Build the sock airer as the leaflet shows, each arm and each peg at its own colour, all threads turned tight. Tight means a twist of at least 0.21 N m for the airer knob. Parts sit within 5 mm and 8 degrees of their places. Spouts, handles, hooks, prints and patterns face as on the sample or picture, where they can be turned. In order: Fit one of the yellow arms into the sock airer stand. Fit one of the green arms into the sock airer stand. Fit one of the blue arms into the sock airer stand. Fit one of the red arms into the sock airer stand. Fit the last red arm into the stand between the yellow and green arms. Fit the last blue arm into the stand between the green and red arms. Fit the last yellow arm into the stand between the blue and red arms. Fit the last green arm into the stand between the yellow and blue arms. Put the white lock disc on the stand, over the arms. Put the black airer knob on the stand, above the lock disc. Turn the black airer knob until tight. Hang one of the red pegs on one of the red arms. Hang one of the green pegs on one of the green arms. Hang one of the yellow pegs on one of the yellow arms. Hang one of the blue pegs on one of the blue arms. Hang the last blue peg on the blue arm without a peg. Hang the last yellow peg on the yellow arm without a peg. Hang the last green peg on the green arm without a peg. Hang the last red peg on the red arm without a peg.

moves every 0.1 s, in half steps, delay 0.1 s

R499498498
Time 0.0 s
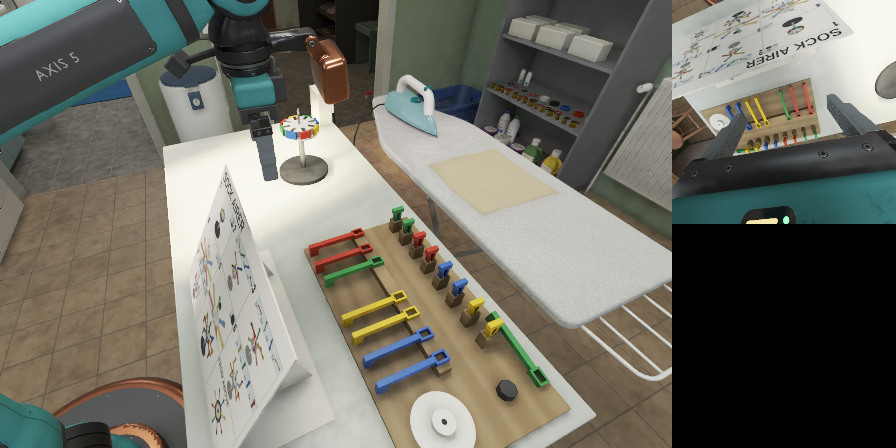C544 R471572361500600500468500595110

B501504500
B504515500
B509531500
B513545500
B515555500
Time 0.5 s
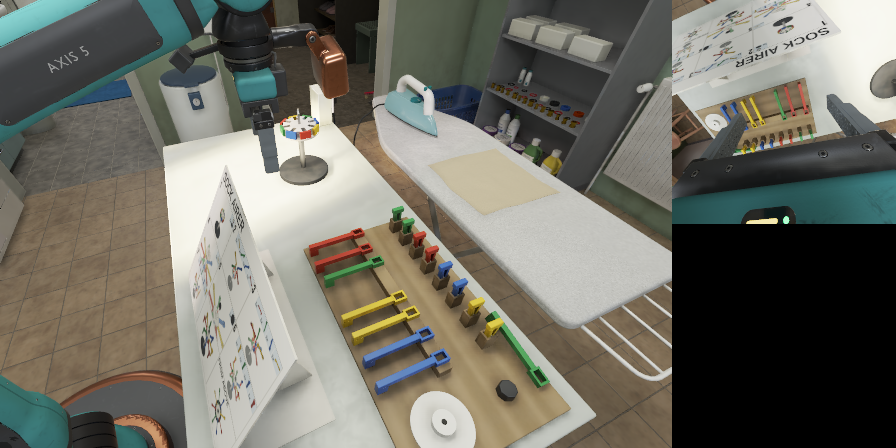C544 R471572368500600500468500595110

B516559500
B516559500
B515553500
B512543500
B508528500
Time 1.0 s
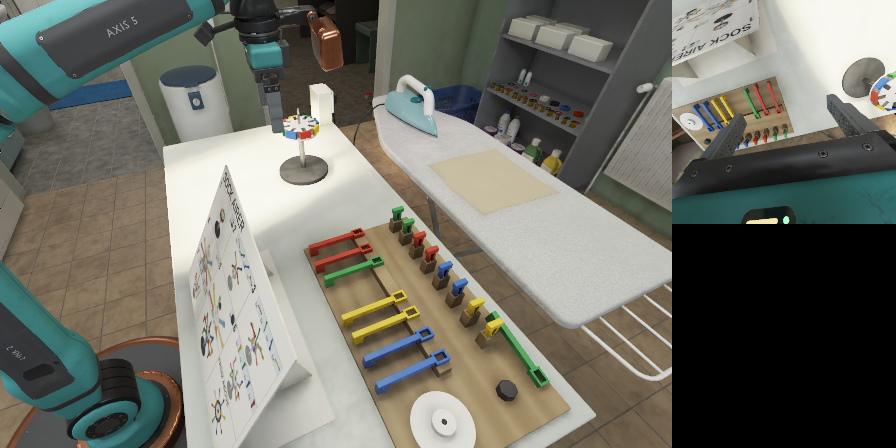C544 R469572398500600500468500595110

B504513500
hold
hold
hold
hold
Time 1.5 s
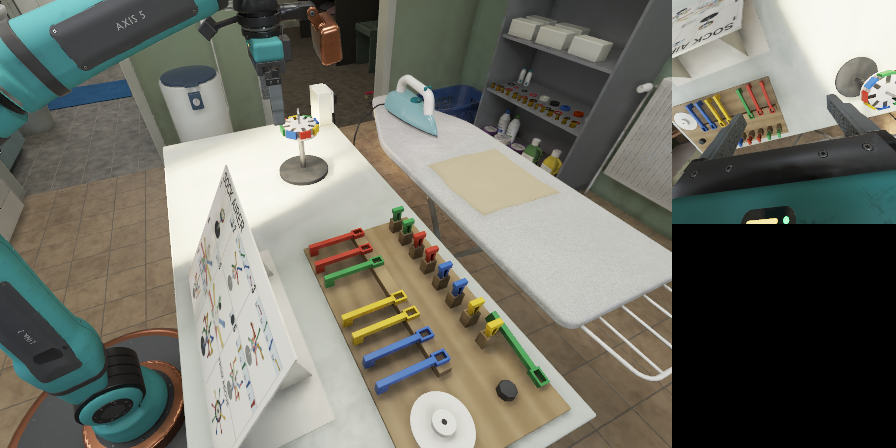C544 R469572403500600500468500595110

hold
hold
R517522472498500501460
R537546444499498503460
R557570415499498506460
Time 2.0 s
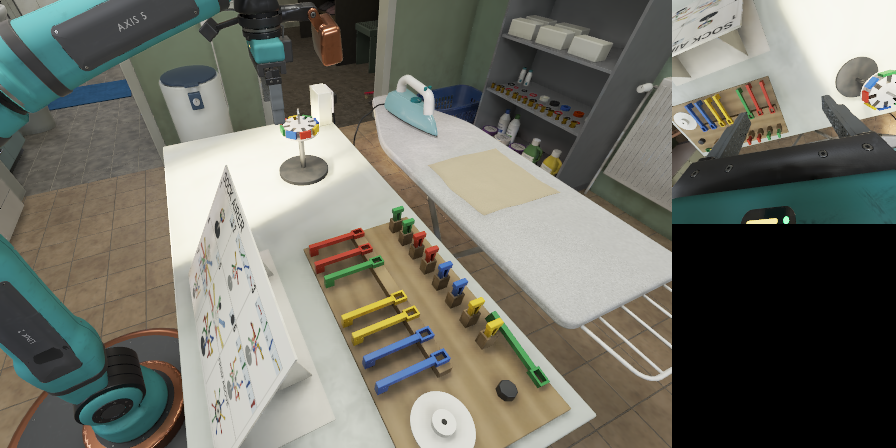C544 R470573402500600499468500595087

R567580401497498507460
R569586394497498507460
R571588393497496507500
R571588393497496507500
R571588393496496508500
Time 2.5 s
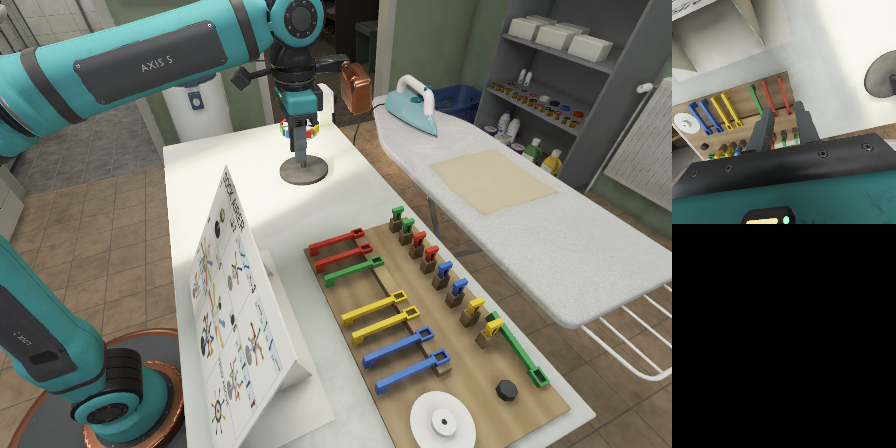C544 R482589384495600498466500594028

R571588393496496508500
R571590393496496508500
R571590393497496507500
R571590393497496507500
R571590393497496507500
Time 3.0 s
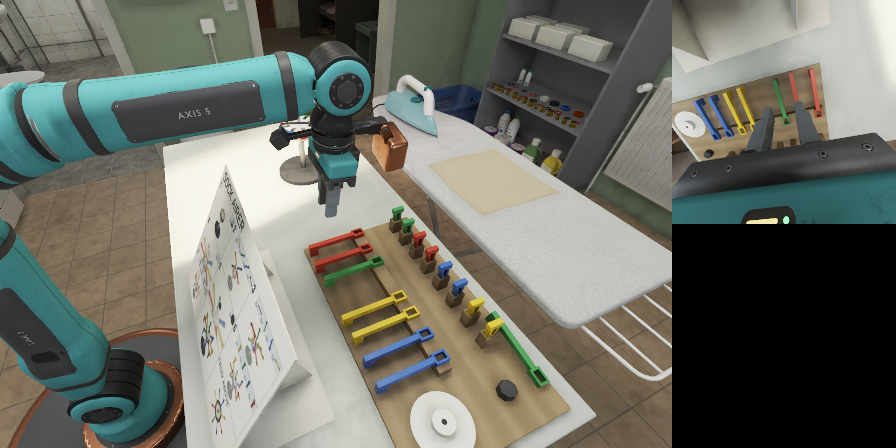C544 R496605364490599497464500593028

R569588394496498508500
R565586402494498506500
R557584412496498505500
R548578428496496505500
R536572443
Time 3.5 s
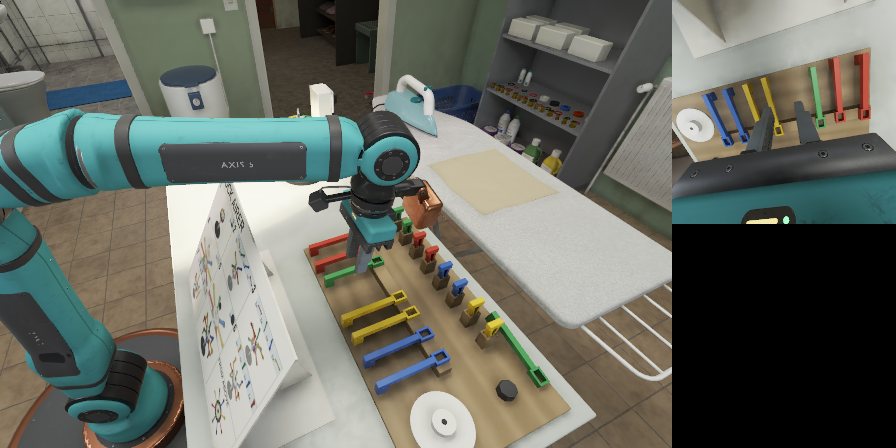C544 R508622346485599494463500593028

R525568462
R513564477
R505546489
R502526496500500500500
R499510498
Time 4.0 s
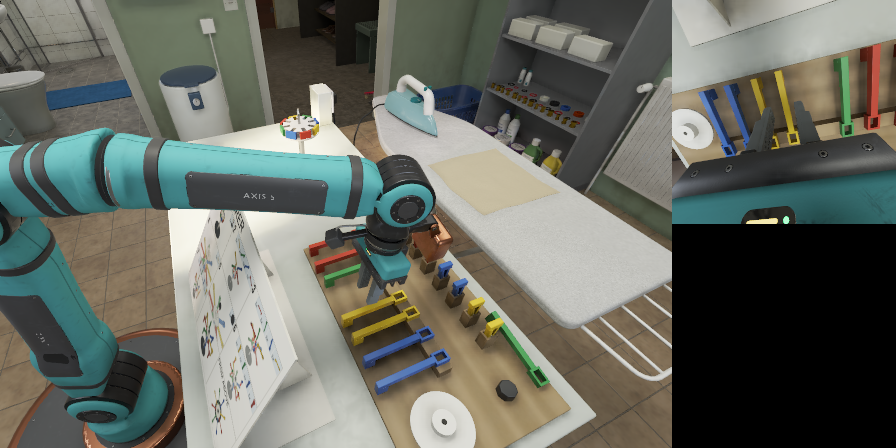C544 R512634339484598493462500592028

hold
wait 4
R497496502
hold
hold
R498520501
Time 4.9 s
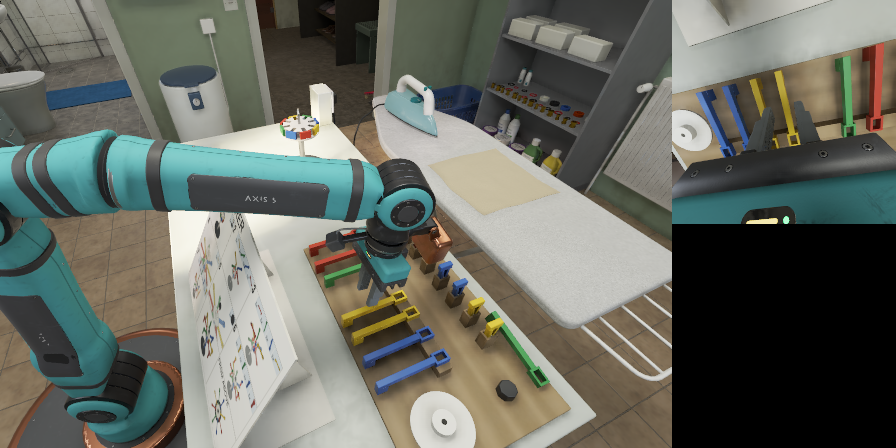C544 R512635339483598494462500592028

R499544503
R501564502
R499568503
R498558501
R498546501
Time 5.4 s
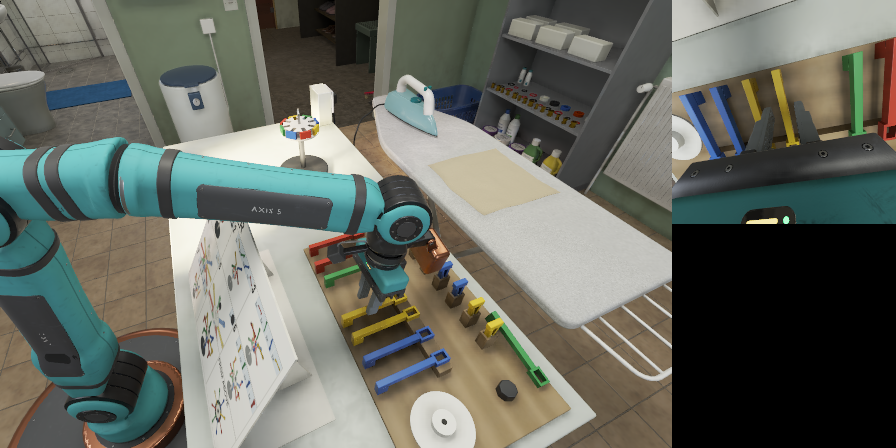C544 R513644340483598494462500592028

R497528499
hold
R497504499
hold
hold
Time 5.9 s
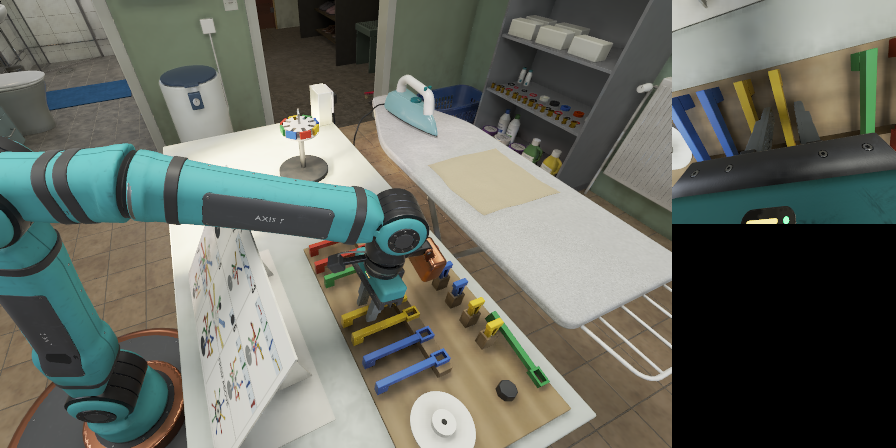C544 R513649339483598494462500592028

R498498501
R498498501500500500471
hold
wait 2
R497492502
R493464514500496500500
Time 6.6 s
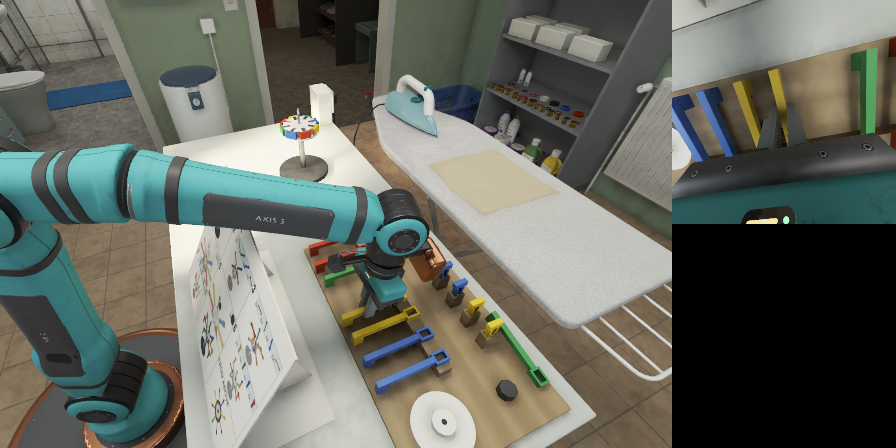C544 R513649340483598494462500592010

R488432532500490500500
R476414566501480497500
R466412597502470496500
R458422621503464498500
R453430636503460498500
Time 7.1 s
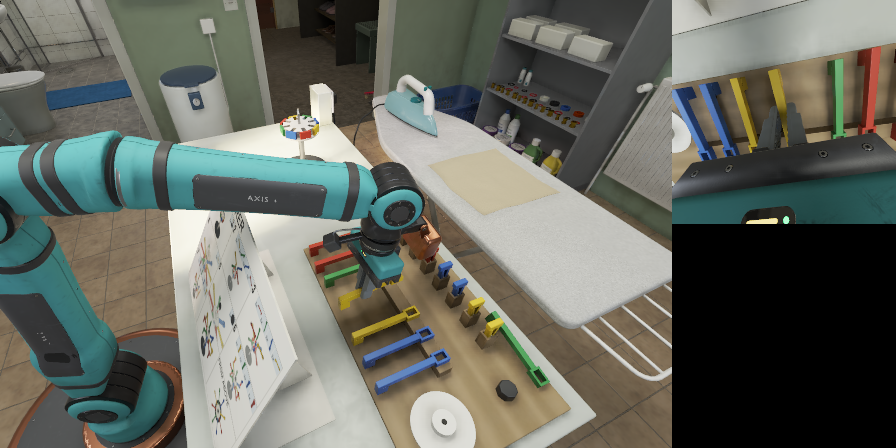C544 R510639347485599492455500589010

R450434643503460498500
R450440646503458498500
R450440646503458498500
R450440646504458499500
R449442644504460499500
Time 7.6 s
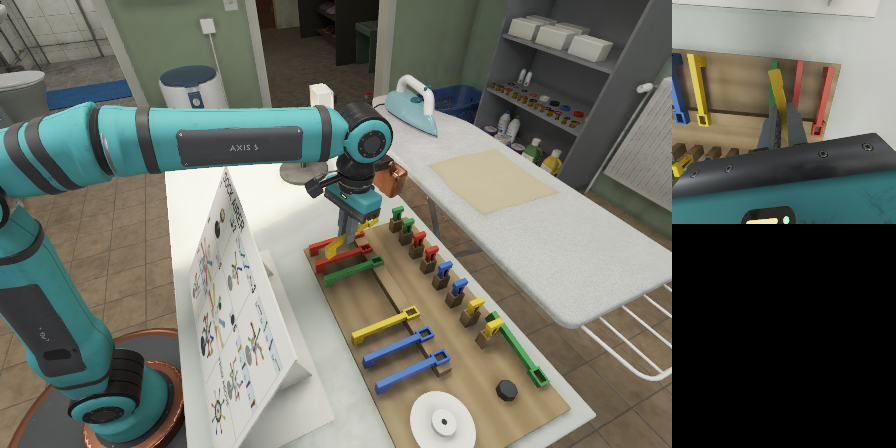C544 R502627373489599490433500574010

R450440646504460499500
R449442644503460498500
R450440646502458499500
R449442644502458499500
R450442646502458499500
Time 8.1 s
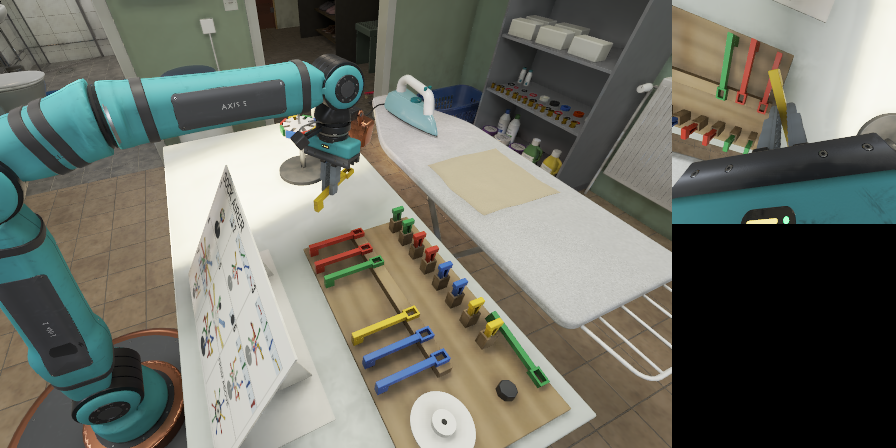C544 R494616399493599489416500554010

R451442645502458499500
R451442645500458500500
R450440643500458500500
R450442643500460500500
R450444643500460500500
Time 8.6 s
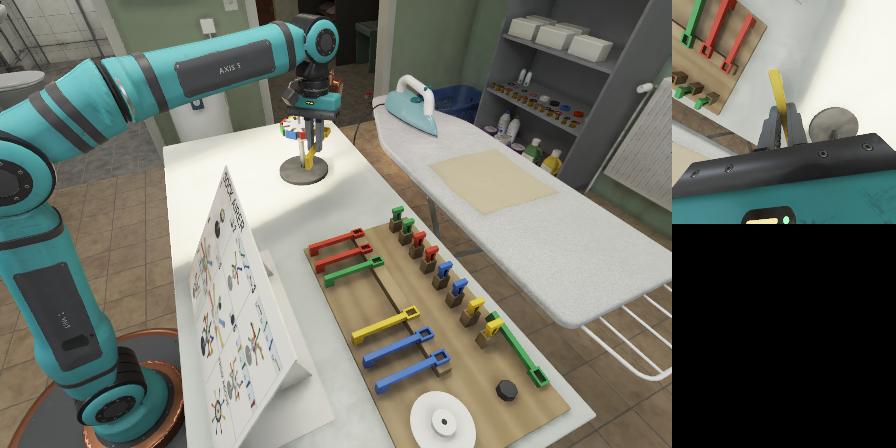C544 R485606427497599487404501529010

R449446644500460500500
R450450646498458501500
R450454646498458501500
R448458647498458501500
R450462646497460499500
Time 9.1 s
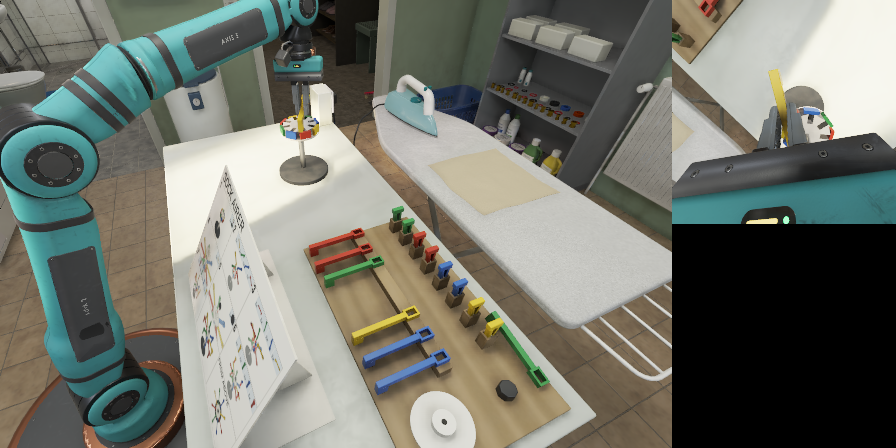C544 R476596454500599486400501503010

R449470641497462499500
R454480633497464499500
R458496618498466501500
R463512601498470501500
R471532579498474501500
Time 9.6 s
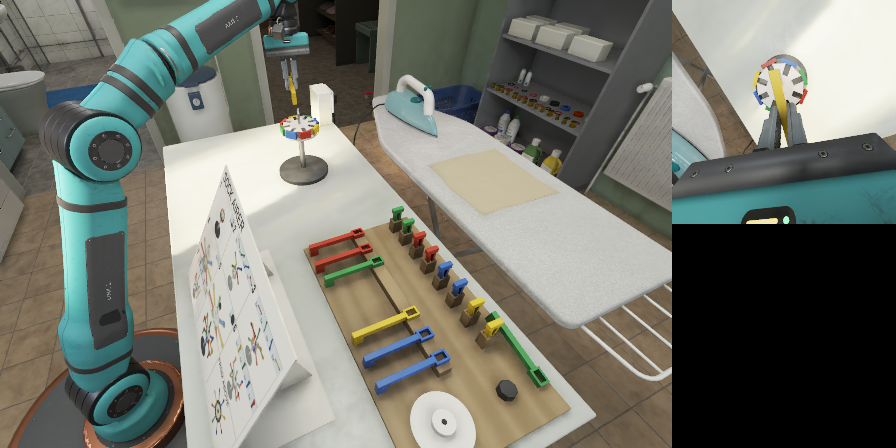C544 R468591480504599484402501478010

R477552560498476501500
R485566539498482501500
R492572520498486501500
R496554508
hold
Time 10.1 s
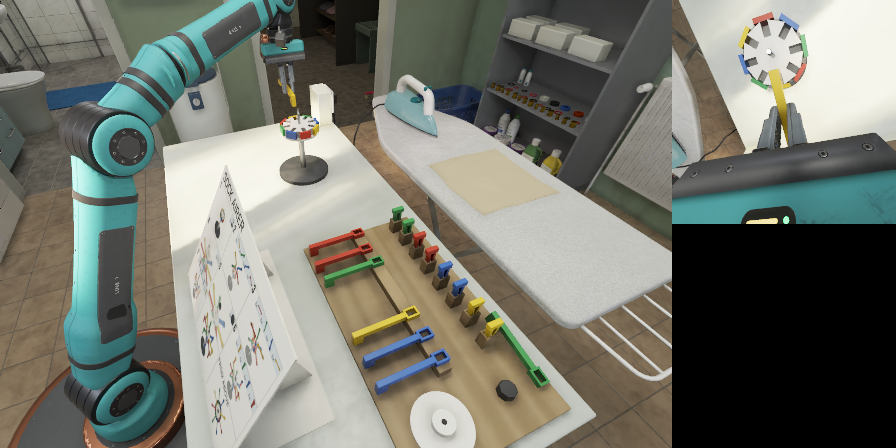C544 R464601492506598484407499464010

hold
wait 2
R498498497
hold
R497504499501498497500
R498510501501496494500
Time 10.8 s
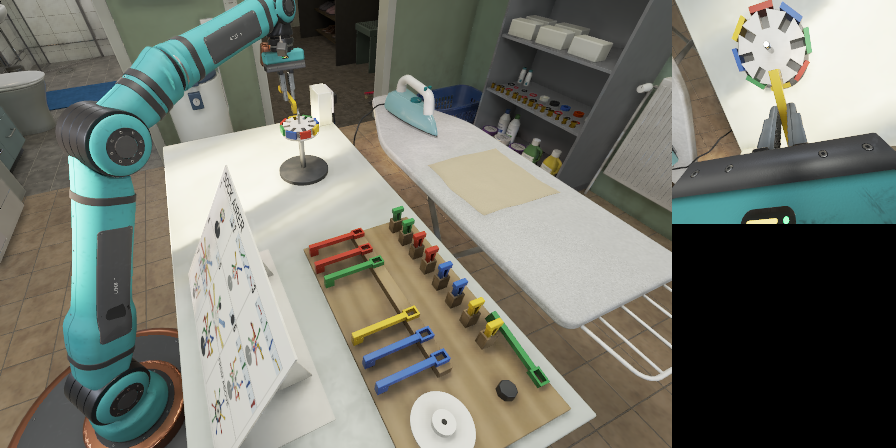C544 R464605493506598484407499462010

R498516501
R499518498
R499514498502500499500
hold
hold
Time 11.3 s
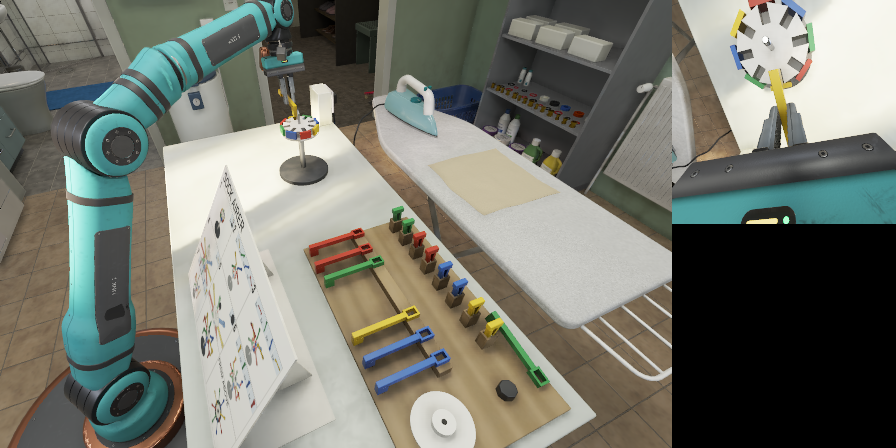C544 R464608493508598484408501461010

hold
R498496497
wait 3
R499496496
R498494494
hold
hold
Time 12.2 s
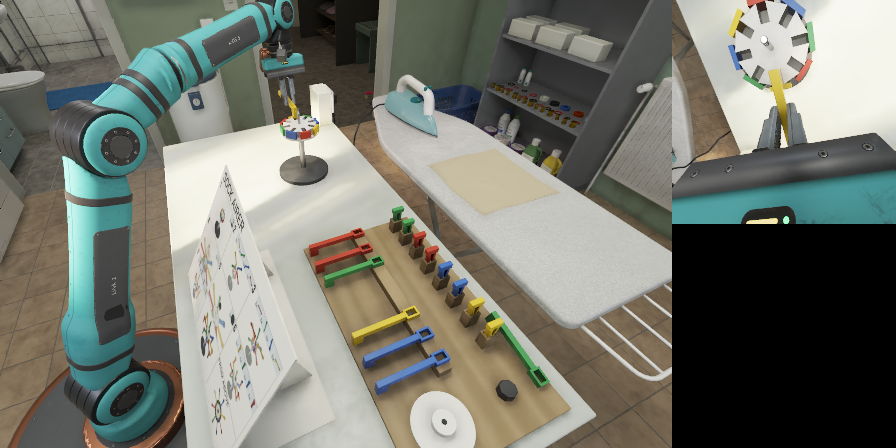C544 R464609493508598484408502461010

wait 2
R499504498
R499510498
R499516498
R499516498
R498512497
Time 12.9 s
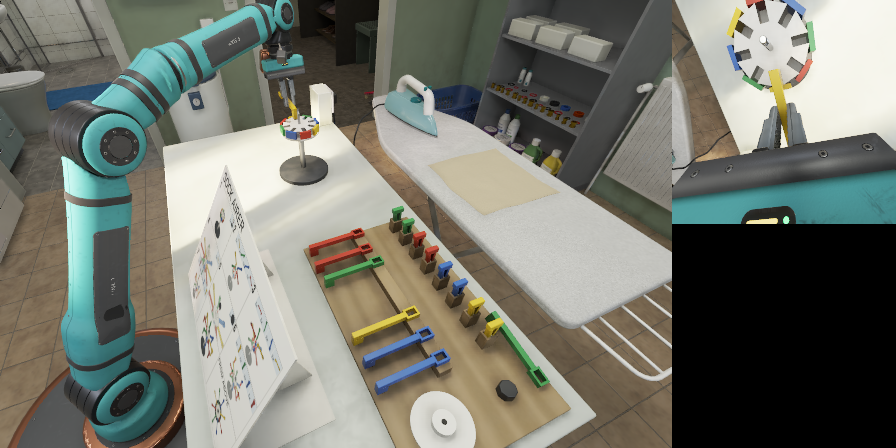C544 R464610493508598484408502461010

hold
hold
hold
R498504497
R498512497
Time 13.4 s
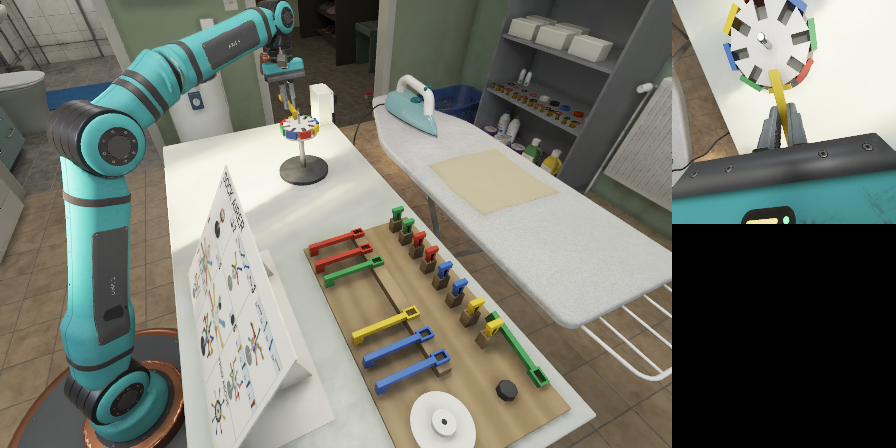C544 R464612493509598484408502461010

R498518497
R498520497
R498514497
R498508497
hold
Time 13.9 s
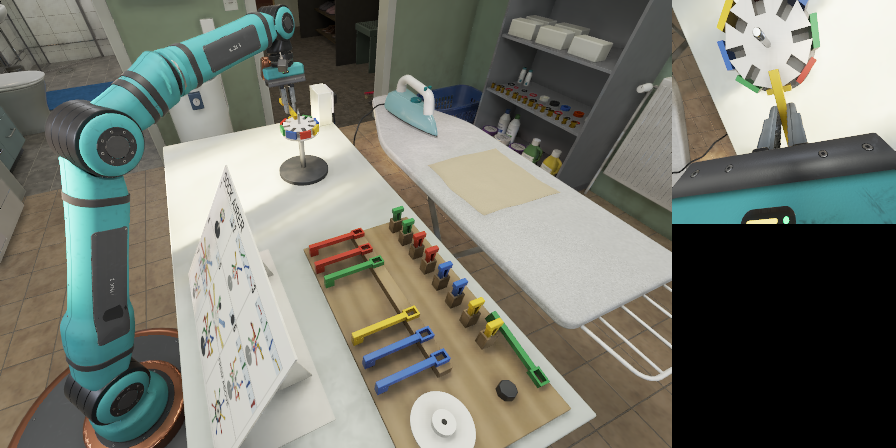C544 R464615493509598484408502461010

hold
R498502497500500500519
hold
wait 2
R501490497501502502500
R500456493501506502500
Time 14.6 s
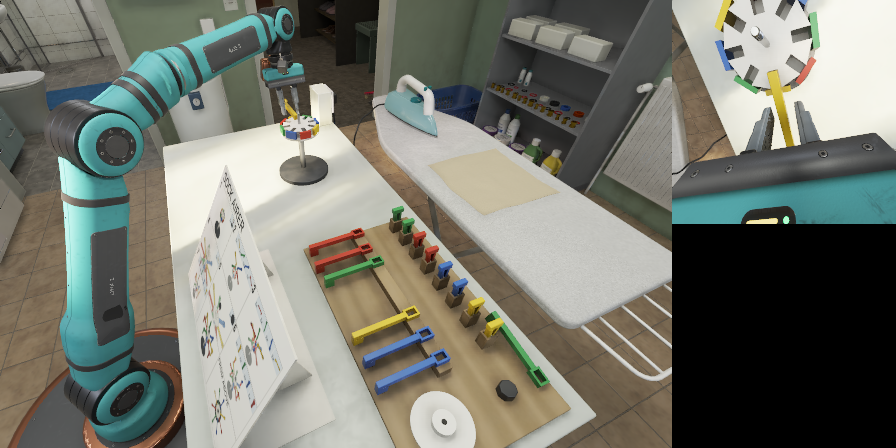C544 R463616493509598484408502460029

R503418483503512501500
R512398453503522501500
R522400421504534499500
R532428385504542499500
R540456364506546501500
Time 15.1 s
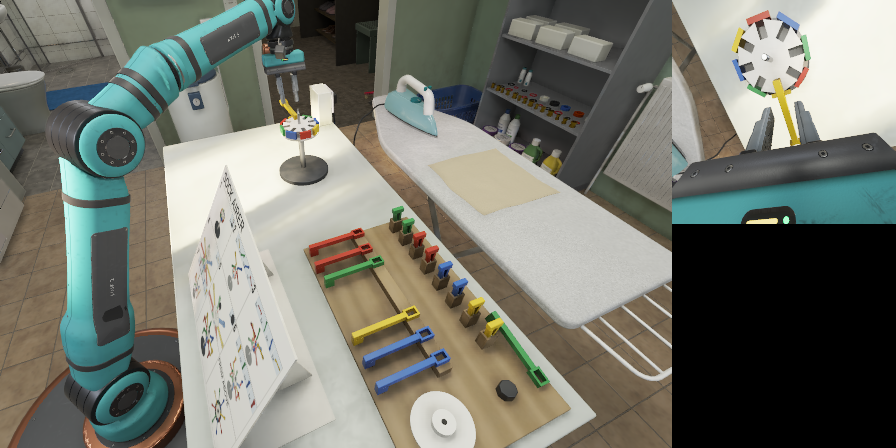C544 R465604489507599485405502469029

R544484352504548502500
R546500348504548502500
R546514348503550501500
R544522349503550501500
R542532350503550501500
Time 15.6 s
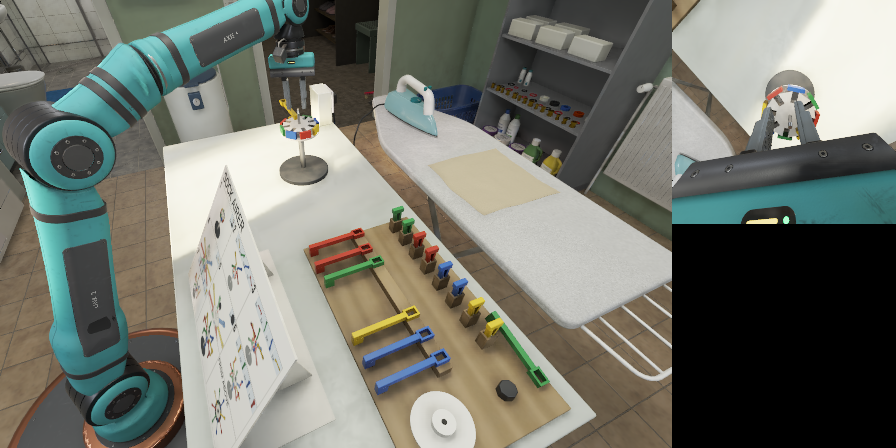C544 R473600463501599486400501499029

R544538352501548502500
R544542352501548502500
R544544352501548502500
R544544352499548503500
R544544352499548503500
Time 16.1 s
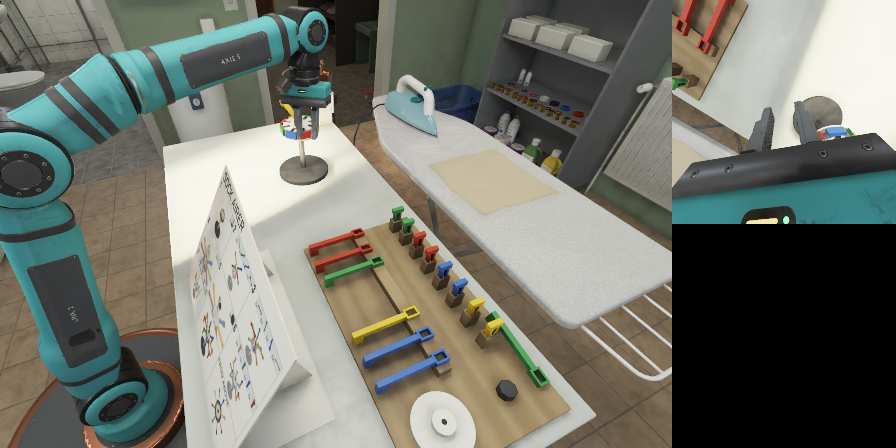C544 R481607435496599488405500531029

R544546352498548501500
R544546352498548501500
R544546352497548502500
R542544353497548502500
R543544354497548502500
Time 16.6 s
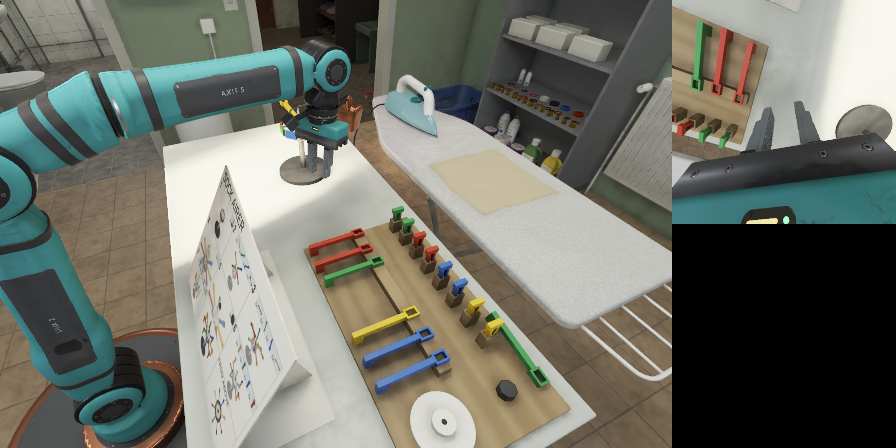C544 R489616408491599490419498559029

R543546354495548503500
R542544357495548503500
R541544363495546503500
R537544375495542503500
R533544390495536503500
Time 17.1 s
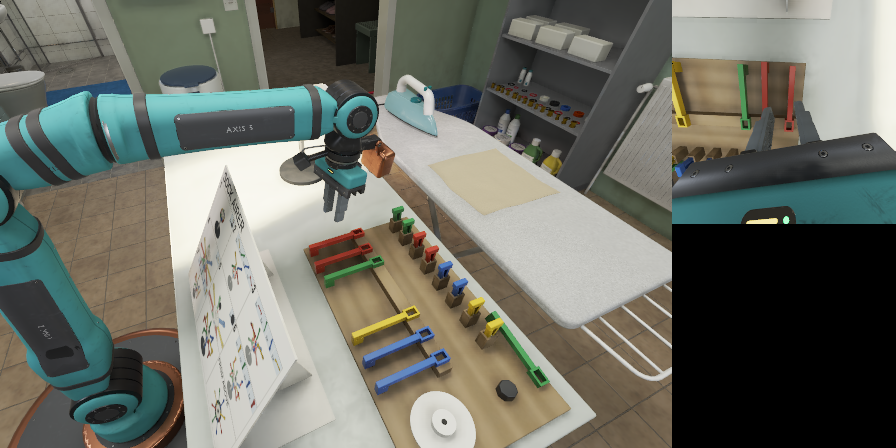C544 R497625381485599492441498581029

R527544410494530502500
R520546429496526501500
R512550453496518501500
R506554472498512501500
R503544486
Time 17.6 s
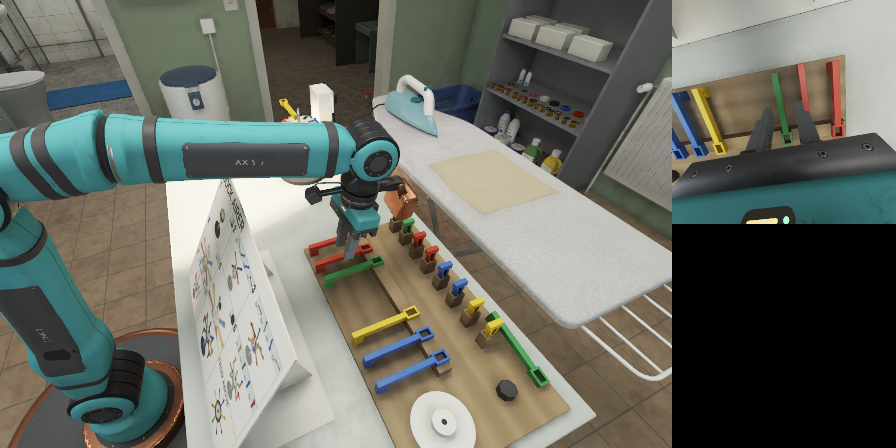C544 R502633364482598493459499591029

hold
hold
hold
hold
hold
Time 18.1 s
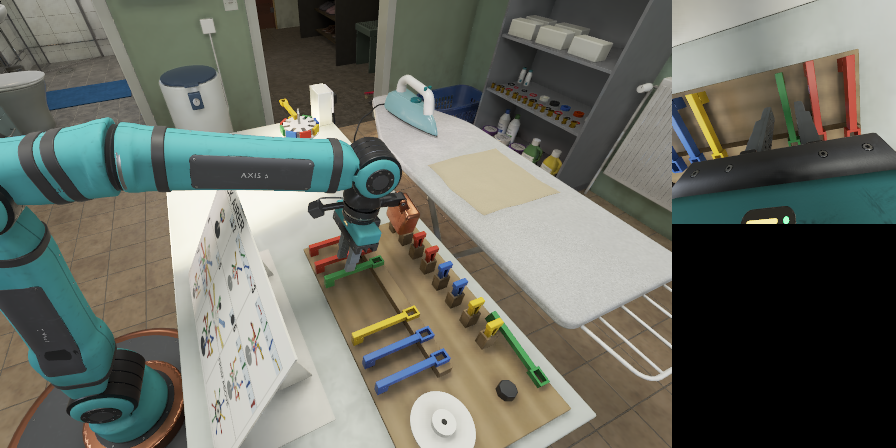C544 R503639363481598493461499592029

hold
hold
R497498502
R498498504
hold
R498498501
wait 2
R498524501
R498548501
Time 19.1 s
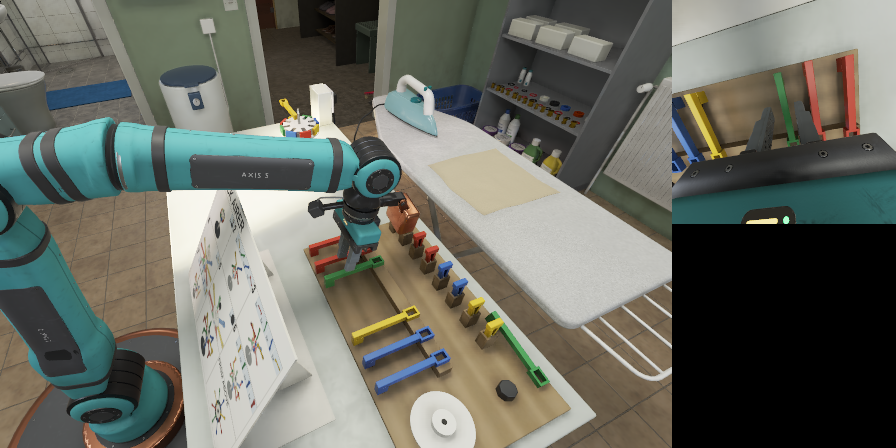C544 R503639363481598493461499592029

R498560501
R498556501
R497536499
hold
hold
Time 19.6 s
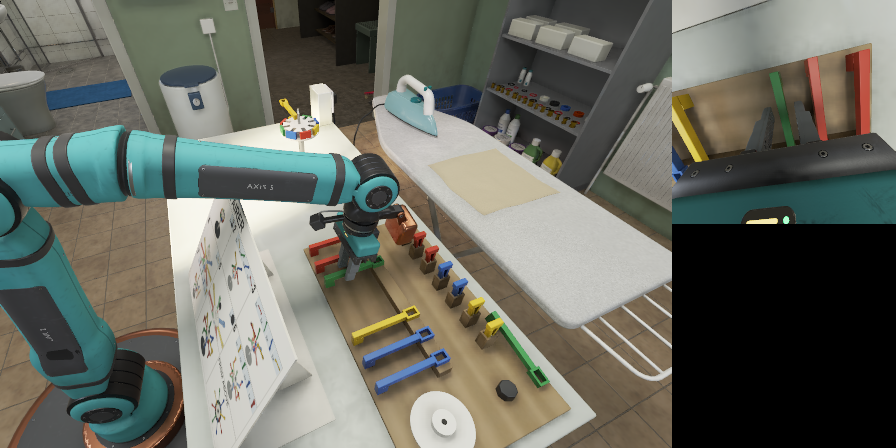C544 R503648363481598493461499592029

hold
hold
hold
R500498500499500498471
hold
hold
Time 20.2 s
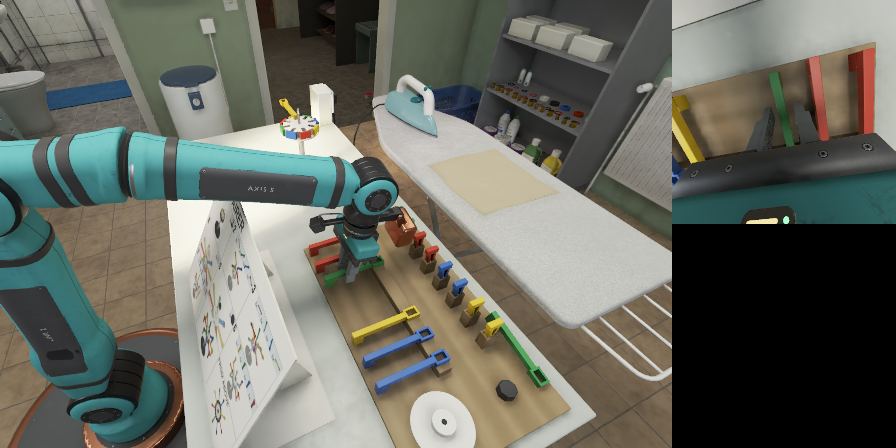C544 R503649363481598493461500592018

hold
R497482502500498500500
R494456506503492501500
R489436517504482499500
R484430530509468499500
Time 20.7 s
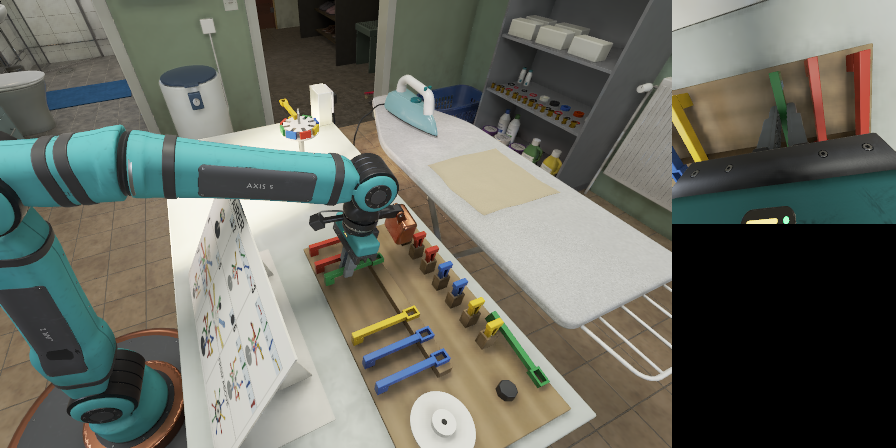C544 R503647364482598492460500592010

R477438541511456498500
R474450551511450498500
R471458555511448498500
R469462559511448498500
R469466561512448497500
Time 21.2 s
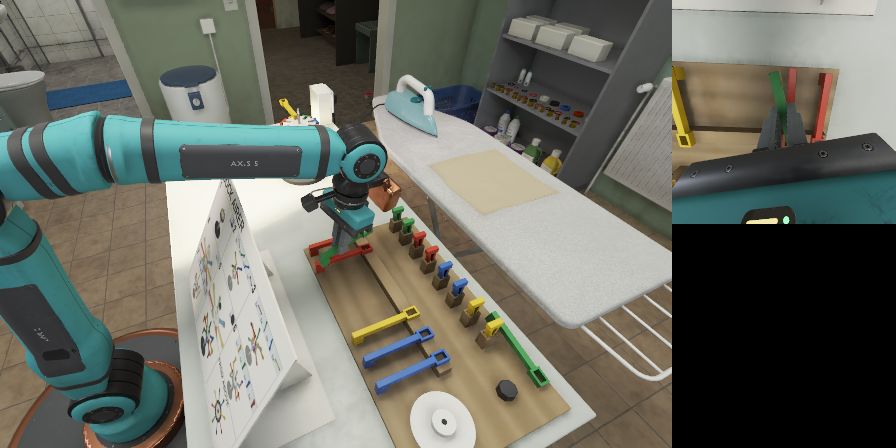C544 R499636372485599493436495577010

R469470561512446497500
R467472562509446496500
R467472562509446496500
R467472562509446496500
R467470562509446496500
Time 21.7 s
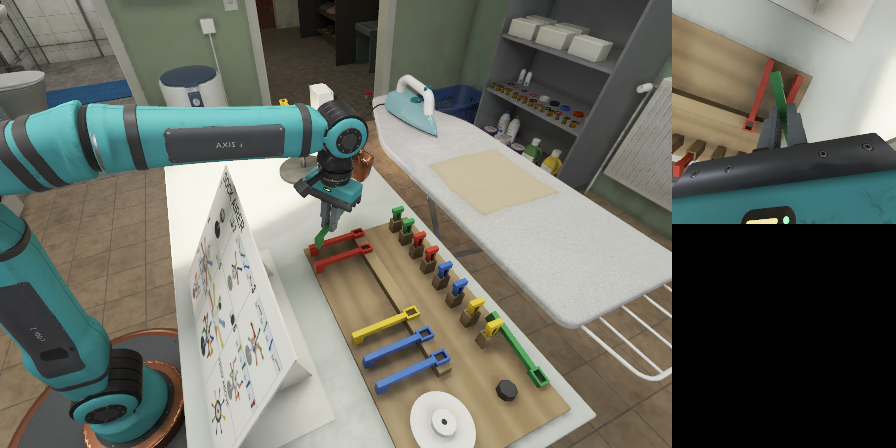C544 R493631384489599495413493550010

R467472562509446496500
R468472564507446496500
R467472562507446496500
R467472562507446496500
R467472562507446496500
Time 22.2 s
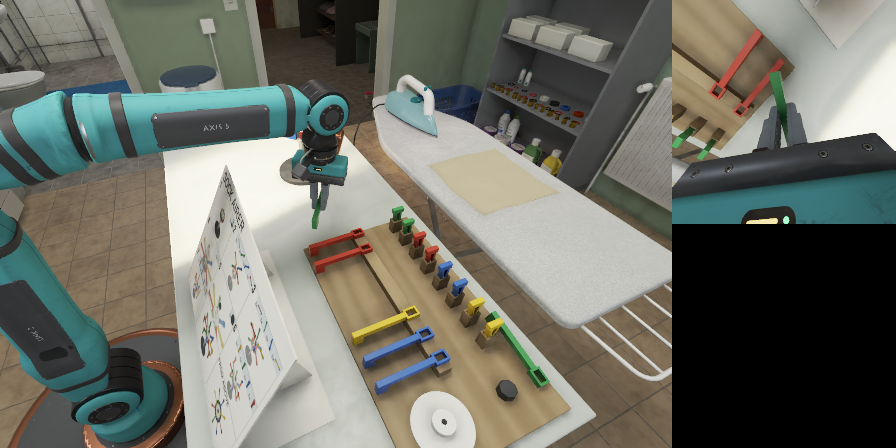C544 R488626395493600497401494516010

R467472562507446496500
R467472562506446494500
R469472561506446494500
R467472562506446494500
R469472561504446495500
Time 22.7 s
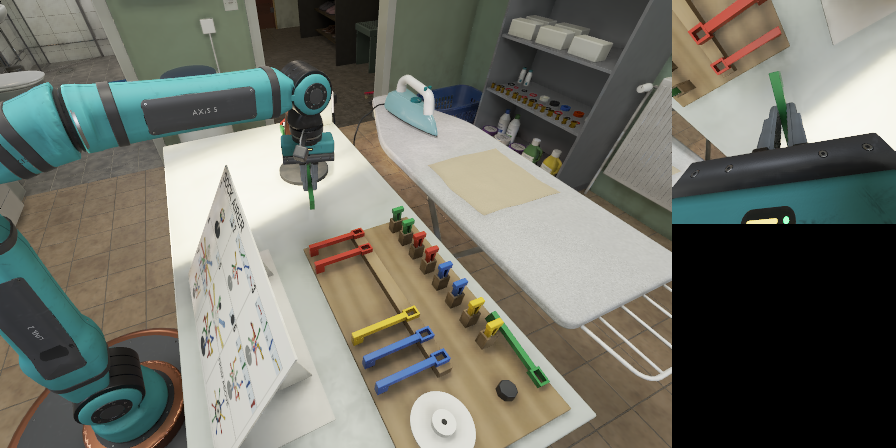C544 R482622407498600499402498481010

R467472562504446495500
R469472561503446493500
R467472562503446493500
R467470562503446493500
R467472562501446494500
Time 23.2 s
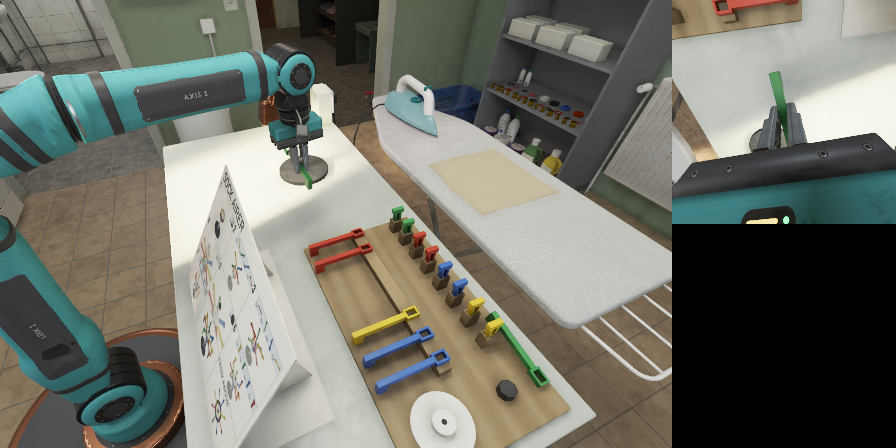C544 R476617419502600500414502448010

R469472561501446494500
R469472561500446493500
R469470561500446493500
R466472561500446493500
R466472561500446493500
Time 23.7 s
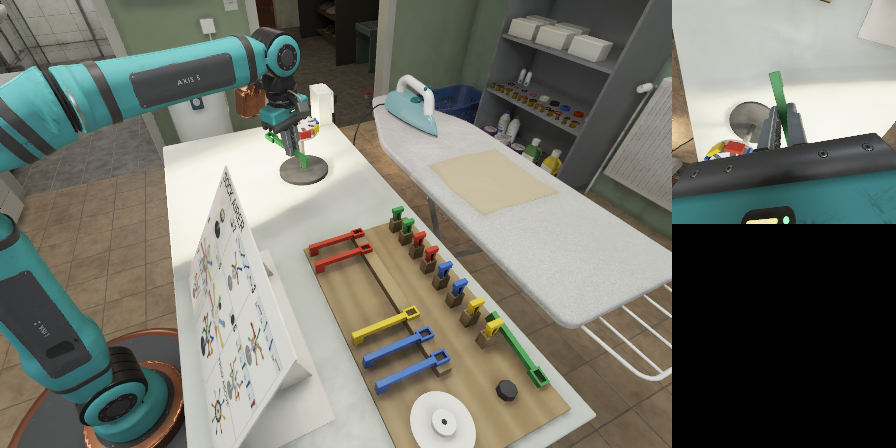C544 R471612431506600502438505422010

R467472562500446493500
R469472561499446491500
R469472561499446491500
R469470561499446491500
R467470560497446492500
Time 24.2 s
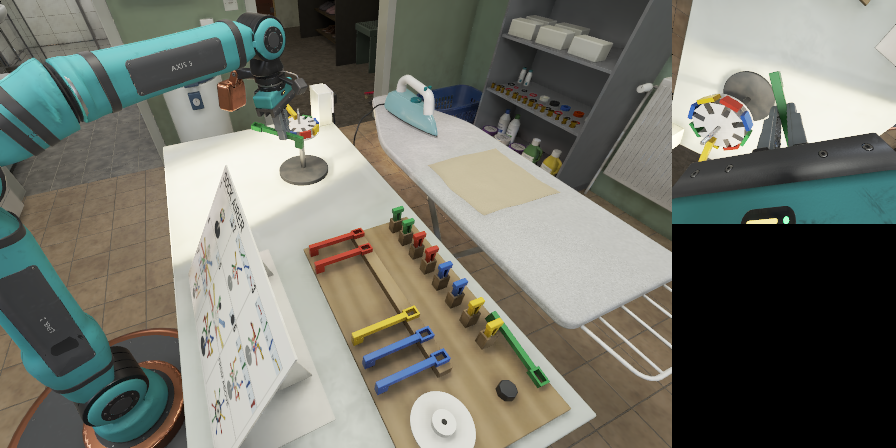C544 R465607443510599504469507405010

R467470560496448491500
R467472560496448491500
R467472562496446491500
R467474562496446491500
R467476562496446491500
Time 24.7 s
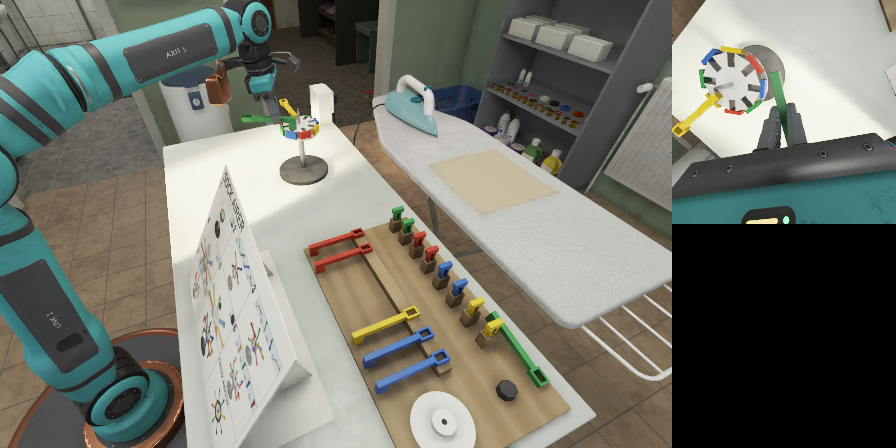C544 R460602455514599505503505400010

R467484560495448492500
R470492556495452492500
R476510544496462493500
R484530530498472494500
R491536515499484496500
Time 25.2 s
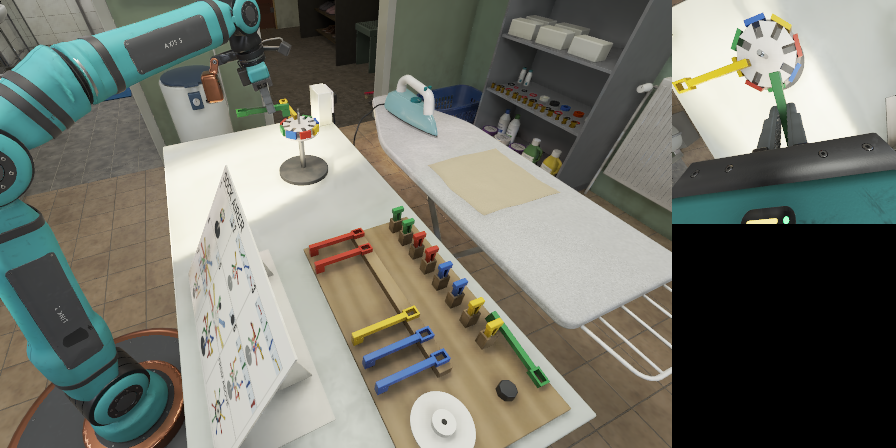C544 R454601466518598507534500406010

R494528506
R496514501
hold
hold
hold
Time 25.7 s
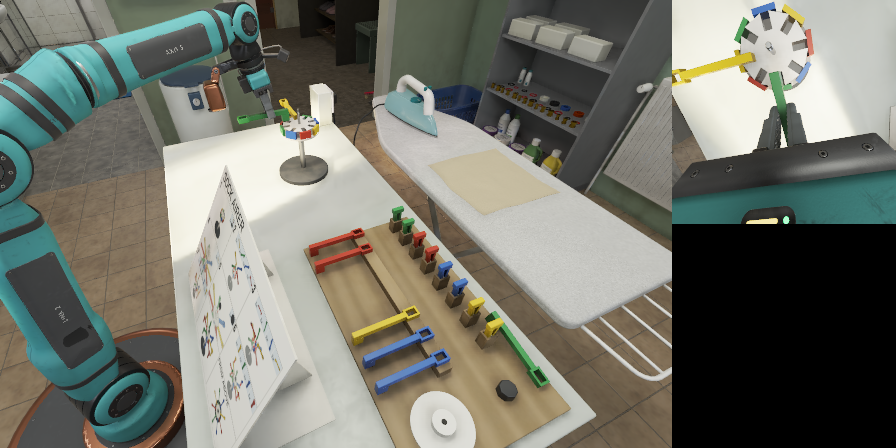C544 R454606467519598508539500408010

hold
hold
R499496496
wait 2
R499508496
R499520496
R499524496
R498522497
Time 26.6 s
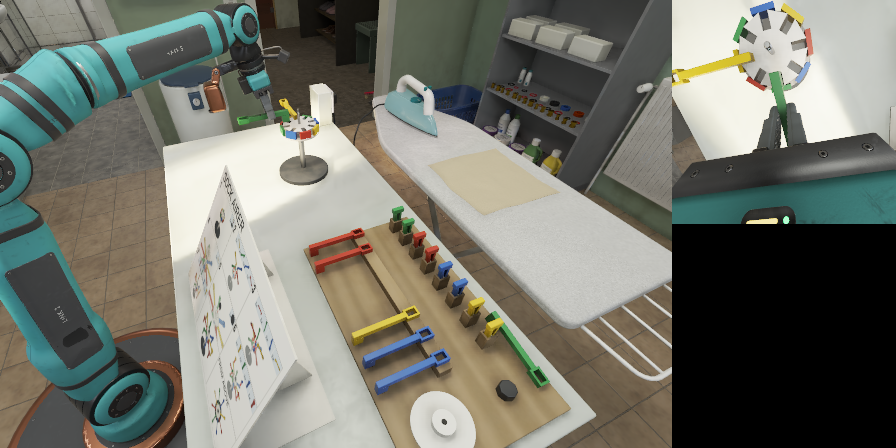C544 R454607467519598508539500408010

R498516497
R498514497
R498516497
R498520497
R498524497
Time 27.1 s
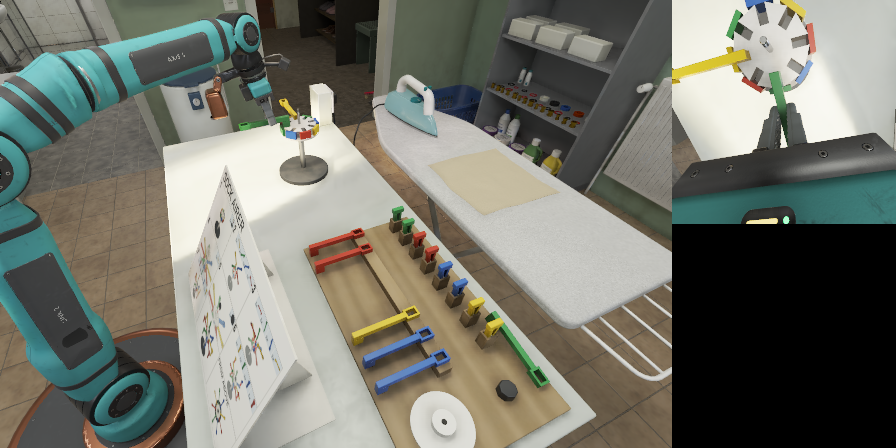C544 R454611467519598508539500408010

R498522497498500501500
R498516497
hold
hold
hold
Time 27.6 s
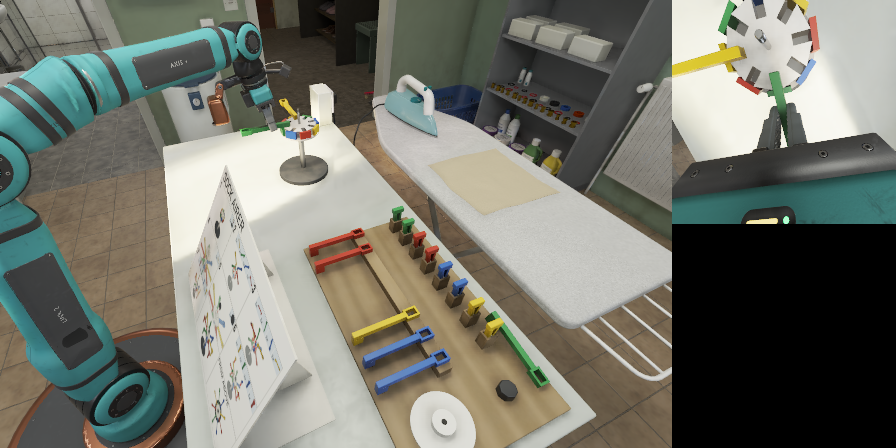C544 R454615467519598507539500408010

hold
R498498497500500500519
hold
hold
hold
R502480492500504500500
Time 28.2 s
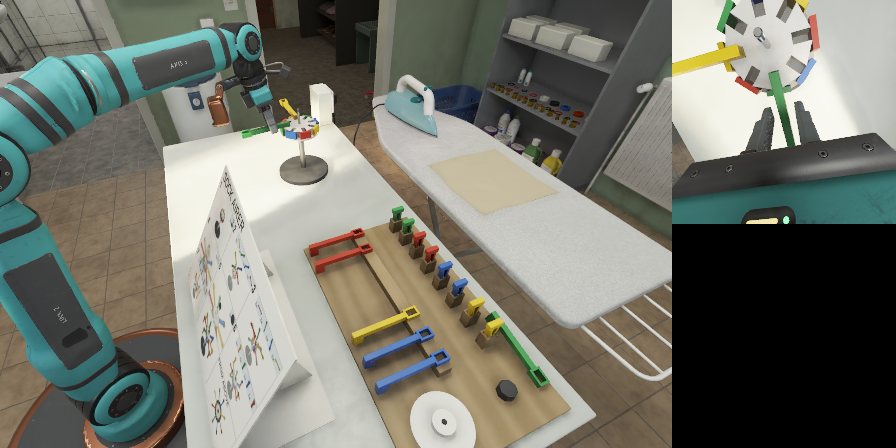C544 R454615467519598507539499408029

R507452481501508502500
R516438463502518503500
R526446442506532506500
R534466425507544507500
R541488413507550507500
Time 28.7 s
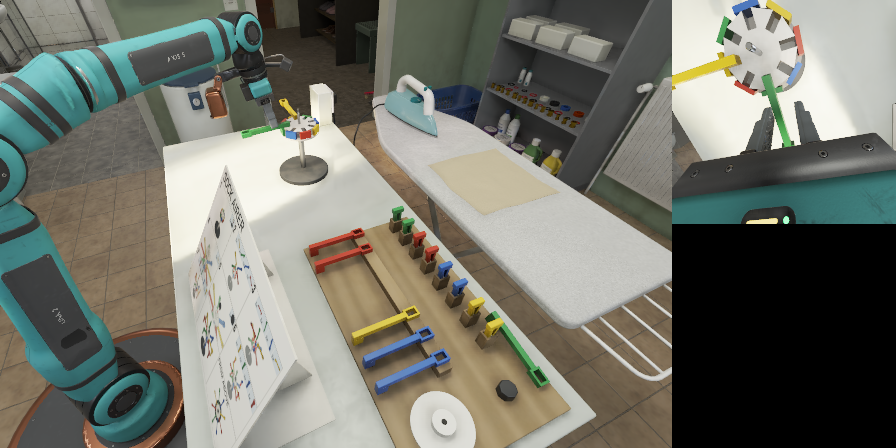C544 R455609463518598507532501405029

R542500408507552507500
R542508408505554508500
R542510408505554508500
R542512408505554508500
R542514408505554508500
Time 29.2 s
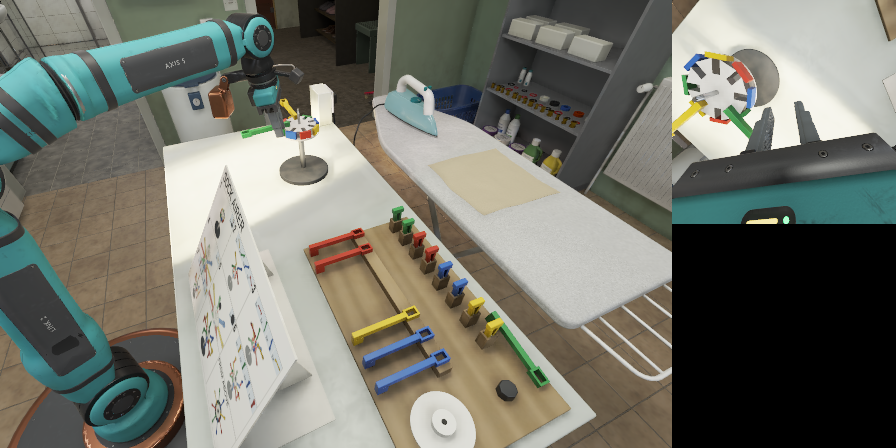C544 R463608447515599506499506400029

R541512406504554507500
R541512406504554507500
R542512408504554507500
R544514407504554507500
R544514407504556507500
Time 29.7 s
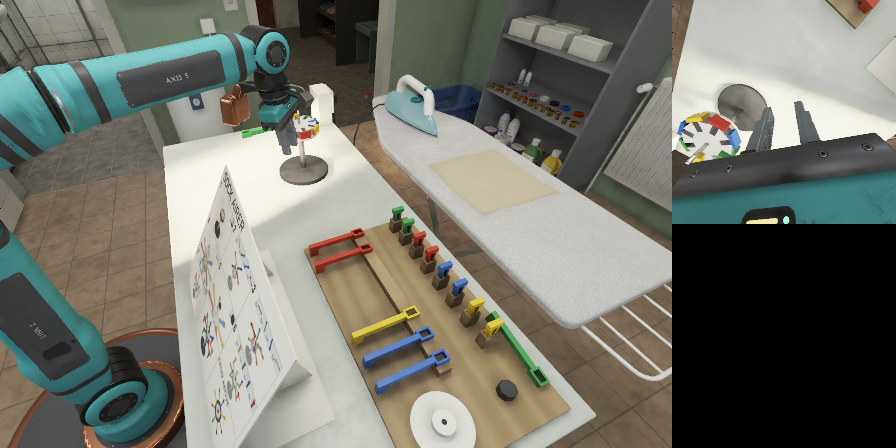C544 R471611430512599505465509407029

R542514408504556507500
R542514408502556506500
R542514408502554506500
R542512408502554506500
R542514408502554506500
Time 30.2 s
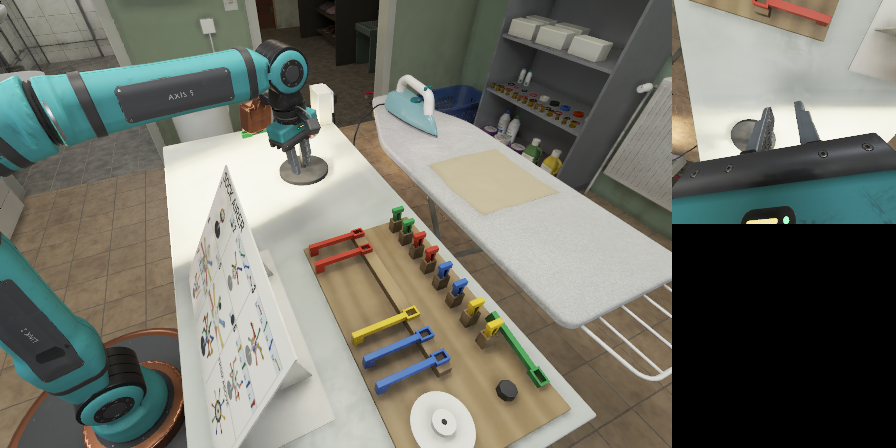C544 R479614413509600504434508425029

R542514408502554506500
R542514408502554506500
R542514408500554507500
R542514408499556506500
R542514408499556506500
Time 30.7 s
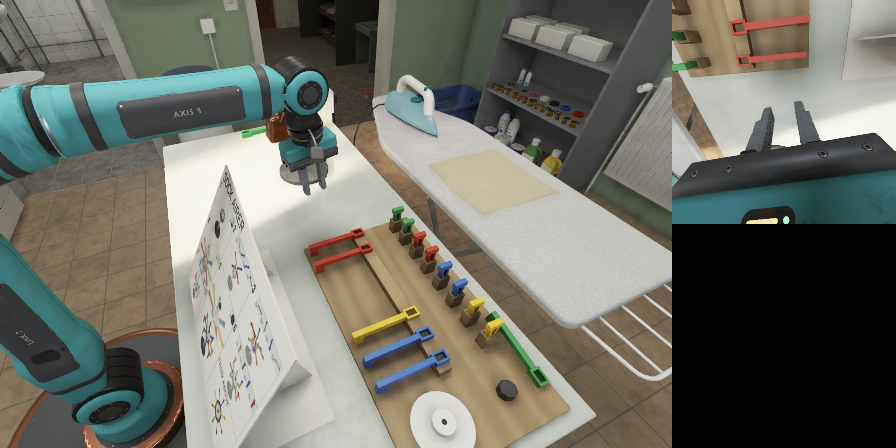C544 R487617397505600503412506453029

R542514408499556506500
R540512409501554504500
R540512409498554504500
R542512408498554504500
R542514408498554504500
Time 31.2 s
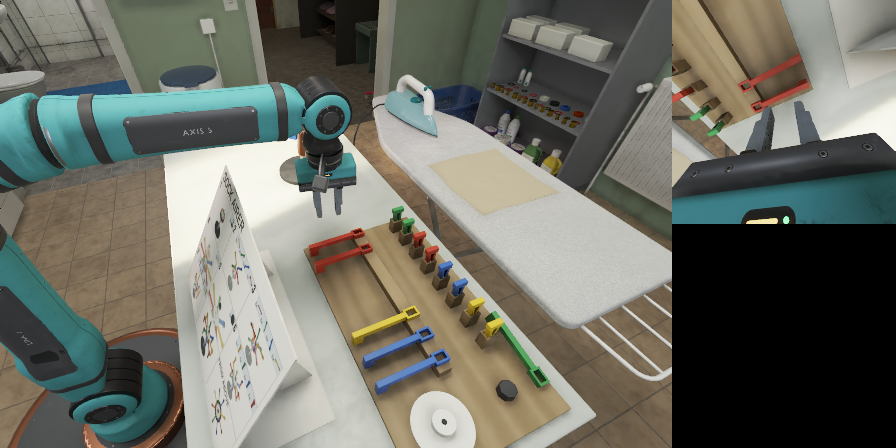C544 R495620380502600502401502487029

R543514409498554504500
R542514410498554504500
R542514410496554505500
R540514409496556505500
R542514408496556505500
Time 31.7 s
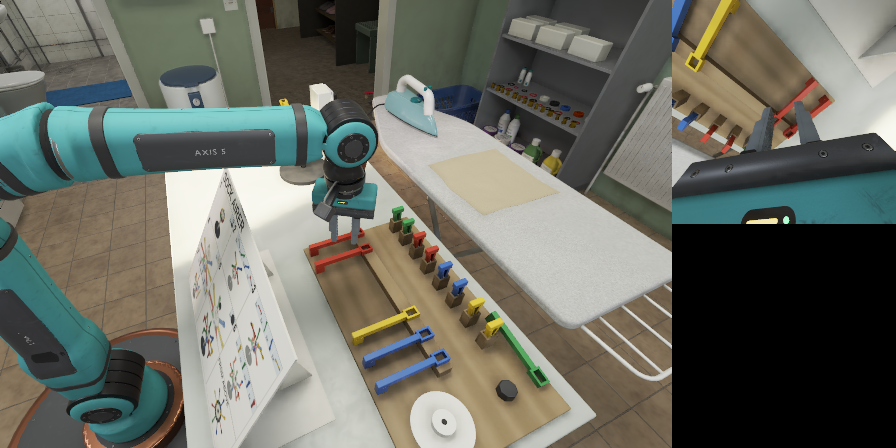C544 R503623363499600500402499522029

R542514408495556503500
R543514409495554503500
R542514410495554503500
R542512410495554503500
R542514410495554503500
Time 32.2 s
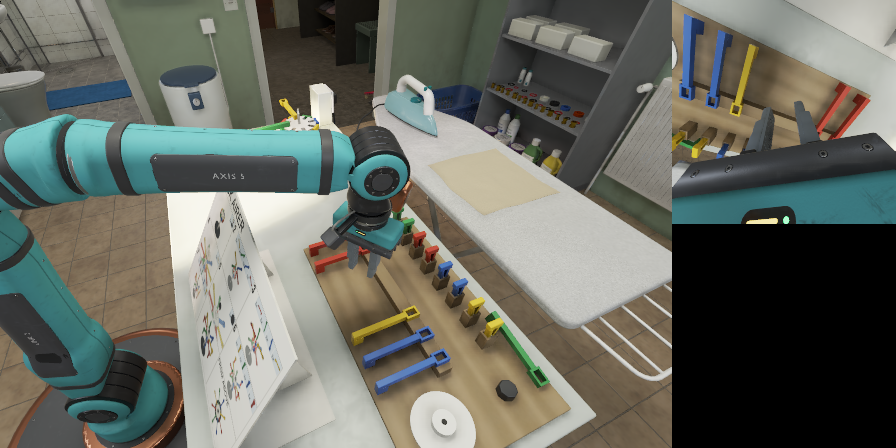C544 R511626346496600499416497555029

R540516409494554502500
R539518410492554503500
R538522413492554503500
R537526421492550503500
R531530431494544502500
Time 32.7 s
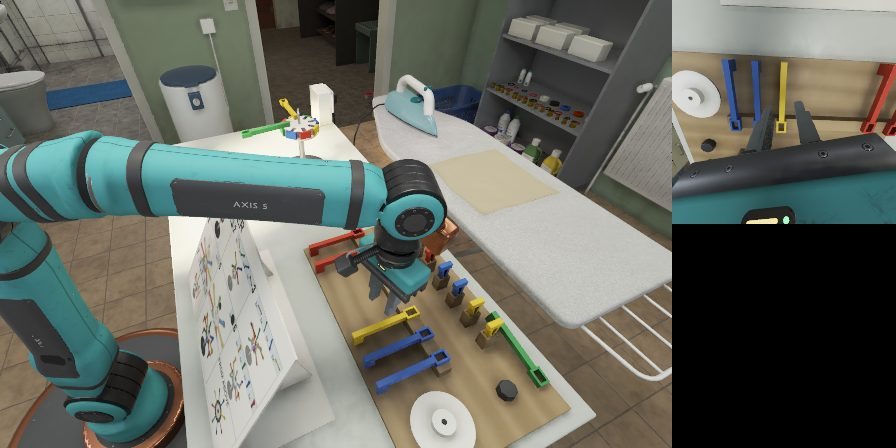C544 R519630329493600498441498580029

R524538449496536501500
R513546465496524501500
R507544481497516499500
R502532492
hold
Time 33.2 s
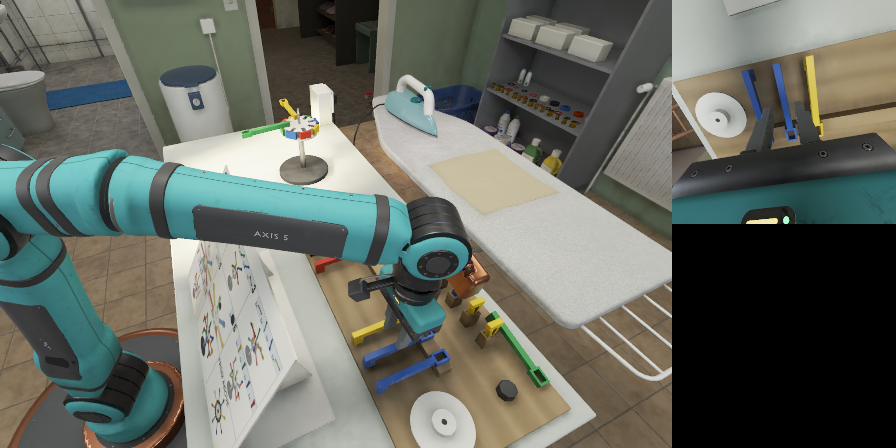C544 R524637319491600497460499592029

hold
R498498501
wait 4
R498496504
hold
hold
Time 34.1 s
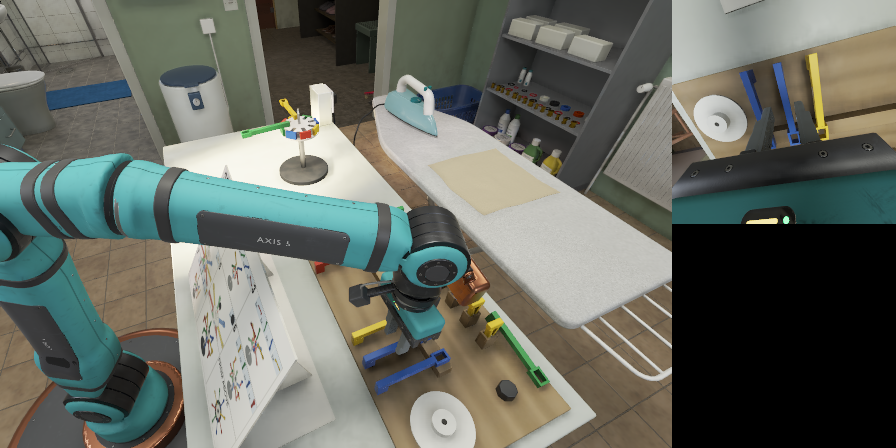C544 R524639319491600496462500592029

R496524505
R496548505
R496560505
R498556504
R497536502
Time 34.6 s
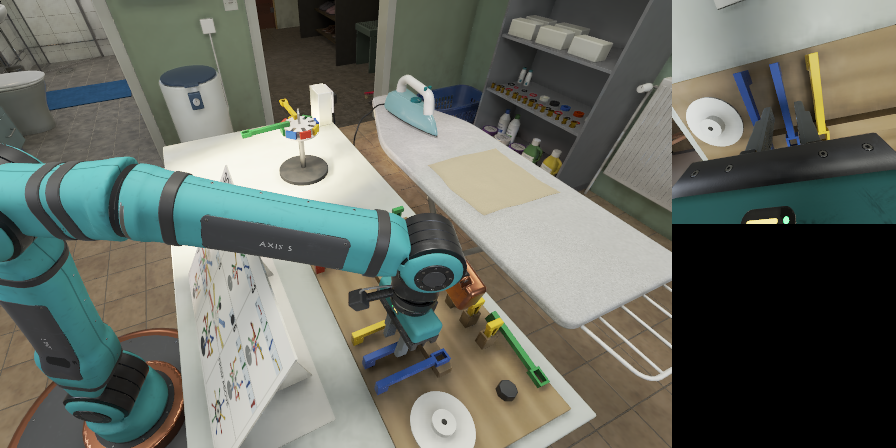C544 R524645319491600496462500592029

hold
hold
hold
hold
R498498501500500500471
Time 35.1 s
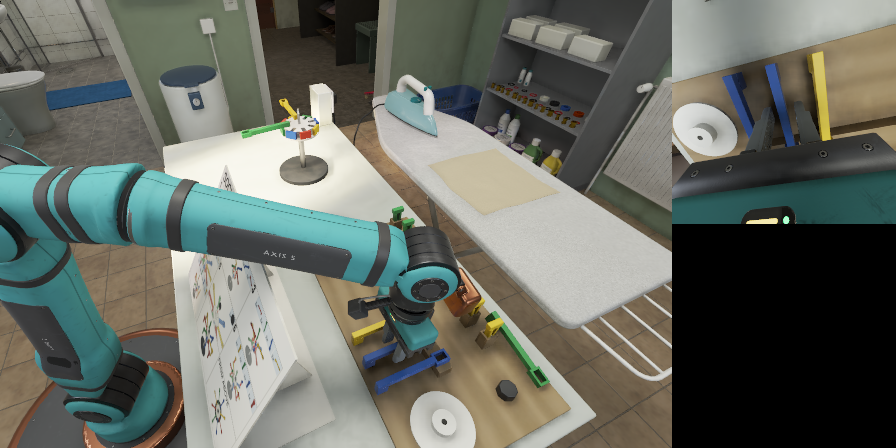C544 R524649319491600496462500592029

hold
hold
hold
R498490501
R497460509
R494424523
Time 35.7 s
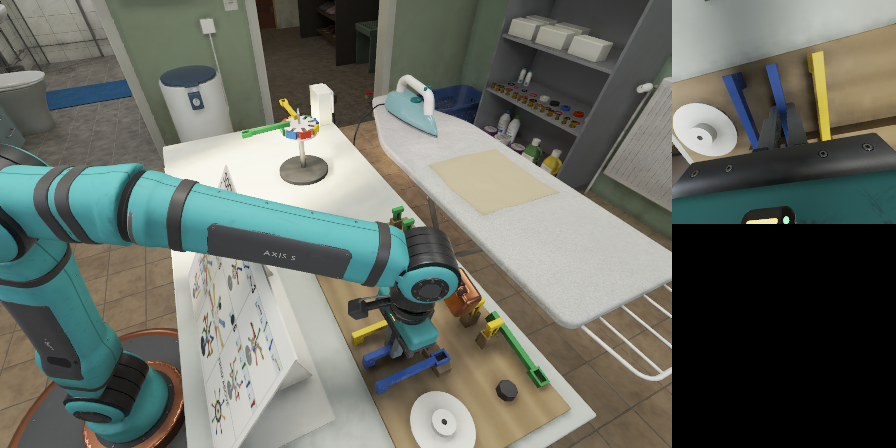C544 R524649319491600496462500592010

R487402557
R478400591
R472416621
R468434641
R466448652
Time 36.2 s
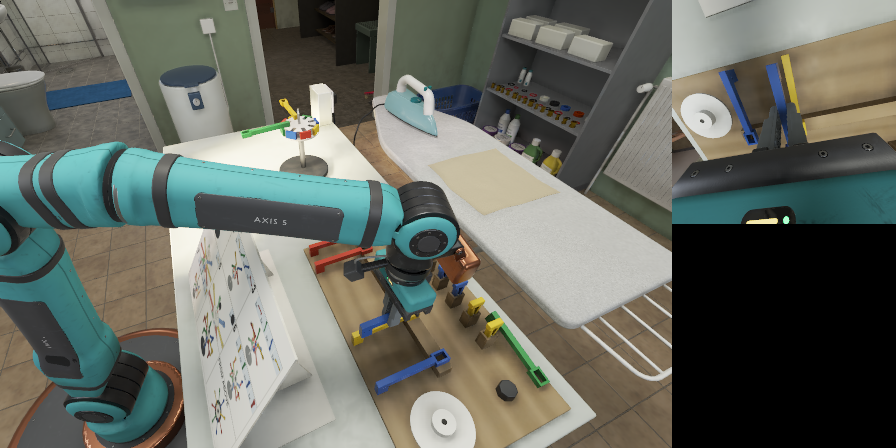C544 R522635330491600496462500592010

R464456656
R465458657
R465460657
R465460657
R465462657
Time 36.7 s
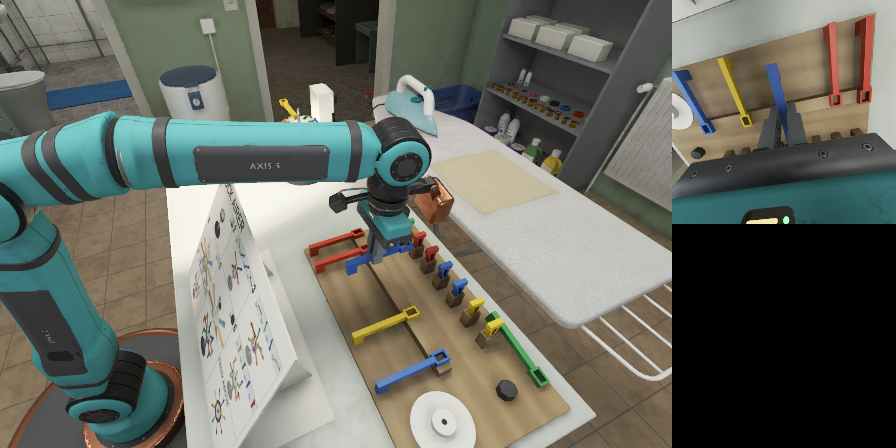C544 R516626358491600496462501592010

R465462657
R465462657
R466462656
R466460656
R466460656
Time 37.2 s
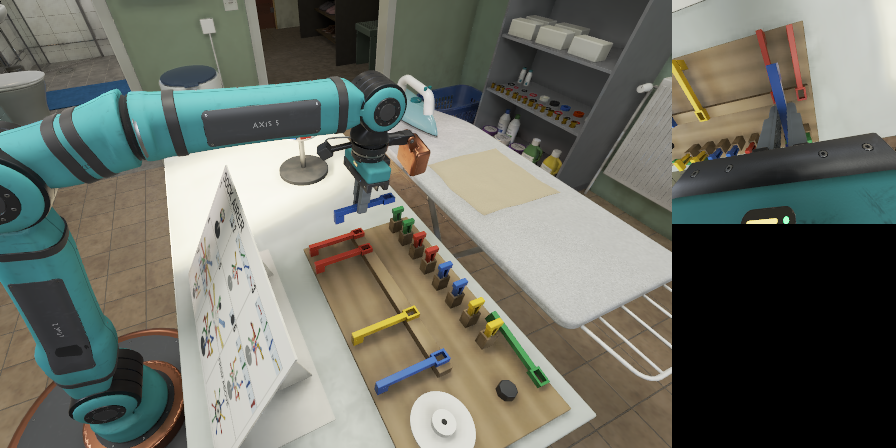C544 R510620388491600496462501592010

R465462657
R465462657
R465460657503498501500
R466462656
R466460656
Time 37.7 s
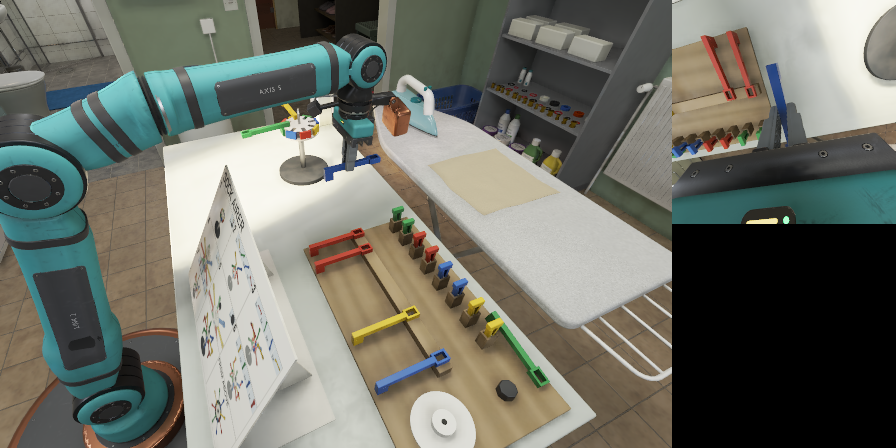C544 R505613417491600496462500592010

R465462655500500500500
R465462655
R465462655
R465462655
R466462652
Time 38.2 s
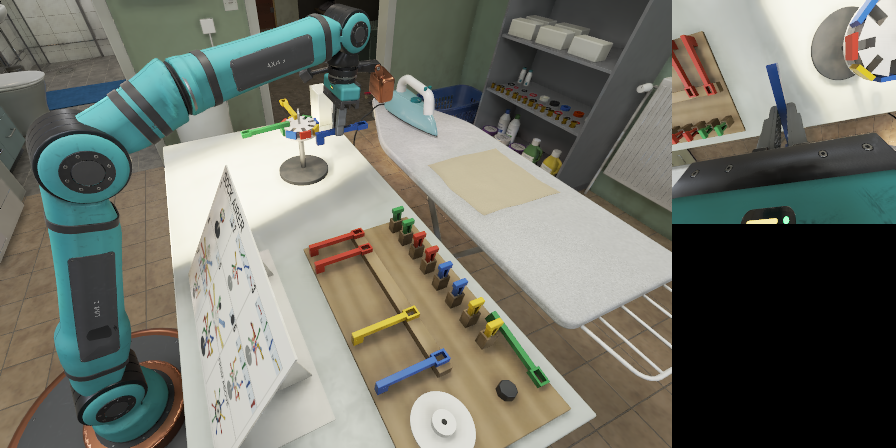C544 R499606446491600496461501592010

R469466645
R470472630
R472482614
R477492592
R482504571
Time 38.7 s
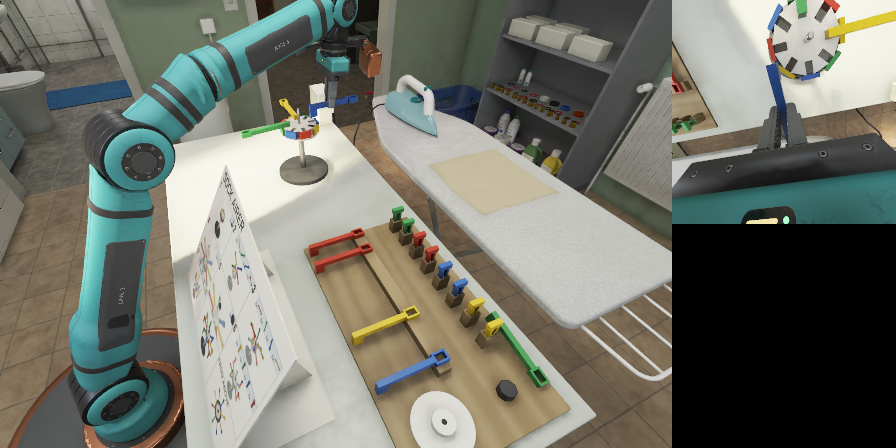C544 R494600473491600496461501592010

R489522548
R493536529
R496534512
hold
hold
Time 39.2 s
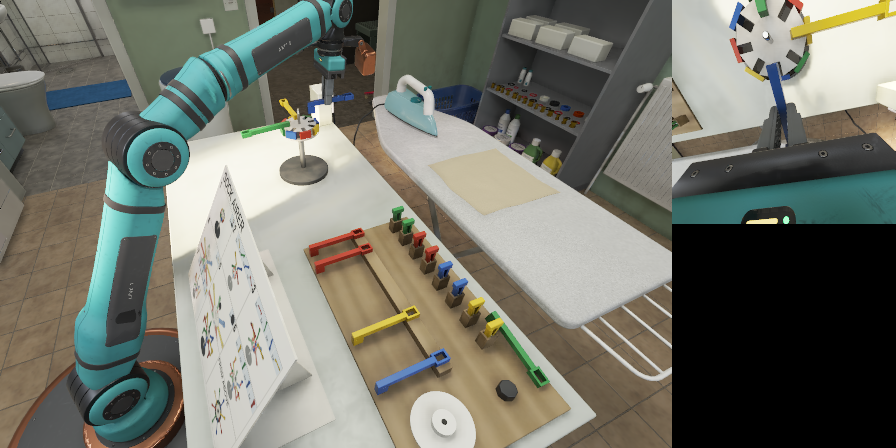C544 R492604483491600496461500592010

hold
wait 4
R498496494
hold
hold
hold
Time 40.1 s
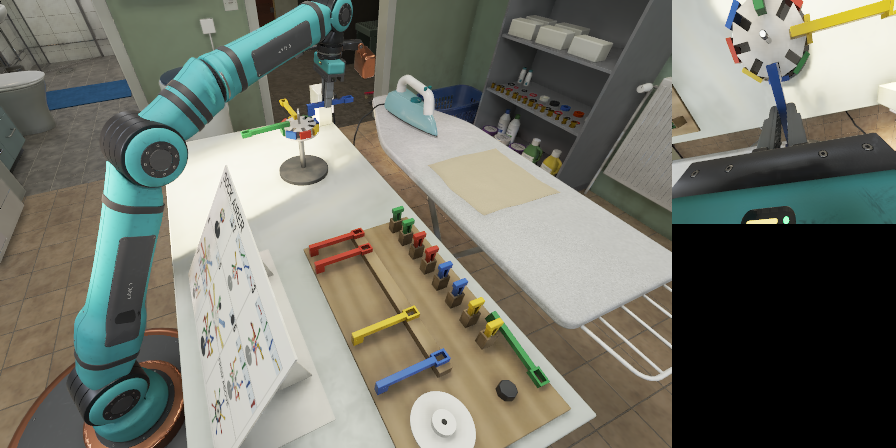C544 R492606483491600496461500592010

hold
R501508497
R499520496
R499524496
R498522497
R499516498
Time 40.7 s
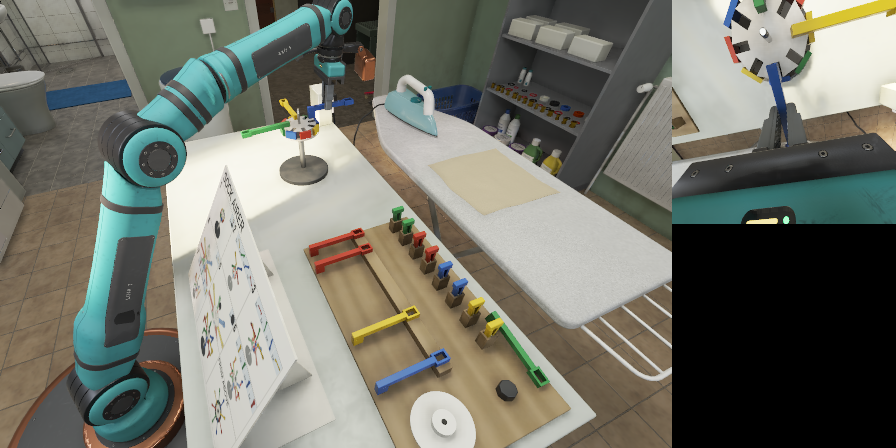C544 R492608483491600496461500592010

R499514498
R499516498
R498520497
R498524497
R499522496
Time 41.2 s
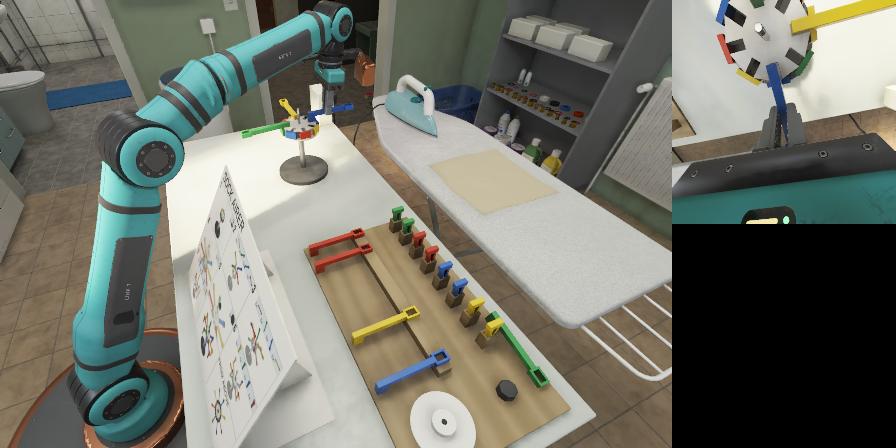C544 R492612483491600496461500592010

R499516496
hold
hold
hold
hold
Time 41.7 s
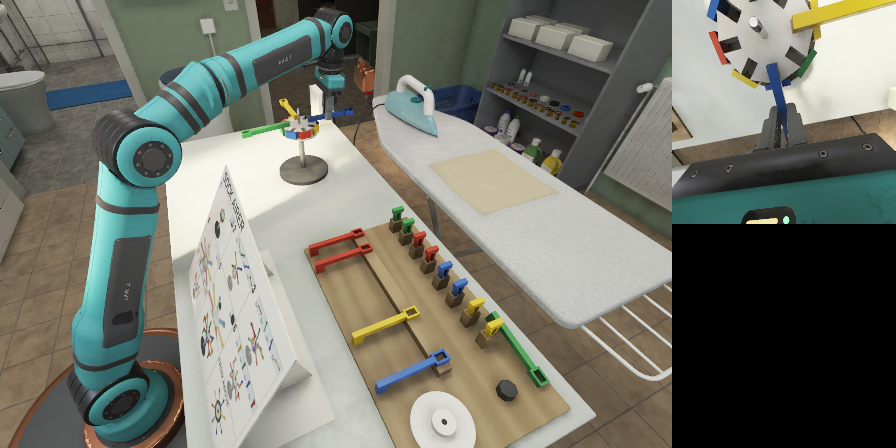C544 R492615483491600496462500592010

R498496497500498500519
hold
hold
hold
R499478491
R500442478
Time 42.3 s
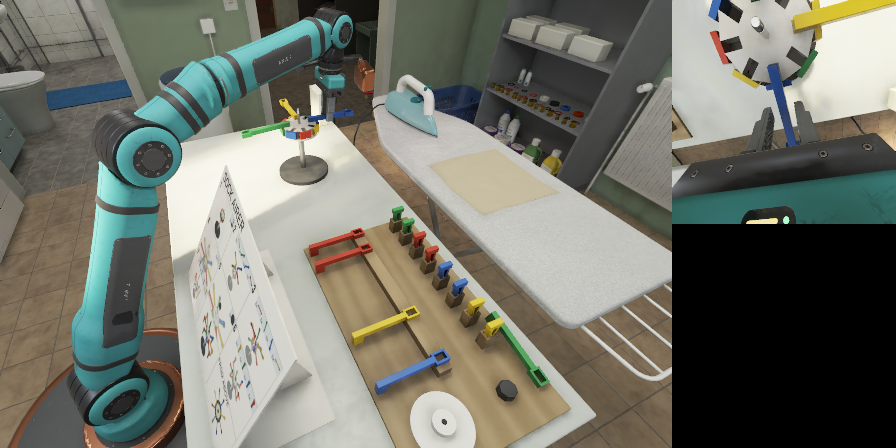C544 R492615483491600496461500592029

R502428448
R506440407
R508474370499500503500
R511506349
R508524341498502504500
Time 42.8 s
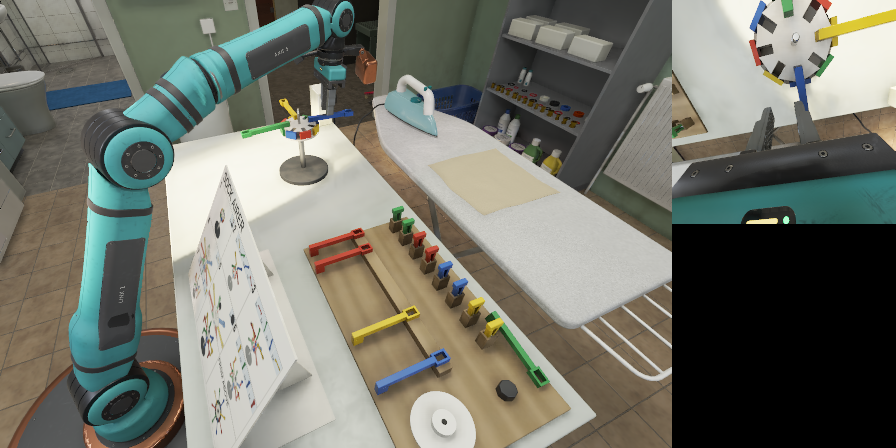C544 R492607473491599496461500592029

R509534339
R509538339
R509538339499500503500
R509538339498500504500
R509538339
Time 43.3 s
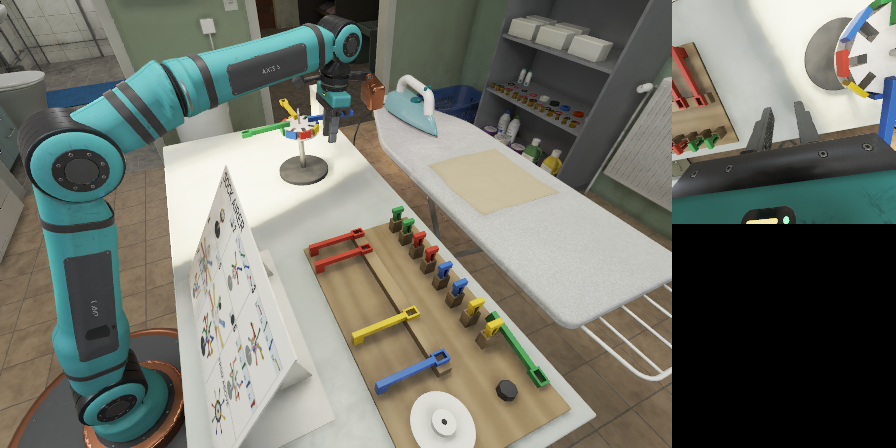C544 R494613444489599496462500592029

R510538338
R509538339498500501500
R509538339498500501500
R509538339498500504500
R510538340
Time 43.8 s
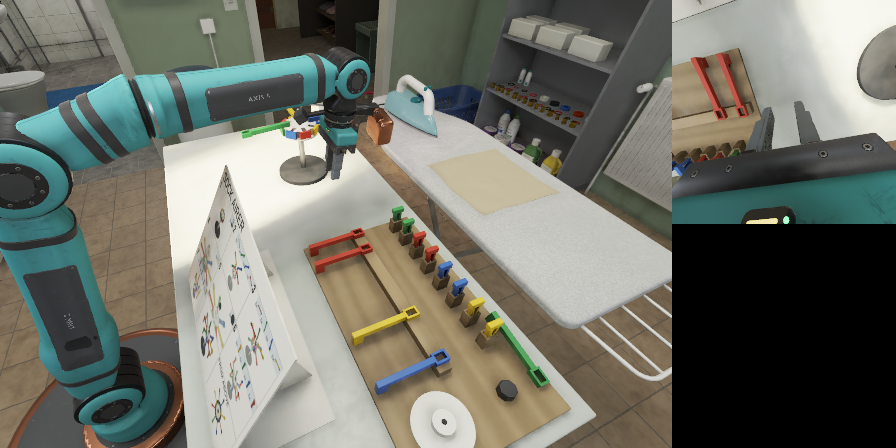C544 R496620414486599495462499592029

R509538343498500504500
R507536354
R507536369
R506536389498500501500
R504540411
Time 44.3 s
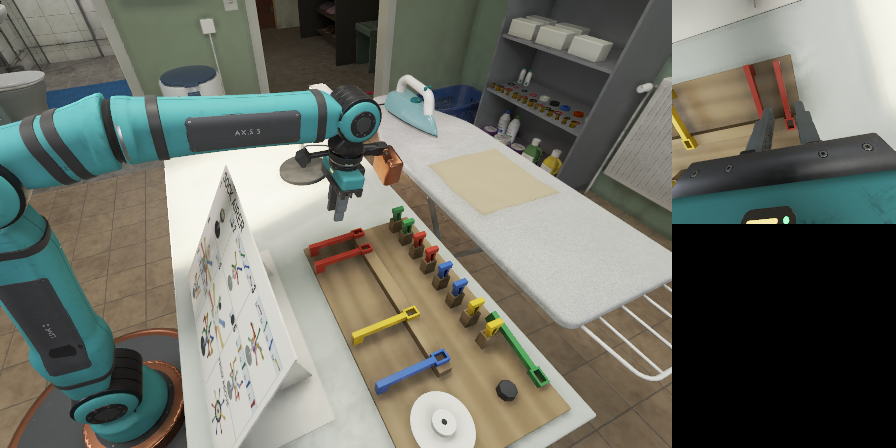C544 R497628386484599495462499592029

R503546436
R501554458498500501500
R499550477
hold
R498518497
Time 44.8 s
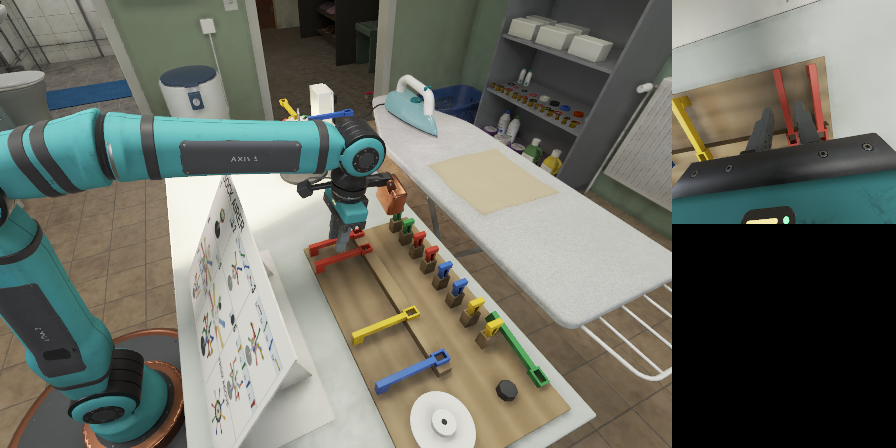C544 R498637373483598494462499592029

hold
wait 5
R498498501
hold
hold
R498524501
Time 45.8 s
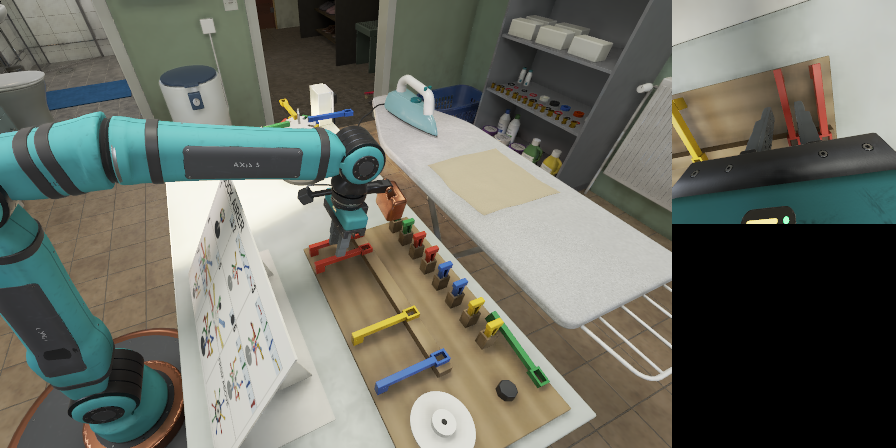C544 R498639373483598494462500592029

R498546501
R498560501
R498556501
R497536499
R497520499
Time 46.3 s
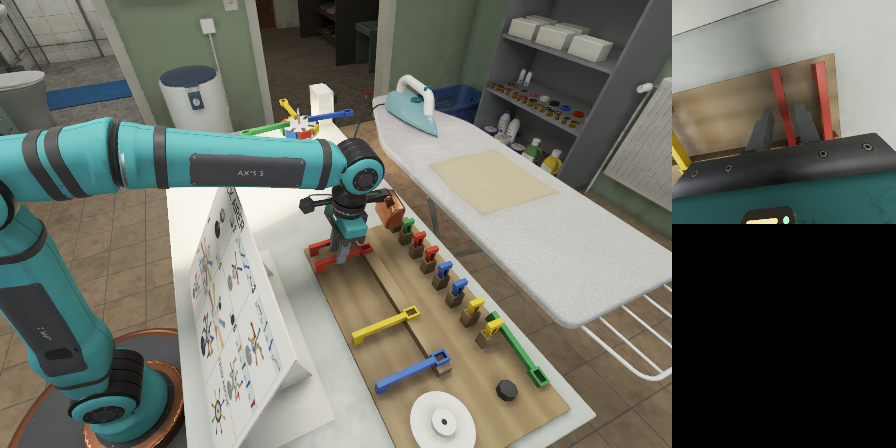C544 R498647374483598493462500592029

hold
hold
hold
hold
R499498498500500500471
hold
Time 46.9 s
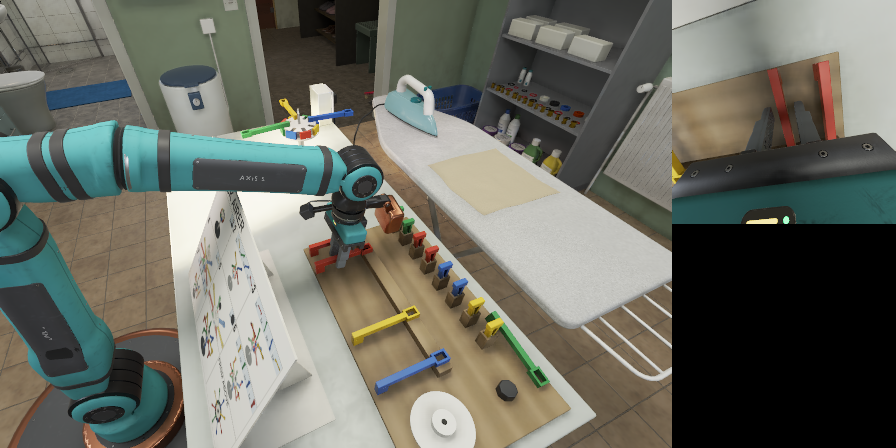C544 R498649374483598494462500592029

hold
hold
R498492501
R497464507499506498500
R495432515499514498500
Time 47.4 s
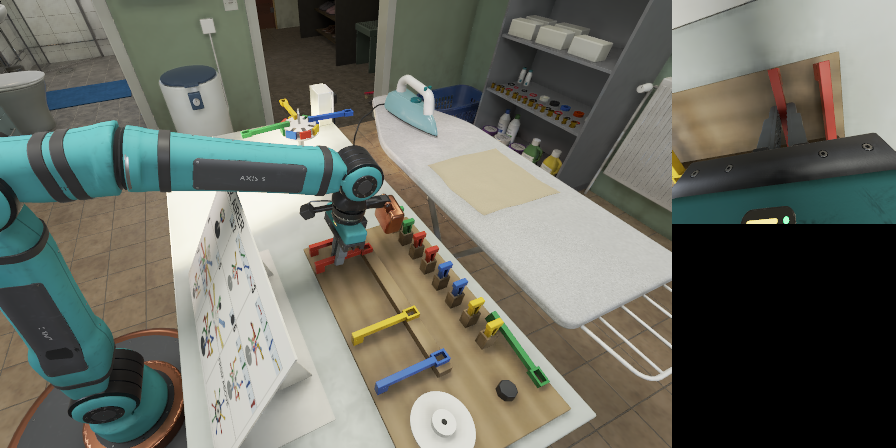C544 R498649373483598494462500592010

R490410535499528496500
R483406554499540496500
R480414575501548494500
R476424588501552494500
R474432596501554494500
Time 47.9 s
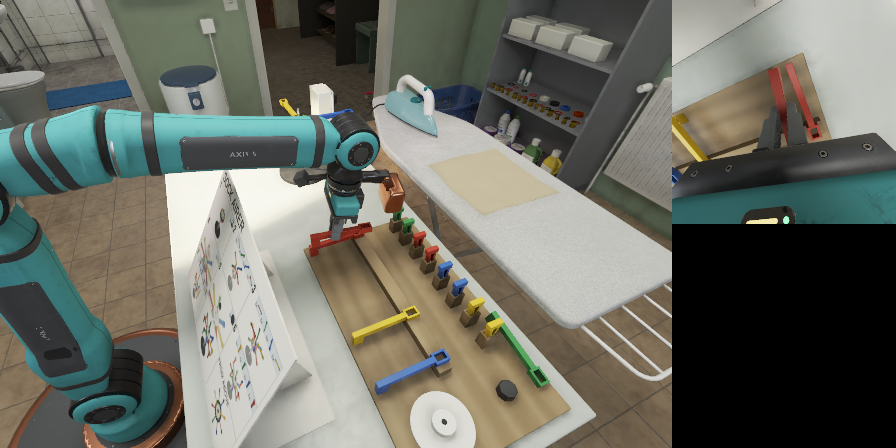C544 R496635382485599496482501598010

R475438600501556497500
R474442603501556497500
R474446606501556497500
R473446604502556499500
R471446605503556498500
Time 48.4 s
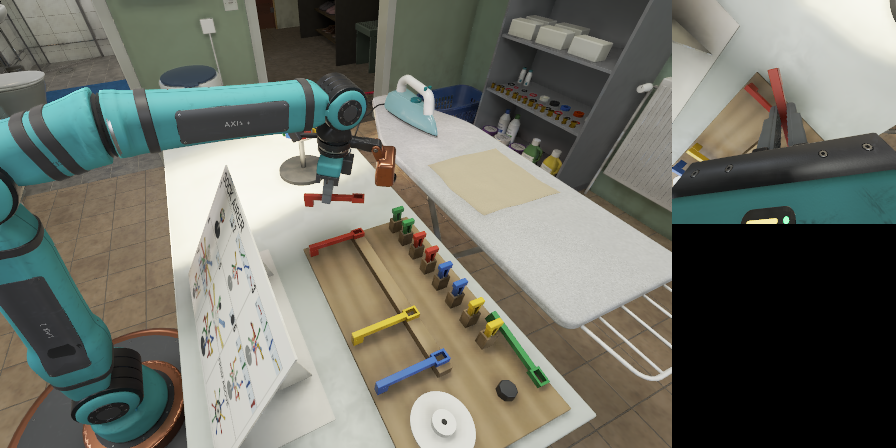C544 R492624401487599501517501598010

R471446605503556498500
R473446604503556498500
R474448606503556501500
R474448606504554502500
R474448606504554502500
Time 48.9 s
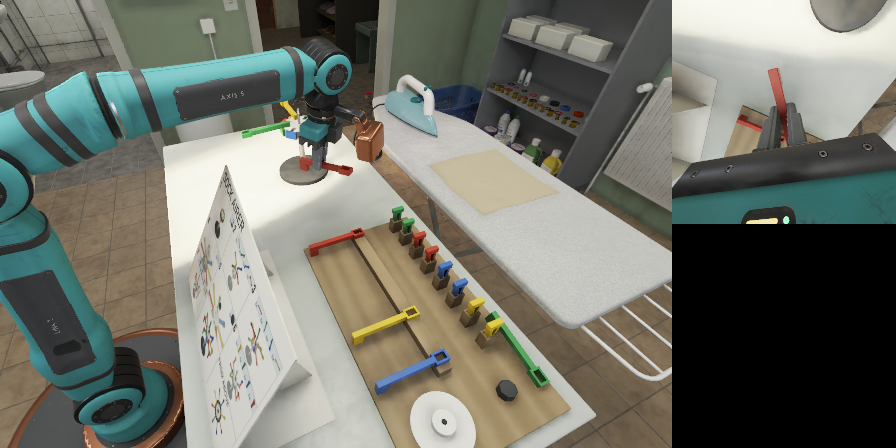C544 R488614420490599507551499586010

R473446604504554502500
R471446605504556502500
R473448604505556504500
R474456603505554504500
R474462599505550504500
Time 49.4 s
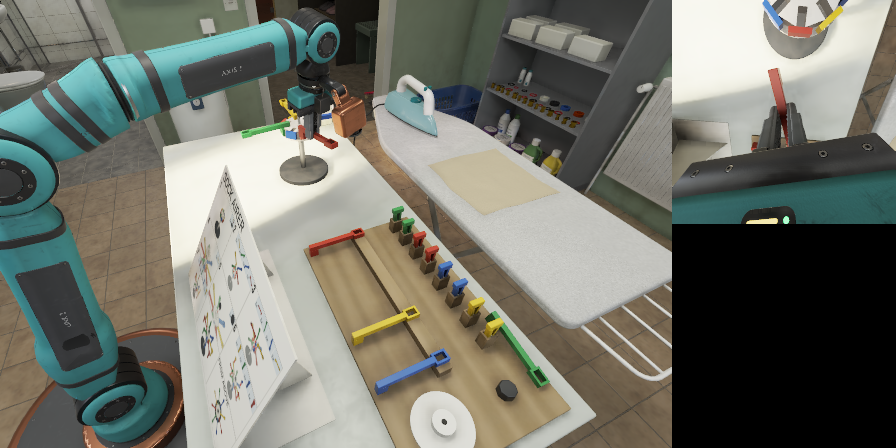C544 R483605441492599512578499562010

R477474585505544504500
R481488570505534504500
R486512548502524503500
R492528527501516502500
R494530513
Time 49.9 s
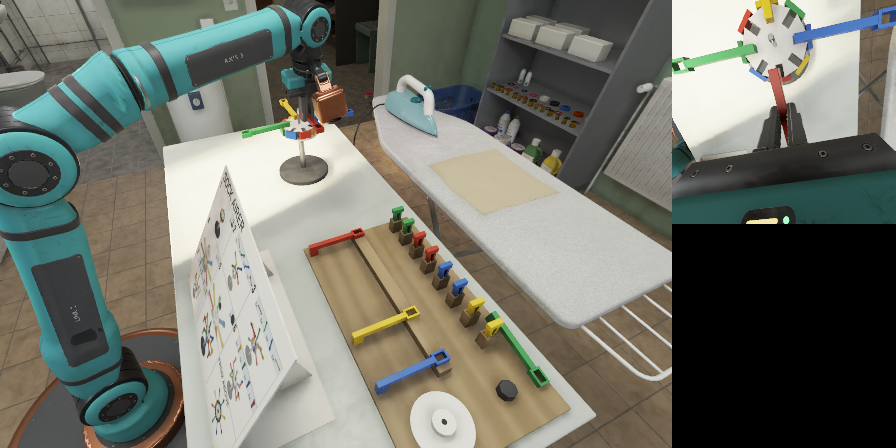C544 R480602455493598516591500541010

hold
hold
R498500497502500499500
hold
hold
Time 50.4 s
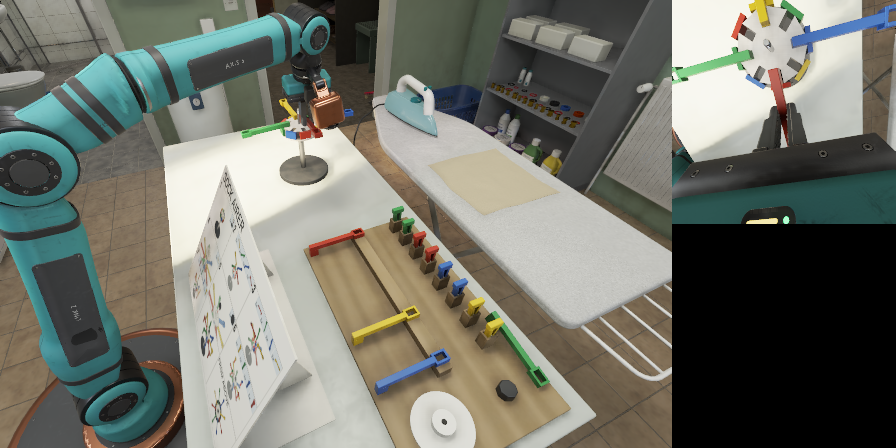C544 R479606456493598516592500539010

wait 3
R499496496
hold
hold
R499508496
R499518496
R499522496
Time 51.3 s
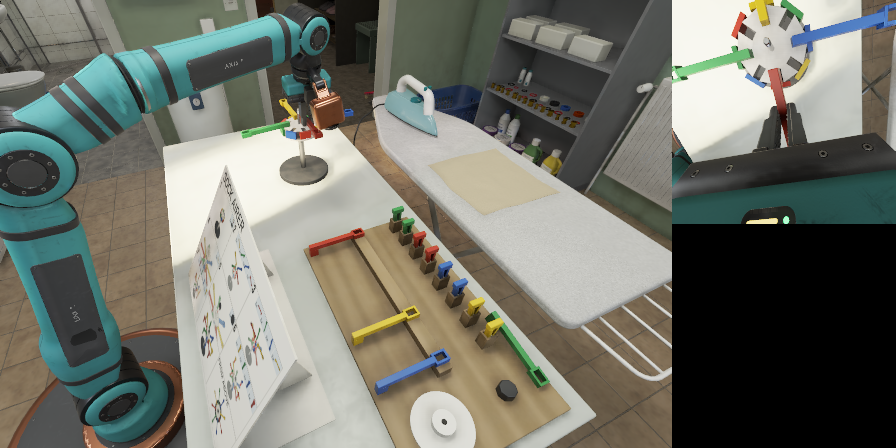C544 R479606456494598517592499539010

R499520496
R498516497
R498514497
R499518498
R499522498
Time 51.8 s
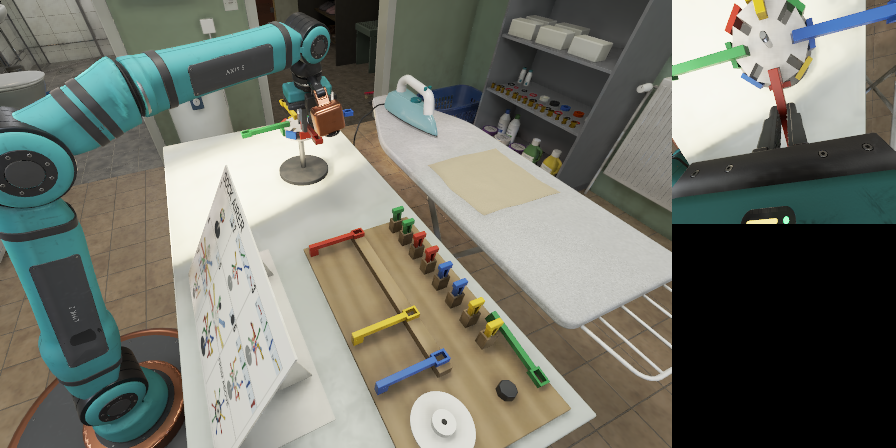C544 R480610456494598517592499539010

R499526496
R499524496
hold
R499506496
hold
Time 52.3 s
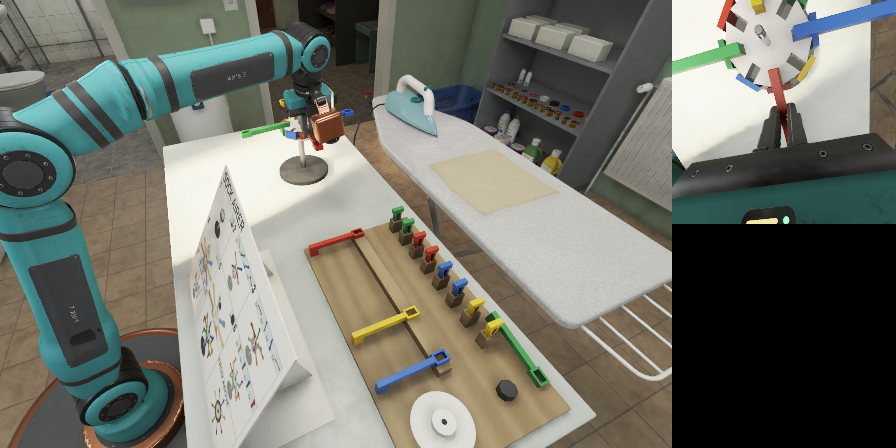C544 R479615456493598517592499539010

hold
hold
R499498496498500501519
hold
hold
hold
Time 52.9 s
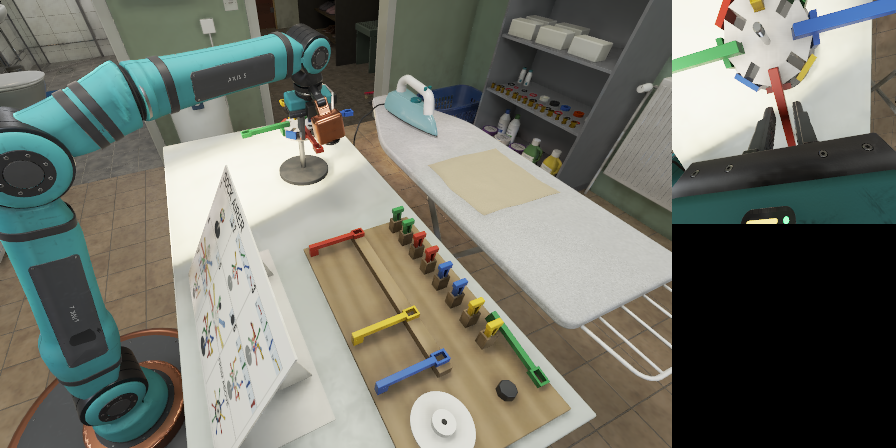C544 R480615456493598517592500539029

R498492497
R501466490499496498500
R503440479499488498500
R507434457499476498500
R511446433498464497500
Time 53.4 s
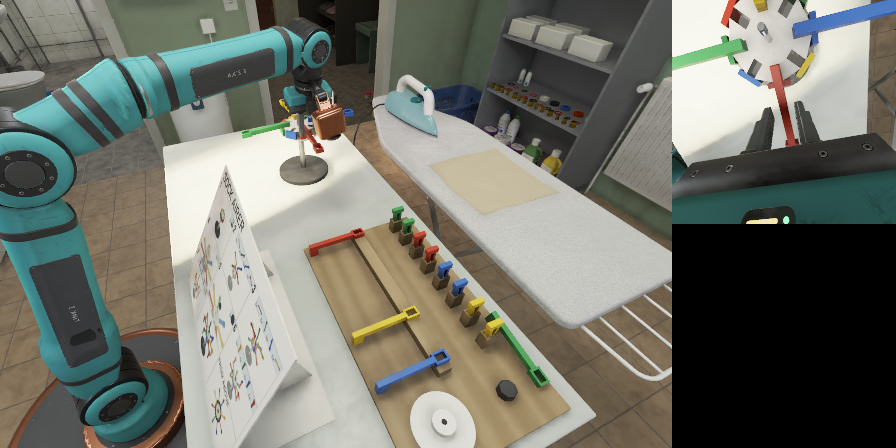C544 R480611454493599516591500541029

R515468418498454497500
R518484407498450497500
R517496405496448498500
R518504404496446498500
R517508405496446498500
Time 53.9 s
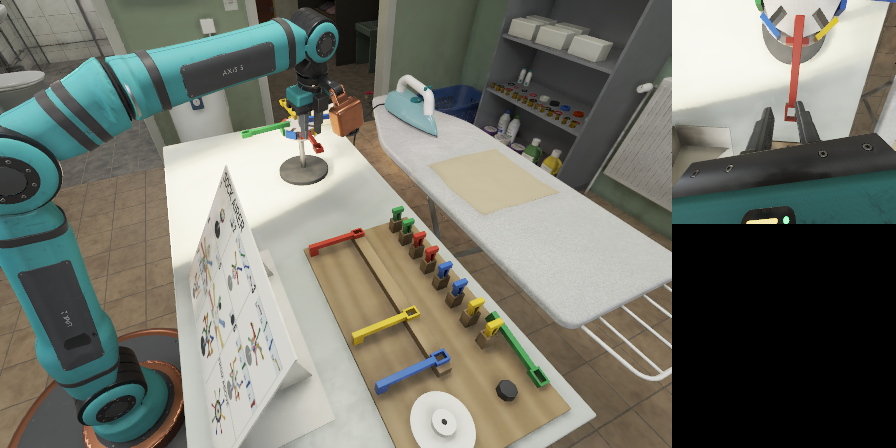C544 R483606440491599512575499566029

R518514404496446498500
R518520407497448499500
R518524407497448499500
R517528410498448501500
R515532411498446501500
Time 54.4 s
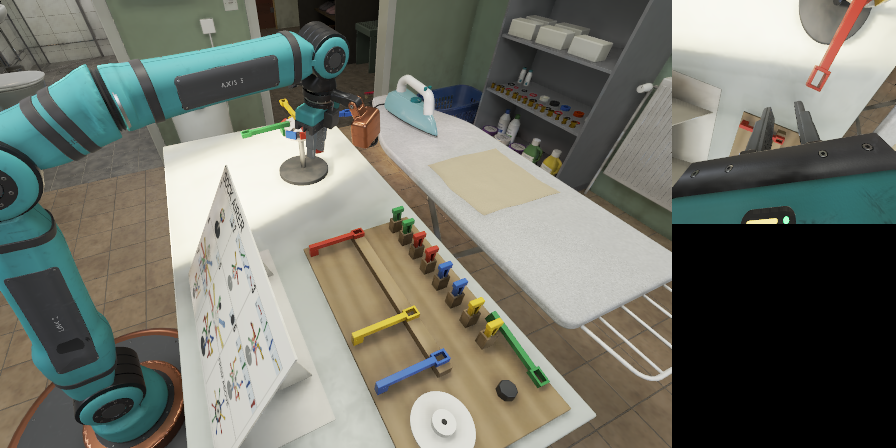C544 R486610423488599506548500588029

R517536412498446501500
R516540415498446501500
R516544415498448501500
R515548418499448503500
R514550419499448503500
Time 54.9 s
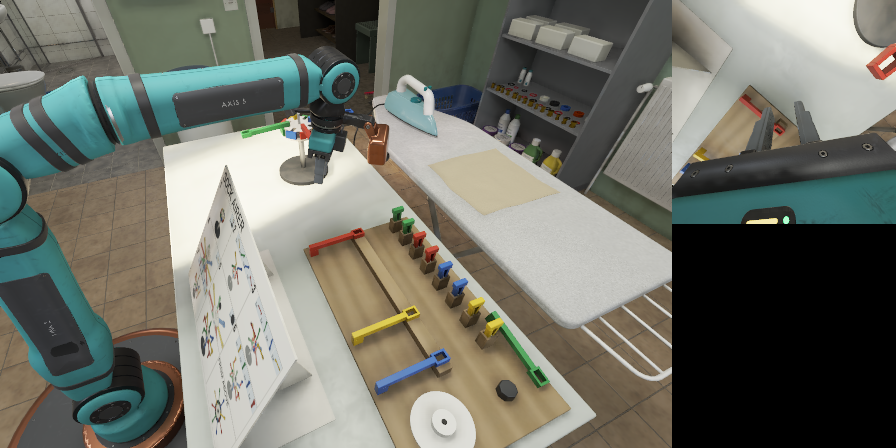C544 R489617407486599501516501599029

R513552422501448504500
R514554424499448506500
R514556426499448506500
R513558432499450506500
R509560441501452504500
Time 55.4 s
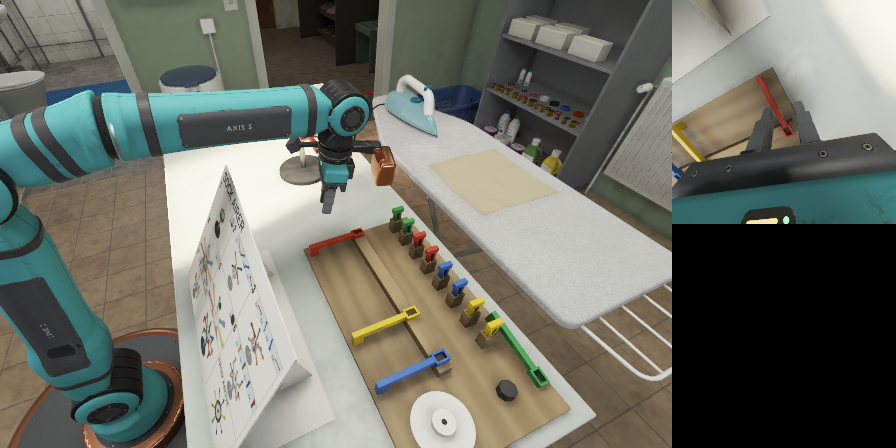C544 R492627393483598496482501598029

R506562458501464504500
R503560472499474503500
R500546486
hold
hold
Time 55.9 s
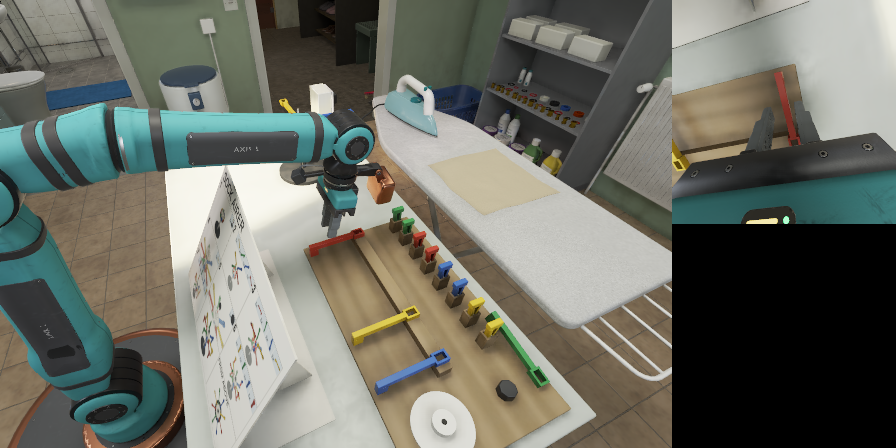C544 R493638386482598492462500593029

R499502498
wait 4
R498498501
hold
hold
R498524501
R498548501
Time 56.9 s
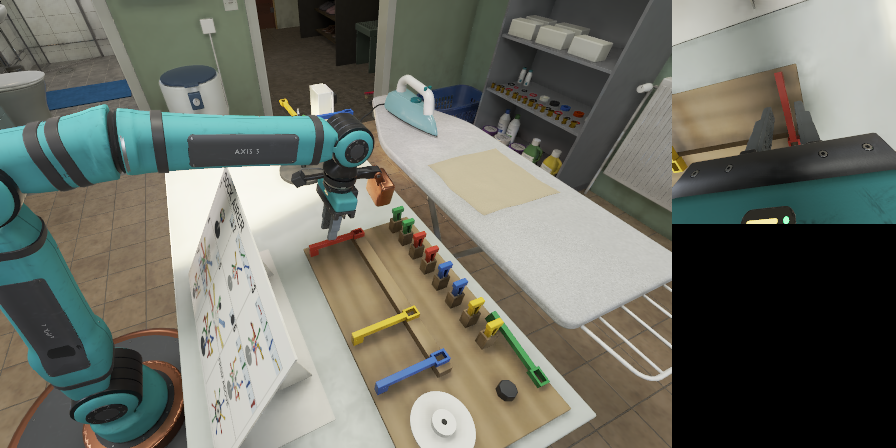C544 R493639386482598492462501592029

R498560501
R499556498
R499536498
hold
hold
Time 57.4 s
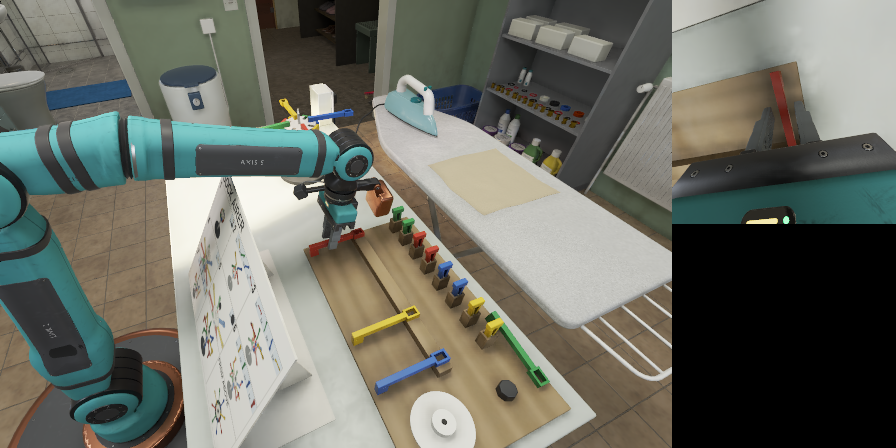C544 R493648386482598492462501592029

hold
hold
R497498499502500499471
hold
hold
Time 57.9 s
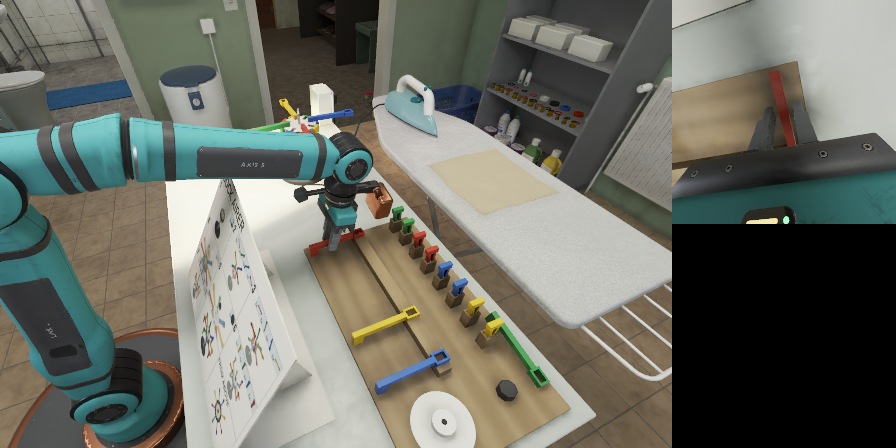C544 R493649386482598492462500592014

hold
R500494500
R498466504501494502500
R495434511503486501500
R490410521506472498500
R485402532507460496500
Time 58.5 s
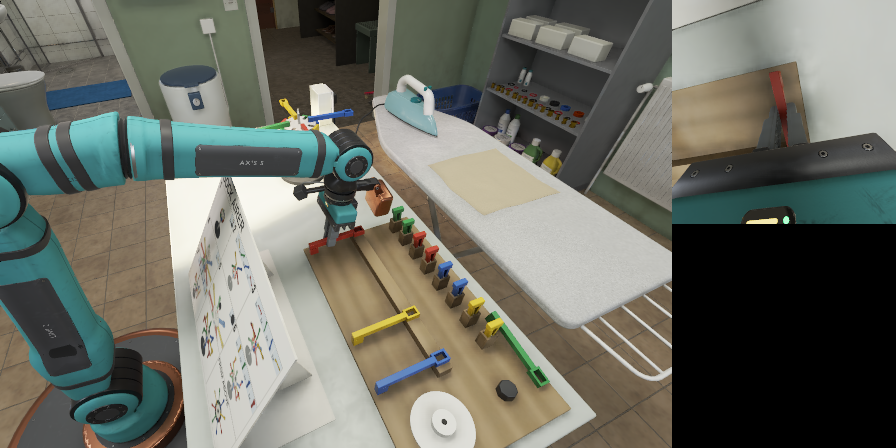C544 R493646387482598492460500592010

R481404541508450495500
R479406545507446496500
R477408549508444497500
R476410551508444497500
R476412554508444497500
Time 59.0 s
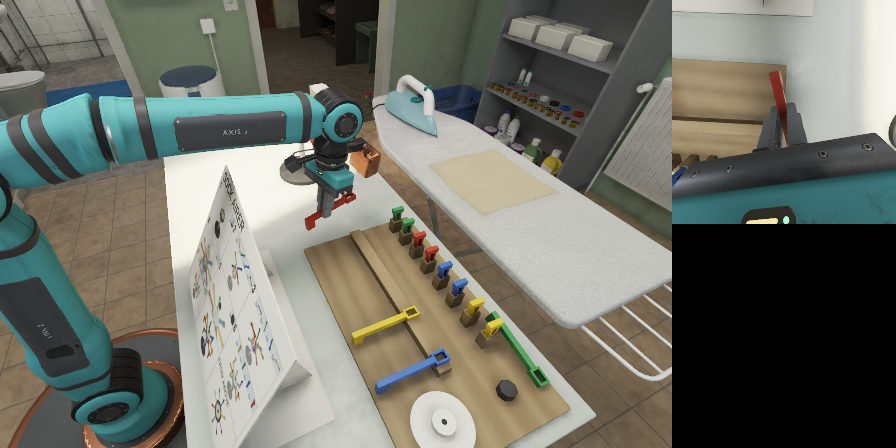C544 R490629394487599492435497576010

R475414557507444496500
R472418559507444496500
R470422563506444494500
R467426567504444495500
R466432572504444495500
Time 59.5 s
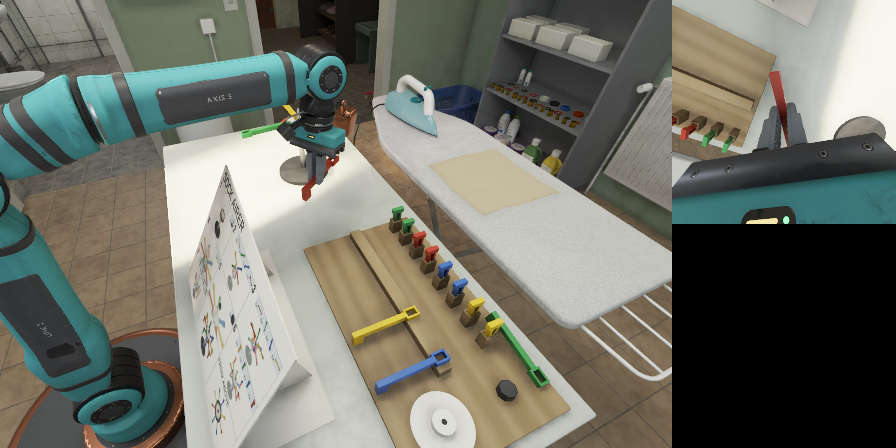C544 R486613405492599492412497547010

R463442579502444496500
R462454585502444496500
R460468589502444496500
R460478591502444496500
R458484592502444496500
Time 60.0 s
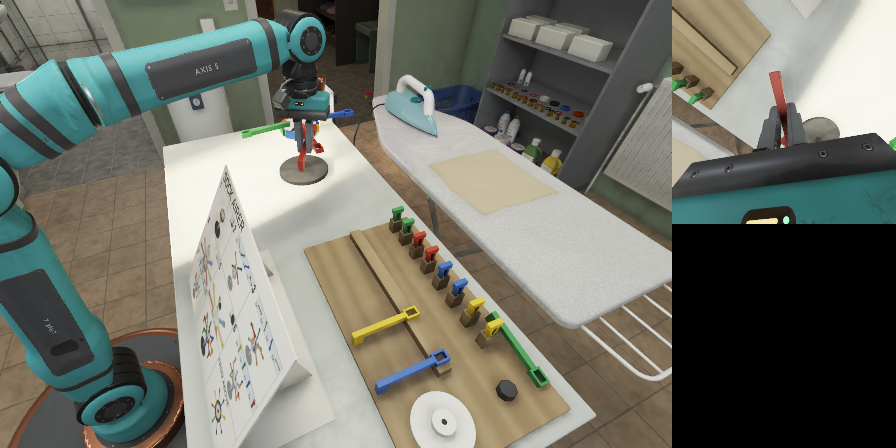C544 R480603419498600492401499512010

R458486592501444497500
R456488593499444496500
R456490593499444496500
R456490593499444496500
R456490593498444497500
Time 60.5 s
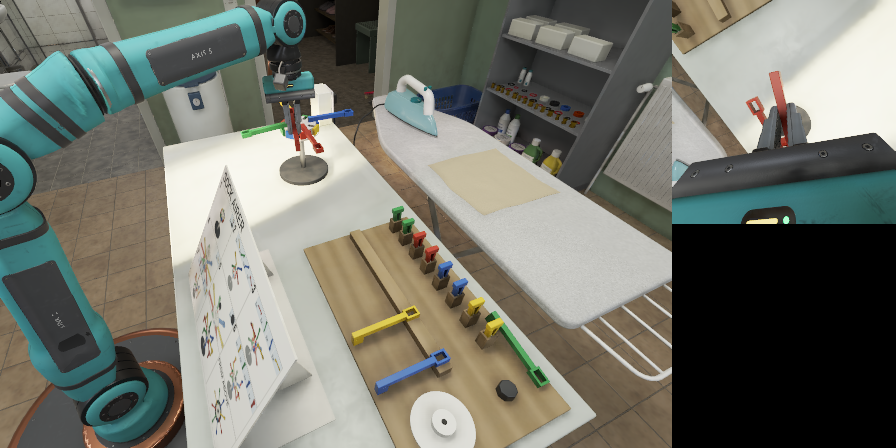C544 R473601437504600492403502476010

R458490592497444495500
R458488592497444495500
R458488592495444496500
R456490593495444496500
R456490593495444496500
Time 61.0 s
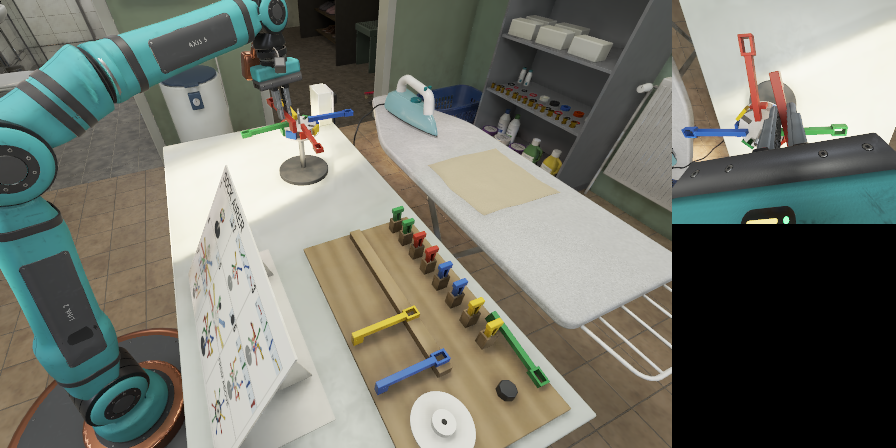C544 R465600455510599492418504443010

R456490593494444494500
R457492591494444494500
R459496587492446496500
R464506576493452497500
R471516565493460497500
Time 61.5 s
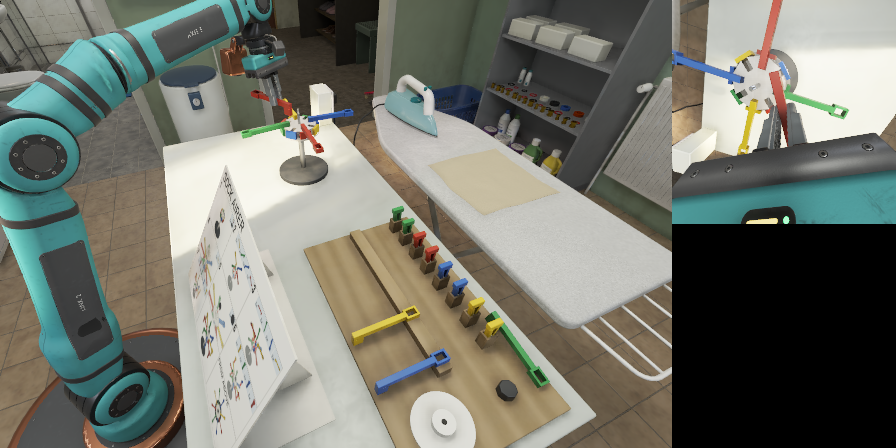C544 R457598473515599493444503417010

R479532545496470498500
R486544526496480498500
R492538513499488498500
R495524503
R497508499
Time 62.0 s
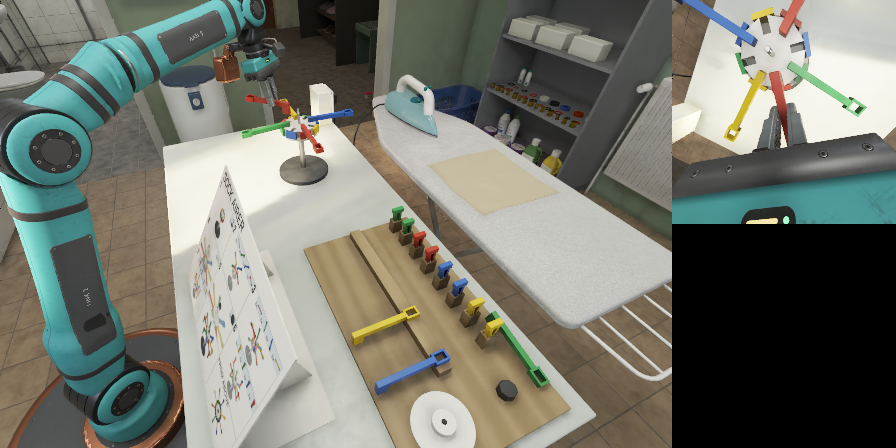C544 R454605482518598492461500408010

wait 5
R499496496
hold
hold
R499508496
R499518496
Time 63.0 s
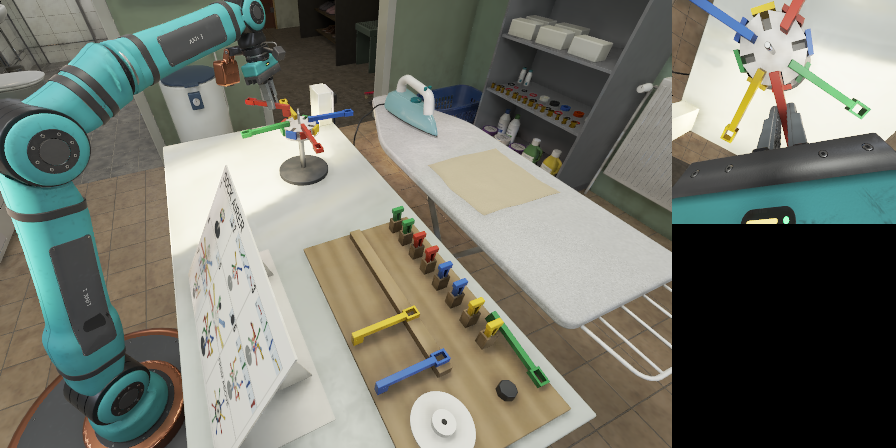C544 R454606482519598493462500407010

R499522496
R498520497
R498516497
R498514497
R499518498
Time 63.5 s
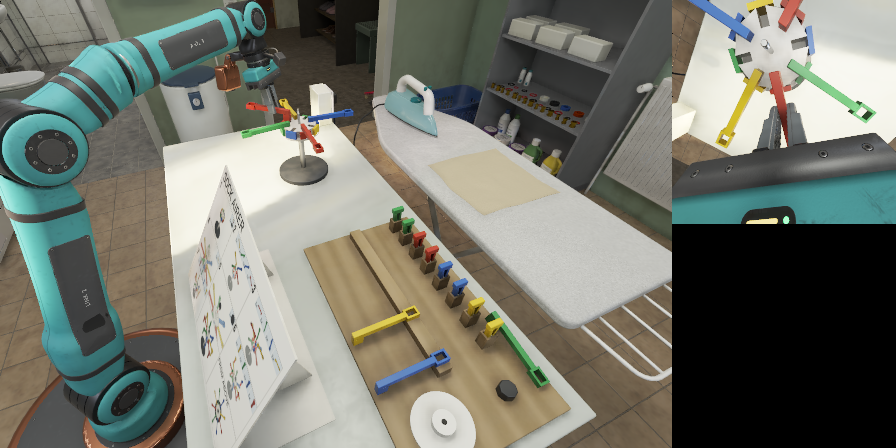C544 R454610482519598493462500407010

R499520498
R499526498
R501526497
R498516497
hold
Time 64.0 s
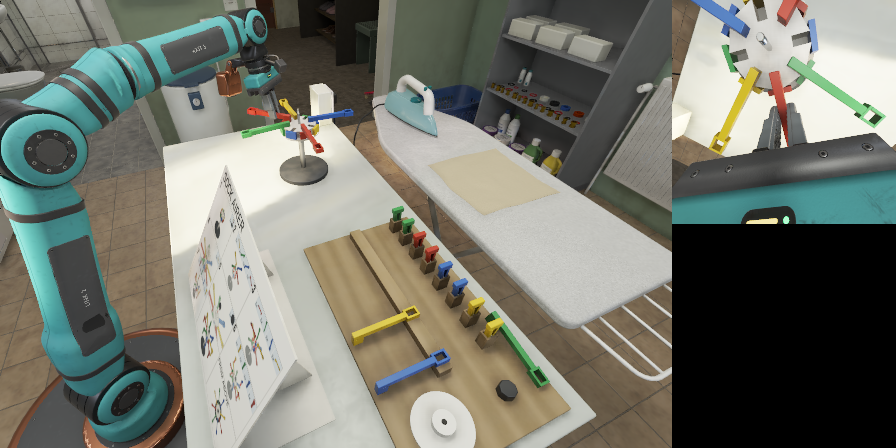C544 R454614482519598493462500407010

hold
hold
R498498497500500500519
hold
hold
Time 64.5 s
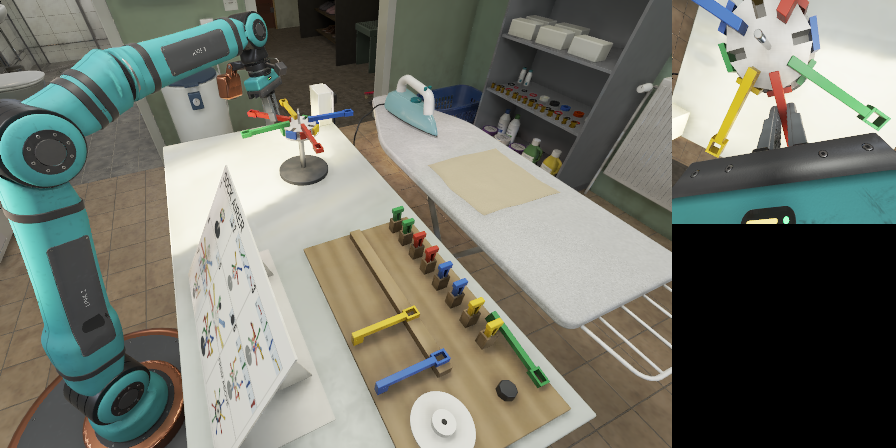C544 R454615482519598493463501407013

hold
R501492494500502500500
R507466481501506502500
R515438464501512502500
R529432428504526502500
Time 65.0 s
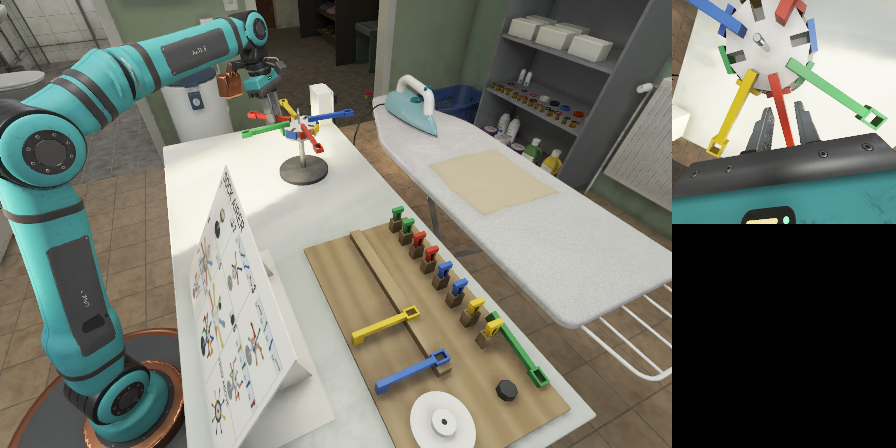C544 R454614481518598493461500408029

R542446396507538503500
R553470369509548503500
R558486359509552503500
R560496355508554504500
R560502355508556504500
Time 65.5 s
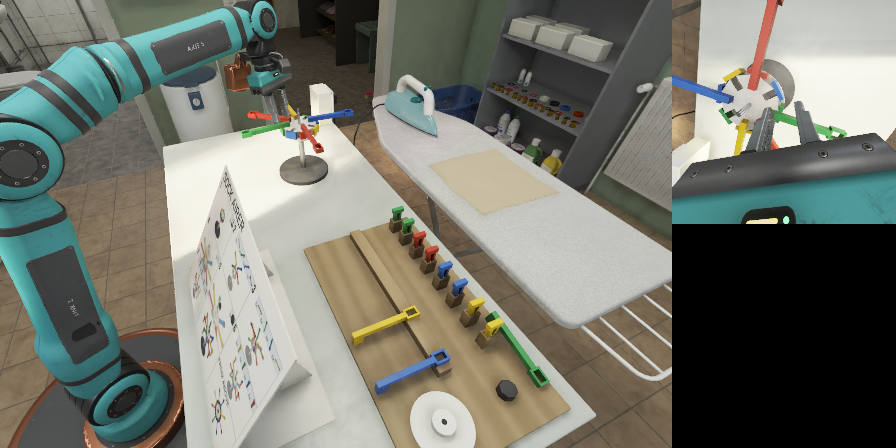C544 R462606461515599493439503421029

R559506353505556504500
R561510352505556504500
R559512353505554504500
R559516353505554504500
R559518353505556504500
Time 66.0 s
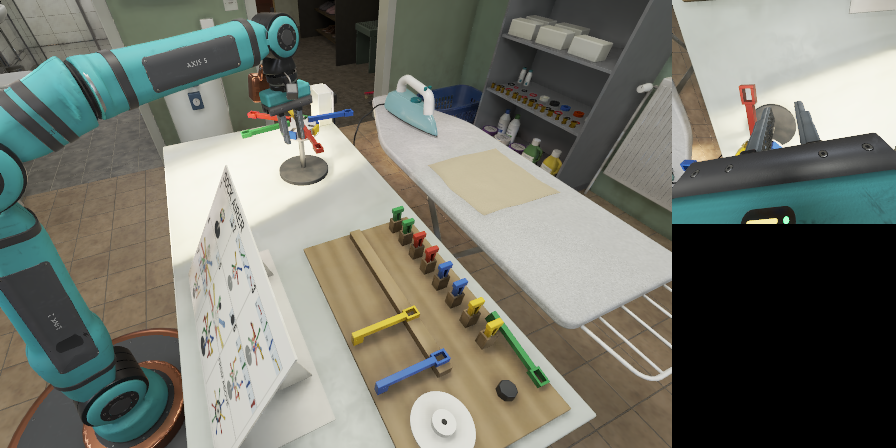C544 R474608435509599493415504447029

R559520353502556503500
R560522355502556503500
R560522355502556503500
R560524355502554503500
R560524355501554504500
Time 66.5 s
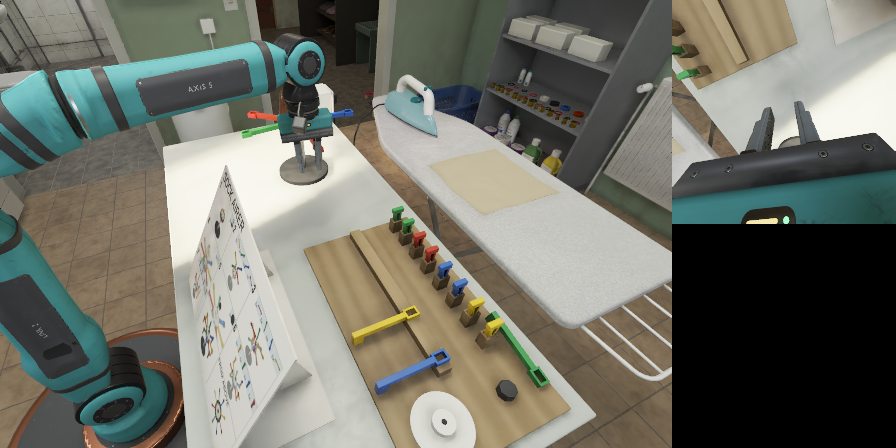C544 R485612408503600493402502481029

R560524355499554503500
R560524355499556503500
R560524355498556504500
R560524355498556504500
R561524357498556504500
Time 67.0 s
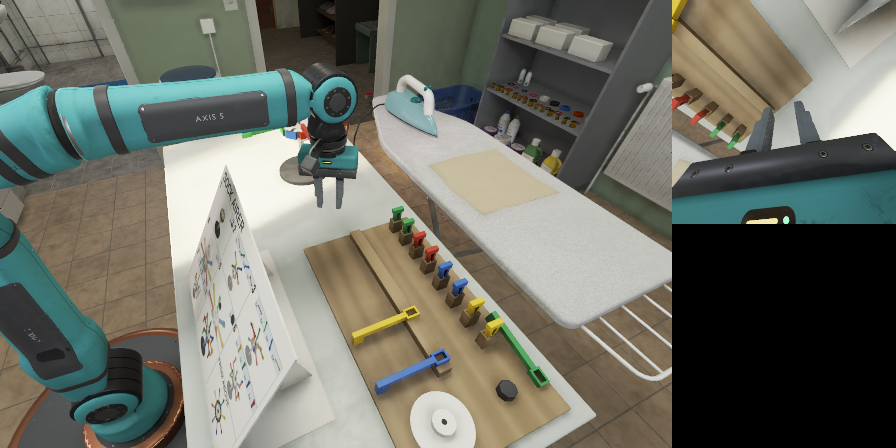C544 R496617381498600494401499516029

R561524357497554502500
R561524357495554503500
R560524355495554503500
R560524355495554503500
R560524355495556503500
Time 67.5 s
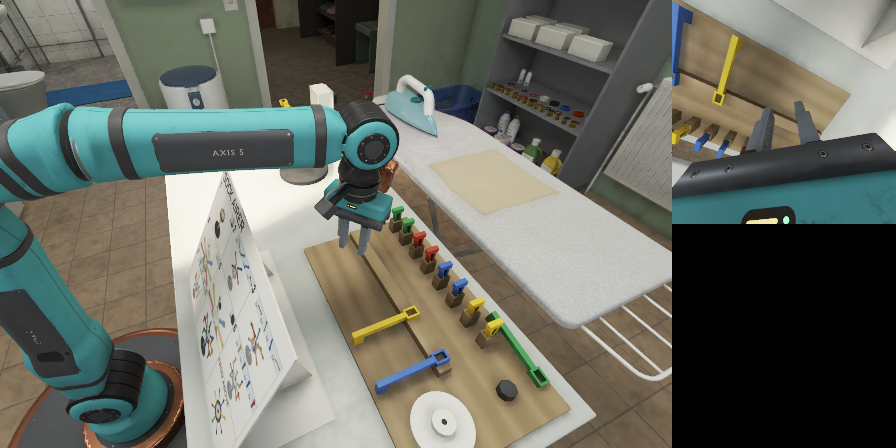C544 R507622355493600494413497550029

R561524357493556504500
R561524357493554504500
R559526361491554504500
R557526364491552504500
R551528378491548504500
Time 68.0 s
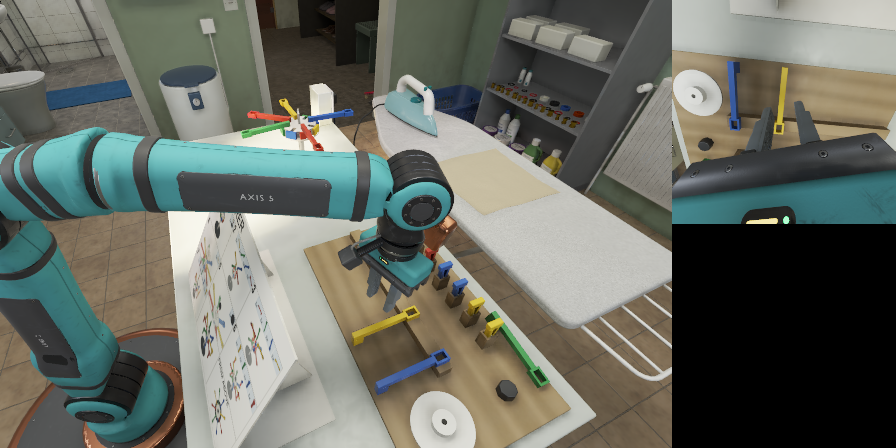C544 R518627328488599494436497577029

R547530393492542503500
R538532413494534502500
R528534434494528502500
R518542455496520501500
R510546472
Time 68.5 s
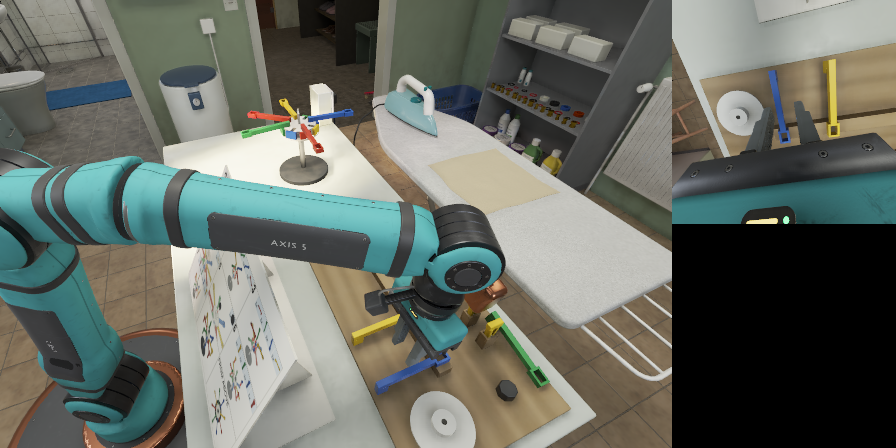C544 R526633310484598494458499591029

R503538486
hold
hold
R498502501
hold
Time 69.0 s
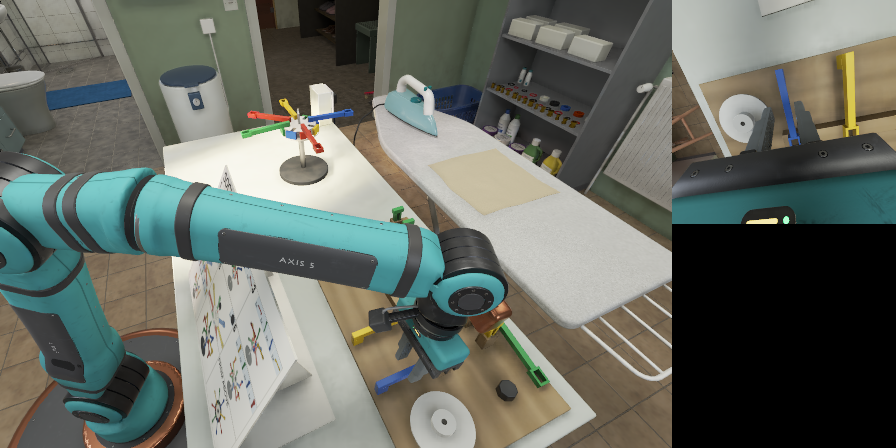C544 R527639307484598493461500592029

hold
hold
hold
R497496502
R496496505
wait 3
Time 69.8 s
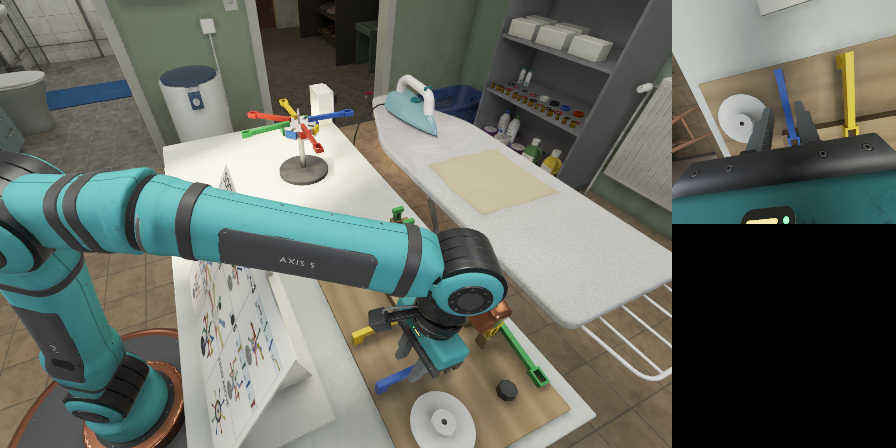C544 R527639307484598493461500592029

hold
R497524502
R498548504
R498560504
R499556503
R497536502
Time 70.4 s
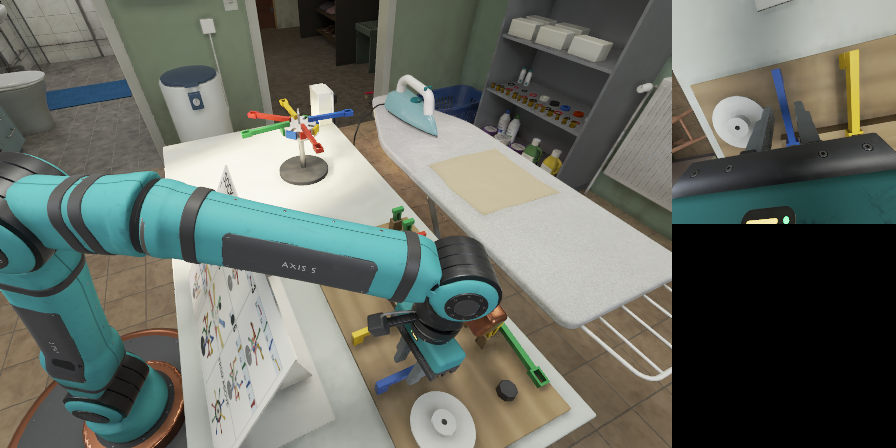C544 R527645308484598493461500592029

hold
hold
hold
hold
R498498501500502500471
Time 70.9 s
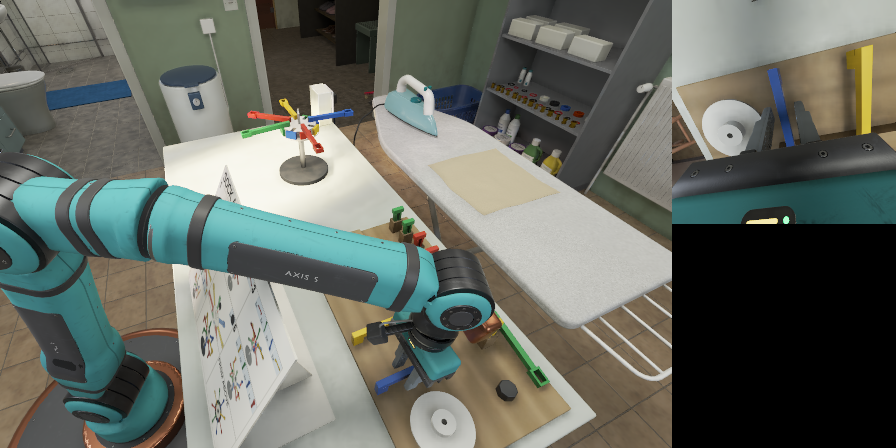C544 R527649308484598493461500592029

hold
hold
hold
R498492501
R496462508499504498500
R490430518498512497500
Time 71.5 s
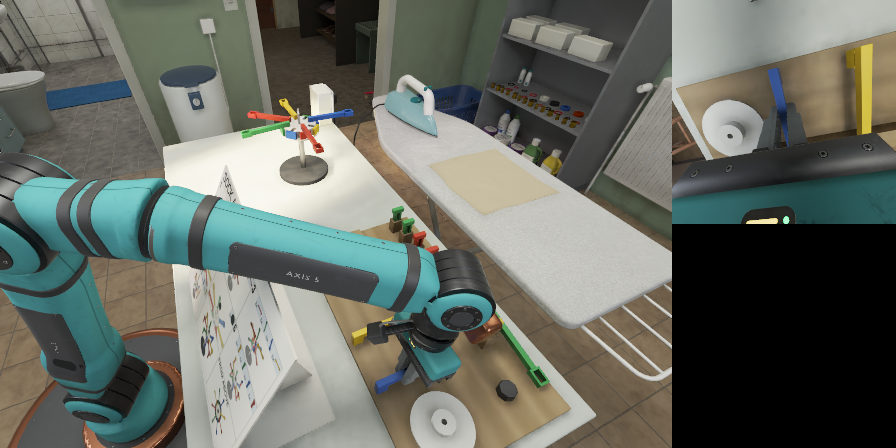C544 R527649308483598494462500593010

R479410545497526495500
R468410571498538494500
R457424595498548494500
R450438610498552494500
R446448617497554492500
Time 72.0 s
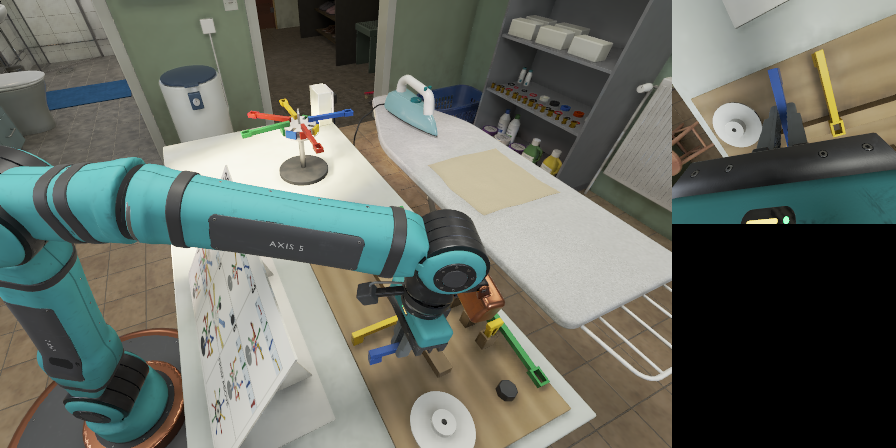C544 R524636316485599495477502597010

R443456621499554491500
R444460623500554493500
R443462624500554493500
R444464623501554494500
R443464624501554494500
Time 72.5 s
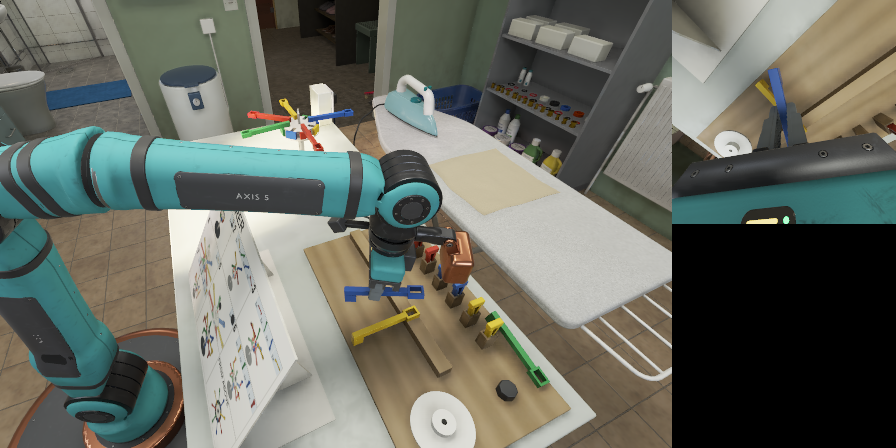C544 R514628338489599498512503599010

R444462623501554494500
R444462623501556494500
R444462623502556496500
R444464623502556496500
R444462623503554498500
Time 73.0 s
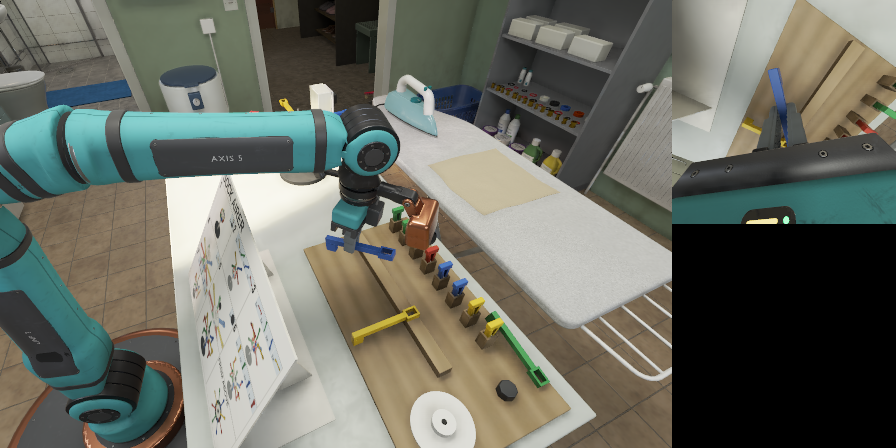C544 R505622361492600501546502589010

R444462623503554498500
R444462623503554498500
R444464623503554498500
R443462621505554497500
R443462621505554497500
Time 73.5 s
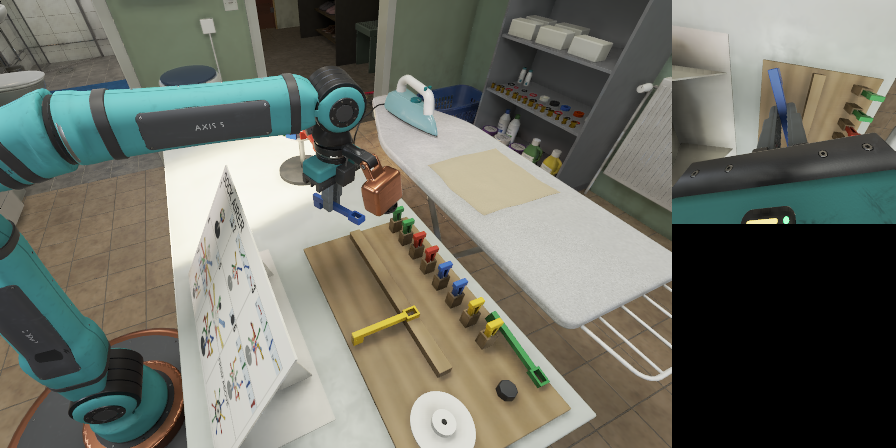C544 R495615384495600505574500567010

R443462621506554498500
R444464623506554498500
R444464623506554501500
R444464623506554501500
R443462621507554500500
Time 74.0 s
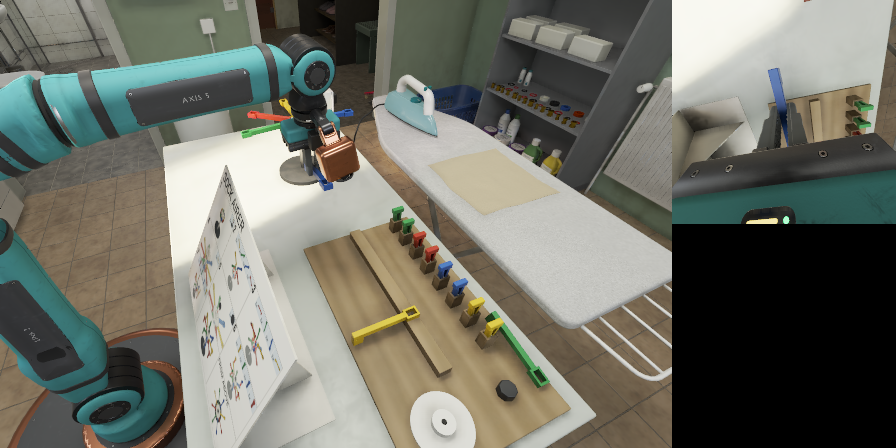C544 R485609407500600508593497538010

R443464621507554500500
R443462621508554502500
R445464620508554502500
R446466622509554503500
R447468619508554502500
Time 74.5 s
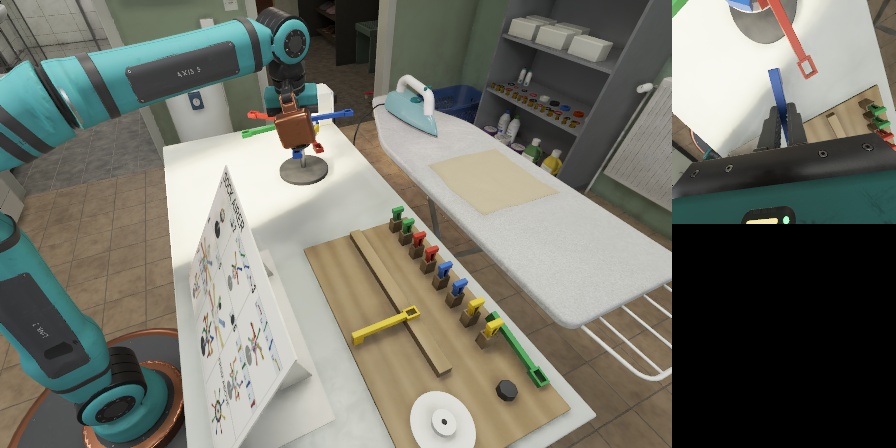C544 R475602430503599512600497503010

R450476610509548503500
R454486597508544502500
R463500579507536503500
R471514562507530503500
R480532542504522502500
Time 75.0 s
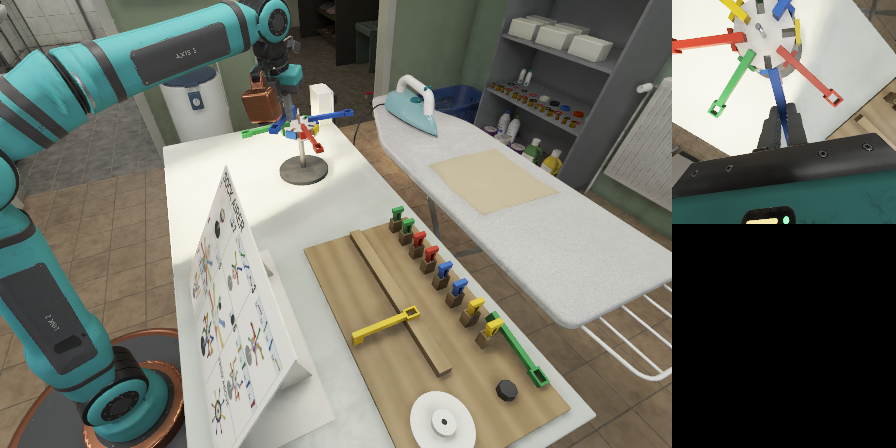C544 R466599450506599515596498472010

R488544525
R492538510503508501500
hold
hold
hold
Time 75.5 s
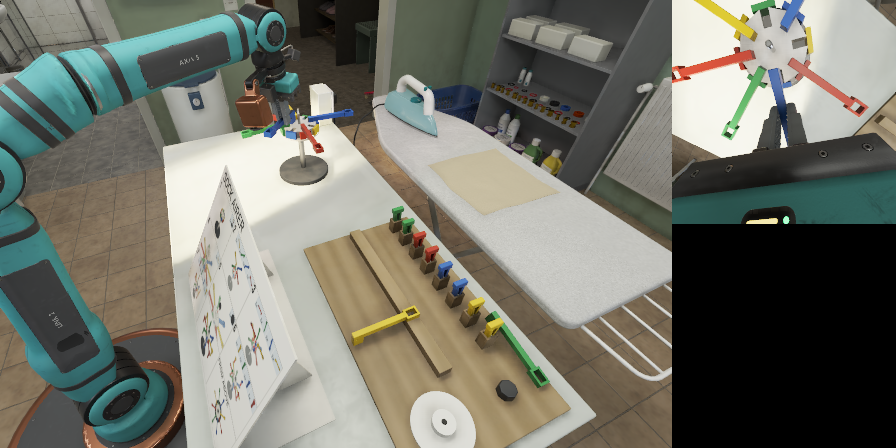C544 R464605456507598516593500463010

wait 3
R499498496
R498498494
hold
hold
R499496496
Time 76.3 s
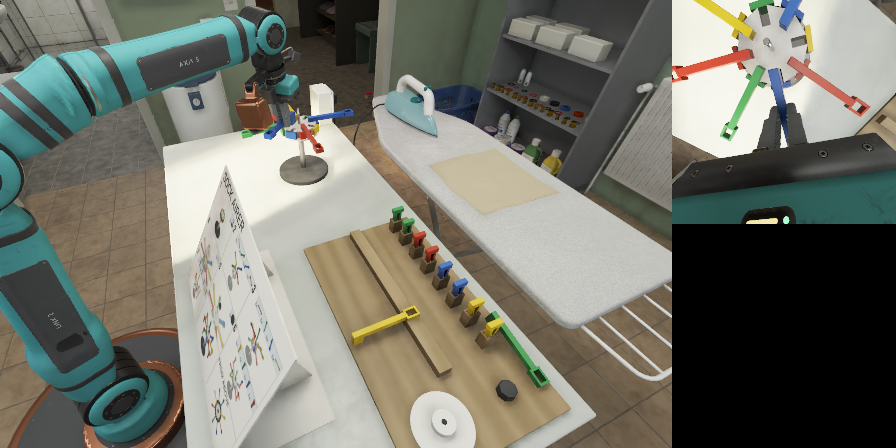C544 R464606456507598516593500462010

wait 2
R499508498
R499518498
R498524497
R498522497
R498516497
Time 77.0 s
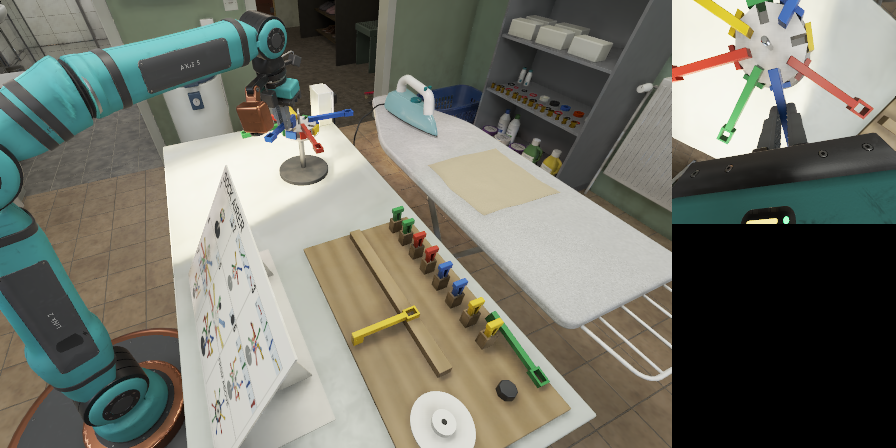C544 R464609456507598516593500462010

R499514498
R499516498
R498522497
R498524497
R498524497
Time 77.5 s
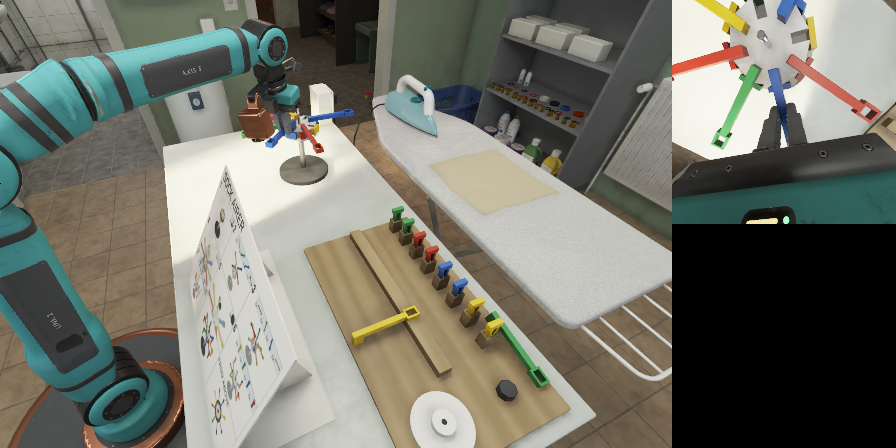C544 R464612456507598516593500462010

hold
hold
hold
hold
hold
R499498496500500500519
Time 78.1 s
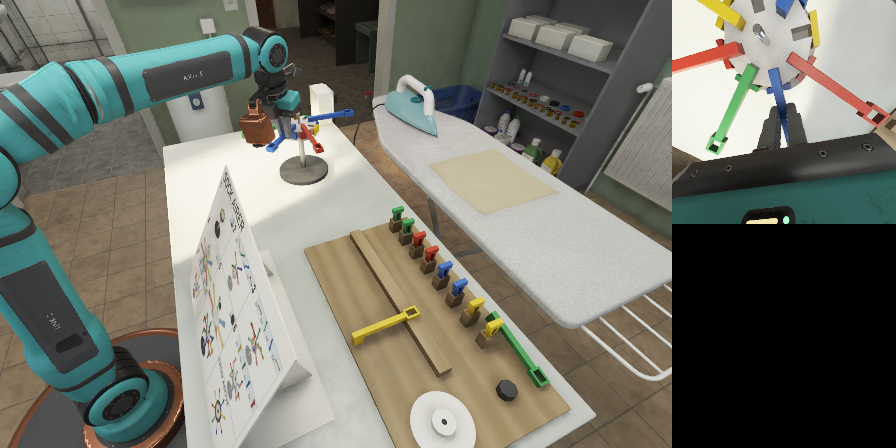C544 R464615456507598517593500462010

hold
hold
R499498498
R502480492500496500500
R507452481497490499500
R516436458496480498500
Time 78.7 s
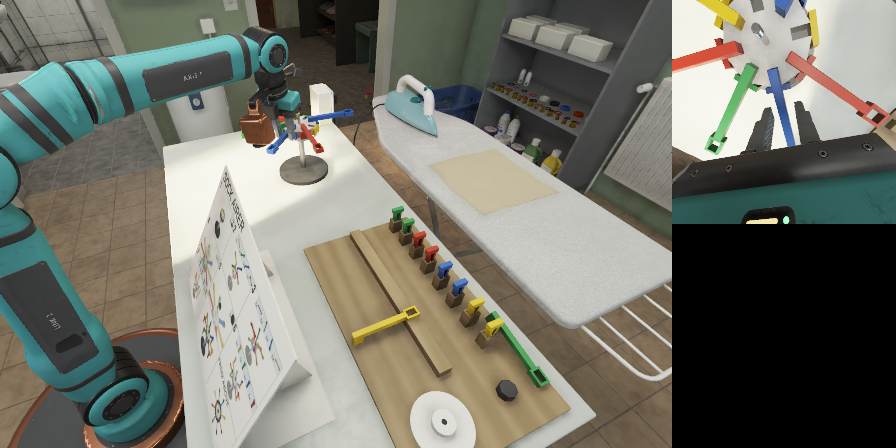C544 R464615456507598516593500463029

R527444432493466497500
R537468411493456497500
R543490398493448497500
R545502394493446497500
R544510389493444497500
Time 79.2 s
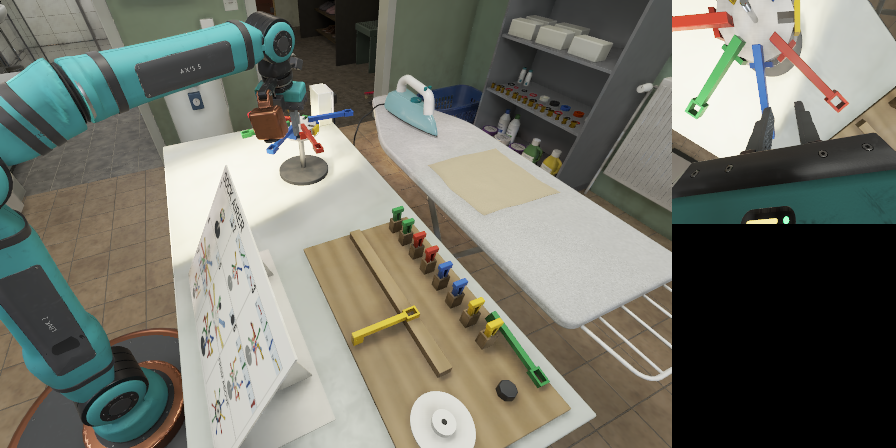C544 R469607444505599514598498482029

R544514389492444498500
R546516391492444498500
R546516391492444498500
R546518391493444500500
R544520389494444499500
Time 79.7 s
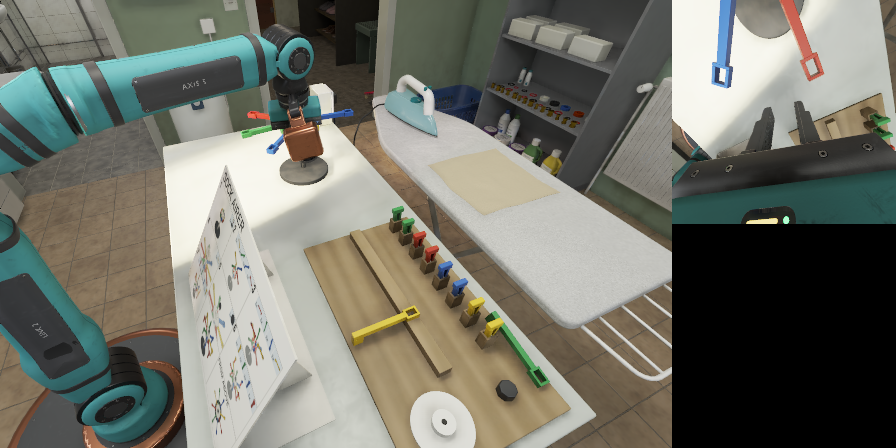C544 R478610425501599511598497519029

R546520391496444501500
R544520392496444501500
R544520392496444501500
R544522392496444501500
R546522391496444501500
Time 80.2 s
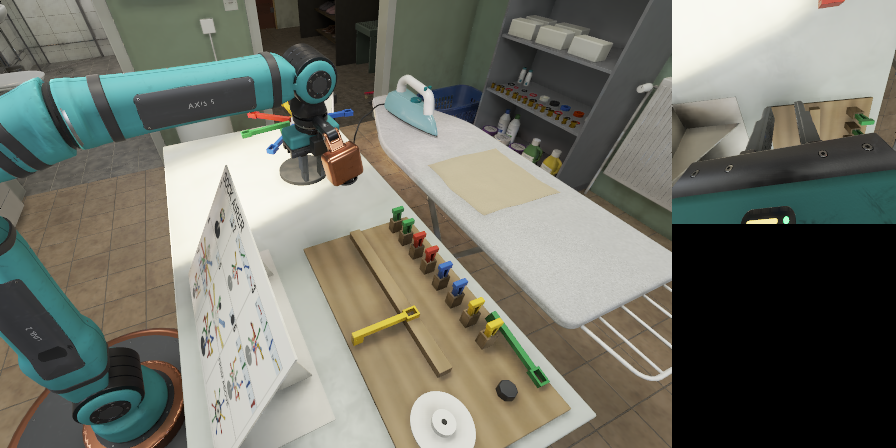C544 R486614405497600508585499553029

R546522391496444501500
R544522392497444502500
R544522392497444502500
R544522392498444504500
R544522392498444504500
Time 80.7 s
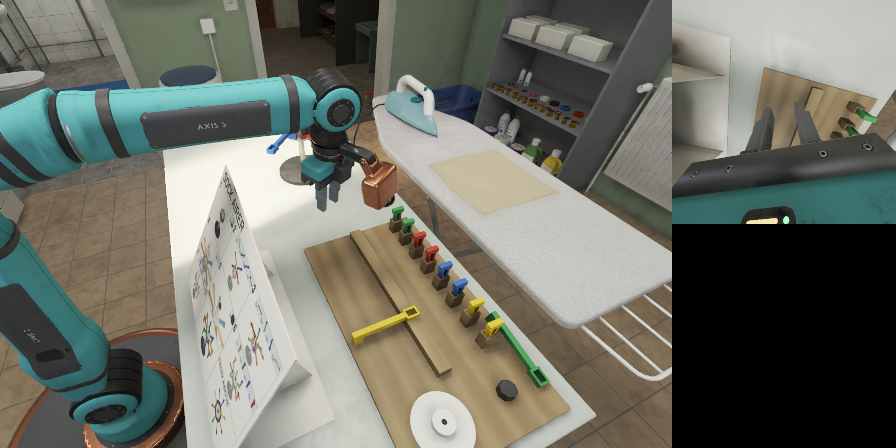C544 R494619385494600504561501579029

R545522394498444504500
R545522394498444504500
R545520394498444504500
R544520392501444504500
R544520392501444504500
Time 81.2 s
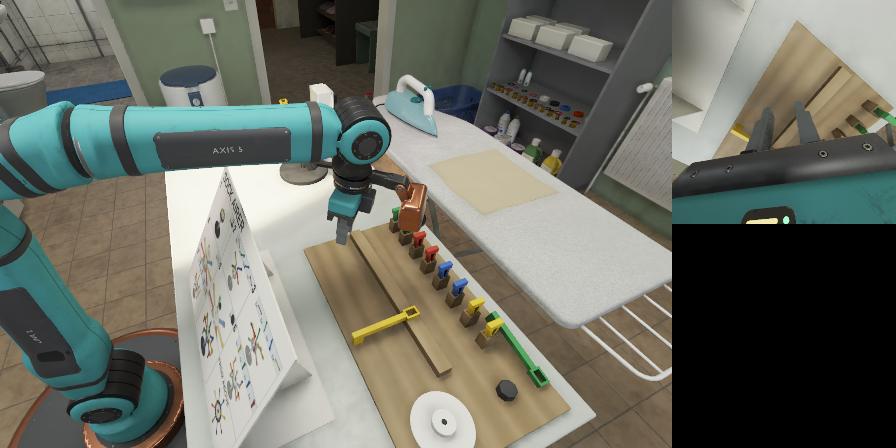C544 R503623365490599500528503596029

R544522392502444506500
R545522394500444507500
R543524395500444507500
R541526399500446507500
R538532408502450506500
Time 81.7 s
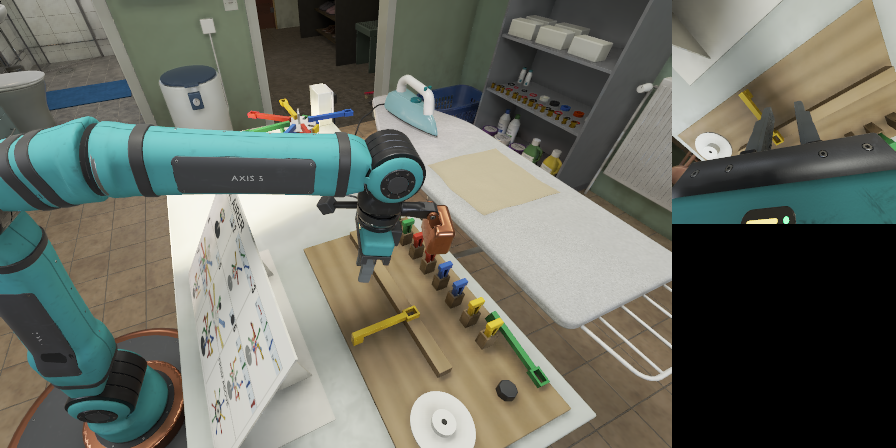C544 R511627345486599497492502600029

R530534423502454506500
R524542441502464506500
R514552462501474504500
R507548478
R502534492
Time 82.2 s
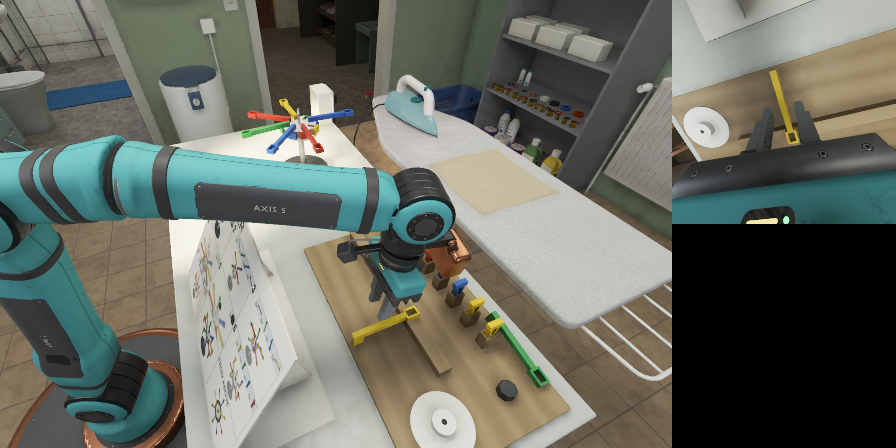C544 R517635331483598494465500594029

hold
hold
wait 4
R497498502
R496498505
hold
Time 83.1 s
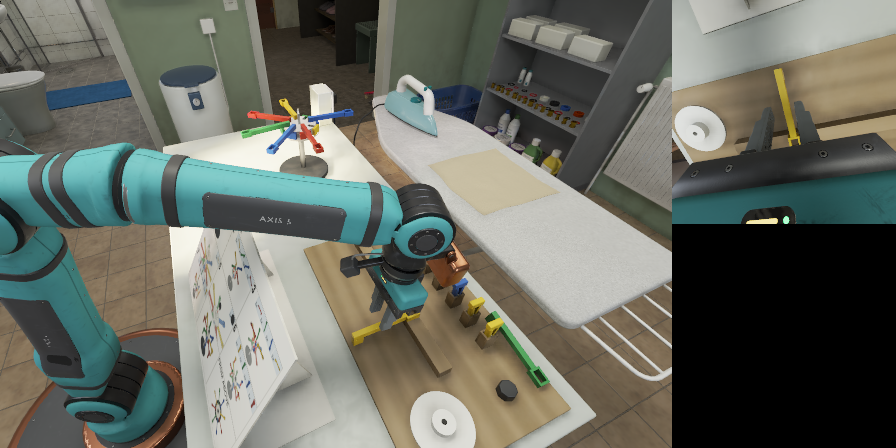C544 R518639330483598493462500593029

hold
hold
hold
R498524501
R498548501
R498560501500498500500
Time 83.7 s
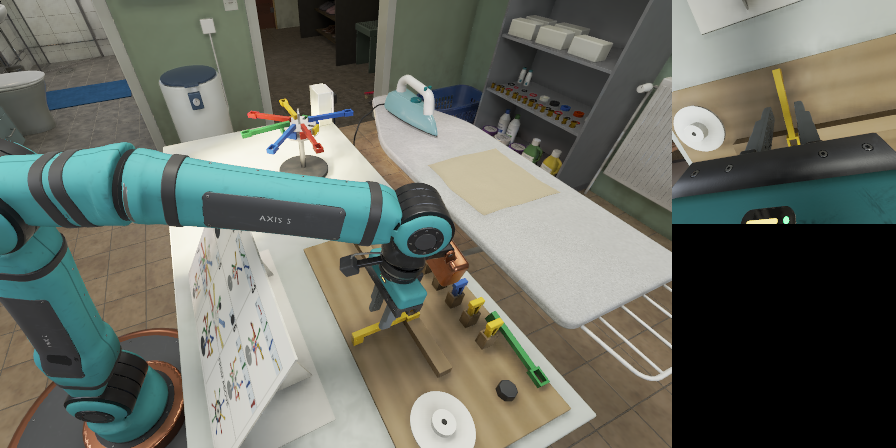C544 R518640330483598493462500593029

R498556501
hold
R496518501
hold
hold
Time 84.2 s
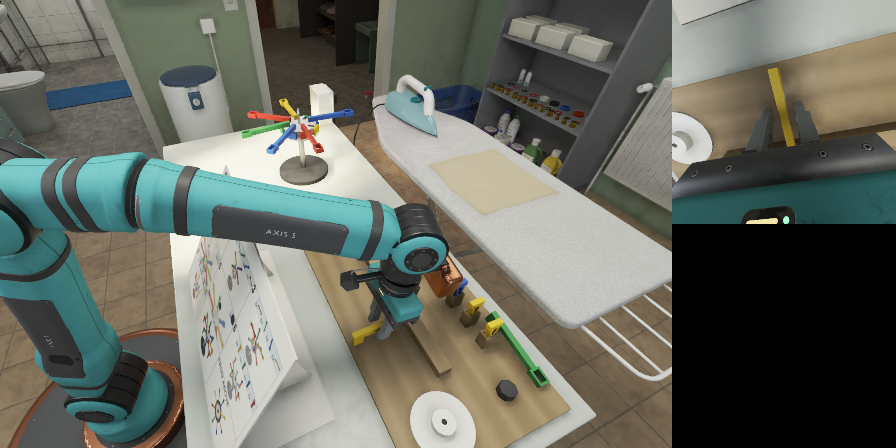C544 R518649330483598493461500592029

R498498501
hold
R498498501500500500471
hold
hold
hold
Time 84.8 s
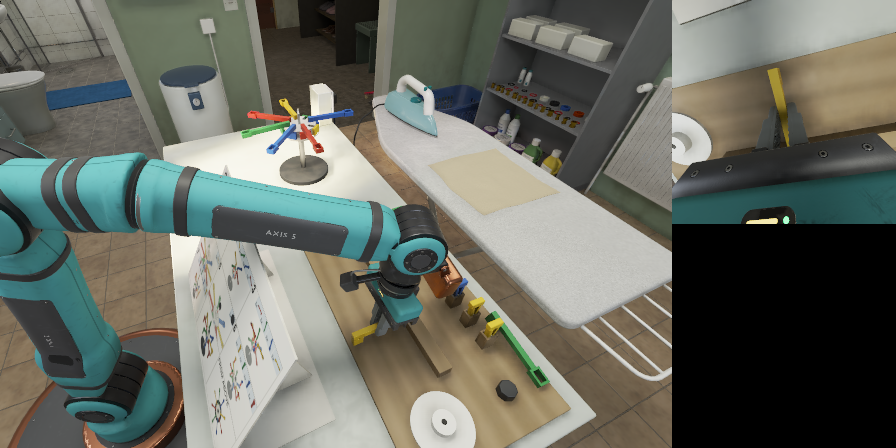C544 R518649330483598493461500592010

R497492502
R495464515500504500500
R492432532499506498500
R485412565499512498500
R478408598501518497500
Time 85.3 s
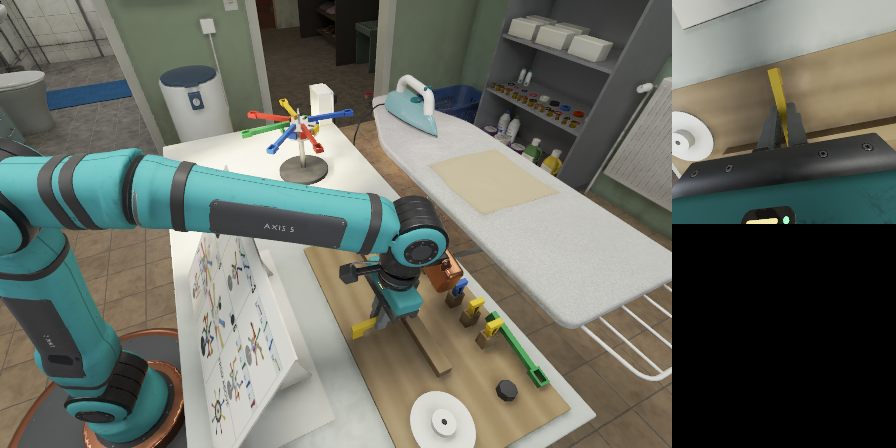C544 R517644332483598493463500593010

R472418624502522499500
R468426641502524499500
R467432646502524499500
R466434649502524499500
R466436649500524500500
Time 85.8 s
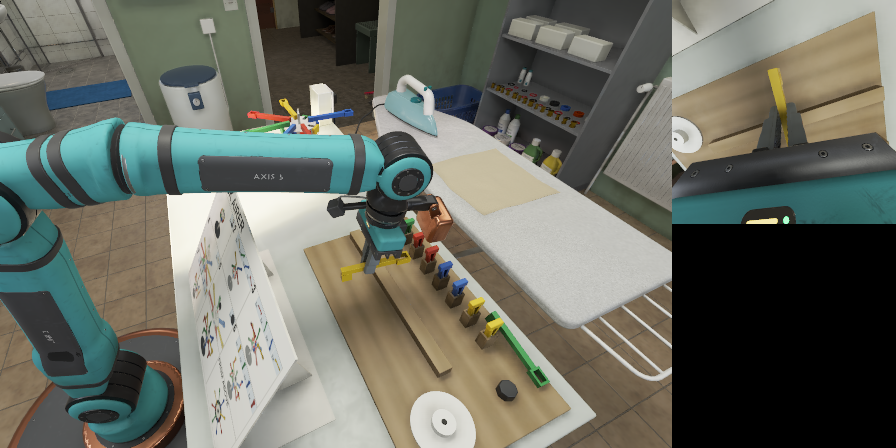C544 R513630355484599496476500597010

R466436649500524500500
R465436650501524502500
R465436647503524501500
R465436647503524501500
R465436647502524499500
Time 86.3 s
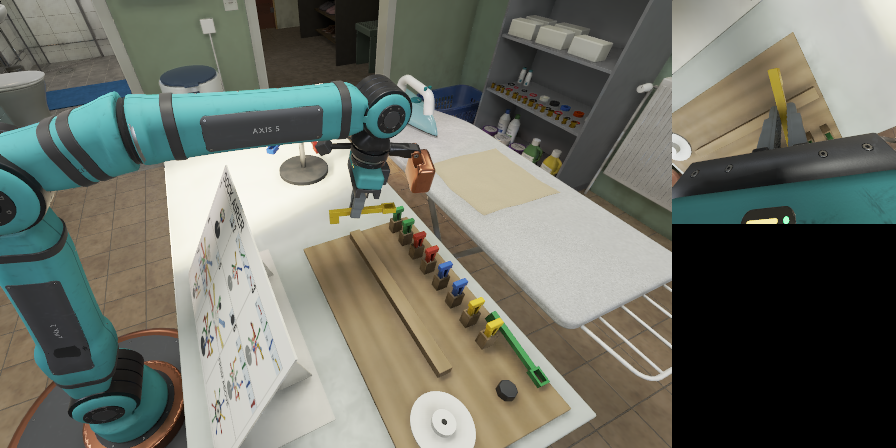C544 R507619383483599498491501600010

R466436649502524499500
R466438649500524500500
R466438649501526502500
R466438649501526502500
R466442649503524501500
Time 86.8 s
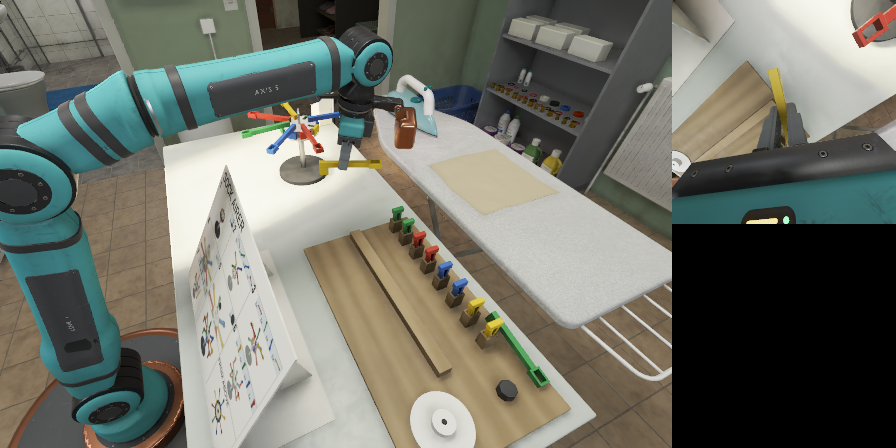C544 R502607411484599501507501600010

R465448650503524501500
R464458653503524501500
R464466653501524502500
R466476652501524502500
R469486645501522502500
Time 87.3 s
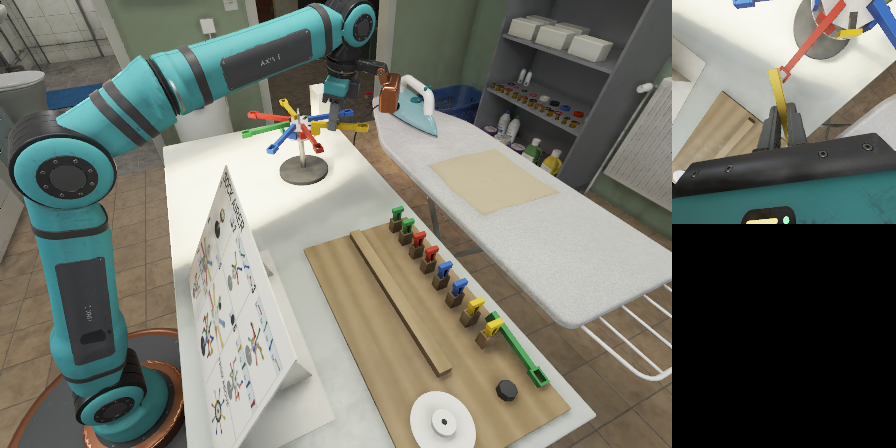C544 R496599439484599504523500597010

R470494630501520502500
R474504613501518502500
R478512591501514502500
R481520570501512502500
R488534547
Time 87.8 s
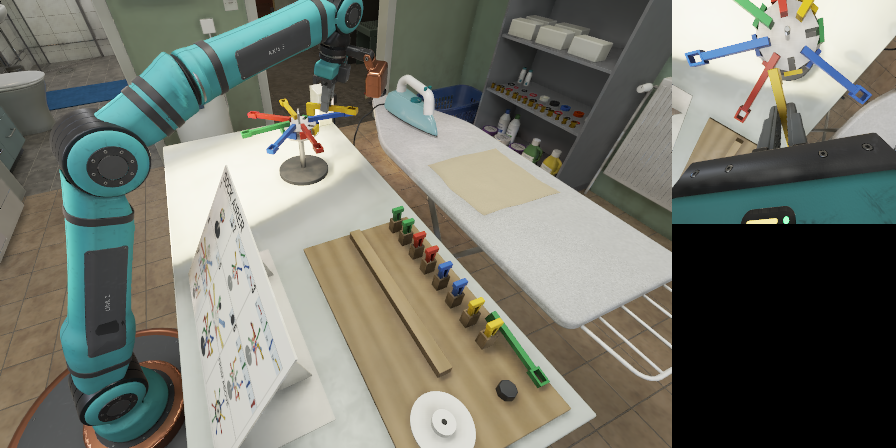C544 R491599463484598506534500594010

R492544527503506501500
R496538512
hold
hold
hold
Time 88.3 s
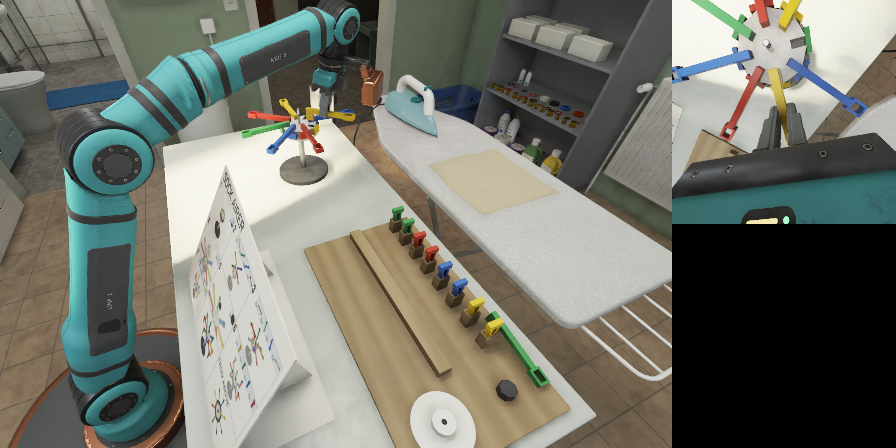C544 R490606468483598507538500593010

hold
hold
hold
R498496497
R498496494
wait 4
R501508497
R501518497
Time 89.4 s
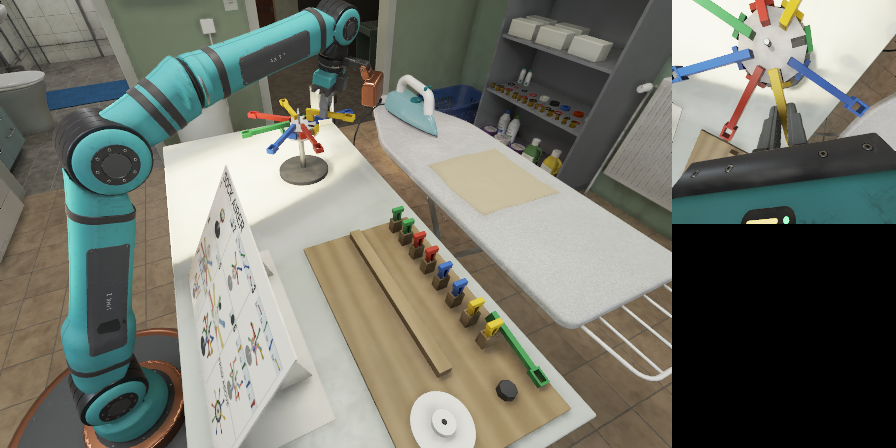C544 R490606467483598507538500593010

R501524497
R499520496
R498516497
R498512497
R499518498
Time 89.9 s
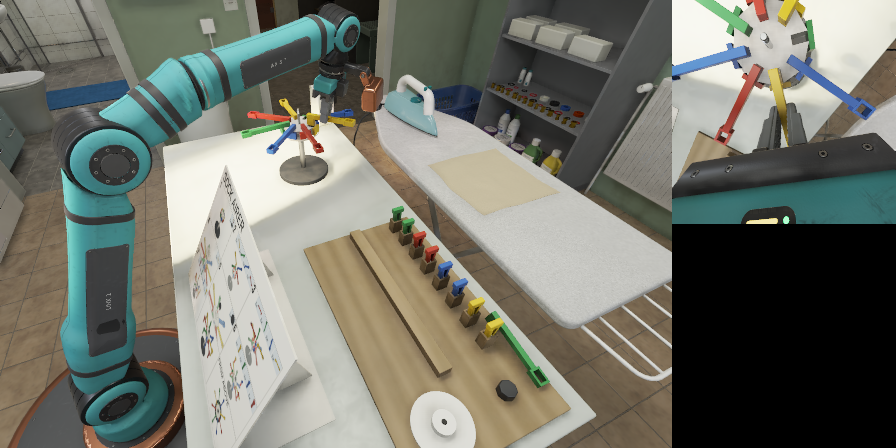C544 R491610467483598507538500593010

R499522498
R501526497
R499522496
R499514496
hold
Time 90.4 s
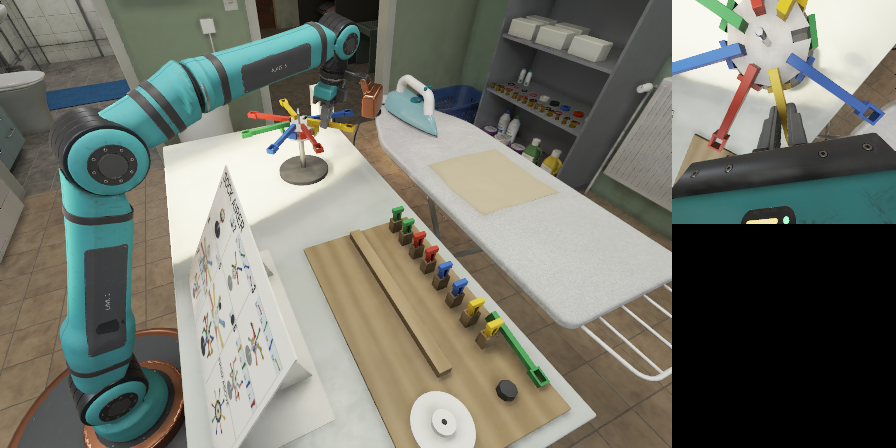C544 R490614467483598507537500593010

hold
hold
hold
R499498498499500498515
hold
hold
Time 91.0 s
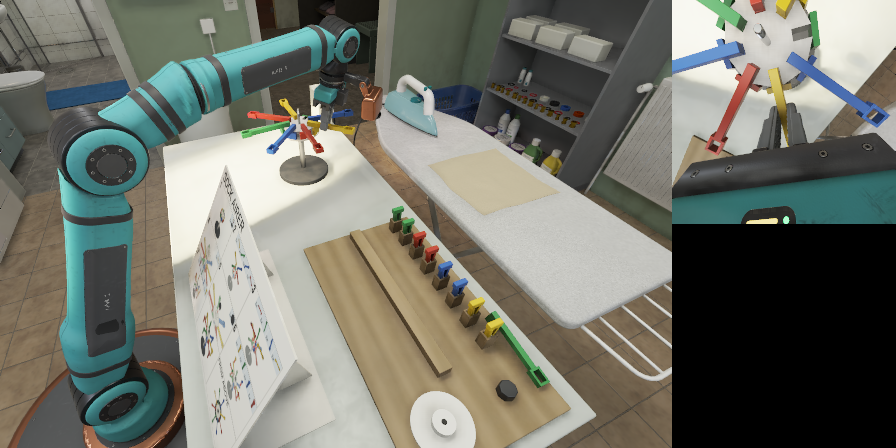C544 R490615467483598507538499593016

hold
R503480491500502500500
R513452477500504500500
R534438454497512499500
R556446422496520498500
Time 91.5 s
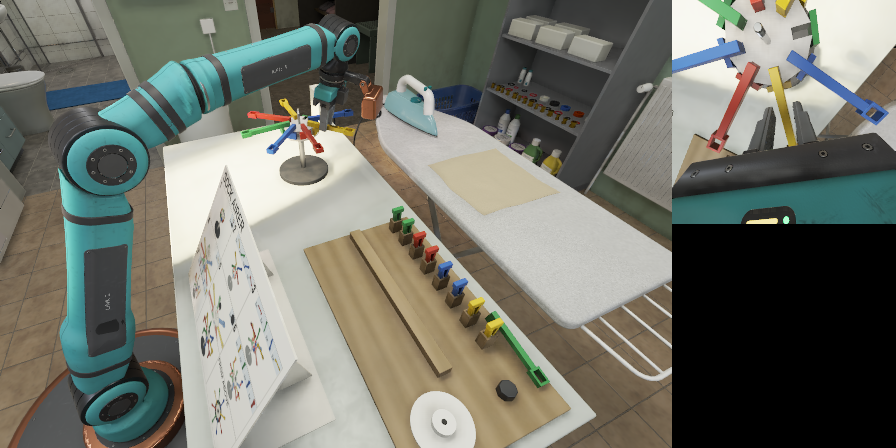C544 R491613466484598507538500592025

R577470399493528497500
R589494381492532496500
R593510376492534496500
R595520375494534494500
R593528376494534494500
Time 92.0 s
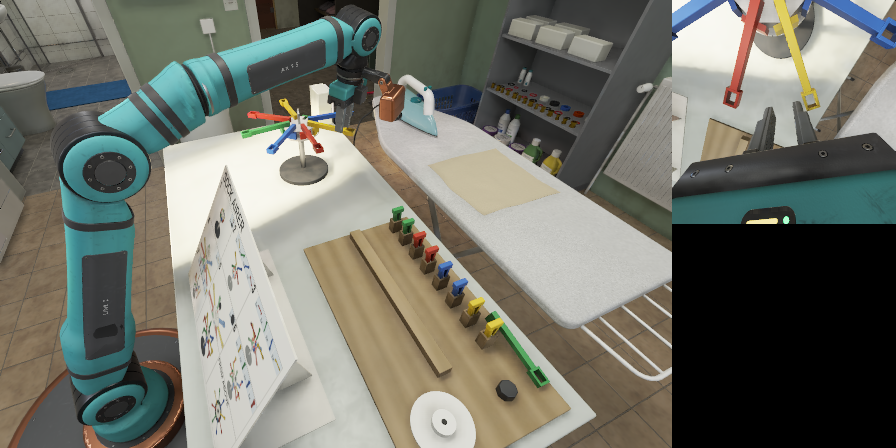C544 R504608450486599506553502585025

R593532376494534494500
R593536376493536493500
R593538376493536493500
R593538376493536493500
R594538378496534493500
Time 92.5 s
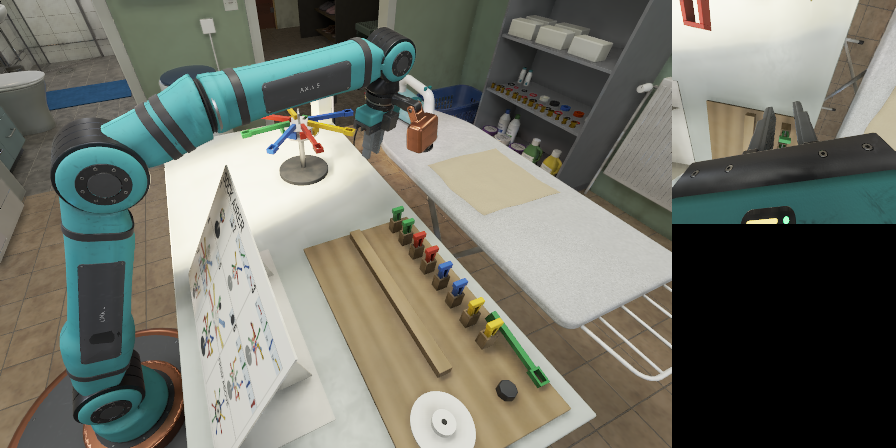C544 R522614427491599505571503571025

R594538378496534493500
R593540379496534493500
R588538382496534493500
R583536390496532493500
R574530401496528493500
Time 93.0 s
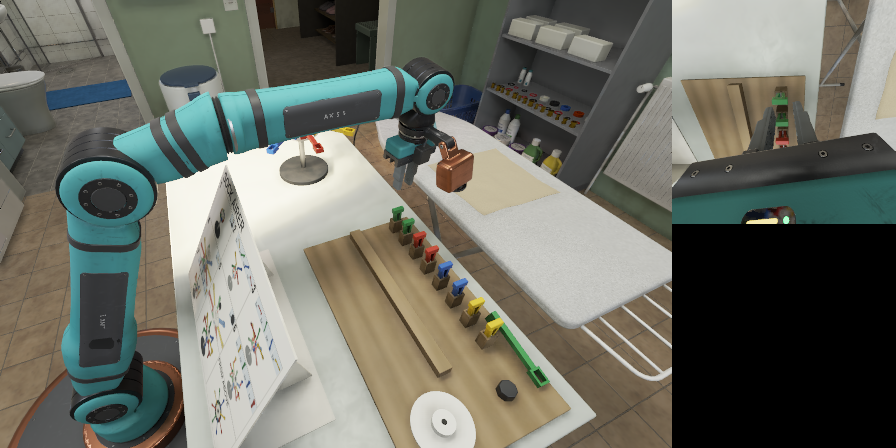C544 R539622405495600503585502553025

R564526415497524495500
R551520433498520497500
R540516448498514497500
R526510466
R513504480
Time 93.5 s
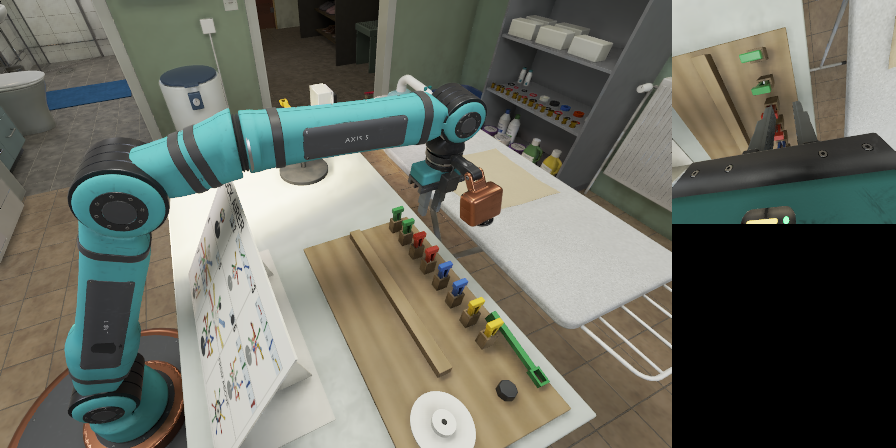C544 R551627389498600502592501539025

hold
hold
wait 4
R497498502
hold
hold
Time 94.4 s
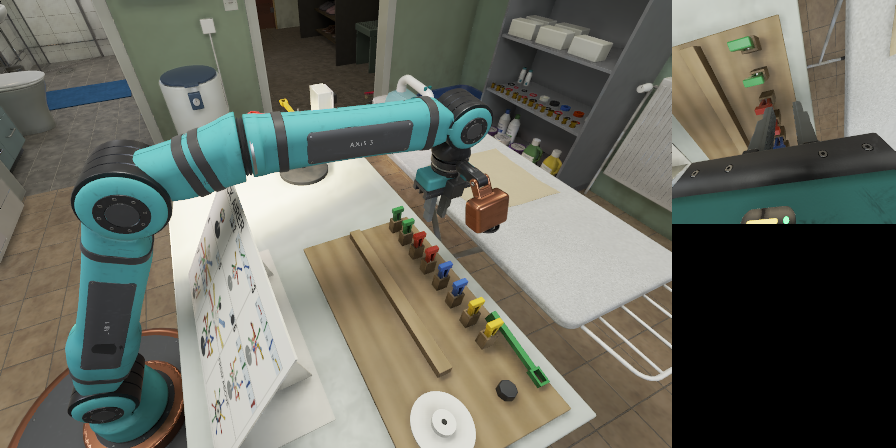C544 R553628386499600502593500538025

hold
hold
B500497500
B501489500
B502476500
B503462500
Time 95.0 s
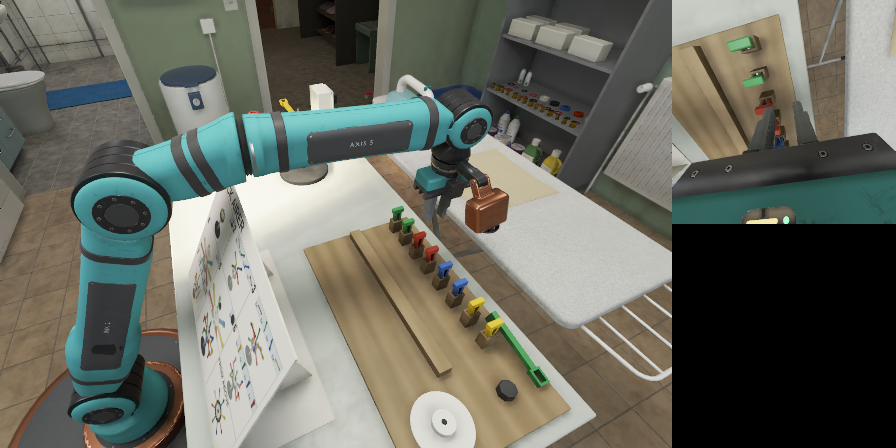C544 R553628386499600501593500538025

B504450500
B504442500
B505436500
B505432500
B506430500
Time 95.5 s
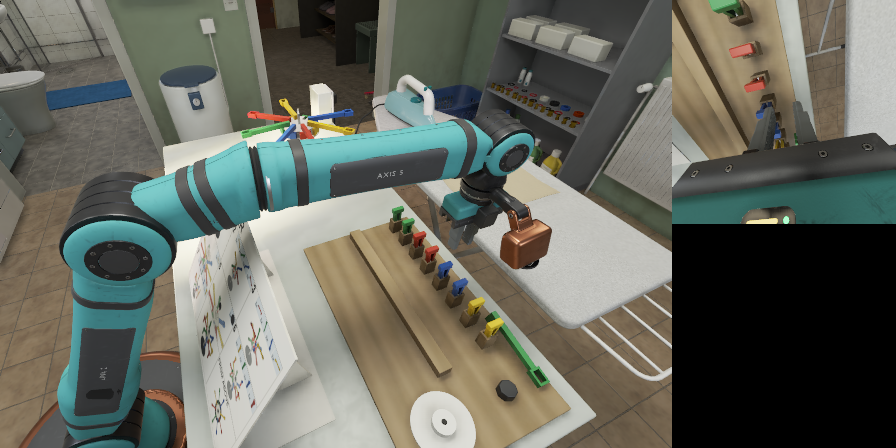C544 R563628363499600501593500538025

B505432500
B505436500
B504444500
B503453500
B502465500
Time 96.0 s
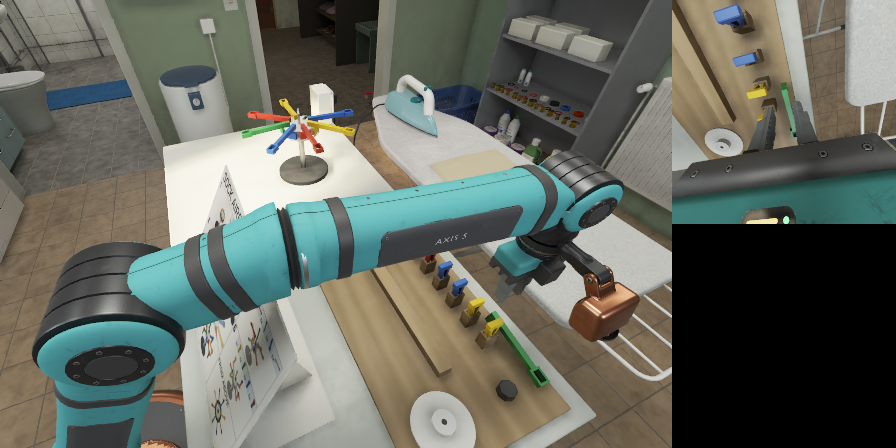C544 R576628332499600502592500538025

B502478500
hold
hold
hold
hold
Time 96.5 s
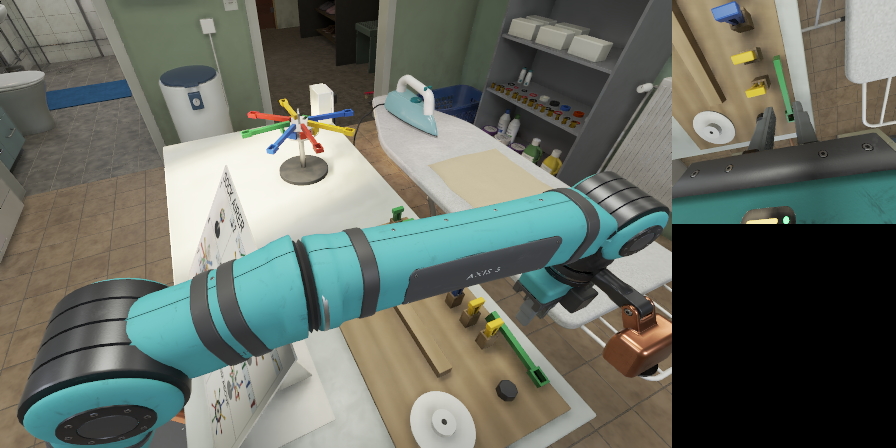C544 R580628323499600502593500538025

hold
hold
hold
R499524498
R501550497
R501576494
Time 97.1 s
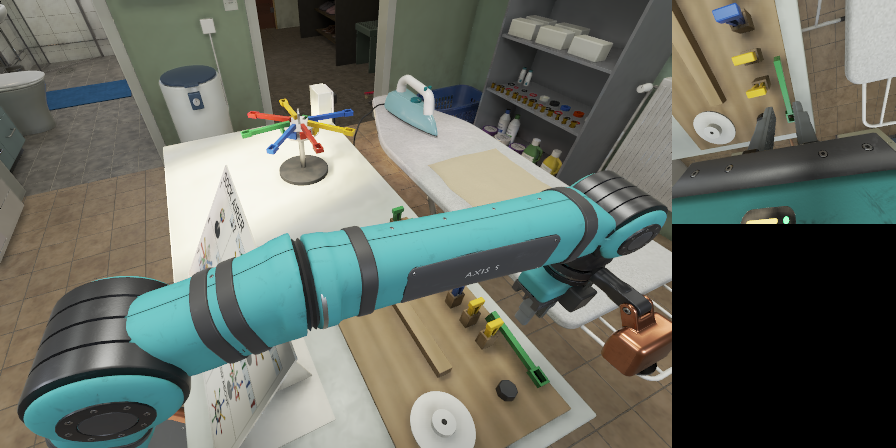C544 R580629323499600502593500538025

R502586496
R499586496
R499580498
R499568498
R499554498
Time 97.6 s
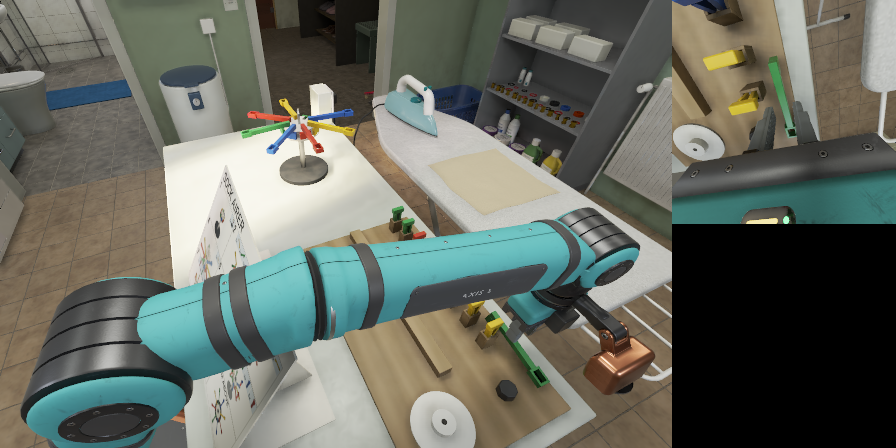C544 R580644323499600502592500538025

R499534498
hold
hold
R497500499
hold
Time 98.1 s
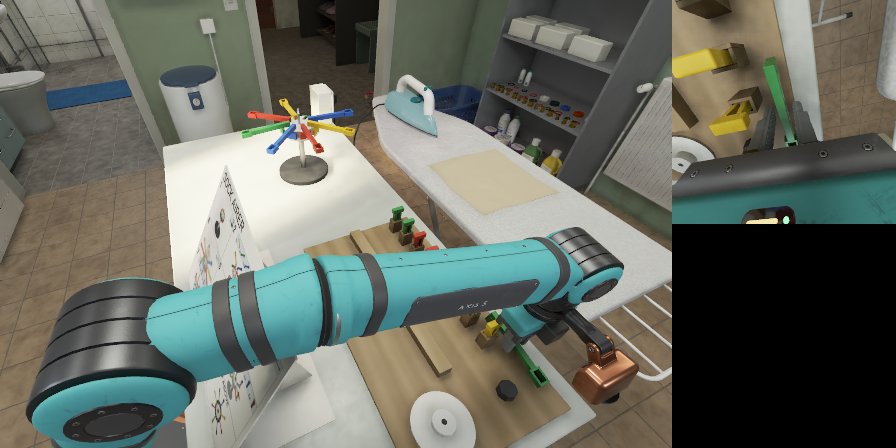C544 R580651323499600502592500538025

hold
R497498499500500500475
hold
hold
hold
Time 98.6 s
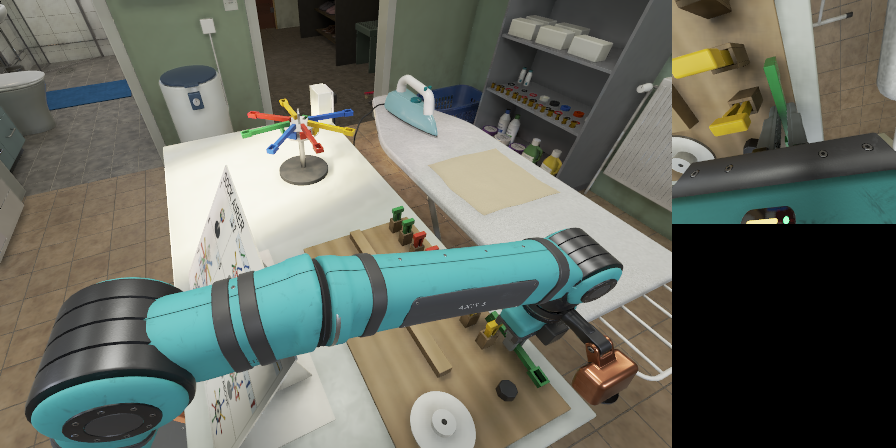C544 R580651323499600502592500538010

R498492501
R498466501
R498434501
R499400498
R499380498
R499380498
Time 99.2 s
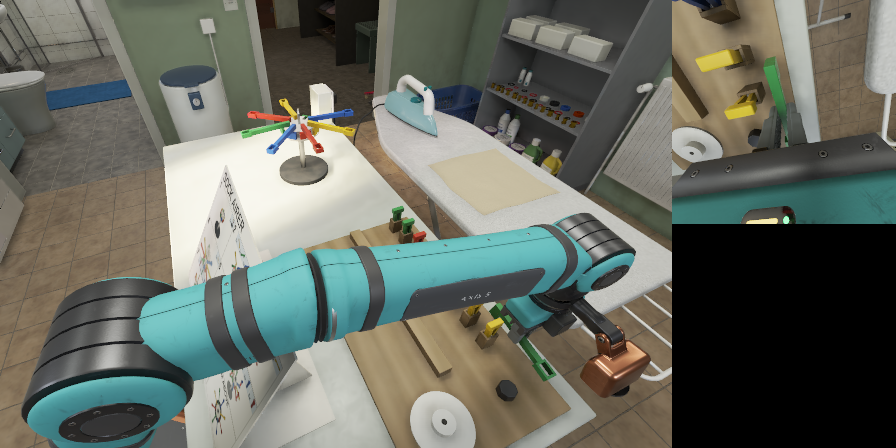C544 R580642323499600502593500538010

R497392499
R497424499
hold
hold
hold
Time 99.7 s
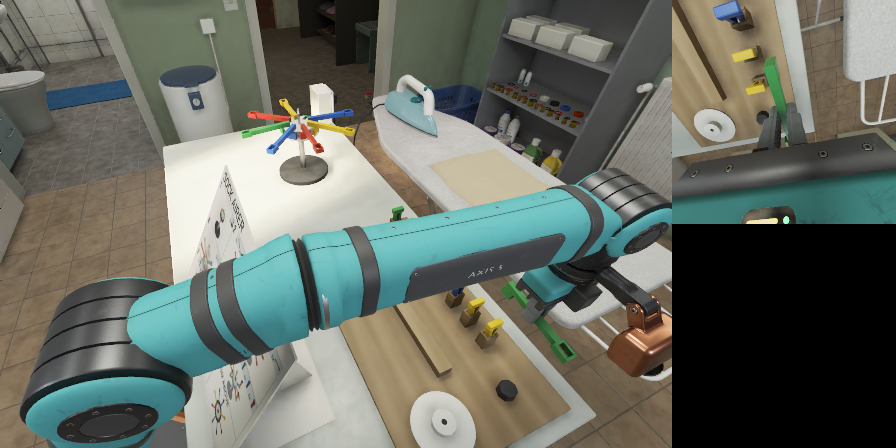C544 R580627323499600502593500538010

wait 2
B500501500
B499509500
B498523500
B497540500
B496553500
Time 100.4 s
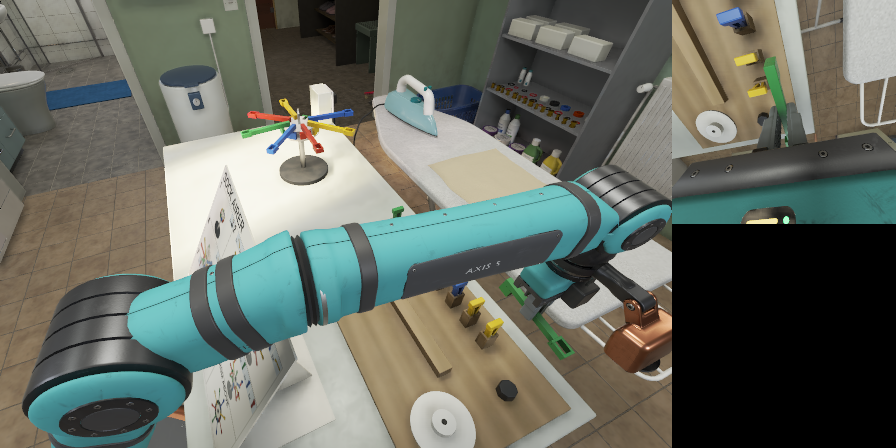C544 R579626325499600502593500538010

B495558500
B495556500
B496548500
B498535500
B499518500
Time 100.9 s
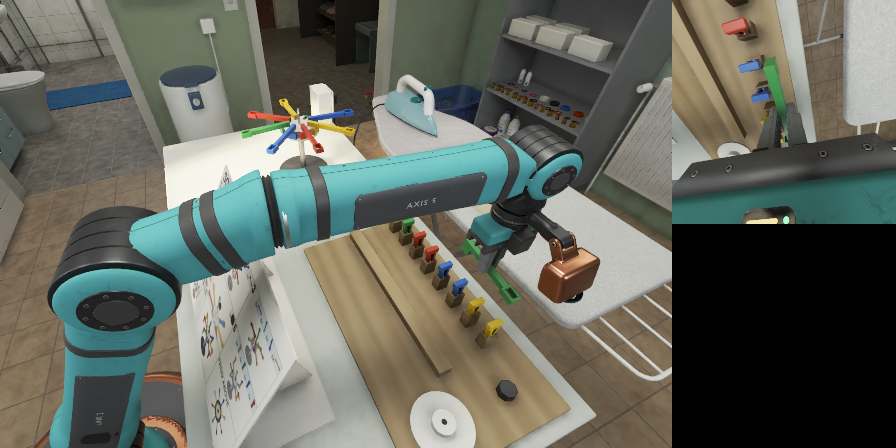C544 R568626350499600501593500538010

hold
hold
hold
hold
hold
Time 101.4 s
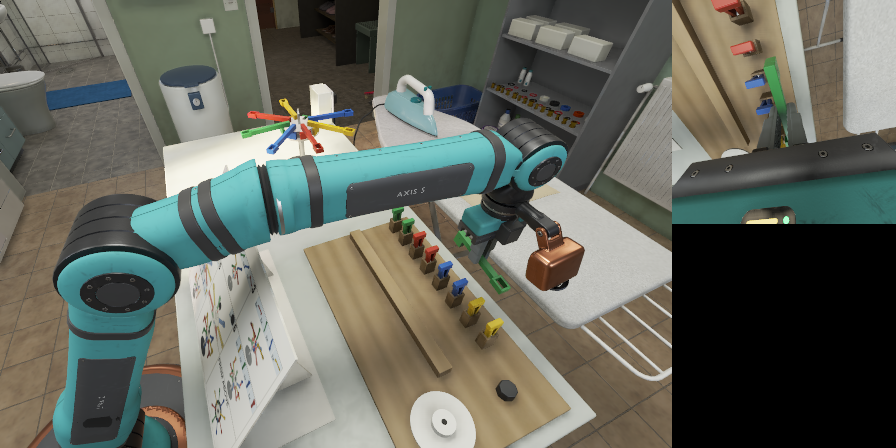C544 R567626354499600502593500538010

hold
R480480528502488499500
R461464557502474499500
R443454588503460498500
R432456604502452496500
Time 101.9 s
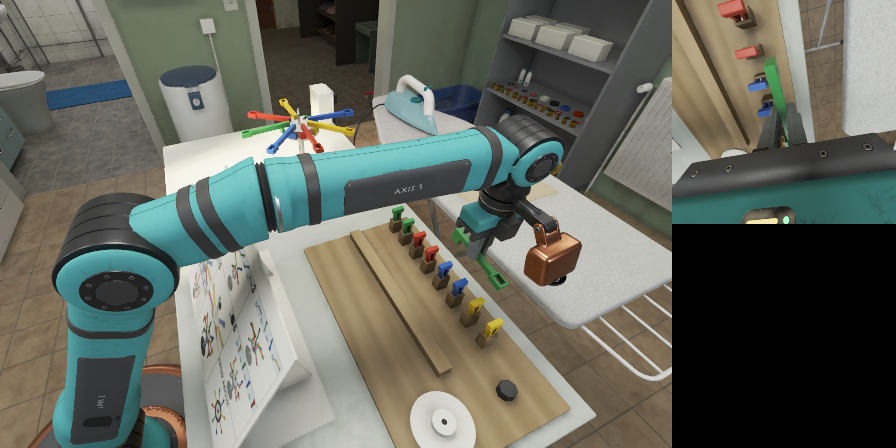C544 R565625357499600502591500542010

R428464612503448498500
R427468615503446498500
R426468616503444498500
R424468614505444497500
R423468615504444495500
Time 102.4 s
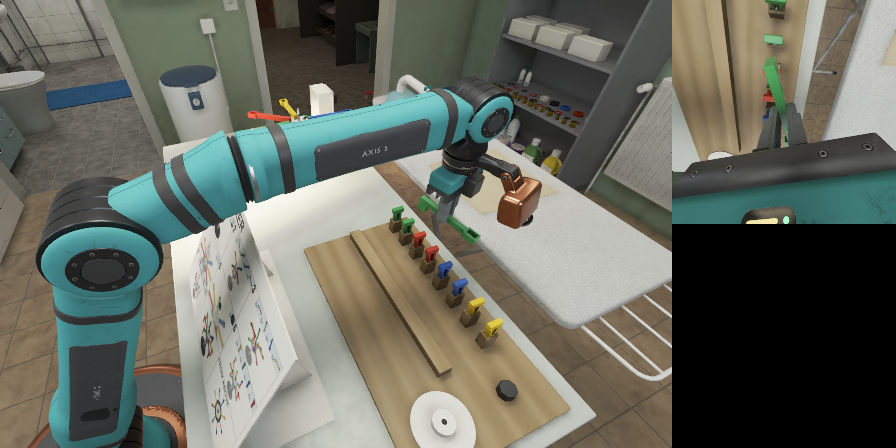C544 R553618377500600503573498569010

R423470615504444495500
R426470616504444495500
R426470616502444496500
R426468616502444496500
R424468614502444496500
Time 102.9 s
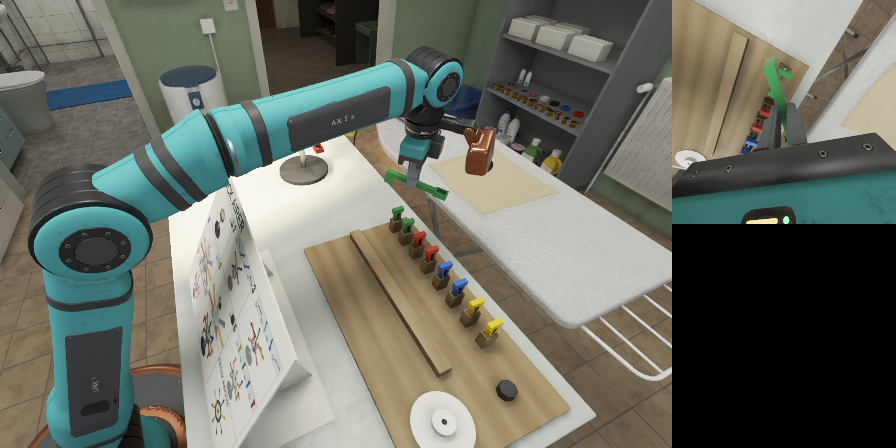C544 R539613399502600505543495590010

R424468614504444495500
R424470614504444495500
R424470614504444495500
R424470614504446495500
R426470613504446495500
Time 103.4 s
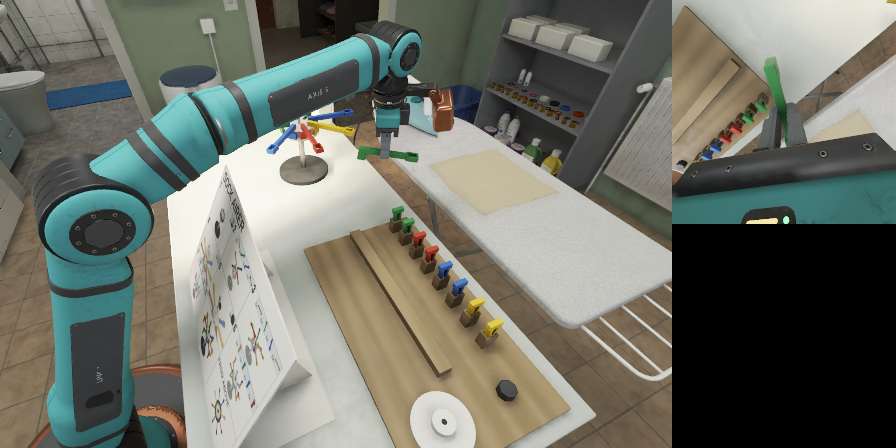C544 R526608421503600507508493599010

R426470613501446494500
R426468613501444494500
R424470614501444494500
R424470614503444493500
R424474614503444493500
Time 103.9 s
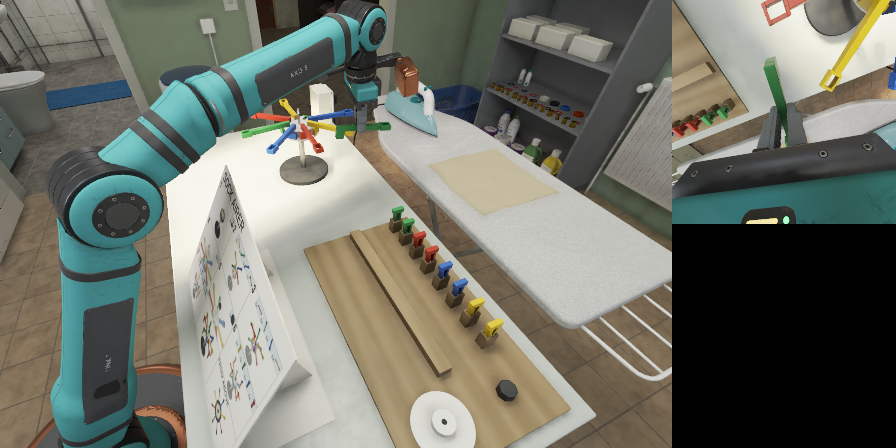C544 R513602443504600509472493596010

R424474614503444493500
R424476614503444493500
R426480616503444493500
R423480615502446492500
R423484615502446492500
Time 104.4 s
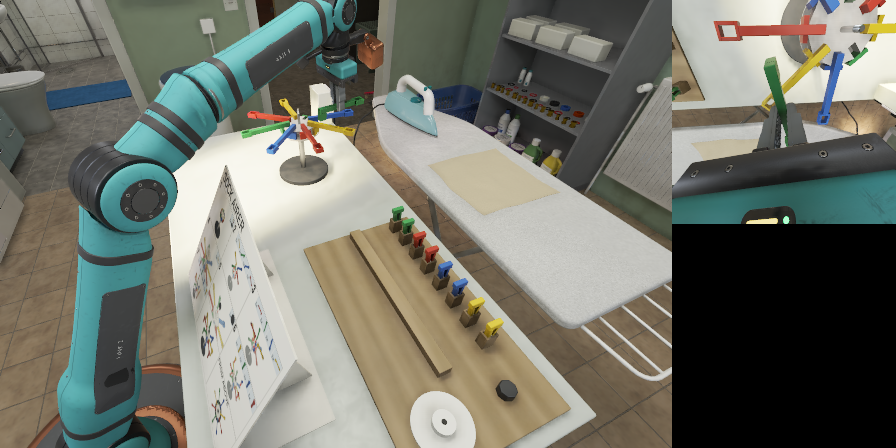C544 R499598465505599511439494579010

R424488614500446493500
R430496608500448493500
R435504598501452494500
R446514581501460494500
R455524563501466494500
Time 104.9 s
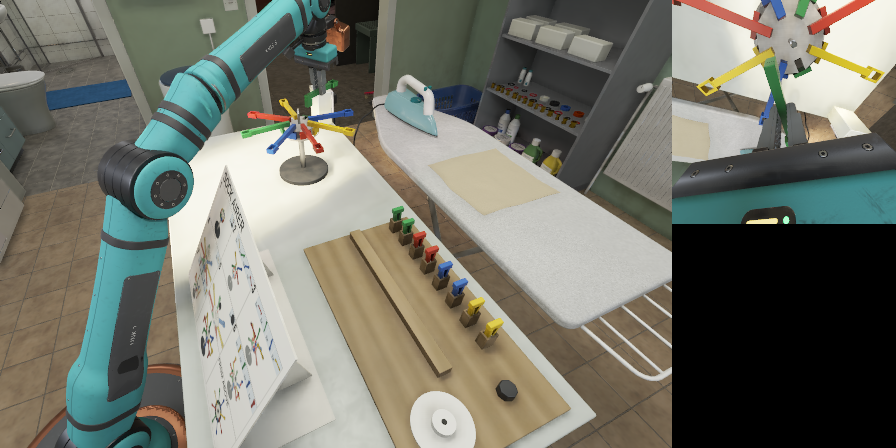C544 R486597486506599513416498554010

R469538544501474494500
R480550528501480497500
R489542512
hold
hold
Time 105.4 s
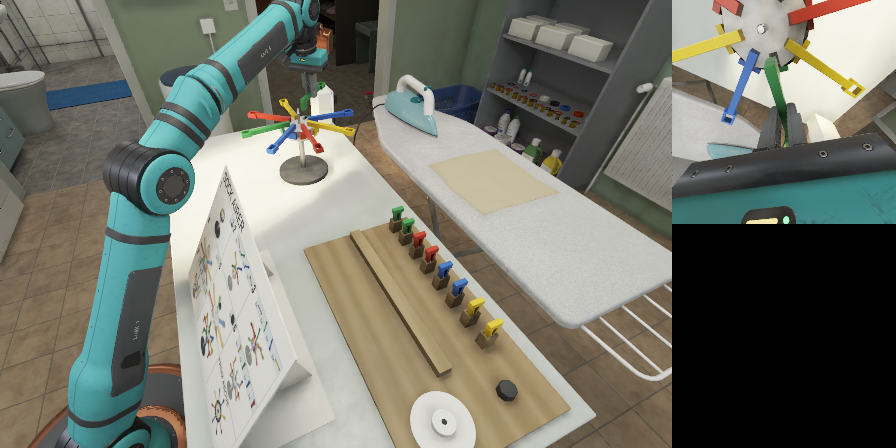C544 R480604496506599514408500539010

R499500498502498499500
R499498498
hold
R498496497500500500500
R498498497
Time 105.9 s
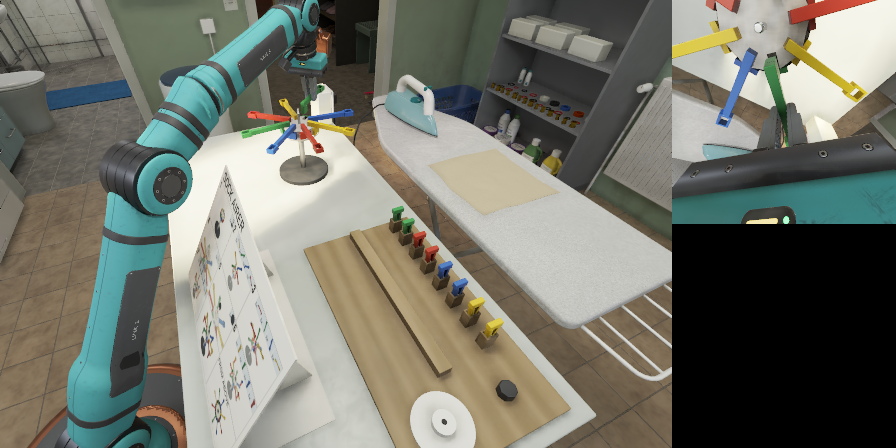C544 R480606496506599514407500537010

R499506496
R499518496
R499520496
R499520496
R498514497
R498512497
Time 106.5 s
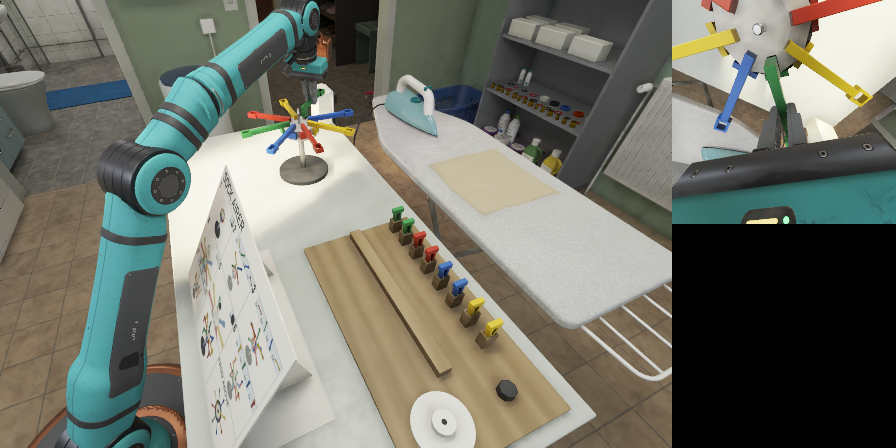C544 R480609496506599514407500537010

R498516497
R498520497
R498526497
R498530497
R499526496
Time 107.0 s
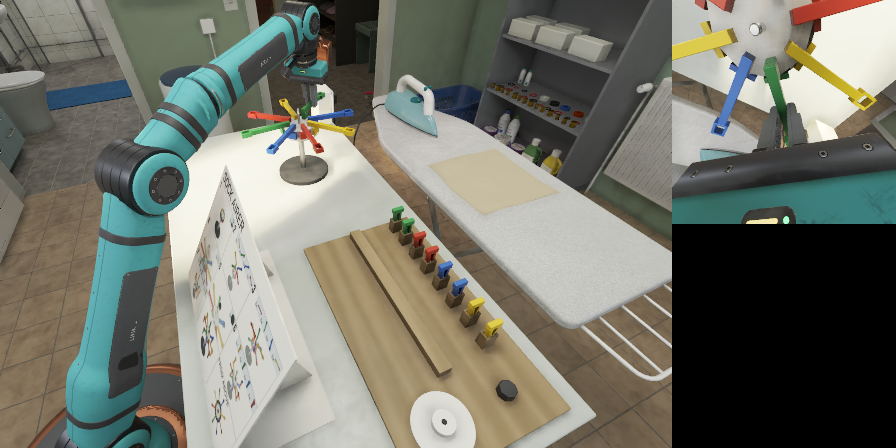C544 R480611496506599514407500537010

hold
R497510492
hold
hold
R497494495509500496500
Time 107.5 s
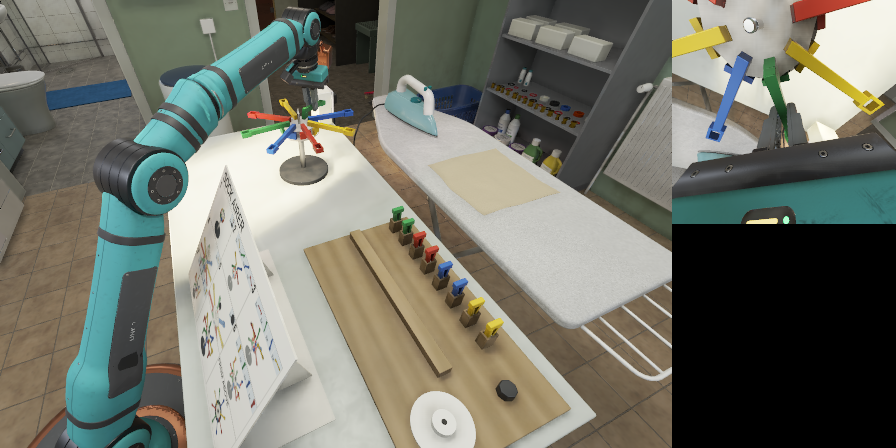C544 R480614497506599514407500537010

R498484497517500493500
R498480497525500491500
R497478495527500490500
R497480495525500491500
R497484495521500491500
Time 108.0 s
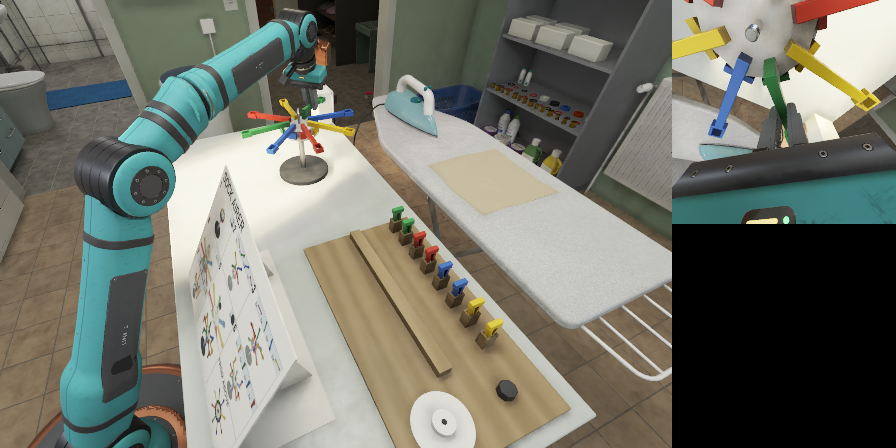C544 R480613496510596524407500537010

R497488495
R498490497509500496500
R498494497
hold
hold
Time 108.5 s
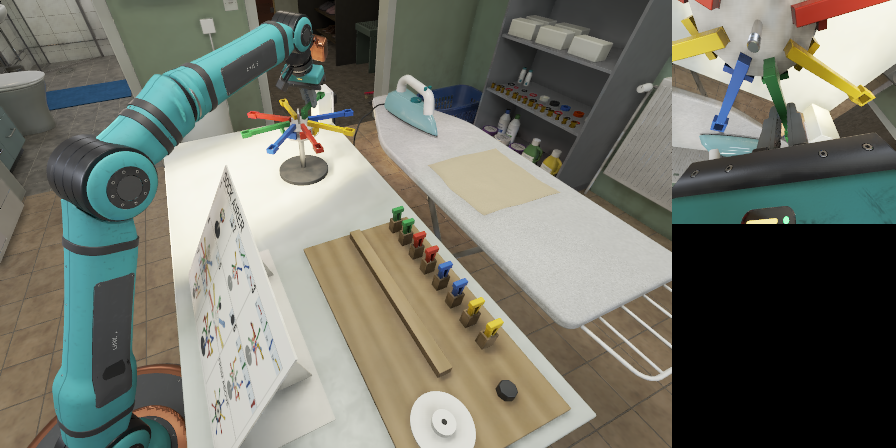C544 R480611496514593533407500537010

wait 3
R499496496
hold
hold
R499500496
R499504496
R498510497
R498514497
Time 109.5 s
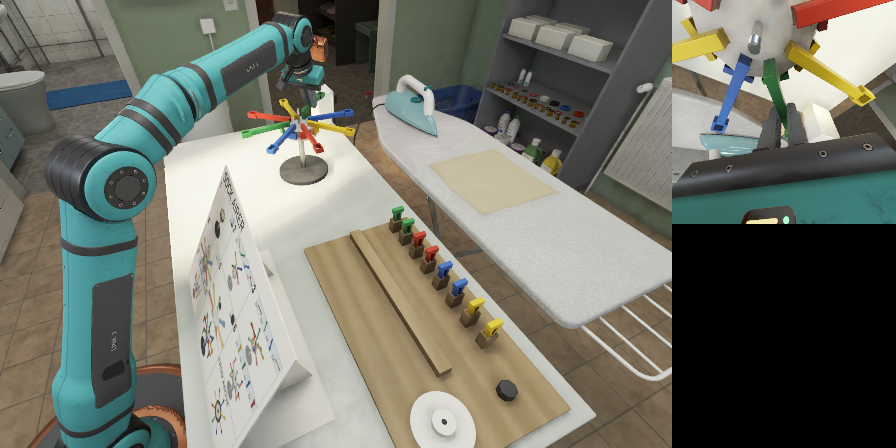C544 R480611496514593534407500537010

R498516497
R498516497
hold
hold
R499500496
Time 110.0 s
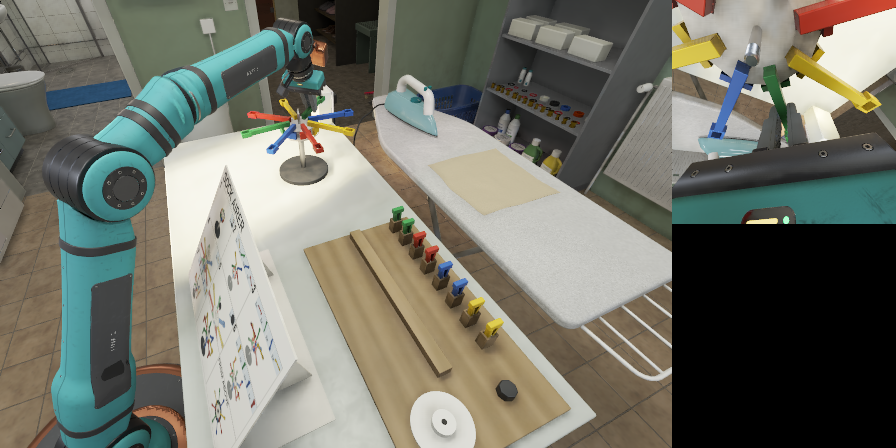C544 R480615496514593534407500537010

hold
hold
R498496497500500500540
R498496497500500500540
R498496497500500500533
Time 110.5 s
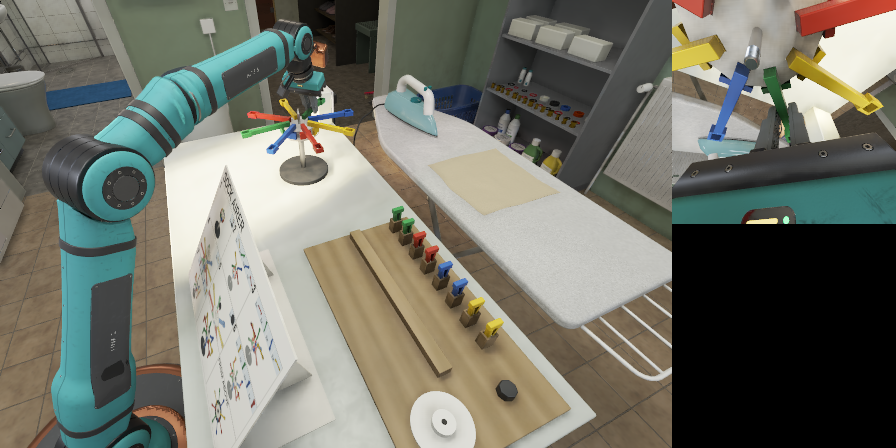C544 R480615496514593534407500537024

hold
hold
hold
R499474496
R501434490500498500500
R508402468500496500500
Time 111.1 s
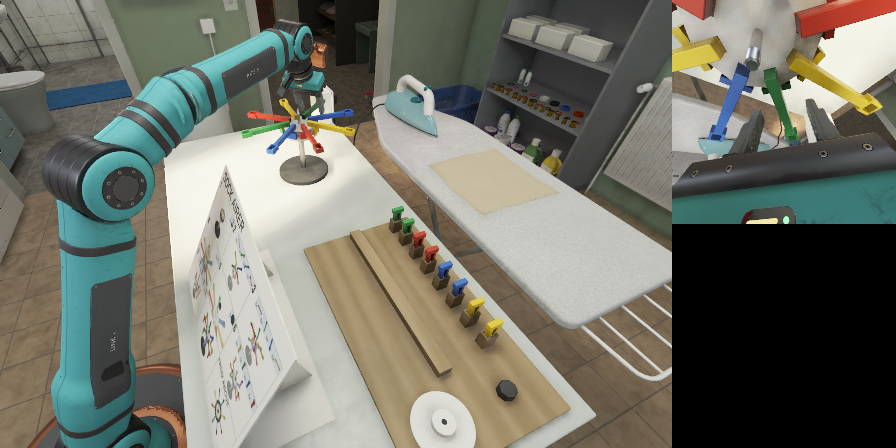C544 R480615496514593534407500537057

R518392433500494500500
R530412396500492500500
R537442368500490500500
R542476353498490501500
R545498346497490499500
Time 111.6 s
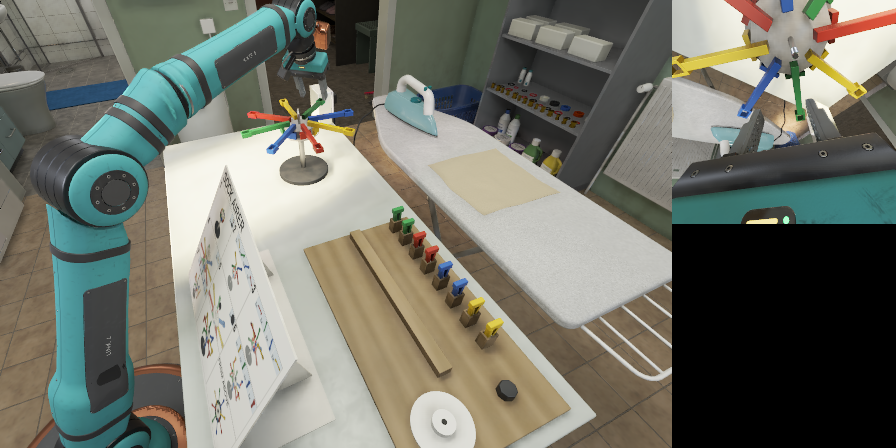C544 R484599484512593534406500534057

R545512343497490499500
R544520342500490500500
R544522342500490500500
R544524342500490500500
R545526343497490499500
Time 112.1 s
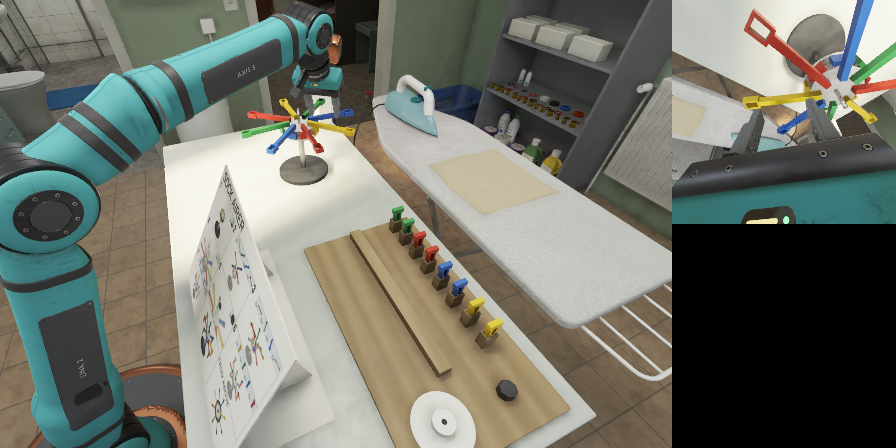C544 R492601456510593535404500527057

R545526343497490499500
R545526343498490501500
R544528342500490500500
R544528342500490500500
R544528342500490500500
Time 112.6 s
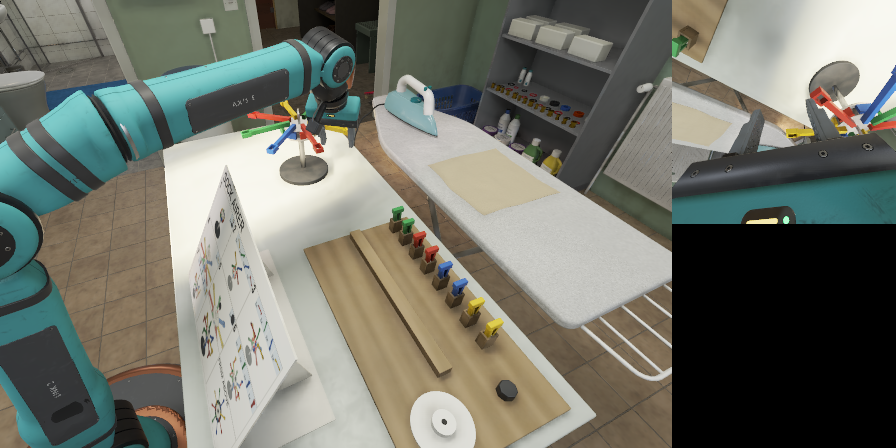C544 R500606427507594535402500521057

R545528343497490499500
R545528343497490499500
R545530343497490499500
R545530343500490500500
R545528343500492500500
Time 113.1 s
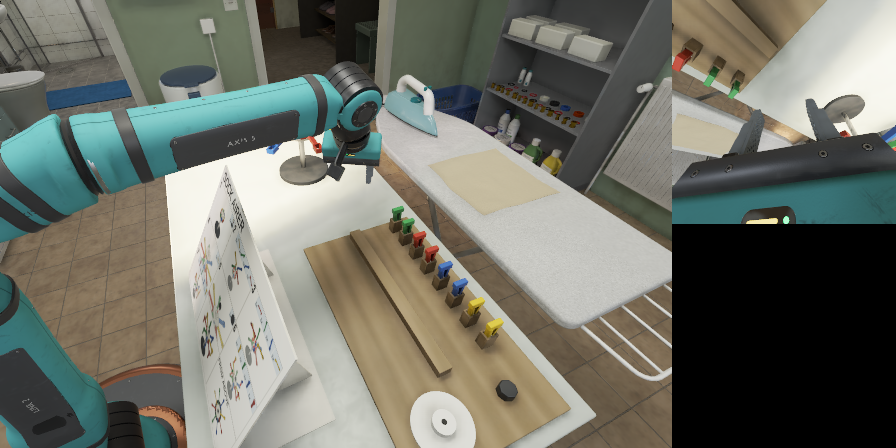C544 R509612398505594535401500514057

R545530343500492500500
R544528344500490500500
R544530344499490498500
R544530344497490499500
R545530346497490499500
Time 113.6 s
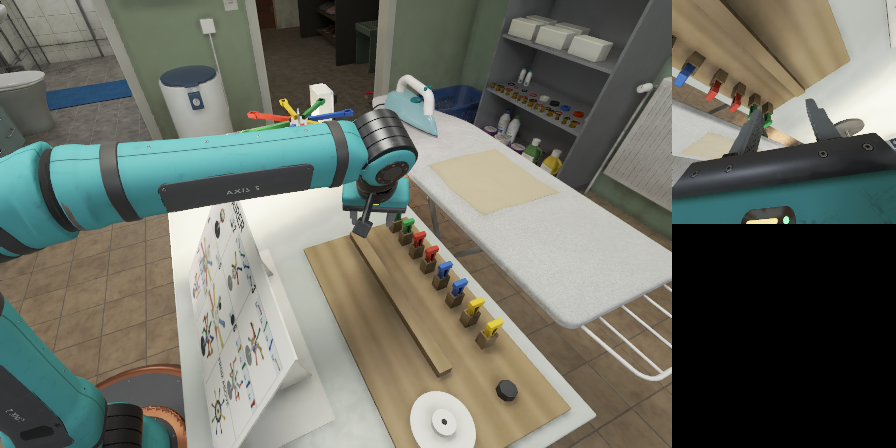C544 R517618369503593536400500508057

R546530345498490501500
R546530345500490500500
R546530345500490500500
R544530344499490498500
R545530346497490499500
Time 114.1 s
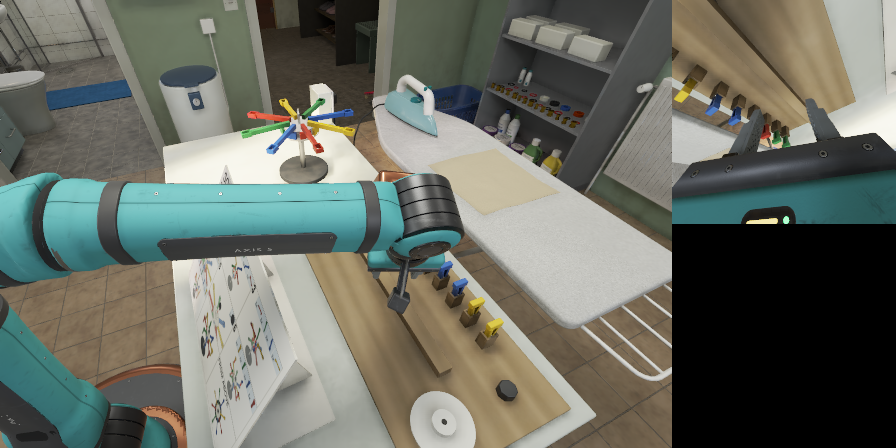C544 R526624340500593536400500501057

R546530345497490499500
R546530348498490501500
R545532350500492500500
R540534361500492500500
R536534376500492500500
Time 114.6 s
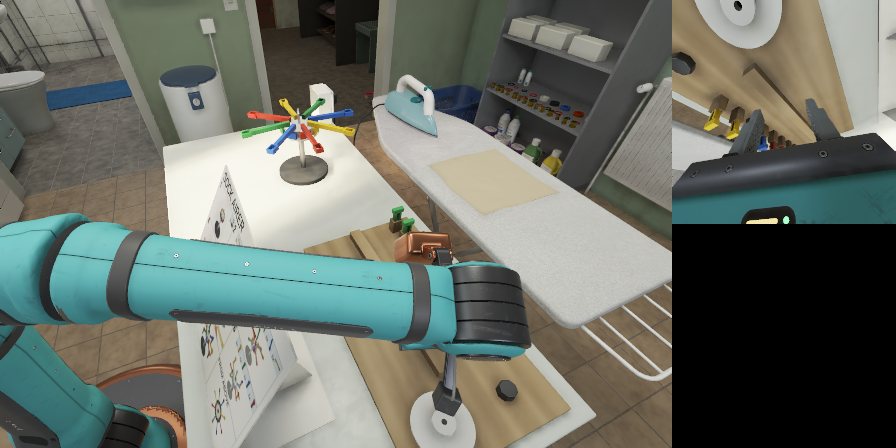C544 R534630312498593536400500495057

R530534396
R524534417497494499500
R517540439
R510548460
R505544478500498500500
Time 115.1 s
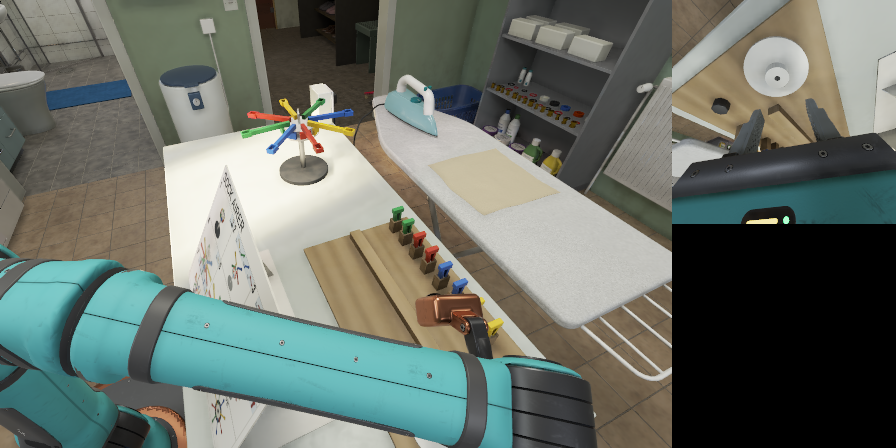C544 R540637292497593536400500491057

R502532492
hold
hold
hold
hold
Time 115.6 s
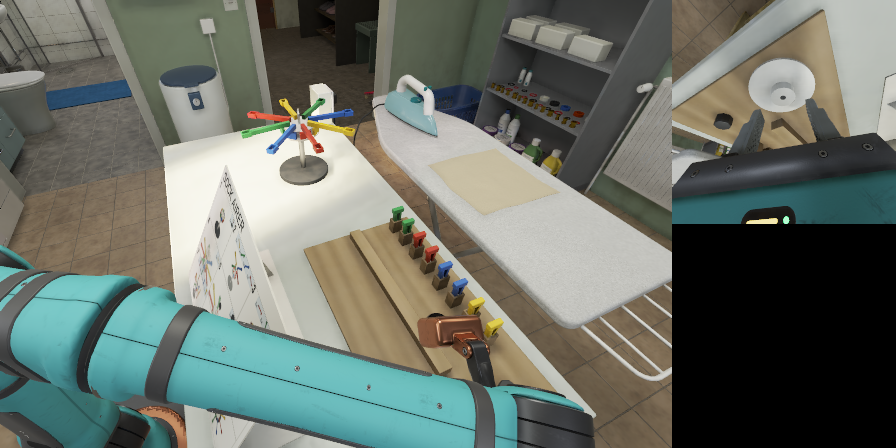C544 R541643289496593536401500490057

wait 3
R498498504
hold
hold
R498520504
R497540502
R497552502
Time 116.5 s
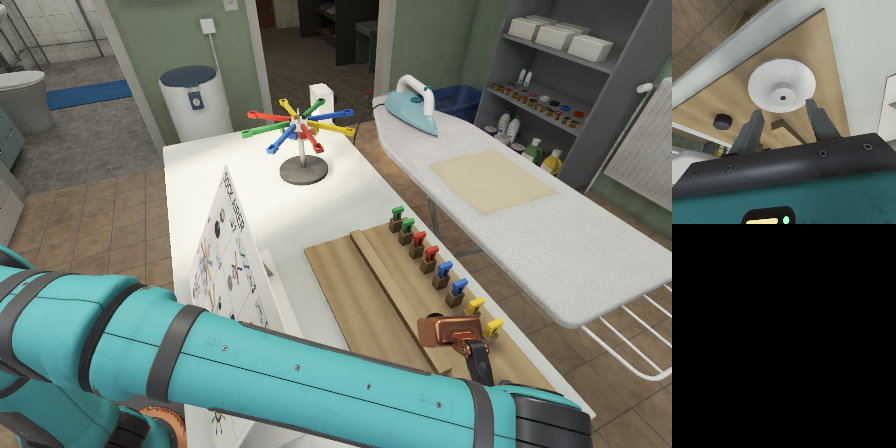C544 R541644290496593536401500490057

R497548502
R497532502
hold
hold
hold
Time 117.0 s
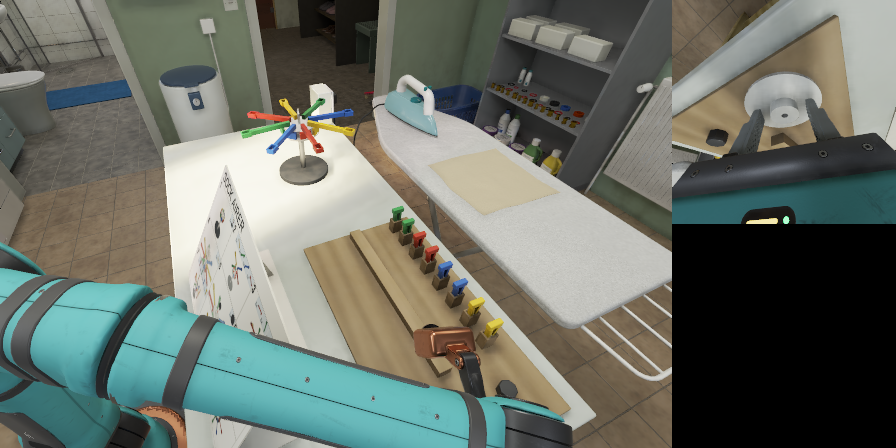C544 R541652290496593536401500490057

hold
R498498501500500500460
R498498501500500500460
R498496501500500500460
R498496501500500500490
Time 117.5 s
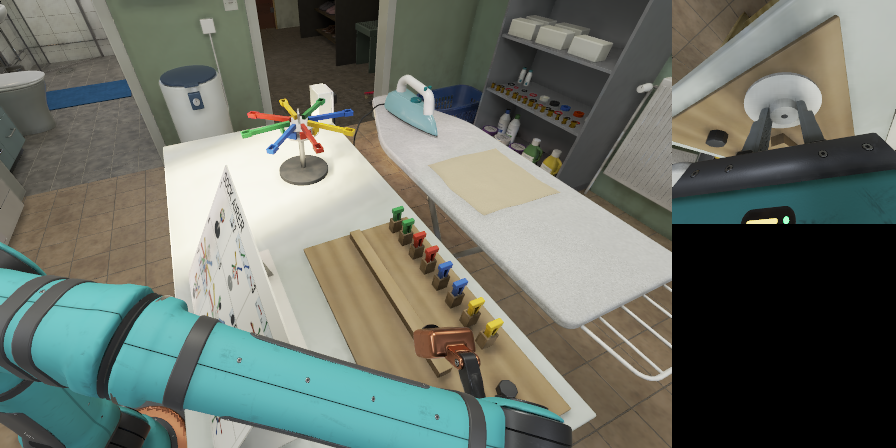C544 R541652290496593536401500490034

R497492502500500500490
R492462513499500498490
R487432530499502498500
R474410563499504498500
R463410594500506500500
R454424619500506500500
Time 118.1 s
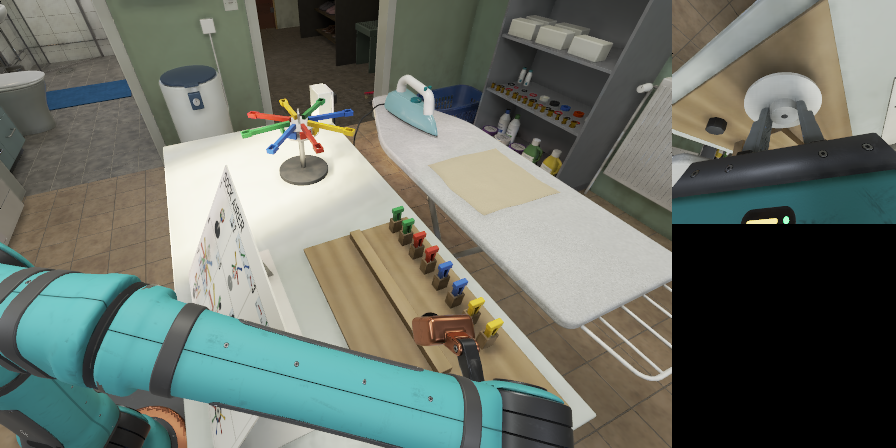C544 R539645293497593536400500490034

R447436633500506500500
R444446640500506500500
R441450644500506500500
R441452644502506499500
R441454644502506499500
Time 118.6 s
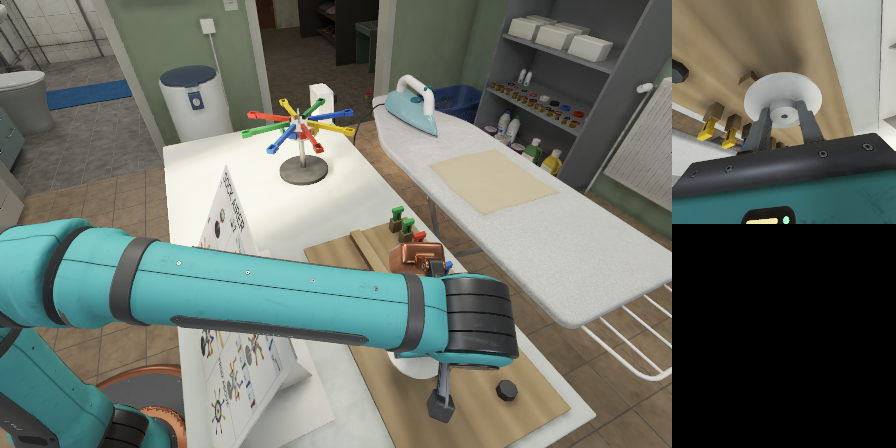C544 R531633317498594535400500495034

R441456644502506499500
R443456646503506501500
R441456647501506502500
R441456647503506501500
R441456647502508499500
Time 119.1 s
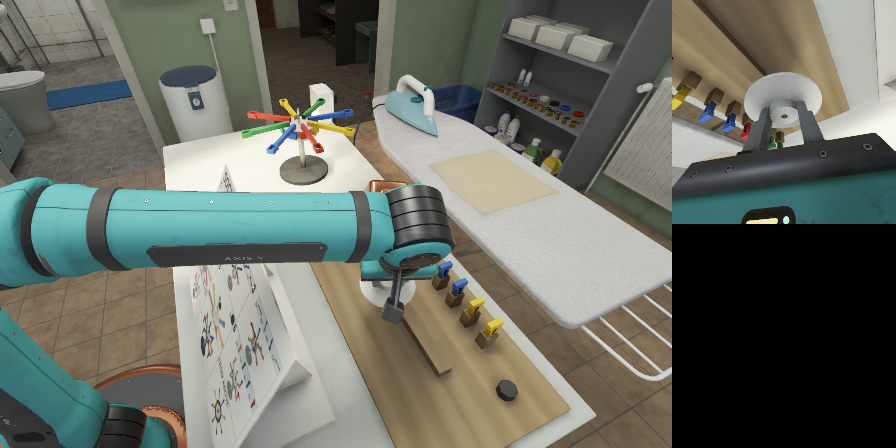C544 R521625343500594535400500499034

R443456646502508499500
R443456646
R441456644501506502500
R443456646503506501500
R441456644503506501500
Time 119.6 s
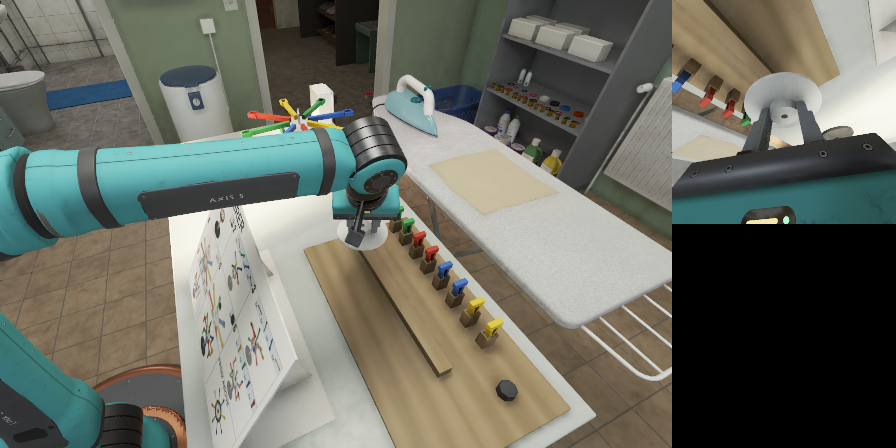C544 R511618371501594535400500503034

R444456644502506499500
R443454646502506499500
R443456646502506499500
R443456646503506501500
R443456643503508501500
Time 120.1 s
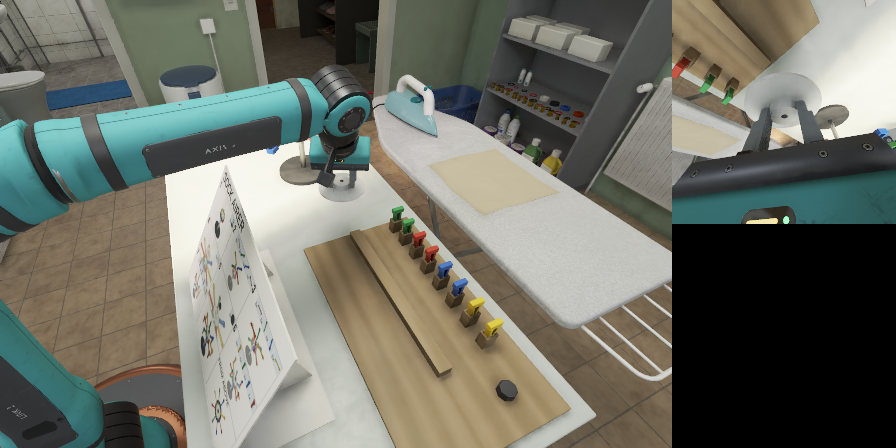C544 R500610398503594535400500507034

R443456643
R443456643501508502500
R441456644500506500500
R443458646500506500500
R441458644502506499500
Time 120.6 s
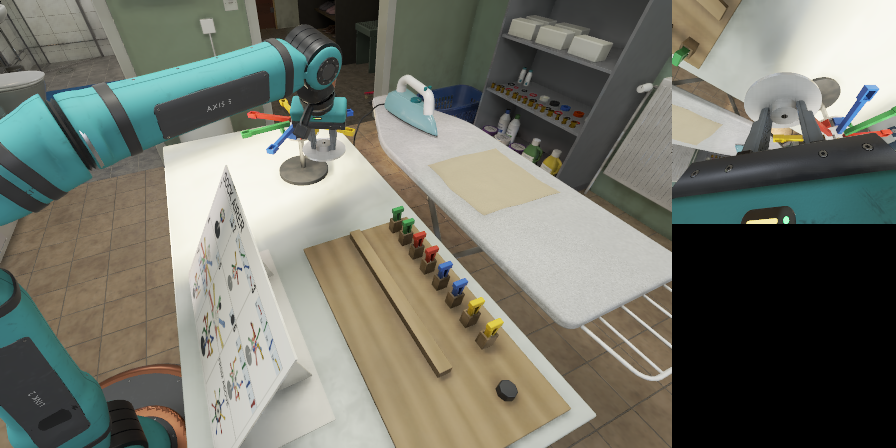C544 R490602425504594535401500512034

R443458643503506501500
R442458641503506501500
R445462639503506501500
R447466633503506501500
R451474618502506499500
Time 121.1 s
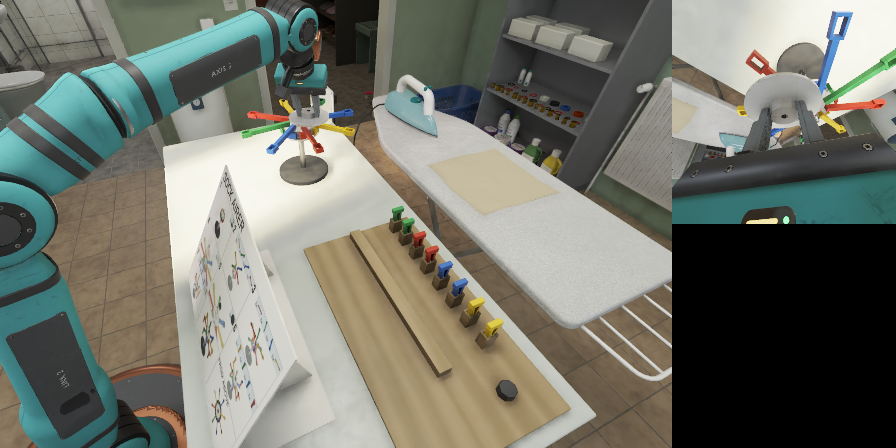C544 R480595452506593535401500516034

R457482605
R464492584502504499500
R472502566
R481520544
R486532526
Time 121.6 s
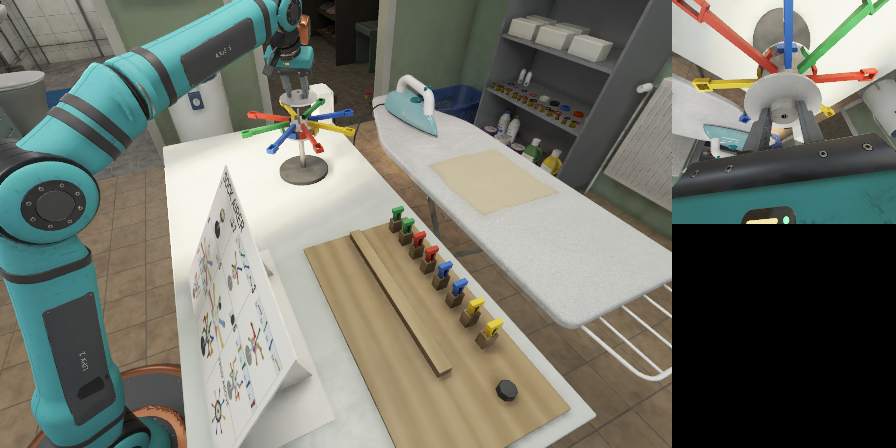C544 R473593472507593535402501519034

R492530510
R497520502
hold
hold
hold
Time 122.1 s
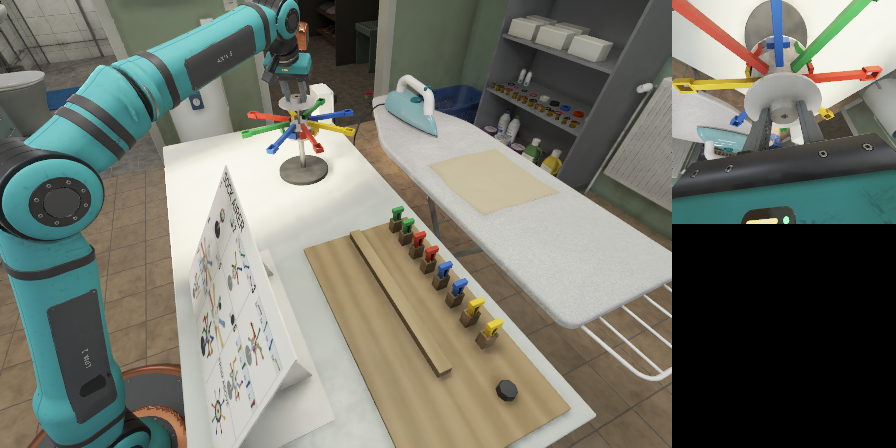C544 R471598475507593536402500519034

hold
hold
hold
R499496496
R500496493
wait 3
R498496497
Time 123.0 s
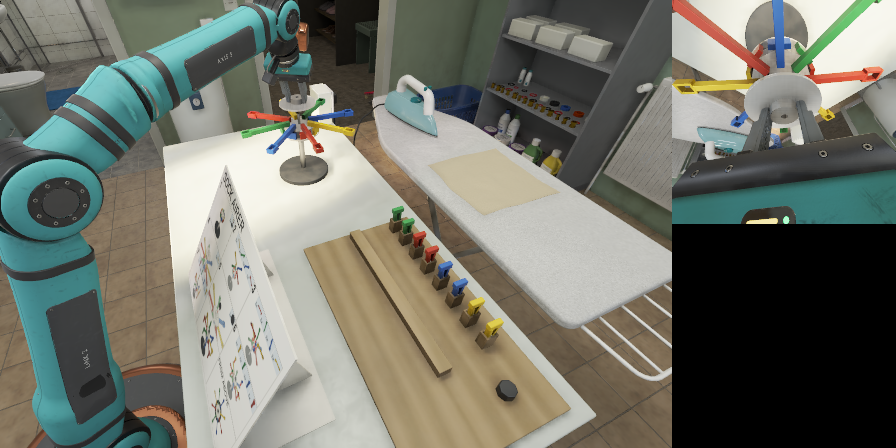C544 R472598475507593536402500519034

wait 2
R498508497
R498518497
R498522497
R498518497
R498514497
R498512497
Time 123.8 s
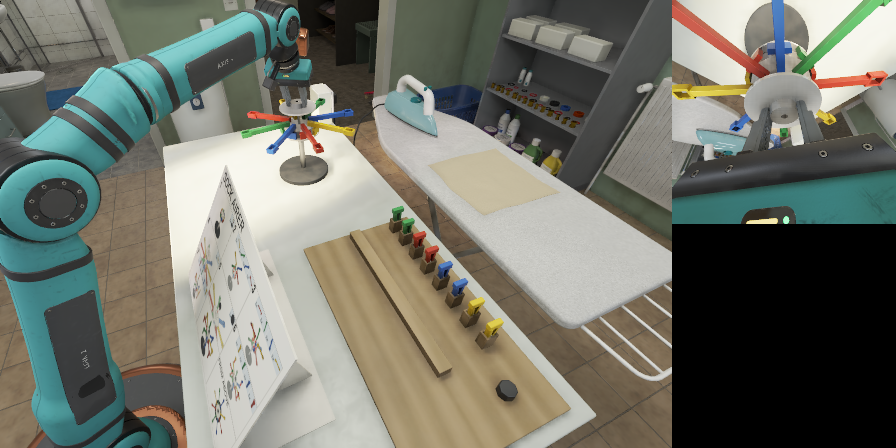C544 R472601475507593536402500519034

hold
hold
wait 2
R499508498
R501518497
R501528497
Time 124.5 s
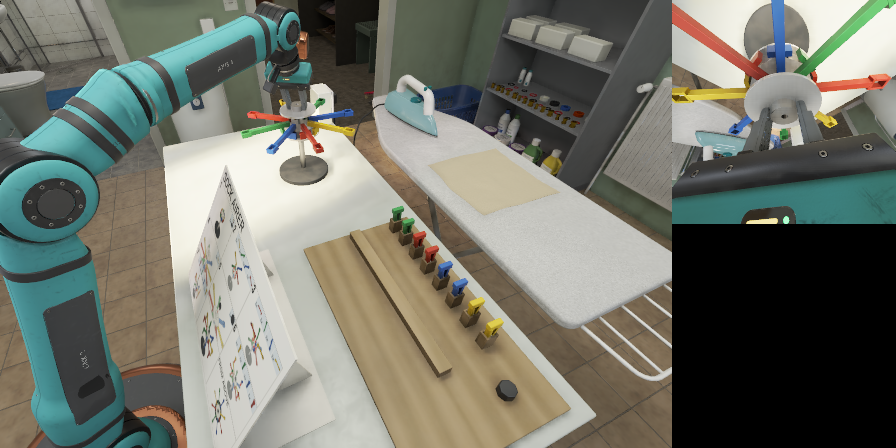C544 R471603475507593536402500519033

R499530496
R498526497
R498518497
hold
hold
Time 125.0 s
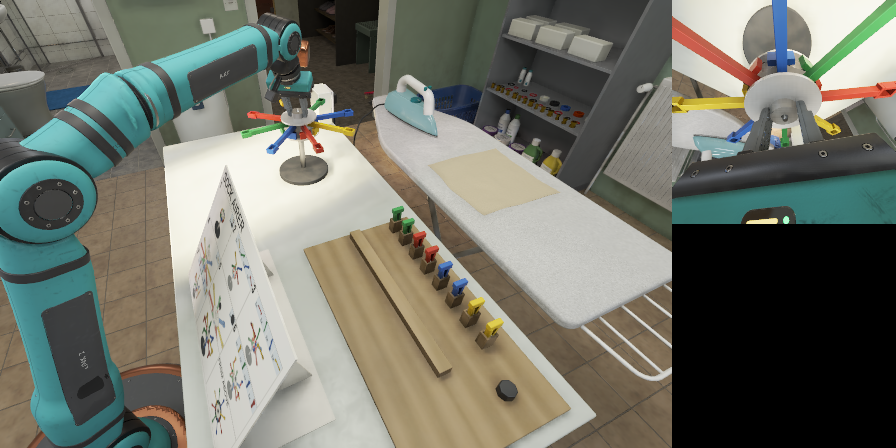C544 R472608475507593536402500519033

hold
hold
R499498498500502500514
hold
hold
R498498497500500500500
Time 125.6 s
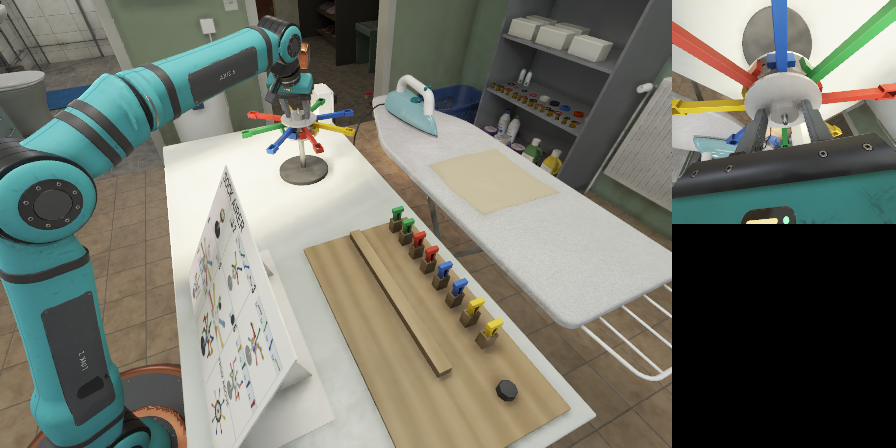C544 R472609475507593536402500520047

R499490496
R506462484
R518432466499502503500
R538432430498506504500
R557452398494510506500
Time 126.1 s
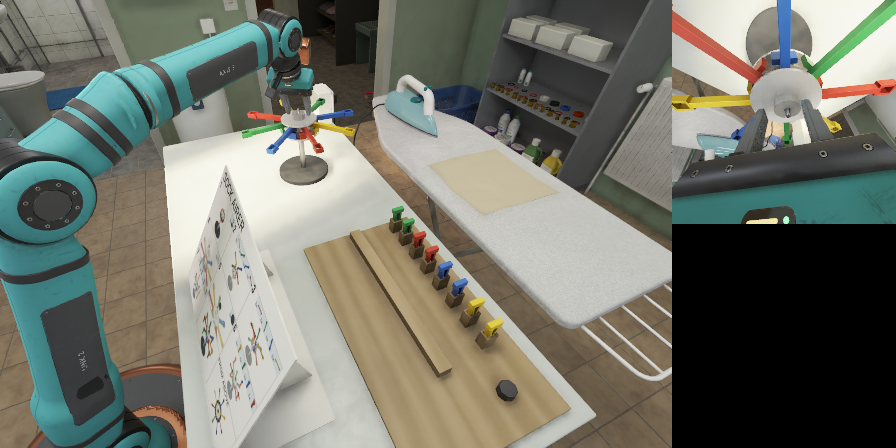C544 R473604472507593535402500520047

R571482372492512505500
R578504360492512505500
R580516356492512505500
R580524356492514505500
R580526356492514505500
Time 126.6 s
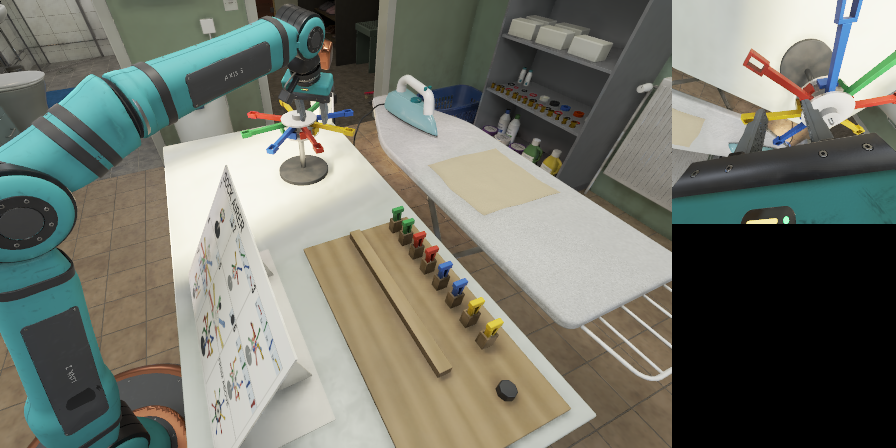C544 R486602449506595531404497527047

R580528356492514505500
R582528355492514505500
R582528355491514504500
R582528355491514504500
R582528355491512504500
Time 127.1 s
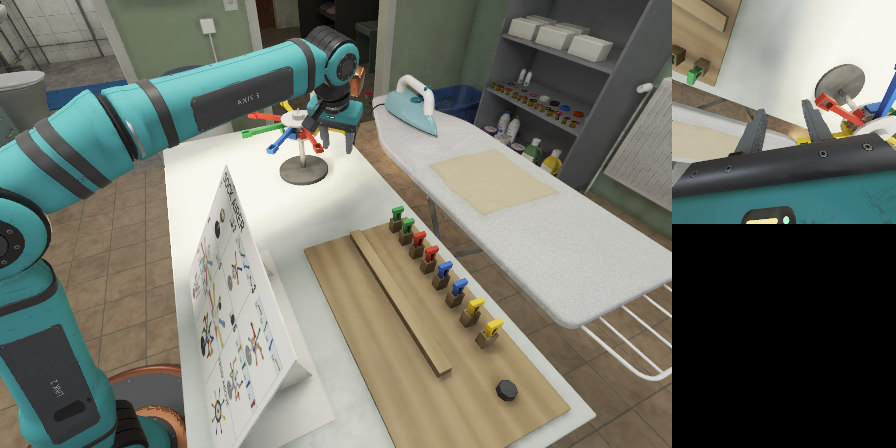C544 R501608423505597526407495536047

R582528355491512504500
R582528355491514504500
R582528355491514504500
R582528355491514504500
R582526355492514503500
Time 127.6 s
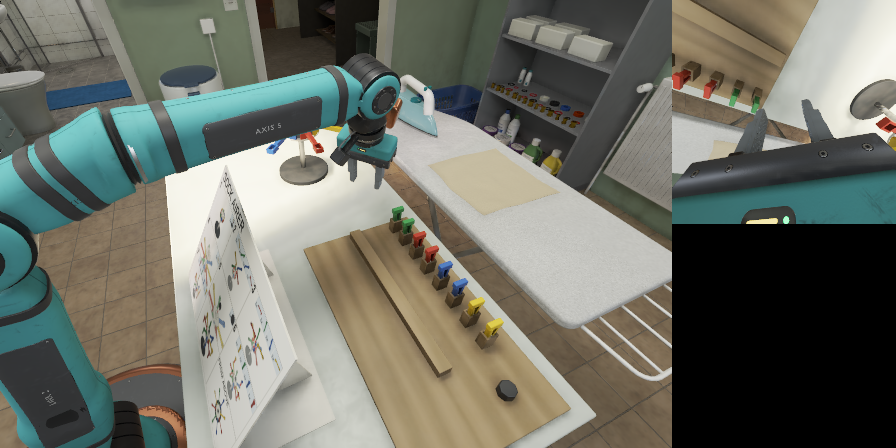C544 R516614396504598520410494544047

R580528356492514503500
R580528356492514503500
R580528356491514504500
R583528357491512504500
R583528357489514502500
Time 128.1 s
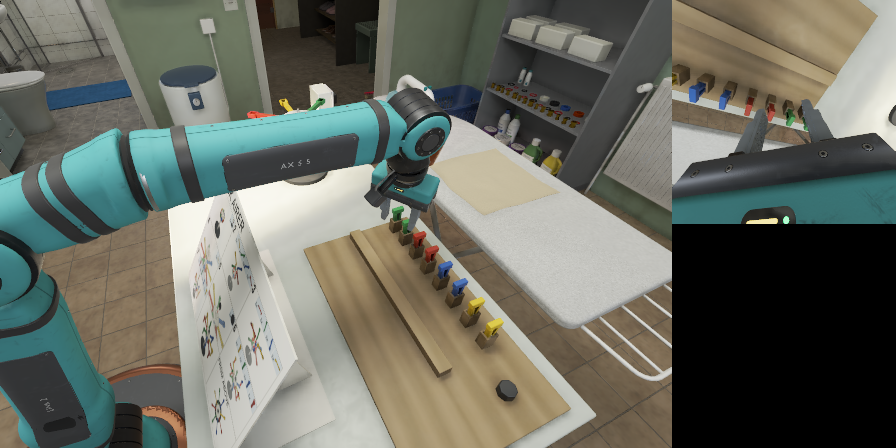C544 R531619370503599515415494552047

R583528357489514502500
R580528356489514502500
R580528356489514502500
R581528358489512502500
R581528358491514501500
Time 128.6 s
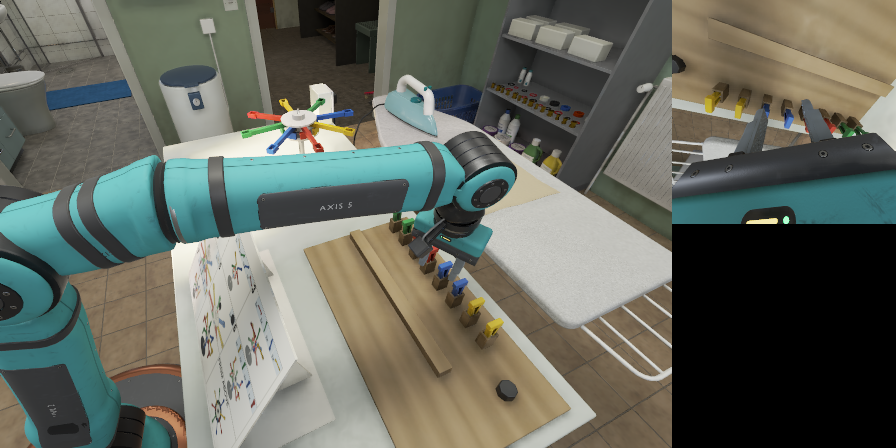C544 R547625343501600509420496560047

R581528358491514501500
R581528361491514501500
R575530367491512501500
R569532380491512501500
R559534394491510501500
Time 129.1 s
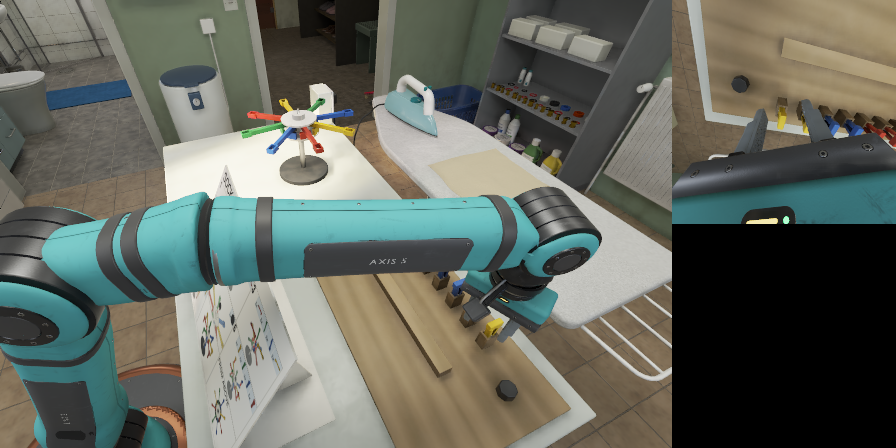C544 R562630317501600504425498567047

R548534413493508500500
R537538433494506502500
R525544455496506501500
R514550474
R507540488
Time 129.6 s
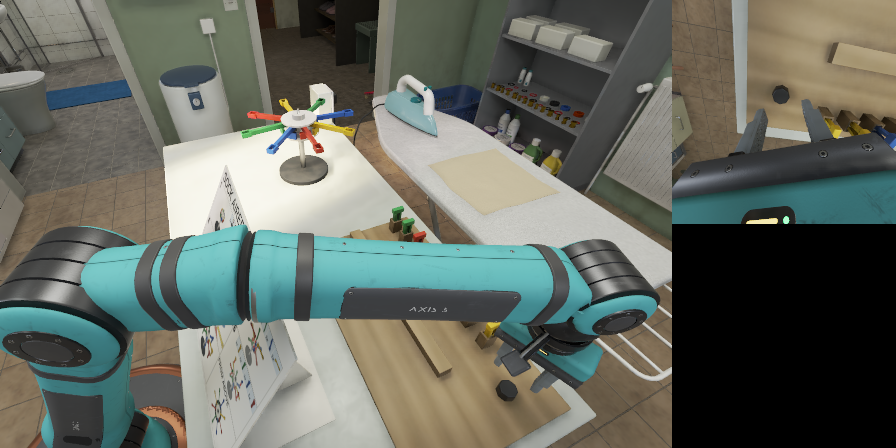C544 R570638302500600501429499570047

R499524496
hold
hold
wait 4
R498496504
R496496505
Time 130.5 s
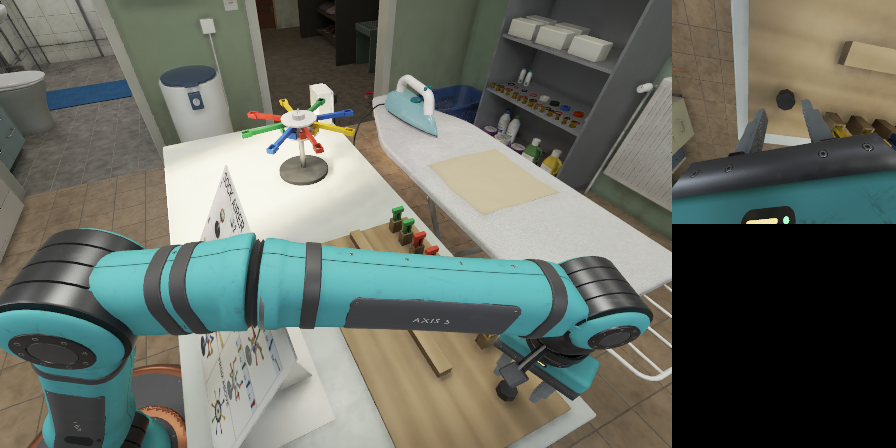C544 R571643301500600500429500571047

hold
hold
hold
R498526504500502500500
R499552506500504500500
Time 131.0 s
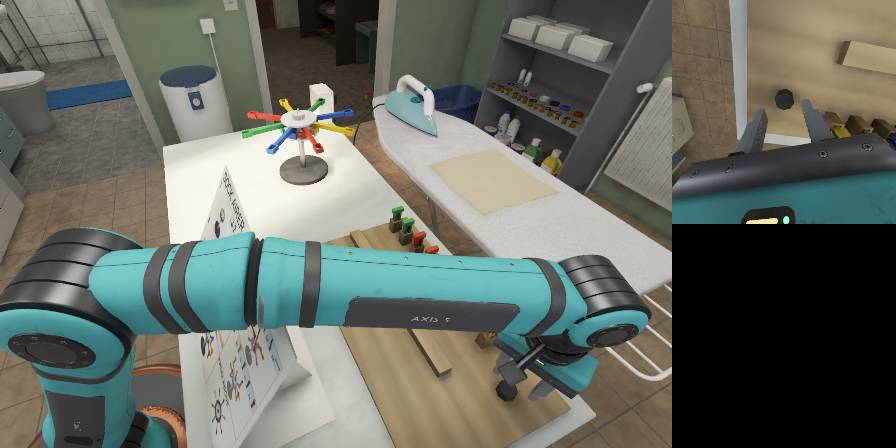C544 R571642302500600500429500571047

R499568506
R498562504
R497540502
hold
hold
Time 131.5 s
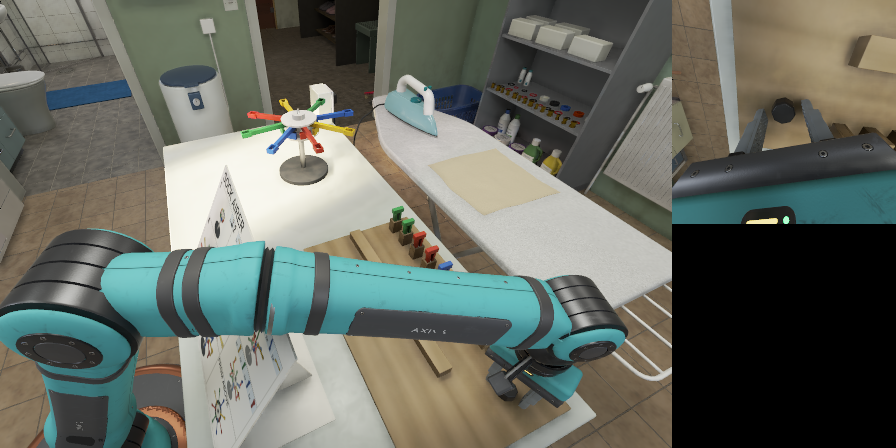C544 R571653302500600500431500572047

hold
hold
hold
R498498501500500500460
R498496501500500500460
R498496501500500500467
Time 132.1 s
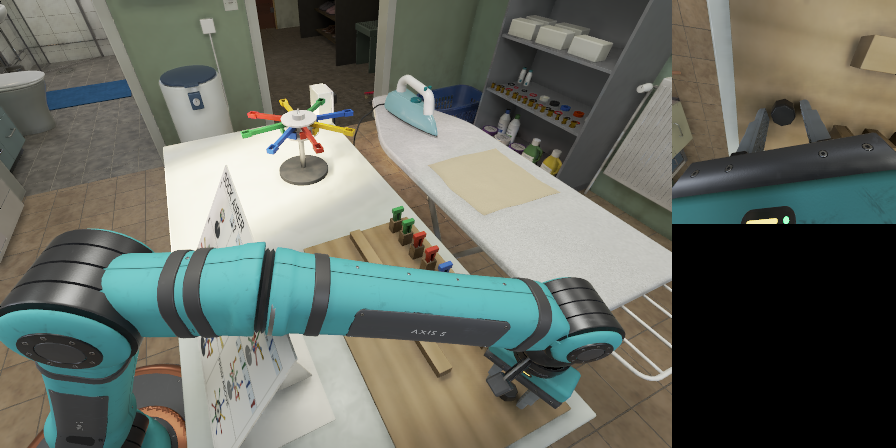C544 R571654302500600500431500572033

hold
R497476502
R495440503499498498500
R492402513499488498500
R482376527499474498500
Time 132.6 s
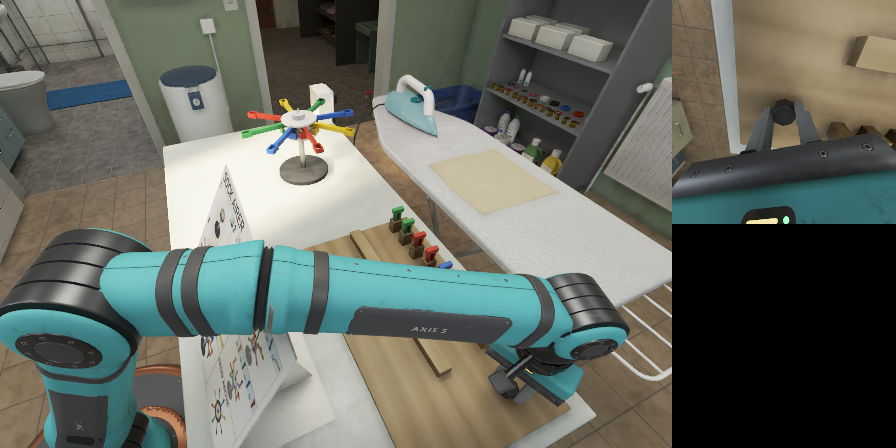C544 R571650303500600500430500572029

R470372546500460500500
R457382569500450500500
R446400588500446500500
R437422604501444502500
R430438616501444502500
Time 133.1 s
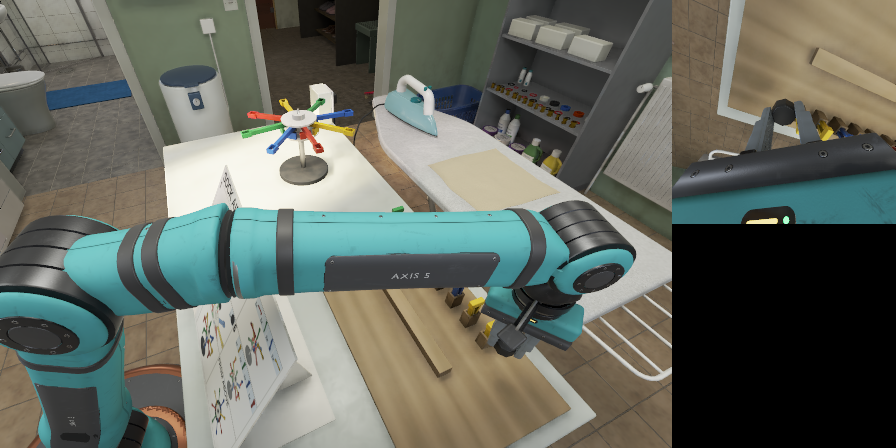C544 R565629313500600500414500551029

R427454622501444502500
R426464623500446500500
R425468626500446500500
R422470625500446500500
R423470627501444502500
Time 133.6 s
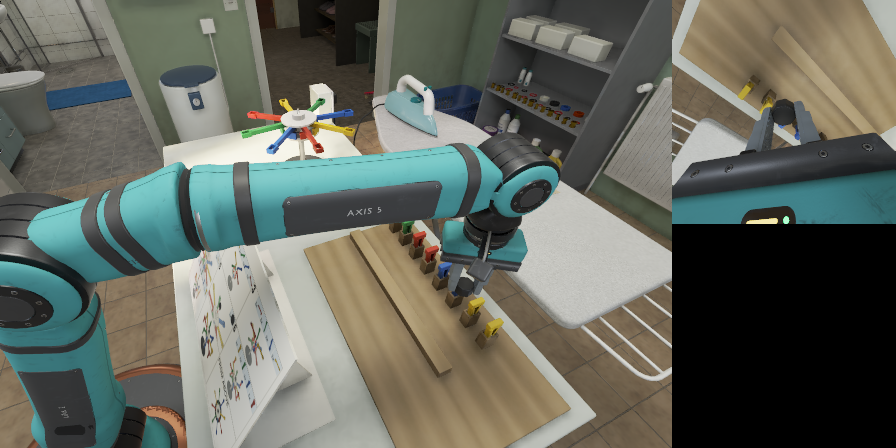C544 R552621335500600499401500517029

R422470625501444502500
R423470627501444502500
R424470624501444502500
R425470626502444499500
R424472624502444499500
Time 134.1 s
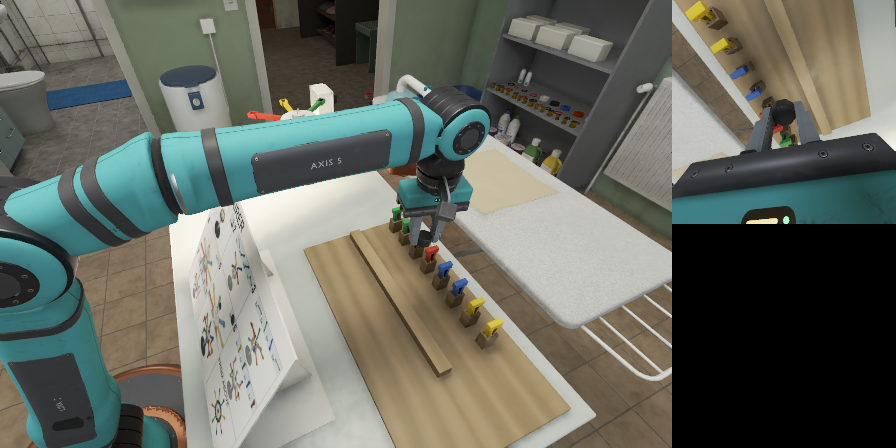C544 R538616359500600499402500481029

R424470624502444499500
R424470624501446502500
R424470624501446502500
R424470624501446502500
R424470624500444500500
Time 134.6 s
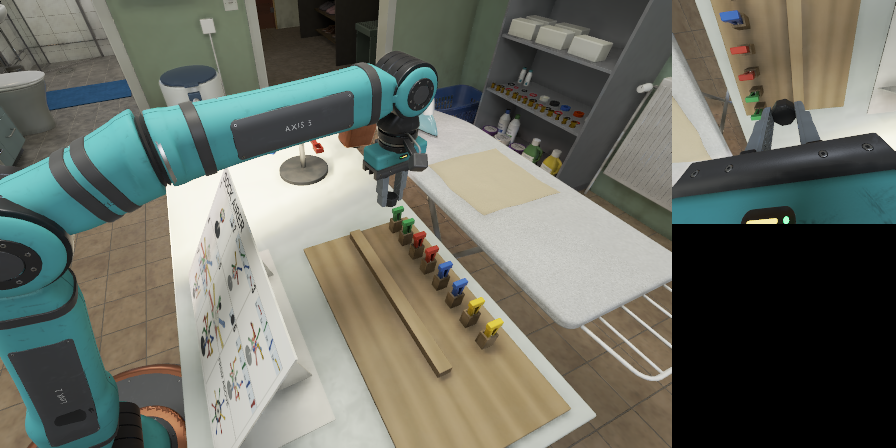C544 R525611383500600499415500448029

R424470624500444500500
R424472624500444500500
R426470623501444502500
R426470623501444502500
R424470622501444502500
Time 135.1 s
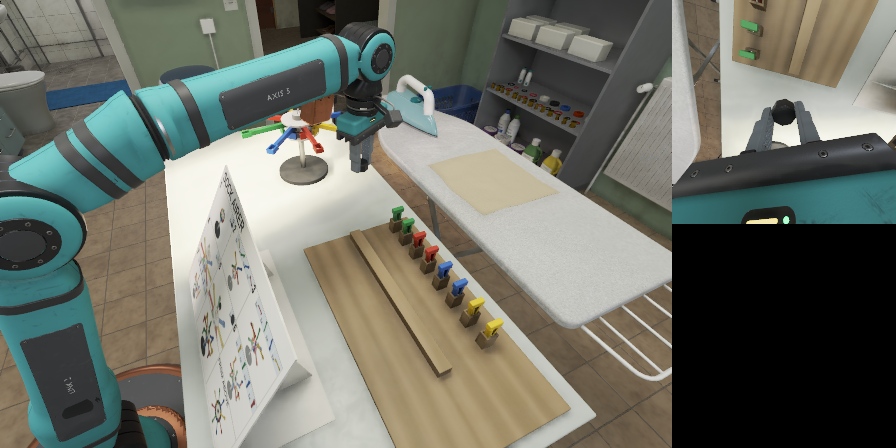C544 R511606406500600499439500421029

R424472624501444502500
R424470624500444500500
R423470623500444500500
R426470623500446500500
R424470622501446502500
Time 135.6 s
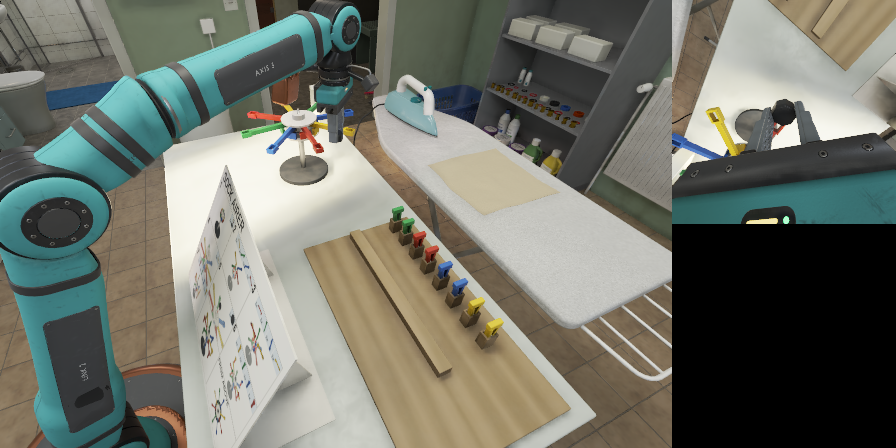C544 R497601430500600499471499404029

R424470622501444502500
R424472624503444501500
R424472622503444501500
R424474622502446499500
R429478614500448500500
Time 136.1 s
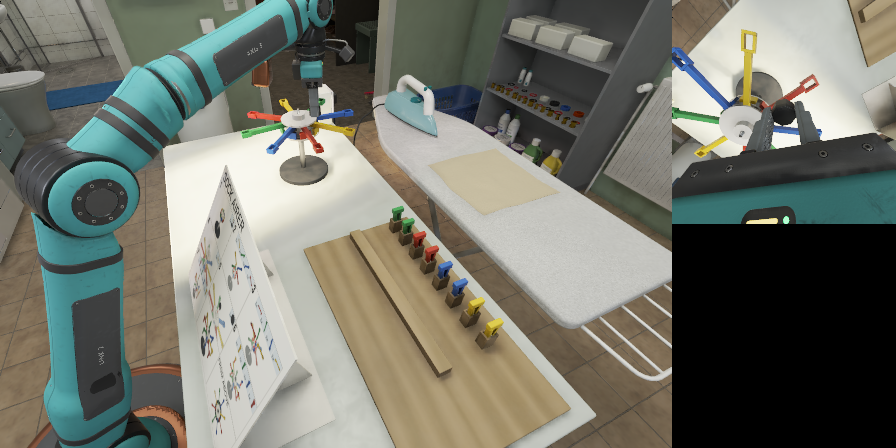C544 R484596453500600500507500400029

R435484605500454500500
R446494588500460500500
R455502570501468502500
R466516551501476502500
R478530531501484502500
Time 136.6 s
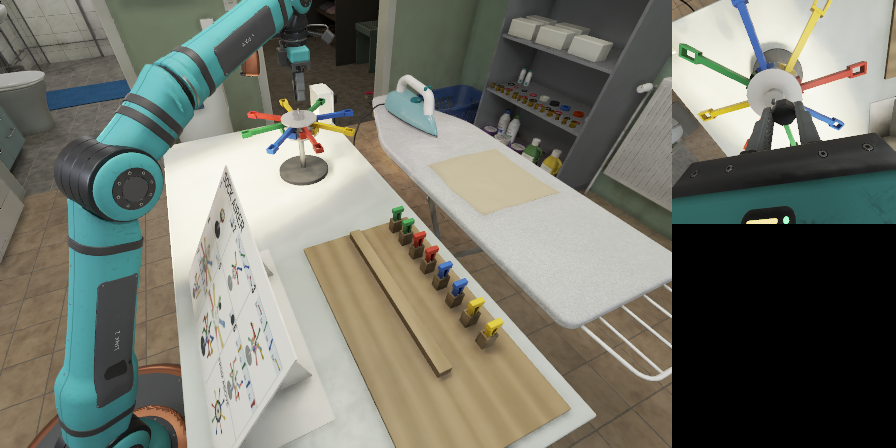C544 R473594472501600499534499406029

R487536516500490500500
R493526504
R496512501
hold
hold
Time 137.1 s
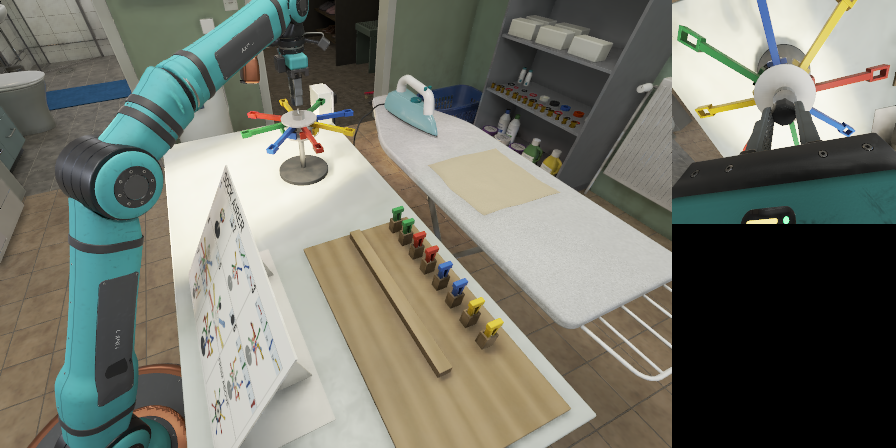C544 R471599475500600499539499408029

hold
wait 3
R500496493
hold
hold
hold
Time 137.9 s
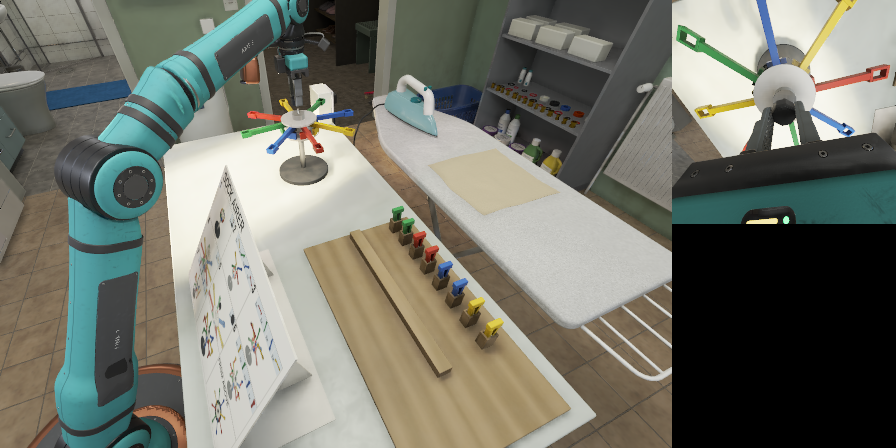C544 R471599475500600499539499408029

hold
R498508497
R498518497
R498520497
R498518497
R501514497
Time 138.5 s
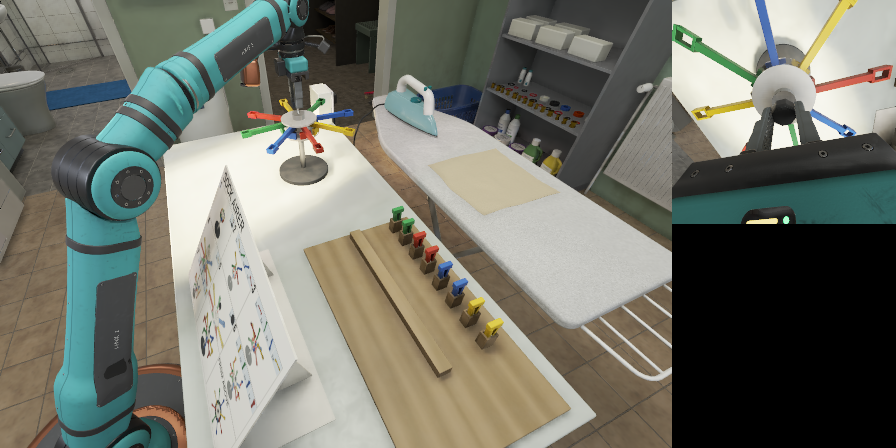C544 R471602475500600499539499408029

R501512497
R501512497
R498514497
hold
R498504497
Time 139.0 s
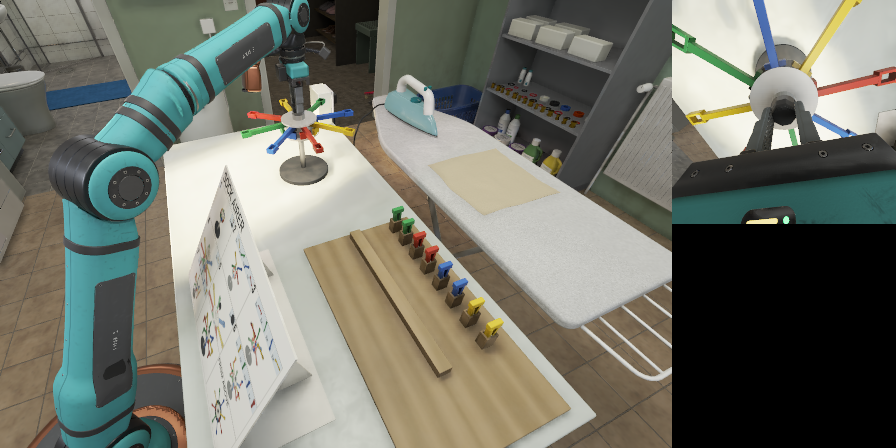C544 R472605475500600499539499408029

hold
hold
R498502497500544500500
R498502497500586500500
R498502497500626500500
R498502497500642500500
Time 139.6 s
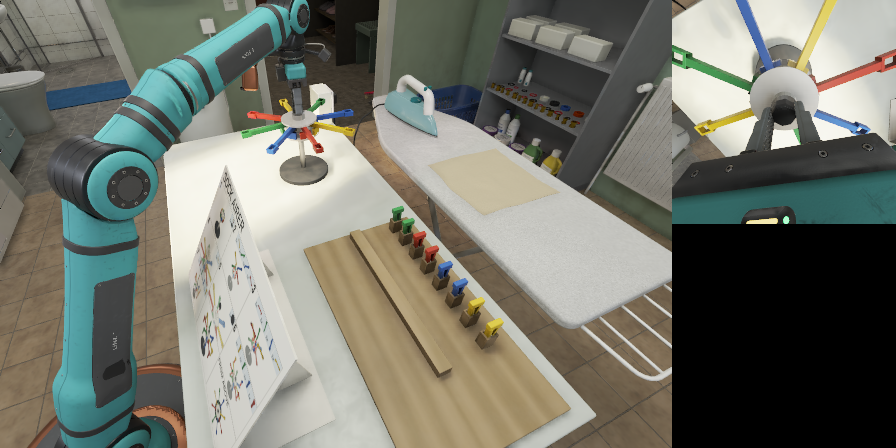C544 R471605475500600500518500402029

R498502497500650500500
R498502497500652500500
R498500497500652500500
R498500497500652500500
R498500497500652500500
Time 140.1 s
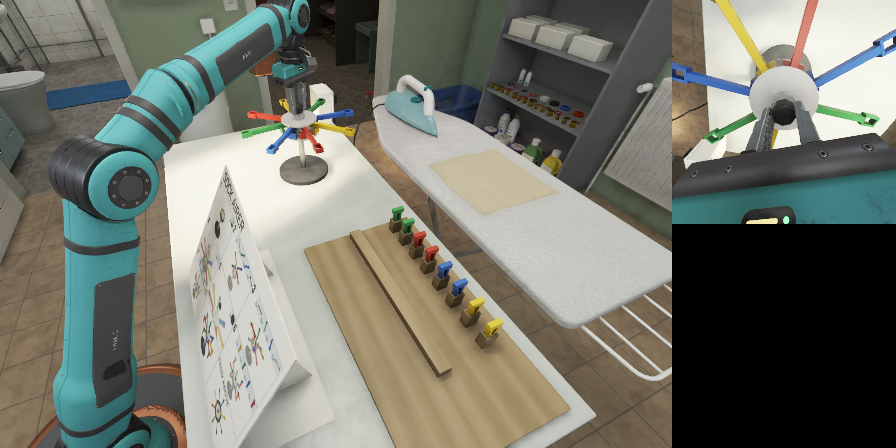C544 R471605475500600499430500428029

R498500497500652500500
R499500496500652500500
R499500496500652500500
R499498496500652500500
R499498496500652500500
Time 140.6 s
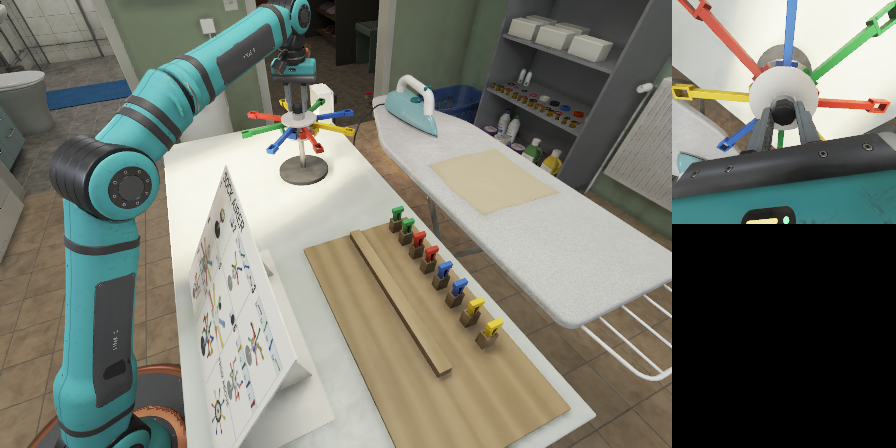C544 R472605475500600500401500517029

R499498496500652500500
R499498496500654500500
R499498496500654500500
R499498496500654500500
R499498496500652500500
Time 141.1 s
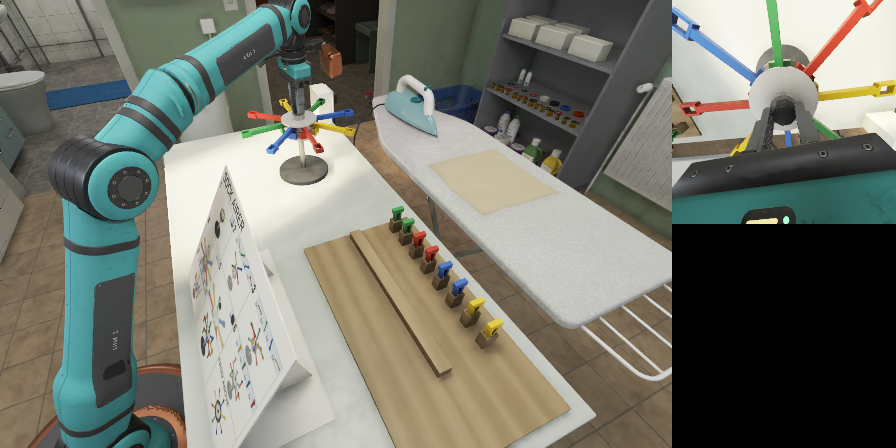C544 R472605475500600500459500591029

R499498496500652500500
R499498496500652500500
R499498496500652500500
R499498496500652500500
R499498496500652500500
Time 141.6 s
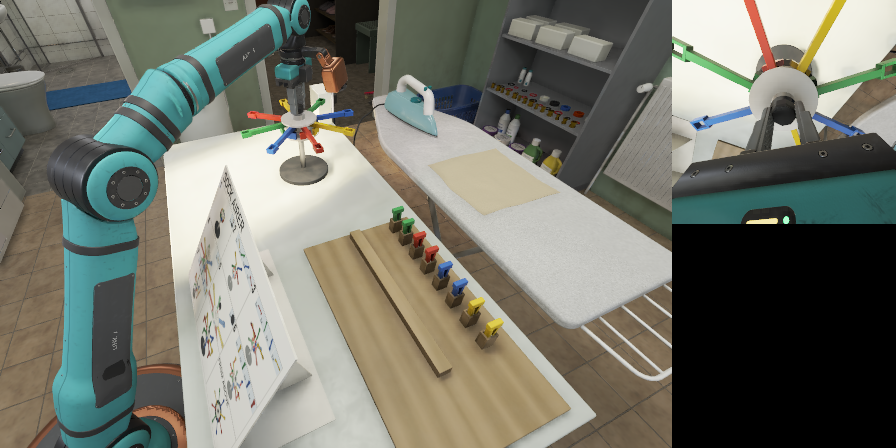C544 R472605475500600500553500585029

R499498496500652500500
R499498496500650500500
R499498496500650500500
R498498497500644500500
R498498497500608500500
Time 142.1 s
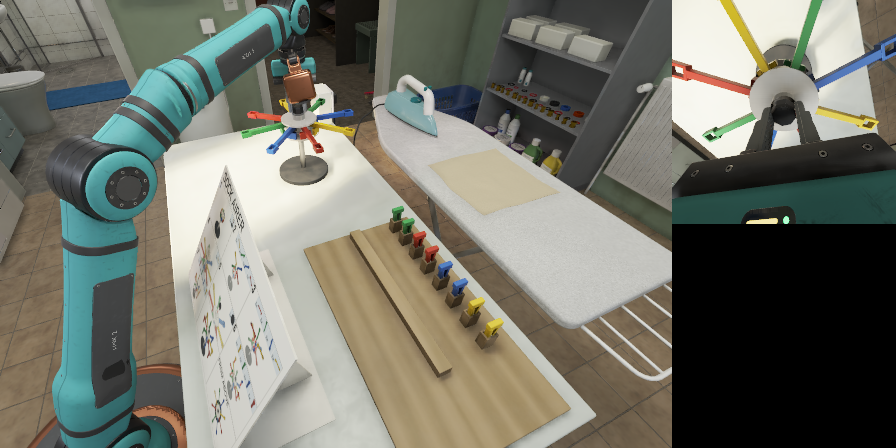C544 R472605475500600501600500504029

R499498496500566500500
hold
R499498496
hold
hold
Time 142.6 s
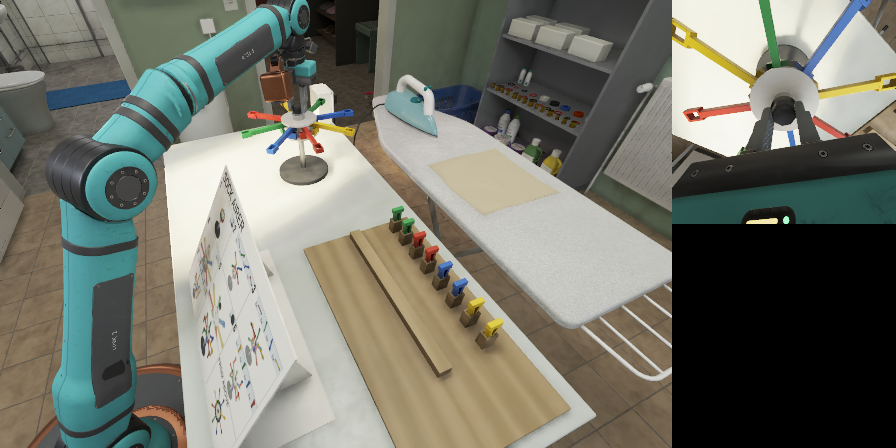C544 R472605475500600501594500467029

R499498496500500500512
hold
hold
hold
R498496497500492500500
R498496497500456500500
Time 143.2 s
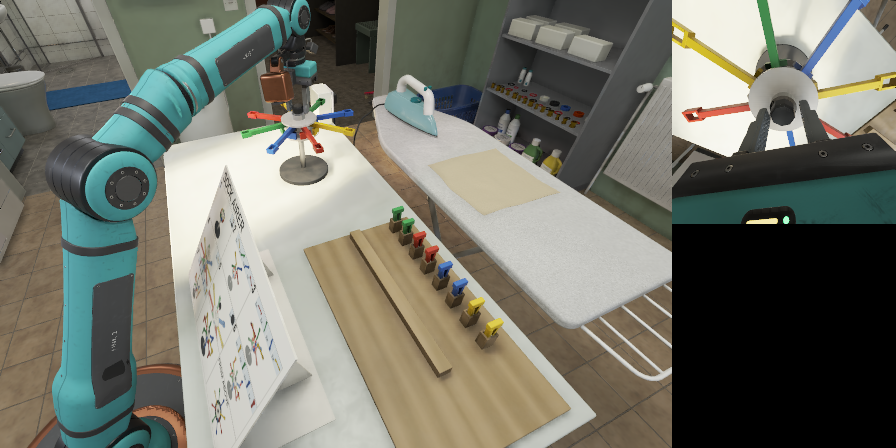C544 R472605475500600501594500467041

R499496498500414500500
R499496498500376500500
R499498498500358500500
R499498498500350500500
R499498498502348499500
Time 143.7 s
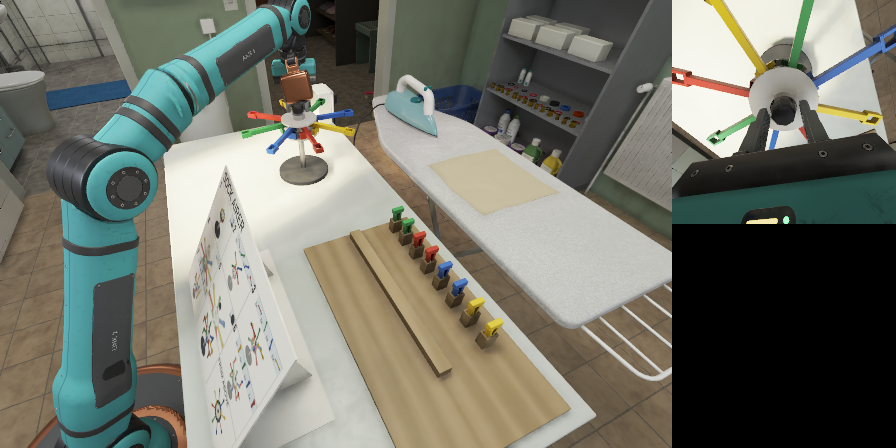C544 R472605475500600500599500517041

R499496498502346499500
R498496497502346499500
R498496497502346499500
R498496497502346499500
R498496497502346499500
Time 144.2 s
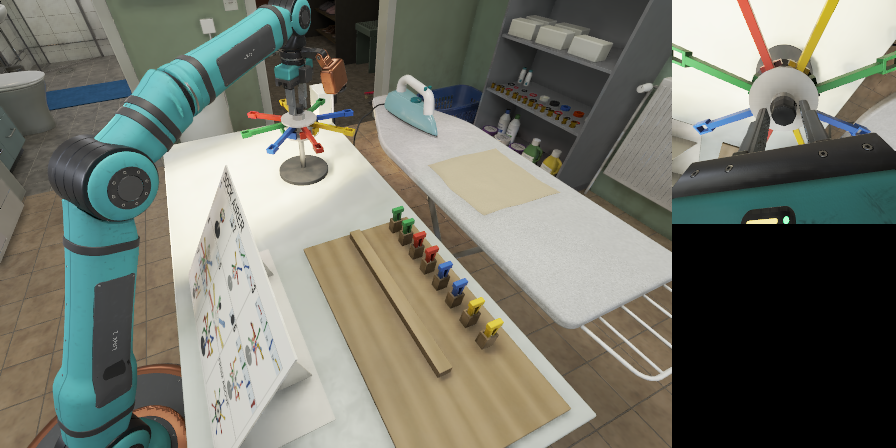C544 R472605475499600500540500592041

R498496497502346499500
R498496497502348499500
R498496497500348500500
R499496498500346500500
R501498497500346500500
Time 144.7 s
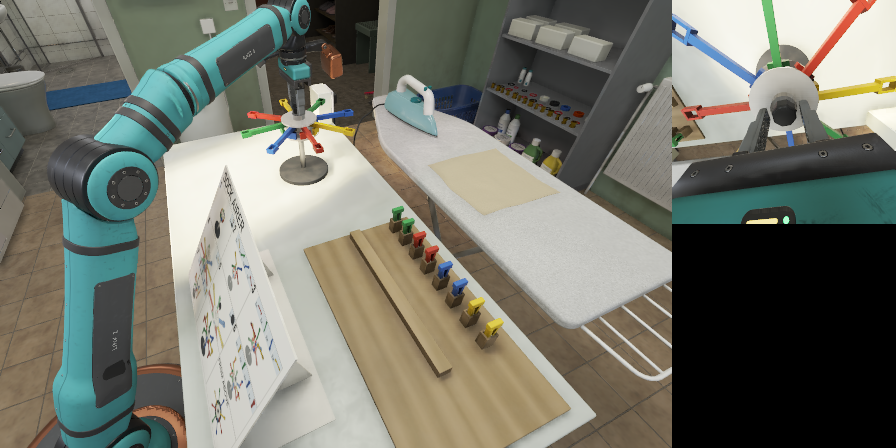C544 R471605475500600500446500584041

R501498497500346500500
R499498496500346500500
R498496497501346502500
R498496497501346502500
R499496498501348502500
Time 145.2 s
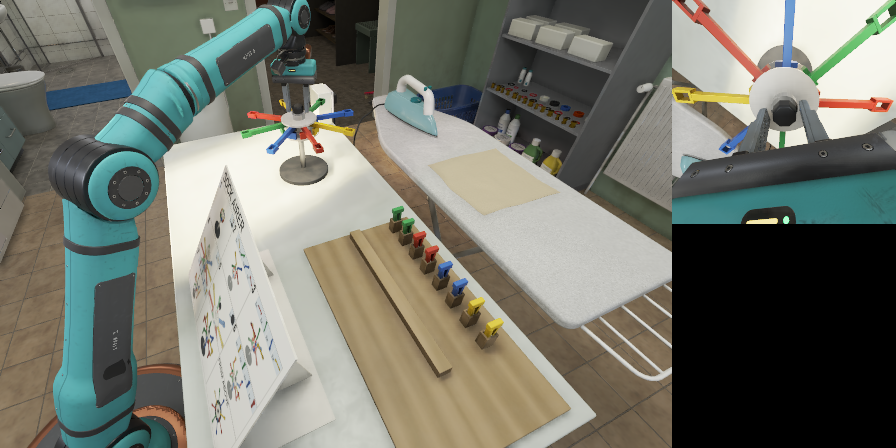C544 R472605475500600499400500500041

R499496498500348500500
R499496498500348500500
R499496498500346500500
R499496496500346500500
R499498496500346500500
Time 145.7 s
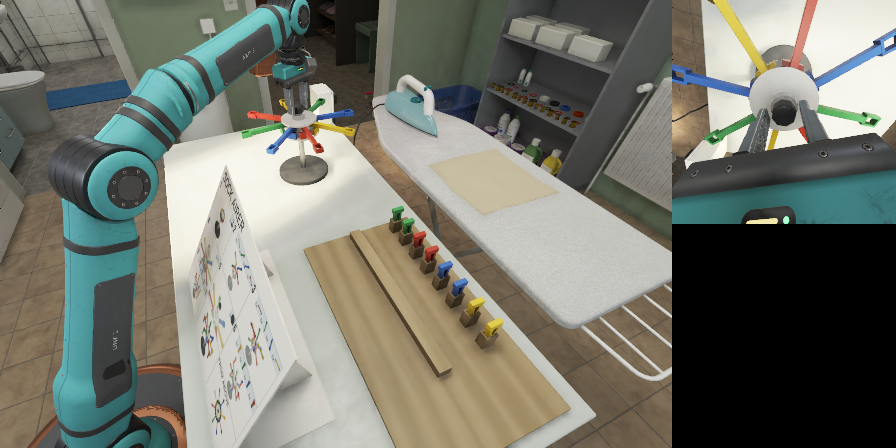C544 R472605475500600499445500417041

R498498497500346500500
R499498498500346500500
R499496498500346500500
R499496498500354500500
R498496497500390500500
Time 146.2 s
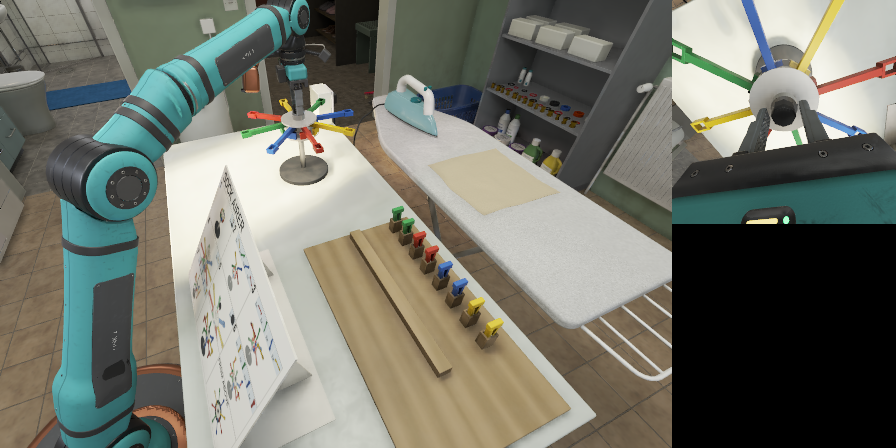C544 R472605475500600500540500408041

hold
hold
hold
hold
hold
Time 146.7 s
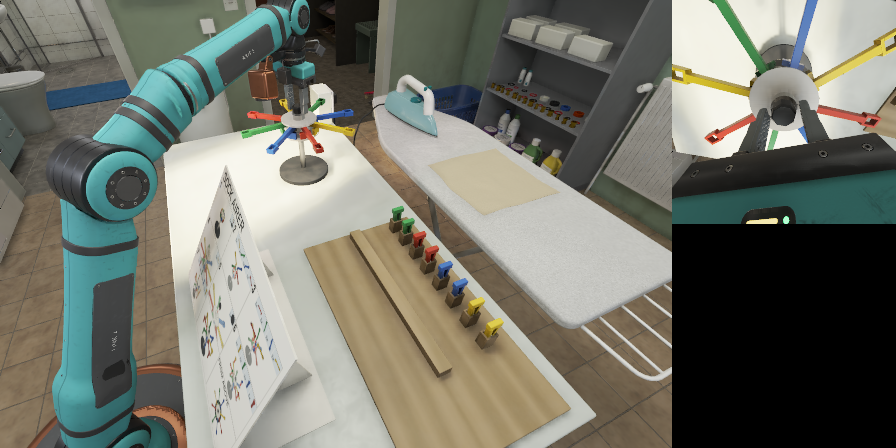C544 R472605475500600500578500437041

R499496498500500500460
hold
hold
hold
R501498497500508500500
R501498497500544500500
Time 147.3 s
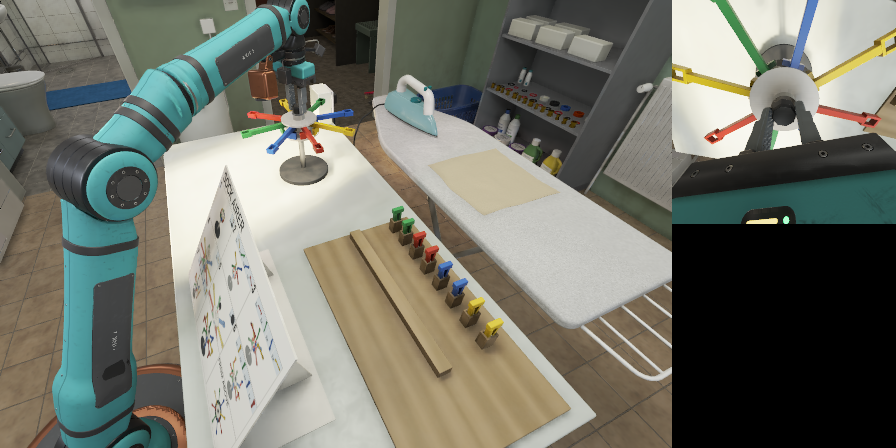C544 R471605475500600500578500437030

R501498497500586500500
R501498497500624500500
R501498497500642500500
R501498497500650500500
R499498496500652500500
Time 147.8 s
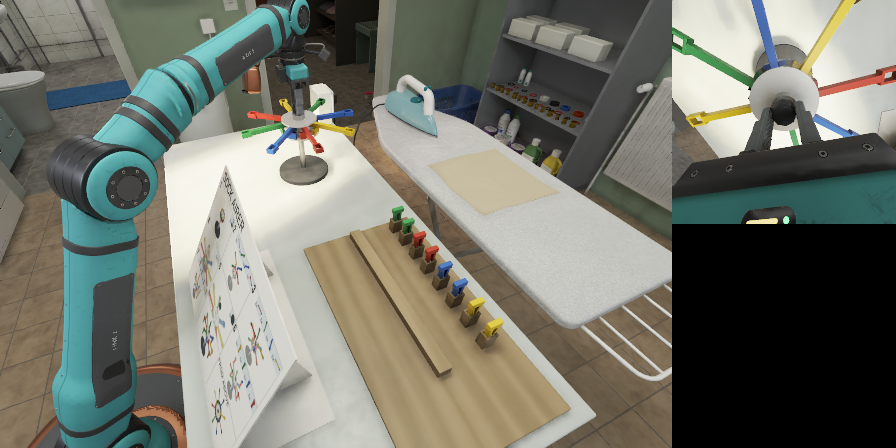C544 R471605475500600500529500404030

R499498496500654500500
R499498496500654500500
R499498496500656500500
R499498496500656500500
R499498496500656500500
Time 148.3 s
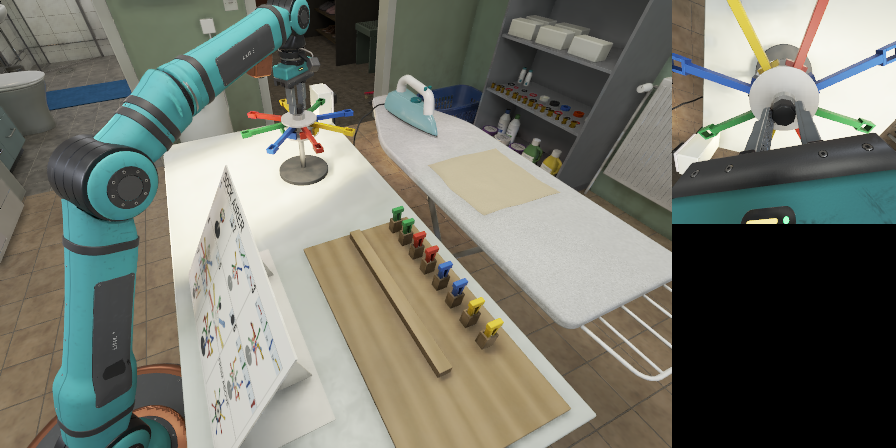C544 R471605475500600500436500423030

R499498496500654500500
R499498496500654500500
R499498496500654500500
R499498496500654500500
R499498496500654500500
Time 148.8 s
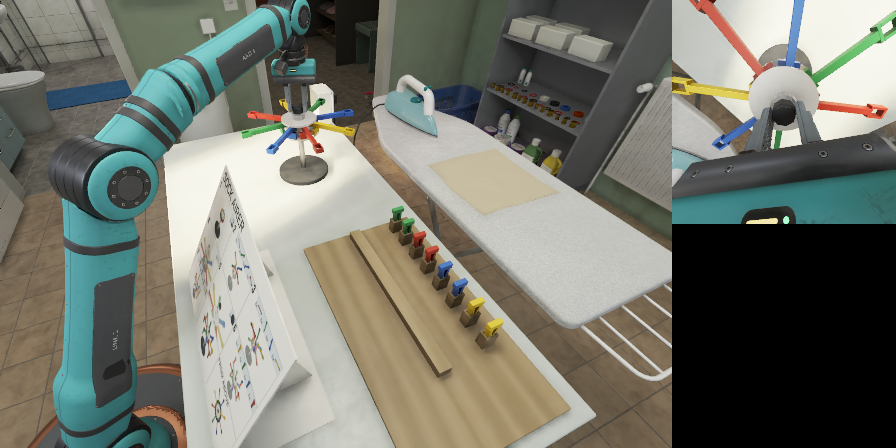C544 R472605475500600500401500511030

R499498496500654500500
R499498496500654500500
R499498496500656500500
R499498496500656500500
R498498497500656500500
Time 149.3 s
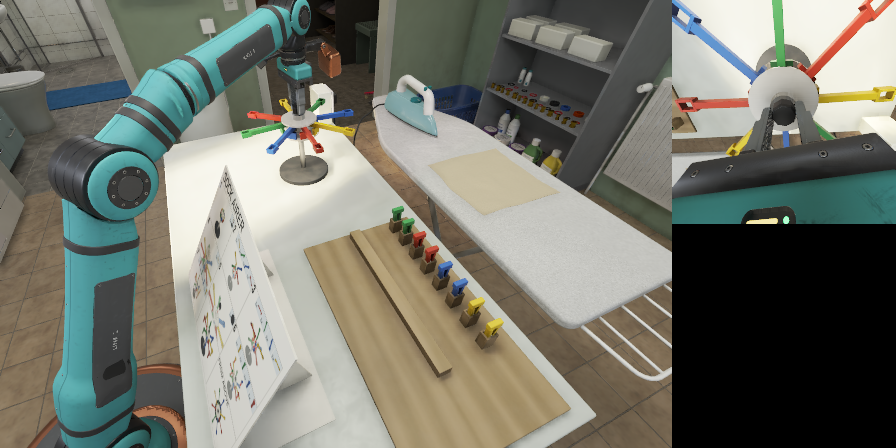C544 R472605475500600500454500589030

R498498497500654500500
R498498497500654500500
R498498497500652500500
R498498497500654500500
R498498497500654500500
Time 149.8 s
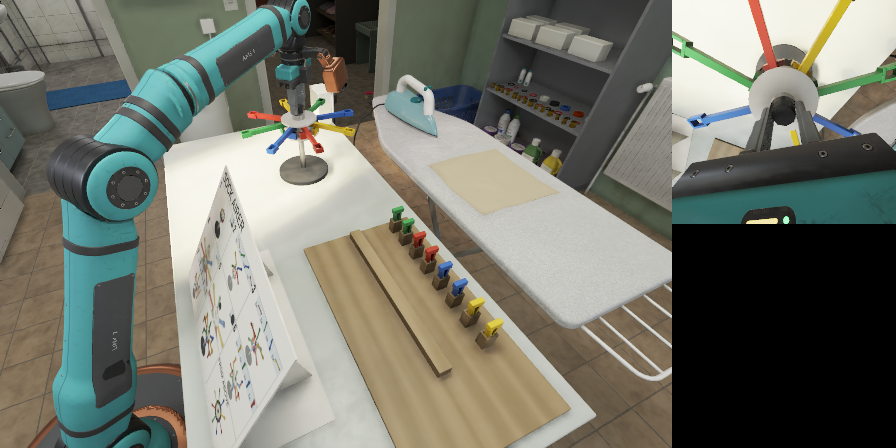C544 R472606475500600500550500587030

R498498497500654500500
R498498497500652500500
R498498497500652500500
R499498498500646500500
R501498497500610500500
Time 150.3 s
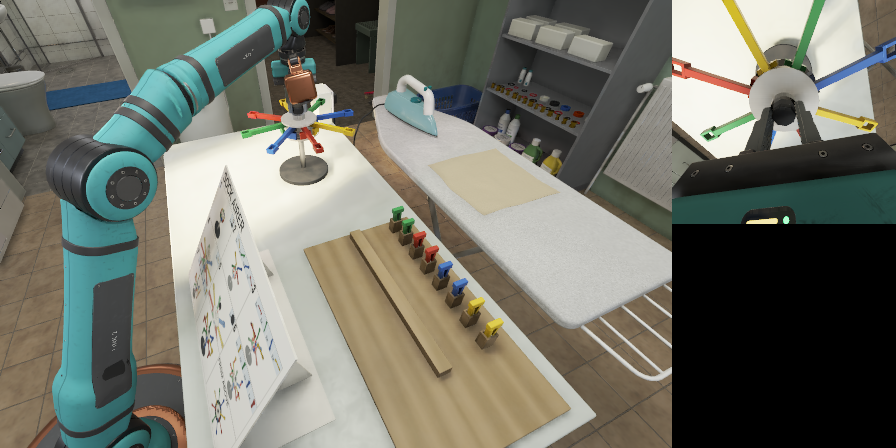C544 R472606475500600500600500506030

hold
R501498497500530500500
hold
hold
hold
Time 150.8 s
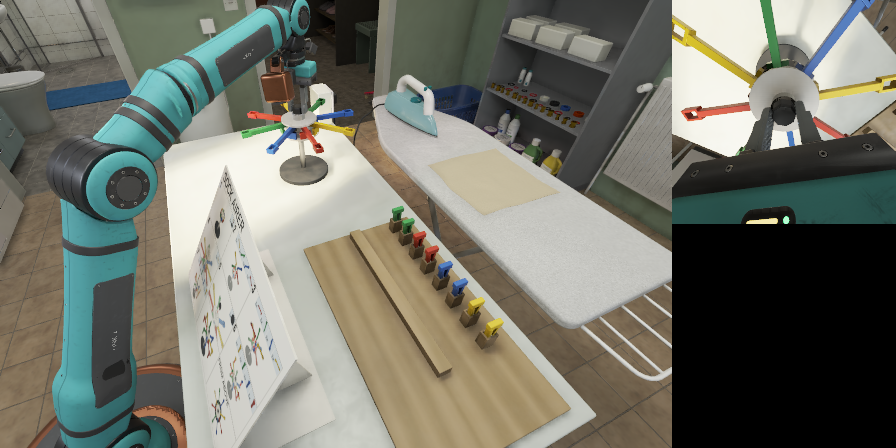C544 R472606475500600500595500468030

hold
R499498498500498500511
hold
hold
R498496497
R498494497500494500500
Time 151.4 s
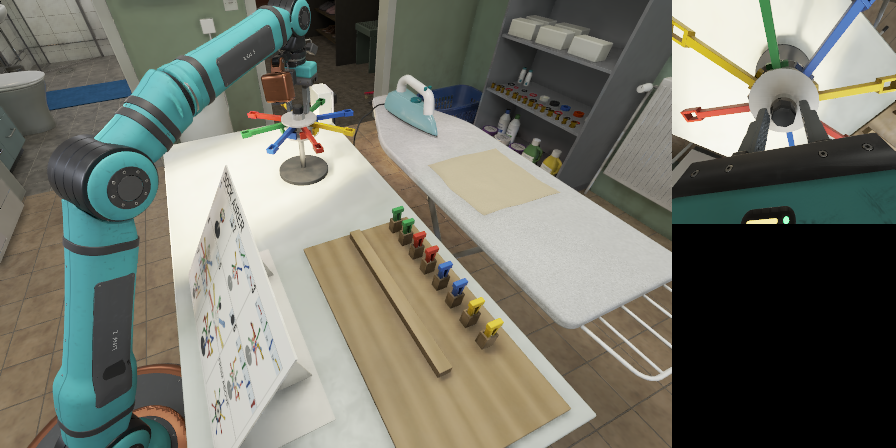C544 R472606475500600500595500468041

R498496497500456500500
R498496497500414500500
R498496497502376499500
R498496497502358499500
R499496496502350499500
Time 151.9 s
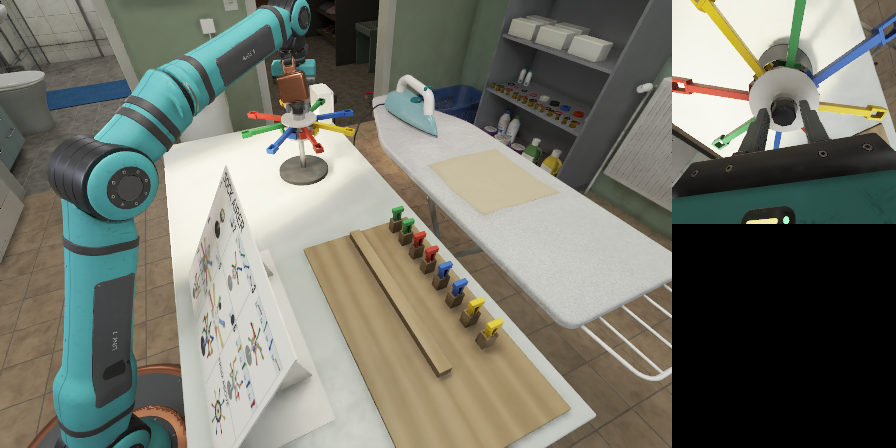C544 R472606475500600500600500509041

R499496498500348500500
R499498498500346500500
R499498498500346500500
R498498497502346499500
R499496496502348499500
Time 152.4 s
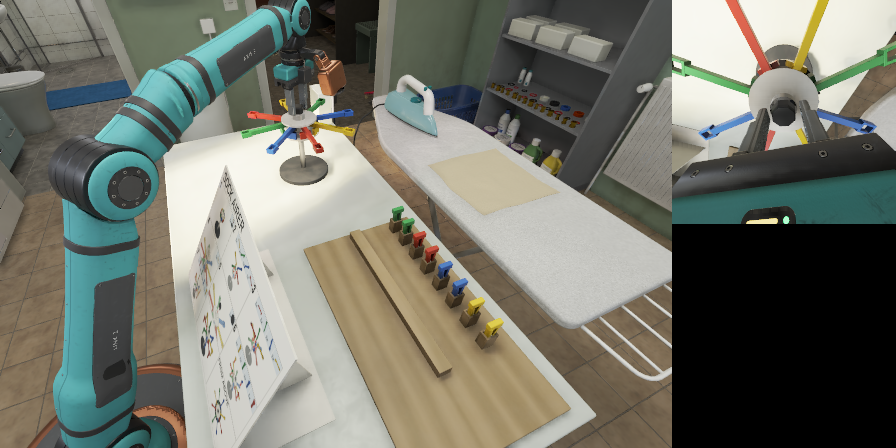C544 R472606475499600500548500588041

R498496497502348499500
R498496497500348500500
R498496497500346500500
R498496497500346500500
R501496497501346502500
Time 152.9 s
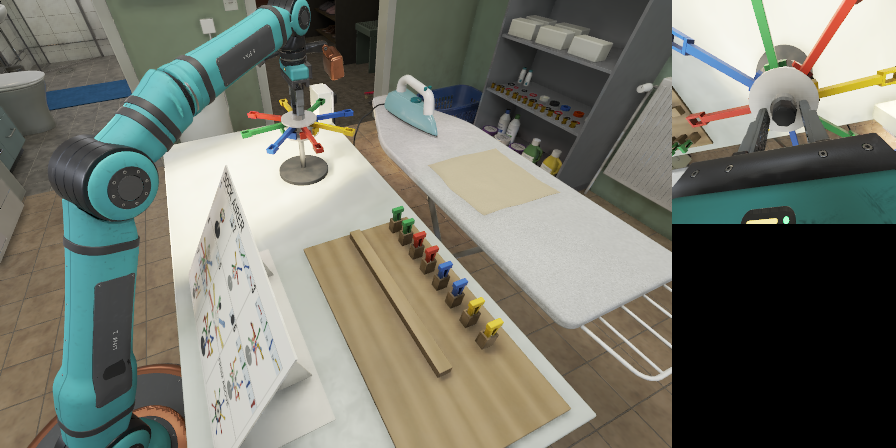C544 R471606475500600499453500588041

R501496497501346502500
R501498497501346502500
R498498497503348501500
R498496497502348499500
R498496497500348500500
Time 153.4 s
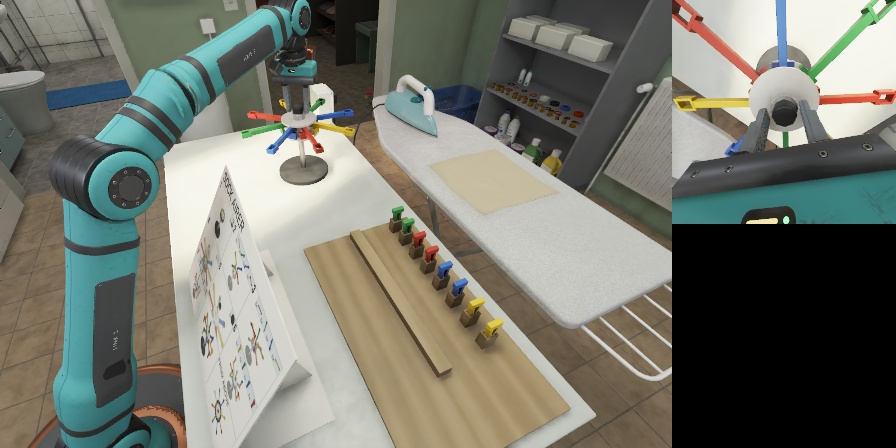C544 R472606475500600500400500509041

R499496498500346500500
R499498498500346500500
R499496498500346500500
R499496496500346500500
R499496496500346500500
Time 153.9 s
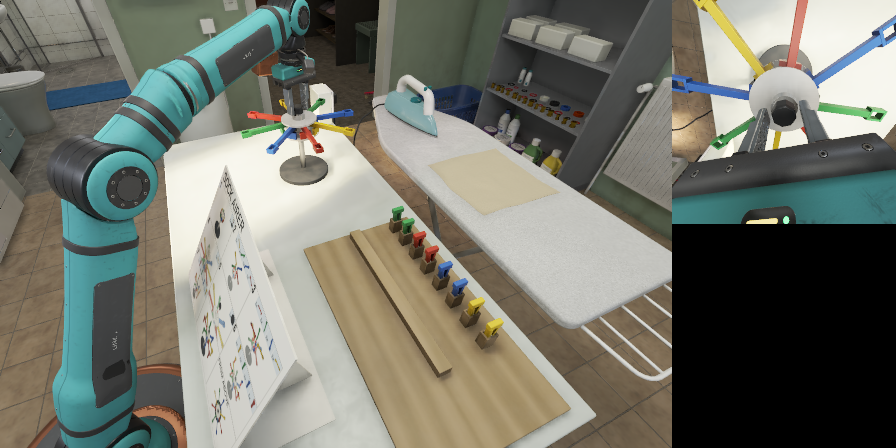C544 R472606475500600500438500422041

R501498497500348500500
R499496498500348500500
R499496498500348500500
R498496497500346500500
R498496497500354500500
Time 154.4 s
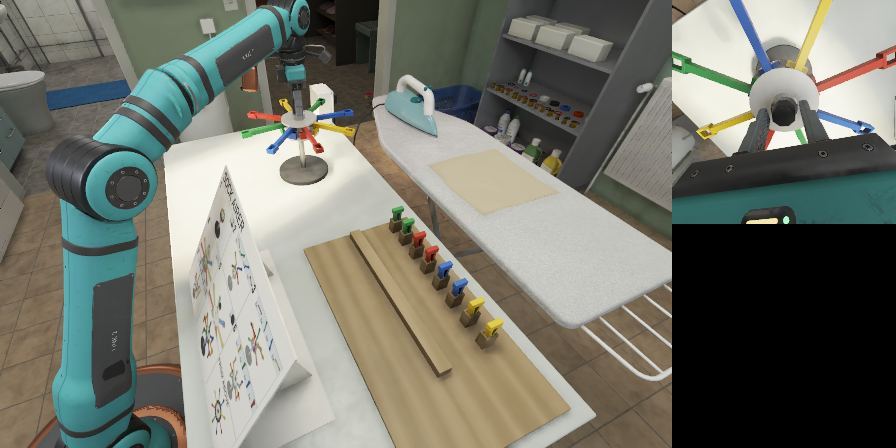C544 R472606475500600500531500405041

R498498497500390500500
R499496498499434498500
R499498498
hold
hold
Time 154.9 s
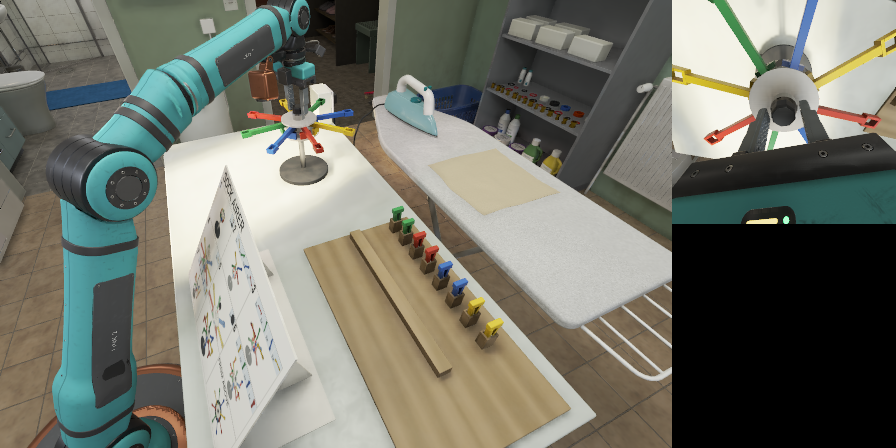C544 R472606475500600500578500437041

hold
R498496497500500500460
hold
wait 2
R499496496500508500500
R499496496500544500500
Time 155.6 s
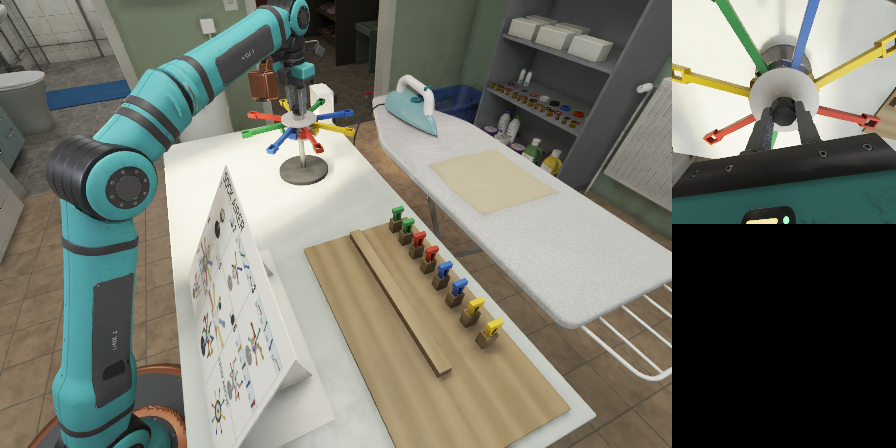C544 R472606475501600500578499438029

R499496496500586500500
R499496496500622500500
R499496496501642502500
R498496497500650500500
R499496496500654500500
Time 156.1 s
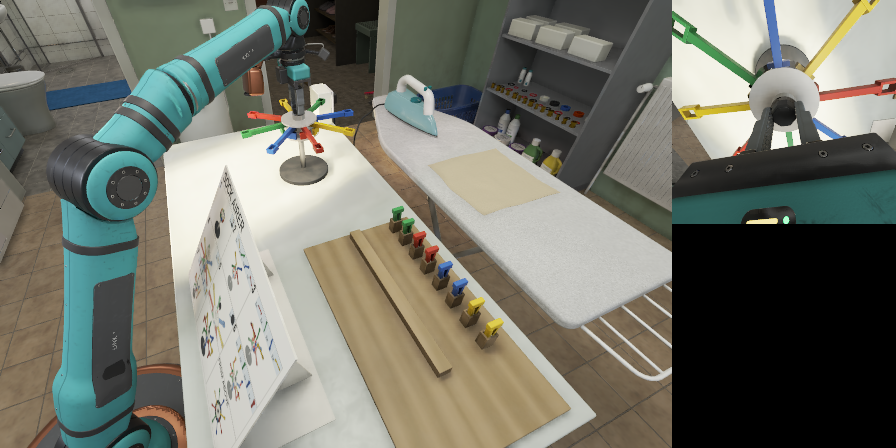C544 R472606475501600500539499408029

R499496496500654500500
R499496496500654500500
R499496496500652500500
R499496496500654500500
R499496496500654500500
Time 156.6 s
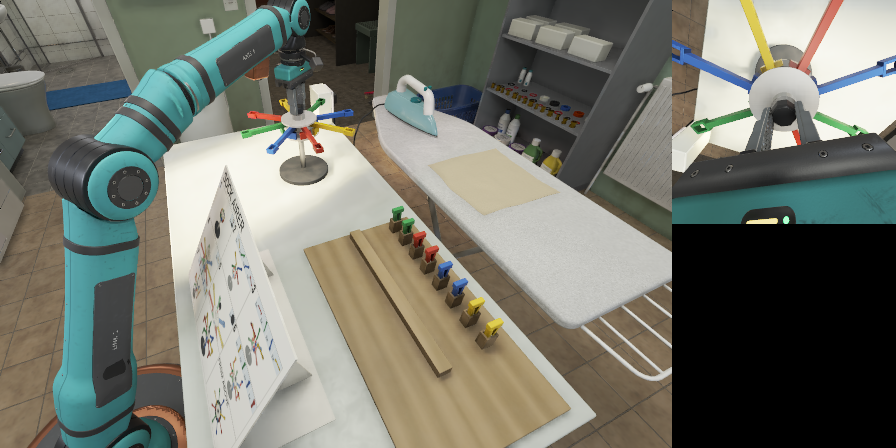C544 R472606475500600499445499417029

R499496496500654500500
R499496496500652500500
R499496496500652500500
R498496497500652500500
R498496497500654500500
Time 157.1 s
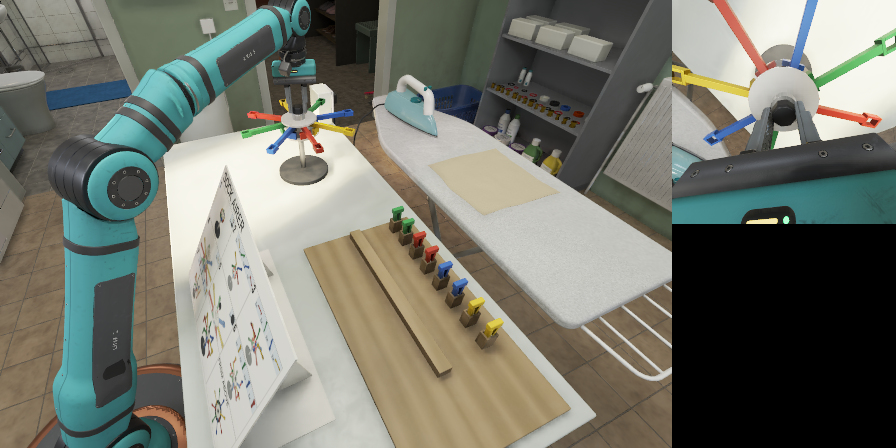C544 R472606475500600500400500500029

R498496497500654500500
R499496496500654500500
R499496496500652500500
R499496496500652500500
R499496496500652500500
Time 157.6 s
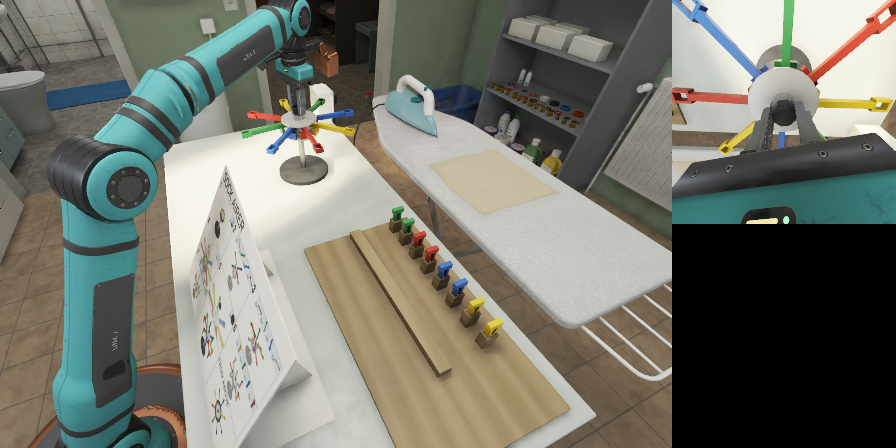C544 R472606475500600500445500583029

R499496496500652500500
R499496496500654500500
R499496496500654500500
R499496496500654500500
R499496496500652500500
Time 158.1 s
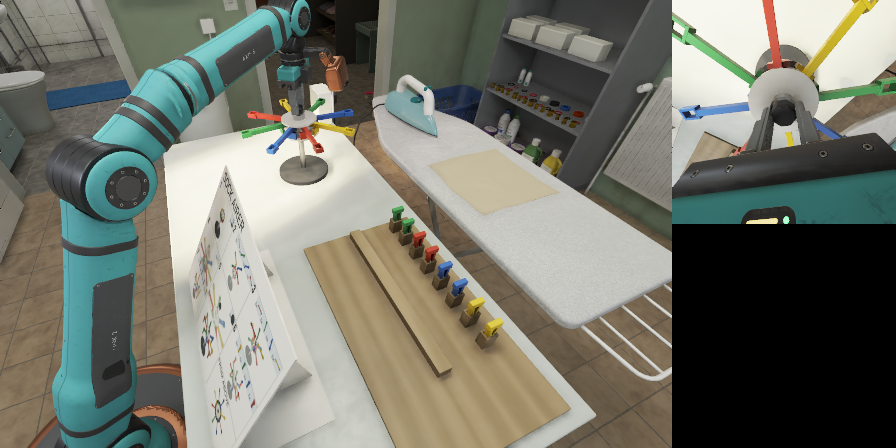C544 R472606475500600501539499592029

R499496496500652500500
R499496496500652500500
R499496496500652500500
R499496496500646500500
R499496496500610500500
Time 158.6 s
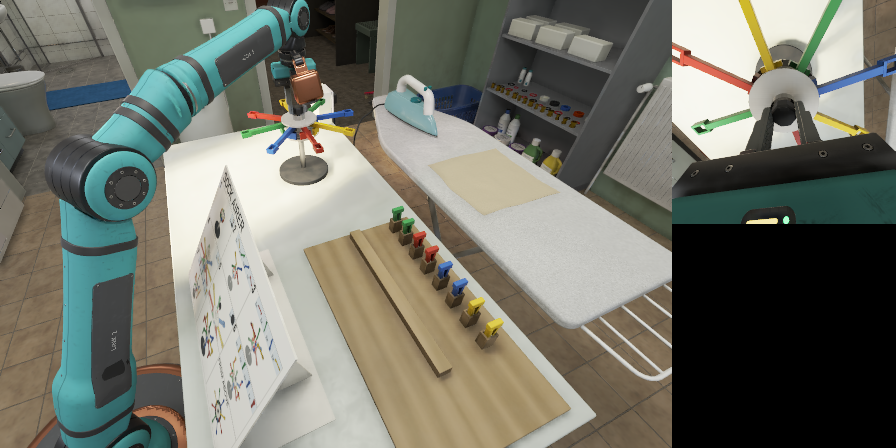C544 R472606475500600501598499519029

hold
hold
hold
hold
hold
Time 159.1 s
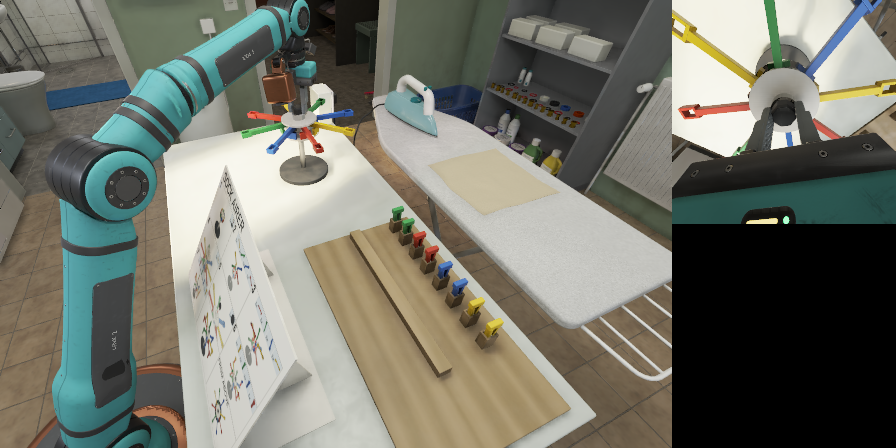C544 R472606475501600500596500471029

R499496496500500500511
hold
hold
hold
R497498499500492500500
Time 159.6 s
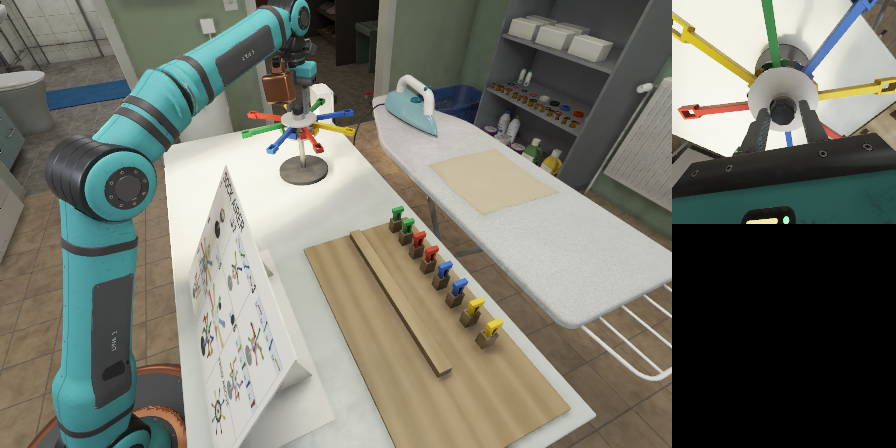C544 R472606474500600500596500471040

R499496498500456500500
R499496498500414500500
R499496498500376500500
R498498497500358500500
R498498497500350500500
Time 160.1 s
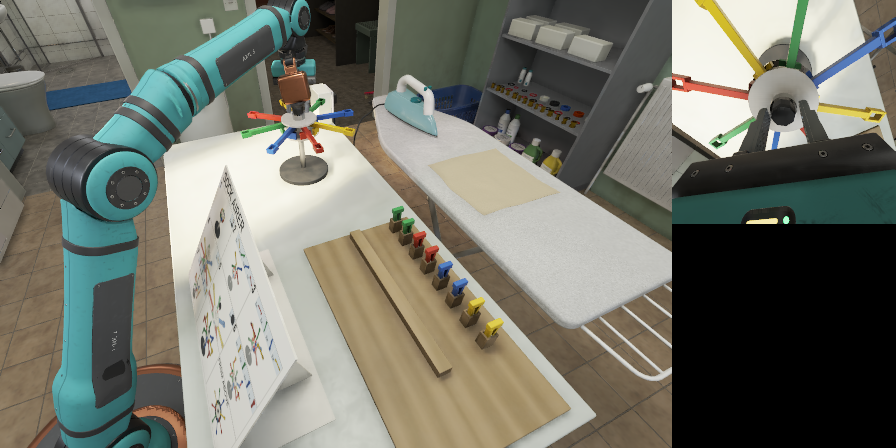C544 R472606475500600500599500512040

R498498497500348500500
R498496497500348500500
R499496498502348499500
R498496497502348499500
R498496497502348499500
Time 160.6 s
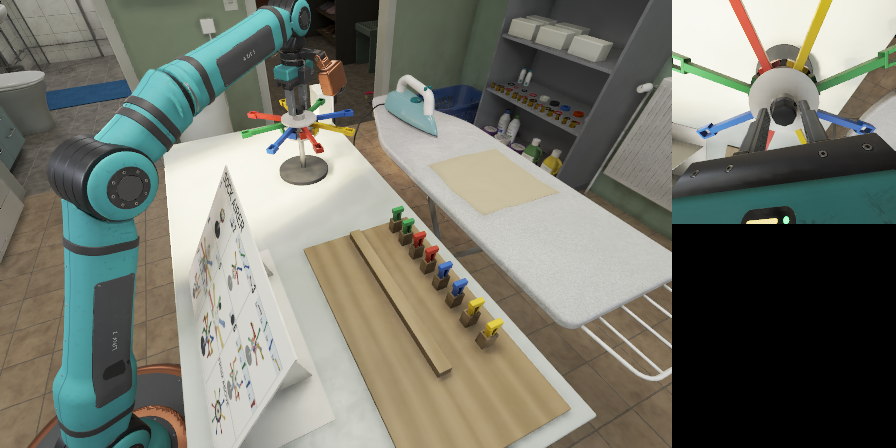C544 R472606475500600500546500589040

R498496497500348500500
R499496498500348500500
R499498498500348500500
R501498497500348500500
R499496496501348502500
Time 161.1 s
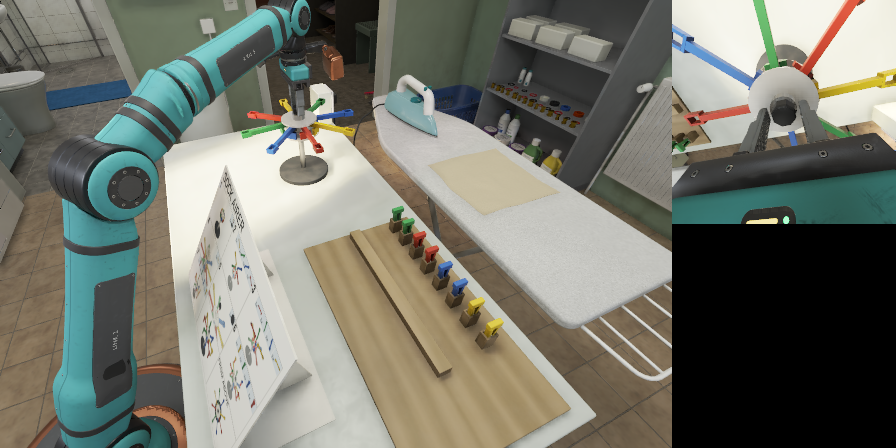C544 R472606475500600500452500587040

R499496496501348502500
R498496497501348502500
R498496497500348500500
R498496497500348500500
R499496498500348500500
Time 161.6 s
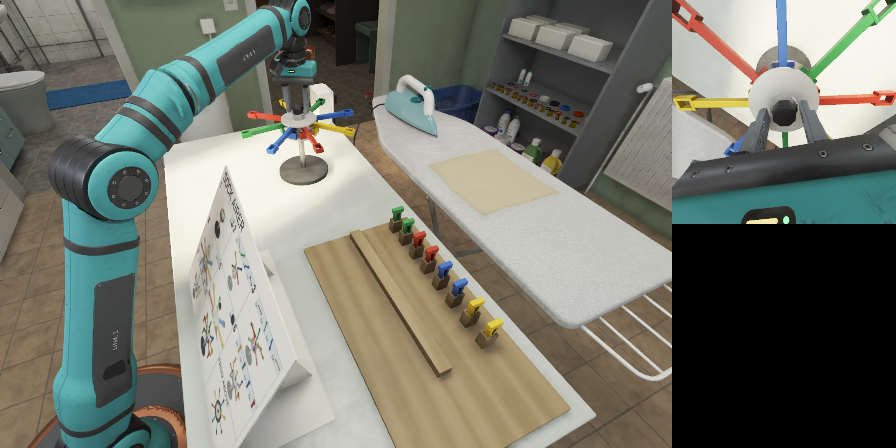C544 R472606475500600499400500508040

R499498498501348502500
R499498498501346502500
R501498497501346502500
R499496496500348500500
R499496496500348500500
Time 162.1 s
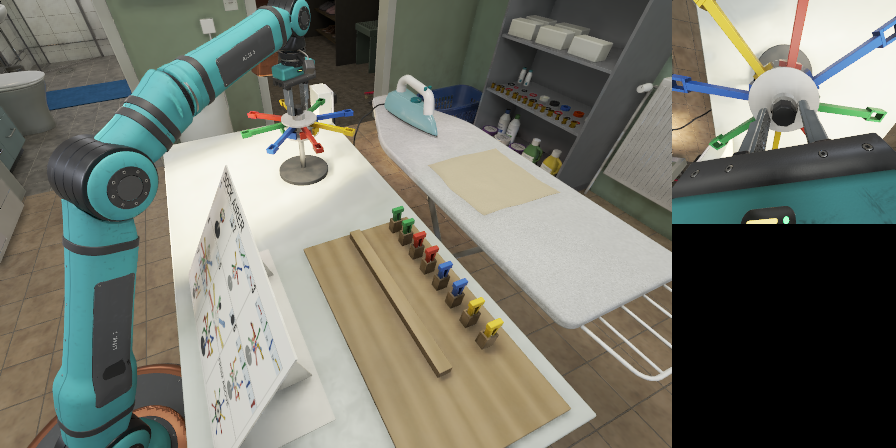C544 R472606475500600500438500421040

R498496497500348500500
R499496498500348500500
R499496498500348500500
R499496498500348500500
R499496498500354500500
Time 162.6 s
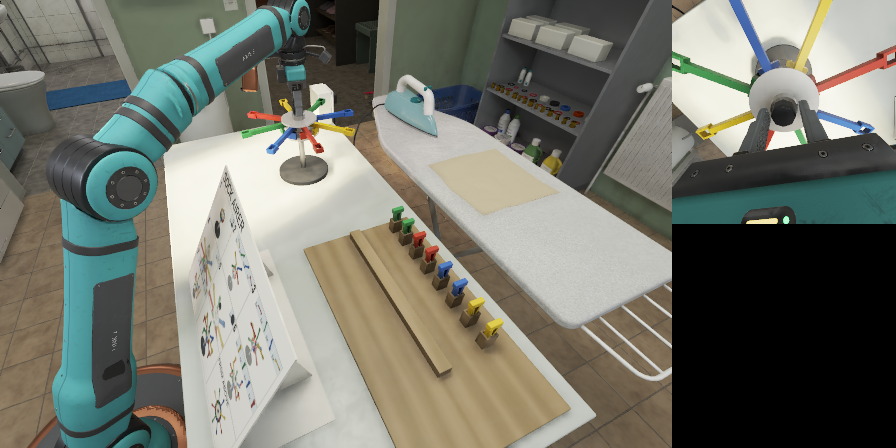C544 R472606475500600500531500405040

R498496497500390500500
hold
R498498497
hold
hold
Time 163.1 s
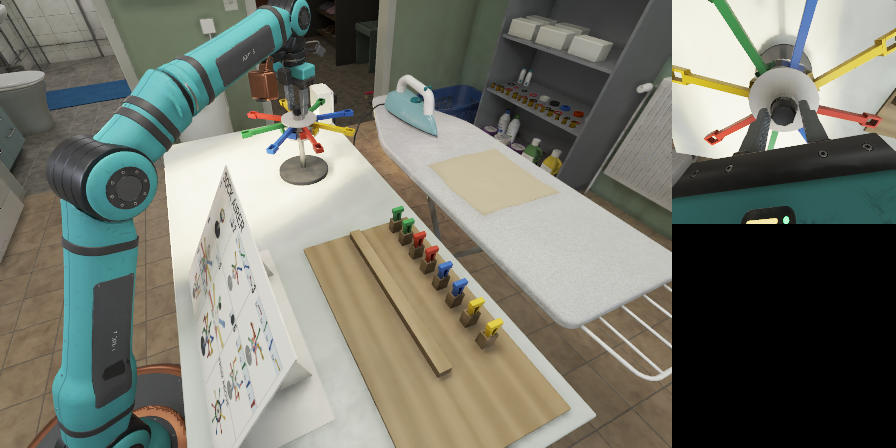C544 R472606475500600500578500437040

hold
R499496498500500500460
hold
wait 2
R501496497500508500500
R501496497500544500500
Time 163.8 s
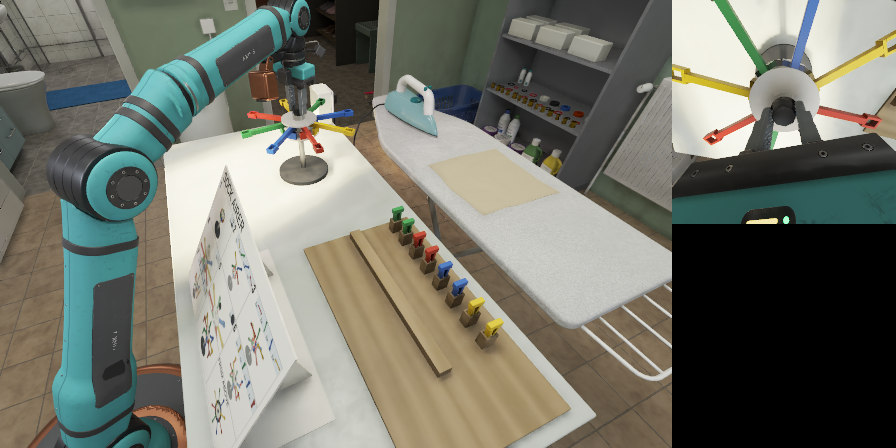C544 R471606475500600500578500437030

R501496497500588500500
R501496497500624500500
R499496496500644500500
R499496496500650500500
R499496496500654500500
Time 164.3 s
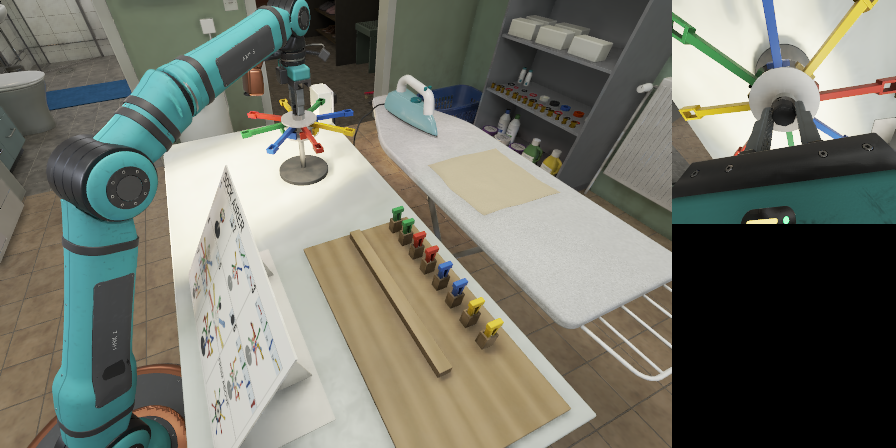C544 R471606475500600500538500407030

R499496496500654500500
R499496496500656500500
R499496496500656500500
R499496496500656500500
R499496496500654500500
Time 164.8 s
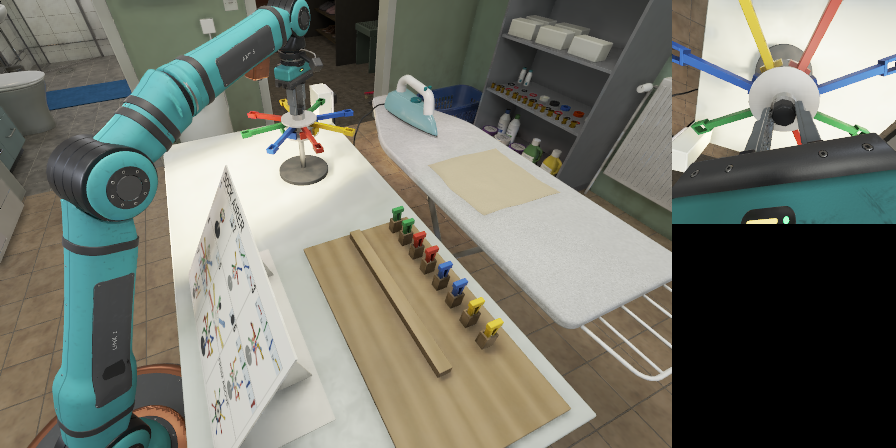C544 R471606475500600500444500417030

R499496496500654500500
R499496496500654500500
R499496496500656500500
R499496496500656500500
R499496496500656500500
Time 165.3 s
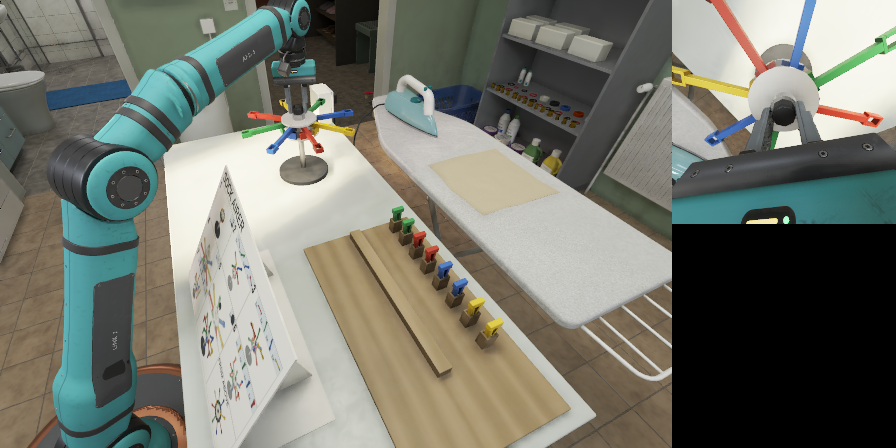C544 R472606475500600500400500501030

R499496496500656500500
R499496496500656500500
R499496496500656500500
R498496497500656500500
R498496497500654500500
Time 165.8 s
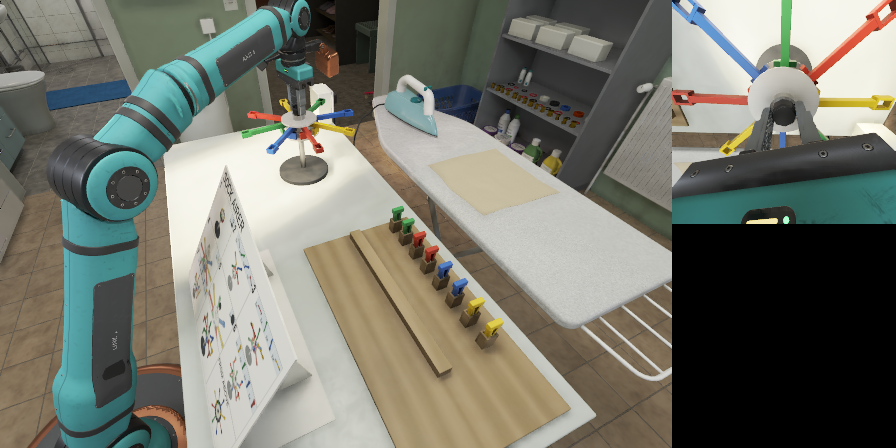C544 R472606475500600500447500585030

R498496497500654500500
R498496497500654500500
R498496497500654500500
R498496497500654500500
R498496497500654500500
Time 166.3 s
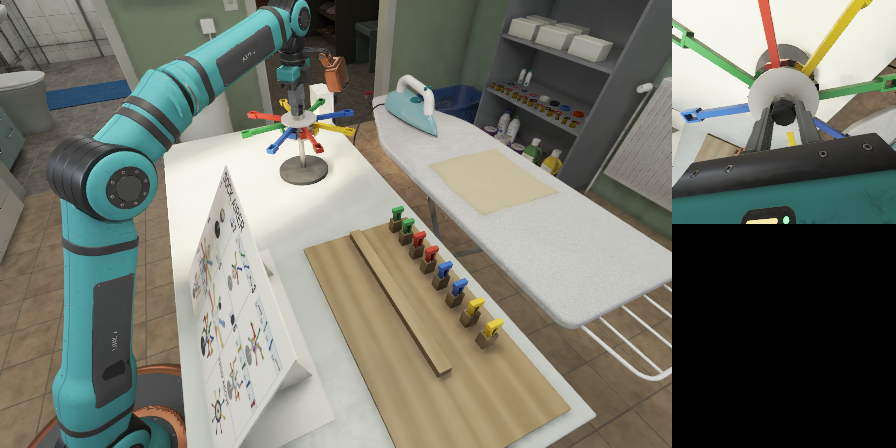C544 R472606475500600500542500591030

R498496497500654500500
R499496496500654500500
R499496496500654500500
R501496497500646500500
R499496498500610500500
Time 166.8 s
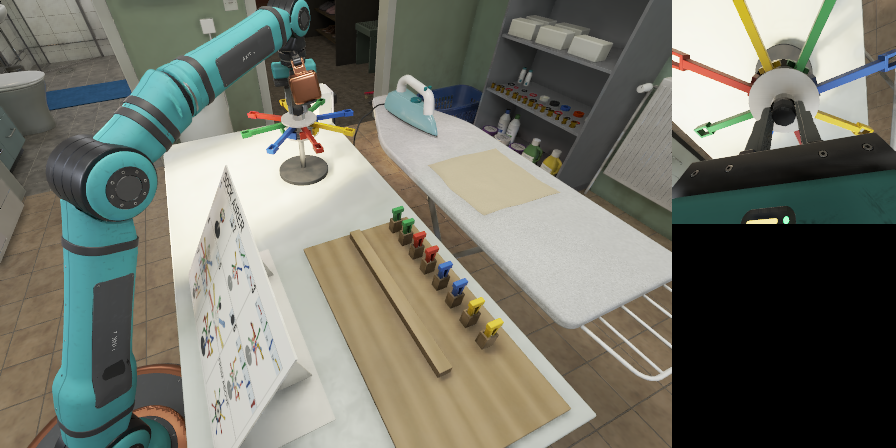C544 R472606475500600500599500514030

hold
R499496498500530500500
hold
hold
hold
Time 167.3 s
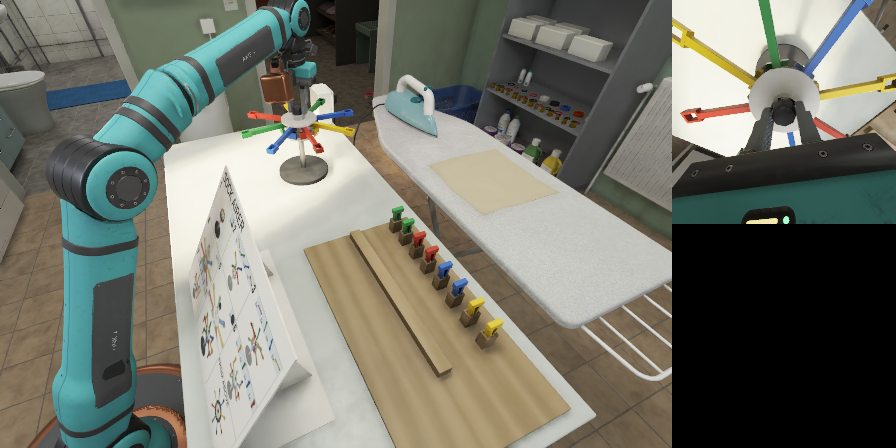C544 R472606475500600500594500467030

hold
R501496497500500500511
hold
hold
R498498497
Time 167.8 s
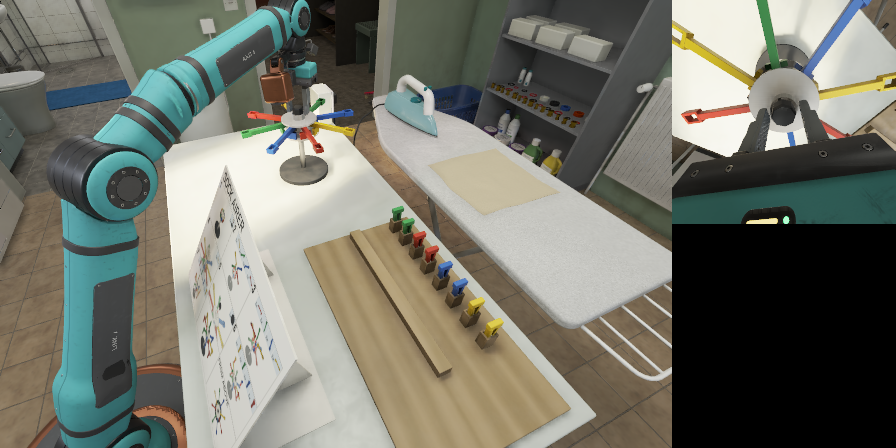C544 R472606475500600500594500466041

R498498497502492499500
R498498497502456499500
R498496497500412500500
R498496497500376500500
R499496498500356500500
R499496498500350500500
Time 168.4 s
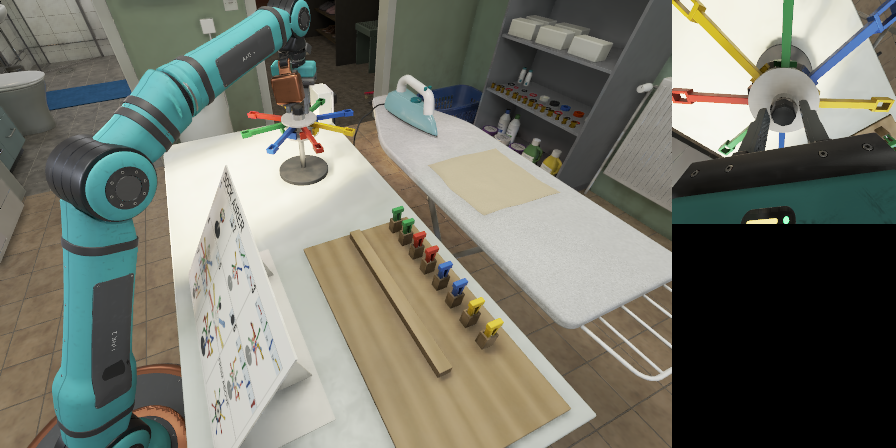C544 R472606475500600500600500498041

R498496497502348499500
R498496497502346499500
R498498497502346499500
R498496497500346500500
R499498498500346500500
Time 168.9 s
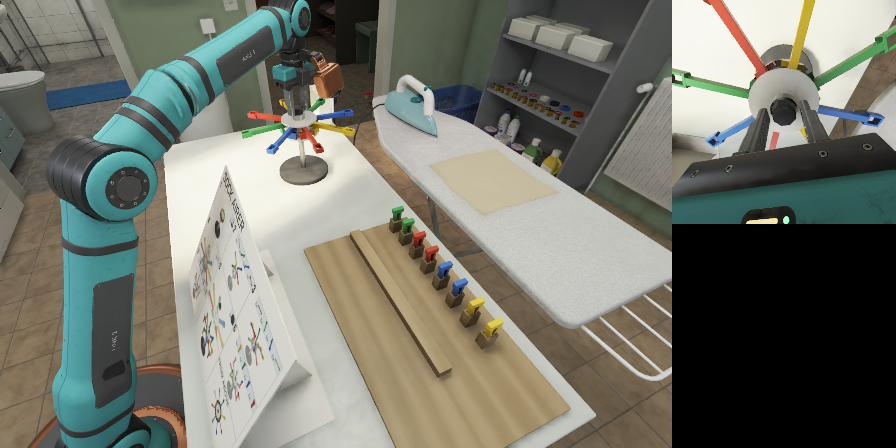C544 R472606475500600500558500582041

R499496498500346500500
R498496497502346499500
R498496497502346499500
R498496497502346499500
R499496496500346500500
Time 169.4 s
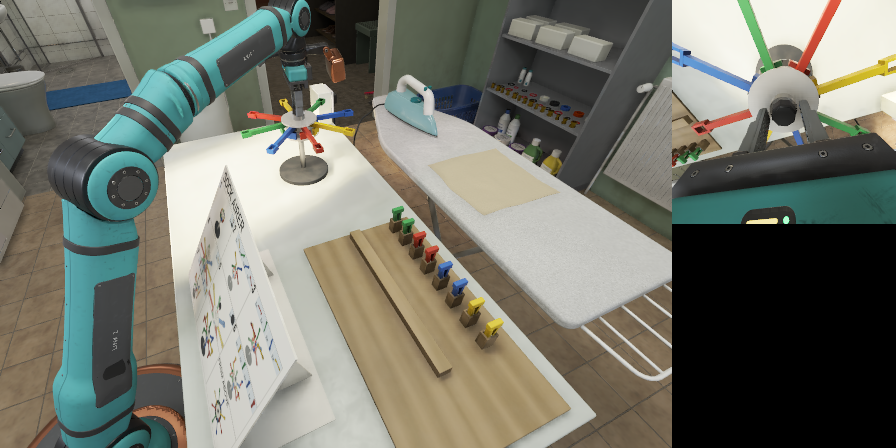C544 R472606475500600500463500593041

R501498497500346500500
R501498497500348500500
R499498498501348502500
R498496497501348502500
R498496497501346502500
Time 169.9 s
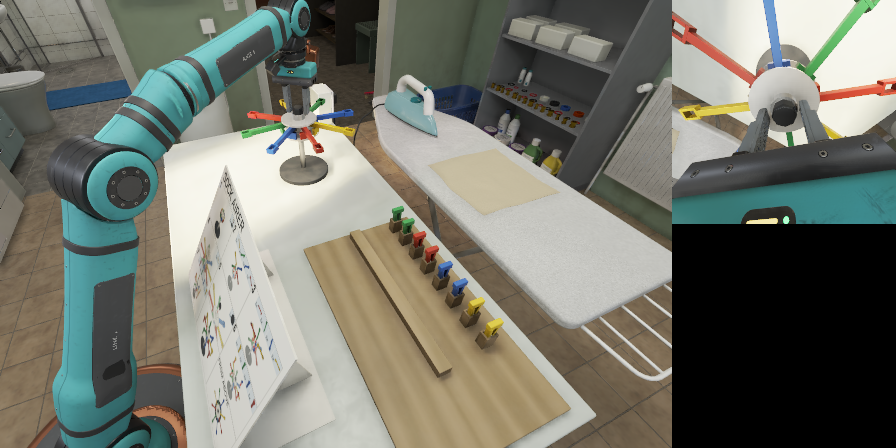C544 R472606475500600500402500520041

R499496496500346500500
R499496496500346500500
R499496498500346500500
R499496498500346500500
R499496498500346500500
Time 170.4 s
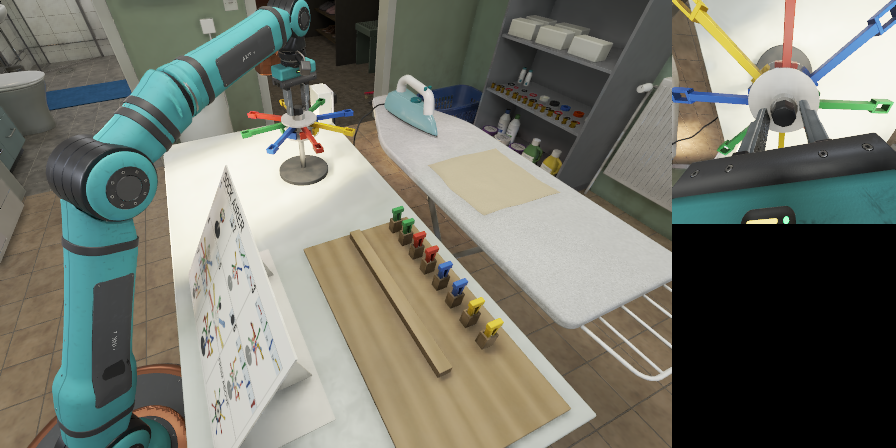C544 R472606475500600500430500429041

R499498498500346500500
R498498497500346500500
R498498497500346500500
R498496497500346500500
R499496498500354500500
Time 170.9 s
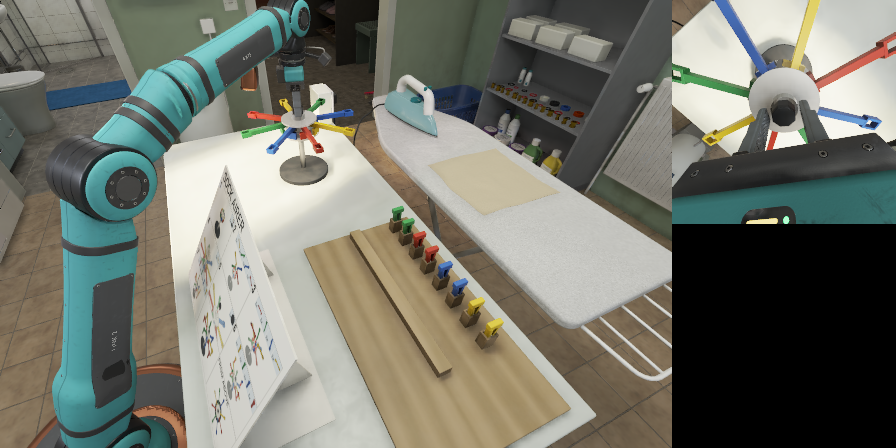C544 R472606475500600500521500402041

R499496498500390500500
hold
hold
hold
hold
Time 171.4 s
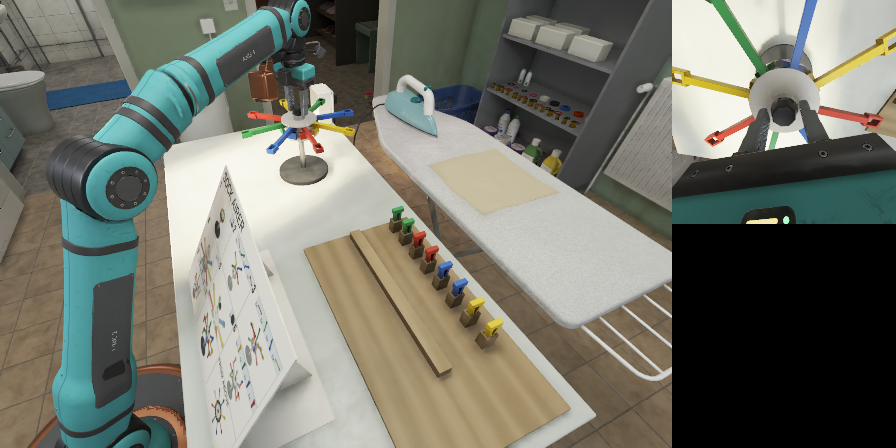C544 R472606475500600500577500437041

hold
R499496496499500498460
hold
hold
hold
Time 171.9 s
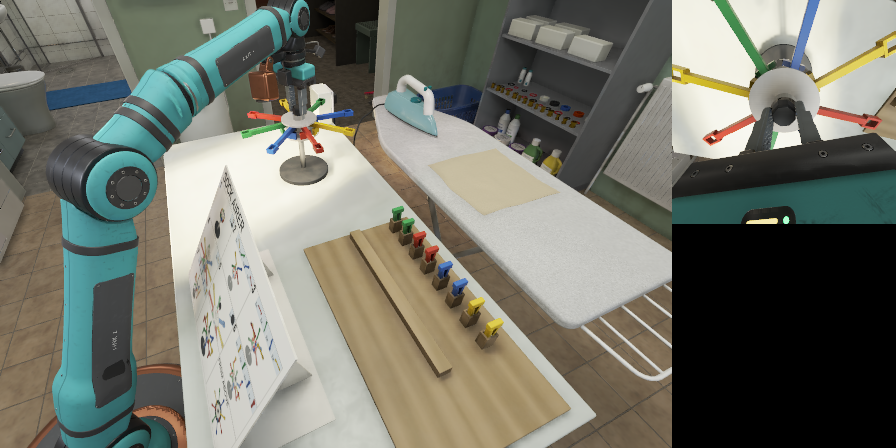C544 R472606475500600500578500437030

R499496496500506500500
R499496496500544500500
R499496496500588500500
R499496496500624500500
R499496496500644500500
R499496496500650500500
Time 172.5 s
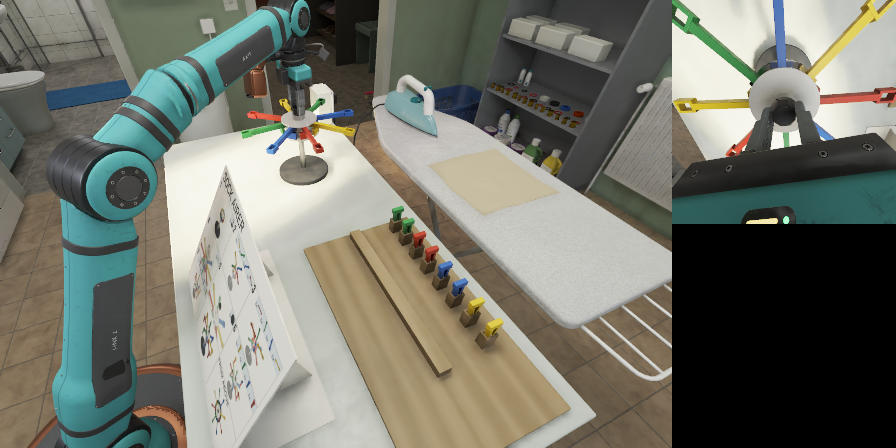C544 R472606475500600500547500412030

R499496496500654500500
R499496496500654500500
R499496496500656500500
R499496496500656500500
R499496496500656500500
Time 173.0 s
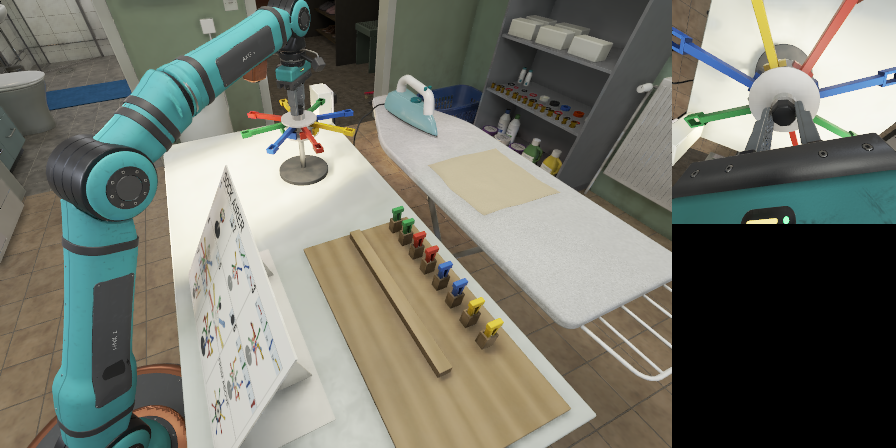C544 R472606475500600500453500412030

R499496496500656500500
R499496496500656500500
R499496496498656501500
R499498496498656501500
R499498496500656500500
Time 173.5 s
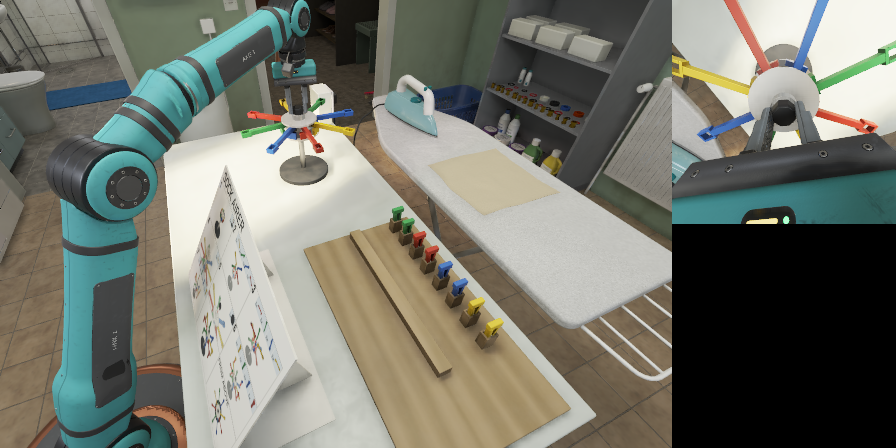C544 R472606475500600500400500492030

R499498496500654500500
R499496496500654500500
R498496497500654500500
R498496497500656500500
R498496497500656500500
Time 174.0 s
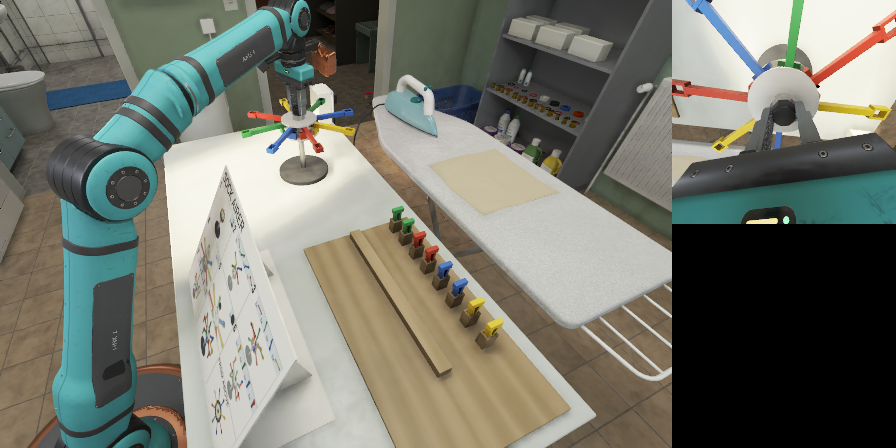C544 R472606475500600500438500579030

R498498497500656500500
R499498496500654500500
R499498496500654500500
R499498496500654500500
R499498496500654500500
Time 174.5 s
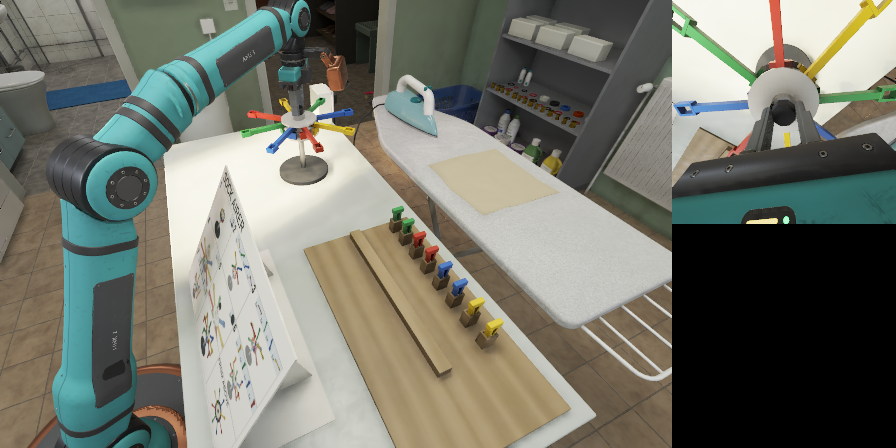C544 R472606475500600500533500594030

R498498497500654500500
R498498497500654500500
R498498497500654500500
R498498497500654500500
R499498496500646500500
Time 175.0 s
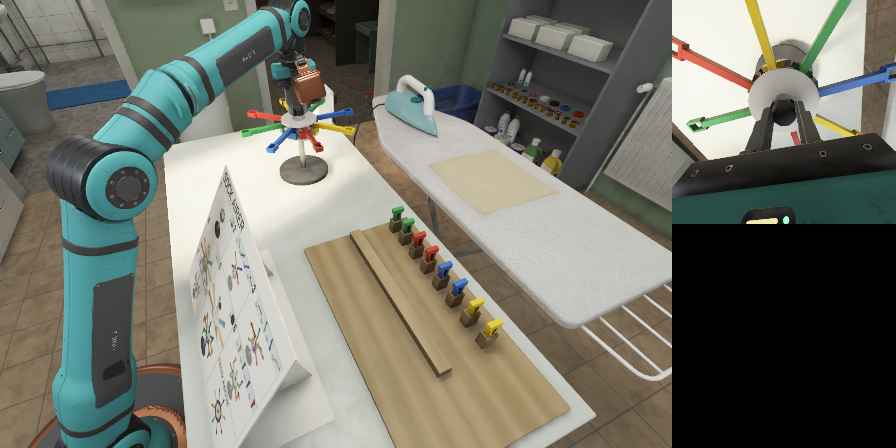C544 R472607475500600500597500524030

R499496496500610500500
hold
R499496496500530500500
hold
hold
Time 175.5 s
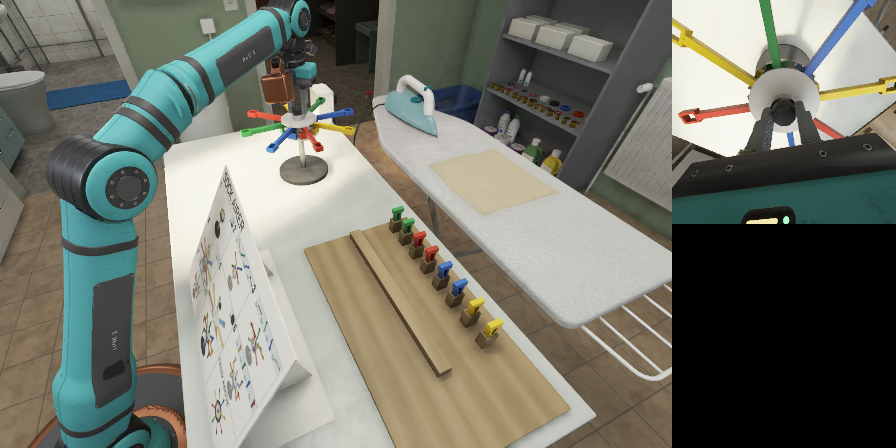C544 R472607475500600500594500467030

hold
hold
R498496497500500500511
hold
hold
R499498498
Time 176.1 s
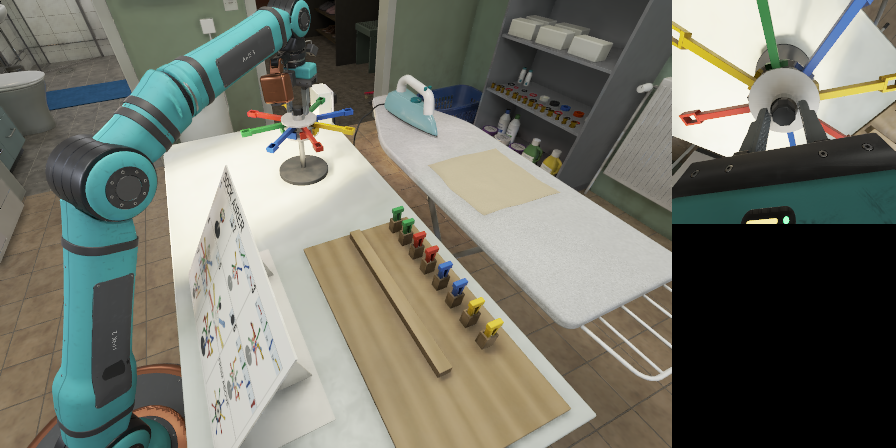C544 R472606475500600500594500466041

R499498498500492500500
R499498498500458500500
R499496498502420499500
R499496498502386499500
R499496496502368499500
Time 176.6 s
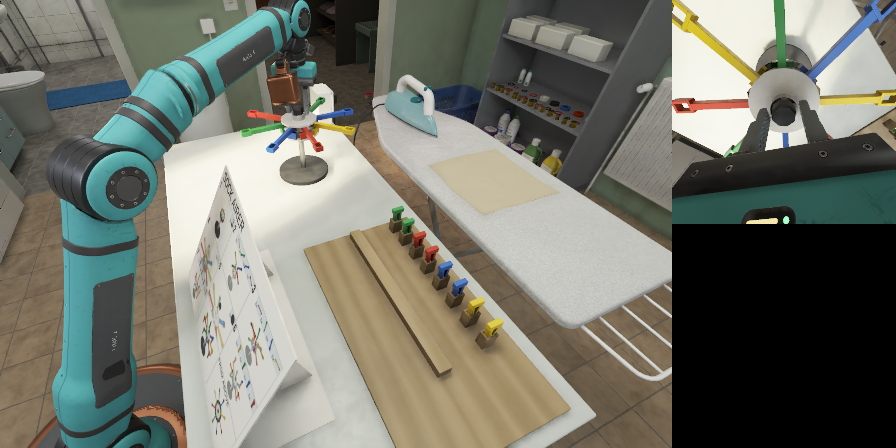C544 R472607475500600500599500487041

R499496496500362500500
R498496497500360500500
R499496498500360500500
R499498498502358499500
R498498497502358499500
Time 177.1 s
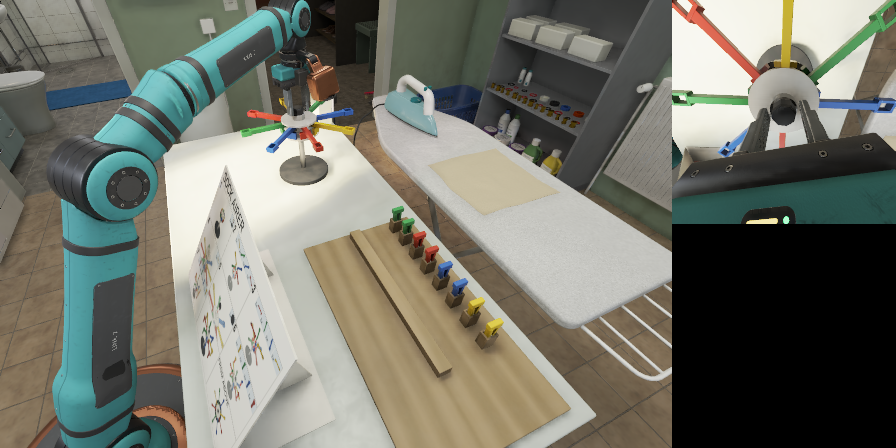C544 R472606475499600500572500569041

R498498497502358499500
R498496497502360499500
R498496497500366500500
R499496498500400500500
R498496497500438500500
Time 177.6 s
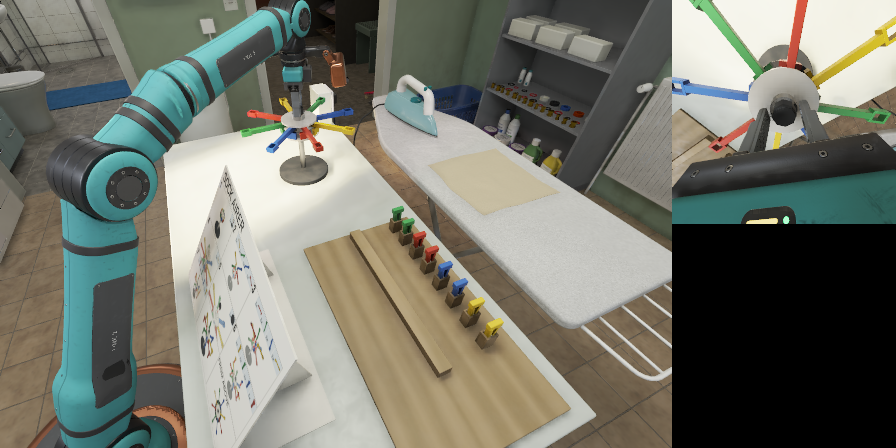C544 R472607475499600500491500600041

hold
hold
hold
R501498497
hold
R501498497500502500460
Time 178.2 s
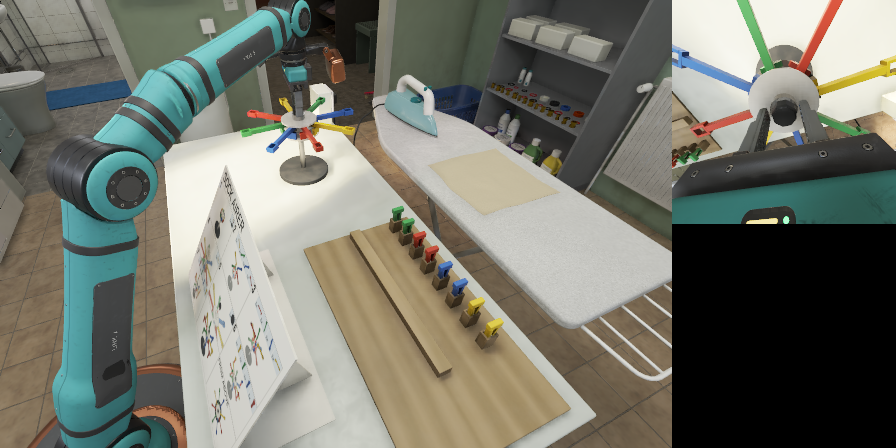C544 R471607475499600500472500596041

hold
hold
R498496497
R498496497502506499500
R498496497502534499500
R498496497500568500500
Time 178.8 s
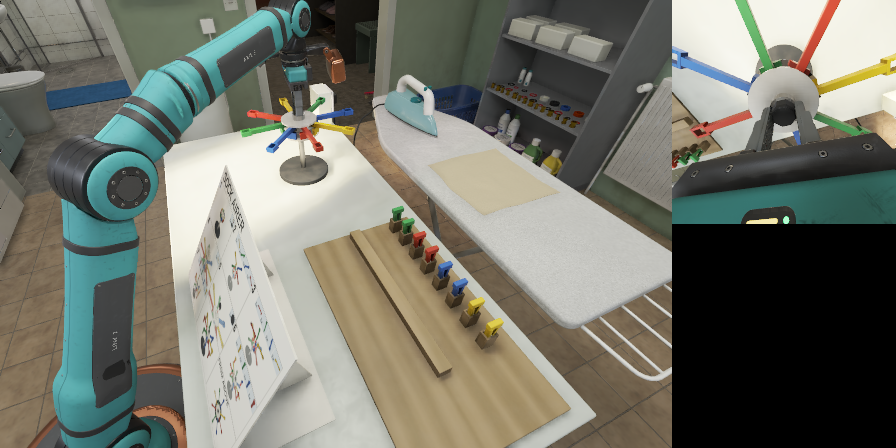C544 R472607475499600500474500597029

R498496497500596500500
R498496497500606500500
R498496497500582500500
R498496497500552500500
hold
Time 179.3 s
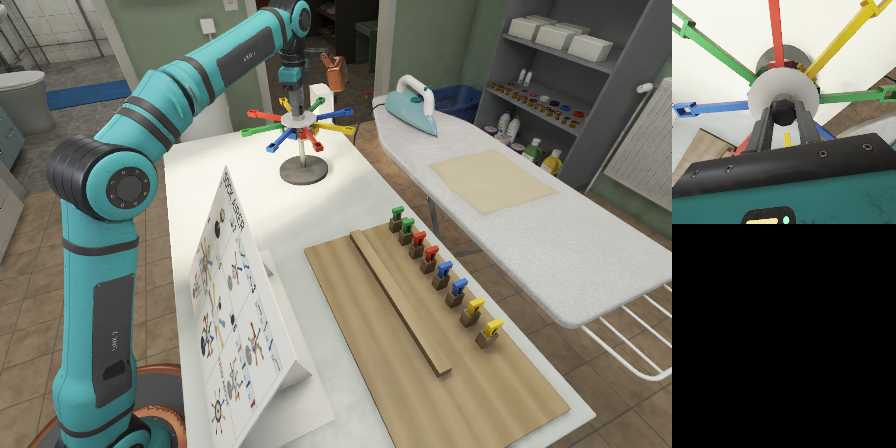C544 R472607475500600500528500596029

hold
hold
hold
R498496497500534500500
R498496497500568500500
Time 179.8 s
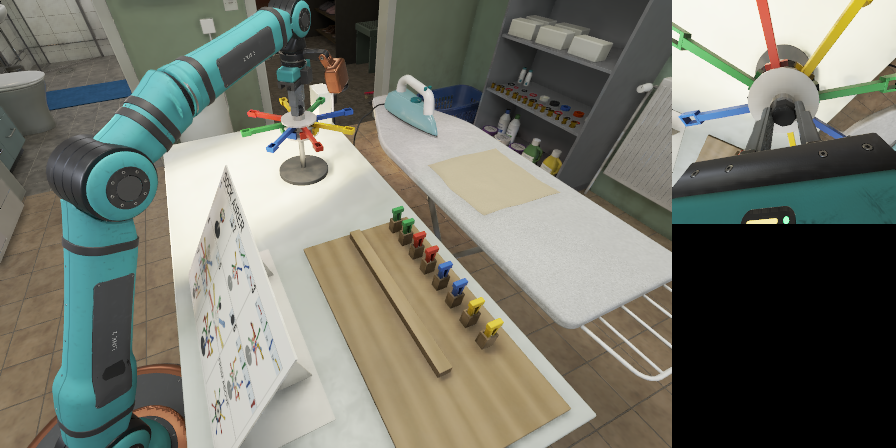C544 R472607475500600500534500594029

R498496497500598500500
R498496497500608500500
R498496497500584500500
hold
hold
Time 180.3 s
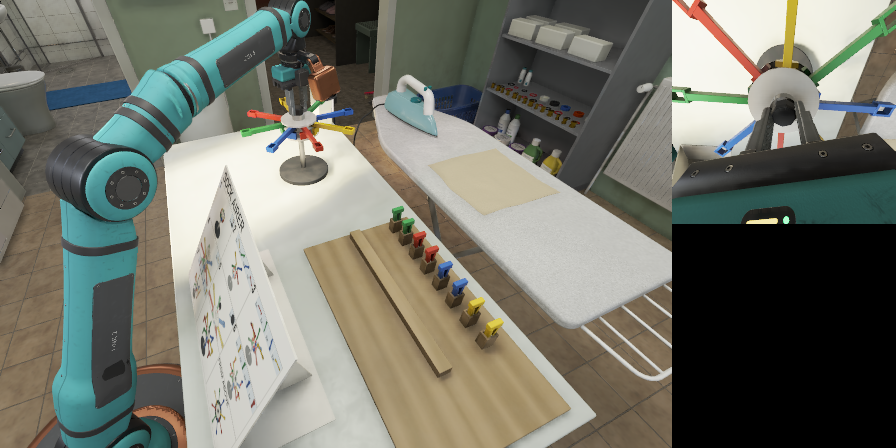C544 R472607475500600500578500562029

hold
hold
hold
R498496497500540500500
R498496497500572500500
R498496497500574500500
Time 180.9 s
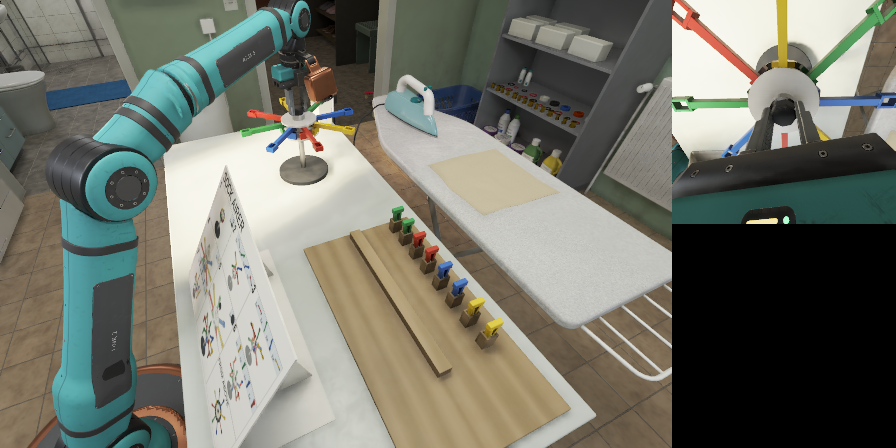C544 R472607475500600500583500556029

R498496497500552500500
hold
hold
hold
hold
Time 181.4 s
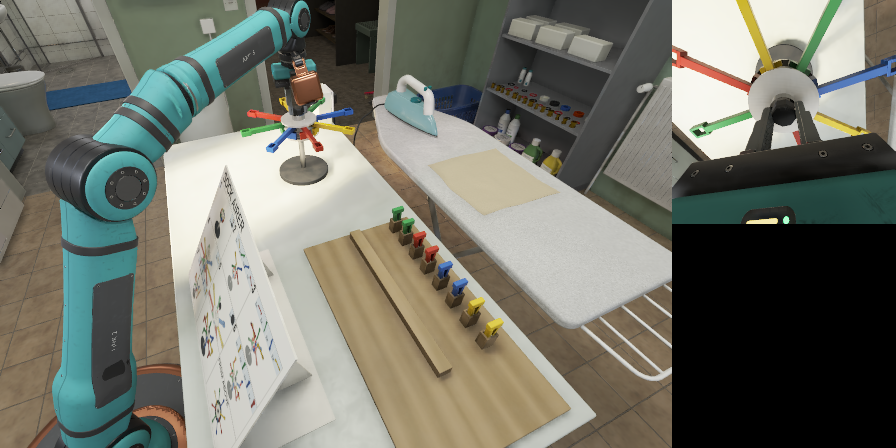C544 R472607475500600500596500527029

R499496498500528500500
R499496498500550500500
R499496498500552500500
hold
hold
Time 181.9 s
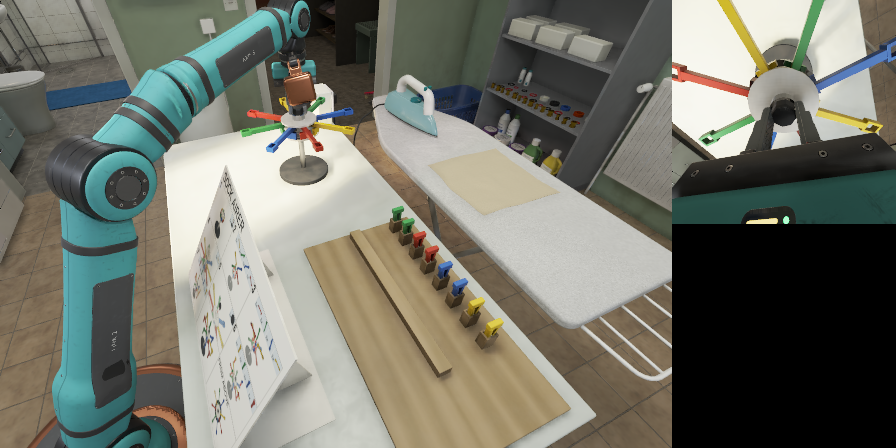C544 R472607475500600500599500511029

hold
hold
hold
R498496497500504500512
hold
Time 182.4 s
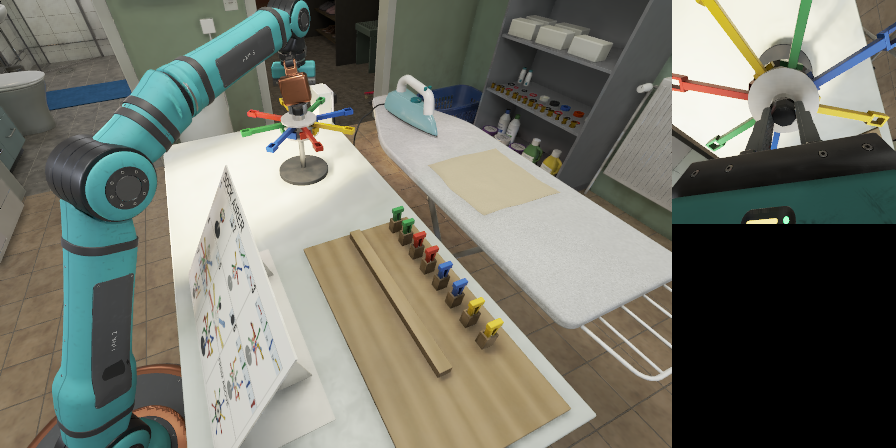C544 R472607475500600500600500504029

hold
hold
R501492494
R505462489500496500500
R513432480500488500500
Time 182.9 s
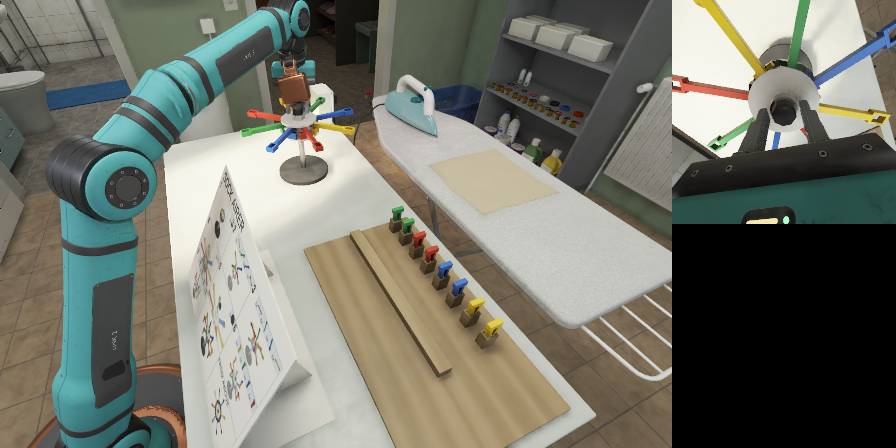C544 R472606475500600500600500503041

R532428455500474500500
R551444428500462500500
R568476407500452500500
R573500397500448500500
R577514394502446499500
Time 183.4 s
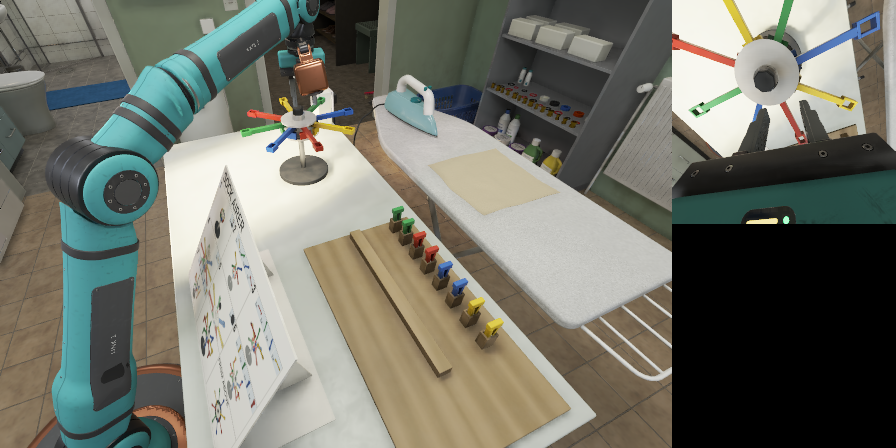C544 R479597465500600500598500522041

R578524393500446500500
R577524392500446500500
R577526392500446500500
R577526392499446498500
R577526392501446497500
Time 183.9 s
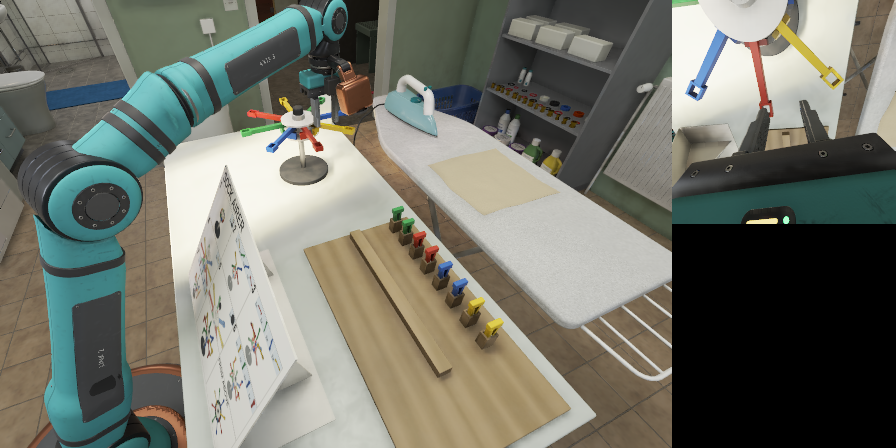C544 R494602445499600500584501554041

R578526393501446497500
R577524392500444500500
R580526392500444500500
R580526392499446498500
R579526391499446498500
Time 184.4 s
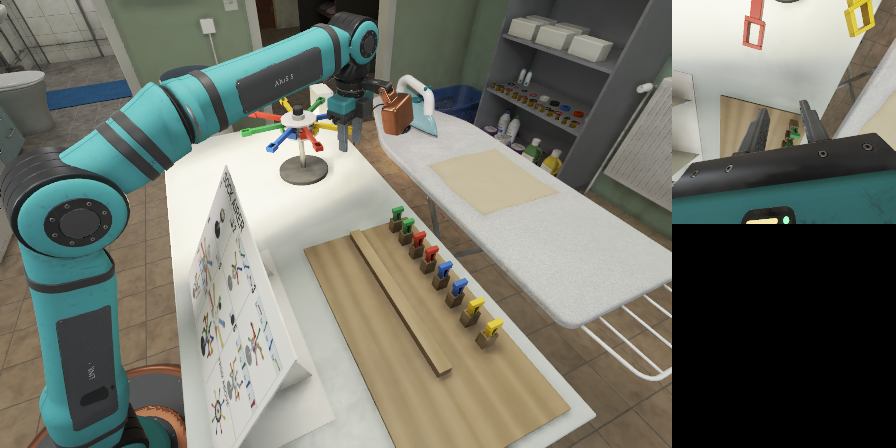C544 R508607426499600500559500580041

R577524392501446497500
R577526392500446500500
R578526393500446500500
R578526393500446500500
R578526393499446498500
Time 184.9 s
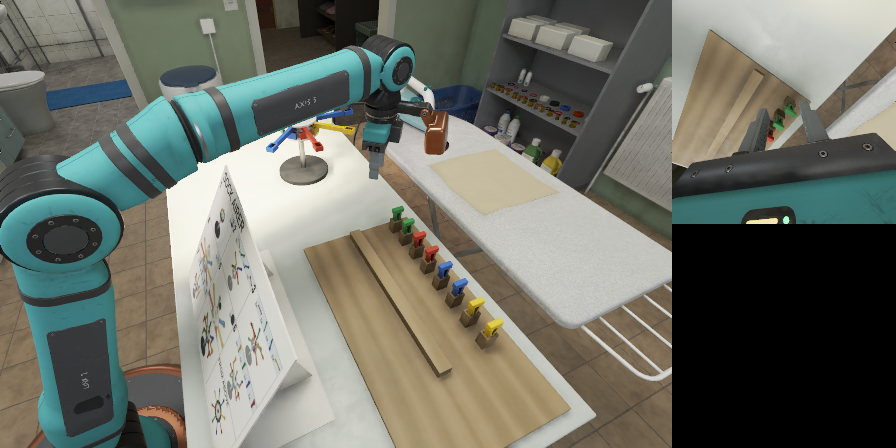C544 R523613406499600500528500596041

R577526392499446498500
R577526392499446498500
R578528393500446500500
R577528394502446499500
R572530402502448499500
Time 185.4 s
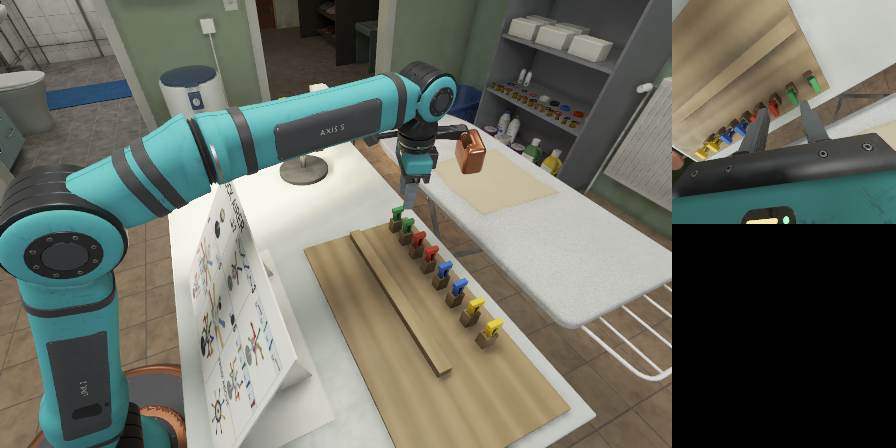C544 R538618386499600500494500600041

R563530410501452497500
R551532425499460498500
R541538442499466498500
R529546460500476500500
R517552475500484500500
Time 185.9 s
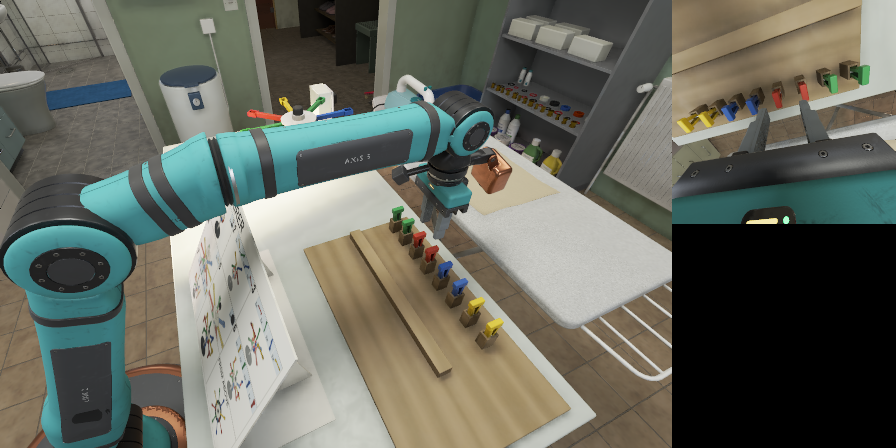C544 R549625372500600500466500594041

R508542487
hold
hold
hold
hold
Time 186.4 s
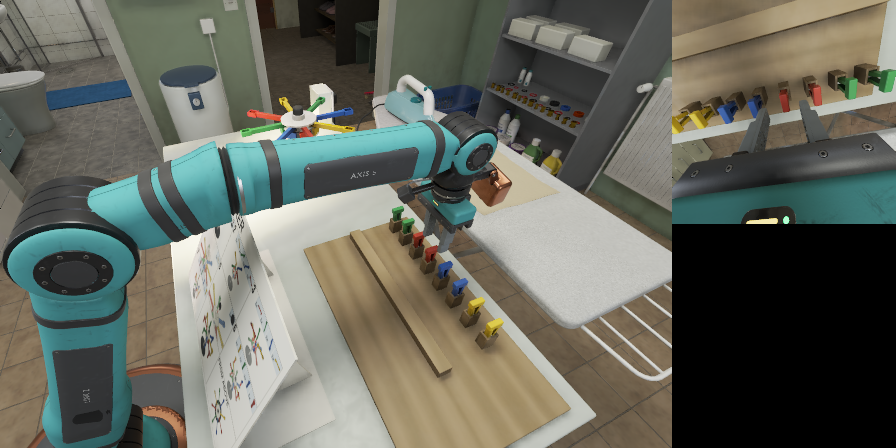C544 R550631369500600500461500592041

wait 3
R498498501
hold
hold
R497518499500502500485
R497538499
R497548499
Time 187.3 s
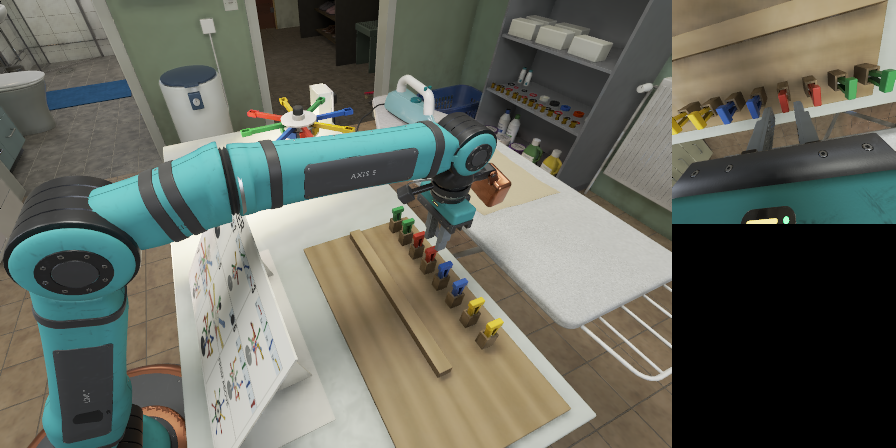C544 R550632370500600500461500592026

R497544499
R497528499
hold
hold
hold
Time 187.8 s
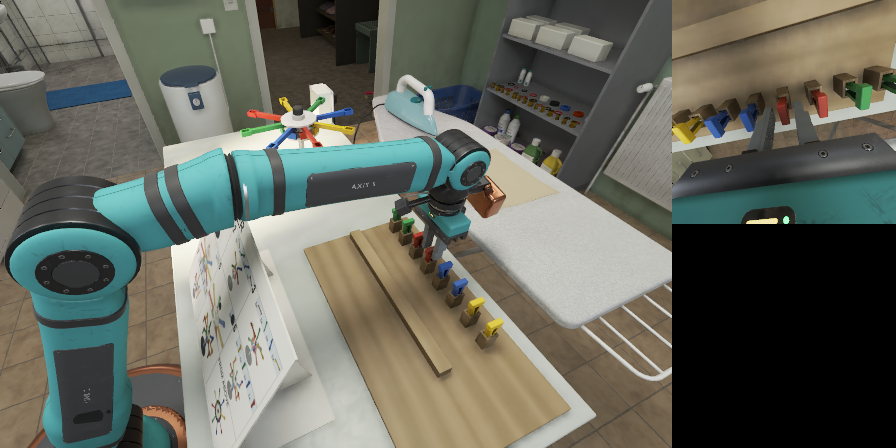C544 R550639370500600500462500592026

hold
R499498498500500500473
hold
hold
hold
R499492498
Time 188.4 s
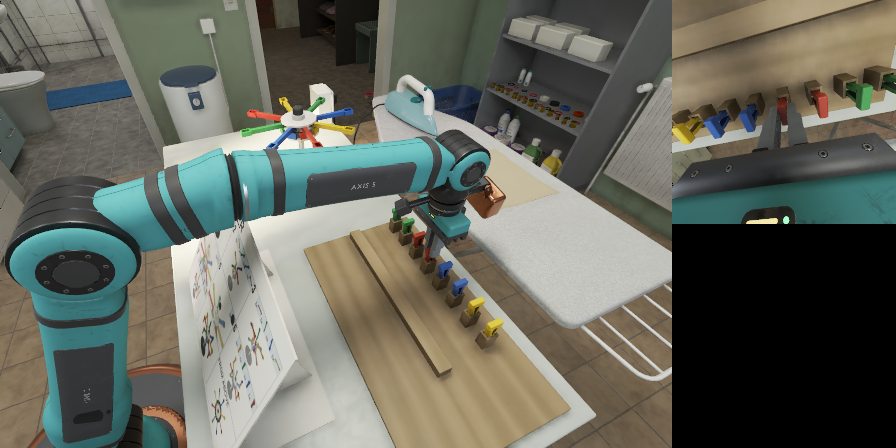C544 R550639370500600500462500592010

R499460498
R498422501
R490388507500490500500
R480374518500476500500
R464384536500462500500
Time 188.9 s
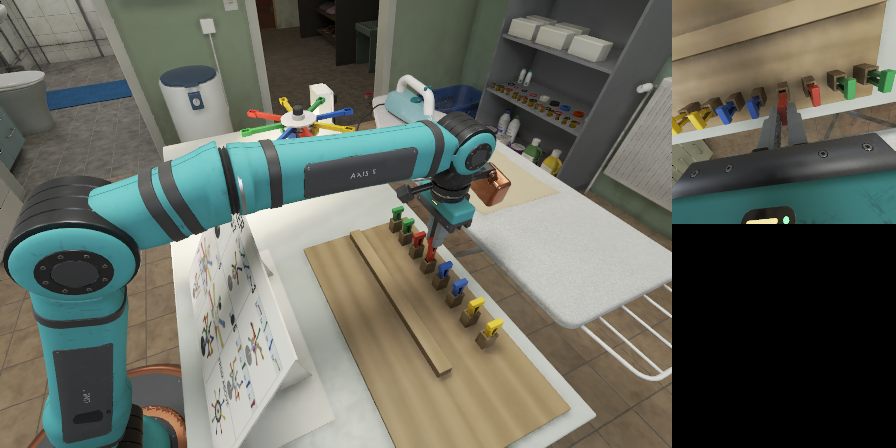C544 R550629370500600500460500592010

R449400553500454500500
R434420567500448500500
R425434578500446500500
R420444582500446500500
R417448586500446500500
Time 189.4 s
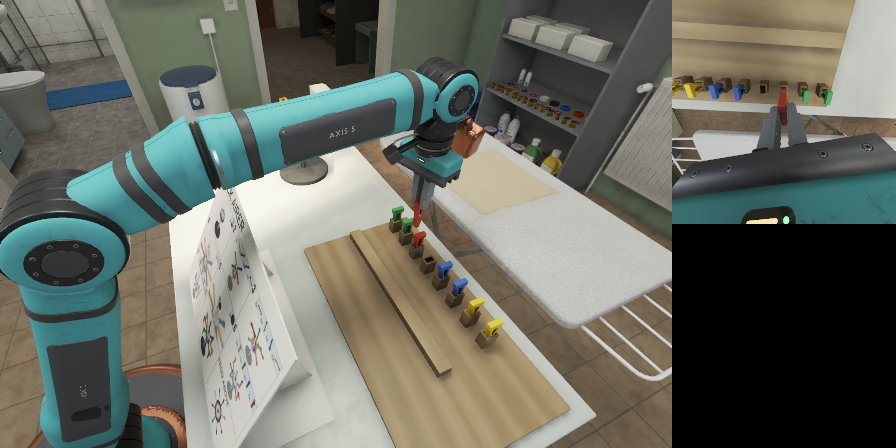C544 R540612381500600500434500575010

R416452587500446500500
R416454587501446502500
R416454587501446502500
R416454587501444502500
R414454588501444502500
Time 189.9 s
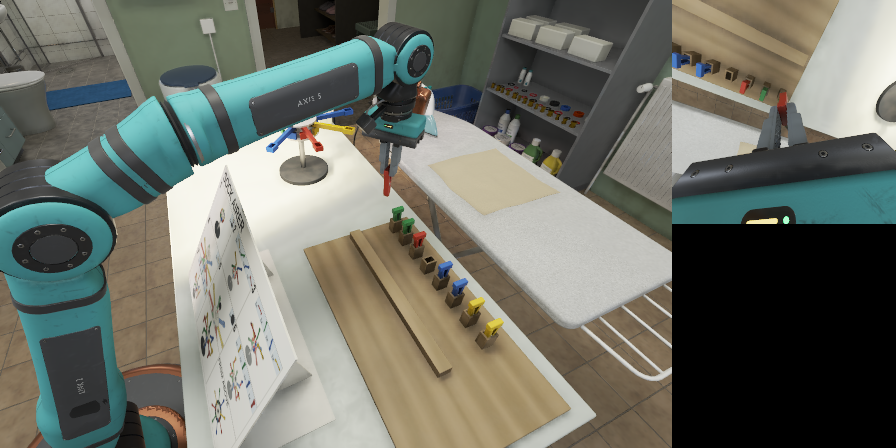C544 R525604398500600499412500548010

R414456588501444502500
R416456587500446500500
R416456587500446500500
R416456587500446500500
R416454587501446502500
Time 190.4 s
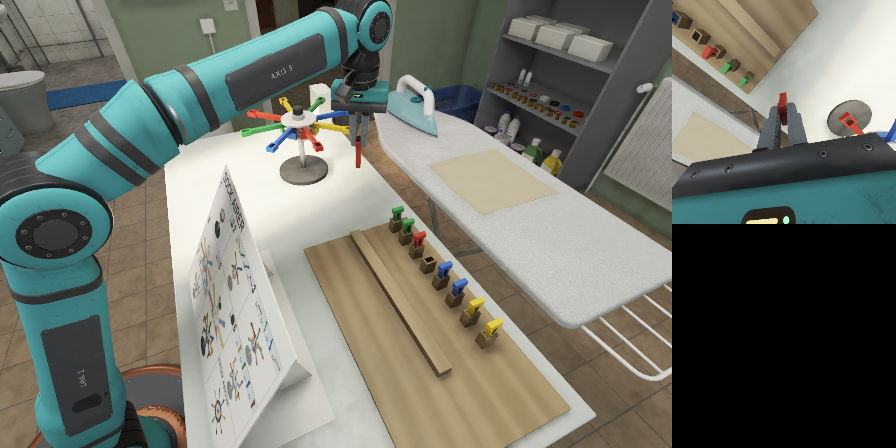C544 R510596414500600499401501514010

R415454585501446502500
R417456586501446502500
R421460581501448502500
R427468574501452502500
R438482562501460502500
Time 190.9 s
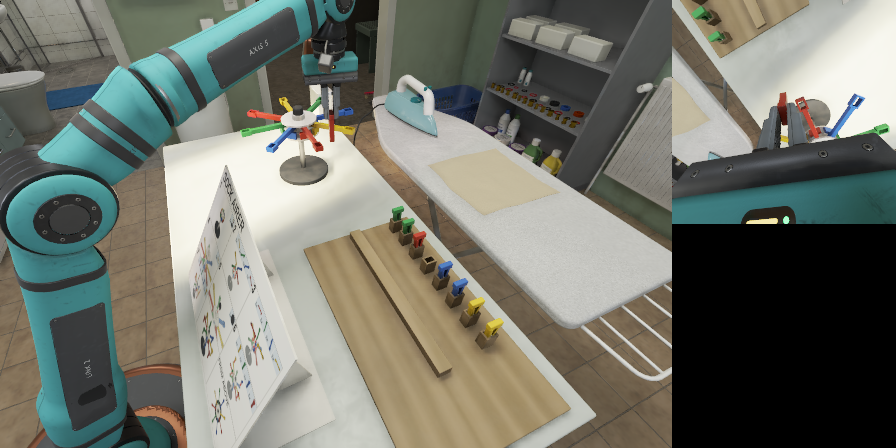C544 R495588431500600499402500479010

R448498549500468500500
R464520533502478499500
R479536519502486499500
R488534508
hold
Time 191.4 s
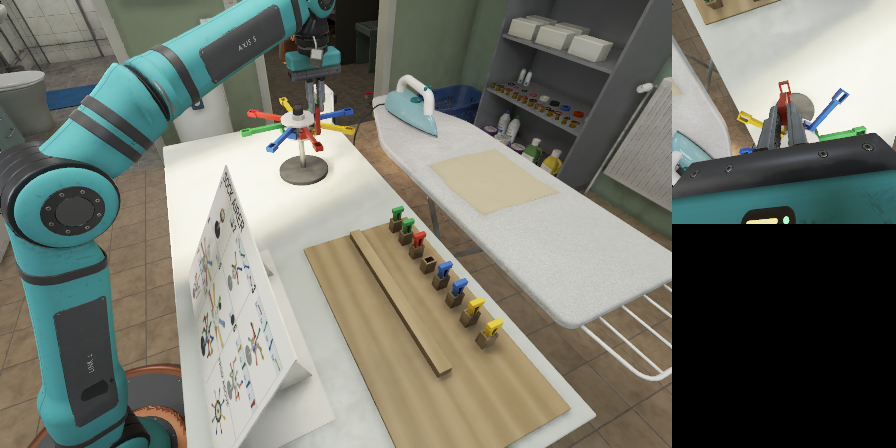C544 R487590439500600499407500462010

R497508499500498500500
hold
hold
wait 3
R498496494
hold
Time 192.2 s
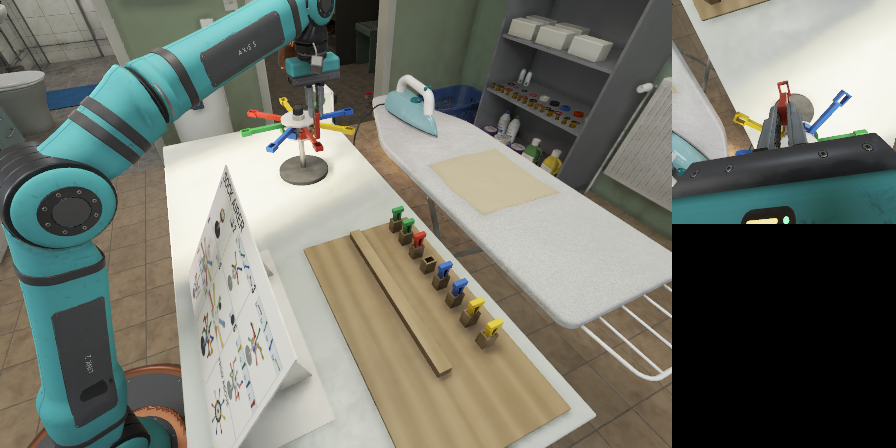C544 R487593440500600499408500461010

hold
R499496496
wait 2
R498508497
R497518495
R497524495
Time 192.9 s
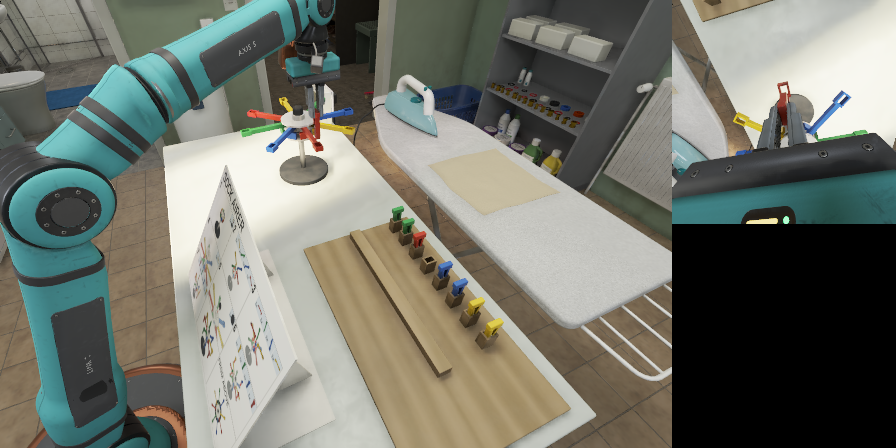C544 R487593439500600499408500461010

R498524497
R501522497
R501524497
R498534497
R498544497
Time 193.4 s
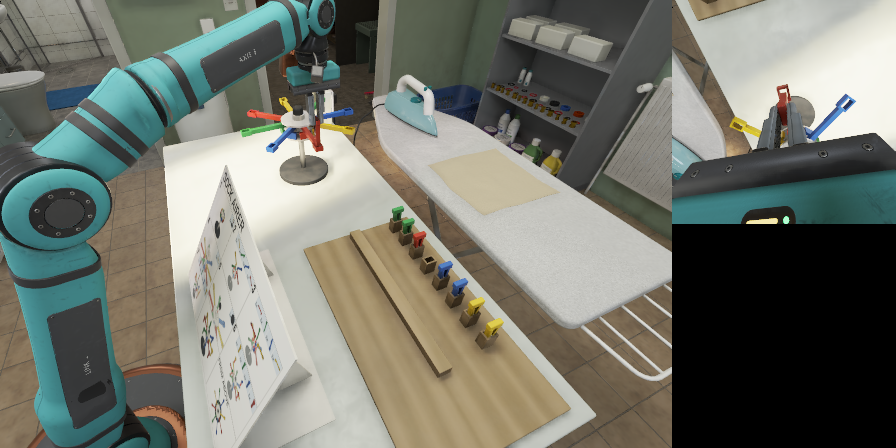C544 R487597439500600499408500461010

R499556498
R499560498
R501556497
R498546497
R498530497
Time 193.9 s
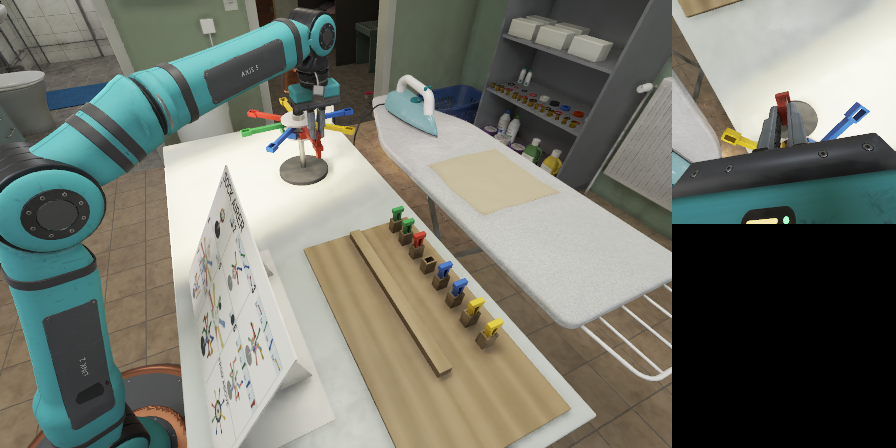C544 R487608439500600499408500461010

hold
hold
hold
hold
R501498497500500500516
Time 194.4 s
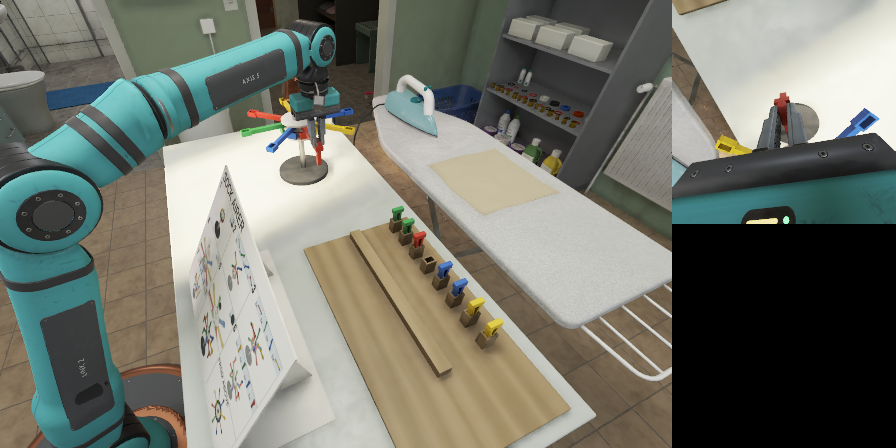C544 R487612439500600499408500461010

hold
hold
R498496497
R498490497
R501464494500504500500
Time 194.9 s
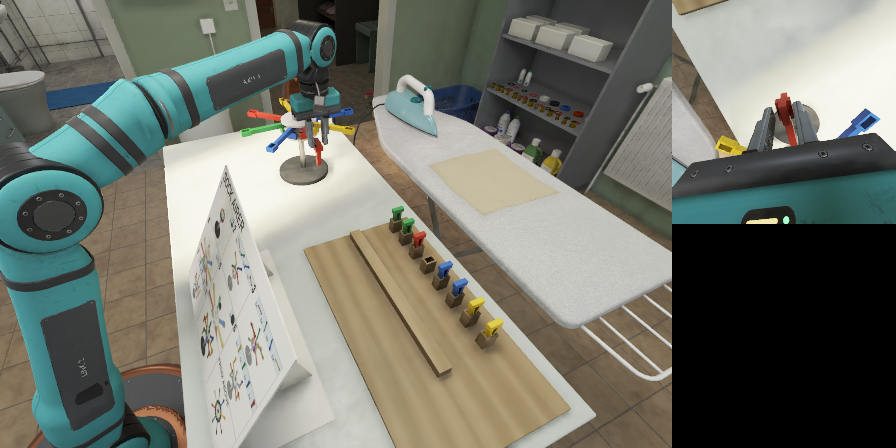C544 R487612439500600499408500461026

R508438490500512500500
R525434479500524500500
R540448469500538500500
R552474459502546499500
R559494454500552500500
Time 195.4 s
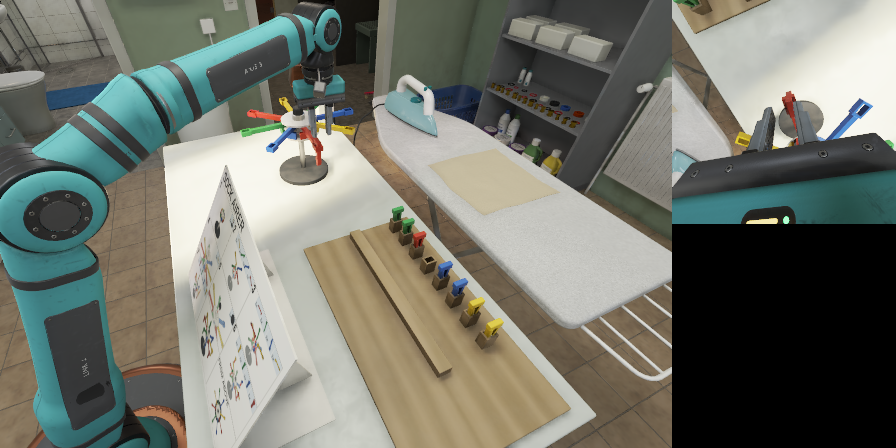C544 R490603436500600499404500473026

R562508452502552499500
R562516452500552500500
R562520452500554500500
R560522453500554500500
R560524453500554500500
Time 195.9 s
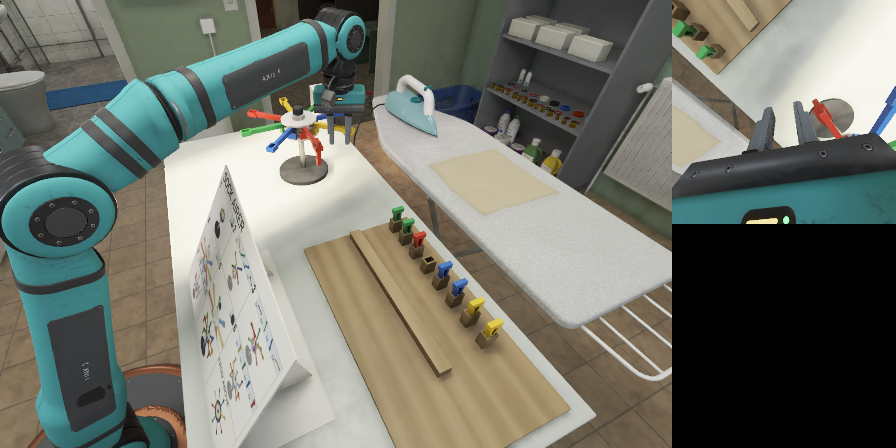C544 R502605428500600500400500507026

R560526453500552500500
R562526452500552500500
R560526453499552498500
R560526453501554497500
R559526454501554497500
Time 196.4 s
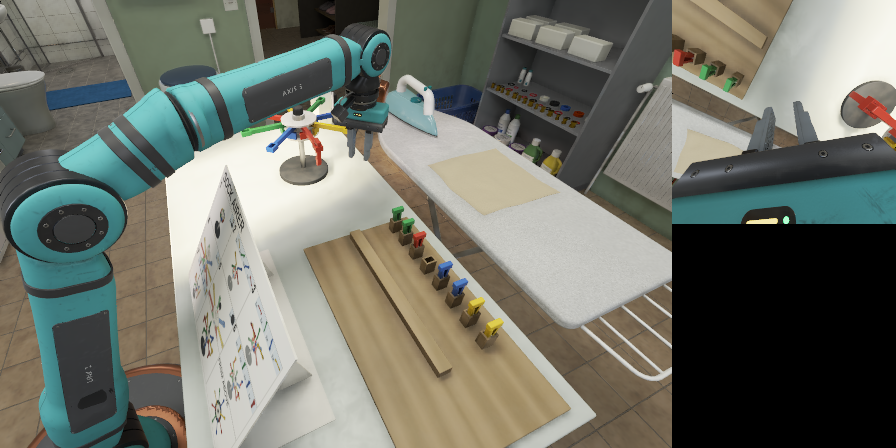C544 R513611420499600500408499540026

R560528453502554499500
R560528453500552500500
R560530453500552500500
R559532454500552500500
R557534455499552498500
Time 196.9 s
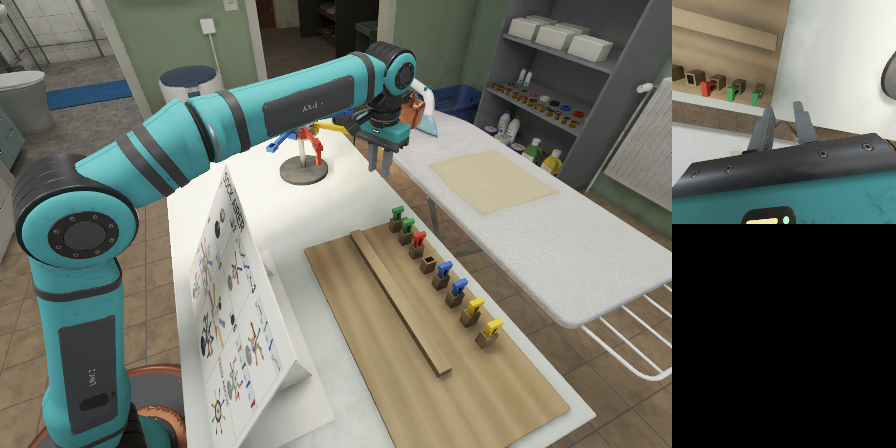C544 R525616412499600500427500569026

R555538456499552498500
R550542460499552498500
R543546464500548500500
R531552475500538500500
R521554484500526500500
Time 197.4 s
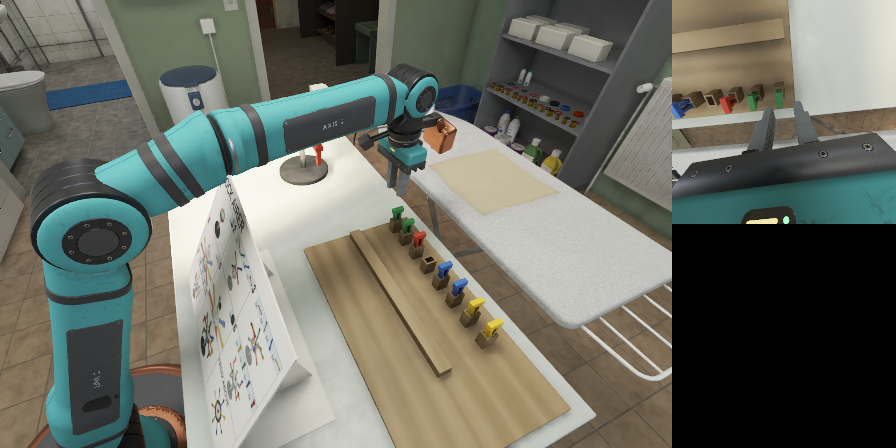C544 R534624404500600500454500589026

R511542491
hold
R499508496
hold
hold
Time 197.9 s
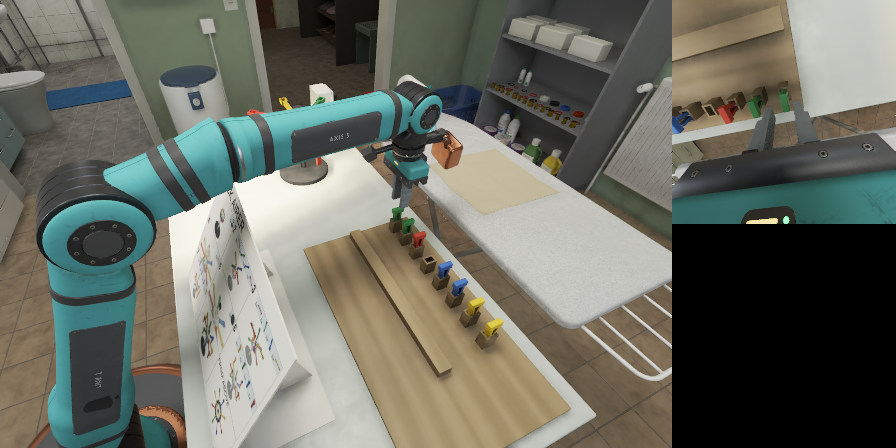C544 R536631403500600500462500592026

hold
R499518498
R497538499
R497548499
R499544498502502499500
R498528497
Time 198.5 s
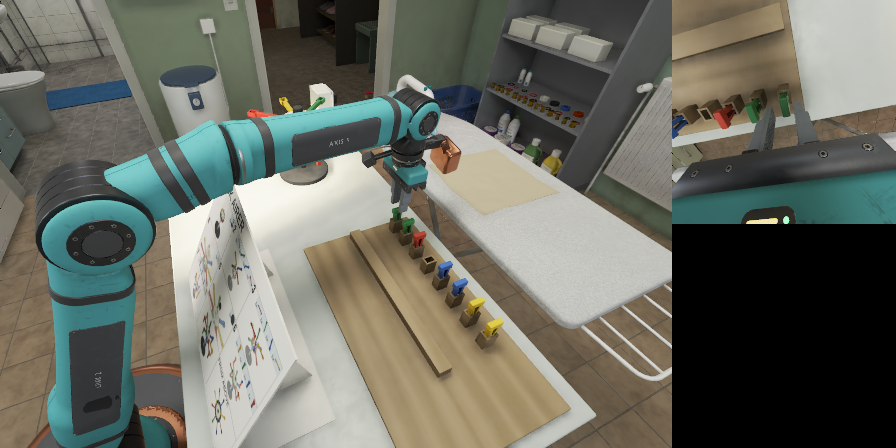C544 R536635403500600500462500592026

hold
R498504497500500500500
hold
R499498498
hold
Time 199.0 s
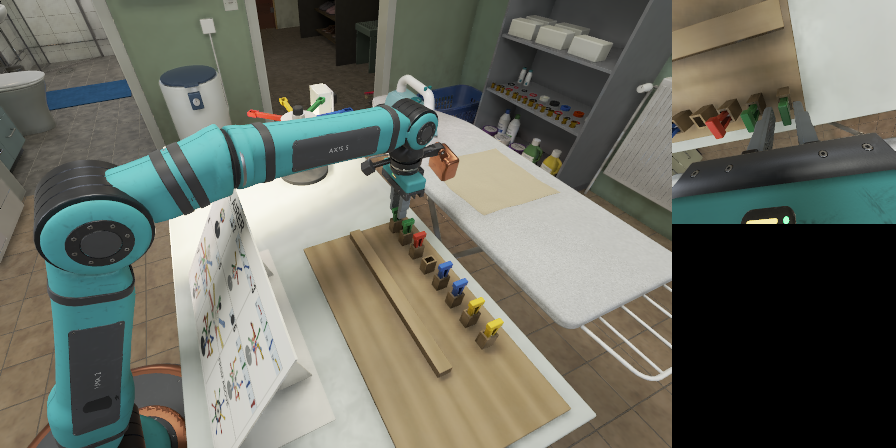C544 R536639403500600500462500593026

hold
hold
R499496498500500500474
hold
hold
hold
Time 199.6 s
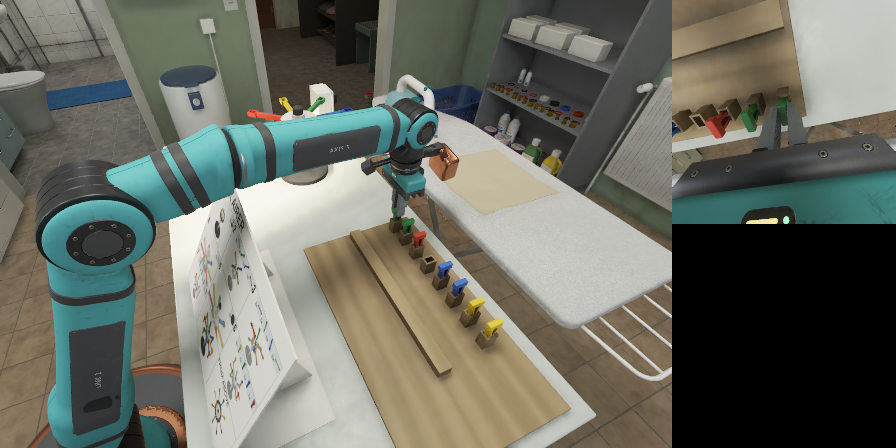C544 R536639403500600500462500593010

R499476498
R499438498
R489398502
R475370509
R451364523
R426372537
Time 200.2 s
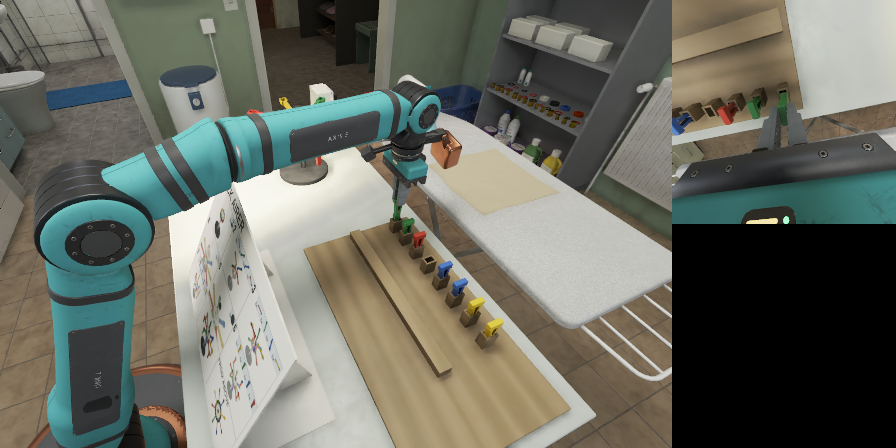C544 R535628403500600500462500593010

R405384548
R390396558
R383404563
R380408565
R377408564
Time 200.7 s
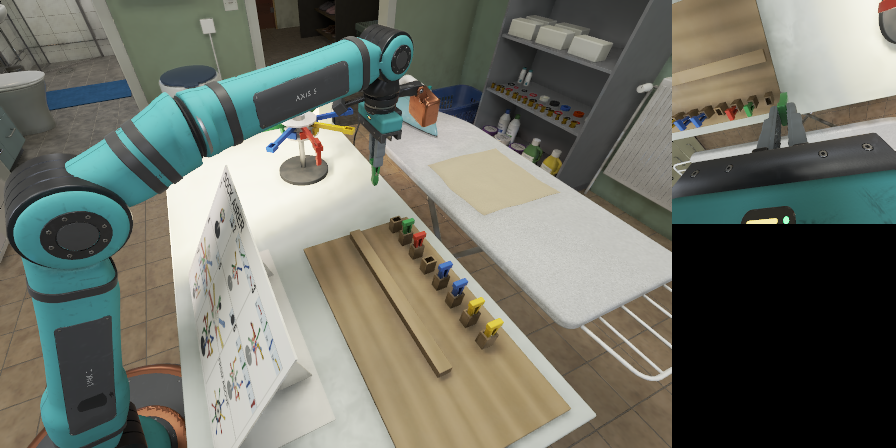C544 R519607413500600500462500593010

R376410563
R376414563
R375418565
R370428569
R365440572500498500500
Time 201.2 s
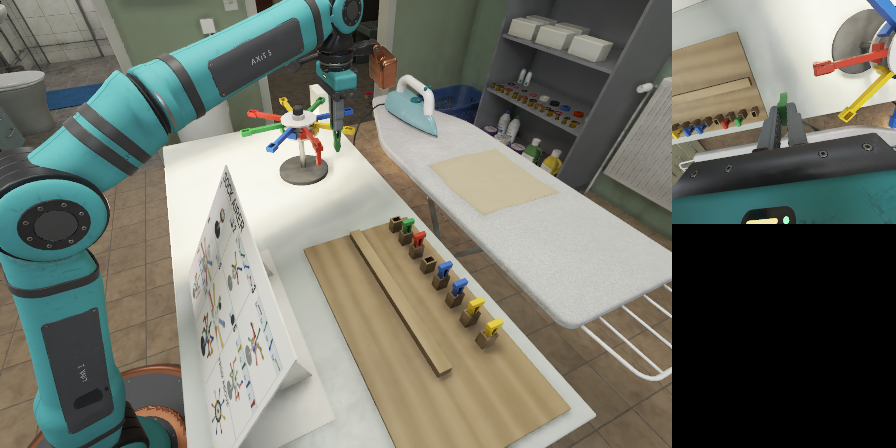C544 R497591425500600500462500593010

R361458572
R358474575
R358488575
R356496576
R358500575
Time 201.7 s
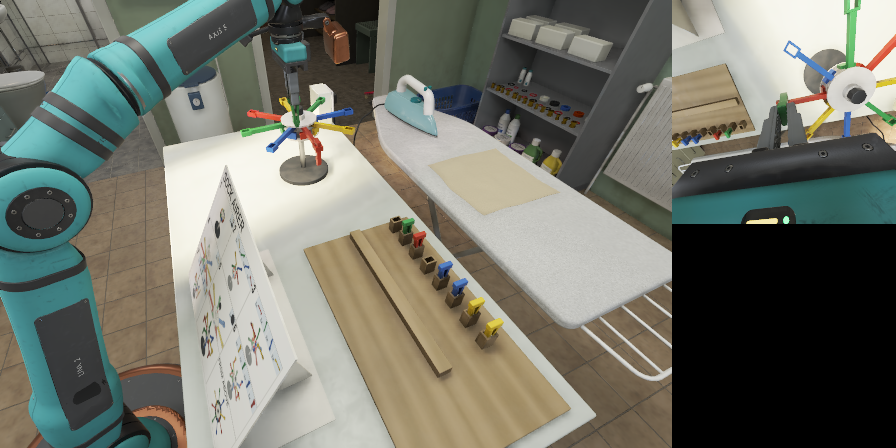C544 R472583440501600499461501592010

R363500571
R373502565
R385506559
R405512548
R423520539
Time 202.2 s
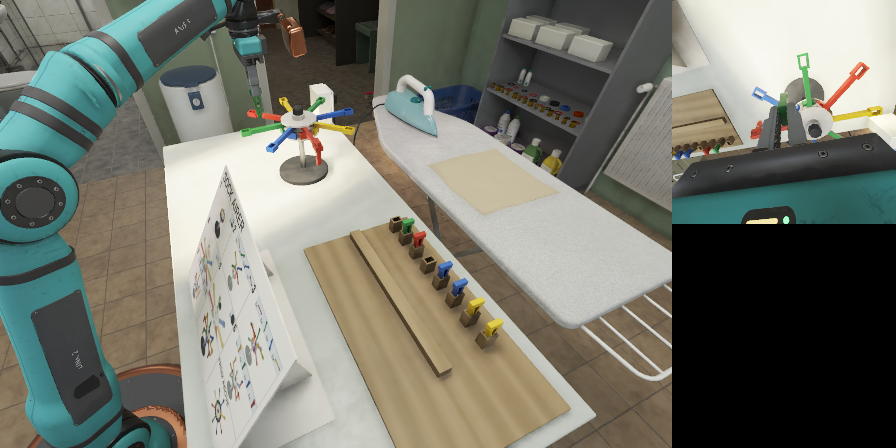C544 R447584453501600499461501592010

R444530527
R462544515
R478544507
R489532502
hold
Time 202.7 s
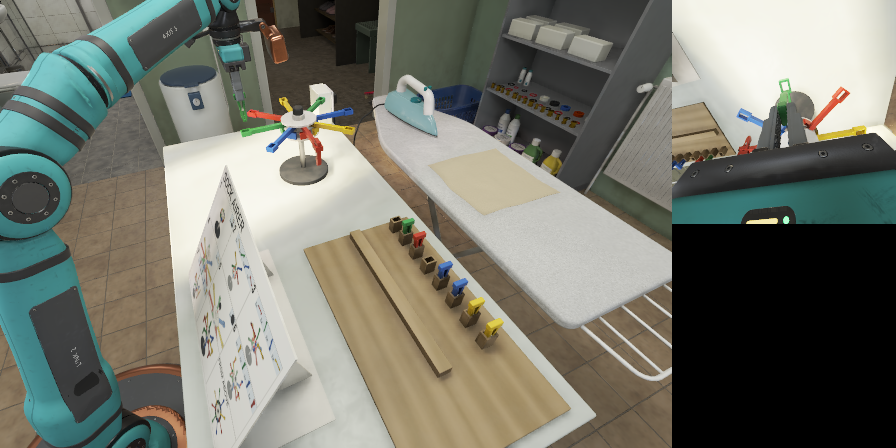C544 R437590459500600499461501592010

hold
hold
hold
hold
R498508497
R497518495
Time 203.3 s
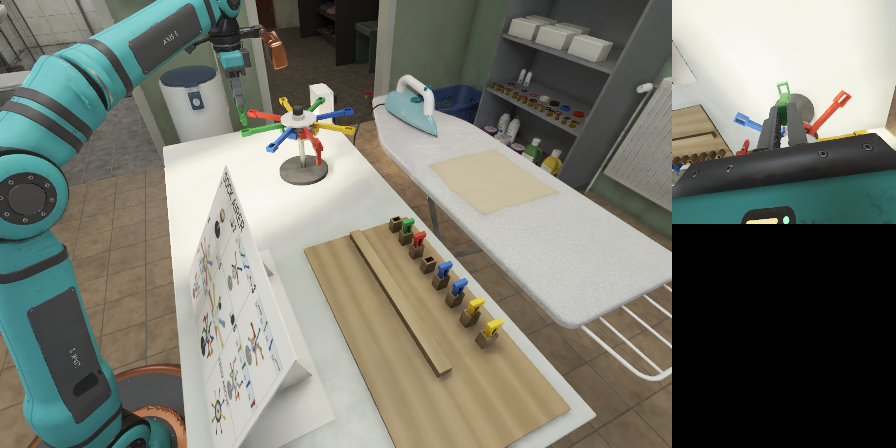C544 R436593460500600500461501592010

R497524495
R498522497
R499520498
R499524498
R501534497
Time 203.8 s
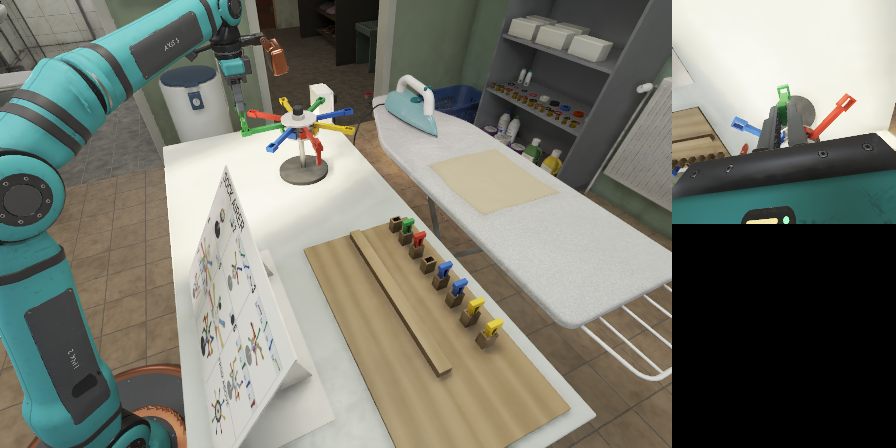C544 R436597460500600499461501592010

R499544496
R499556496
R498560497
R498556497
R498544497
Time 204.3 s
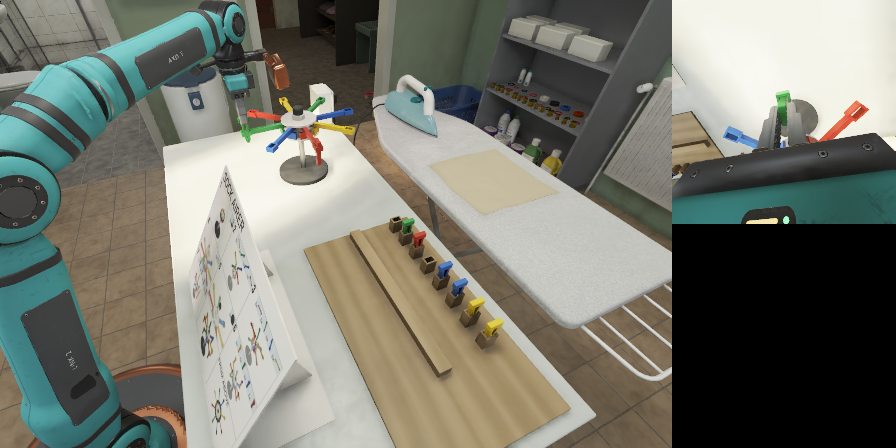C544 R436607459500600499461501592010

R499528498
hold
hold
hold
hold
R499498496500500500516
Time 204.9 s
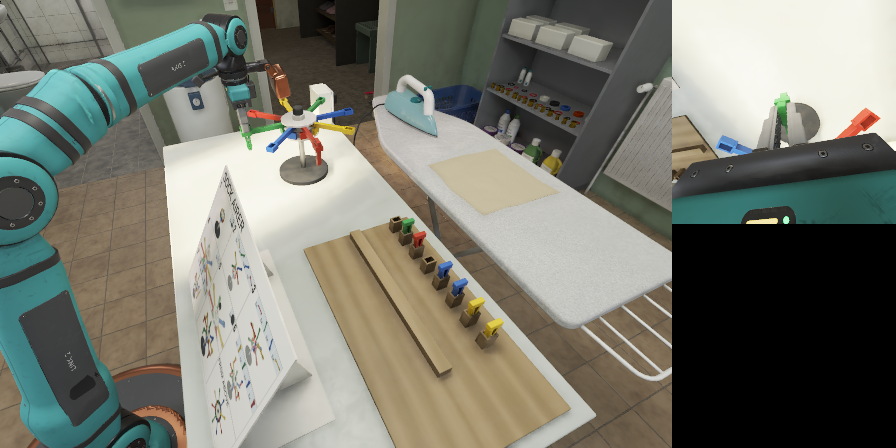C544 R436612460500600499461501592010

hold
hold
R499496498
R501490497
R506460491
R519430478
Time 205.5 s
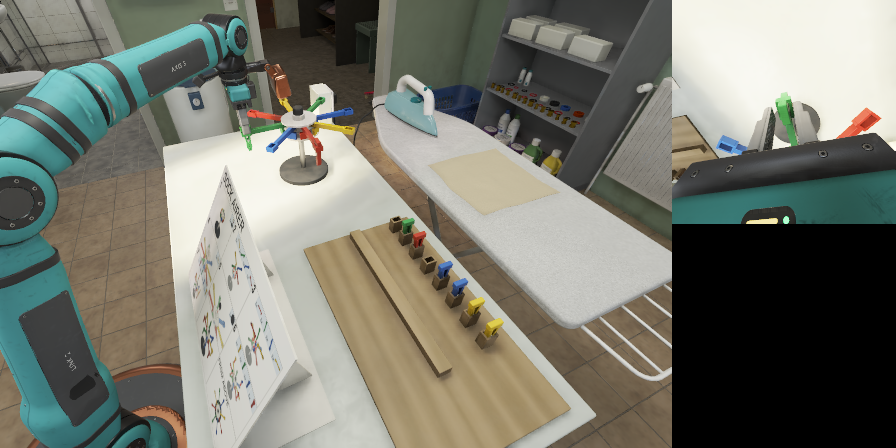C544 R436612459500600499461501592026

R546424450
R573438421
R595468401
R605490390
R608506388
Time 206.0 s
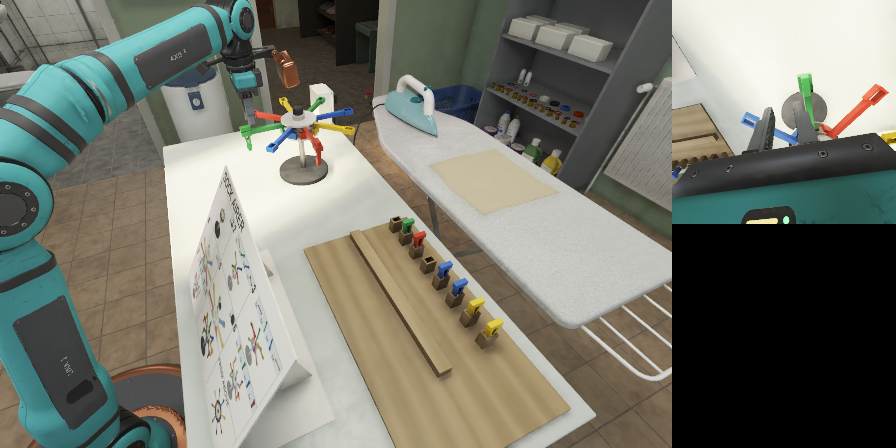C544 R445601451500600500461500592026

R609512385
R610516387
R609516385
R609516385
R610518387
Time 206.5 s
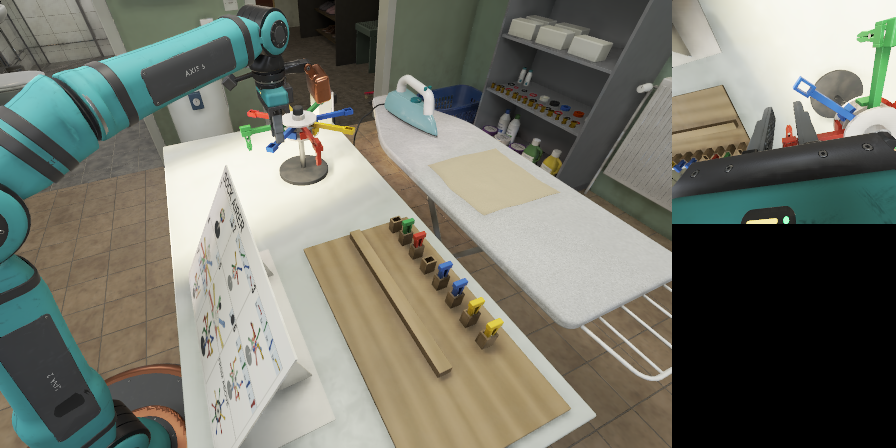C544 R465604430500600500461500592026

R612518386
R612518386
R610518384
R609518385
R609516385
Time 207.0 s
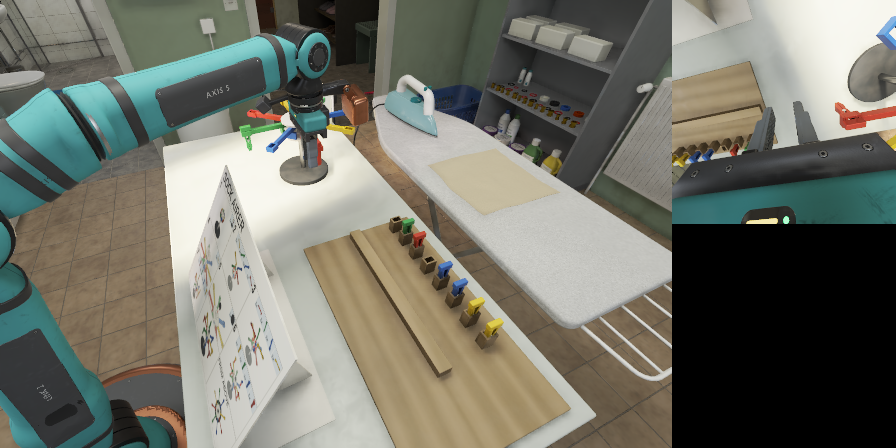C544 R486608409500600500461500592026

R610518387
R612518386
R612518386500502500500
R612518386
R609516385
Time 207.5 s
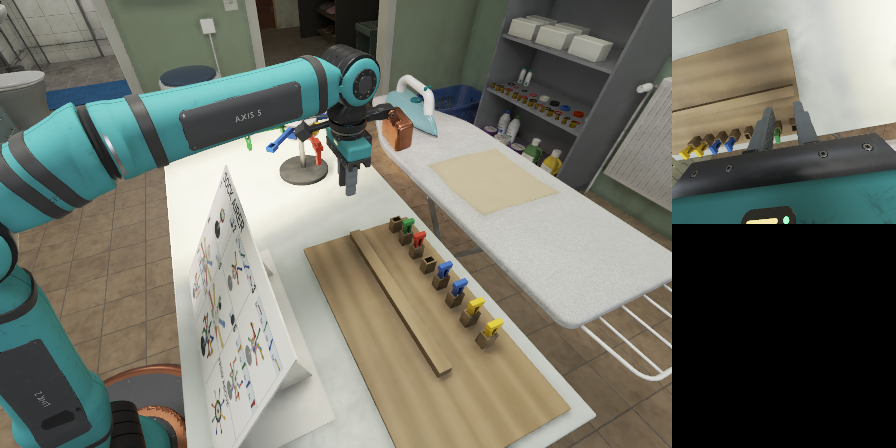C544 R506611388500600500461500592026

R610518387
R610518387
R610518387
R610518387
R610518387
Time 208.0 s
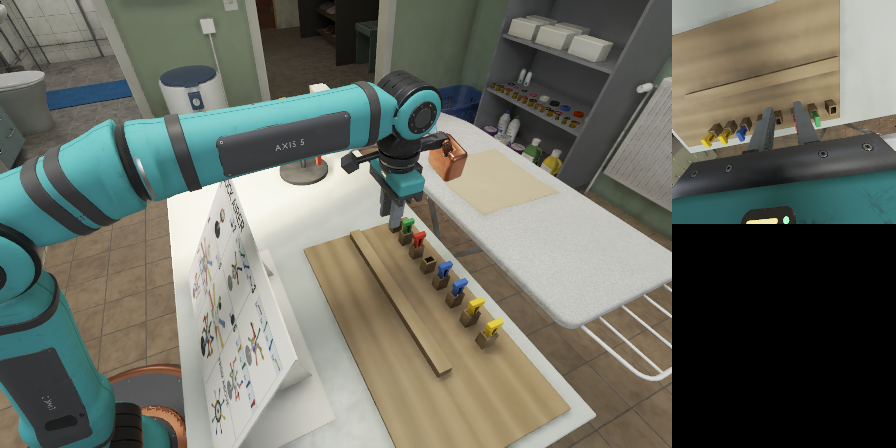C544 R527615367499600500462499593026

R610516387
R610518387
R610518387
R607520389
R601520395
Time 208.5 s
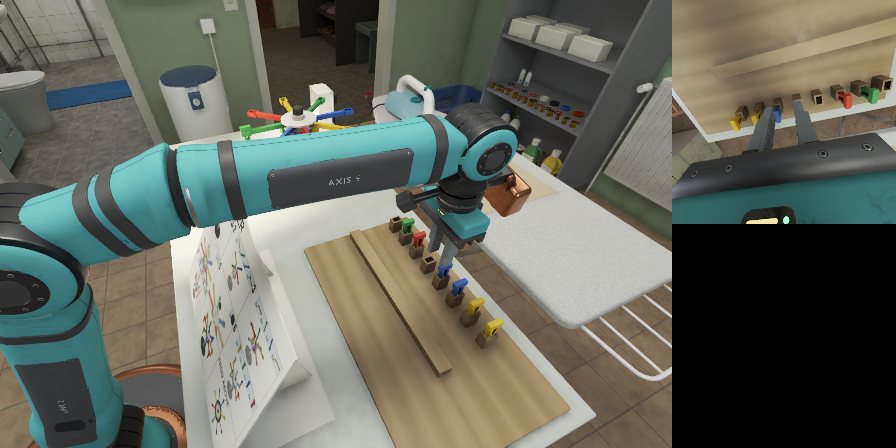C544 R548619346499600500462499593026

R590522407
R577526421
R562528435
R548532449
R532538465
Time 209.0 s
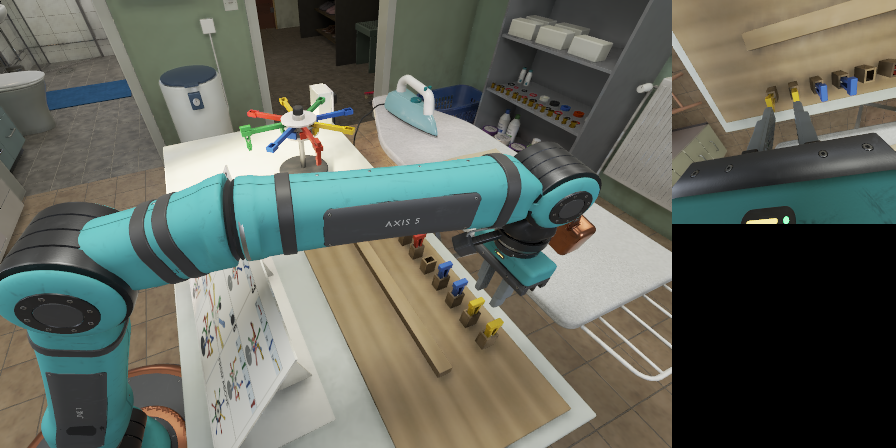C544 R564624329499600500462500593026

R518546481
R508538490
hold
hold
hold
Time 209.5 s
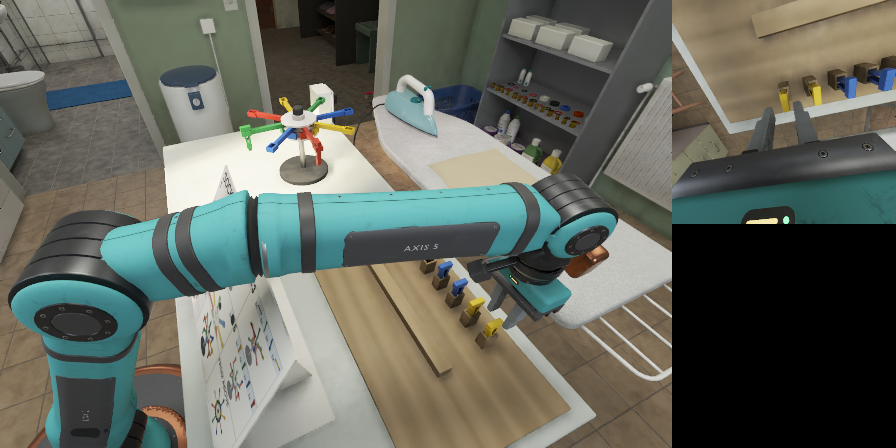C544 R569631324499600500462500593026

hold
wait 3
R496498505
hold
hold
hold
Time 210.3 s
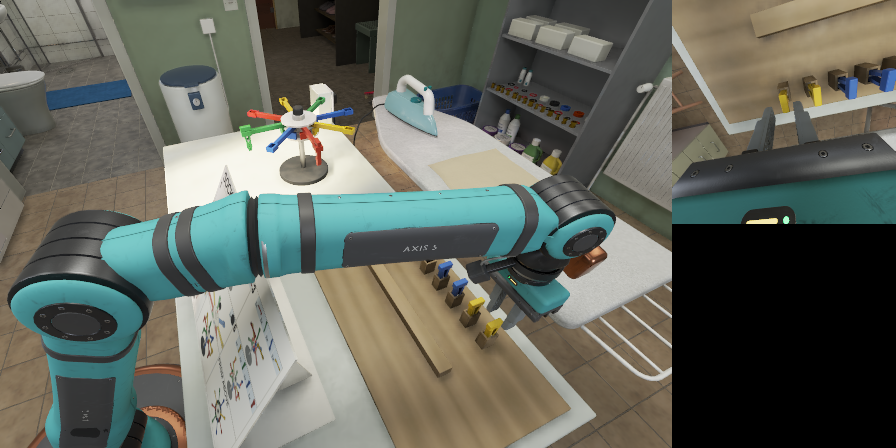C544 R569631325499600500462500593026

hold
R498516501
R498536501
R498548501
R498544501
R496528501
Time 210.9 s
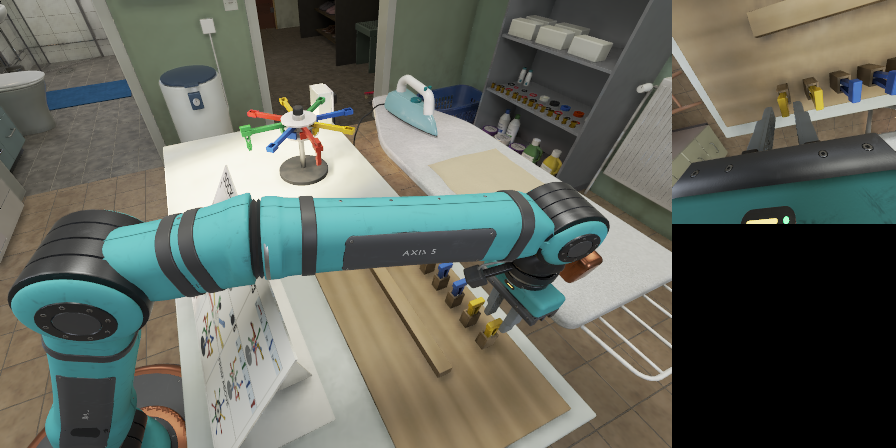C544 R569635325499600500462500593026

hold
hold
hold
hold
R498498501500500500474
hold
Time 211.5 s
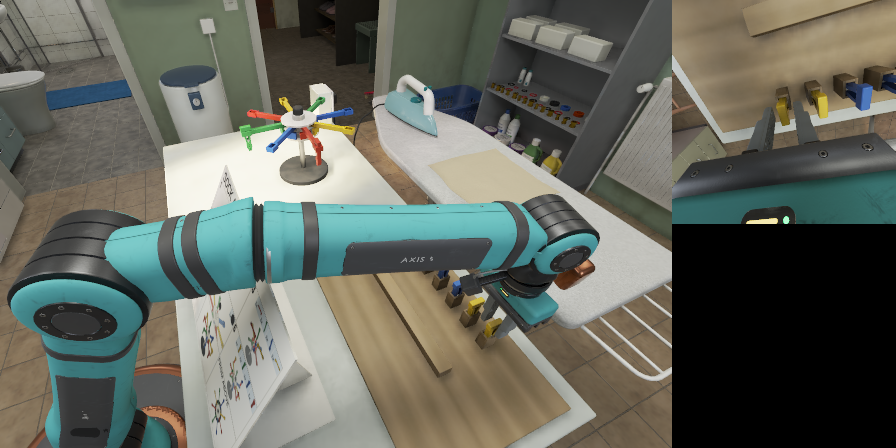C544 R569639325499600500462500593026

hold
hold
R497480499
R497450499
R497414499
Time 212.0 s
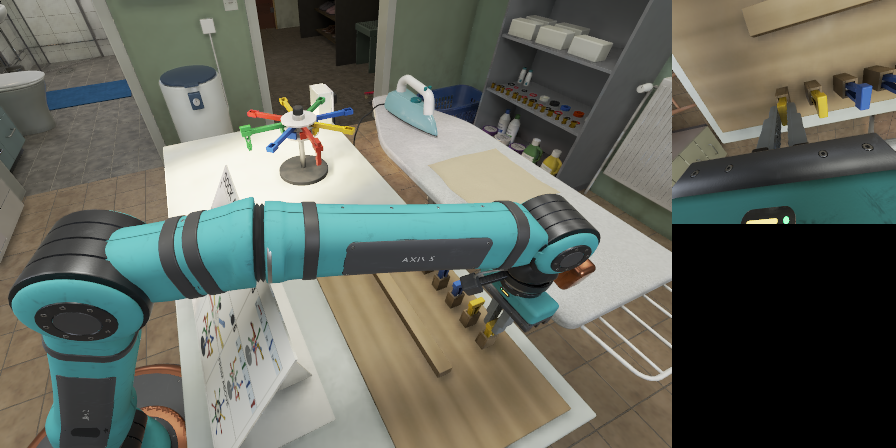C544 R569639325499600500462500593010

R498384501
R498376501
R498380501
R497404499
R497438499
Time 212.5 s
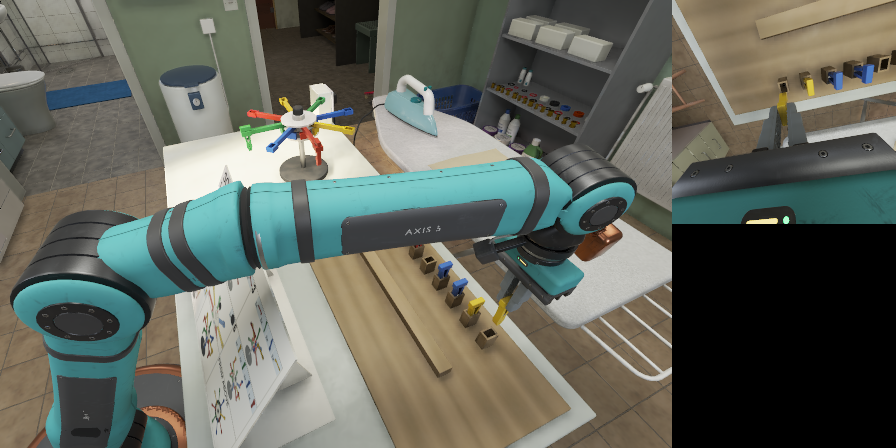C544 R569619325500600500462500593010

hold
hold
R498494501
hold
hold
B500504500
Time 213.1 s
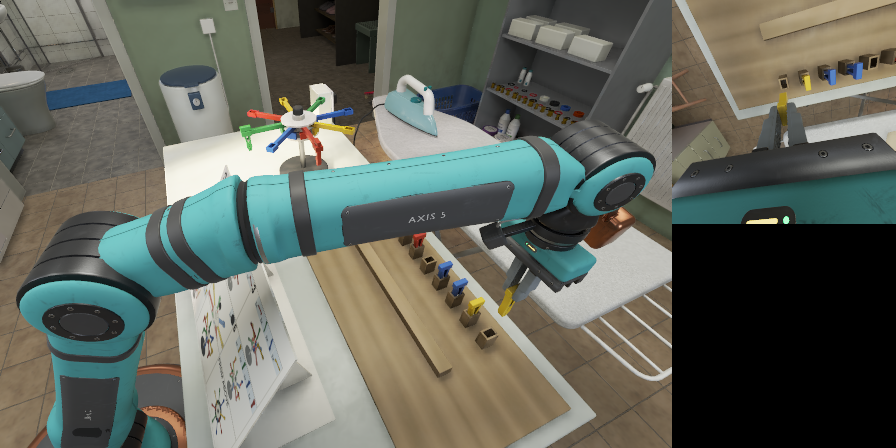C544 R569613325499600500462500593010

B499514500
B498530500
R494496506499500498500 B496546500
B495557500
R497496502 B495562500
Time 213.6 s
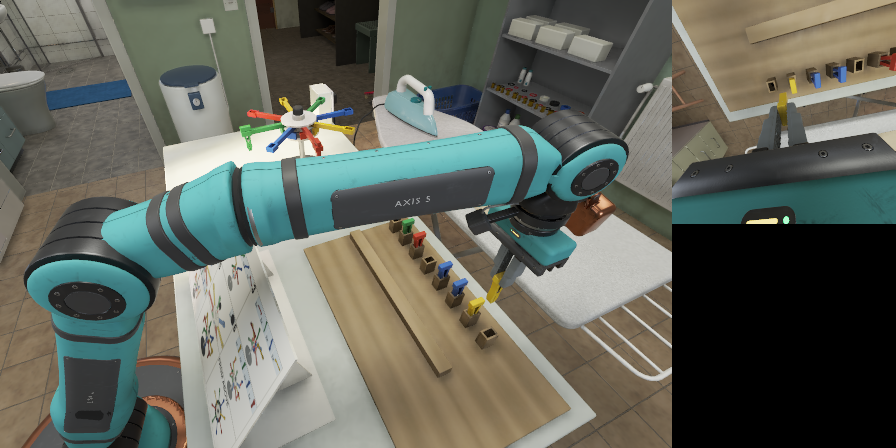C544 R565613334499600500462500593010

B495561500
B496555500
B496544500
B498530501
B499514501
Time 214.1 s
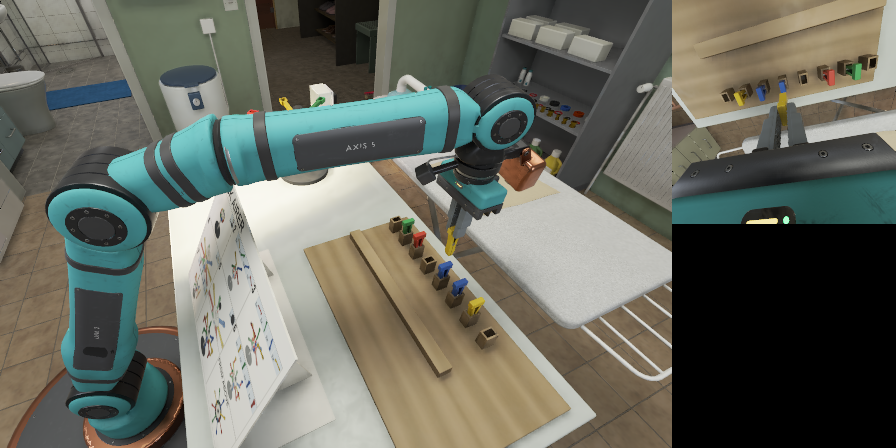C544 R553613361500600499462501593010

hold
hold
hold
hold
hold
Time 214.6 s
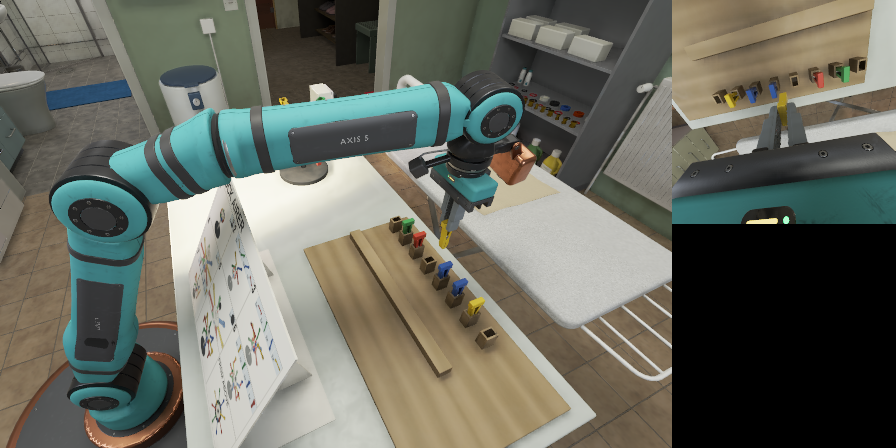C544 R552613364500600500462500593010

hold
hold
R480472528500508500500
R461448554500518500500
R438434588500528500500
R422438611500534500500
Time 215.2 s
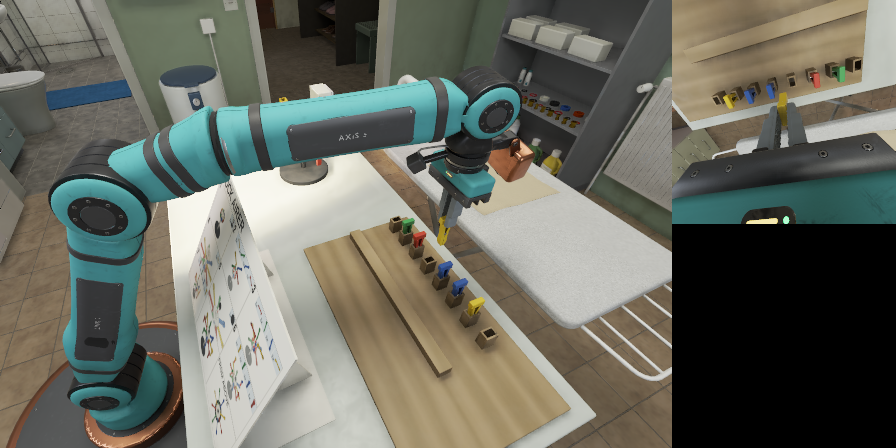C544 R551611366500600500465500594010

R414448624500538500500
R411456630500540500500
R410460633500540500500
R408460633503540501500
R409462634503540501500
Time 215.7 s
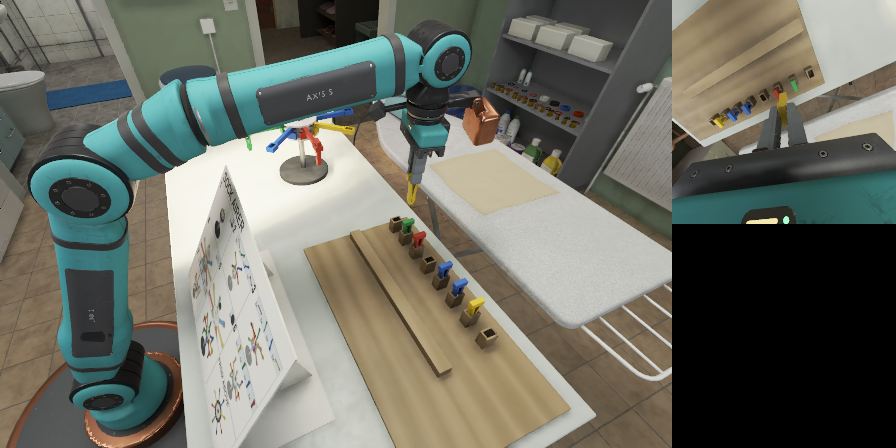C544 R536601388500600499488501599010

R408462633503540501500
R408462633500540500500
R408462633500540500500
R409462632500540500500
R409460632503540501500
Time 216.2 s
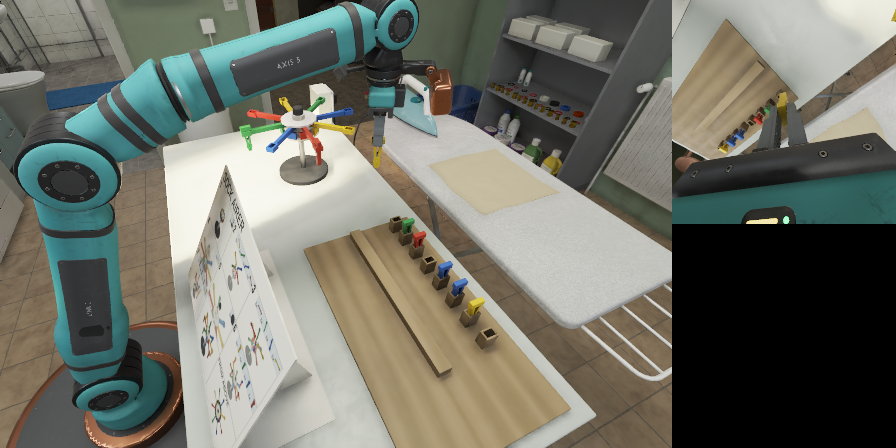C544 R520595414500600500514500599010

R409462632503540501500
R409462632503542501500
R408462633501542502500
R409462632501540502500
R409462632501540502500
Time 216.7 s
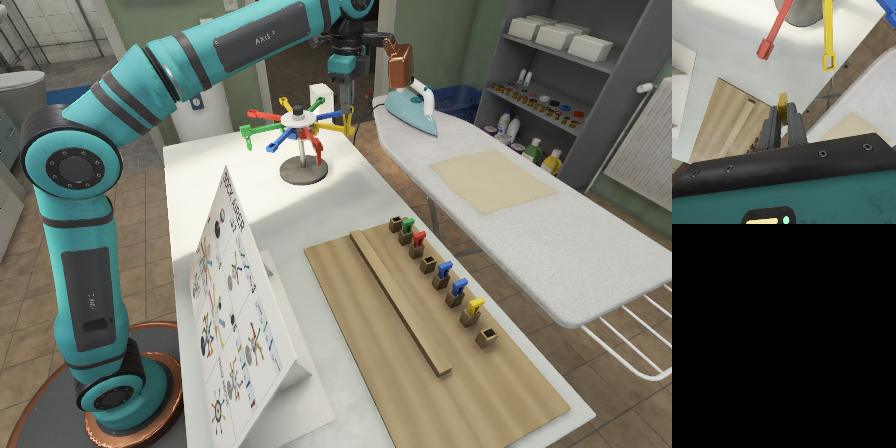C544 R504588439500600500539500592010

R409464632501540502500
R409468632502540499500
R407472631502540499500
R407478631502540499500
R408486633501540502500
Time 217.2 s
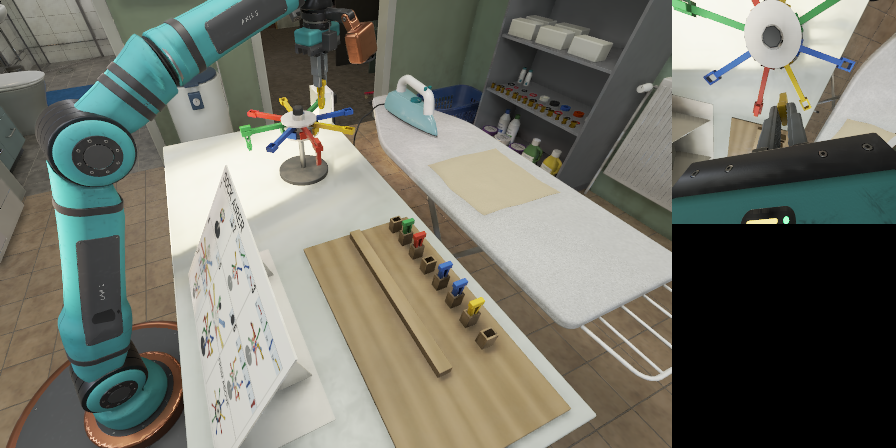C544 R487582464501600500562499579010

R408494633501540502500
R408500633501540502500
R410508629503540501500
R414514624503538501500
R422520611501534502500
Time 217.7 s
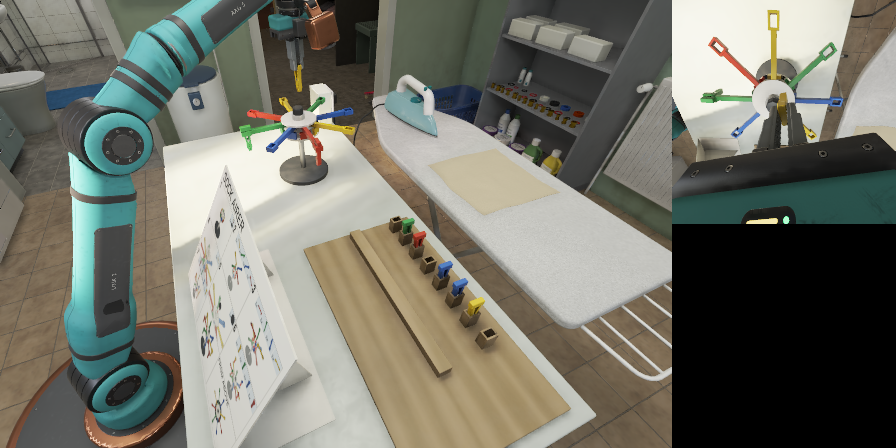C544 R471581489501600501580499560010

R430522597501530502500
R444528578500526500500
R456530560500520500500
R469540540500514500500
R482546524
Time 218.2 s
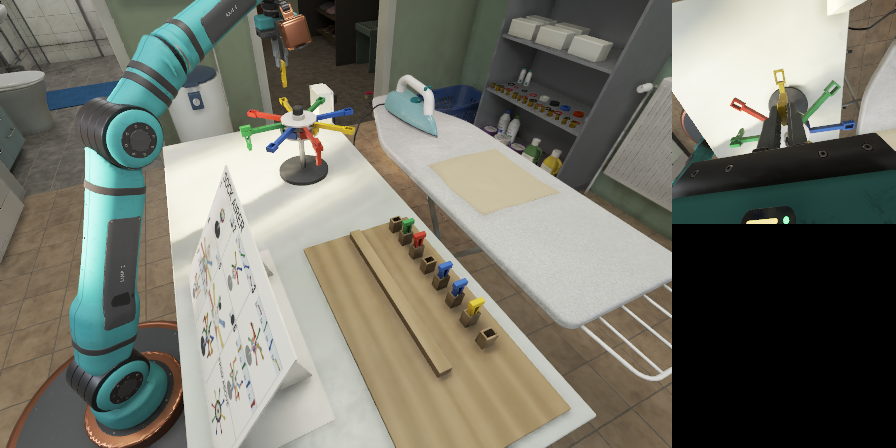C544 R459586507501600501590499543010

R489538509502506499500
R494522502
R496508498502502499500
hold
hold
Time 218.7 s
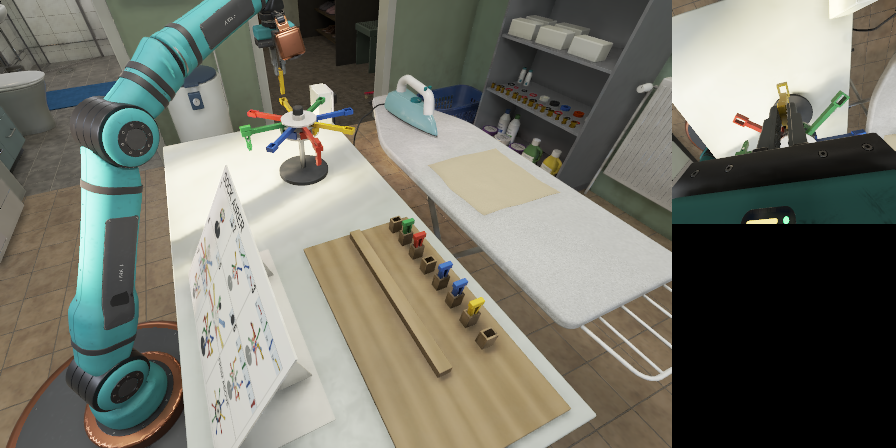C544 R456592511501600501592498539010

hold
hold
hold
R499496496
R501496494
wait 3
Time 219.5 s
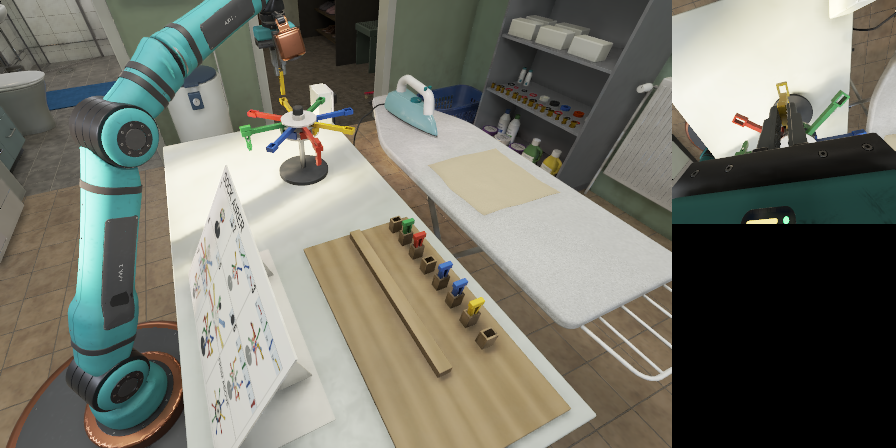C544 R457593510501600501592498539010

hold
R496508498
R496518498
R496524498
R498522497
R498520497
R498522497
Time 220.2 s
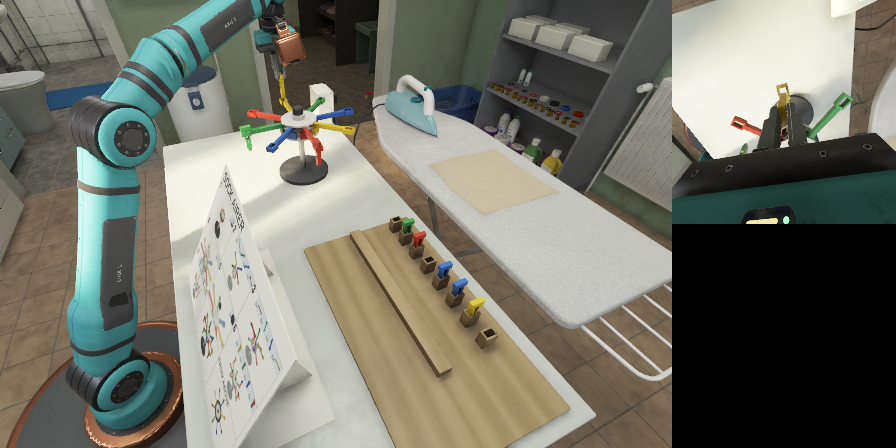C544 R456596510501600501592499539010

R499532498
R499544498
R499556498
R499562496
R499556496
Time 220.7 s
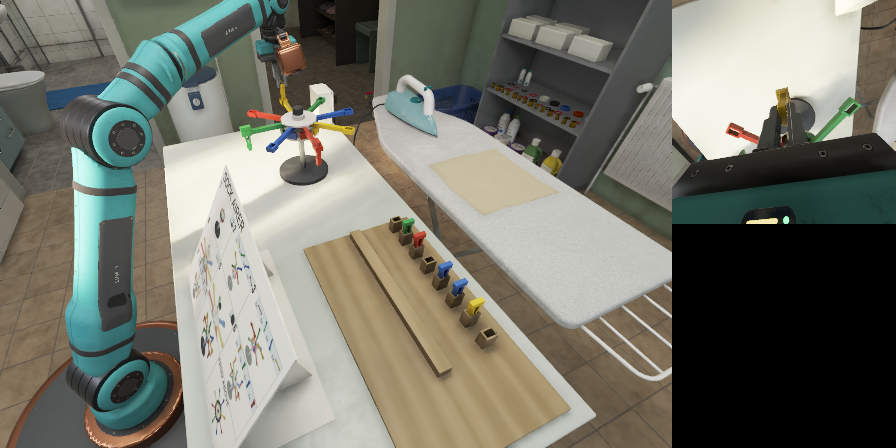C544 R456603511501600501592499539010

R499546496
R499530498
hold
hold
hold
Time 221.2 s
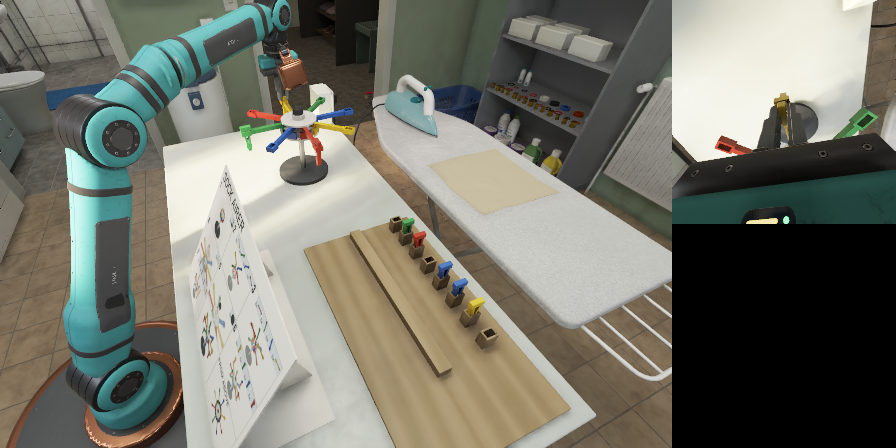C544 R456612511501600501592499539010

hold
R498498497500500500516
hold
hold
hold
R503476491500498500500
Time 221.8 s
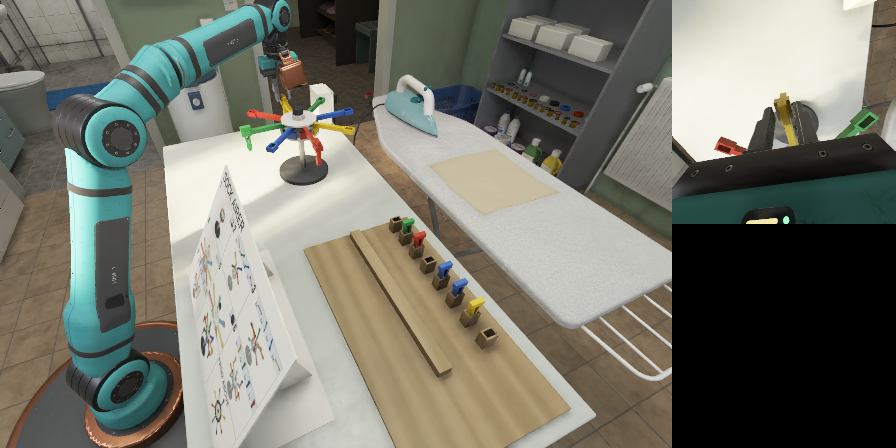C544 R456612510501600501592499539026

R511442481500494500500
R528420455502486499500
R548418423501476497500
R567436394501468497500
R579454373501464497500
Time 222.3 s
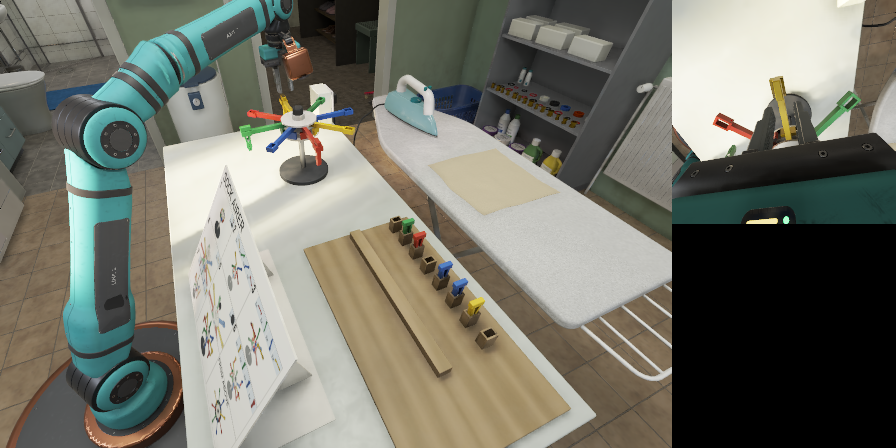C544 R461602504502600501589498546026

R585470367499462496500
R587480363501462494500
R586488362501462494500
R588494361501462494500
R588502361498462494500
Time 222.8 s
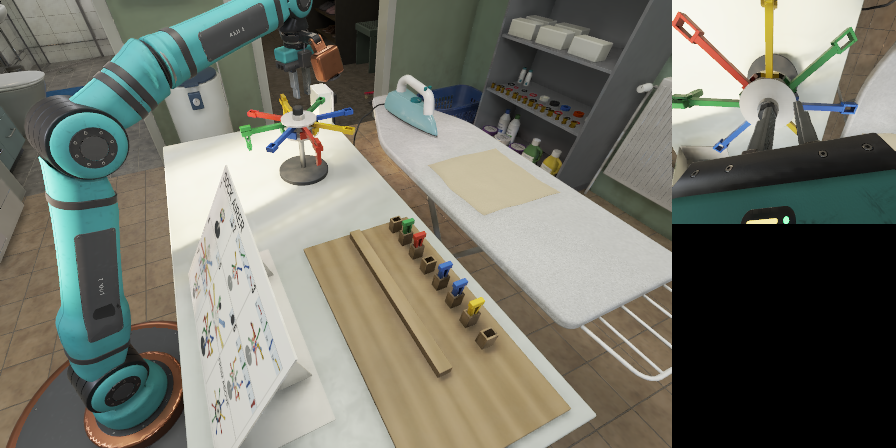C544 R476598480503600502575496566026

R588508361498462494500
R586516362498462494500
R586518362498462494500
R587524363498462494500
R586526365498462494500
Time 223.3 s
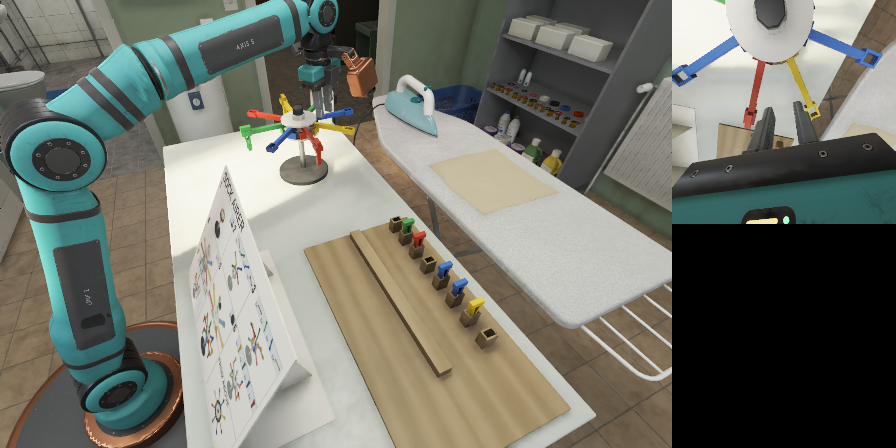C544 R493600454506600503556494582026

R586528365498462494500
R586528365498462494500
R586528362497462492500
R586526362497460492500
R585528363497460492500
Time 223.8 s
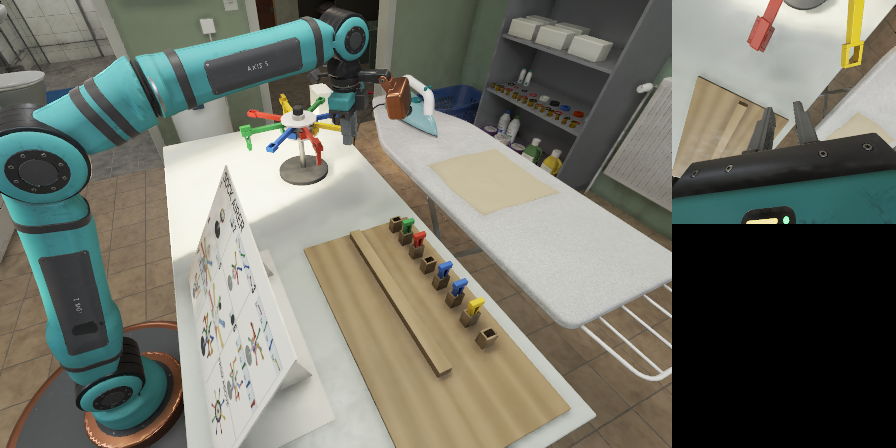C544 R509606430508600504534493594026

R586528365498462494500
R586528365497462495500
R586528365496462493500
R586528365496462493500
R586528365496462493500
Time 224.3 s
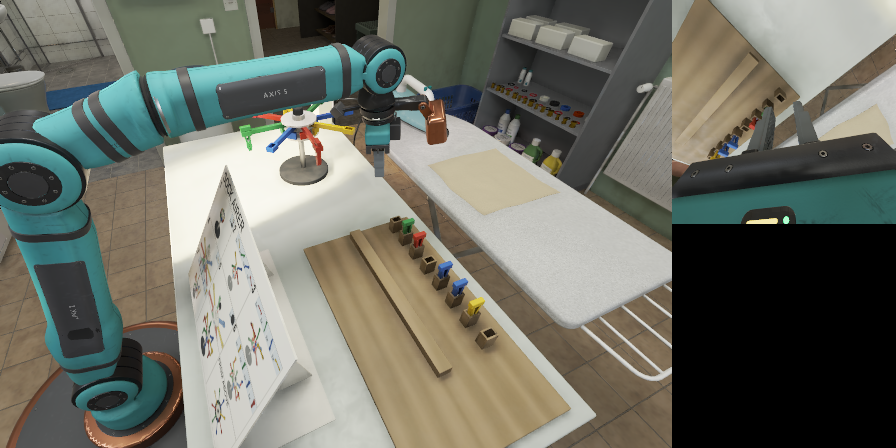C544 R525611405511599505509494599026

R586528365496462493500
R587528366496462493500
R585530367496462493500
R583530371496462493500
R575530381496466493500
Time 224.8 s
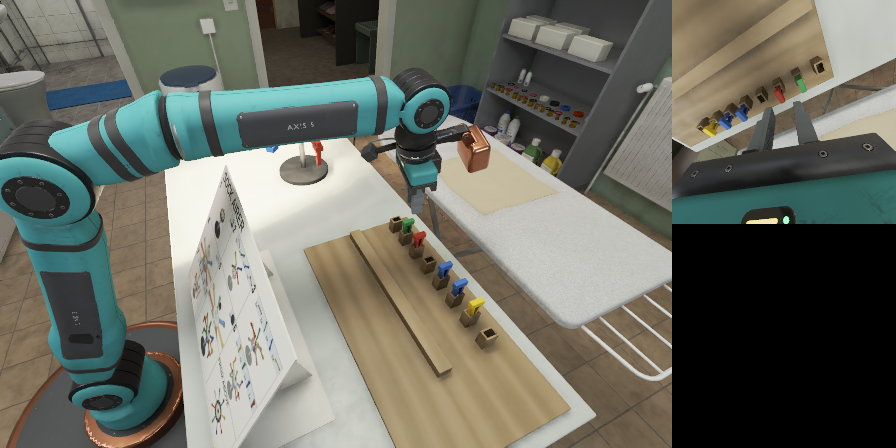C544 R541617380513599506484496599026

R567532394497470495500
R556532410497474495500
R545534427497478495500
R532540447498482497500
R520548468498488497500
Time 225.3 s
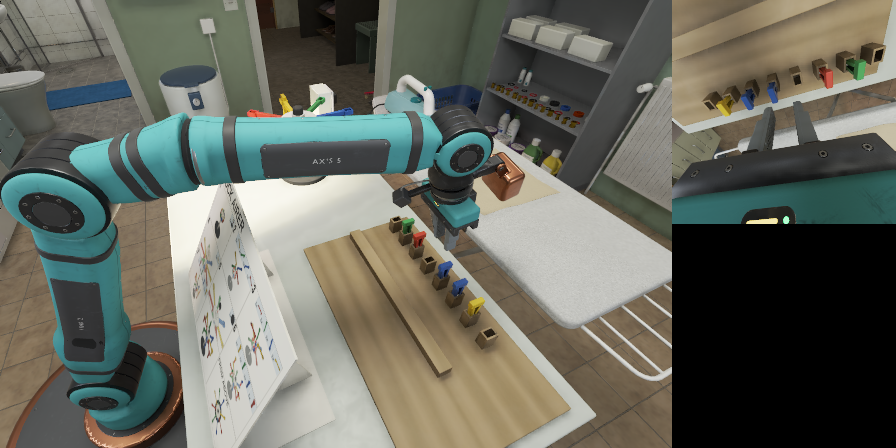C544 R553624361515599506466499594026

R510544482
hold
hold
R497504499
hold
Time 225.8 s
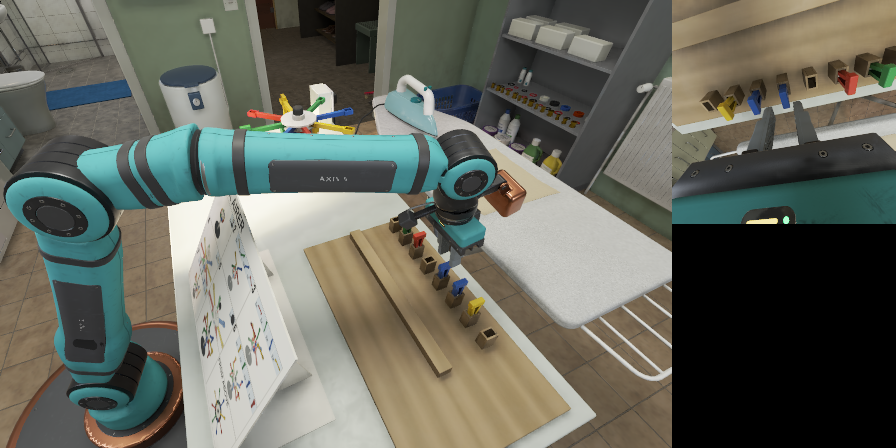C544 R555630358516599506462500593026

hold
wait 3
R498496504
hold
R498498504
R498498504
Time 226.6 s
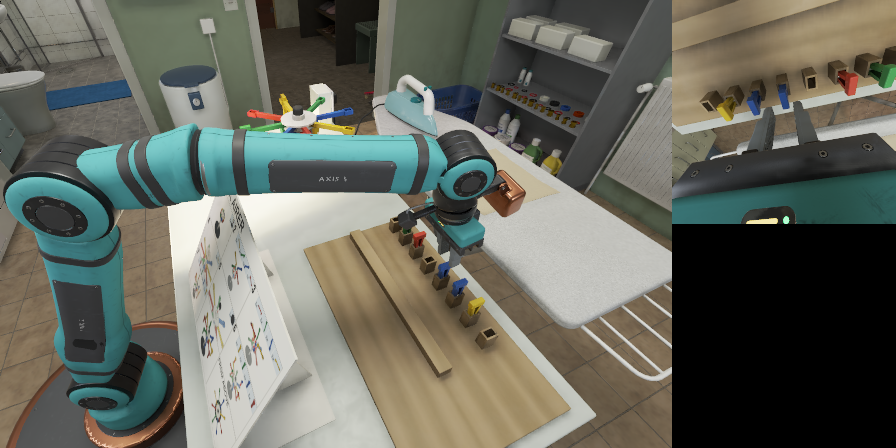C544 R555631358516599506462500593026

hold
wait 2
R497518499
R497536499
R497546499
R498544501500498500500
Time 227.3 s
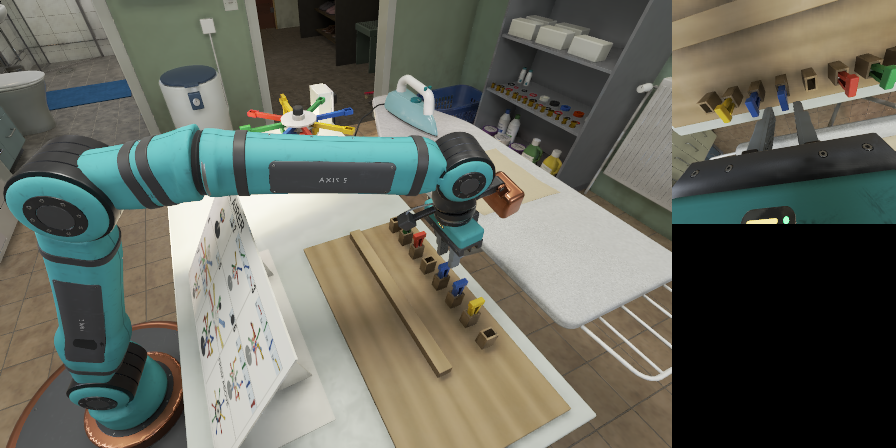C544 R555633358516599506462500593026

R497528502
hold
hold
hold
hold
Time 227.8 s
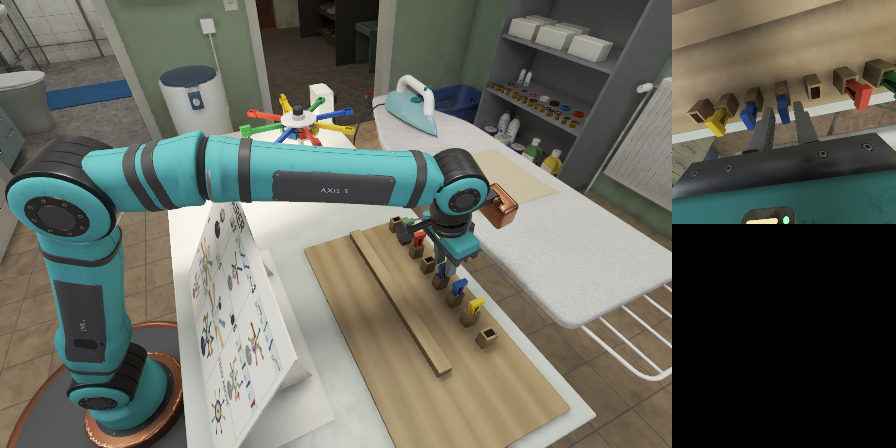C544 R555639359515599506461500592026

R497498499500500500474
hold
hold
R498496501
R498476501
R498440501
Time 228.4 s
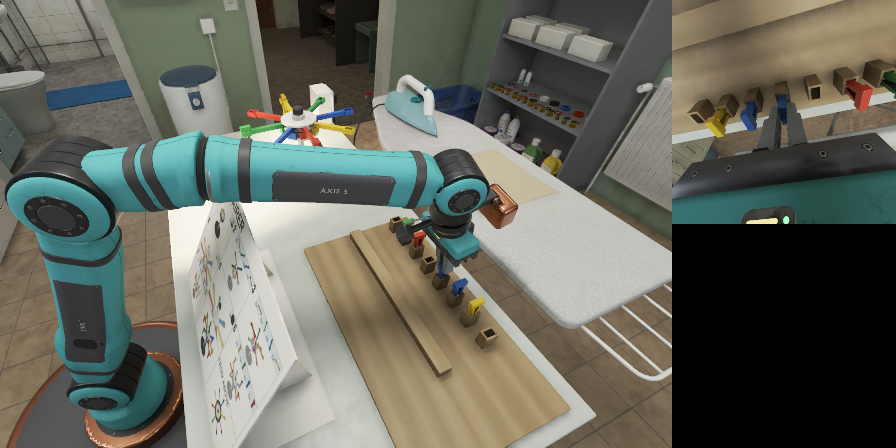C544 R555639358515599507461500592010

R494402509
R489374524
R479372552
R467388584
R457410610
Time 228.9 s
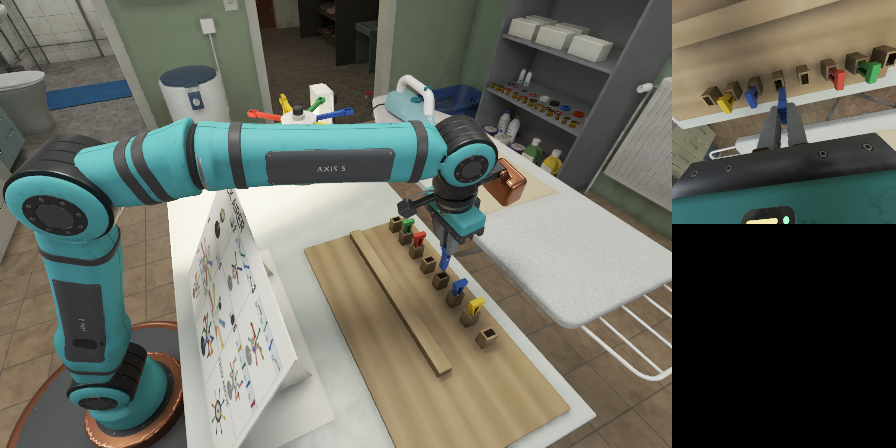C544 R554623361515599506461500592010

R449432630
R445446639
R446454643
R444456644
R444458644
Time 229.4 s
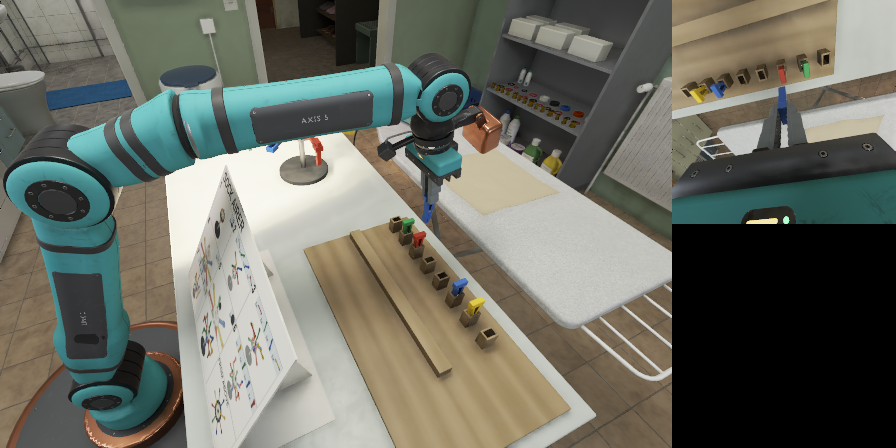C544 R546610384516599506461500592010

R444456644
R443458643
R443458643
R443458643
R443458643
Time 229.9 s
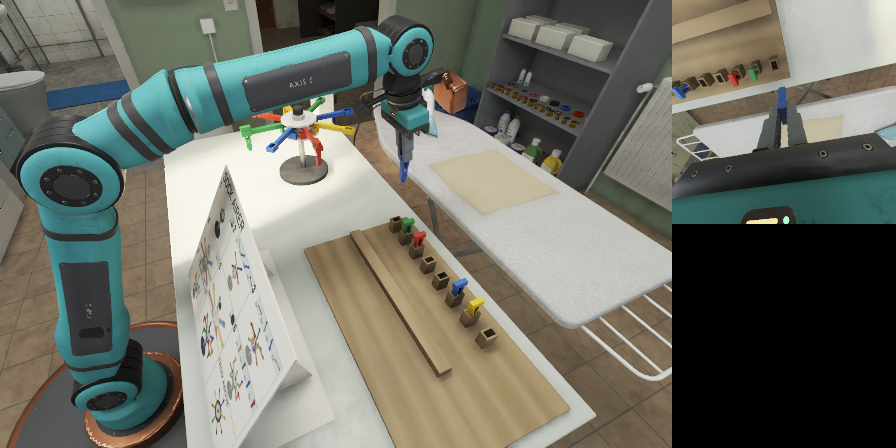C544 R536602410516599506461501592010

R444458644
R444458644
R444458644
R443458643
R443460643
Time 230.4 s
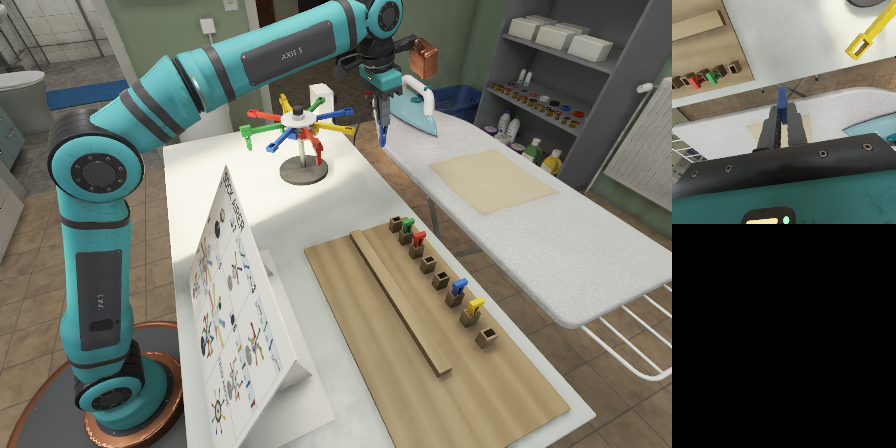C544 R526595438516599506461501592010

R443460643
R446464643
R447466641
R448470635
R450476624
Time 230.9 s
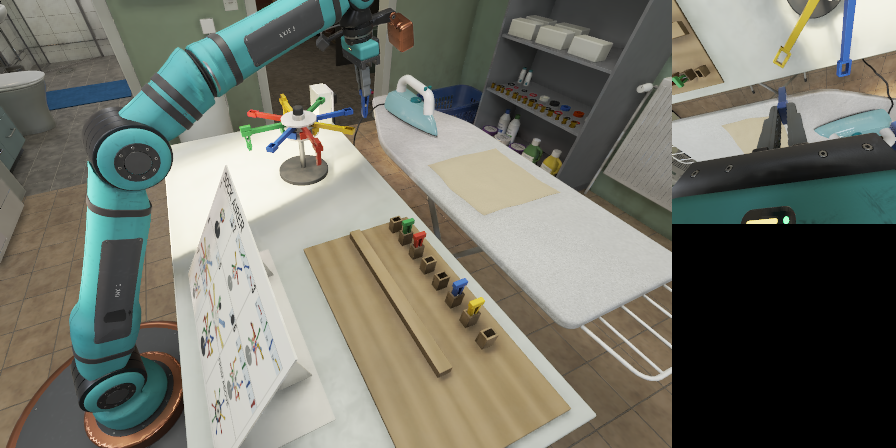C544 R517588465516599506461500592010

R454482609
R462494592
R469504573
R478518553
R483534533
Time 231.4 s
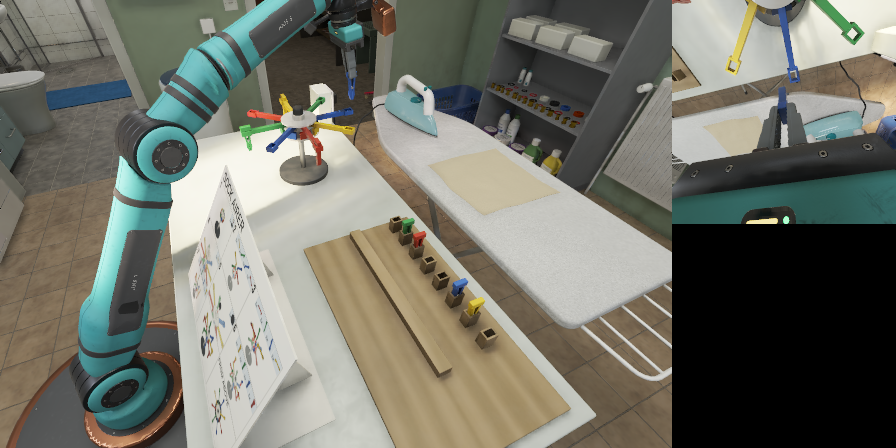C544 R509586486516599506461500592010

R489538517
R496528505
R497514499
hold
hold
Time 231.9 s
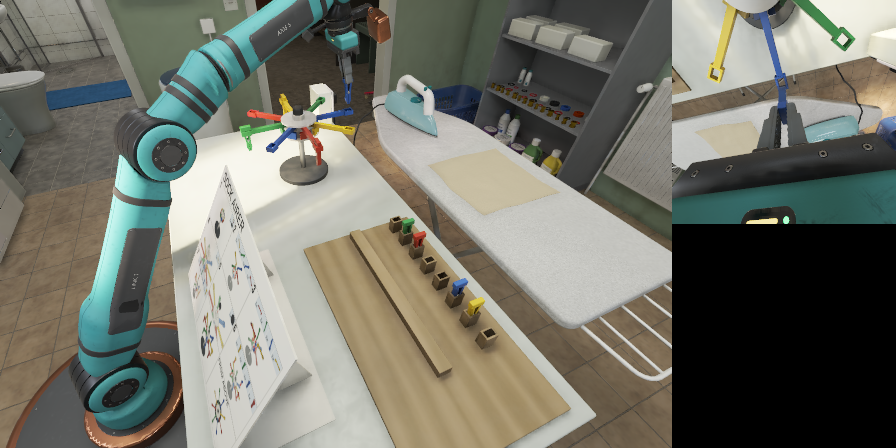C544 R507592490515599506461500592010

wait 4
R499496496
R500496493
hold
hold
hold
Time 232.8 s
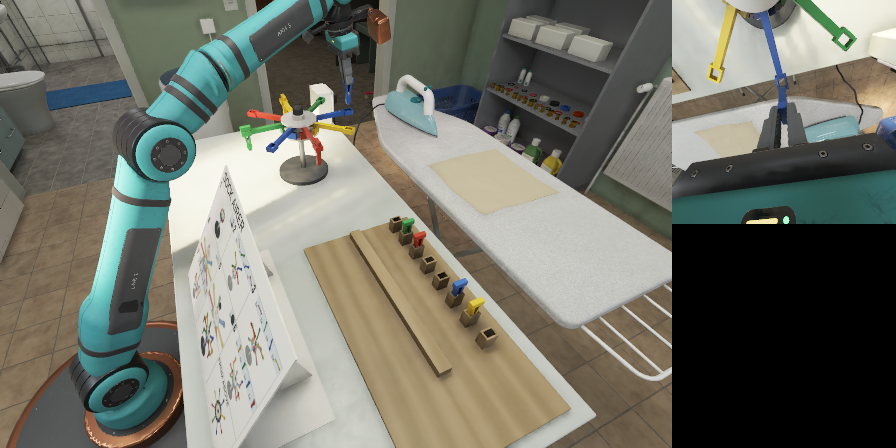C544 R507592490515599506461500592010

hold
R499508498
R499518498
R499524498
R499524498
R498522497
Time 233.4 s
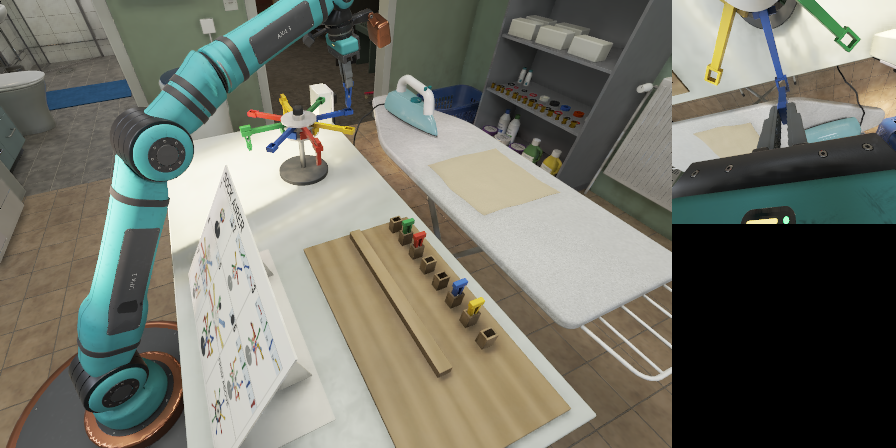C544 R507595490515599506461500592010

R498522497
R498532497
R498544497
R498556497
R498562497
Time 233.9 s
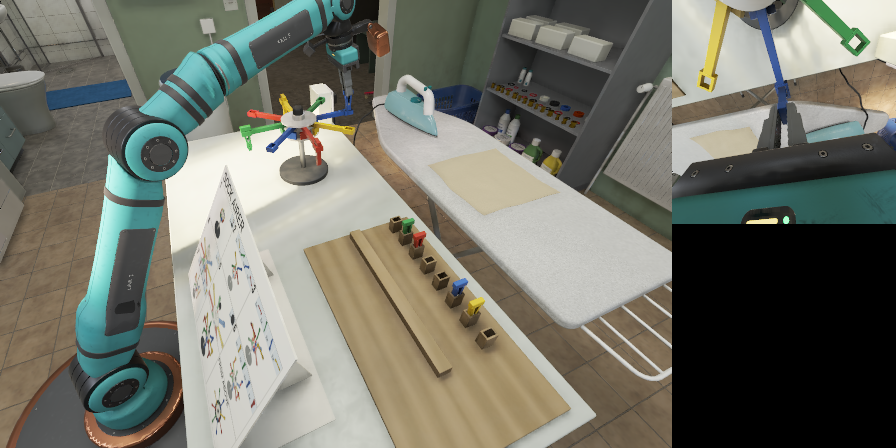C544 R507601490515599506461500592010

R498558497
R498548497
R498530497
hold
hold
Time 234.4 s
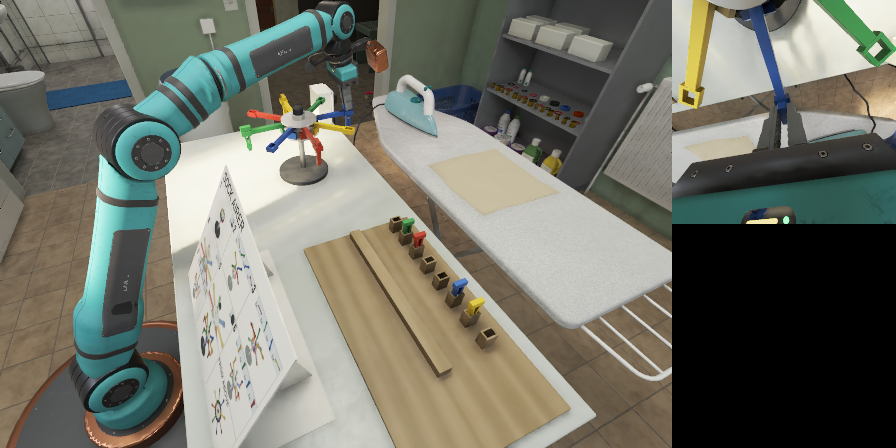C544 R507611490515599506461500592010

hold
hold
R498496497500500500517
hold
hold
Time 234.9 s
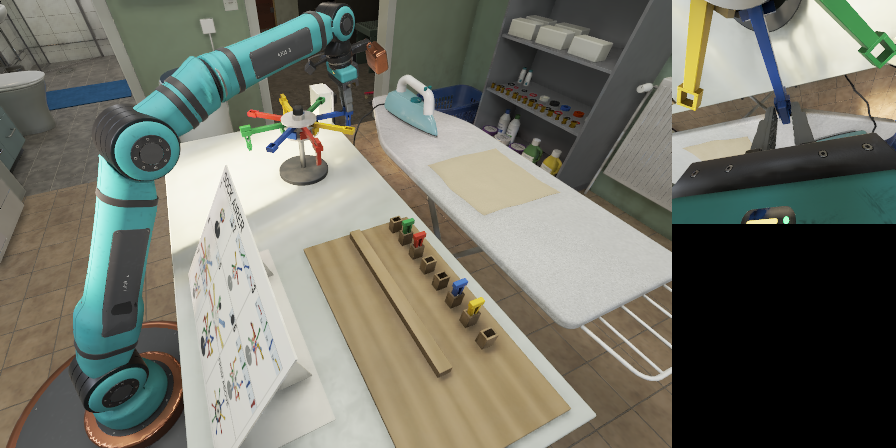C544 R507611490515599506461500592027

hold
R499492496
R503462486
R509434470
R524430434
R537448399499500503500
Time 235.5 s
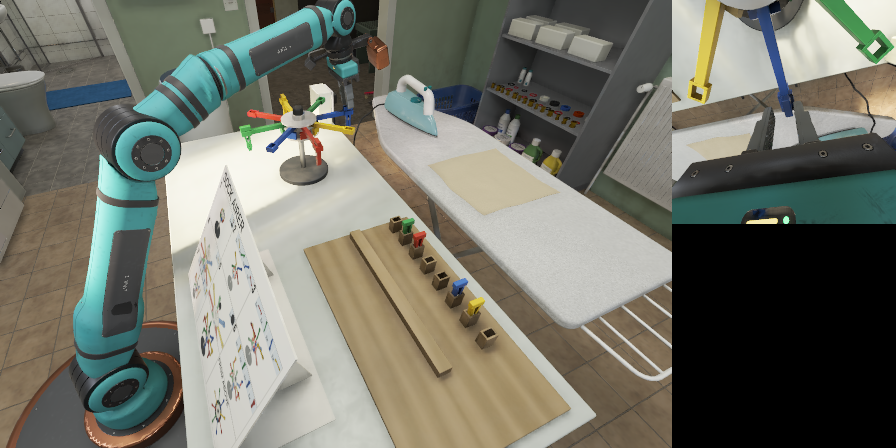C544 R508606488515599506461500592027

R547478371498500504500
R551500359499500506500
R552512353498500504500
R552516351498500504500
R552520351498500504500
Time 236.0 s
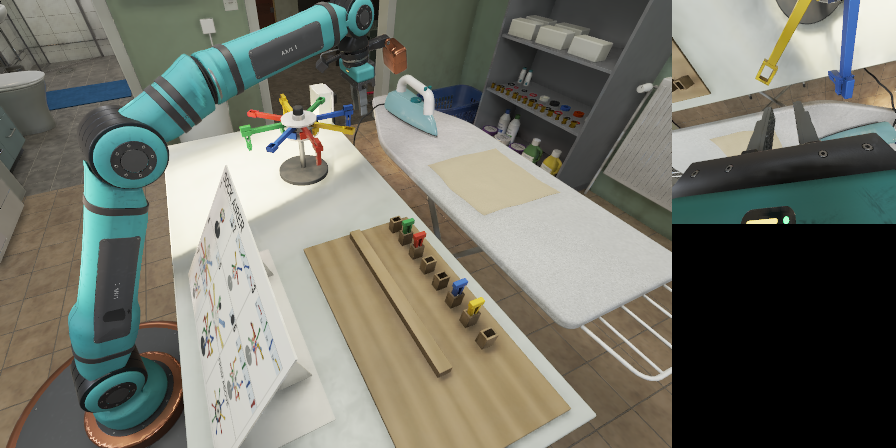C544 R517604465513599506461500592027

R552520351498500504500
R554522352498500504500
R554520352498500504500
R554522352498500504500
R554520352498500504500
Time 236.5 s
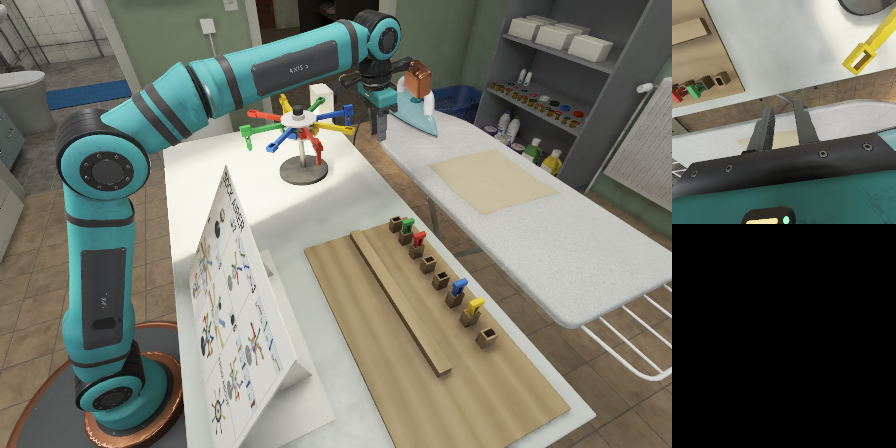C544 R526608438510599505461500592027

R552520351498500504500
R551520352498500504500
R552522353496500505500
R552522353
R554522352496500505500
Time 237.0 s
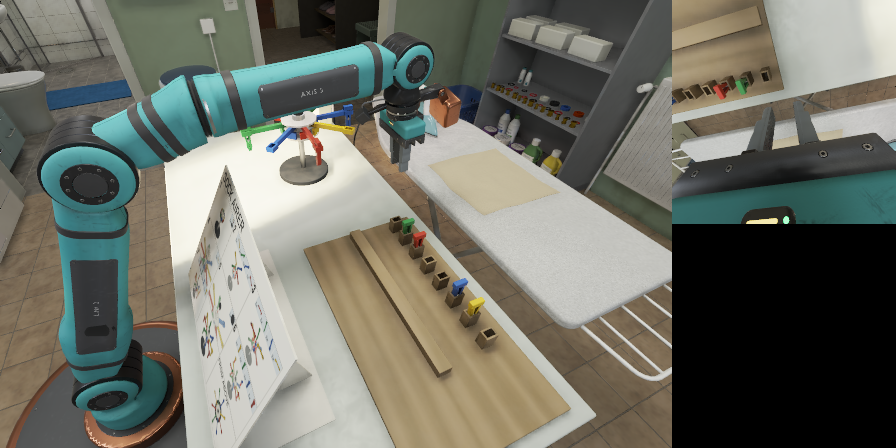C544 R536612410507600503461500592027

R554522352
R554522352498500504500
R552522353498500504500
R552520353498500504500
R552520353496500505500
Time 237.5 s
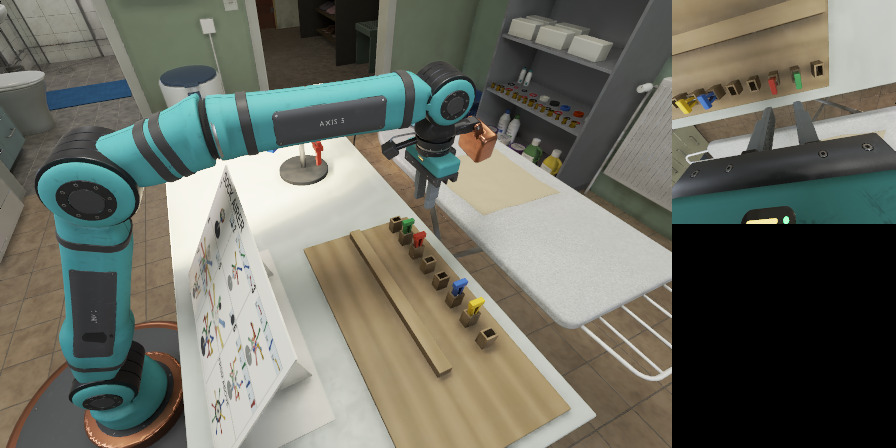C544 R546617383504600502461499592027

R551520359
R548522365498502504500
R542524382498502504500
R536524398
R529530416497500502500
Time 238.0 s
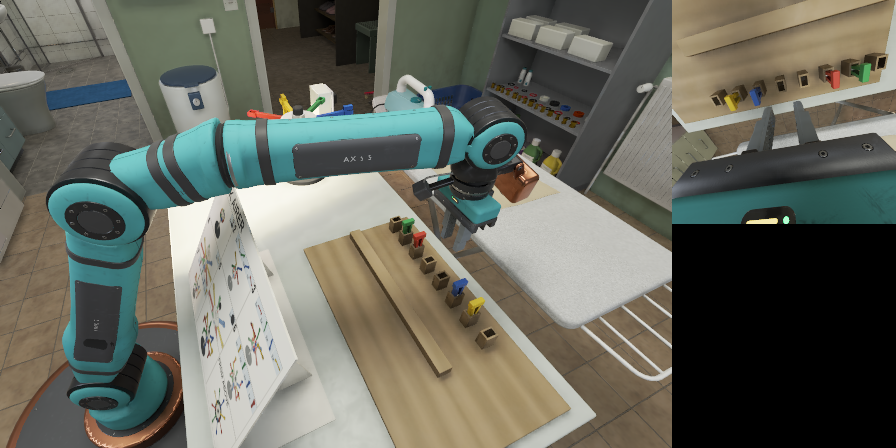C544 R556621358501600501462499592027

R522534435
R514542455
R507546474
R502538489
hold
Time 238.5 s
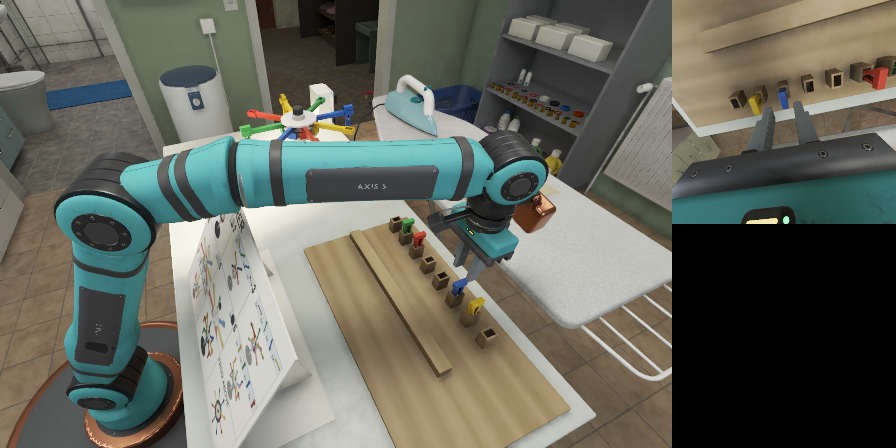C544 R559629347500600500462500592027

hold
R498500501500500500500
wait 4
R497498502
R496498505
hold
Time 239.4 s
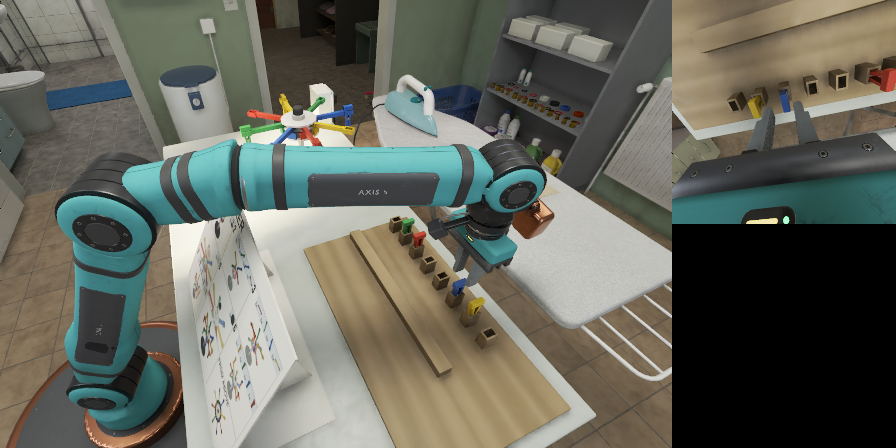C544 R560631347500600500462500592027

hold
hold
hold
R497516502
R497536502
R497546502500502500500
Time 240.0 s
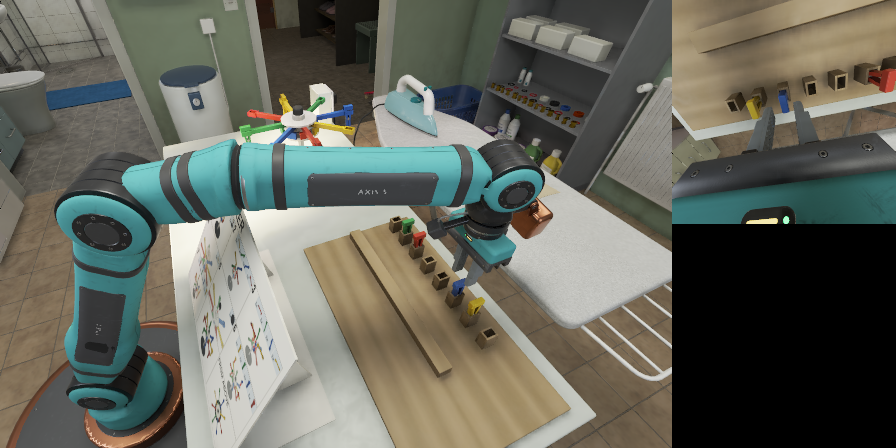C544 R559632347500600500462500592027

R498544501
R498528501
hold
hold
hold
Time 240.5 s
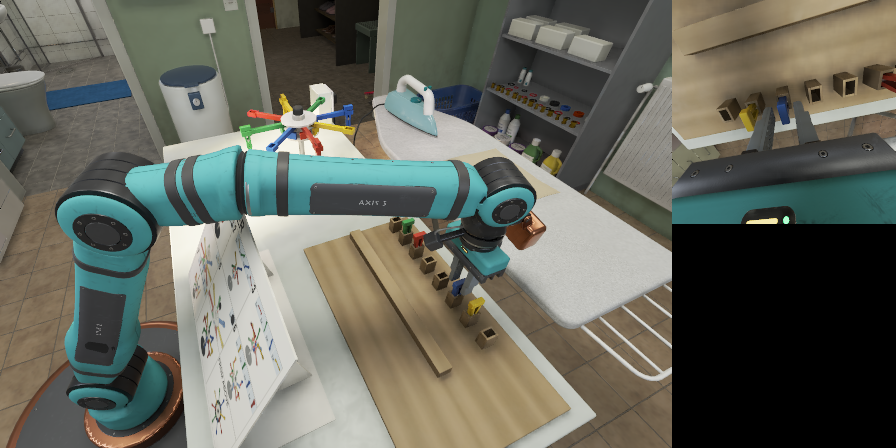C544 R560639347500600500462500593027

hold
R497498499500500500473
hold
hold
hold
R497492502
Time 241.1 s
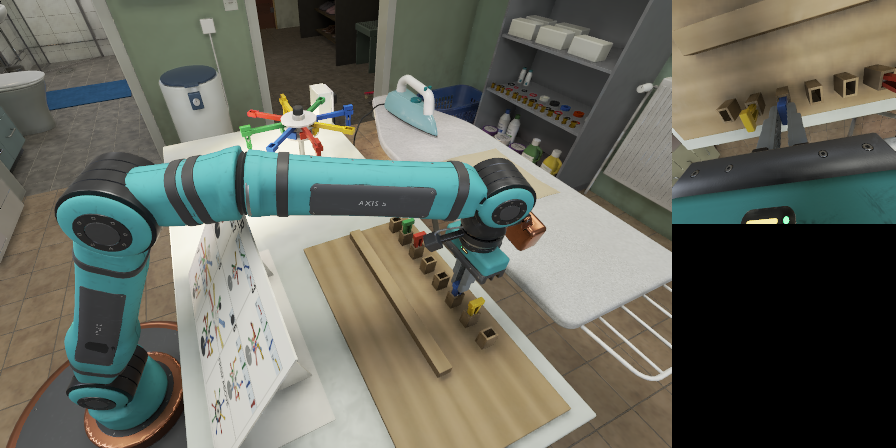C544 R559639347500600500462500593010

R497460502
R495422503
R486386512500494500500
R472370523500490500500
R447380547500484500500
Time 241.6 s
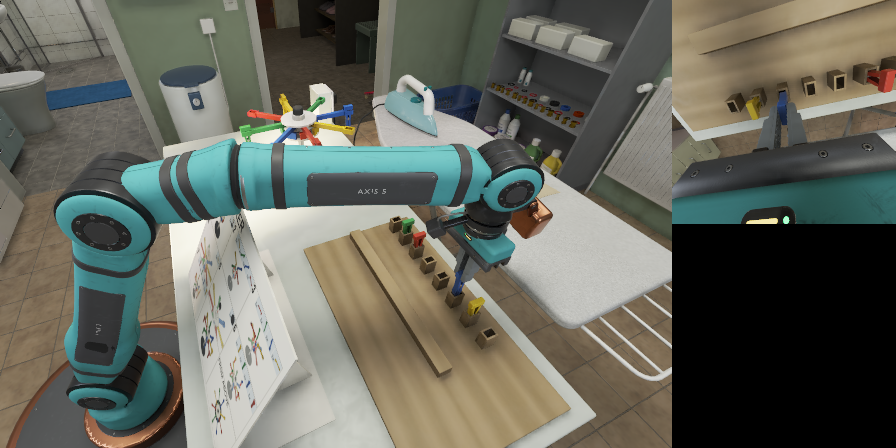C544 R559629348500600500462500592010

R423398568500480500500
R401422587500476500500
R390440594500476500500
R386452599500476500500
R384458600500476500500
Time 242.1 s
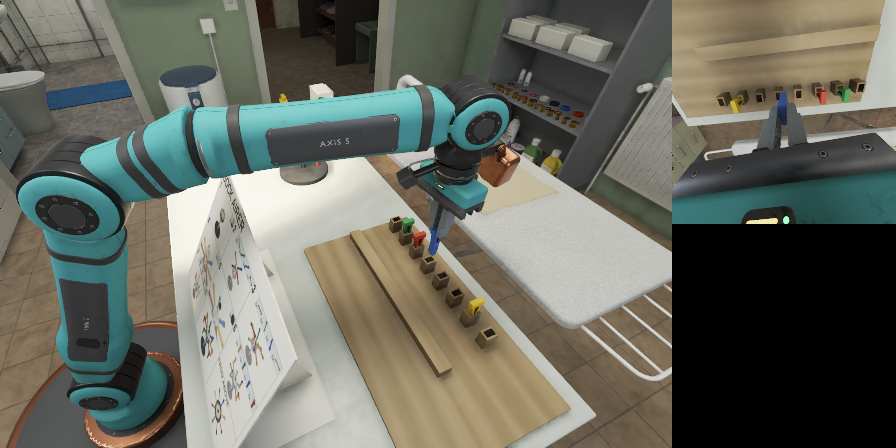C544 R544612361500600500449500586010

R384460600500476500500
R382462601500476500500
R382460601500476500500
R384460600501476502500
R384460600501476502500
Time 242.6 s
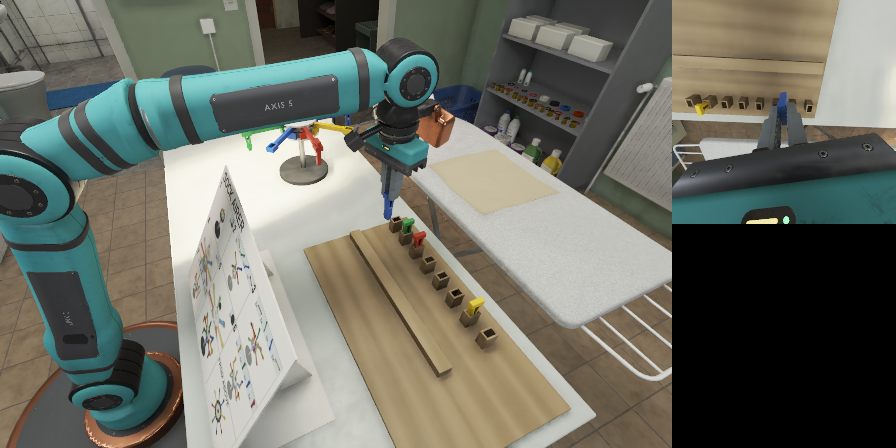C544 R523605380500600499437501577010

R384462600503476501500
R383462599503476501500
R383460599502476499500
R383460599500476500500
R384460600500476500500
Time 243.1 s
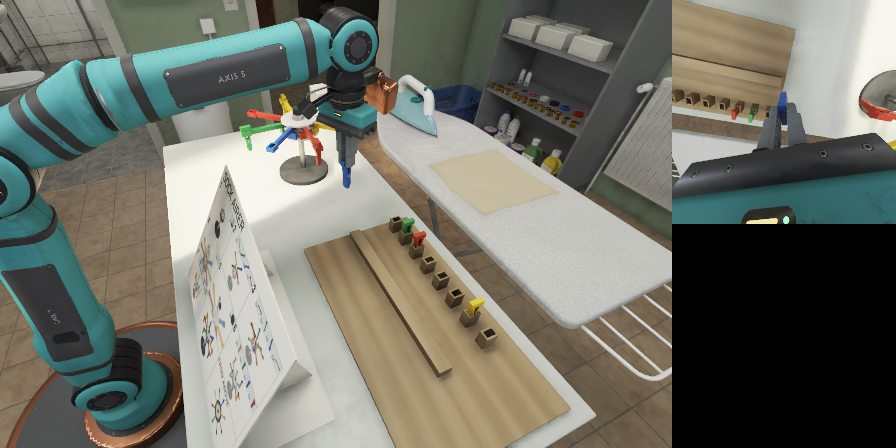C544 R502599399501600500425501567010

R384460600501476502500
R384462600501476502500
R383460599501474502500
R385462598501476502500
R388462595501476502500
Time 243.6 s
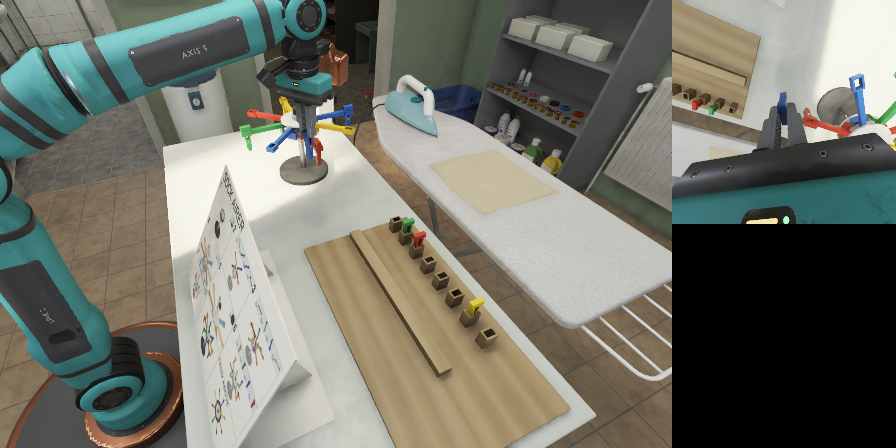C544 R481592418501600499416501554010

R392466590501478502500
R405474582503480501500
R417482571501482502500
R432494557501486502500
R448506544500488500500
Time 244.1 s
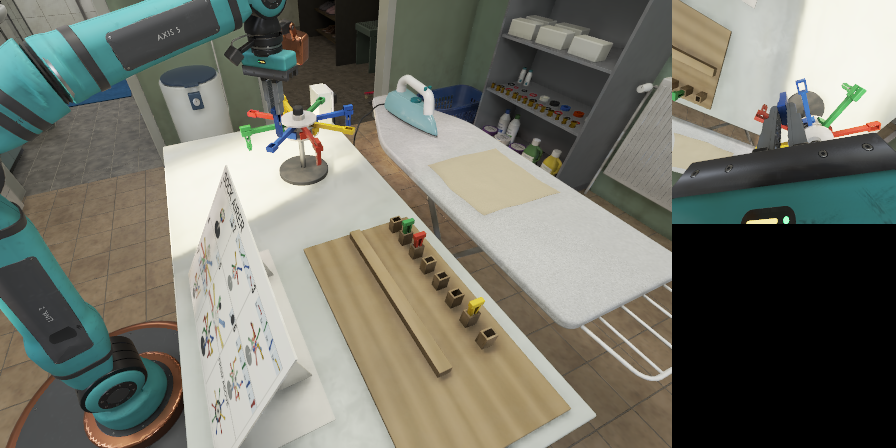C544 R463587434500600500409500542010

R464524529
R477536515
R487534506
hold
hold
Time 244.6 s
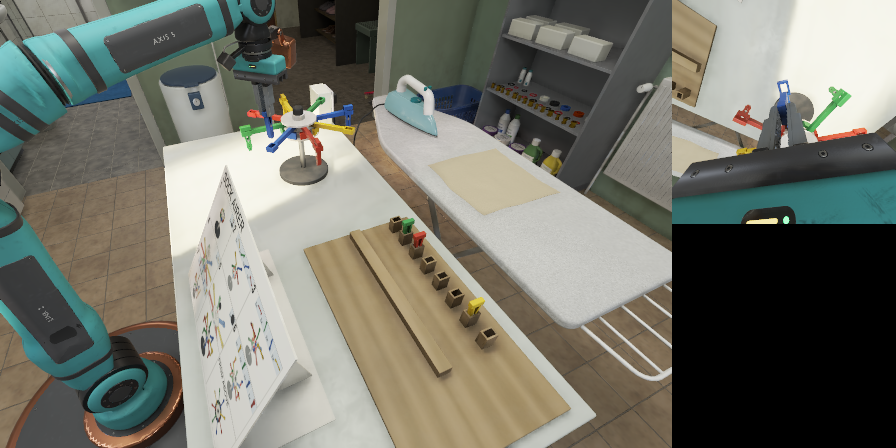C544 R457592440500600500407501538010

hold
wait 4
R498498494
R500498493
hold
hold
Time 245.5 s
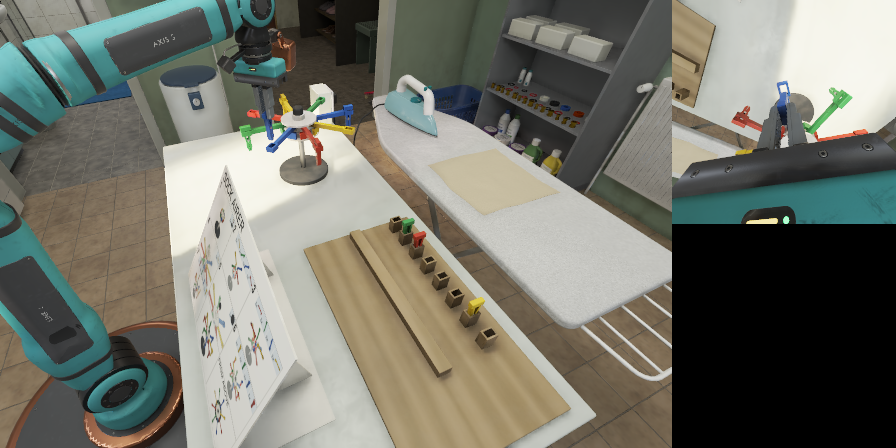C544 R457593439500600500407500538010

hold
R498508497
R498518497
R498524497
R498522497
R499522498
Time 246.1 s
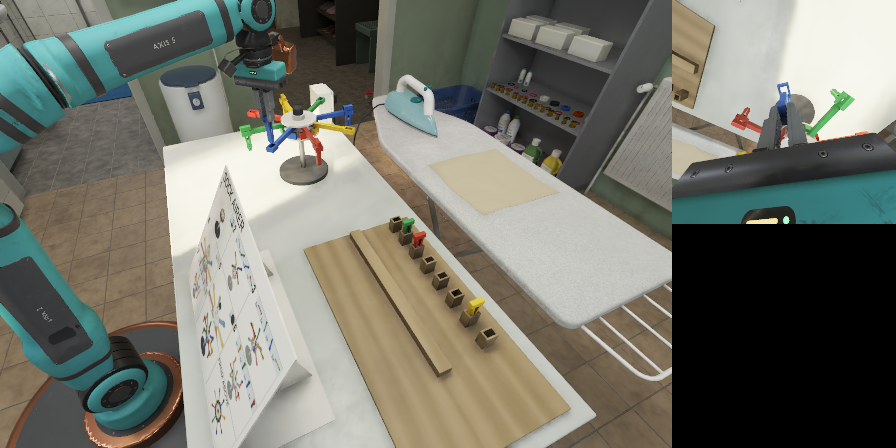C544 R457595439500600500407500538010

R498524497
R499534498
R499546498
R499556498
R499562498
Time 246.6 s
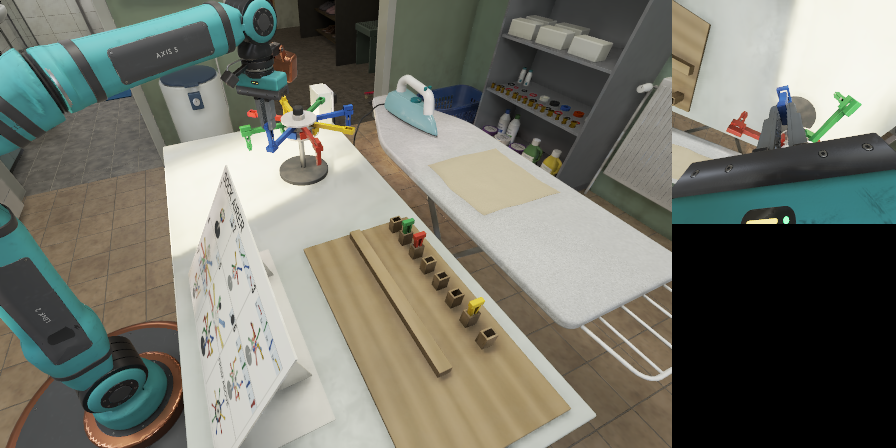C544 R457600439500600500407500538010

R498558497
R498548497
R498530497
hold
R499504498
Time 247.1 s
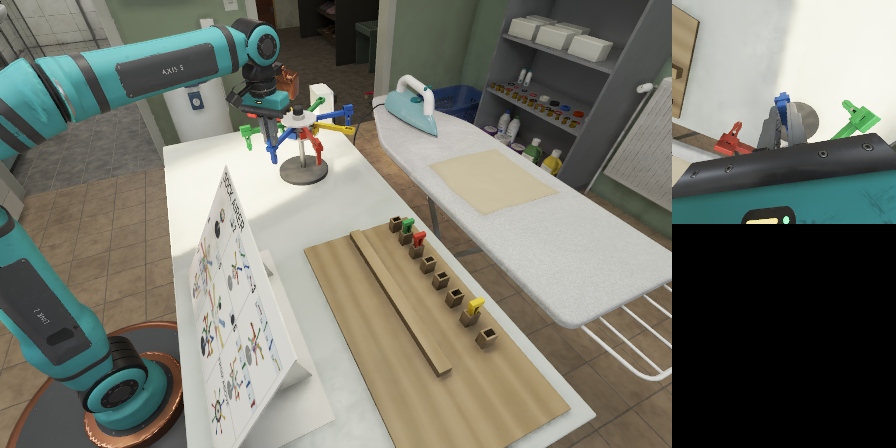C544 R457611439500600500407500538010

hold
hold
R501498497500500500517
hold
hold
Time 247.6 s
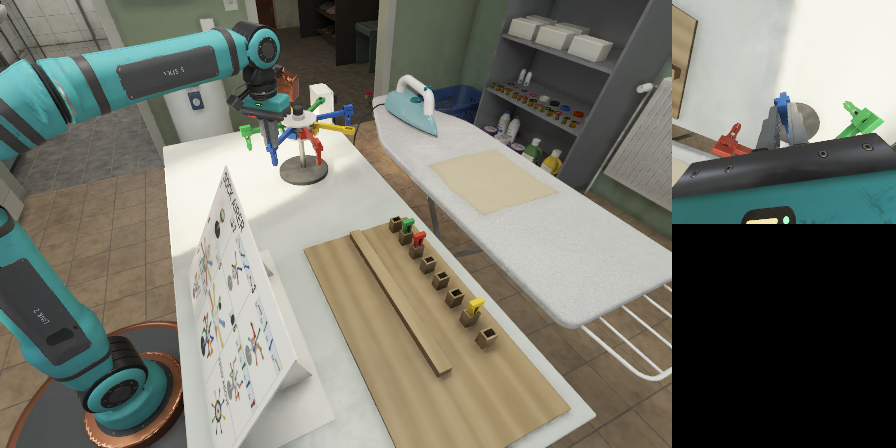C544 R457612439500600500407500538022

hold
R499492496
R507460488502502499500
R521428477502506499500
R549424451502512499500
R576444423501518502500
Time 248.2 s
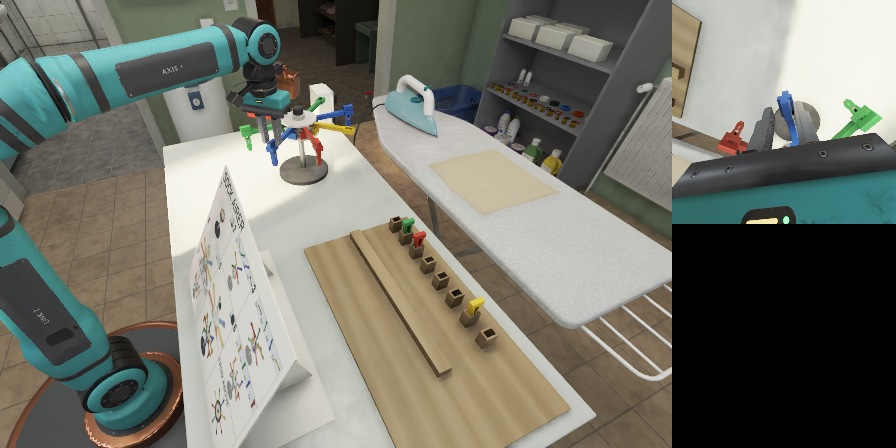C544 R458608438501600500408501539027

R600478401501522502500
R612502390498524501500
R616514385500524500500
R618520384499524498500
R618522384499524498500
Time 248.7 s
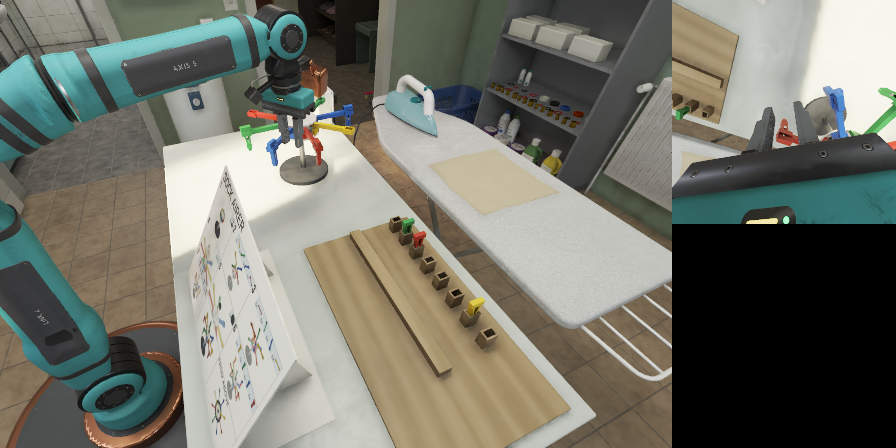C544 R475603422500600500414499550027

R618524384499524498500
R618524384499524498500
R618526384499524498500
R618524384499524498500
R618526384499524498500
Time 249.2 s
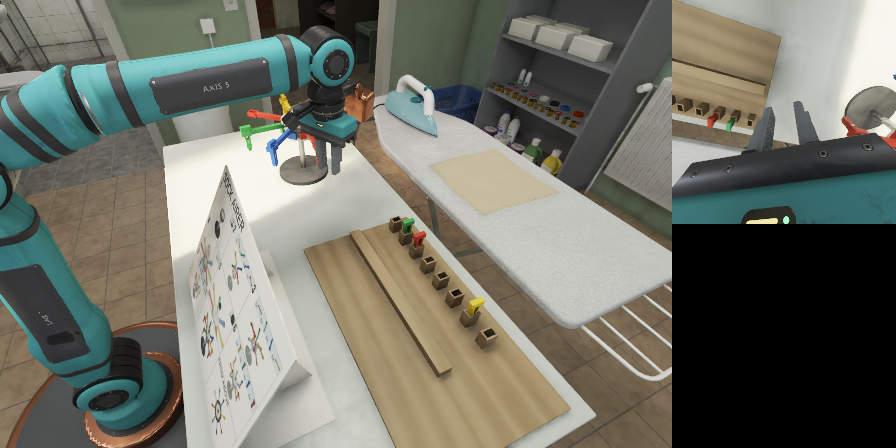C544 R497607401500600501422499563027

R618524384499524498500
R618526384497524499500
R618526384497524499500
R619526386497526499500
R617526387499526498500
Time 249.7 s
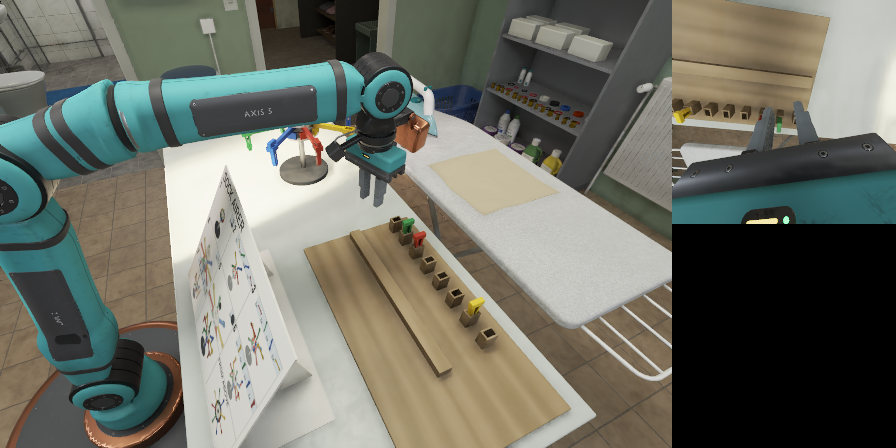C544 R519612380500600500433500574027

R616524385500526500500
R616524385500524500500
R617524387500524500500
R614526389499524498500
R608526395499522498500
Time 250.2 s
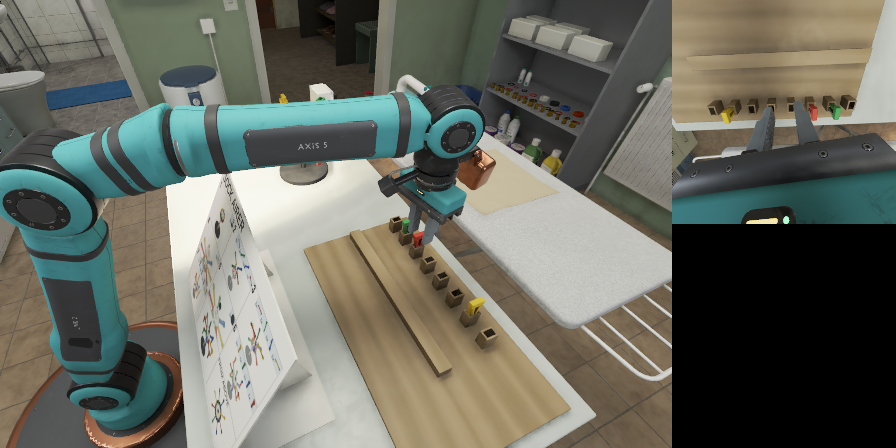C544 R541617358499600501446499584027

R598526405499520498500
R585528415499518498500
R570532432497516499500
R554536448497514499500
R535542465
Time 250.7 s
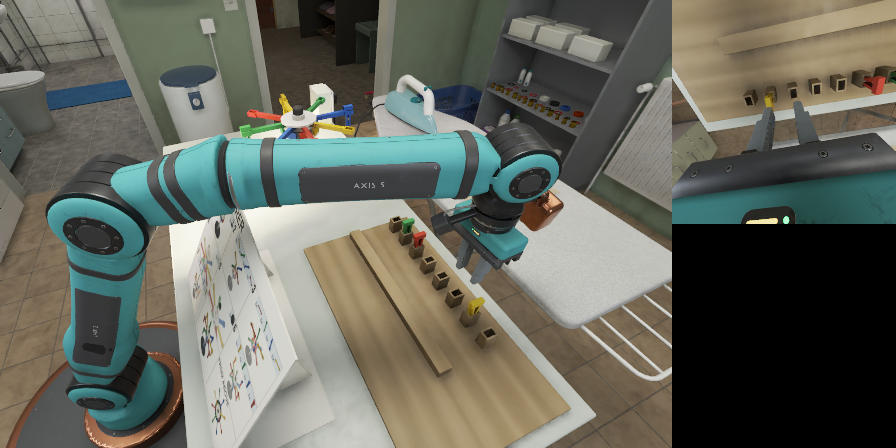C544 R559623340500600501458499591027

R520550480500506500500
R508538490
hold
R500510500
hold
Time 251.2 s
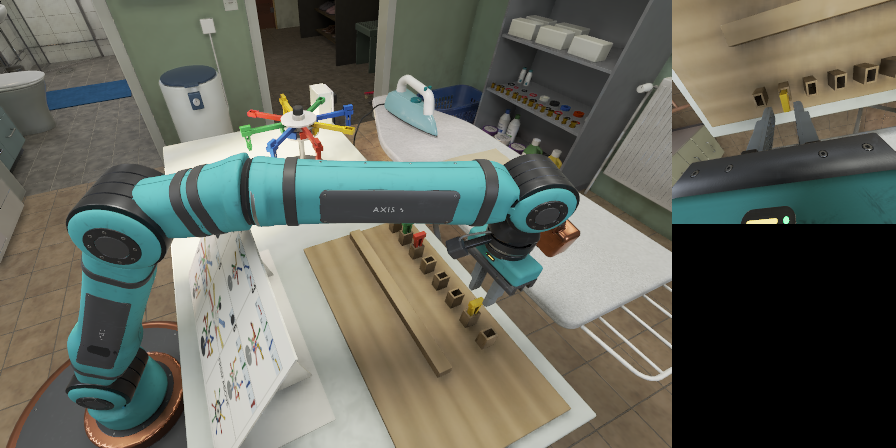C544 R564631336499600500462500593027

hold
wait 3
R497496502
R496496505
hold
R496496505
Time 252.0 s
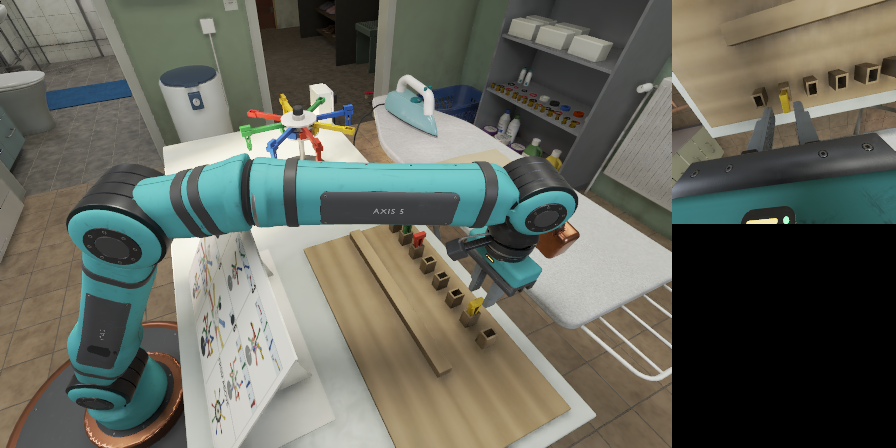C544 R564631336500600500462500593027

hold
hold
R497516502
R497536502499498498500
R498546501
R498544501
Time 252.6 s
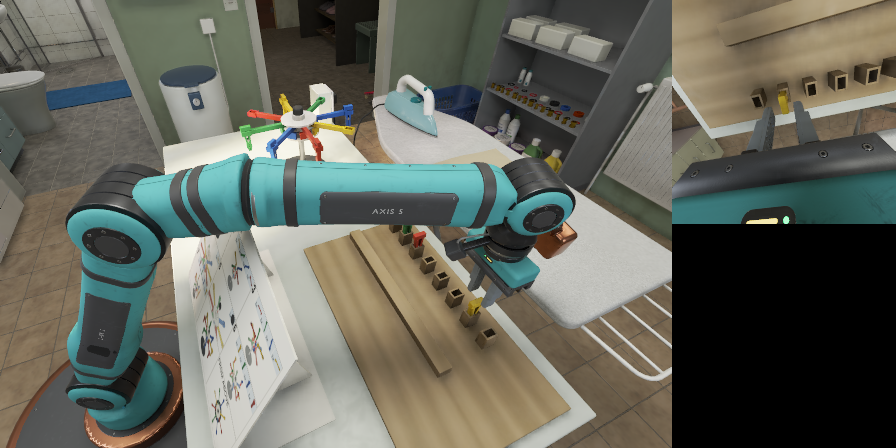C544 R564633336500600500462500592027

R498528501
hold
hold
hold
hold
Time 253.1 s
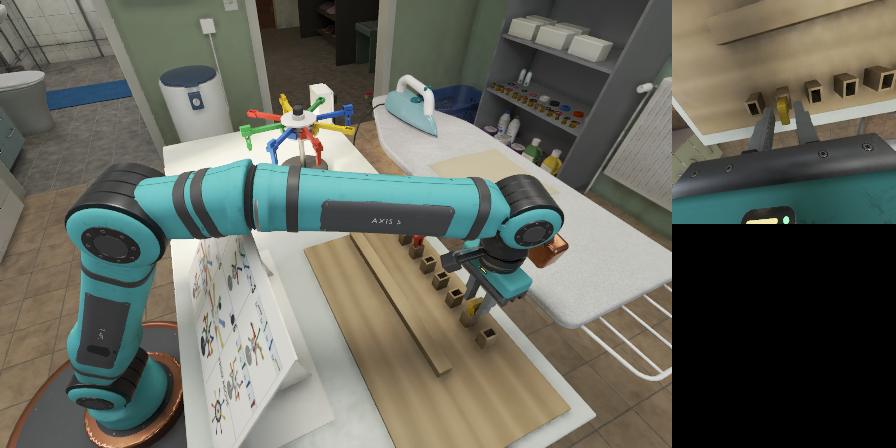C544 R564639336500600500461500592027

R497496502500500500473
hold
hold
hold
R498478501
R498442501
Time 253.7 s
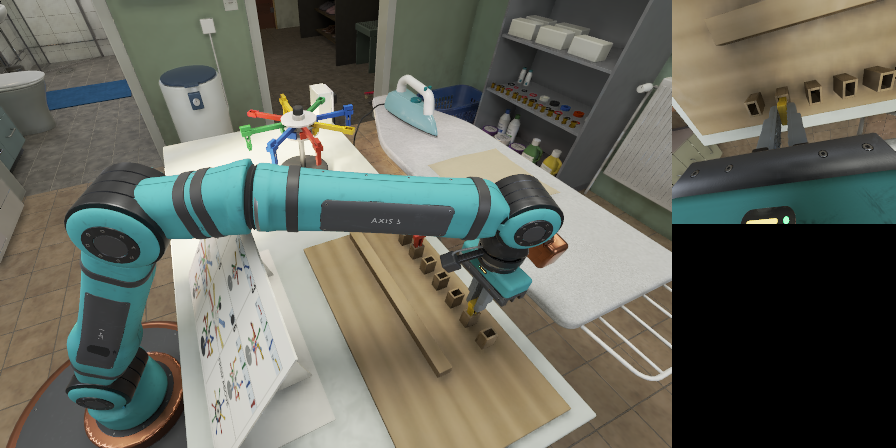C544 R564639336500600500461500592010

R494402506500502500500
R489374517500506500500
R477370541500512500500
R465382571500518500500
R451404600500522500500
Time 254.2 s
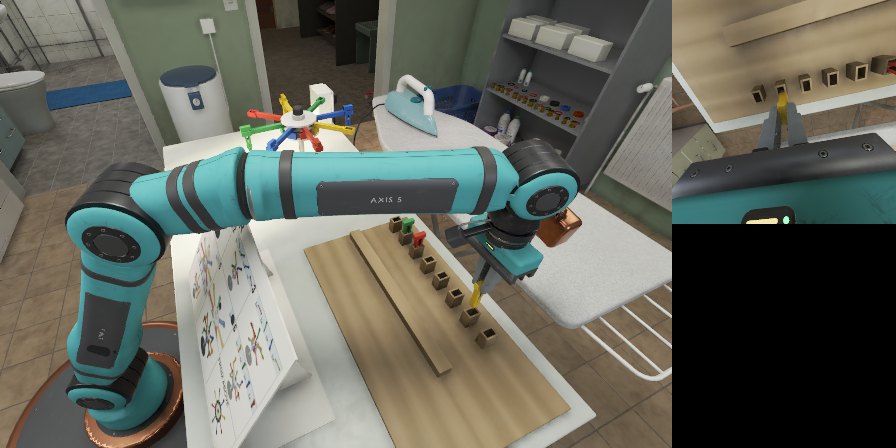C544 R563624338500600500463500593010

R442426619500524500500
R435444631500524500500
R434456637500524500500
R433460638500524500500
R431462639500524500500
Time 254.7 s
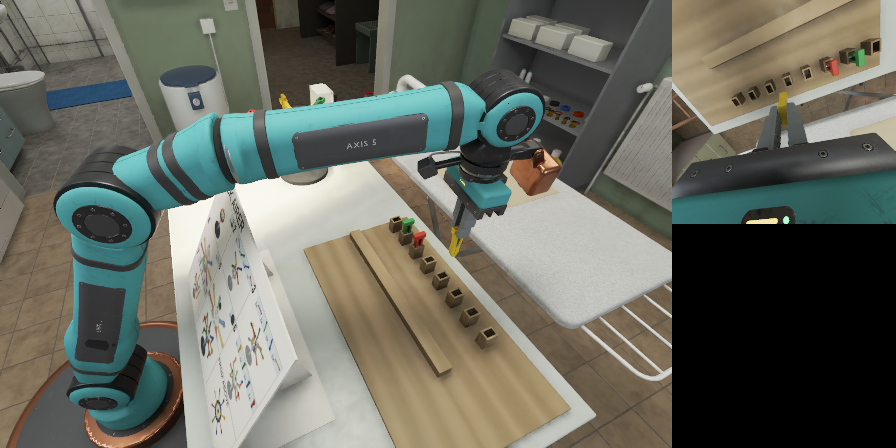C544 R554610359500600500477500597010

R434462639502524499500
R434462639502524499500
R434462639502524499500
R433462638501524502500
R433462638501524502500
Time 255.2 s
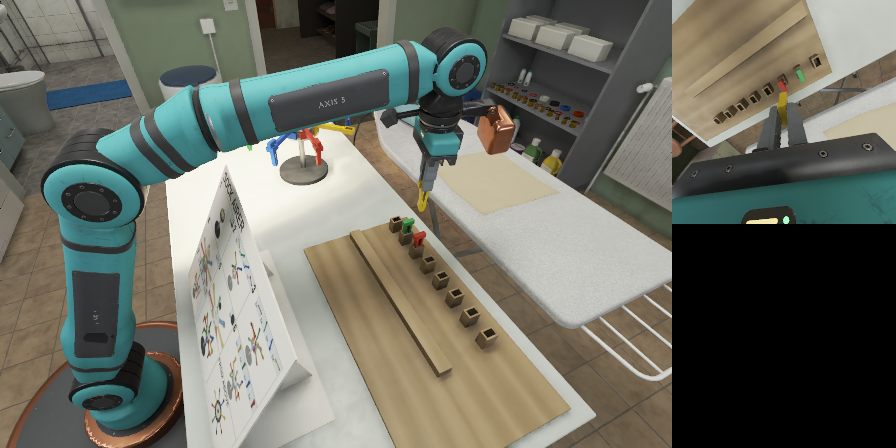C544 R542603385501600500493501600010

R433462638501524502500
R433462638500524500500
R431462639500524500500
R433462638500524500500
R433462638502524499500
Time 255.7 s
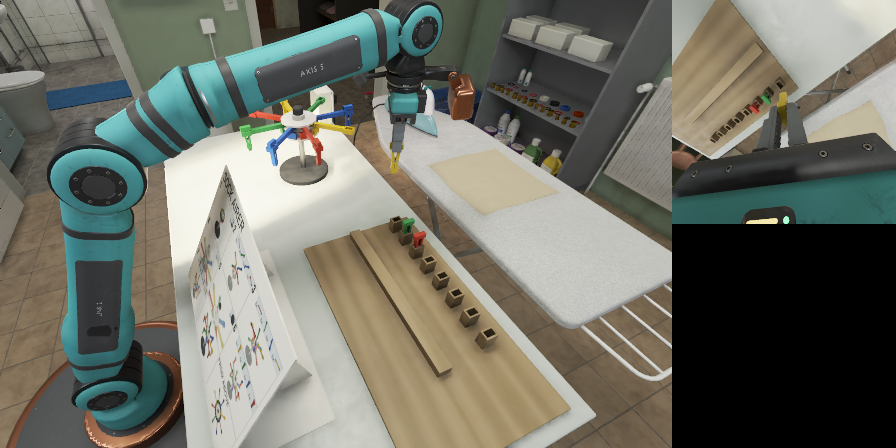C544 R530597411500600499509501600010

R434462637502524499500
R433462635502524499500
R435464634501522502500
R436466628501522502500
R441470618501520502500
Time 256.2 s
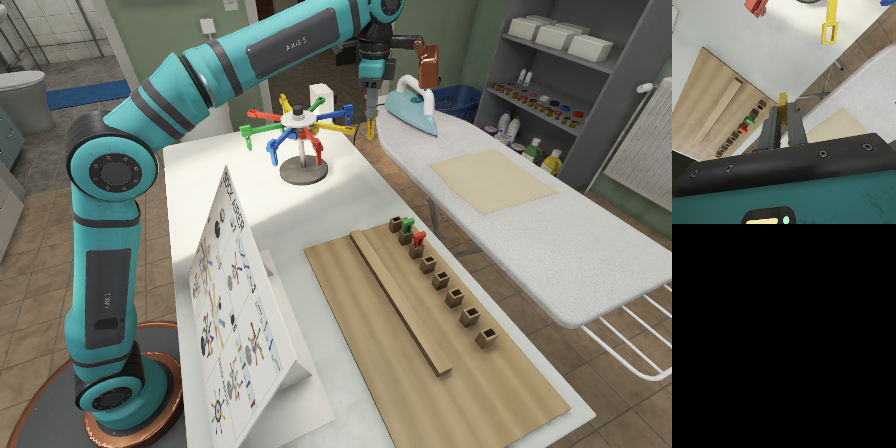C544 R518590437501600499524500597010

R447478605501518502500
R456490586500516500500
R464500569500512500500
R474516548500510500500
R482532531
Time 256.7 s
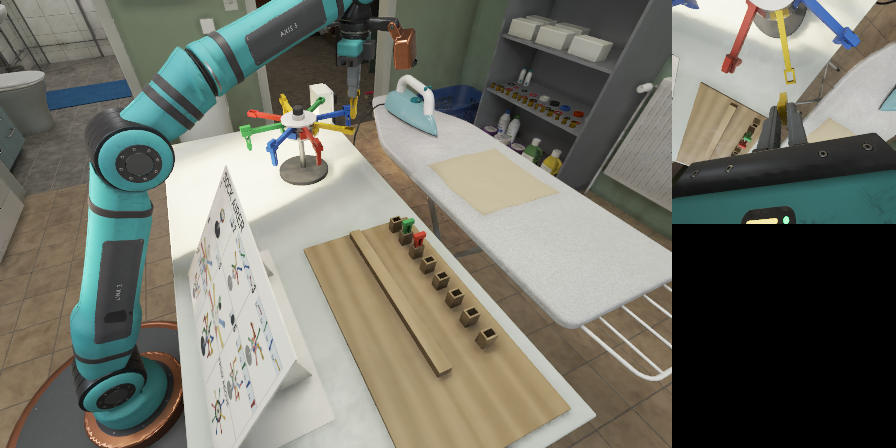C544 R509587456500600499535501594010

R491538515
hold
hold
hold
hold
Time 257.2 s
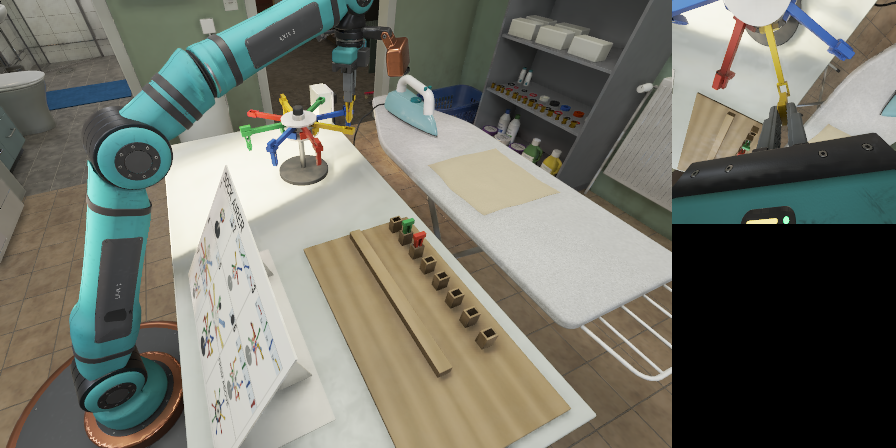C544 R507592461500600499538501593010

R498498497
hold
R498504497503500501500
R498514497504500499500
R499518496
hold
R498506497503500501500
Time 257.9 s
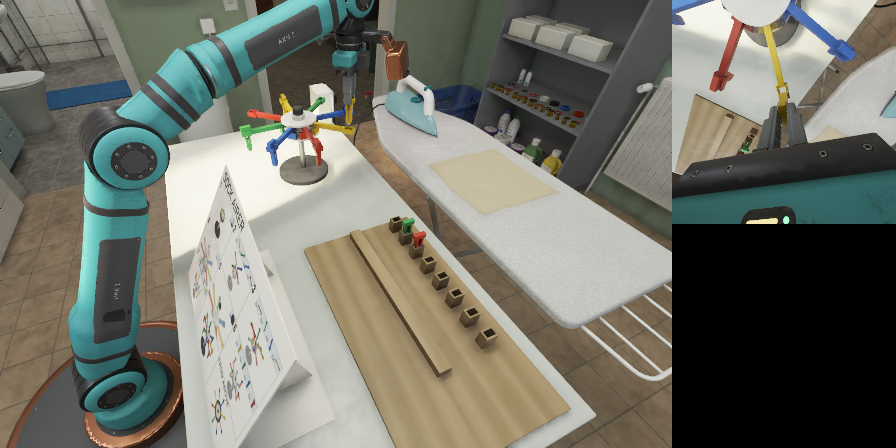C544 R507594461500600501537499593010

R498500497
hold
hold
hold
hold
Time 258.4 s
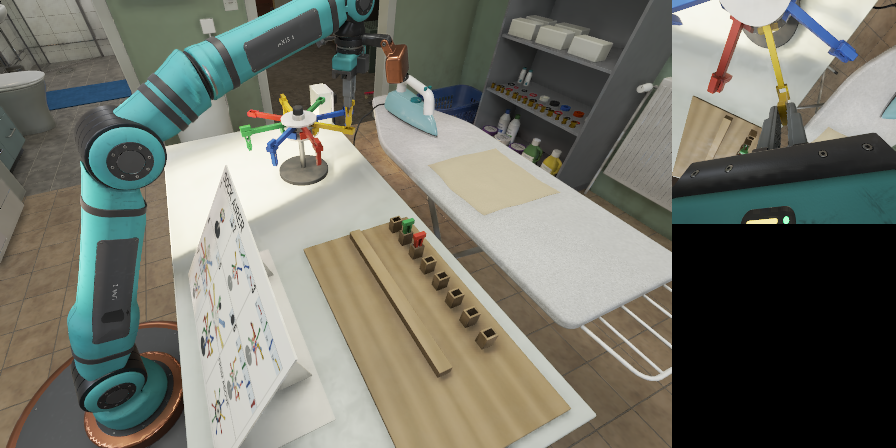C544 R507595461500600502537499593010

R499496496
R500496493
hold
hold
R499498496
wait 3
R499502498
R499508498
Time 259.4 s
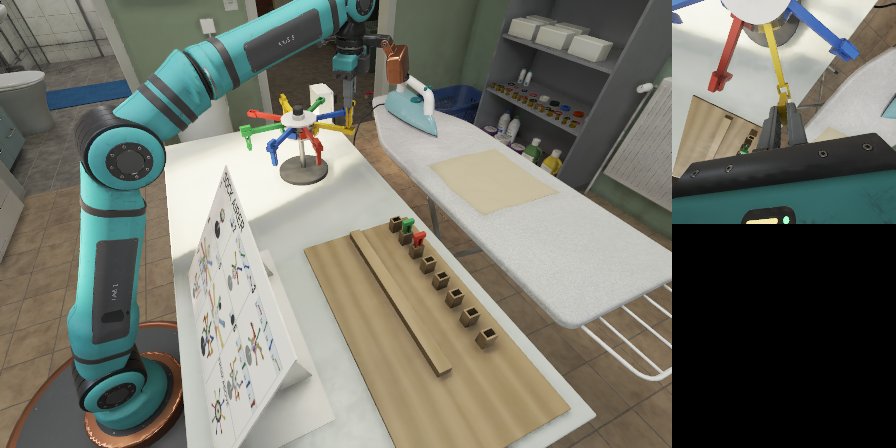C544 R508595460500600502537499593010

R499516498
R499522498
R499534498
R499544498
R499556498
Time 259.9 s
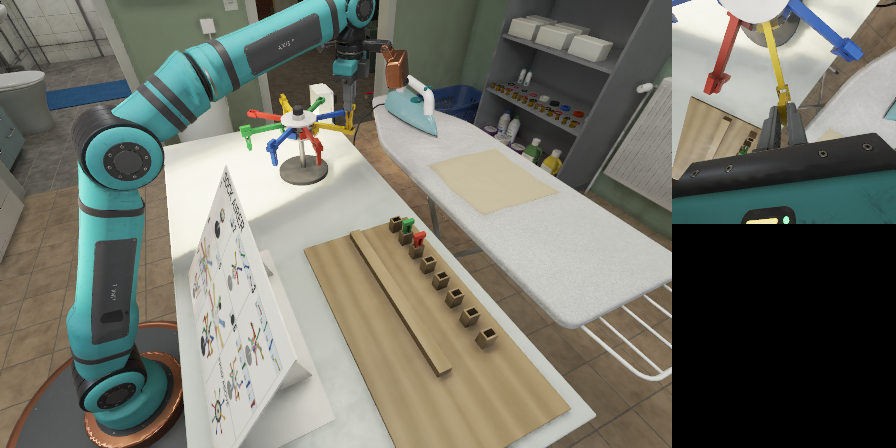C544 R508599460500600502537499593010

R498562497
R498556497
R498546497
R498530497
hold
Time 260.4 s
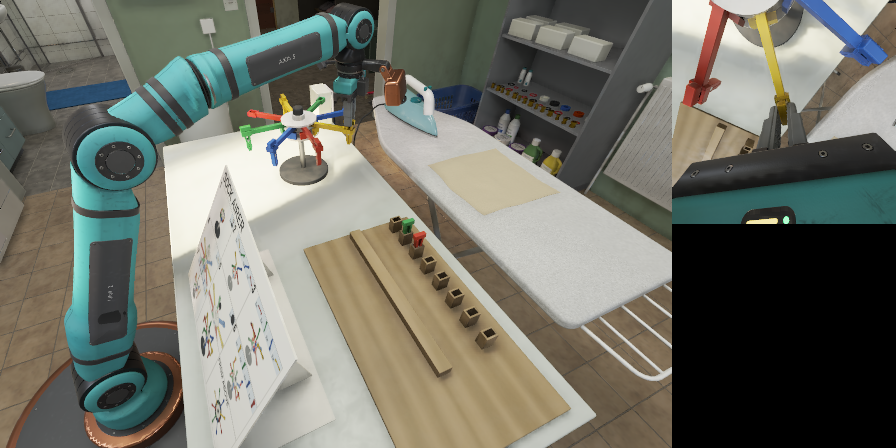C544 R508609460500600502537499593010

hold
hold
hold
R499496498500500500516
hold
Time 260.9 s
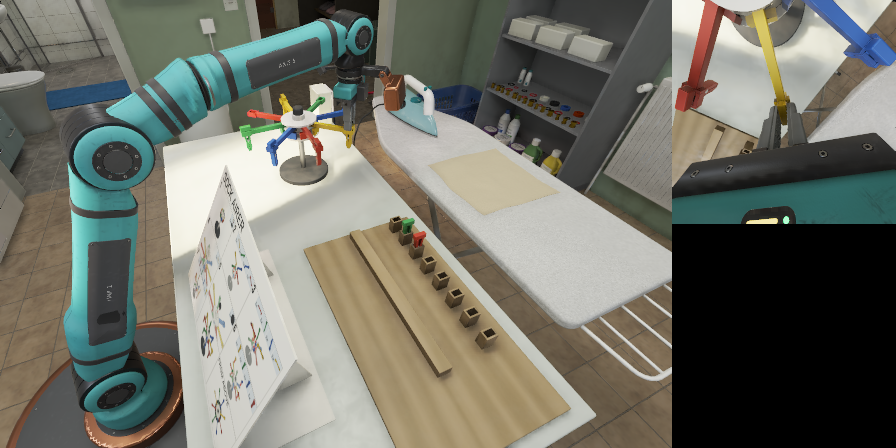C544 R507612460500600502537499593010

hold
hold
R499492496
R504464488500496500500
R511436473501492497500
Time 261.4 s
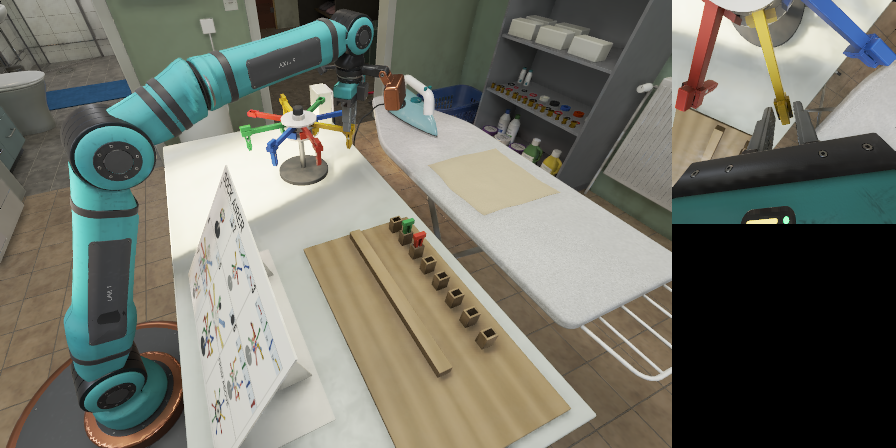C544 R508611460500600502537499593026

R526436442501482494500
R542458408503472493500
R553490384502466492500
R560516372502462492500
R563530370501460490500
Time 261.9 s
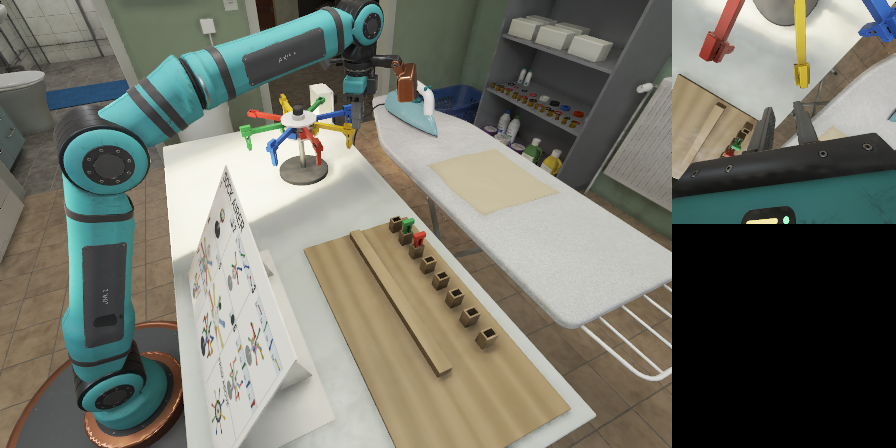C544 R514604447503600503524497597026

R562538368501460490500
R563540367500460488500
R562542368500460488500
R562540368500460488500
R563542370498460489500
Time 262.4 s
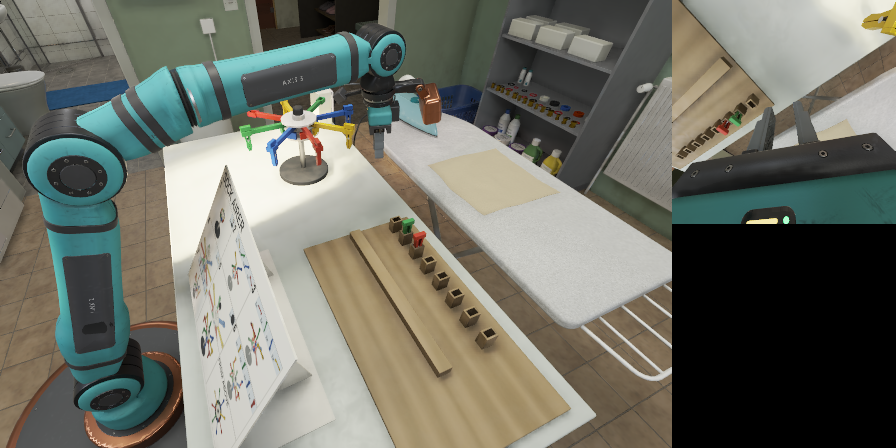C544 R525611423508600504498496600026

R561540374498460489500
R556540382498462489500
R549538393498466489500
R542540408497472492500
R534540425497476492500
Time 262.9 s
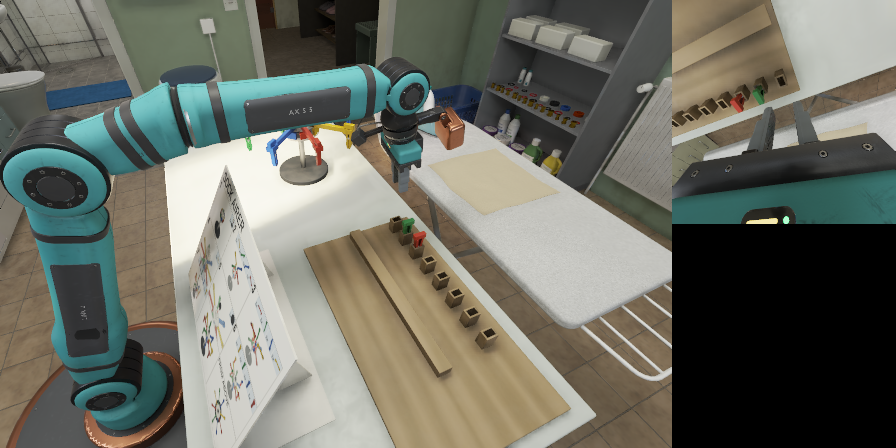C544 R536619401513599506473498596026

R528542444498480494500
R518546462498486494500
R509550477498490497500
R504540488
hold
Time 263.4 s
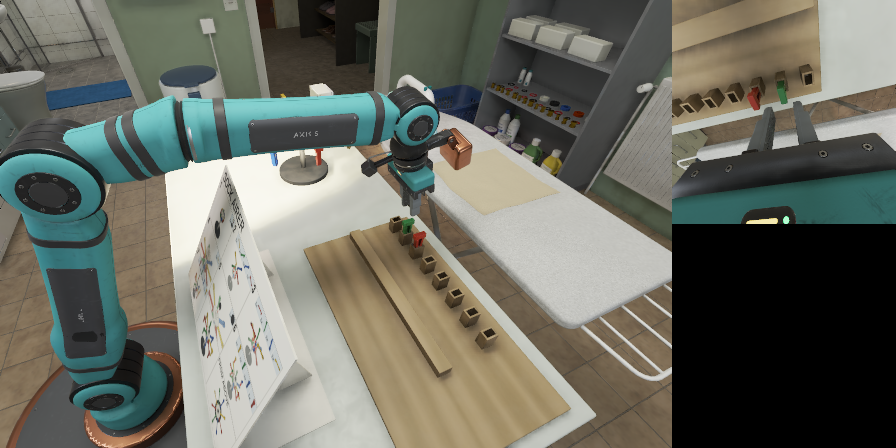C544 R541628392516599507463500593026

hold
hold
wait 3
R497498502
hold
hold
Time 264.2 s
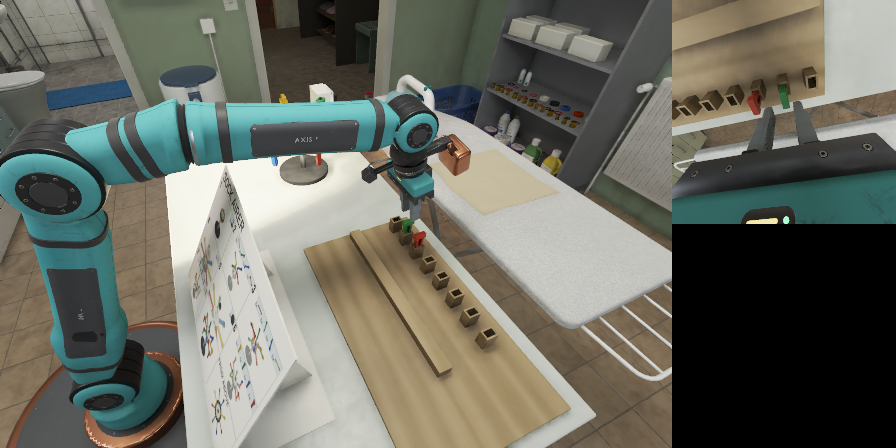C544 R541631392516599506462500592026

hold
hold
R498518501
R498538501
R498548501
R497544499
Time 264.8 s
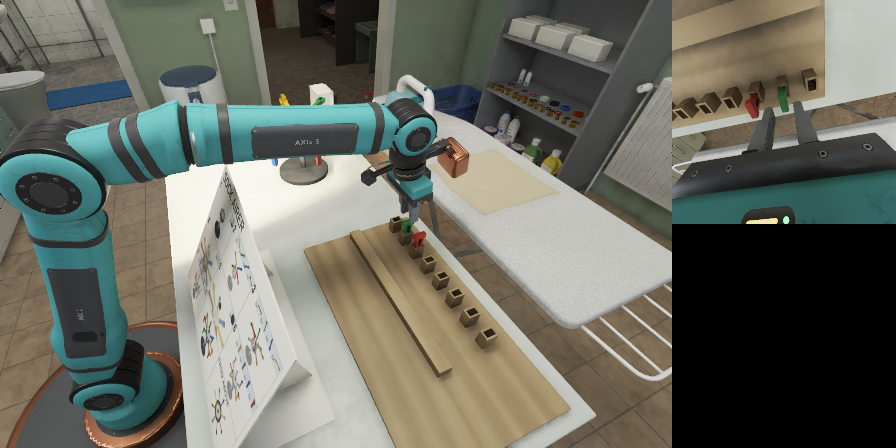C544 R541634392516599506462500592026

R497528499
hold
hold
hold
hold
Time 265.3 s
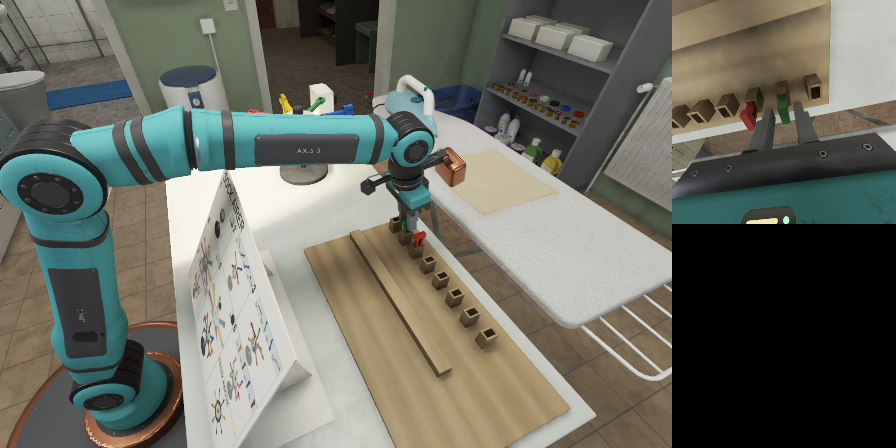C544 R541639392516599506462500592026

R497498499500500500474
hold
hold
hold
R497490499
R497458499
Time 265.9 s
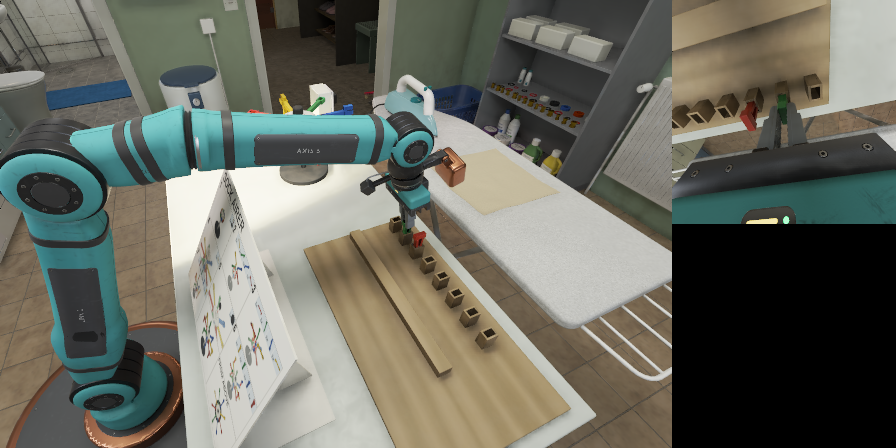C544 R541639392516599506462500592010

R497418502
R493380514500494500500
R483362533500488500500
R469366561500482500500
R456380586500478500500
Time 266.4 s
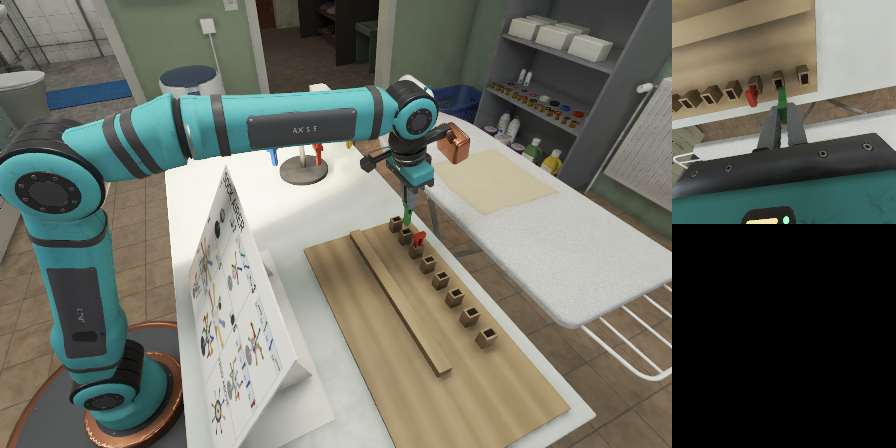C544 R540622395515599507459500591010

R446396610498476501500
R440410623499474503500
R437418630499474503500
R435422631501474502500
R434422632501474502500
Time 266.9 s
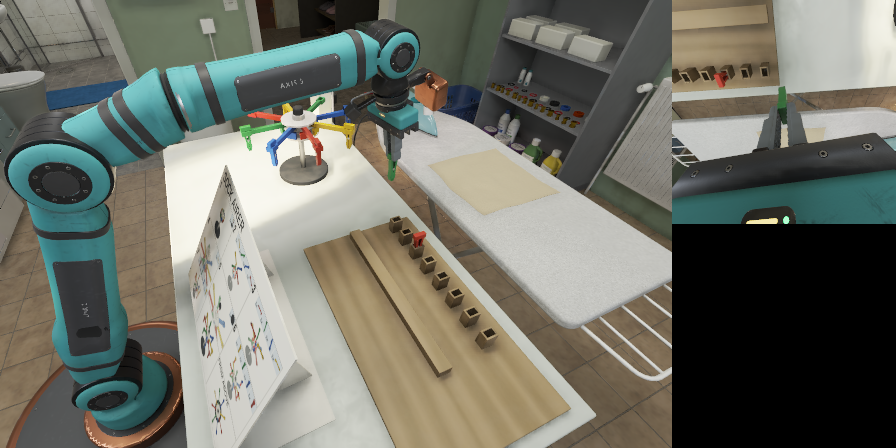C544 R530604415513599508445501584010

R434422632501474502500
R434422632500474500500
R435428634500474500500
R432436636502474499500
R431444639503474501500
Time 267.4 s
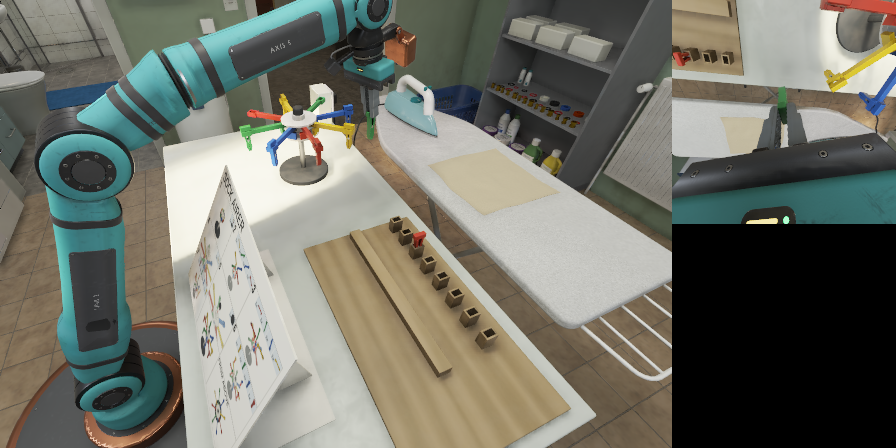C544 R519590440512599510432501573010

R429458643503474501500
R430470644501474502500
R428482645501474502500
R427490647501474502500
R427494647503474501500
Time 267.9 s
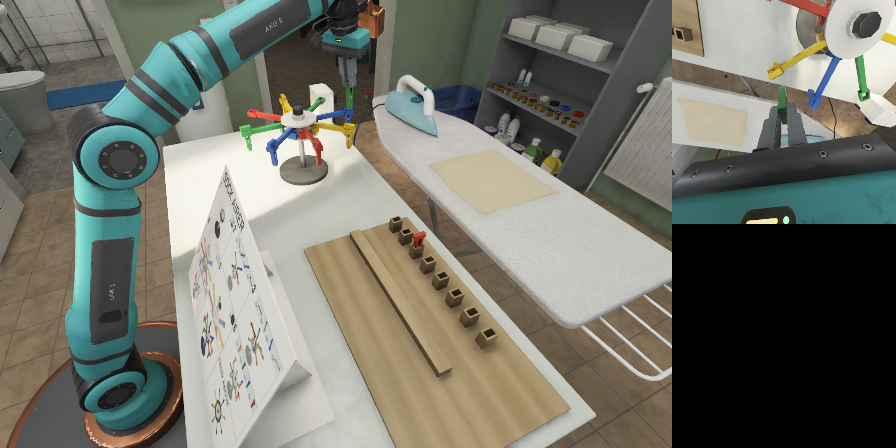C544 R506584468510599512421501561010

R427496647502474499500
R429496643502474499500
R432498636502476499500
R439502622503478501500
R446506607503482501500
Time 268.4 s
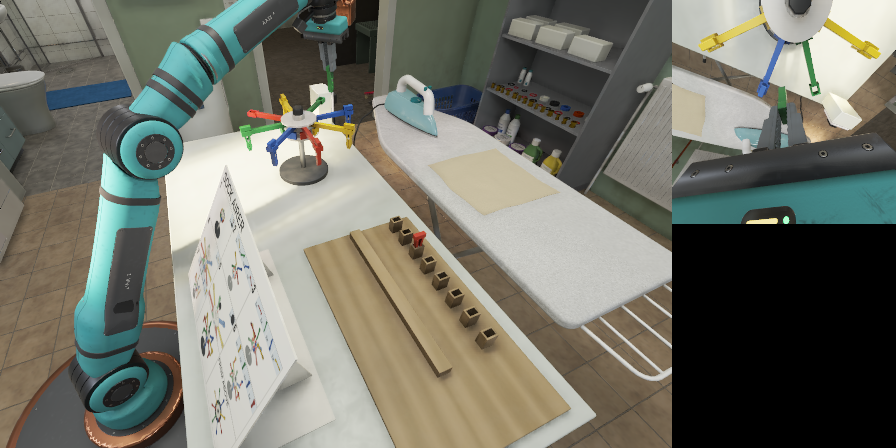C544 R494584495508599514412501547010

R456514586503484501500
R465522566500488500500
R476536544500490500500
R485546524
R492540510
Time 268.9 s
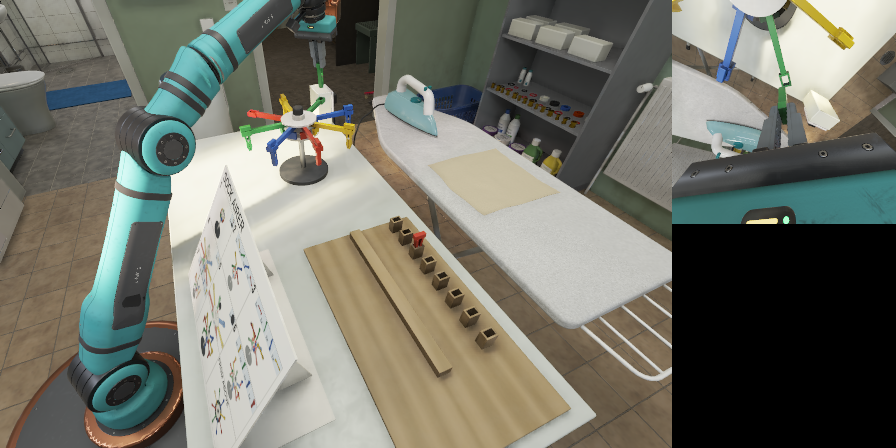C544 R487588510507599515408501539010

hold
hold
hold
hold
hold
hold
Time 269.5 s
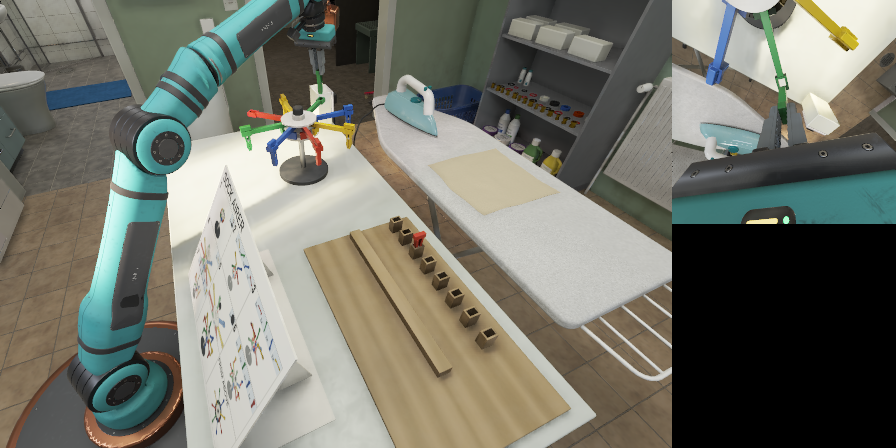C544 R486592511507599515407500538010

hold
hold
R499494496
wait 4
R498508497
R496518498
R496524498
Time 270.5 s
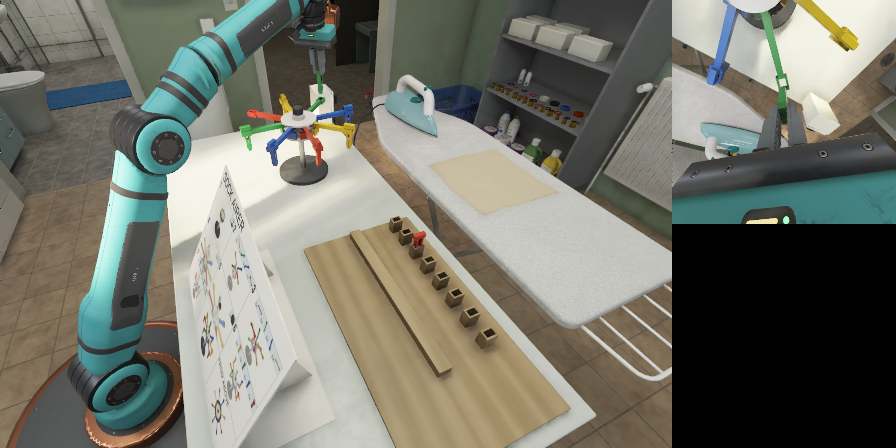C544 R486593511507599515407500538010

R496522498
R498522497
R501524497
R501534497
R501544497
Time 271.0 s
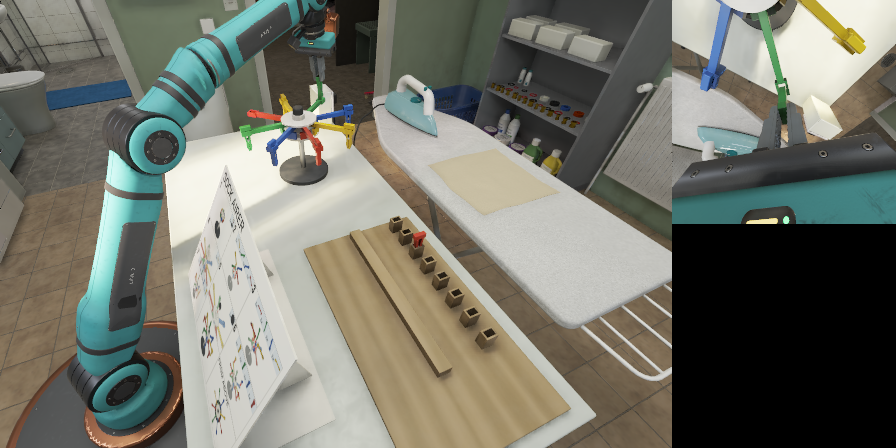C544 R486598511507599515407501538010

R498556497
R498560497
R498556497
R499546496
R499532496
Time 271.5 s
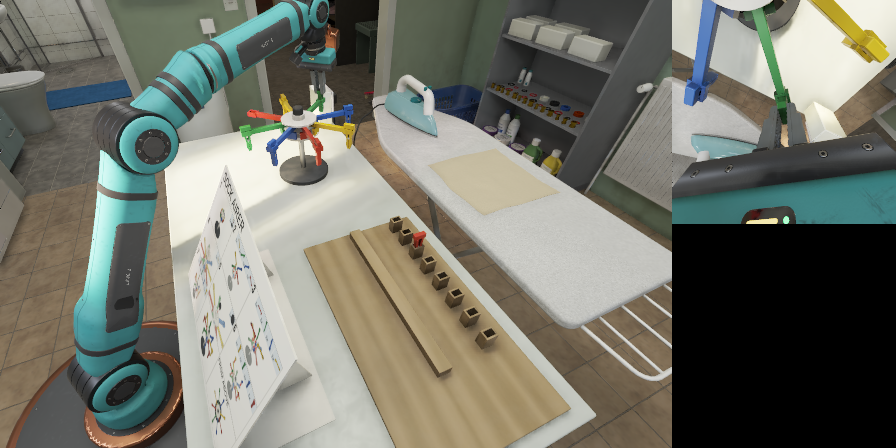C544 R486608511507599515407501538010

hold
hold
hold
hold
R499496498502500499517
hold
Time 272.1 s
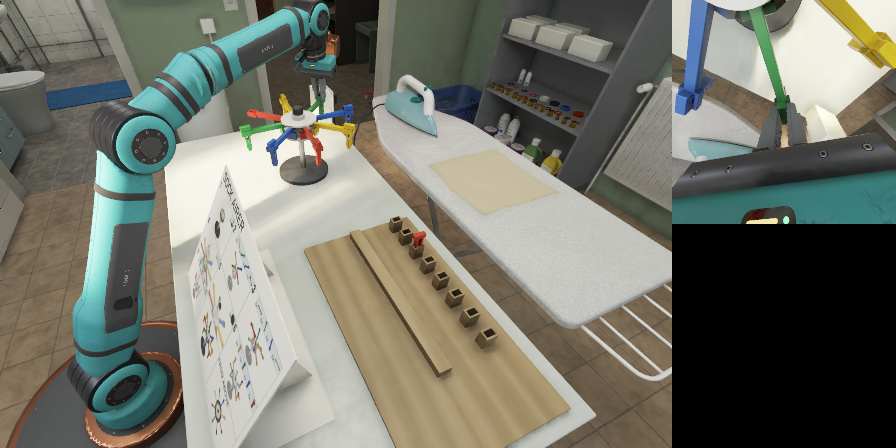C544 R486611510507599515407501538010

hold
hold
R499492496
R505464482500502500500
R513436465499504503500
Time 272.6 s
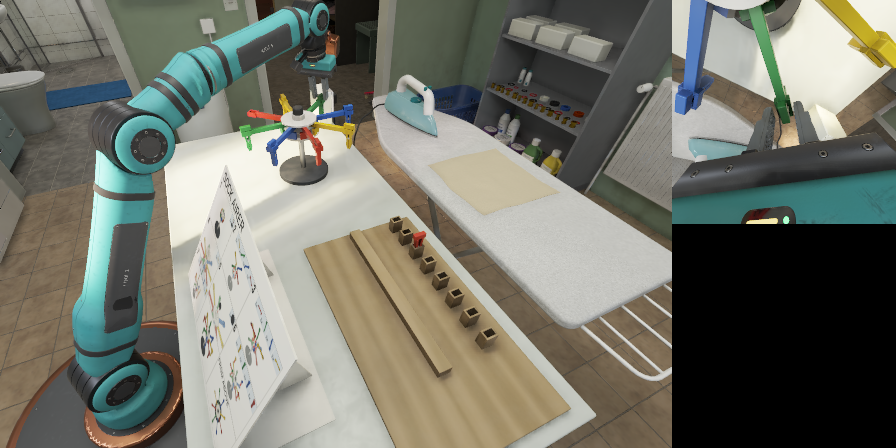C544 R486611511507599516407501538027

R530432430498510504500
R544446397498516504500
R558472371496522505500
R562486358496524505500
R565498354496524505500
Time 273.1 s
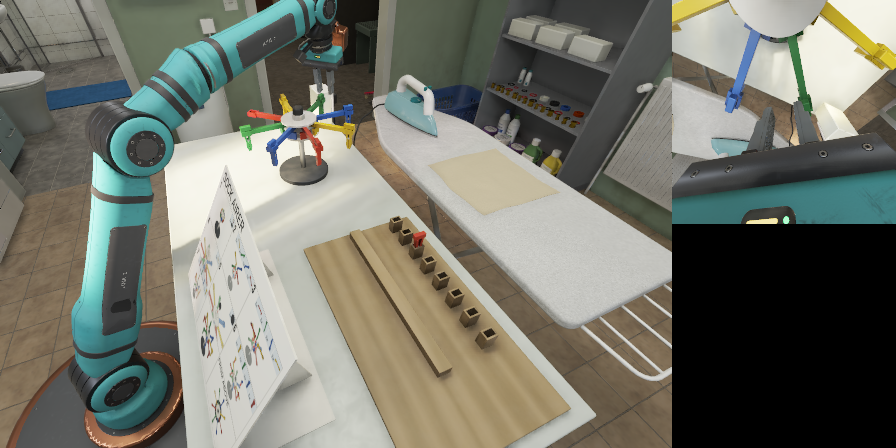C544 R492602498506599514410499544027

R566500353496524505500
R566502353496524505500
R565502352496524505500
R565504352495524503500
R565506352495526503500
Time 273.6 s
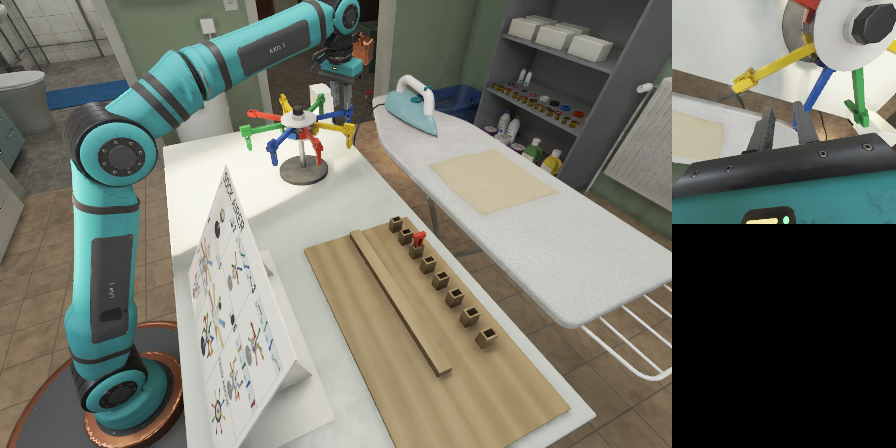C544 R504603472504599511418497557027

R565508352495526503500
R566514353495526503500
R565520354495524503500
R565524354495524503500
R564530357495524503500
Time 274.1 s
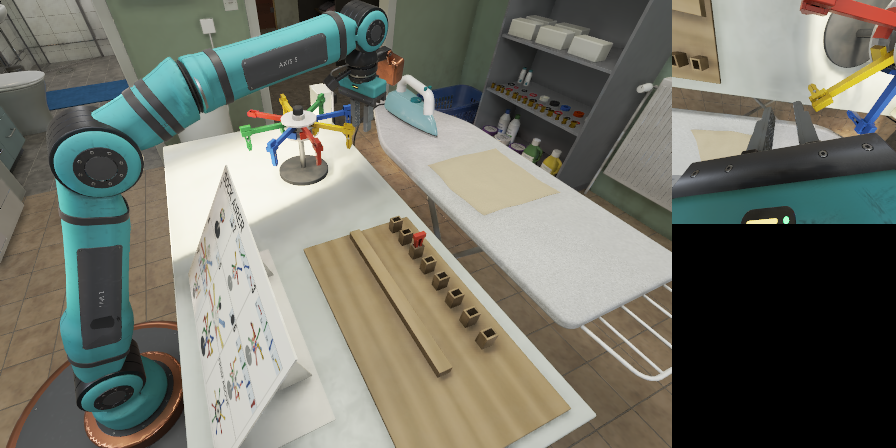C544 R516605445503600508429497570027

R564534357495524503500
R564536357495524503500
R564536357495524503500
R564536357494524502500
R563538360494524502500
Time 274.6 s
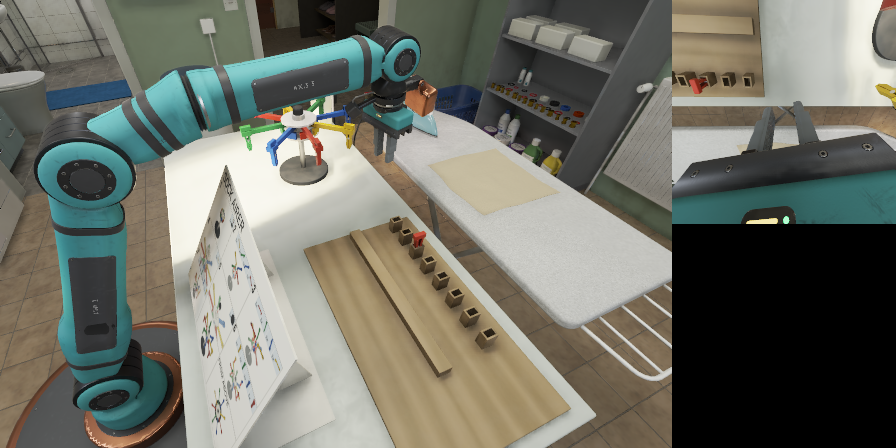C544 R528612418502600505441497580027

R561538364496524501500
R557538369496524501500
R552538382497522502500
R544538397496518501500
R536540416496516501500
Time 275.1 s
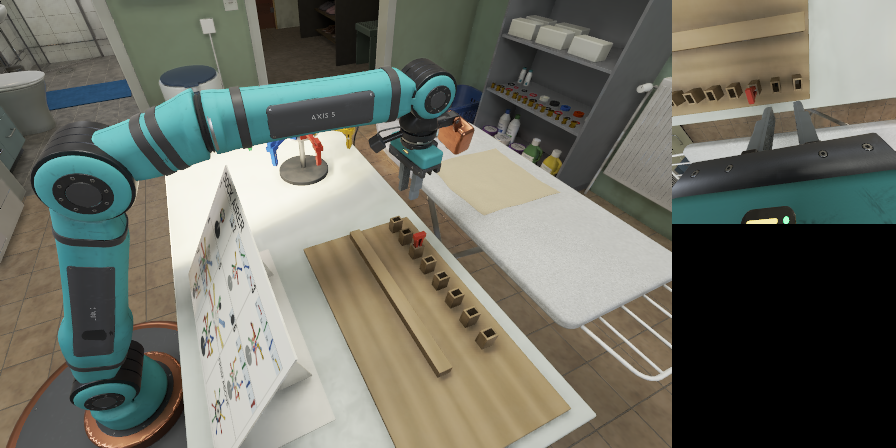C544 R540619393501600502454498589027

R528540434496512501500
R518546455
R511550473498506501500
R504542488
hold
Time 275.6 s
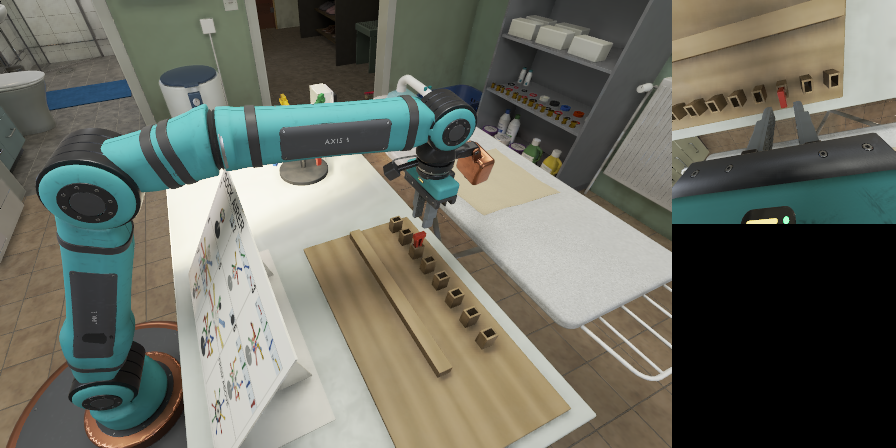C544 R545628381500600500461500592027

hold
hold
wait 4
R497498502
R498498504
hold
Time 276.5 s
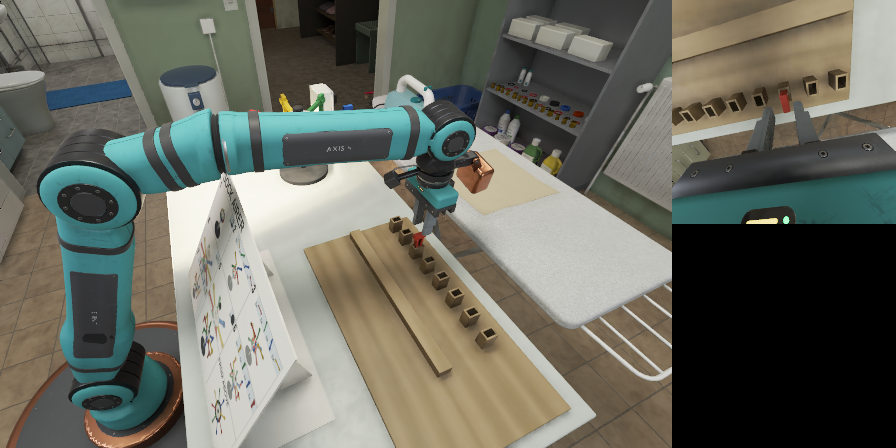C544 R546631380500600500462500592027

hold
hold
R497518499
R497538499
R497548499500498500500
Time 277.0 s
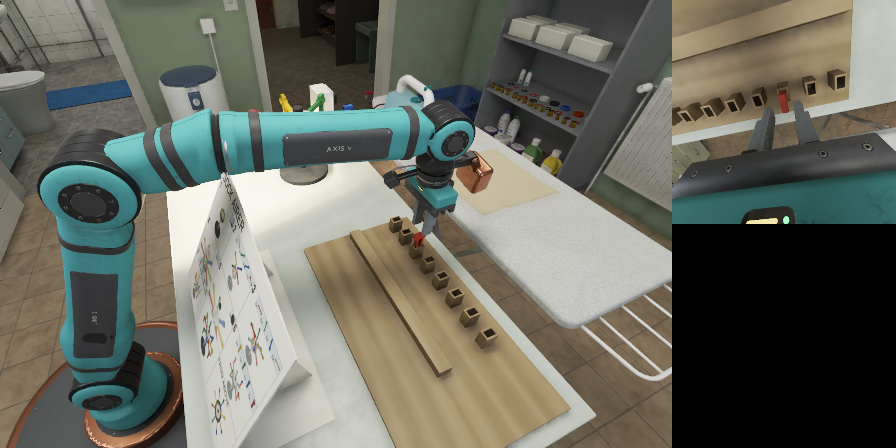C544 R545632381500600500462500592027

R498544501
R498528501
R498514501
hold
hold
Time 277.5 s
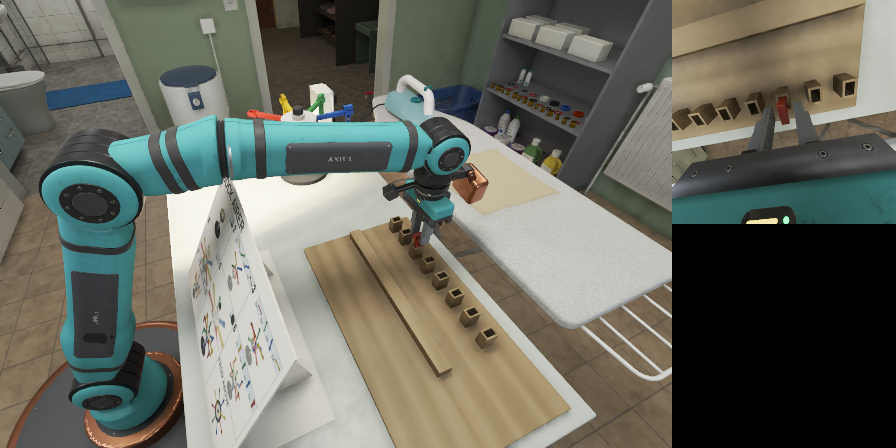C544 R545639381500600500461500592027

hold
hold
R497498499500500500473
hold
hold
hold
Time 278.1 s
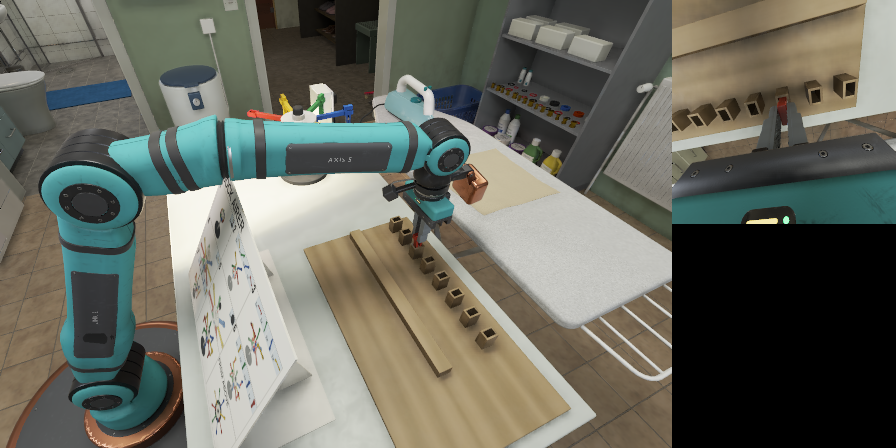C544 R545639381500600500461500592010

R499476498
R499438498
R492398505499502498500
R479370519499508498500
R459364539500512500500
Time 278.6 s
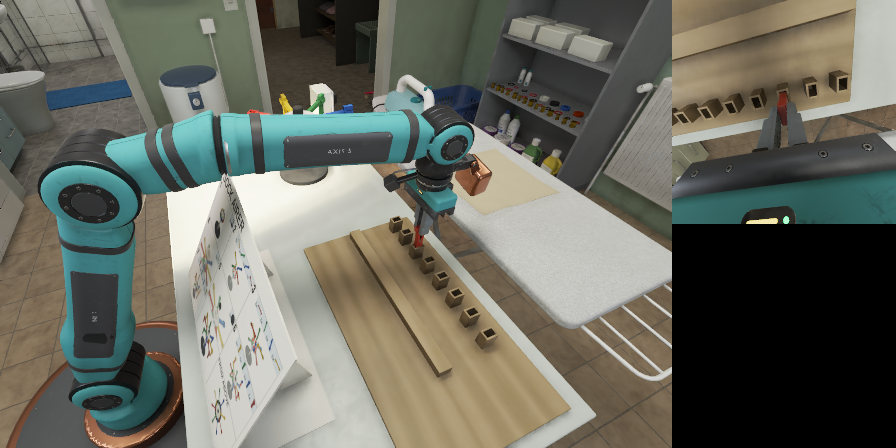C544 R545631381500600500461500592010

R436374559500516500500
R417392578500520500500
R403408593500522500500
R396420600500522500500
R392426602500522500500
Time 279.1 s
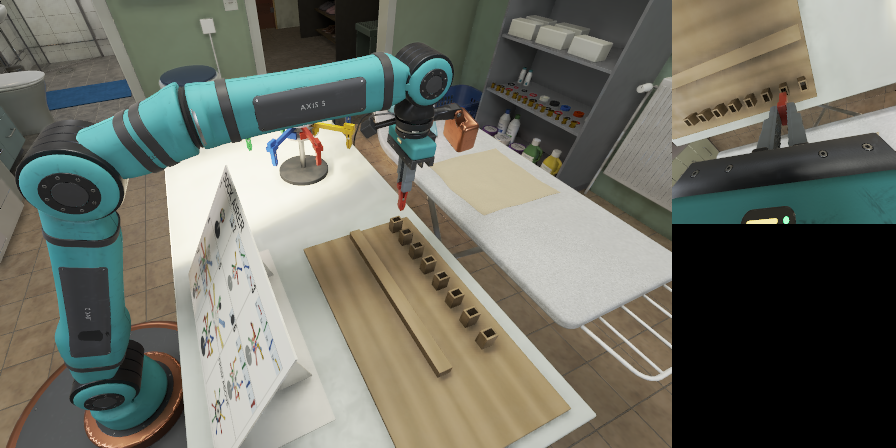C544 R533610393500600500472500596010

R391432603501522502500
R391432603501522502500
R391432603501522502500
R391432603500522500500
R388434603502522499500
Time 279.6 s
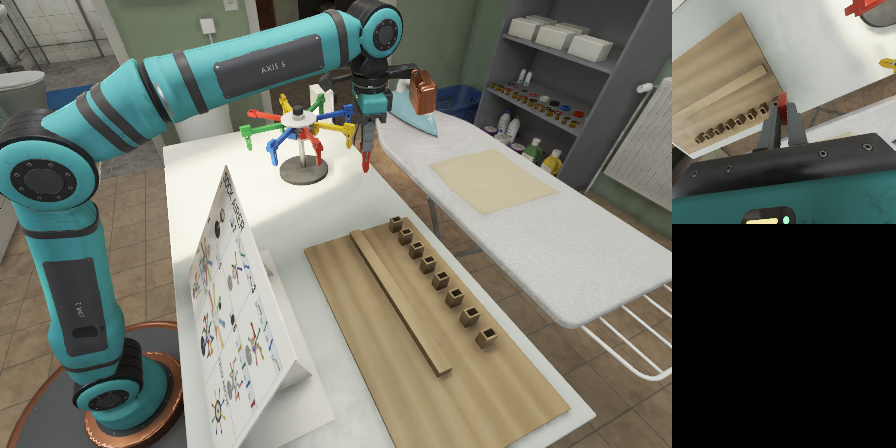C544 R513597413500600500486500599010

R389438604502522499500
R387442605501522502500
R386448606501522502500
R384460608501522502500
R382470609501522502500
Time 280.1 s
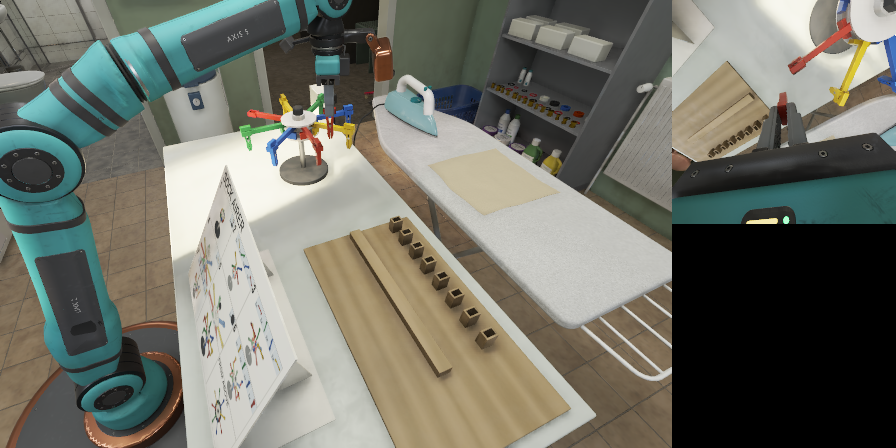C544 R493587433500600500501500600010

R381480610501522502500
R382488611501520502500
R382494611501520502500
R382496611500522500500
R381498610502522499500
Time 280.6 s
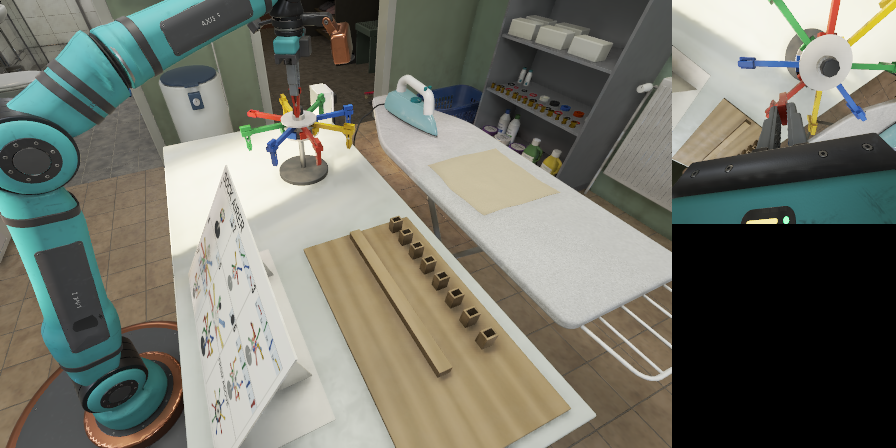C544 R472584454500600500514500599010

R381498610502522499500
R382500609503522501500
R386500606501520502500
R395504598501520502500
R404506587501518502500
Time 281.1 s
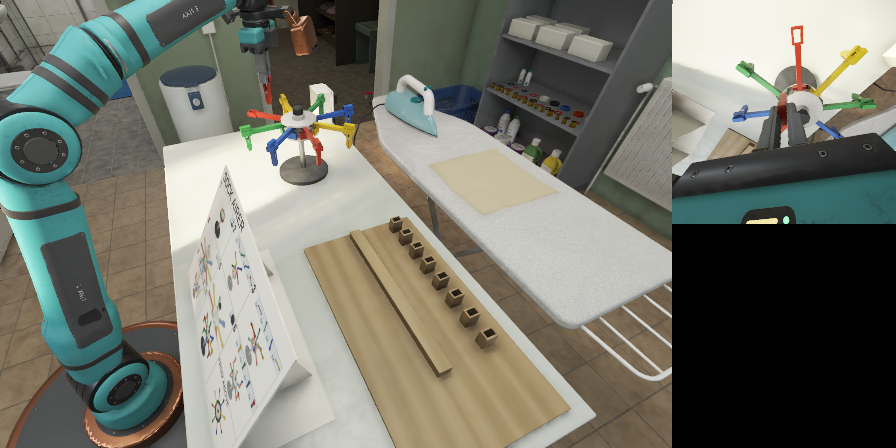C544 R450584475501600500528500596010

R420512572501514502500
R435518557501512502500
R453528541
R470542527500506500500
R483542514
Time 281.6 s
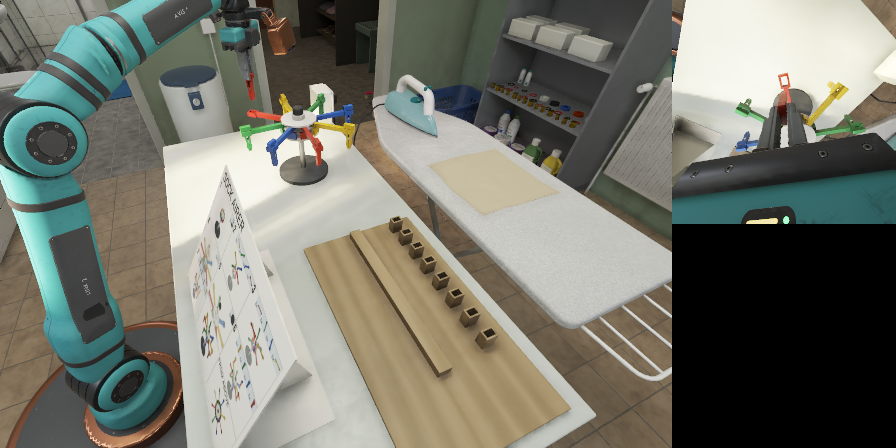C544 R437588488500600500536500593010

R491530504
hold
R498504497
hold
hold
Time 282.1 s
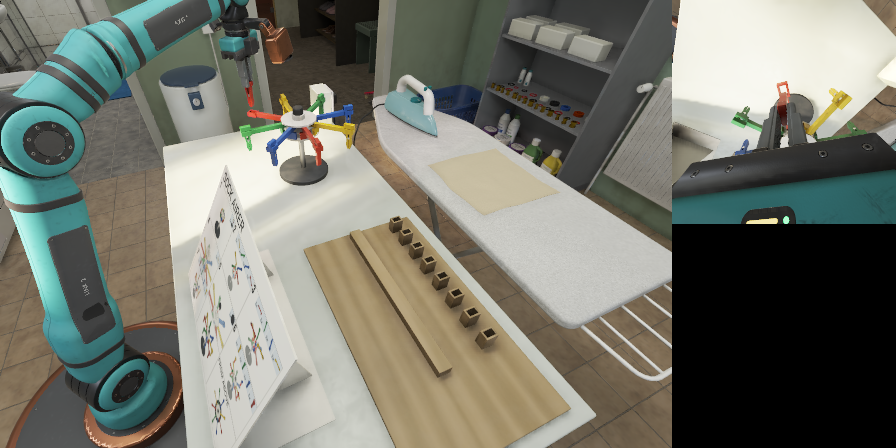C544 R436593490500600500537500593010

hold
hold
hold
R499496496
R500496493
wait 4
R499508498503500501500
R496518498506502501500
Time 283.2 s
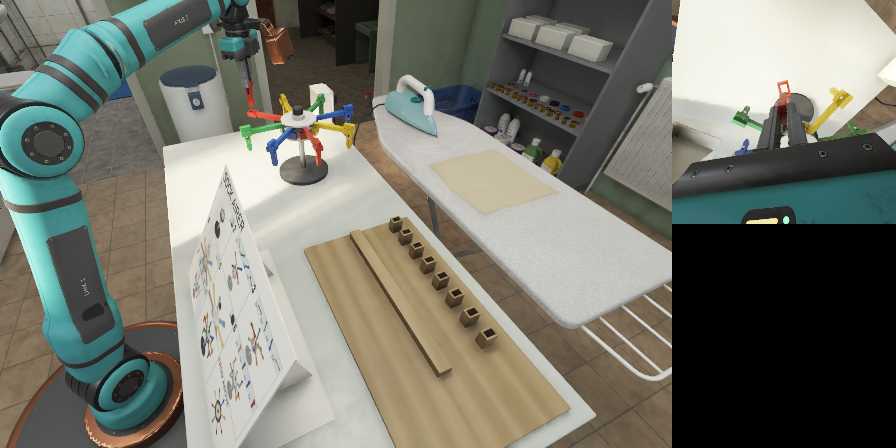C544 R436593489500600500537500593010

R496524498
R498522497
R499520498
R499524498
R499534498
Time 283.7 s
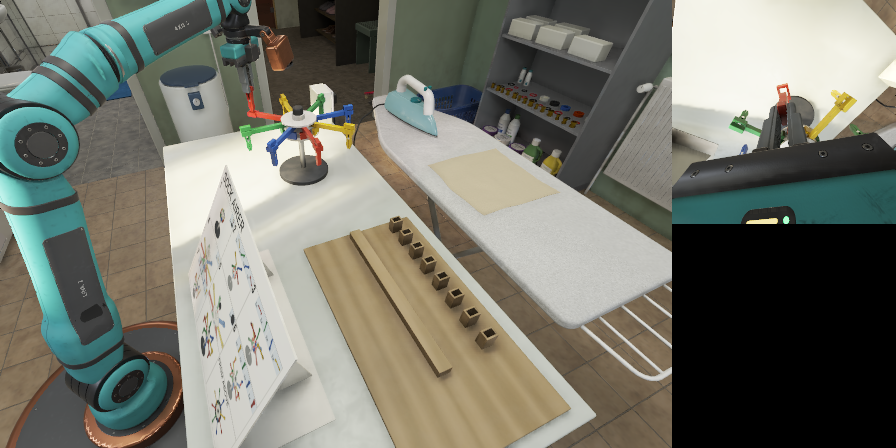C544 R436597489500600502538498592010

R498544497
R499556496
R499562496
R498558497
R499546498
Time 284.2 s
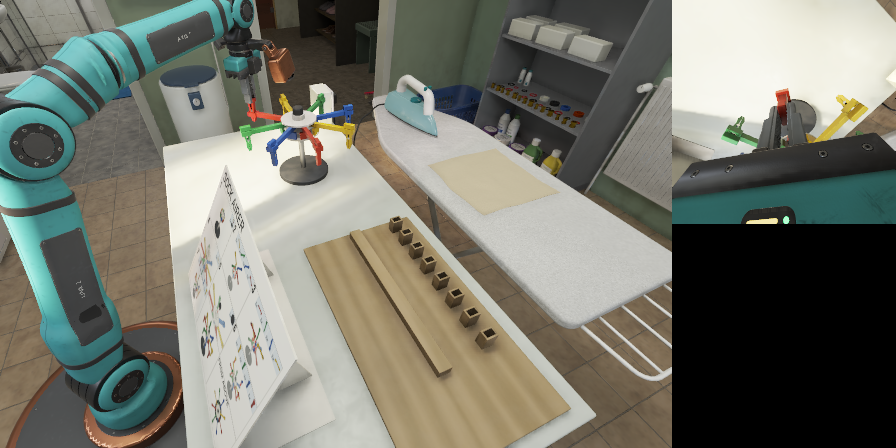C544 R436605489500600502538498592010

R499530498
hold
hold
hold
hold
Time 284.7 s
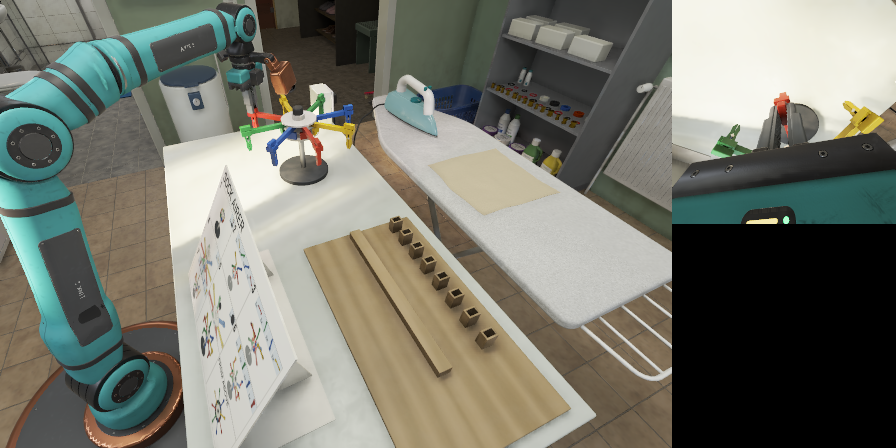C544 R436612489500600502538498593010

R498498497500500500530
hold
hold
hold
R496476491
R492440481
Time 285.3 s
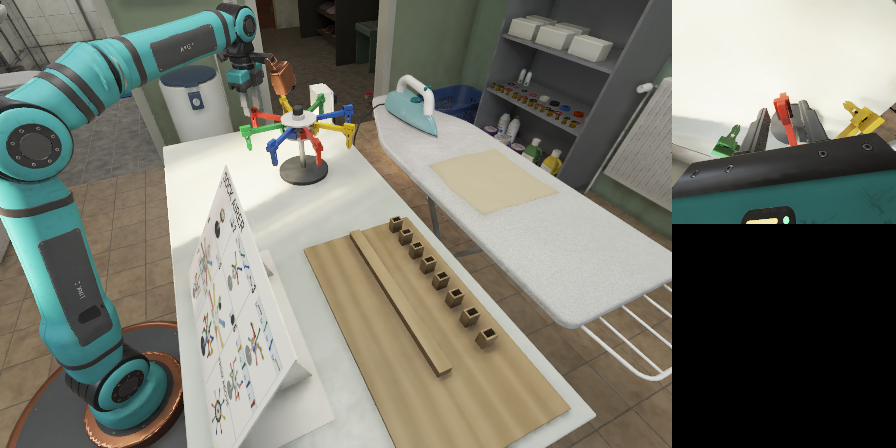C544 R436612489500600502538498593040

R479412457
R461406423497500499500
R454408413
R463408426
R478420455497498499500
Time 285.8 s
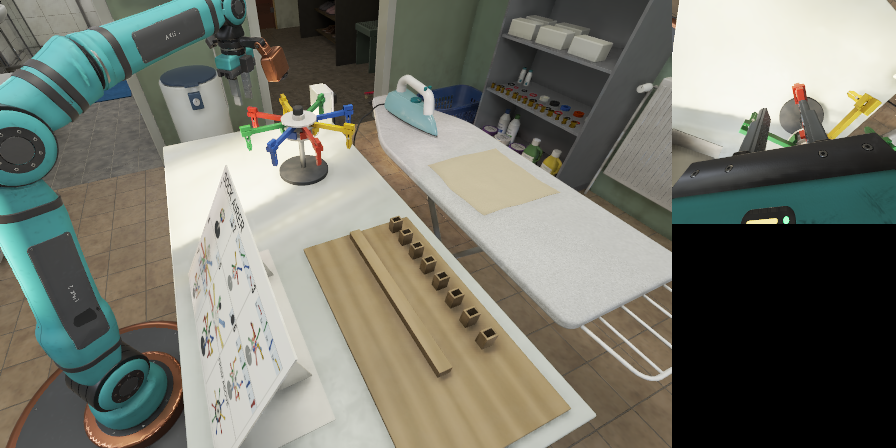C544 R432599481500600501538499592040

R491444479
hold
R497486495
hold
hold
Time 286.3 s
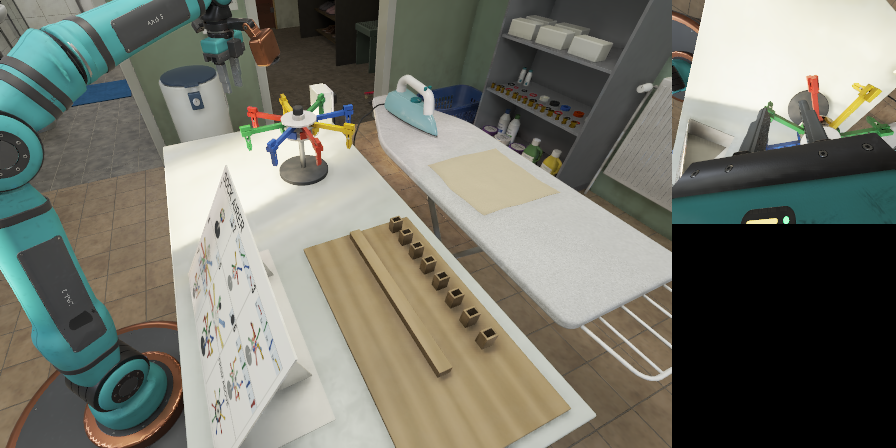C544 R429590476500600500537500593040

hold
hold
hold
hold
hold
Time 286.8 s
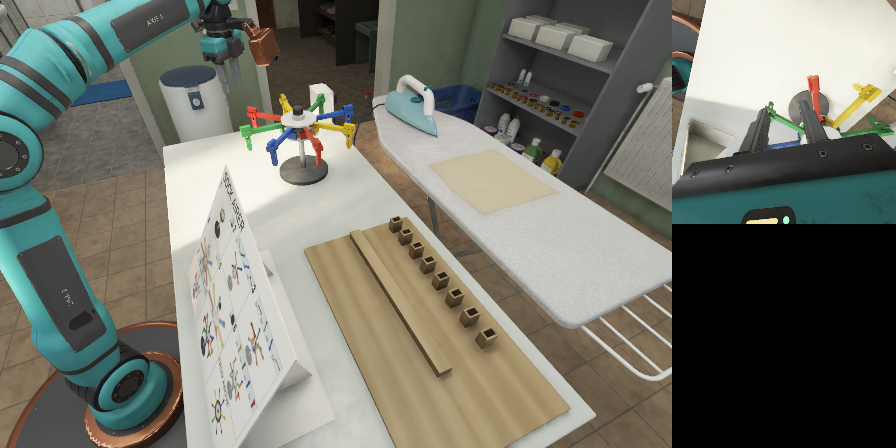C544 R429589476500600500537500593040

hold
hold
hold
hold
hold
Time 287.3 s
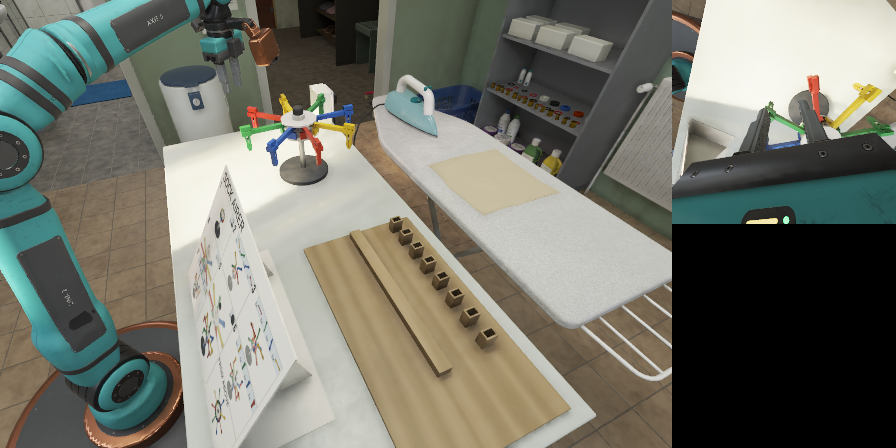C544 R429589476500600500537500593040

done
